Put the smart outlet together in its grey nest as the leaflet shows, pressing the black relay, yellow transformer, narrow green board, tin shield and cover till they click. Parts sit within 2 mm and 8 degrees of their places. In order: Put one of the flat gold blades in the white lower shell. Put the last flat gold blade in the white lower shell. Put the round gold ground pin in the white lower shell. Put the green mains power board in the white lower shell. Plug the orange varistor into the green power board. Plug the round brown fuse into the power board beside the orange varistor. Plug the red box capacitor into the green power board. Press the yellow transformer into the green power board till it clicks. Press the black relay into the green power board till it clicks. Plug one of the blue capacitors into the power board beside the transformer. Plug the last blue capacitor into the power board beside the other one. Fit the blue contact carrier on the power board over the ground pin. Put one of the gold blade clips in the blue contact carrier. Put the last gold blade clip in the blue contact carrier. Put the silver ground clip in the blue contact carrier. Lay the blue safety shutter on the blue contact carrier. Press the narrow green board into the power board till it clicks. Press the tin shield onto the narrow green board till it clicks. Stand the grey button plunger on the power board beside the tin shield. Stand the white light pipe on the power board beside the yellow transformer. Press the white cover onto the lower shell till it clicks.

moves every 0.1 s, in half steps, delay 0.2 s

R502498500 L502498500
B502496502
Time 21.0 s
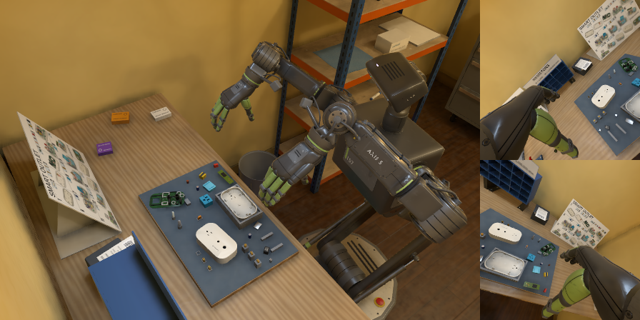C544 R498704505500600500409500459096t515488623i521606624m504606625r487607622l472604602e527690584 L529682419500600500590500543096t515512623i521394624m504394625r487393622l472396602e607668389

B506487507
L500498502 B513474514
B519462521
B524453526
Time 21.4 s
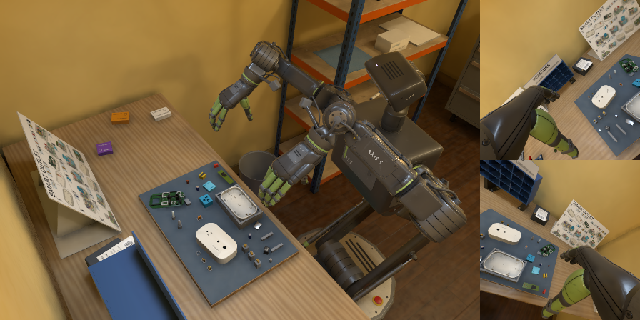C544 R494703505499600501410500457096t515488623i521606624m504606625r487607622l472604602e520690585 L527682419499600500589500545096t515512623i521394624m504394625r487393622l472396602e604668393

B527448529
B528446530
B527448529
B524453526
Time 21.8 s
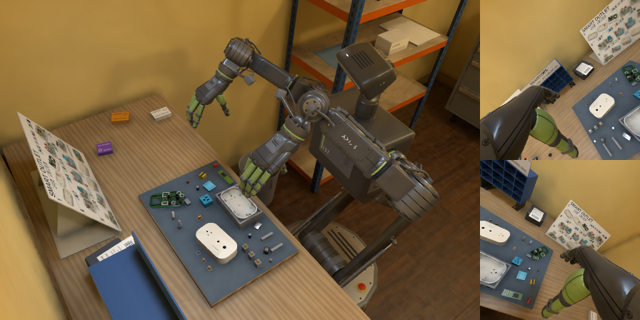C544 R476704509500600500413500451096t515488623i521606624m504606625r487607622l472604602e502690590 L515682427500600500586500551096t515512623i521394624m504394625r487393622l472396602e596668402

B519462521
B513473515
B507486508
hold
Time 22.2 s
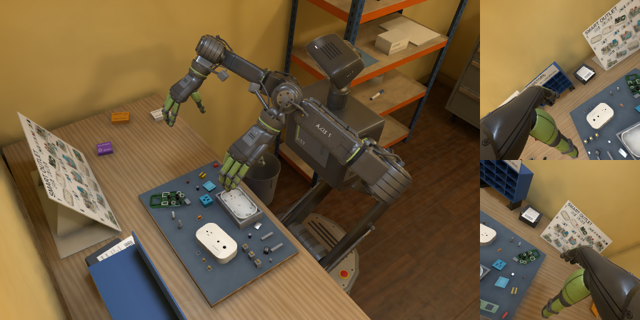C544 R458704512501600500417500444096t515488623i521606624m504606625r487607622l472604602e477690594 L503682432500600500582500557096t515512623i521394624m504394625r487393622l472396602e587668414

hold
hold
hold
hold
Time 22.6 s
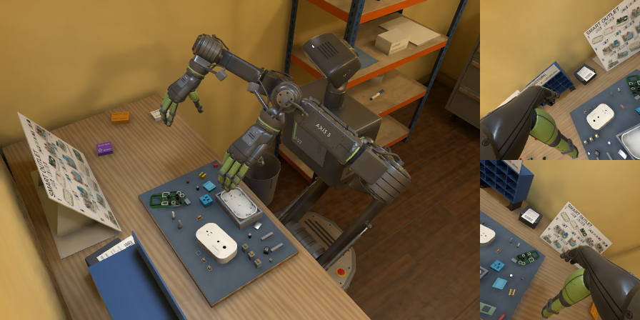C544 R458703510500600500418500443096t515488623i521606624m504606625r487607622l472604602e472690594 L504682431500600500581500558096t515512623i521394624m504394625r487393622l472396602e585668416

hold
hold
hold
R504496499 L504496499
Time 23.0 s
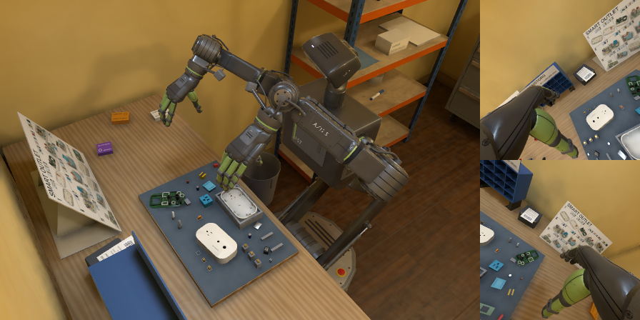C544 R457704511500600500417500444096t515488623i521606624m504606625r487607622l472604602e472690594 L502682432500600500582500558096t515512623i521394624m504394625r487393622l472396602e584668416

R502490500e500492500 L502490500e498492500
R500478500e500480500 L502478502e500480500
R502464500e500466500 L502464502e500466500
R504452501e500458498 L502454500e498458502
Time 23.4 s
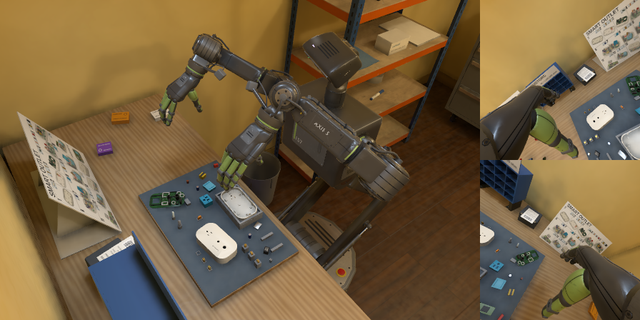C544 R457703511500600500417500444096t515488623i521606624m504606625r487607622l472604602e472690594 L502681432500600500582500558096t515512623i521394624m504394625r487393622l472396602e584667416

R504446501e499454496 L504446499e496454503
R502448500e500454498 L504448499e498456502
R502454500e500456498 L502454500e498458500
R502458500e500458500 L502458502e500458500
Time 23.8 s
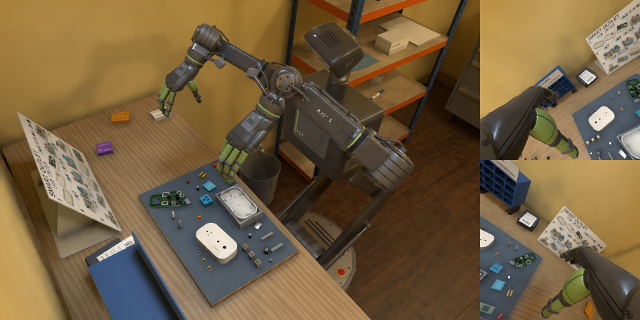C544 R457693511500600500417500444096t515488623i521606624m504606625r487607622l472604602e472681594 L503671432500600500582500558096t515512623i521394624m504394625r487393622l472396602e584659417

R504458499e500458500 L502458502e500458500
R504458501e500460500 L504458501e500458500
R504454501e500460500 L504456499e500460500
R502456502e500460500 L504458499e500460500
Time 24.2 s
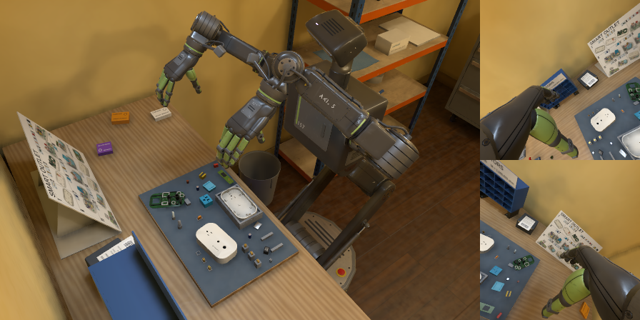C544 R457683511500600500417500444096t515488623i521606624m504606625r487607622l472604602e472670594 L502661432500600500582500558096t515512623i521394624m504394625r487393622l472396602e584648417

R502458500e500460500 L502458500e498460500
R502458500e500460500 L502458500e498460500
R502460500e500460500 L502460502e498462498
R504464501e498464502 L504466501e501462496
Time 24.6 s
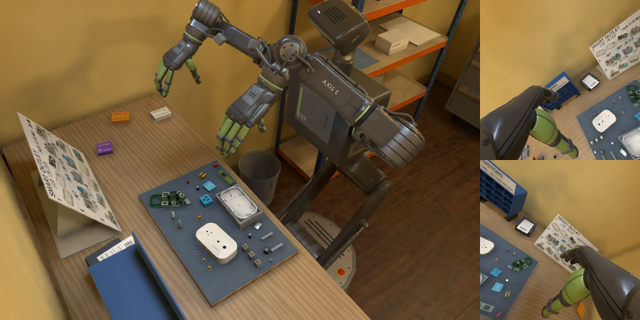C544 R457675511500600500417500444096t515488623i521606624m504606625r487607622l472604602e472663594 L502653432500600500582500558096t515512623i521394624m504394625r487393622l472396602e584641417

R504474501e498470502 L504476499e503468493
L504488499
hold
hold
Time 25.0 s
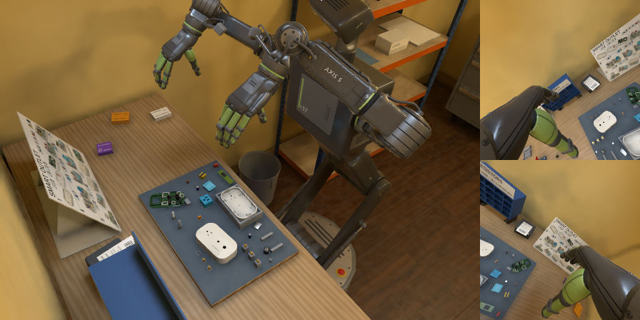C544 R457668511500600500417500444096t515488623i521606624m504606625r487607622l472604602e472655594 L502647432500600500582500558096t515512623i521394624m504394625r487393622l472396602e584633416

hold
hold
hold
R504498497500500498500
R507500494497500496500
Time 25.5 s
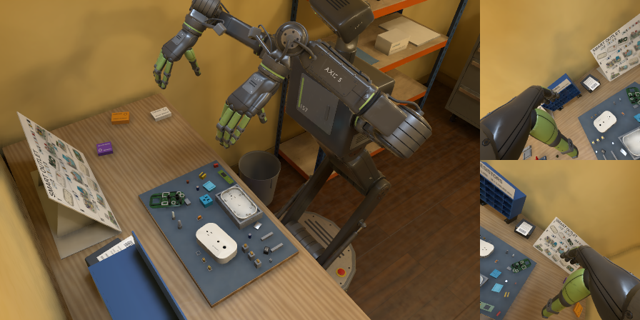C544 R457669511500600500417500444096t515488623i521606624m504606625r487607622l472604602e472655594 L502647432500600500582500558096t515512623i521394624m504394625r487393622l472396602e585633416

R514504491494498491500
R522508487491496486500
R529512484490496480500e501504506
R537514480486496474500e502504508
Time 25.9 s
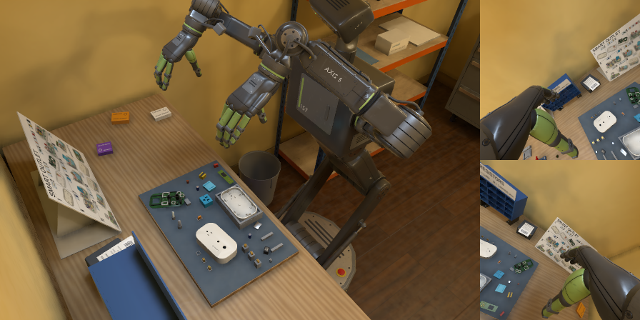C544 R458669510504600498418502443096t515488623i521606624m504606625r487607622l472604602e472655594 L502647432500600500582500558096t515512623i521394624m504394625r487393622l472396602e585633416

R544514477483496469500e500510508
R552512473480498463500e497516507
R557508472479500457500e500514508
R563500471477500450500e500514510
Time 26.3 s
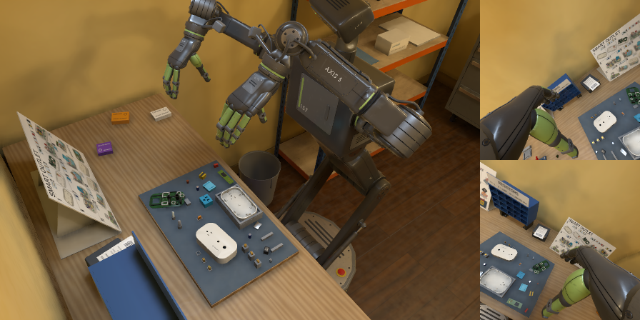C544 R468673505525596487421513440096t515488623i521606624m504606625r487607622l472604602e472658596 L502647432500600500582500558096t515512623i521394624m504394625r487393622l472396602e585633416

R567494470476502444500e498520511
R568484472474506436500e500518512
R566472474475508430500e501520514
R560460475476512423500e500522512
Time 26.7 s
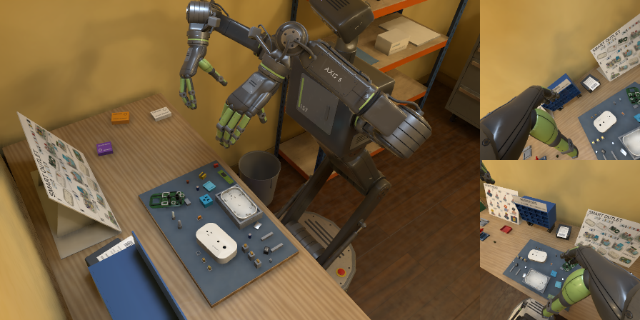C544 R480673498554580474428529437096t515488623i521606624m504606625r487607622l472604602e472660597 L502647432500600500582500558096t515512623i521394624m504394625r487393622l472396602e585633416

R552448477479514417500e501524516
R536438478481518408500e503520516
R518428480482522404500e504524518
R497424484485524399500e505520515
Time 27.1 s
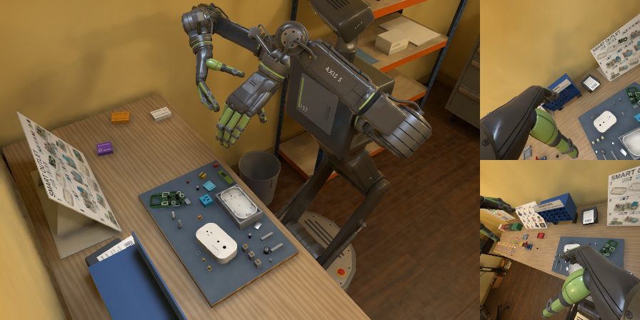C544 R495662492586526456449557435096t515488623i521606624m504606625r487607622l472604602e473666601 L502647432500600500582500558096t515512623i521394624m504394625r487393622l472396602e585633416

R475426487488526394500e506522519
R449432490492528391500e508518517
R425446493495528387500e508520519
R405466495498528384500e508520517
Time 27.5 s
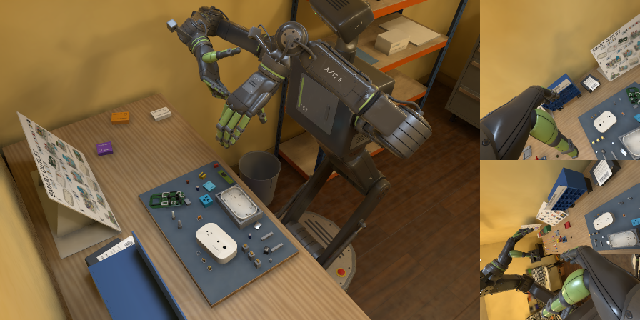C544 R492644487569459441489575435096t515488623i521606624m504606625r487607622l472604602e474670605 L502647432500600500582500558096t515512623i521394624m504394625r487393622l472396602e585633416

R392490500502530383500
R382518504506530380500
R380544511508530380500
R385574518510530381500
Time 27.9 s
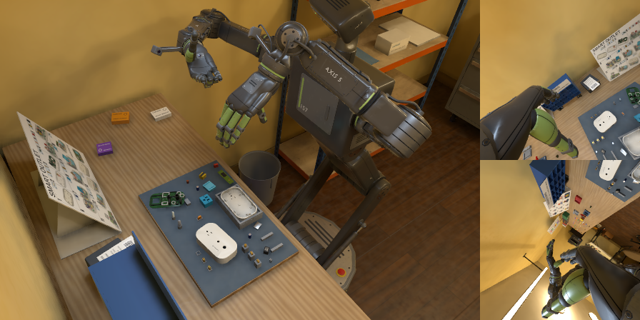C544 R468638486501427432536564432096t515488623i521606624m504606625r487607622l472604602e476674609 L502647432500600500582500558096t515512623i521394624m504394625r487393622l472396602e584633416

R399600523511530383500
R416620530513530385500e511514516
R439634533515530387500e511512516
R461648539517530386500e514508518
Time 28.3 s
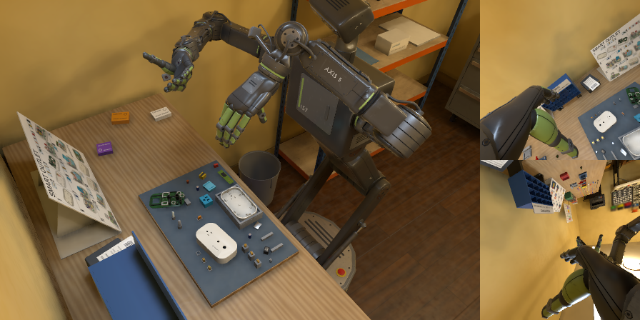C544 R444653490439455434559529425096t515488623i521606624m504606625r487607622l472604602e478677613 L502647432500600500582500558096t515512623i521394624m504394625r487393622l472396602e584633416

R486642542519530394500e511506512
R508618537520526408500
R525598532522520418500
R538580527524516428500
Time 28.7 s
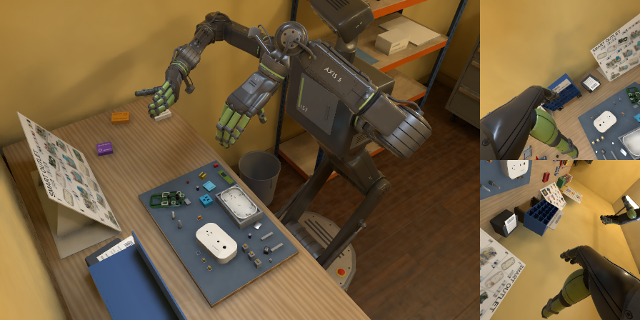C544 R433690500418533453546491412096t515488623i521606624m504606625r487607622l472604602e481679616 L502647432500600500582500558096t515512623i521394624m504394625r487393622l472396602e584633416

R550566524525512434500
R558556525524508440500
R561546526523506444500
R563536526522504448500
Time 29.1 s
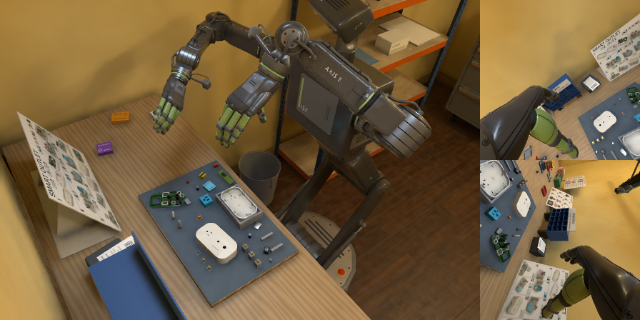C544 R441707506439573469531486406096t515488623i521606624m504606625r487607622l472604602e480679616 L502647432500600500582500558096t515512623i521394624m504394625r487393622l472396602e584633416

R562526524521502455500
R560518522520500459500
R555512521517498464500
R547506519514498470500
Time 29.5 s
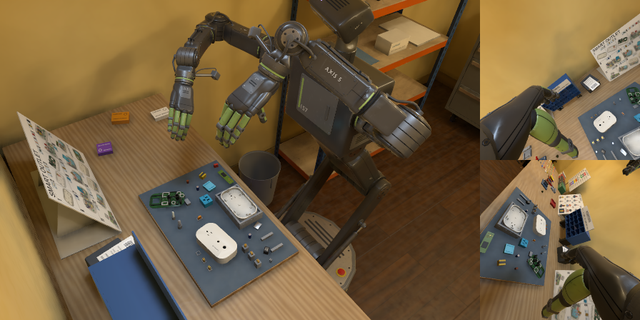C544 R456717513474596487523493403096t515488623i521606624m504606625r487607622l472604602e480679615 L502647432500600500582500558096t515512623i521394624m504394625r487393622l472396602e584633416

R540502516514498477500
R533500513510498481500
R524498509507498486500
R515498505504498491500
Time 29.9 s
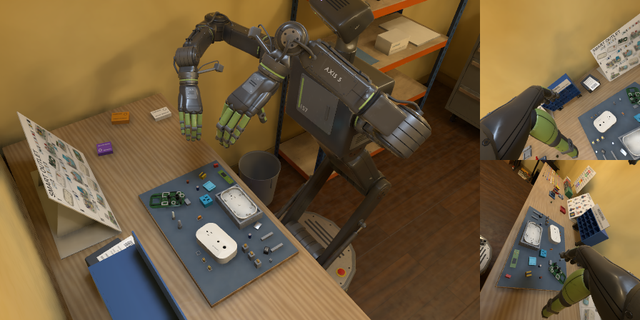C544 R465719517493600496523498403096t515488623i521606624m504606625r487607622l472604602e479679615 L502647432500600500582500558096t515512623i521394624m504394625r487393622l472396602e584633416

hold
hold
R504498499
hold
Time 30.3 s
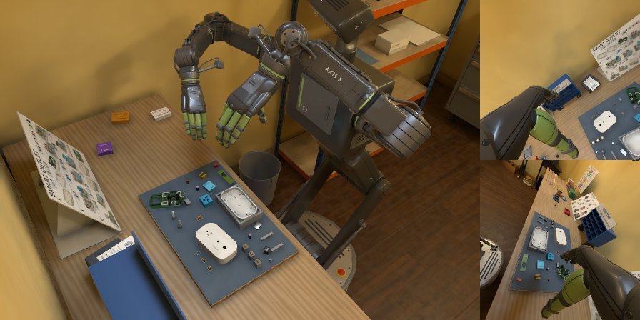C544 R469719519500600500524500403096t515488623i521606624m504606625r487607622l472604602e479679614 L502647432500600500582500558096t515512623i521394624m504394625r487393622l472396602e584633416

hold
Li499500500m500510500r500504501
Li497500500m500534493r500524499l501512505
Li495500500m501554471r501557481l504543504
Li495500500m502548457r502559455l507562480
Lm502525463r503536450l505548456
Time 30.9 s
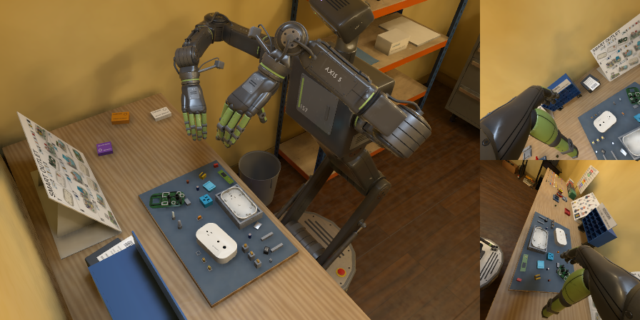C544 R469719519500600500524500403096t515488623i521606624m504606625r487607622l472604602e479679614 L502647432500600500582500558090t515512623i519394624m504419621r487411622l473404606e584633416

Lm501507481r501510468l502520458
Lm500502493r501501489l500501477
Lm500500495l500499493
Lm500500496r500499497l501500497
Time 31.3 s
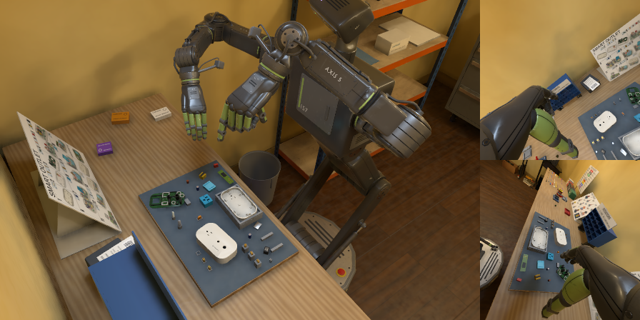C544 R469719519500600500524500403096t515488623i521606624m504606625r487607622l472604602e479679614 L502647432500600500582500558072t515512623i515395624m506456580r490460571l478462568e584633416

Lr500499497
Rm500498500
Ri498500500m500481499r500489501l500498501
Ri496500500m500456485r500458494l502476507
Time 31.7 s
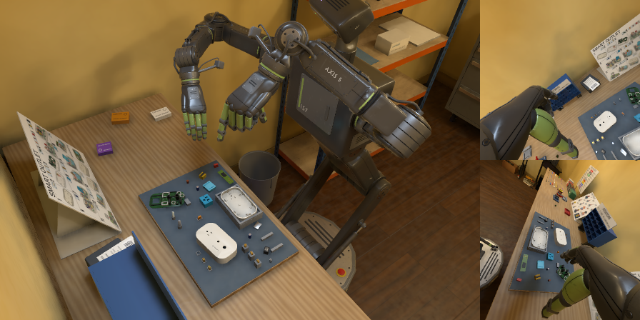C544 R469719519500600500524500403096t515488623i521606624m504606625r487607622l472604602e479679614 L502647432500600500582500558072t515512623i515395624m506456575r490460567l479461560e584633416

Ri495500500m502445462r502437467l506446496
Rm502460457r503451448l507440468
Ri498500500m502484470l505463455
Rm501496488l501490466
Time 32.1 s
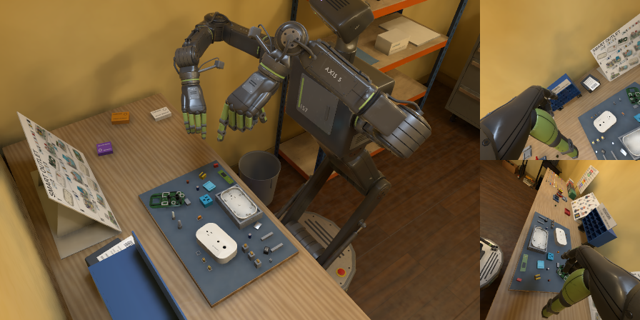C544 R469719519500600500524500403080t515488623i517606624m504560608r488561612l474575609e479679614 L502647432500600500582500558072t515512623i515395624m506456575r490460567l479461560e584633416

Rm500499494l500500486
Rm500500495r500500495l500501494
hold
hold
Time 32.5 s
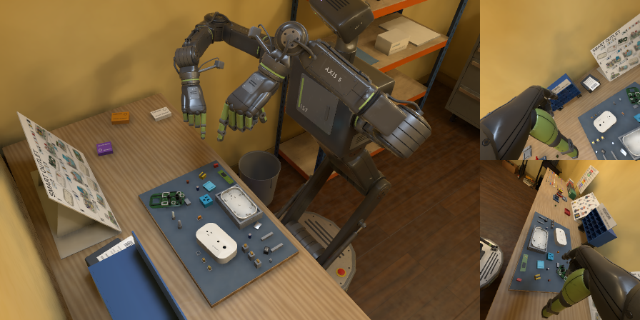C544 R469719519500600500524500403072t515488623i515605624m506543577r490540570l478538562e479679614 L502647432500600500582500558072t515512623i515395624m506456575r490460567l479461560e584633416

hold
hold
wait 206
R505510497t500508502i500493502 L504510499500506500500t500492502i500514502
R509526492t500512502i500489502 L506526499500512500500t500488502i500517502
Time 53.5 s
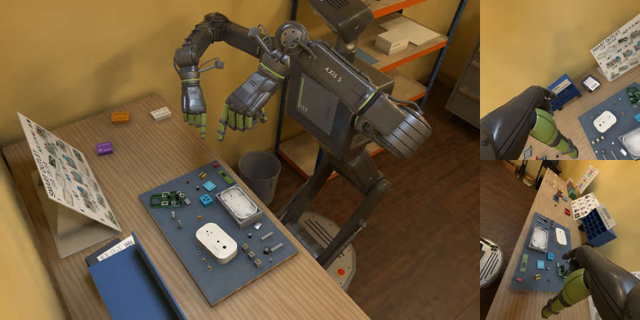C544 R469719519500600500524500403072t515488623i515606624m506544574r490540566l479539560e479679614 L502647432500600500582500558072t515512623i515395624m506456575r490460567l479461560e584633416

R516552487t500512501i500487501 L511552494500522500500t500488501i500515501
R520572479500502500500t500510500i500489500e489510488 L512572491500532502500t500490500i500511500
R524584477t500509499i500490499e491512486 L514586491500538502500t500491500i500511500
R522580479t500510500i500489500 L514590491500540502500t500490500i500511500
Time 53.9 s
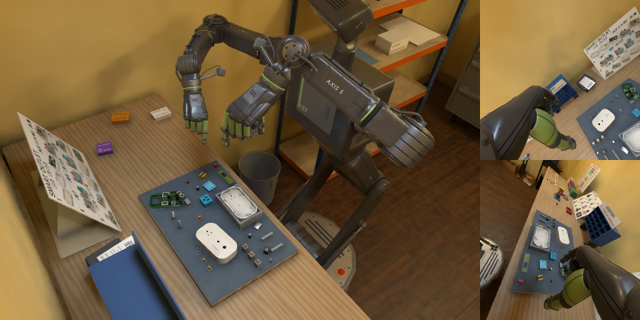C544 R472730516500600500524500403050t515502625i515590626m506544574r490540566l479539560e478680613 L503658431500600499590500544048t515498625i515414626m506456575r490460567l479461560e588640410

R516560487t500511500i500488500 L512592491500542502500t500490500i500511500
R509536492t500511500i500488500 L513592493500542502500t500491500i500513500e537564470
R504516497t500510500i500488500 L513592493500540502500t500491500i500512500e538558476
Rt500509500i500488500 L513592493500540502500t500491500i500507500
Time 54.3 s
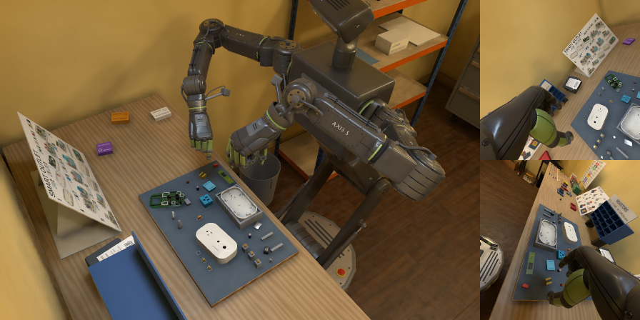C544 R475743513500600500523500403030t515515625i515576625m506544574r490540566l479539560e476684610 L506678429499600499599502515029t515486625i515428626m506456574r490460567l479461560e596654402

R502498502t500509500i500495500 L513592493500540502500t500490499i500503499
Rt500510500i500495500 L512592491502540502500t500498499i500503499
Rt500503499i500494499l500500499 L512592491503542504500t500496499i501506499m500500499r500500498l500499499
Rt500503500i500497500l501500500 L512592491501542504500t500496500i500500501m501500500r500500499l500499500
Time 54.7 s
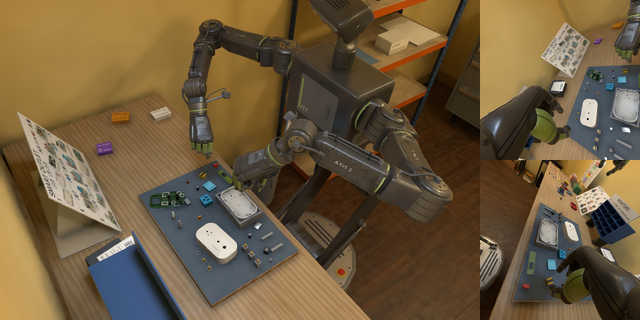C544 R475744513500600500523500403014t515526625i516566626m506544574r490540566l479539560e476684610 L508698428498600500599502485015t515476624i515436625m506456574r490460567l479461560e602667398

Rt500504499i500496499 L511590492500540502500t500496500i500498500m500500501e513544495
Rt501510498i501493498m500500498r500500498l500500498 L511590492500540502500t499496500i499497500m500500501r500500501e504540497
Rt500502500i500499500m500500501r500501500l499500500 L511592492500540502500t500498500i500502499m499500500e501542496
Rt499498501i499504501m500500501l500500501 L511594492500540502500t501494499i501508498m500500497r500500498l500500498e494540499
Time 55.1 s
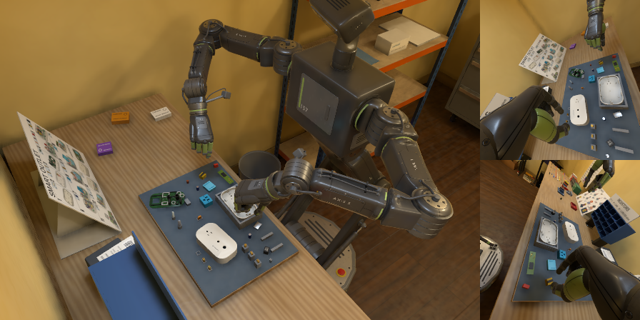C544 R475744513500600500523500403005t516532624i516559624m506544573r490540566l479539559e476683610 L510718426497600502590504456011t515473624i516437625m506456575r490460566l479460560e605677397

Rt499496501r500500501 L511594494500542502500t500498500i500501500m500500499r499500500l500501500
L511588494500542502500t500494499i500504499m500500499r500500499l500500499
L511586494500540502500t500501501i499495502m500500501r500500501l500500501
L509582494500536502500t500502501i499495501m500500501
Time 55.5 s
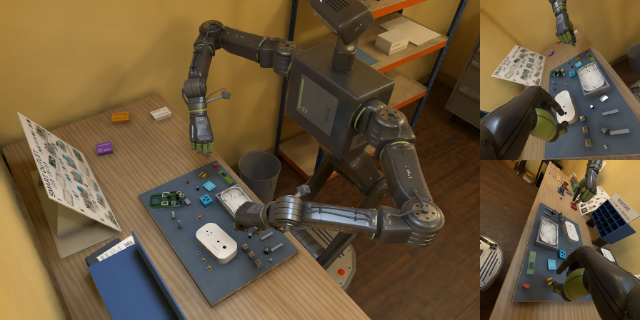C544 R475744513500600500523500403008t515530624i515563625m506544574r490540566l479539560e476684610 L512739424497600503572505431005t515468624i516441624m506456573r490460565l478461559e603686397

L505562495500526502500
L504538499500514502500i500498500
L504516501
L502504502498502500500
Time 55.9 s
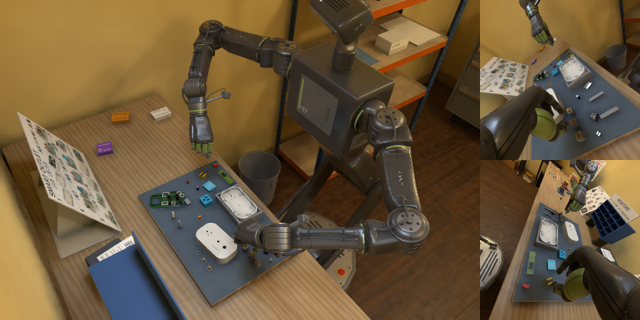C544 R475744513500600500523500403008t515530624i515563625m506544574r490540566l479539560e476684610 L513752423497600505558506419008t515470625i515437625m506456574r490460566l478461560e600693398

hold
hold
hold
hold
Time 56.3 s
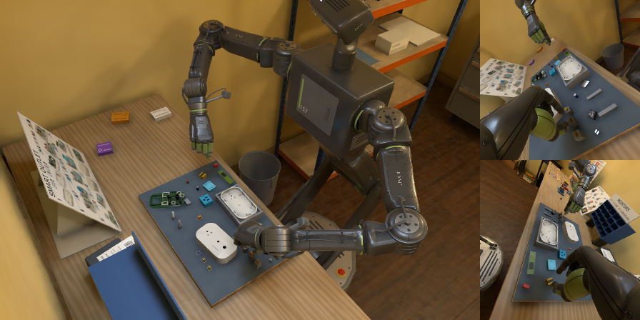C544 R475744513500600500523500403008t515530624i515563625m506544574r490540566l479539560e476684610 L513753423496600504557505418009t515470625i515436625m506456574r490460566l478461560e599694398

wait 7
R502496502 L504496501
hold
hold
hold
hold
hold
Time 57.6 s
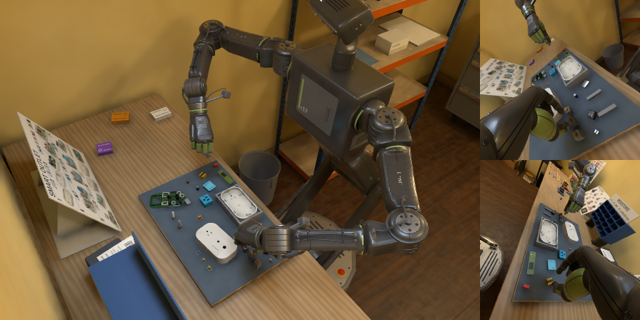C544 R475744513500600500523500403008t515530624i515563625m506544574r490540566l479539560e476684610 L513753423496600504557505418009t515470625i515436625m506456574r490460566l478461560e600694398

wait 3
L502500502
L502504502
L503508504500498500500
L501510504e496496501
L503510504
L500508502
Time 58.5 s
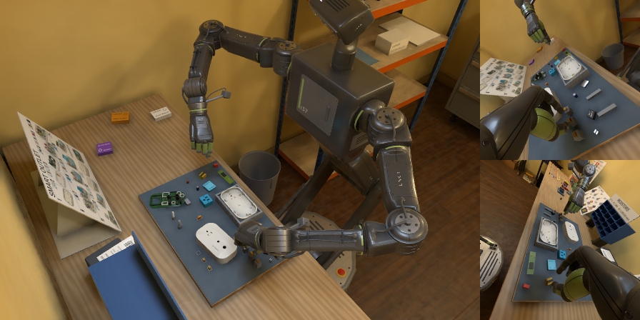C544 R475744513500600500523500403008t515530624i515563625m506544574r490540566l479539560e476684610 L513754423496600504557505418009t515470625i515436625m506456574r490460566l478461560e600694398

L502512502500498500500
L502510502
L502510502
L502510500
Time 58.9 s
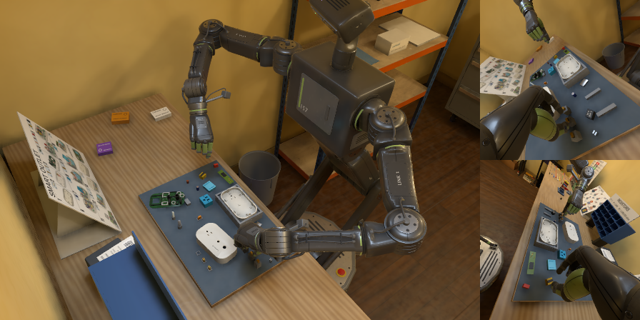C544 R475744513500600500523500403008t515530624i515563625m506544574r490540566l479539560e476684610 L513757424496600504558505419009t515470625i515436625m506456574r490460566l478461560e599694398

L502510500
L502508500
L500508502
hold
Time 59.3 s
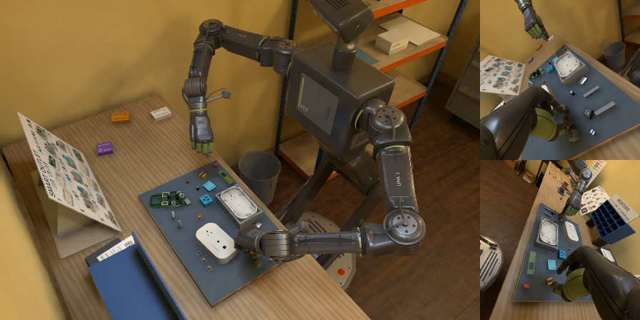C544 R475744513500600500523500403008t515530624i515563625m506544574r490540566l479539560e476684610 L513760424496600504558505419009t515470625i515436625m506456574r490460566l478461560e599696399

hold
L502498500
hold
Lt500494500i500505500
hold
Lt500494500i501505500
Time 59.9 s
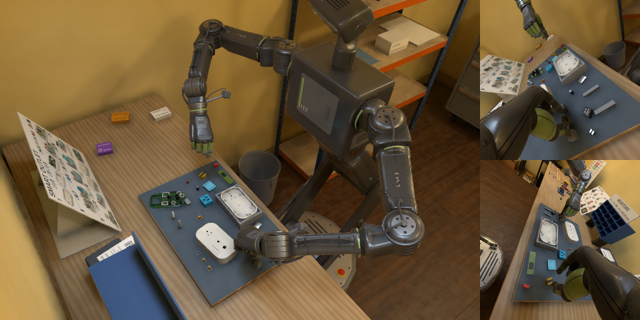C544 R475744513500600500523500403008t515530624i515563625m506544574r490540566l479539560e476684610 L513761424496600504558505419009t515470625i515436625m506456574r490460566l478461560e599696399

Lt500494500i501505500
Lt500494500i501505500
L502498502t500498499i500502499
Lt500494498i500505498m500500499r500500499l501500499
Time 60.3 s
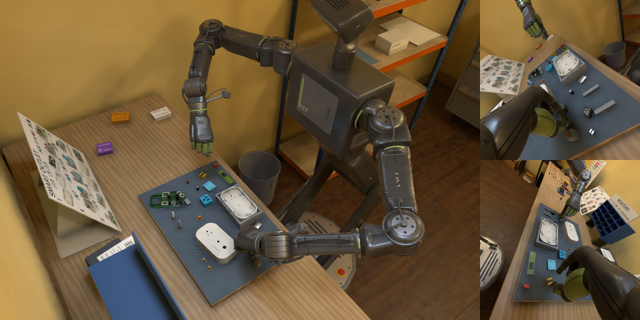C544 R475744513500600500523500403008t515530624i515563625m506544574r490540566l479539560e476684610 L513761424496600504558505419000t515464625i516442626m506456574r490460566l478461560e599696399

Lt501491496i501507497m500500497r500500497l501500497
hold
Li501508498m500500497r500500497l500500497
Lt501492498m500500497r500500497l500500498
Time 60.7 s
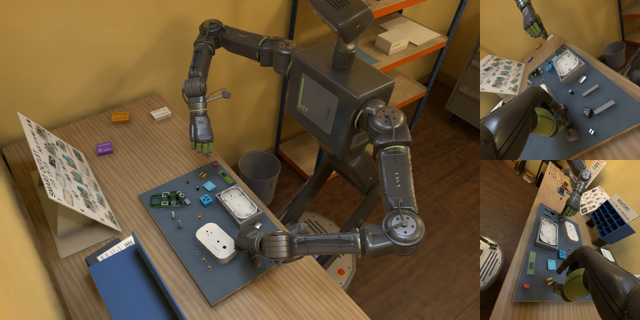C544 R475744513500600500523500403008t515530624i515563625m506544574r490540566l479539560e476684610 L513761424496600504558505419000t515463625i516443625m506456573r490460565l479461558e599696399

Lm500500497l500500498
Lm500500497r500500497l500499498
L502496502
L502490500m500500497r500499498l500499498
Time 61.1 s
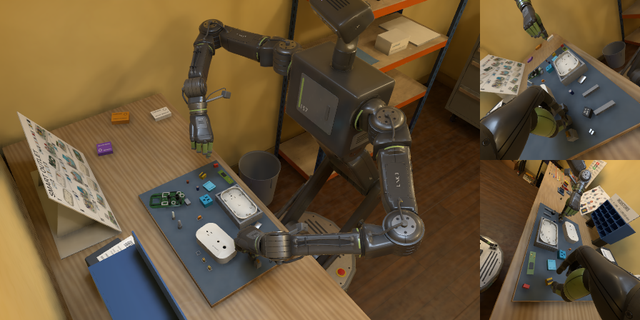C544 R475744513500600500523500403008t515530624i515563625m506544574r490540566l479539560e476684610 L513761424496600504558505419000t515463625i516443626m506456569r490460561l479460555e599696399

L502482500
L502478502
L502478502m500500498r499499499
L500476500
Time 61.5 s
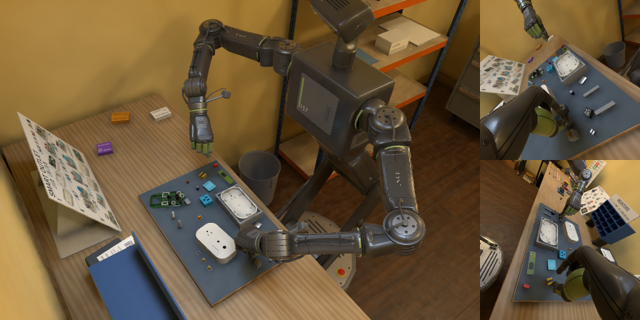C544 R475744513500600500523500403008t515530624i515563625m506544574r490540566l479539560e476684610 L513759424496600504558505419000t515463625i516444626m506456566r490459558l478459553e599696399

L500474502
L501472504
L499470513
L492468540
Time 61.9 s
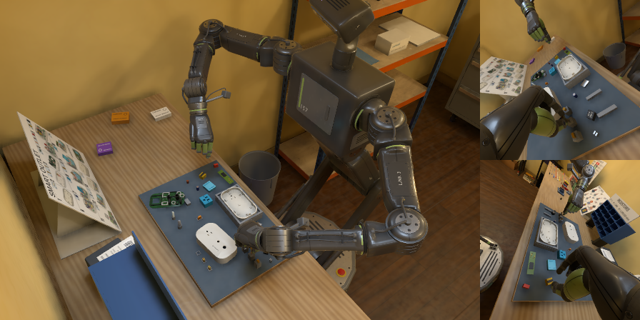C544 R475744513500600500523500403008t515530624i515563625m506544574r490540566l479539560e476684610 L513754424496600504558505419000t515463625i516443626m506456564r490459558l478459553e600694398

L485470575e473484499
L478482601
L474492612
L473496618500502500500
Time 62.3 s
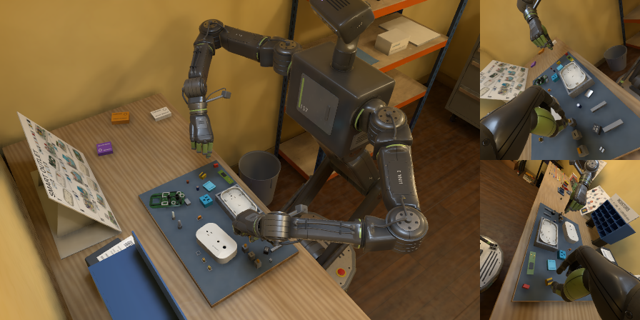C544 R475744513500600500523500403008t515530624i515563625m506544574r490540566l479539560e476684610 L511748432496600504558505419000t515463625i516443626m507456564r490459558l478459553e598691398

L473498618
L473498618e421496523
L477500613e422494526
L481508596e434502526
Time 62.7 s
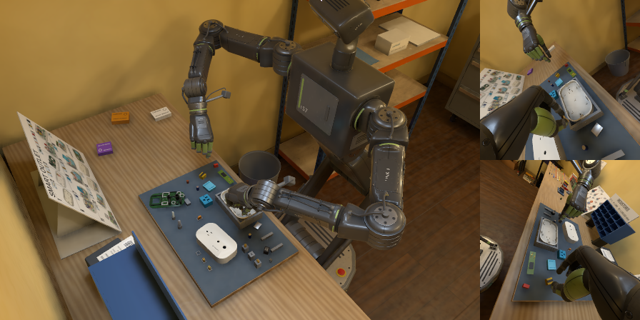C544 R475744513500600500523500403008t515530624i515563625m506544574r490540566l479539560e476684610 L505748457497600504558505418000t515463625i516443626m507456564r490459558l478459553e585691400

L486520570e448514525
L493526536e471514516
L500526510
L504516499
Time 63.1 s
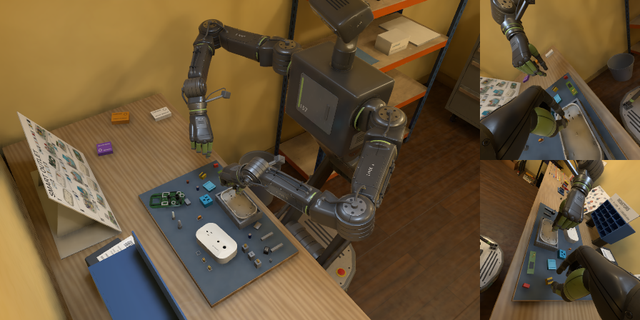C544 R475744513500600500523500403008t515530624i515563625m506544574r490540566l479539560e476684610 L500750477497600503558505418000t515463625i516443626m507456564r490459558l478459553e570691406

hold
hold
hold
L502498500
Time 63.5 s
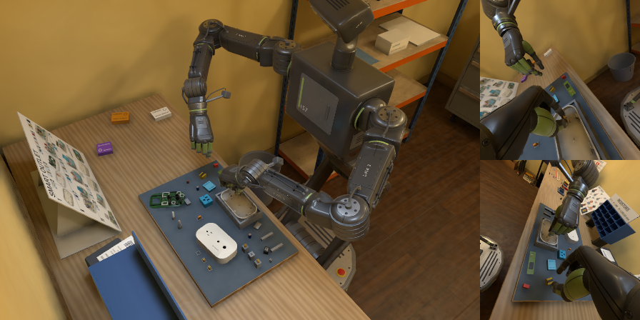C544 R475744513500600500523500403008t515530624i515563625m506544574r490540566l479539560e476684610 L500754479496600504558505418000t515463625i516443626m507456564r490459558l478459553e569693407

hold
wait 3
L502498500502496500500
L502498500502492498500
L502500500
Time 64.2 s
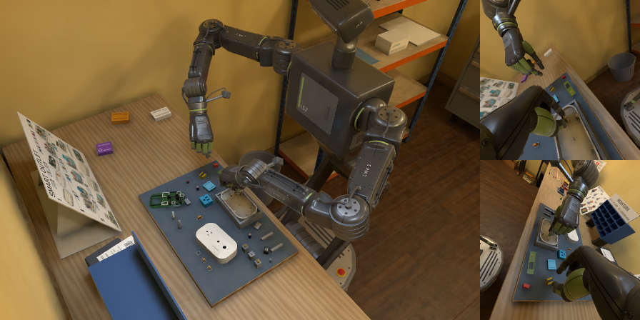C544 R475744513500600500523500403008t515530624i515563625m506544574r490540566l479539560e476684610 L500754479496600504558505418000t515463625i516443626m507456564r490459558l478459553e569693407

L502504500
L502504500
hold
hold
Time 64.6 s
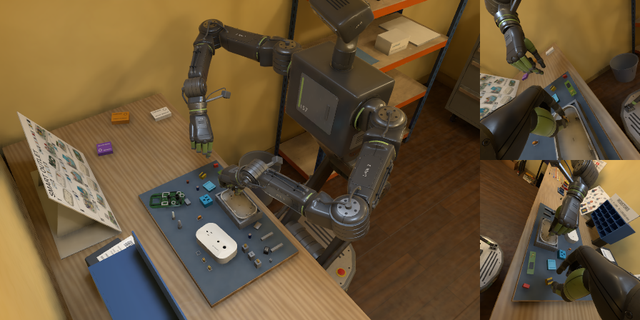C544 R475744513500600500523500403008t515530624i515563625m506544574r490540566l479539560e476684610 L499754479497600504561505421000t515463625i516443626m507456564r490459558l478459553e569693407

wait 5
L504498499500498500500
hold
hold
hold
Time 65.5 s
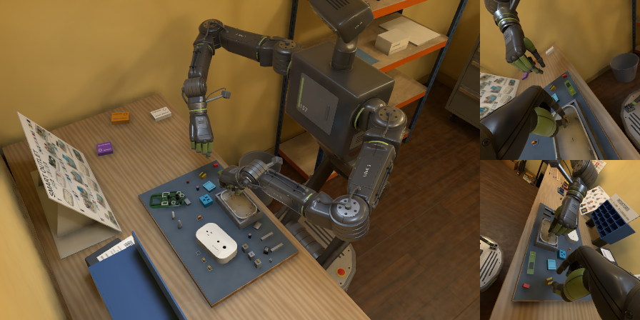C544 R475744513500600500523500403008t515530624i515563625m506544574r490540566l479539560e476684610 L499755479497600504561505421000t515463625i516443626m507456564r490459558l478459553e569694407

L502498500
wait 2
L502500500
L502502500
L504504501
L504502501
hold
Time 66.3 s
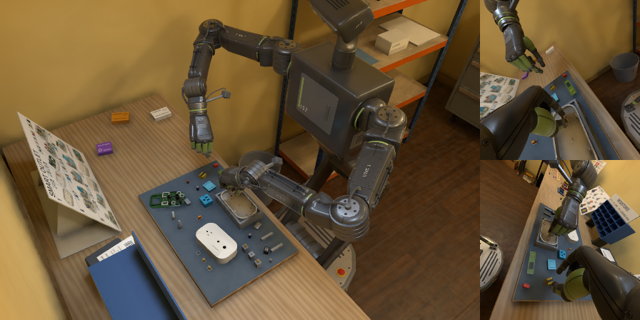C544 R475744513500600500523500403008t515530624i515563625m506544574r490540566l479539560e476684610 L499755479497600504561505421000t515463625i516443626m507456564r490459558l478459553e569694407

L502498500
hold
hold
hold
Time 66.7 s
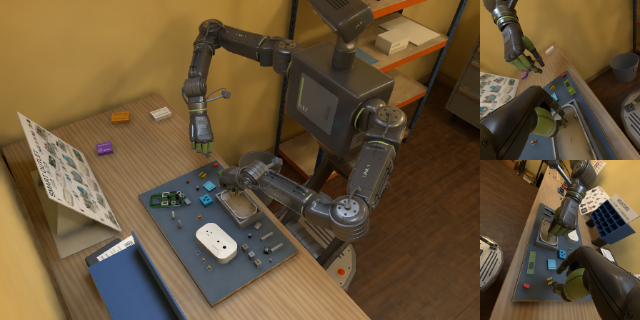C544 R475744513500600500523500403008t515530624i515563625m506544574r490540566l479539560e476684610 L499756479497600504561505421000t515463625i516443626m507456564r490459558l478459553e569694407

L502502500
L502508500
L504510499
L504508499
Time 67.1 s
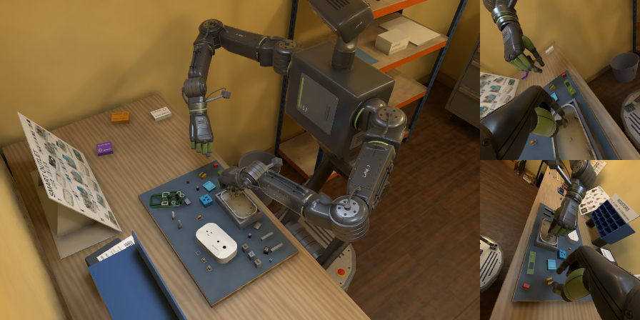C544 R475744513500600500523500403008t515530624i515563625m506544574r490540566l479539560e476684610 L499757479497600504561505421000t515463625i516443626m507456564r490459558l478459553e569695407

L502508500
L502508500
L502506502
hold
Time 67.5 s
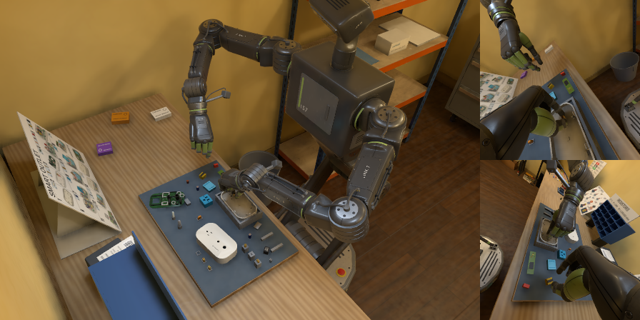C544 R475744513500600500523500403008t515530624i515563625m506544574r490540566l479539560e476684610 L499759479497600504561505421000t515463625i516443626m507456564r490459558l478459553e569696407

hold
hold
Lt500496499i500504499
Lt500501500i500501500
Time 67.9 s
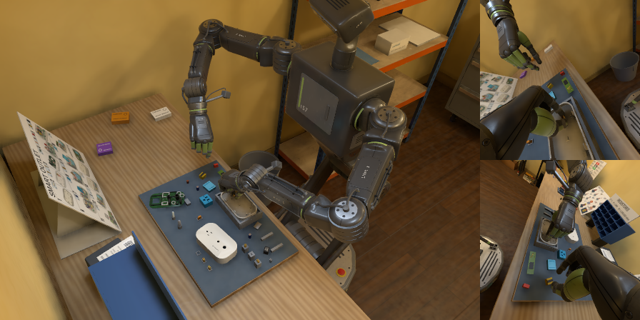C544 R475744513500600500523500403008t515530624i515563625m506544574r490540566l479539560e476684610 L499759479497600504561505421000t515463625i516444626m507456564r490459558l478459553e569696407

Lt500502500i500498500
Lt500504500i499496500
hold
Lm500500501r500500501l500500501
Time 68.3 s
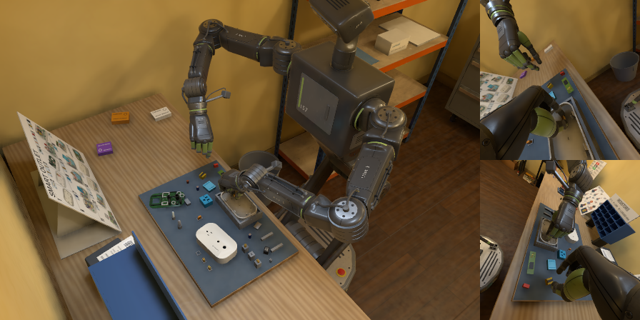C544 R475744513500600500523500403008t515530624i515563625m506544574r490540566l479539560e476684610 L499759479497600504561505421002t515466625i516442626m507456564r490459558l478459553e569696407

Lm500502504r500500503l501502502
Lt500500499i500500499m500501507r500500504l501502503
Lr500500503l501502503
Lt500499500m500500503r500500502
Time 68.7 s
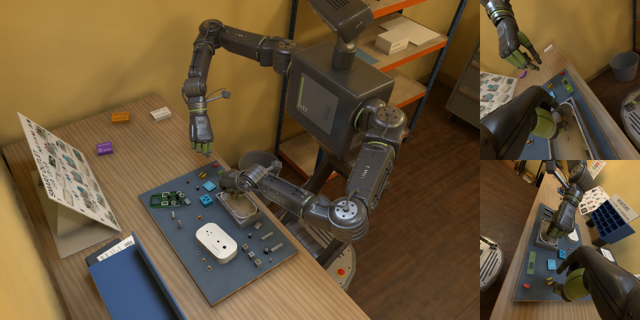C544 R475744513500600500523500403008t515530624i515563625m506544574r490540566l479539560e476684610 L499759479497600504561505421004t515468625i515439626m507457568r490459560l479461555e569696407

L502494500m500500502r500500502l500500502
L504486499m500500502r500500502
L504482499m500500502r500500502l500500502
L502480500m500499502r500500502
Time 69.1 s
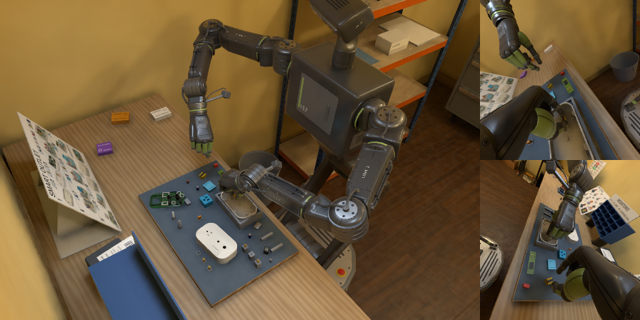C544 R475744513500600500523500403008t515530624i515563625m506544574r490540566l479539560e476684610 L500758479497600504561505421003t515467625i516439625m507457572r490459563l479461557e569696407

L502484500
Ll500499501
Lr500501501
hold
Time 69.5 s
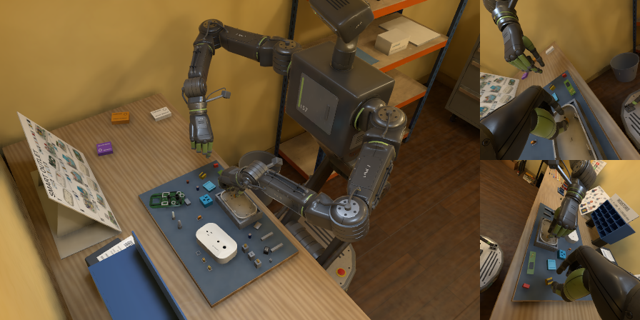C544 R475744513500600500523500403008t515530624i515563625m506544574r490540566l479539560e476684610 L499756479497600504561505421004t515467625i516439625m507457574r490459565l478462559e569695407

Ll501500500
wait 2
L505486493t500503500i499497500
L508474480
L518474449500502502500t500503500
L528484417i500499500e565486470
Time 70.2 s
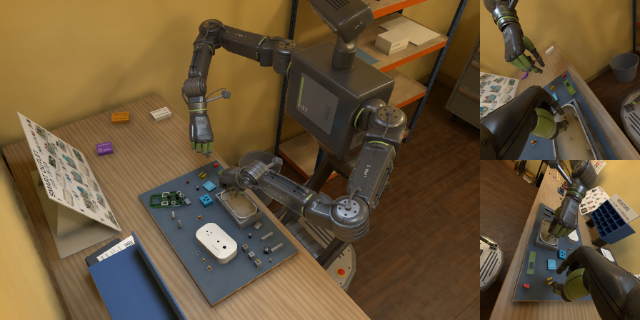C544 R475744513500600500523500403008t515530624i515563625m506544574r490540566l479539560e476684610 L500754478497600504561505421006t515468625i515438625m507456574r490460566l479461559e571693406

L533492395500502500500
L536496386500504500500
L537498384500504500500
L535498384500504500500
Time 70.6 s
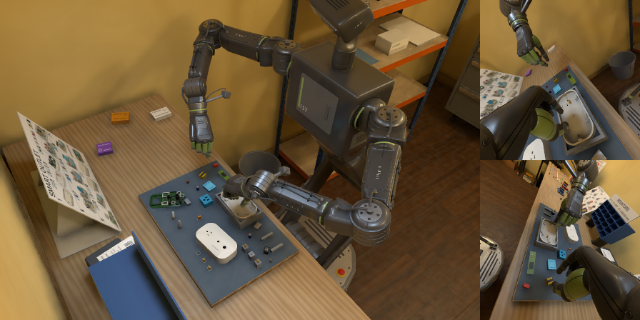C544 R475744513500600500523500403008t515530624i515563625m506544574r490540566l479539560e476684610 L504751462497600504560505420008t515470625i515437625m507456574r490460566l479461559e582691401

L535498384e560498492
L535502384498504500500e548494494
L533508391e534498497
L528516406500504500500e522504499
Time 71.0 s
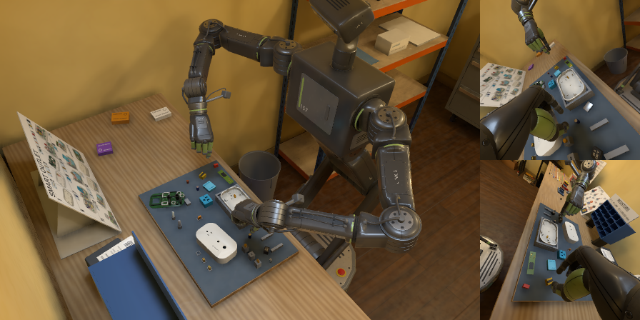C544 R475744513500600500523500403008t515530624i515563625m506544574r490540566l479539560e476684610 L512751438497600505558506419008t515470625i515437625m507456574r490460566l479461559e597692398

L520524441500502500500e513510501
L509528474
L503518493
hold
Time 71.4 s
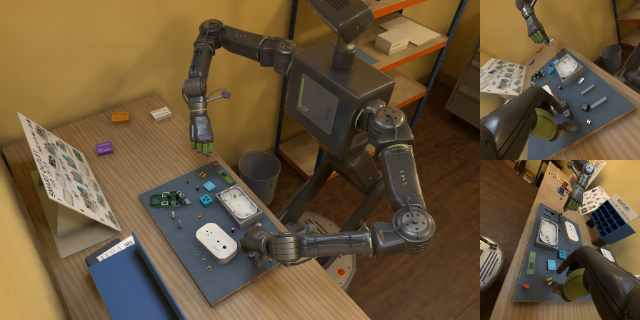C544 R475744513500600500523500403008t515530624i515563625m506544574r490540566l479539560e476684610 L518755418496600505556506418009t515470625i515437625m507456574r490460566l479461559e603693398

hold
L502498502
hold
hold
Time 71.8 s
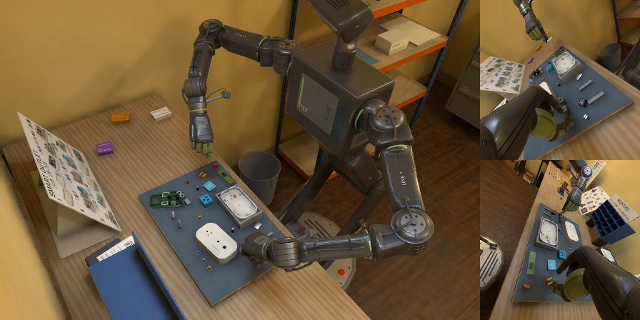C544 R475744513500600500523500403008t515530624i515563625m506544574r490540566l479539560e476684610 L518757417497600505556506418009t515470625i515437625m507456574r490460566l479461559e603694398

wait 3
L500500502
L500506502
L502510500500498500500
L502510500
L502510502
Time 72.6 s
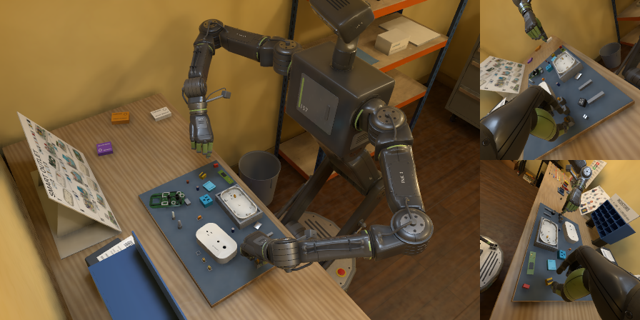C544 R475744513500600500523500403008t515530624i515563625m506544574r490540566l479539560e476684610 L518758417497600504557506418009t515470625i515437625m507456574r490460566l479461559e603694398

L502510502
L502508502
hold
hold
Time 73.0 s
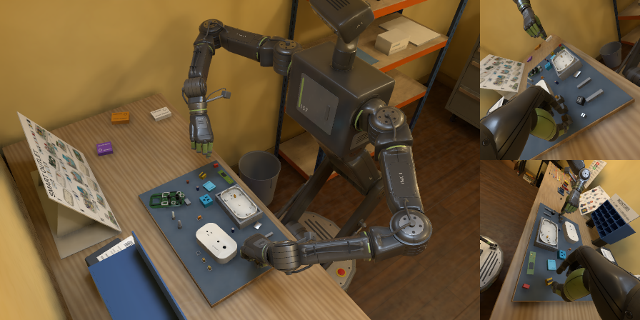C544 R475744513500600500523500403008t515530624i515563625m506544574r490540566l479539560e476684610 L518761417497600504557506418009t515470625i515437625m507456574r490460566l479461559e603695398

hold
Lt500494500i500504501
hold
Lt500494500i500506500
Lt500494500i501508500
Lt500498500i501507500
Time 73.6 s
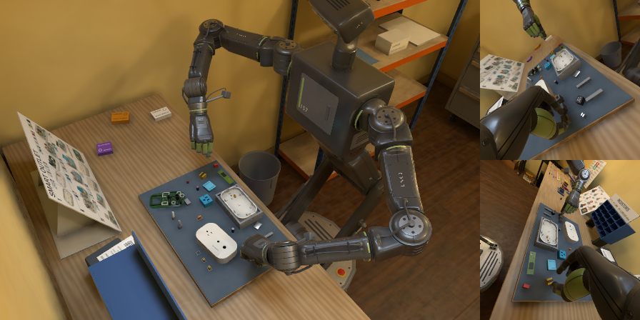C544 R475744513500600500523500403008t515530624i515563625m506544574r490540566l479539560e476684610 L518761417497600504557506418003t515466625i515439626m507456574r490460566l479461559e603696398

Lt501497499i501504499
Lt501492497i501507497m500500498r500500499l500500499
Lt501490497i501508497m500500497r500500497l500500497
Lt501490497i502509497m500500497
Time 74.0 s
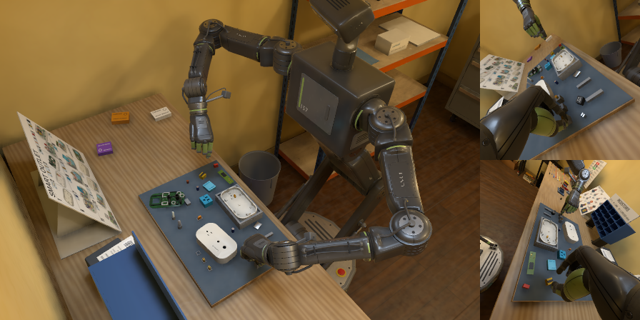C544 R475744513500600500523500403008t515530624i515563625m506544574r490540566l479539560e476684610 L518761417497600504557506418000t515464625i516444627m507456574r490460566l479461559e603696398

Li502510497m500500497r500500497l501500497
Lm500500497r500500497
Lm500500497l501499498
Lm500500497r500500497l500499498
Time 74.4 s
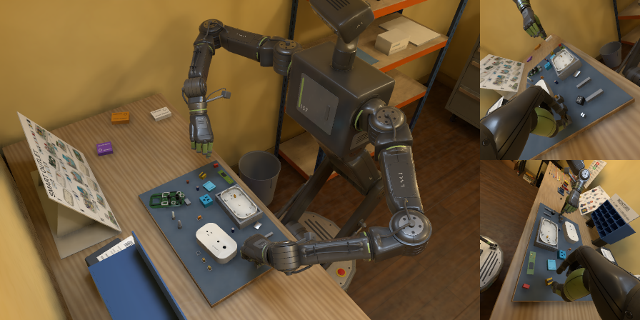C544 R475744513500600500523500403008t515530624i515563625m506544574r490540566l479539560e476684610 L518761417497600504557506418000t515463625i517444626m507456570r490460562l479461556e603696398

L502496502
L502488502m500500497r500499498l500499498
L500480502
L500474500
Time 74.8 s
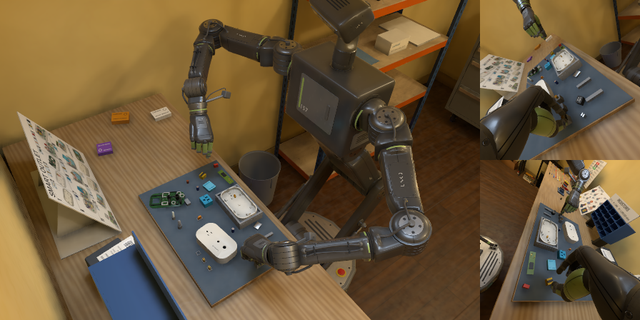C544 R475744513500600500523500403008t515530624i515563625m506544574r490540566l479539560e476684610 L518761417497600504557506418000t515463625i517444626m507456567r490460559l479460554e603695398

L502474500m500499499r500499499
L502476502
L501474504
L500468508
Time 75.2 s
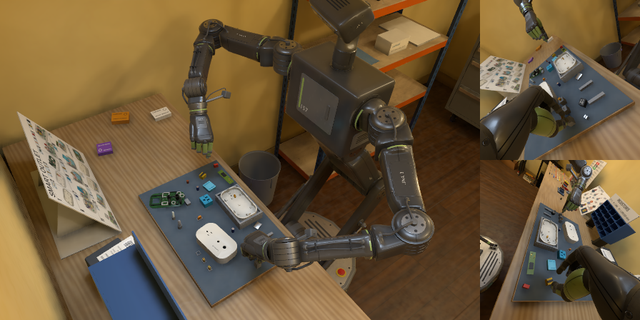C544 R475744513500600500523500403008t515530624i515563625m506544574r490540566l479539560e476684610 L518756417497600504557506418000t515463625i517444626m507456565r490459558l479459553e603694398

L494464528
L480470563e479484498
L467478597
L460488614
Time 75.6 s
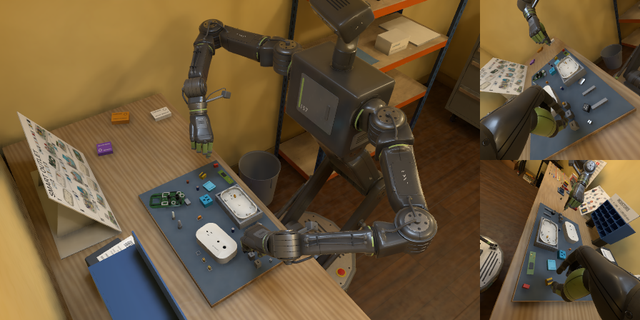C544 R475744513500600500523500403008t515530624i515563625m506544574r490540566l479539560e476684610 L517750420497600505557506418000t515463625i517444626m507455564r490459558l479459552e604692398

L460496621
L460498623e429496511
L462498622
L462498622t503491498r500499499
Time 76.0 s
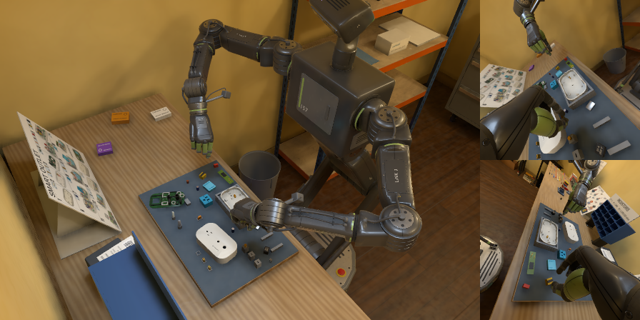C544 R475744513500600500523500403008t515530624i515563625m506544574r490540566l479539560e476684610 L509748442497600504557505418000t515463625i517444626m507455564r490459558l479459552e593691398

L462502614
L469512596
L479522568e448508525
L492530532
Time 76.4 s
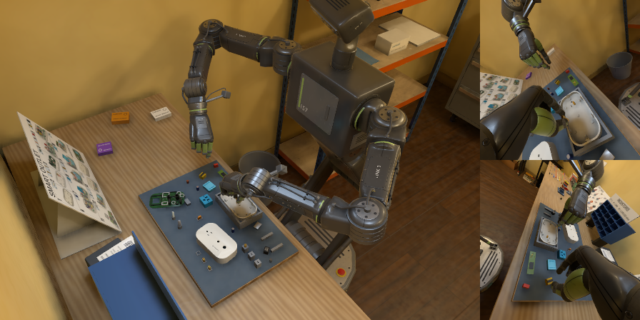C544 R475744513500600500523500403008t515530624i515563625m506544574r490540566l479539560e476684610 L500748468497600504557505418000t516463625i517444626m507455564r490458557l479459552e575691403

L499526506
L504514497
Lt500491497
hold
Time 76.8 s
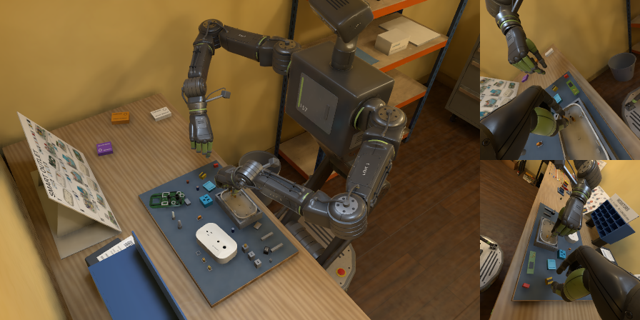C544 R475744513500600500523500403008t515530624i515563625m506544574r490540566l479539560e476684610 L497754477496600504557506418000t516463625i517444626m507455564r490458557l479459552e568693407

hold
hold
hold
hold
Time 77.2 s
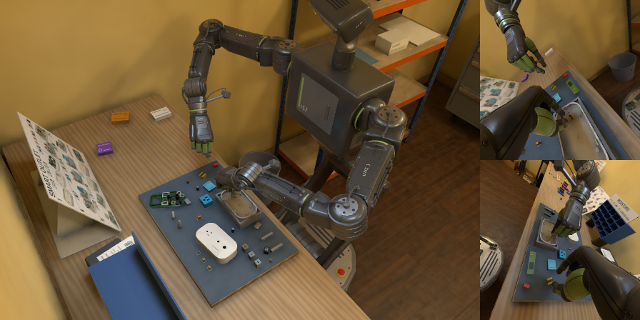C544 R475744513500600500523500403008t515530624i515563625m506544574r490540566l479539560e476684610 L497754477496600504557506418000t515463625i517444626m507455564r490458557l479459552e568693407

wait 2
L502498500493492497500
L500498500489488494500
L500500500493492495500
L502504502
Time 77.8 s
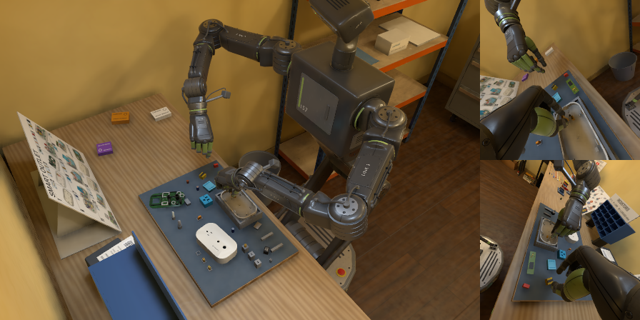C544 R475744513500600500523500403008t515530624i515563625m506544574r490540566l479539560e476684610 L497754477498600501560502420000t515463625i517444626m507455564r490458557l479459552e566691408

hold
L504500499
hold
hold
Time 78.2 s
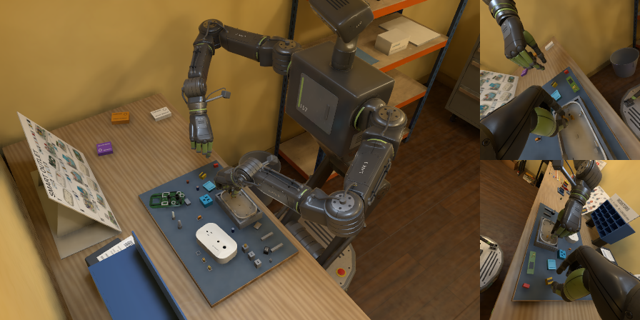C544 R475744513500600500523500403008t515530624i515563625m506544574r490540566l479539560e476684610 L497755477499600499562500421000t515463625i517444626m507455564r490458557l479459552e566691408

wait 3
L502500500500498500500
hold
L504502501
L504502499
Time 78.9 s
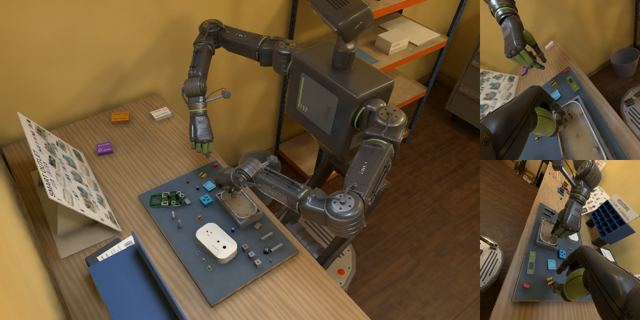C544 R475744513500600500523500403008t515530624i515563625m506544574r490540566l479539560e476684610 L497755477499600499563500422000t515463625i517444626m507455564r490458557l479459552e566692408

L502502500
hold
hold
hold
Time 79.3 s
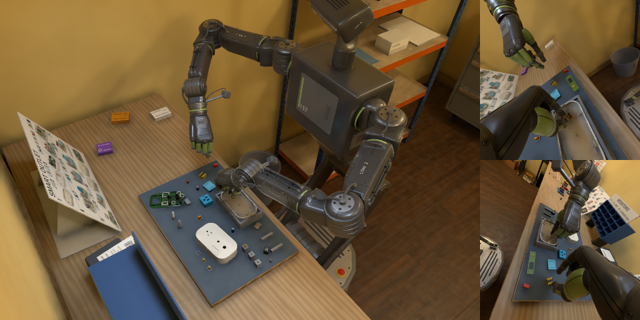C544 R475744513500600500523500403008t515530624i515563625m506544574r490540566l479539560e476684610 L497756477499600499563500422000t515463625i517444626m507455564r490458557l479459552e566692408

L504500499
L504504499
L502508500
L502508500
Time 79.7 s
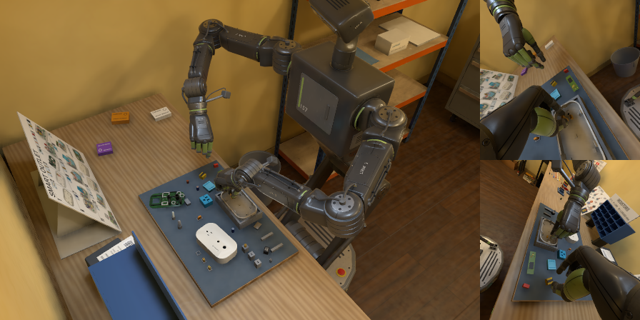C544 R475744513500600500523500403008t515530624i515563625m506544574r490540566l479539560e476684610 L497757477499600499563500422000t515463625i517444626m507455564r490458557l479459552e566692408

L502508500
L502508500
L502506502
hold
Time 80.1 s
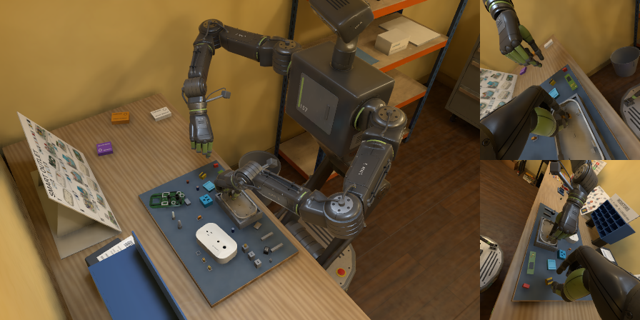C544 R475744513500600500523500403008t515530624i515563625m506544574r490540566l479539560e476684610 L497759477499600499563500422000t515463625i517444626m507455564r490458557l479459552e566693408

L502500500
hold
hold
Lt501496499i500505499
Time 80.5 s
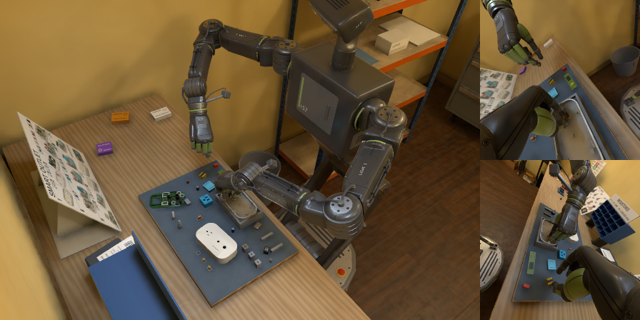C544 R475744513500600500523500403008t515530624i515563625m506544574r490540566l479539560e476684610 L497759477499600499563500422000t515463625i517444626m507455564r490458557l479459552e565694409

L504498499t500499500i500499500
Lt500502500i500498500
Lt500504500i500496500
Lt500507499i499493499m500500502r500501502l500500502
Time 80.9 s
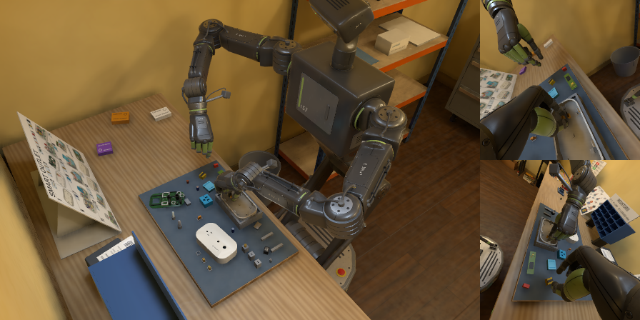C544 R475744513500600500523500403008t515530624i515563625m506544574r490540566l479539560e476684610 L497759477499600499563500422000t515464625i516443627m507455564r490458557l479459552e566694409

Lt500505499i499493499m500501505l500500503
Lt500501500i499495499m500500504r500501506l500501503
Lt500499500i499500500m499501506l500500503
L502494500m499501505l500500502
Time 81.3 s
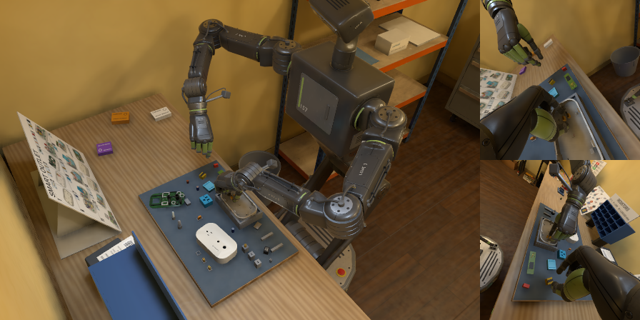C544 R475744513500600500523500403008t515530624i515563625m506544574r490540566l479539560e476684610 L497759477499600499563500422009t515470624i516437625m507456568r490459559l478459555e566694409

L502486500i500502500r500500502l500500502
L502480502m500500502r500500502
L502480500
L502484500r500500502l500501501
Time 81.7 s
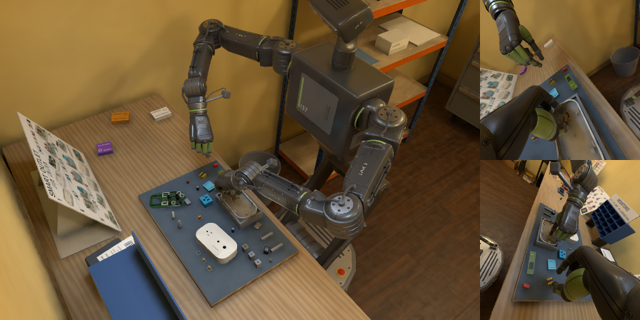C544 R475744513500600500523500403008t515530624i515563625m506544574r490540566l479539560e476684610 L497758477499600499563500422007t515469624i515437626m506457573r490459564l478460557e566693408

Lm500500501r500501501
hold
Ll501501501
hold
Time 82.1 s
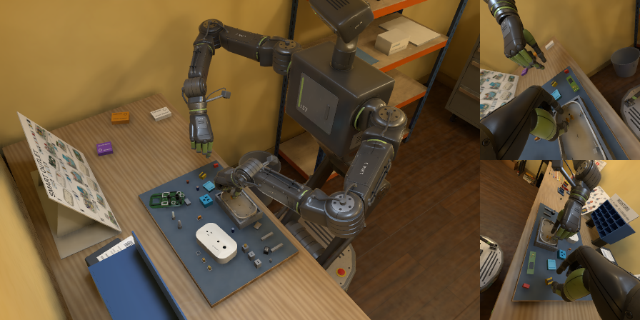C544 R475744513500600500523500403008t515530624i515563625m506544574r490540566l479539560e476684610 L497756477499600499563500422007t515469624i515438625m506457574r490460566l479461559e566692408

hold
L504490497500496500500t500501500i500499500
L505480493500488500500
L508476480500476502500
L513478465500464502500e531478481
L514482450500454502500e544486477
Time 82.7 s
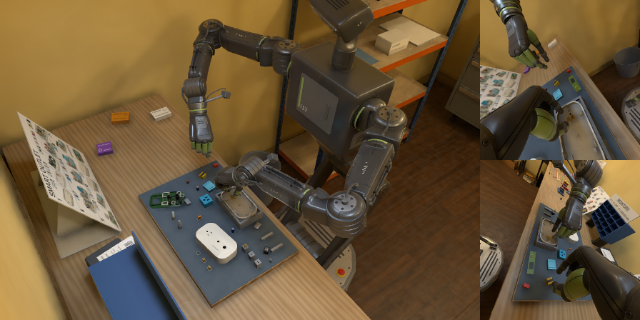C544 R475744513500600500523500403008t515530624i515563625m506544574r490540566l479539560e476684610 L497753476499600499567500426008t515470624i516437625m506457574r490460566l479461559e566691408

L515490446502452502500e547502480
L517496443502450502500
L517498443500450502500
L515498444500450502500
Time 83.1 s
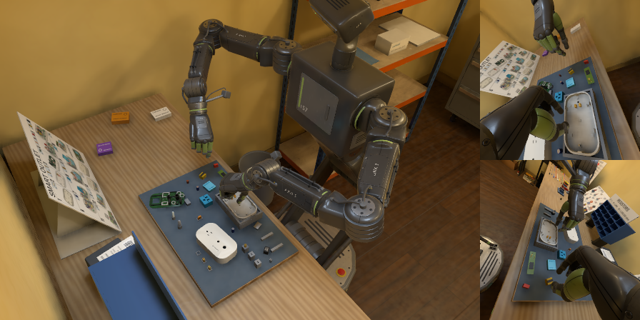C544 R475744513500600500523500403008t515530624i515563625m506544574r490540566l479539560e476684610 L500751464498600500590502456008t515470624i516437625m506457574r490460566l479461559e578689402

L515498444500450502500
L517500443500450502500
L517500443500450502500
L517498443500450502500
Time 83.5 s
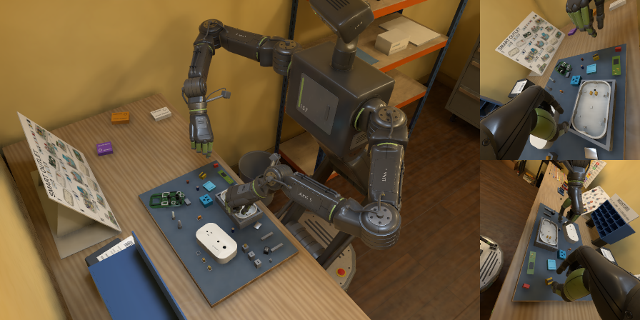C544 R475744513500600500523500403008t515530624i515563625m506544574r490540566l479539560e476684610 L503750451496600499600504492008t515470624i516437625m506457574r490460566l479461559e587693400

L517498443500452502500e520504498
L515502444498452502500e516502497
L515506444498452500500
L513514452498452500500
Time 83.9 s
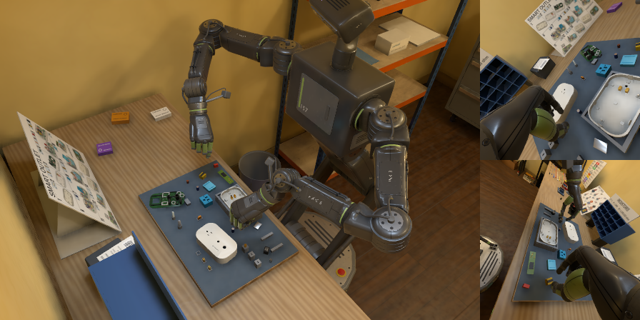C544 R475744513500600500523500403008t515530624i515563625m506544574r490540566l479539560e476684610 L506751439494600498596506528008t515470624i516437625m506457574r490460566l479461559e592694399

L510520461498458500500
L508524478500470500500
L504520491500484500500
L504512499498494500500
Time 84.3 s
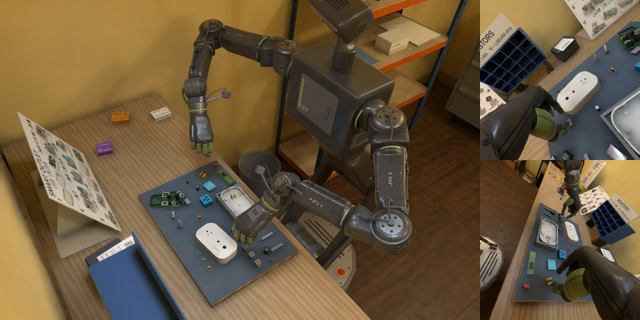C544 R475744513500600500523500403008t515530624i515563625m506544574r490540566l479539560e476684610 L508755431495600496583506555008t515470624i516437625m506457574r490460566l479461559e592698400

L502502502498498500500
L502498502
hold
hold
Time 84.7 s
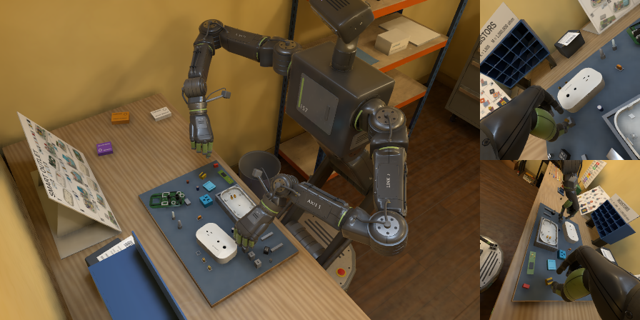C544 R475744513500600500523500403008t515530624i515563625m506544574r490540566l479539560e476684610 L508756430495600495581507558008t515470624i516437625m506457574r490460566l479461559e592699400

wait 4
L502502500
L502506500
L504510499
L504510501
L502510502
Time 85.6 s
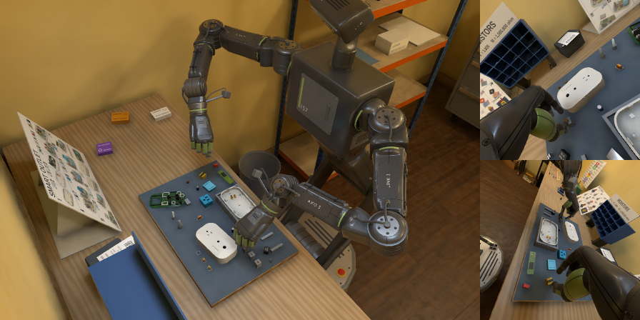C544 R475744513500600500523500403008t515530624i515563625m506544574r490540566l479539560e476684610 L508757430495600495581507558008t515470624i516437625m506457574r490460566l479461559e592700400

L502510500
L502508500
L502506500
hold
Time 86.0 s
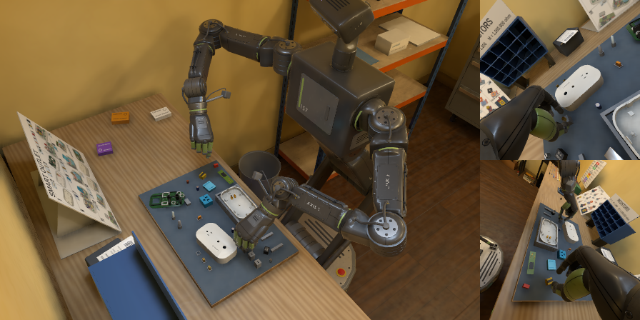C544 R475744513500600500523500403008t515530624i515563625m506544574r490540566l479539560e476684610 L508760430495600495581507558008t515470624i516437625m506457574r490460566l479461559e592701401

hold
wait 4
Lt500495500i500505500
hold
Lt500495500i501505500
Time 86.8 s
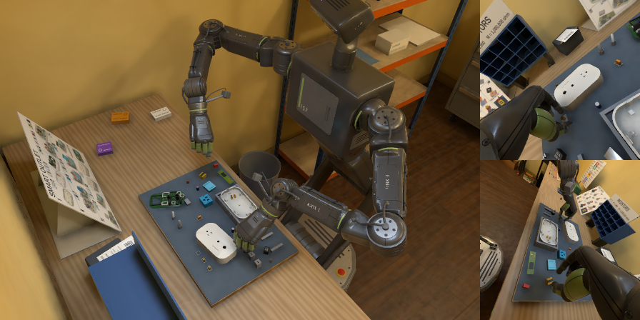C544 R475744513500600500523500403008t515530624i515563625m506544574r490540566l479539560e476684610 L508761430495600495581507558007t515469624i516438626m506457574r490460566l479461559e592702401

Lt500495500i501505500
Lt500500499i501505500
Lt500501500i500505500
Lt500498499
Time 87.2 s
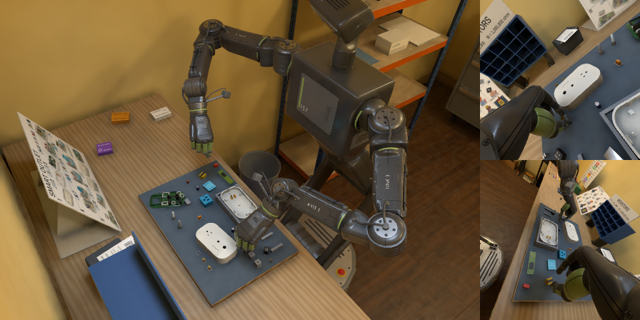C544 R475744513500600500523500403008t515530624i515563625m506544574r490540566l479539560e476684610 L508761430495600495581507558000t515465625i516444626m506457574r490460566l479461559e592702401

Lt500493499i500505498m500500499r500500499l500499499
Lt500491498i501505497m500500497r500500497l500500498
Li501506497l501500497
Lt501493498m500500497r500500497l501500497
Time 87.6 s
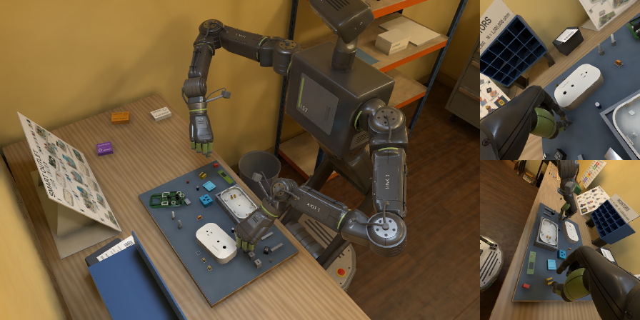C544 R475744513500600500523500403008t515530624i515563625m506544574r490540566l479539560e476684610 L508761430495600495581507558000t515464625i516446626m506457573r490460565l479461558e592702401

Lm500500497r500500497
Lm500500497l500499498
L502496500
L502490500m500500497r499499498l500499499
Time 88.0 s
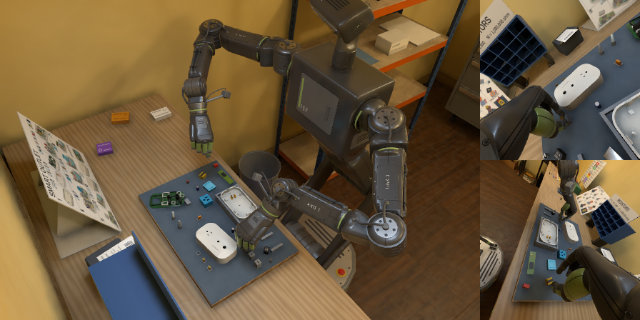C544 R475744513500600500523500403008t515530624i515563625m506544574r490540566l479539560e476684610 L508761430495600495581507558000t515464624i516446625m506457569r491460561l479461555e592702401

L502482500
L502478500
L502476500e497484496
L502476502
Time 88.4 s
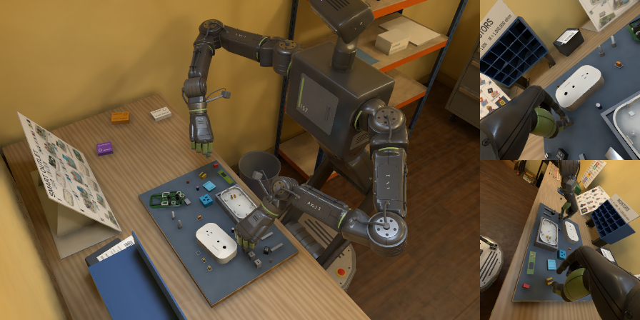C544 R475744513500600500523500403008t515530624i515563625m506544574r490540566l479539560e476684610 L508758430495600495581507558000t515464624i516446625m506456567r490459560l479460554e592700401

L502476502
L502474500
L500472508
L494468532
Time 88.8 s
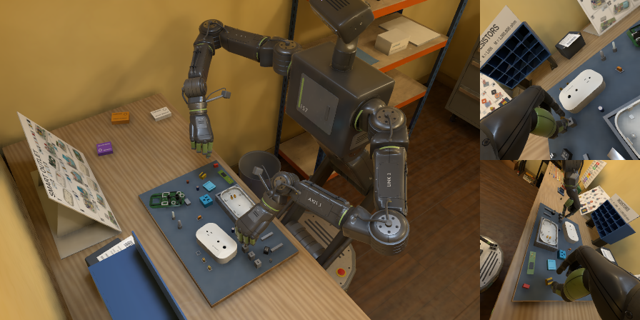C544 R475744513500600500523500403008t515530624i515563625m506544574r490540566l479539560e476684610 L508754430495600495581507558000t515464624i516446625m506456566r490459560l479460554e592698400

L488466560
L481476588e419504523
L475490607i501505499m500499500r500499499l500500499e396512540
L473496616e389520554
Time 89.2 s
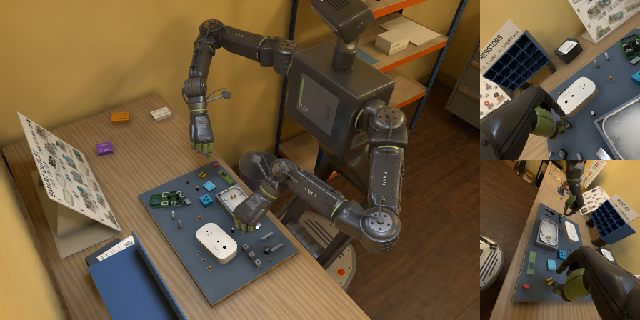C544 R475744513500600500523500403008t515530624i515563625m506544574r490540566l479539560e476684610 L506747439495600495581507558000t515464624i516446625m506456566r490459560l479460554e586697401

L473498616e391524566
L475500616i501507498e397522575
L477504607e410518578
L483514583
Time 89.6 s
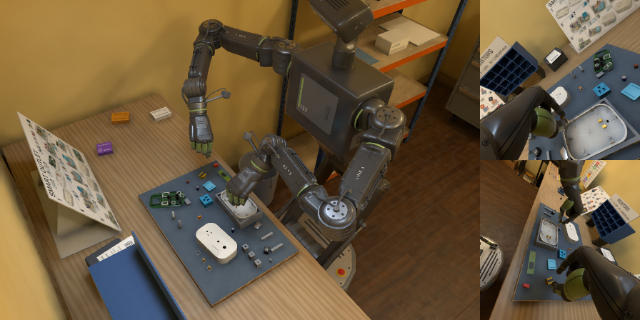C544 R475744513500600500523500403008t515530624i515563625m506544574r490540566l479539560e476684610 L500747464495600495581507558000t515463624i516445626m506456566r490459559l478460553e564701412

L489524555
L497530525
L501524506
L504514499
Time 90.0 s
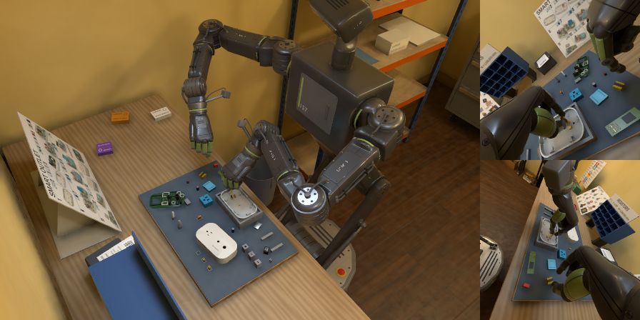C544 R475744513500600500523500403008t515530624i515563625m506544574r490540566l479539560e476684610 L496751480495600495581507558000t515463624i516445626m506456566r490459559l478460553e549705425

hold
hold
hold
hold
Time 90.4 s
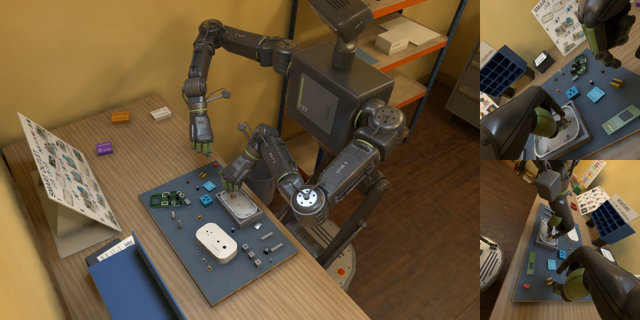C544 R475744513500600500523500403008t515530624i515563625m506544574r490540566l479539560e476684610 L496754480495600495581507558000t515463624i516445626m506456566r490459559l478460553e549707426

hold
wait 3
L502500500500500498500
L502502500499500496500
L502500502499500496500
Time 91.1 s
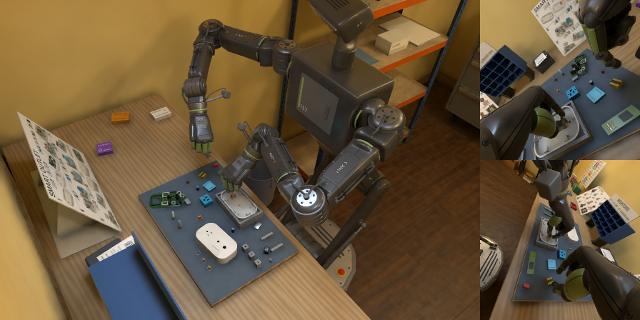C544 R475744513500600500523500403008t515530624i515563625m506544574r490540566l479539560e476684610 L496754480495600495581507558000t515463624i516445626m506456566r490459559l478460553e549707426

hold
L502498500
Lt502493498i501505498
hold
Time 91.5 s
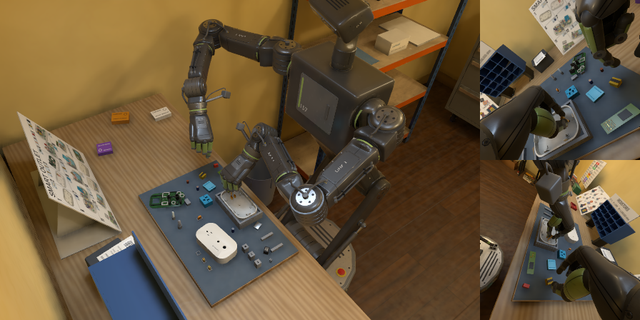C544 R475744513500600500523500403008t515530624i515563625m506544574r490540566l479539560e476684610 L496754480497600495581505558000t515463624i516445626m506456566r490459559l478460553e549707427

hold
hold
hold
hold
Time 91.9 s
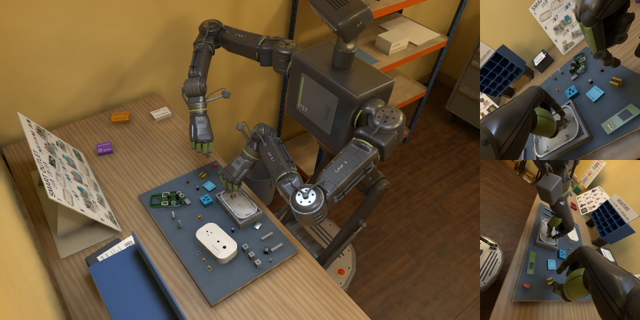C544 R475744513500600500523500403008t515530624i515563625m506544574r490540566l479539560e476684610 L496754480497600495581505558000t516463624i517445626m506455567r490459559l478460553e549707427

hold
hold
L504498497
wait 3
L502500500
L502502502
L502504502
L502502500
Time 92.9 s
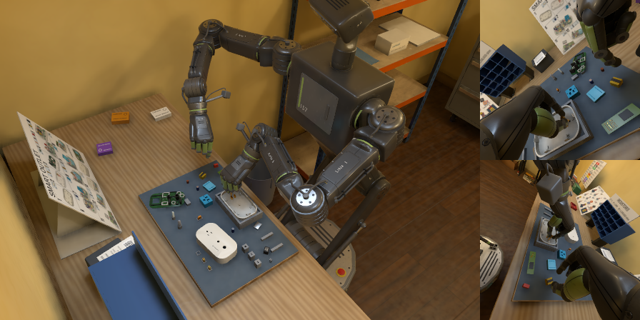C544 R475744513500600500523500403008t515530624i515563625m506544574r490540566l479539560e476684610 L496755480497600495581505558000t516463624i517445626m506455567r490459559l478460553e549707427

L502500500
hold
hold
hold
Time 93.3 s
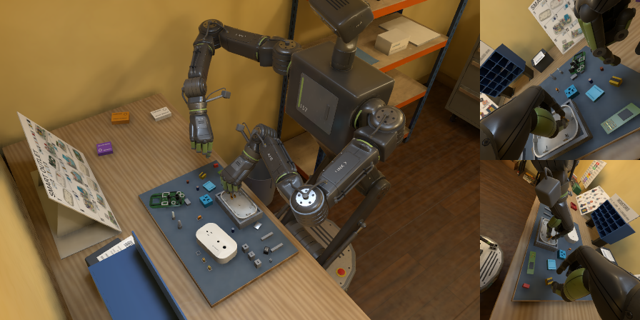C544 R475744513500600500523500403008t515530624i515563625m506544574r490540566l479539560e476684610 L496755480497600495581505558000t516463624i517445626m506455567r490459559l478460553e549708427

L502502500
L502506500
L504508499
L504506499
L502506500
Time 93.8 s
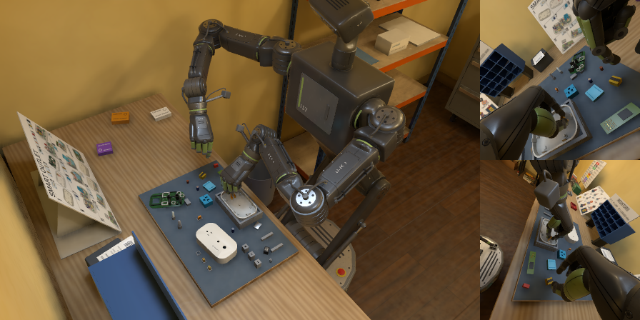C544 R475744513500600500523500403008t515530624i515563625m506544574r490540566l479539560e476684610 L496756480497600495581505558000t516463624i517445626m506455567r490459559l478460553e549708427

L502508500
L504508499
L504508499
hold
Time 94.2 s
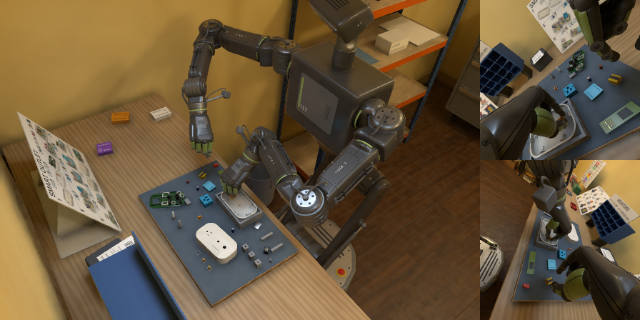C544 R475744513500600500523500403008t515530624i515563625m506544574r490540566l479539560e476684610 L496758480497600495581505558000t516463624i517445626m506455567r490459559l478460553e550709427

hold
hold
Lt501497499i500503499
Lt501500500i500501500
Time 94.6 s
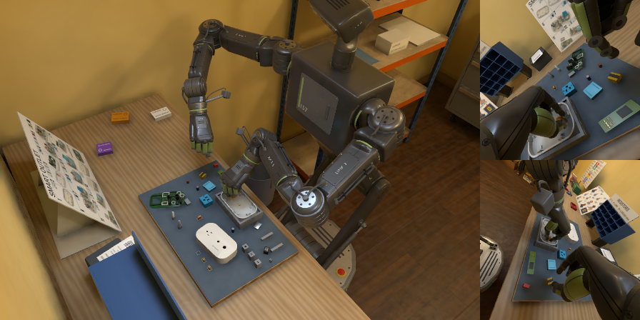C544 R475744513500600500523500403008t515530624i515563625m506544574r490540566l479539560e476684610 L496759480497600495581505558000t516463624i517445626m506455567r490459559l478460553e550710427

L502498500t500502500i500498500
Lt500504500i500497500
hold
hold
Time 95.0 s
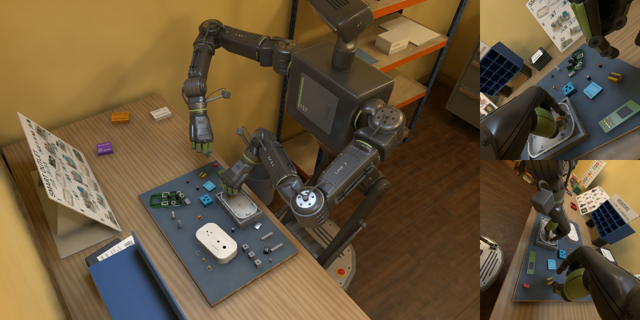C544 R475744513500600500523500403008t515530624i515563625m506544574r490540566l479539560e476684610 L496759480497600495581505558000t516464624i517443626m506455567r490459559l478460553e550710427

hold
hold
L502494500
L502486500
L502480500t500499500i500498499m500500502r500500502l500500502
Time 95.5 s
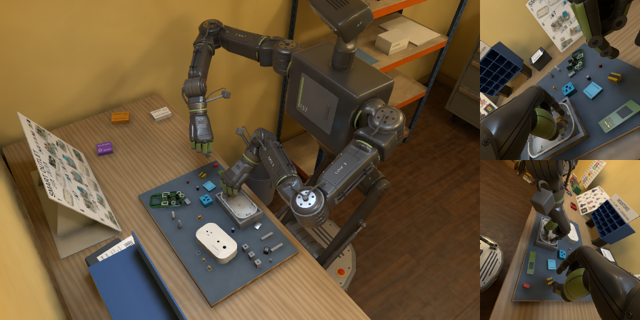C544 R475744513500600500523500403008t515530624i515563625m506544574r490540566l479539560e476684610 L496759480497600495581505558003t516467624i516441626m506455567r490459559l478460553e550710427

L504480499l501502503
L504484499i499499500m500500502l501502503
Lt499500500m500500502r500500502l501501503
L502496500m500500502
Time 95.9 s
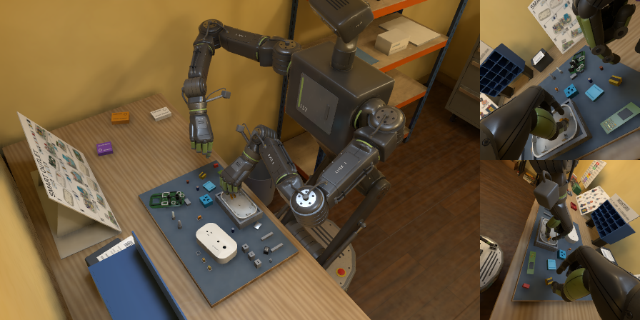C544 R475744513500600500523500403008t515530624i515563625m506544574r490540566l479539560e476684610 L496756480497600495581505558003t516466624i516440625m506455569r490459561l479461556e549708427

Lm500500502r500500502l500500502e496490499
Lm500500502r500500502
Lm500500502r500500502l500500501
Lm500500502r500500502l500500501
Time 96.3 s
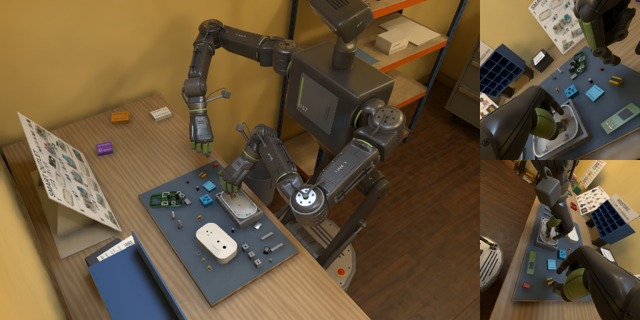C544 R475744513500600500523500403008t515530624i515563625m506544574r490540566l479539560e476684610 L496755480497600495581506558003t515466624i516440626m506456571r490459563l479461558e549708427

hold
Lm500500501r500501501
R500492502 L500494500502502500500t500512501i499488500m500501501r500501501
R498480509 L496484499502504500500t500520501i499481500
R483474528 L477478497500508500500t500517500
R465476556 L450480496500516498500
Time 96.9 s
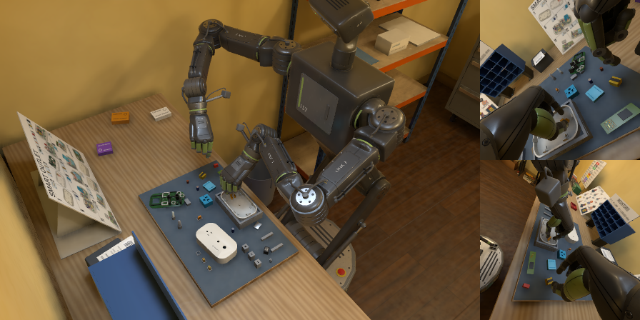C544 R475744513500600500523500403008t515530624i515563625m506544574r490540566l479539560e476684610 L496755480497600495582505557007t515469624i515437626m506456573r490460566l478461559e549707427

R450488576 L426486499502524498500
R448504582 L414492498502528500500
R459516566 L407496497502528500500
R475522538 L405498495502528500500e477478519
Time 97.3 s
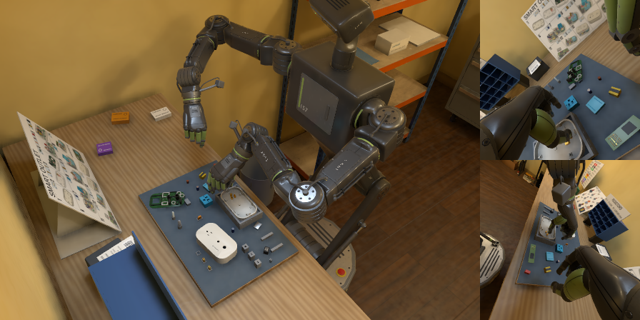C544 R468739524500600500523500403008t515530624i515563625m506544574r490540566l479539560e482682618 L486752480498600496588503548031t515485624i515421626m506457574r490460566l478461559e547703427

R491518514502500502500 L407498493504528501500
R499508504 L407498493502528502500
L411504496502528502500
L422514498502526502500
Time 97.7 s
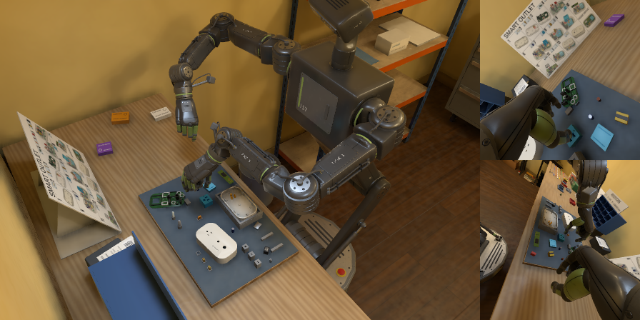C544 R461744533500600500523500403008t515530624i515563625m506544574r490540566l479539560e486683622 L463752478500600498596501527032t515485624i515421626m506457574r490460566l478461559e541699432

L444522497502520502500
L471524500500512502500
L492520500500506502500
hold
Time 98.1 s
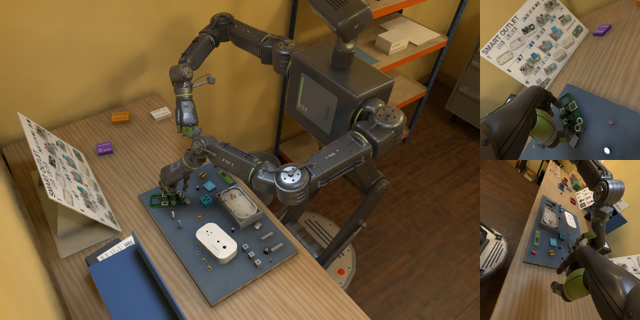C544 R461744534500600500523500403008t515530624i515563625m506544574r490540566l479539560e486683623 L448755478500600499599500510032t515485624i515421626m506457574r490460566l478461559e537700440

hold
hold
hold
hold
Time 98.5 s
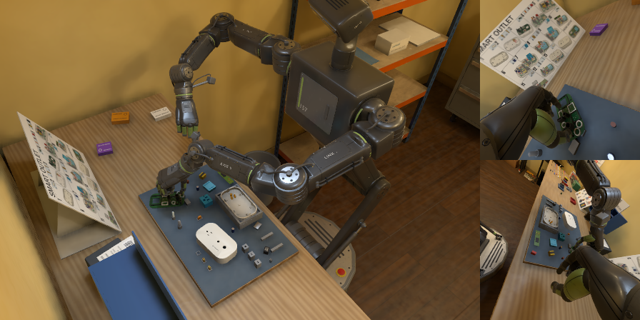C544 R461744534500600500523500403008t515530624i515563625m506544574r490540566l479539560e486683623 L447757478500600499600500509032t515485624i515421626m506457574r490460566l478461559e537701440

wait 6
R504496497
L504496499
hold
hold
hold
hold
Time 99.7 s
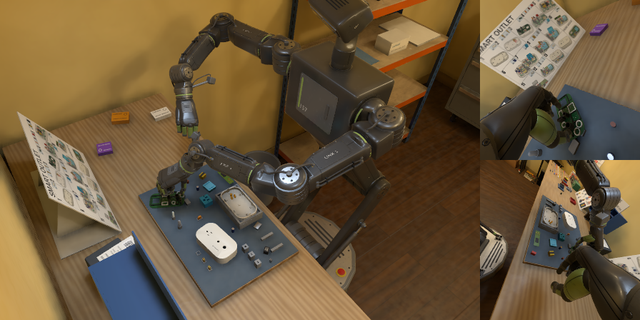C544 R461744533500600500523500403008t515530624i515563625m506544574r490540566l479539560e486683622 L447757478500600499600500509032t515485624i515421626m506457574r490460566l478461559e537701440

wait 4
L504506499
L504516499500502500500
L504520499
L502518500
L502510500
hold
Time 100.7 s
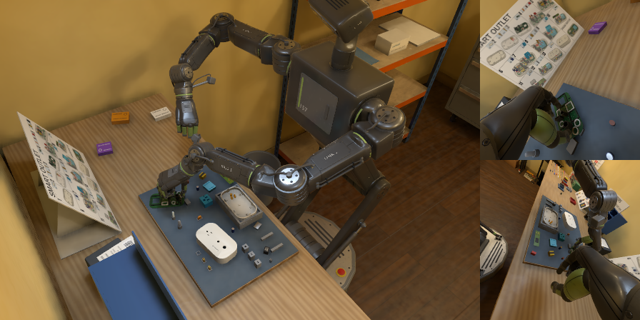C544 R461744533500600500523500403008t515530624i515563625m506544574r490540566l479539560e486683622 L448760478500600499600500508032t515485624i515421626m506457574r490460566l478461559e538703440

hold
Lt500494500i500505500
hold
Li500506500
Lt500496500i500507500m500500501
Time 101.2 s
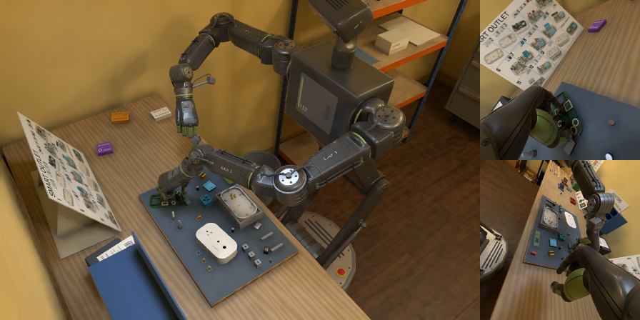C544 R461744533500600500523500403008t515530624i515563625m506544574r490540566l479539560e486683622 L447762478500600499600500508030t515484624i515422626m506457574r490460566l478461559e538703441

Lt500496500i500507500
Lt500499500i500503499
Lt501494499i501507498m500500499r500500499
Lt501488498i502512497m500500497r500500497l501499498
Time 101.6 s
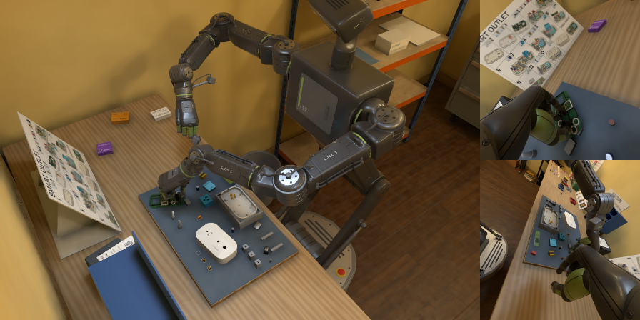C544 R461744533500600500523500403008t515530624i515563625m506544574r490540566l479539560e486683622 L447762478500600499600500508022t515480625i514428626m507457574r490460566l478461559e538703441

Lt501485497i502515497l501499497
Li502514497m500500497r500500497
Lt501487497i501512497m500500497r500500497l501500498
Lt501492499i501508499m500500497r500500497l500500498
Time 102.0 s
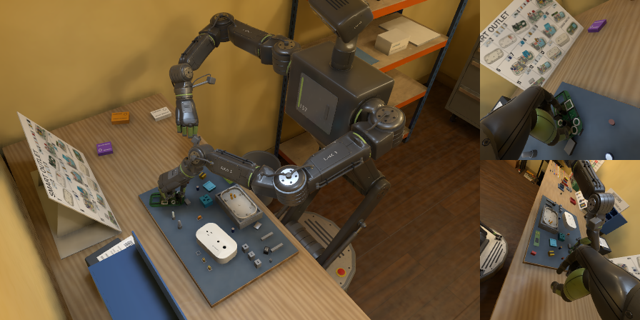C544 R461744533500600500523500403008t515530624i515563625m506544574r490540566l479539560e486683622 L447762478500600499600500508020t515479624i515430625m507457572r490460563l479461557e538703441

Lt501494499i501506499m500500497r500500497l500500498
L504496499m500500497l500500498
L504484499m500500497r500499498l500499498
L502470500m500499498e492480500
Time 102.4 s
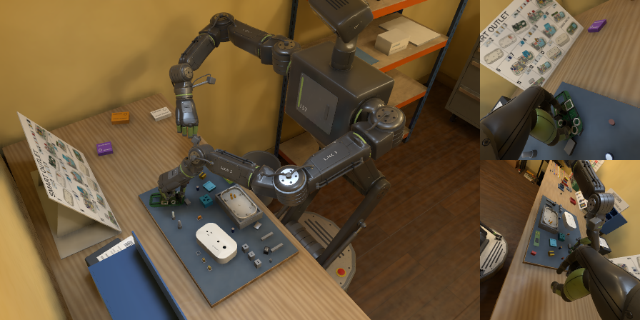C544 R461744533500600500523500403008t515530624i515563625m506544574r490540566l479539560e486683622 L447762478500600499600500508021t515479624i515429626m507457568r490460560l479461554e538703440

L502458500
L506456499500502500500
L516458497498510500500
L527462494498518502500
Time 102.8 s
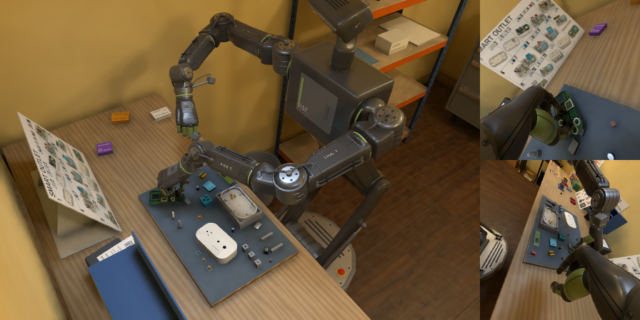C544 R461744533500600500523500403008t515530624i515563625m506544574r490540566l479539560e486683622 L447756478500600499600500508021t515479624i515429625m507456565r490459558l479460553e537699439

L547472490500524502500
L561482487500530502500t501492499i501507499r499499500
L569492488498532502500i501508499m500500499r499499499l500499499
L569496488498532502500t501490498i501510498e544496448
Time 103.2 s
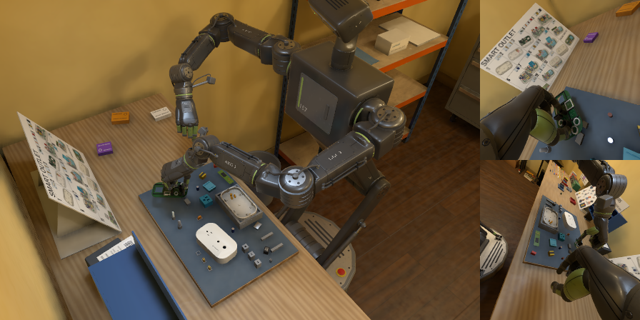C544 R461744533500600500523500403008t515530624i515563625m506544574r490540566l479539560e486683622 L454749476498600498600502493022t515479624i515429625m507456565r490459558l479460553e544697429

L569498488500532500500t501489498i501511498m500500498r500499498l500499499e545494452
L567498488500532502500t501487497i501513497e548494453
L569500488500532502500t501486497i502514497m500499499r500499499l500500499
L569498486500532502500t501485497i502515496
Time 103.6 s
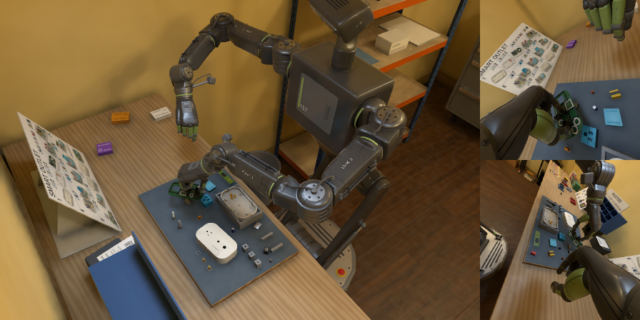C544 R461744533500600500523500403008t515530624i515563625m506544574r490540566l479539560e486682622 L468749474496600498595503470021t515479624i515430626m507456564r490458557l478458552e554696418

L569498486500530502500t501486497
L569498486500530502500
L567498486500532500500i502514497
L567498486500532502500
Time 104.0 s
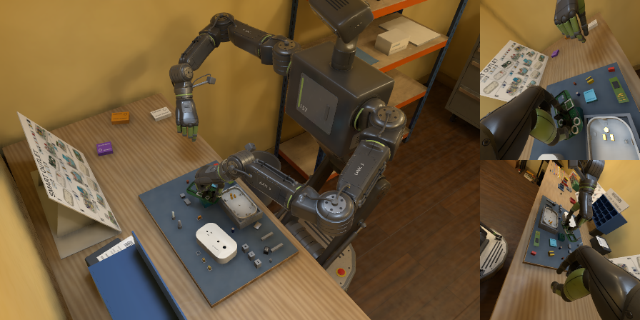C544 R461744533500600500523500403008t515530624i515563625m506544574r490540566l479539560e486683622 L481749472494600499587505451021t515478624i515430625m507455563r490457556l478458551e563696411

L567500488500532502500
L567502486500532502500
L563506487502530502500
L555512489502526502500
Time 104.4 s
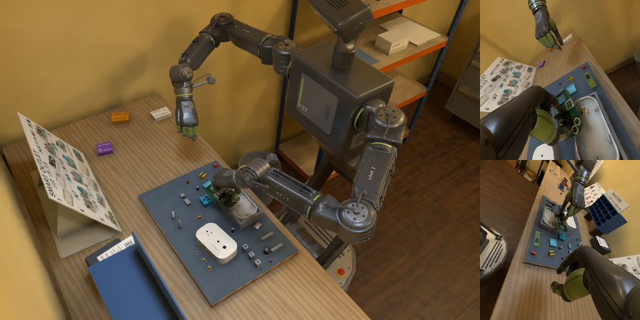C544 R461744533500600500523500403008t515530624i515563625m506544574r490540566l479539560e486683622 L496749469492600500571506430021t515478624i515430625m507455563r490457556l478458551e577695403

L537518492500520500500
L518520496500512500500
L506512499
hold
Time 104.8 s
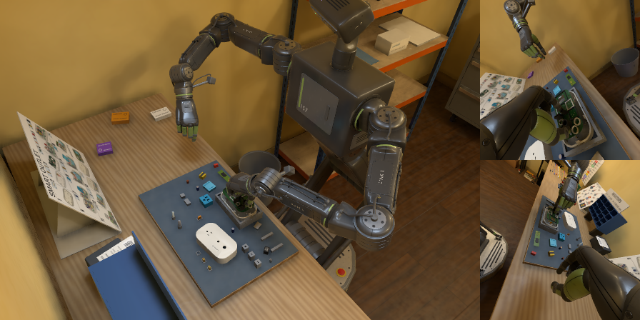C544 R461744533500600500523500403008t515530624i515563625m506544574r490540566l479539560e486683622 L506752467491600502559507420020t515478624i515430625m507455563r490457556l478458551e583697402

hold
hold
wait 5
L502498500496498503500
L500500498493494504500e496488499
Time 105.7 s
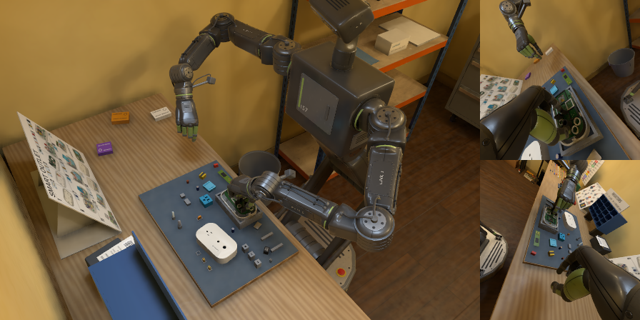C544 R461744533500600500523500403008t515530624i515563625m506544574r490540566l479539560e486683622 L506753467492600503557507418020t515478624i515430625m507455563r490457556l478458551e583697402

L500506498
L500510500
L502510500
L502502500500500502500
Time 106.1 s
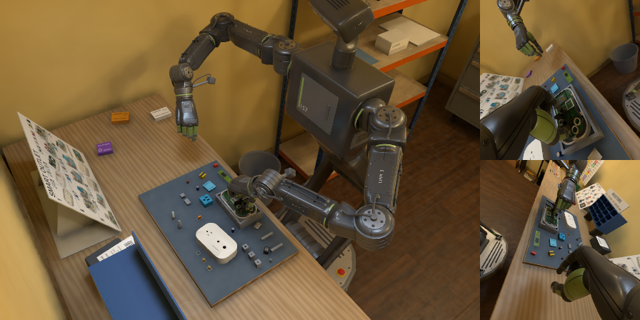C544 R461744533500600500523500403008t515530624i515563625m506544574r490540566l479539560e486682622 L505754466490600499559505420020t515478624i515430625m507455563r490457556l478458551e582697402

hold
hold
L504498499
hold
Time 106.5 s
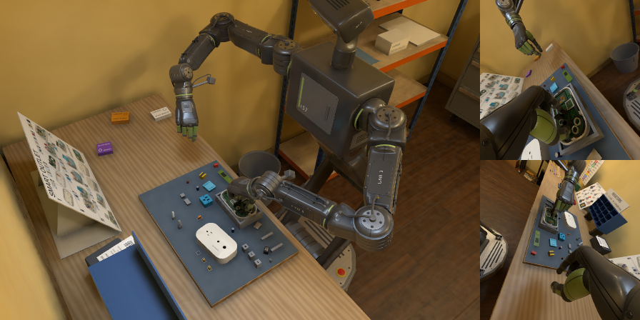C544 R461744533500600500523500403008t515530624i515563625m506544574r490540566l479539560e486682622 L505755466489599499559506420020t515478624i515430625m507455563r490457556l478458551e583697402

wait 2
L502500500
hold
L504502499
L504502499
hold
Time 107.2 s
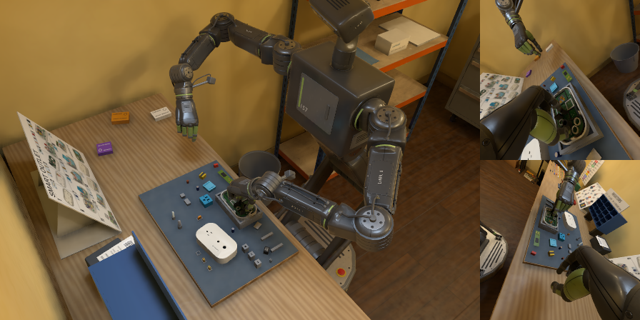C544 R461744533500600500523500403008t515530624i515563625m506544574r490540566l479539560e486682622 L505756466489599499559506420020t515478624i515430625m507455563r490457556l478458551e583697402

L502500500
hold
hold
hold
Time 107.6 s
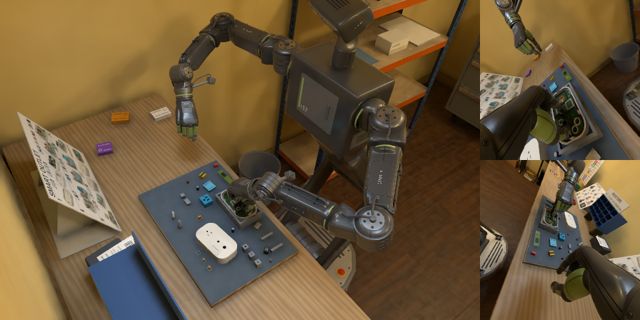C544 R461744533500600500523500403008t515530624i515563625m506544574r490540566l479539560e486682622 L505756466489599499559506420020t515478624i515430625m507455563r490457556l478458551e583697402

L502500500
L502502500
L504502499
hold
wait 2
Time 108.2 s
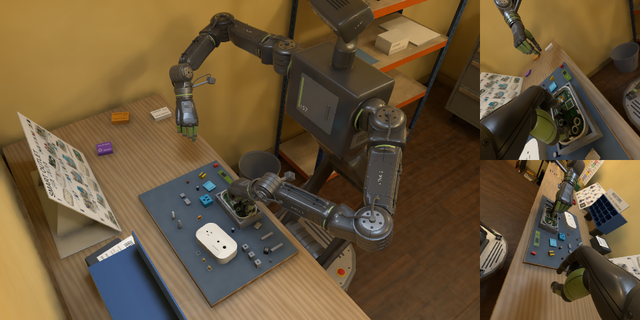C544 R461744533500600500523500403008t515530624i515563625m506544574r490540566l479539560e486682622 L505757466490599499559506420020t515478624i515430625m507455563r490457556l478458551e583698402

L502498500t501493499i501507499
Lt501500500i500501500
Lt500502500i500498500
Lt500504500i500496500
Lt499506500i500493500m500501503r500501502l500501501
Lt500506500m500502506r500502504l501503503
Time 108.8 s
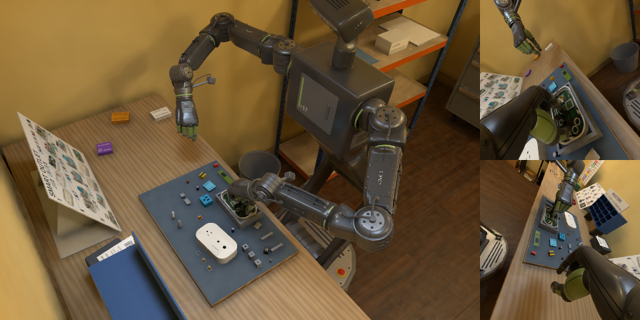C544 R461744533500600500523500403008t515530624i515563625m506544574r490540566l479539560e486682622 L506757466489599499559506420024t516480624i515428626m507455563r490457556l478458551e583698402

Lt500504500m500502507r500501503l501502505
Lt500501500m500500506r500501506l501501503
L502494500m500500505l501500502
L504486499r500501505l500500502
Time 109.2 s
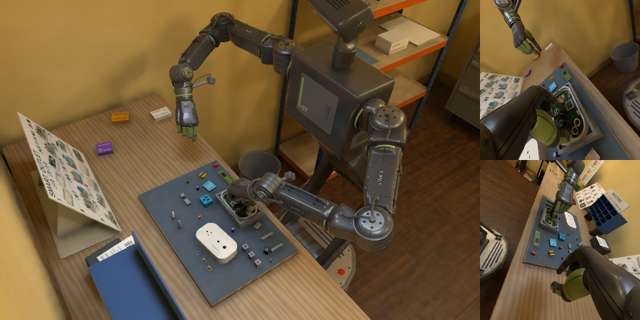C544 R461744533500600500523500403008t515530624i515563625m506544574r490540566l479539560e486682622 L505757466489599499559506420030t515485624i515422626m507457570r490459560l478461555e583698402

L504480499r500500502l500500502
L504478499t500499500r500500502
L502482500l501500502
hold
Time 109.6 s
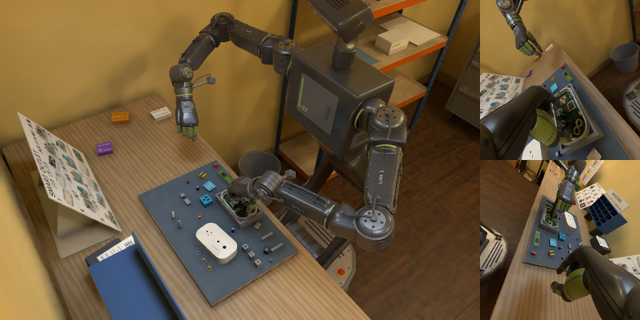C544 R461744533500600500523500403008t515530624i515563625m506544574r490540566l479539560e486682622 L506754466489599499559506420031t515485624i515422626m507457574r490460565l478461557e583696402

hold
Ll500500501
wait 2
L502494500m500500501
L502492500
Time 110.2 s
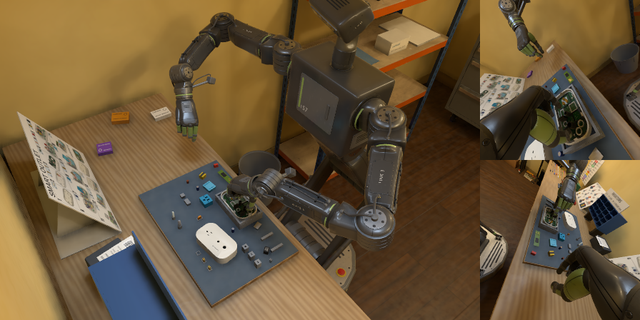C544 R461744533500600500523500403008t515530624i515563625m506544574r490540566l479539560e486682622 L505753466489599499559506420030t515485624i515422626m507457574r490460566l479461559e583696402

hold
L504496499
hold
hold
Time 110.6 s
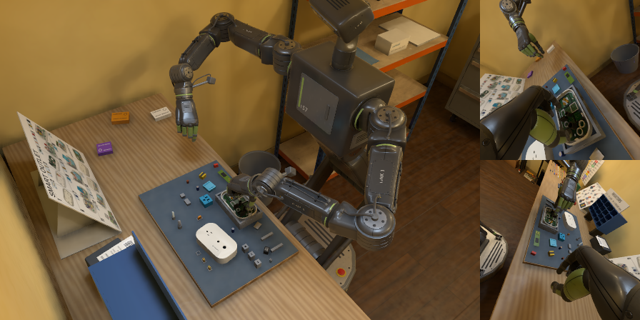C544 R461744533500600500523500403008t515530624i515563625m506544574r490540566l479539560e486682622 L505752466489599499559506420030t515485624i515422626m507457574r490460566l479461560e583696401

hold
Lt500503500i500496500
Lt500511501i500487501
Lt500520500i500478499
Lt500523499i500478498
Lt500517498
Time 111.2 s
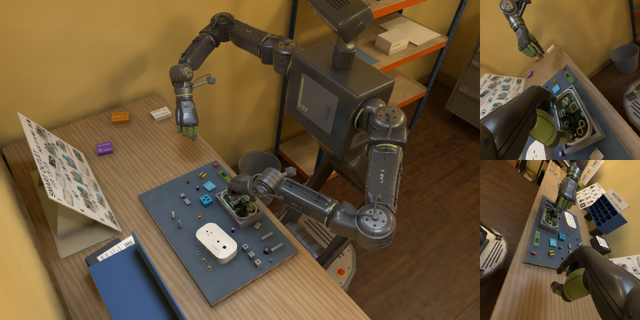C544 R461744533500600500523500403008t515530624i515563625m506544574r490540566l479539560e486682622 L506752466489599499559506420037t515488625i515416626m507457574r490460566l479461560e583696401

hold
hold
hold
hold
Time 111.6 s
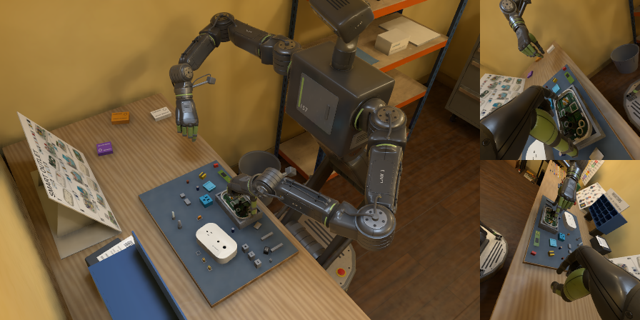C544 R461744533500600500523500403008t515530624i515563625m506544574r490540566l479539560e486682622 L506752466489599499559506420071t515512623i515395624m507457574r490460566l479461560e583696401

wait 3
L487498499502500498500t500488502i500512502
L468500494503500493500t500484500i500518497
L436500487504500489500t500486498i500516495
L408500482505500485500t500490493i501514484
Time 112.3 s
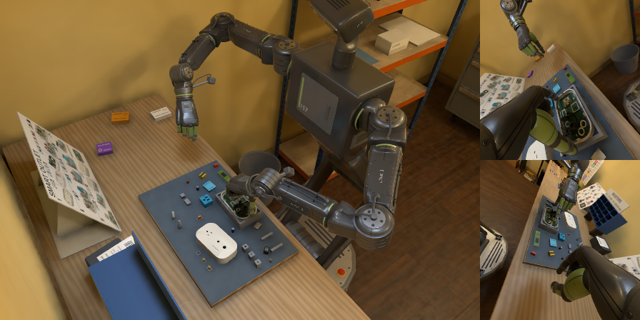C544 R461744533500600500523500403008t515530624i515563625m506544574r490540566l479539560e486682622 L502752465492600500560505420055t515502625i515407625m507457574r490460566l479461560e580696402

L394502479507502482500t500489487i501511486
L392504480507502482500t501490485i501510490e400508562
L406516481507500484500t501489489i501510497e408510566
L425528485505500487500t501489495i501512500e421514570
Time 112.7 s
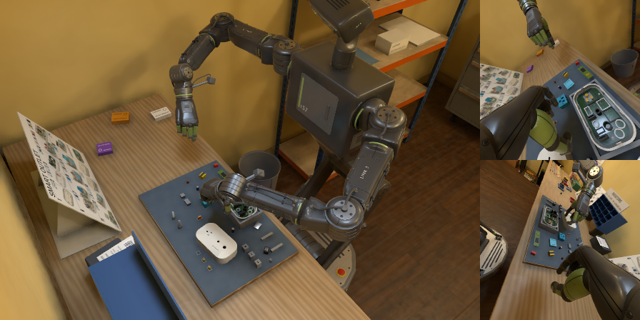C544 R461744533500600501523501403008t515530624i515563625m506544574r490540566l479539560e486682622 L481753461505600505559501419031t516486612i516424608m507457574r490460566l479461560e561698413

L459524490t501490498i502512500
L487508495t501490500i501505500
Li501505500
L504498497500498500500t500494500i500503500
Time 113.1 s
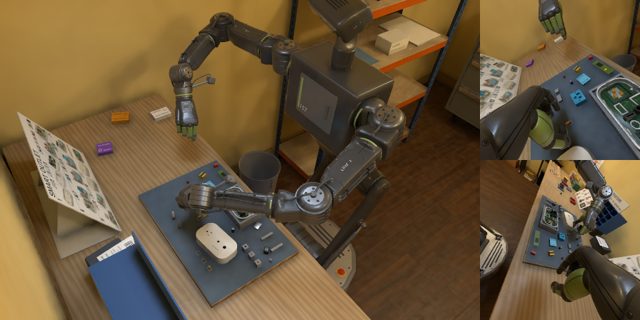C544 R461744533500600500523500403008t515530624i515563625m506544574r490540566l479539560e486682622 L471758460512599508559499419012t517474606i518437608m507457574r490460566l479461560e550700422

Lt500498500i500501500
L502500500500500500500t500501499i500504499m500500499r500500499l500500499
L502516500t500498500i500501500m499500500r500500499l501500500
L502532500t500499499i500501499
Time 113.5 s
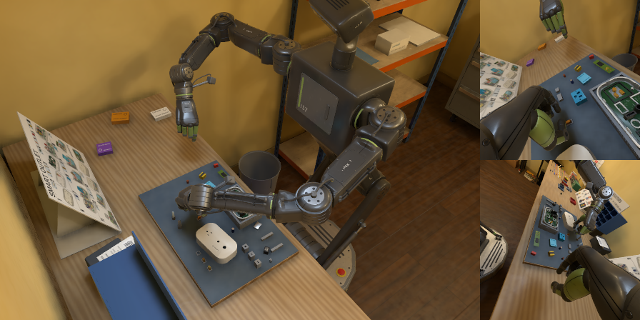C544 R461744533500600500523500403008t515530624i515563625m506544574r490540566l479539560e486682622 L471758459512599508559499419006t517469607i518440608m507457574r490460566l479461559e550700422

R504498499 L502528500t501496498i501503498m500500498r500500498l500499499
Lt500500499i500501500m500499500r500500501l500500501
Lt500497499i500502499m500500499r500500499l500500499
Lt499499501i499497501m500500501r500500501l500500501
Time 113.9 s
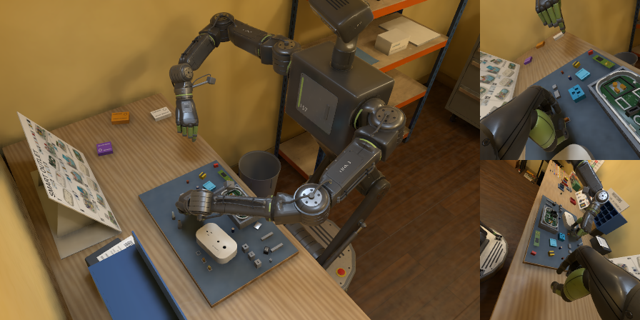C544 R461744533500600500523500403008t515530624i515563625m506544574r490540566l479539560e486682622 L471763459512599508559499419002t518466605i519443606m506457573r490460565l479461559e550703424

Lt500499501m500500501
hold
hold
hold
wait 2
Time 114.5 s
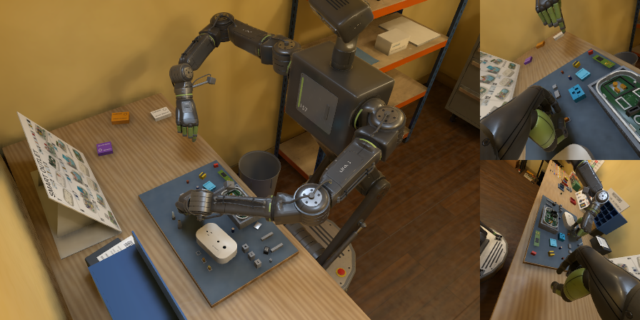C544 R461744533500600500523500403008t515530624i515563625m506544574r490540566l479539560e486682622 L471763459512599508559499419002t518465606i518440607m506456574r490460566l478461560e550703424

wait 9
L504500501
L504510501
L504522499
L502518500
hold
hold
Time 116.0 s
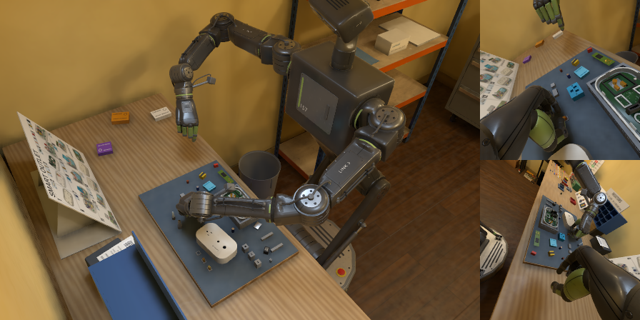C544 R461744533500600500523500403008t515530624i515563625m506544574r490540566l479539560e486682622 L471766459512599508559499419002t518465606i518440607m506456574r490460566l478461560e550705425

hold
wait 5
L502504500
L502510500500502500500
hold
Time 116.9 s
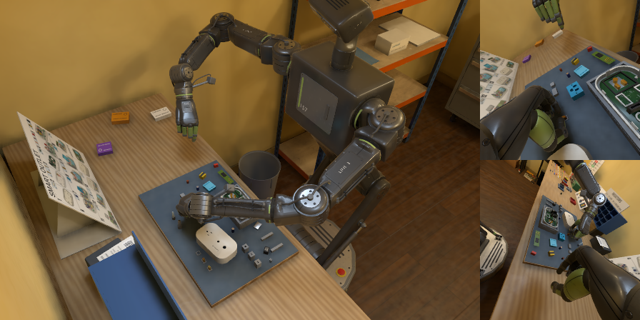C544 R461744533500600500523500403008t515530624i515563625m506544574r490540566l479539560e486682622 L471767459512599508559499419002t518465606i518440607m506456574r490460566l478461560e550705425

hold
hold
hold
L504498499
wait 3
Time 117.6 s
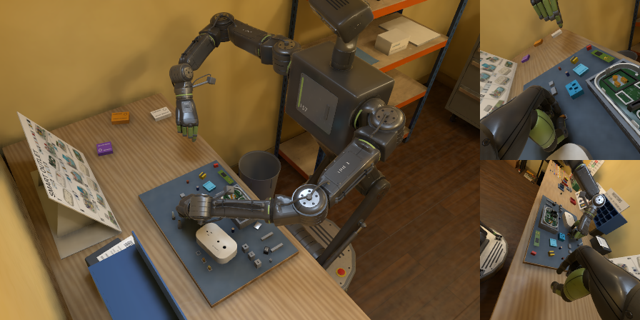C544 R461744533500600500523500403008t515530624i515563625m506544574r490540566l479539560e486682622 L471768459512599508558499419002t518465606i518440607m506456574r490460566l478461560e549706426

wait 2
Lt500495500i501504500
hold
Li500505500
Li500504500
Li500504500
Lt501499498i501504498
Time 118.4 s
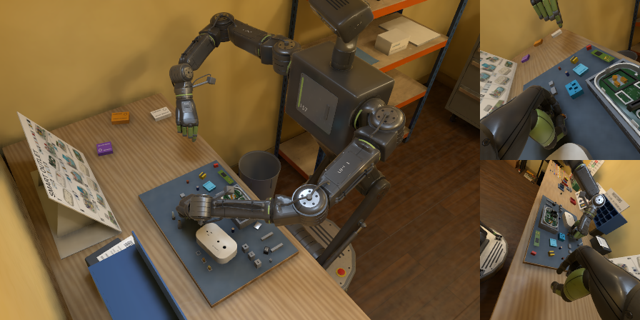C544 R461744533500600500523500403008t515530624i515563625m506544574r490540566l479539560e486682622 L471768459512599508558499419000t518461606i519444608m506456574r490460566l478461560e549706426

Lt502489492i503512492m500500497r500500498l501500498
Lt503480485i504518485r500500497
Lt503478483i505520484m500500497r500500497l501500497
Lt503476482i505522483m500500497r500500497
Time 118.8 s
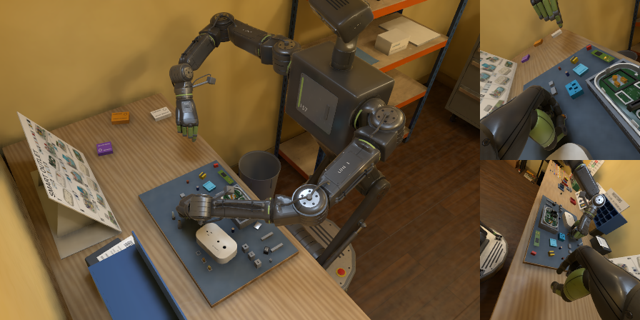C544 R461744533500600500523500403008t515530624i515563625m506544574r490540566l479539560e486682622 L471768459512599508558499419000t518462606i519446608m506457573r490460565l479461559e549706426

Lm500500497r500500497l501500498
Li505522482m500500497r500500497l500500498
Lm500500497r500500497l500500498
L504494501
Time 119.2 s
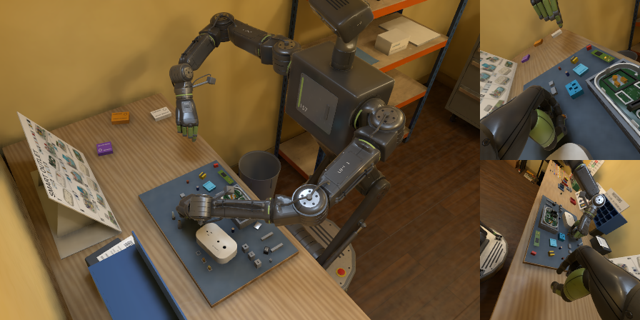C544 R461744533500600500523500403008t515530624i515563625m506544574r490540566l479539560e486682622 L471768459512599508558499419000t518462607i519446608m506456569r490460561l479461556e549706425

L504482501m500500497r500499497l500499498
L508458500499498504500
L520434500497498507500e524462460
L547432500495496507500t504476481m500499498r500499499l500499498
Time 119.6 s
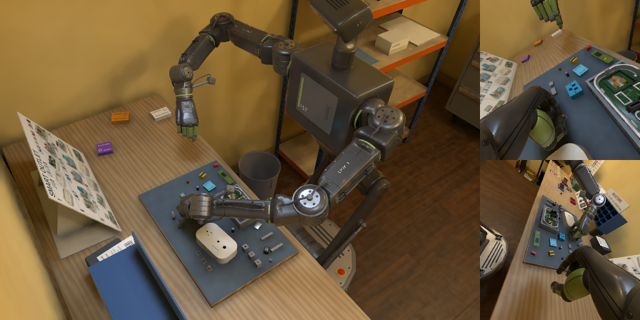C544 R461744533500600500523500403008t515530624i515563625m506544574r490540566l479539560e486682622 L471767460512599508558499419000t518462607i519446608m506456566r490460559l479460554e550705425

L578446502495496507500
L601468504496496509500
L611486503494496509500r499499499l500499500
L605502505495498507500
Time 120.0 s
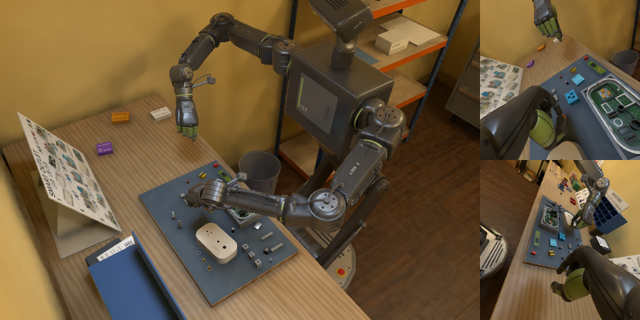C544 R461744533500600500523500403008t515530624i515563625m506544574r490540566l479539560e486683623 L480754460507600504560500420000t518462607i519446608m506456563r490458557l478459551e560697413

L589512506497498507500e569492469
L562520505497498505500
L529522502
L508520500
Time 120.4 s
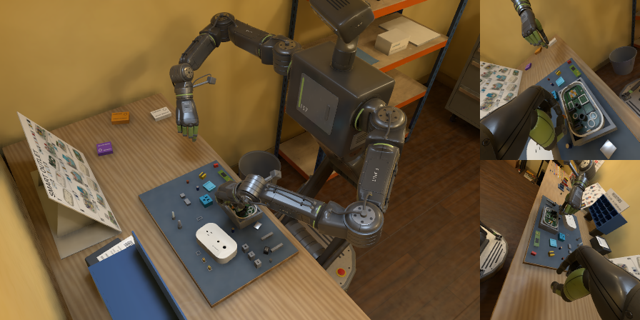C544 R461744533500600500523500403008t515530624i515563625m506544574r490540566l479539560e486683622 L501754461500600501563501422000t518462607i519446608m506455563r490458556l478458551e578695403

L502510500
hold
hold
hold
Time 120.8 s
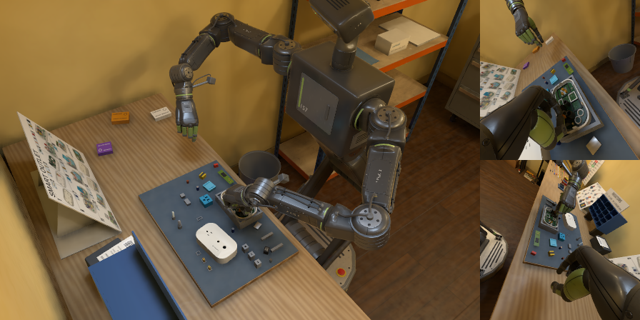C544 R461744533500600500523500403008t515530624i515563625m506544574r490540566l479539560e486683622 L504758461499600500563500422000t518462607i519446608m506455563r490458556l478458551e581696402

hold
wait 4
L502498502500506498500
L502498502500508498500
L502500500500506500500
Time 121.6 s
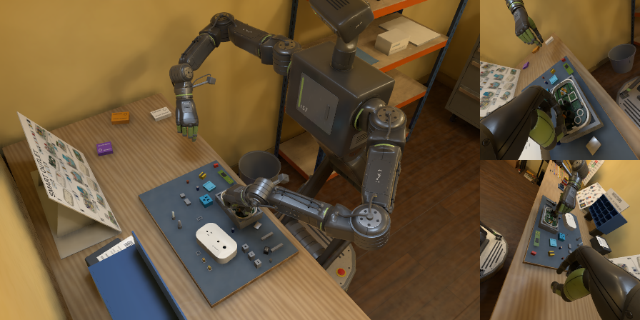C544 R461744533500600500523500403008t515530624i515563625m506544574r490540566l479539560e486683622 L504758461499600500563500422000t518462607i519446608m506455563r490458556l478458551e580696402

L504504499
hold
hold
hold
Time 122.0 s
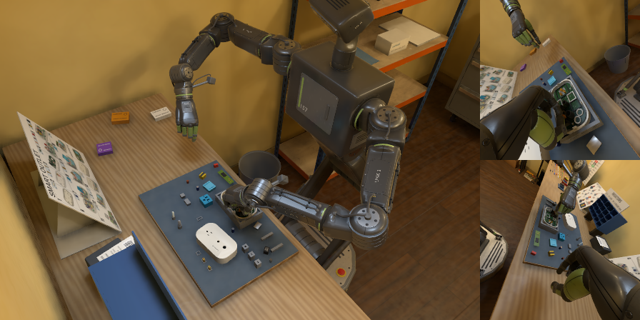C544 R461744533500600500523500403008t515530624i515563625m506544574r490540566l479539560e486683622 L504758461500600500560500420000t518462607i519446608m506455563r490458556l478458551e580697403

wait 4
L502500500500502498500
hold
hold
hold
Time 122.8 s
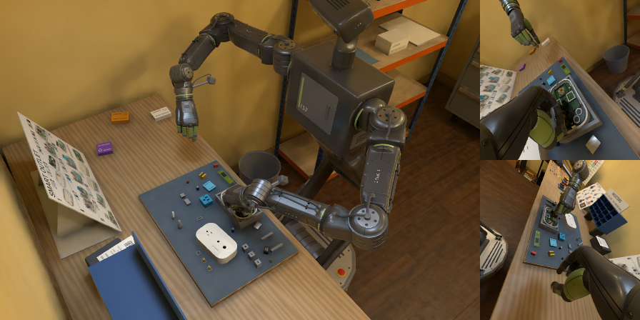C544 R461744533500600500523500403008t515530624i515563625m506544574r490540566l479539560e486683622 L504759461501600500559499419000t518462607i519446608m506455563r490458556l478458551e579697403

L502500500
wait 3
L504498501
hold
hold
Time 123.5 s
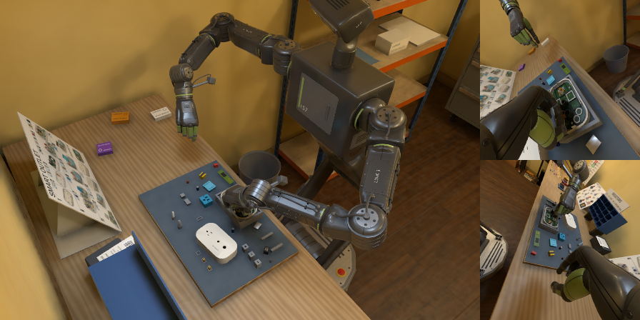C544 R461744533500600500523500403008t515530624i515563625m506544574r490540566l479539560e486683622 L504759461501600500559499419000t518462607i519446608m506455563r490458556l478458551e579697403

hold
hold
L502500500
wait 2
Lt503481486i504518487r500499500
Lt501493496i501507496r500499500
Lt500501500i500499500r500501500
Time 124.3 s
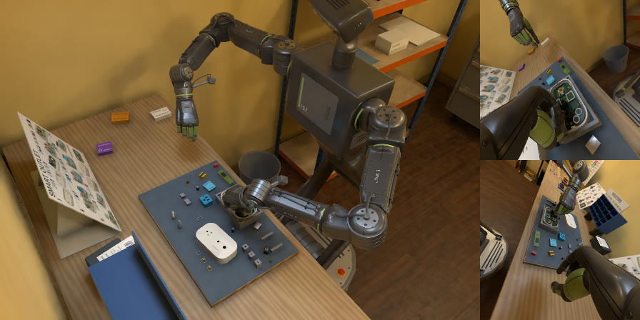C544 R461744533500600500523500403008t515530624i515563625m506544574r490540566l479539560e486683622 L504759461501600500559499419000t518462607i519446608m506455563r490458556l478458551e579697403

Lt500503500i500497500r500501500
Lt500506500i500494500
L504496499t500507500i499493500m500501505r500502503l501502502
L504492499i499496500m500502507r500501506l500501503
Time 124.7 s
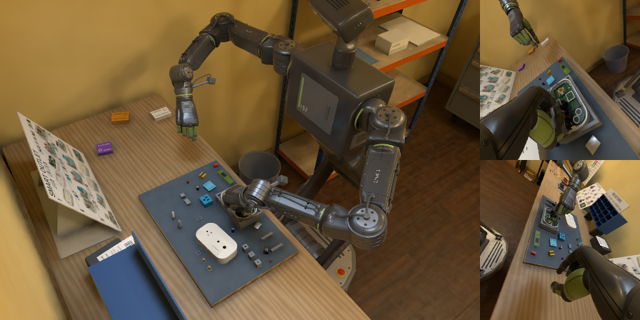C544 R461744533500600500523500403008t515530624i515563625m506544574r490540566l479539560e486683622 L504759461501600499559499419000t518462606i519446608m506455563r490458556l478458551e579697403

L502488500t500502500m500502507l500501504
L502490500t500499500m500500506r500500503l500501503
Lt500498500m500500502r500500502l500500502
Lm500500502r500500502l501502503
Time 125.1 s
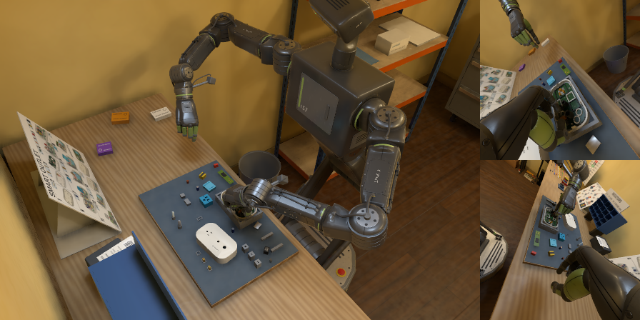C544 R461744533500600500523500403008t515530624i515563625m506544574r490540566l479539560e486683622 L504758461501600500559499419005t518469606i518439608m506458570r490459562l478460555e579696403

Lm500499502r500500502l501501503
Lm500499502r500500502
Lr500500502l500500502
hold
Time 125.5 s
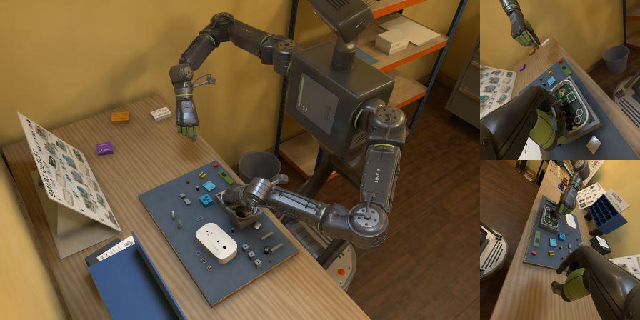C544 R461744533500600500523500403008t515530624i515563625m506544574r490540566l479539560e486683622 L504758461501600500559499419004t518467606i518439608m506457574r490459565l479461559e580696403

hold
Rt500499501i500503501
Rt500490502i499513502
Rt500475502i499527502
Rt500468500i499528500
Rt500470497i500526497
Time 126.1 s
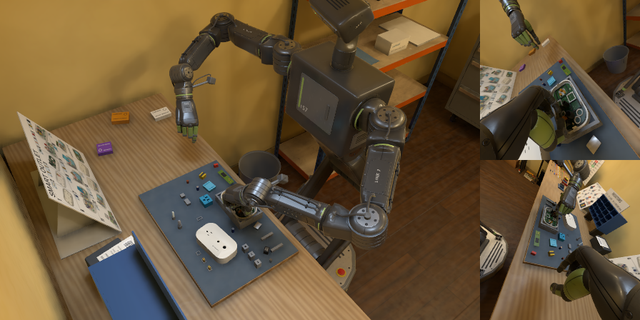C544 R461744533500600500523500403019t515524626i515572627m506544574r490540566l479539560e486683622 L504758461501600500559499419004t518467606i518439608m506457574r490459566l478461560e580696403

Rt500480496i501517496
hold
Rt500496499
hold
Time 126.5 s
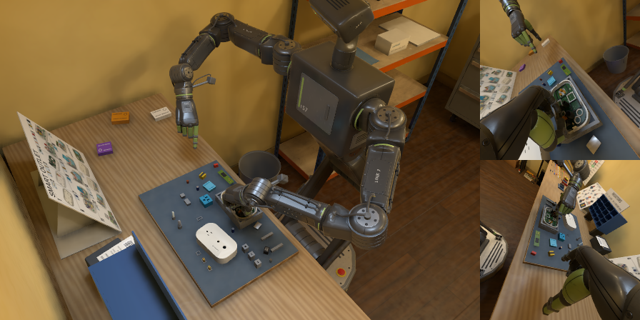C544 R461744533500600500523500403070t515489623i515604624m506544574r490540566l479539560e486683622 L504758461501600500559499419004t518467606i518439608m506457574r490459566l478461560e580696403

R503500495500504500500t500511501i500488501 L502490500
R501504487500510500500t500513502i500489502 L504478499500498500500
R501510473500520500500t500514501i500487499 L514466487500494500500
R497518458500534500500i500488489 L532456465500488500500
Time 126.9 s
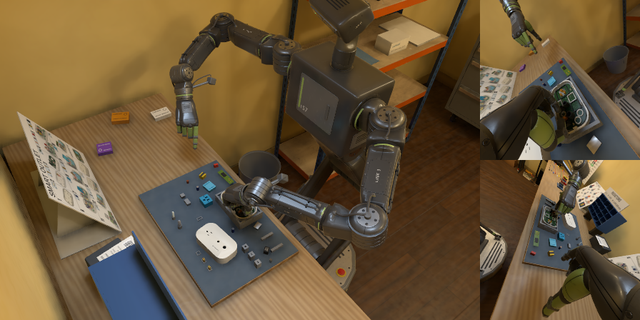C544 R461744533500600500521500402063t515492624i515597625m506544574r490540566l479539560e486683622 L504757461501600500559499419004t518467606i518439608m506457574r490459566l478461560e579696403

R497522446502544500500i500488485 L548456445500482502500
R498524439502550500500t500501497i501490485 L561466430500478500500
R497526437500552502500t500506492i501490492e464506456 L566474423500476500500e601476485
R497528437500552502500t501511484i502490497 L568476423502478500500e601478493
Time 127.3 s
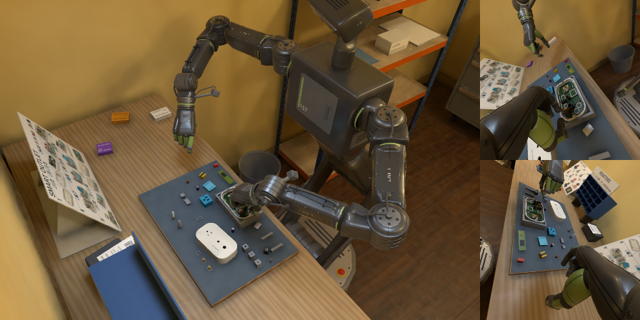C544 R460750522501600502490502400042t515504624i516579611m506544574r490540566l479539560e481685616 L513748451500600499569499427004t518467606i518439608m506457574r490459566l478461560e594691398

R495526438500552502500t501510484i502488499 L564480425502478500500e598480500
R496530440500552500500t501509489i502489500 L559484431500480500500
R494534444498550502500t501509496i500495500 L550490445500484500500
R494538452498548502500t501512499i500496500 L533498464500488500500
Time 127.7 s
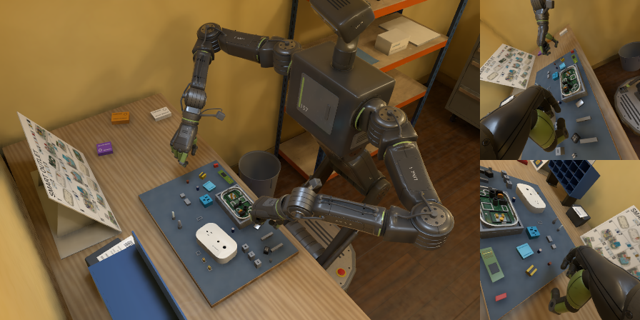C544 R459756508501600502454502411022t516517607i518565608m506544574r490540566l479539560e473688604 L527744434500600500580500440004t518467606i518439608m506457574r490459566l478461560e616686398

R497538466500540502500t501510500i500498500 L517502482
R498532482500528502500t501509500 L505502495
R499520496500514500500t500498499i501497499m500500499r500500499l500500499
R500508502t500499500i500499500m500499500r499500500 L500498502
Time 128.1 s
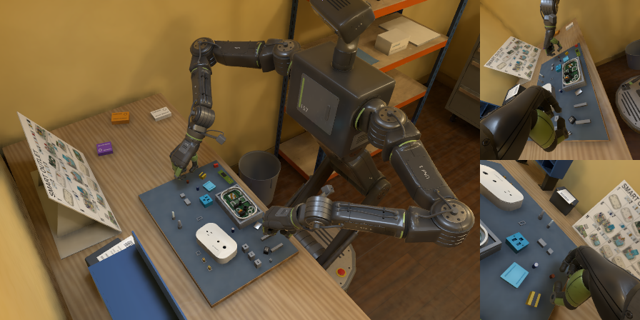C544 R458764500500600501431501428008t517530607i518562608m506544574r490540566l479539560e469696593 L531744429500600500583500444004t518467606i518439608m506457574r490459566l478461560e623686399

Rt500501500i499500500m500500501
Rm500500501
Rt500501500i500499500
Rt500502500i500501500r501500500
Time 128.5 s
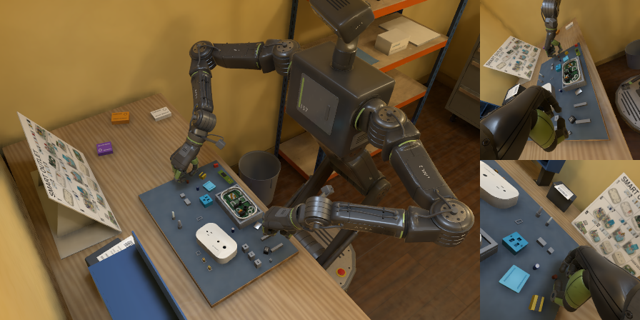C544 R458765500501600501429501429006t518531606i518561608m506543575r490540566l479539559e469696592 L531744429500600500583500444004t518467606i518439608m506457574r490459566l478461560e623686399

hold
Ri500501500
hold
hold
L502498502
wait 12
R500498502
R499498504 L500498502
L498498502
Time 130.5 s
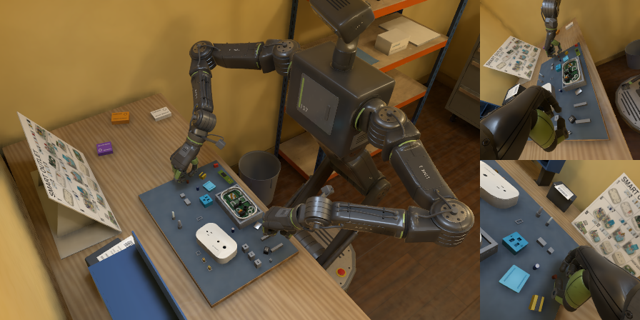C544 R458765500501600501430501429005t518533607i518562608m506543575r491540566l479539559e469696592 L531744429500600500583500444004t518467606i518439608m506457574r490459566l478461560e623686399

hold
hold
L502498502
hold
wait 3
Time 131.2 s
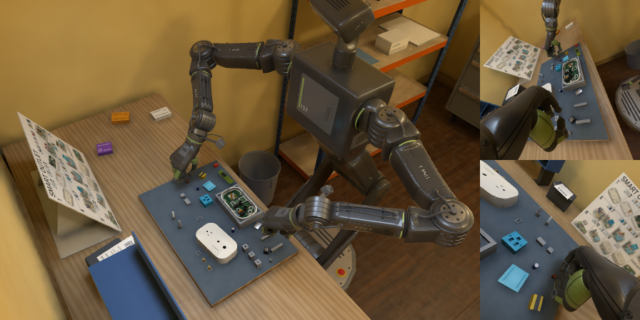C544 R458765500501600501430501429005t518533607i518562608m506543575r491540566l479539559e469696593 L531744429500600500583500444004t518467606i518439608m506457574r490459566l478461560e622686399

hold
hold
R502504500
R504510497
R504514499
R502512500
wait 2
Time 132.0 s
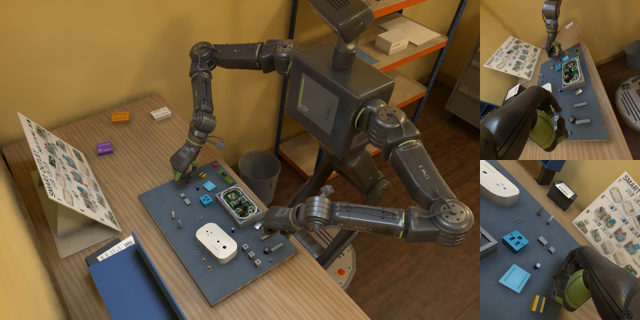C544 R458768500501600501429501429005t518533607i518562608m506543575r491540566l479539559e469698592 L531744429500600500583500444004t518467606i518439608m506457574r490459566l478461560e622686399

R502498502
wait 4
Rt500504500i500495500
hold
Ri501495500
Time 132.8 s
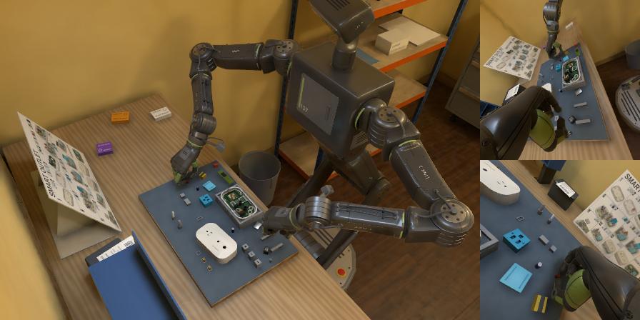C544 R458768500501600501430501429005t518533607i518562608m506543575r491540566l479539559e469698592 L531744429500600500583500444004t518467606i518439608m506457574r490459566l478461560e622686399

Rt500502500i501495500
Ri501495500
Rt500497500i500495500
Rt500500498i500499498m500500499r500500499
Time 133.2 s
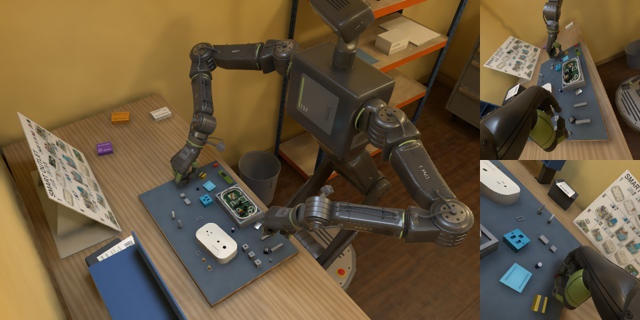C544 R458768500501600501430501429000t518537607i519555608m506543575r491540566l479539559e469698592 L531744429500600500583500444004t518467606i518439608m506457574r490459566l478461560e622686399

Rm500500497r500500497l500501498
Rt500504498i500499499
Rm500500497r500500497l501500497
Rm500500497r499501498l500500498
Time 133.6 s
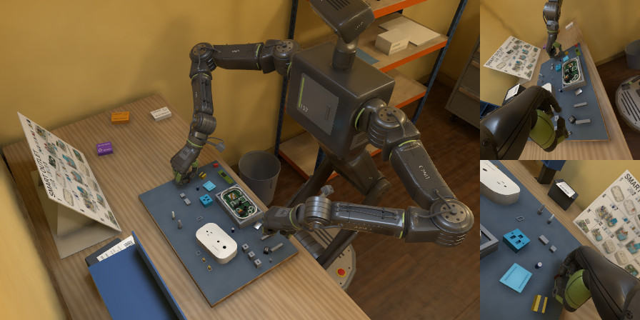C544 R458768500501600501430501429000t517535606i519554607m506543573r491540564l478540558e469698592 L531744429500600500583500444004t518467606i518439608m506457574r490459566l478461560e622686399

Rm500500497
Ri501497499r500501499
Rt500501500i500498499m500500499
Rt500500499i500500499m500500502r500499501
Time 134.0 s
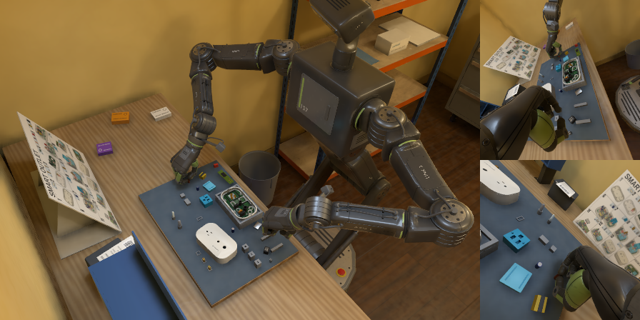C544 R458768500501600501430501429000t517536606i519554608m506544569r490541562l478540556e469698592 L531744429500600500583500444004t518467606i518439608m506457574r490459566l478461560e622686399

Rt500498500i500502500m500500502r500499501
Rt500497500i500503500
Rt500498500i499505500m500500501r500500501l501500501
Rt500500501m500500502r500500502l500500502
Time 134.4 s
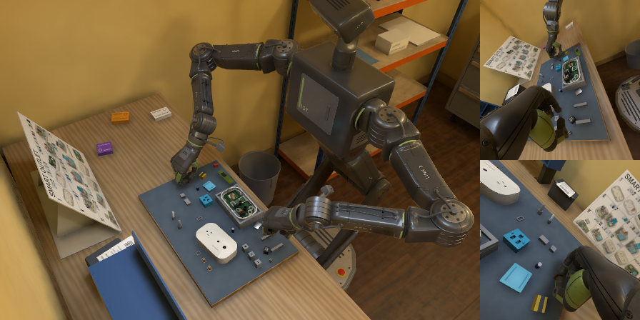C544 R458768500501600501430501429000t517535605i519555608m507543570r490540562l478540556e469698592 L531744429500600500583500444004t518467606i518439608m506457574r490459566l478461560e622686399

Rm500500502
Rm500500502r500500502l500500502
Rm500500502r500500502
hold
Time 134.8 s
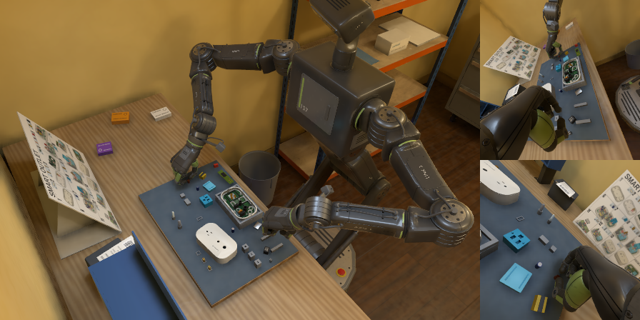C544 R458768500501600501430501429002t517534607i518560608m507543574r490540565l478540558e469698592 L531744429500600500583500444004t518467606i518439608m506457574r490459566l478461560e622686399

Rl501500501
hold
Rl500499501
hold
hold
R502498502
R505498503
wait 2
R502498502
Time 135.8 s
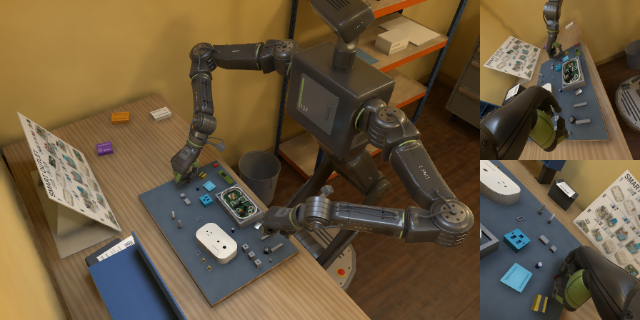C544 R459768500501600501430501429002t517534607i518560608m507543574r490540566l478539560e469698592 L531744429500600500583500444004t518467606i518439608m506457574r490459566l478461560e622686399

hold
hold
R502498500
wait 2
R502498502
hold
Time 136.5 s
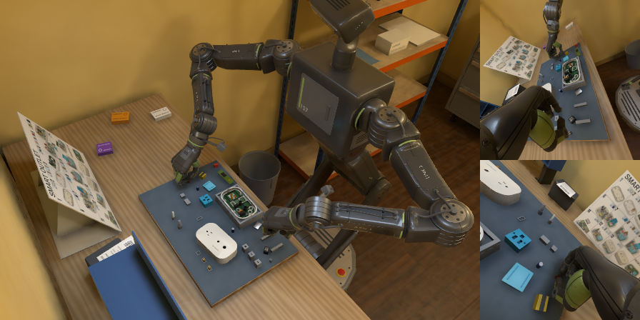C544 R459768500501600501430501429002t517534607i518560608m507543574r490540566l478539560e469698592 L531744429500600500583500444004t518467606i518439608m506457574r490459566l478461560e622686399

hold
Rt500504500i500495500
hold
Rt500504500i501495500
Ri501495500
Rt501499498i501498498l501500499
Rt500500498i500498498m500500497r500501498l501501498
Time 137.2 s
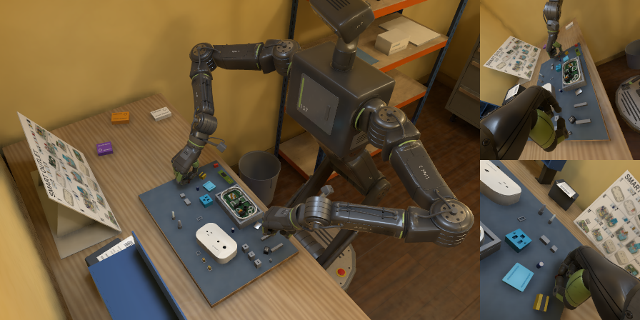C544 R459768500501600501430501429000t517537607i519556609m507543574r490540566l478539560e469698592 L531744429500600500583500444004t518467606i518439608m506457574r490459566l478461560e622686399

Rt500503498i500496498r500500497l501500497
Rt500504499i500497499m500500497r500500497
Rm500500497r500500497l500500498
hold
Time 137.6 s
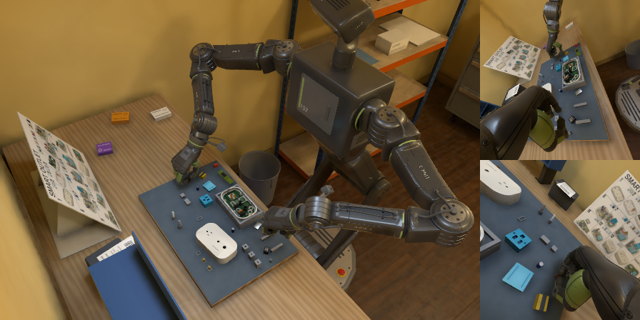C544 R459768500501600501430501429000t517536606i519555608m507543572r490541564l479539558e469698592 L531744429500600500583500444004t518467606i518439608m506457574r490459566l478461560e622686399

Rr499501498l500501499
Rl500501499
R502486502
R502472502
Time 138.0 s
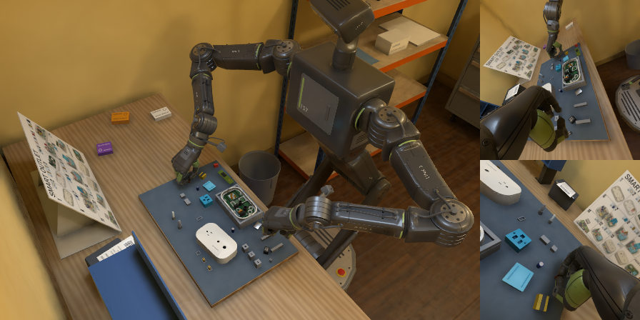C544 R459768500501600501430501429000t517536607i519555608m507543569r490541561l479540555e469698592 L531744429500600500583500444004t518467606i518439608m506457574r490459566l478461560e622686399

R504456499500502502500
R509448494500504500500e493476495
R532442477500506500500
R558446455500508500500
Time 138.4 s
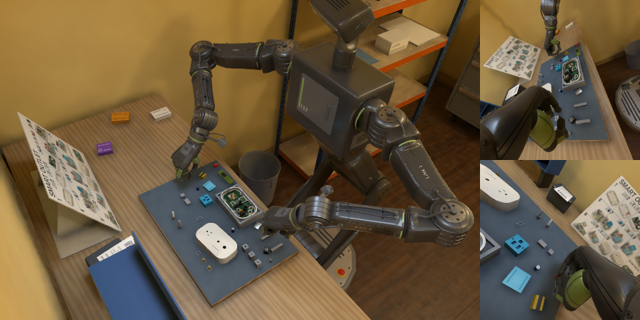C544 R459762499500600501429501430000t517536607i519555608m507543569r490541560l478540555e469696592 L531744429500600500583500444004t518467606i518439608m506457574r490459566l478461560e622686399

R579466437500508500500
R587488429500510500500
R591498428502510500500e493522377
R593500428502510500500e500518373
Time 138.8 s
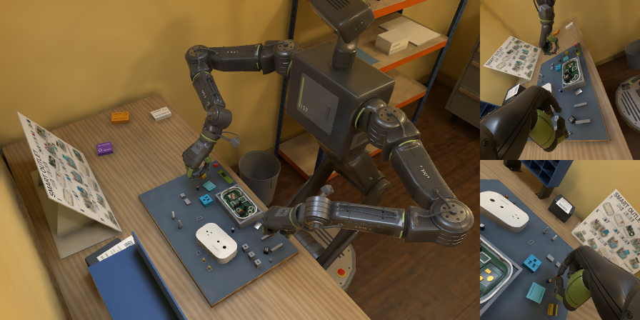C544 R472753489500600500425500434000t517536607i519555608m507543569r490541560l478540555e466695582 L531744429500600500583500444004t518467606i518439608m506457574r490459566l478461560e622686399

R591500428500510500500
R589502428500508500500
R579506437500508500500
R565516450500506500500
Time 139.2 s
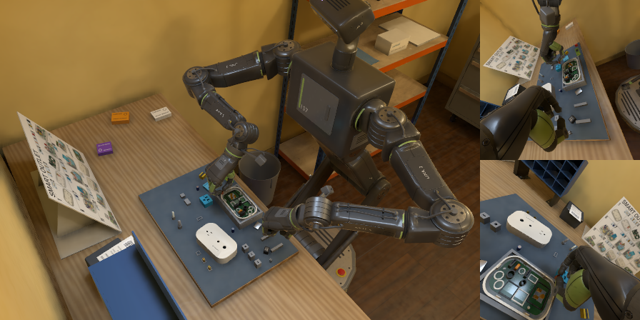C544 R494753471501600500420501441000t517536607i519555608m507543569r490541560l478540555e468702549 L531744429500600500583500444004t518467606i518439608m506457574r490459566l478461560e622686399

R537524474498504500500e525518452
R513526493
R500516502
hold
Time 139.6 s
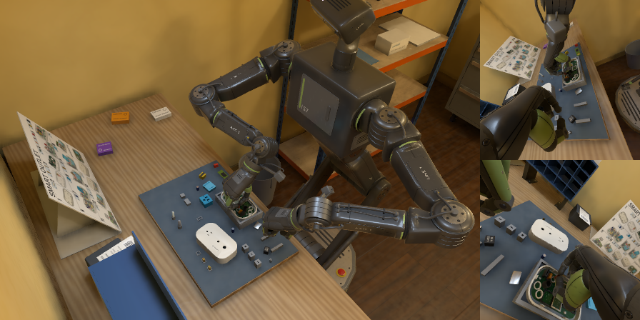C544 R503758464500600500418500443000t517536607i519555608m507543569r490541560l478540555e473706537 L531744429500600500583500444004t518467606i518439608m506457574r490459566l478461560e622686399

hold
hold
hold
hold
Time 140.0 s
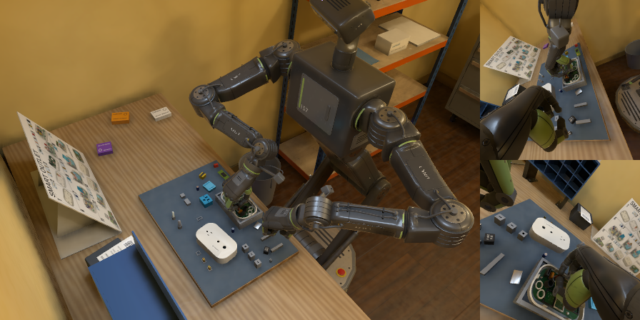C544 R503759464501600500418500443000t517536607i519555608m507543569r490541560l478540555e473706538 L531744429500600500583500444004t518467606i518439608m506457574r490459566l478461560e622686399

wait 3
R501500504
R501502506
R501502506498500500500
hold
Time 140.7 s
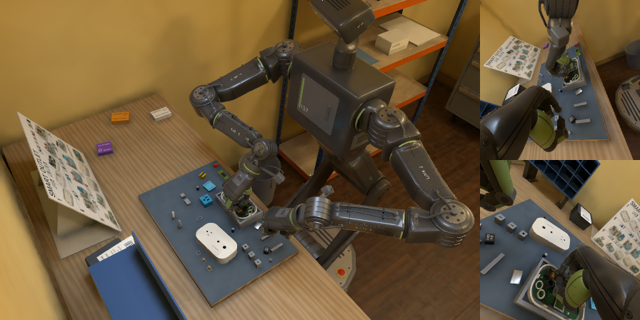C544 R503759464501600500418500443000t517536607i519555608m507543569r490541560l478540555e473707538 L531744429500600500583500444004t518467606i518439608m506457574r490459566l478461560e622686399

hold
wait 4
R500498502500500502500
hold
R498496502500500502500
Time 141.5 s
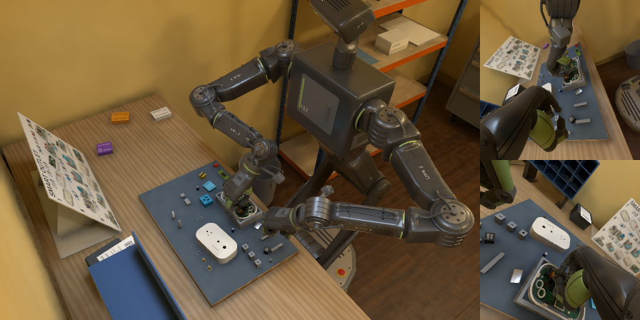C544 R503759464500600499418500443000t517536607i519555608m507543569r490541560l478540555e473707538 L531744429500600500583500444004t518467606i518439608m506457574r490459566l478461560e622686399

hold
R500498502
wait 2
R500500502
R500502502
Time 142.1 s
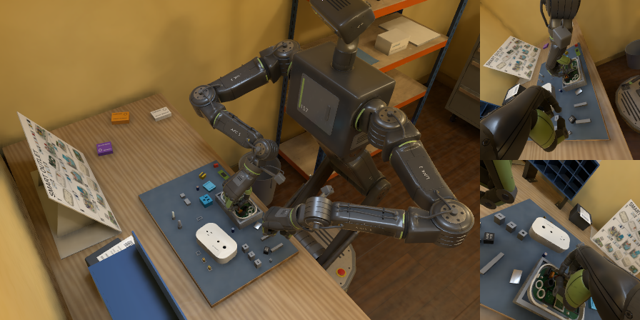C544 R503759464499600500418499443000t517536607i519555608m507543569r490541560l478540555e473707538 L531744429500600500583500444004t518467606i518439608m506457574r490459566l478461560e622686399

R501502504
R501502504
hold
hold
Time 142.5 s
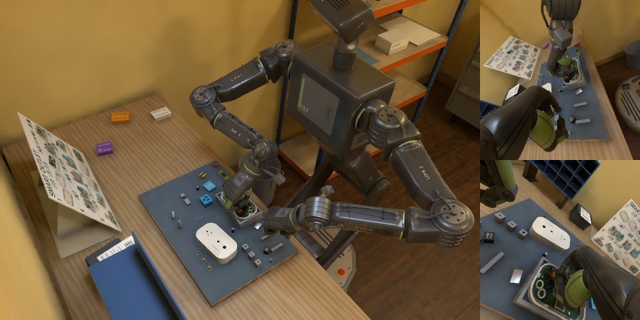C544 R503760464499600500418499443000t517536607i519555608m507543569r490541560l478540555e473707538 L531744429500600500583500444004t518467606i518439608m506457574r490459566l478461560e622686399

hold
Rt500502499i500498499
Rt500500499i500499500
Rt500498500i500502500
Rt500497500i500503500
Rt500498501i499504500m500500501r500500501
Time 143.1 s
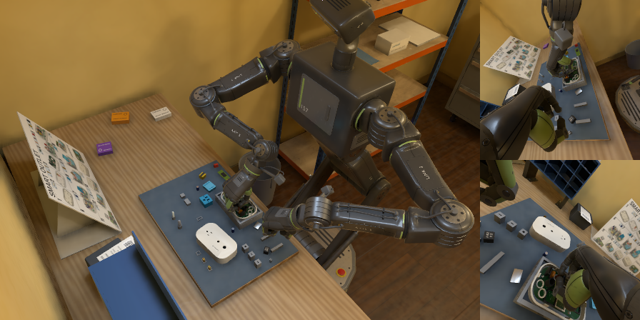C544 R503760464499600500418499443000t517536606i519555609m507543569r490541560l478540555e473707538 L531744429500600500583500444004t518467606i518439608m506457574r490459566l478461560e622686399

Rt500501500m500500502r500500502l500500502
R500496502
R500490502i500501500
R498488502l500499500
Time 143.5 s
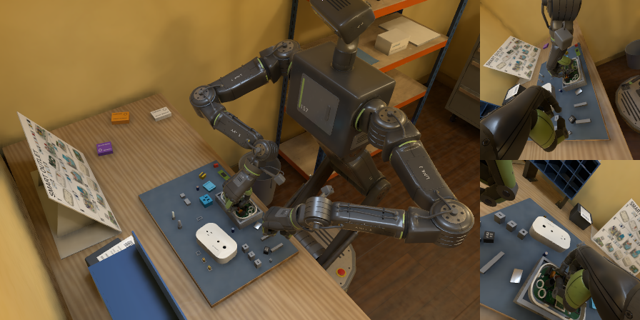C544 R503760464499600500418499443001t517535607i518558608m507543570r490541562l478540556e473707538 L531744429500600500583500444004t518467606i518439608m506457574r490459566l478461560e622686399

Rm500500501r500499501l501499501
Rm500500502r500500502
Rr500500502l501500502
Rm499500502r500500502
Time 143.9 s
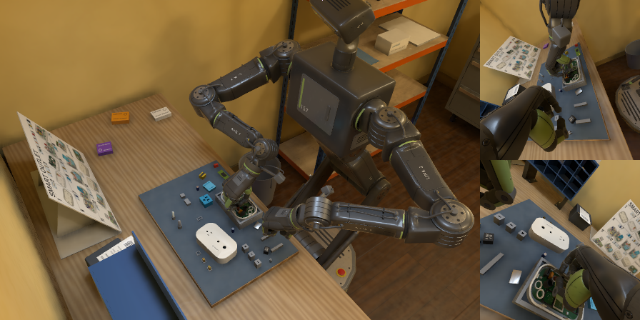C544 R503759464499600499418499443000t517536607i518559608m507543572r490540563l479539558e473707538 L531744429500600500583500444004t518467606i518439608m506457574r490459566l478461560e622686399

hold
Rr500500501
Rm500500501
hold
R502492502
R502480502
R500472502
R501470504
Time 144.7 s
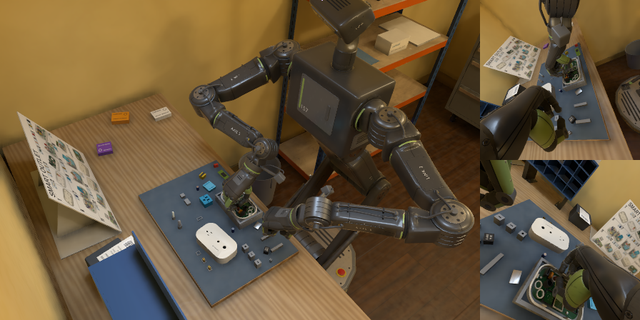C544 R503758464499600499418499443000t517536607i518559608m506543574r490541566l479540559e473707538 L531744429500600500583500444004t518467606i518439608m506457574r490459566l478461560e622686399

R501476504
hold
R500496502
hold
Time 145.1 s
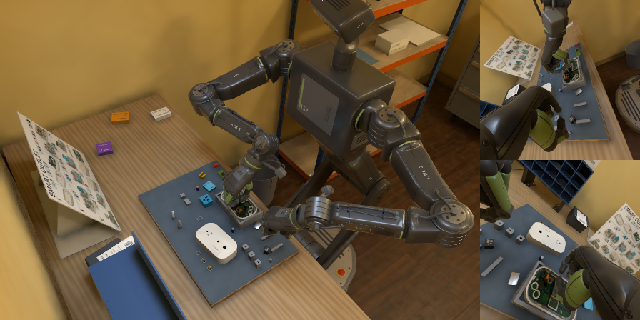C544 R503753464499600499418499443000t517536607i518559608m506543574r490541566l479540559e472704537 L531744429500600500583500444004t518467606i518439608m506457574r490459566l478461560e622686399

hold
Rt500499501i499501502
Rt501492509i498510510
Rt500478517i496527517
Rt500463515i497539512
Rt498463507i500533503
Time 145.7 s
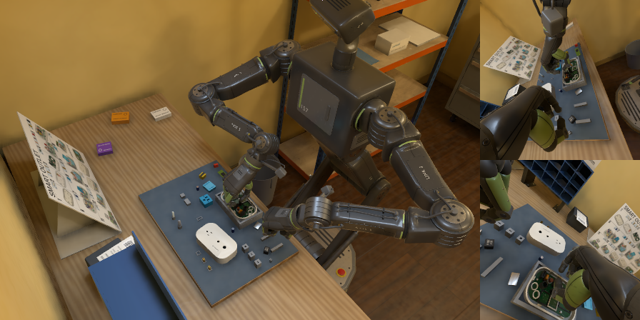C544 R503753464499600500418499443016t518526617i516572621m506543574r490541566l479540559e472704537 L531744429500600500583500444004t518467606i518439608m506457574r490459566l478461560e622686399

Rt498475500i501518498
hold
Rt499496499
hold
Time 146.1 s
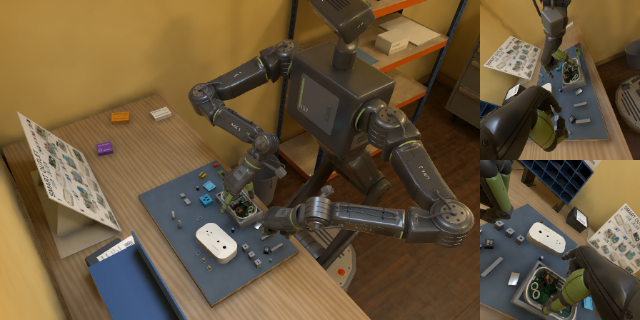C544 R503753464499600500418499443069t516490624i515605624m506543574r490541566l479540559e472704537 L531744429500600500583500444004t518467606i518439608m506457574r490459566l478461560e622686399

R499494506498498500500t500511501i500489501
R497490513498492500500t500513502i500489502
R492486528500482500500t500514501i500486501e481478535
R485488546500470500500i500488500
R478490562500462500500i500489499
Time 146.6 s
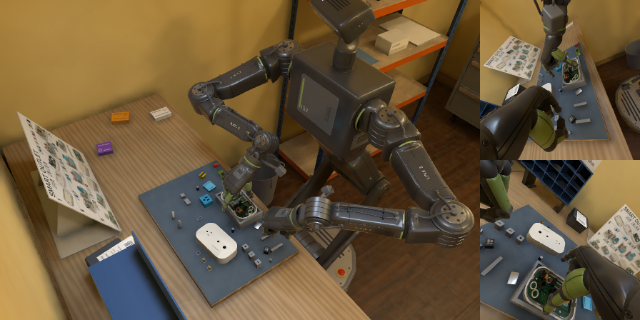C544 R503752465499600499420499440056t515498625i515595625m506543574r490541566l479540559e470702541 L531744429500600500583500444004t518467606i518439608m506457574r490459566l478461560e622686399

R476494570500458498500t500503498i500490499
R474496573502456498500t500509499i500488500
R476498572502456498500t500511500i500488501e491468622
R476498572500456498500t500512500i500488500e501462624
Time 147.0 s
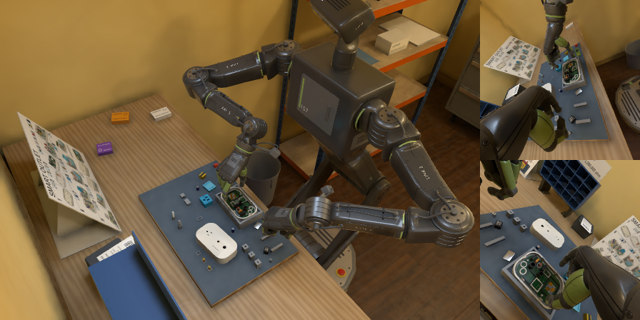C544 R498750476499600499437499422043t515505624i515582625m506543574r490541566l479540559e465699557 L531744429500600500583500444004t518467606i518439608m506457574r490459566l478461560e622686399

R476496572500454498500t500511500i500490500
R476498572500454500500t500510500i500494500
R476498572500456500500t500510500i500496500
R476498572500456498500t500501500
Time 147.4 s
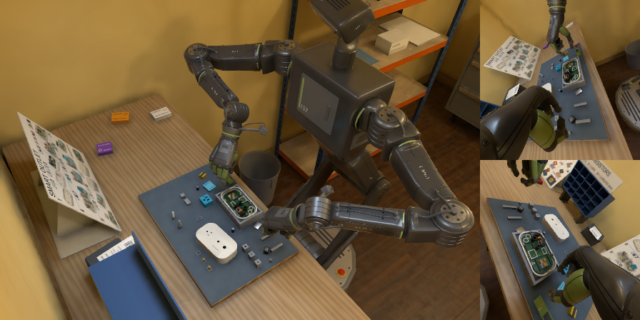C544 R492750494500600500470500405019t515520624i515566625m506543574r490541566l479540559e467690590 L531744429500600500583500444004t518467606i518439608m506457574r490459566l478461560e622686399

R476496570500454498500t500503499i501493498m500500499
R475502568500454500500t500504500i500499500m500501500
R477512566500454500500t500504500
R481528555500456500500t500503501i499503501m500500501
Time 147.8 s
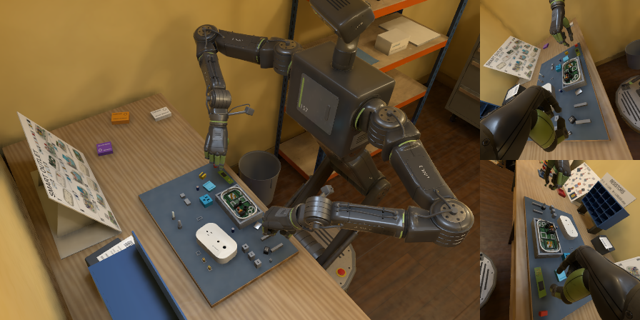C544 R487750507501600501499501400012t515525624i516562625m506543574r490541566l479540559e473685605 L531744429500600500583500444004t518467606i518439608m506457574r490459566l478461560e622686399

R486542540500458500500t500504499i500496499m500499500
R493546524500466502500t500501500i500501500m500500501
R498536511500478502500
R501522504502488500500
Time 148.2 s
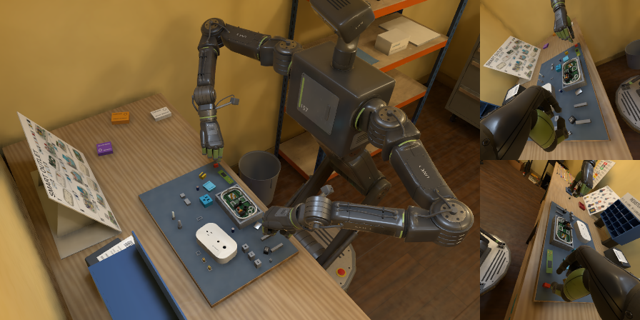C544 R483756519500600501530501405008t515530624i515562625m506543574r490541566l479540559e478684613 L531744429500600500583500444004t518467606i518439608m506457574r490459566l478461560e622686399

hold
Rm500500499
hold
hold
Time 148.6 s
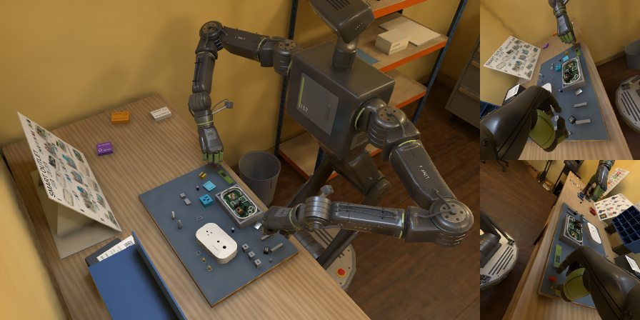C544 R482762520500600502540501409008t515530624i516563625m506544575r490541566l479540559e477686611 L531744429500600500583500444004t518467606i518439608m506457574r490459566l478461560e622686399

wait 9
R502506500498502500500
R502514500498504502500e497498495
R502518502
R500514500
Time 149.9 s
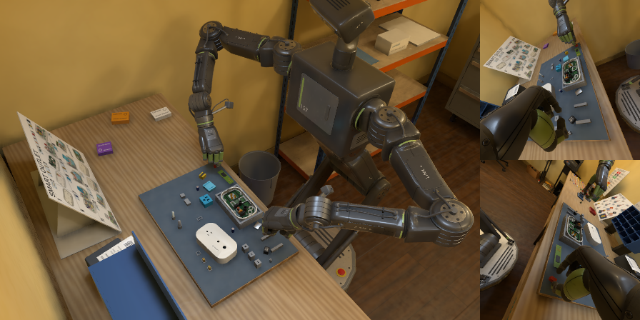C544 R483763520500600501539501408008t515530624i516563625m506544574r490541566l479540559e477686611 L531744429500600500583500444004t518467606i518439608m506457574r490459566l478461560e622686399

R500510502
hold
R502498502
hold
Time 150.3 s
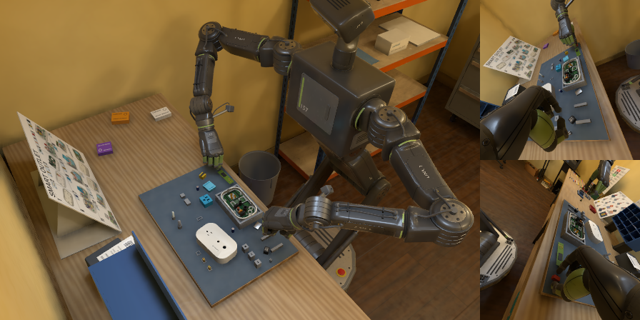C544 R482766520500600501539501408008t515530624i516563625m506544574r490541566l479540559e476687610 L531744429500600500583500444004t518467606i518439608m506457574r490459566l478461560e622686399

Rt500505500i500495500
hold
Rt499505500i500495500
Rt500504500i501495500
Rt500504500i501495500
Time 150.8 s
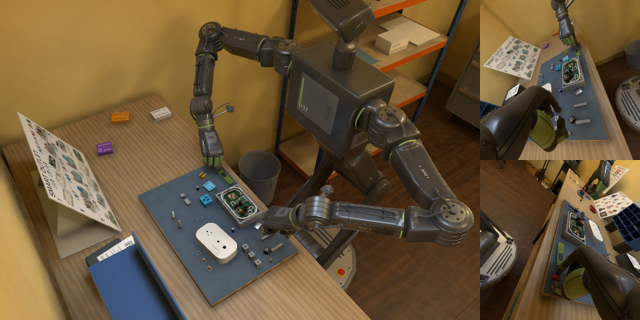C544 R483766520499600501539501408003t515534624i516560626m506544574r490541566l479540559e476687610 L531744429500600500583500444004t518467606i518439608m506457574r490459566l478461560e622686399

Rt500505500i501494500
Rt500504498i500496498
Rt501506498i501494497m500500497r500500497l500500498
hold
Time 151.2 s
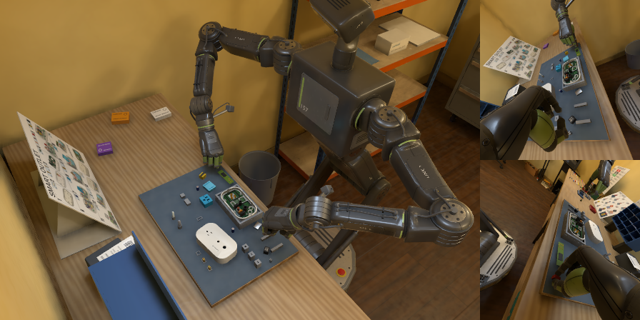C544 R483766520499600501539501408000t515536625i516556627m506544574r490541566l479540559e476686610 L531744429500600500583500444004t518467606i518439608m506457574r490459566l478461560e622686399

Rt501509498i501492498m500500497r500500497l500500497
Rm500500497r500500497
Rt501508498i501491498m500500497l501501498
hold
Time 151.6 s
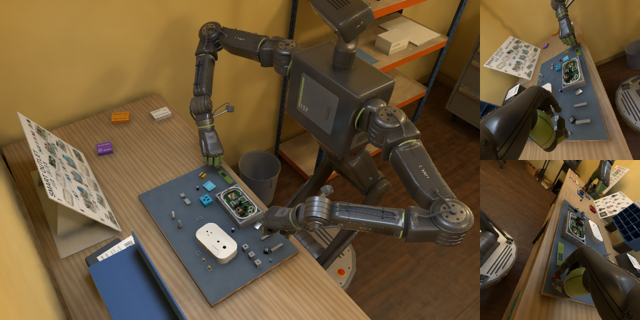C544 R482766520499600501539501408000t515537625i516556626m506544571r490540562l478540556e476687610 L531744429500600500583500444004t518467606i518439608m506457574r490459566l478461560e622686399

R502496500m500500497r500501498l500501498
R500486500
R502472500500502500500
R504458499500514498500
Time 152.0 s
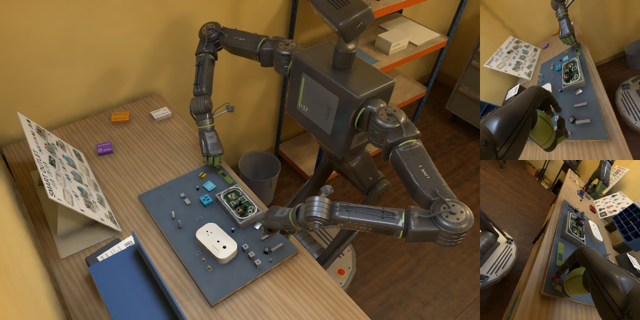C544 R483765520499600501539501408000t515537625i516556626m506544567r490541560l478541554e476686610 L531744429500600500583500444004t518467606i518439608m506457574r490459566l478461560e622686399

R505450495500526498500
R510448478500538500500
R516452460502544500500
R521466445502548500500
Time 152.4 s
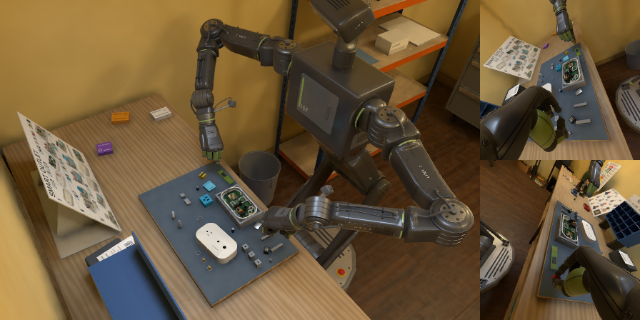C544 R483757519500600501526501403000t515537625i516556626m506544566r490541559l478541554e478684613 L531744429500600500583500444004t518467606i518439608m506457574r490459566l478461560e622686399

R523482436500548500500
R525492432500548500500
R525496432500548500500
R525498432498550500500e464528397
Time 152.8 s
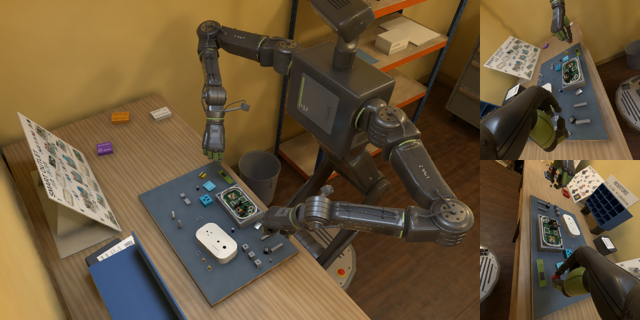C544 R486751508500600502496502400000t515537625i516556626m506544566r490541559l478541554e473684605 L531744429500600500583500444004t518467606i518439608m506457574r490459566l478461560e622686399

R525498432498550500500e469524388
R525498432498548502500e477526378
R523500432500548502500e488532374
R523500432500548500500e500532373
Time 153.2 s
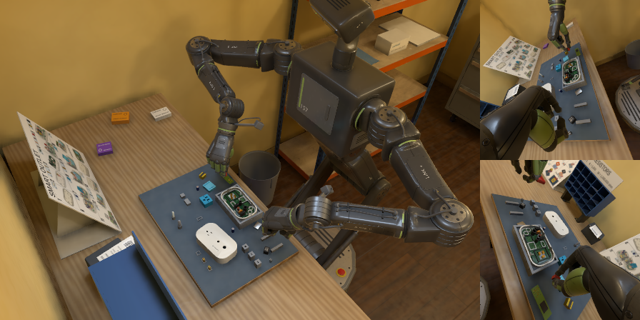C544 R492750491501600500457501410000t515537625i516556626m506544566r490541559l478541554e464691578 L531744429500600500583500444004t518467606i518439608m506457574r490459566l478461560e622686399

R525500432500548500500e510530373
R523504436500546502500e520530381
R522512446500540502500e524524401
R512518467498528502500e522522438
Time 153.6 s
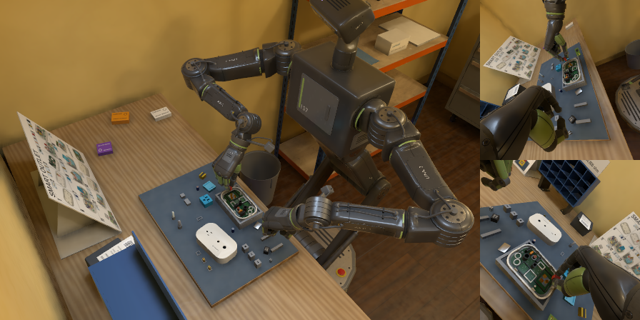C544 R497751476501600500429501430000t515537625i516556626m506544566r490541559l478541554e466698551 L531744429500600500583500444004t518467606i518439608m506457574r490459566l478461560e622686399

R504524489500514500500
R500514500
hold
R501500504498500502500
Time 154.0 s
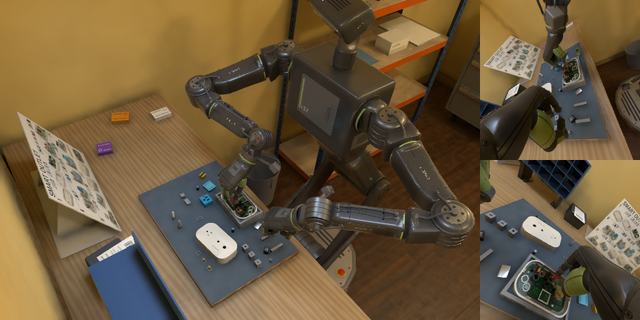C544 R499754469500600500418500443000t515537625i516556626m506544566r490541559l478541554e469701543 L531744429500600500583500444004t518467606i518439608m506457574r490459566l478461560e622686399

hold
R502498502500500500500
hold
hold
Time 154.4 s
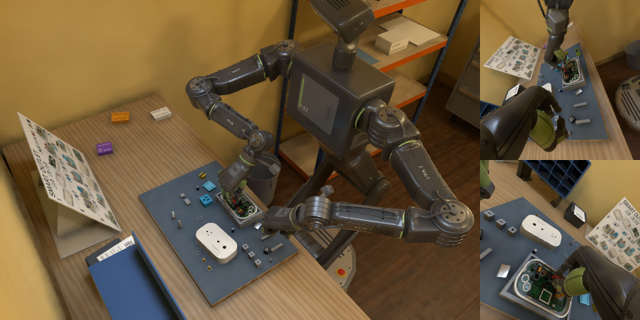C544 R499755470500600500417499444000t515537625i516556626m506544566r490541559l478541554e469702543 L531744429500600500583500444004t518467606i518439608m506457574r490459566l478461560e622686399

hold
hold
R501498504496504503500
R501498504495508503500
R503504504
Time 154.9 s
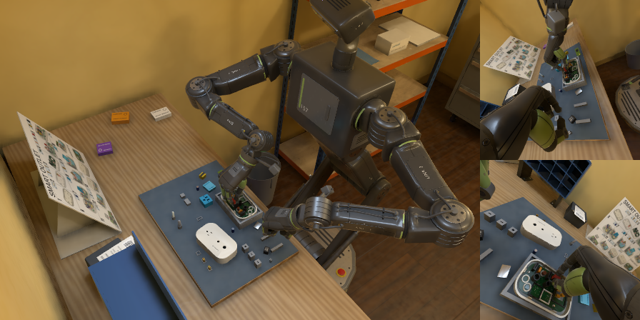C544 R499755470499600499417499445000t515537625i516556626m506544566r490541559l478541554e469702543 L531744429500600500583500444004t518467606i518439608m506457574r490459566l478461560e622686399

R500506502498504500500
R500504502
hold
hold
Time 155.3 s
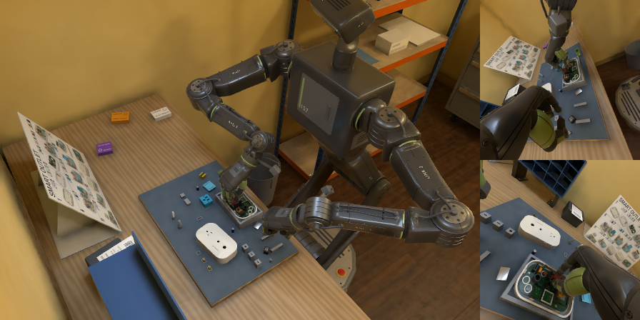C544 R500756469499600497415497448000t515537625i516556626m506544566r490541559l478541554e470703543 L531744429500600500583500444004t518467606i518439608m506457574r490459566l478461560e622686399

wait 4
R501498504498498502500
hold
hold
hold
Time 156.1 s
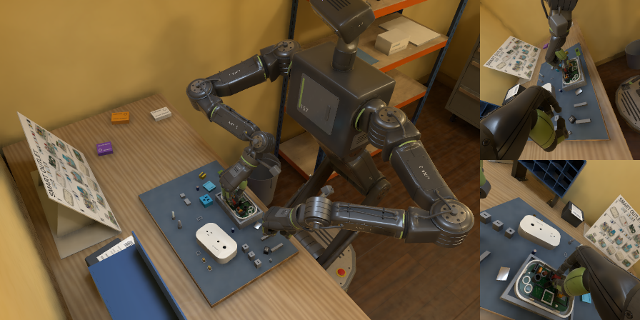C544 R500756470498600497415497447000t515537625i516556626m506544566r490541559l478541554e470704543 L531744429500600500583500444004t518467606i518439608m506457574r490459566l478461560e622686399

R500500502
R500502502
R500504502
hold
hold
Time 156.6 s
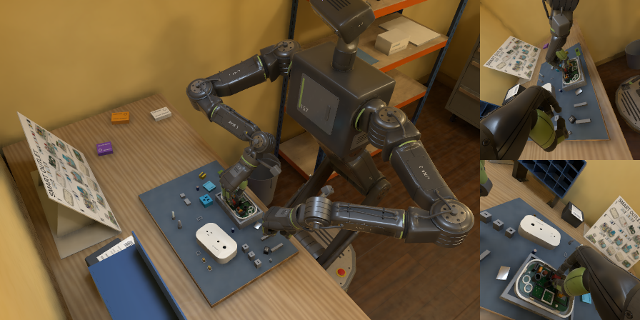C544 R500757470498600497415496447000t515537625i516556626m506544566r490541559l478541554e470704543 L531744429500600500583500444004t518467606i518439608m506457574r490459566l478461560e622686399

R500500502
hold
hold
Rt501505499i501493498
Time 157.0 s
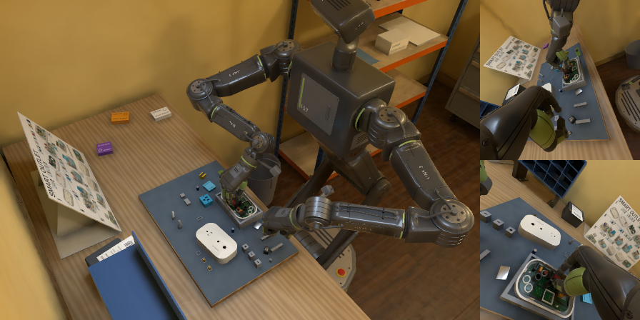C544 R500757470498600496415496447000t515537625i516556626m506544566r490541559l478541554e470704543 L531744429500600500583500444004t518467606i518439608m506457574r490459566l478461560e622686399

Rt500502499i500498499
Rt500499500i500501500
Rt500497500i499503500
Rt500495500i499505500
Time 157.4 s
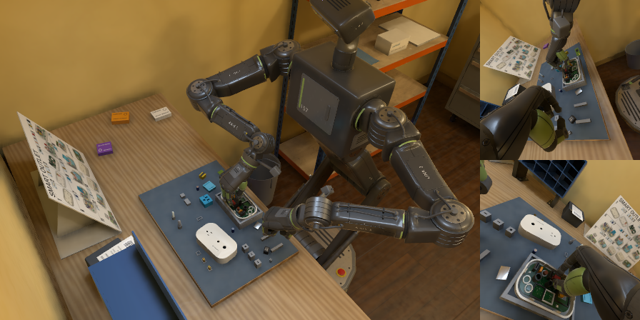C544 R500757470498600497415496447000t515536625i516556626m506544566r490541559l478541554e470704543 L531744429500600500583500444004t518467606i518439608m506457574r490459566l478461560e622686399

Ri499505499m500499503r500500502l500500502
Rt501499499i500503499m500500505r500499505l500500503
Rt501501500i500501500m500500505
R501496504m500500505r500499504
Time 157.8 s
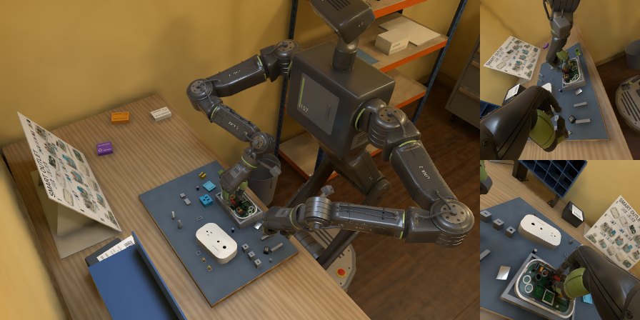C544 R500757469498600497415496447005t514532625i515560626m506543568r490541560l478541555e470704543 L531744429500600500583500444004t518467606i518439608m506457574r490459566l478461560e622686399

R501490504t500501500i500499500m500500502r500500502l500500502
R500482502m500500502r500500502
R500480502
R501480504l501498502
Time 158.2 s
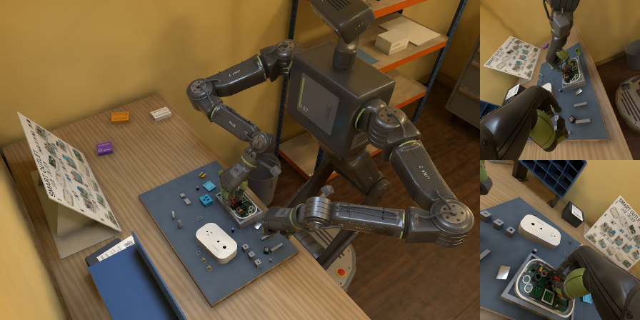C544 R500757470498600497415496447004t515533625i516561626m506543573r490540565l478541557e470704543 L531744429500600500583500444004t518467606i518439608m506457574r490459566l478461560e622686399

R501486504
Rl501499501
hold
hold
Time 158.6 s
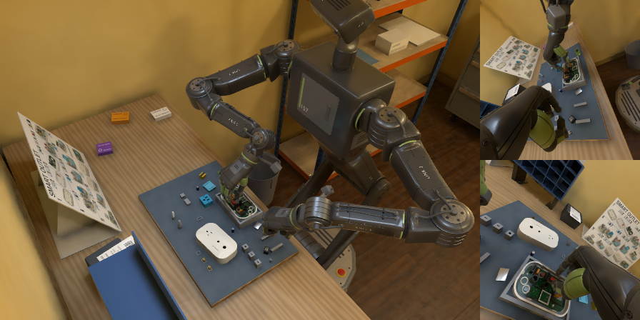C544 R500753470498600497415496447003t515534624i516560626m506543574r490540566l479539560e470702543 L531744429500600500583500444004t518467606i518439608m506457574r490459566l478461560e622686399

hold
R494490509500496500500t500491500i499509500
R484482524500492500500e486478530
R465482548500486500500e474470571
R450488572502480498500e472470612
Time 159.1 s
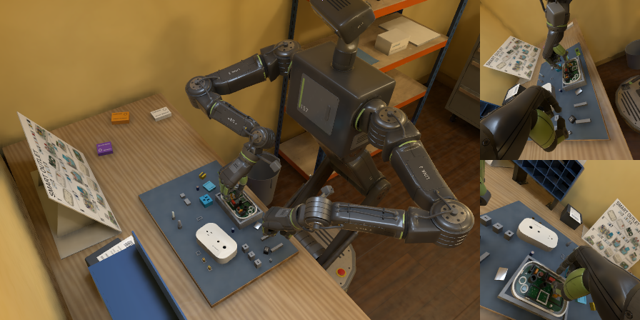C544 R499752471498600497416496445010t515529624i515565626m506544574r490540566l479539560e469702543 L531744429500600500583500444004t518467606i518439608m506457574r490459566l478461560e622686399

R437494589502476498500e481470643
R431496592502474498500e495470654
R431498592502474498500e512468655
R435504589502474498500e526468646
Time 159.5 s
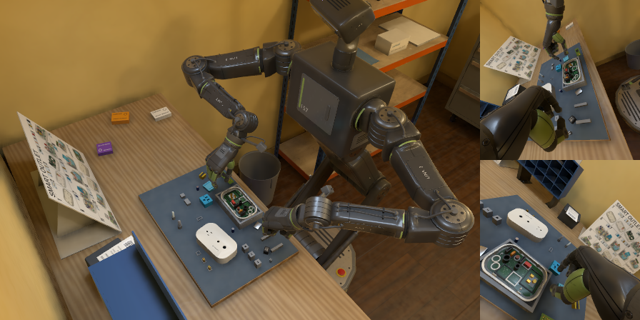C544 R485750488499600498427498431017t515525624i515569626m506544574r490540566l479539560e464694574 L531744429500600500583500444004t518467606i518439608m506457574r490459566l478461560e622686399

R443524577502474500500e533478620
R453544561502478500500
R471546537500484500500
R489538515500490500500
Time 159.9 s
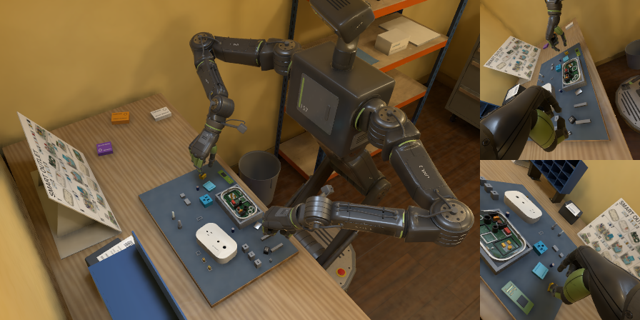C544 R474754503500600500440500420017t515525624i515569626m506544574r490540566l479539560e469689595 L531744429500600500583500444004t518467606i518439608m506457574r490459566l478461560e622686399

R498520502
hold
R502498502
hold
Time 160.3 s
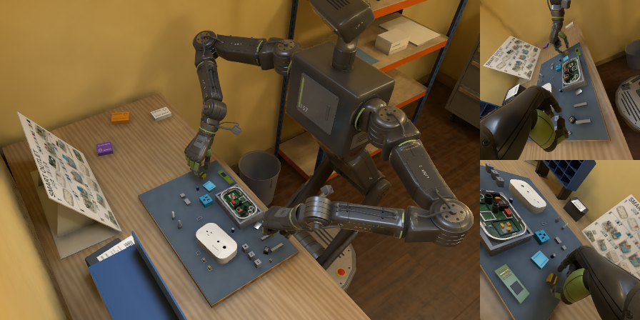C544 R471761506500600500445500416017t515525624i515569626m506544574r490540566l479539560e472691601 L531744429500600500583500444004t518467606i518439608m506457574r490459566l478461560e622686399

hold
hold
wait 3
R502506500
R502514500500502500500
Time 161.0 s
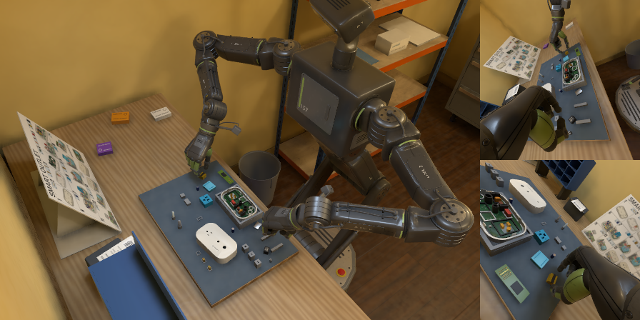C544 R471761507500600500445500417017t515525624i515569626m506544574r490540566l479539560e472691601 L531744429500600500583500444004t518467606i518439608m506457574r490459566l478461560e622686399

R500518500
R500516502
hold
R502502502
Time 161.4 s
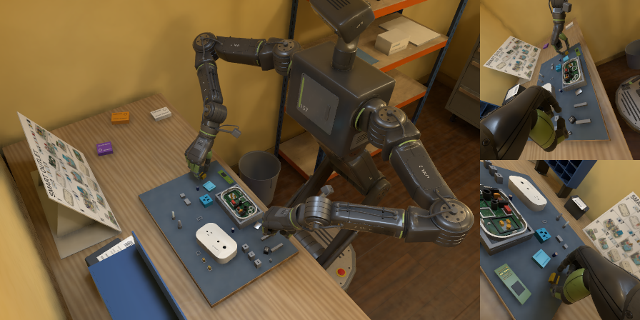C544 R471764506500600500444500417017t515525624i515569626m506544574r490540566l479539560e471692600 L531744429500600500583500444004t518467606i518439608m506457574r490459566l478461560e622686399

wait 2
Rt500506500i500494500
hold
Ri501494500
Rt500504500i501494500
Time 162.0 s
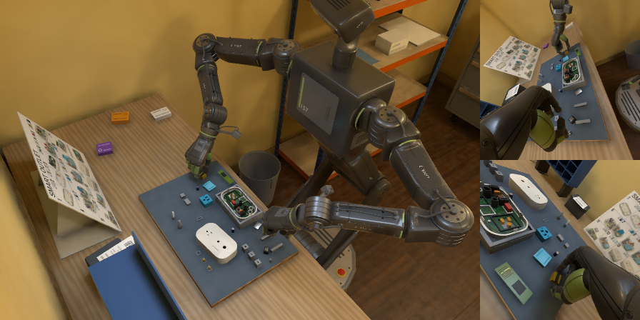C544 R471765506500600500444500417015t515526624i515568626m506543574r490540566l479539560e471693600 L531744429500600500583500444004t518467606i518439608m506457574r490459566l478461560e622686399

Rt500504500i501494500
Rt500503499i500496498
Rt501507498i501492497m500500497r500500497l500500498
Rt501508497i501491497
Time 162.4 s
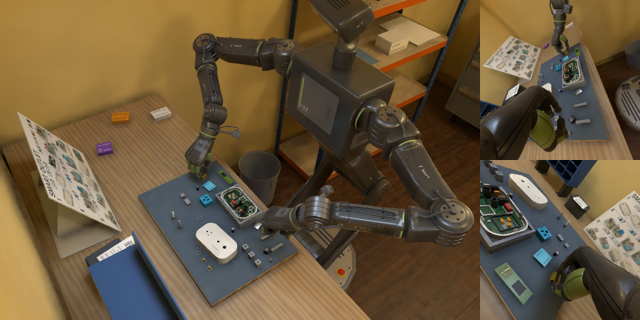C544 R471765506500600500444500417008t515530625i516562626m506543574r490540566l479539560e471693600 L531744429500600500583500444004t518467606i518439608m506457574r490459566l478461560e622686399

Rt501510498m500500497r500500497l501500497
Rm500500497r500500497
Rt501509498m500500497r500500497l501501498
Rm500500497r500500497l500500498
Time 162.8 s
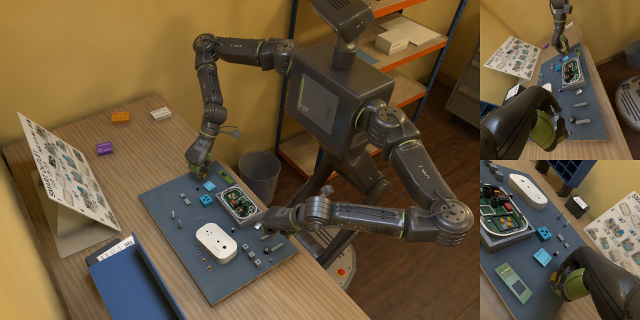C544 R471765506500600500444500417007t515531624i515561625m507544571r490540563l479539557e471693600 L531744429500600500583500444004t518467606i518439608m506457574r490459566l478461560e622686399

hold
R500494502m500500497r500500497l500500498
R500484502
R502472500500498500500m500500497r500501498l500501498
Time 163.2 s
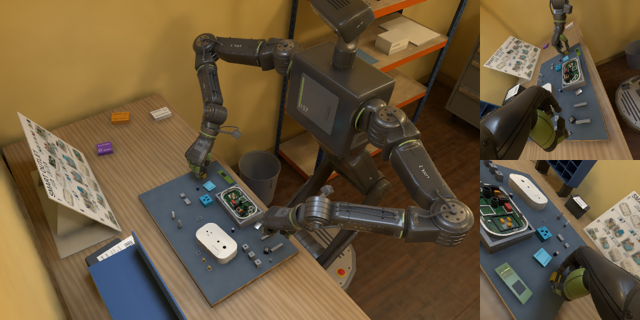C544 R471765506500600500444500417007t515531625i515561626m507544568r490540560l479539555e471693600 L531744429500600500583500444004t518467606i518439608m506457574r490459566l478461560e622686399

R505460497500488500500
R509450494500478500500m500501498r499501499l500501498
R521446483500468500500
R535448470500460500500m500501499r500501499l500501499e489472484
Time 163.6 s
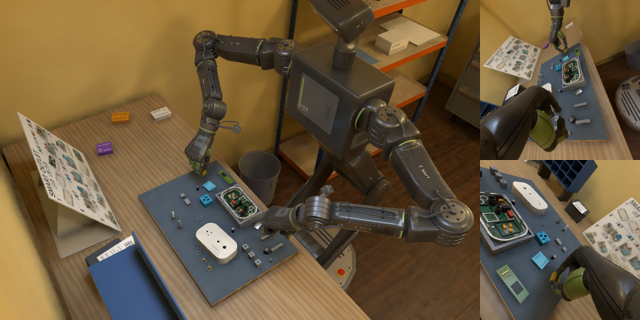C544 R472757506500600500451500413007t515531625i515561626m507544564r490541557l479541552e472689602 L531744429500600500583500444004t518467606i518439608m506457574r490459566l478461560e622686399

R548462457500456500500e481474465
R555480452500456500500
R558492447500456500500r499501499
R558498447500456498500
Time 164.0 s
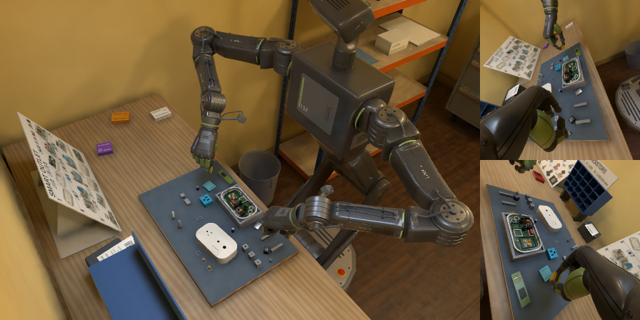C544 R481749497500600501480500402007t515531625i515561626m507545563r490542557l478542551e468684595 L531744429500600500583500444004t518467606i518439608m506457574r490459566l478461560e622686399

R558498447500456498500
R559498449500456500500
R559498449500458500500e486488423
R558498447498458500500
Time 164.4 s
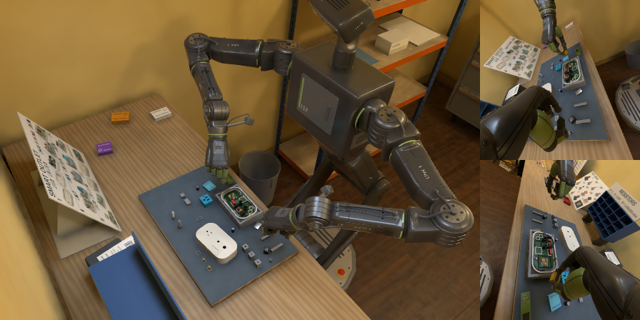C544 R493749486500600501513501401007t515531625i515561626m507545563r489542556l478542551e464684580 L531744429500600500583500444004t518467606i518439608m506457574r490459566l478461560e622686399

R558498447498456500500
R559502449500456500500
R550508457500462500500
R538516468498468498500
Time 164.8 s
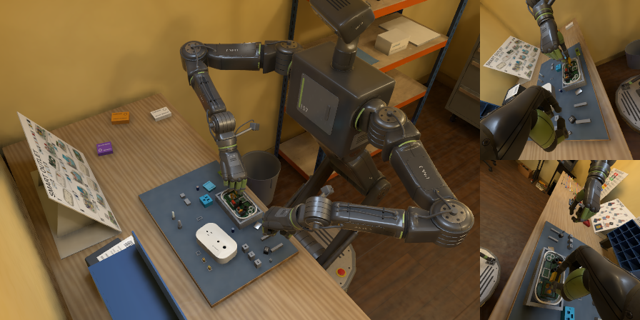C544 R504750476500600501540501409007t515531625i515561626m507545563r489542556l478542551e463683567 L531744429500600500583500444004t518467606i518439608m506457574r490459566l478461560e622686399

R521524483498482498500
R505526497500494500500
R501518504
hold
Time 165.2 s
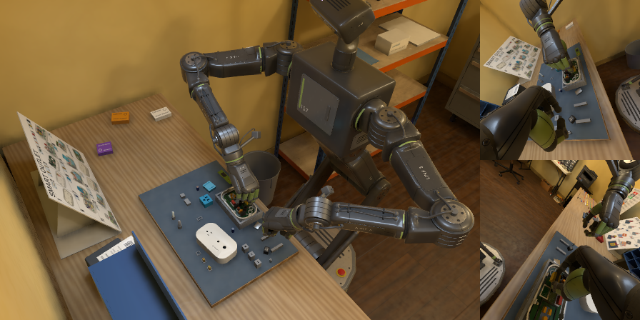C544 R511754469500600501557501418007t515531625i515561626m507545563r489542556l478542551e464686555 L531744429500600500583500444004t518467606i518439608m506457574r490459566l478461560e622686399

hold
hold
hold
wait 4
R499498504
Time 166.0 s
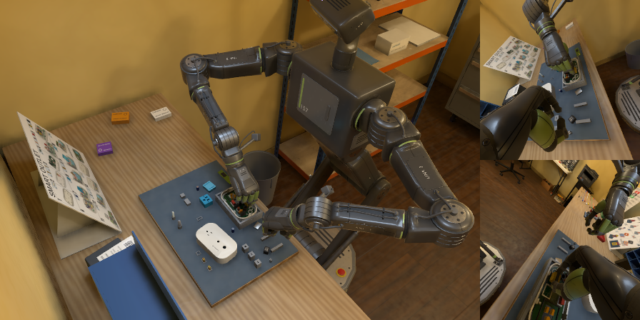C544 R511756469500600501557501418007t515531625i515561626m507545563r489542556l478542551e464687554 L531744429500600500583500444004t518467606i518439608m506457574r490459566l478461560e622686399

R499498504498498500500
R499500504
R501504504
hold
hold
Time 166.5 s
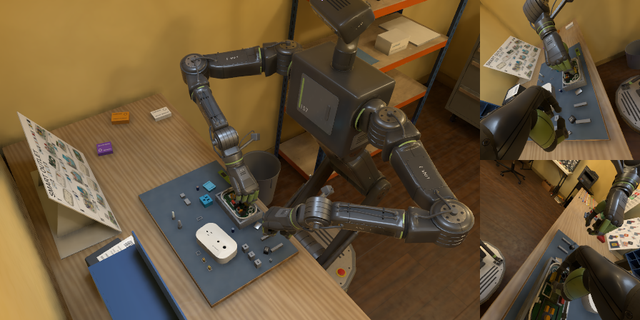C544 R511756470500600500558501418007t515531625i515561626m507545563r489542556l478542551e464688555 L531744429500600500583500444004t518467606i518439608m506457574r490459566l478461560e622686399

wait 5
R500500502
R500502502e501494494
R501504504e500496498
R501502504
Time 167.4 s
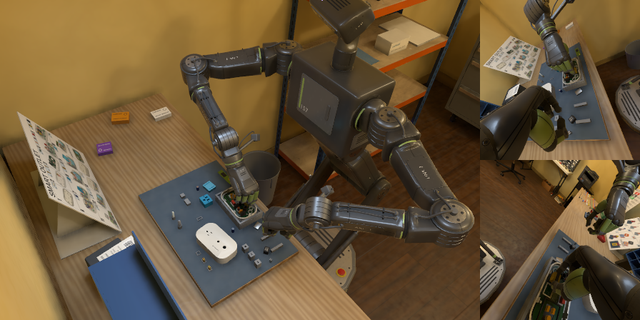C544 R511757470500600500558501418007t515531625i515561626m507545563r489542556l478542551e464688555 L531744429500600500583500444004t518467606i518439608m506457574r490459566l478461560e622686399

hold
hold
hold
hold
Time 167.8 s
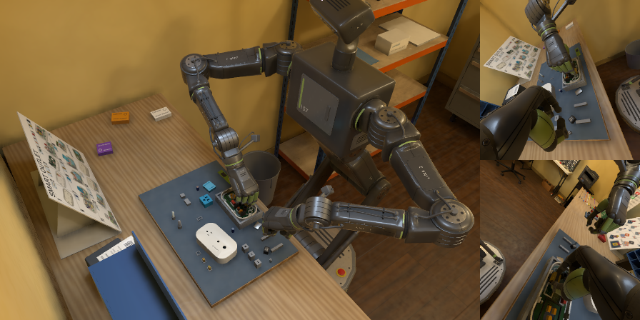C544 R511757470500600500558501418007t515531625i515561626m507545563r489542556l478542551e464688555 L531744429500600500583500444004t518467606i518439608m506457574r490459566l478461560e622686399

Rt500512496i502488496r500501500
R500500502t502523491i504478491m500499501r500500501l501500501
R500502502t504534484i507467483
R500506502t504535484i507466483
R500508502m500501499r500501499
R501512504l500500499
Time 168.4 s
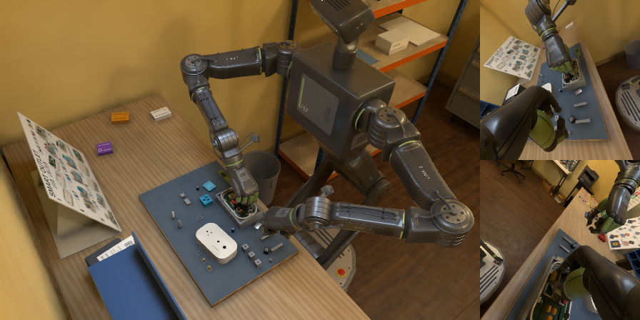C544 R511758470500600500558501418005t515532624i515561625m507544564r490542557l479542552e464688555 L531744429500600500583500444004t518467606i518439608m506457574r490459566l478461560e622686399

R501516504
R501518504502500500500
hold
R501518504i507466482
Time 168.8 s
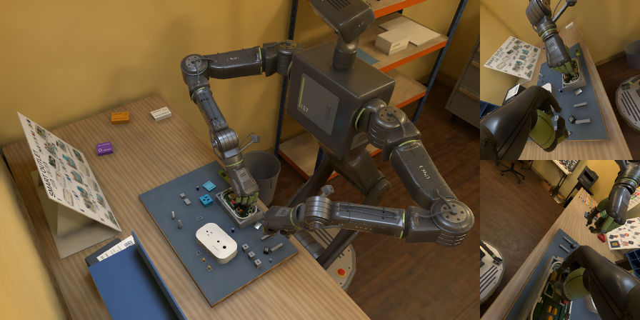C544 R511758470500600500558500418006t515532624i516560625m507545563r490543556l478542551e464688555 L531744429500600500583500444004t518467606i518439608m506457574r490459566l478461560e622686399

hold
hold
R501512504t503527489i505473488
R501508504t501509497i502490497
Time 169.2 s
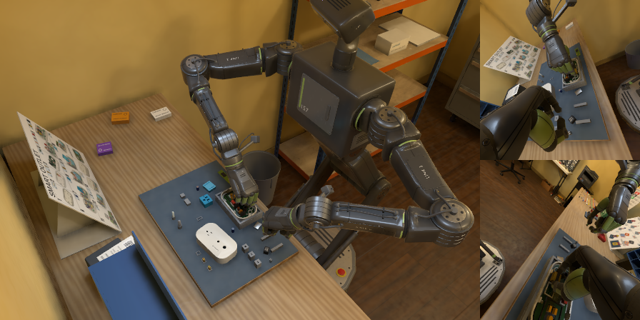C544 R511758470500600500558500418006t515532624i516560625m507545563r490543556l478542551e464688555 L531744429500600500583500444004t518467606i518439608m506457574r490459566l478461560e622686399

R501504504t500499500i500501500
R501500504t500497500i499503500
R501498504t500496500i499504500
hold
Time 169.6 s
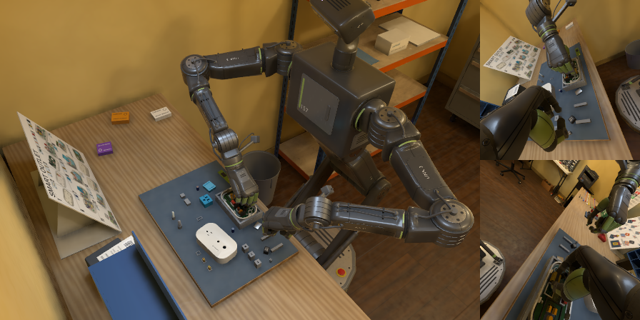C544 R511758470500600501558501418009t515530624i516562625m507545563r490543556l478542551e464688554 L531744429500600500583500444004t518467606i518439608m506457574r490459566l478461560e622686399

R503490504i500502500
R503482504m500500502r500499502l500499501
R500478502t500501500i500501500m500498504r500497503l500499504
R498480502m499498507r500498506l500499503
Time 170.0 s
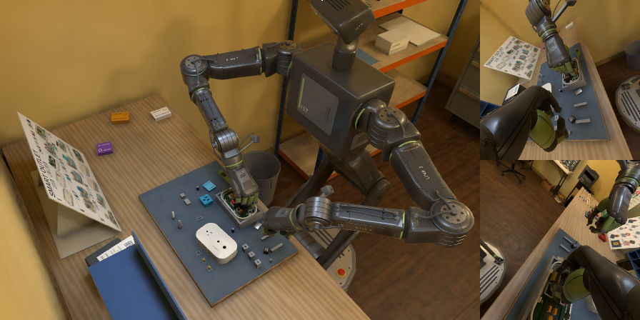C544 R511757470500600501558501418013t515527624i515565625m507545563r490543556l478542551e464688555 L531744429500600500583500444004t518467606i518439608m506457574r490459566l478461560e622686399

R500486502m499500505r500500504l501499505
Rm500500504r500500503l500500503
Rm500501503r500500502l500500503
Rm500500502r500500502
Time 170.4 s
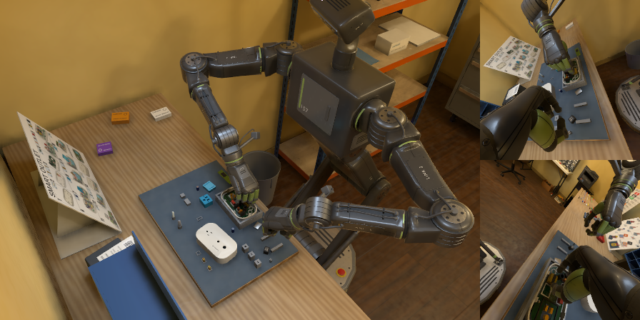C544 R511754470500600501558501418012t515528624i515566625m506544570r490541562l478540556e464686555 L531744429500600500583500444004t518467606i518439608m506457574r490459566l478461560e622686399

Rm500500502r500500502
Rm500500502r500500502l501500501
Rm500500502r500500502
hold
R501496504l500499501 L499500504500498500500t500504500i500496499
R497486507 L496508503500494500500
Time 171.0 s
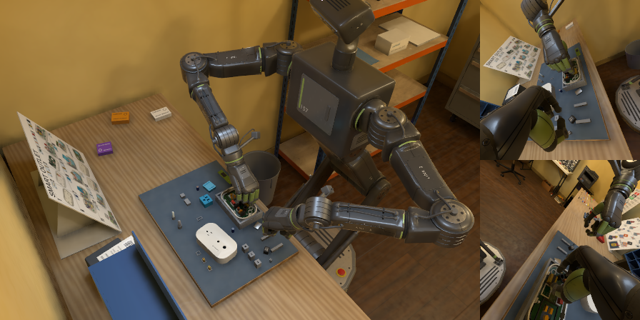C544 R511754470500600501558501418012t515528624i515566625m506544573r490541565l479540559e464686555 L531744429500600500583500444004t518467606i518439608m506457574r490459566l478461560e622686399

R492476512500504500500 L493522504498490500500
R476470534500510500500 L484542503498480500500
R458468556500514500500e494474571 L478560503500472500500
R444474573498518500500 L476570503500468500500
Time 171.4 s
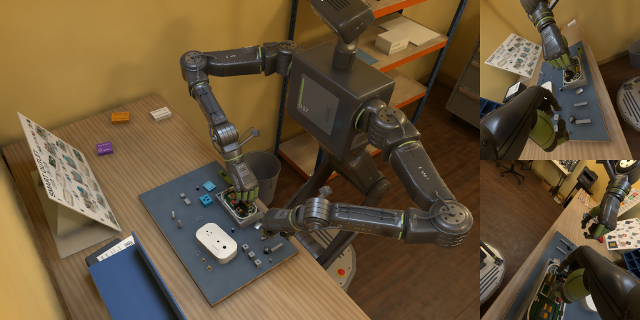C544 R510752471500600501557501418012t515528624i515566625m506544574r490541566l478539559e463685556 L530746429500600500585500447009t518470606i518436607m506457574r490459566l478461560e622687399

R439482580498518498500 L480570502498470500500e475524499
R436486583500518498500 L488552502498478500500e480516500
R436486583500520500500 L496534501498486500500
R437486582500520500500 L500518500
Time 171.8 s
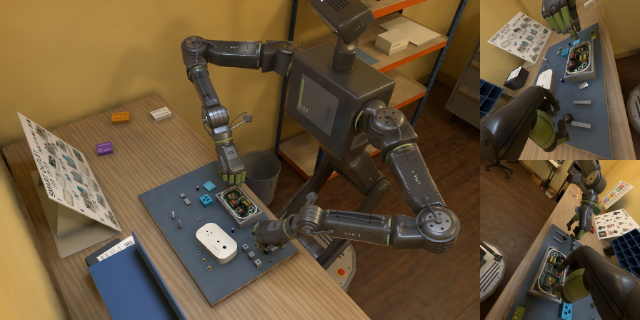C544 R499746484500600500546500411012t515528624i515566625m506544574r490541566l478539559e463681576 L525761429500600500594500467010t518471606i518435607m506457574r490459566l478461560e617692399

R437486582500518500500
R441490578500518500500
R447494568502516500500
R463500547502512502500
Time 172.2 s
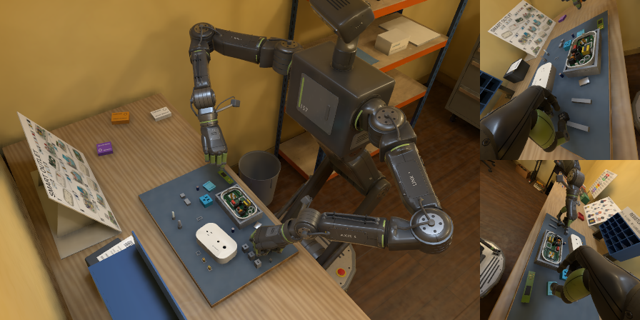C544 R483743504500600499531499405012t515528624i515566625m506544574r490541566l478539559e472681603 L525766429500600499596500473010t518471606i518435607m506457574r490459566l478461560e615694399

R477504527500508502500
R492504512
hold
hold
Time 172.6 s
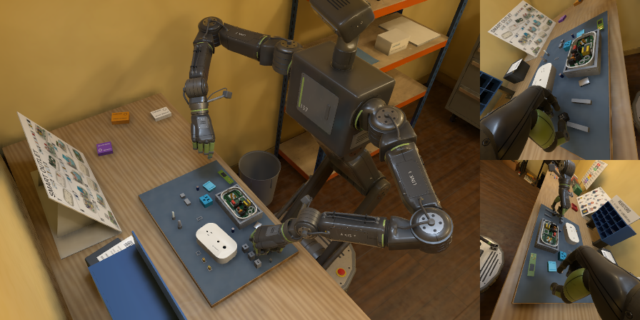C544 R476744513500600500524500403012t515528624i515566625m506544574r490541566l478539559e476681610 L525766429500600499596500473010t518471606i518435607m506457574r490459566l478461560e615694399

hold
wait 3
L502504502
L502508502
hold
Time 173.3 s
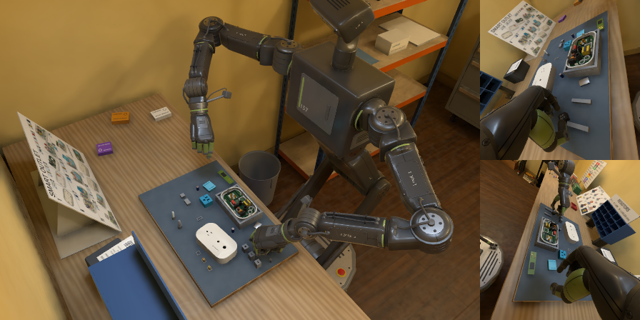C544 R475744513500600500524500403012t515528624i515566625m506544574r490541566l478539559e476681610 L525766429500600499596500473010t518471606i518435607m506457574r490459566l478461560e615694399

hold
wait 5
L502500500
hold
hold
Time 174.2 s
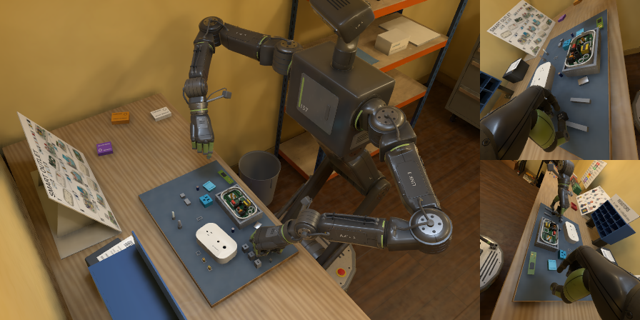C544 R475744513500600500524500403012t515528624i515566625m506544574r490541566l478539559e476681610 L525767429500600499596500473010t518471606i518435607m506457574r490459566l478461560e615694399

hold
Lt500495500i500504500
hold
Li500504500
Li501504500
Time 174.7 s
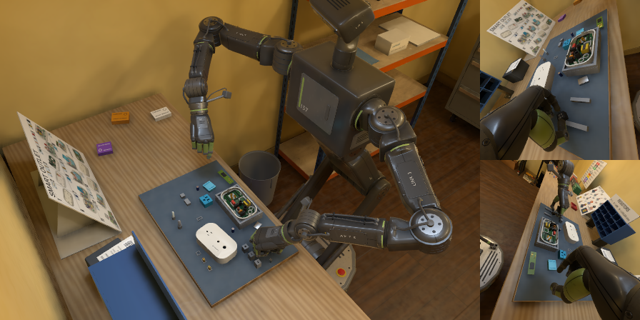C544 R475744513500600500524500403012t515528624i515566625m506544574r490541566l478539559e476681610 L525767429500600499596500473006t518468606i518437607m506457574r490459566l478461560e615694399

Lt500499500i501504500
Lt500502499i500501499l501500499
Lt500499498i500502498m500500498r500500498l501499498
Lt500497498i500503498m500500497r500500497l501499497
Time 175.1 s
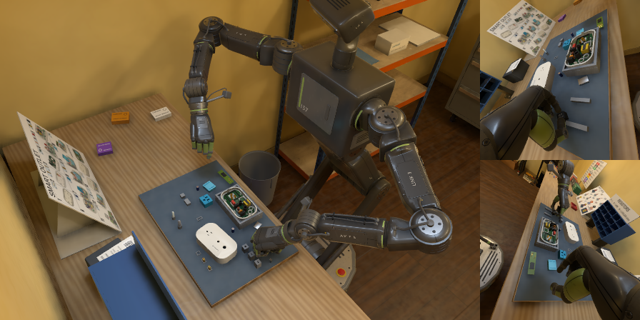C544 R475744513500600500524500403012t515528624i515566625m506544574r490541566l478539559e476681610 L525767429500600499596500473003t518467607i519441608m506457574r490459566l478461560e615694399

Lt501495498m500500497r500500497
Li501504499m500500497r500500497l501500497
Lm500500497r500500497
Li501505498m500500497r500500497l500500498
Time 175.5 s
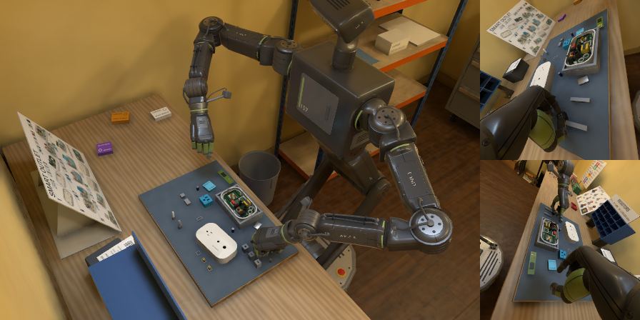C544 R475744513500600500524500403012t515528624i515566625m506544574r490541566l478539559e476681610 L525767429500600499596500473003t518467606i518440607m507456570r490459563l479460556e615694399

Lm500500497r500500497l500500498
L502492502
L502480502m500500497r500499497l500499498
L500466502500494500500
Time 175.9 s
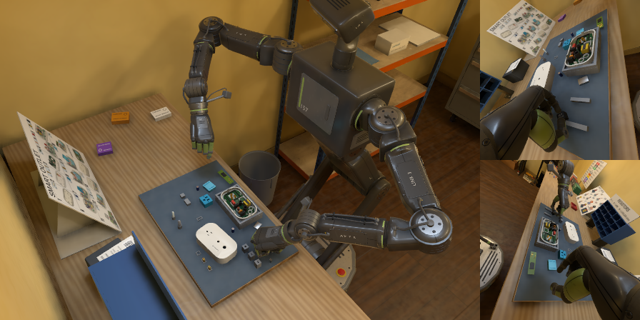C544 R475744513500600500524500403012t515528624i515566625m506544574r490541566l478539559e476681610 L525767429500600499596500473003t518467606i518440608m507456567r490460559l479460554e615694399

L499454504500486500500
L495448517500476500500m500499498r500499499l500499499
L487444537500468500500
L477454558500464500500
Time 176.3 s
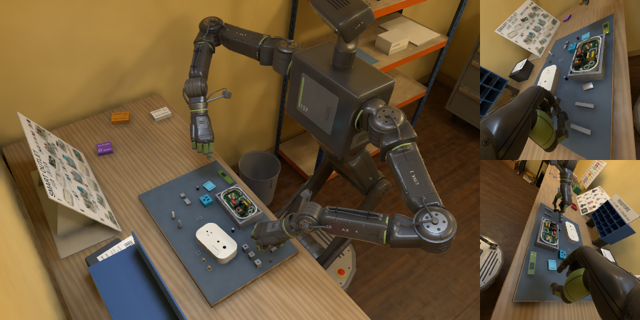C544 R475744513500600500524500403012t515528624i515566625m506544574r490541566l478539559e476681610 L524760430500600499598500480003t518467606i518441608m507456564r490459557l478459552e616692399

L472474571500462498500r499499499
L469490576500462498500
L469496578500462500500e393536514
L469498578500462502500e386538524
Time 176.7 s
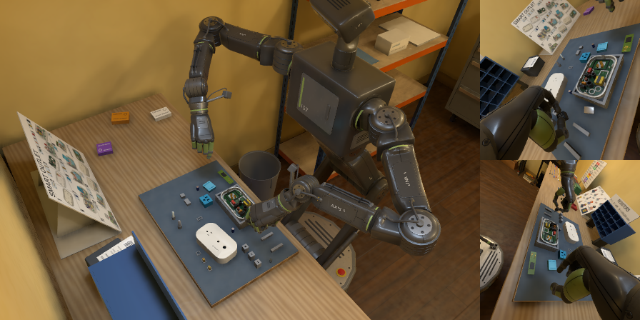C544 R475744513500600500524500403012t515528624i515566625m506544574r490541566l478539559e476681610 L519752442501600499600499506004t518467606i518441608m507455563r490457556l478459551e607695398

R502498502 L472498579498462500500e379540535
L472500579500462500500
L469500578500462500500
L473506569500466500500
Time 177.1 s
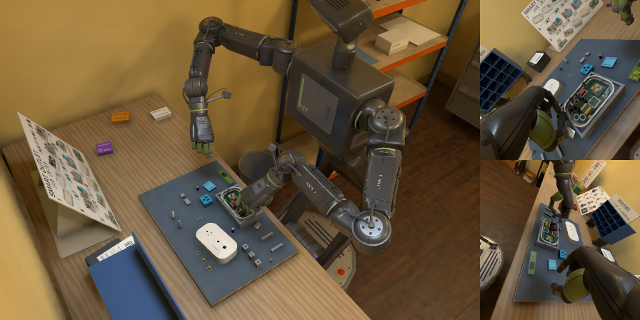C544 R475744513500600500524500403012t515528624i515566625m506544574r490541566l478539559e476681610 L511752461500600499593500537004t518467606i518441608m507455563r489457556l478458551e577706406

L479512557498470500500
L487520537498478500500
L497526517
L502522502500498500500e499506504
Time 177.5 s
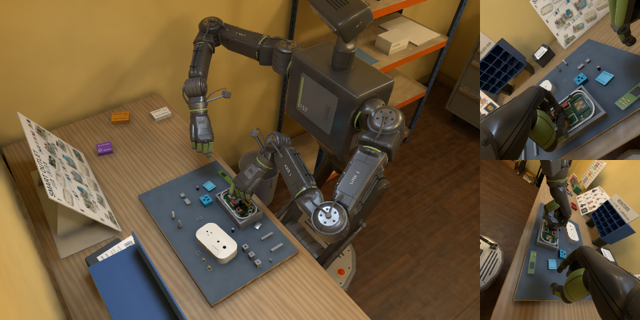C544 R475744513500600500524500403012t515528624i515566625m506544574r490541566l478539559e476681610 L506754473500600499583501555004t518467606i518441608m507455563r489457556l478458551e563712417

L504510497
hold
hold
hold
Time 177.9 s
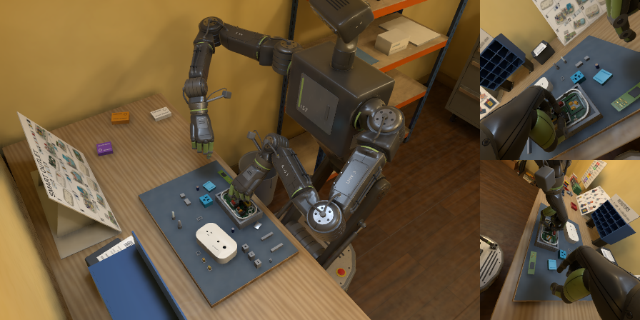C544 R475744513500600500524500403012t515528624i515566625m506544574r490541566l478539559e476681610 L506758474500600499582501557004t518467606i518441608m507455563r489457556l478458551e560715420

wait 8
L504498499
hold
hold
hold
Lt500496499i501505497
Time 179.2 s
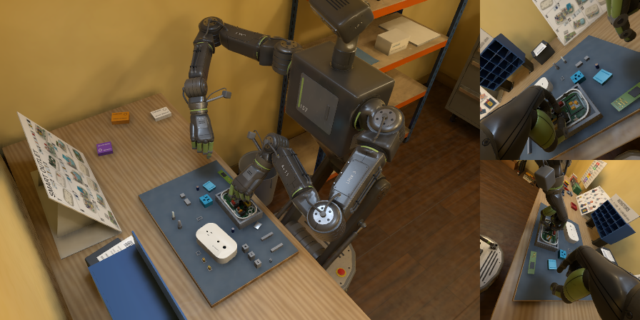C544 R475744513500600500524500403012t515528624i515566625m506544574r490541566l478539559e476681610 L506758474500600499582501557004t518467606i518441608m507455563r489457556l478458551e561715420

hold
hold
hold
hold
L504500499500498500500
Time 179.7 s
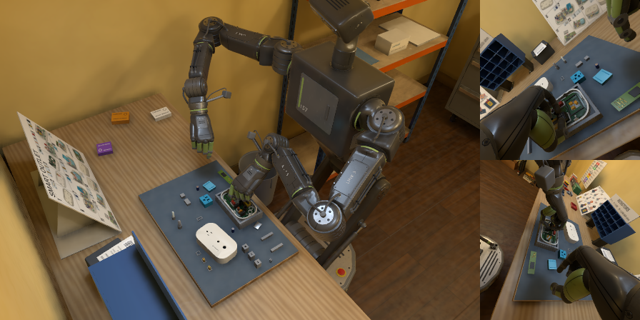C544 R475744513500600500524500403012t515528624i515566625m506544574r490541566l478539559e476681610 L506758474500600499582501557004t518468607i519441607m507455563r489457556l478458551e561715420

L504502501500496500500
L504502501
hold
hold
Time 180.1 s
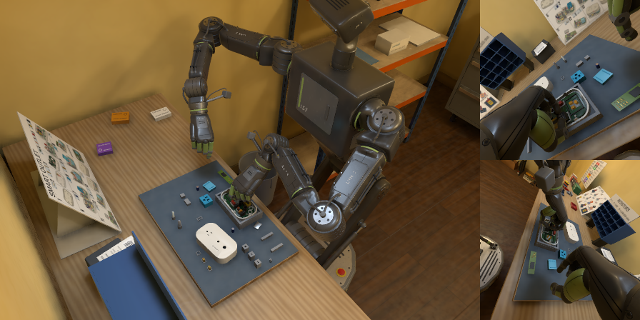C544 R475744513500600500524500403012t515528624i515566625m506544574r490541566l478539559e476681610 L506758474500600499581501558004t518468607i519442607m507455563r489457556l478458551e560715420

hold
Lt500494497i500504499
hold
hold
L502498498500496498500
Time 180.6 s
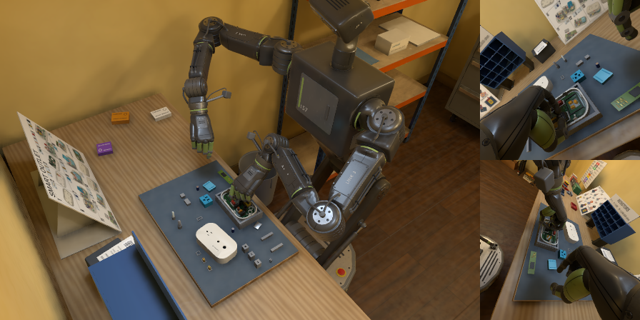C544 R475744513500600500524500403012t515528624i515566625m506544574r490541566l478539559e476681610 L506758474500600499581501558004t518468607i518441607m507455563r489457556l478458551e560715420

L502498498501494494500
L502498500501496494500
hold
hold
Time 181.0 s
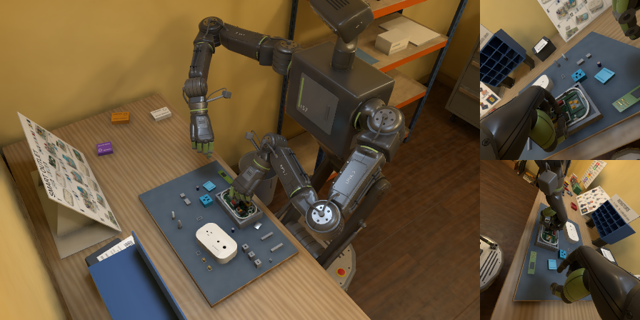C544 R475744513500600500524500403012t515528624i515566625m506544574r490541566l478539559e476681610 L506758474503600499579498561004t518467607i518441608m507455563r489457556l478458551e560715421

L504498497
hold
hold
hold
L502500500
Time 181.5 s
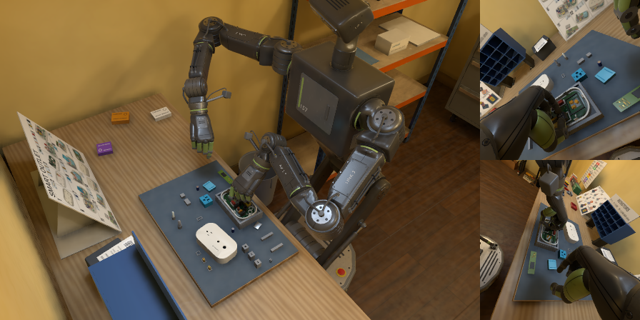C544 R475744513500600500524500403012t515528624i515566625m506544574r490541566l478539559e476681610 L506758473503600499579498561004t518467607i518441608m507455563r489457556l478458551e560715421

L502502500
L502502502
L502504500
hold
hold
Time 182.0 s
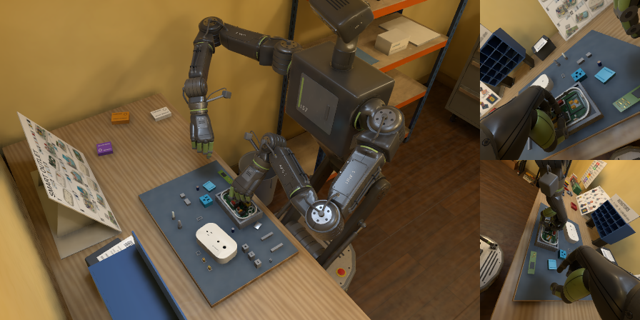C544 R475744513500600500524500403012t515528624i515566625m506544574r490541566l478539559e476681610 L506759474503600499579498561004t518467607i518441608m507455563r489457556l478458551e560716421

L504498499
hold
Lt500493496i501506497m500500501
Lt501487493i502511494m500500502r500500501l501500501
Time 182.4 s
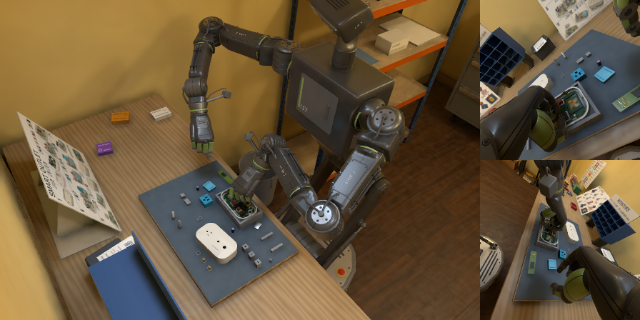C544 R475744513500600500524500403012t515528624i515566625m506544574r490541566l478539559e476681610 L506759474503600499579498561004t518467607i518441608m507455563r489457556l478458551e560716421

Lt502480488i504517489m500500501
L502502500
L502506500t502479487i504518488m500500499r500500499l500500499
L502510500
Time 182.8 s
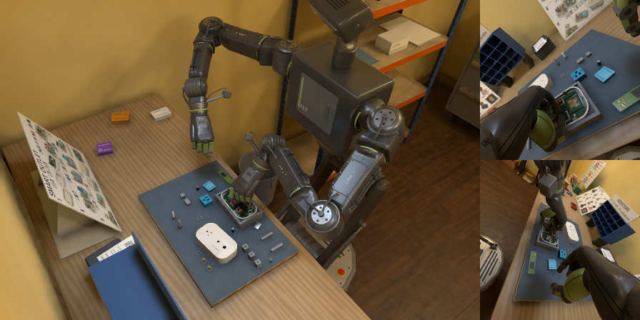C544 R475744513500600500524500403012t515528624i515566625m506544574r490541566l478539559e476681610 L506759474503600499579498561004t518467607i518441608m507455564r490457557l479458552e560716421

L504514499r500499499
L504518499
L502520500
hold
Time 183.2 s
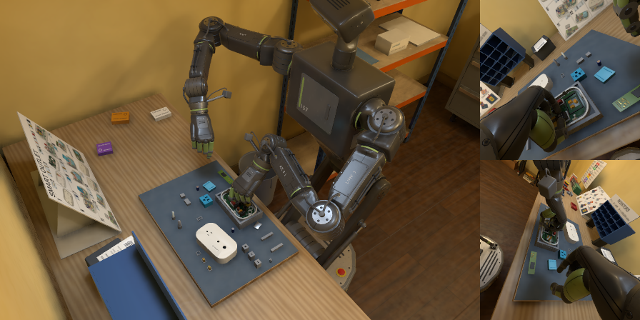C544 R476744513500600500524500403012t515528624i515566625m506544574r490541566l478539559e476681610 L506760474503600499579499561004t518467606i518441607m507455563r490457556l478458551e560716421

hold
hold
L504514497t502484492i503515492
L504508497t501494498i501506498
L504504497t500501500i500499500
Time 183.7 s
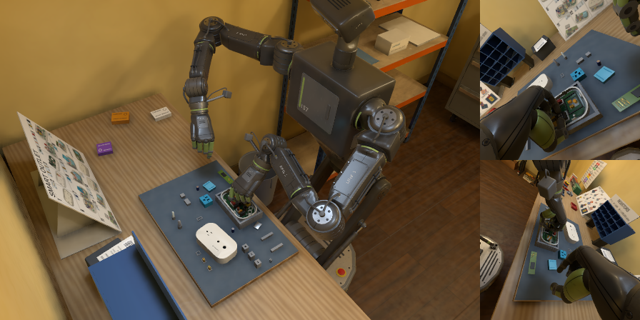C544 R476744513500600500524500403012t515528624i515566625m506544574r490541566l478539559e476681610 L506760474503600499579499561004t517467606i518441607m507455563r490457556l478458551e560716421

L504500499
L504498499
hold
L504492499
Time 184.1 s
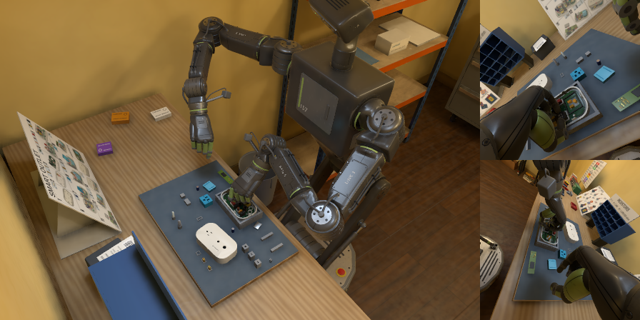C544 R475744513500600500523500403012t515528624i515566625m506544574r490541566l478539559e476681610 L506760474504600499579498561005t518468606i518440607m507455563r490457556l478458551e560716421

L502486500
hold
L502494500i500499500m500501505r500502503l500500503
Lm500500506r500501503l500501503
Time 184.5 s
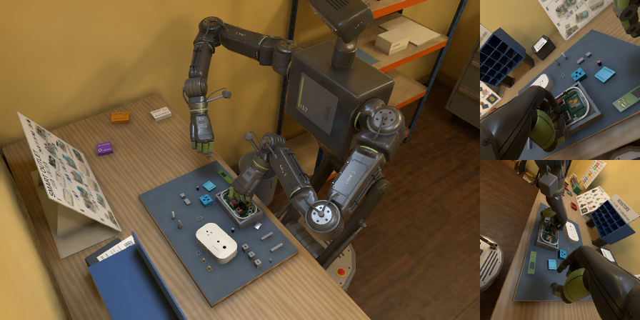C544 R475744513500600500524500403012t515528624i515566625m506544574r490541566l478539559e476681610 L506758474503600499579498561005t518468606i518440607m507455563r490457556l478458551e560716421

Lm500500506r500502506l501502506
Li500499501m500500506r500501504l501501503
Lr500500504l500500503
Lr500500502l500500502
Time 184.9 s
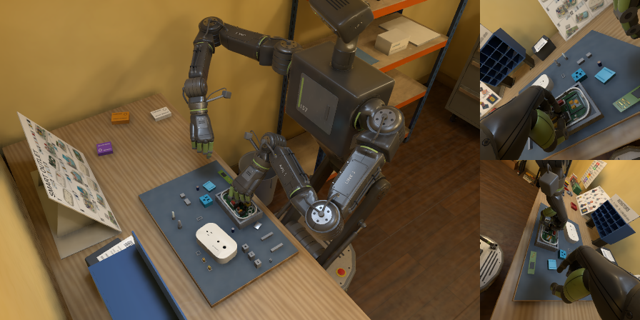C544 R475744513500600500524500403012t515528624i515566625m506544574r490541566l478539559e476681610 L506758473503600499579498561005t518468606i518439607m507456570r490459561l478460556e560716421

Lm500500501r500500502
hold
L504488497500506500500r500500502l501500501
L504478489500512502500r500501501
L508474468500524502500m500500501r500501501e534464456
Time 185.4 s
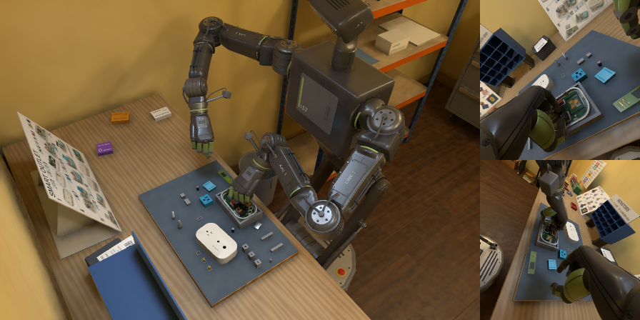C544 R475744513500600500524500403012t515528624i515566625m506544574r490541566l478539559e476681610 L506758473503600499579498561006t518468606i518438608m507456574r490459565l478460558e560716421

L513476444500536502500l500501501e564452434
L517482427500544502500
L518492421500548502500
L518498421502548502500
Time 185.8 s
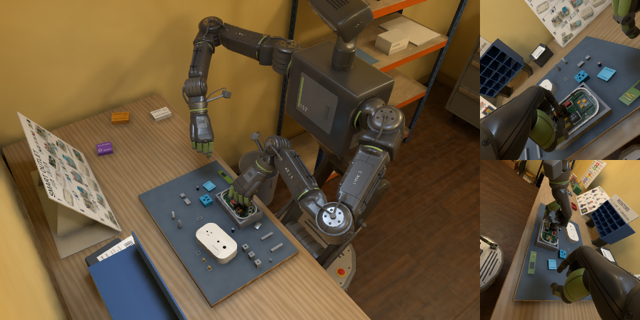C544 R475744513500600500524500403012t515528624i515566625m506544574r490541566l478539559e476681610 L508753465502600498590499543006t518468606i518438608m507456574r490460566l479461560e572707409

L516502421503546504500
L514512428501544504500
L510524441501540504500
L507536466502526502500
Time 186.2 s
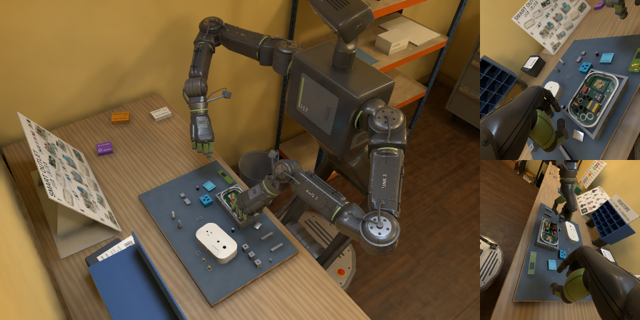C544 R475744513500600500524500403012t515528624i515566625m506544574r490541566l478539559e476681610 L511754448501600498600500509006t518468606i518438608m507456574r490460566l479461560e595699400

L503542487502512502500e512502500
L502540500500504500500e498510502
L500532500
L502520502
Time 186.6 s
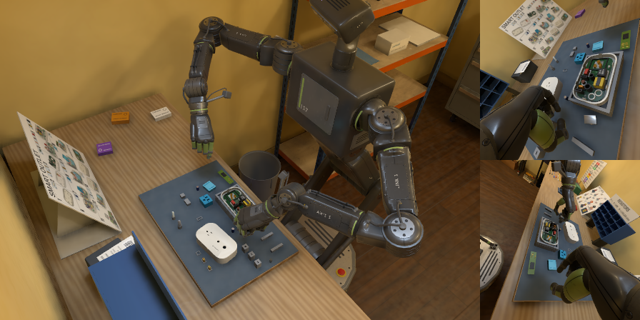C544 R475744513500600500524500403012t515528624i515566625m506544574r490541566l478539559e476681610 L512762442500600499600500492006t518468606i518438608m507456574r490460566l479461560e599699399

hold
hold
hold
hold
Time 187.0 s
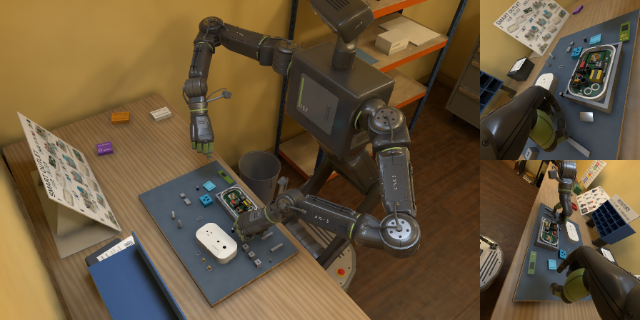C544 R475744513500600500524500403012t515528624i515566625m506544574r490541566l478539559e476681610 L512766442500600499600500492006t518468606i518438608m507456574r490460566l479461560e599701400

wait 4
Rt500499501i500502501
Rt499491502i499512502
Rt499477502i499525501
Rt500467499i500532498
Rt501470497i501526496
hold
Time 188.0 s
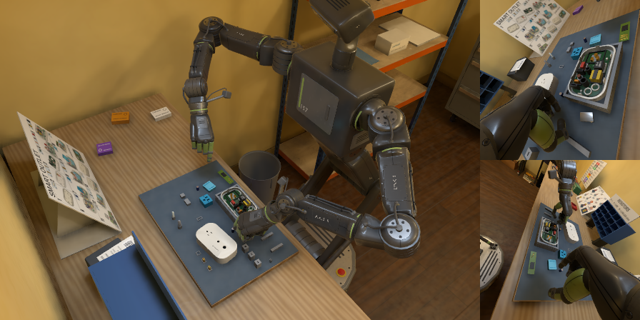C544 R475744513500600500524500403047t514506626i514591627m506544574r490541566l478539559e476681610 L512766442500600499600500492006t518468606i518438608m507456574r490460566l479461560e599701400

hold
Rt500498499
hold
hold
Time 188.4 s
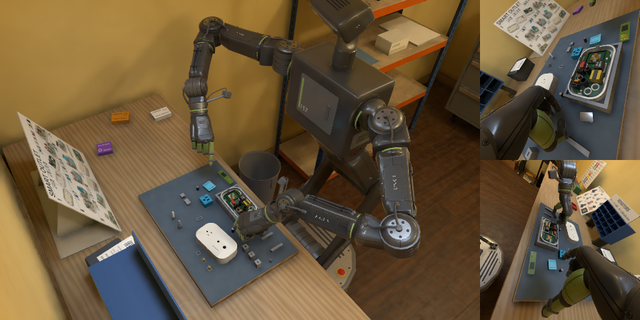C544 R475744513500600500524500403071t515488623i515605624m506544574r490541566l478539559e476681610 L512766442500600499600500492006t518468606i518438608m507456574r490460566l479461560e599701400

hold
hold
R498504490500502500500t500504501i500496501 L504486499500506500500
R494510479500508500500t500516501i500482498e485496477 L508470498500512500500
R486522460502514500500t500517498i500482497e475500458 L518450488500522502500
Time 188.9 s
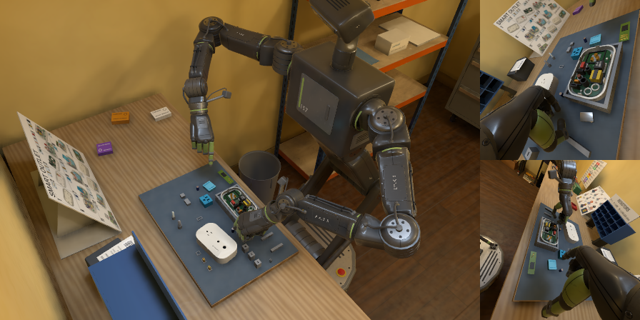C544 R475744513500600500523500403071t515488623i515605624m506544574r490541566l478539559e476681610 L512765442500600499600500492006t518468606i518438608m507456574r490460566l479461560e600700400

R478532443502520500500t500514494i500485489e467504441 L532438479500530500500
R476544432500524500500t500512486i501488485 L549436469500538500500
R475550430500528500500t500510486i501490488 L560440463502540500500
R480558443500528500500t501512489i501490494 L563446460502538500500
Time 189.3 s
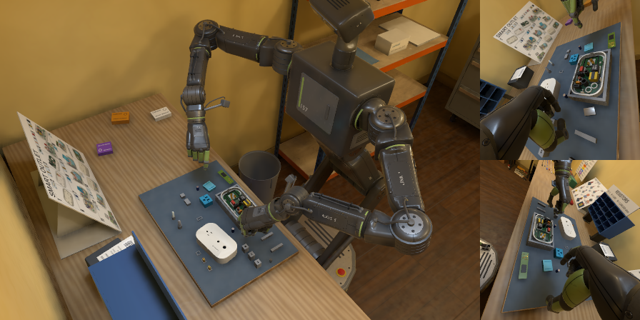C544 R472749505501600501514501401043t516506621i515585619m506544574r490541566l478539559e471682602 L516756439500600499597500478006t518468606i518438608m507456574r490460566l479461560e605693398

R486560460500524502500t501512495i501491499 L560454463502536500500
R494550481500516502500i501488500 L546470474502528500500
R497534495t501509499i501495500 L529486484502518500500
R498516500498504500500t501506500i501495500 L515496493
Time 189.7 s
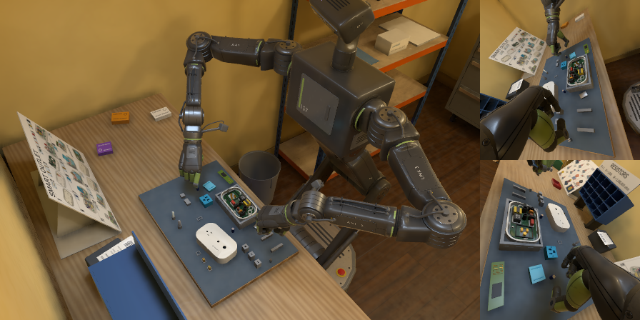C544 R468761493501600501496501400022t517521607i517571608m506544574r490541566l478539559e466687589 L528745431500600499587500452006t518468606i518438608m507456574r490460566l479461560e620685398

Rt500505500 L506498499500504498500
Rt499495500i500497499
Rt500499499i501495498m500500498r500500498l501500498
Rt501502500i500499500m500500501r500499500l501500500
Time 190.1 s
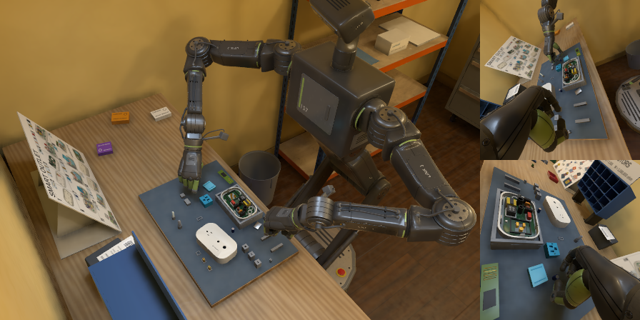C544 R467766491501600501492501400009t518530607i518563608m506544574r490541566l478539559e466690587 L532744429500600500583500444006t518468606i518438608m507456574r490460566l479461560e623685399

Rt501504500i500501501m500500501r500500501
Rt500500499i499501501r500500501l500500501
Rt500502500i500501500
hold
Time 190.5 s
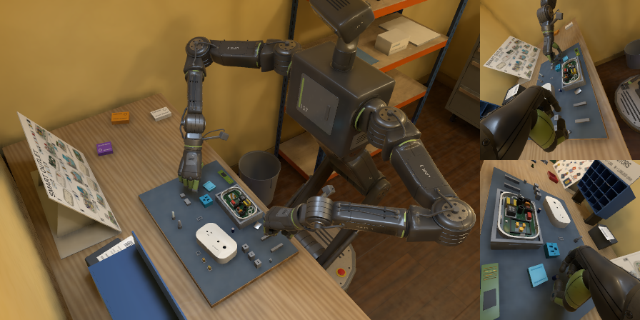C544 R467766491501600501492501400007t518531606i518562608m506544574r490540566l479539559e466690587 L532744429500600500583500444006t518468606i518438608m507456574r490460566l479461560e623685399

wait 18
L501498504
hold
hold
hold
hold
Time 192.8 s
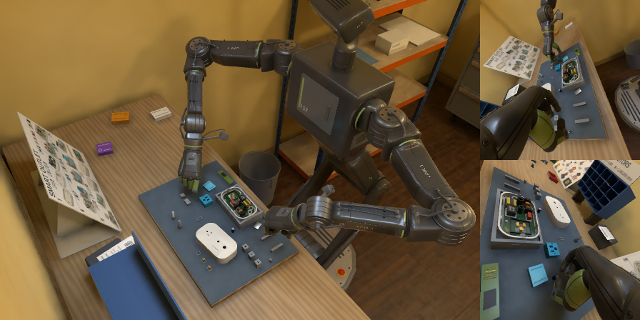C544 R467766492501600501492501400006t518532606i518562608m506544574r490540566l479539559e466690587 L532744429500600500583500444006t518468606i518438608m507456574r490460566l479461560e623685399

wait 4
R502502502
R502506502
R502508502
hold
hold
R500498500
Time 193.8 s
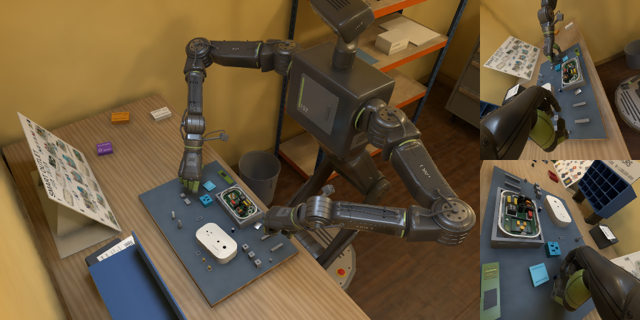C544 R468768492501600501492501400006t518532606i518562608m506544574r490540566l479539559e466690587 L532744429500600500583500444006t518468606i518438608m507456574r490460566l479461560e623685399

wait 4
Rt500504500i500495500
hold
Ri500495500
Rt500502500i501495500
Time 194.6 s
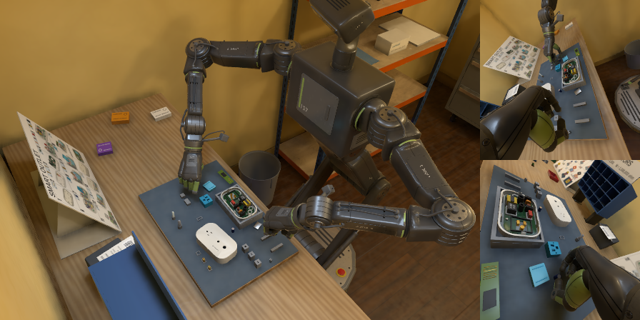C544 R467768491501600501492501400003t518534607i518560608m506544574r490540566l479539559e466690587 L532744429500600500583500444006t518468606i518438608m507456574r490460566l479461560e623685399

Ri501495500
Rt500497500i500499500
Rt500500498i500499498m500500499r500500499l500500499
Rm500500497r500500497l500500498
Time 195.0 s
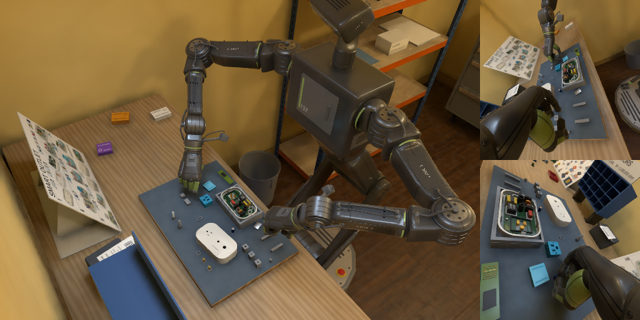C544 R467768491501600501492501400000t518535607i519555608m506544574r490540566l479539559e466690587 L532744429500600500583500444006t518468606i518438608m507456574r490460566l479461560e623685399

Rt500503499i500498499l501500497
Rm500500497r500500497
Rm500500497l500501498
Rr500501498
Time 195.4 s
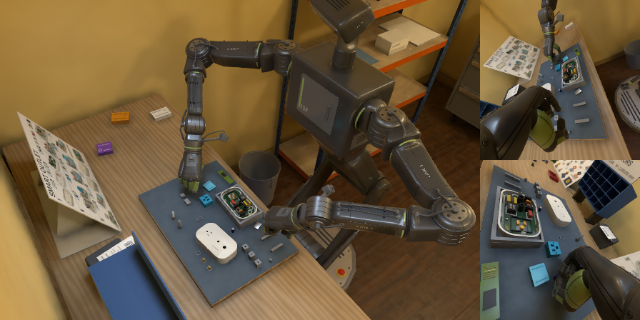C544 R467768491501600501492501400000t518535606i519555607m507544572r490540564l479539557e466690587 L532744429500600500583500444006t518468606i518438608m507456574r490460566l479461560e623685399

Rm500500498
Rt500501500i500499500m499500500
Rt500500499i500499500m500500501r500499501
Rt500498500i500502500
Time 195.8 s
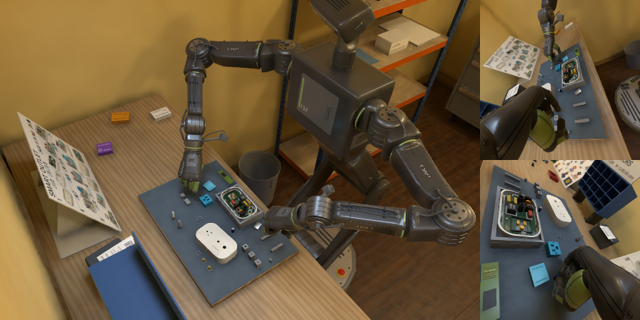C544 R467768491501600501492501400000t518535606i519555608m507544569r490541561l478540555e466690587 L532744429500600500583500444006t518468606i518438608m507456574r490460566l479461560e623685399

Rt500497500i500503499
Rt500498501i499505500m500500501r500500501l500499501
Rt500501500m500500502r500500502l501499502
Rt500501500r500500502l501499503
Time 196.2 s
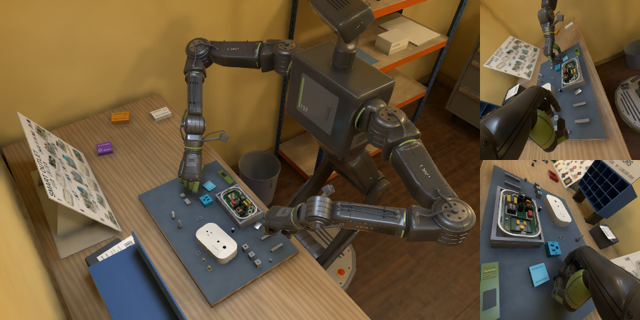C544 R467768491501600501492501400003t517533606i519557607m507544570r490540562l478540555e466690587 L532744429500600500583500444006t518468606i518438608m507456574r490460566l479461560e623685399

Rm500500502r500500502
Rm500500502r500500502
Rl500500501
Rm500500502
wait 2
R501498504
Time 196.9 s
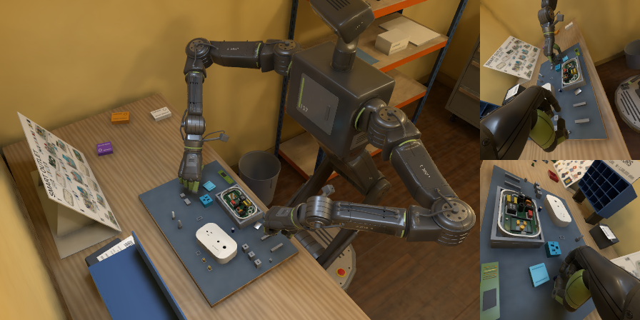C544 R467768491501600501492501400003t517534606i518560608m507544574r490540566l479539559e466690587 L532744429500600500583500444006t518468606i518438608m507456574r490460566l479461560e623685399

R501498506
hold
hold
hold
Rt500505500i501495500
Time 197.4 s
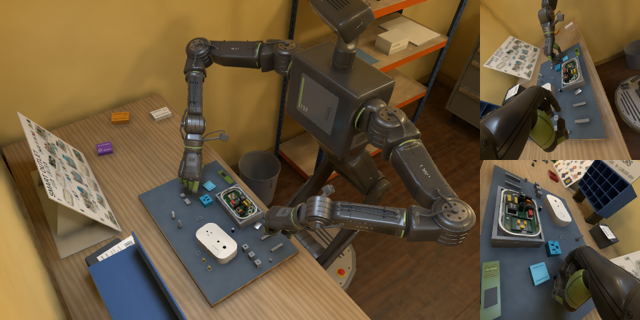C544 R467768492501600501492501400003t517534606i518560608m507544574r490540566l479539559e466690587 L532744429500600500583500444006t518468606i518438608m507456574r490460566l479461560e623685399

hold
Ri501495500
Rt500497500i500499500
Rt500500498i500498498m500500498r500501499l500501499
Rm500500497r500500497l500501498
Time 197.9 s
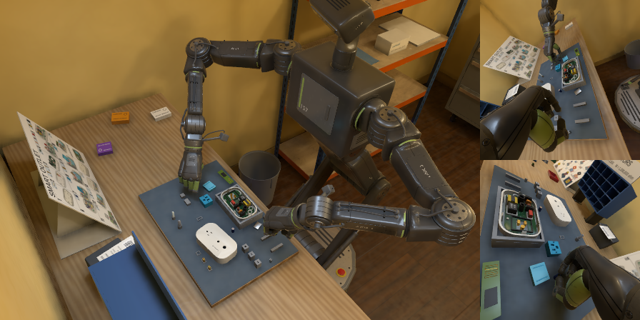C544 R467768492501600501492501400000t517537607i519556609m507544574r490540566l479539559e466690587 L532744429500600500583500444006t518468606i518438608m507456574r490460566l479461560e623685399

Ri500498499m500500497l500500498
Rm500500497r500500497l500500498
Rm500500497l500501498
hold
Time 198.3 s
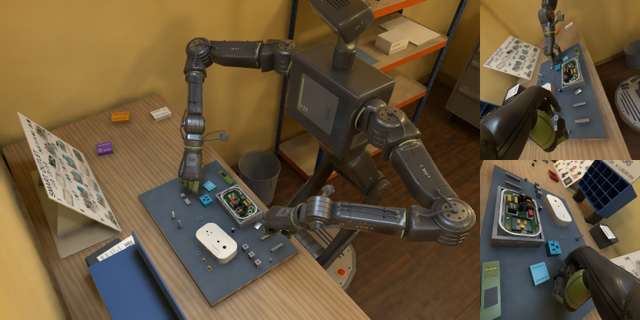C544 R467768492501600501492501400000t517535606i519556607m507544571r490540563l478539557e466690587 L532744429500600500583500444006t518468606i518438608m507456574r490460566l479461560e623685399

Rr500501499
R502492502
R502480502
R502466502
R502456502e499476504
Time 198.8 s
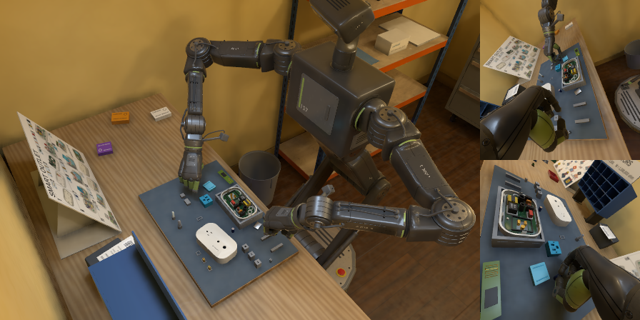C544 R468767492501600501492501400000t517535606i519555608m507544569r490541561l478540555e466690587 L532744429500600500583500444006t518468606i518438608m507456574r490460566l479461560e623685399

R515450495500506500500e498476498
R537442482500512500500
R561452467500516500500
R582472454500518500500
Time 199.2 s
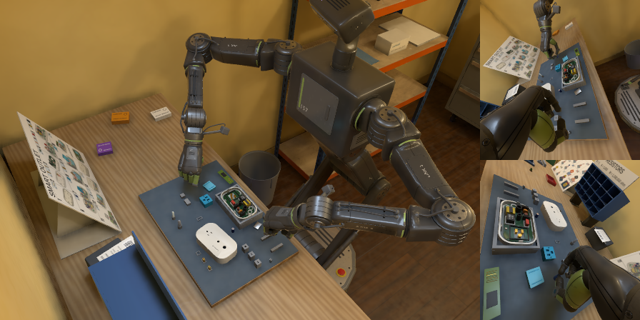C544 R469758491501600501488501401000t517535606i519555608m507544569r490541561l478540555e466685588 L532744429500600500583500444006t518468606i518438608m507456574r490460566l479461560e623685399

R595492448500520500500
R599498445500520500500
R599498445500520500500
R599498445500520500500e505528385
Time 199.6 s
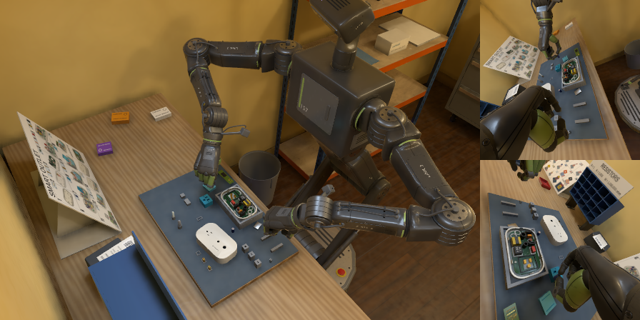C544 R484752482501600500477500403000t517535606i519555608m507544569r490541561l478540555e464688578 L532744429500600500583500444006t518468606i518438608m507456574r490460566l479461560e623685399

R594504450500518500500e515528385
R583512456500516500500e523532395
R559520469500514500500e521532426
R528524486e515524464
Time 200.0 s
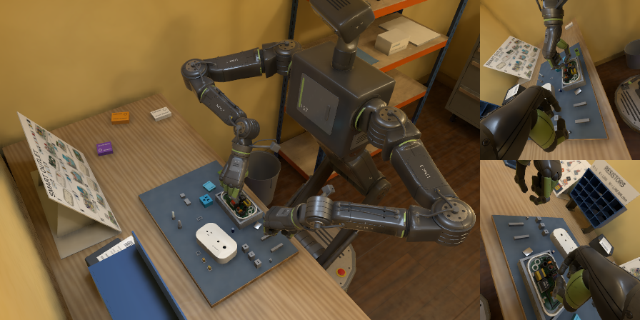C544 R507753469501600500462500408000t517535606i519555608m507544569r490541561l478540555e466697549 L532744429500600500583500444006t518468606i518438608m507456574r490460566l479461560e623685399

R506522499
hold
hold
hold
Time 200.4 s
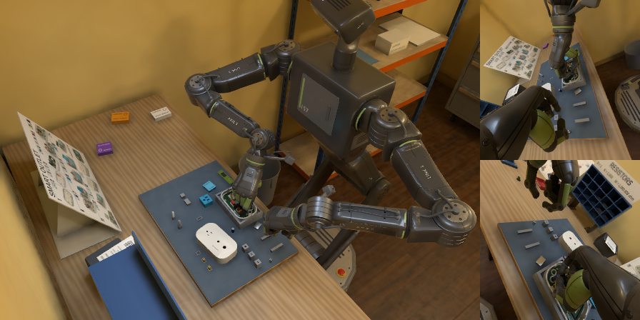C544 R513757466501600500457500410000t517535606i519555608m507544569r490541561l478540555e469700544 L532744429500600500583500444006t518468606i518438608m507456574r490460566l479461560e623685399

hold
hold
hold
hold
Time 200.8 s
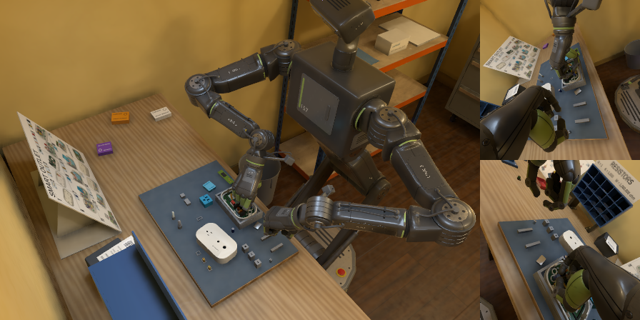C544 R513758466501600500458500409000t517535606i519555608m507544569r490541561l478540555e469700544 L532744429500600500583500444006t518468606i518438608m507456574r490460566l479461560e623685399

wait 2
R501498504495500497500
R499498504492500493500
R499502504
R498504502
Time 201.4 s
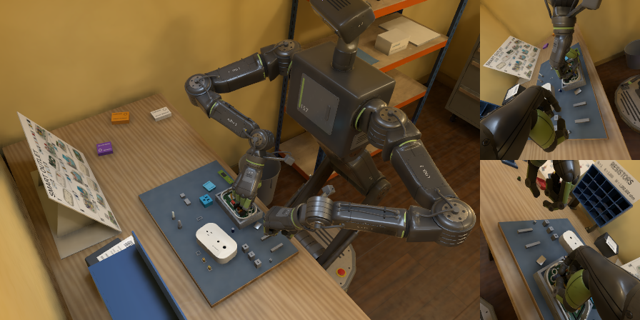C544 R513758466502600498458499409000t517535606i519555608m507544569r490541561l478540555e468701546 L532744429500600500583500444006t518468606i518438608m507456574r490460566l479461560e623685399

R500504502
hold
hold
hold
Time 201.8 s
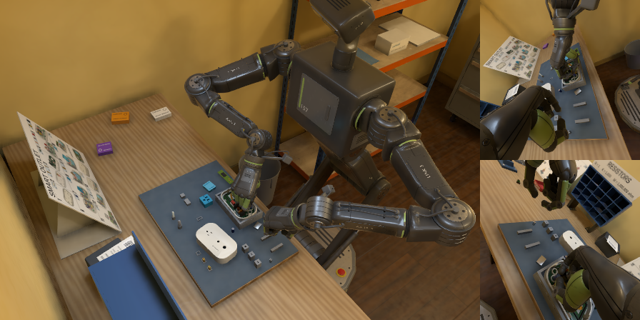C544 R513758466504600496458498409000t517535606i519555608m507544569r490541561l478540555e468702547 L532744429500600500583500444006t518468606i518438608m507456574r490460566l479461560e623685399

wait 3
R500500502
R500502502
R503502504
R503502504
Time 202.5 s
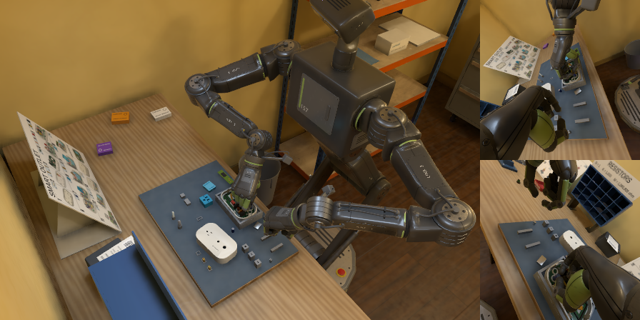C544 R513759466504600497458498409000t517535606i519555608m507544569r490541561l478540555e468702547 L532744429500600500583500444006t518468606i518438608m507456574r490460566l479461560e623685399

R500500502
hold
hold
hold
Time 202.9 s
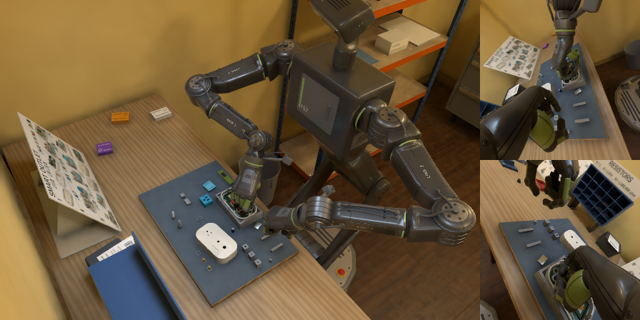C544 R513759466504600497458498409000t517535606i519555608m507544569r490541561l478540555e468702547 L532744429500600500583500444006t518468606i518438608m507456574r490460566l479461560e623685399

Rt500501500
Rt501500500i500499500
Rt500498500i500502500
Rt500497500i500503500
Ri499505500m500500501r500500501l500500501
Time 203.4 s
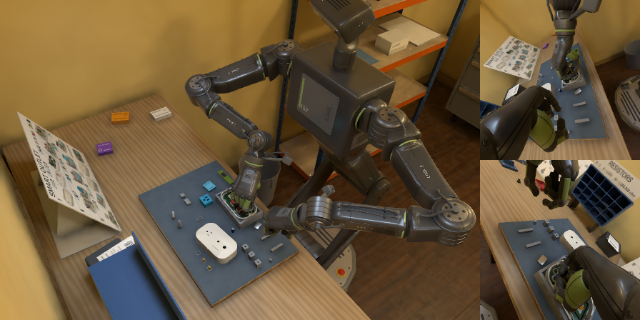C544 R513759466504600496458498409000t518535606i519555608m507544569r490541561l478540555e468702547 L532744429500600500583500444006t518468606i518438608m507456574r490460566l479461560e623685399

Rt500500501m500500502r500500502l500500502
R501496504m500499503
R501490504i500501500m500499503r500500502
R500486502m499500502r500500502l500500501
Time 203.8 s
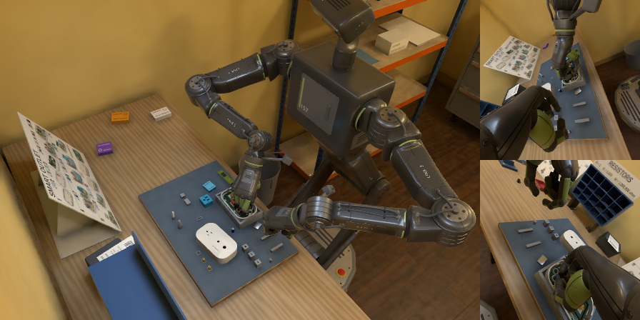C544 R513759466504600497458498409003t517533606i518560608m507543571r490541563l478540557e468702547 L532744429500600500583500444006t518468606i518438608m507456574r490460566l479461560e623685399

Rm499500502
Rm500501502r500500502
Rr500499502l501499502
hold
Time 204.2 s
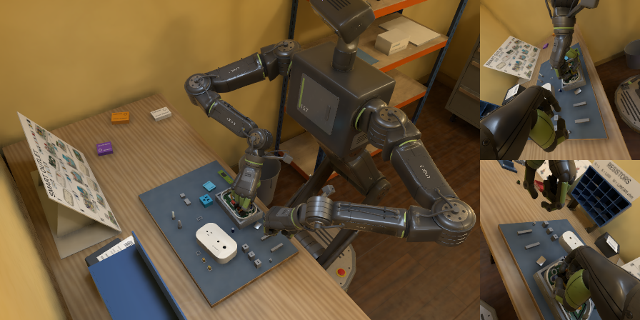C544 R513758466504600496458498409003t517534607i518561608m506543574r490541565l478540558e468702547 L532744429500600500583500444006t518468606i518438608m507456574r490460566l479461560e623685399

hold
R501486504 L491500508500504500500
R497472507500496500500 L479504515500508500500
R483460524500488500500 L458512525500518500500
R466458544500480500500e477452566 L440516535498526500500
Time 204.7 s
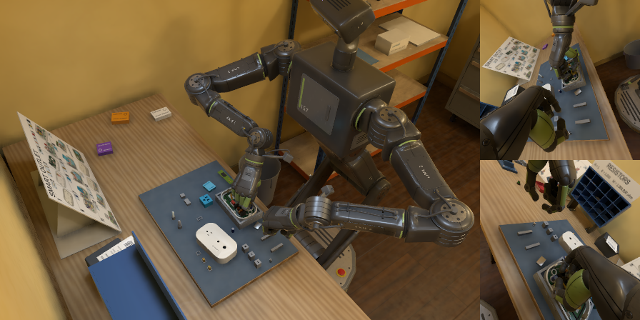C544 R513756466504600497458498409004t517534607i518561608m507544574r490540566l479539560e468701547 L531744430500600500582500442006t518468606i518438608m507456574r490460566l479461560e622685399

R452466563500474502500e477446595 L425520544498530500500
R446476573500470502500 L422522547498532500500
R444480577500470500500 L422524547498534502500e394518510
R444482577500470500500 L425524544500534502500
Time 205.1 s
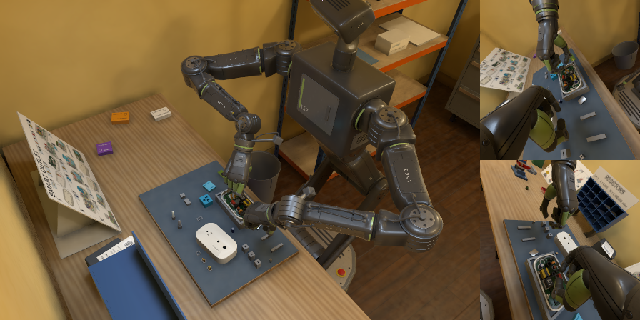C544 R505749476503600498473499404004t517534607i518561608m507544574r490540566l479539560e464692560 L517749437501600500569500428006t518468606i518438608m507456574r490460566l479461560e605688397

R444482575500470502500 L432530539500532502500
R442482575500470502500 L444540534498528502500
R442482575500470502500 L466544521498520502500
R444484573500470502500e534474583 L488542509500512500500e480518512
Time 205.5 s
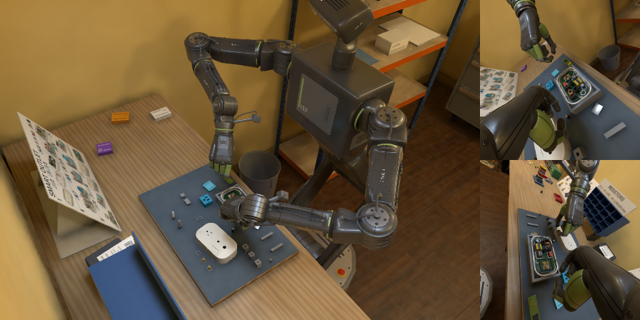C544 R492746492502600499495499400004t517534607i518561608m507544574r490540566l479539560e465684585 L501755446500600500549500413006t518468606i518438608m507456574r490460566l479461560e583693401

R449486568500472502500 L500536500e489516508
R453490561501474504500 L502530500
R468498543500480502500 L502518500
R483504526500486500500
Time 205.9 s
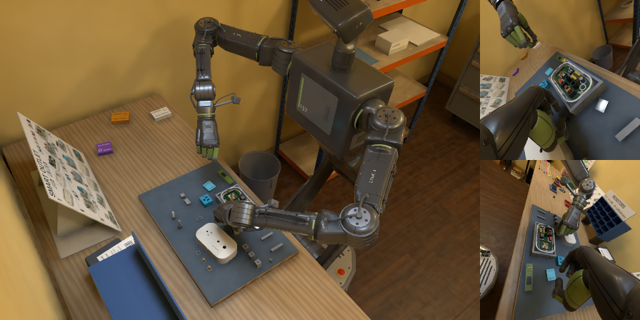C544 R480743508501600499515499401004t517534607i518561608m507544574r490540566l479539560e473679604 L498764448500600500542500409006t518468606i518438608m507456574r490460566l479461560e575698405

R492504512
hold
hold
hold
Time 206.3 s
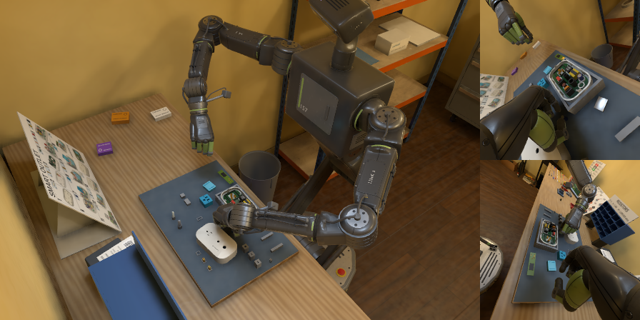C544 R475744513501600499524499403004t517534607i518561608m507544574r490540566l479539560e476680610 L498766448500600500543500410006t518468606i518438608m507456574r490460566l479461560e575700405

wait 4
L504498499
R504498499 L504498497
hold
R504498499
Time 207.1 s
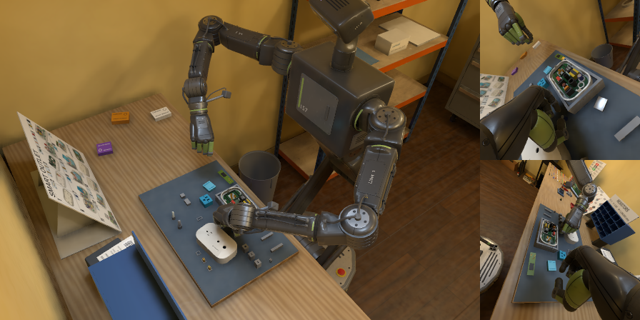C544 R475744513501600499524499403004t517534607i518561608m507544574r490540566l479539560e476680610 L498766448500600499543500410006t518468606i518438608m507456574r490460566l479461560e575700405

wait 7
L502502500
L502508500
hold
hold
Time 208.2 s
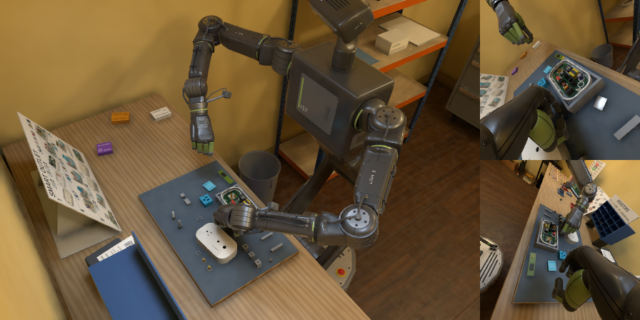C544 R476744513501600499524499403004t517534607i518561608m507544574r490540566l479539560e476680610 L498766447500600499543500410006t518468606i518438608m507456574r490460566l479461560e575700405

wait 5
Lt500495500i500505500
hold
Li500505500
Li501505500
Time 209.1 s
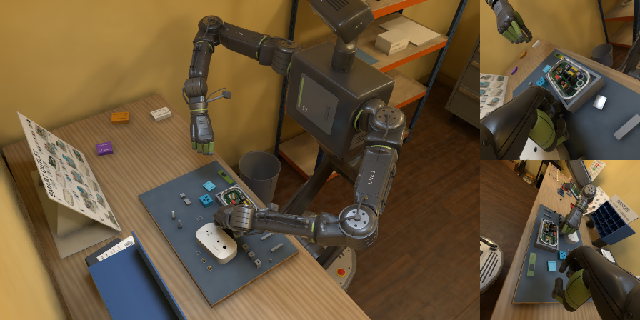C544 R476744513501600499524499403004t517534607i518561608m507544574r490540566l479539560e476680610 L498767447500600499543500410002t517465606i518441608m507456574r490460566l479461560e575700405

Li501505499
Lt500502500i500501499l500500499
L504500501t500500498i500501498m500500497r500499498l501499498
Lt500498498i500503499r500500497l501500497
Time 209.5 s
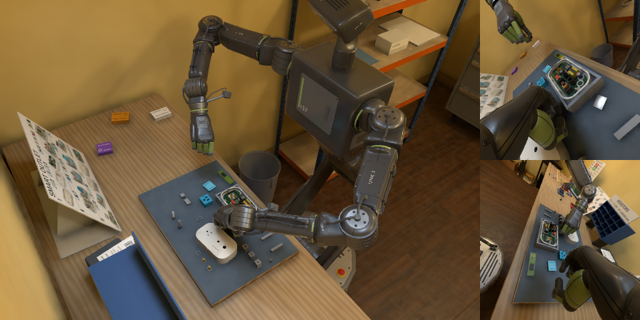C544 R476744513501600499524499403004t517534607i518561608m507544574r490540566l479539560e476680610 L498767447500600500543500410000t517464607i519444609m507456574r490460566l479461560e575700405

Lt500498499m500500497r500500497l501500497
L502498500m500500497r500500497l500500498
hold
Li501502498m500500498r500499498l500499499
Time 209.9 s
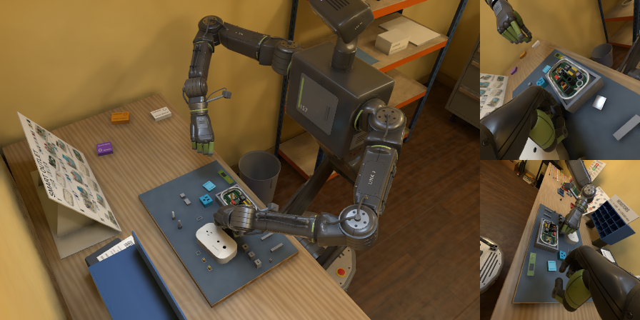C544 R476744513501600499524499403004t517534607i518561608m507544574r490540566l479539560e476680610 L498767447500600500543500410000t517465606i519446608m507456571r490460563l479461557e575701405

hold
L502490500
L502478500
L502464500
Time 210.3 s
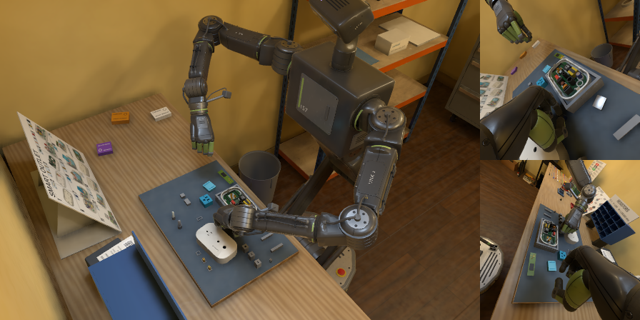C544 R476744512501600499524499403004t517534607i518561608m507544574r490540566l479539560e476680610 L498767447500600499543500410000t517465606i519445608m507456569r490459561l479460555e575700405

L504456501
L504452501
L502450502
L517454515
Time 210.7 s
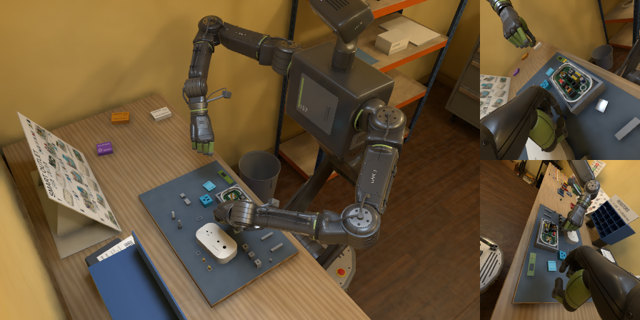C544 R476744512501600499524499403004t517534607i518561608m507544574r490540566l479539560e476680610 L498760447500600499543500410000t517465606i519445608m507456569r490459561l479460555e576697404

L542464542e522474487
L560484561
R504498499500500502500 L565508566
L552526553
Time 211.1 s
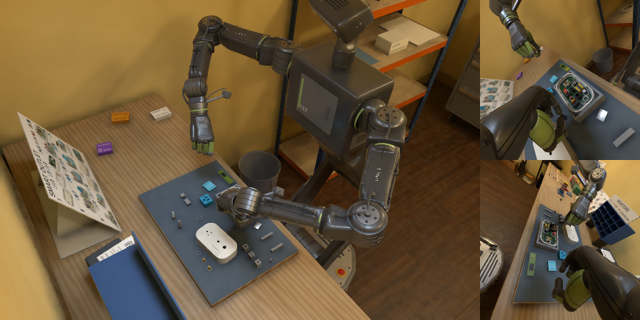C544 R476744512501600499524499403004t517534607i518561608m507544574r490540566l479539560e476680610 L502752451500600499543500410000t517465606i519445608m507456569r490459561l479460555e579693402

L526532525
L507526505
L500512500
hold
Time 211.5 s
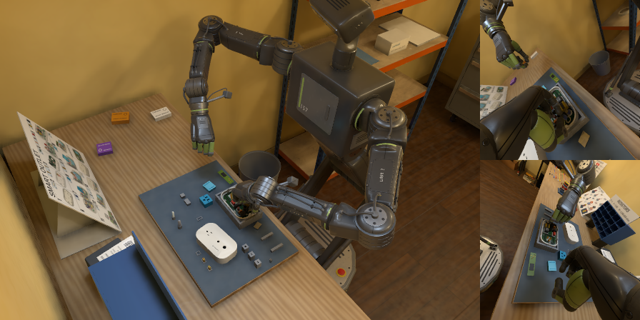C544 R476744512500600500524500403004t517534607i518561608m507544574r490540566l479539560e475680609 L512757462500600499543500410000t517465606i519445608m507456569r490459561l479460555e583695401

L502498502
R502496502
hold
hold
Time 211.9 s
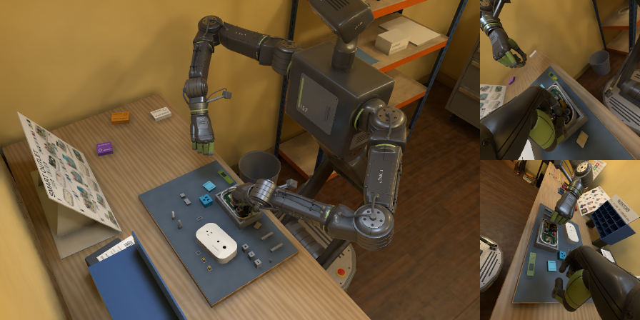C544 R476744512500600500524500403004t517534607i518561608m507544574r490540566l479539560e475680609 L512758462500600500543500410000t517465606i519445608m507456569r490459561l479460555e582695402

hold
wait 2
L500498498498498498500
L498498498493498497500
L500500498495500497500
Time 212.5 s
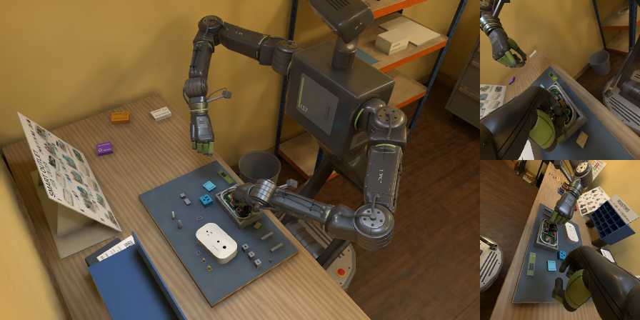C544 R476744512500600500524500403004t517534607i518561608m507544574r490540566l479539560e476680609 L511758462500600499543499410000t517465606i519445608m507456569r490459561l479460555e582695402

L502502500
hold
L502500500t502497499
L502500500
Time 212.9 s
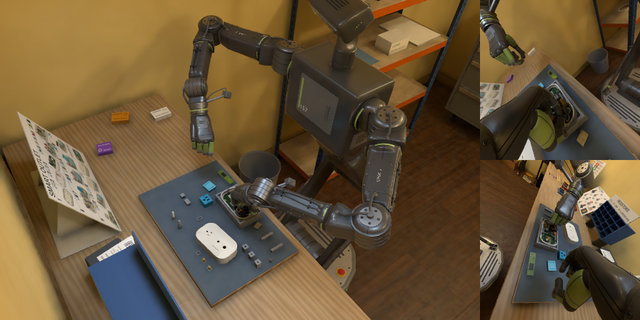C544 R476744512500600500524500403004t517534607i518561608m507544574r490540566l479539560e476680609 L511758462502600497543496410000t517465606i519445608m507456569r490459561l479460555e581695402

hold
hold
hold
hold
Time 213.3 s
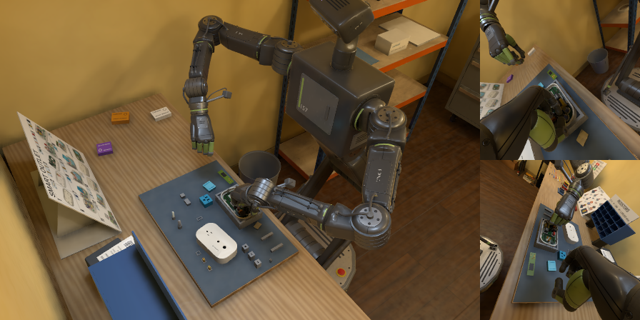C544 R476744512500600500524500403004t517534607i518561608m507544574r490540566l479539560e476680609 L511759462502600497543496410000t519465606i519445608m507456569r490459561l479460555e581695402

hold
L502500500498500500500
hold
hold
hold
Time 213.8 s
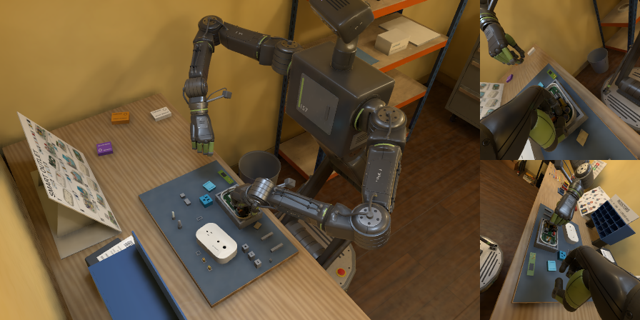C544 R476744512500600500524500403004t517534607i518561608m507544574r490540566l479539560e476680609 L511759461502600496543496410000t519465606i519445608m507456569r490459561l479460555e580695402

Lt500499500i500501500
Lt499500500i500501500
Lt500502500i500498500
hold
Lt500501500i499496500m500500501r500500501l500500501
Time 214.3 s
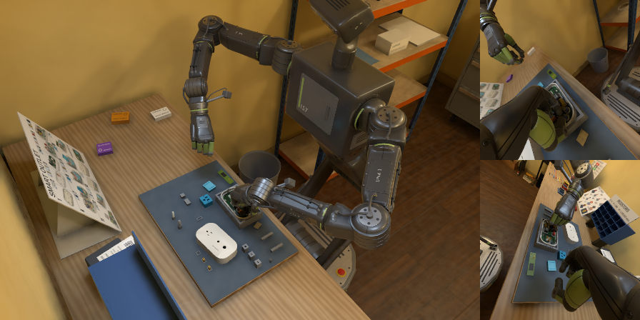C544 R476744512500600500524500403004t517534607i518561608m507544574r490540566l479539560e476680609 L511759461502600496543496410000t518465607i519445608m507456569r490459561l479460555e580695402

Lt499499500m500500503r500500502l500500502
L502494500m500500504r500501503l500501503
L502490500m499500502r500501503
L502488502m499500502r500500502
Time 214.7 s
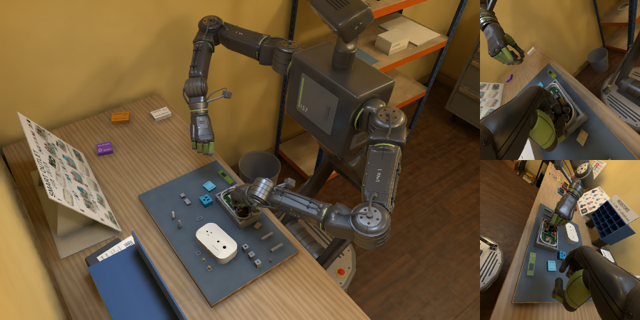C544 R476744512500600500524500403004t517534607i518561608m507544574r490540566l479539560e476680609 L511759461502600496543496410002t518466606i518441608m507456571r490459563l478460557e580695402

Lm500500502r500500502l501500501
Lm500500502
L502498500l500500501
hold
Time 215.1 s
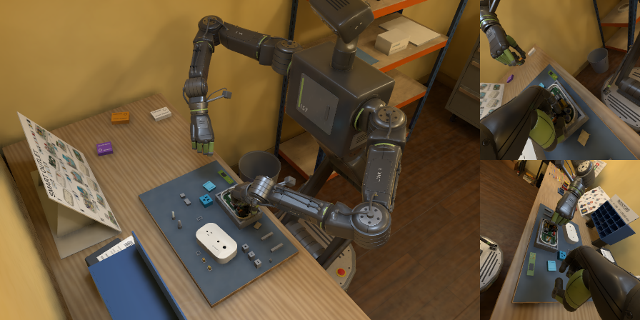C544 R476744512500600500524500403004t517534607i518561608m507544574r490540566l479539560e476680609 L511757462502600496543496410002t518465606i518441608m506457574r490460566l479461559e580694402

hold
Rt500499501i499501502
Rt501492509i498510511
Rt500476517i496527517
Rt500463515i497536513
Rt499468507i500529504
Rt498479500i502517498
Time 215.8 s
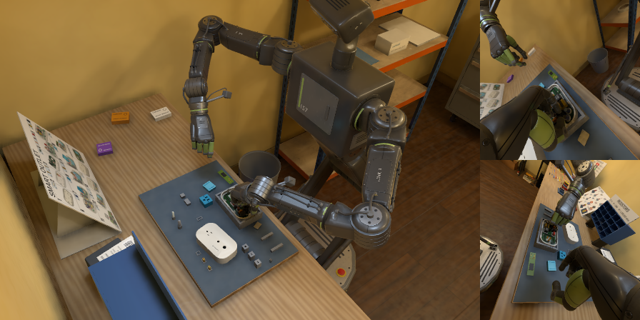C544 R476744512500600500524500403020t518524617i515574621m507544574r490540566l479539560e476680609 L511757462502600496543496410002t518465606i518441608m506457574r490460566l478461559e580694402

Rt498490498i501507498
Rt498495499
hold
hold
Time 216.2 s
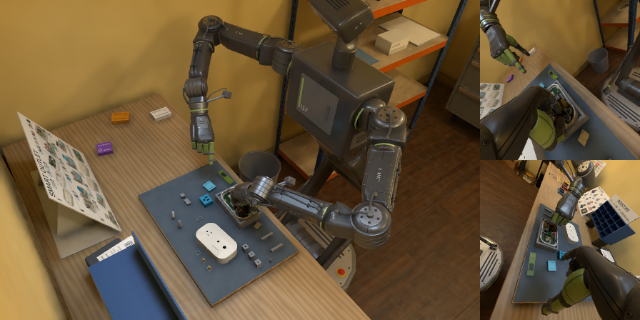C544 R476744512500600500524500403070t516490624i515605624m507544574r490540566l479539560e476680609 L511757462502600496543496410002t518465606i518441608m506457574r490460566l478461559e580694402

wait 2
R503500487500496500500t500516502i500482502 L504486499500498500500
R504502469502490500500 L507472494500494500500
R504506442502484500500t500513500i500486500 L517462474502484502500e534474487
R503510418500478500500t500509500i500490500 L529458451502476502500
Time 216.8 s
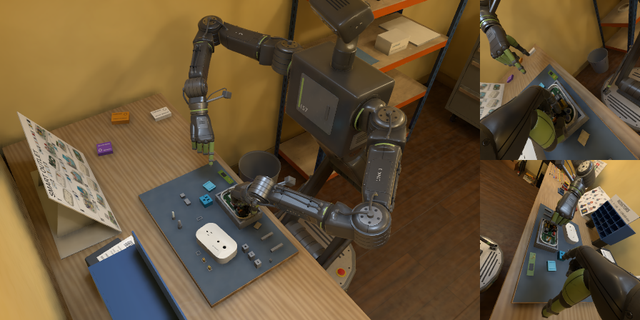C544 R476744512500600500525500403066t515492624i515601625m507544574r490540566l479539560e475680608 L511756462502600496544496410002t518465606i518441608m506457574r490460566l478461560e581694402

R504512401500472500500t500511500i500489500 L541464434502470502500
R505514397500470502500t500511500i500495500 L550472426502466502500
R504520403500470502500t500503500i500496500e476518383 L552474424502466502500
R505528415500474502500t500502500e486522393 L550476424502466502500
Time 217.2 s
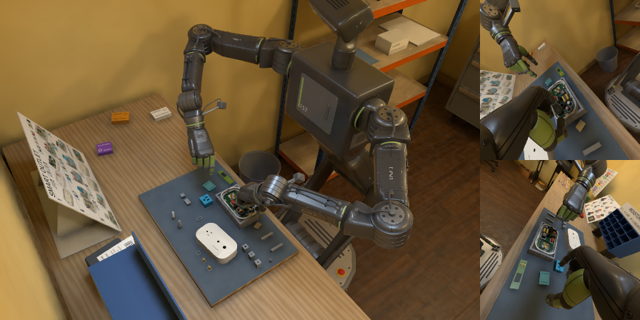C544 R476747493501600501542500409036t515511625i515579626m507544574r490540566l479539560e465682584 L517748451501600498560498420002t518465606i518441608m506457574r490460566l478461560e599688398

R503538446500482500500t500502500e495526426 L547480429502468502500
R502546479500488500500t500499500 L542486438500472500500
R500540498t500504499i500495499m500500499r500500499l500500499 L530490457500478500500
R498532502t500502500i499500500m499500500l500499500 L517502474500486500500
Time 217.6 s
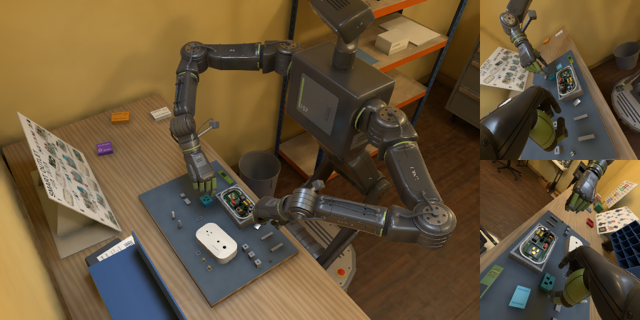C544 R477753478500600502556501417031t515514625i515578626m507544574r490540567l479539560e463686569 L527744436500600500576500435002t518465606i518441608m506457574r490460566l478461560e614686398

R496518503i500501500 L508504488
hold
hold
hold
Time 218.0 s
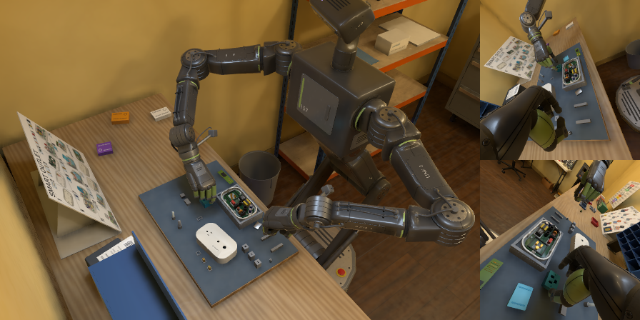C544 R477760477500600502558501419028t515517625i515576625m506544574r491540566l479539560e463690567 L531744429500600500583500444002t518465606i518441608m506457574r490460566l478461560e623685399

Rl500501500
hold
hold
hold
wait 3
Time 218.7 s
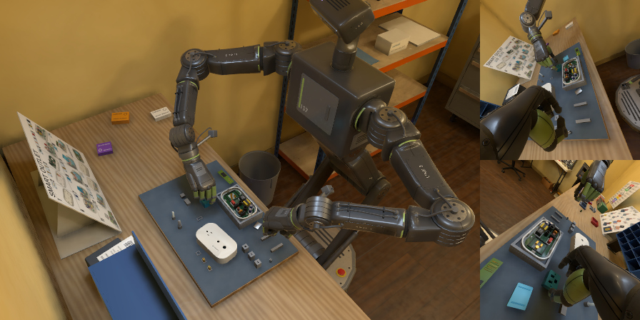C544 R477760477500600502558501419029t515517625i515577625m506544574r491540566l479539560e463690567 L531744429500600500583500444002t518465606i518441608m506457574r490460566l478461560e622685399

hold
L501498504
R501498504 L499498504
L499498504
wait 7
R500508502
R500516502
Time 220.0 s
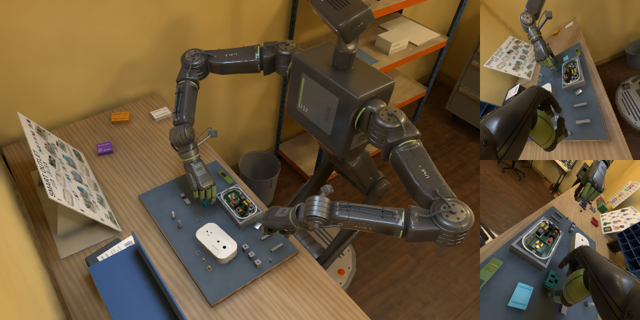C544 R477760477500600502558501419029t515517625i515577625m506544574r491540566l479539560e463690567 L531744429500600500583500444002t518465606i518441608m506457574r490460566l478461560e622685399

R500520502
R500518502
R500512502
hold
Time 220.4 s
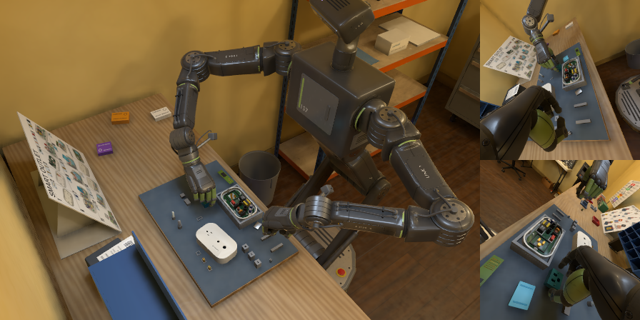C544 R477764477500600502558501419029t515517625i515577625m506544574r491540566l479539560e464692567 L531744429500600500583500444002t518465606i518441608m506457574r490460566l478461560e622685399

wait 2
Rt500505500i500495500
hold
Rt500506500i500495500
Rt500505500i500495500
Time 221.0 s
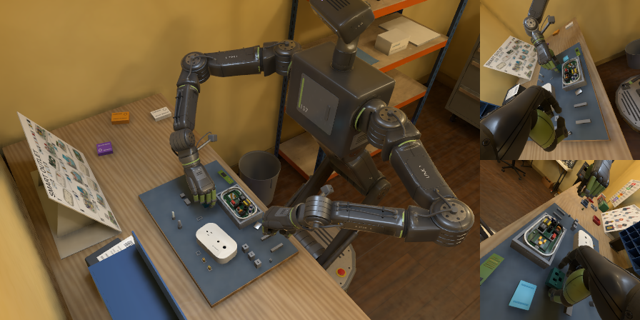C544 R477765477500600502558501419027t515518625i515576625m506544574r491540566l479539560e464693567 L531744429500600500583500444002t518465606i518441608m506457574r490460566l478461560e622685399

Rt500505500i500495500
Rt500501500i500499500
Rt500505499i500496499l500500499
Rt501509498i501491498m501500497r500500498l500500497
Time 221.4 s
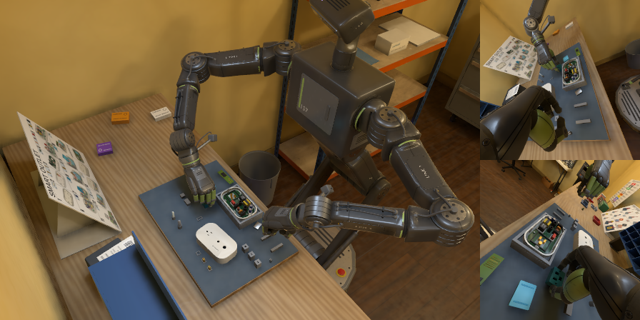C544 R477765477500600502558501419019t515523625i515571626m506544574r491540566l479539560e464693567 L531744429500600500583500444002t518465606i518441608m506457574r490460566l478461560e622685399

Rt501512497i501488497r500500497l501500497
Rm500500497
Rt500512497i501488497m500500497r500500497l501501498
Rm500500497l500500498
Ri501488498m500500497r500500497l500500498
Rm500500497r499500497l500500498
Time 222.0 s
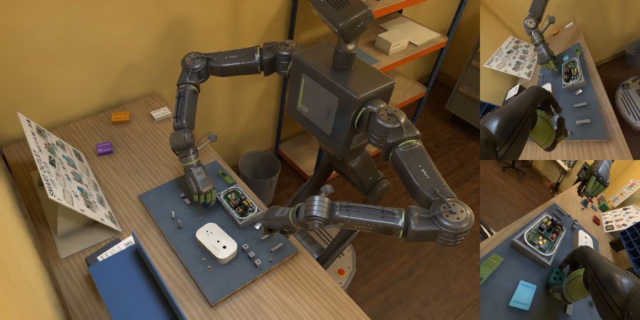C544 R477765477500600502558501419018t515524624i515570625m506544569r491540562l479540556e464693567 L531744429500600500583500444002t518465606i518441608m506457574r490460566l478461560e622685399

hold
R501490504m500500497r500501497l500501498
R501478504
R500466502
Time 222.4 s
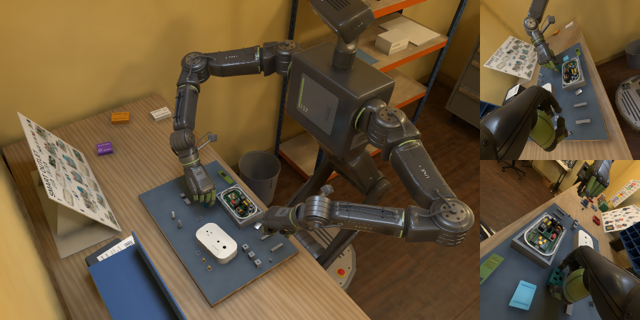C544 R477765477500600502558501419018t515525624i515571626m506544566r490540559l479540553e464692567 L531744429500600500583500444002t518465606i518441608m506457574r490460566l478461560e622685399

R502458502m500501498r499501499l500501499e497472505
R502454502
R502454502
R504460501500510500500r500502499l500500499
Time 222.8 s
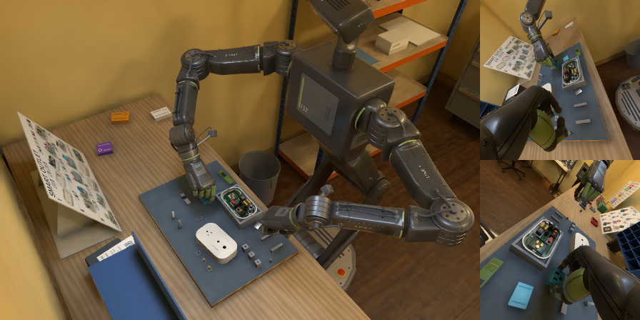C544 R477759477500600502558501419018t515525624i515571626m506544564r490541557l478541552e463689568 L531744429500600500583500444002t518465606i518441608m506457574r490460566l478461560e622685399

R507470503500526500500
R513478503500540500500
R521484504500550500500
R529488504500554500500
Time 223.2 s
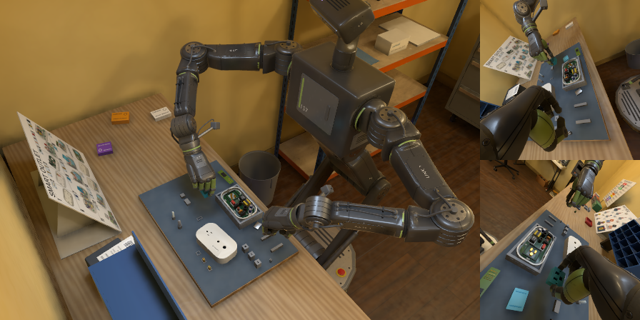C544 R477751477500600502551501414018t515525624i515571626m506545563r490543556l478542551e463684570 L531744429500600500583500444002t518465606i518441608m506457574r490460566l478461560e622685399

R532490506500556498500e501478506
R534494505500556498500e500502502
R533498503500556500500e499520496 Le498502500
R531500504500556500500
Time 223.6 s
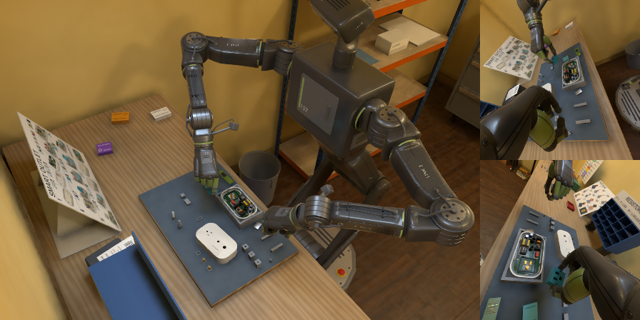C544 R482748478500600501515501401018t515525624i515571626m506545563r490543556l478542551e463677573 L531744429500600500583500444002t518465606i518441608m506457574r490460566l478461560e622685399

R531498502500556500500
R531500504500556500500
R531502504500556500500
R531504504500558500500e503524438
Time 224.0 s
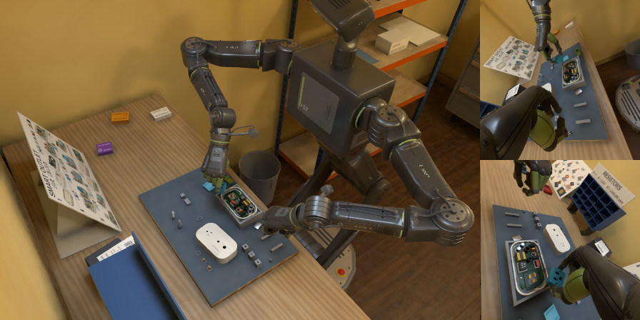C544 R489748478501600501474501403018t515525624i515571626m506545563r490543556l478542551e463682571 L531744429500600500583500444002t518465606i518441608m506457574r490460566l478461560e622685399

R529508502498556500500e506524431 Le498496500
R525512503500554502500
R519516504500550502500
R511522504500536500500
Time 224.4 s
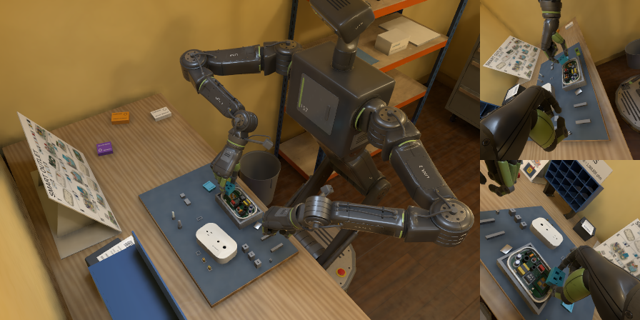C544 R496749478501600499434500425018t515525624i515571626m506545563r490543556l478542551e464690556 L531744429500600500583500444002t518465606i518441608m506457574r490460566l478461560e622684399

R505524503500520500500
R501520504
hold
hold
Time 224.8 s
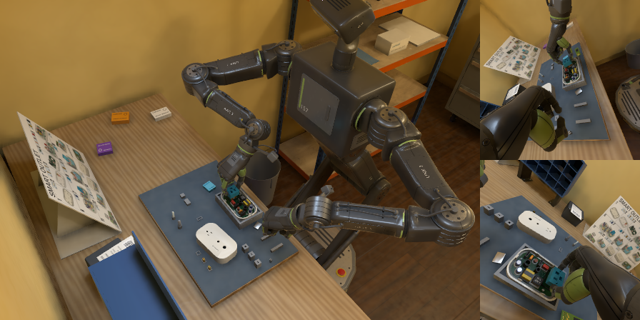C544 R499753478501600498419500442018t515525624i515571626m506545563r490543556l478542551e466694550 L531744429500600500583500444002t518465606i518441608m506457574r490460566l478461560e622684399

hold
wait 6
R503498504
R505500503498498500500
R505502503
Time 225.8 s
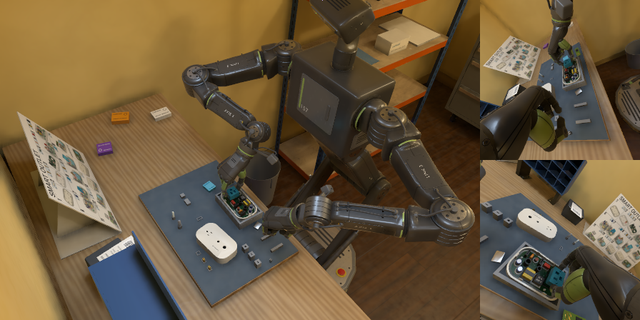C544 R498755478501600499418500442018t515525624i515571626m506545563r490543556l478542551e466695550 L531744429500600500583500444002t518465606i518441608m506457574r490460566l478461560e622684399

R501504504498500500500
hold
R500500502
hold
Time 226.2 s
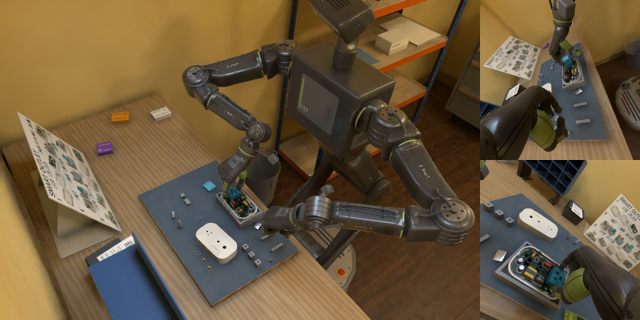C544 R499756479500600497419499442018t515525624i515571626m506545563r490543556l478542551e466696550 L531744429500600500583500444002t518465606i518441608m506457574r490460566l478461560e622684399

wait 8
R498498502
hold
hold
hold
R500500502
R502502502
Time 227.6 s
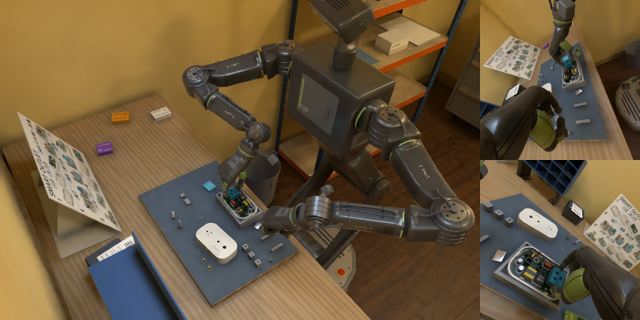C544 R499756478500600497419499442018t515525624i515571626m506545563r490543556l478542551e466696550 L531744429500600500583500444002t518465606i518441608m506457574r490460566l478461560e622684399

R503502504
R501504504
hold
hold
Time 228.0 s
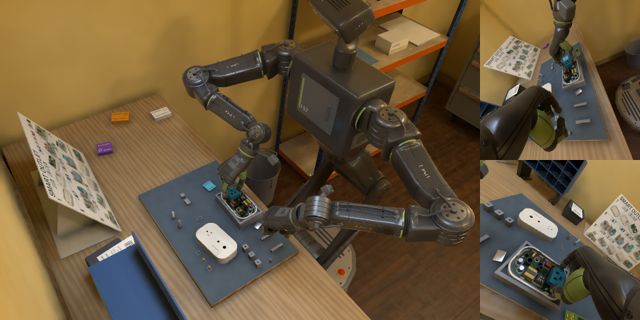C544 R499756478500600497419498442018t515525624i515570625m506545563r490543556l478542551e466696550 L531744429500600500583500444002t518465606i518441608m506457574r490460566l478461560e622684399

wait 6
R500498502502500498500
R500494502503500495500
R501496504503500495500
R500496502
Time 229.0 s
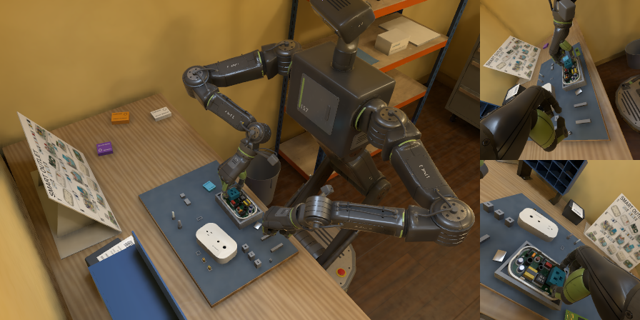C544 R499756478501600498419500442018t515525624i515570625m506545563r490543556l478542551e466696550 L531744429500600500583500444002t518465606i518441608m506457574r490460566l478461560e622684399

hold
hold
Rt500511498i502487497
hold
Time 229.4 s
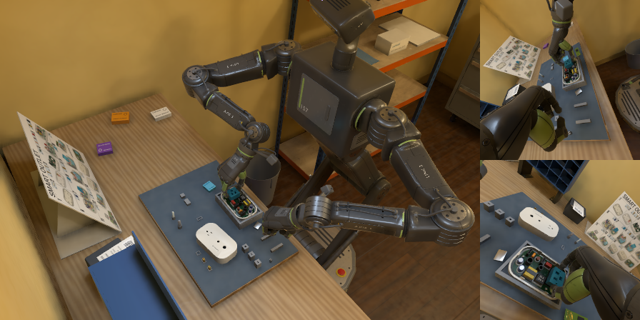C544 R499756478503600499419502442018t515525624i515570626m506545563r490543556l478542551e466696551 L531744429500600500583500444002t518465606i518441608m506457574r490460566l478461560e622684399

hold
hold
R501498504496500503500
R501498504495502503500
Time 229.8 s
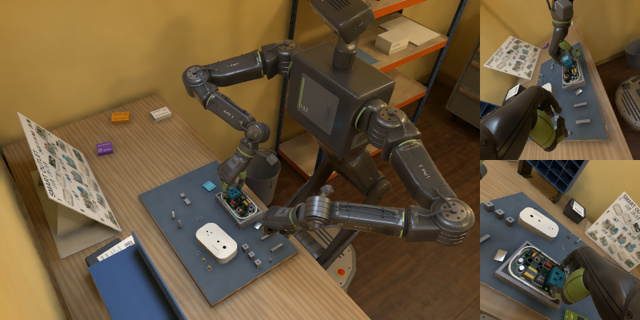C544 R499756478503600499419502442019t514524625i515570625m506545563r490543556l478542551e466696550 L531744429500600500583500444002t518465606i518441608m506457574r490460566l478461560e622684399

hold
R501498504498500500500
hold
hold
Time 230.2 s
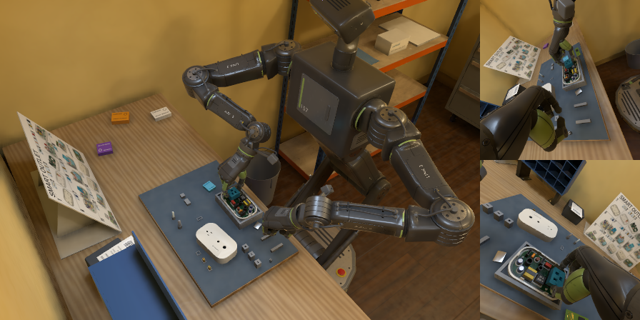C544 R499756478501600496418499442019t514524625i515570625m506545563r490543556l478542551e466696551 L531744429500600500583500444002t518465606i518441608m506457574r490460566l478461560e622684399

R500500502
R500502502t502512497
R500504502
Re501496496
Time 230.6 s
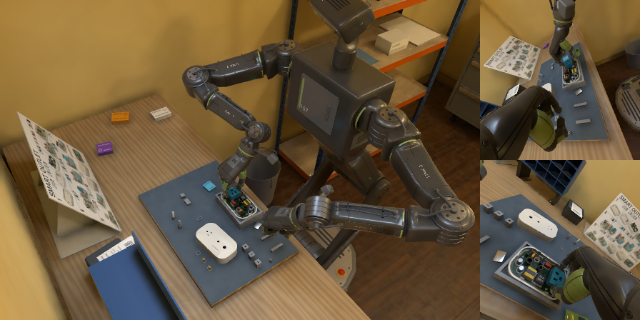C544 R499756478501600496418499442019t514524625i515570625m506545563r490543556l478542551e466697551 L531744429500600500583500444002t518465606i518441608m506457574r490460566l478461560e622684399

hold
R500502502
hold
R501502504
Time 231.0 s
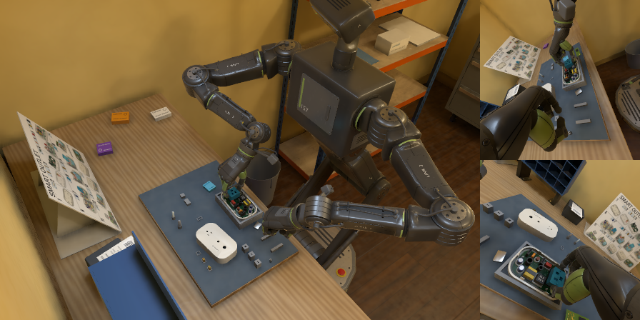C544 R499756478501600496419499442018t514524624i515570625m506545563r490543556l478542551e466696551 L531744429500600500583500444002t518465606i518441608m506457574r490460566l478461560e622684399

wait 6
R500500502500504500500
R500496502502506500500
hold
hold
hold
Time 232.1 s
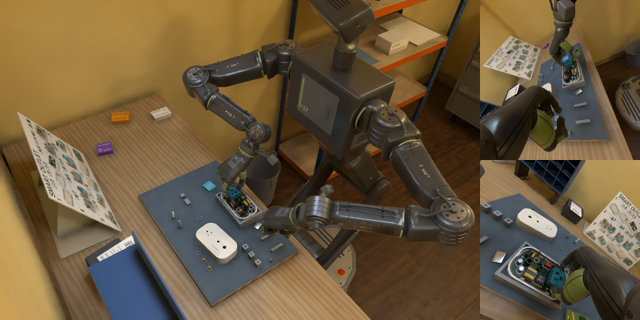C544 R499756478501600497417499444019t514524624i515570625m506545563r490543556l478542551e466696550 L531744429500600500583500444002t518465606i518441608m506457574r490460566l478461560e622684399

R500498502
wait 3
R500498502500500502500
R500498502503500504500
hold
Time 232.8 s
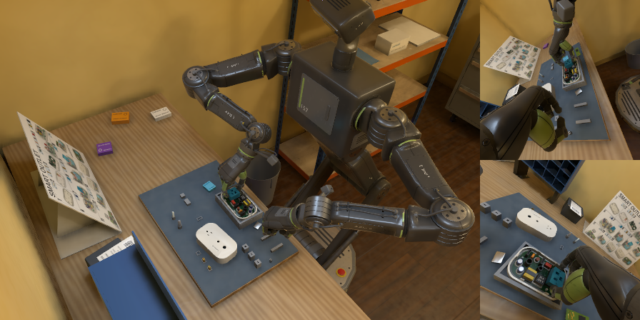C544 R499756478501600497417499444019t515524624i515570625m506545563r490543556l478542551e466696550 L531744429500600500583500444002t518465606i518441608m506457574r490460566l478461560e622684399

Rt502512498
hold
hold
hold
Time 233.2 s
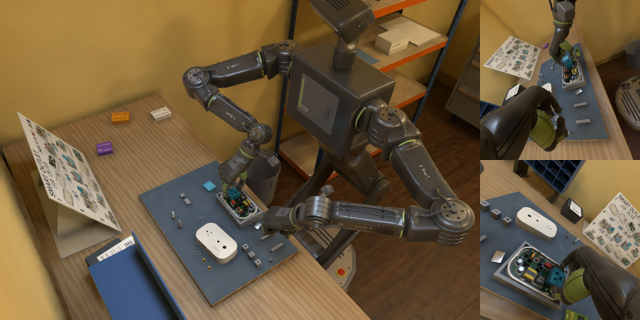C544 R499756478500600498417499444019t515524624i515570625m506545563r490543556l478542551e466696549 L531744429500600500583500444002t518465606i518441608m506457574r490460566l478461560e622684399

hold
R501498504
hold
hold
hold
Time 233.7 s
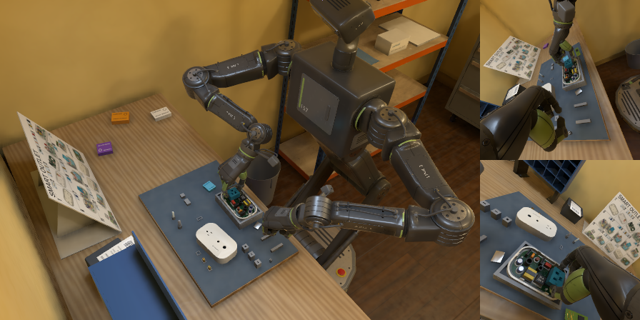C544 R499756478500600498417499444019t515524625i515570625m506545563r490543556l478542551e466696549 L531744429500600500583500444002t518465606i518441608m506457574r490460566l478461560e622684399

R498498502
hold
hold
hold
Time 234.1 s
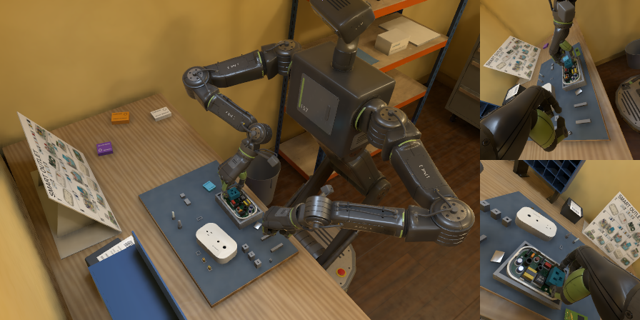C544 R499756478500600498417499444019t515524625i515570625m506545563r490543556l478542551e466696549 L531744429500600500583500444002t518465606i518441608m506457574r490460566l478461560e622684399

R502500502
R502502502
hold
R501502504
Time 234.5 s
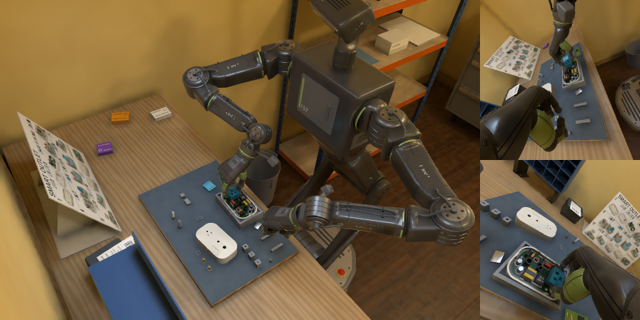C544 R499756478500600498417499444019t515524625i515570625m506545563r490543556l478542551e466696549 L531744429500600500583500444002t518465606i518441608m506457574r490460566l478461560e622684399

hold
hold
hold
hold
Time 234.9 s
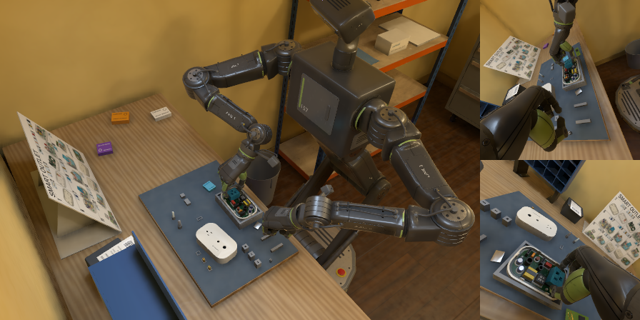C544 R499757478500600498417499444019t515524625i515570625m506545563r490543556l478542551e466696549 L531744429500600500583500444002t518465606i518441608m506457574r490460566l478461560e622684399

R500500502
hold
hold
R500500502511498506500
R502498502521496512500
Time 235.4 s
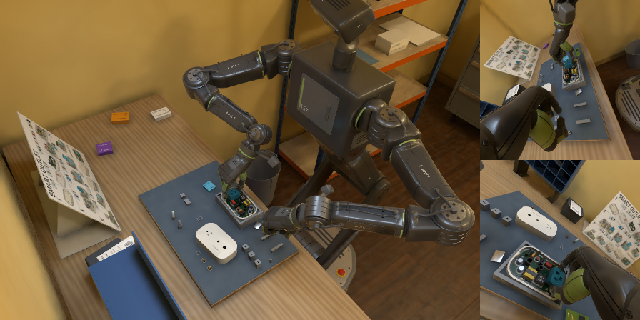C544 R499757478500600498417499444019t515524625i515570625m506545563r490543556l478542551e466696549 L531744429500600500583500444002t518465606i518441608m506457574r490460566l478461560e622684399

R502500502515496511500
R500502502505498505500
hold
hold
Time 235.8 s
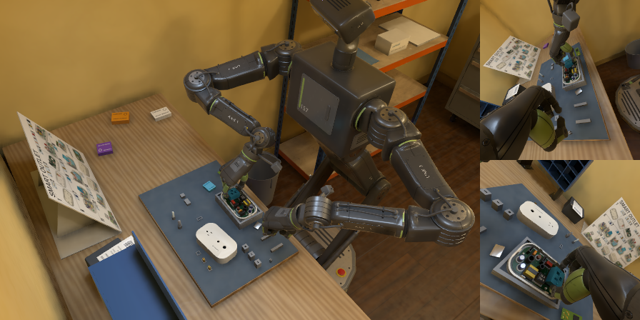C544 R499757478493599508418499442019t516524625i515570625m506545563r490543556l478542551e468695543 L531744429500600500583500444002t518465606i518441608m506457574r490460566l478461560e622684399

Rt499512497
R500500502
hold
hold
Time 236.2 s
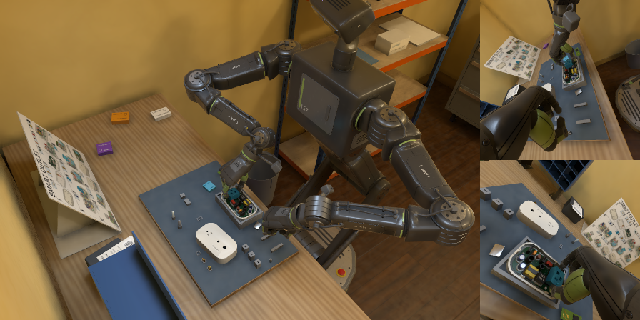C544 R499757479493599508418499442019t515524624i515570625m506545563r490543556l478542551e468695543 L531744429500600500583500444002t518465606i518441608m506457574r490460566l478461560e622684399

hold
hold
hold
R502500502511500506500
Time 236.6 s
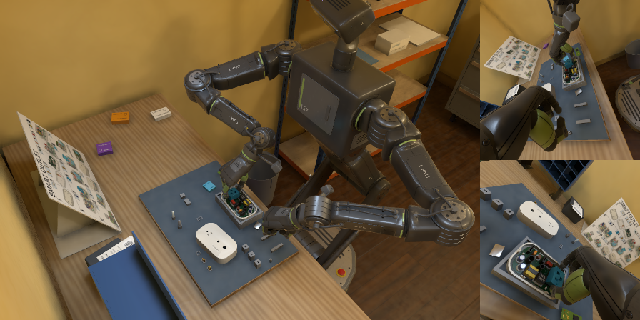C544 R499757478493599508418499442019t514524624i515570625m506545563r490543556l478542551e468695543 L531744429500600500583500444002t518465606i518441608m506457574r490460566l478461560e622684399

R502500500519502512500
R502500500515500511500
hold
Rt502512498
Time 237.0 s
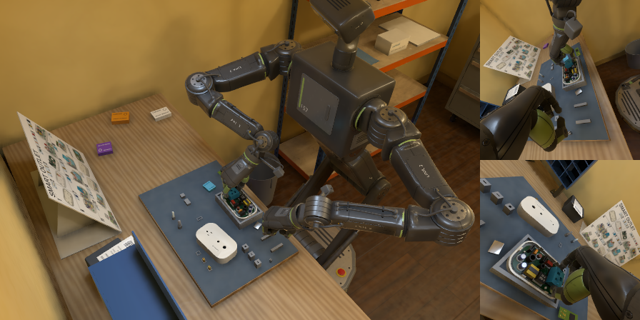C544 R499757478487598517418499443019t514524624i515570625m506545563r490543556l478542551e470695537 L531744429500600500583500444002t518465606i518441608m506457574r490460566l478461560e622684399

hold
hold
R500500502
hold
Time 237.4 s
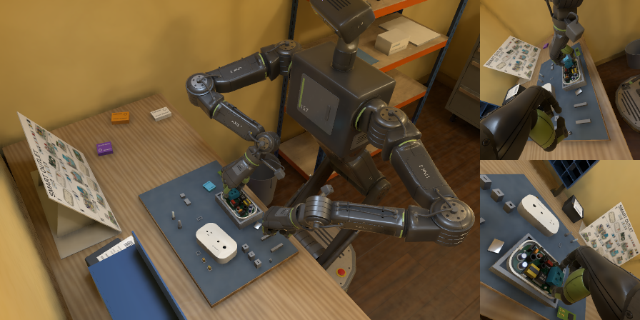C544 R499757479487598518418499442019t515523624i515569625m506545563r490543556l478542551e470695537 L531744429500600500583500444002t518465606i518441608m506457574r490460566l478461560e622684399

hold
hold
hold
hold
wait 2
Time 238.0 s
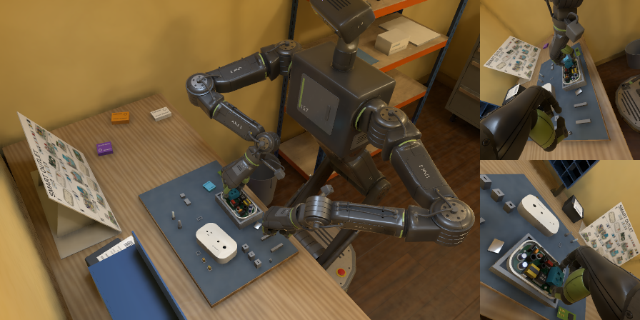C544 R499757479487598518418499442019t515524624i515569625m506545563r490543556l478542551e470695537 L531744429500600500583500444002t518465606i518441608m506457574r490460566l478461560e622684399

R502496500509502506500e509490474
R504494499519502512500
R504494499516502509500
hold
hold
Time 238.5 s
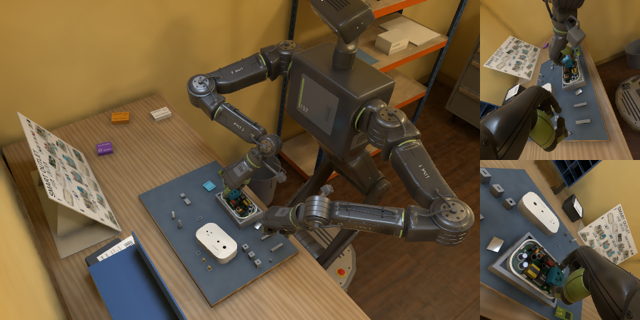C544 R499756478482595526418500443019t515524625i515570625m506545563r490543556l478542551e472693531 L531744429500600500583500444002t518465606i518441608m506457574r490460566l478461560e622685399

hold
hold
hold
hold
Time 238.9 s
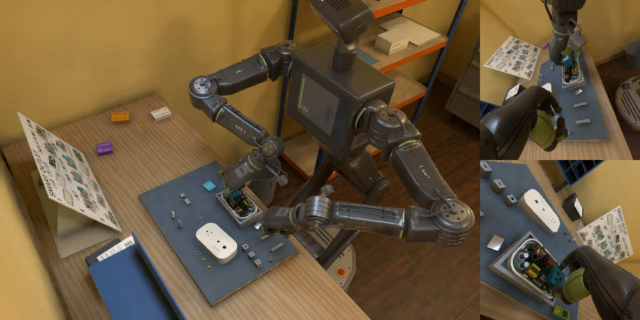C544 R499756479482595527417500444019t515524625i515570625m506545563r490543556l478542551e472693531 L531744429500600500583500444002t518465606i518441608m506457574r490460566l478461560e622684399

R499496504489498496500e489486517
R497496507480498490500e483472528
hold
R501498504495500497500
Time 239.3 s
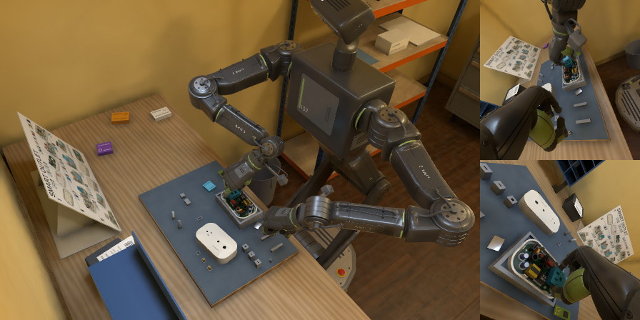C544 R499756478483596522418499443019t515524625i515569625m506545563r490543556l478542551e470690534 L531744429500600500583500444002t518465606i518441608m506457574r490460566l478461560e622684399

hold
hold
hold
hold
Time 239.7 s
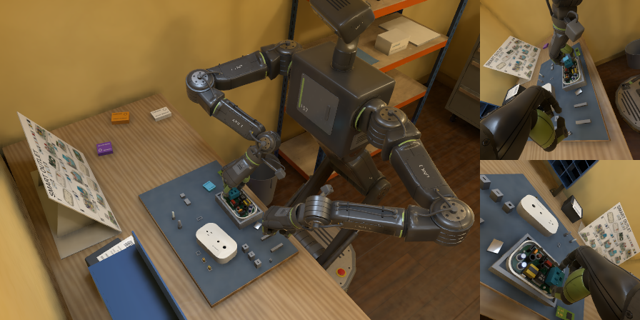C544 R499756479486597518418499443019t515524625i515569625m506545563r490543556l478542551e470690534 L531744429500600500583500444002t518465606i518441608m506457574r490460566l478461560e622684399

hold
hold
R501498504495500497500
R501498504493500495500
hold
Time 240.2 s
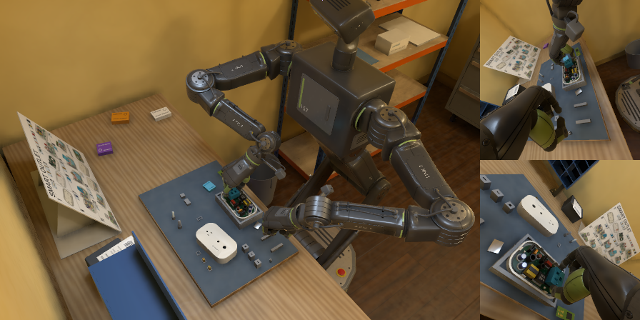C544 R499756479486597518418499443019t515524625i515569625m506545563r490543556l478542551e470690534 L531744429500600500583500444002t518465606i518441608m506457574r490460566l478461560e622684399

hold
hold
R498500502
hold
R498498502
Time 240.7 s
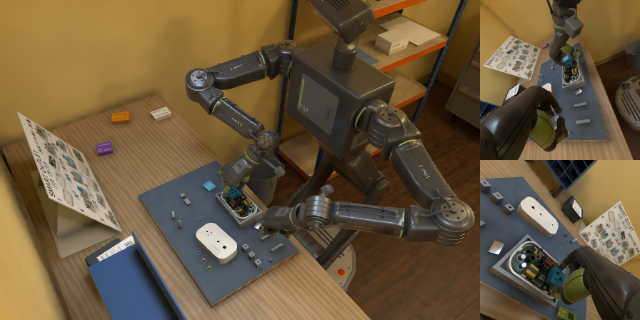C544 R499756479488598515418499443019t515524625i515569625m506545563r490543556l478542551e469690536 L531744429500600500583500444002t518465606i518441608m506457574r490460566l478461560e622684399

hold
hold
R500500502
R503502504
R503502504
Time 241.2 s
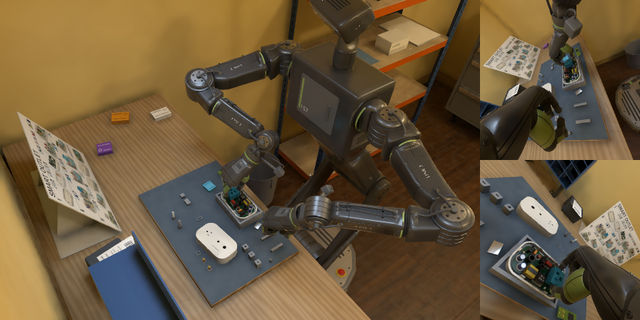C544 R499756479488598515418499443019t515524625i515569625m506545563r490543556l478542551e469690537 L531744429500600500583500444002t518465606i518441608m506457574r490460566l478461560e622684399

R500502502
hold
hold
hold
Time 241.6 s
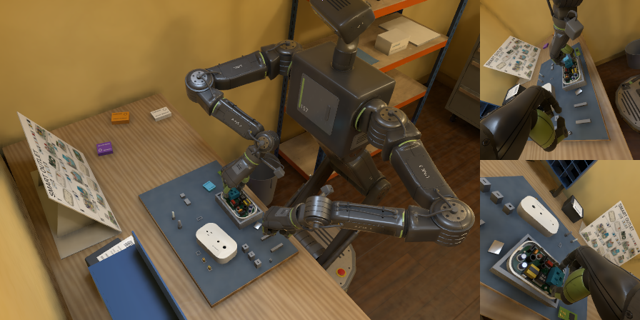C544 R499757479488598515418499443019t515524625i515569625m506545563r490543556l478542551e469690536 L531744429500600500583500444002t518465606i518441608m506457574r490460566l478461560e622684399

Rt501506499i501494499
Rt500501500i500499500
Rt500498500i500502500
Rt500496500i500504500
hold
Ri500501500m500500501r500499501l500500501
Rm500499505r500498504l500499504
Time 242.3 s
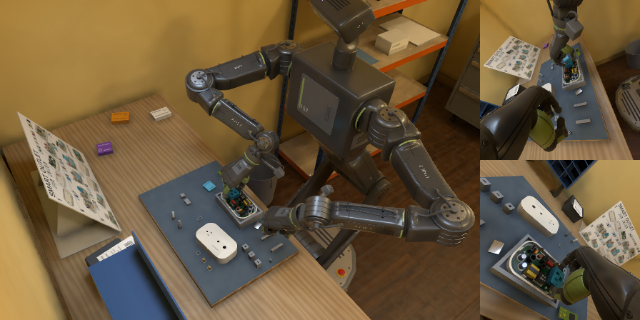C544 R499757479488598515418499443024t515520625i515573625m506545563r490543556l478542551e469691536 L531744429500600500583500444002t518465606i518441608m506457574r490460566l478461560e622684399

Rm500500506r500499503l500499503
R501492504m500500506r500499502
R501484504m500499504r500500502l501500502
R501476504i500501500m500499503
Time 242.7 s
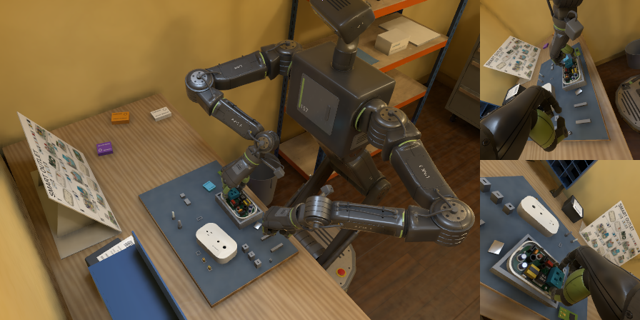C544 R499757479488598515418499443025t515519625i515573625m506544567r490541559l478541554e469691536 L531744429500600500583500444002t518465606i518441608m506457574r490460566l478461560e622684399

R500474502m500500503r500500502
R502478502r500500502l500500502
Rm500500502r500500502
Rr500500502l500500502
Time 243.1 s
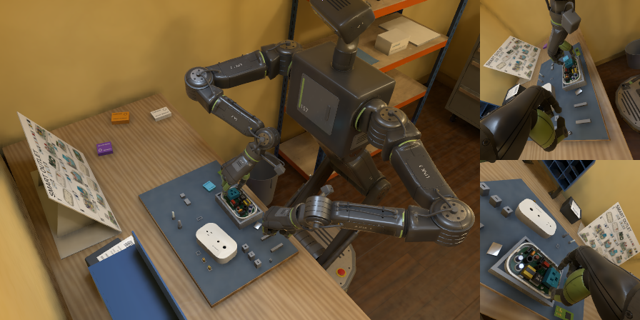C544 R499753479488598515418499443025t515519625i515574625m506543572r490541561l478541555e469689537 L531744429500600500583500444002t518465606i518441608m506457574r490460566l478461560e622684399

Rm500500501r500500502
Rr500500502
Rl500499501
Rr500499501
Rr500499501
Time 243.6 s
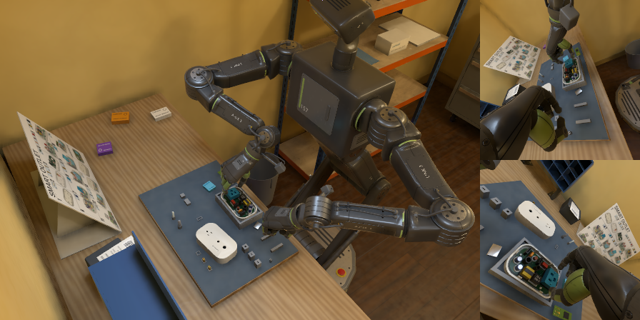C544 R499752479488598515418499443025t515519625i515574625m506544574r490541565l478540558e469688537 L531744429500600500583500444002t518465606i518441608m506457574r490460566l478461560e622684399

Rl501500501
Lt500500501i500499502
Rl501499501 Lt500507508i498490511
Lt500522517i496472517
Lt501539516i497463513
Lt498535508i499468503
Lt497523500i501482498
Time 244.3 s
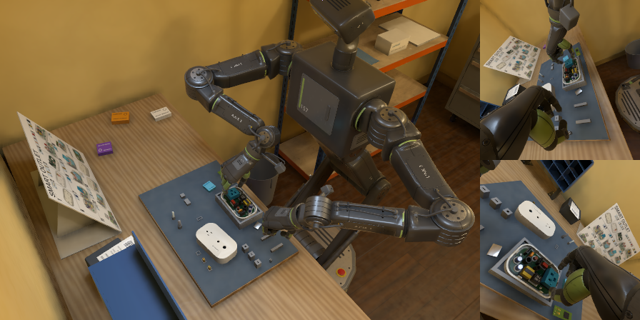C544 R499752479488598515418499443025t515519625i515574625m506544574r490540566l479539560e469688537 L531744429500600500583500444027t518480620i515420624m506456574r490460566l478461560e622684399

Lt498510498
hold
Lt500502499
R499494504498496500500 L494498501t500489501i500511502
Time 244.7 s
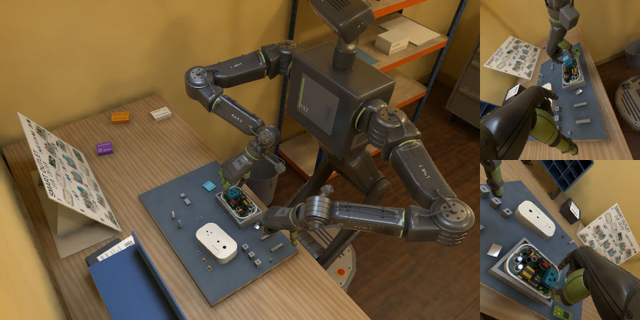C544 R499752479488598515418499443025t515519625i515574625m506544574r490540566l479539560e469688537 L531744429500600500583500444070t516511623i515394624m506456574r490460566l478461560e622684399

R497486507498490500500 L483500497500502500500t499484501
R491478516497480496500 L461504492500508500500t499485501i499513501
R481472528497468495500e474464573 L435510483500514500500t500488500i500511500
R472474543495458495500e471462608 L413512475498518500500t500487500i500510500
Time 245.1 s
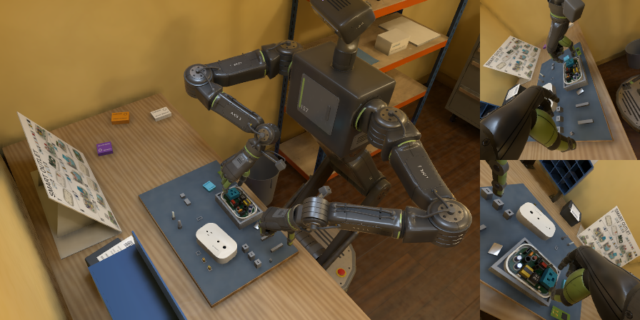C544 R499750479487598514421499439025t515519625i515574625m506544574r490540566l479539560e468687538 L529744428500600500582500443053t515499624i515405626m506456574r490460566l478461560e620685399

R468480552494452493500e477472634 L403512473498520500500t500487500i500510500
R467484556494450491500e490476649 L400512472498520500500t500489500i500510500
R465488556494450493500e505478650 L400516470498520500500t500491500i500510500
R467490556496448493500 L402518469498520502500t500492500i500513500
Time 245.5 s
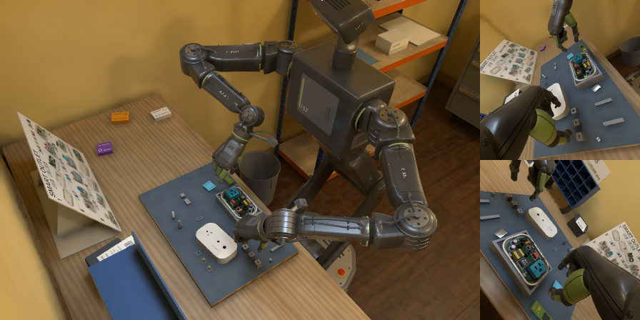C544 R491745489489599506448500415025t515519625i515574625m506544574r490540566l479539560e463679567 L507748422501600500572499431029t515482625i515420626m506456574r490460566l478461560e596688398

R466490554496448491500 L401520467498520502500t500491500i500513500
R466488552496450491500 L417528474498516502500t500498499i500505499
R467490548498454492500 L446536485498512500500t501492498i501510497m500500498r500500498l501500498
R468490543498456492500 L471538488498508500500t500499499i500504499m500500501r499500500l501500500
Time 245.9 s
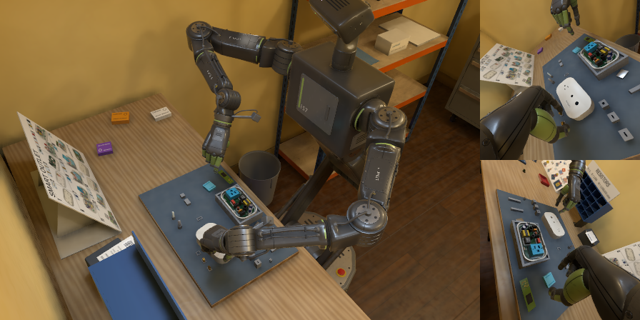C544 R485744499492600502479500402025t515519625i515574625m506544574r490540566l479539560e466676590 L488752416500600500563500422013t515473625i515434626m506456574r490460566l478461560e577693403

R470492541498456492500 L488534492t500494499i500508499m500500499r500500499l500500499
R473496538499460494500e519496531 L499526496t500492498i501509498m500500497r500500497l500500498e488510511
R481502528499470496500 L504514499t501489498i502511497e495500503
R491504516502480498500 Lt500503502i499493502m500500502r500500502l500500502
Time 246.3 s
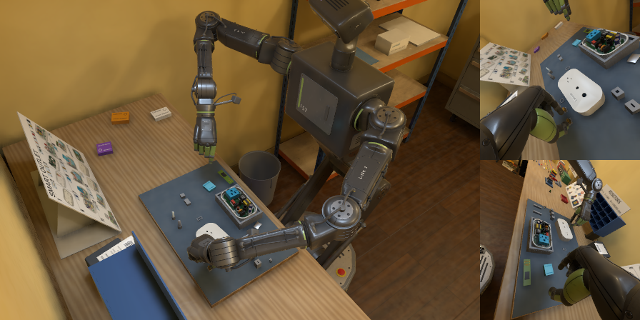C544 R477743510499600499514500401025t515519625i515574625m506544574r490540566l479539560e474674607 L482761414500600500558499419002t515467623i516443624m506456572r490460564l479461558e565698410

R499504506502488498500 L502498500m500500502r500500502l500500502
R502500502 Lm500500502r500500502
Lm500500501r500500501l500500501
hold
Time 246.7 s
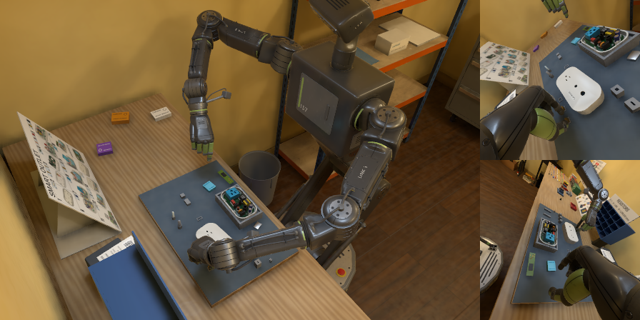C544 R475744512500600500524500403025t515519625i515574625m506544574r490540566l479539560e475674608 L482761414500600499559499419007t515469624i515438625m506456573r490460565l478461559e564698410

hold
Ll501500500
R502498500
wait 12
L504498499
R504498499
L504498499
hold
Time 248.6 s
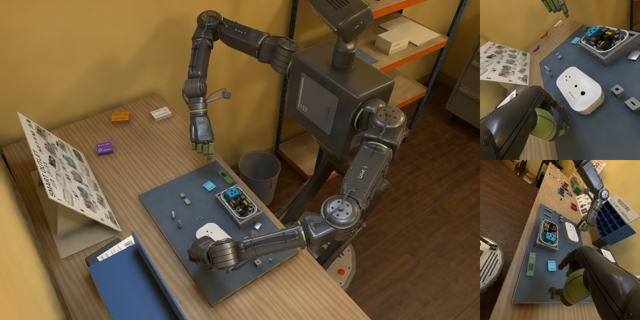C544 R475744512500600500524500403025t515519625i515574625m506544574r490540566l479539560e475674608 L483761414500600499559499419008t515470625i515437626m506456574r490460566l479461560e565698410

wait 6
L502504500
L502512500
L502518500
L502516500
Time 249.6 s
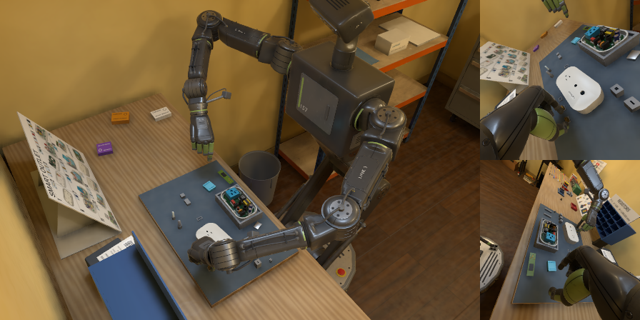C544 R476744512500600500524500403025t515519625i515574625m506544574r490540566l479539560e475674608 L483762414500600499559499419008t515470625i515437626m506456574r490460566l479461560e564698410

L502508502
hold
hold
hold
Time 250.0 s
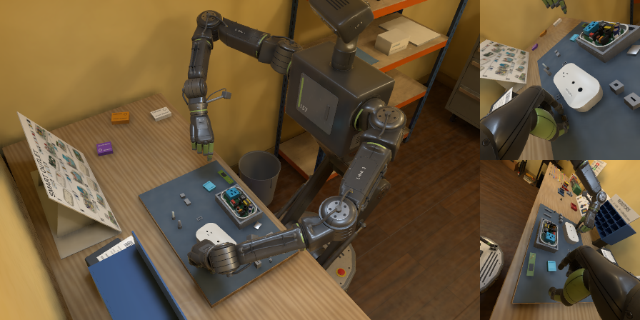C544 R475744512500600500524500403025t515519625i515574625m506544574r490540566l479539560e475674608 L482765414500600499559499419008t515470625i515437626m506456574r490460566l479461560e564700411

L502498500t500494500i501506500
hold
Lt500494500i501506500
Lt499495500i500506500
Lt500499500i500504500
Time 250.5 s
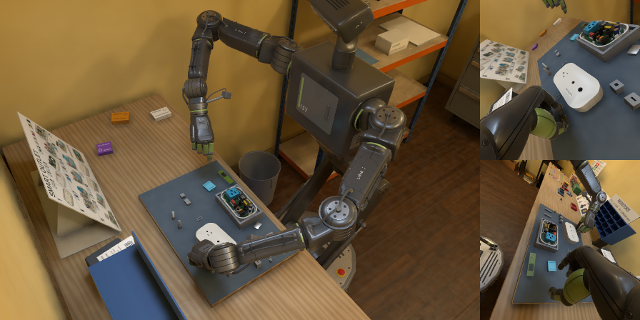C544 R476744512500600500524500403025t515519625i515574625m506544574r490540566l479539560e475674608 L482765414500600499559499419001t515465625i516442626m506456574r490460566l479461560e564700411

Lt500495498i500506498m500500499r500500499l500500499
Lt501493497i501506497m500500497r500500497l500500497
Lt501490497i501507497
Lm500500497r500500497l501500497
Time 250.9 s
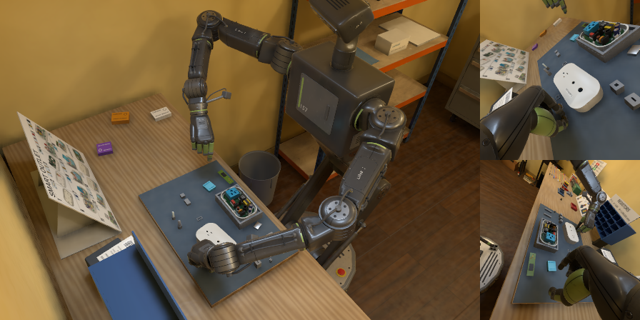C544 R476744512500600500524500403025t515519625i515574625m506544574r490540566l479539560e475674608 L482765414500600499559499419000t515465625i516444626m506456574r490460566l479461559e564700411

Lt501492498i501508498m500500497r500500497
Lm500500497l500499498
hold
Lm500500497r500499499l500499499
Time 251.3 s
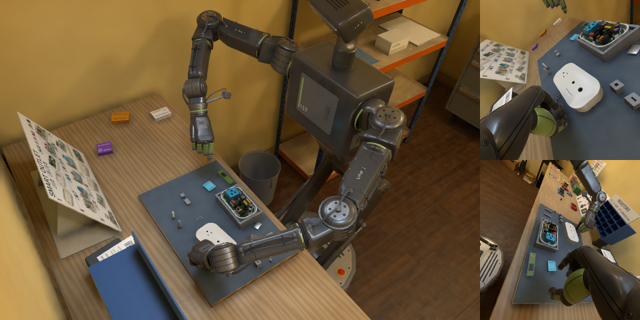C544 R476744512500600500524500403025t515519625i515574625m506544574r490540566l479539560e475674608 L482765414500600499559499419000t515463624i516443626m506456570r490460561l479461555e564700411

L504492499
L504480499
L502466500r500499499l500500499
L502458502
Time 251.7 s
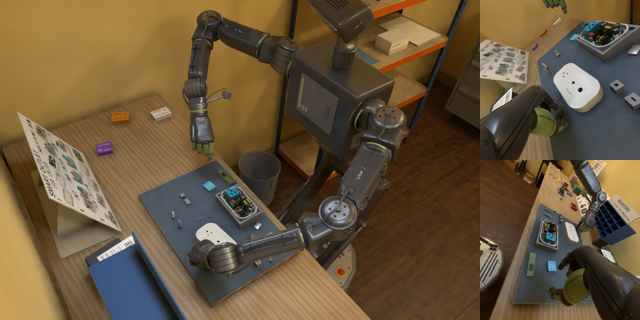C544 R476744512500600500524500403025t515519625i515574625m506544574r490540566l479539560e475674608 L482765414500600499559499419000t515463625i516444626m506456567r490460560l479460554e564700411

L506450507500502500500
L508444519
L513448544
L525462581e534478479
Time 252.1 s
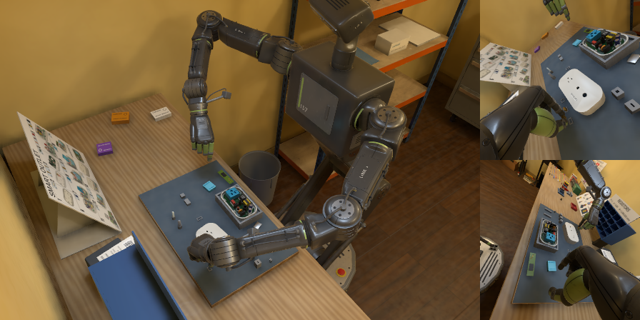C544 R476744512500600500524500403025t515519625i515574625m506544574r490540566l479539560e475674608 L483755415500600499558499419000t515463625i516444626m506456566r490459559l478460553e566695408

L532478606e535482481
L534492615e524486487
L535498617e511490494
R502496500 L535498617e504488497
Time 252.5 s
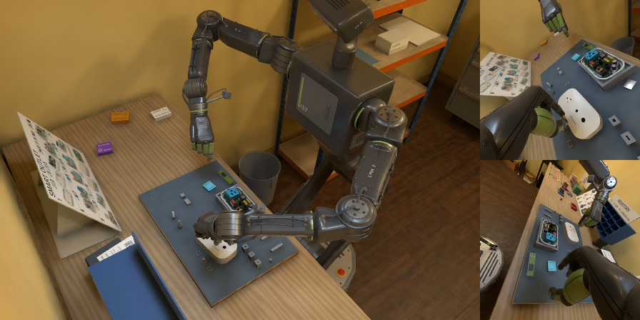C544 R476744512500600500524500403025t515519625i515574625m506544574r490540566l479539560e475674608 L486749429500600499558499419000t515463625i516444626m506456566r490459559l478460553e572691405

L534498615
L534498615500502500500
L531498612
L530502604
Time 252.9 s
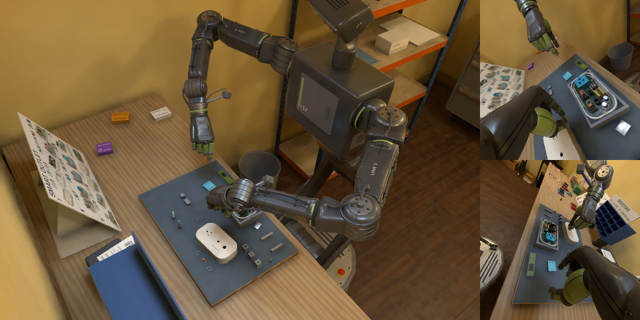C544 R476744512500600500524500403025t515519625i515574625m506544574r490540566l479539560e475674608 L493749454500600499558499419000t515463625i516444626m506456566r490459559l478460553e573688404

L525508583
L516514550
L511514522
hold
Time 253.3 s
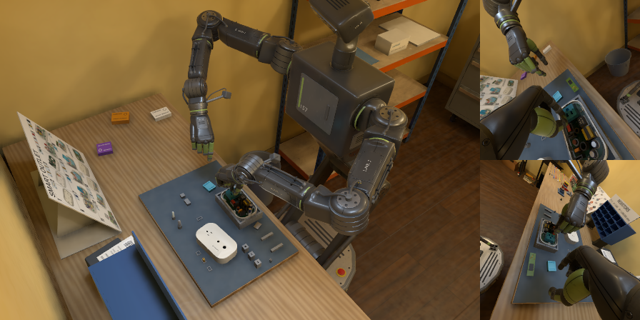C544 R476744512500600500524500403025t515519625i515574625m506544574r490540566l479539560e475674608 L499750477499600498557499418000t515463625i516444626m506456566r490459559l478460553e566688408

hold
L502498500500500502500
L502498500
hold
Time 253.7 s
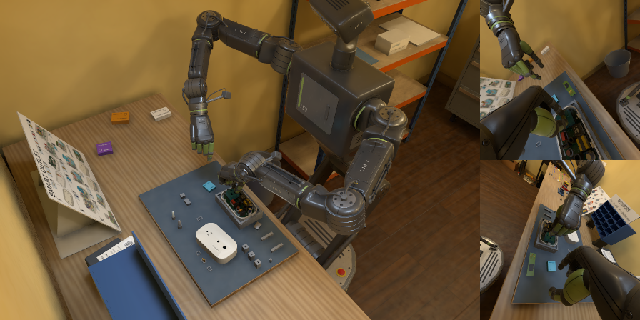C544 R476744512500600500524500403025t515519625i515574625m506544574r490540566l479539560e475674608 L500752479500600499557499418000t515463625i516444626m506456566r490459559l478460553e565688408

hold
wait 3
L500498498502492500500
L500498498502486500500e502490498
L502502500
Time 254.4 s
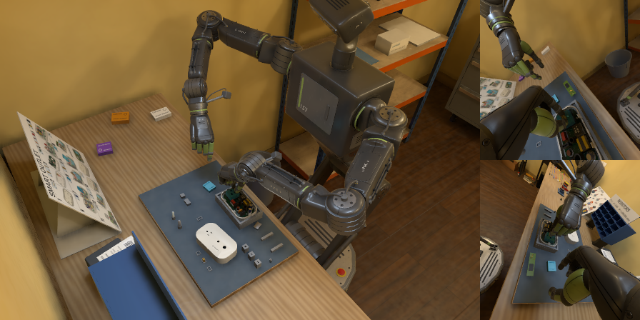C544 R476744512500600500524500403025t515519625i515574625m506544574r490540566l479539560e475674608 L499752479499600499558500418000t515463625i516444626m506456566r490459559l478460553e566689408

L502504500500496500500
hold
hold
hold
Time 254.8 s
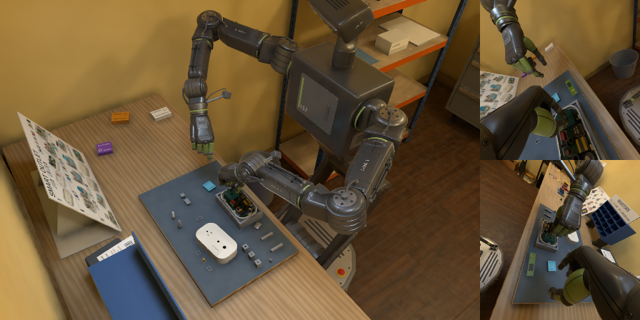C544 R476744512500600500524500403025t515519625i515574625m506544574r490540566l479539560e475674608 L499753479500600500563500422000t515463625i516444626m506456566r490459559l478460553e566688408

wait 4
L504500499
hold
L504502499
L504502499
hold
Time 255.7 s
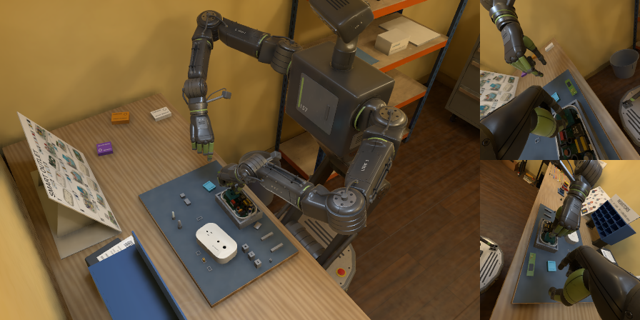C544 R476744512500600500524500403025t515519625i515574625m506544574r490540566l479539560e475674608 L499753479500600500563500422000t515463625i516444626m506456566r490459559l478460553e566688408

hold
hold
hold
Lt500497499i501504499
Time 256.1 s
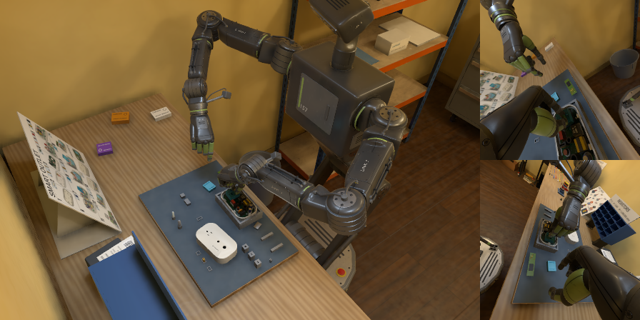C544 R476744512500600500524500403025t515519625i515574625m506544574r490540566l479539560e475674608 L499753479500600500563500422000t515463624i516445626m506456566r490459559l478460553e566688408

Lt500499500i500501500
Lt500502500i500498500
Lt500504500i499497500
Lt500506499i499493499m500500502r500500502l500500502
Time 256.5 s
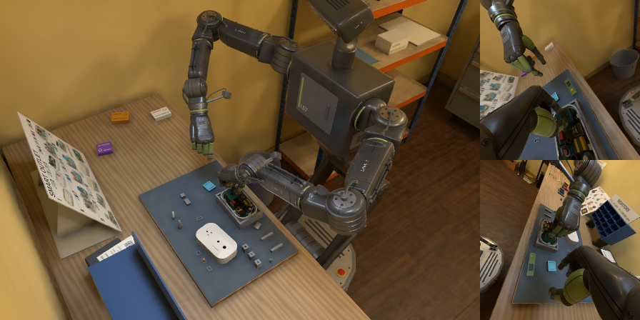C544 R476744512500600500524500403025t515519625i515574625m506544574r490540566l479539560e475674608 L499753479500600500563500422000t515464625i516443626m506456566r490459559l478460553e566688408

Lr500500503l500501504
Lt500502500i499497499m500500502r500500503
Lm500500502r499500503l501501503
L502494500t500499500m500500502
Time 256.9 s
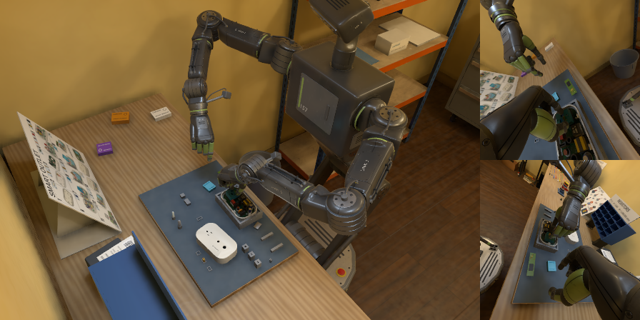C544 R476744512500600500524500403025t515519625i515574625m506544574r490540566l479539560e475674608 L499753479500600500563500422008t515470624i515437625m506456568r490459562l478461557e566688408

L502486500m500500502r500500502l500500502
L502480502m500500502
L504480501m500500502r500500501l500500501
L504484499m500500502r500501501
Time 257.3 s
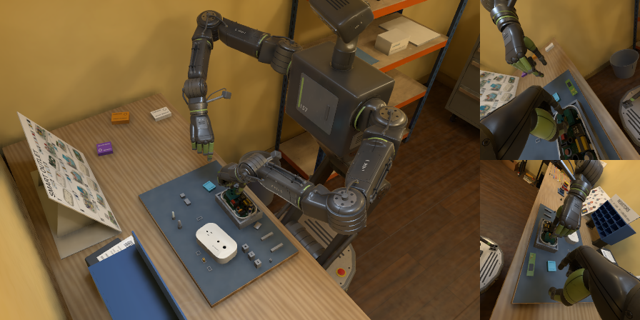C544 R476744512500600500524500403025t515519625i515574625m506544574r490540566l479539560e475674608 L499751479499600499563500422007t515469624i515437625m507456571r490459565l478461559e566687407

Lm500500502
Lm500500502r500501501
hold
hold
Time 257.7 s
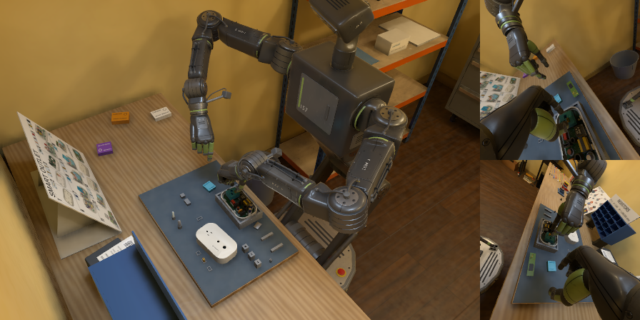C544 R476744512500600500524500403025t515519625i515574625m506544574r490540566l479539560e475674608 L499749479500600500563500422007t515469624i515437625m507456574r490460566l478461560e566686407

hold
L497494486t500501500i500499500
L491490465
L478492431500502500500t500501500
L466494405
L460498388500504500500
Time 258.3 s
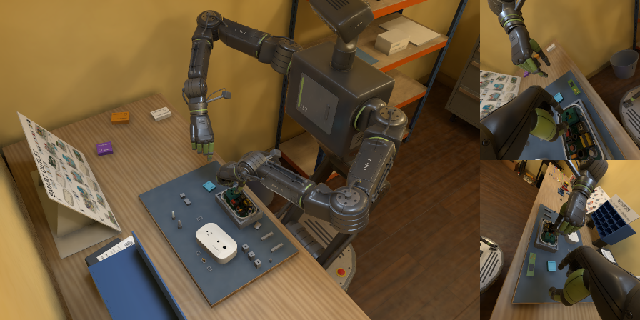C544 R476744512500600500524500403025t515519625i515574625m506544574r490540566l479539560e475674608 L498749475500600499563500422008t515469624i515437625m507456574r490460566l478461560e567686407

L457498382e508514498
L457498380500504500500e498508502
L457498380498504502500
L457504380498504502500
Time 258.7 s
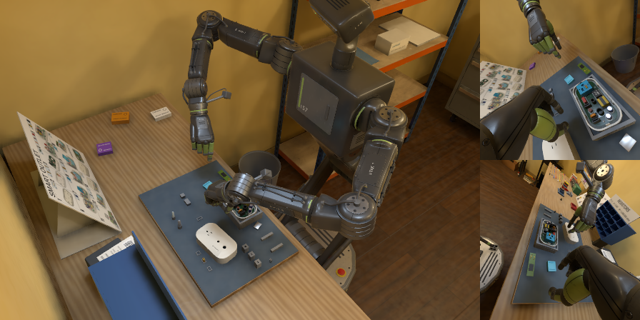C544 R476744512500600500524500403025t515519625i515574625m506544574r490540566l479539560e475674608 L490748453500600500561500421008t515470624i515437625m507456574r490460566l478461560e571689405

L460512386498504500500
L470538414
L481556449498502500500
L493556477
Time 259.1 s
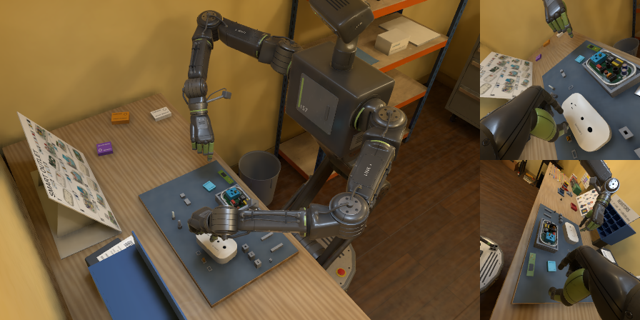C544 R476744512500600500524500403025t515519625i515574625m506544574r490540566l479539560e475674608 L480751425500600500559500419008t515470624i515437625m507456574r490460566l478461560e564694410

L500538492
L502518498
hold
hold
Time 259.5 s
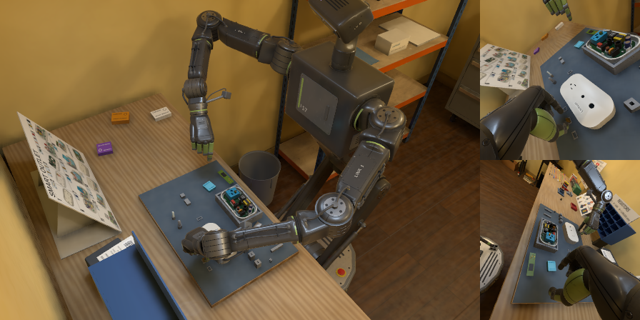C544 R476744512500600500524500403025t515519625i515574625m506544574r490540566l479539560e475674608 L478761420500600499558499419008t515470624i515437625m507456574r490460566l478461560e561699413

hold
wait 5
L502506502
L502514502500498500500e495502505
L502518502
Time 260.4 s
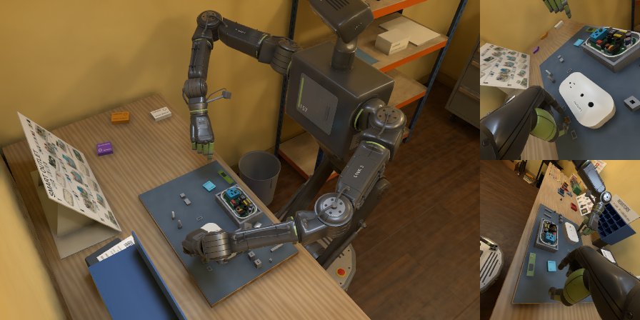C544 R476744512500600500524500403025t515519625i515574625m506544574r490540566l479539560e475674608 L478761420500600499558499419008t515470624i515437625m507456574r490460566l478461560e561699413

L502514500
hold
hold
L504498499
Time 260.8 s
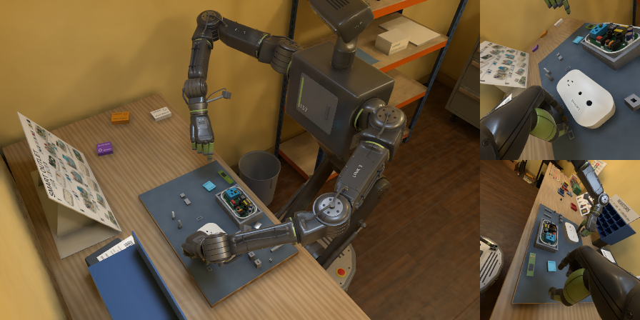C544 R476744512500600500524500403025t515519625i515574625m506544574r490540566l479539560e475674608 L478765420500600499559499419008t515470624i515437625m507456574r490460566l478461560e560700414

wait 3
Lt500496500i500504500
hold
Lt500496500i500504500
Lt500496500i500504500
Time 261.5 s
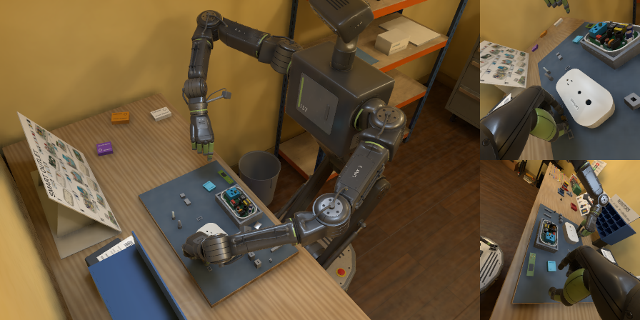C544 R476744512500600500524500403025t515519625i515574625m506544574r490540566l479539560e475674608 L478765420500600499559499419006t515468624i515438625m507456574r490460566l478461560e560700414

Lt500496500i500504500
Lt500496500i500505500
Lt500499500i500502500
Lt501495498i501506498m500500498r500499498l500500498
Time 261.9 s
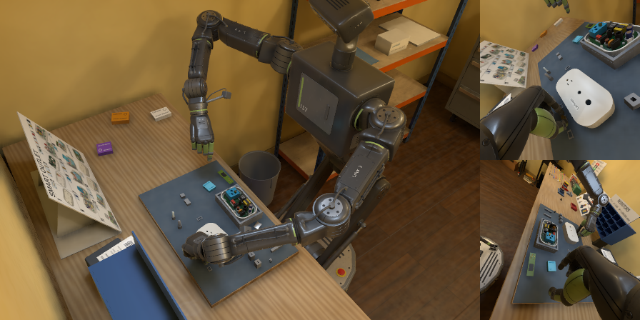C544 R476744512500600500524500403025t515519625i515574625m506544574r490540566l479539560e475674608 L478765420500600499559499419000t515464624i516442626m507456574r490460566l478461560e560700414

Lm500500497r500500497l501500497
Lt501493498i501507498m500500497r500500497
Lm500500497r500500497l501499497
Lm500500497r500500497
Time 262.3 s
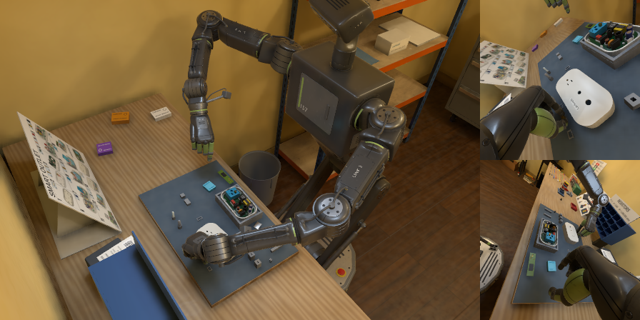C544 R476744512500600500524500403025t515519625i515574625m506544574r490540566l479539560e475674608 L478765420500600499559499419000t515464624i516444625m507456572r490460564l479461557e560700414

Lm500500497l500499498
L502490502m500500497r500499498
L502478500
L502464500
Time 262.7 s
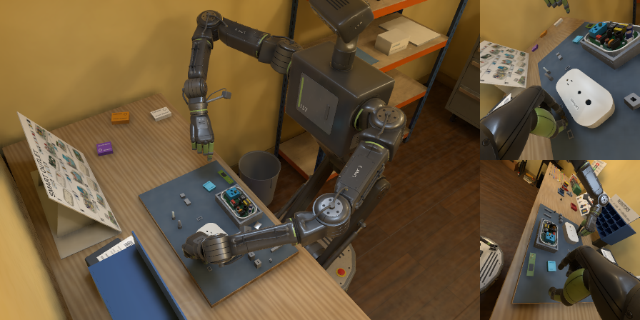C544 R476744512500600500524500403025t515519625i515574625m506544574r490540566l479539560e475674608 L478765420500600499559499419000t515464624i516444626m507456568r490460561l479460555e560700414

L504456501
L506446511
L512436526
L522442555e524464477
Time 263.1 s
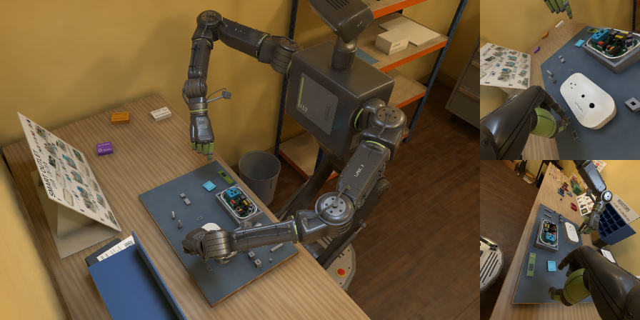C544 R476744512500600500524500403025t515519625i515574625m506544574r490540566l479539560e475674608 L478758420500600499559499419000t515464624i516444626m507456567r490459560l479460554e562696411

L535464589500502500500
L544482613
L546492621502502500500
L546498621502502500500e504490497
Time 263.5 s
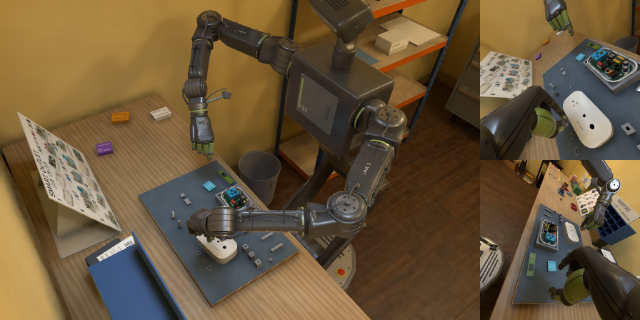C544 R476744512500600500524500403025t515519625i515574625m506544574r490540566l479539560e475674608 L483748435500600498558499419000t515464624i516444626m507456566r490459560l479460554e569690406

L544498622502502500500e494484501
L543500618e487484505
L542506612500502500500
L535508589
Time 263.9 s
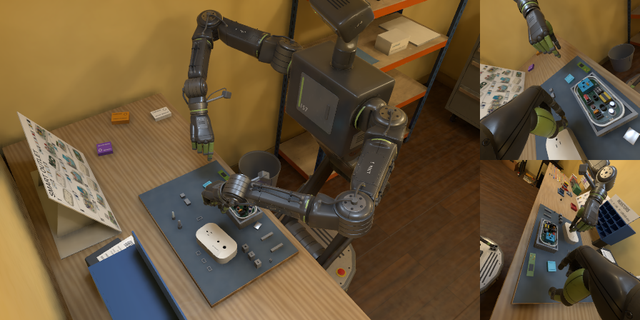C544 R476744512500600500524500403025t515519625i515574625m506544574r490540566l479539560e475674608 L490748458500600499557499418000t515464624i516444626m507456566r490459560l479460554e569688406

L521518553502502500500
L511518522
L505510505
hold
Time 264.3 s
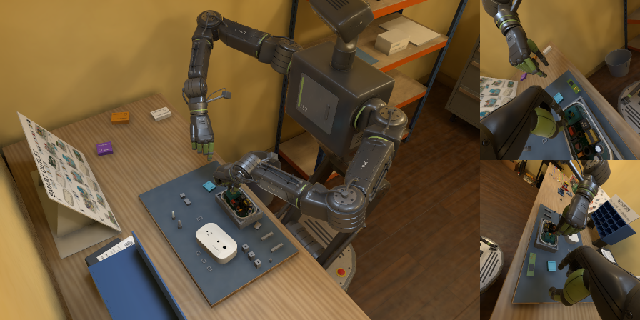C544 R476744512500600500524500403025t515519625i515574625m506544574r490540566l479539560e475674608 L497750476500600499556499417000t515464624i516444626m507456566r490459560l479460554e565687408

hold
hold
hold
hold
hold
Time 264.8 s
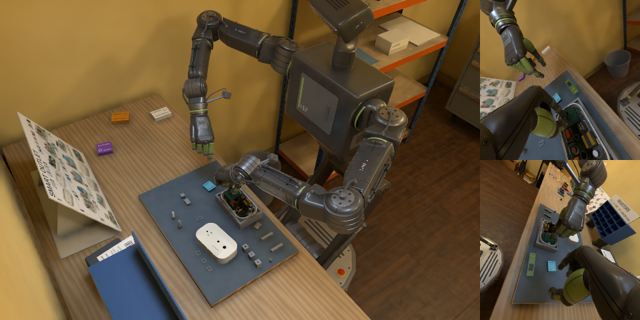C544 R476744512500600500524500403025t515519625i515574625m506544574r490540566l479539560e475674608 L497752477500600499556500417000t515464624i516444626m507456566r490459560l479460554e565688408

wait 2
L502498500500490502500
L502498500500480502500
L502500500500484500500
L502504502
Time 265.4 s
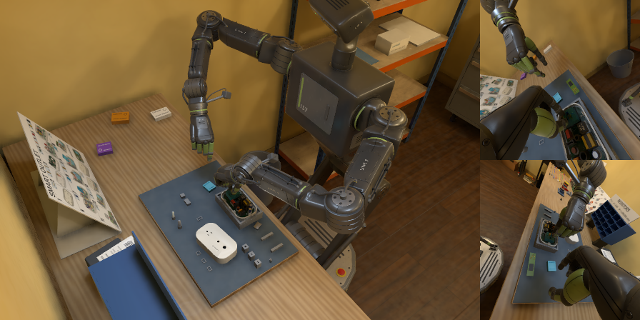C544 R476744512500600500524500403025t515519625i515574625m506544574r490540566l479539560e475674608 L497752477499600500562500421000t515464624i516444626m507456566r490459560l479460554e565687408

hold
hold
hold
hold
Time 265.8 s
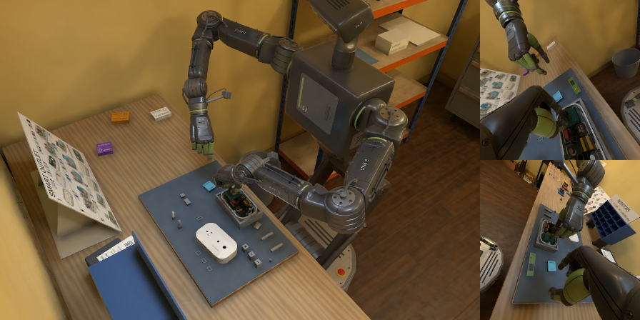C544 R475744512500600500524500403025t515519625i515574625m506544574r490540566l479539560e475674608 L497753477500600500564500423000t515464624i516444626m507456566r490459560l479460554e565687408

hold
hold
hold
L504498499
hold
hold
L504498499500502500500
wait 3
L502502500
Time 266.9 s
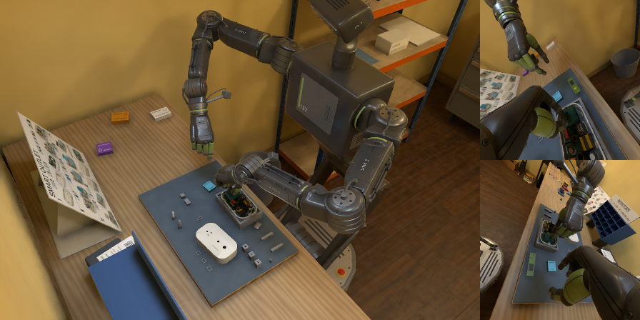C544 R476744512500600500524500403025t515519625i515574625m506544574r490540566l479539560e475674608 L497752477500600499563500423000t515464624i516444626m507456566r490459560l479460554e565687408

hold
L502502502
hold
hold
hold
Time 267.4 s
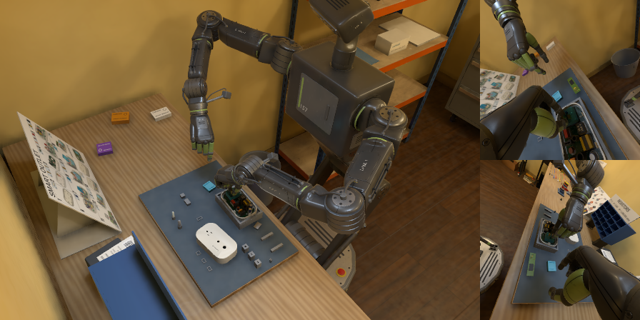C544 R476744512500600500524500403025t515519625i515574625m506544574r490540566l479539560e475674608 L497753477500600500563500423000t515464624i516444626m507456566r490459560l479460554e565688408

Lt500497499i500503499
Lt501500500i500501500
Lt500502500i500498500
Lt500504500i499496500
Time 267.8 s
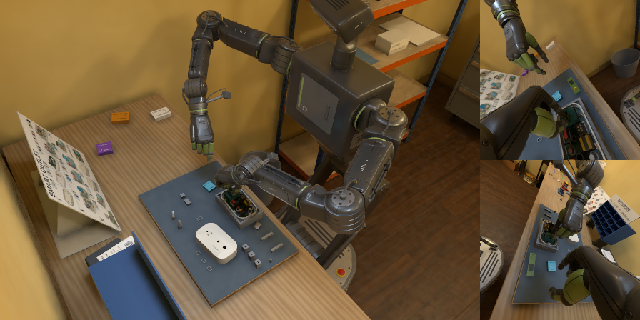C544 R476744512500600500524500403025t515519625i515574625m506544574r490540566l479539560e475674608 L497753477500600499563500423000t515464624i516444626m507456566r490459560l479460554e565688408

Lt500505500i499493500m500500502r500500502l500500501
Lt500503500i499495500m500500505l500501502
Lt500501500m500500505l501502503
Lm499500505r500500502l501501503
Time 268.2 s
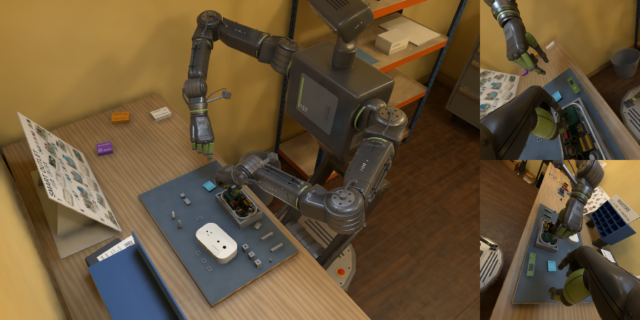C544 R476744512500600500524500403025t515519625i515574625m506544574r490540566l479539560e475674608 L497753477500600499563500423006t515469624i515438626m507456568r490459561l479460555e565688408

L504494499m499500502l500500502
L504486499m500500502r500500502
L502482500i500501499m500500501r500500502l500500502
L502480500
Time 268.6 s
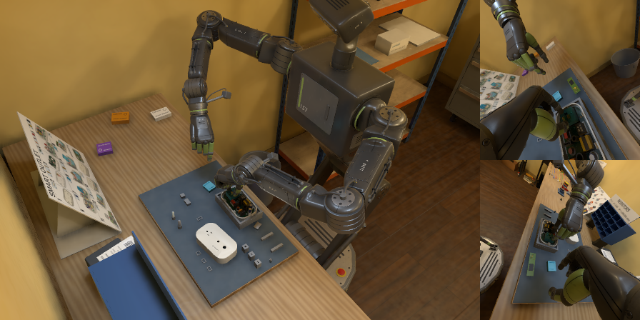C544 R476744512500600500524500403025t515519625i515574625m506544574r490540566l479539560e475674608 L497753477500600499563500423007t515469624i515437626m506456573r490459563l479461558e565687408

L502484500r500500502
Lr500501501
hold
hold
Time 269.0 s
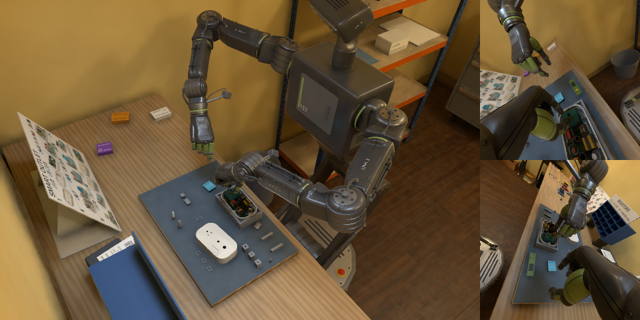C544 R476744512500600500524500403025t515519625i515574625m506544574r490540566l479539560e475674608 L497750477500600500563500423007t515469624i515438625m506456574r490459565l479461560e565686408

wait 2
L510494490500498502500i500499500
L517492476500494502500e524490487
L529492451500490500500e544484477
L540494428500488500500
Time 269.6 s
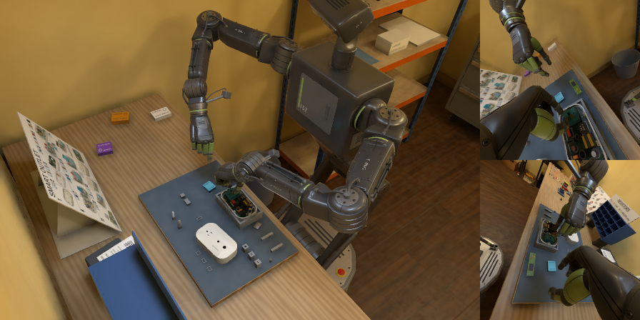C544 R475744512500600500524500403025t515519625i515574625m506544574r490540566l479539560e475674608 L498749475499600500565500424007t515469624i516438625m506456574r490460566l479461560e568685406

L550496414500486500500
L552496407500484500500
L554500407500484500500
L554500405500484500500e595494484
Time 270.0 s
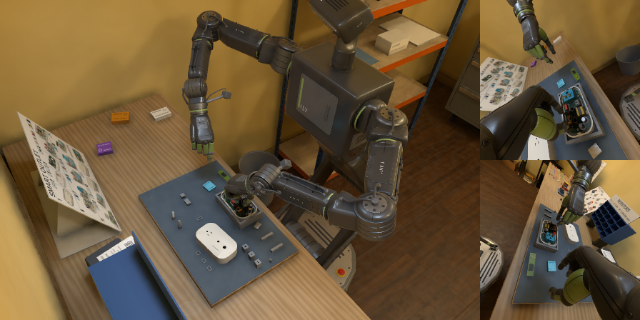C544 R476744512500600500524500403025t515519625i515574625m506544574r490540566l479539560e475675608 L506748460499600499571500430007t515469624i516438625m506456574r490460566l479461560e580684401

L554498405500482498500
L552498405500482498500
L552506407500484500500
L549516410498484500500
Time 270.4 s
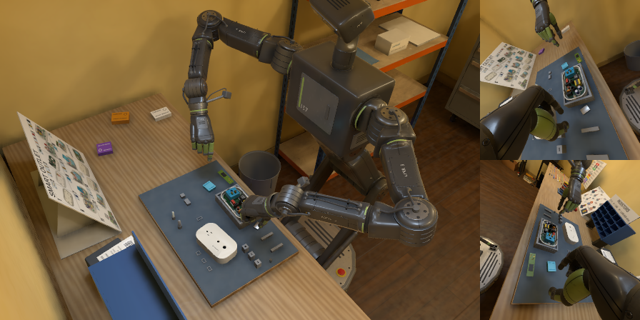C544 R476744512500600500524500403025t515519625i515574625m506544574r490540566l479539560e475674608 L519748437499600500581500441007t515469624i516438625m506456574r490460566l479461560e606683397

L541540430498484498500
L527558454500486498500
L514554477500490500500
L504536491
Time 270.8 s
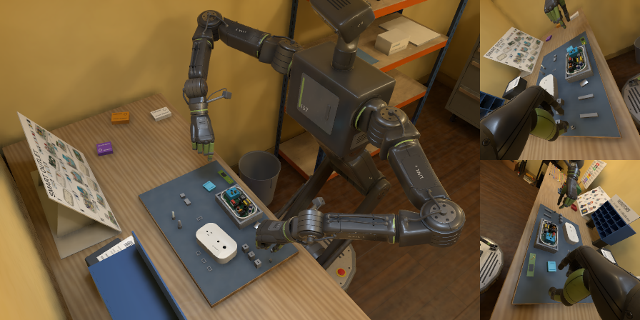C544 R476744512500600500524500403025t515519625i515574625m506544574r490540566l479539560e475674608 L527754423500600499586500449007t515469624i516438625m506456574r490460566l479461560e617685398

L500516500
hold
hold
hold
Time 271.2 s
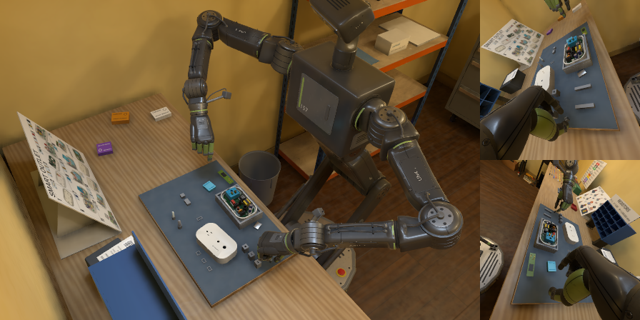C544 R476744512500600500524500403025t515519625i515574625m506544574r490540566l479539560e475674608 L528761421500600499588500452007t515469624i516438625m506456574r490460566l479461560e618688398

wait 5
L502506502e496498499
L502512502500502500500e487498499
L500516502500504500500
L500514502
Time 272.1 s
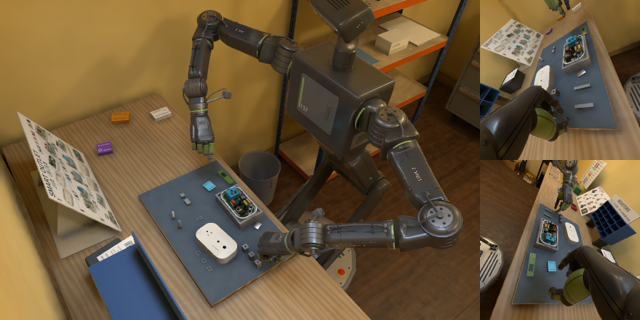C544 R476744512500600500524500403025t515519625i515574625m506544574r490540566l479539560e475674608 L528762421500600499588500452007t515469624i516438625m506456574r490460566l479461560e618687398

L502510502
hold
hold
hold
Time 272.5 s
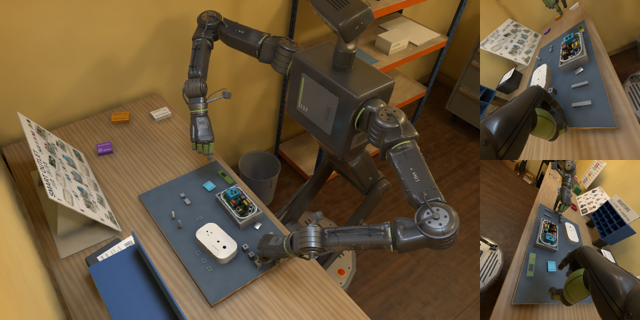C544 R476744512500600500524500403025t515519625i515574625m506544574r490540566l479539560e475674608 L528765421500600499587500450007t515469624i516438625m506456574r490460566l479461560e616688398

Lt500495500i500503501
hold
Lt500495500i500505500
Lt500495500i501507500
Lt500496500i501506500
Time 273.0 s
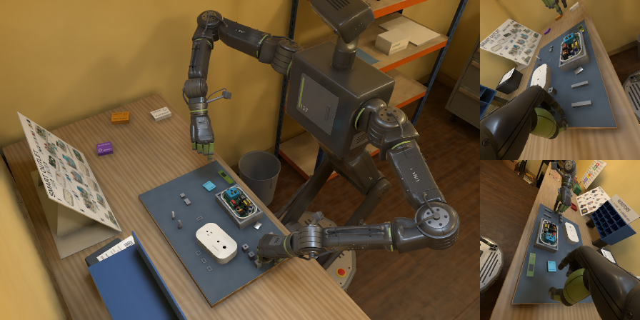C544 R476744512500600500524500403025t515519625i515574625m506544574r490540566l479539560e475674608 L528765421500600499587500450002t515465624i516440626m506456574r490460566l479461560e616688398

Li501505500
Lt501496498i501505498l500500499
Lt501494498i501507497m500500497r500500497l501500497
Lt501492497i501507497
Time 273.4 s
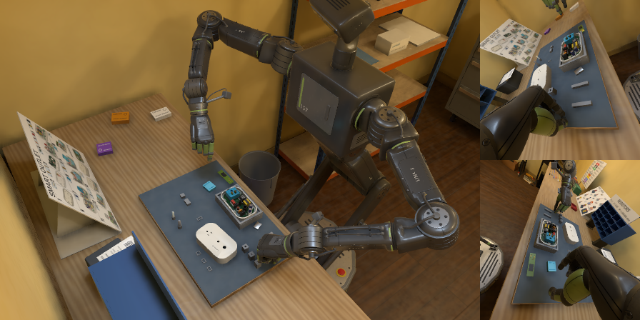C544 R476744512500600500524500403025t515519625i515574625m506544574r490540566l479539560e475674608 L528765421500600499587500450000t515463625i516444627m506456574r490460566l479461560e616688398

Lt501491498i501508498m500500497r500500497l501500497
Lm500500497r500500497
Lm500500497l500499498
hold
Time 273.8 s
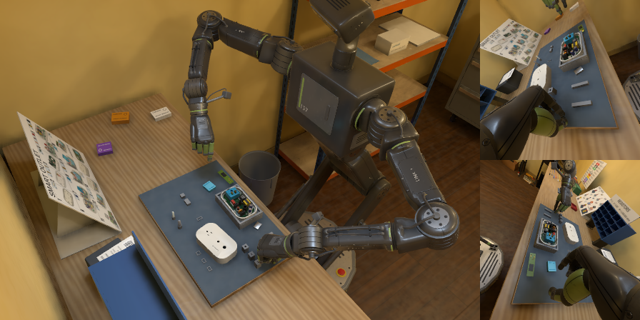C544 R476744512500600500524500403025t515519625i515574625m506544574r490540566l479539560e475674608 L528765421500600499587500450000t515462624i516444626m506456571r491460562l479461556e616688398

L500490502m500500497r499499498l500499499
L500478502
L500462502500494500500
L499446506500482500500
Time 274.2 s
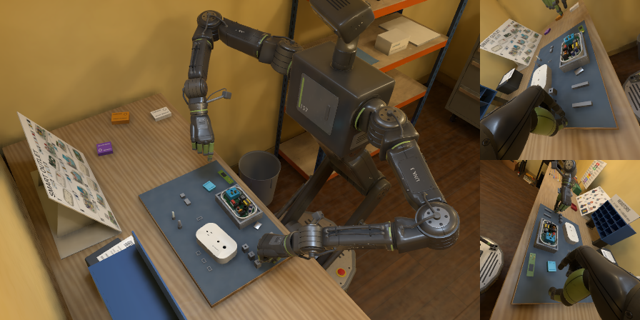C544 R476744512500600500524500403025t515519625i515574625m506544574r490540566l479539560e475674608 L528763421500600499587500451000t515462625i516444627m506456566r490459560l479460554e617687398

L492438520500472500500
L481436539500466500500
L471450559500464498500
L464472573500462498500
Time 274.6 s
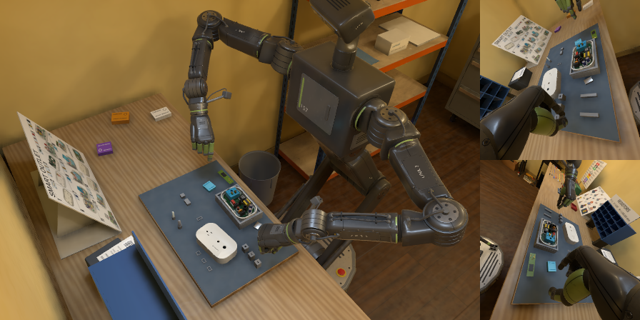C544 R476744512500600500524500403025t515519625i515574625m506544574r490540566l479539560e475674608 L526751425500600499594500467000t515462625i516444627m506456566r490459560l479460554e619684398

L460490582502460500500
L458496582502460502500
L458496582500460502500
L458498582500460500500e380524515
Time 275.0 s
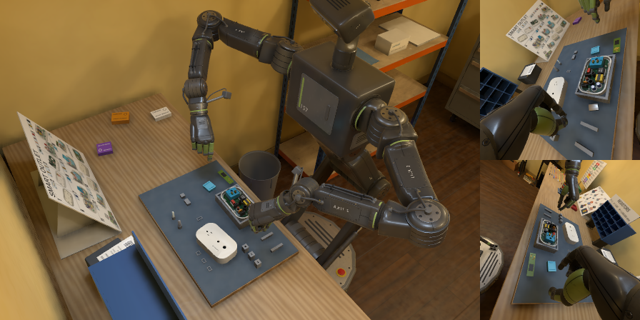C544 R476744512500600500524500403025t515519625i515574625m506544574r490540566l479539560e475674607 L517748441500600499600500495000t515462625i516444627m506456566r490459560l479460554e603686397

L458498584500460500500e371522527
L458498584498460500500e366526542
L460498582498460500500e371530555
L460500582500462500500e377526568
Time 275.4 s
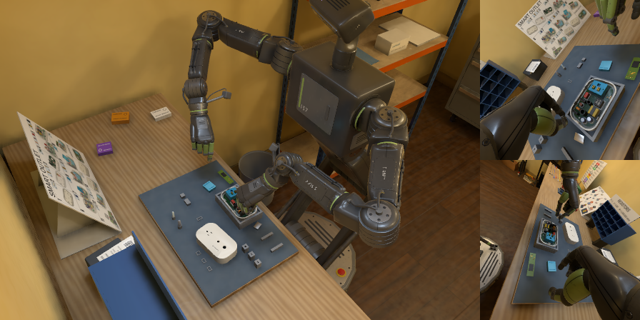C544 R476744512500600500524500403025t515519625i515574625m506544574r490540566l479539560e475674608 L509747457500600499598500520000t515462625i516444627m506456566r490459560l479460554e584690400

L459502578500462500500e387522577
L462506573498464500500
L473512559498472502500
L487518533500482502500
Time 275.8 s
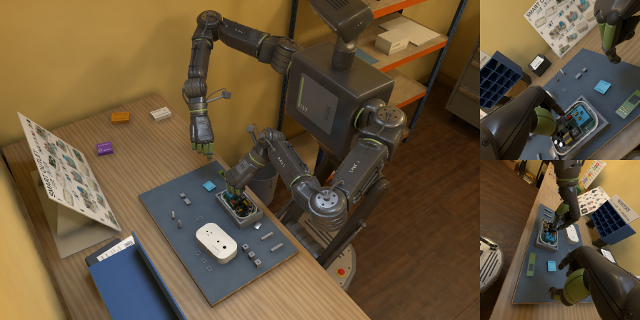C544 R475744512500600500524500403025t515519625i515574625m506544574r490540566l479539560e475674608 L498748476500600499587501550000t515462625i516444627m506456566r490459560l479460554e552697419

L498518511
L502510502500498500500
hold
L502498500
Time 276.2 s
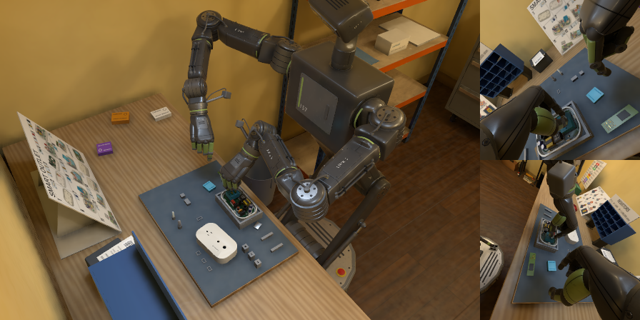C544 R476744512500600500524500403025t515519625i515574625m506544574r490540566l479539560e474674607 L496752480499600499582501557000t515462625i516444627m506456566r490459560l479460554e548701425

hold
hold
hold
hold
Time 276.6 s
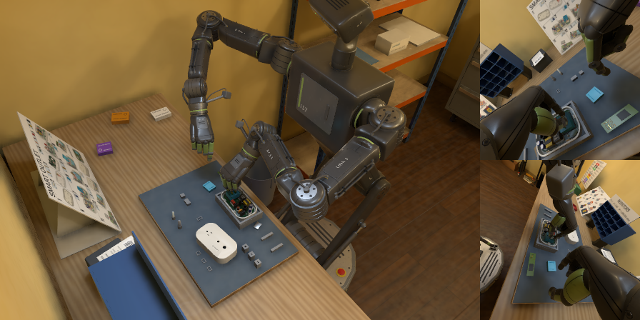C544 R475744512500600500524500403025t515519625i515574625m506544574r490540566l479539560e475674608 L496752480500600499582501557000t515462625i516444627m506456566r490459560l479460554e548701425

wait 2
L504500501498498502500
L506500501499498504500
L506500501499498504500
hold
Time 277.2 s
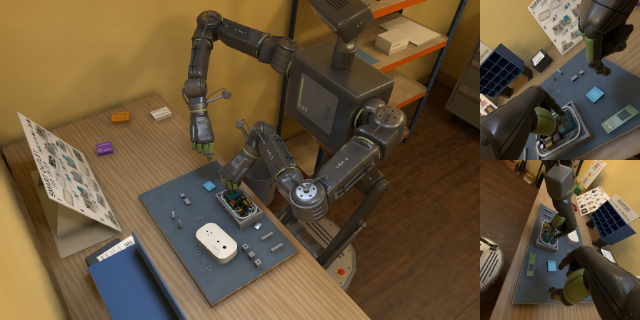C544 R476744512500600500524500403025t515519625i515574625m506544574r490540566l479539560e475674608 L496752480499600498582502557000t515462625i516444627m506456566r490459560l479460554e548701425

hold
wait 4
L502500500
L502502500
L502504500
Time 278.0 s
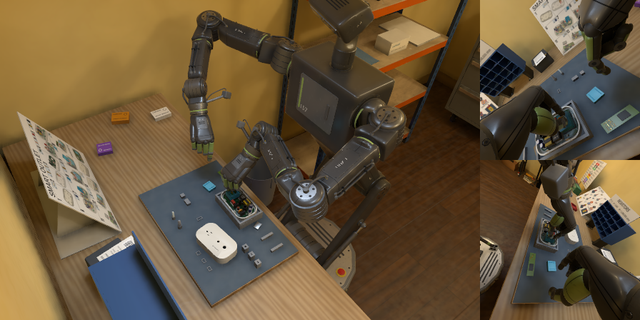C544 R476744512500600500524500403025t515519625i515574625m506544574r490540566l479539560e475674608 L496752480497600498581504558000t515462625i516444627m506456566r490459560l479460554e548701425

hold
L504502499500498500500
hold
L502500500
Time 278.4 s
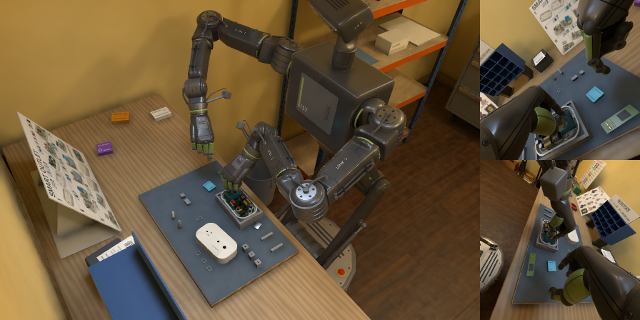C544 R476744512500600500524500403025t515519625i515574625m506544574r490540566l479539560e475674608 L496753480497600498581504558000t515462625i516444626m506456566r490459560l479460554e548702425

hold
hold
hold
Lt501495499i501507498r500499499l500500499
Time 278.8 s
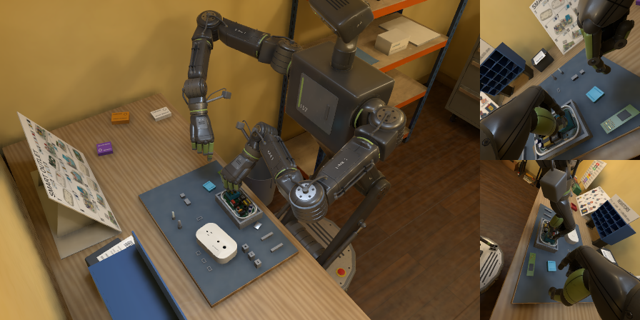C544 R475744512500600500524500403025t515519625i515574625m506544574r490540566l479539560e475674608 L496753480497600498581504559000t515462625i516444627m506456566r490459560l479460554e548702426

Lt500498499i500502499r500499500l500500499
Lt500501500i500499500r500501500l500500501
Lt500503500i500497500r500501500l500500501
Lt500505500i500495500
Lt500507500i499493499m500501503r500500502l500500502
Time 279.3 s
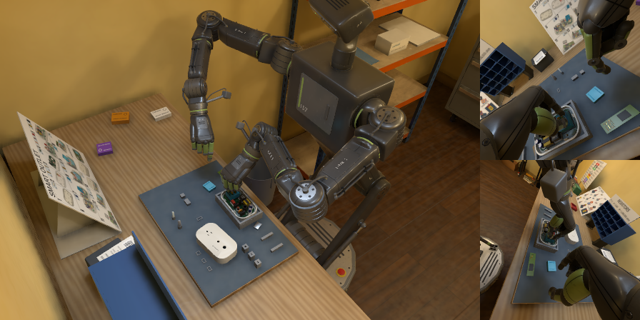C544 R476744512500600500524500403025t515519625i515574625m506544574r490540566l479539560e475674608 L496753480497600498581504559000t515463625i516443627m506456566r490459559l478460554e548702426

Lt500507499i499496499m500502504r500500504l501501503
Lm500502504r500500504l501501504
L502496500t500501500i500501500m500500502r500499503
L502490500t500498500m500500502r500500502
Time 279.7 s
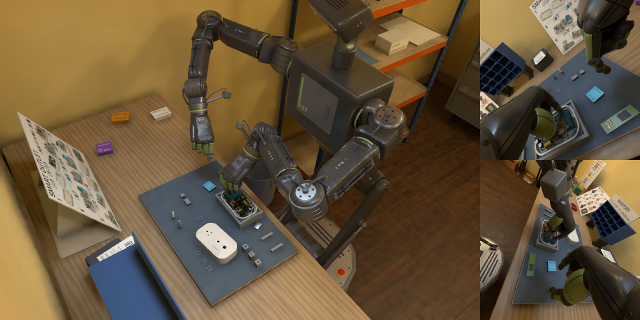C544 R476744512500600500524500403025t515519625i515574625m506544574r490540566l479539560e475674608 L496753480497600498581504559006t515469625i515438626m506457569r490460561l478460556e548702426

L502484500t500497500m500500502r500500502l500500501
L504480499m500500502
L504480499m500499502
hold
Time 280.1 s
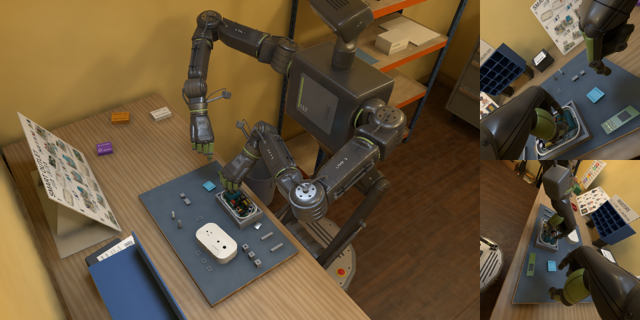C544 R476744512500600500524500403025t515519625i515574625m506544574r490540566l479539560e475674608 L496752480497600498581504559006t515469624i516438626m506458572r490460565l479461559e547701425

Lm500499501
L502498500m500499501
hold
hold
R504504491500496502500t500497500i500503500 L505488497500506500500
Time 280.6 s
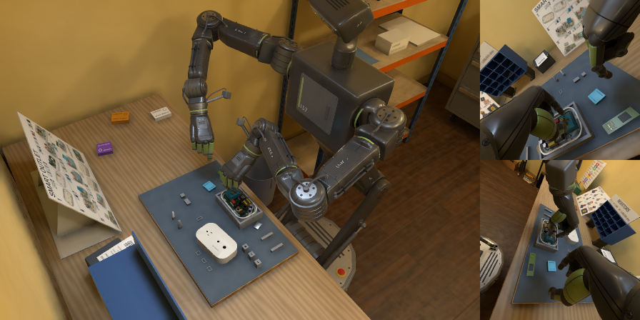C544 R476744512500600500524500403025t515519625i515574625m506544574r490540566l479539560e475674608 L496749480497600498581504559006t515468624i516439626m506457574r490460566l478461559e547700425

R506510480500488502500 L510478490500514500500
R507520466500476500500 L521474471500524502500e535468454
R508528451500466500500 L533476454502534500500
R509536443502460502500 L545482440502540498500
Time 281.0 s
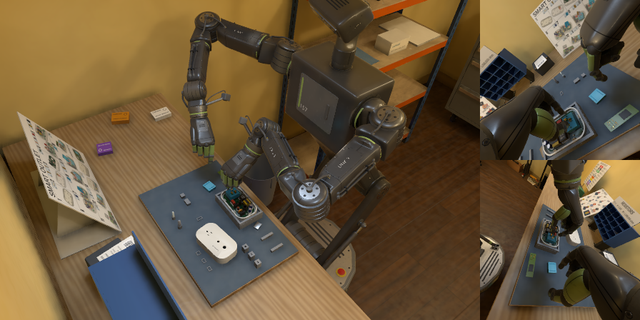C544 R476746510500600500530500405029t515517625i515577625m506544574r490540566l479539560e473674605 L497747479497600498585504553006t515468624i516439626m506456574r490460566l478461559e549699423

R511542445502458502500 L547488433502544500500
R511546453500458500500e476530423 L549494433502544500500
R509548465500462500500e484530434 L550494435500544500500
R504540481500474502500 L548494435500544500500
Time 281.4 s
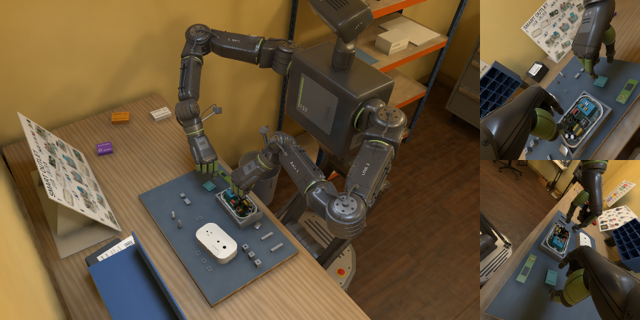C544 R478756497500600502560501420029t515516625i515577625m506544574r490540566l479539560e465680585 L507744464498600499598502521006t515468624i516439626m506456574r490460566l478461559e573691404

R503528493500484502500 L548494435502544498500e625468470
R502512500 L548494435502544498500e617464482
L547494433500546500500
L547494433500546500500
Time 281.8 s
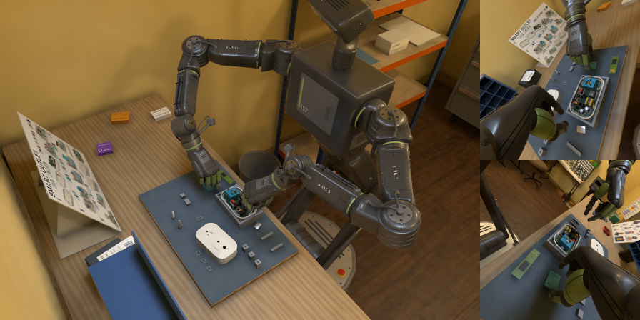C544 R478762494500600502570502429029t515516625i515577625m506544574r490540566l479539560e464683578 L516743452499600500600501493006t515468624i516439626m506456574r490460566l478461559e594686398

L545494433500544500500
R500498502 L542496438500542500500
L540500445500538500500
L529504461500530500500
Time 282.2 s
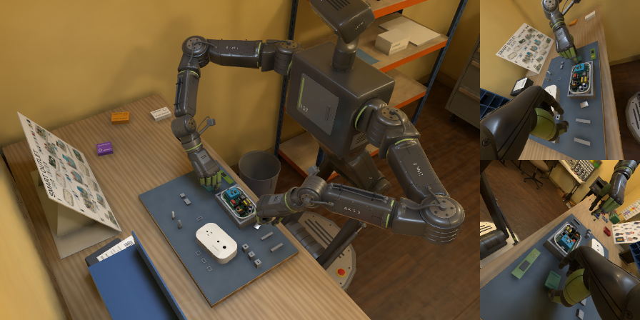C544 R479762494499600502570502429029t515516625i515577625m506544574r490540566l479539560e464684578 L527742436499600500591501458006t515468624i516439626m506456574r490460566l478461559e618681398

L516506478500520500500
L507504492
hold
hold
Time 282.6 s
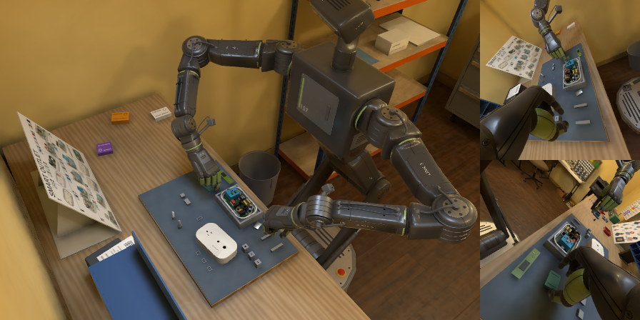C544 R478762494499600502570502429029t515516625i515577625m506544574r490540566l479539560e464684578 L531743429499600501584501445006t515468624i516439626m506456574r490460566l478461559e623682399

hold
L502498502498502500500
hold
L500498502500500500500
hold
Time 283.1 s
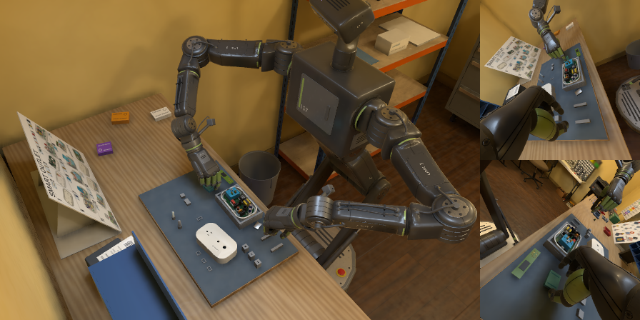C544 R478762494499600502570502429029t515516625i515577625m506544574r490540566l479539560e464684578 L532744429499600500583501444006t515468624i516439626m506456574r490460566l478461559e623682399

hold
hold
hold
hold
R500498502
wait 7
R501506504
R501514504
R500518502
R500516500
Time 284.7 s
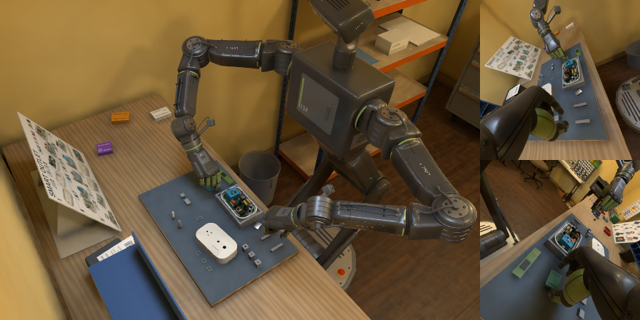C544 R478764495500600502570502429029t515516625i515577625m506544574r490540566l479539560e464685578 L531744429499600500583501444006t515468624i516439626m506456574r490460566l478461559e623682399

hold
hold
R500498502
hold
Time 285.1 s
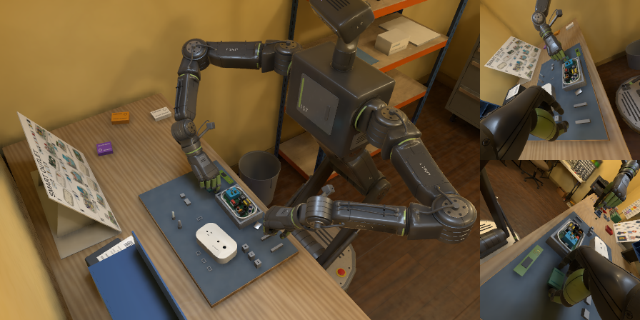C544 R478767495499600502570502429029t515516625i515577625m506544574r490540566l479539560e464686577 L531744429499600500583501444006t515468624i516439626m506456574r490460566l478461559e623682399

Rt500507500i500495500
L500500502
Ri500495500
Rt500505500i500495500
Rt500505500i500495500
Rt500501500i500498500
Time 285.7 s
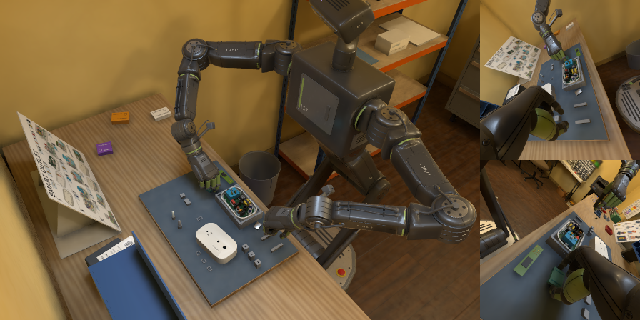C544 R478766495500600502570502429021t515523625i515573626m506544574r490540566l479539560e464686577 L531744429499600500583501444006t515468624i516439626m506456574r490460566l478461559e622682399

Rt500505499i500494499m500500499l500500499
Rt501509498i501490498m500500497r500500497l500500498
Rt501512497i502488497l501500497
Rm500500497r500500497
Rt500513497i501487497m500500497r500500497l501501497
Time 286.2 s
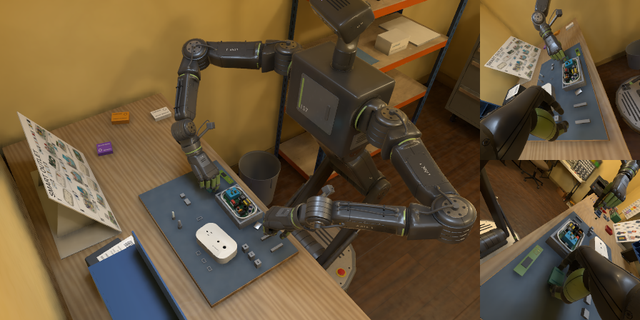C544 R478766495500600502570502429018t515525625i515571626m506544571r490540563l479539558e464686577 L531744429499600500583501444006t515468624i516439626m506456574r490460566l478461559e622682399

Rt501513497m500500497r500500497
Rm500500497r500500497l500500498
R502496502m500500497r500500497l500500498
R502484502
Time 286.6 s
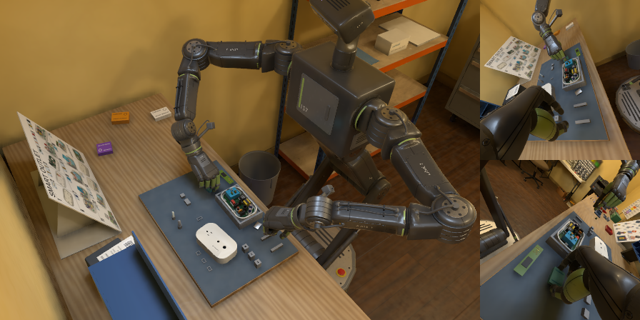C544 R478767495499600502570502429018t515525625i515571625m507544568r490540560l479539555e464686577 L531744430499600500583501444006t515468624i516439626m506456574r490460566l478461559e622682399

R500472502m500500497r500501498l500501498
R500462502
R502456502
R502454502m500501498r499501499l500501499e500474508
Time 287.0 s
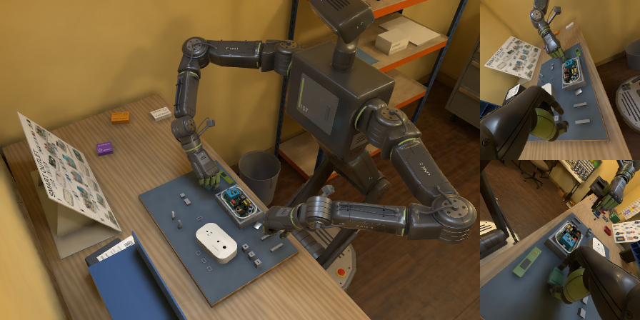C544 R478762495499600502570502429018t515525625i515571625m507544564r490541558l479540552e464684579 L531744429499600500583501444006t515468624i516439626m506456574r490460566l478461559e622682399

R502458502500502498500e502476508
R504466501500514498500
R506474499500528500500r500501499l500501499
R511480494500542500500 L503498504
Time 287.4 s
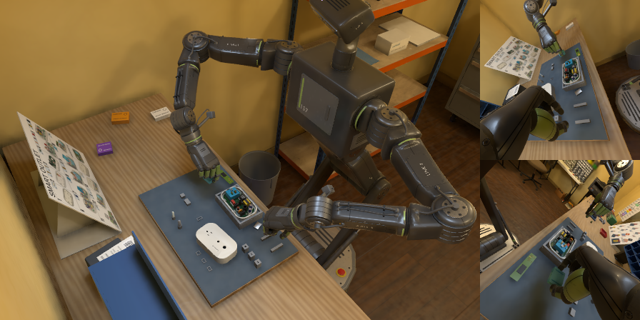C544 R478754494500600502569501427018t515525625i515571625m507545562r490541557l478541552e464680580 L531744429499600500583501444006t515468624i516439626m506456574r490460566l478461559e622682399

R516482490500550500500
R522486487500552500500e504456497
R523490485500550500500e503448483
R523492485500548498500e501468485
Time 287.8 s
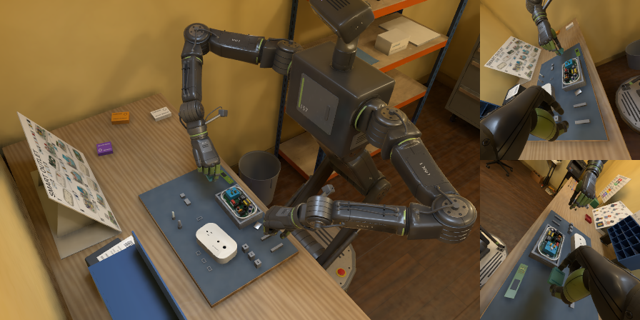C544 R481750493500600502543502410018t515525625i515571625m507545562r490542556l478542551e465675583 L532744430499600500583501444006t515468624i516439626m506456574r490460566l478461559e623682399

R522494487500546498500e498502492 L500498500
R522498487500546498500e495532497
R521498485500550500500e494546489
R521498485500554500500e493540477
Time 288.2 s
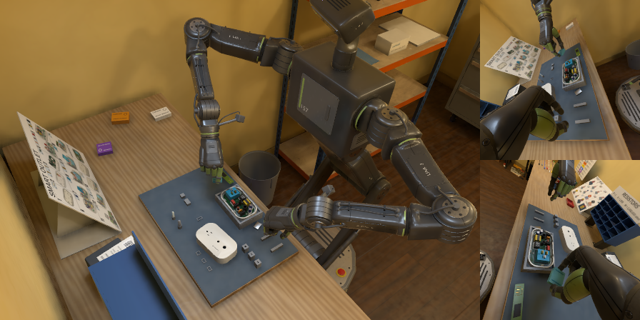C544 R485749489501600501510501400018t515525625i515571625m507545562r490542556l478542551e465669581 L532744429499600500583501444006t515468624i516439626m506456574r490460566l478461559e623682399

R523496483500556500500
R523498483500556502500
R525500483500554502500
R525500483498554500500
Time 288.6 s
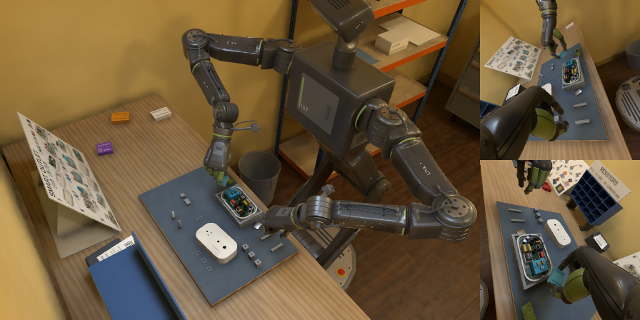C544 R491749485501600501466501406018t515525625i515571625m507545562r490542556l478542551e463679574 L531744430499600500583501444006t515468624i516439626m506456574r490460566l478461559e622682399

R525500485498554500500
R524502487500554500500t500513497r500501500e505518417
R522506487502550500500
R516508489502542502500
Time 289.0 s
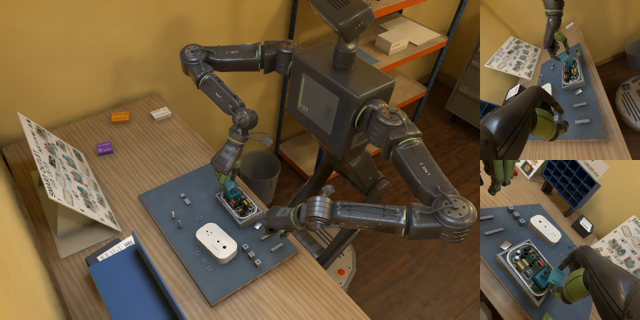C544 R495749481501600499436500423018t515525625i515571625m507545562r490542556l478542551e463683563 L532744429499600500583501444006t515468624i516439626m506456574r490460566l478461559e622682399

R511510494500528502500
R504510501500514500500
hold
R501500504
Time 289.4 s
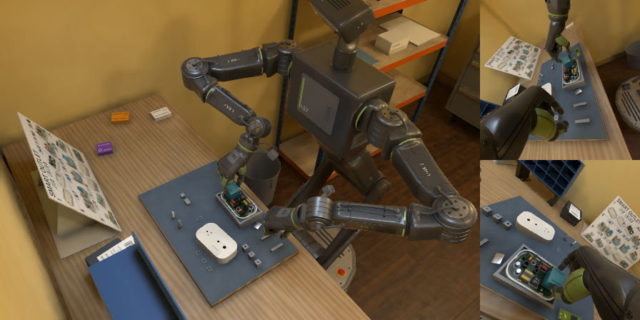C544 R499751479501600499418500443018t514525624i515571625m507545562r490543556l478542551e465687549 L532744429499600501583501444006t515468624i516439626m506456574r490460566l478461559e622682399

hold
hold
hold
hold
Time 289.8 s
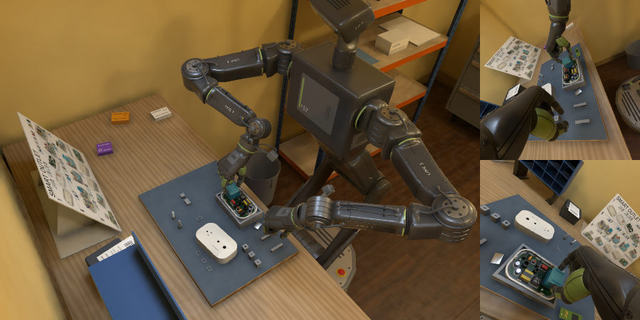C544 R498751479501600499417501444018t514525624i515571625m507545562r490543556l478542551e465688548 L532744429499600500583501444006t515468624i516439626m506456574r490460566l478461559e622682399

hold
hold
hold
R503500504
R503500504498500500500
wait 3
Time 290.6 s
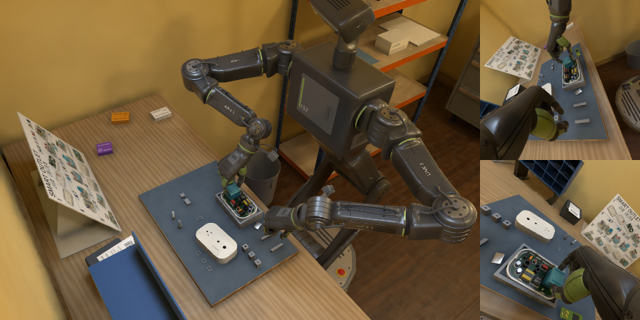C544 R499752479501600498417500444018t514525624i515571625m507545562r490543556l478542551e465688548 L532744429499600500583501444006t515468624i516439626m506456574r490460566l478461559e622682399

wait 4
R501500504
R501502504
R500504502
R500504502
hold
hold
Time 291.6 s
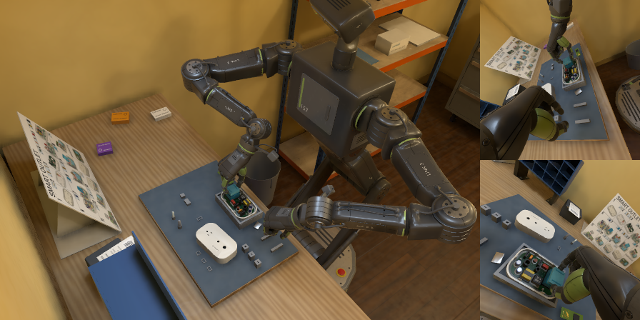C544 R499752479501600498417500444018t514525624i515571625m507545562r490543556l478542551e465689548 L532744429499600500583501444006t515468624i516439626m506456574r490460566l478461559e622682399

hold
R500500502
R500504502
R500504502
hold
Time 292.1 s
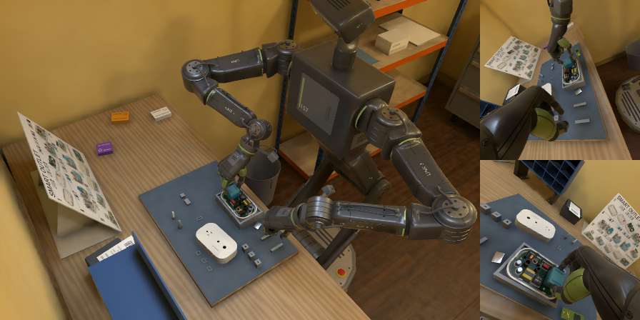C544 R499753479501600499417500444018t514525624i515571625m507545562r490543556l478542551e465689548 L532744429499600500583501444006t515468624i516439626m506456574r490460566l478461559e622682399

hold
Rt501510498i502490498
Rt500503500i500497500
Rt500499500i500501500
Rt500497500i500503500
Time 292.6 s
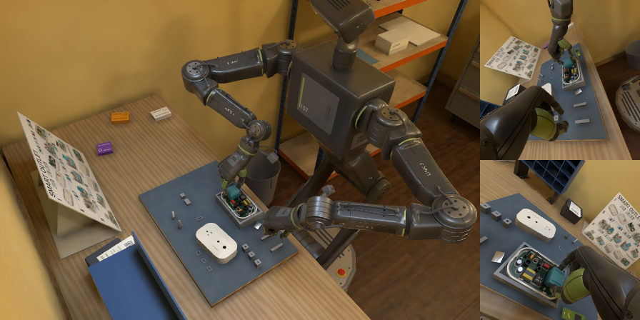C544 R499754479501600498417500444019t514524625i515571625m507545562r490543556l478542551e465690548 L532744429499600500583501444006t515468624i516439626m506456574r490460566l478461559e622682399

Rt500495500i500505500
Rt500494500i500505500m500499505r500498503l500498504
Rt501496500i500502500m500499506r500498506l500499503
Rm500501507r500498506l501498505
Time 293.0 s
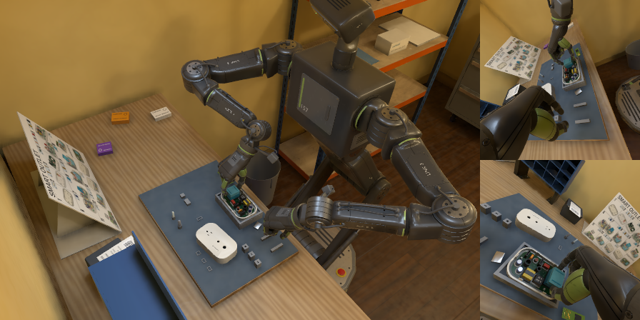C544 R499754479501600498417500444026t514519625i515576625m507544564r490542557l478541552e465690548 L532744429499600500583501444006t515468624i516439626m506456574r490460566l478461559e622682399

Rm500500506r500500502l501500503
R501490504m500499505r500500502l500500503
R501482504m500499504r500500502l500500502
R501478504
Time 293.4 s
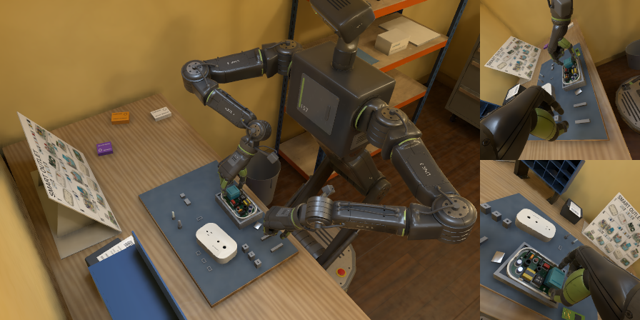C544 R499754479501600499417500444028t515518625i515576625m507544571r490541562l479540556e465690548 L532744429499600500583501444006t515468624i516439626m506456574r490460566l478461559e622682399

R501480504r500500502l500500501
R500486502r500500502l500500501
hold
hold
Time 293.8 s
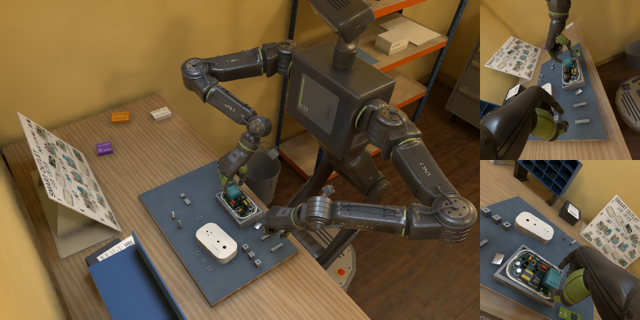C544 R499750479501600498417500444027t515518625i515576625m507543574r490541565l478540558e465688549 L532744429499600500583501444006t515468624i516439626m506456574r490460566l478461559e622682399

Rl501499501
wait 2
Ri500501500
Rt500493501i500508501
Rt500483501i500519501
Rt500475499i500525499
Rt500478497i501519497
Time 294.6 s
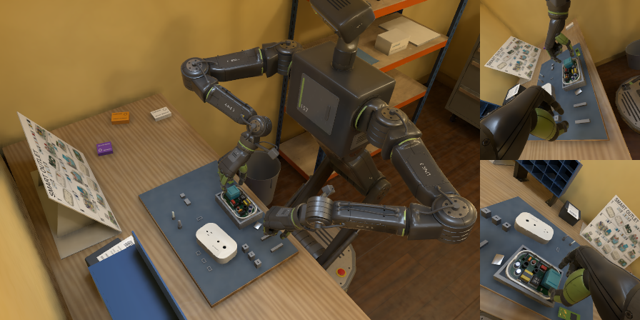C544 R499749479501600498417500444030t515516625i515579626m507543574r490541566l479539560e465688549 L532744429499600500583501444006t515468624i516439626m506456574r490460566l478461559e622682399

hold
hold
hold
Ri500501500
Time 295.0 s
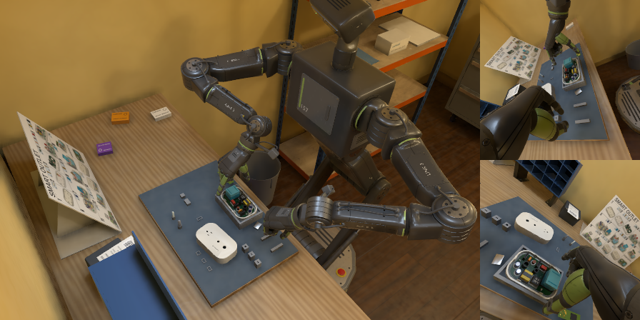C544 R499749479501600498417500444069t515490623i515604624m507543574r490541566l479539560e465688549 L532744429499600500583501444006t515468624i516439626m506456574r490460566l478461559e622682399

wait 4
Rt500502501i500499501
R499498506500492500500t500515501i499488501
R498498509500482500500t500517499
R497498513500468500500i500486495e489480543
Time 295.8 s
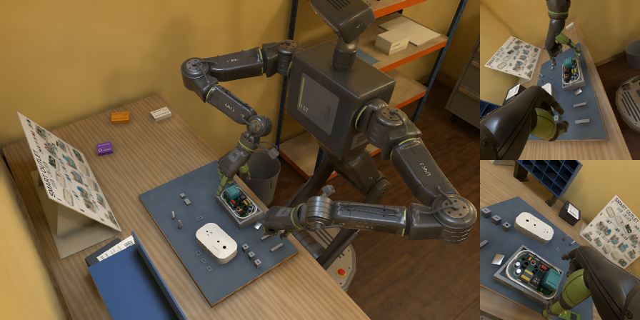C544 R499749479501600498417500444071t515488623i515604624m507543574r490541566l479539560e465688549 L532744429499600500583501444006t515468624i516439626m506456574r490460566l478461559e622682399

R497498517498454500500t500508493i500488488e490478559
R496498521498444500500t501510485i501487483e491480575
R495496524500440500500t501509486i501490488e494480581
R494498522500440498500t501511490i502490495e497476576
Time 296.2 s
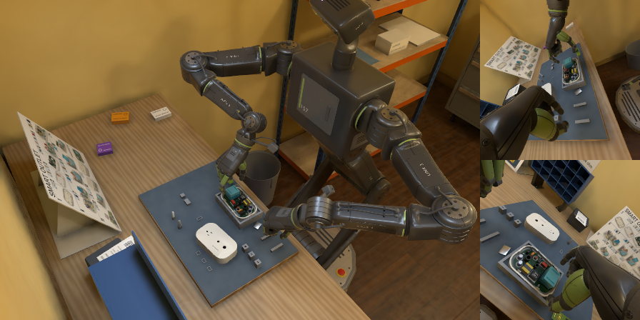C544 R498750482501600499436500423040t515508619i515582616m507543574r490541566l479539560e463683561 L532744429499600501583501444006t515468624i516439626m506456574r490460566l478461559e622682399

R496498521498440498500t501511496i501490499e504472567
R496496521498438498500t501510499i501495500
R494496522500438500500t500502500i500496500
R496498521500440500500t500499500
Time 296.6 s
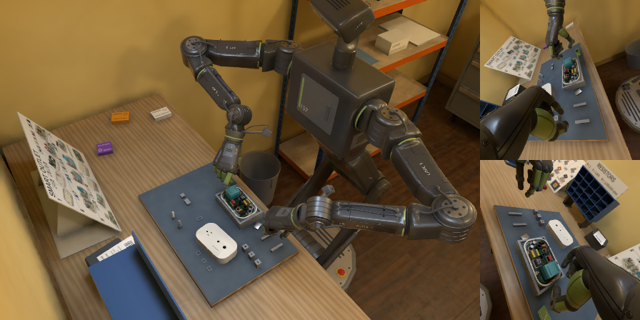C544 R497750486501600500471500404021t517521607i517571608m507543574r490541566l479539560e463679572 L532744430499600500583501444006t515468624i516439626m506456574r490460566l478461559e622682399

R496498519498440498500e508442509
R495496517498446498500t500503500e510434488
R495496513498452500500t500502499i500498499e505464495
R495498515500452502500t500501499i500500499e499518513
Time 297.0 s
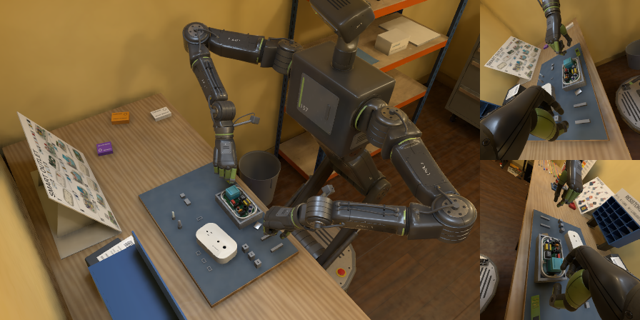C544 R496750490502600501516501401017t517523607i517567608m507543574r490541566l479539560e464670579 L531744430499600500583501444006t515468624i516439626m506456574r490460566l478461559e622682399

R498500519500446500500t500501500e495550517
R497498523500440500500i500501500
R497498523498438500500
R499498523498438500500
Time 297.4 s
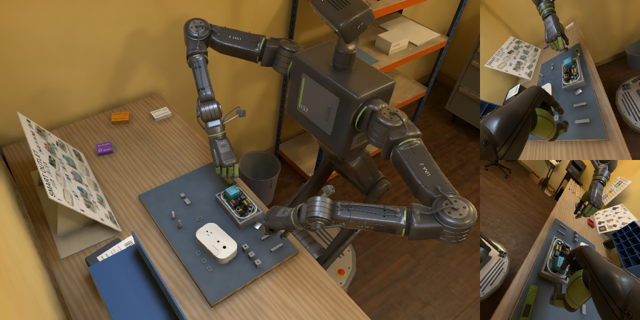C544 R494750494501600501555501416014t517526606i517567607m507543574r490541566l479539560e464672581 L532744429499600500583501444006t515468624i516439626m506456574r490460566l478461559e622682399

R498498521500438500500
R496500521500438500500e495512466
R496502521500438500500
R496502521500438502500
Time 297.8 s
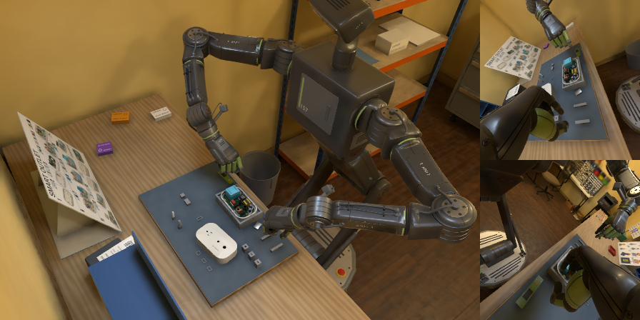C544 R494750498501600501583500444014t517526607i517567607m507543574r490541566l479539560e464677580 L531744430499600500583501444006t515468624i516439626m506456574r490460566l478461559e622682399

R496502521500438502500
R496502521500438502500e497504458
R496504521500440500500e498498462
R496506519500440500500e499498457
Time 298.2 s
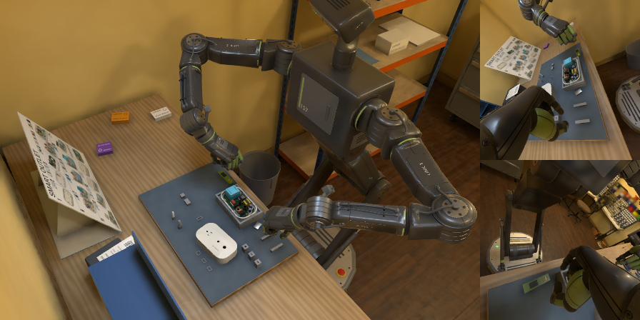C544 R492750503500600501600500493014t517526607i517567607m507543574r490541566l479539560e463679571 L531744429499600500583501444006t515468624i516439626m506456574r490460566l478461559e622682399

R496508519500440502500
R497512517500440502500
R499514513500444500500
R500518508500452500500
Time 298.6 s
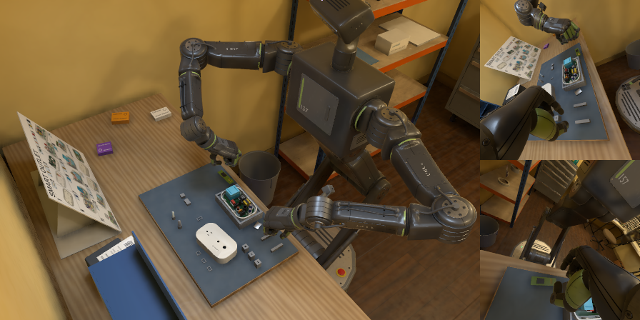C544 R491752506499600501595500532014t517526607i517567607m507543574r490541566l479539560e463679565 L532744429499600500583501444006t515468624i516439626m506456574r490460566l478461559e623682399

R499526506500468502500e503506473
R501534504500484502500e502510481
R500542502e503520483
R500546502e502528491
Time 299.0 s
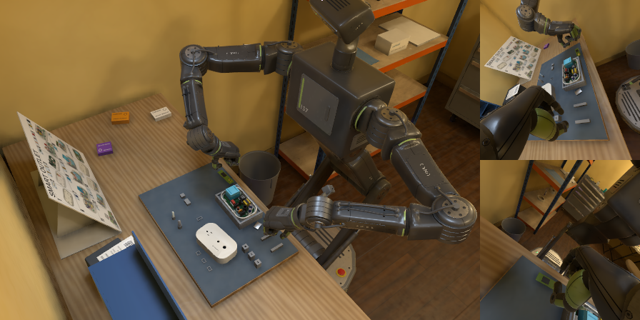C544 R491757508499600501578500563014t517526607i517567607m507543574r490541566l479539560e463682557 L532744429499600500583501444006t515468624i516439626m506456574r490460566l478461559e623682399

R500540502e502520491
R500532502
hold
hold
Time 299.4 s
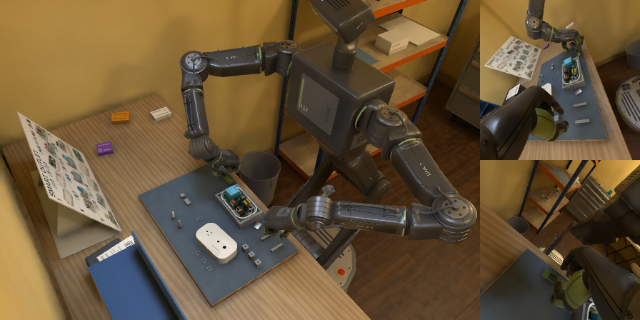C544 R491766508499600501577500564014t517526607i517567607m507543574r490541566l479539560e464686555 L531744429499600500583501444006t515468624i516439626m506456574r490460566l478461559e623682399

hold
hold
hold
hold
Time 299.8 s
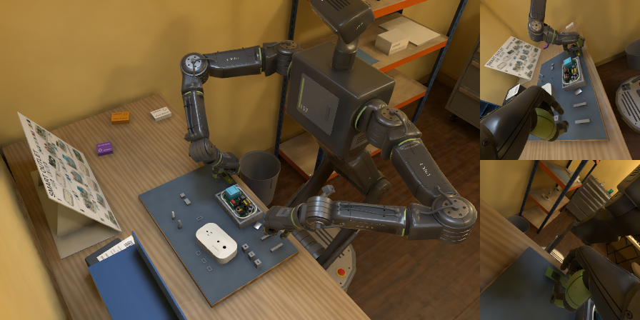C544 R491767508498600501577501564014t517526607i517567607m507543574r490541566l479539560e464687555 L532744429499600500583501444006t515468624i516439626m506456574r490460566l478461559e623682399

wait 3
R501508504
R503516504
hold
R500502502
hold
hold
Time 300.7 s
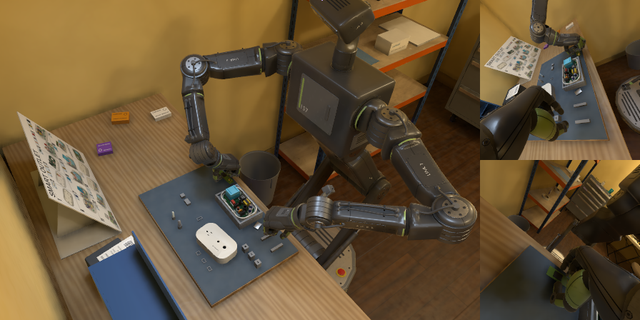C544 R491770508499600501577501564014t517526607i517567607m507543574r490541566l479539560e464688554 L532744429499600500583501444006t515468624i516439626m506456574r490460566l478461559e623682399

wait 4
R500500502
hold
hold
hold
Rt501505500i501496501
hold
Ri500495500
Rt500502500i500495500
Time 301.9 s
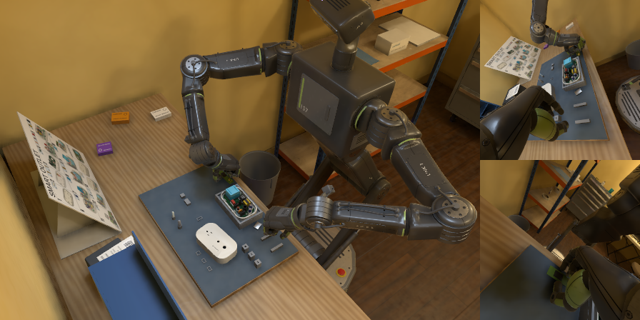C544 R491770508499600501577501564011t517529607i518565608m507543574r490541566l479539560e464688554 L532744429499600500583501444006t515468624i516439626m506456574r490460566l478461559e623682399

Rt500498500i500497500
Rt500499499i500498499m500500499
Rt500502498i501497498m500500497r500500498l500500498
Rr500500497
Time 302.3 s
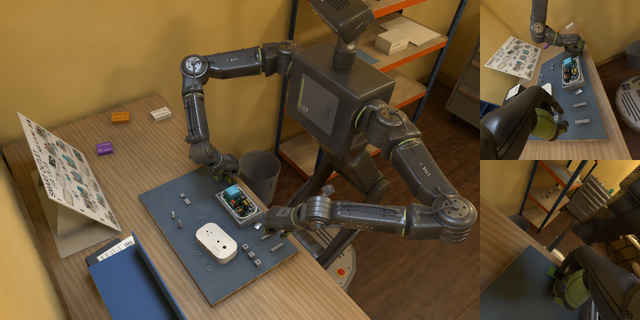C544 R491770508499600501577500564008t517530607i518561609m507543574r490541566l479539560e464688554 L532744429499600500583501444006t515468624i516439626m506456574r490460566l478461559e623682399

Rt500504499i500496499m500500497l501500497
Ri500496499m500500497r500500497
Rm500500497r500500497l500500498
Rm500500497l500501498
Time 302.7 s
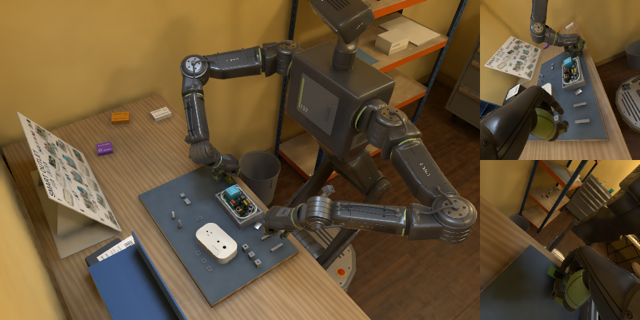C544 R491770508499600501577501564006t517531606i518561608m507544571r490540563l479539557e464688554 L532744429499600500583501444006t515468624i516439626m506456574r490460566l478461559e623682399

Rr500501498
R500492502
R500480502
R500466502
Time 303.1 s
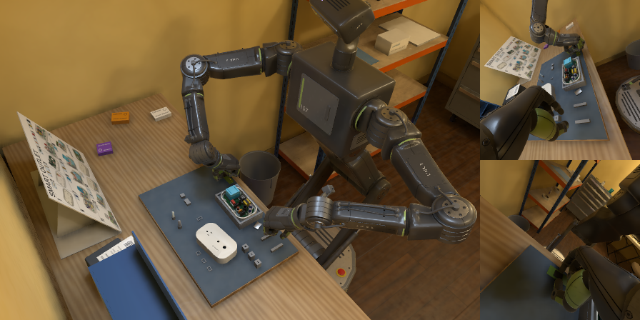C544 R491769508499600501577500564005t517532607i518561608m507544567r490541560l479540555e464688554 L532744429499600500583501444006t515468624i516439626m506456574r490460566l478461559e623682399

R501456504
R503452504
R502452502
R500456502500502500500e497472505
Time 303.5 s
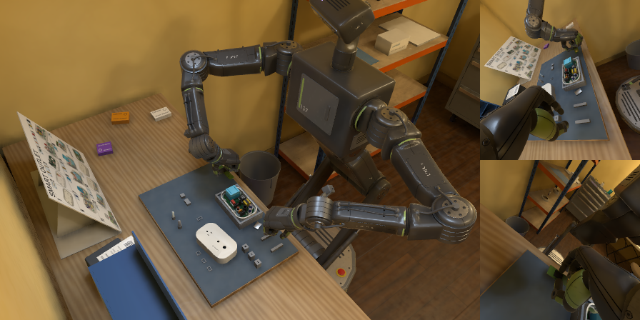C544 R491761508498600501577501564005t517532607i518561608m507544567r490541560l479540554e463684557 L532744429499600500583501444006t515468624i516439626m506456574r490460566l478461559e623682399

R500464502500506500500
R502472502500514500500
R504478497500526500500
R503482493500534500500
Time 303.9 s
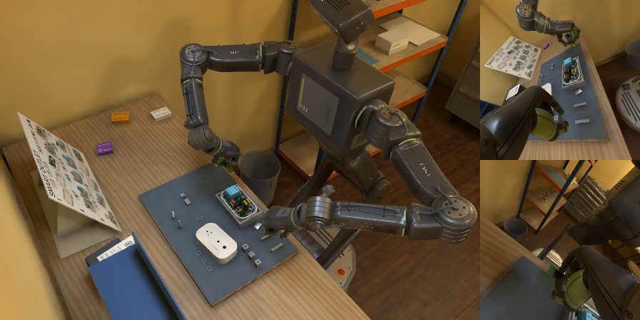C544 R491754508498600501579501561005t517532607i518561608m507544567r490541560l479540554e463680558 L532744429499600500583501444006t515468624i516439626m506456574r490460566l478461559e623682399

R502486489500536498500
R503488487500536498500
R505490485500536500500e499498515
R507492484500538500500e500494512
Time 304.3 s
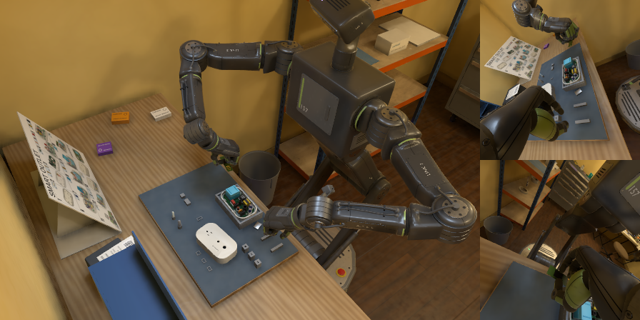C544 R492751506499600501592500540005t517532607i518561608m507544567r490541560l479540554e463679562 L532744429499600500583501444006t515468624i516439626m506456574r490460566l478461559e623682399

R507494482500538500500 Le496498499
R505496485500536500500
R505492483498536500500
R507498484500538498500 L501500504500500498500
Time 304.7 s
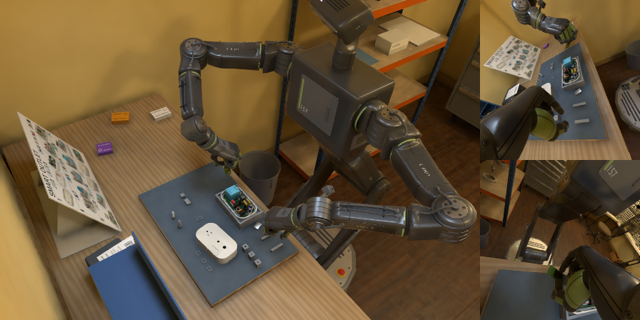C544 R493749502499600502599501513005t517532607i518561608m507544567r490541560l479540554e463678564 L532744429499600500583501444006t515468624i516439626m506456574r490460566l478461559e623682399

R507496484500538498500
R505498485498536500500
R505498483498536500500
R507498482500536500500
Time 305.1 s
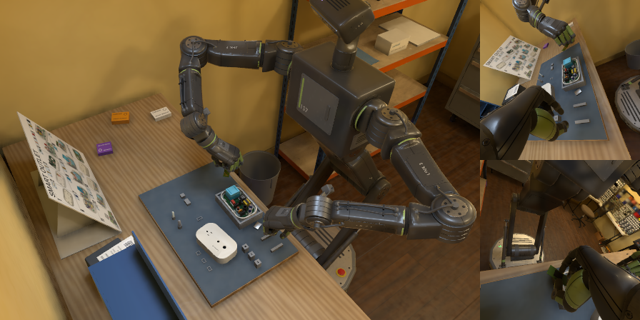C544 R494749498500600502599500486005t517532607i518561608m507544567r490541560l479540554e463678568 L531744430500600500583500444006t515468624i516439626m506456574r490460566l478461559e622681399

R507498482500536500500e500492512
R507498484498538500500e501488514
R505498485498538498500e502490508
R505498483500536498500
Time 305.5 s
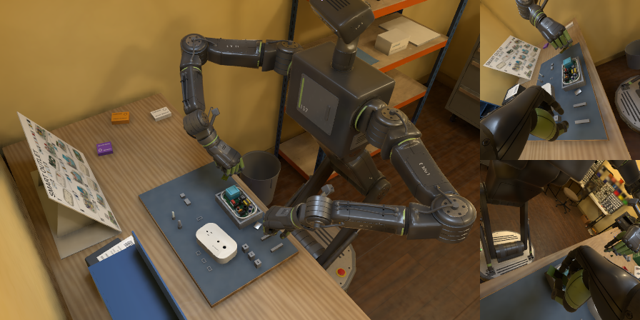C544 R495749493500600502590501456005t517532607i518561608m507544567r490541560l479540554e463677571 L532744430500600500583500444006t515468624i516439626m506456574r490460566l478461559e622681399

R507498482500536500500
R507496484498536500500
R507498482498538500500
R507500482500538500500
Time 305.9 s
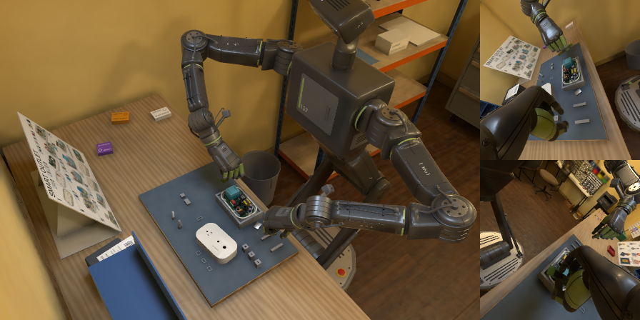C544 R496749489501600501575500434005t517532607i518561608m507544567r490541560l479540554e463674572 L532744430500600500583500444006t515468624i516439626m506456574r490460566l478461559e622681399

R507498482500536500500
R507498484500536500500e504458481
R507498484500538500500e507454474
R507498484500538500500e505468476
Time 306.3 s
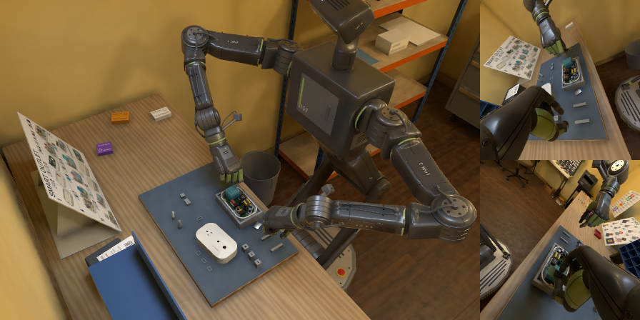C544 R497749485501600501554500416005t517532607i518561608m507544567r490541560l479540554e464668570 L531744430500600500583500444006t515468624i516439626m506456574r490460566l478461559e622681399

R507498484500538500500e503490483
R507498484500536500500e498510490
R507498484500538500500e493532497
R505498485500538500500
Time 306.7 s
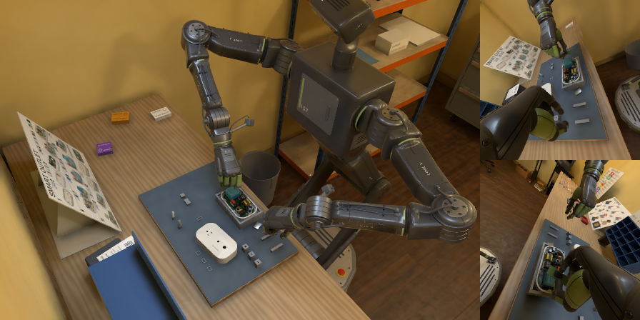C544 R499749481501600501532500405005t517532607i518561608m507544567r490541560l479540554e464664566 L532744430500600500583500444006t515468624i516439626m506456574r490460566l478461559e622681399

R503498483500538500500
R505500483500538500500
R507498484500538500500
R507498484498538502500
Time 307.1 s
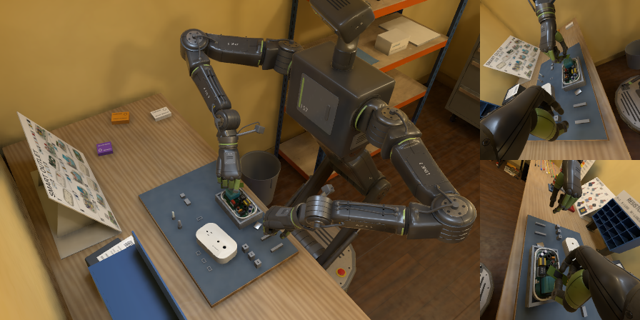C544 R500749476502600500502500400006t517532607i518561608m507544567r490541560l479540554e463673564 L531744430500600500583500444006t515468624i516439626m506456574r490460566l478461559e622681399

R507500482498538502500
R507500482500536500500
R505500485500536500500
R505500485500538500500
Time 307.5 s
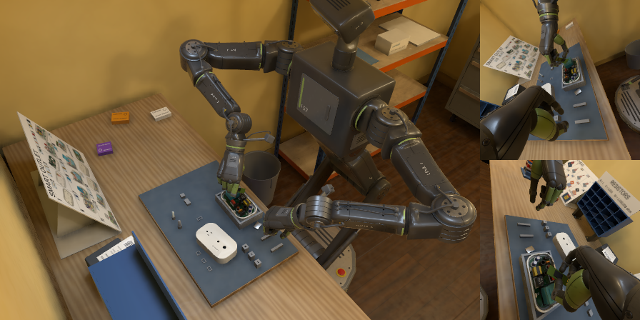C544 R501749473501600499477500403006t517532607i518561608m507544567r490541560l479540554e463677559 L532744430500600500583500444006t515468624i516439626m506456574r490460566l478461559e622681399

R507502484500538500500e510512449
R507502484500536502500
R505502485500536502500
R505504485500536500500
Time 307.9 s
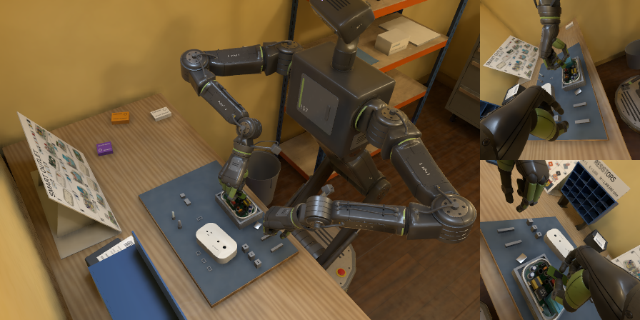C544 R502750469501600499451500413006t517532607i518561608m507544567r490541560l479540554e464681550 L532744430500600500583500444006t515468624i516439626m506456574r490460566l478461559e622681399

R505508487500538500500
R506510489500536502500i501495497m500501499l500501499
R504512491500534502500
R503514495500528500500
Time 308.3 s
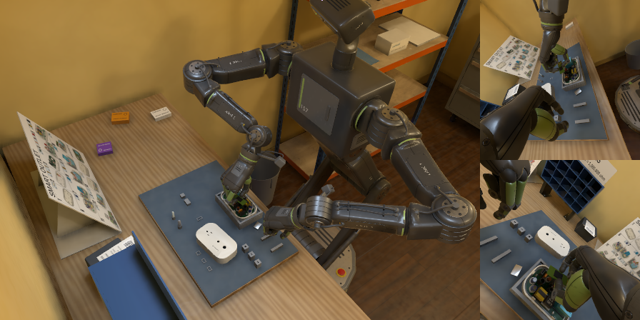C544 R503751465501600499429500429006t517532607i518561608m507544567r490541560l479540554e467684540 L532744430500600500583500444006t515468624i516439626m506456574r490460566l478461559e622681399

R502514500500518500500
R500510502500508502500e504500489
R499504504500504502500e503498493
Re502500498
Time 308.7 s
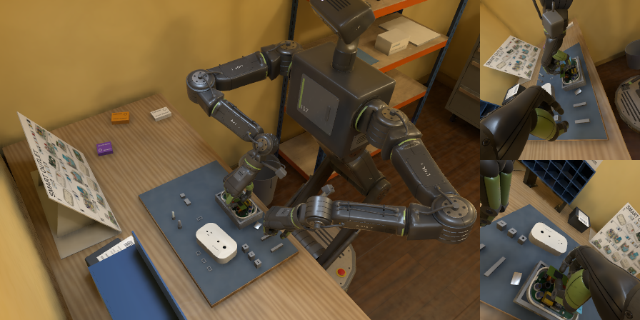C544 R504754464500600499418499443006t517531607i518561608m507544566r490541560l479541554e471689533 L532744430500600500583500444006t515468624i516439626m506456574r490460566l478461559e622681399

hold
hold
hold
hold
hold
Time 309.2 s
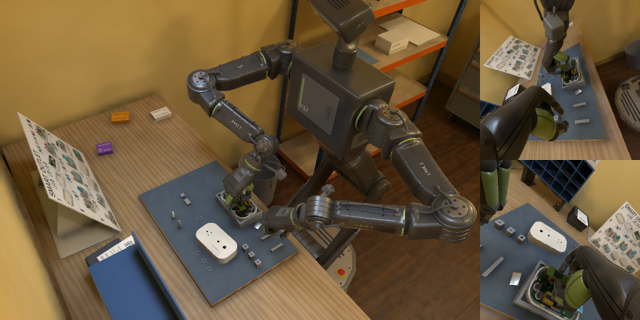C544 R503755464499600499417499444006t517531607i518561608m507544566r490541560l479541554e471689532 L532744430500600500583500444006t515468624i516439626m506456574r490460566l478461559e622681399

hold
R500498502
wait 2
R500498502502500498500
R500500502503500495500
R501506504
R501512504
R501510504
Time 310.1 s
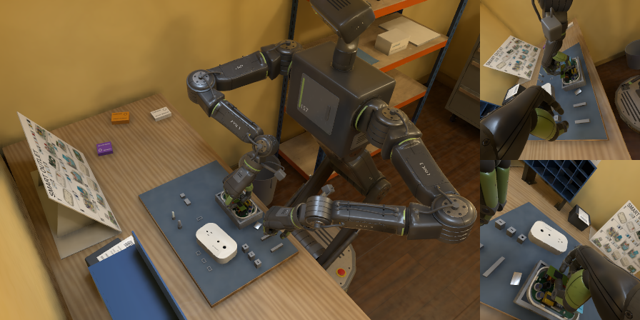C544 R504755464501600501417502444006t517531607i518561608m507544566r490541560l479541554e471689532 L532744430500600500583500444006t515468624i516439626m506456574r490460566l478461559e622681399

hold
hold
hold
hold
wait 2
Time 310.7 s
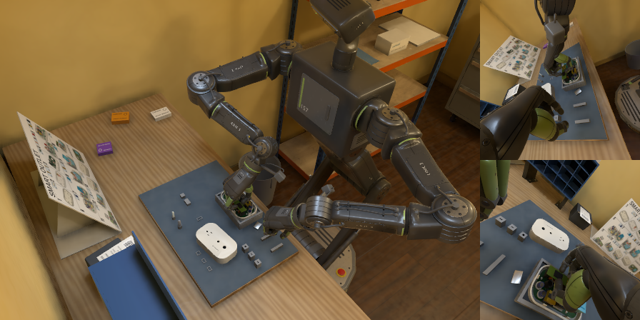C544 R504757464502600501417502444006t517531607i518561608m507544566r490541560l479541554e471690533 L532744430500600500583500444006t515468624i516439626m506456574r490460566l478461559e622681399

R500500502
R500504502502500500500
R500506502
R500508502
R501508504 L500498502
R501510504
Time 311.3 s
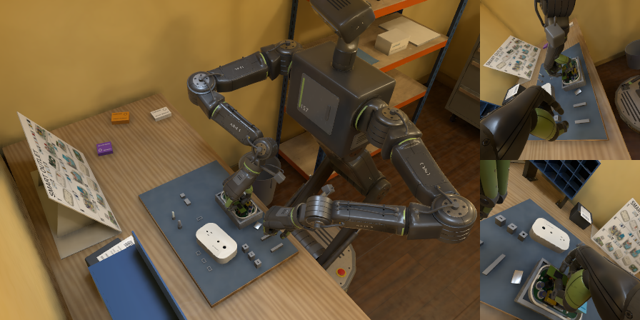C544 R504758464502600502417502444006t517531607i518561608m507544566r490541560l479541554e471690532 L532744430500600500583500444006t515468624i516439626m506456574r490460566l478461559e622681399

hold
Ri501496499
hold
hold
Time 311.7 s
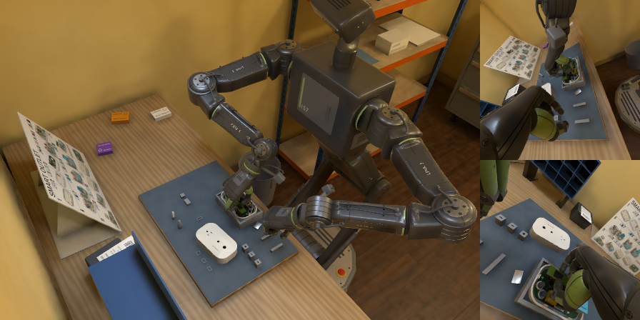C544 R504758464502600501417502444006t518531607i519561607m507544566r490541560l479541554e471691532 L532744430500600500583500444006t515468624i516439626m506456574r490460566l478461559e622681399

Ri500496500m500499501l500499501
Rm500499502r500500501
R501508504r500500502l500499502
R501510504m500500502
R501512504
R501512504
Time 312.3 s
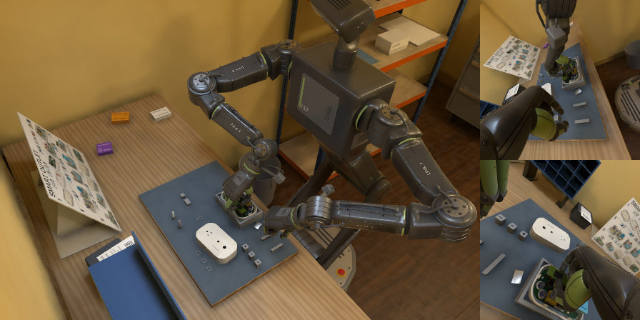C544 R504758464502600501417502444006t517531607i518561607m507543568r490541561l478540555e471691532 L532744430500600500583500444006t515468624i516439626m506456574r490460566l478461559e622681399

R501514504
hold
R501512504
hold
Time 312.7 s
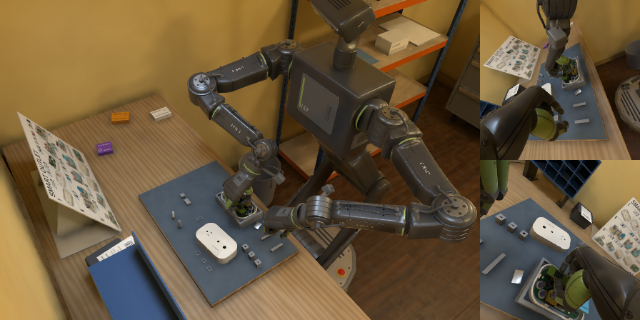C544 R504759464502600501417502444006t517531606i518561607m507544569r490541561l478540556e471692532 L532744430500600500583500444006t515468624i516439626m506456574r490460566l478461559e622681399

hold
R501506504i500497500
R501504504t500501500i500499500
R501502504t500499500i500501500
R501500504t500498500i500502500
R501498504
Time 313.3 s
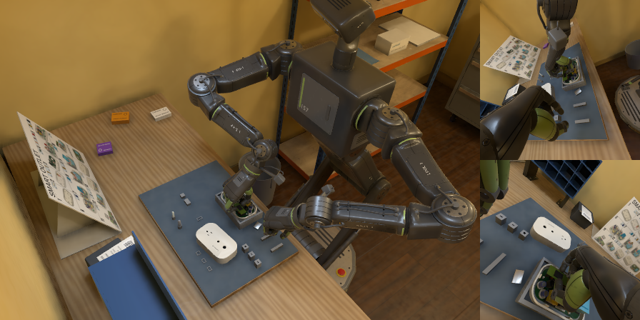C544 R504759464502600501417502444006t517531606i518561607m507544569r490541561l478540556e471692532 L532744429500600500583500444006t515468624i516439626m506456574r490460566l478461559e622681399

hold
R501488504
R501482504
R500484502
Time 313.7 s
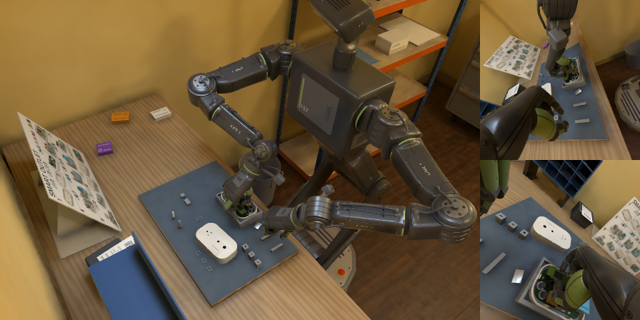C544 R504759464502600502417503444008t517530606i518563608m507544569r490541561l478540556e471692532 L532744429500600500583500444006t515468624i516439626m506456574r490460566l478461559e622681399

hold
hold
hold
hold
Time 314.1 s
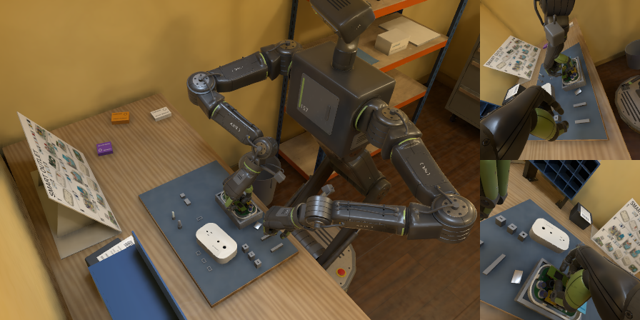C544 R504757464502600502417502444009t517529606i518563608m507544569r490541561l478540556e471691533 L532744429500600500583500444006t515468624i516439626m506456574r490460566l478461559e622681399

hold
R502492502498498500500i500495500m499500505r500499505l501499504e498492500
R502486500e498484498
R502482498496498499500i501495500m500500504
R502482498t501501499i500500499
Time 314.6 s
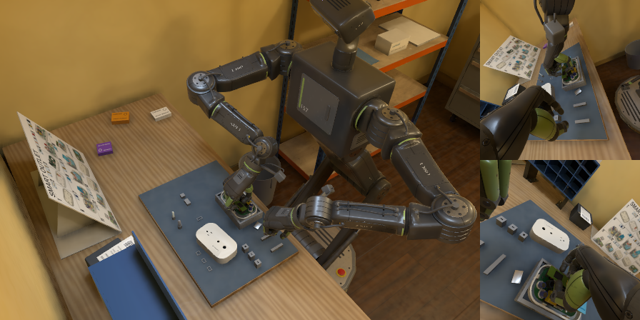C544 R504756464502600501418502443008t517529607i518561608m506543572r490540564l479539558e471690533 L532744429500600500583500444006t515468624i516439626m506456574r490460566l478461559e622681399

R500486500498500500500t501504498i500498498m500500499r500500499l500501499
Rt501505498i500497498m500500497r500500497l500500498
Rt501505498i501495498l500500497
R500498502t500505497m500500497r500500497
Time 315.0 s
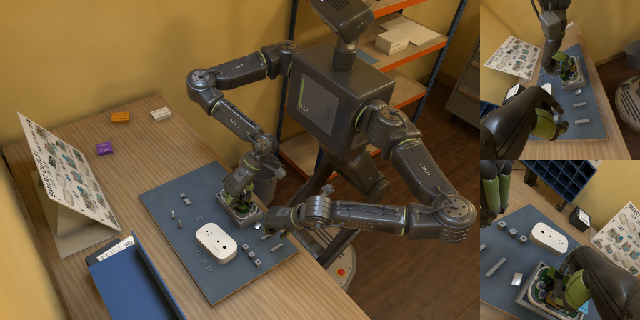C544 R504754463502600499418501442007t517530607i518560608m506543573r490540566l479539559e471688533 L532744429500600500583500444006t515468624i516439626m506456574r490460566l478461559e622681399

R500500502t500506497i501494497m500500497r500500497l501501497
R500504502i501493497m500500497
R500508502t500506496m500500497r499500497l501501498
R500510502m500500497l500500498
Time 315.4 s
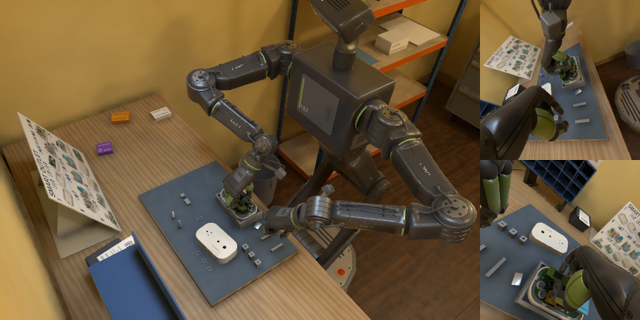C544 R504754463502600499418501442006t518530607i518560608m506543569r491540562l479540556e471688533 L532744429500600500583500444006t515468624i516439626m506456574r490460566l478461559e622681399

R500510502m500500497r500500497l500500498
R501508504
R500508502m500501498r500501498l500501498
R498506502
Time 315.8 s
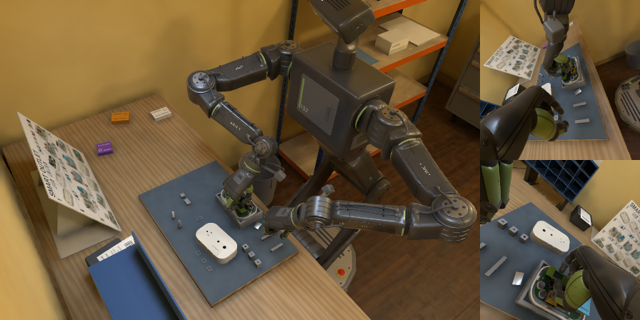C544 R504757463502600499418501442006t517531607i518560608m506543565r490540558l479540553e471690533 L532744429500600500583500444006t515468624i516439626m506456574r490460566l478461559e622681399

hold
Rm500501499r500501499l500501499
R500498502
hold
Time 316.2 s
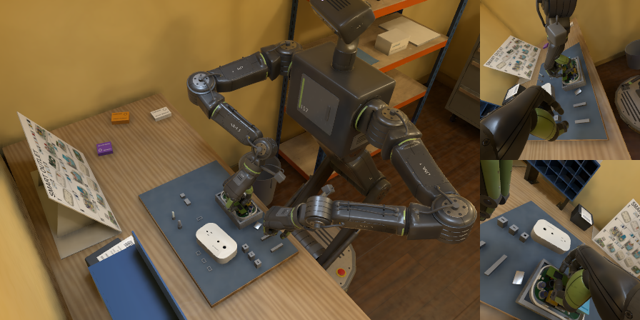C544 R504758463502600499418501442007t517531607i518560609m506545563r490542556l478542551e471691533 L532744429500600500583500444006t515468624i516439626m506456574r490460566l478461559e622681399

Rm500500499r499501499
R500502502
R500504502
hold
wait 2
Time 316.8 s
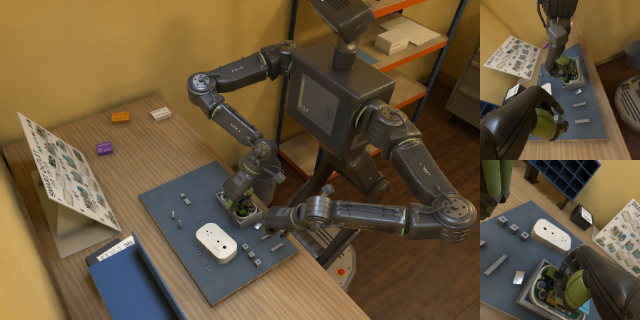C544 R504759463502600499418501442007t517531607i518561609m506545562r490542556l478542551e471691533 L532744429500600500583500444006t515468624i516439626m506456574r490460566l478461559e622681399

R500502502
R500504502
hold
hold
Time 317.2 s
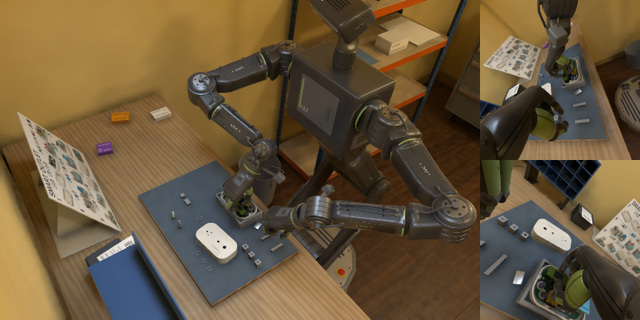C544 R504759463502600499418501442007t517531607i518561609m506545562r490542556l478542551e471691533 L532744429500600500583500444006t515468624i516439626m506456574r490460566l478461559e622681399

R500504502
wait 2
R500494502
R501482504
R500468502
R500462502
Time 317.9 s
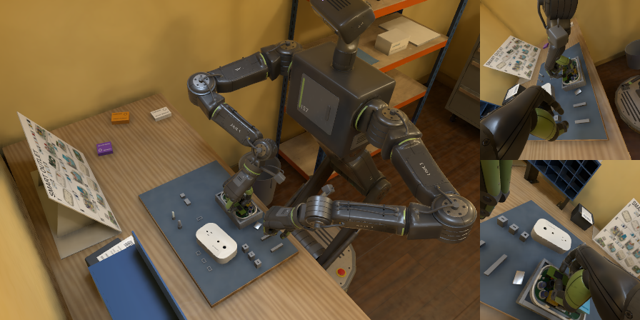C544 R504758463502600499418501442007t517531607i518561609m506545562r490542556l478542551e471691533 L532744429500600500583500444006t515468624i516439626m506456574r490460566l478461559e622681399

R500472502
hold
hold
hold
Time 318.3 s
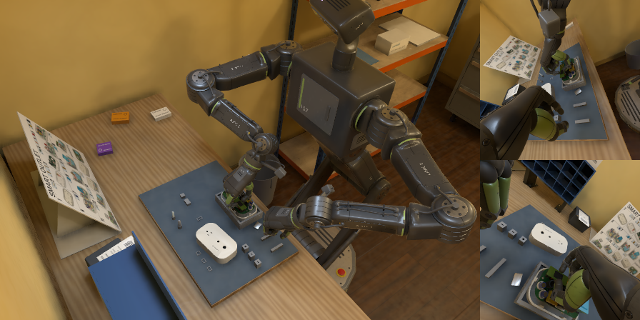C544 R504753463502600499418501442007t517531607i518561608m506545562r490542556l478542551e470688533 L532744429500600500583500444006t515468624i516439626m506456574r490460566l478461559e622681399

hold
hold
hold
R501496504
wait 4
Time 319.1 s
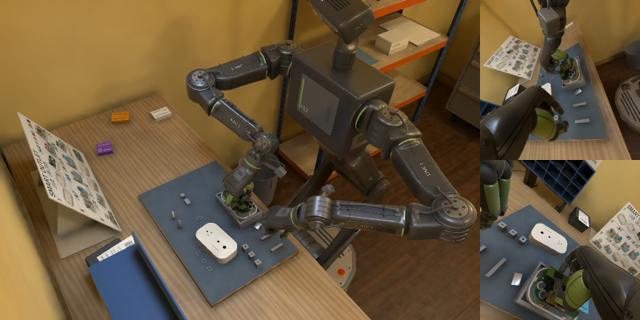C544 R504753463502600499418501442007t517531607i518561608m506545562r490542556l478542551e470688533 L532744429500600500583500444006t515468624i516439626m506456574r490460566l478461559e622681399

R500500502502500500500
R500502502504500497500
R501502504505502495500
R499502504505502495500e502496498
R498502502505500497500
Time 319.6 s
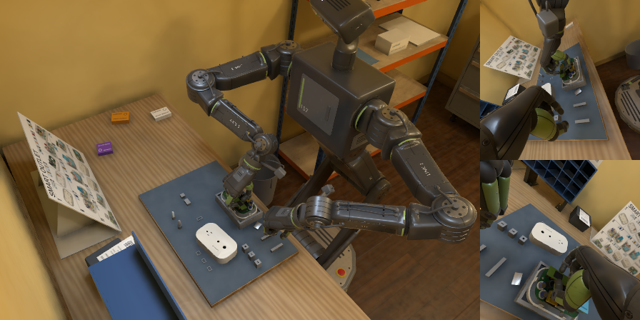C544 R504753463504600502418504443007t517531607i518561608m506545562r490542556l478542551e470689533 L532744429500600500583500444006t515468624i516439626m506456574r490460566l478461559e622681399

R500502502505500497500
R501504504505502497500
R501504504
R501506504
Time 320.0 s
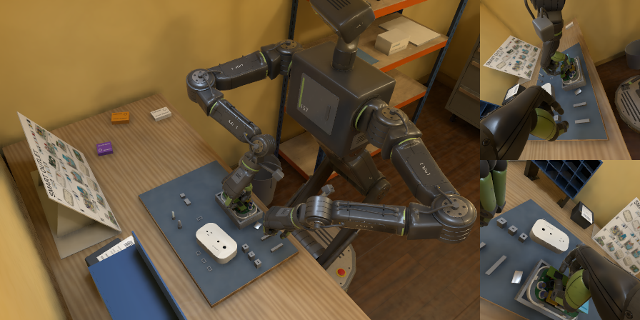C544 R504754463506600506418508444007t517531607i518561608m506545562r490542556l478542551e471688533 L532744429500600500583500444006t515468624i516439626m506456574r490460566l478461559e622681399

R500506502
R500506502
R500506502
hold
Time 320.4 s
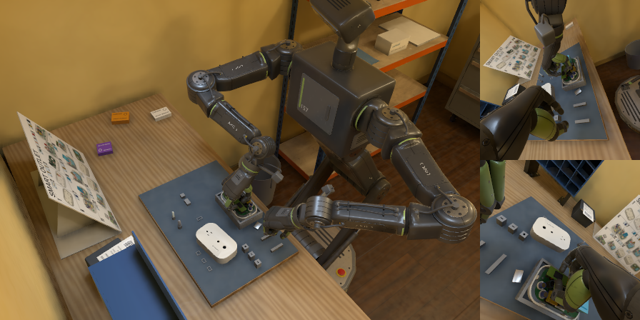C544 R504756464507600506418509444007t517531607i518561608m506545562r490542556l478542551e471689532 L532744429500600500583500444006t515468624i516439626m506456574r490460566l478461559e622681399

hold
hold
hold
hold
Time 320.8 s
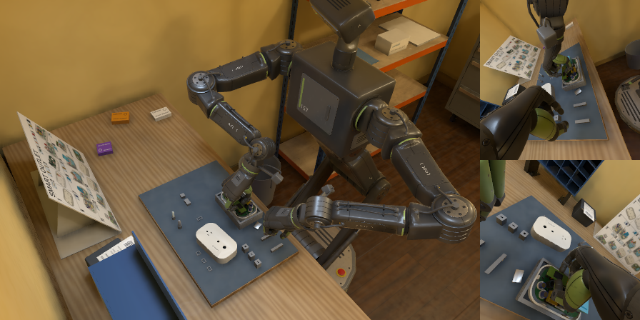C544 R504757464506600506418509444007t517531607i518561608m506545562r490542556l478542551e471690532 L532744429500600500583500444006t515468624i516439626m506456574r490460566l478461559e622681399

hold
hold
R500500502
R500502502502500498500
hold
R500498502500500500500
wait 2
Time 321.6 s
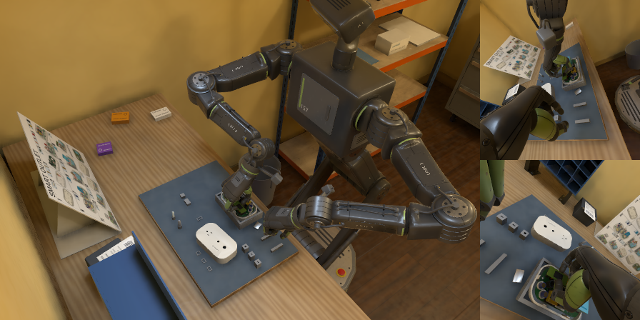C544 R504757463507600507418510444007t517531607i518561608m506545562r490542556l478542551e471690532 L532744429500600500583500444006t515468624i516439626m506456574r490460566l478461559e622681399

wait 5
R502498502
hold
R500498502
hold
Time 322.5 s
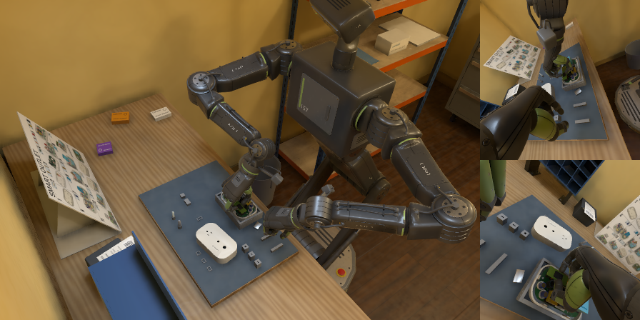C544 R504758463507600506418509444007t517531607i518561608m506545562r490542556l478542551e471690532 L532744429500600500583500444006t515468624i516439626m506456574r490460566l478461559e622681399

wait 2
R499500504
R499502504
hold
R500500502
hold
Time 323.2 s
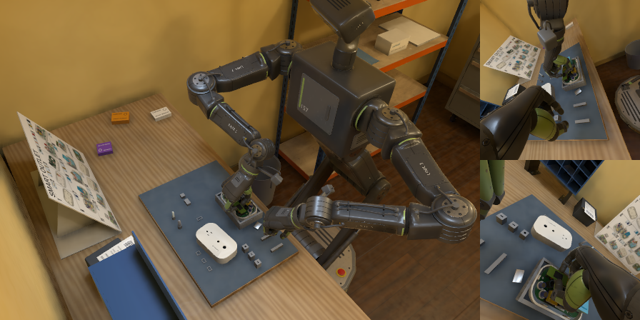C544 R504758463507600506418509444007t517531607i518561608m506545562r490542556l478542551e471690532 L532744429500600500583500444006t515468624i516439626m506456574r490460566l478461559e622681399

hold
hold
R501498504
R501500504500500502500
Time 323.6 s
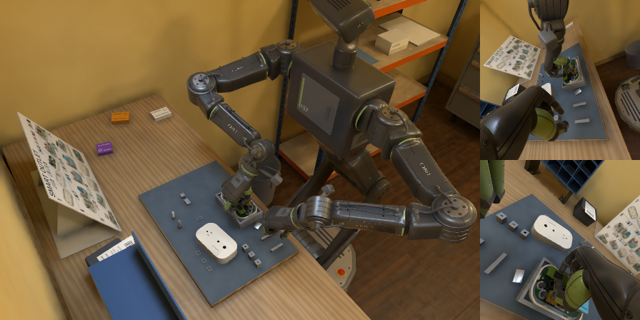C544 R504758463507600506418509444007t517531607i518561608m506545562r490542556l478542551e471691532 L532744429500600500583500444006t515468624i516439626m506456574r490460566l478461559e622681399

R501502504
R500502502
hold
hold
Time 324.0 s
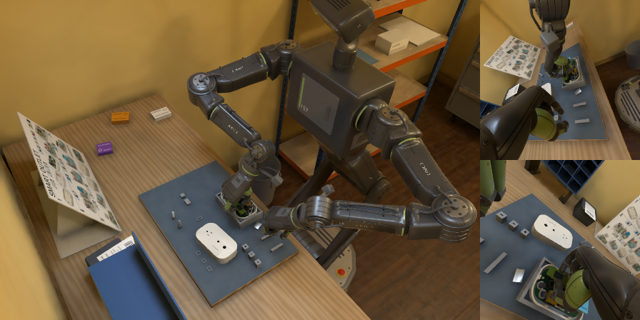C544 R504759463506600507418509444007t517531607i518561608m506545562r490542556l478542551e471691532 L532744429500600500583500444006t515468624i516439626m506456574r490460566l478461559e622681399

hold
Rt500503498i501496498
Rt500501500i500499500
R501498504t500498500i500502500
Rt500495500i500504500
R498498502t500494501i499508500m500499503r500499502l500499501
R497498505t500497500i499506500m500499506r500498506l501497503
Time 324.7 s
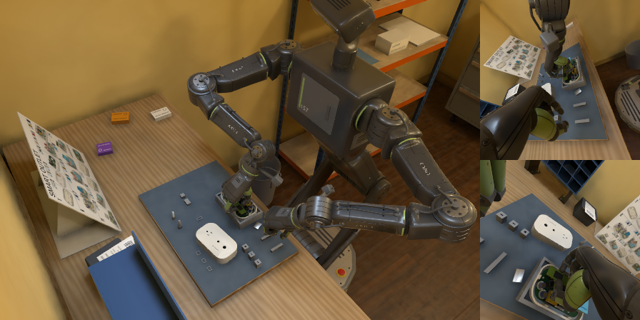C544 R504759464506600507418509444010t517529607i518562608m506545562r490542556l478542551e471691532 L532744429500600500583500444006t515468624i516439626m506456574r490460566l478461559e622681399

R499498504t500500499i499503500r500500505l501498505
Rm500500506r500500503
Rm500500506r500500502l500500502
R500498502r500500502l500500502
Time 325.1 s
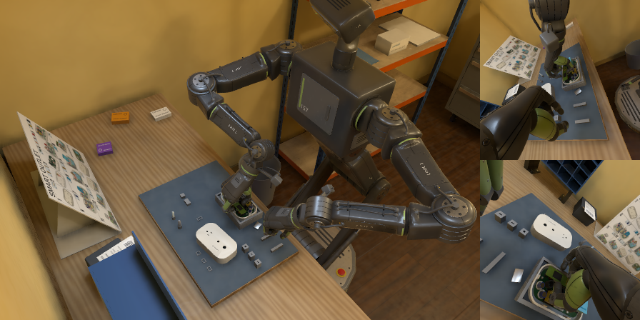C544 R503759464506600507418509444015t517526607i517568608m506544568r490541561l479539555e471691532 L532744429500600500583500444006t515468624i516439626m506456574r490460566l478461559e622681399

Rm500500503r500500502
Rr500500502
Rr500500502l501500502
R500492502
R500486502498500502500r500500501l500500502
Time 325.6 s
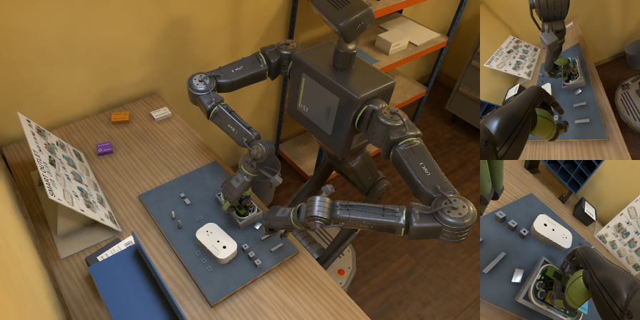C544 R503759464506600507418509444015t517526607i517568608m506544574r490541564l478539557e471691532 L532744429500600500583500444006t515468624i516439626m506456574r490460566l478461559e622681399

R501484504491500508500r500499501l500500501
R503486504486500511500e500492498
R501492504489500508500
hold
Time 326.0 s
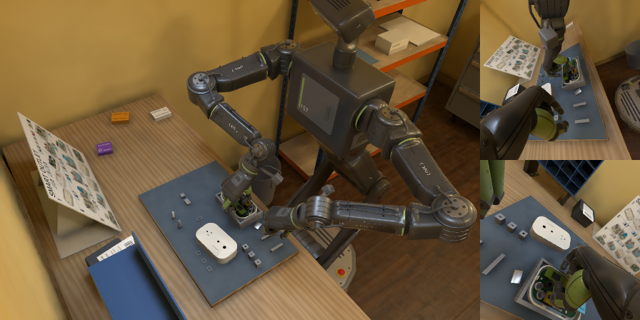C544 R503757464504600504417506444015t517526607i517568608m506544574r490541565l478539559e471690532 L532744429500600500583500444006t515468624i516439626m506456574r490460566l478461559e622681399

hold
R500498502
hold
hold
Lt500501501i500498501
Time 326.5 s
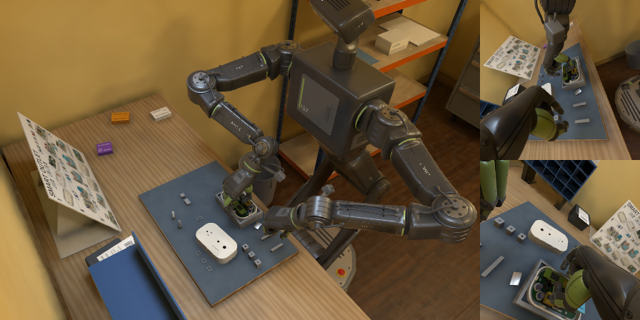C544 R503756464500600500417500444015t517526607i517568608m506544574r490540566l479539559e471689532 L532744429500600500583500444006t515468624i516438626m506456574r490460566l478461559e622681399

Lt500510502i499487502
Lt500525502i499472501
Lt500536499i500463498
Lt500533497i500470496
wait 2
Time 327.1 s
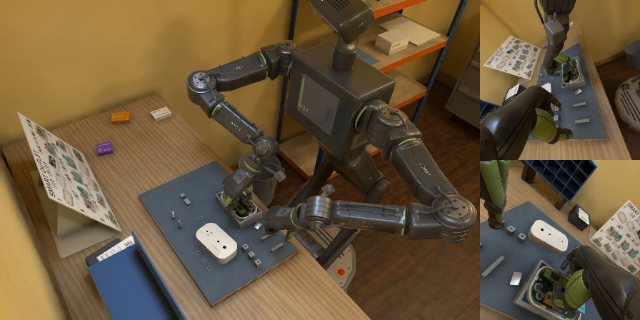C544 R503756464500600500417500444015t517526607i517568608m506544574r490540566l478539559e471689532 L532744429500600500583500444053t515498626i515404626m506456574r490460566l478461559e622681399

hold
hold
R501484504 L497500507500492500500t500489501i500511501
R499468506500496500500 L495502513502482500500
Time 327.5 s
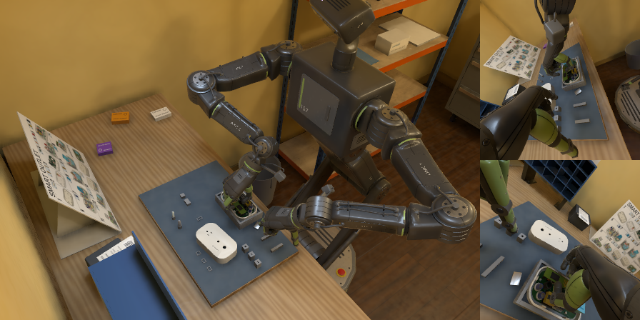C544 R503756464500600500417500444015t517526607i517568608m506544574r490540566l478539559e471689532 L532744429500600500583500444071t515512623i515395624m506456574r490460566l478461559e622681399

R493460516500484500500 L490504522504468497500t500488500i500513499
R484460530500472500500 L486508530505454497500t500490495i500513489
R473466548500462500500 L483510536505446497500t500488489i501514483
R464476565500456500500e468466611 L483510538506444499500t501488484i502511486
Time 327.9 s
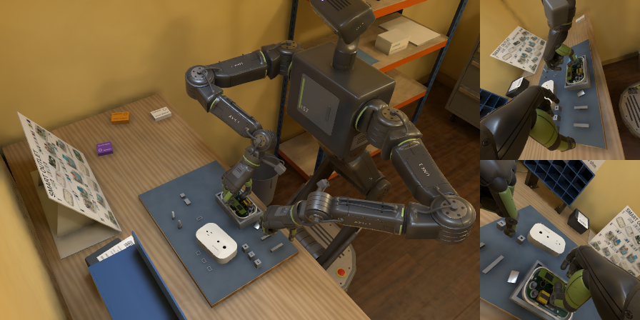C544 R502750465500600500422500437015t517526607i517568608m506544574r490540566l479539559e469686535 L530745432501600502592500460050t515498624i515410624m506456574r490460566l478461559e621681399

R462484571500454500500e473468628 L481508537506442499500t501490487i502510493
R464488571498454498500e488474629 L481510537508442500500t501488492i501508498
R463490569500454498500 L483510534509440502500t500498498i500501499
R463490569500452500500 L482510532507440503500t500496499i500502500
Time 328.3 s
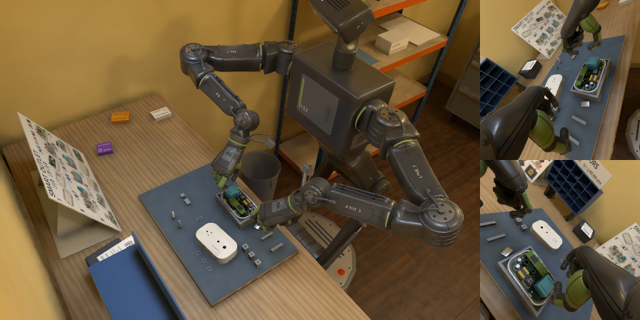C544 R494746480500600500449500414015t517526607i517568608m506544574r490540566l479539559e463678564 L525748441500600508600500505024t516481607i517428608m506456574r490460566l478461559e613685397

R464490571500452500500 L483514534507440503500i500502500
R463490569500454498500 L483514534507442503500
R464490565498454498500e531476592 L486516531505444503500i500501500e417542513
R464490563498456500500 L487520527505446503500t500498499i500503499m500500499e419544521
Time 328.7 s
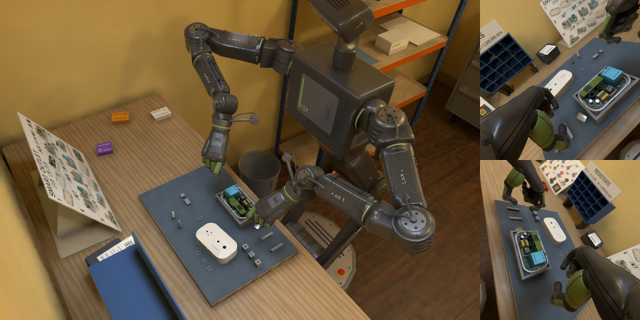C544 R485744495500600501482501402015t517526607i517568608m506544574r490540566l479539559e467674590 L521751448493599512588501547019t516477606i517430607m506456574r490460566l478461559e599693398

R466490560498458502500 L492524522505450503500t501500500i500501500m499500500e430546525
R467494558500458500500 L495526515503454504500t501499500i500499500e444548526
R477500546500466500500 L500534508501468504500e467538519
R488504529500476500500 L500542502500486502500
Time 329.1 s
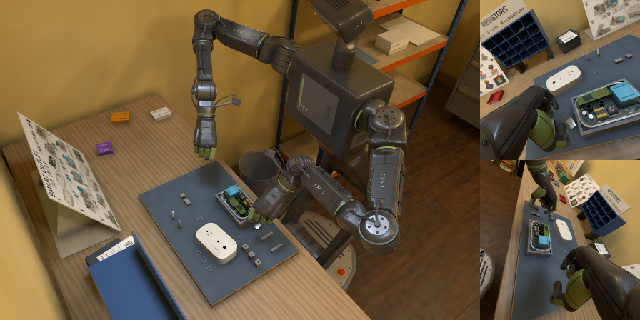C544 R478743507500600500509500400015t517526607i517568608m506544574r490540566l479539559e472671602 L519755452486598512568501573017t517476606i517432607m506456574r490460566l478461559e587701401

R497506513 L502544500m501500500
L502536500
R502498500500498500500 L504522499
hold
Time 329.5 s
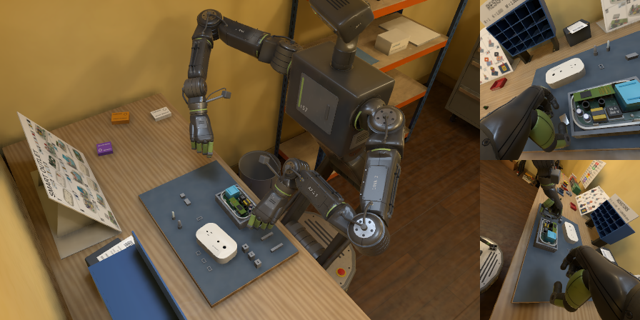C544 R475744512500600500523500403015t517526607i517568608m506544574r490540566l479539559e475673608 L518765453484598511560501580017t517476606i517430607m506456574r490460566l478461559e584709405

hold
hold
hold
hold
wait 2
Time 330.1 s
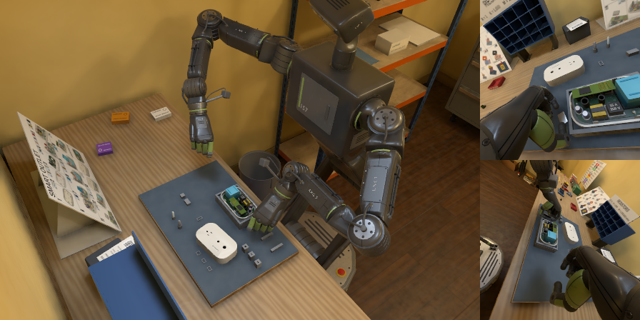C544 R475744513500600500524500403015t517526607i517568608m506544574r490540566l479539559e475673608 L518766453484598511560501580017t517476606i517430607m506456574r490460566l478461559e584709405

hold
hold
hold
R504498497 L502498498
R505498497
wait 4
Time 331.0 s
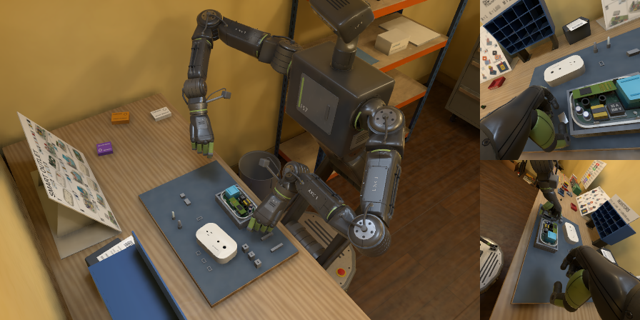C544 R475744512500600500524500403015t517526607i517568608m506544574r490540566l479539559e474673607 L518766453484598511560501580017t517476606i517430607m506456574r490460566l478461559e584709405

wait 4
L502504500
L502512500
L502516500
L502514500
hold
L502502502
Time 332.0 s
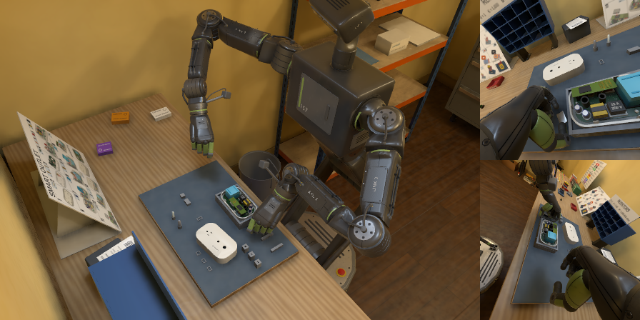C544 R475744512500600500524500403015t517526607i517568608m506544574r490540566l479539559e474673607 L518768453484598511560501580017t517476606i517430607m506456574r490460566l478461559e585711406

hold
hold
hold
hold
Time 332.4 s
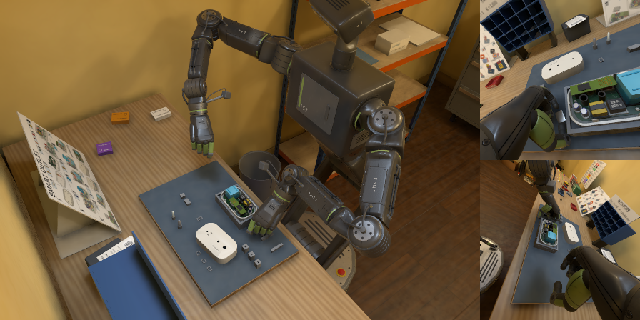C544 R475744512500600500524500403015t517526607i517568608m506544574r490540566l479539559e474673607 L518769453484598511560501580017t517476606i517430607m506456574r490460566l478461559e585711406

hold
L504496499
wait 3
Lt500496500i500505500
hold
Lt500496500i500505500
L502498500i500505500
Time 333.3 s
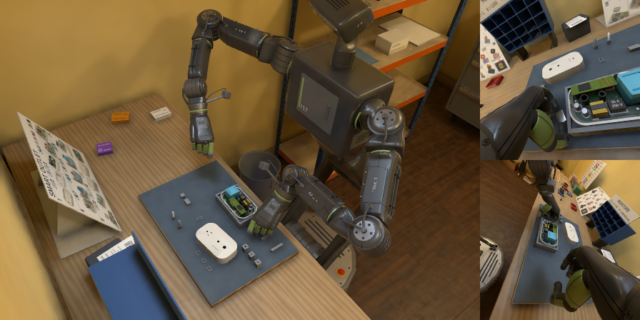C544 R475744512500600500524500403015t517526607i517568608m506544574r490540566l479539559e474673607 L519769453484598511560501580014t517474606i517433607m507456574r490460566l478461559e585711406

Lt500498500i500505500
Lt500502500i500501500
Lt500499499i500502498m500500498r500500498l501500498
Lm500500497r500500497
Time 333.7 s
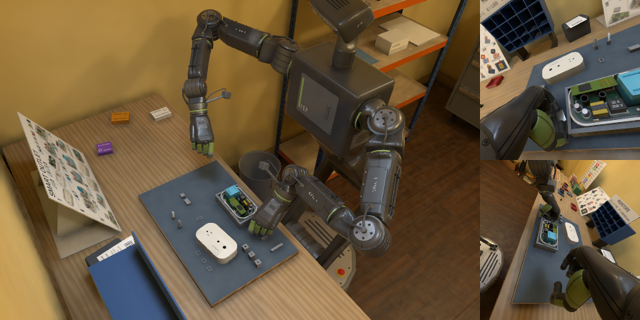C544 R475744512500600500524500403015t517526607i517568608m506544574r490540566l479539559e474673607 L518769453484598510560501580011t517472607i518436608m507457574r490460566l478461559e585711406

Lt500497499i500504499m500500497r500500497l501500497
Li501504499m500500497r500500497
Lm500500497r500500497l500500498
Lm500500497l500499498
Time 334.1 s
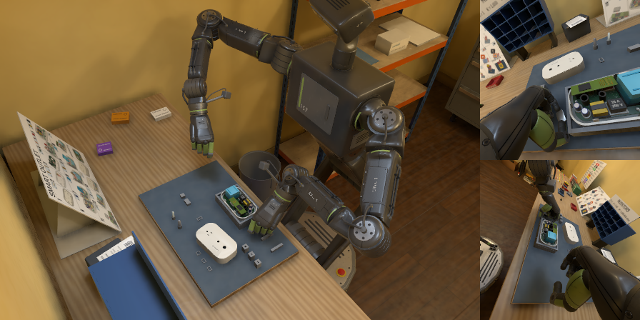C544 R475744512500600500524500403015t517526607i517568608m506544574r490540566l479539559e474673607 L519769453484598511560501580010t517472606i518436608m507456571r490460563l479461557e585711406

Lm500500497r500499498
hold
L502498500
hold
hold
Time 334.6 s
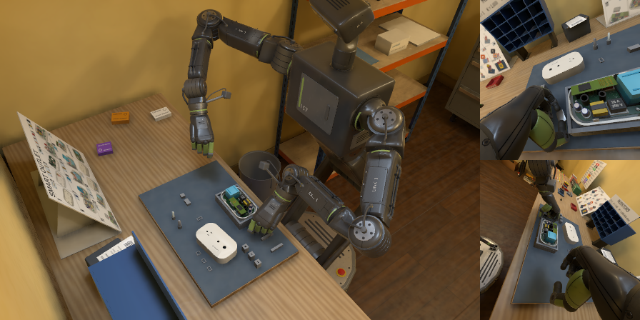C544 R475744512500600500524500403015t517526607i517568608m506544574r490540566l479539559e474673607 L519769453484598511560501580010t518471607i518436608m507456567r490459560l479460554e585711406

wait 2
L502484500
L502472500
L502462500e494480493
L502458502e492476491
L502454502e492476493
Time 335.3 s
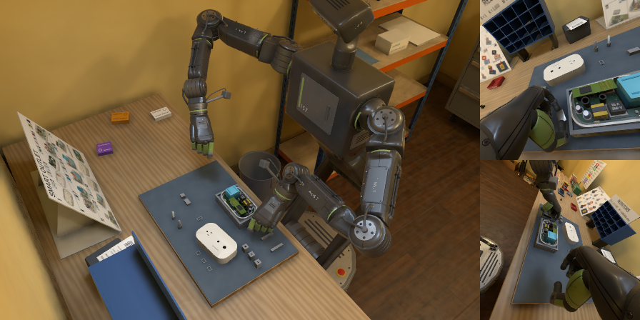C544 R475744512500600500524500403015t517526607i517568608m506544574r490540566l479539559e474673607 L518766453484598511560501580010t518471607i518436608m507456567r490459560l479460554e585710405

L502456500500502500500e496478493
L502466500500512500500e508476490
L500478500500526500500
L495482503500538500500
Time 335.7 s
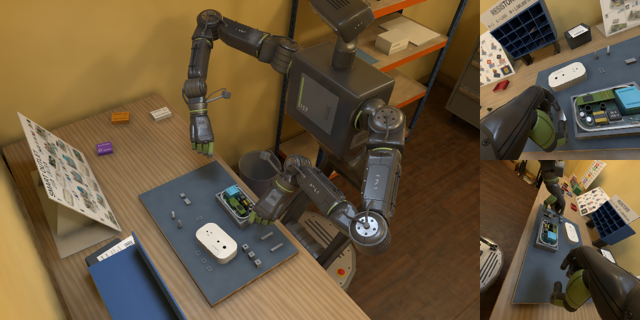C544 R475744512500600500524500403015t517526607i517568608m506544574r490540566l479539559e474673607 L518757453484598511561501580010t518471607i518436608m507456567r490459560l479460554e583705404

L491486506500548500500
L488488509500554500500
L485490507502554502500e530466488
L486492509502554502500e522464489
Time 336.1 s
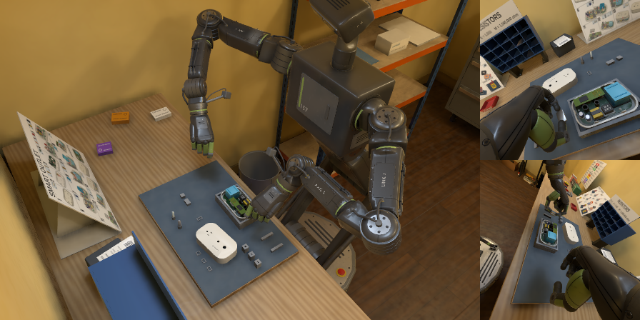C544 R475744512500600500524500403015t517526607i517568608m506544574r490540566l479539559e474673607 L517753454489598515582501557010t518471607i518436608m507456567r490459560l479460554e591698400

L486494509500554500500
L484496510500554500500
L482496510502554500500
L484496511502554500500
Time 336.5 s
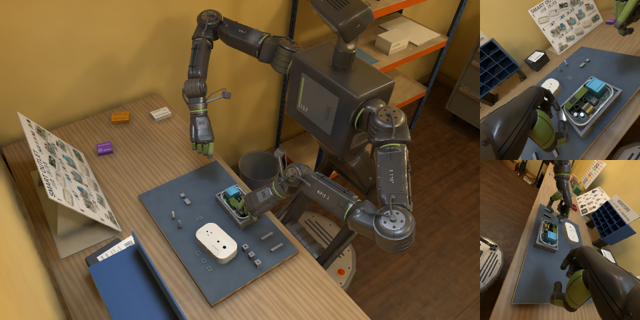C544 R475744512500600500524500403015t517526607i517568608m506544574r490540566l479539559e474673607 L514752456495598518597500525010t518471607i518436608m507456567r490459560l479460554e593692399

L484496511500556502500
L484498511500556502500
L482500510500554500500
L482500510500554500500e457480509
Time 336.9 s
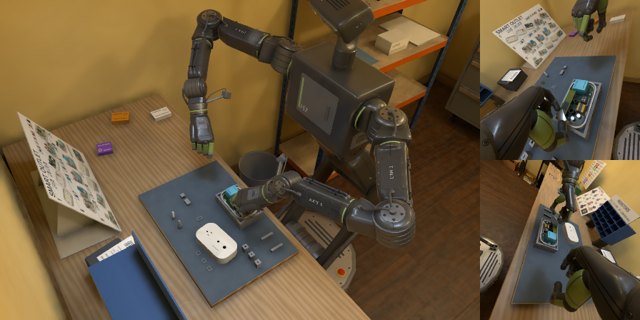C544 R475744512500600500524500403015t517526607i517568608m506544574r490540566l479539559e475673607 L510752458504598519598500479010t518471607i518436608m507456567r490459560l479460554e589685399

L484500511500554502500
L484500513500554502500
L486502513500554500500
L488504513500552500500
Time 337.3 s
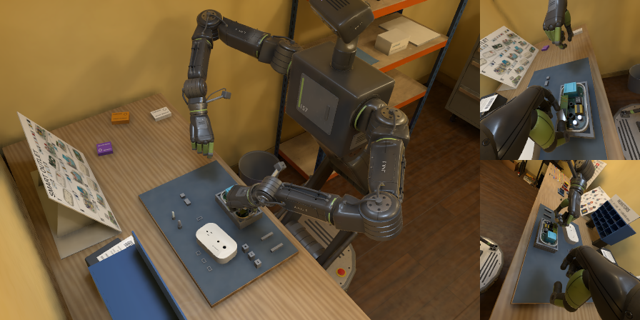C544 R475744512500600500524500403015t517526607i517568608m506544574r490540566l479539559e475674607 L506752460510598516585500447010t518471607i518436608m507456567r490459560l479460554e582683400

L492508510500548502500
L495510505500534502500
L500510502500518500500
L504506499500508500500
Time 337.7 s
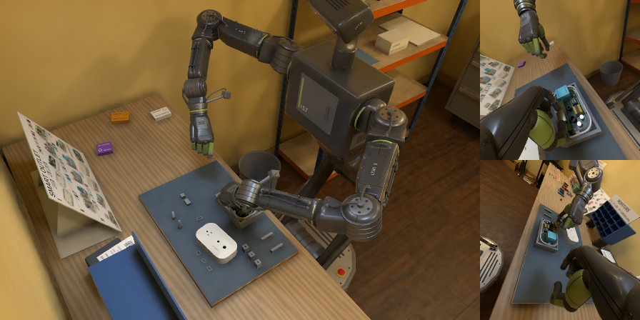C544 R475744512500600500524500403015t517526607i517568608m506544574r490540566l479539559e475674607 L503754462516598511557500418010t518471607i518436608m507456567r490459560l479460554e572690405

hold
hold
hold
hold
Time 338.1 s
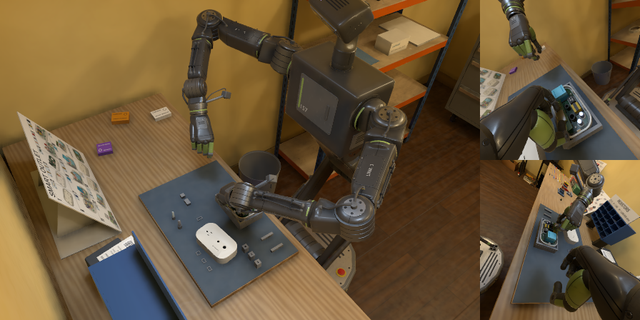C544 R475744512500600500524500403015t517526607i517568608m506544574r490540566l479539559e475674607 L503755462517598510552500415010t518471607i518436608m507456567r490459560l479460554e571691405

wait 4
L504498499498496500500e502490498
L504498499498494502500e504490497
L504500499
L504502499500498500500
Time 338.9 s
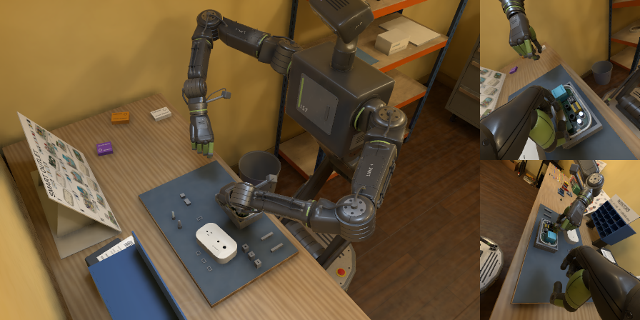C544 R475744512501600500524500403015t517526607i517568608m506544574r490540566l479539559e475674607 L503756462516598509554499416010t518471607i518436608m507456567r490459560l479460554e572690405

hold
hold
hold
hold
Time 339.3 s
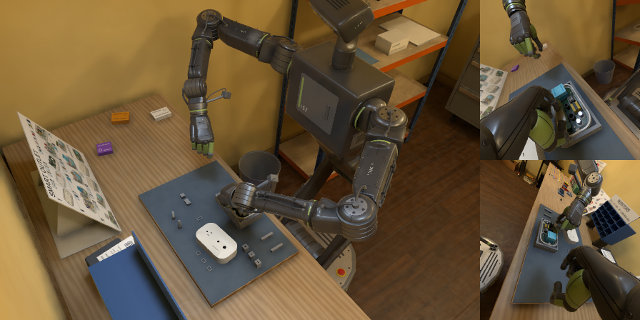C544 R475744512500600500524500403015t517526607i517568608m506544574r490540566l479539559e475673607 L503756462516598510555499417010t518471607i518436608m507456567r490459560l479460554e572690405

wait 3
L502500500
hold
L502502500
hold
hold
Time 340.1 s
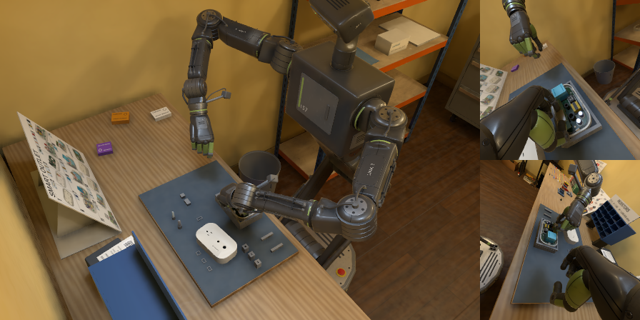C544 R475744512500600500524500403015t517526607i517568608m506544574r490540566l479539559e475673607 L503756462516598510555499416010t518471607i518436608m507456567r490459560l479460554e572690405

hold
Lt501494498i501508497l500500499
L504500499t501489495i502512494r500499499
L504502499t501486493i502515492m500499498r500499498l500499498
L504504501
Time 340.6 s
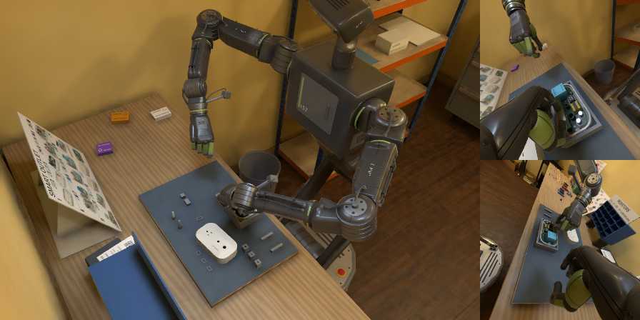C544 R475744512500600500524500403015t517526607i517568608m506544574r490540566l479539559e475673607 L503757462516598510555499417010t518471607i518436608m507456567r490459559l479460554e572691405

L502506500t501485493i503516492m500499498r499499498l500499498
L502508500m500499498
L504510501r500499498
L504512501
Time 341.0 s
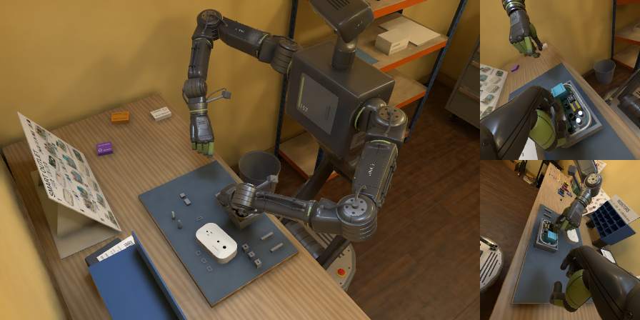C544 R476744512500600500524500403015t517526607i517568608m506544574r490540566l479539559e475673607 L503757462516598510555499417011t518472607i517436608m507455564r490458557l478459552e572691405

hold
hold
hold
hold
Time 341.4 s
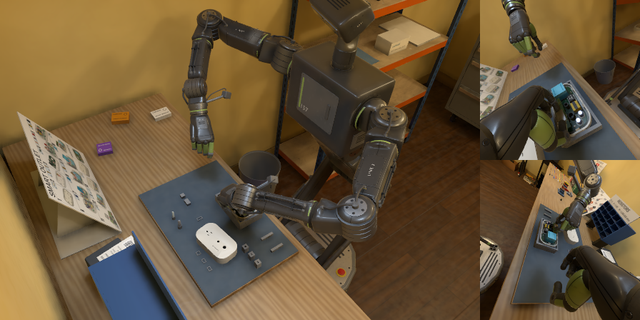C544 R476744512500600500524500403015t517526607i517568608m506544574r490540566l479539559e474673607 L503757462515598510555500417011t519472607i518436608m507455563r490457556l478459551e572691405

L504508501t500492497i502508497
L504506501t499500500i500501500
L504502499t500502500i500498500
L504500501t499504500i499496500
hold
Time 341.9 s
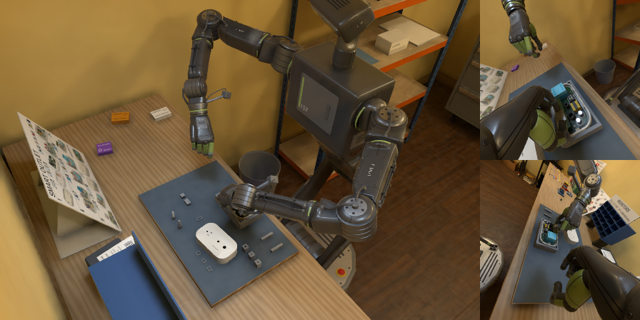C544 R475744512500600500524500403015t517526607i517568608m506544574r490540566l479539559e474673607 L503757462515598510555499417011t519472607i518436608m507455563r490457556l478459551e572691405

Lt500501500m500501503r500501502l500501501
L502496500t500499500m500501506r500503503l501503503
Lt499499500m500500506r500502506l501502505
L502492500m500500506r500501504
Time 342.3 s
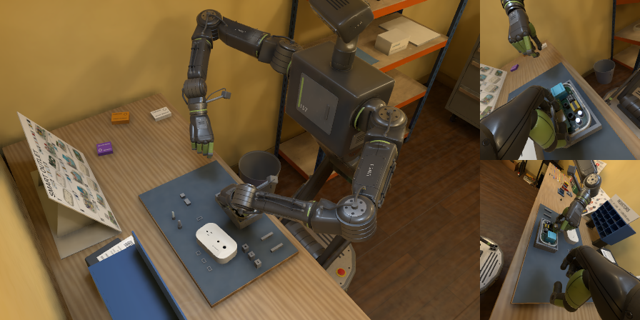C544 R475744512500600500524500403015t517526607i517568608m506544574r490540566l479539559e475673607 L503757462516598509555499416016t518475607i517432608m507455565r490458557l478459552e572691405

L502490500m500501505
Lr500500502l500500502
Lm500501502
Lr500500502l500500502
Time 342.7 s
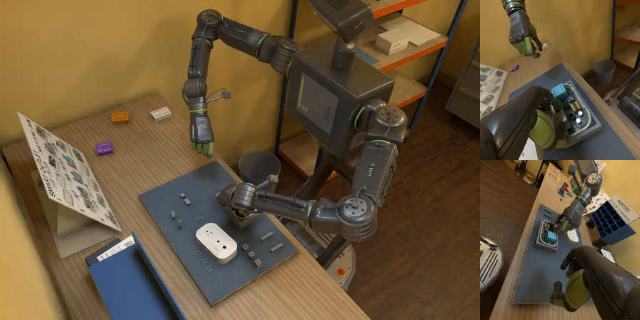C544 R475744512500600500524500403015t517526607i517568608m506544574r490540566l479539559e475673607 L503756462516598510555499417015t517474607i517432608m507456573r490459562l479461556e572691405

Lr500500502
Lr500500502l500500502
Lr500500502
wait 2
Rt500499501i500501502
Rt501494508i499508510
Rt500481516i497522516
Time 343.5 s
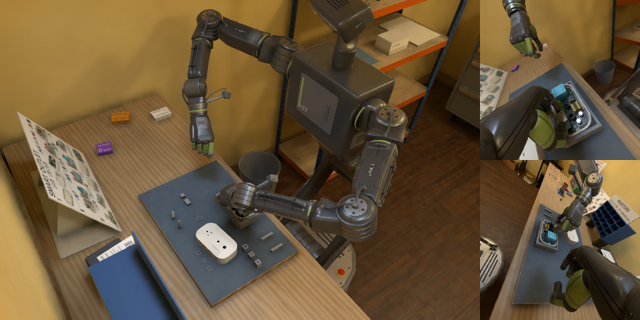C544 R475744512500600500524500403015t517526607i517568608m506544574r490540566l479539559e475673607 L503756462516598510555499417015t517474607i517432608m507457574r490460566l478461560e572691405

Rt499470516i498530513
Rt500470508i500523505
Rt498482500i501514499
Rt498491498
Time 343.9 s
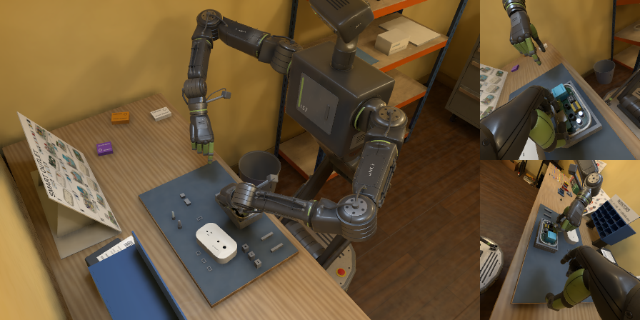C544 R475744512500600500524500403061t517496625i514600625m506544574r490540566l479539559e475673607 L503756462516598510555499417015t517474607i517432608m507457574r490460566l478461560e572691405

hold
hold
hold
hold
hold
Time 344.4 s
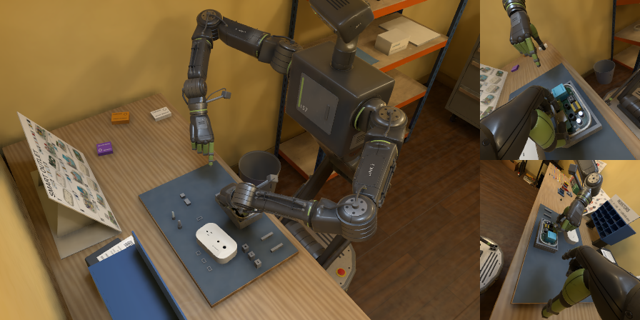C544 R475744512500600500524500403072t515488623i515606624m506544574r490540566l479539559e475673607 L503756462516598510555499417015t517474607i517432608m507457574r490460566l478461560e572691405

R497500486t500509502i500492502 L504484499500498502500
R493502467500498500500t500517502i500482502 L507468496498496502500
R485504440500494500500t500515501 L523458475497490505500
R476504415498492500500t500510500i500489500 L543458452495482507500e572466471
R473506397498492500500t500509500i500490500 L560466434494476509500e594466470
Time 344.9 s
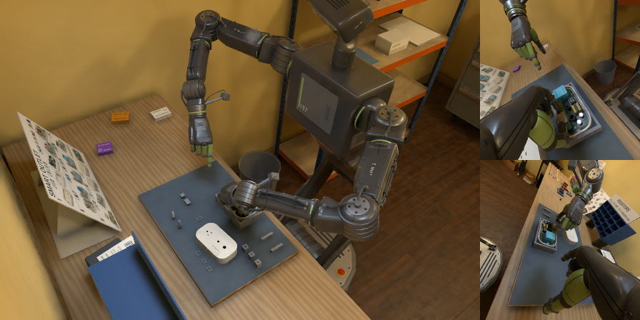C544 R474744508501600500525500403053t515500625i515592626m506544574r490540566l479539559e471673600 L504752461514599509557499418015t517474607i517432608m507457574r490460566l478461560e576687403

R471508390498490500500t500512500i500489500 L568476427493476508500e609472473
R469508388496490501500t500510500i500489500e476520384 L570482422493476508500
R467510390496490501500t500509500i500488500 L570484424491474508500
R465504389496490501500t500508500i500487500 L565482427491476508500
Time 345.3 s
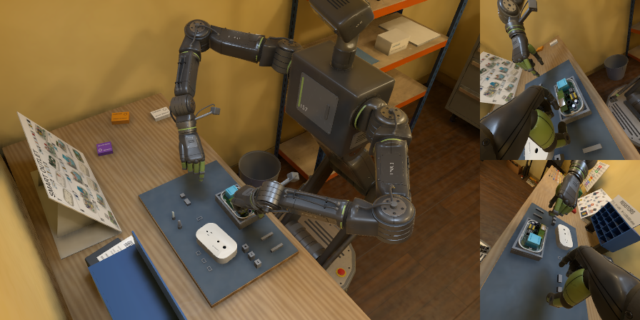C544 R468747485501600499532499405033t515513625i515579626m506544574r490540566l479539559e464675577 L516746447507600506570500429015t517474607i517432608m507457574r490460566l478461560e599681397

R467514392498490498500t500509500i500493500 L558492435493478506500
R469520398496490501500t500511500i500495500 L542498455495484503500
R472528414496492501500t500504499i500493499e521542396 L525502474496490501500
R481530447t500504499i500498499 L512502491498496500500
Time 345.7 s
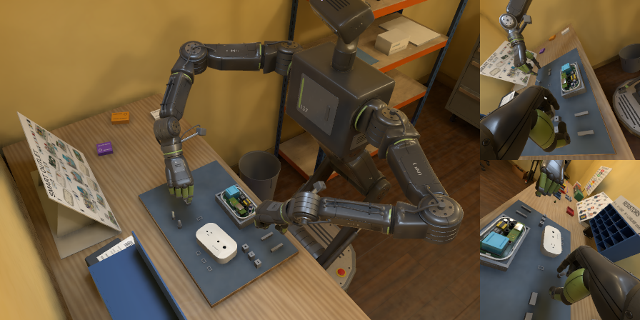C544 R461750461503600497539497408017t515523625i515566626m506544574r490540566l479539559e464684552 L529743431500600501581501442015t517474607i517432608m507457574r490460566l478461560e620681398

R492528479498498500500t500502500 L504500499
R498518500i500502500
hold
hold
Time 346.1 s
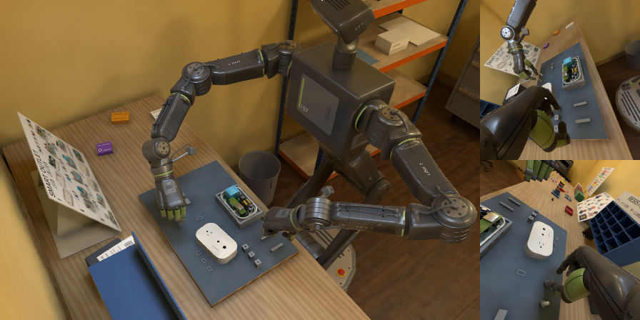C544 R458756451503600497542496409010t515528624i515563625m506544574r490540566l479539559e467688543 L531744429500600501583501444015t517474607i517432608m507457574r490460566l478461560e622681399

hold
hold
hold
hold
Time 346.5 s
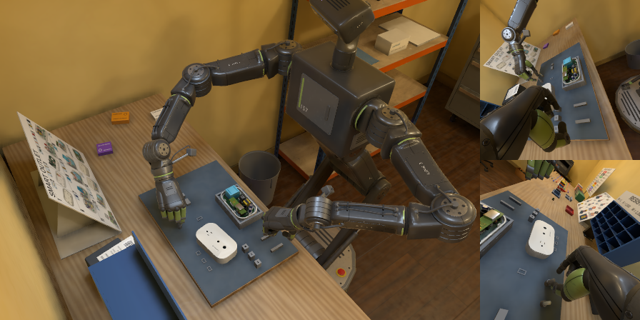C544 R458756451503600496542495410009t515529625i515563625m506544574r490540566l479539559e467689543 L531744429500600500583500444015t517474607i517432608m507457574r490460566l478461560e622681399

hold
hold
R500498502
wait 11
R499496504 L499498504
hold
L499498504
R501498504
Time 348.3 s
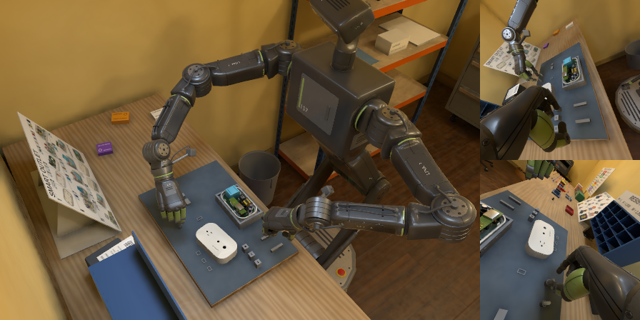C544 R458756451503600496542495410009t515529625i515563625m506544574r490540566l479539559e467689543 L531744429500600500583500444015t517474607i517432608m507457574r490460566l478461560e622681399

hold
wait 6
R501508504
R501518504
R500524502
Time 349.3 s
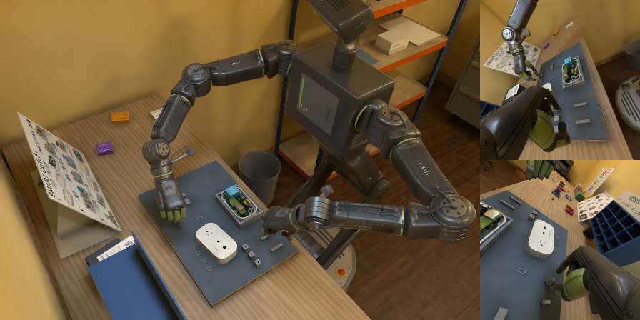C544 R457756451503600496542495410009t515529625i515563625m506544574r490540566l479539559e467689543 L531744429500600500583500444015t517474607i517432608m507457574r490460566l478461560e621681399

R500522502
R501512504
hold
hold
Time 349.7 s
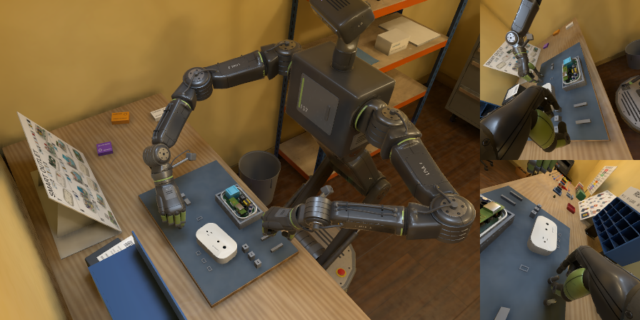C544 R457762451503600496542495410009t515529625i515563625m506544574r490540566l479539559e468693542 L531744429500600500583500444015t517474607i517432608m507457574r490460566l478461560e621681399

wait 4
Rt500506500i500496501
hold
Rt500506500i501495500
Rt500506500i501493500
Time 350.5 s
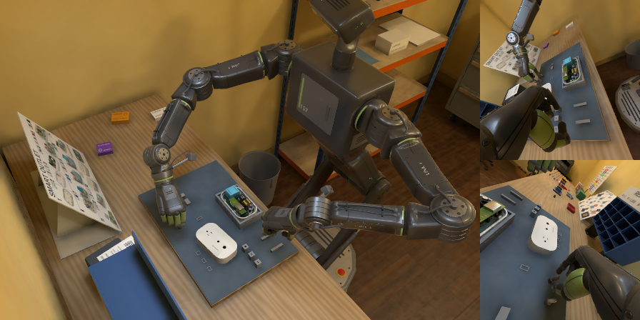C544 R457762451503600496542495410004t515534625i515561626m506544574r490540566l479539559e468693542 L531744429500600500583500444015t517474607i517432608m507457574r490460566l478461560e621681399

Rt500505500i501493500
Rt500502499i500496499
Rt501506498i501493497m500500499r500500499l500500499
Rt501507497i501494497m500500497r500500497l501500497
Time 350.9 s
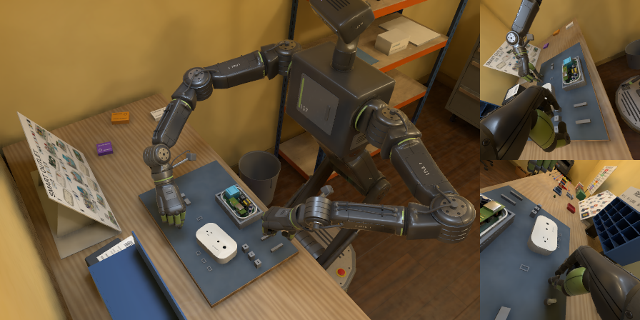C544 R457761451503600496542495410000t515536625i516557627m506544574r490540566l479539559e468692542 L531744429500600500583500444015t517474607i517432608m507457574r490460566l478461560e621681399

Ri501497497
Rm500500497r500500497l501500497
Ri501496497m500500497r500500497
hold
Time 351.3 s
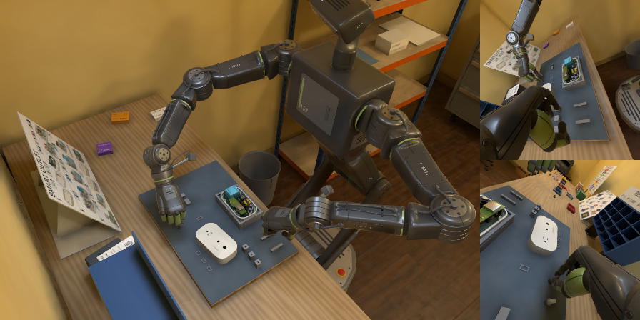C544 R457762451503600496542495410000t515536624i516556626m506544572r490540563l479539557e468693542 L531744429500600500583500444015t517474607i517432608m507457574r490460566l478461560e621681399

R502498502i501493498m500500497r500501498l500501498
hold
hold
R502498502
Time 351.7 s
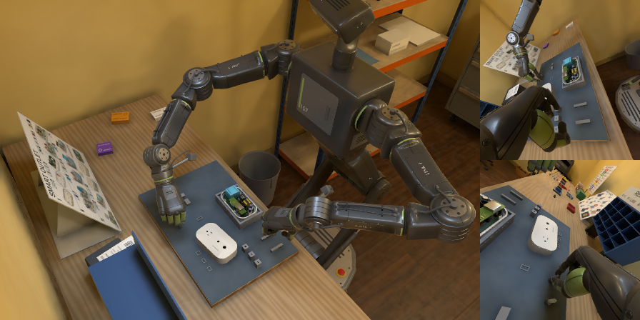C544 R457762451503600496542495410000t515537624i516557626m506544568r490541560l479540554e468693542 L531744429500600500583500444015t517474607i517432608m507457574r490460566l478461560e621681399

hold
hold
hold
R502490502
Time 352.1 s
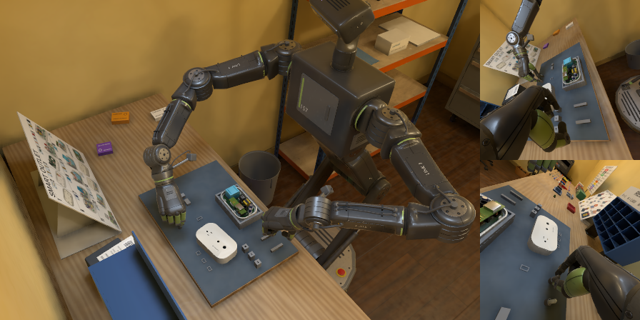C544 R457762451503600496542495409000t515537624i516557626m507544567r490541560l479540554e468693542 L531744429500600500583500444015t517474607i517432608m507457574r490460566l478461560e621681399

R502482502
R500474502
R501470504
R507456505e495468505
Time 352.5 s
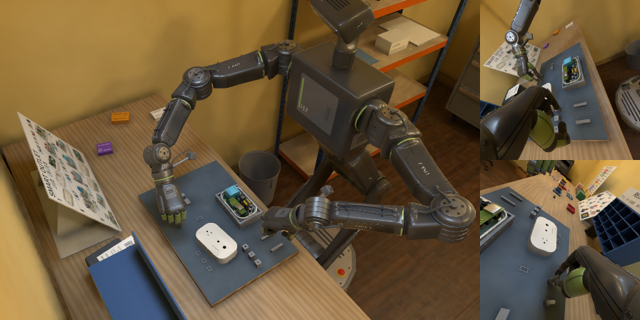C544 R458759451503600496542495410000t515537624i516557626m507544567r490541560l479540554e467691542 L531744429500600500583500444015t517474607i517432608m507457574r490460566l478461560e621681399

R518442507
R548436515
R585446525
R610464530500498500500e492448540
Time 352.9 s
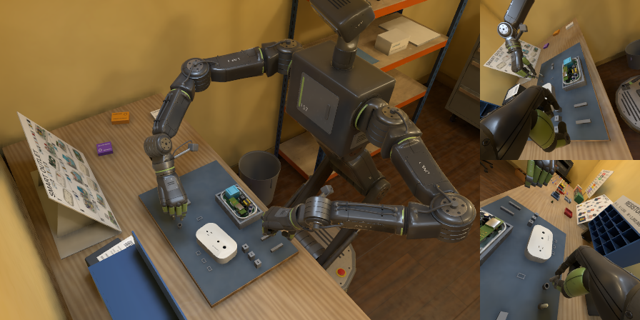C544 R462748452503600496542495409000t515537624i516557626m507544567r490541560l479540554e465683547 L531744429500600500583500444015t517474607i517432608m507457574r490460566l478461560e621680399

R623486534e498446521
R628500535
R625500533
R619504530e519432472
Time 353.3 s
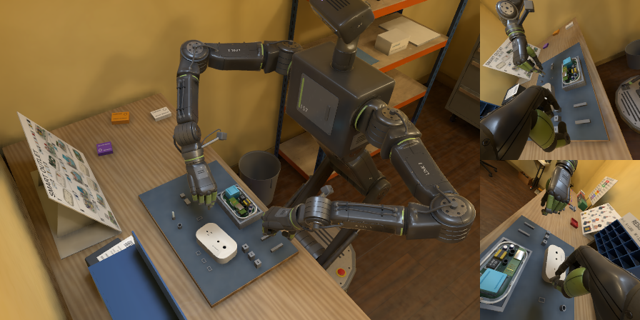C544 R484744458502600496543495410000t515537624i516557626m507544567r490541560l479540554e464674552 L531744430500600500583500444015t517474607i517432608m507457574r490460566l478461560e621681399

R606508527e523434463
R572518520e512478471
R535526513e499518486
R510518508e494524499
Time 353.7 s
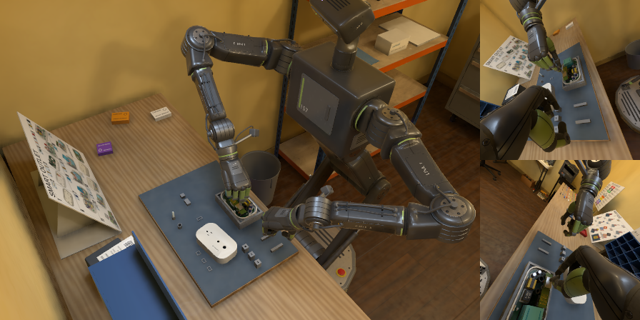C544 R508746464502600496544495410000t515537624i516557626m507544567r490541560l479540554e468659547 L531744429500600500583500444015t517474607i517432608m507457574r490460566l478461560e621681399

hold
R500498502
hold
hold
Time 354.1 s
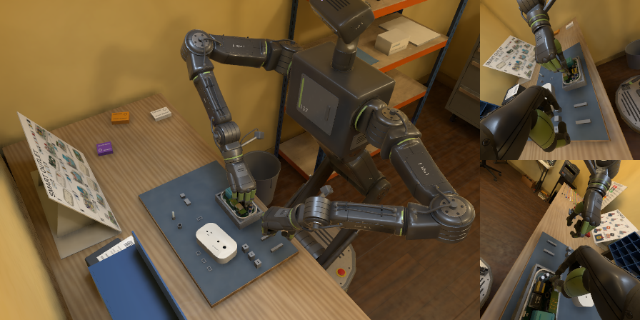C544 R509749465503600496543495410000t515537624i516557626m507544567r490541560l479540554e467662547 L531744429500600500583500444015t517474607i517432608m507457574r490460566l478461560e621681399

hold
hold
hold
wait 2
R499498504503500504500
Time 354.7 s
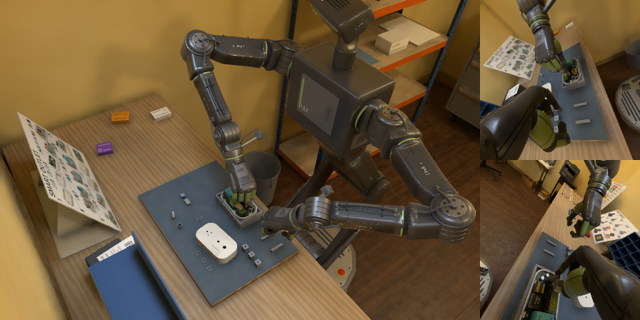C544 R509749464503600496543495410000t515537624i516557626m507544567r490541560l479540554e468662546 L531744429500600500583500444015t517474607i517432608m507457574r490460566l478461560e621681399

R497498505507500505500
R499500504
R501502504502500502500
R503502504
hold
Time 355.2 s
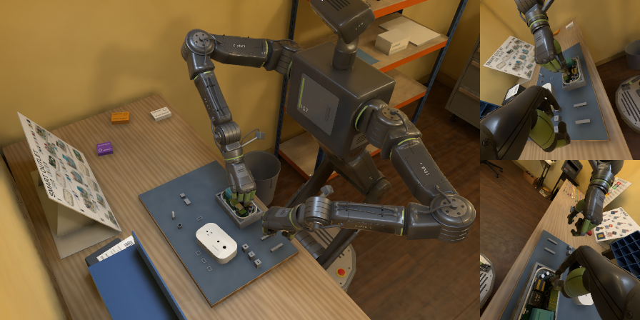C544 R509749465500600499543499410000t515537624i516557626m507544567r490541560l479540554e468661545 L531744429500600500583500444015t517474607i517432608m507457574r490460566l478461560e621681399

R500498502
hold
hold
hold
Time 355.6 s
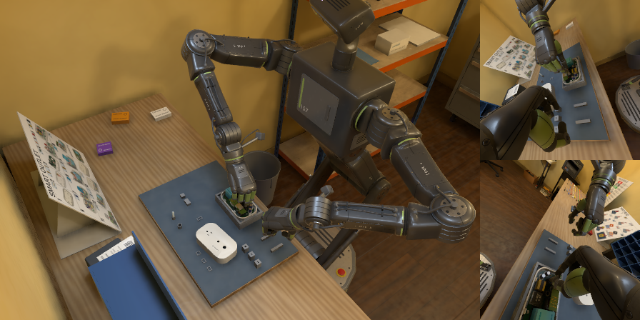C544 R509749465500600499543499410000t515537624i516557626m507544567r490541560l479540554e468661545 L531744429500600500583500444015t517474607i517432608m507457574r490460566l478461560e621681399

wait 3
R501500504
Rt502506499m500500499r500501499
R501498504
hold
hold
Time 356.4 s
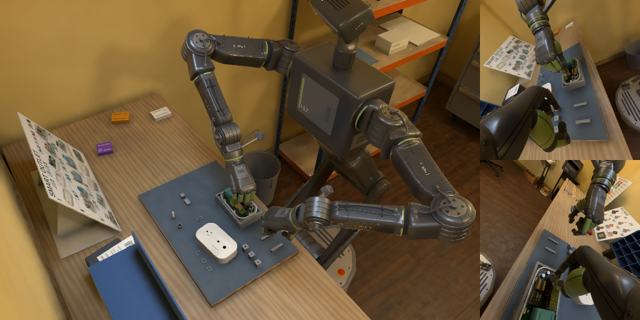C544 R509750465500600499543499410000t516537624i516557626m507544567r490541559l479540554e468661545 L531744429500600500583500444015t517474607i517432608m507457574r490460566l478461560e621681399

hold
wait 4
R501498504502500502500
hold
R500498502502500502500
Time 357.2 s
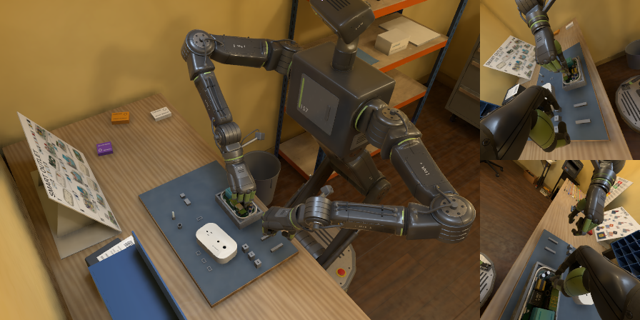C544 R509749465500600500543500410000t516537625i516557626m507544566r490542559l479540554e468661545 L531744429500600500583500444015t517474607i517432608m507457574r490460566l478461560e621681399

hold
hold
hold
R501502504
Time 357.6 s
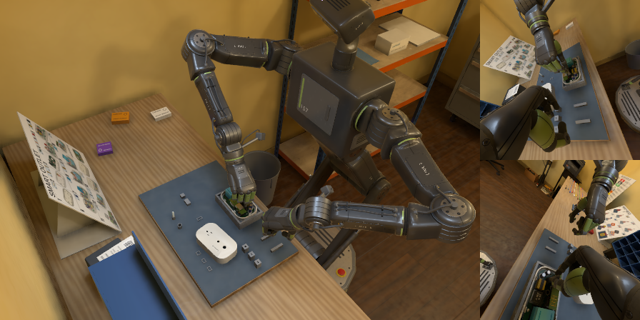C544 R509749465499600501543502410000t516537625i516557626m507544566r490542559l479540554e468661544 L531744429500600500583500444015t517474607i517432608m507457574r490460566l478461560e621681399

hold
R500504502
R500502502
hold
hold
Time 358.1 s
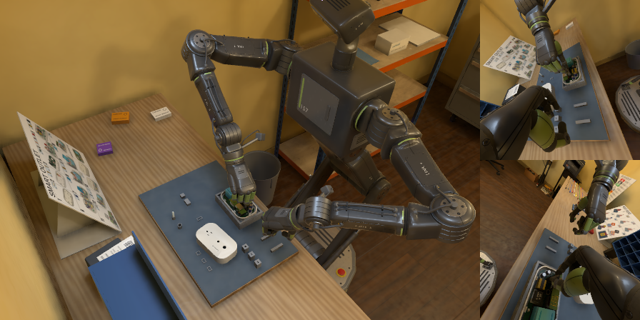C544 R509750465499600501543502410000t516537625i516557626m507544566r490542559l479540554e468661544 L531744429500600500583500444015t517474607i517432608m507457574r490460566l478461560e621681399

R501500504
R501502504
R500506502
R500508502
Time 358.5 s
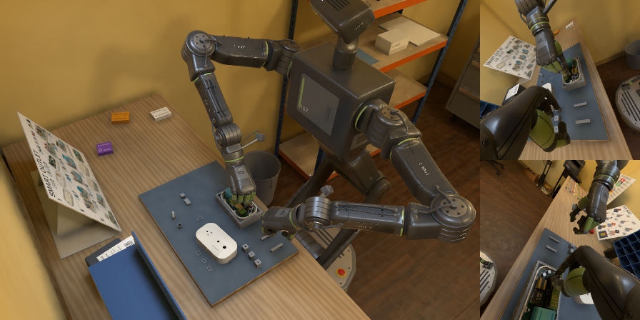C544 R509751465499600501543501410000t516537625i516557626m507544566r490542559l479540554e468661544 L531744429500600500583500444015t517474607i517432608m507457574r490460566l478461560e621681399

R501508504
R501508504t500506498
R500506502
R500506502
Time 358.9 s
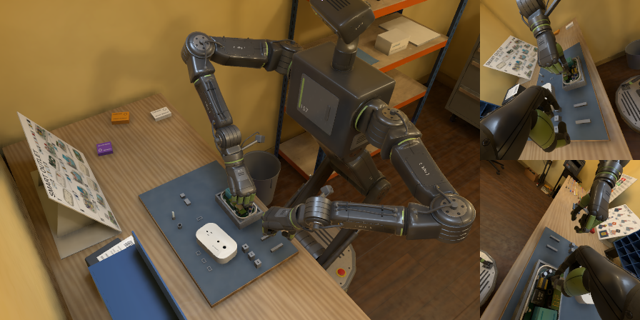C544 R509752465499600501543501410000t516537625i516557626m507544566r490542559l479540554e468662544 L531744429500600500583500444015t517474607i517432608m507457574r490460566l478461560e621681399

R501506504
hold
hold
hold
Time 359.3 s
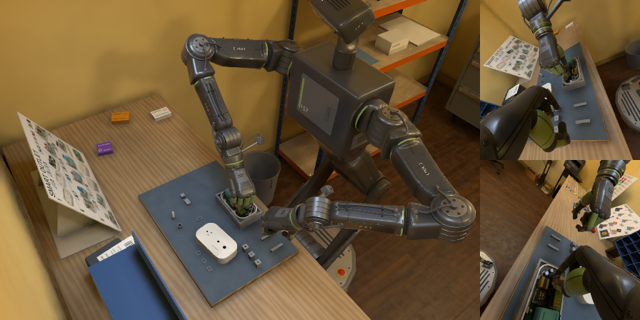C544 R509754465499600501543501410000t516537625i516557626m507544566r490542559l479540554e468664543 L531744429500600500583500444015t517474607i517432608m507457574r490460566l478461560e621681399

Rt500503499i500497499
Rt501500500i500499500
Rt500498500i500502500
Rt500496500i500504500
Rt500495500i500504500
hold
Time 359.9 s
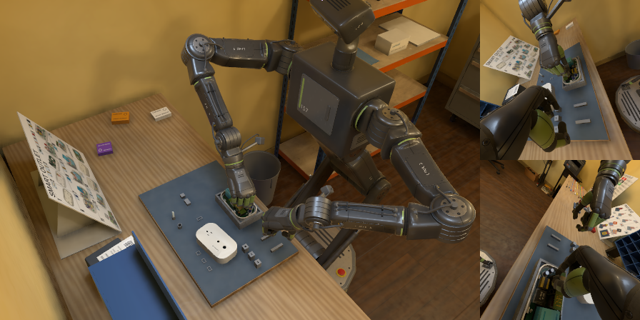C544 R508754465499600501543501410002t516535625i516559626m507544566r490542559l479540554e468664543 L531744429500600500583500444015t517474607i517432608m507457574r490460566l478461560e621681399

R502498502i499502500m500500502r500500502l500500502
Rt500499500m500499505l500499504
R502492502
R500482502m500500505r500500502l501499503
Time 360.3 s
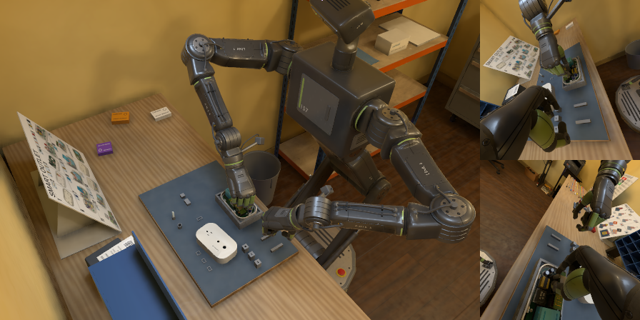C544 R509754465499600501543501410007t516531625i516562626m507544568r490542560l479540555e468664543 L531744429500600500583500444015t517474607i517432608m507457574r490460566l478461560e621681399

R501474504m500500502l500500502e503478505
R501472504m500500502r500500502l500500502e503480505
R503478504r500500502
hold
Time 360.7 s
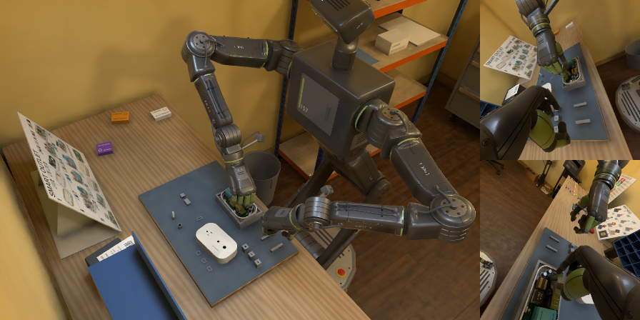C544 R509751465499600501543501410007t516531625i515563626m507543573r490542563l478539559e468661544 L531744429500600500583500444015t517474607i517432608m507457574r490460566l478461560e621681399

R500496502r500499502
hold
hold
hold
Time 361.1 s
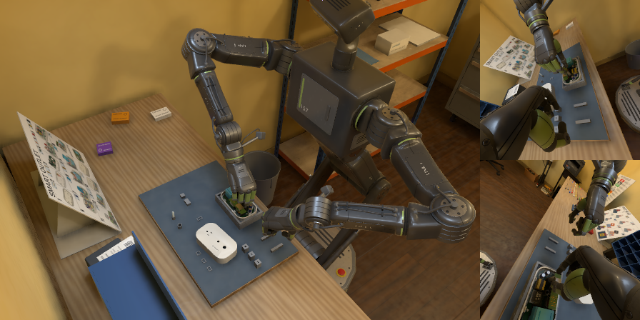C544 R509749465499600501543502410007t516531625i515563626m507543574r490541565l478539560e469660544 L531744429500600500583500444015t517474607i517432608m507457574r490460566l478461560e621681399

R490490502
R476484501
R447486499498500498500
R418490497
R397494495498500498500
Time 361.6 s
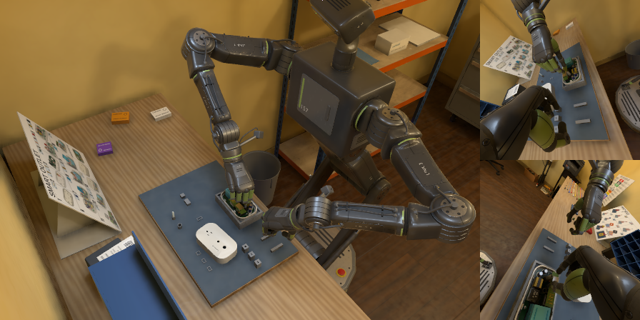C544 R506747465499600501543501410007t516531625i515563626m507543574r490541566l478539560e468660546 L531744429500600500583500444015t517474607i517432608m507457574r490460566l478461560e621681399

R389496495498500498500e487552533
R386498493496500499500e492548520
R386496491496500499500e496544509
R386500493
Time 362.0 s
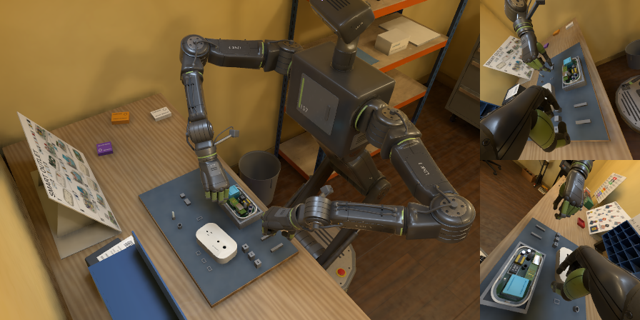C544 R483746463501600500543499410007t516531625i515563626m507543574r490541566l478539560e464674556 L531744429500600500583500444015t517474607i517432608m507457574r490460566l478461560e621681399

R390504492496500501500
R407526495496500499500
R428544497
R459546498
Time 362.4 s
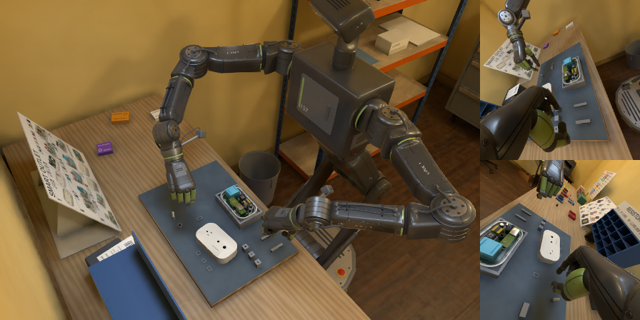C544 R459747460502600497543497410007t516531625i515563626m507543574r490541566l478539560e464684553 L531744429500600500583500444015t517474607i517432608m507457574r490460566l478461560e621680399

R484534501
R498516502
hold
hold
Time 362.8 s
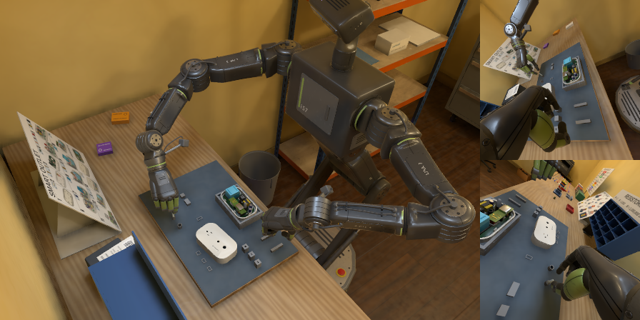C544 R451756460503600497543496410007t516531625i515563626m507543574r490541566l478539560e465690550 L531744429500600500583500444015t517474607i517432608m507457574r490460566l478461560e621680399

hold
hold
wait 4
R500508502e504502497
R500518502498500500500e503508495
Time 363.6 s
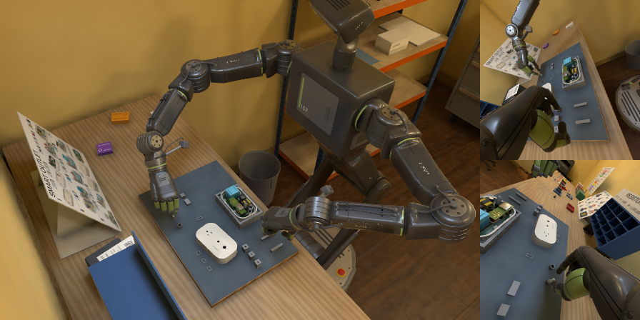C544 R451756460502600497543496410007t516531625i515563626m507543574r490541566l478539560e465690550 L531744429500600500583500444015t517474607i517432608m507457574r490460566l478461560e621680399

R500524502e502514491
R500522502
R500512502
hold
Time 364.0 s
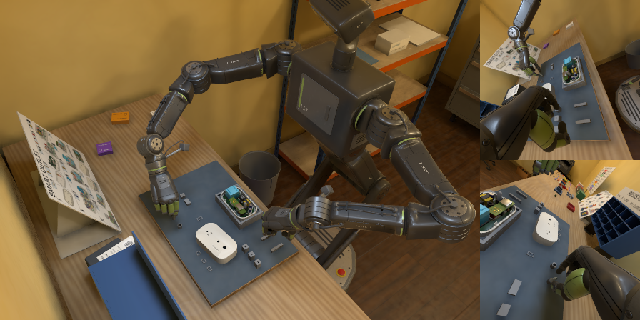C544 R451760460502600496543496410007t516531625i515563626m507543574r490541566l478539560e465691549 L531744429500600500583500444015t517474607i517432608m507457574r490460566l478461560e621681399

hold
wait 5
R503498504
hold
hold
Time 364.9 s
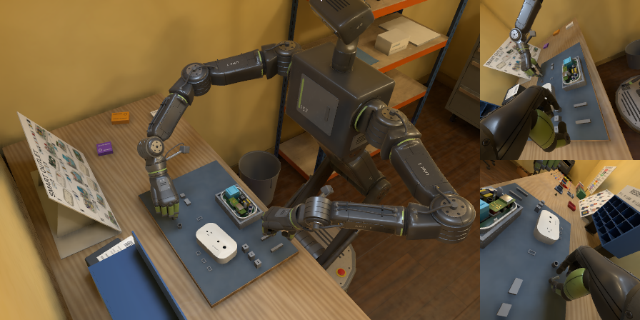C544 R451762460502600496543495410007t516531625i515563626m507543574r490541566l478539560e466692549 L531744429500600500583500444015t517474607i517432608m507457574r490460566l478461560e621681399

hold
Rt500506500i501494500
hold
Ri501493500
Rt499505500i500494500
Rt499505500i500494500
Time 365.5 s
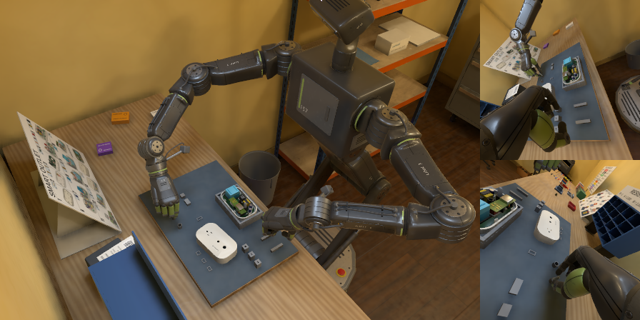C544 R451762460502600496543496410001t516535625i516559626m507543574r490541566l478539560e466692549 L531744429500600500583500444015t517474607i517432608m507457574r490460566l478461560e621681399

Rt500501499i501496499
Rt501505497i501493497m500500499r500500499l501500499
Rt501506497i501493497m500500497r500500497l501500497
Rt501508498i501493498
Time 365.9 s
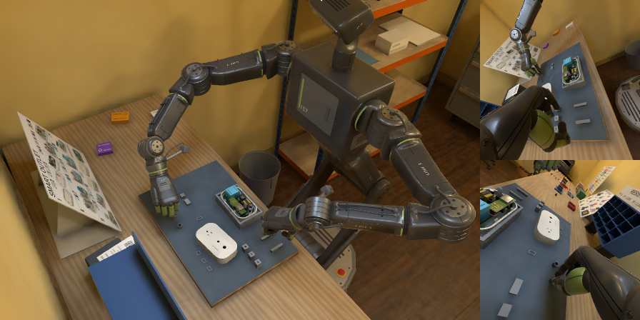C544 R451762460502600496543496410000t515537625i516554626m507543574r490541566l478539560e466692549 L531744429500600500583500444015t517474607i517432608m507457574r490460566l478461560e621681399

Rm500500497r500500497l500500497
Rm500500497r500500497
hold
Rt501506498m500500497r500501498l500501498
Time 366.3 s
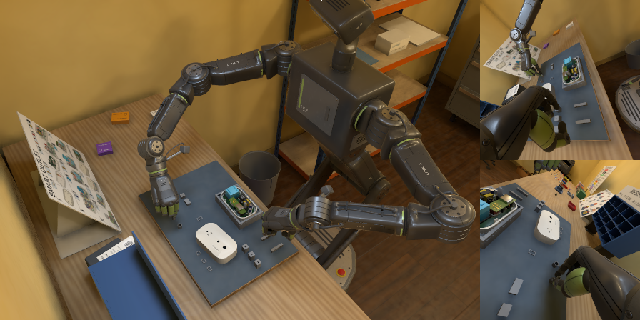C544 R451762460502600496543496410000t515538624i516554626m507543570r490540562l479539556e466692549 L531744429500600500583500444015t517474607i517432608m507457574r490460566l478461560e621681399

R502494502
R502486502
R500480502
R501476504
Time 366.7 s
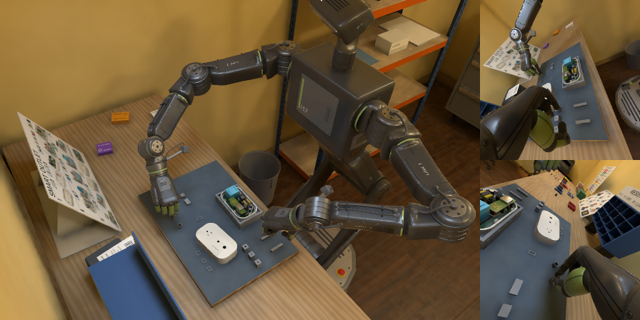C544 R452761460502600496543495410000t515538624i516554626m507543567r490541560l479540554e466692549 L531744429500600500583500444015t517474607i517432608m507457574r490460566l478461560e621681399

R503468504
R505458503
R518440507
R543422509e492448528
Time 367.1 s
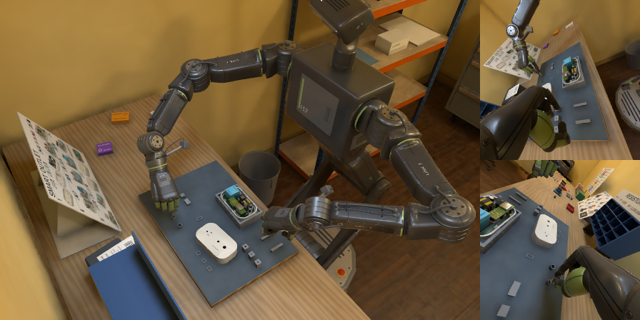C544 R452756460502600496543496410000t515538624i516554626m507543567r490541559l479540554e465690550 L531744429500600500583500444015t517474607i517432608m507457574r490460566l478461560e621681399

R571430516e493442534
R599460522e495452536
R616486525e498460531
R621498524e501466522
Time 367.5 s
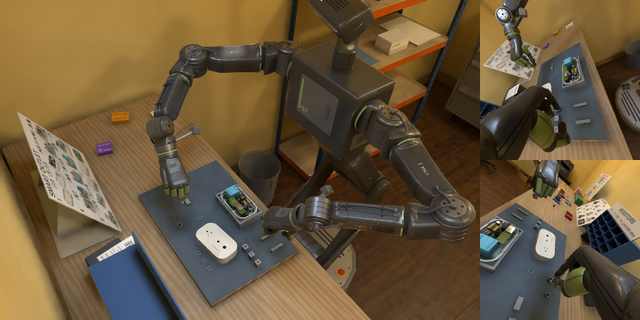C544 R462742462502600496543496410000t515538624i516554626m507543567r490541559l479540554e463680556 L531744429500600500583500444015t517474607i517432608m507457574r490460566l478461560e621681399

R621498524e504460507
R621500524e507448494
R611508522e510450478
R594520519e512458467
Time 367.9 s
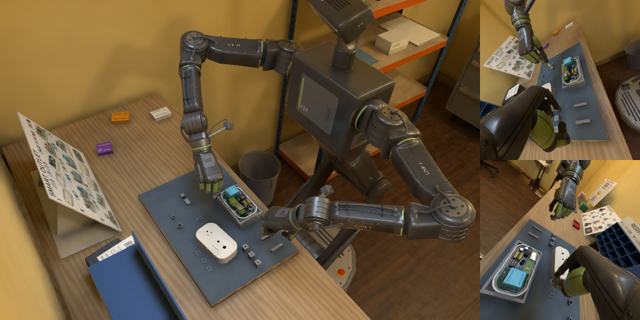C544 R491742467501600495543495410000t515538624i516554626m507543567r490541559l479540554e464667560 L531744429500600500583500444015t517474607i517432608m507457574r490460566l478461560e621681399

R566528515e511476463 L500498502
R531532510e505498474
R507524505e500508488
hold
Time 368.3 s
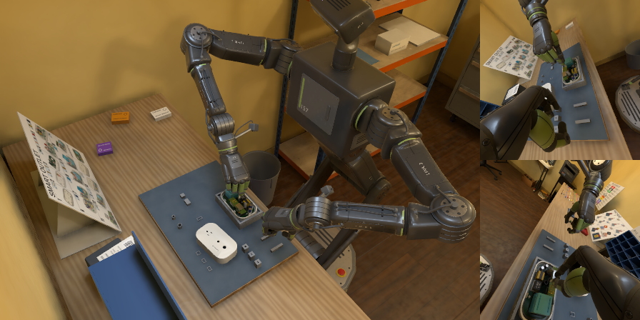C544 R505746470502600495543495410000t515538624i516554626m507543567r490541559l479540554e466661555 L531744429500600500583500444015t517474607i517432608m507457574r490460566l478461560e621681399

R500500502
hold
hold
hold
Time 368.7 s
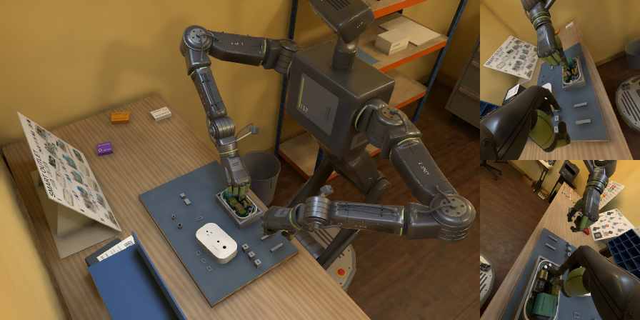C544 R505749470502600496543495410000t515538624i516554626m507543567r490541559l479540554e466662554 L531744429500600500583500444015t517474607i517432608m507457574r490460566l478461560e621681399

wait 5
R501498504500500502500e498508502
R501500504e495516507
R501502504500500502500e495518505
hold
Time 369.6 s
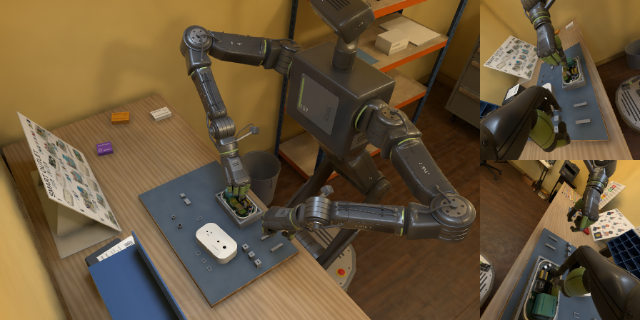C544 R505749470501600496543496410000t515538624i516554626m507543567r490541559l479540554e466663554 L531744429500600500583500444015t517474607i517432608m507457574r490460566l478461560e621681399

hold
hold
hold
hold
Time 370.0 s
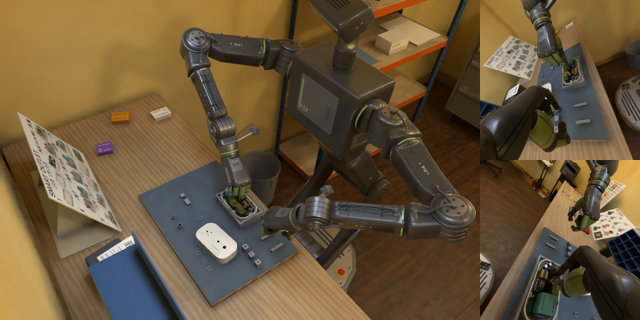C544 R505749470501600496543496410000t515538624i516554626m507543567r490541559l479540554e465665554 L531744429500600500583500444015t517474607i517432608m507457574r490460566l478461560e621680399

hold
hold
R503500504496502501500
R503500504494502501500
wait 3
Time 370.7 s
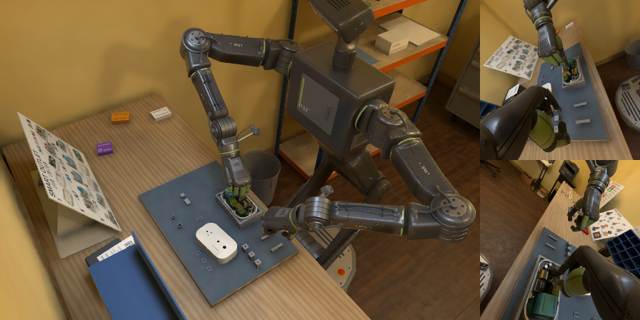C544 R505749470500600494542494410000t515538624i516554626m507543567r490541559l479540554e465665555 L531744429500600500583500444015t517474607i517432608m507457574r490460566l478461560e621680399

R501500504
R501502504
R501502504
R500502502
hold
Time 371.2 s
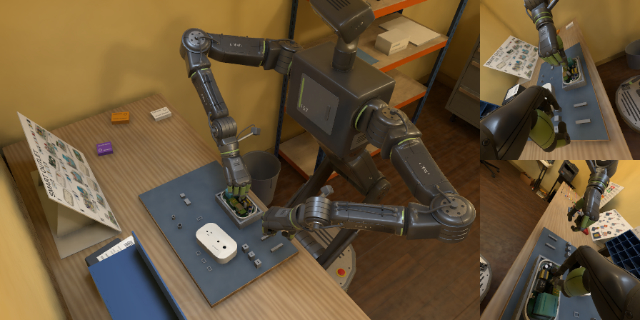C544 R505750470500600494542494410000t515538624i516554626m507543567r490541559l479540554e465665555 L531744429500600500583500444015t517474607i517432608m507457574r490460566l478461560e621680399

hold
hold
R503500504
R503504504
R500508502t502506498m500501500
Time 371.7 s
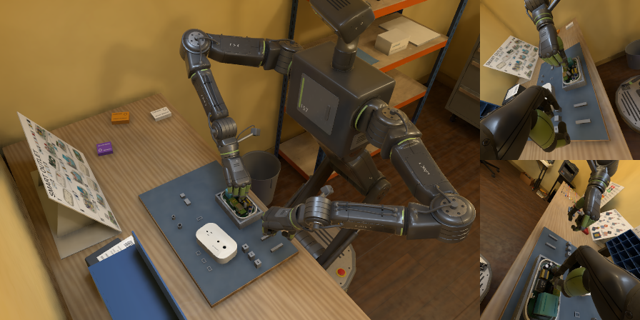C544 R505750470500600494542494410000t515538624i516554626m507543567r490541559l479540554e465666555 L531744429500600500583500444015t517474607i517432608m507457574r490460566l478461560e621680399

R500508502
R501508504
R501506504
R500506502
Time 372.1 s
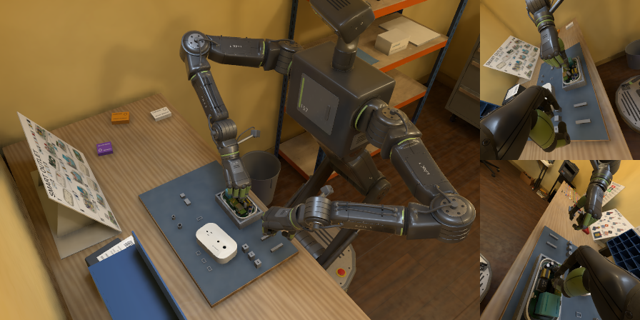C544 R505752470500600493542494410000t516538624i516554626m507544566r490541559l479540554e465667555 L531744429500600500583500444015t517474607i517432608m507457574r490460566l478461560e621680399

R500508502
hold
hold
hold
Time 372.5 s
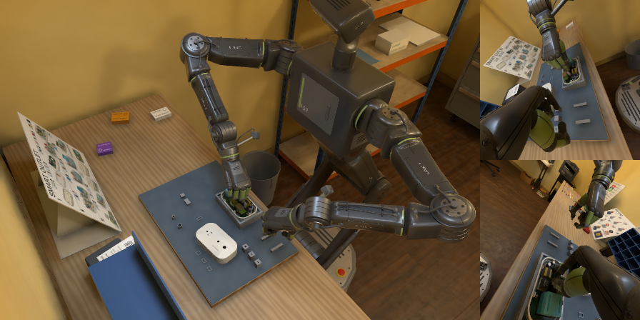C544 R505754470500600493542494410000t516538624i516554626m507544567r490541559l479540554e464669555 L531744429500600500583500444015t517474607i517432608m507457574r490460566l478461560e621680399

Rt500503499i500497499
Rt499500500i500499500
Rt500498500i500502500
Rt501496500i500504500
Rt501496500i500504500
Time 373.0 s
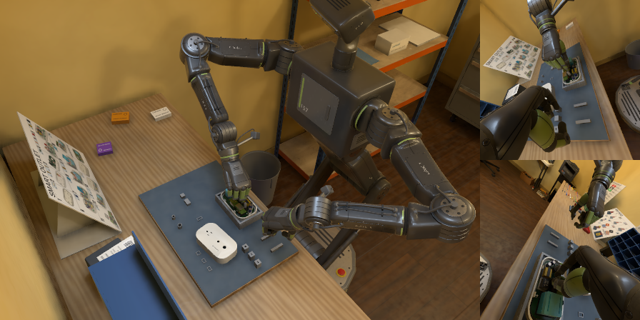C544 R505754470500600493542494410000t516537624i516555626m507544567r490541559l479540554e464669554 L531744429500600500583500444015t517474607i517432608m507457574r490460566l478461560e621680399

Rt500498500i499505500
Rt500501500i499505500
Rt500502500i500505500
Ri500505500
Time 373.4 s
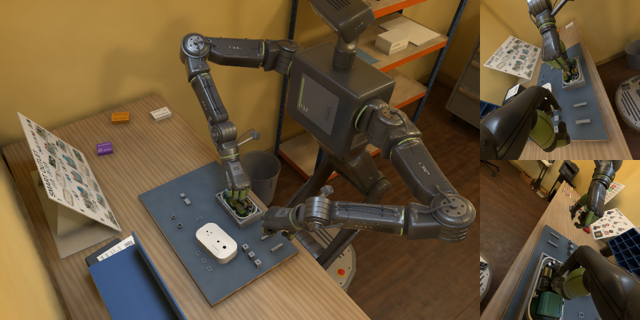C544 R505754470500600493542494410001t517533624i516554626m507544567r490541559l479540554e464669554 L531744429500600500583500444015t517474607i517432608m507457574r490460566l478461560e621680399

Ri500505500
Ri499504500
Ri499504500
Ri499504500
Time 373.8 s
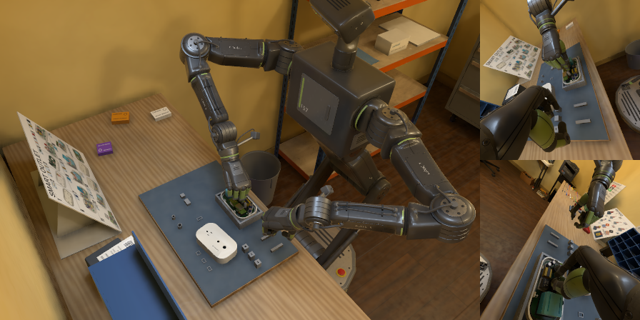C544 R505754470500600493542494410000t517535624i517554626m507544567r490541559l479540554e464669554 L531744429500600500583500444015t517474607i517432608m507457574r490460566l478461560e621680399

Ri500505500
Ri500505500
Ri500505500
Ri499504500
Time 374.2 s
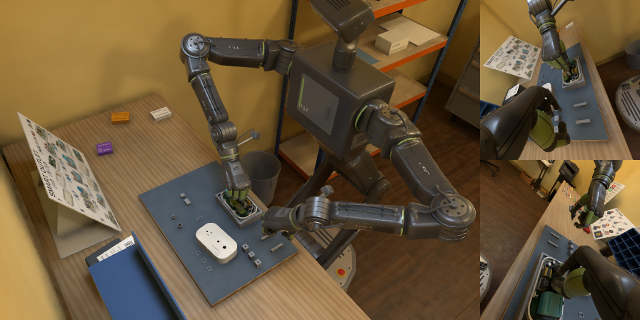C544 R505754470500600493542494410000t517535625i516554626m507544567r490541559l479540554e464669554 L531744429500600500583500444015t517474607i517432608m507457574r490460566l478461560e621680399

Ri499504500
Ri499504500
Ri500505500
Ri500505500
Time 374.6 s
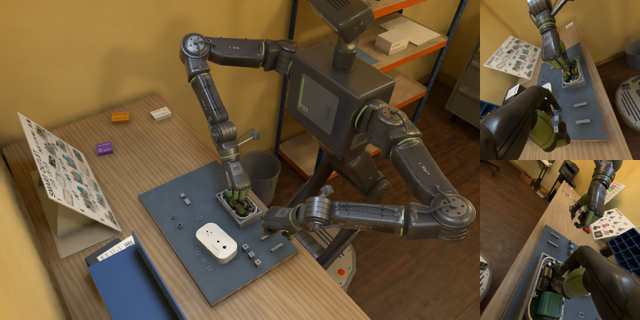C544 R505754470500600493542494410000t517535625i516554626m507544567r490541559l479540554e464669554 L531744429500600500583500444015t517474607i517432608m507457574r490460566l478461560e621680399

Ri500505500
Ri499504500
Ri499504500
Ri499504500
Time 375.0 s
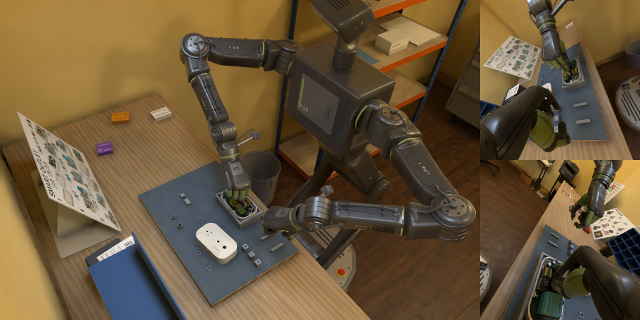C544 R505754470500600493542494410000t517535625i517554626m507544567r490541559l479540554e464669554 L531744429500600500583500444015t517474607i517432608m507457574r490460566l478461560e621680399

Ri500505500
Ri500505500
Ri500505500
Ri499505500
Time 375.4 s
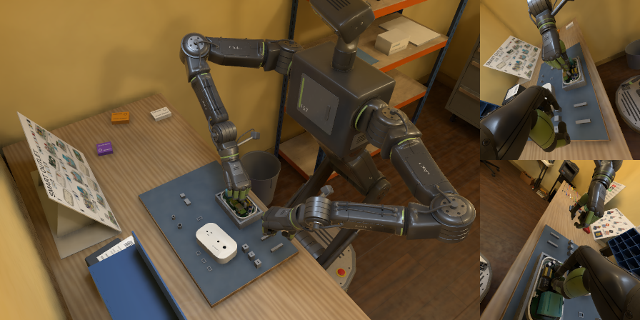C544 R505754470500600493542494410000t517535625i516554626m507544567r490541559l479540554e464669554 L531744429500600500583500444015t517474607i517432608m507457574r490460566l478461560e621680399

Ri499504500
Ri499504500
Ri500504500
Ri500505500
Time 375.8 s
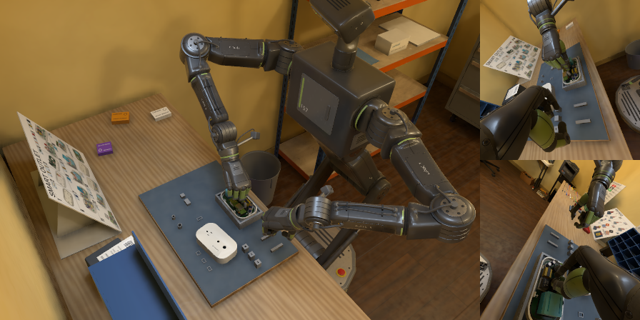C544 R505754470500600493542494410000t517535625i516554626m507544567r490541559l479540554e464669554 L531744429500600500583500444015t517474607i517432608m507457574r490460566l478461560e621680399

Ri500505500
Ri499505500
Ri499504500
Ri499504500
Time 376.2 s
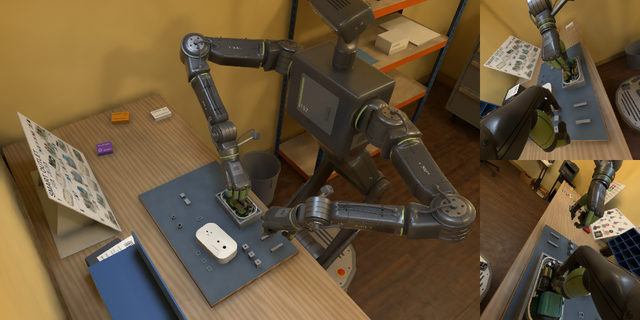C544 R505754470500600493542494410000t517535625i517554626m507544567r490541559l479540554e464669554 L531744429500600500583500444015t517474607i517432608m507457574r490460566l478461560e621680399

Ri500504500
Ri500505500
Ri500505500
Ri499505500
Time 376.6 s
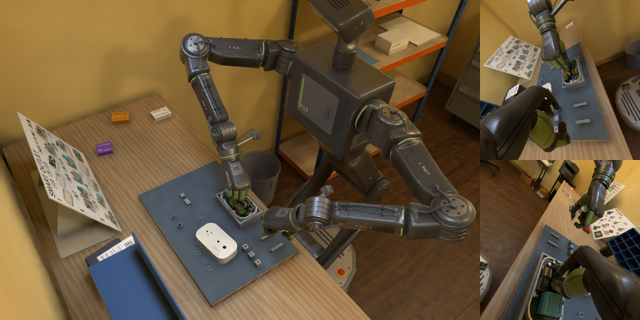C544 R505754470500600493542494410000t517535625i516554626m507544567r490541559l479540554e464669554 L531744429500600500583500444015t517474607i517432608m507457574r490460566l478461560e621680399

Ri499505500
Ri499504500
Ri500504500
Ri500504500
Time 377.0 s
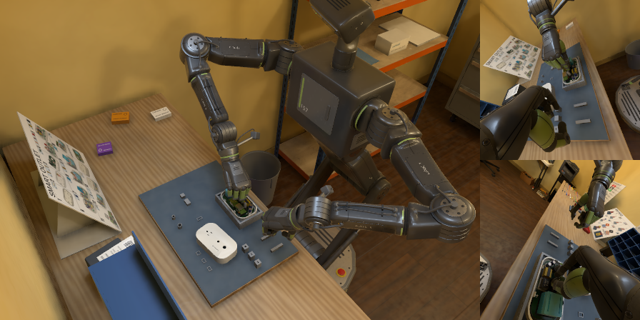C544 R505754470500600493542494410000t517535625i516554626m507544567r490541559l479540554e464669554 L531744429500600500583500444015t517474607i517432608m507457574r490460566l478461560e621680399

Ri500505500
Ri499505500
Ri499505500
Ri499505500
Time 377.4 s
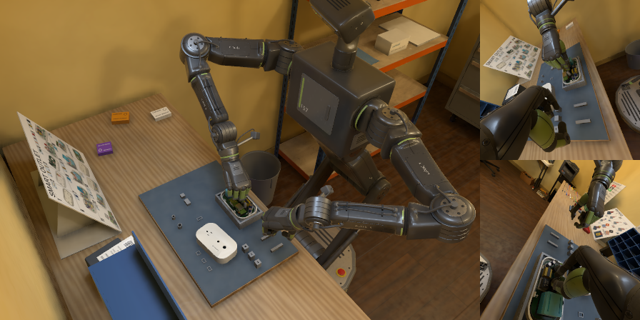C544 R505754470500600493542494410000t517535625i517554626m507544567r490541559l479540554e464669554 L531744429500600500583500444015t517474607i517432608m507457574r490460566l478461560e621680399

Ri500504500
R503492504i500504500
R503482504i500504500
R500474502i499505500
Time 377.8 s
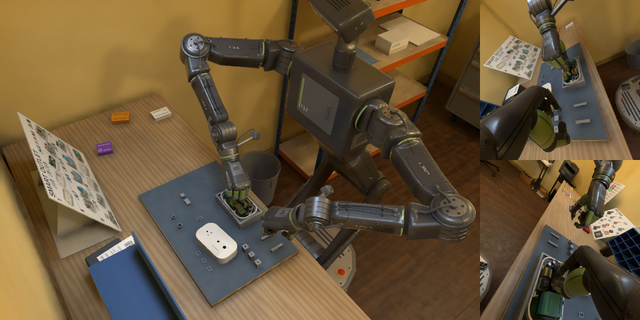C544 R505754470500600494542494410000t517535625i517554626m507544567r490541559l479540554e464669555 L531744429500600500583500444015t517474607i517432608m507457574r490460566l478461560e621681399

R500472502i499505500
R503478504i499505500
Ri500505500
Ri500504500
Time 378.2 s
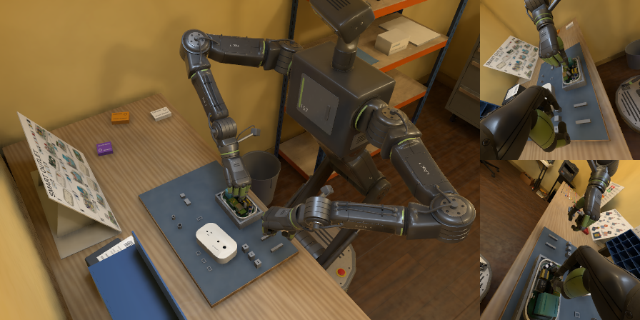C544 R505750470500600493542494410000t517535625i516554626m507544567r490541559l479540554e465666555 L531744429500600500583500444015t517474607i517432608m507457574r490460566l478461560e621680399

Ri500504500
Ri499504500
R500498502i499505500
Ri499505500
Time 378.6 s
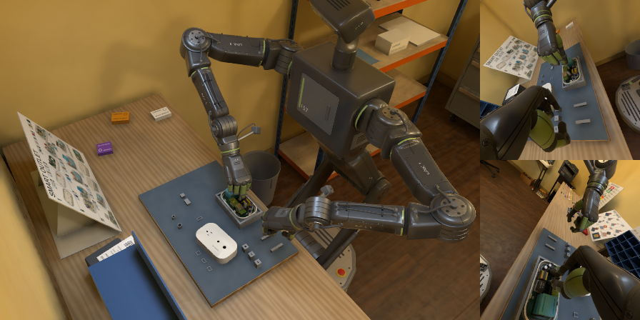C544 R506749470500600494542494410000t517535625i517554626m507544567r490541559l479540554e465665556 L531744429500600500583500444015t517474607i517432608m507457574r490460566l478461560e621680399

Ri500505500
Ri500505500
Ri500505500
Ri499504500
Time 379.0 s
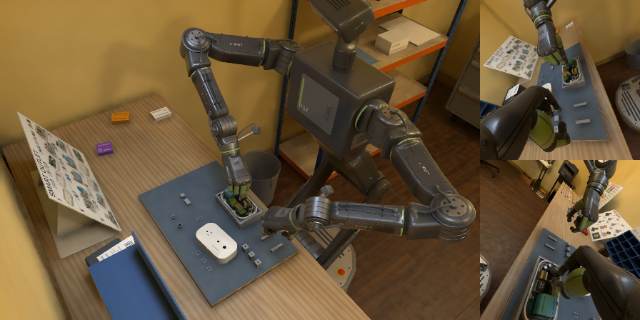C544 R505748470500600494542494410000t517535625i517554626m507544567r490541559l479540554e465665556 L531744429500600500583500444015t517474607i517432608m507457574r490460566l478461560e621680399

Ri499504500
Ri499504500
Ri500505500
Ri500505500
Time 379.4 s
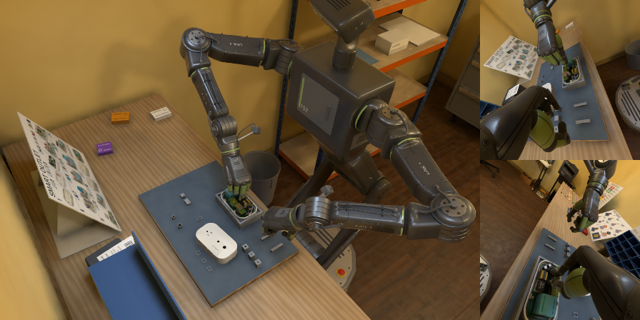C544 R505748470500600494542494410000t517535625i516554626m507544567r490541559l479540554e465665556 L531744429500600500583500444015t517474607i517432608m507457574r490460566l478461560e621680399

Ri500505500
Ri499505500
Ri499505500
Ri499504500
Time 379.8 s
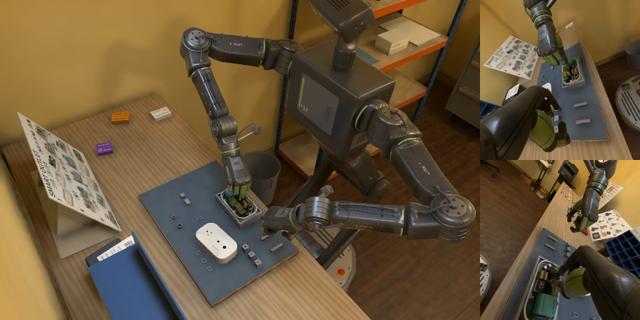C544 R505748470500600494542494410000t517535625i517554626m507544567r490541559l479540554e465665556 L531744429500600500583500444015t517474607i517432608m507457574r490460566l478461560e621680399

Ri500504500
Ri500504500
Ri500505500
Ri499505500
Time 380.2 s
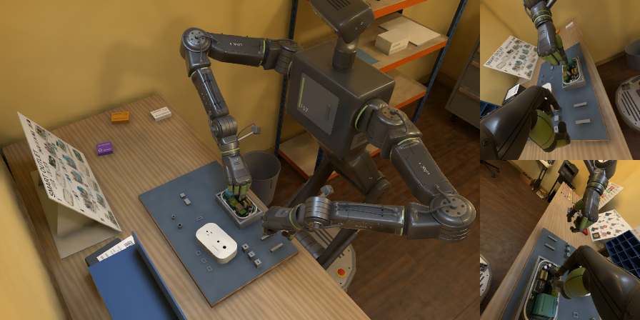C544 R505748470500600494542494410000t517535625i516554626m507544567r490541559l479540554e465665556 L531744429500600500583500444015t517474607i517432608m507457574r490460566l478461560e621680399

Ri499505500
Ri499505500
Ri500505500
Ri500504500
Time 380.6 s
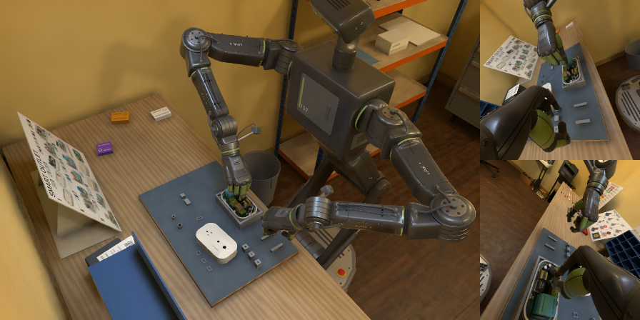C544 R505748470500600494542494410000t517535625i516554626m507544567r490541559l479540554e465665556 L531744429500600500583500444015t517474607i517432608m507457574r490460566l478461560e621680399

Ri500504500
Ri499504500
Ri499505500
Ri499505500
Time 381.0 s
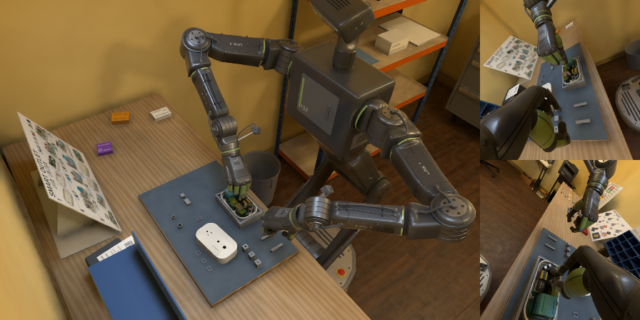C544 R505748470500600494542494410000t517535625i517554626m507544567r490541559l479540554e465665556 L531744429500600500583500444015t517474607i517432608m507457574r490460566l478461560e621680399

Ri500505500
Ri500505500
Ri500505500
Ri499505500
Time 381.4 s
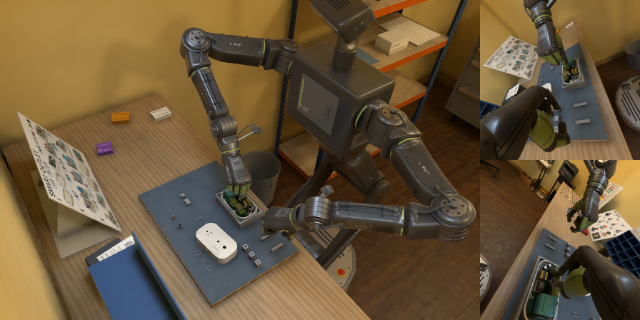C544 R505748470500600494542494410000t517535625i517554626m507544567r490541559l479540554e465665556 L531744429500600500583500444015t517474607i517432608m507457574r490460566l478461560e621680399

Ri499504500
Rt499500500i499506500m500500502r500500502l500500502
Ri499506500m500499503
Ri499506500m500499503
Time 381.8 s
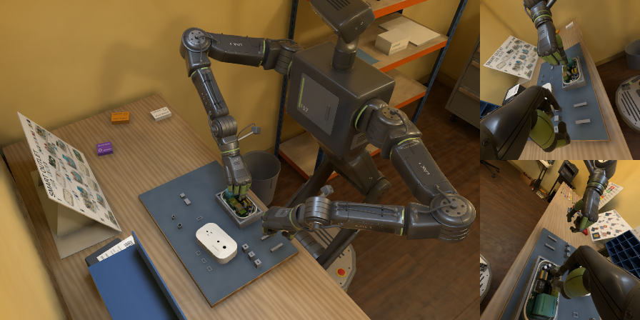C544 R505748470500600494542494410000t517535625i516554626m507544567r490541559l479540554e465665556 L531744429500600500583500444015t517474607i517432608m507457574r490460566l478461560e621680399

Ri499505499m500500504r500500502l500500502
Rm500500504
Rt499500500i500502499r500500502l500500502
Rm499500502r499500502
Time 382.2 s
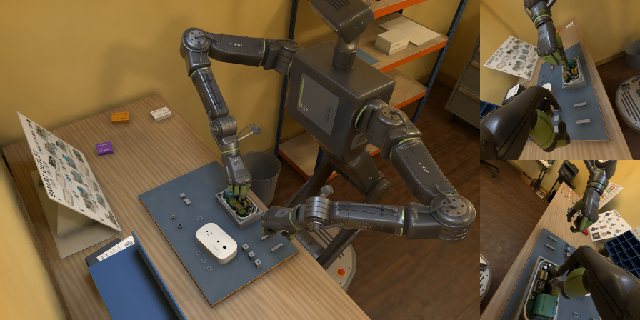C544 R505748470500600494542494410001t516535625i516557627m507543570r490541562l478540556e465665556 L531744429500600500583500444015t517474607i517432608m507457574r490460566l478461560e621680399

Rt499504500i500496500r500499503l501499502
R501498504500508500500t500506500i501494500m500500501
R501498504502518500500i501493500
R501500504504530499500t500505500
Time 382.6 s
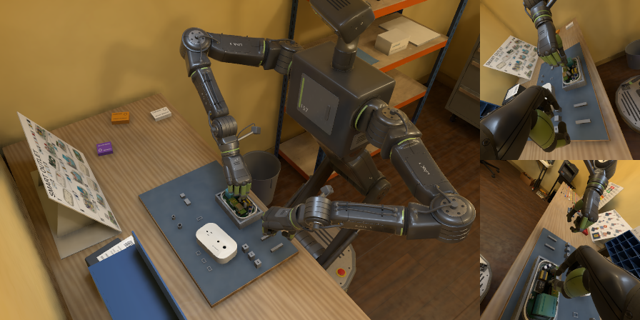C544 R505748470500600494542494409000t515536625i516557626m506543574r490541565l479539559e465665556 L531744429500600500583500444015t517474607i517432608m507457574r490460566l478461560e621680399

R499500504506538501500t500504499i501494498
R498498502508544500500t501509497i502490497m500500498r500500498l500501498
R498496502506546499500t500506499i500496499m500500497r500500497l500500497
R498498502504538499500t500505499i500499500l500500498
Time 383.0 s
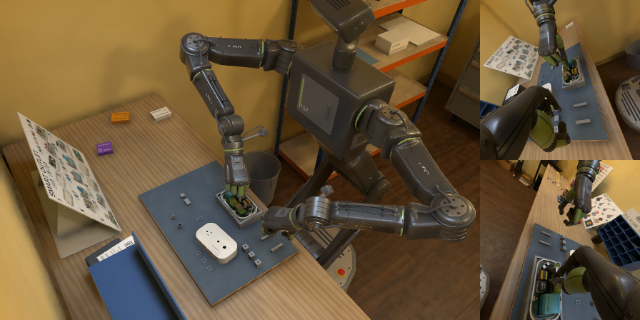C544 R505748471499600498515498401000t515539625i517550625m506543574r490540565l479539559e464672557 L531744429500600500583500444015t517474607i517432608m507457574r490460566l478461560e621680399

R498498502504530499500t500506498i500498499
R501500504502518500500i501496499
R501504504t501506498i501495498m500500499
R500504502500500500500m500500498r499501499l500501499
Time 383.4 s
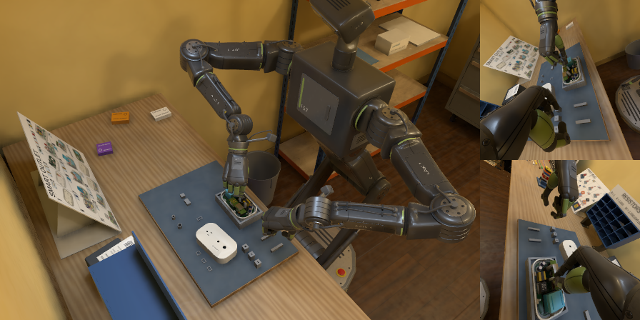C544 R505748471500600501493501400000t515541625i517552626m506543571r491540563l479539557e464675556 L531744429500600500583500444015t517474607i517432608m507457574r490460566l478461560e621680399

R500504502r499501498
Rm500500498l500501499
R501502504
Rr500500499l501500499
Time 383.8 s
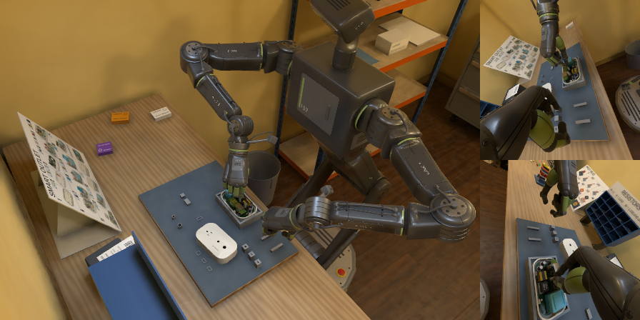C544 R505750471500600501492501400000t515542624i517552626m506543570r490541562l478540556e464676555 L531744429500600500583500444015t517474607i517432608m507457574r490460566l478461560e621680399

R500500502t501504498
hold
Rt500504498
Ri501496499
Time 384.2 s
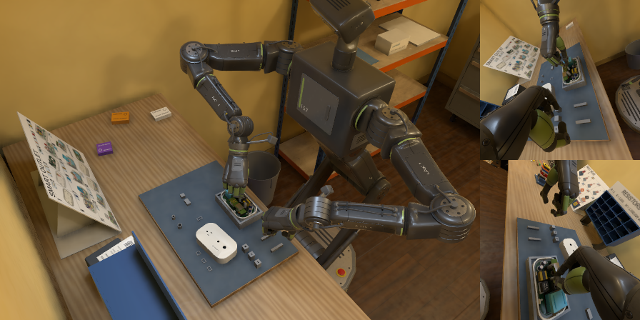C544 R505750471500600501492501400000t515541624i517552626m506543569r490541561l479540555e464677555 L531744429500600500583500444015t517474607i517432608m507457574r490460566l478461560e621680399

hold
hold
R501500504
R501502504
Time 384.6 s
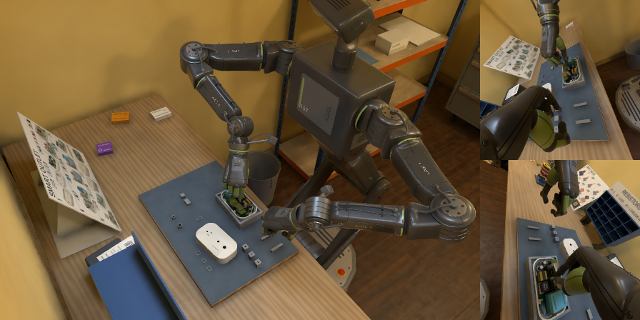C544 R505750471500600501492501400000t515541624i517552626m506543569r490541561l479540555e464677555 L531744429500600500583500444015t517474607i517432608m507457574r490460566l478461560e621680399

hold
hold
R500502502
hold
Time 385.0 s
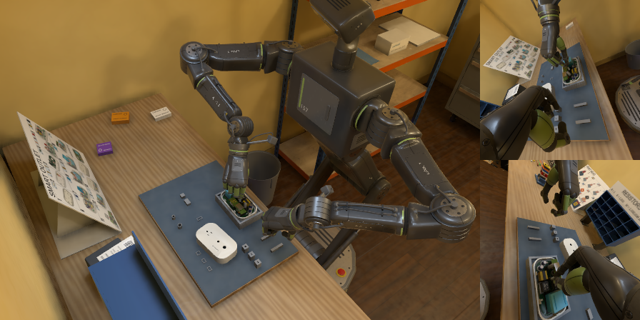C544 R505750471500600501492501400000t515541624i517552626m506543569r490541561l479540555e464677555 L531744429500600500583500444015t517474607i517432608m507457574r490460566l478461560e621680399

Ri501495498
Rt501504499i501494498
Rt501506498i501492497m500500499
Rr500501499l500500499
Rt501507498
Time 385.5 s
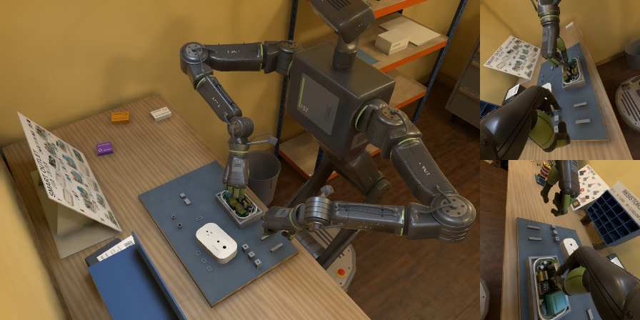C544 R505751471500600501492501400000t514543623i518551625m507543568r490541561l479540555e464677555 L531744429500600500583500444015t517474607i517432608m507457574r490460566l478461560e621680399

Rt502508498i501491497m500501498r500501498
R499502504t502509497i501490496r500501498l500501499
Rt503510497i501489496m500501498r500501498l500501498
Rt503511497m500500497r500501498
Rt503510497i500489496r500501498l500501498
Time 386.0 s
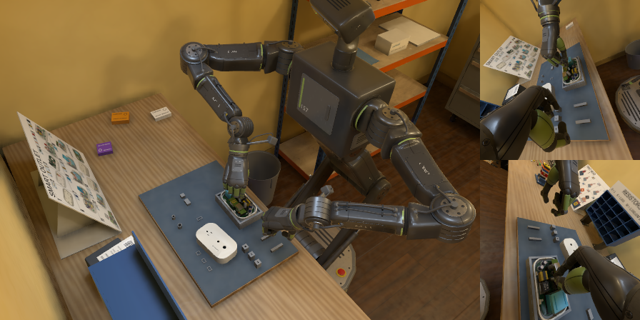C544 R505751471500600500492500400000t513544623i519550625m507544566r490542559l478541554e464677555 L531744429500600500583500444015t517474607i517432608m507457574r490460566l478461560e621680399

Ri500488495m500500498
R498500502
R499496504t506505499i501492497
R499490504t507504499i501495498m500500502r500499501l501499501e500484500
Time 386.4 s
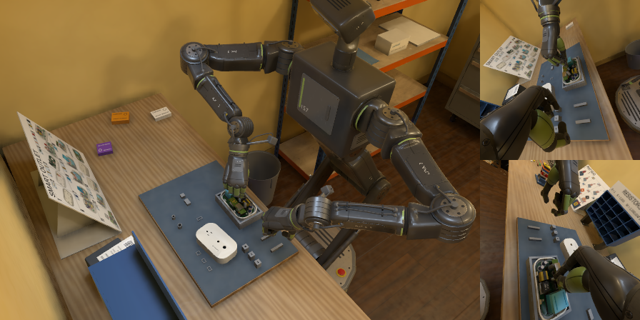C544 R505751470500600500492500400000t509546623i517547624m507545563r490543557l478542551e464677555 L531744429500600500583500444015t517474607i517432608m507457574r490460566l478461560e621680399

R501482504r500499502l501499502
R502478502t507498501i499504501m500499504r500499503l501498503
R502484502t507499501m500499506r500499505l501498504
Rm500499506r500498505l500499504
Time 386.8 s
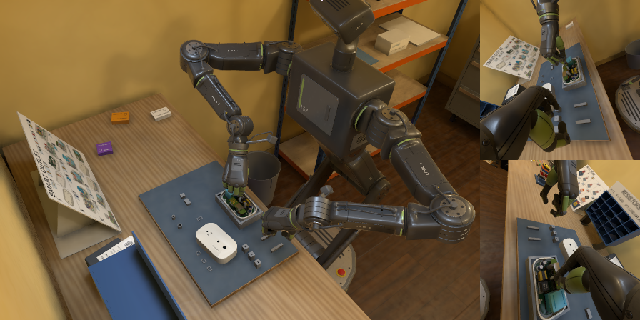C544 R505748471500600501492501400000t508544623i518546624m507544565r490542558l478541553e464674555 L531744429500600500583500444015t517474607i517432608m507457574r490460566l478461560e621681399

Rm500500505r500499505l500499504
Rm500500503l500500503
Rm500500502r500500502
Ri500504501m500500502
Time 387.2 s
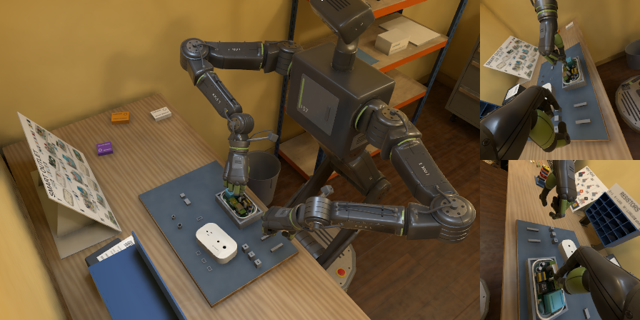C544 R505747471500600501492501400000t508543624i517547624m507543572r490540564l479539558e464674555 L531744429500600500583500444015t517474607i517432608m507457574r490460566l478461560e621681399

Rt506500500
Rl500500501
Ri500504501
hold
Ri500504501
Ri500504501
hold
Rt505500500i500504501
Rl501500499
Rt504500500i500504501
Rm500500499
Ri501503501r500500499
Rm500500498l500500499
hold
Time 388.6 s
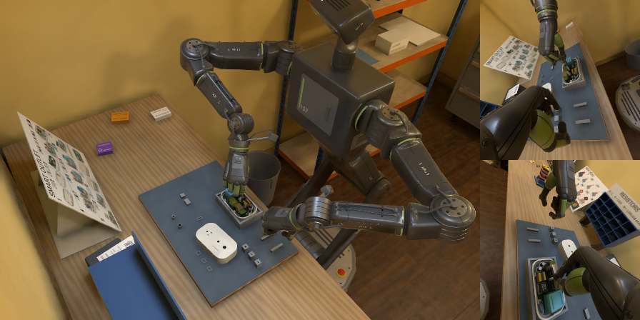C544 R505747471500600501492501400000t509543623i519547624m506543573r490540565l479539559e464674555 L531744429500600500583500444015t517474607i517432608m507457574r490460566l478461560e621681399

Ri500504501r500500499
hold
hold
Rt503500500
Rm500500499
Rl500500499
Ri501504501r500500499
Rt503501500m500500499
Rl500500499
Rr500501499
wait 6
Rt502500500
hold
hold
Rm500500499
hold
Rr499500499
Rl500501499
Rr500500499
hold
Rm500500499
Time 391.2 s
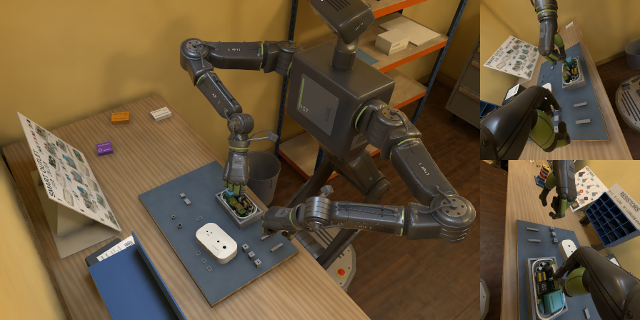C544 R505747471500600501492501400000t509543622i520547624m507543569r490541561l478540556e464674555 L531744429500600500583500444015t517474607i517432608m507457574r490460566l478461560e621681399

hold
Ri501504501
hold
hold
hold
hold
Ri500504501
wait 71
Rt503501500
hold
hold
hold
hold
hold
hold
hold
hold
hold
hold
hold
hold
Rt502500500
hold
hold
Rt502501500
hold
hold
hold
Rt502500500
hold
hold
hold
Rt502501500
hold
Rr500500499l501500499
hold
Rt502500500
hold
Rl500500501
Ri500502500
Rt502501500
Rl500500499
Rl500500499
hold
hold
Rt502501500
hold
Rl501500500
Ri500504501
Ri501504501
Rr500500501l500500501
Rt502500500
hold
hold
Rt502501500
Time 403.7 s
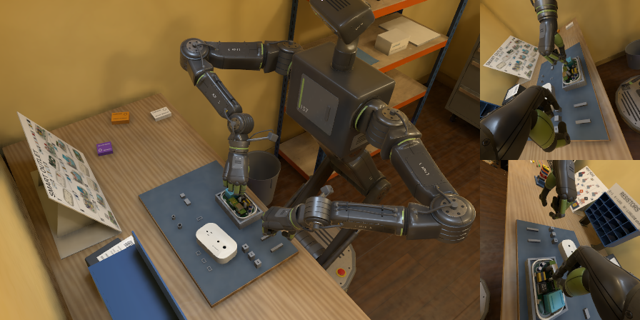C544 R505747471500600501492501400000t510543622i521547624m507543569r490541561l478540555e464674555 L531744429500600500583500444015t517474607i517432608m507457574r490460566l478461560e621681399

Rr500500499
Rl500500499
hold
Ri500504501
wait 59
Rl501500501
hold
hold
hold
Rr499500500
hold
hold
hold
hold
hold
hold
hold
hold
hold
hold
hold
hold
hold
hold
hold
hold
Rt503501500
hold
hold
hold
hold
hold
hold
Rr500500501
hold
hold
hold
hold
hold
hold
hold
hold
Rt502500500
hold
hold
Rt502501500i500502500
Rr500500499l500500499
hold
hold
hold
hold
hold
Ri500504501
Rt502501500
Rr500500501
Ri501504501
Rl501500500
Rt502500500
hold
Rl500500501
Rt502501500
Ri500503501l501500500
Rr500501499l500500499
hold
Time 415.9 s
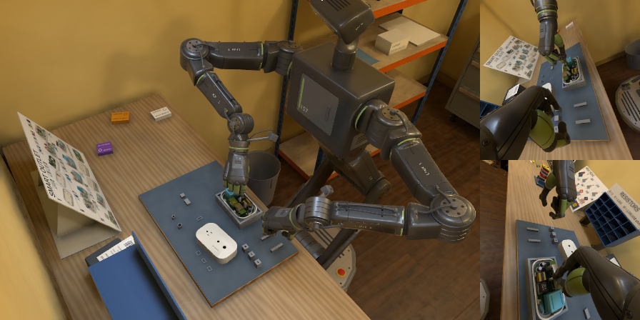C544 R505747471500600501492501400000t510543622i521548625m507543569r490541561l478540555e464674555 L531744429500600500583500444015t517474607i517432608m507457574r490460566l478461560e621681399

hold
Rl501500500
Rr500500501
hold
hold
hold
hold
hold
Ri500502500
hold
hold
hold
hold
Rl500500501
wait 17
Ri501504501
hold
hold
hold
hold
hold
hold
hold
hold
Ri500503501
hold
hold
hold
hold
Ri500502500
hold
hold
hold
hold
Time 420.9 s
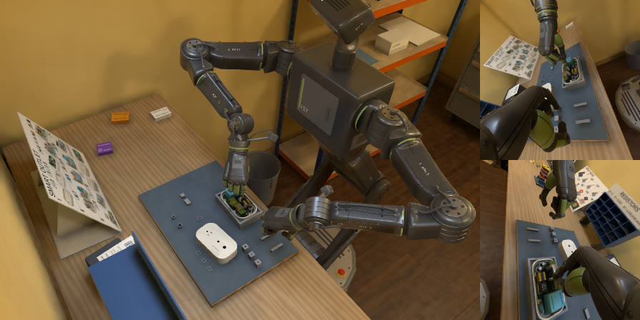C544 R505747471500600501492501400000t510543622i521548625m507543569r490541562l479540556e464674555 L531744429500600500583500444015t517474607i517432608m507457574r490460566l478461560e621681399

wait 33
Ri500504501
hold
hold
hold
hold
hold
hold
hold
hold
hold
hold
hold
Ri501503501
hold
hold
hold
hold
hold
hold
Ri500502500
hold
hold
hold
hold
hold
hold
hold
R495494495500506500500 L505490497
R490490482500512500500t502490502i500511503m500500501r500499501 L514482487
R482490461500522500500t501468504i499531505m500500504r500499503l500500502 L526484466
R472492445500530500500t500454501i500549502m500500505r500499503 L537494451
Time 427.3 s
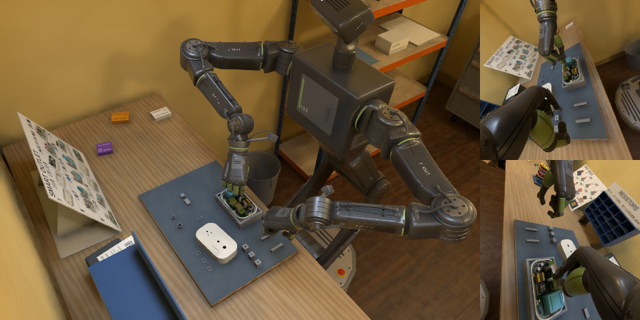C544 R504747470500600501489501401000t510542622i521547625m507543569r490541562l479540556e464674555 L532743429500600500583500444015t517474607i517432608m507457574r490460566l478461560e622681399

R465496432500536500500t501461498i499543498 L532506459
R464496426498540500500t502479497i497524496r500500502l500500501e519504433 L519512476
R462498426498540500500i496508498 L509508492
R460500427498540500500t502499500 L502500500498500500500
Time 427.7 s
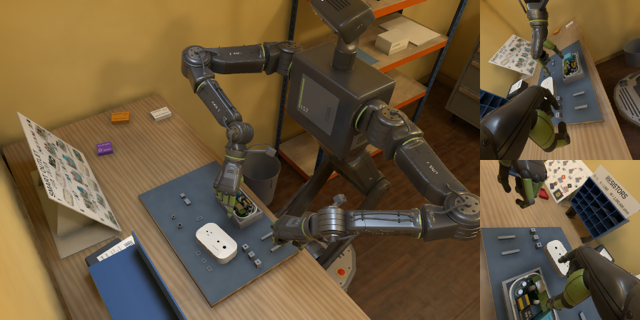C544 R498746457500600501467501406058t512497624i520596627m507543574r490540565l478540558e466675545 L538743420500600501583500444015t517474607i517432608m507457574r490460566l478461560e629681401

R463508428498540500500l500499501 L501498504
R466518434498540500500i499500500
R476532454498534502500l501499501
R486542474498526502500t500501501i499499500
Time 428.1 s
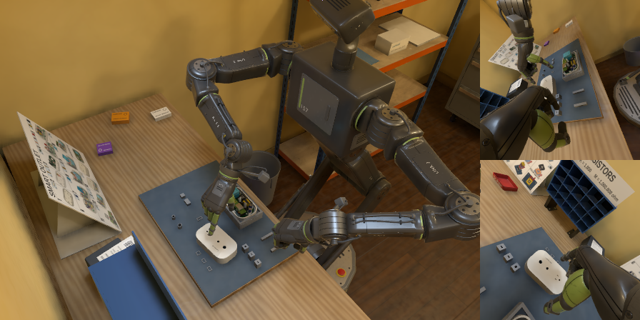C544 R490747440501600500441501420063t514494624i516600626m507543574r490540566l478540559e471677531 L539744419500600500583500444015t517474607i517432608m507457574r490460566l478461560e630681401

R494542491498516502500e517524474
R498534500t501502500
R499516504t501501500
hold
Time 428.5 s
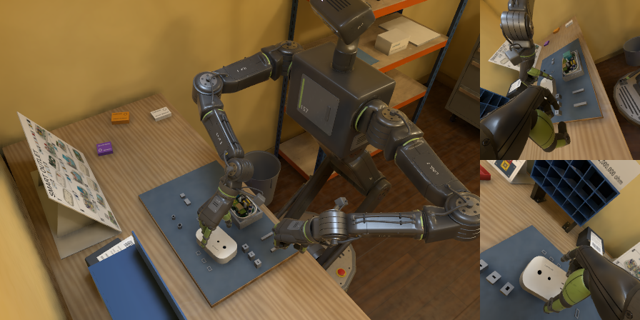C544 R487757435500600500428500431061t514495625i515599626m507543574r490540566l479539560e477684522 L539744419500600500583500444015t517474607i517432608m507457574r490460566l478461560e630682401

hold
hold
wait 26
R500508502
R500520502
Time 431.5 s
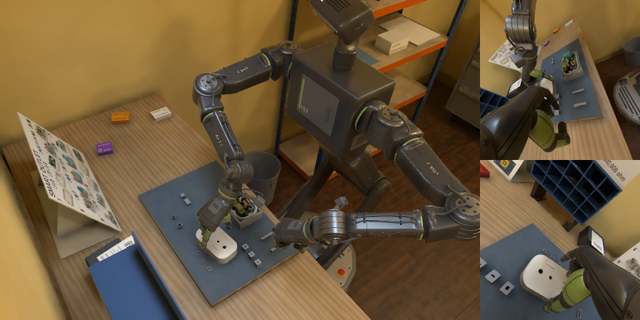C544 R487757435500600500428500431061t515495624i515599626m507543574r490540566l479539560e476685522 L539744419500600500583500444015t517474607i517432608m507457574r490460566l478461560e630682401

R503524504
R500520502
R500512502
hold
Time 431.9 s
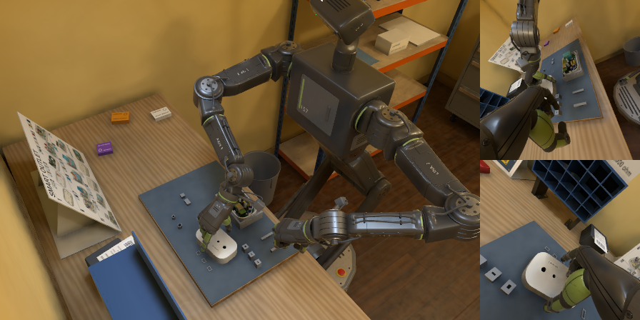C544 R487762435500600500428500430061t515495624i515599626m507543574r490540566l479539560e477688521 L539744419500600500583500444015t517474607i517432608m507457574r490460566l478461560e630682401

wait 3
Rt500505500i499496500
hold
Rt500504500
Rt500504500i500497500
Rt500504500
Rt500504500i500497500
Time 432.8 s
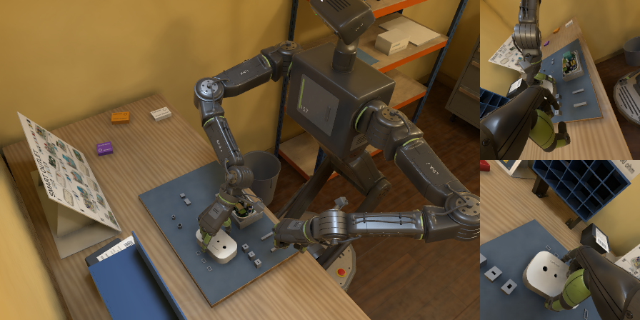C544 R487763435500600500428500430054t515500625i515595626m507543574r490540566l479539560e477688521 L539744419500600500583500444015t517474607i517432608m507457574r490460566l478461560e630682401

Rt500501500i500501500
Rt501509501i501492501m500500499r500500499l500500499
Rt501518500i501482501m500500497r500500497l500500497
Rt501523499i502476500l501500497
Rm500500497r500500497
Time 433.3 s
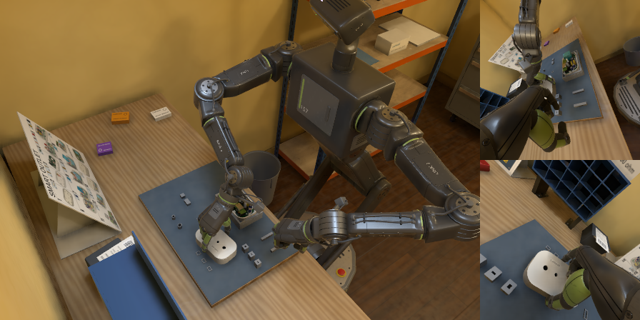C544 R487763435500600500428500431049t515504625i515592626m507543573r490540566l479539559e477688521 L539744419500600500583500444015t517474607i517432608m507457574r490460566l478461560e630682401

Rt500523498i501476499m500500497r500500497l501501497
Rm500500497r500500497
Ri501477499m500500497r500500497l500500498
Rt502523499m500500497r500500497l500500498
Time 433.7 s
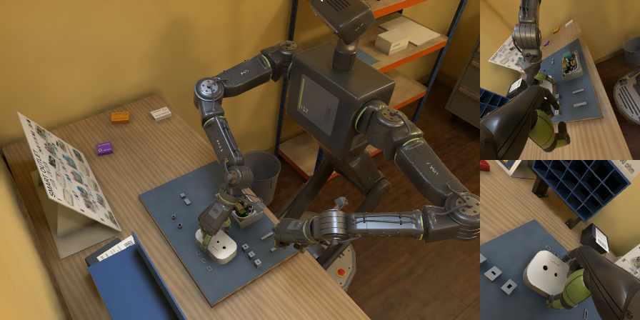C544 R487763435500600500428500431048t515504625i515591626m507543569r490540562l479540555e477688521 L539744419500600500583500444015t517474607i517432608m507457574r490460566l478461560e630682401

R501490504
R501478504m500500497r500501498l500501498
R500466502
R500460502
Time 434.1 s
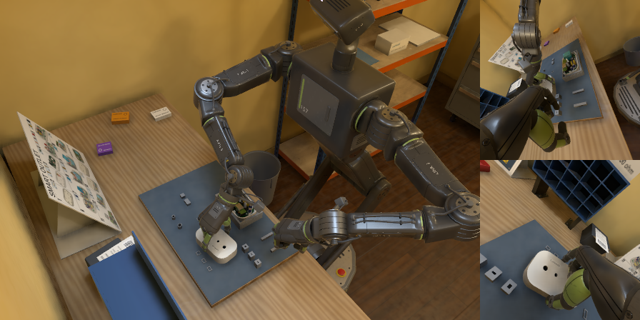C544 R487762435500600499428500430048t515504625i515591626m507543566r491540558l479540553e477688521 L539744419500600500583500444015t517474607i517432608m507457574r490460566l478461560e630682401

R500456502m500501499r499501499l500501499e498474500
R501454504500498498500e496466503
R501454506e498470502
R502452508500502500500m500501499r500501499
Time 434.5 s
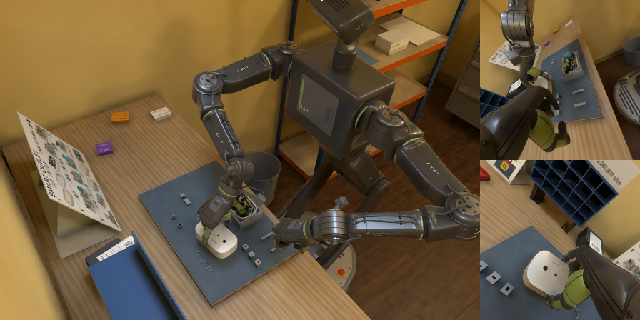C544 R487752435500600499428500430049t515504625i515591626m507544563r490541557l478541551e476682522 L539744419500600500583500444015t517474607i517432608m507457574r490460566l478461560e630681401

R512456526500504500500
R526464558500508500500
R538476586500510500500
R544488601500512500500e480482541
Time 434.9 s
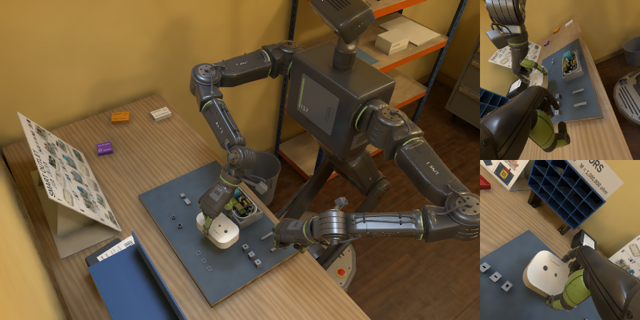C544 R490744440500600499426500432049t515504625i515591626m507545562r490542556l478541551e474676526 L539744419500600500583500444015t517474607i517432608m507457574r490460566l478461560e630681401

R546498605502512500500
R546502605502512500500
R541508591502510500500
R531522569502508500500
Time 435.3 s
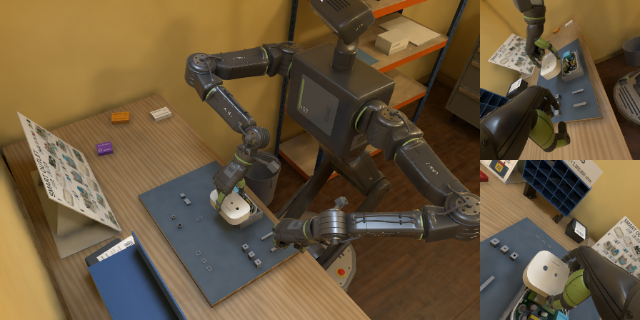C544 R498742459500600499421499438049t515504625i515591626m507545562r490542556l478541551e470674533 L539744419500600500583500444015t517474607i517432608m507457574r490460566l478461560e631682401

R519530541502506500500
R508532519
R501524506e503510493
hold
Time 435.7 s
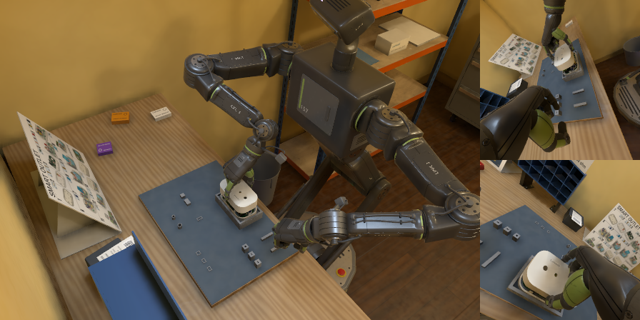C544 R503748471500600499418500443049t515504625i515591626m507545562r490542556l478541551e469678537 L539744419500600500583500444015t517474607i517432608m507457574r490460566l478461560e630682401

R501500504
hold
hold
R500498502
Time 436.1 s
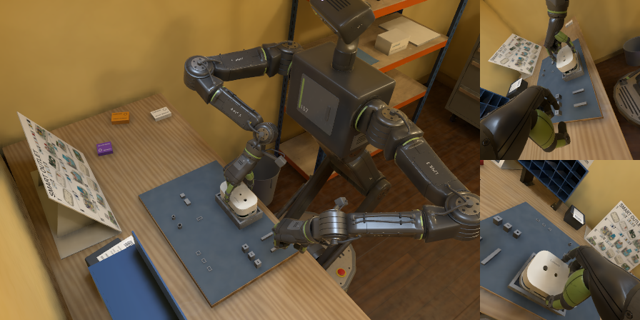C544 R504750471500600499418500442049t515504625i515591626m507545562r490542556l478541551e469678536 L539744419500600500583500444015t517474607i517432608m507457574r490460566l478461560e630681401

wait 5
R503498504
hold
R501498504
hold
hold
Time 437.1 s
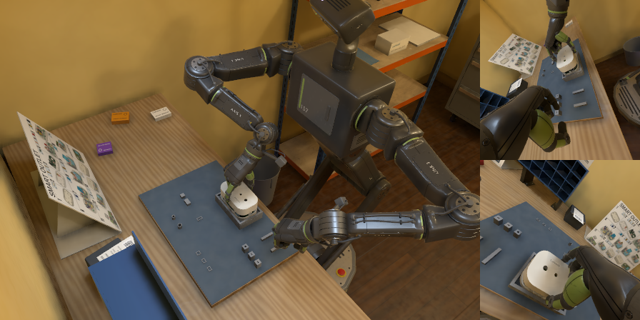C544 R504750471500600499418500442049t515504625i515591626m507545562r490542556l478541551e469678536 L539744419500600500583500444015t517474607i517432608m507457574r490460566l478461560e630681401

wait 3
R501502504
R501508504
R501510504
R500510502
R500510502
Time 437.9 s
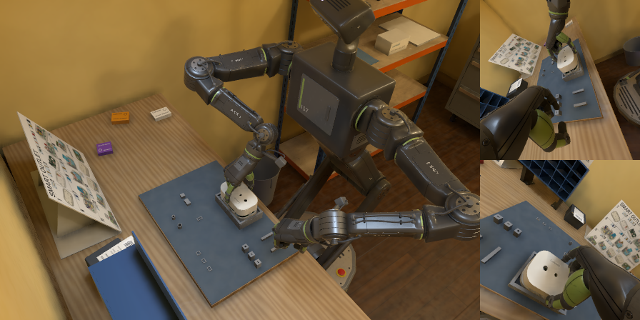C544 R504751472500600499418500442049t515504625i515591626m507545562r490542556l478541551e469680536 L539744419500600500583500444015t517474607i517432608m507457574r490460566l478461560e630681401

R500508502500500502500
R500504502
hold
hold
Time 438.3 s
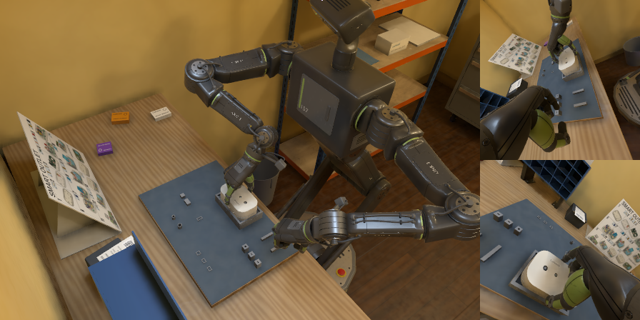C544 R504753472500600500418500442049t515504625i515591626m507545562r490542556l478541551e469681536 L539744419500600500583500444015t517474607i517432608m507457574r490460566l478461560e630681401

Rt502528498i502473499r500501500
Rt503538495i503463496
R499502504t503540494i503462495
R501506504t503541493i503460494
R501510504
R498514502
R498518502
R499520504
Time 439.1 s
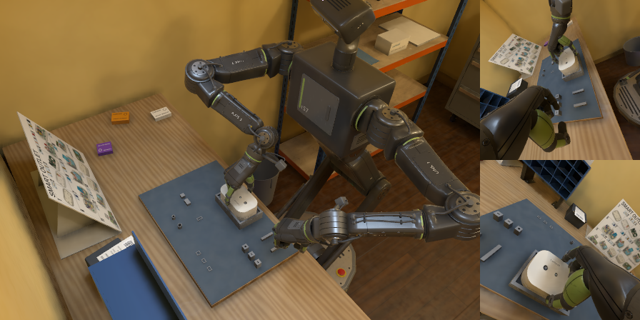C544 R504754472499600499418499442048t515505625i515591626m507545562r490543556l478541551e469681535 L539744419500600500583500444015t517474607i517432608m507457574r490460566l478461560e630681401

R499520504
hold
hold
R501514504t502532496i502470497
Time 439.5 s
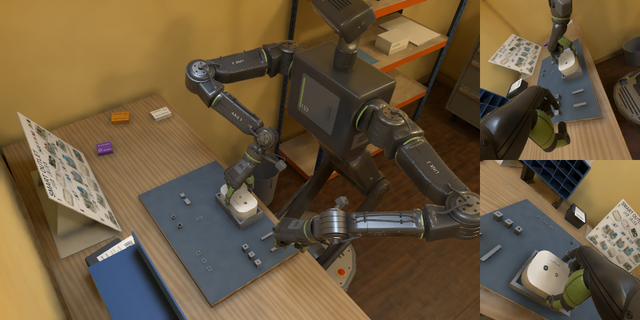C544 R504754471499600499418499442049t515504624i515590626m507545562r490543556l478541551e469682536 L539744419500600500583500444015t517474607i517432608m507457574r490460566l478461560e630681401

R501508504t500511500i500490500
R499504504t500499500i500501500
R499500504t500497500i500503500
R501498504t500496500i500505501
R503496504t500494500i500506500m500499505r500499502l500500503
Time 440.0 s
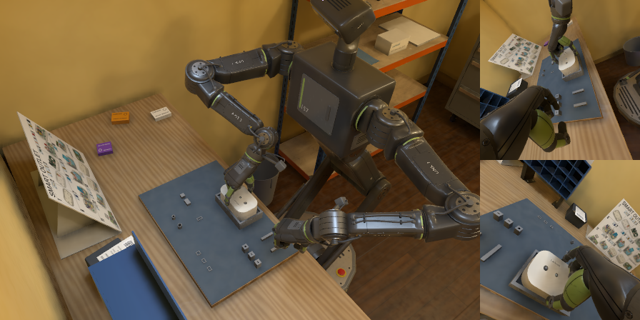C544 R504754471500600500418500442052t515502624i515592626m507545562r490543556l478541551e469682536 L539744419500600500583500444015t517474607i517432608m507457574r490460566l478461560e630681401

R503486504i500502499m500498507r500498506l500499503
R501478504t500498500m500499508r500499505l501498506e502480500
R500474502t500501500m500500506r500499502l500498504
R500476502m500500504r500500502l500500503
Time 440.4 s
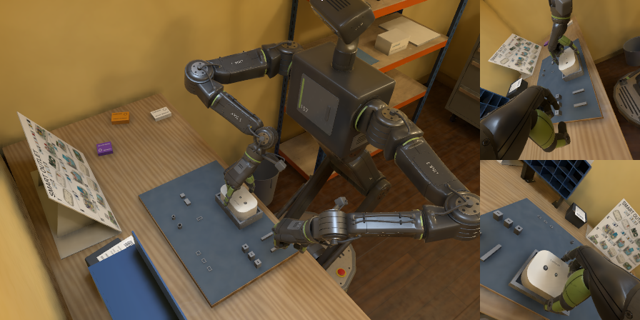C544 R504752472500600500418500442060t515495624i515596626m507544568r490541560l478541554e469680536 L539744419500600500583500444015t517474607i517432608m507457574r490460566l478461560e630681401

R501484504m500500503r500500502l500500502
Rr500500502
Rr500500502
R500498502r500500502l500500501
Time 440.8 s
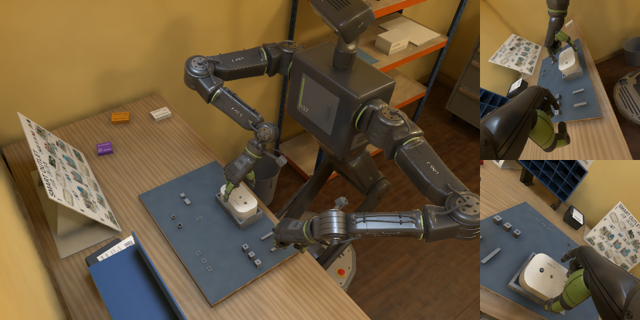C544 R504749472500600500418500443058t515497624i515597625m507544574r490541563l478540558e469678536 L539744419500600500583500444015t517474607i517432608m507457574r490460566l478461560e630681401

hold
Rr500499501
Rr500499501
hold
R500496502
R499486504498496500500
R494474511498490500500
R480466533500478500500
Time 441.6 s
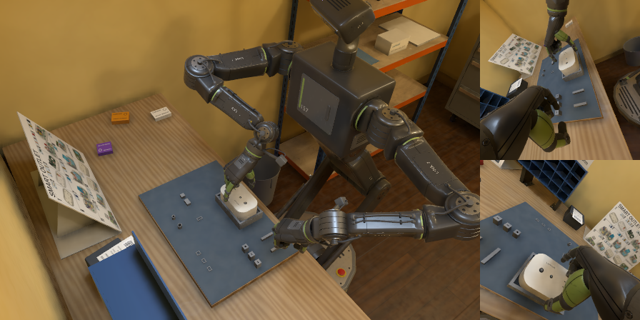C544 R504748472500600500418500442058t515497624i515597625m507544574r490540566l478539559e469677537 L539744419500600500583500444015t517474607i517432608m507457574r490460566l478461560e630681401

R466462552500468498500
R457466568500464498500e476466632
R452472575500462500500e487470646
R450476576500460500500e500480657
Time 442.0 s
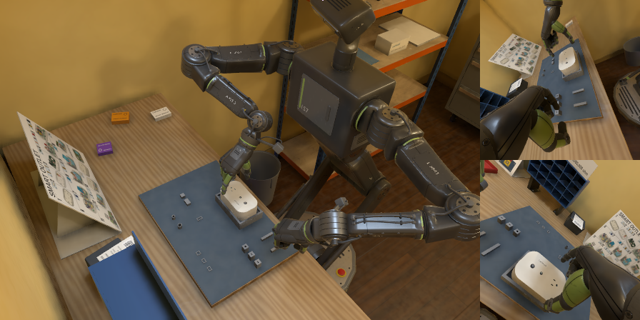C544 R498741479500600499430500429058t515497624i515597625m507544574r490540566l478539559e464671556 L539744419500600500583500444015t517474607i517432608m507457574r490460566l478461560e630681401

R450476576500460500500e518488654
R450476576500460500500e532492653
R450478574500460498500e543498640
R452480571498460498500e551504618
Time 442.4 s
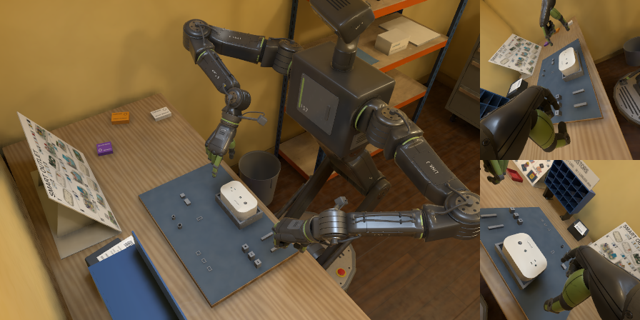C544 R487737495500600500454500411058t515497624i515597625m507544574r490540566l478539559e467668589 L539744419500600500583500444015t517474607i517432608m507457574r490460566l478461560e630681401

R456482564498464500500
R467492548500474502500
R479502529500482502500
R493504514
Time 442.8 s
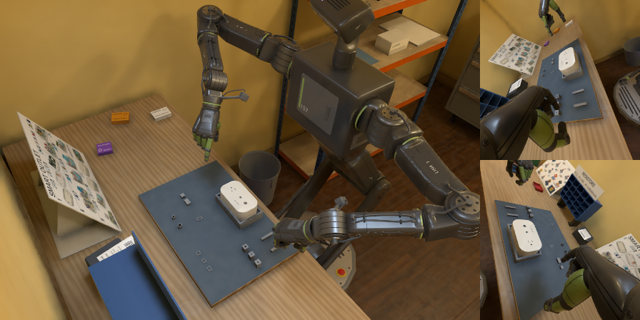C544 R477733510500600499478499402058t515497624i515597625m507544574r490540566l478539559e477670610 L539744419500600500583500444015t517474607i517432608m507457574r490460566l478461560e630681401

hold
R502498502
hold
hold
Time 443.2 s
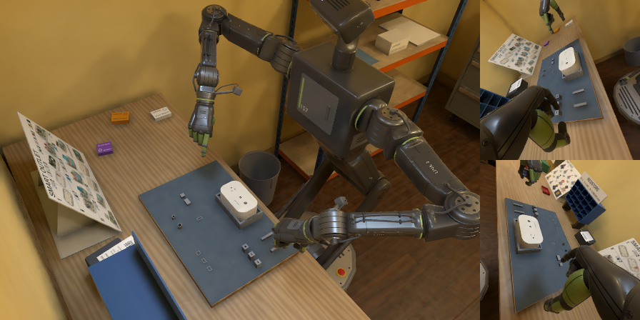C544 R475734512500600500484500401058t515497624i515597625m507544574r490540566l478539559e478671612 L538744419500600500583500444015t517474607i517432608m507457574r490460566l478461560e630681401

hold
hold
hold
hold
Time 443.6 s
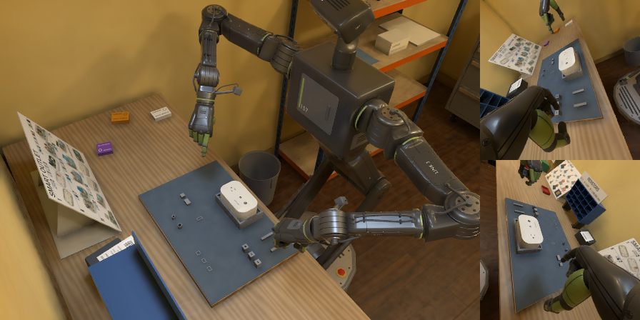C544 R475734512500600500484500401058t515497624i515597625m507544574r490540566l478539559e478671612 L539744419500600500583500444015t517474607i517432608m507457574r490460566l478461560e630681401

hold
hold
hold
hold
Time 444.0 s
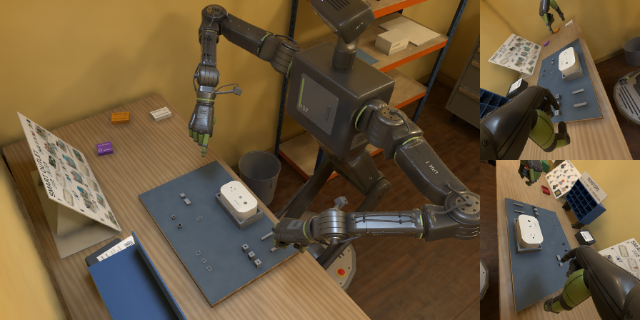C544 R475734512500600500484500401058t515497624i515597625m507544574r490540566l478539559e478671612 L539744419500600500583500444015t517474607i517432608m507457574r490460566l478461560e630681401

done
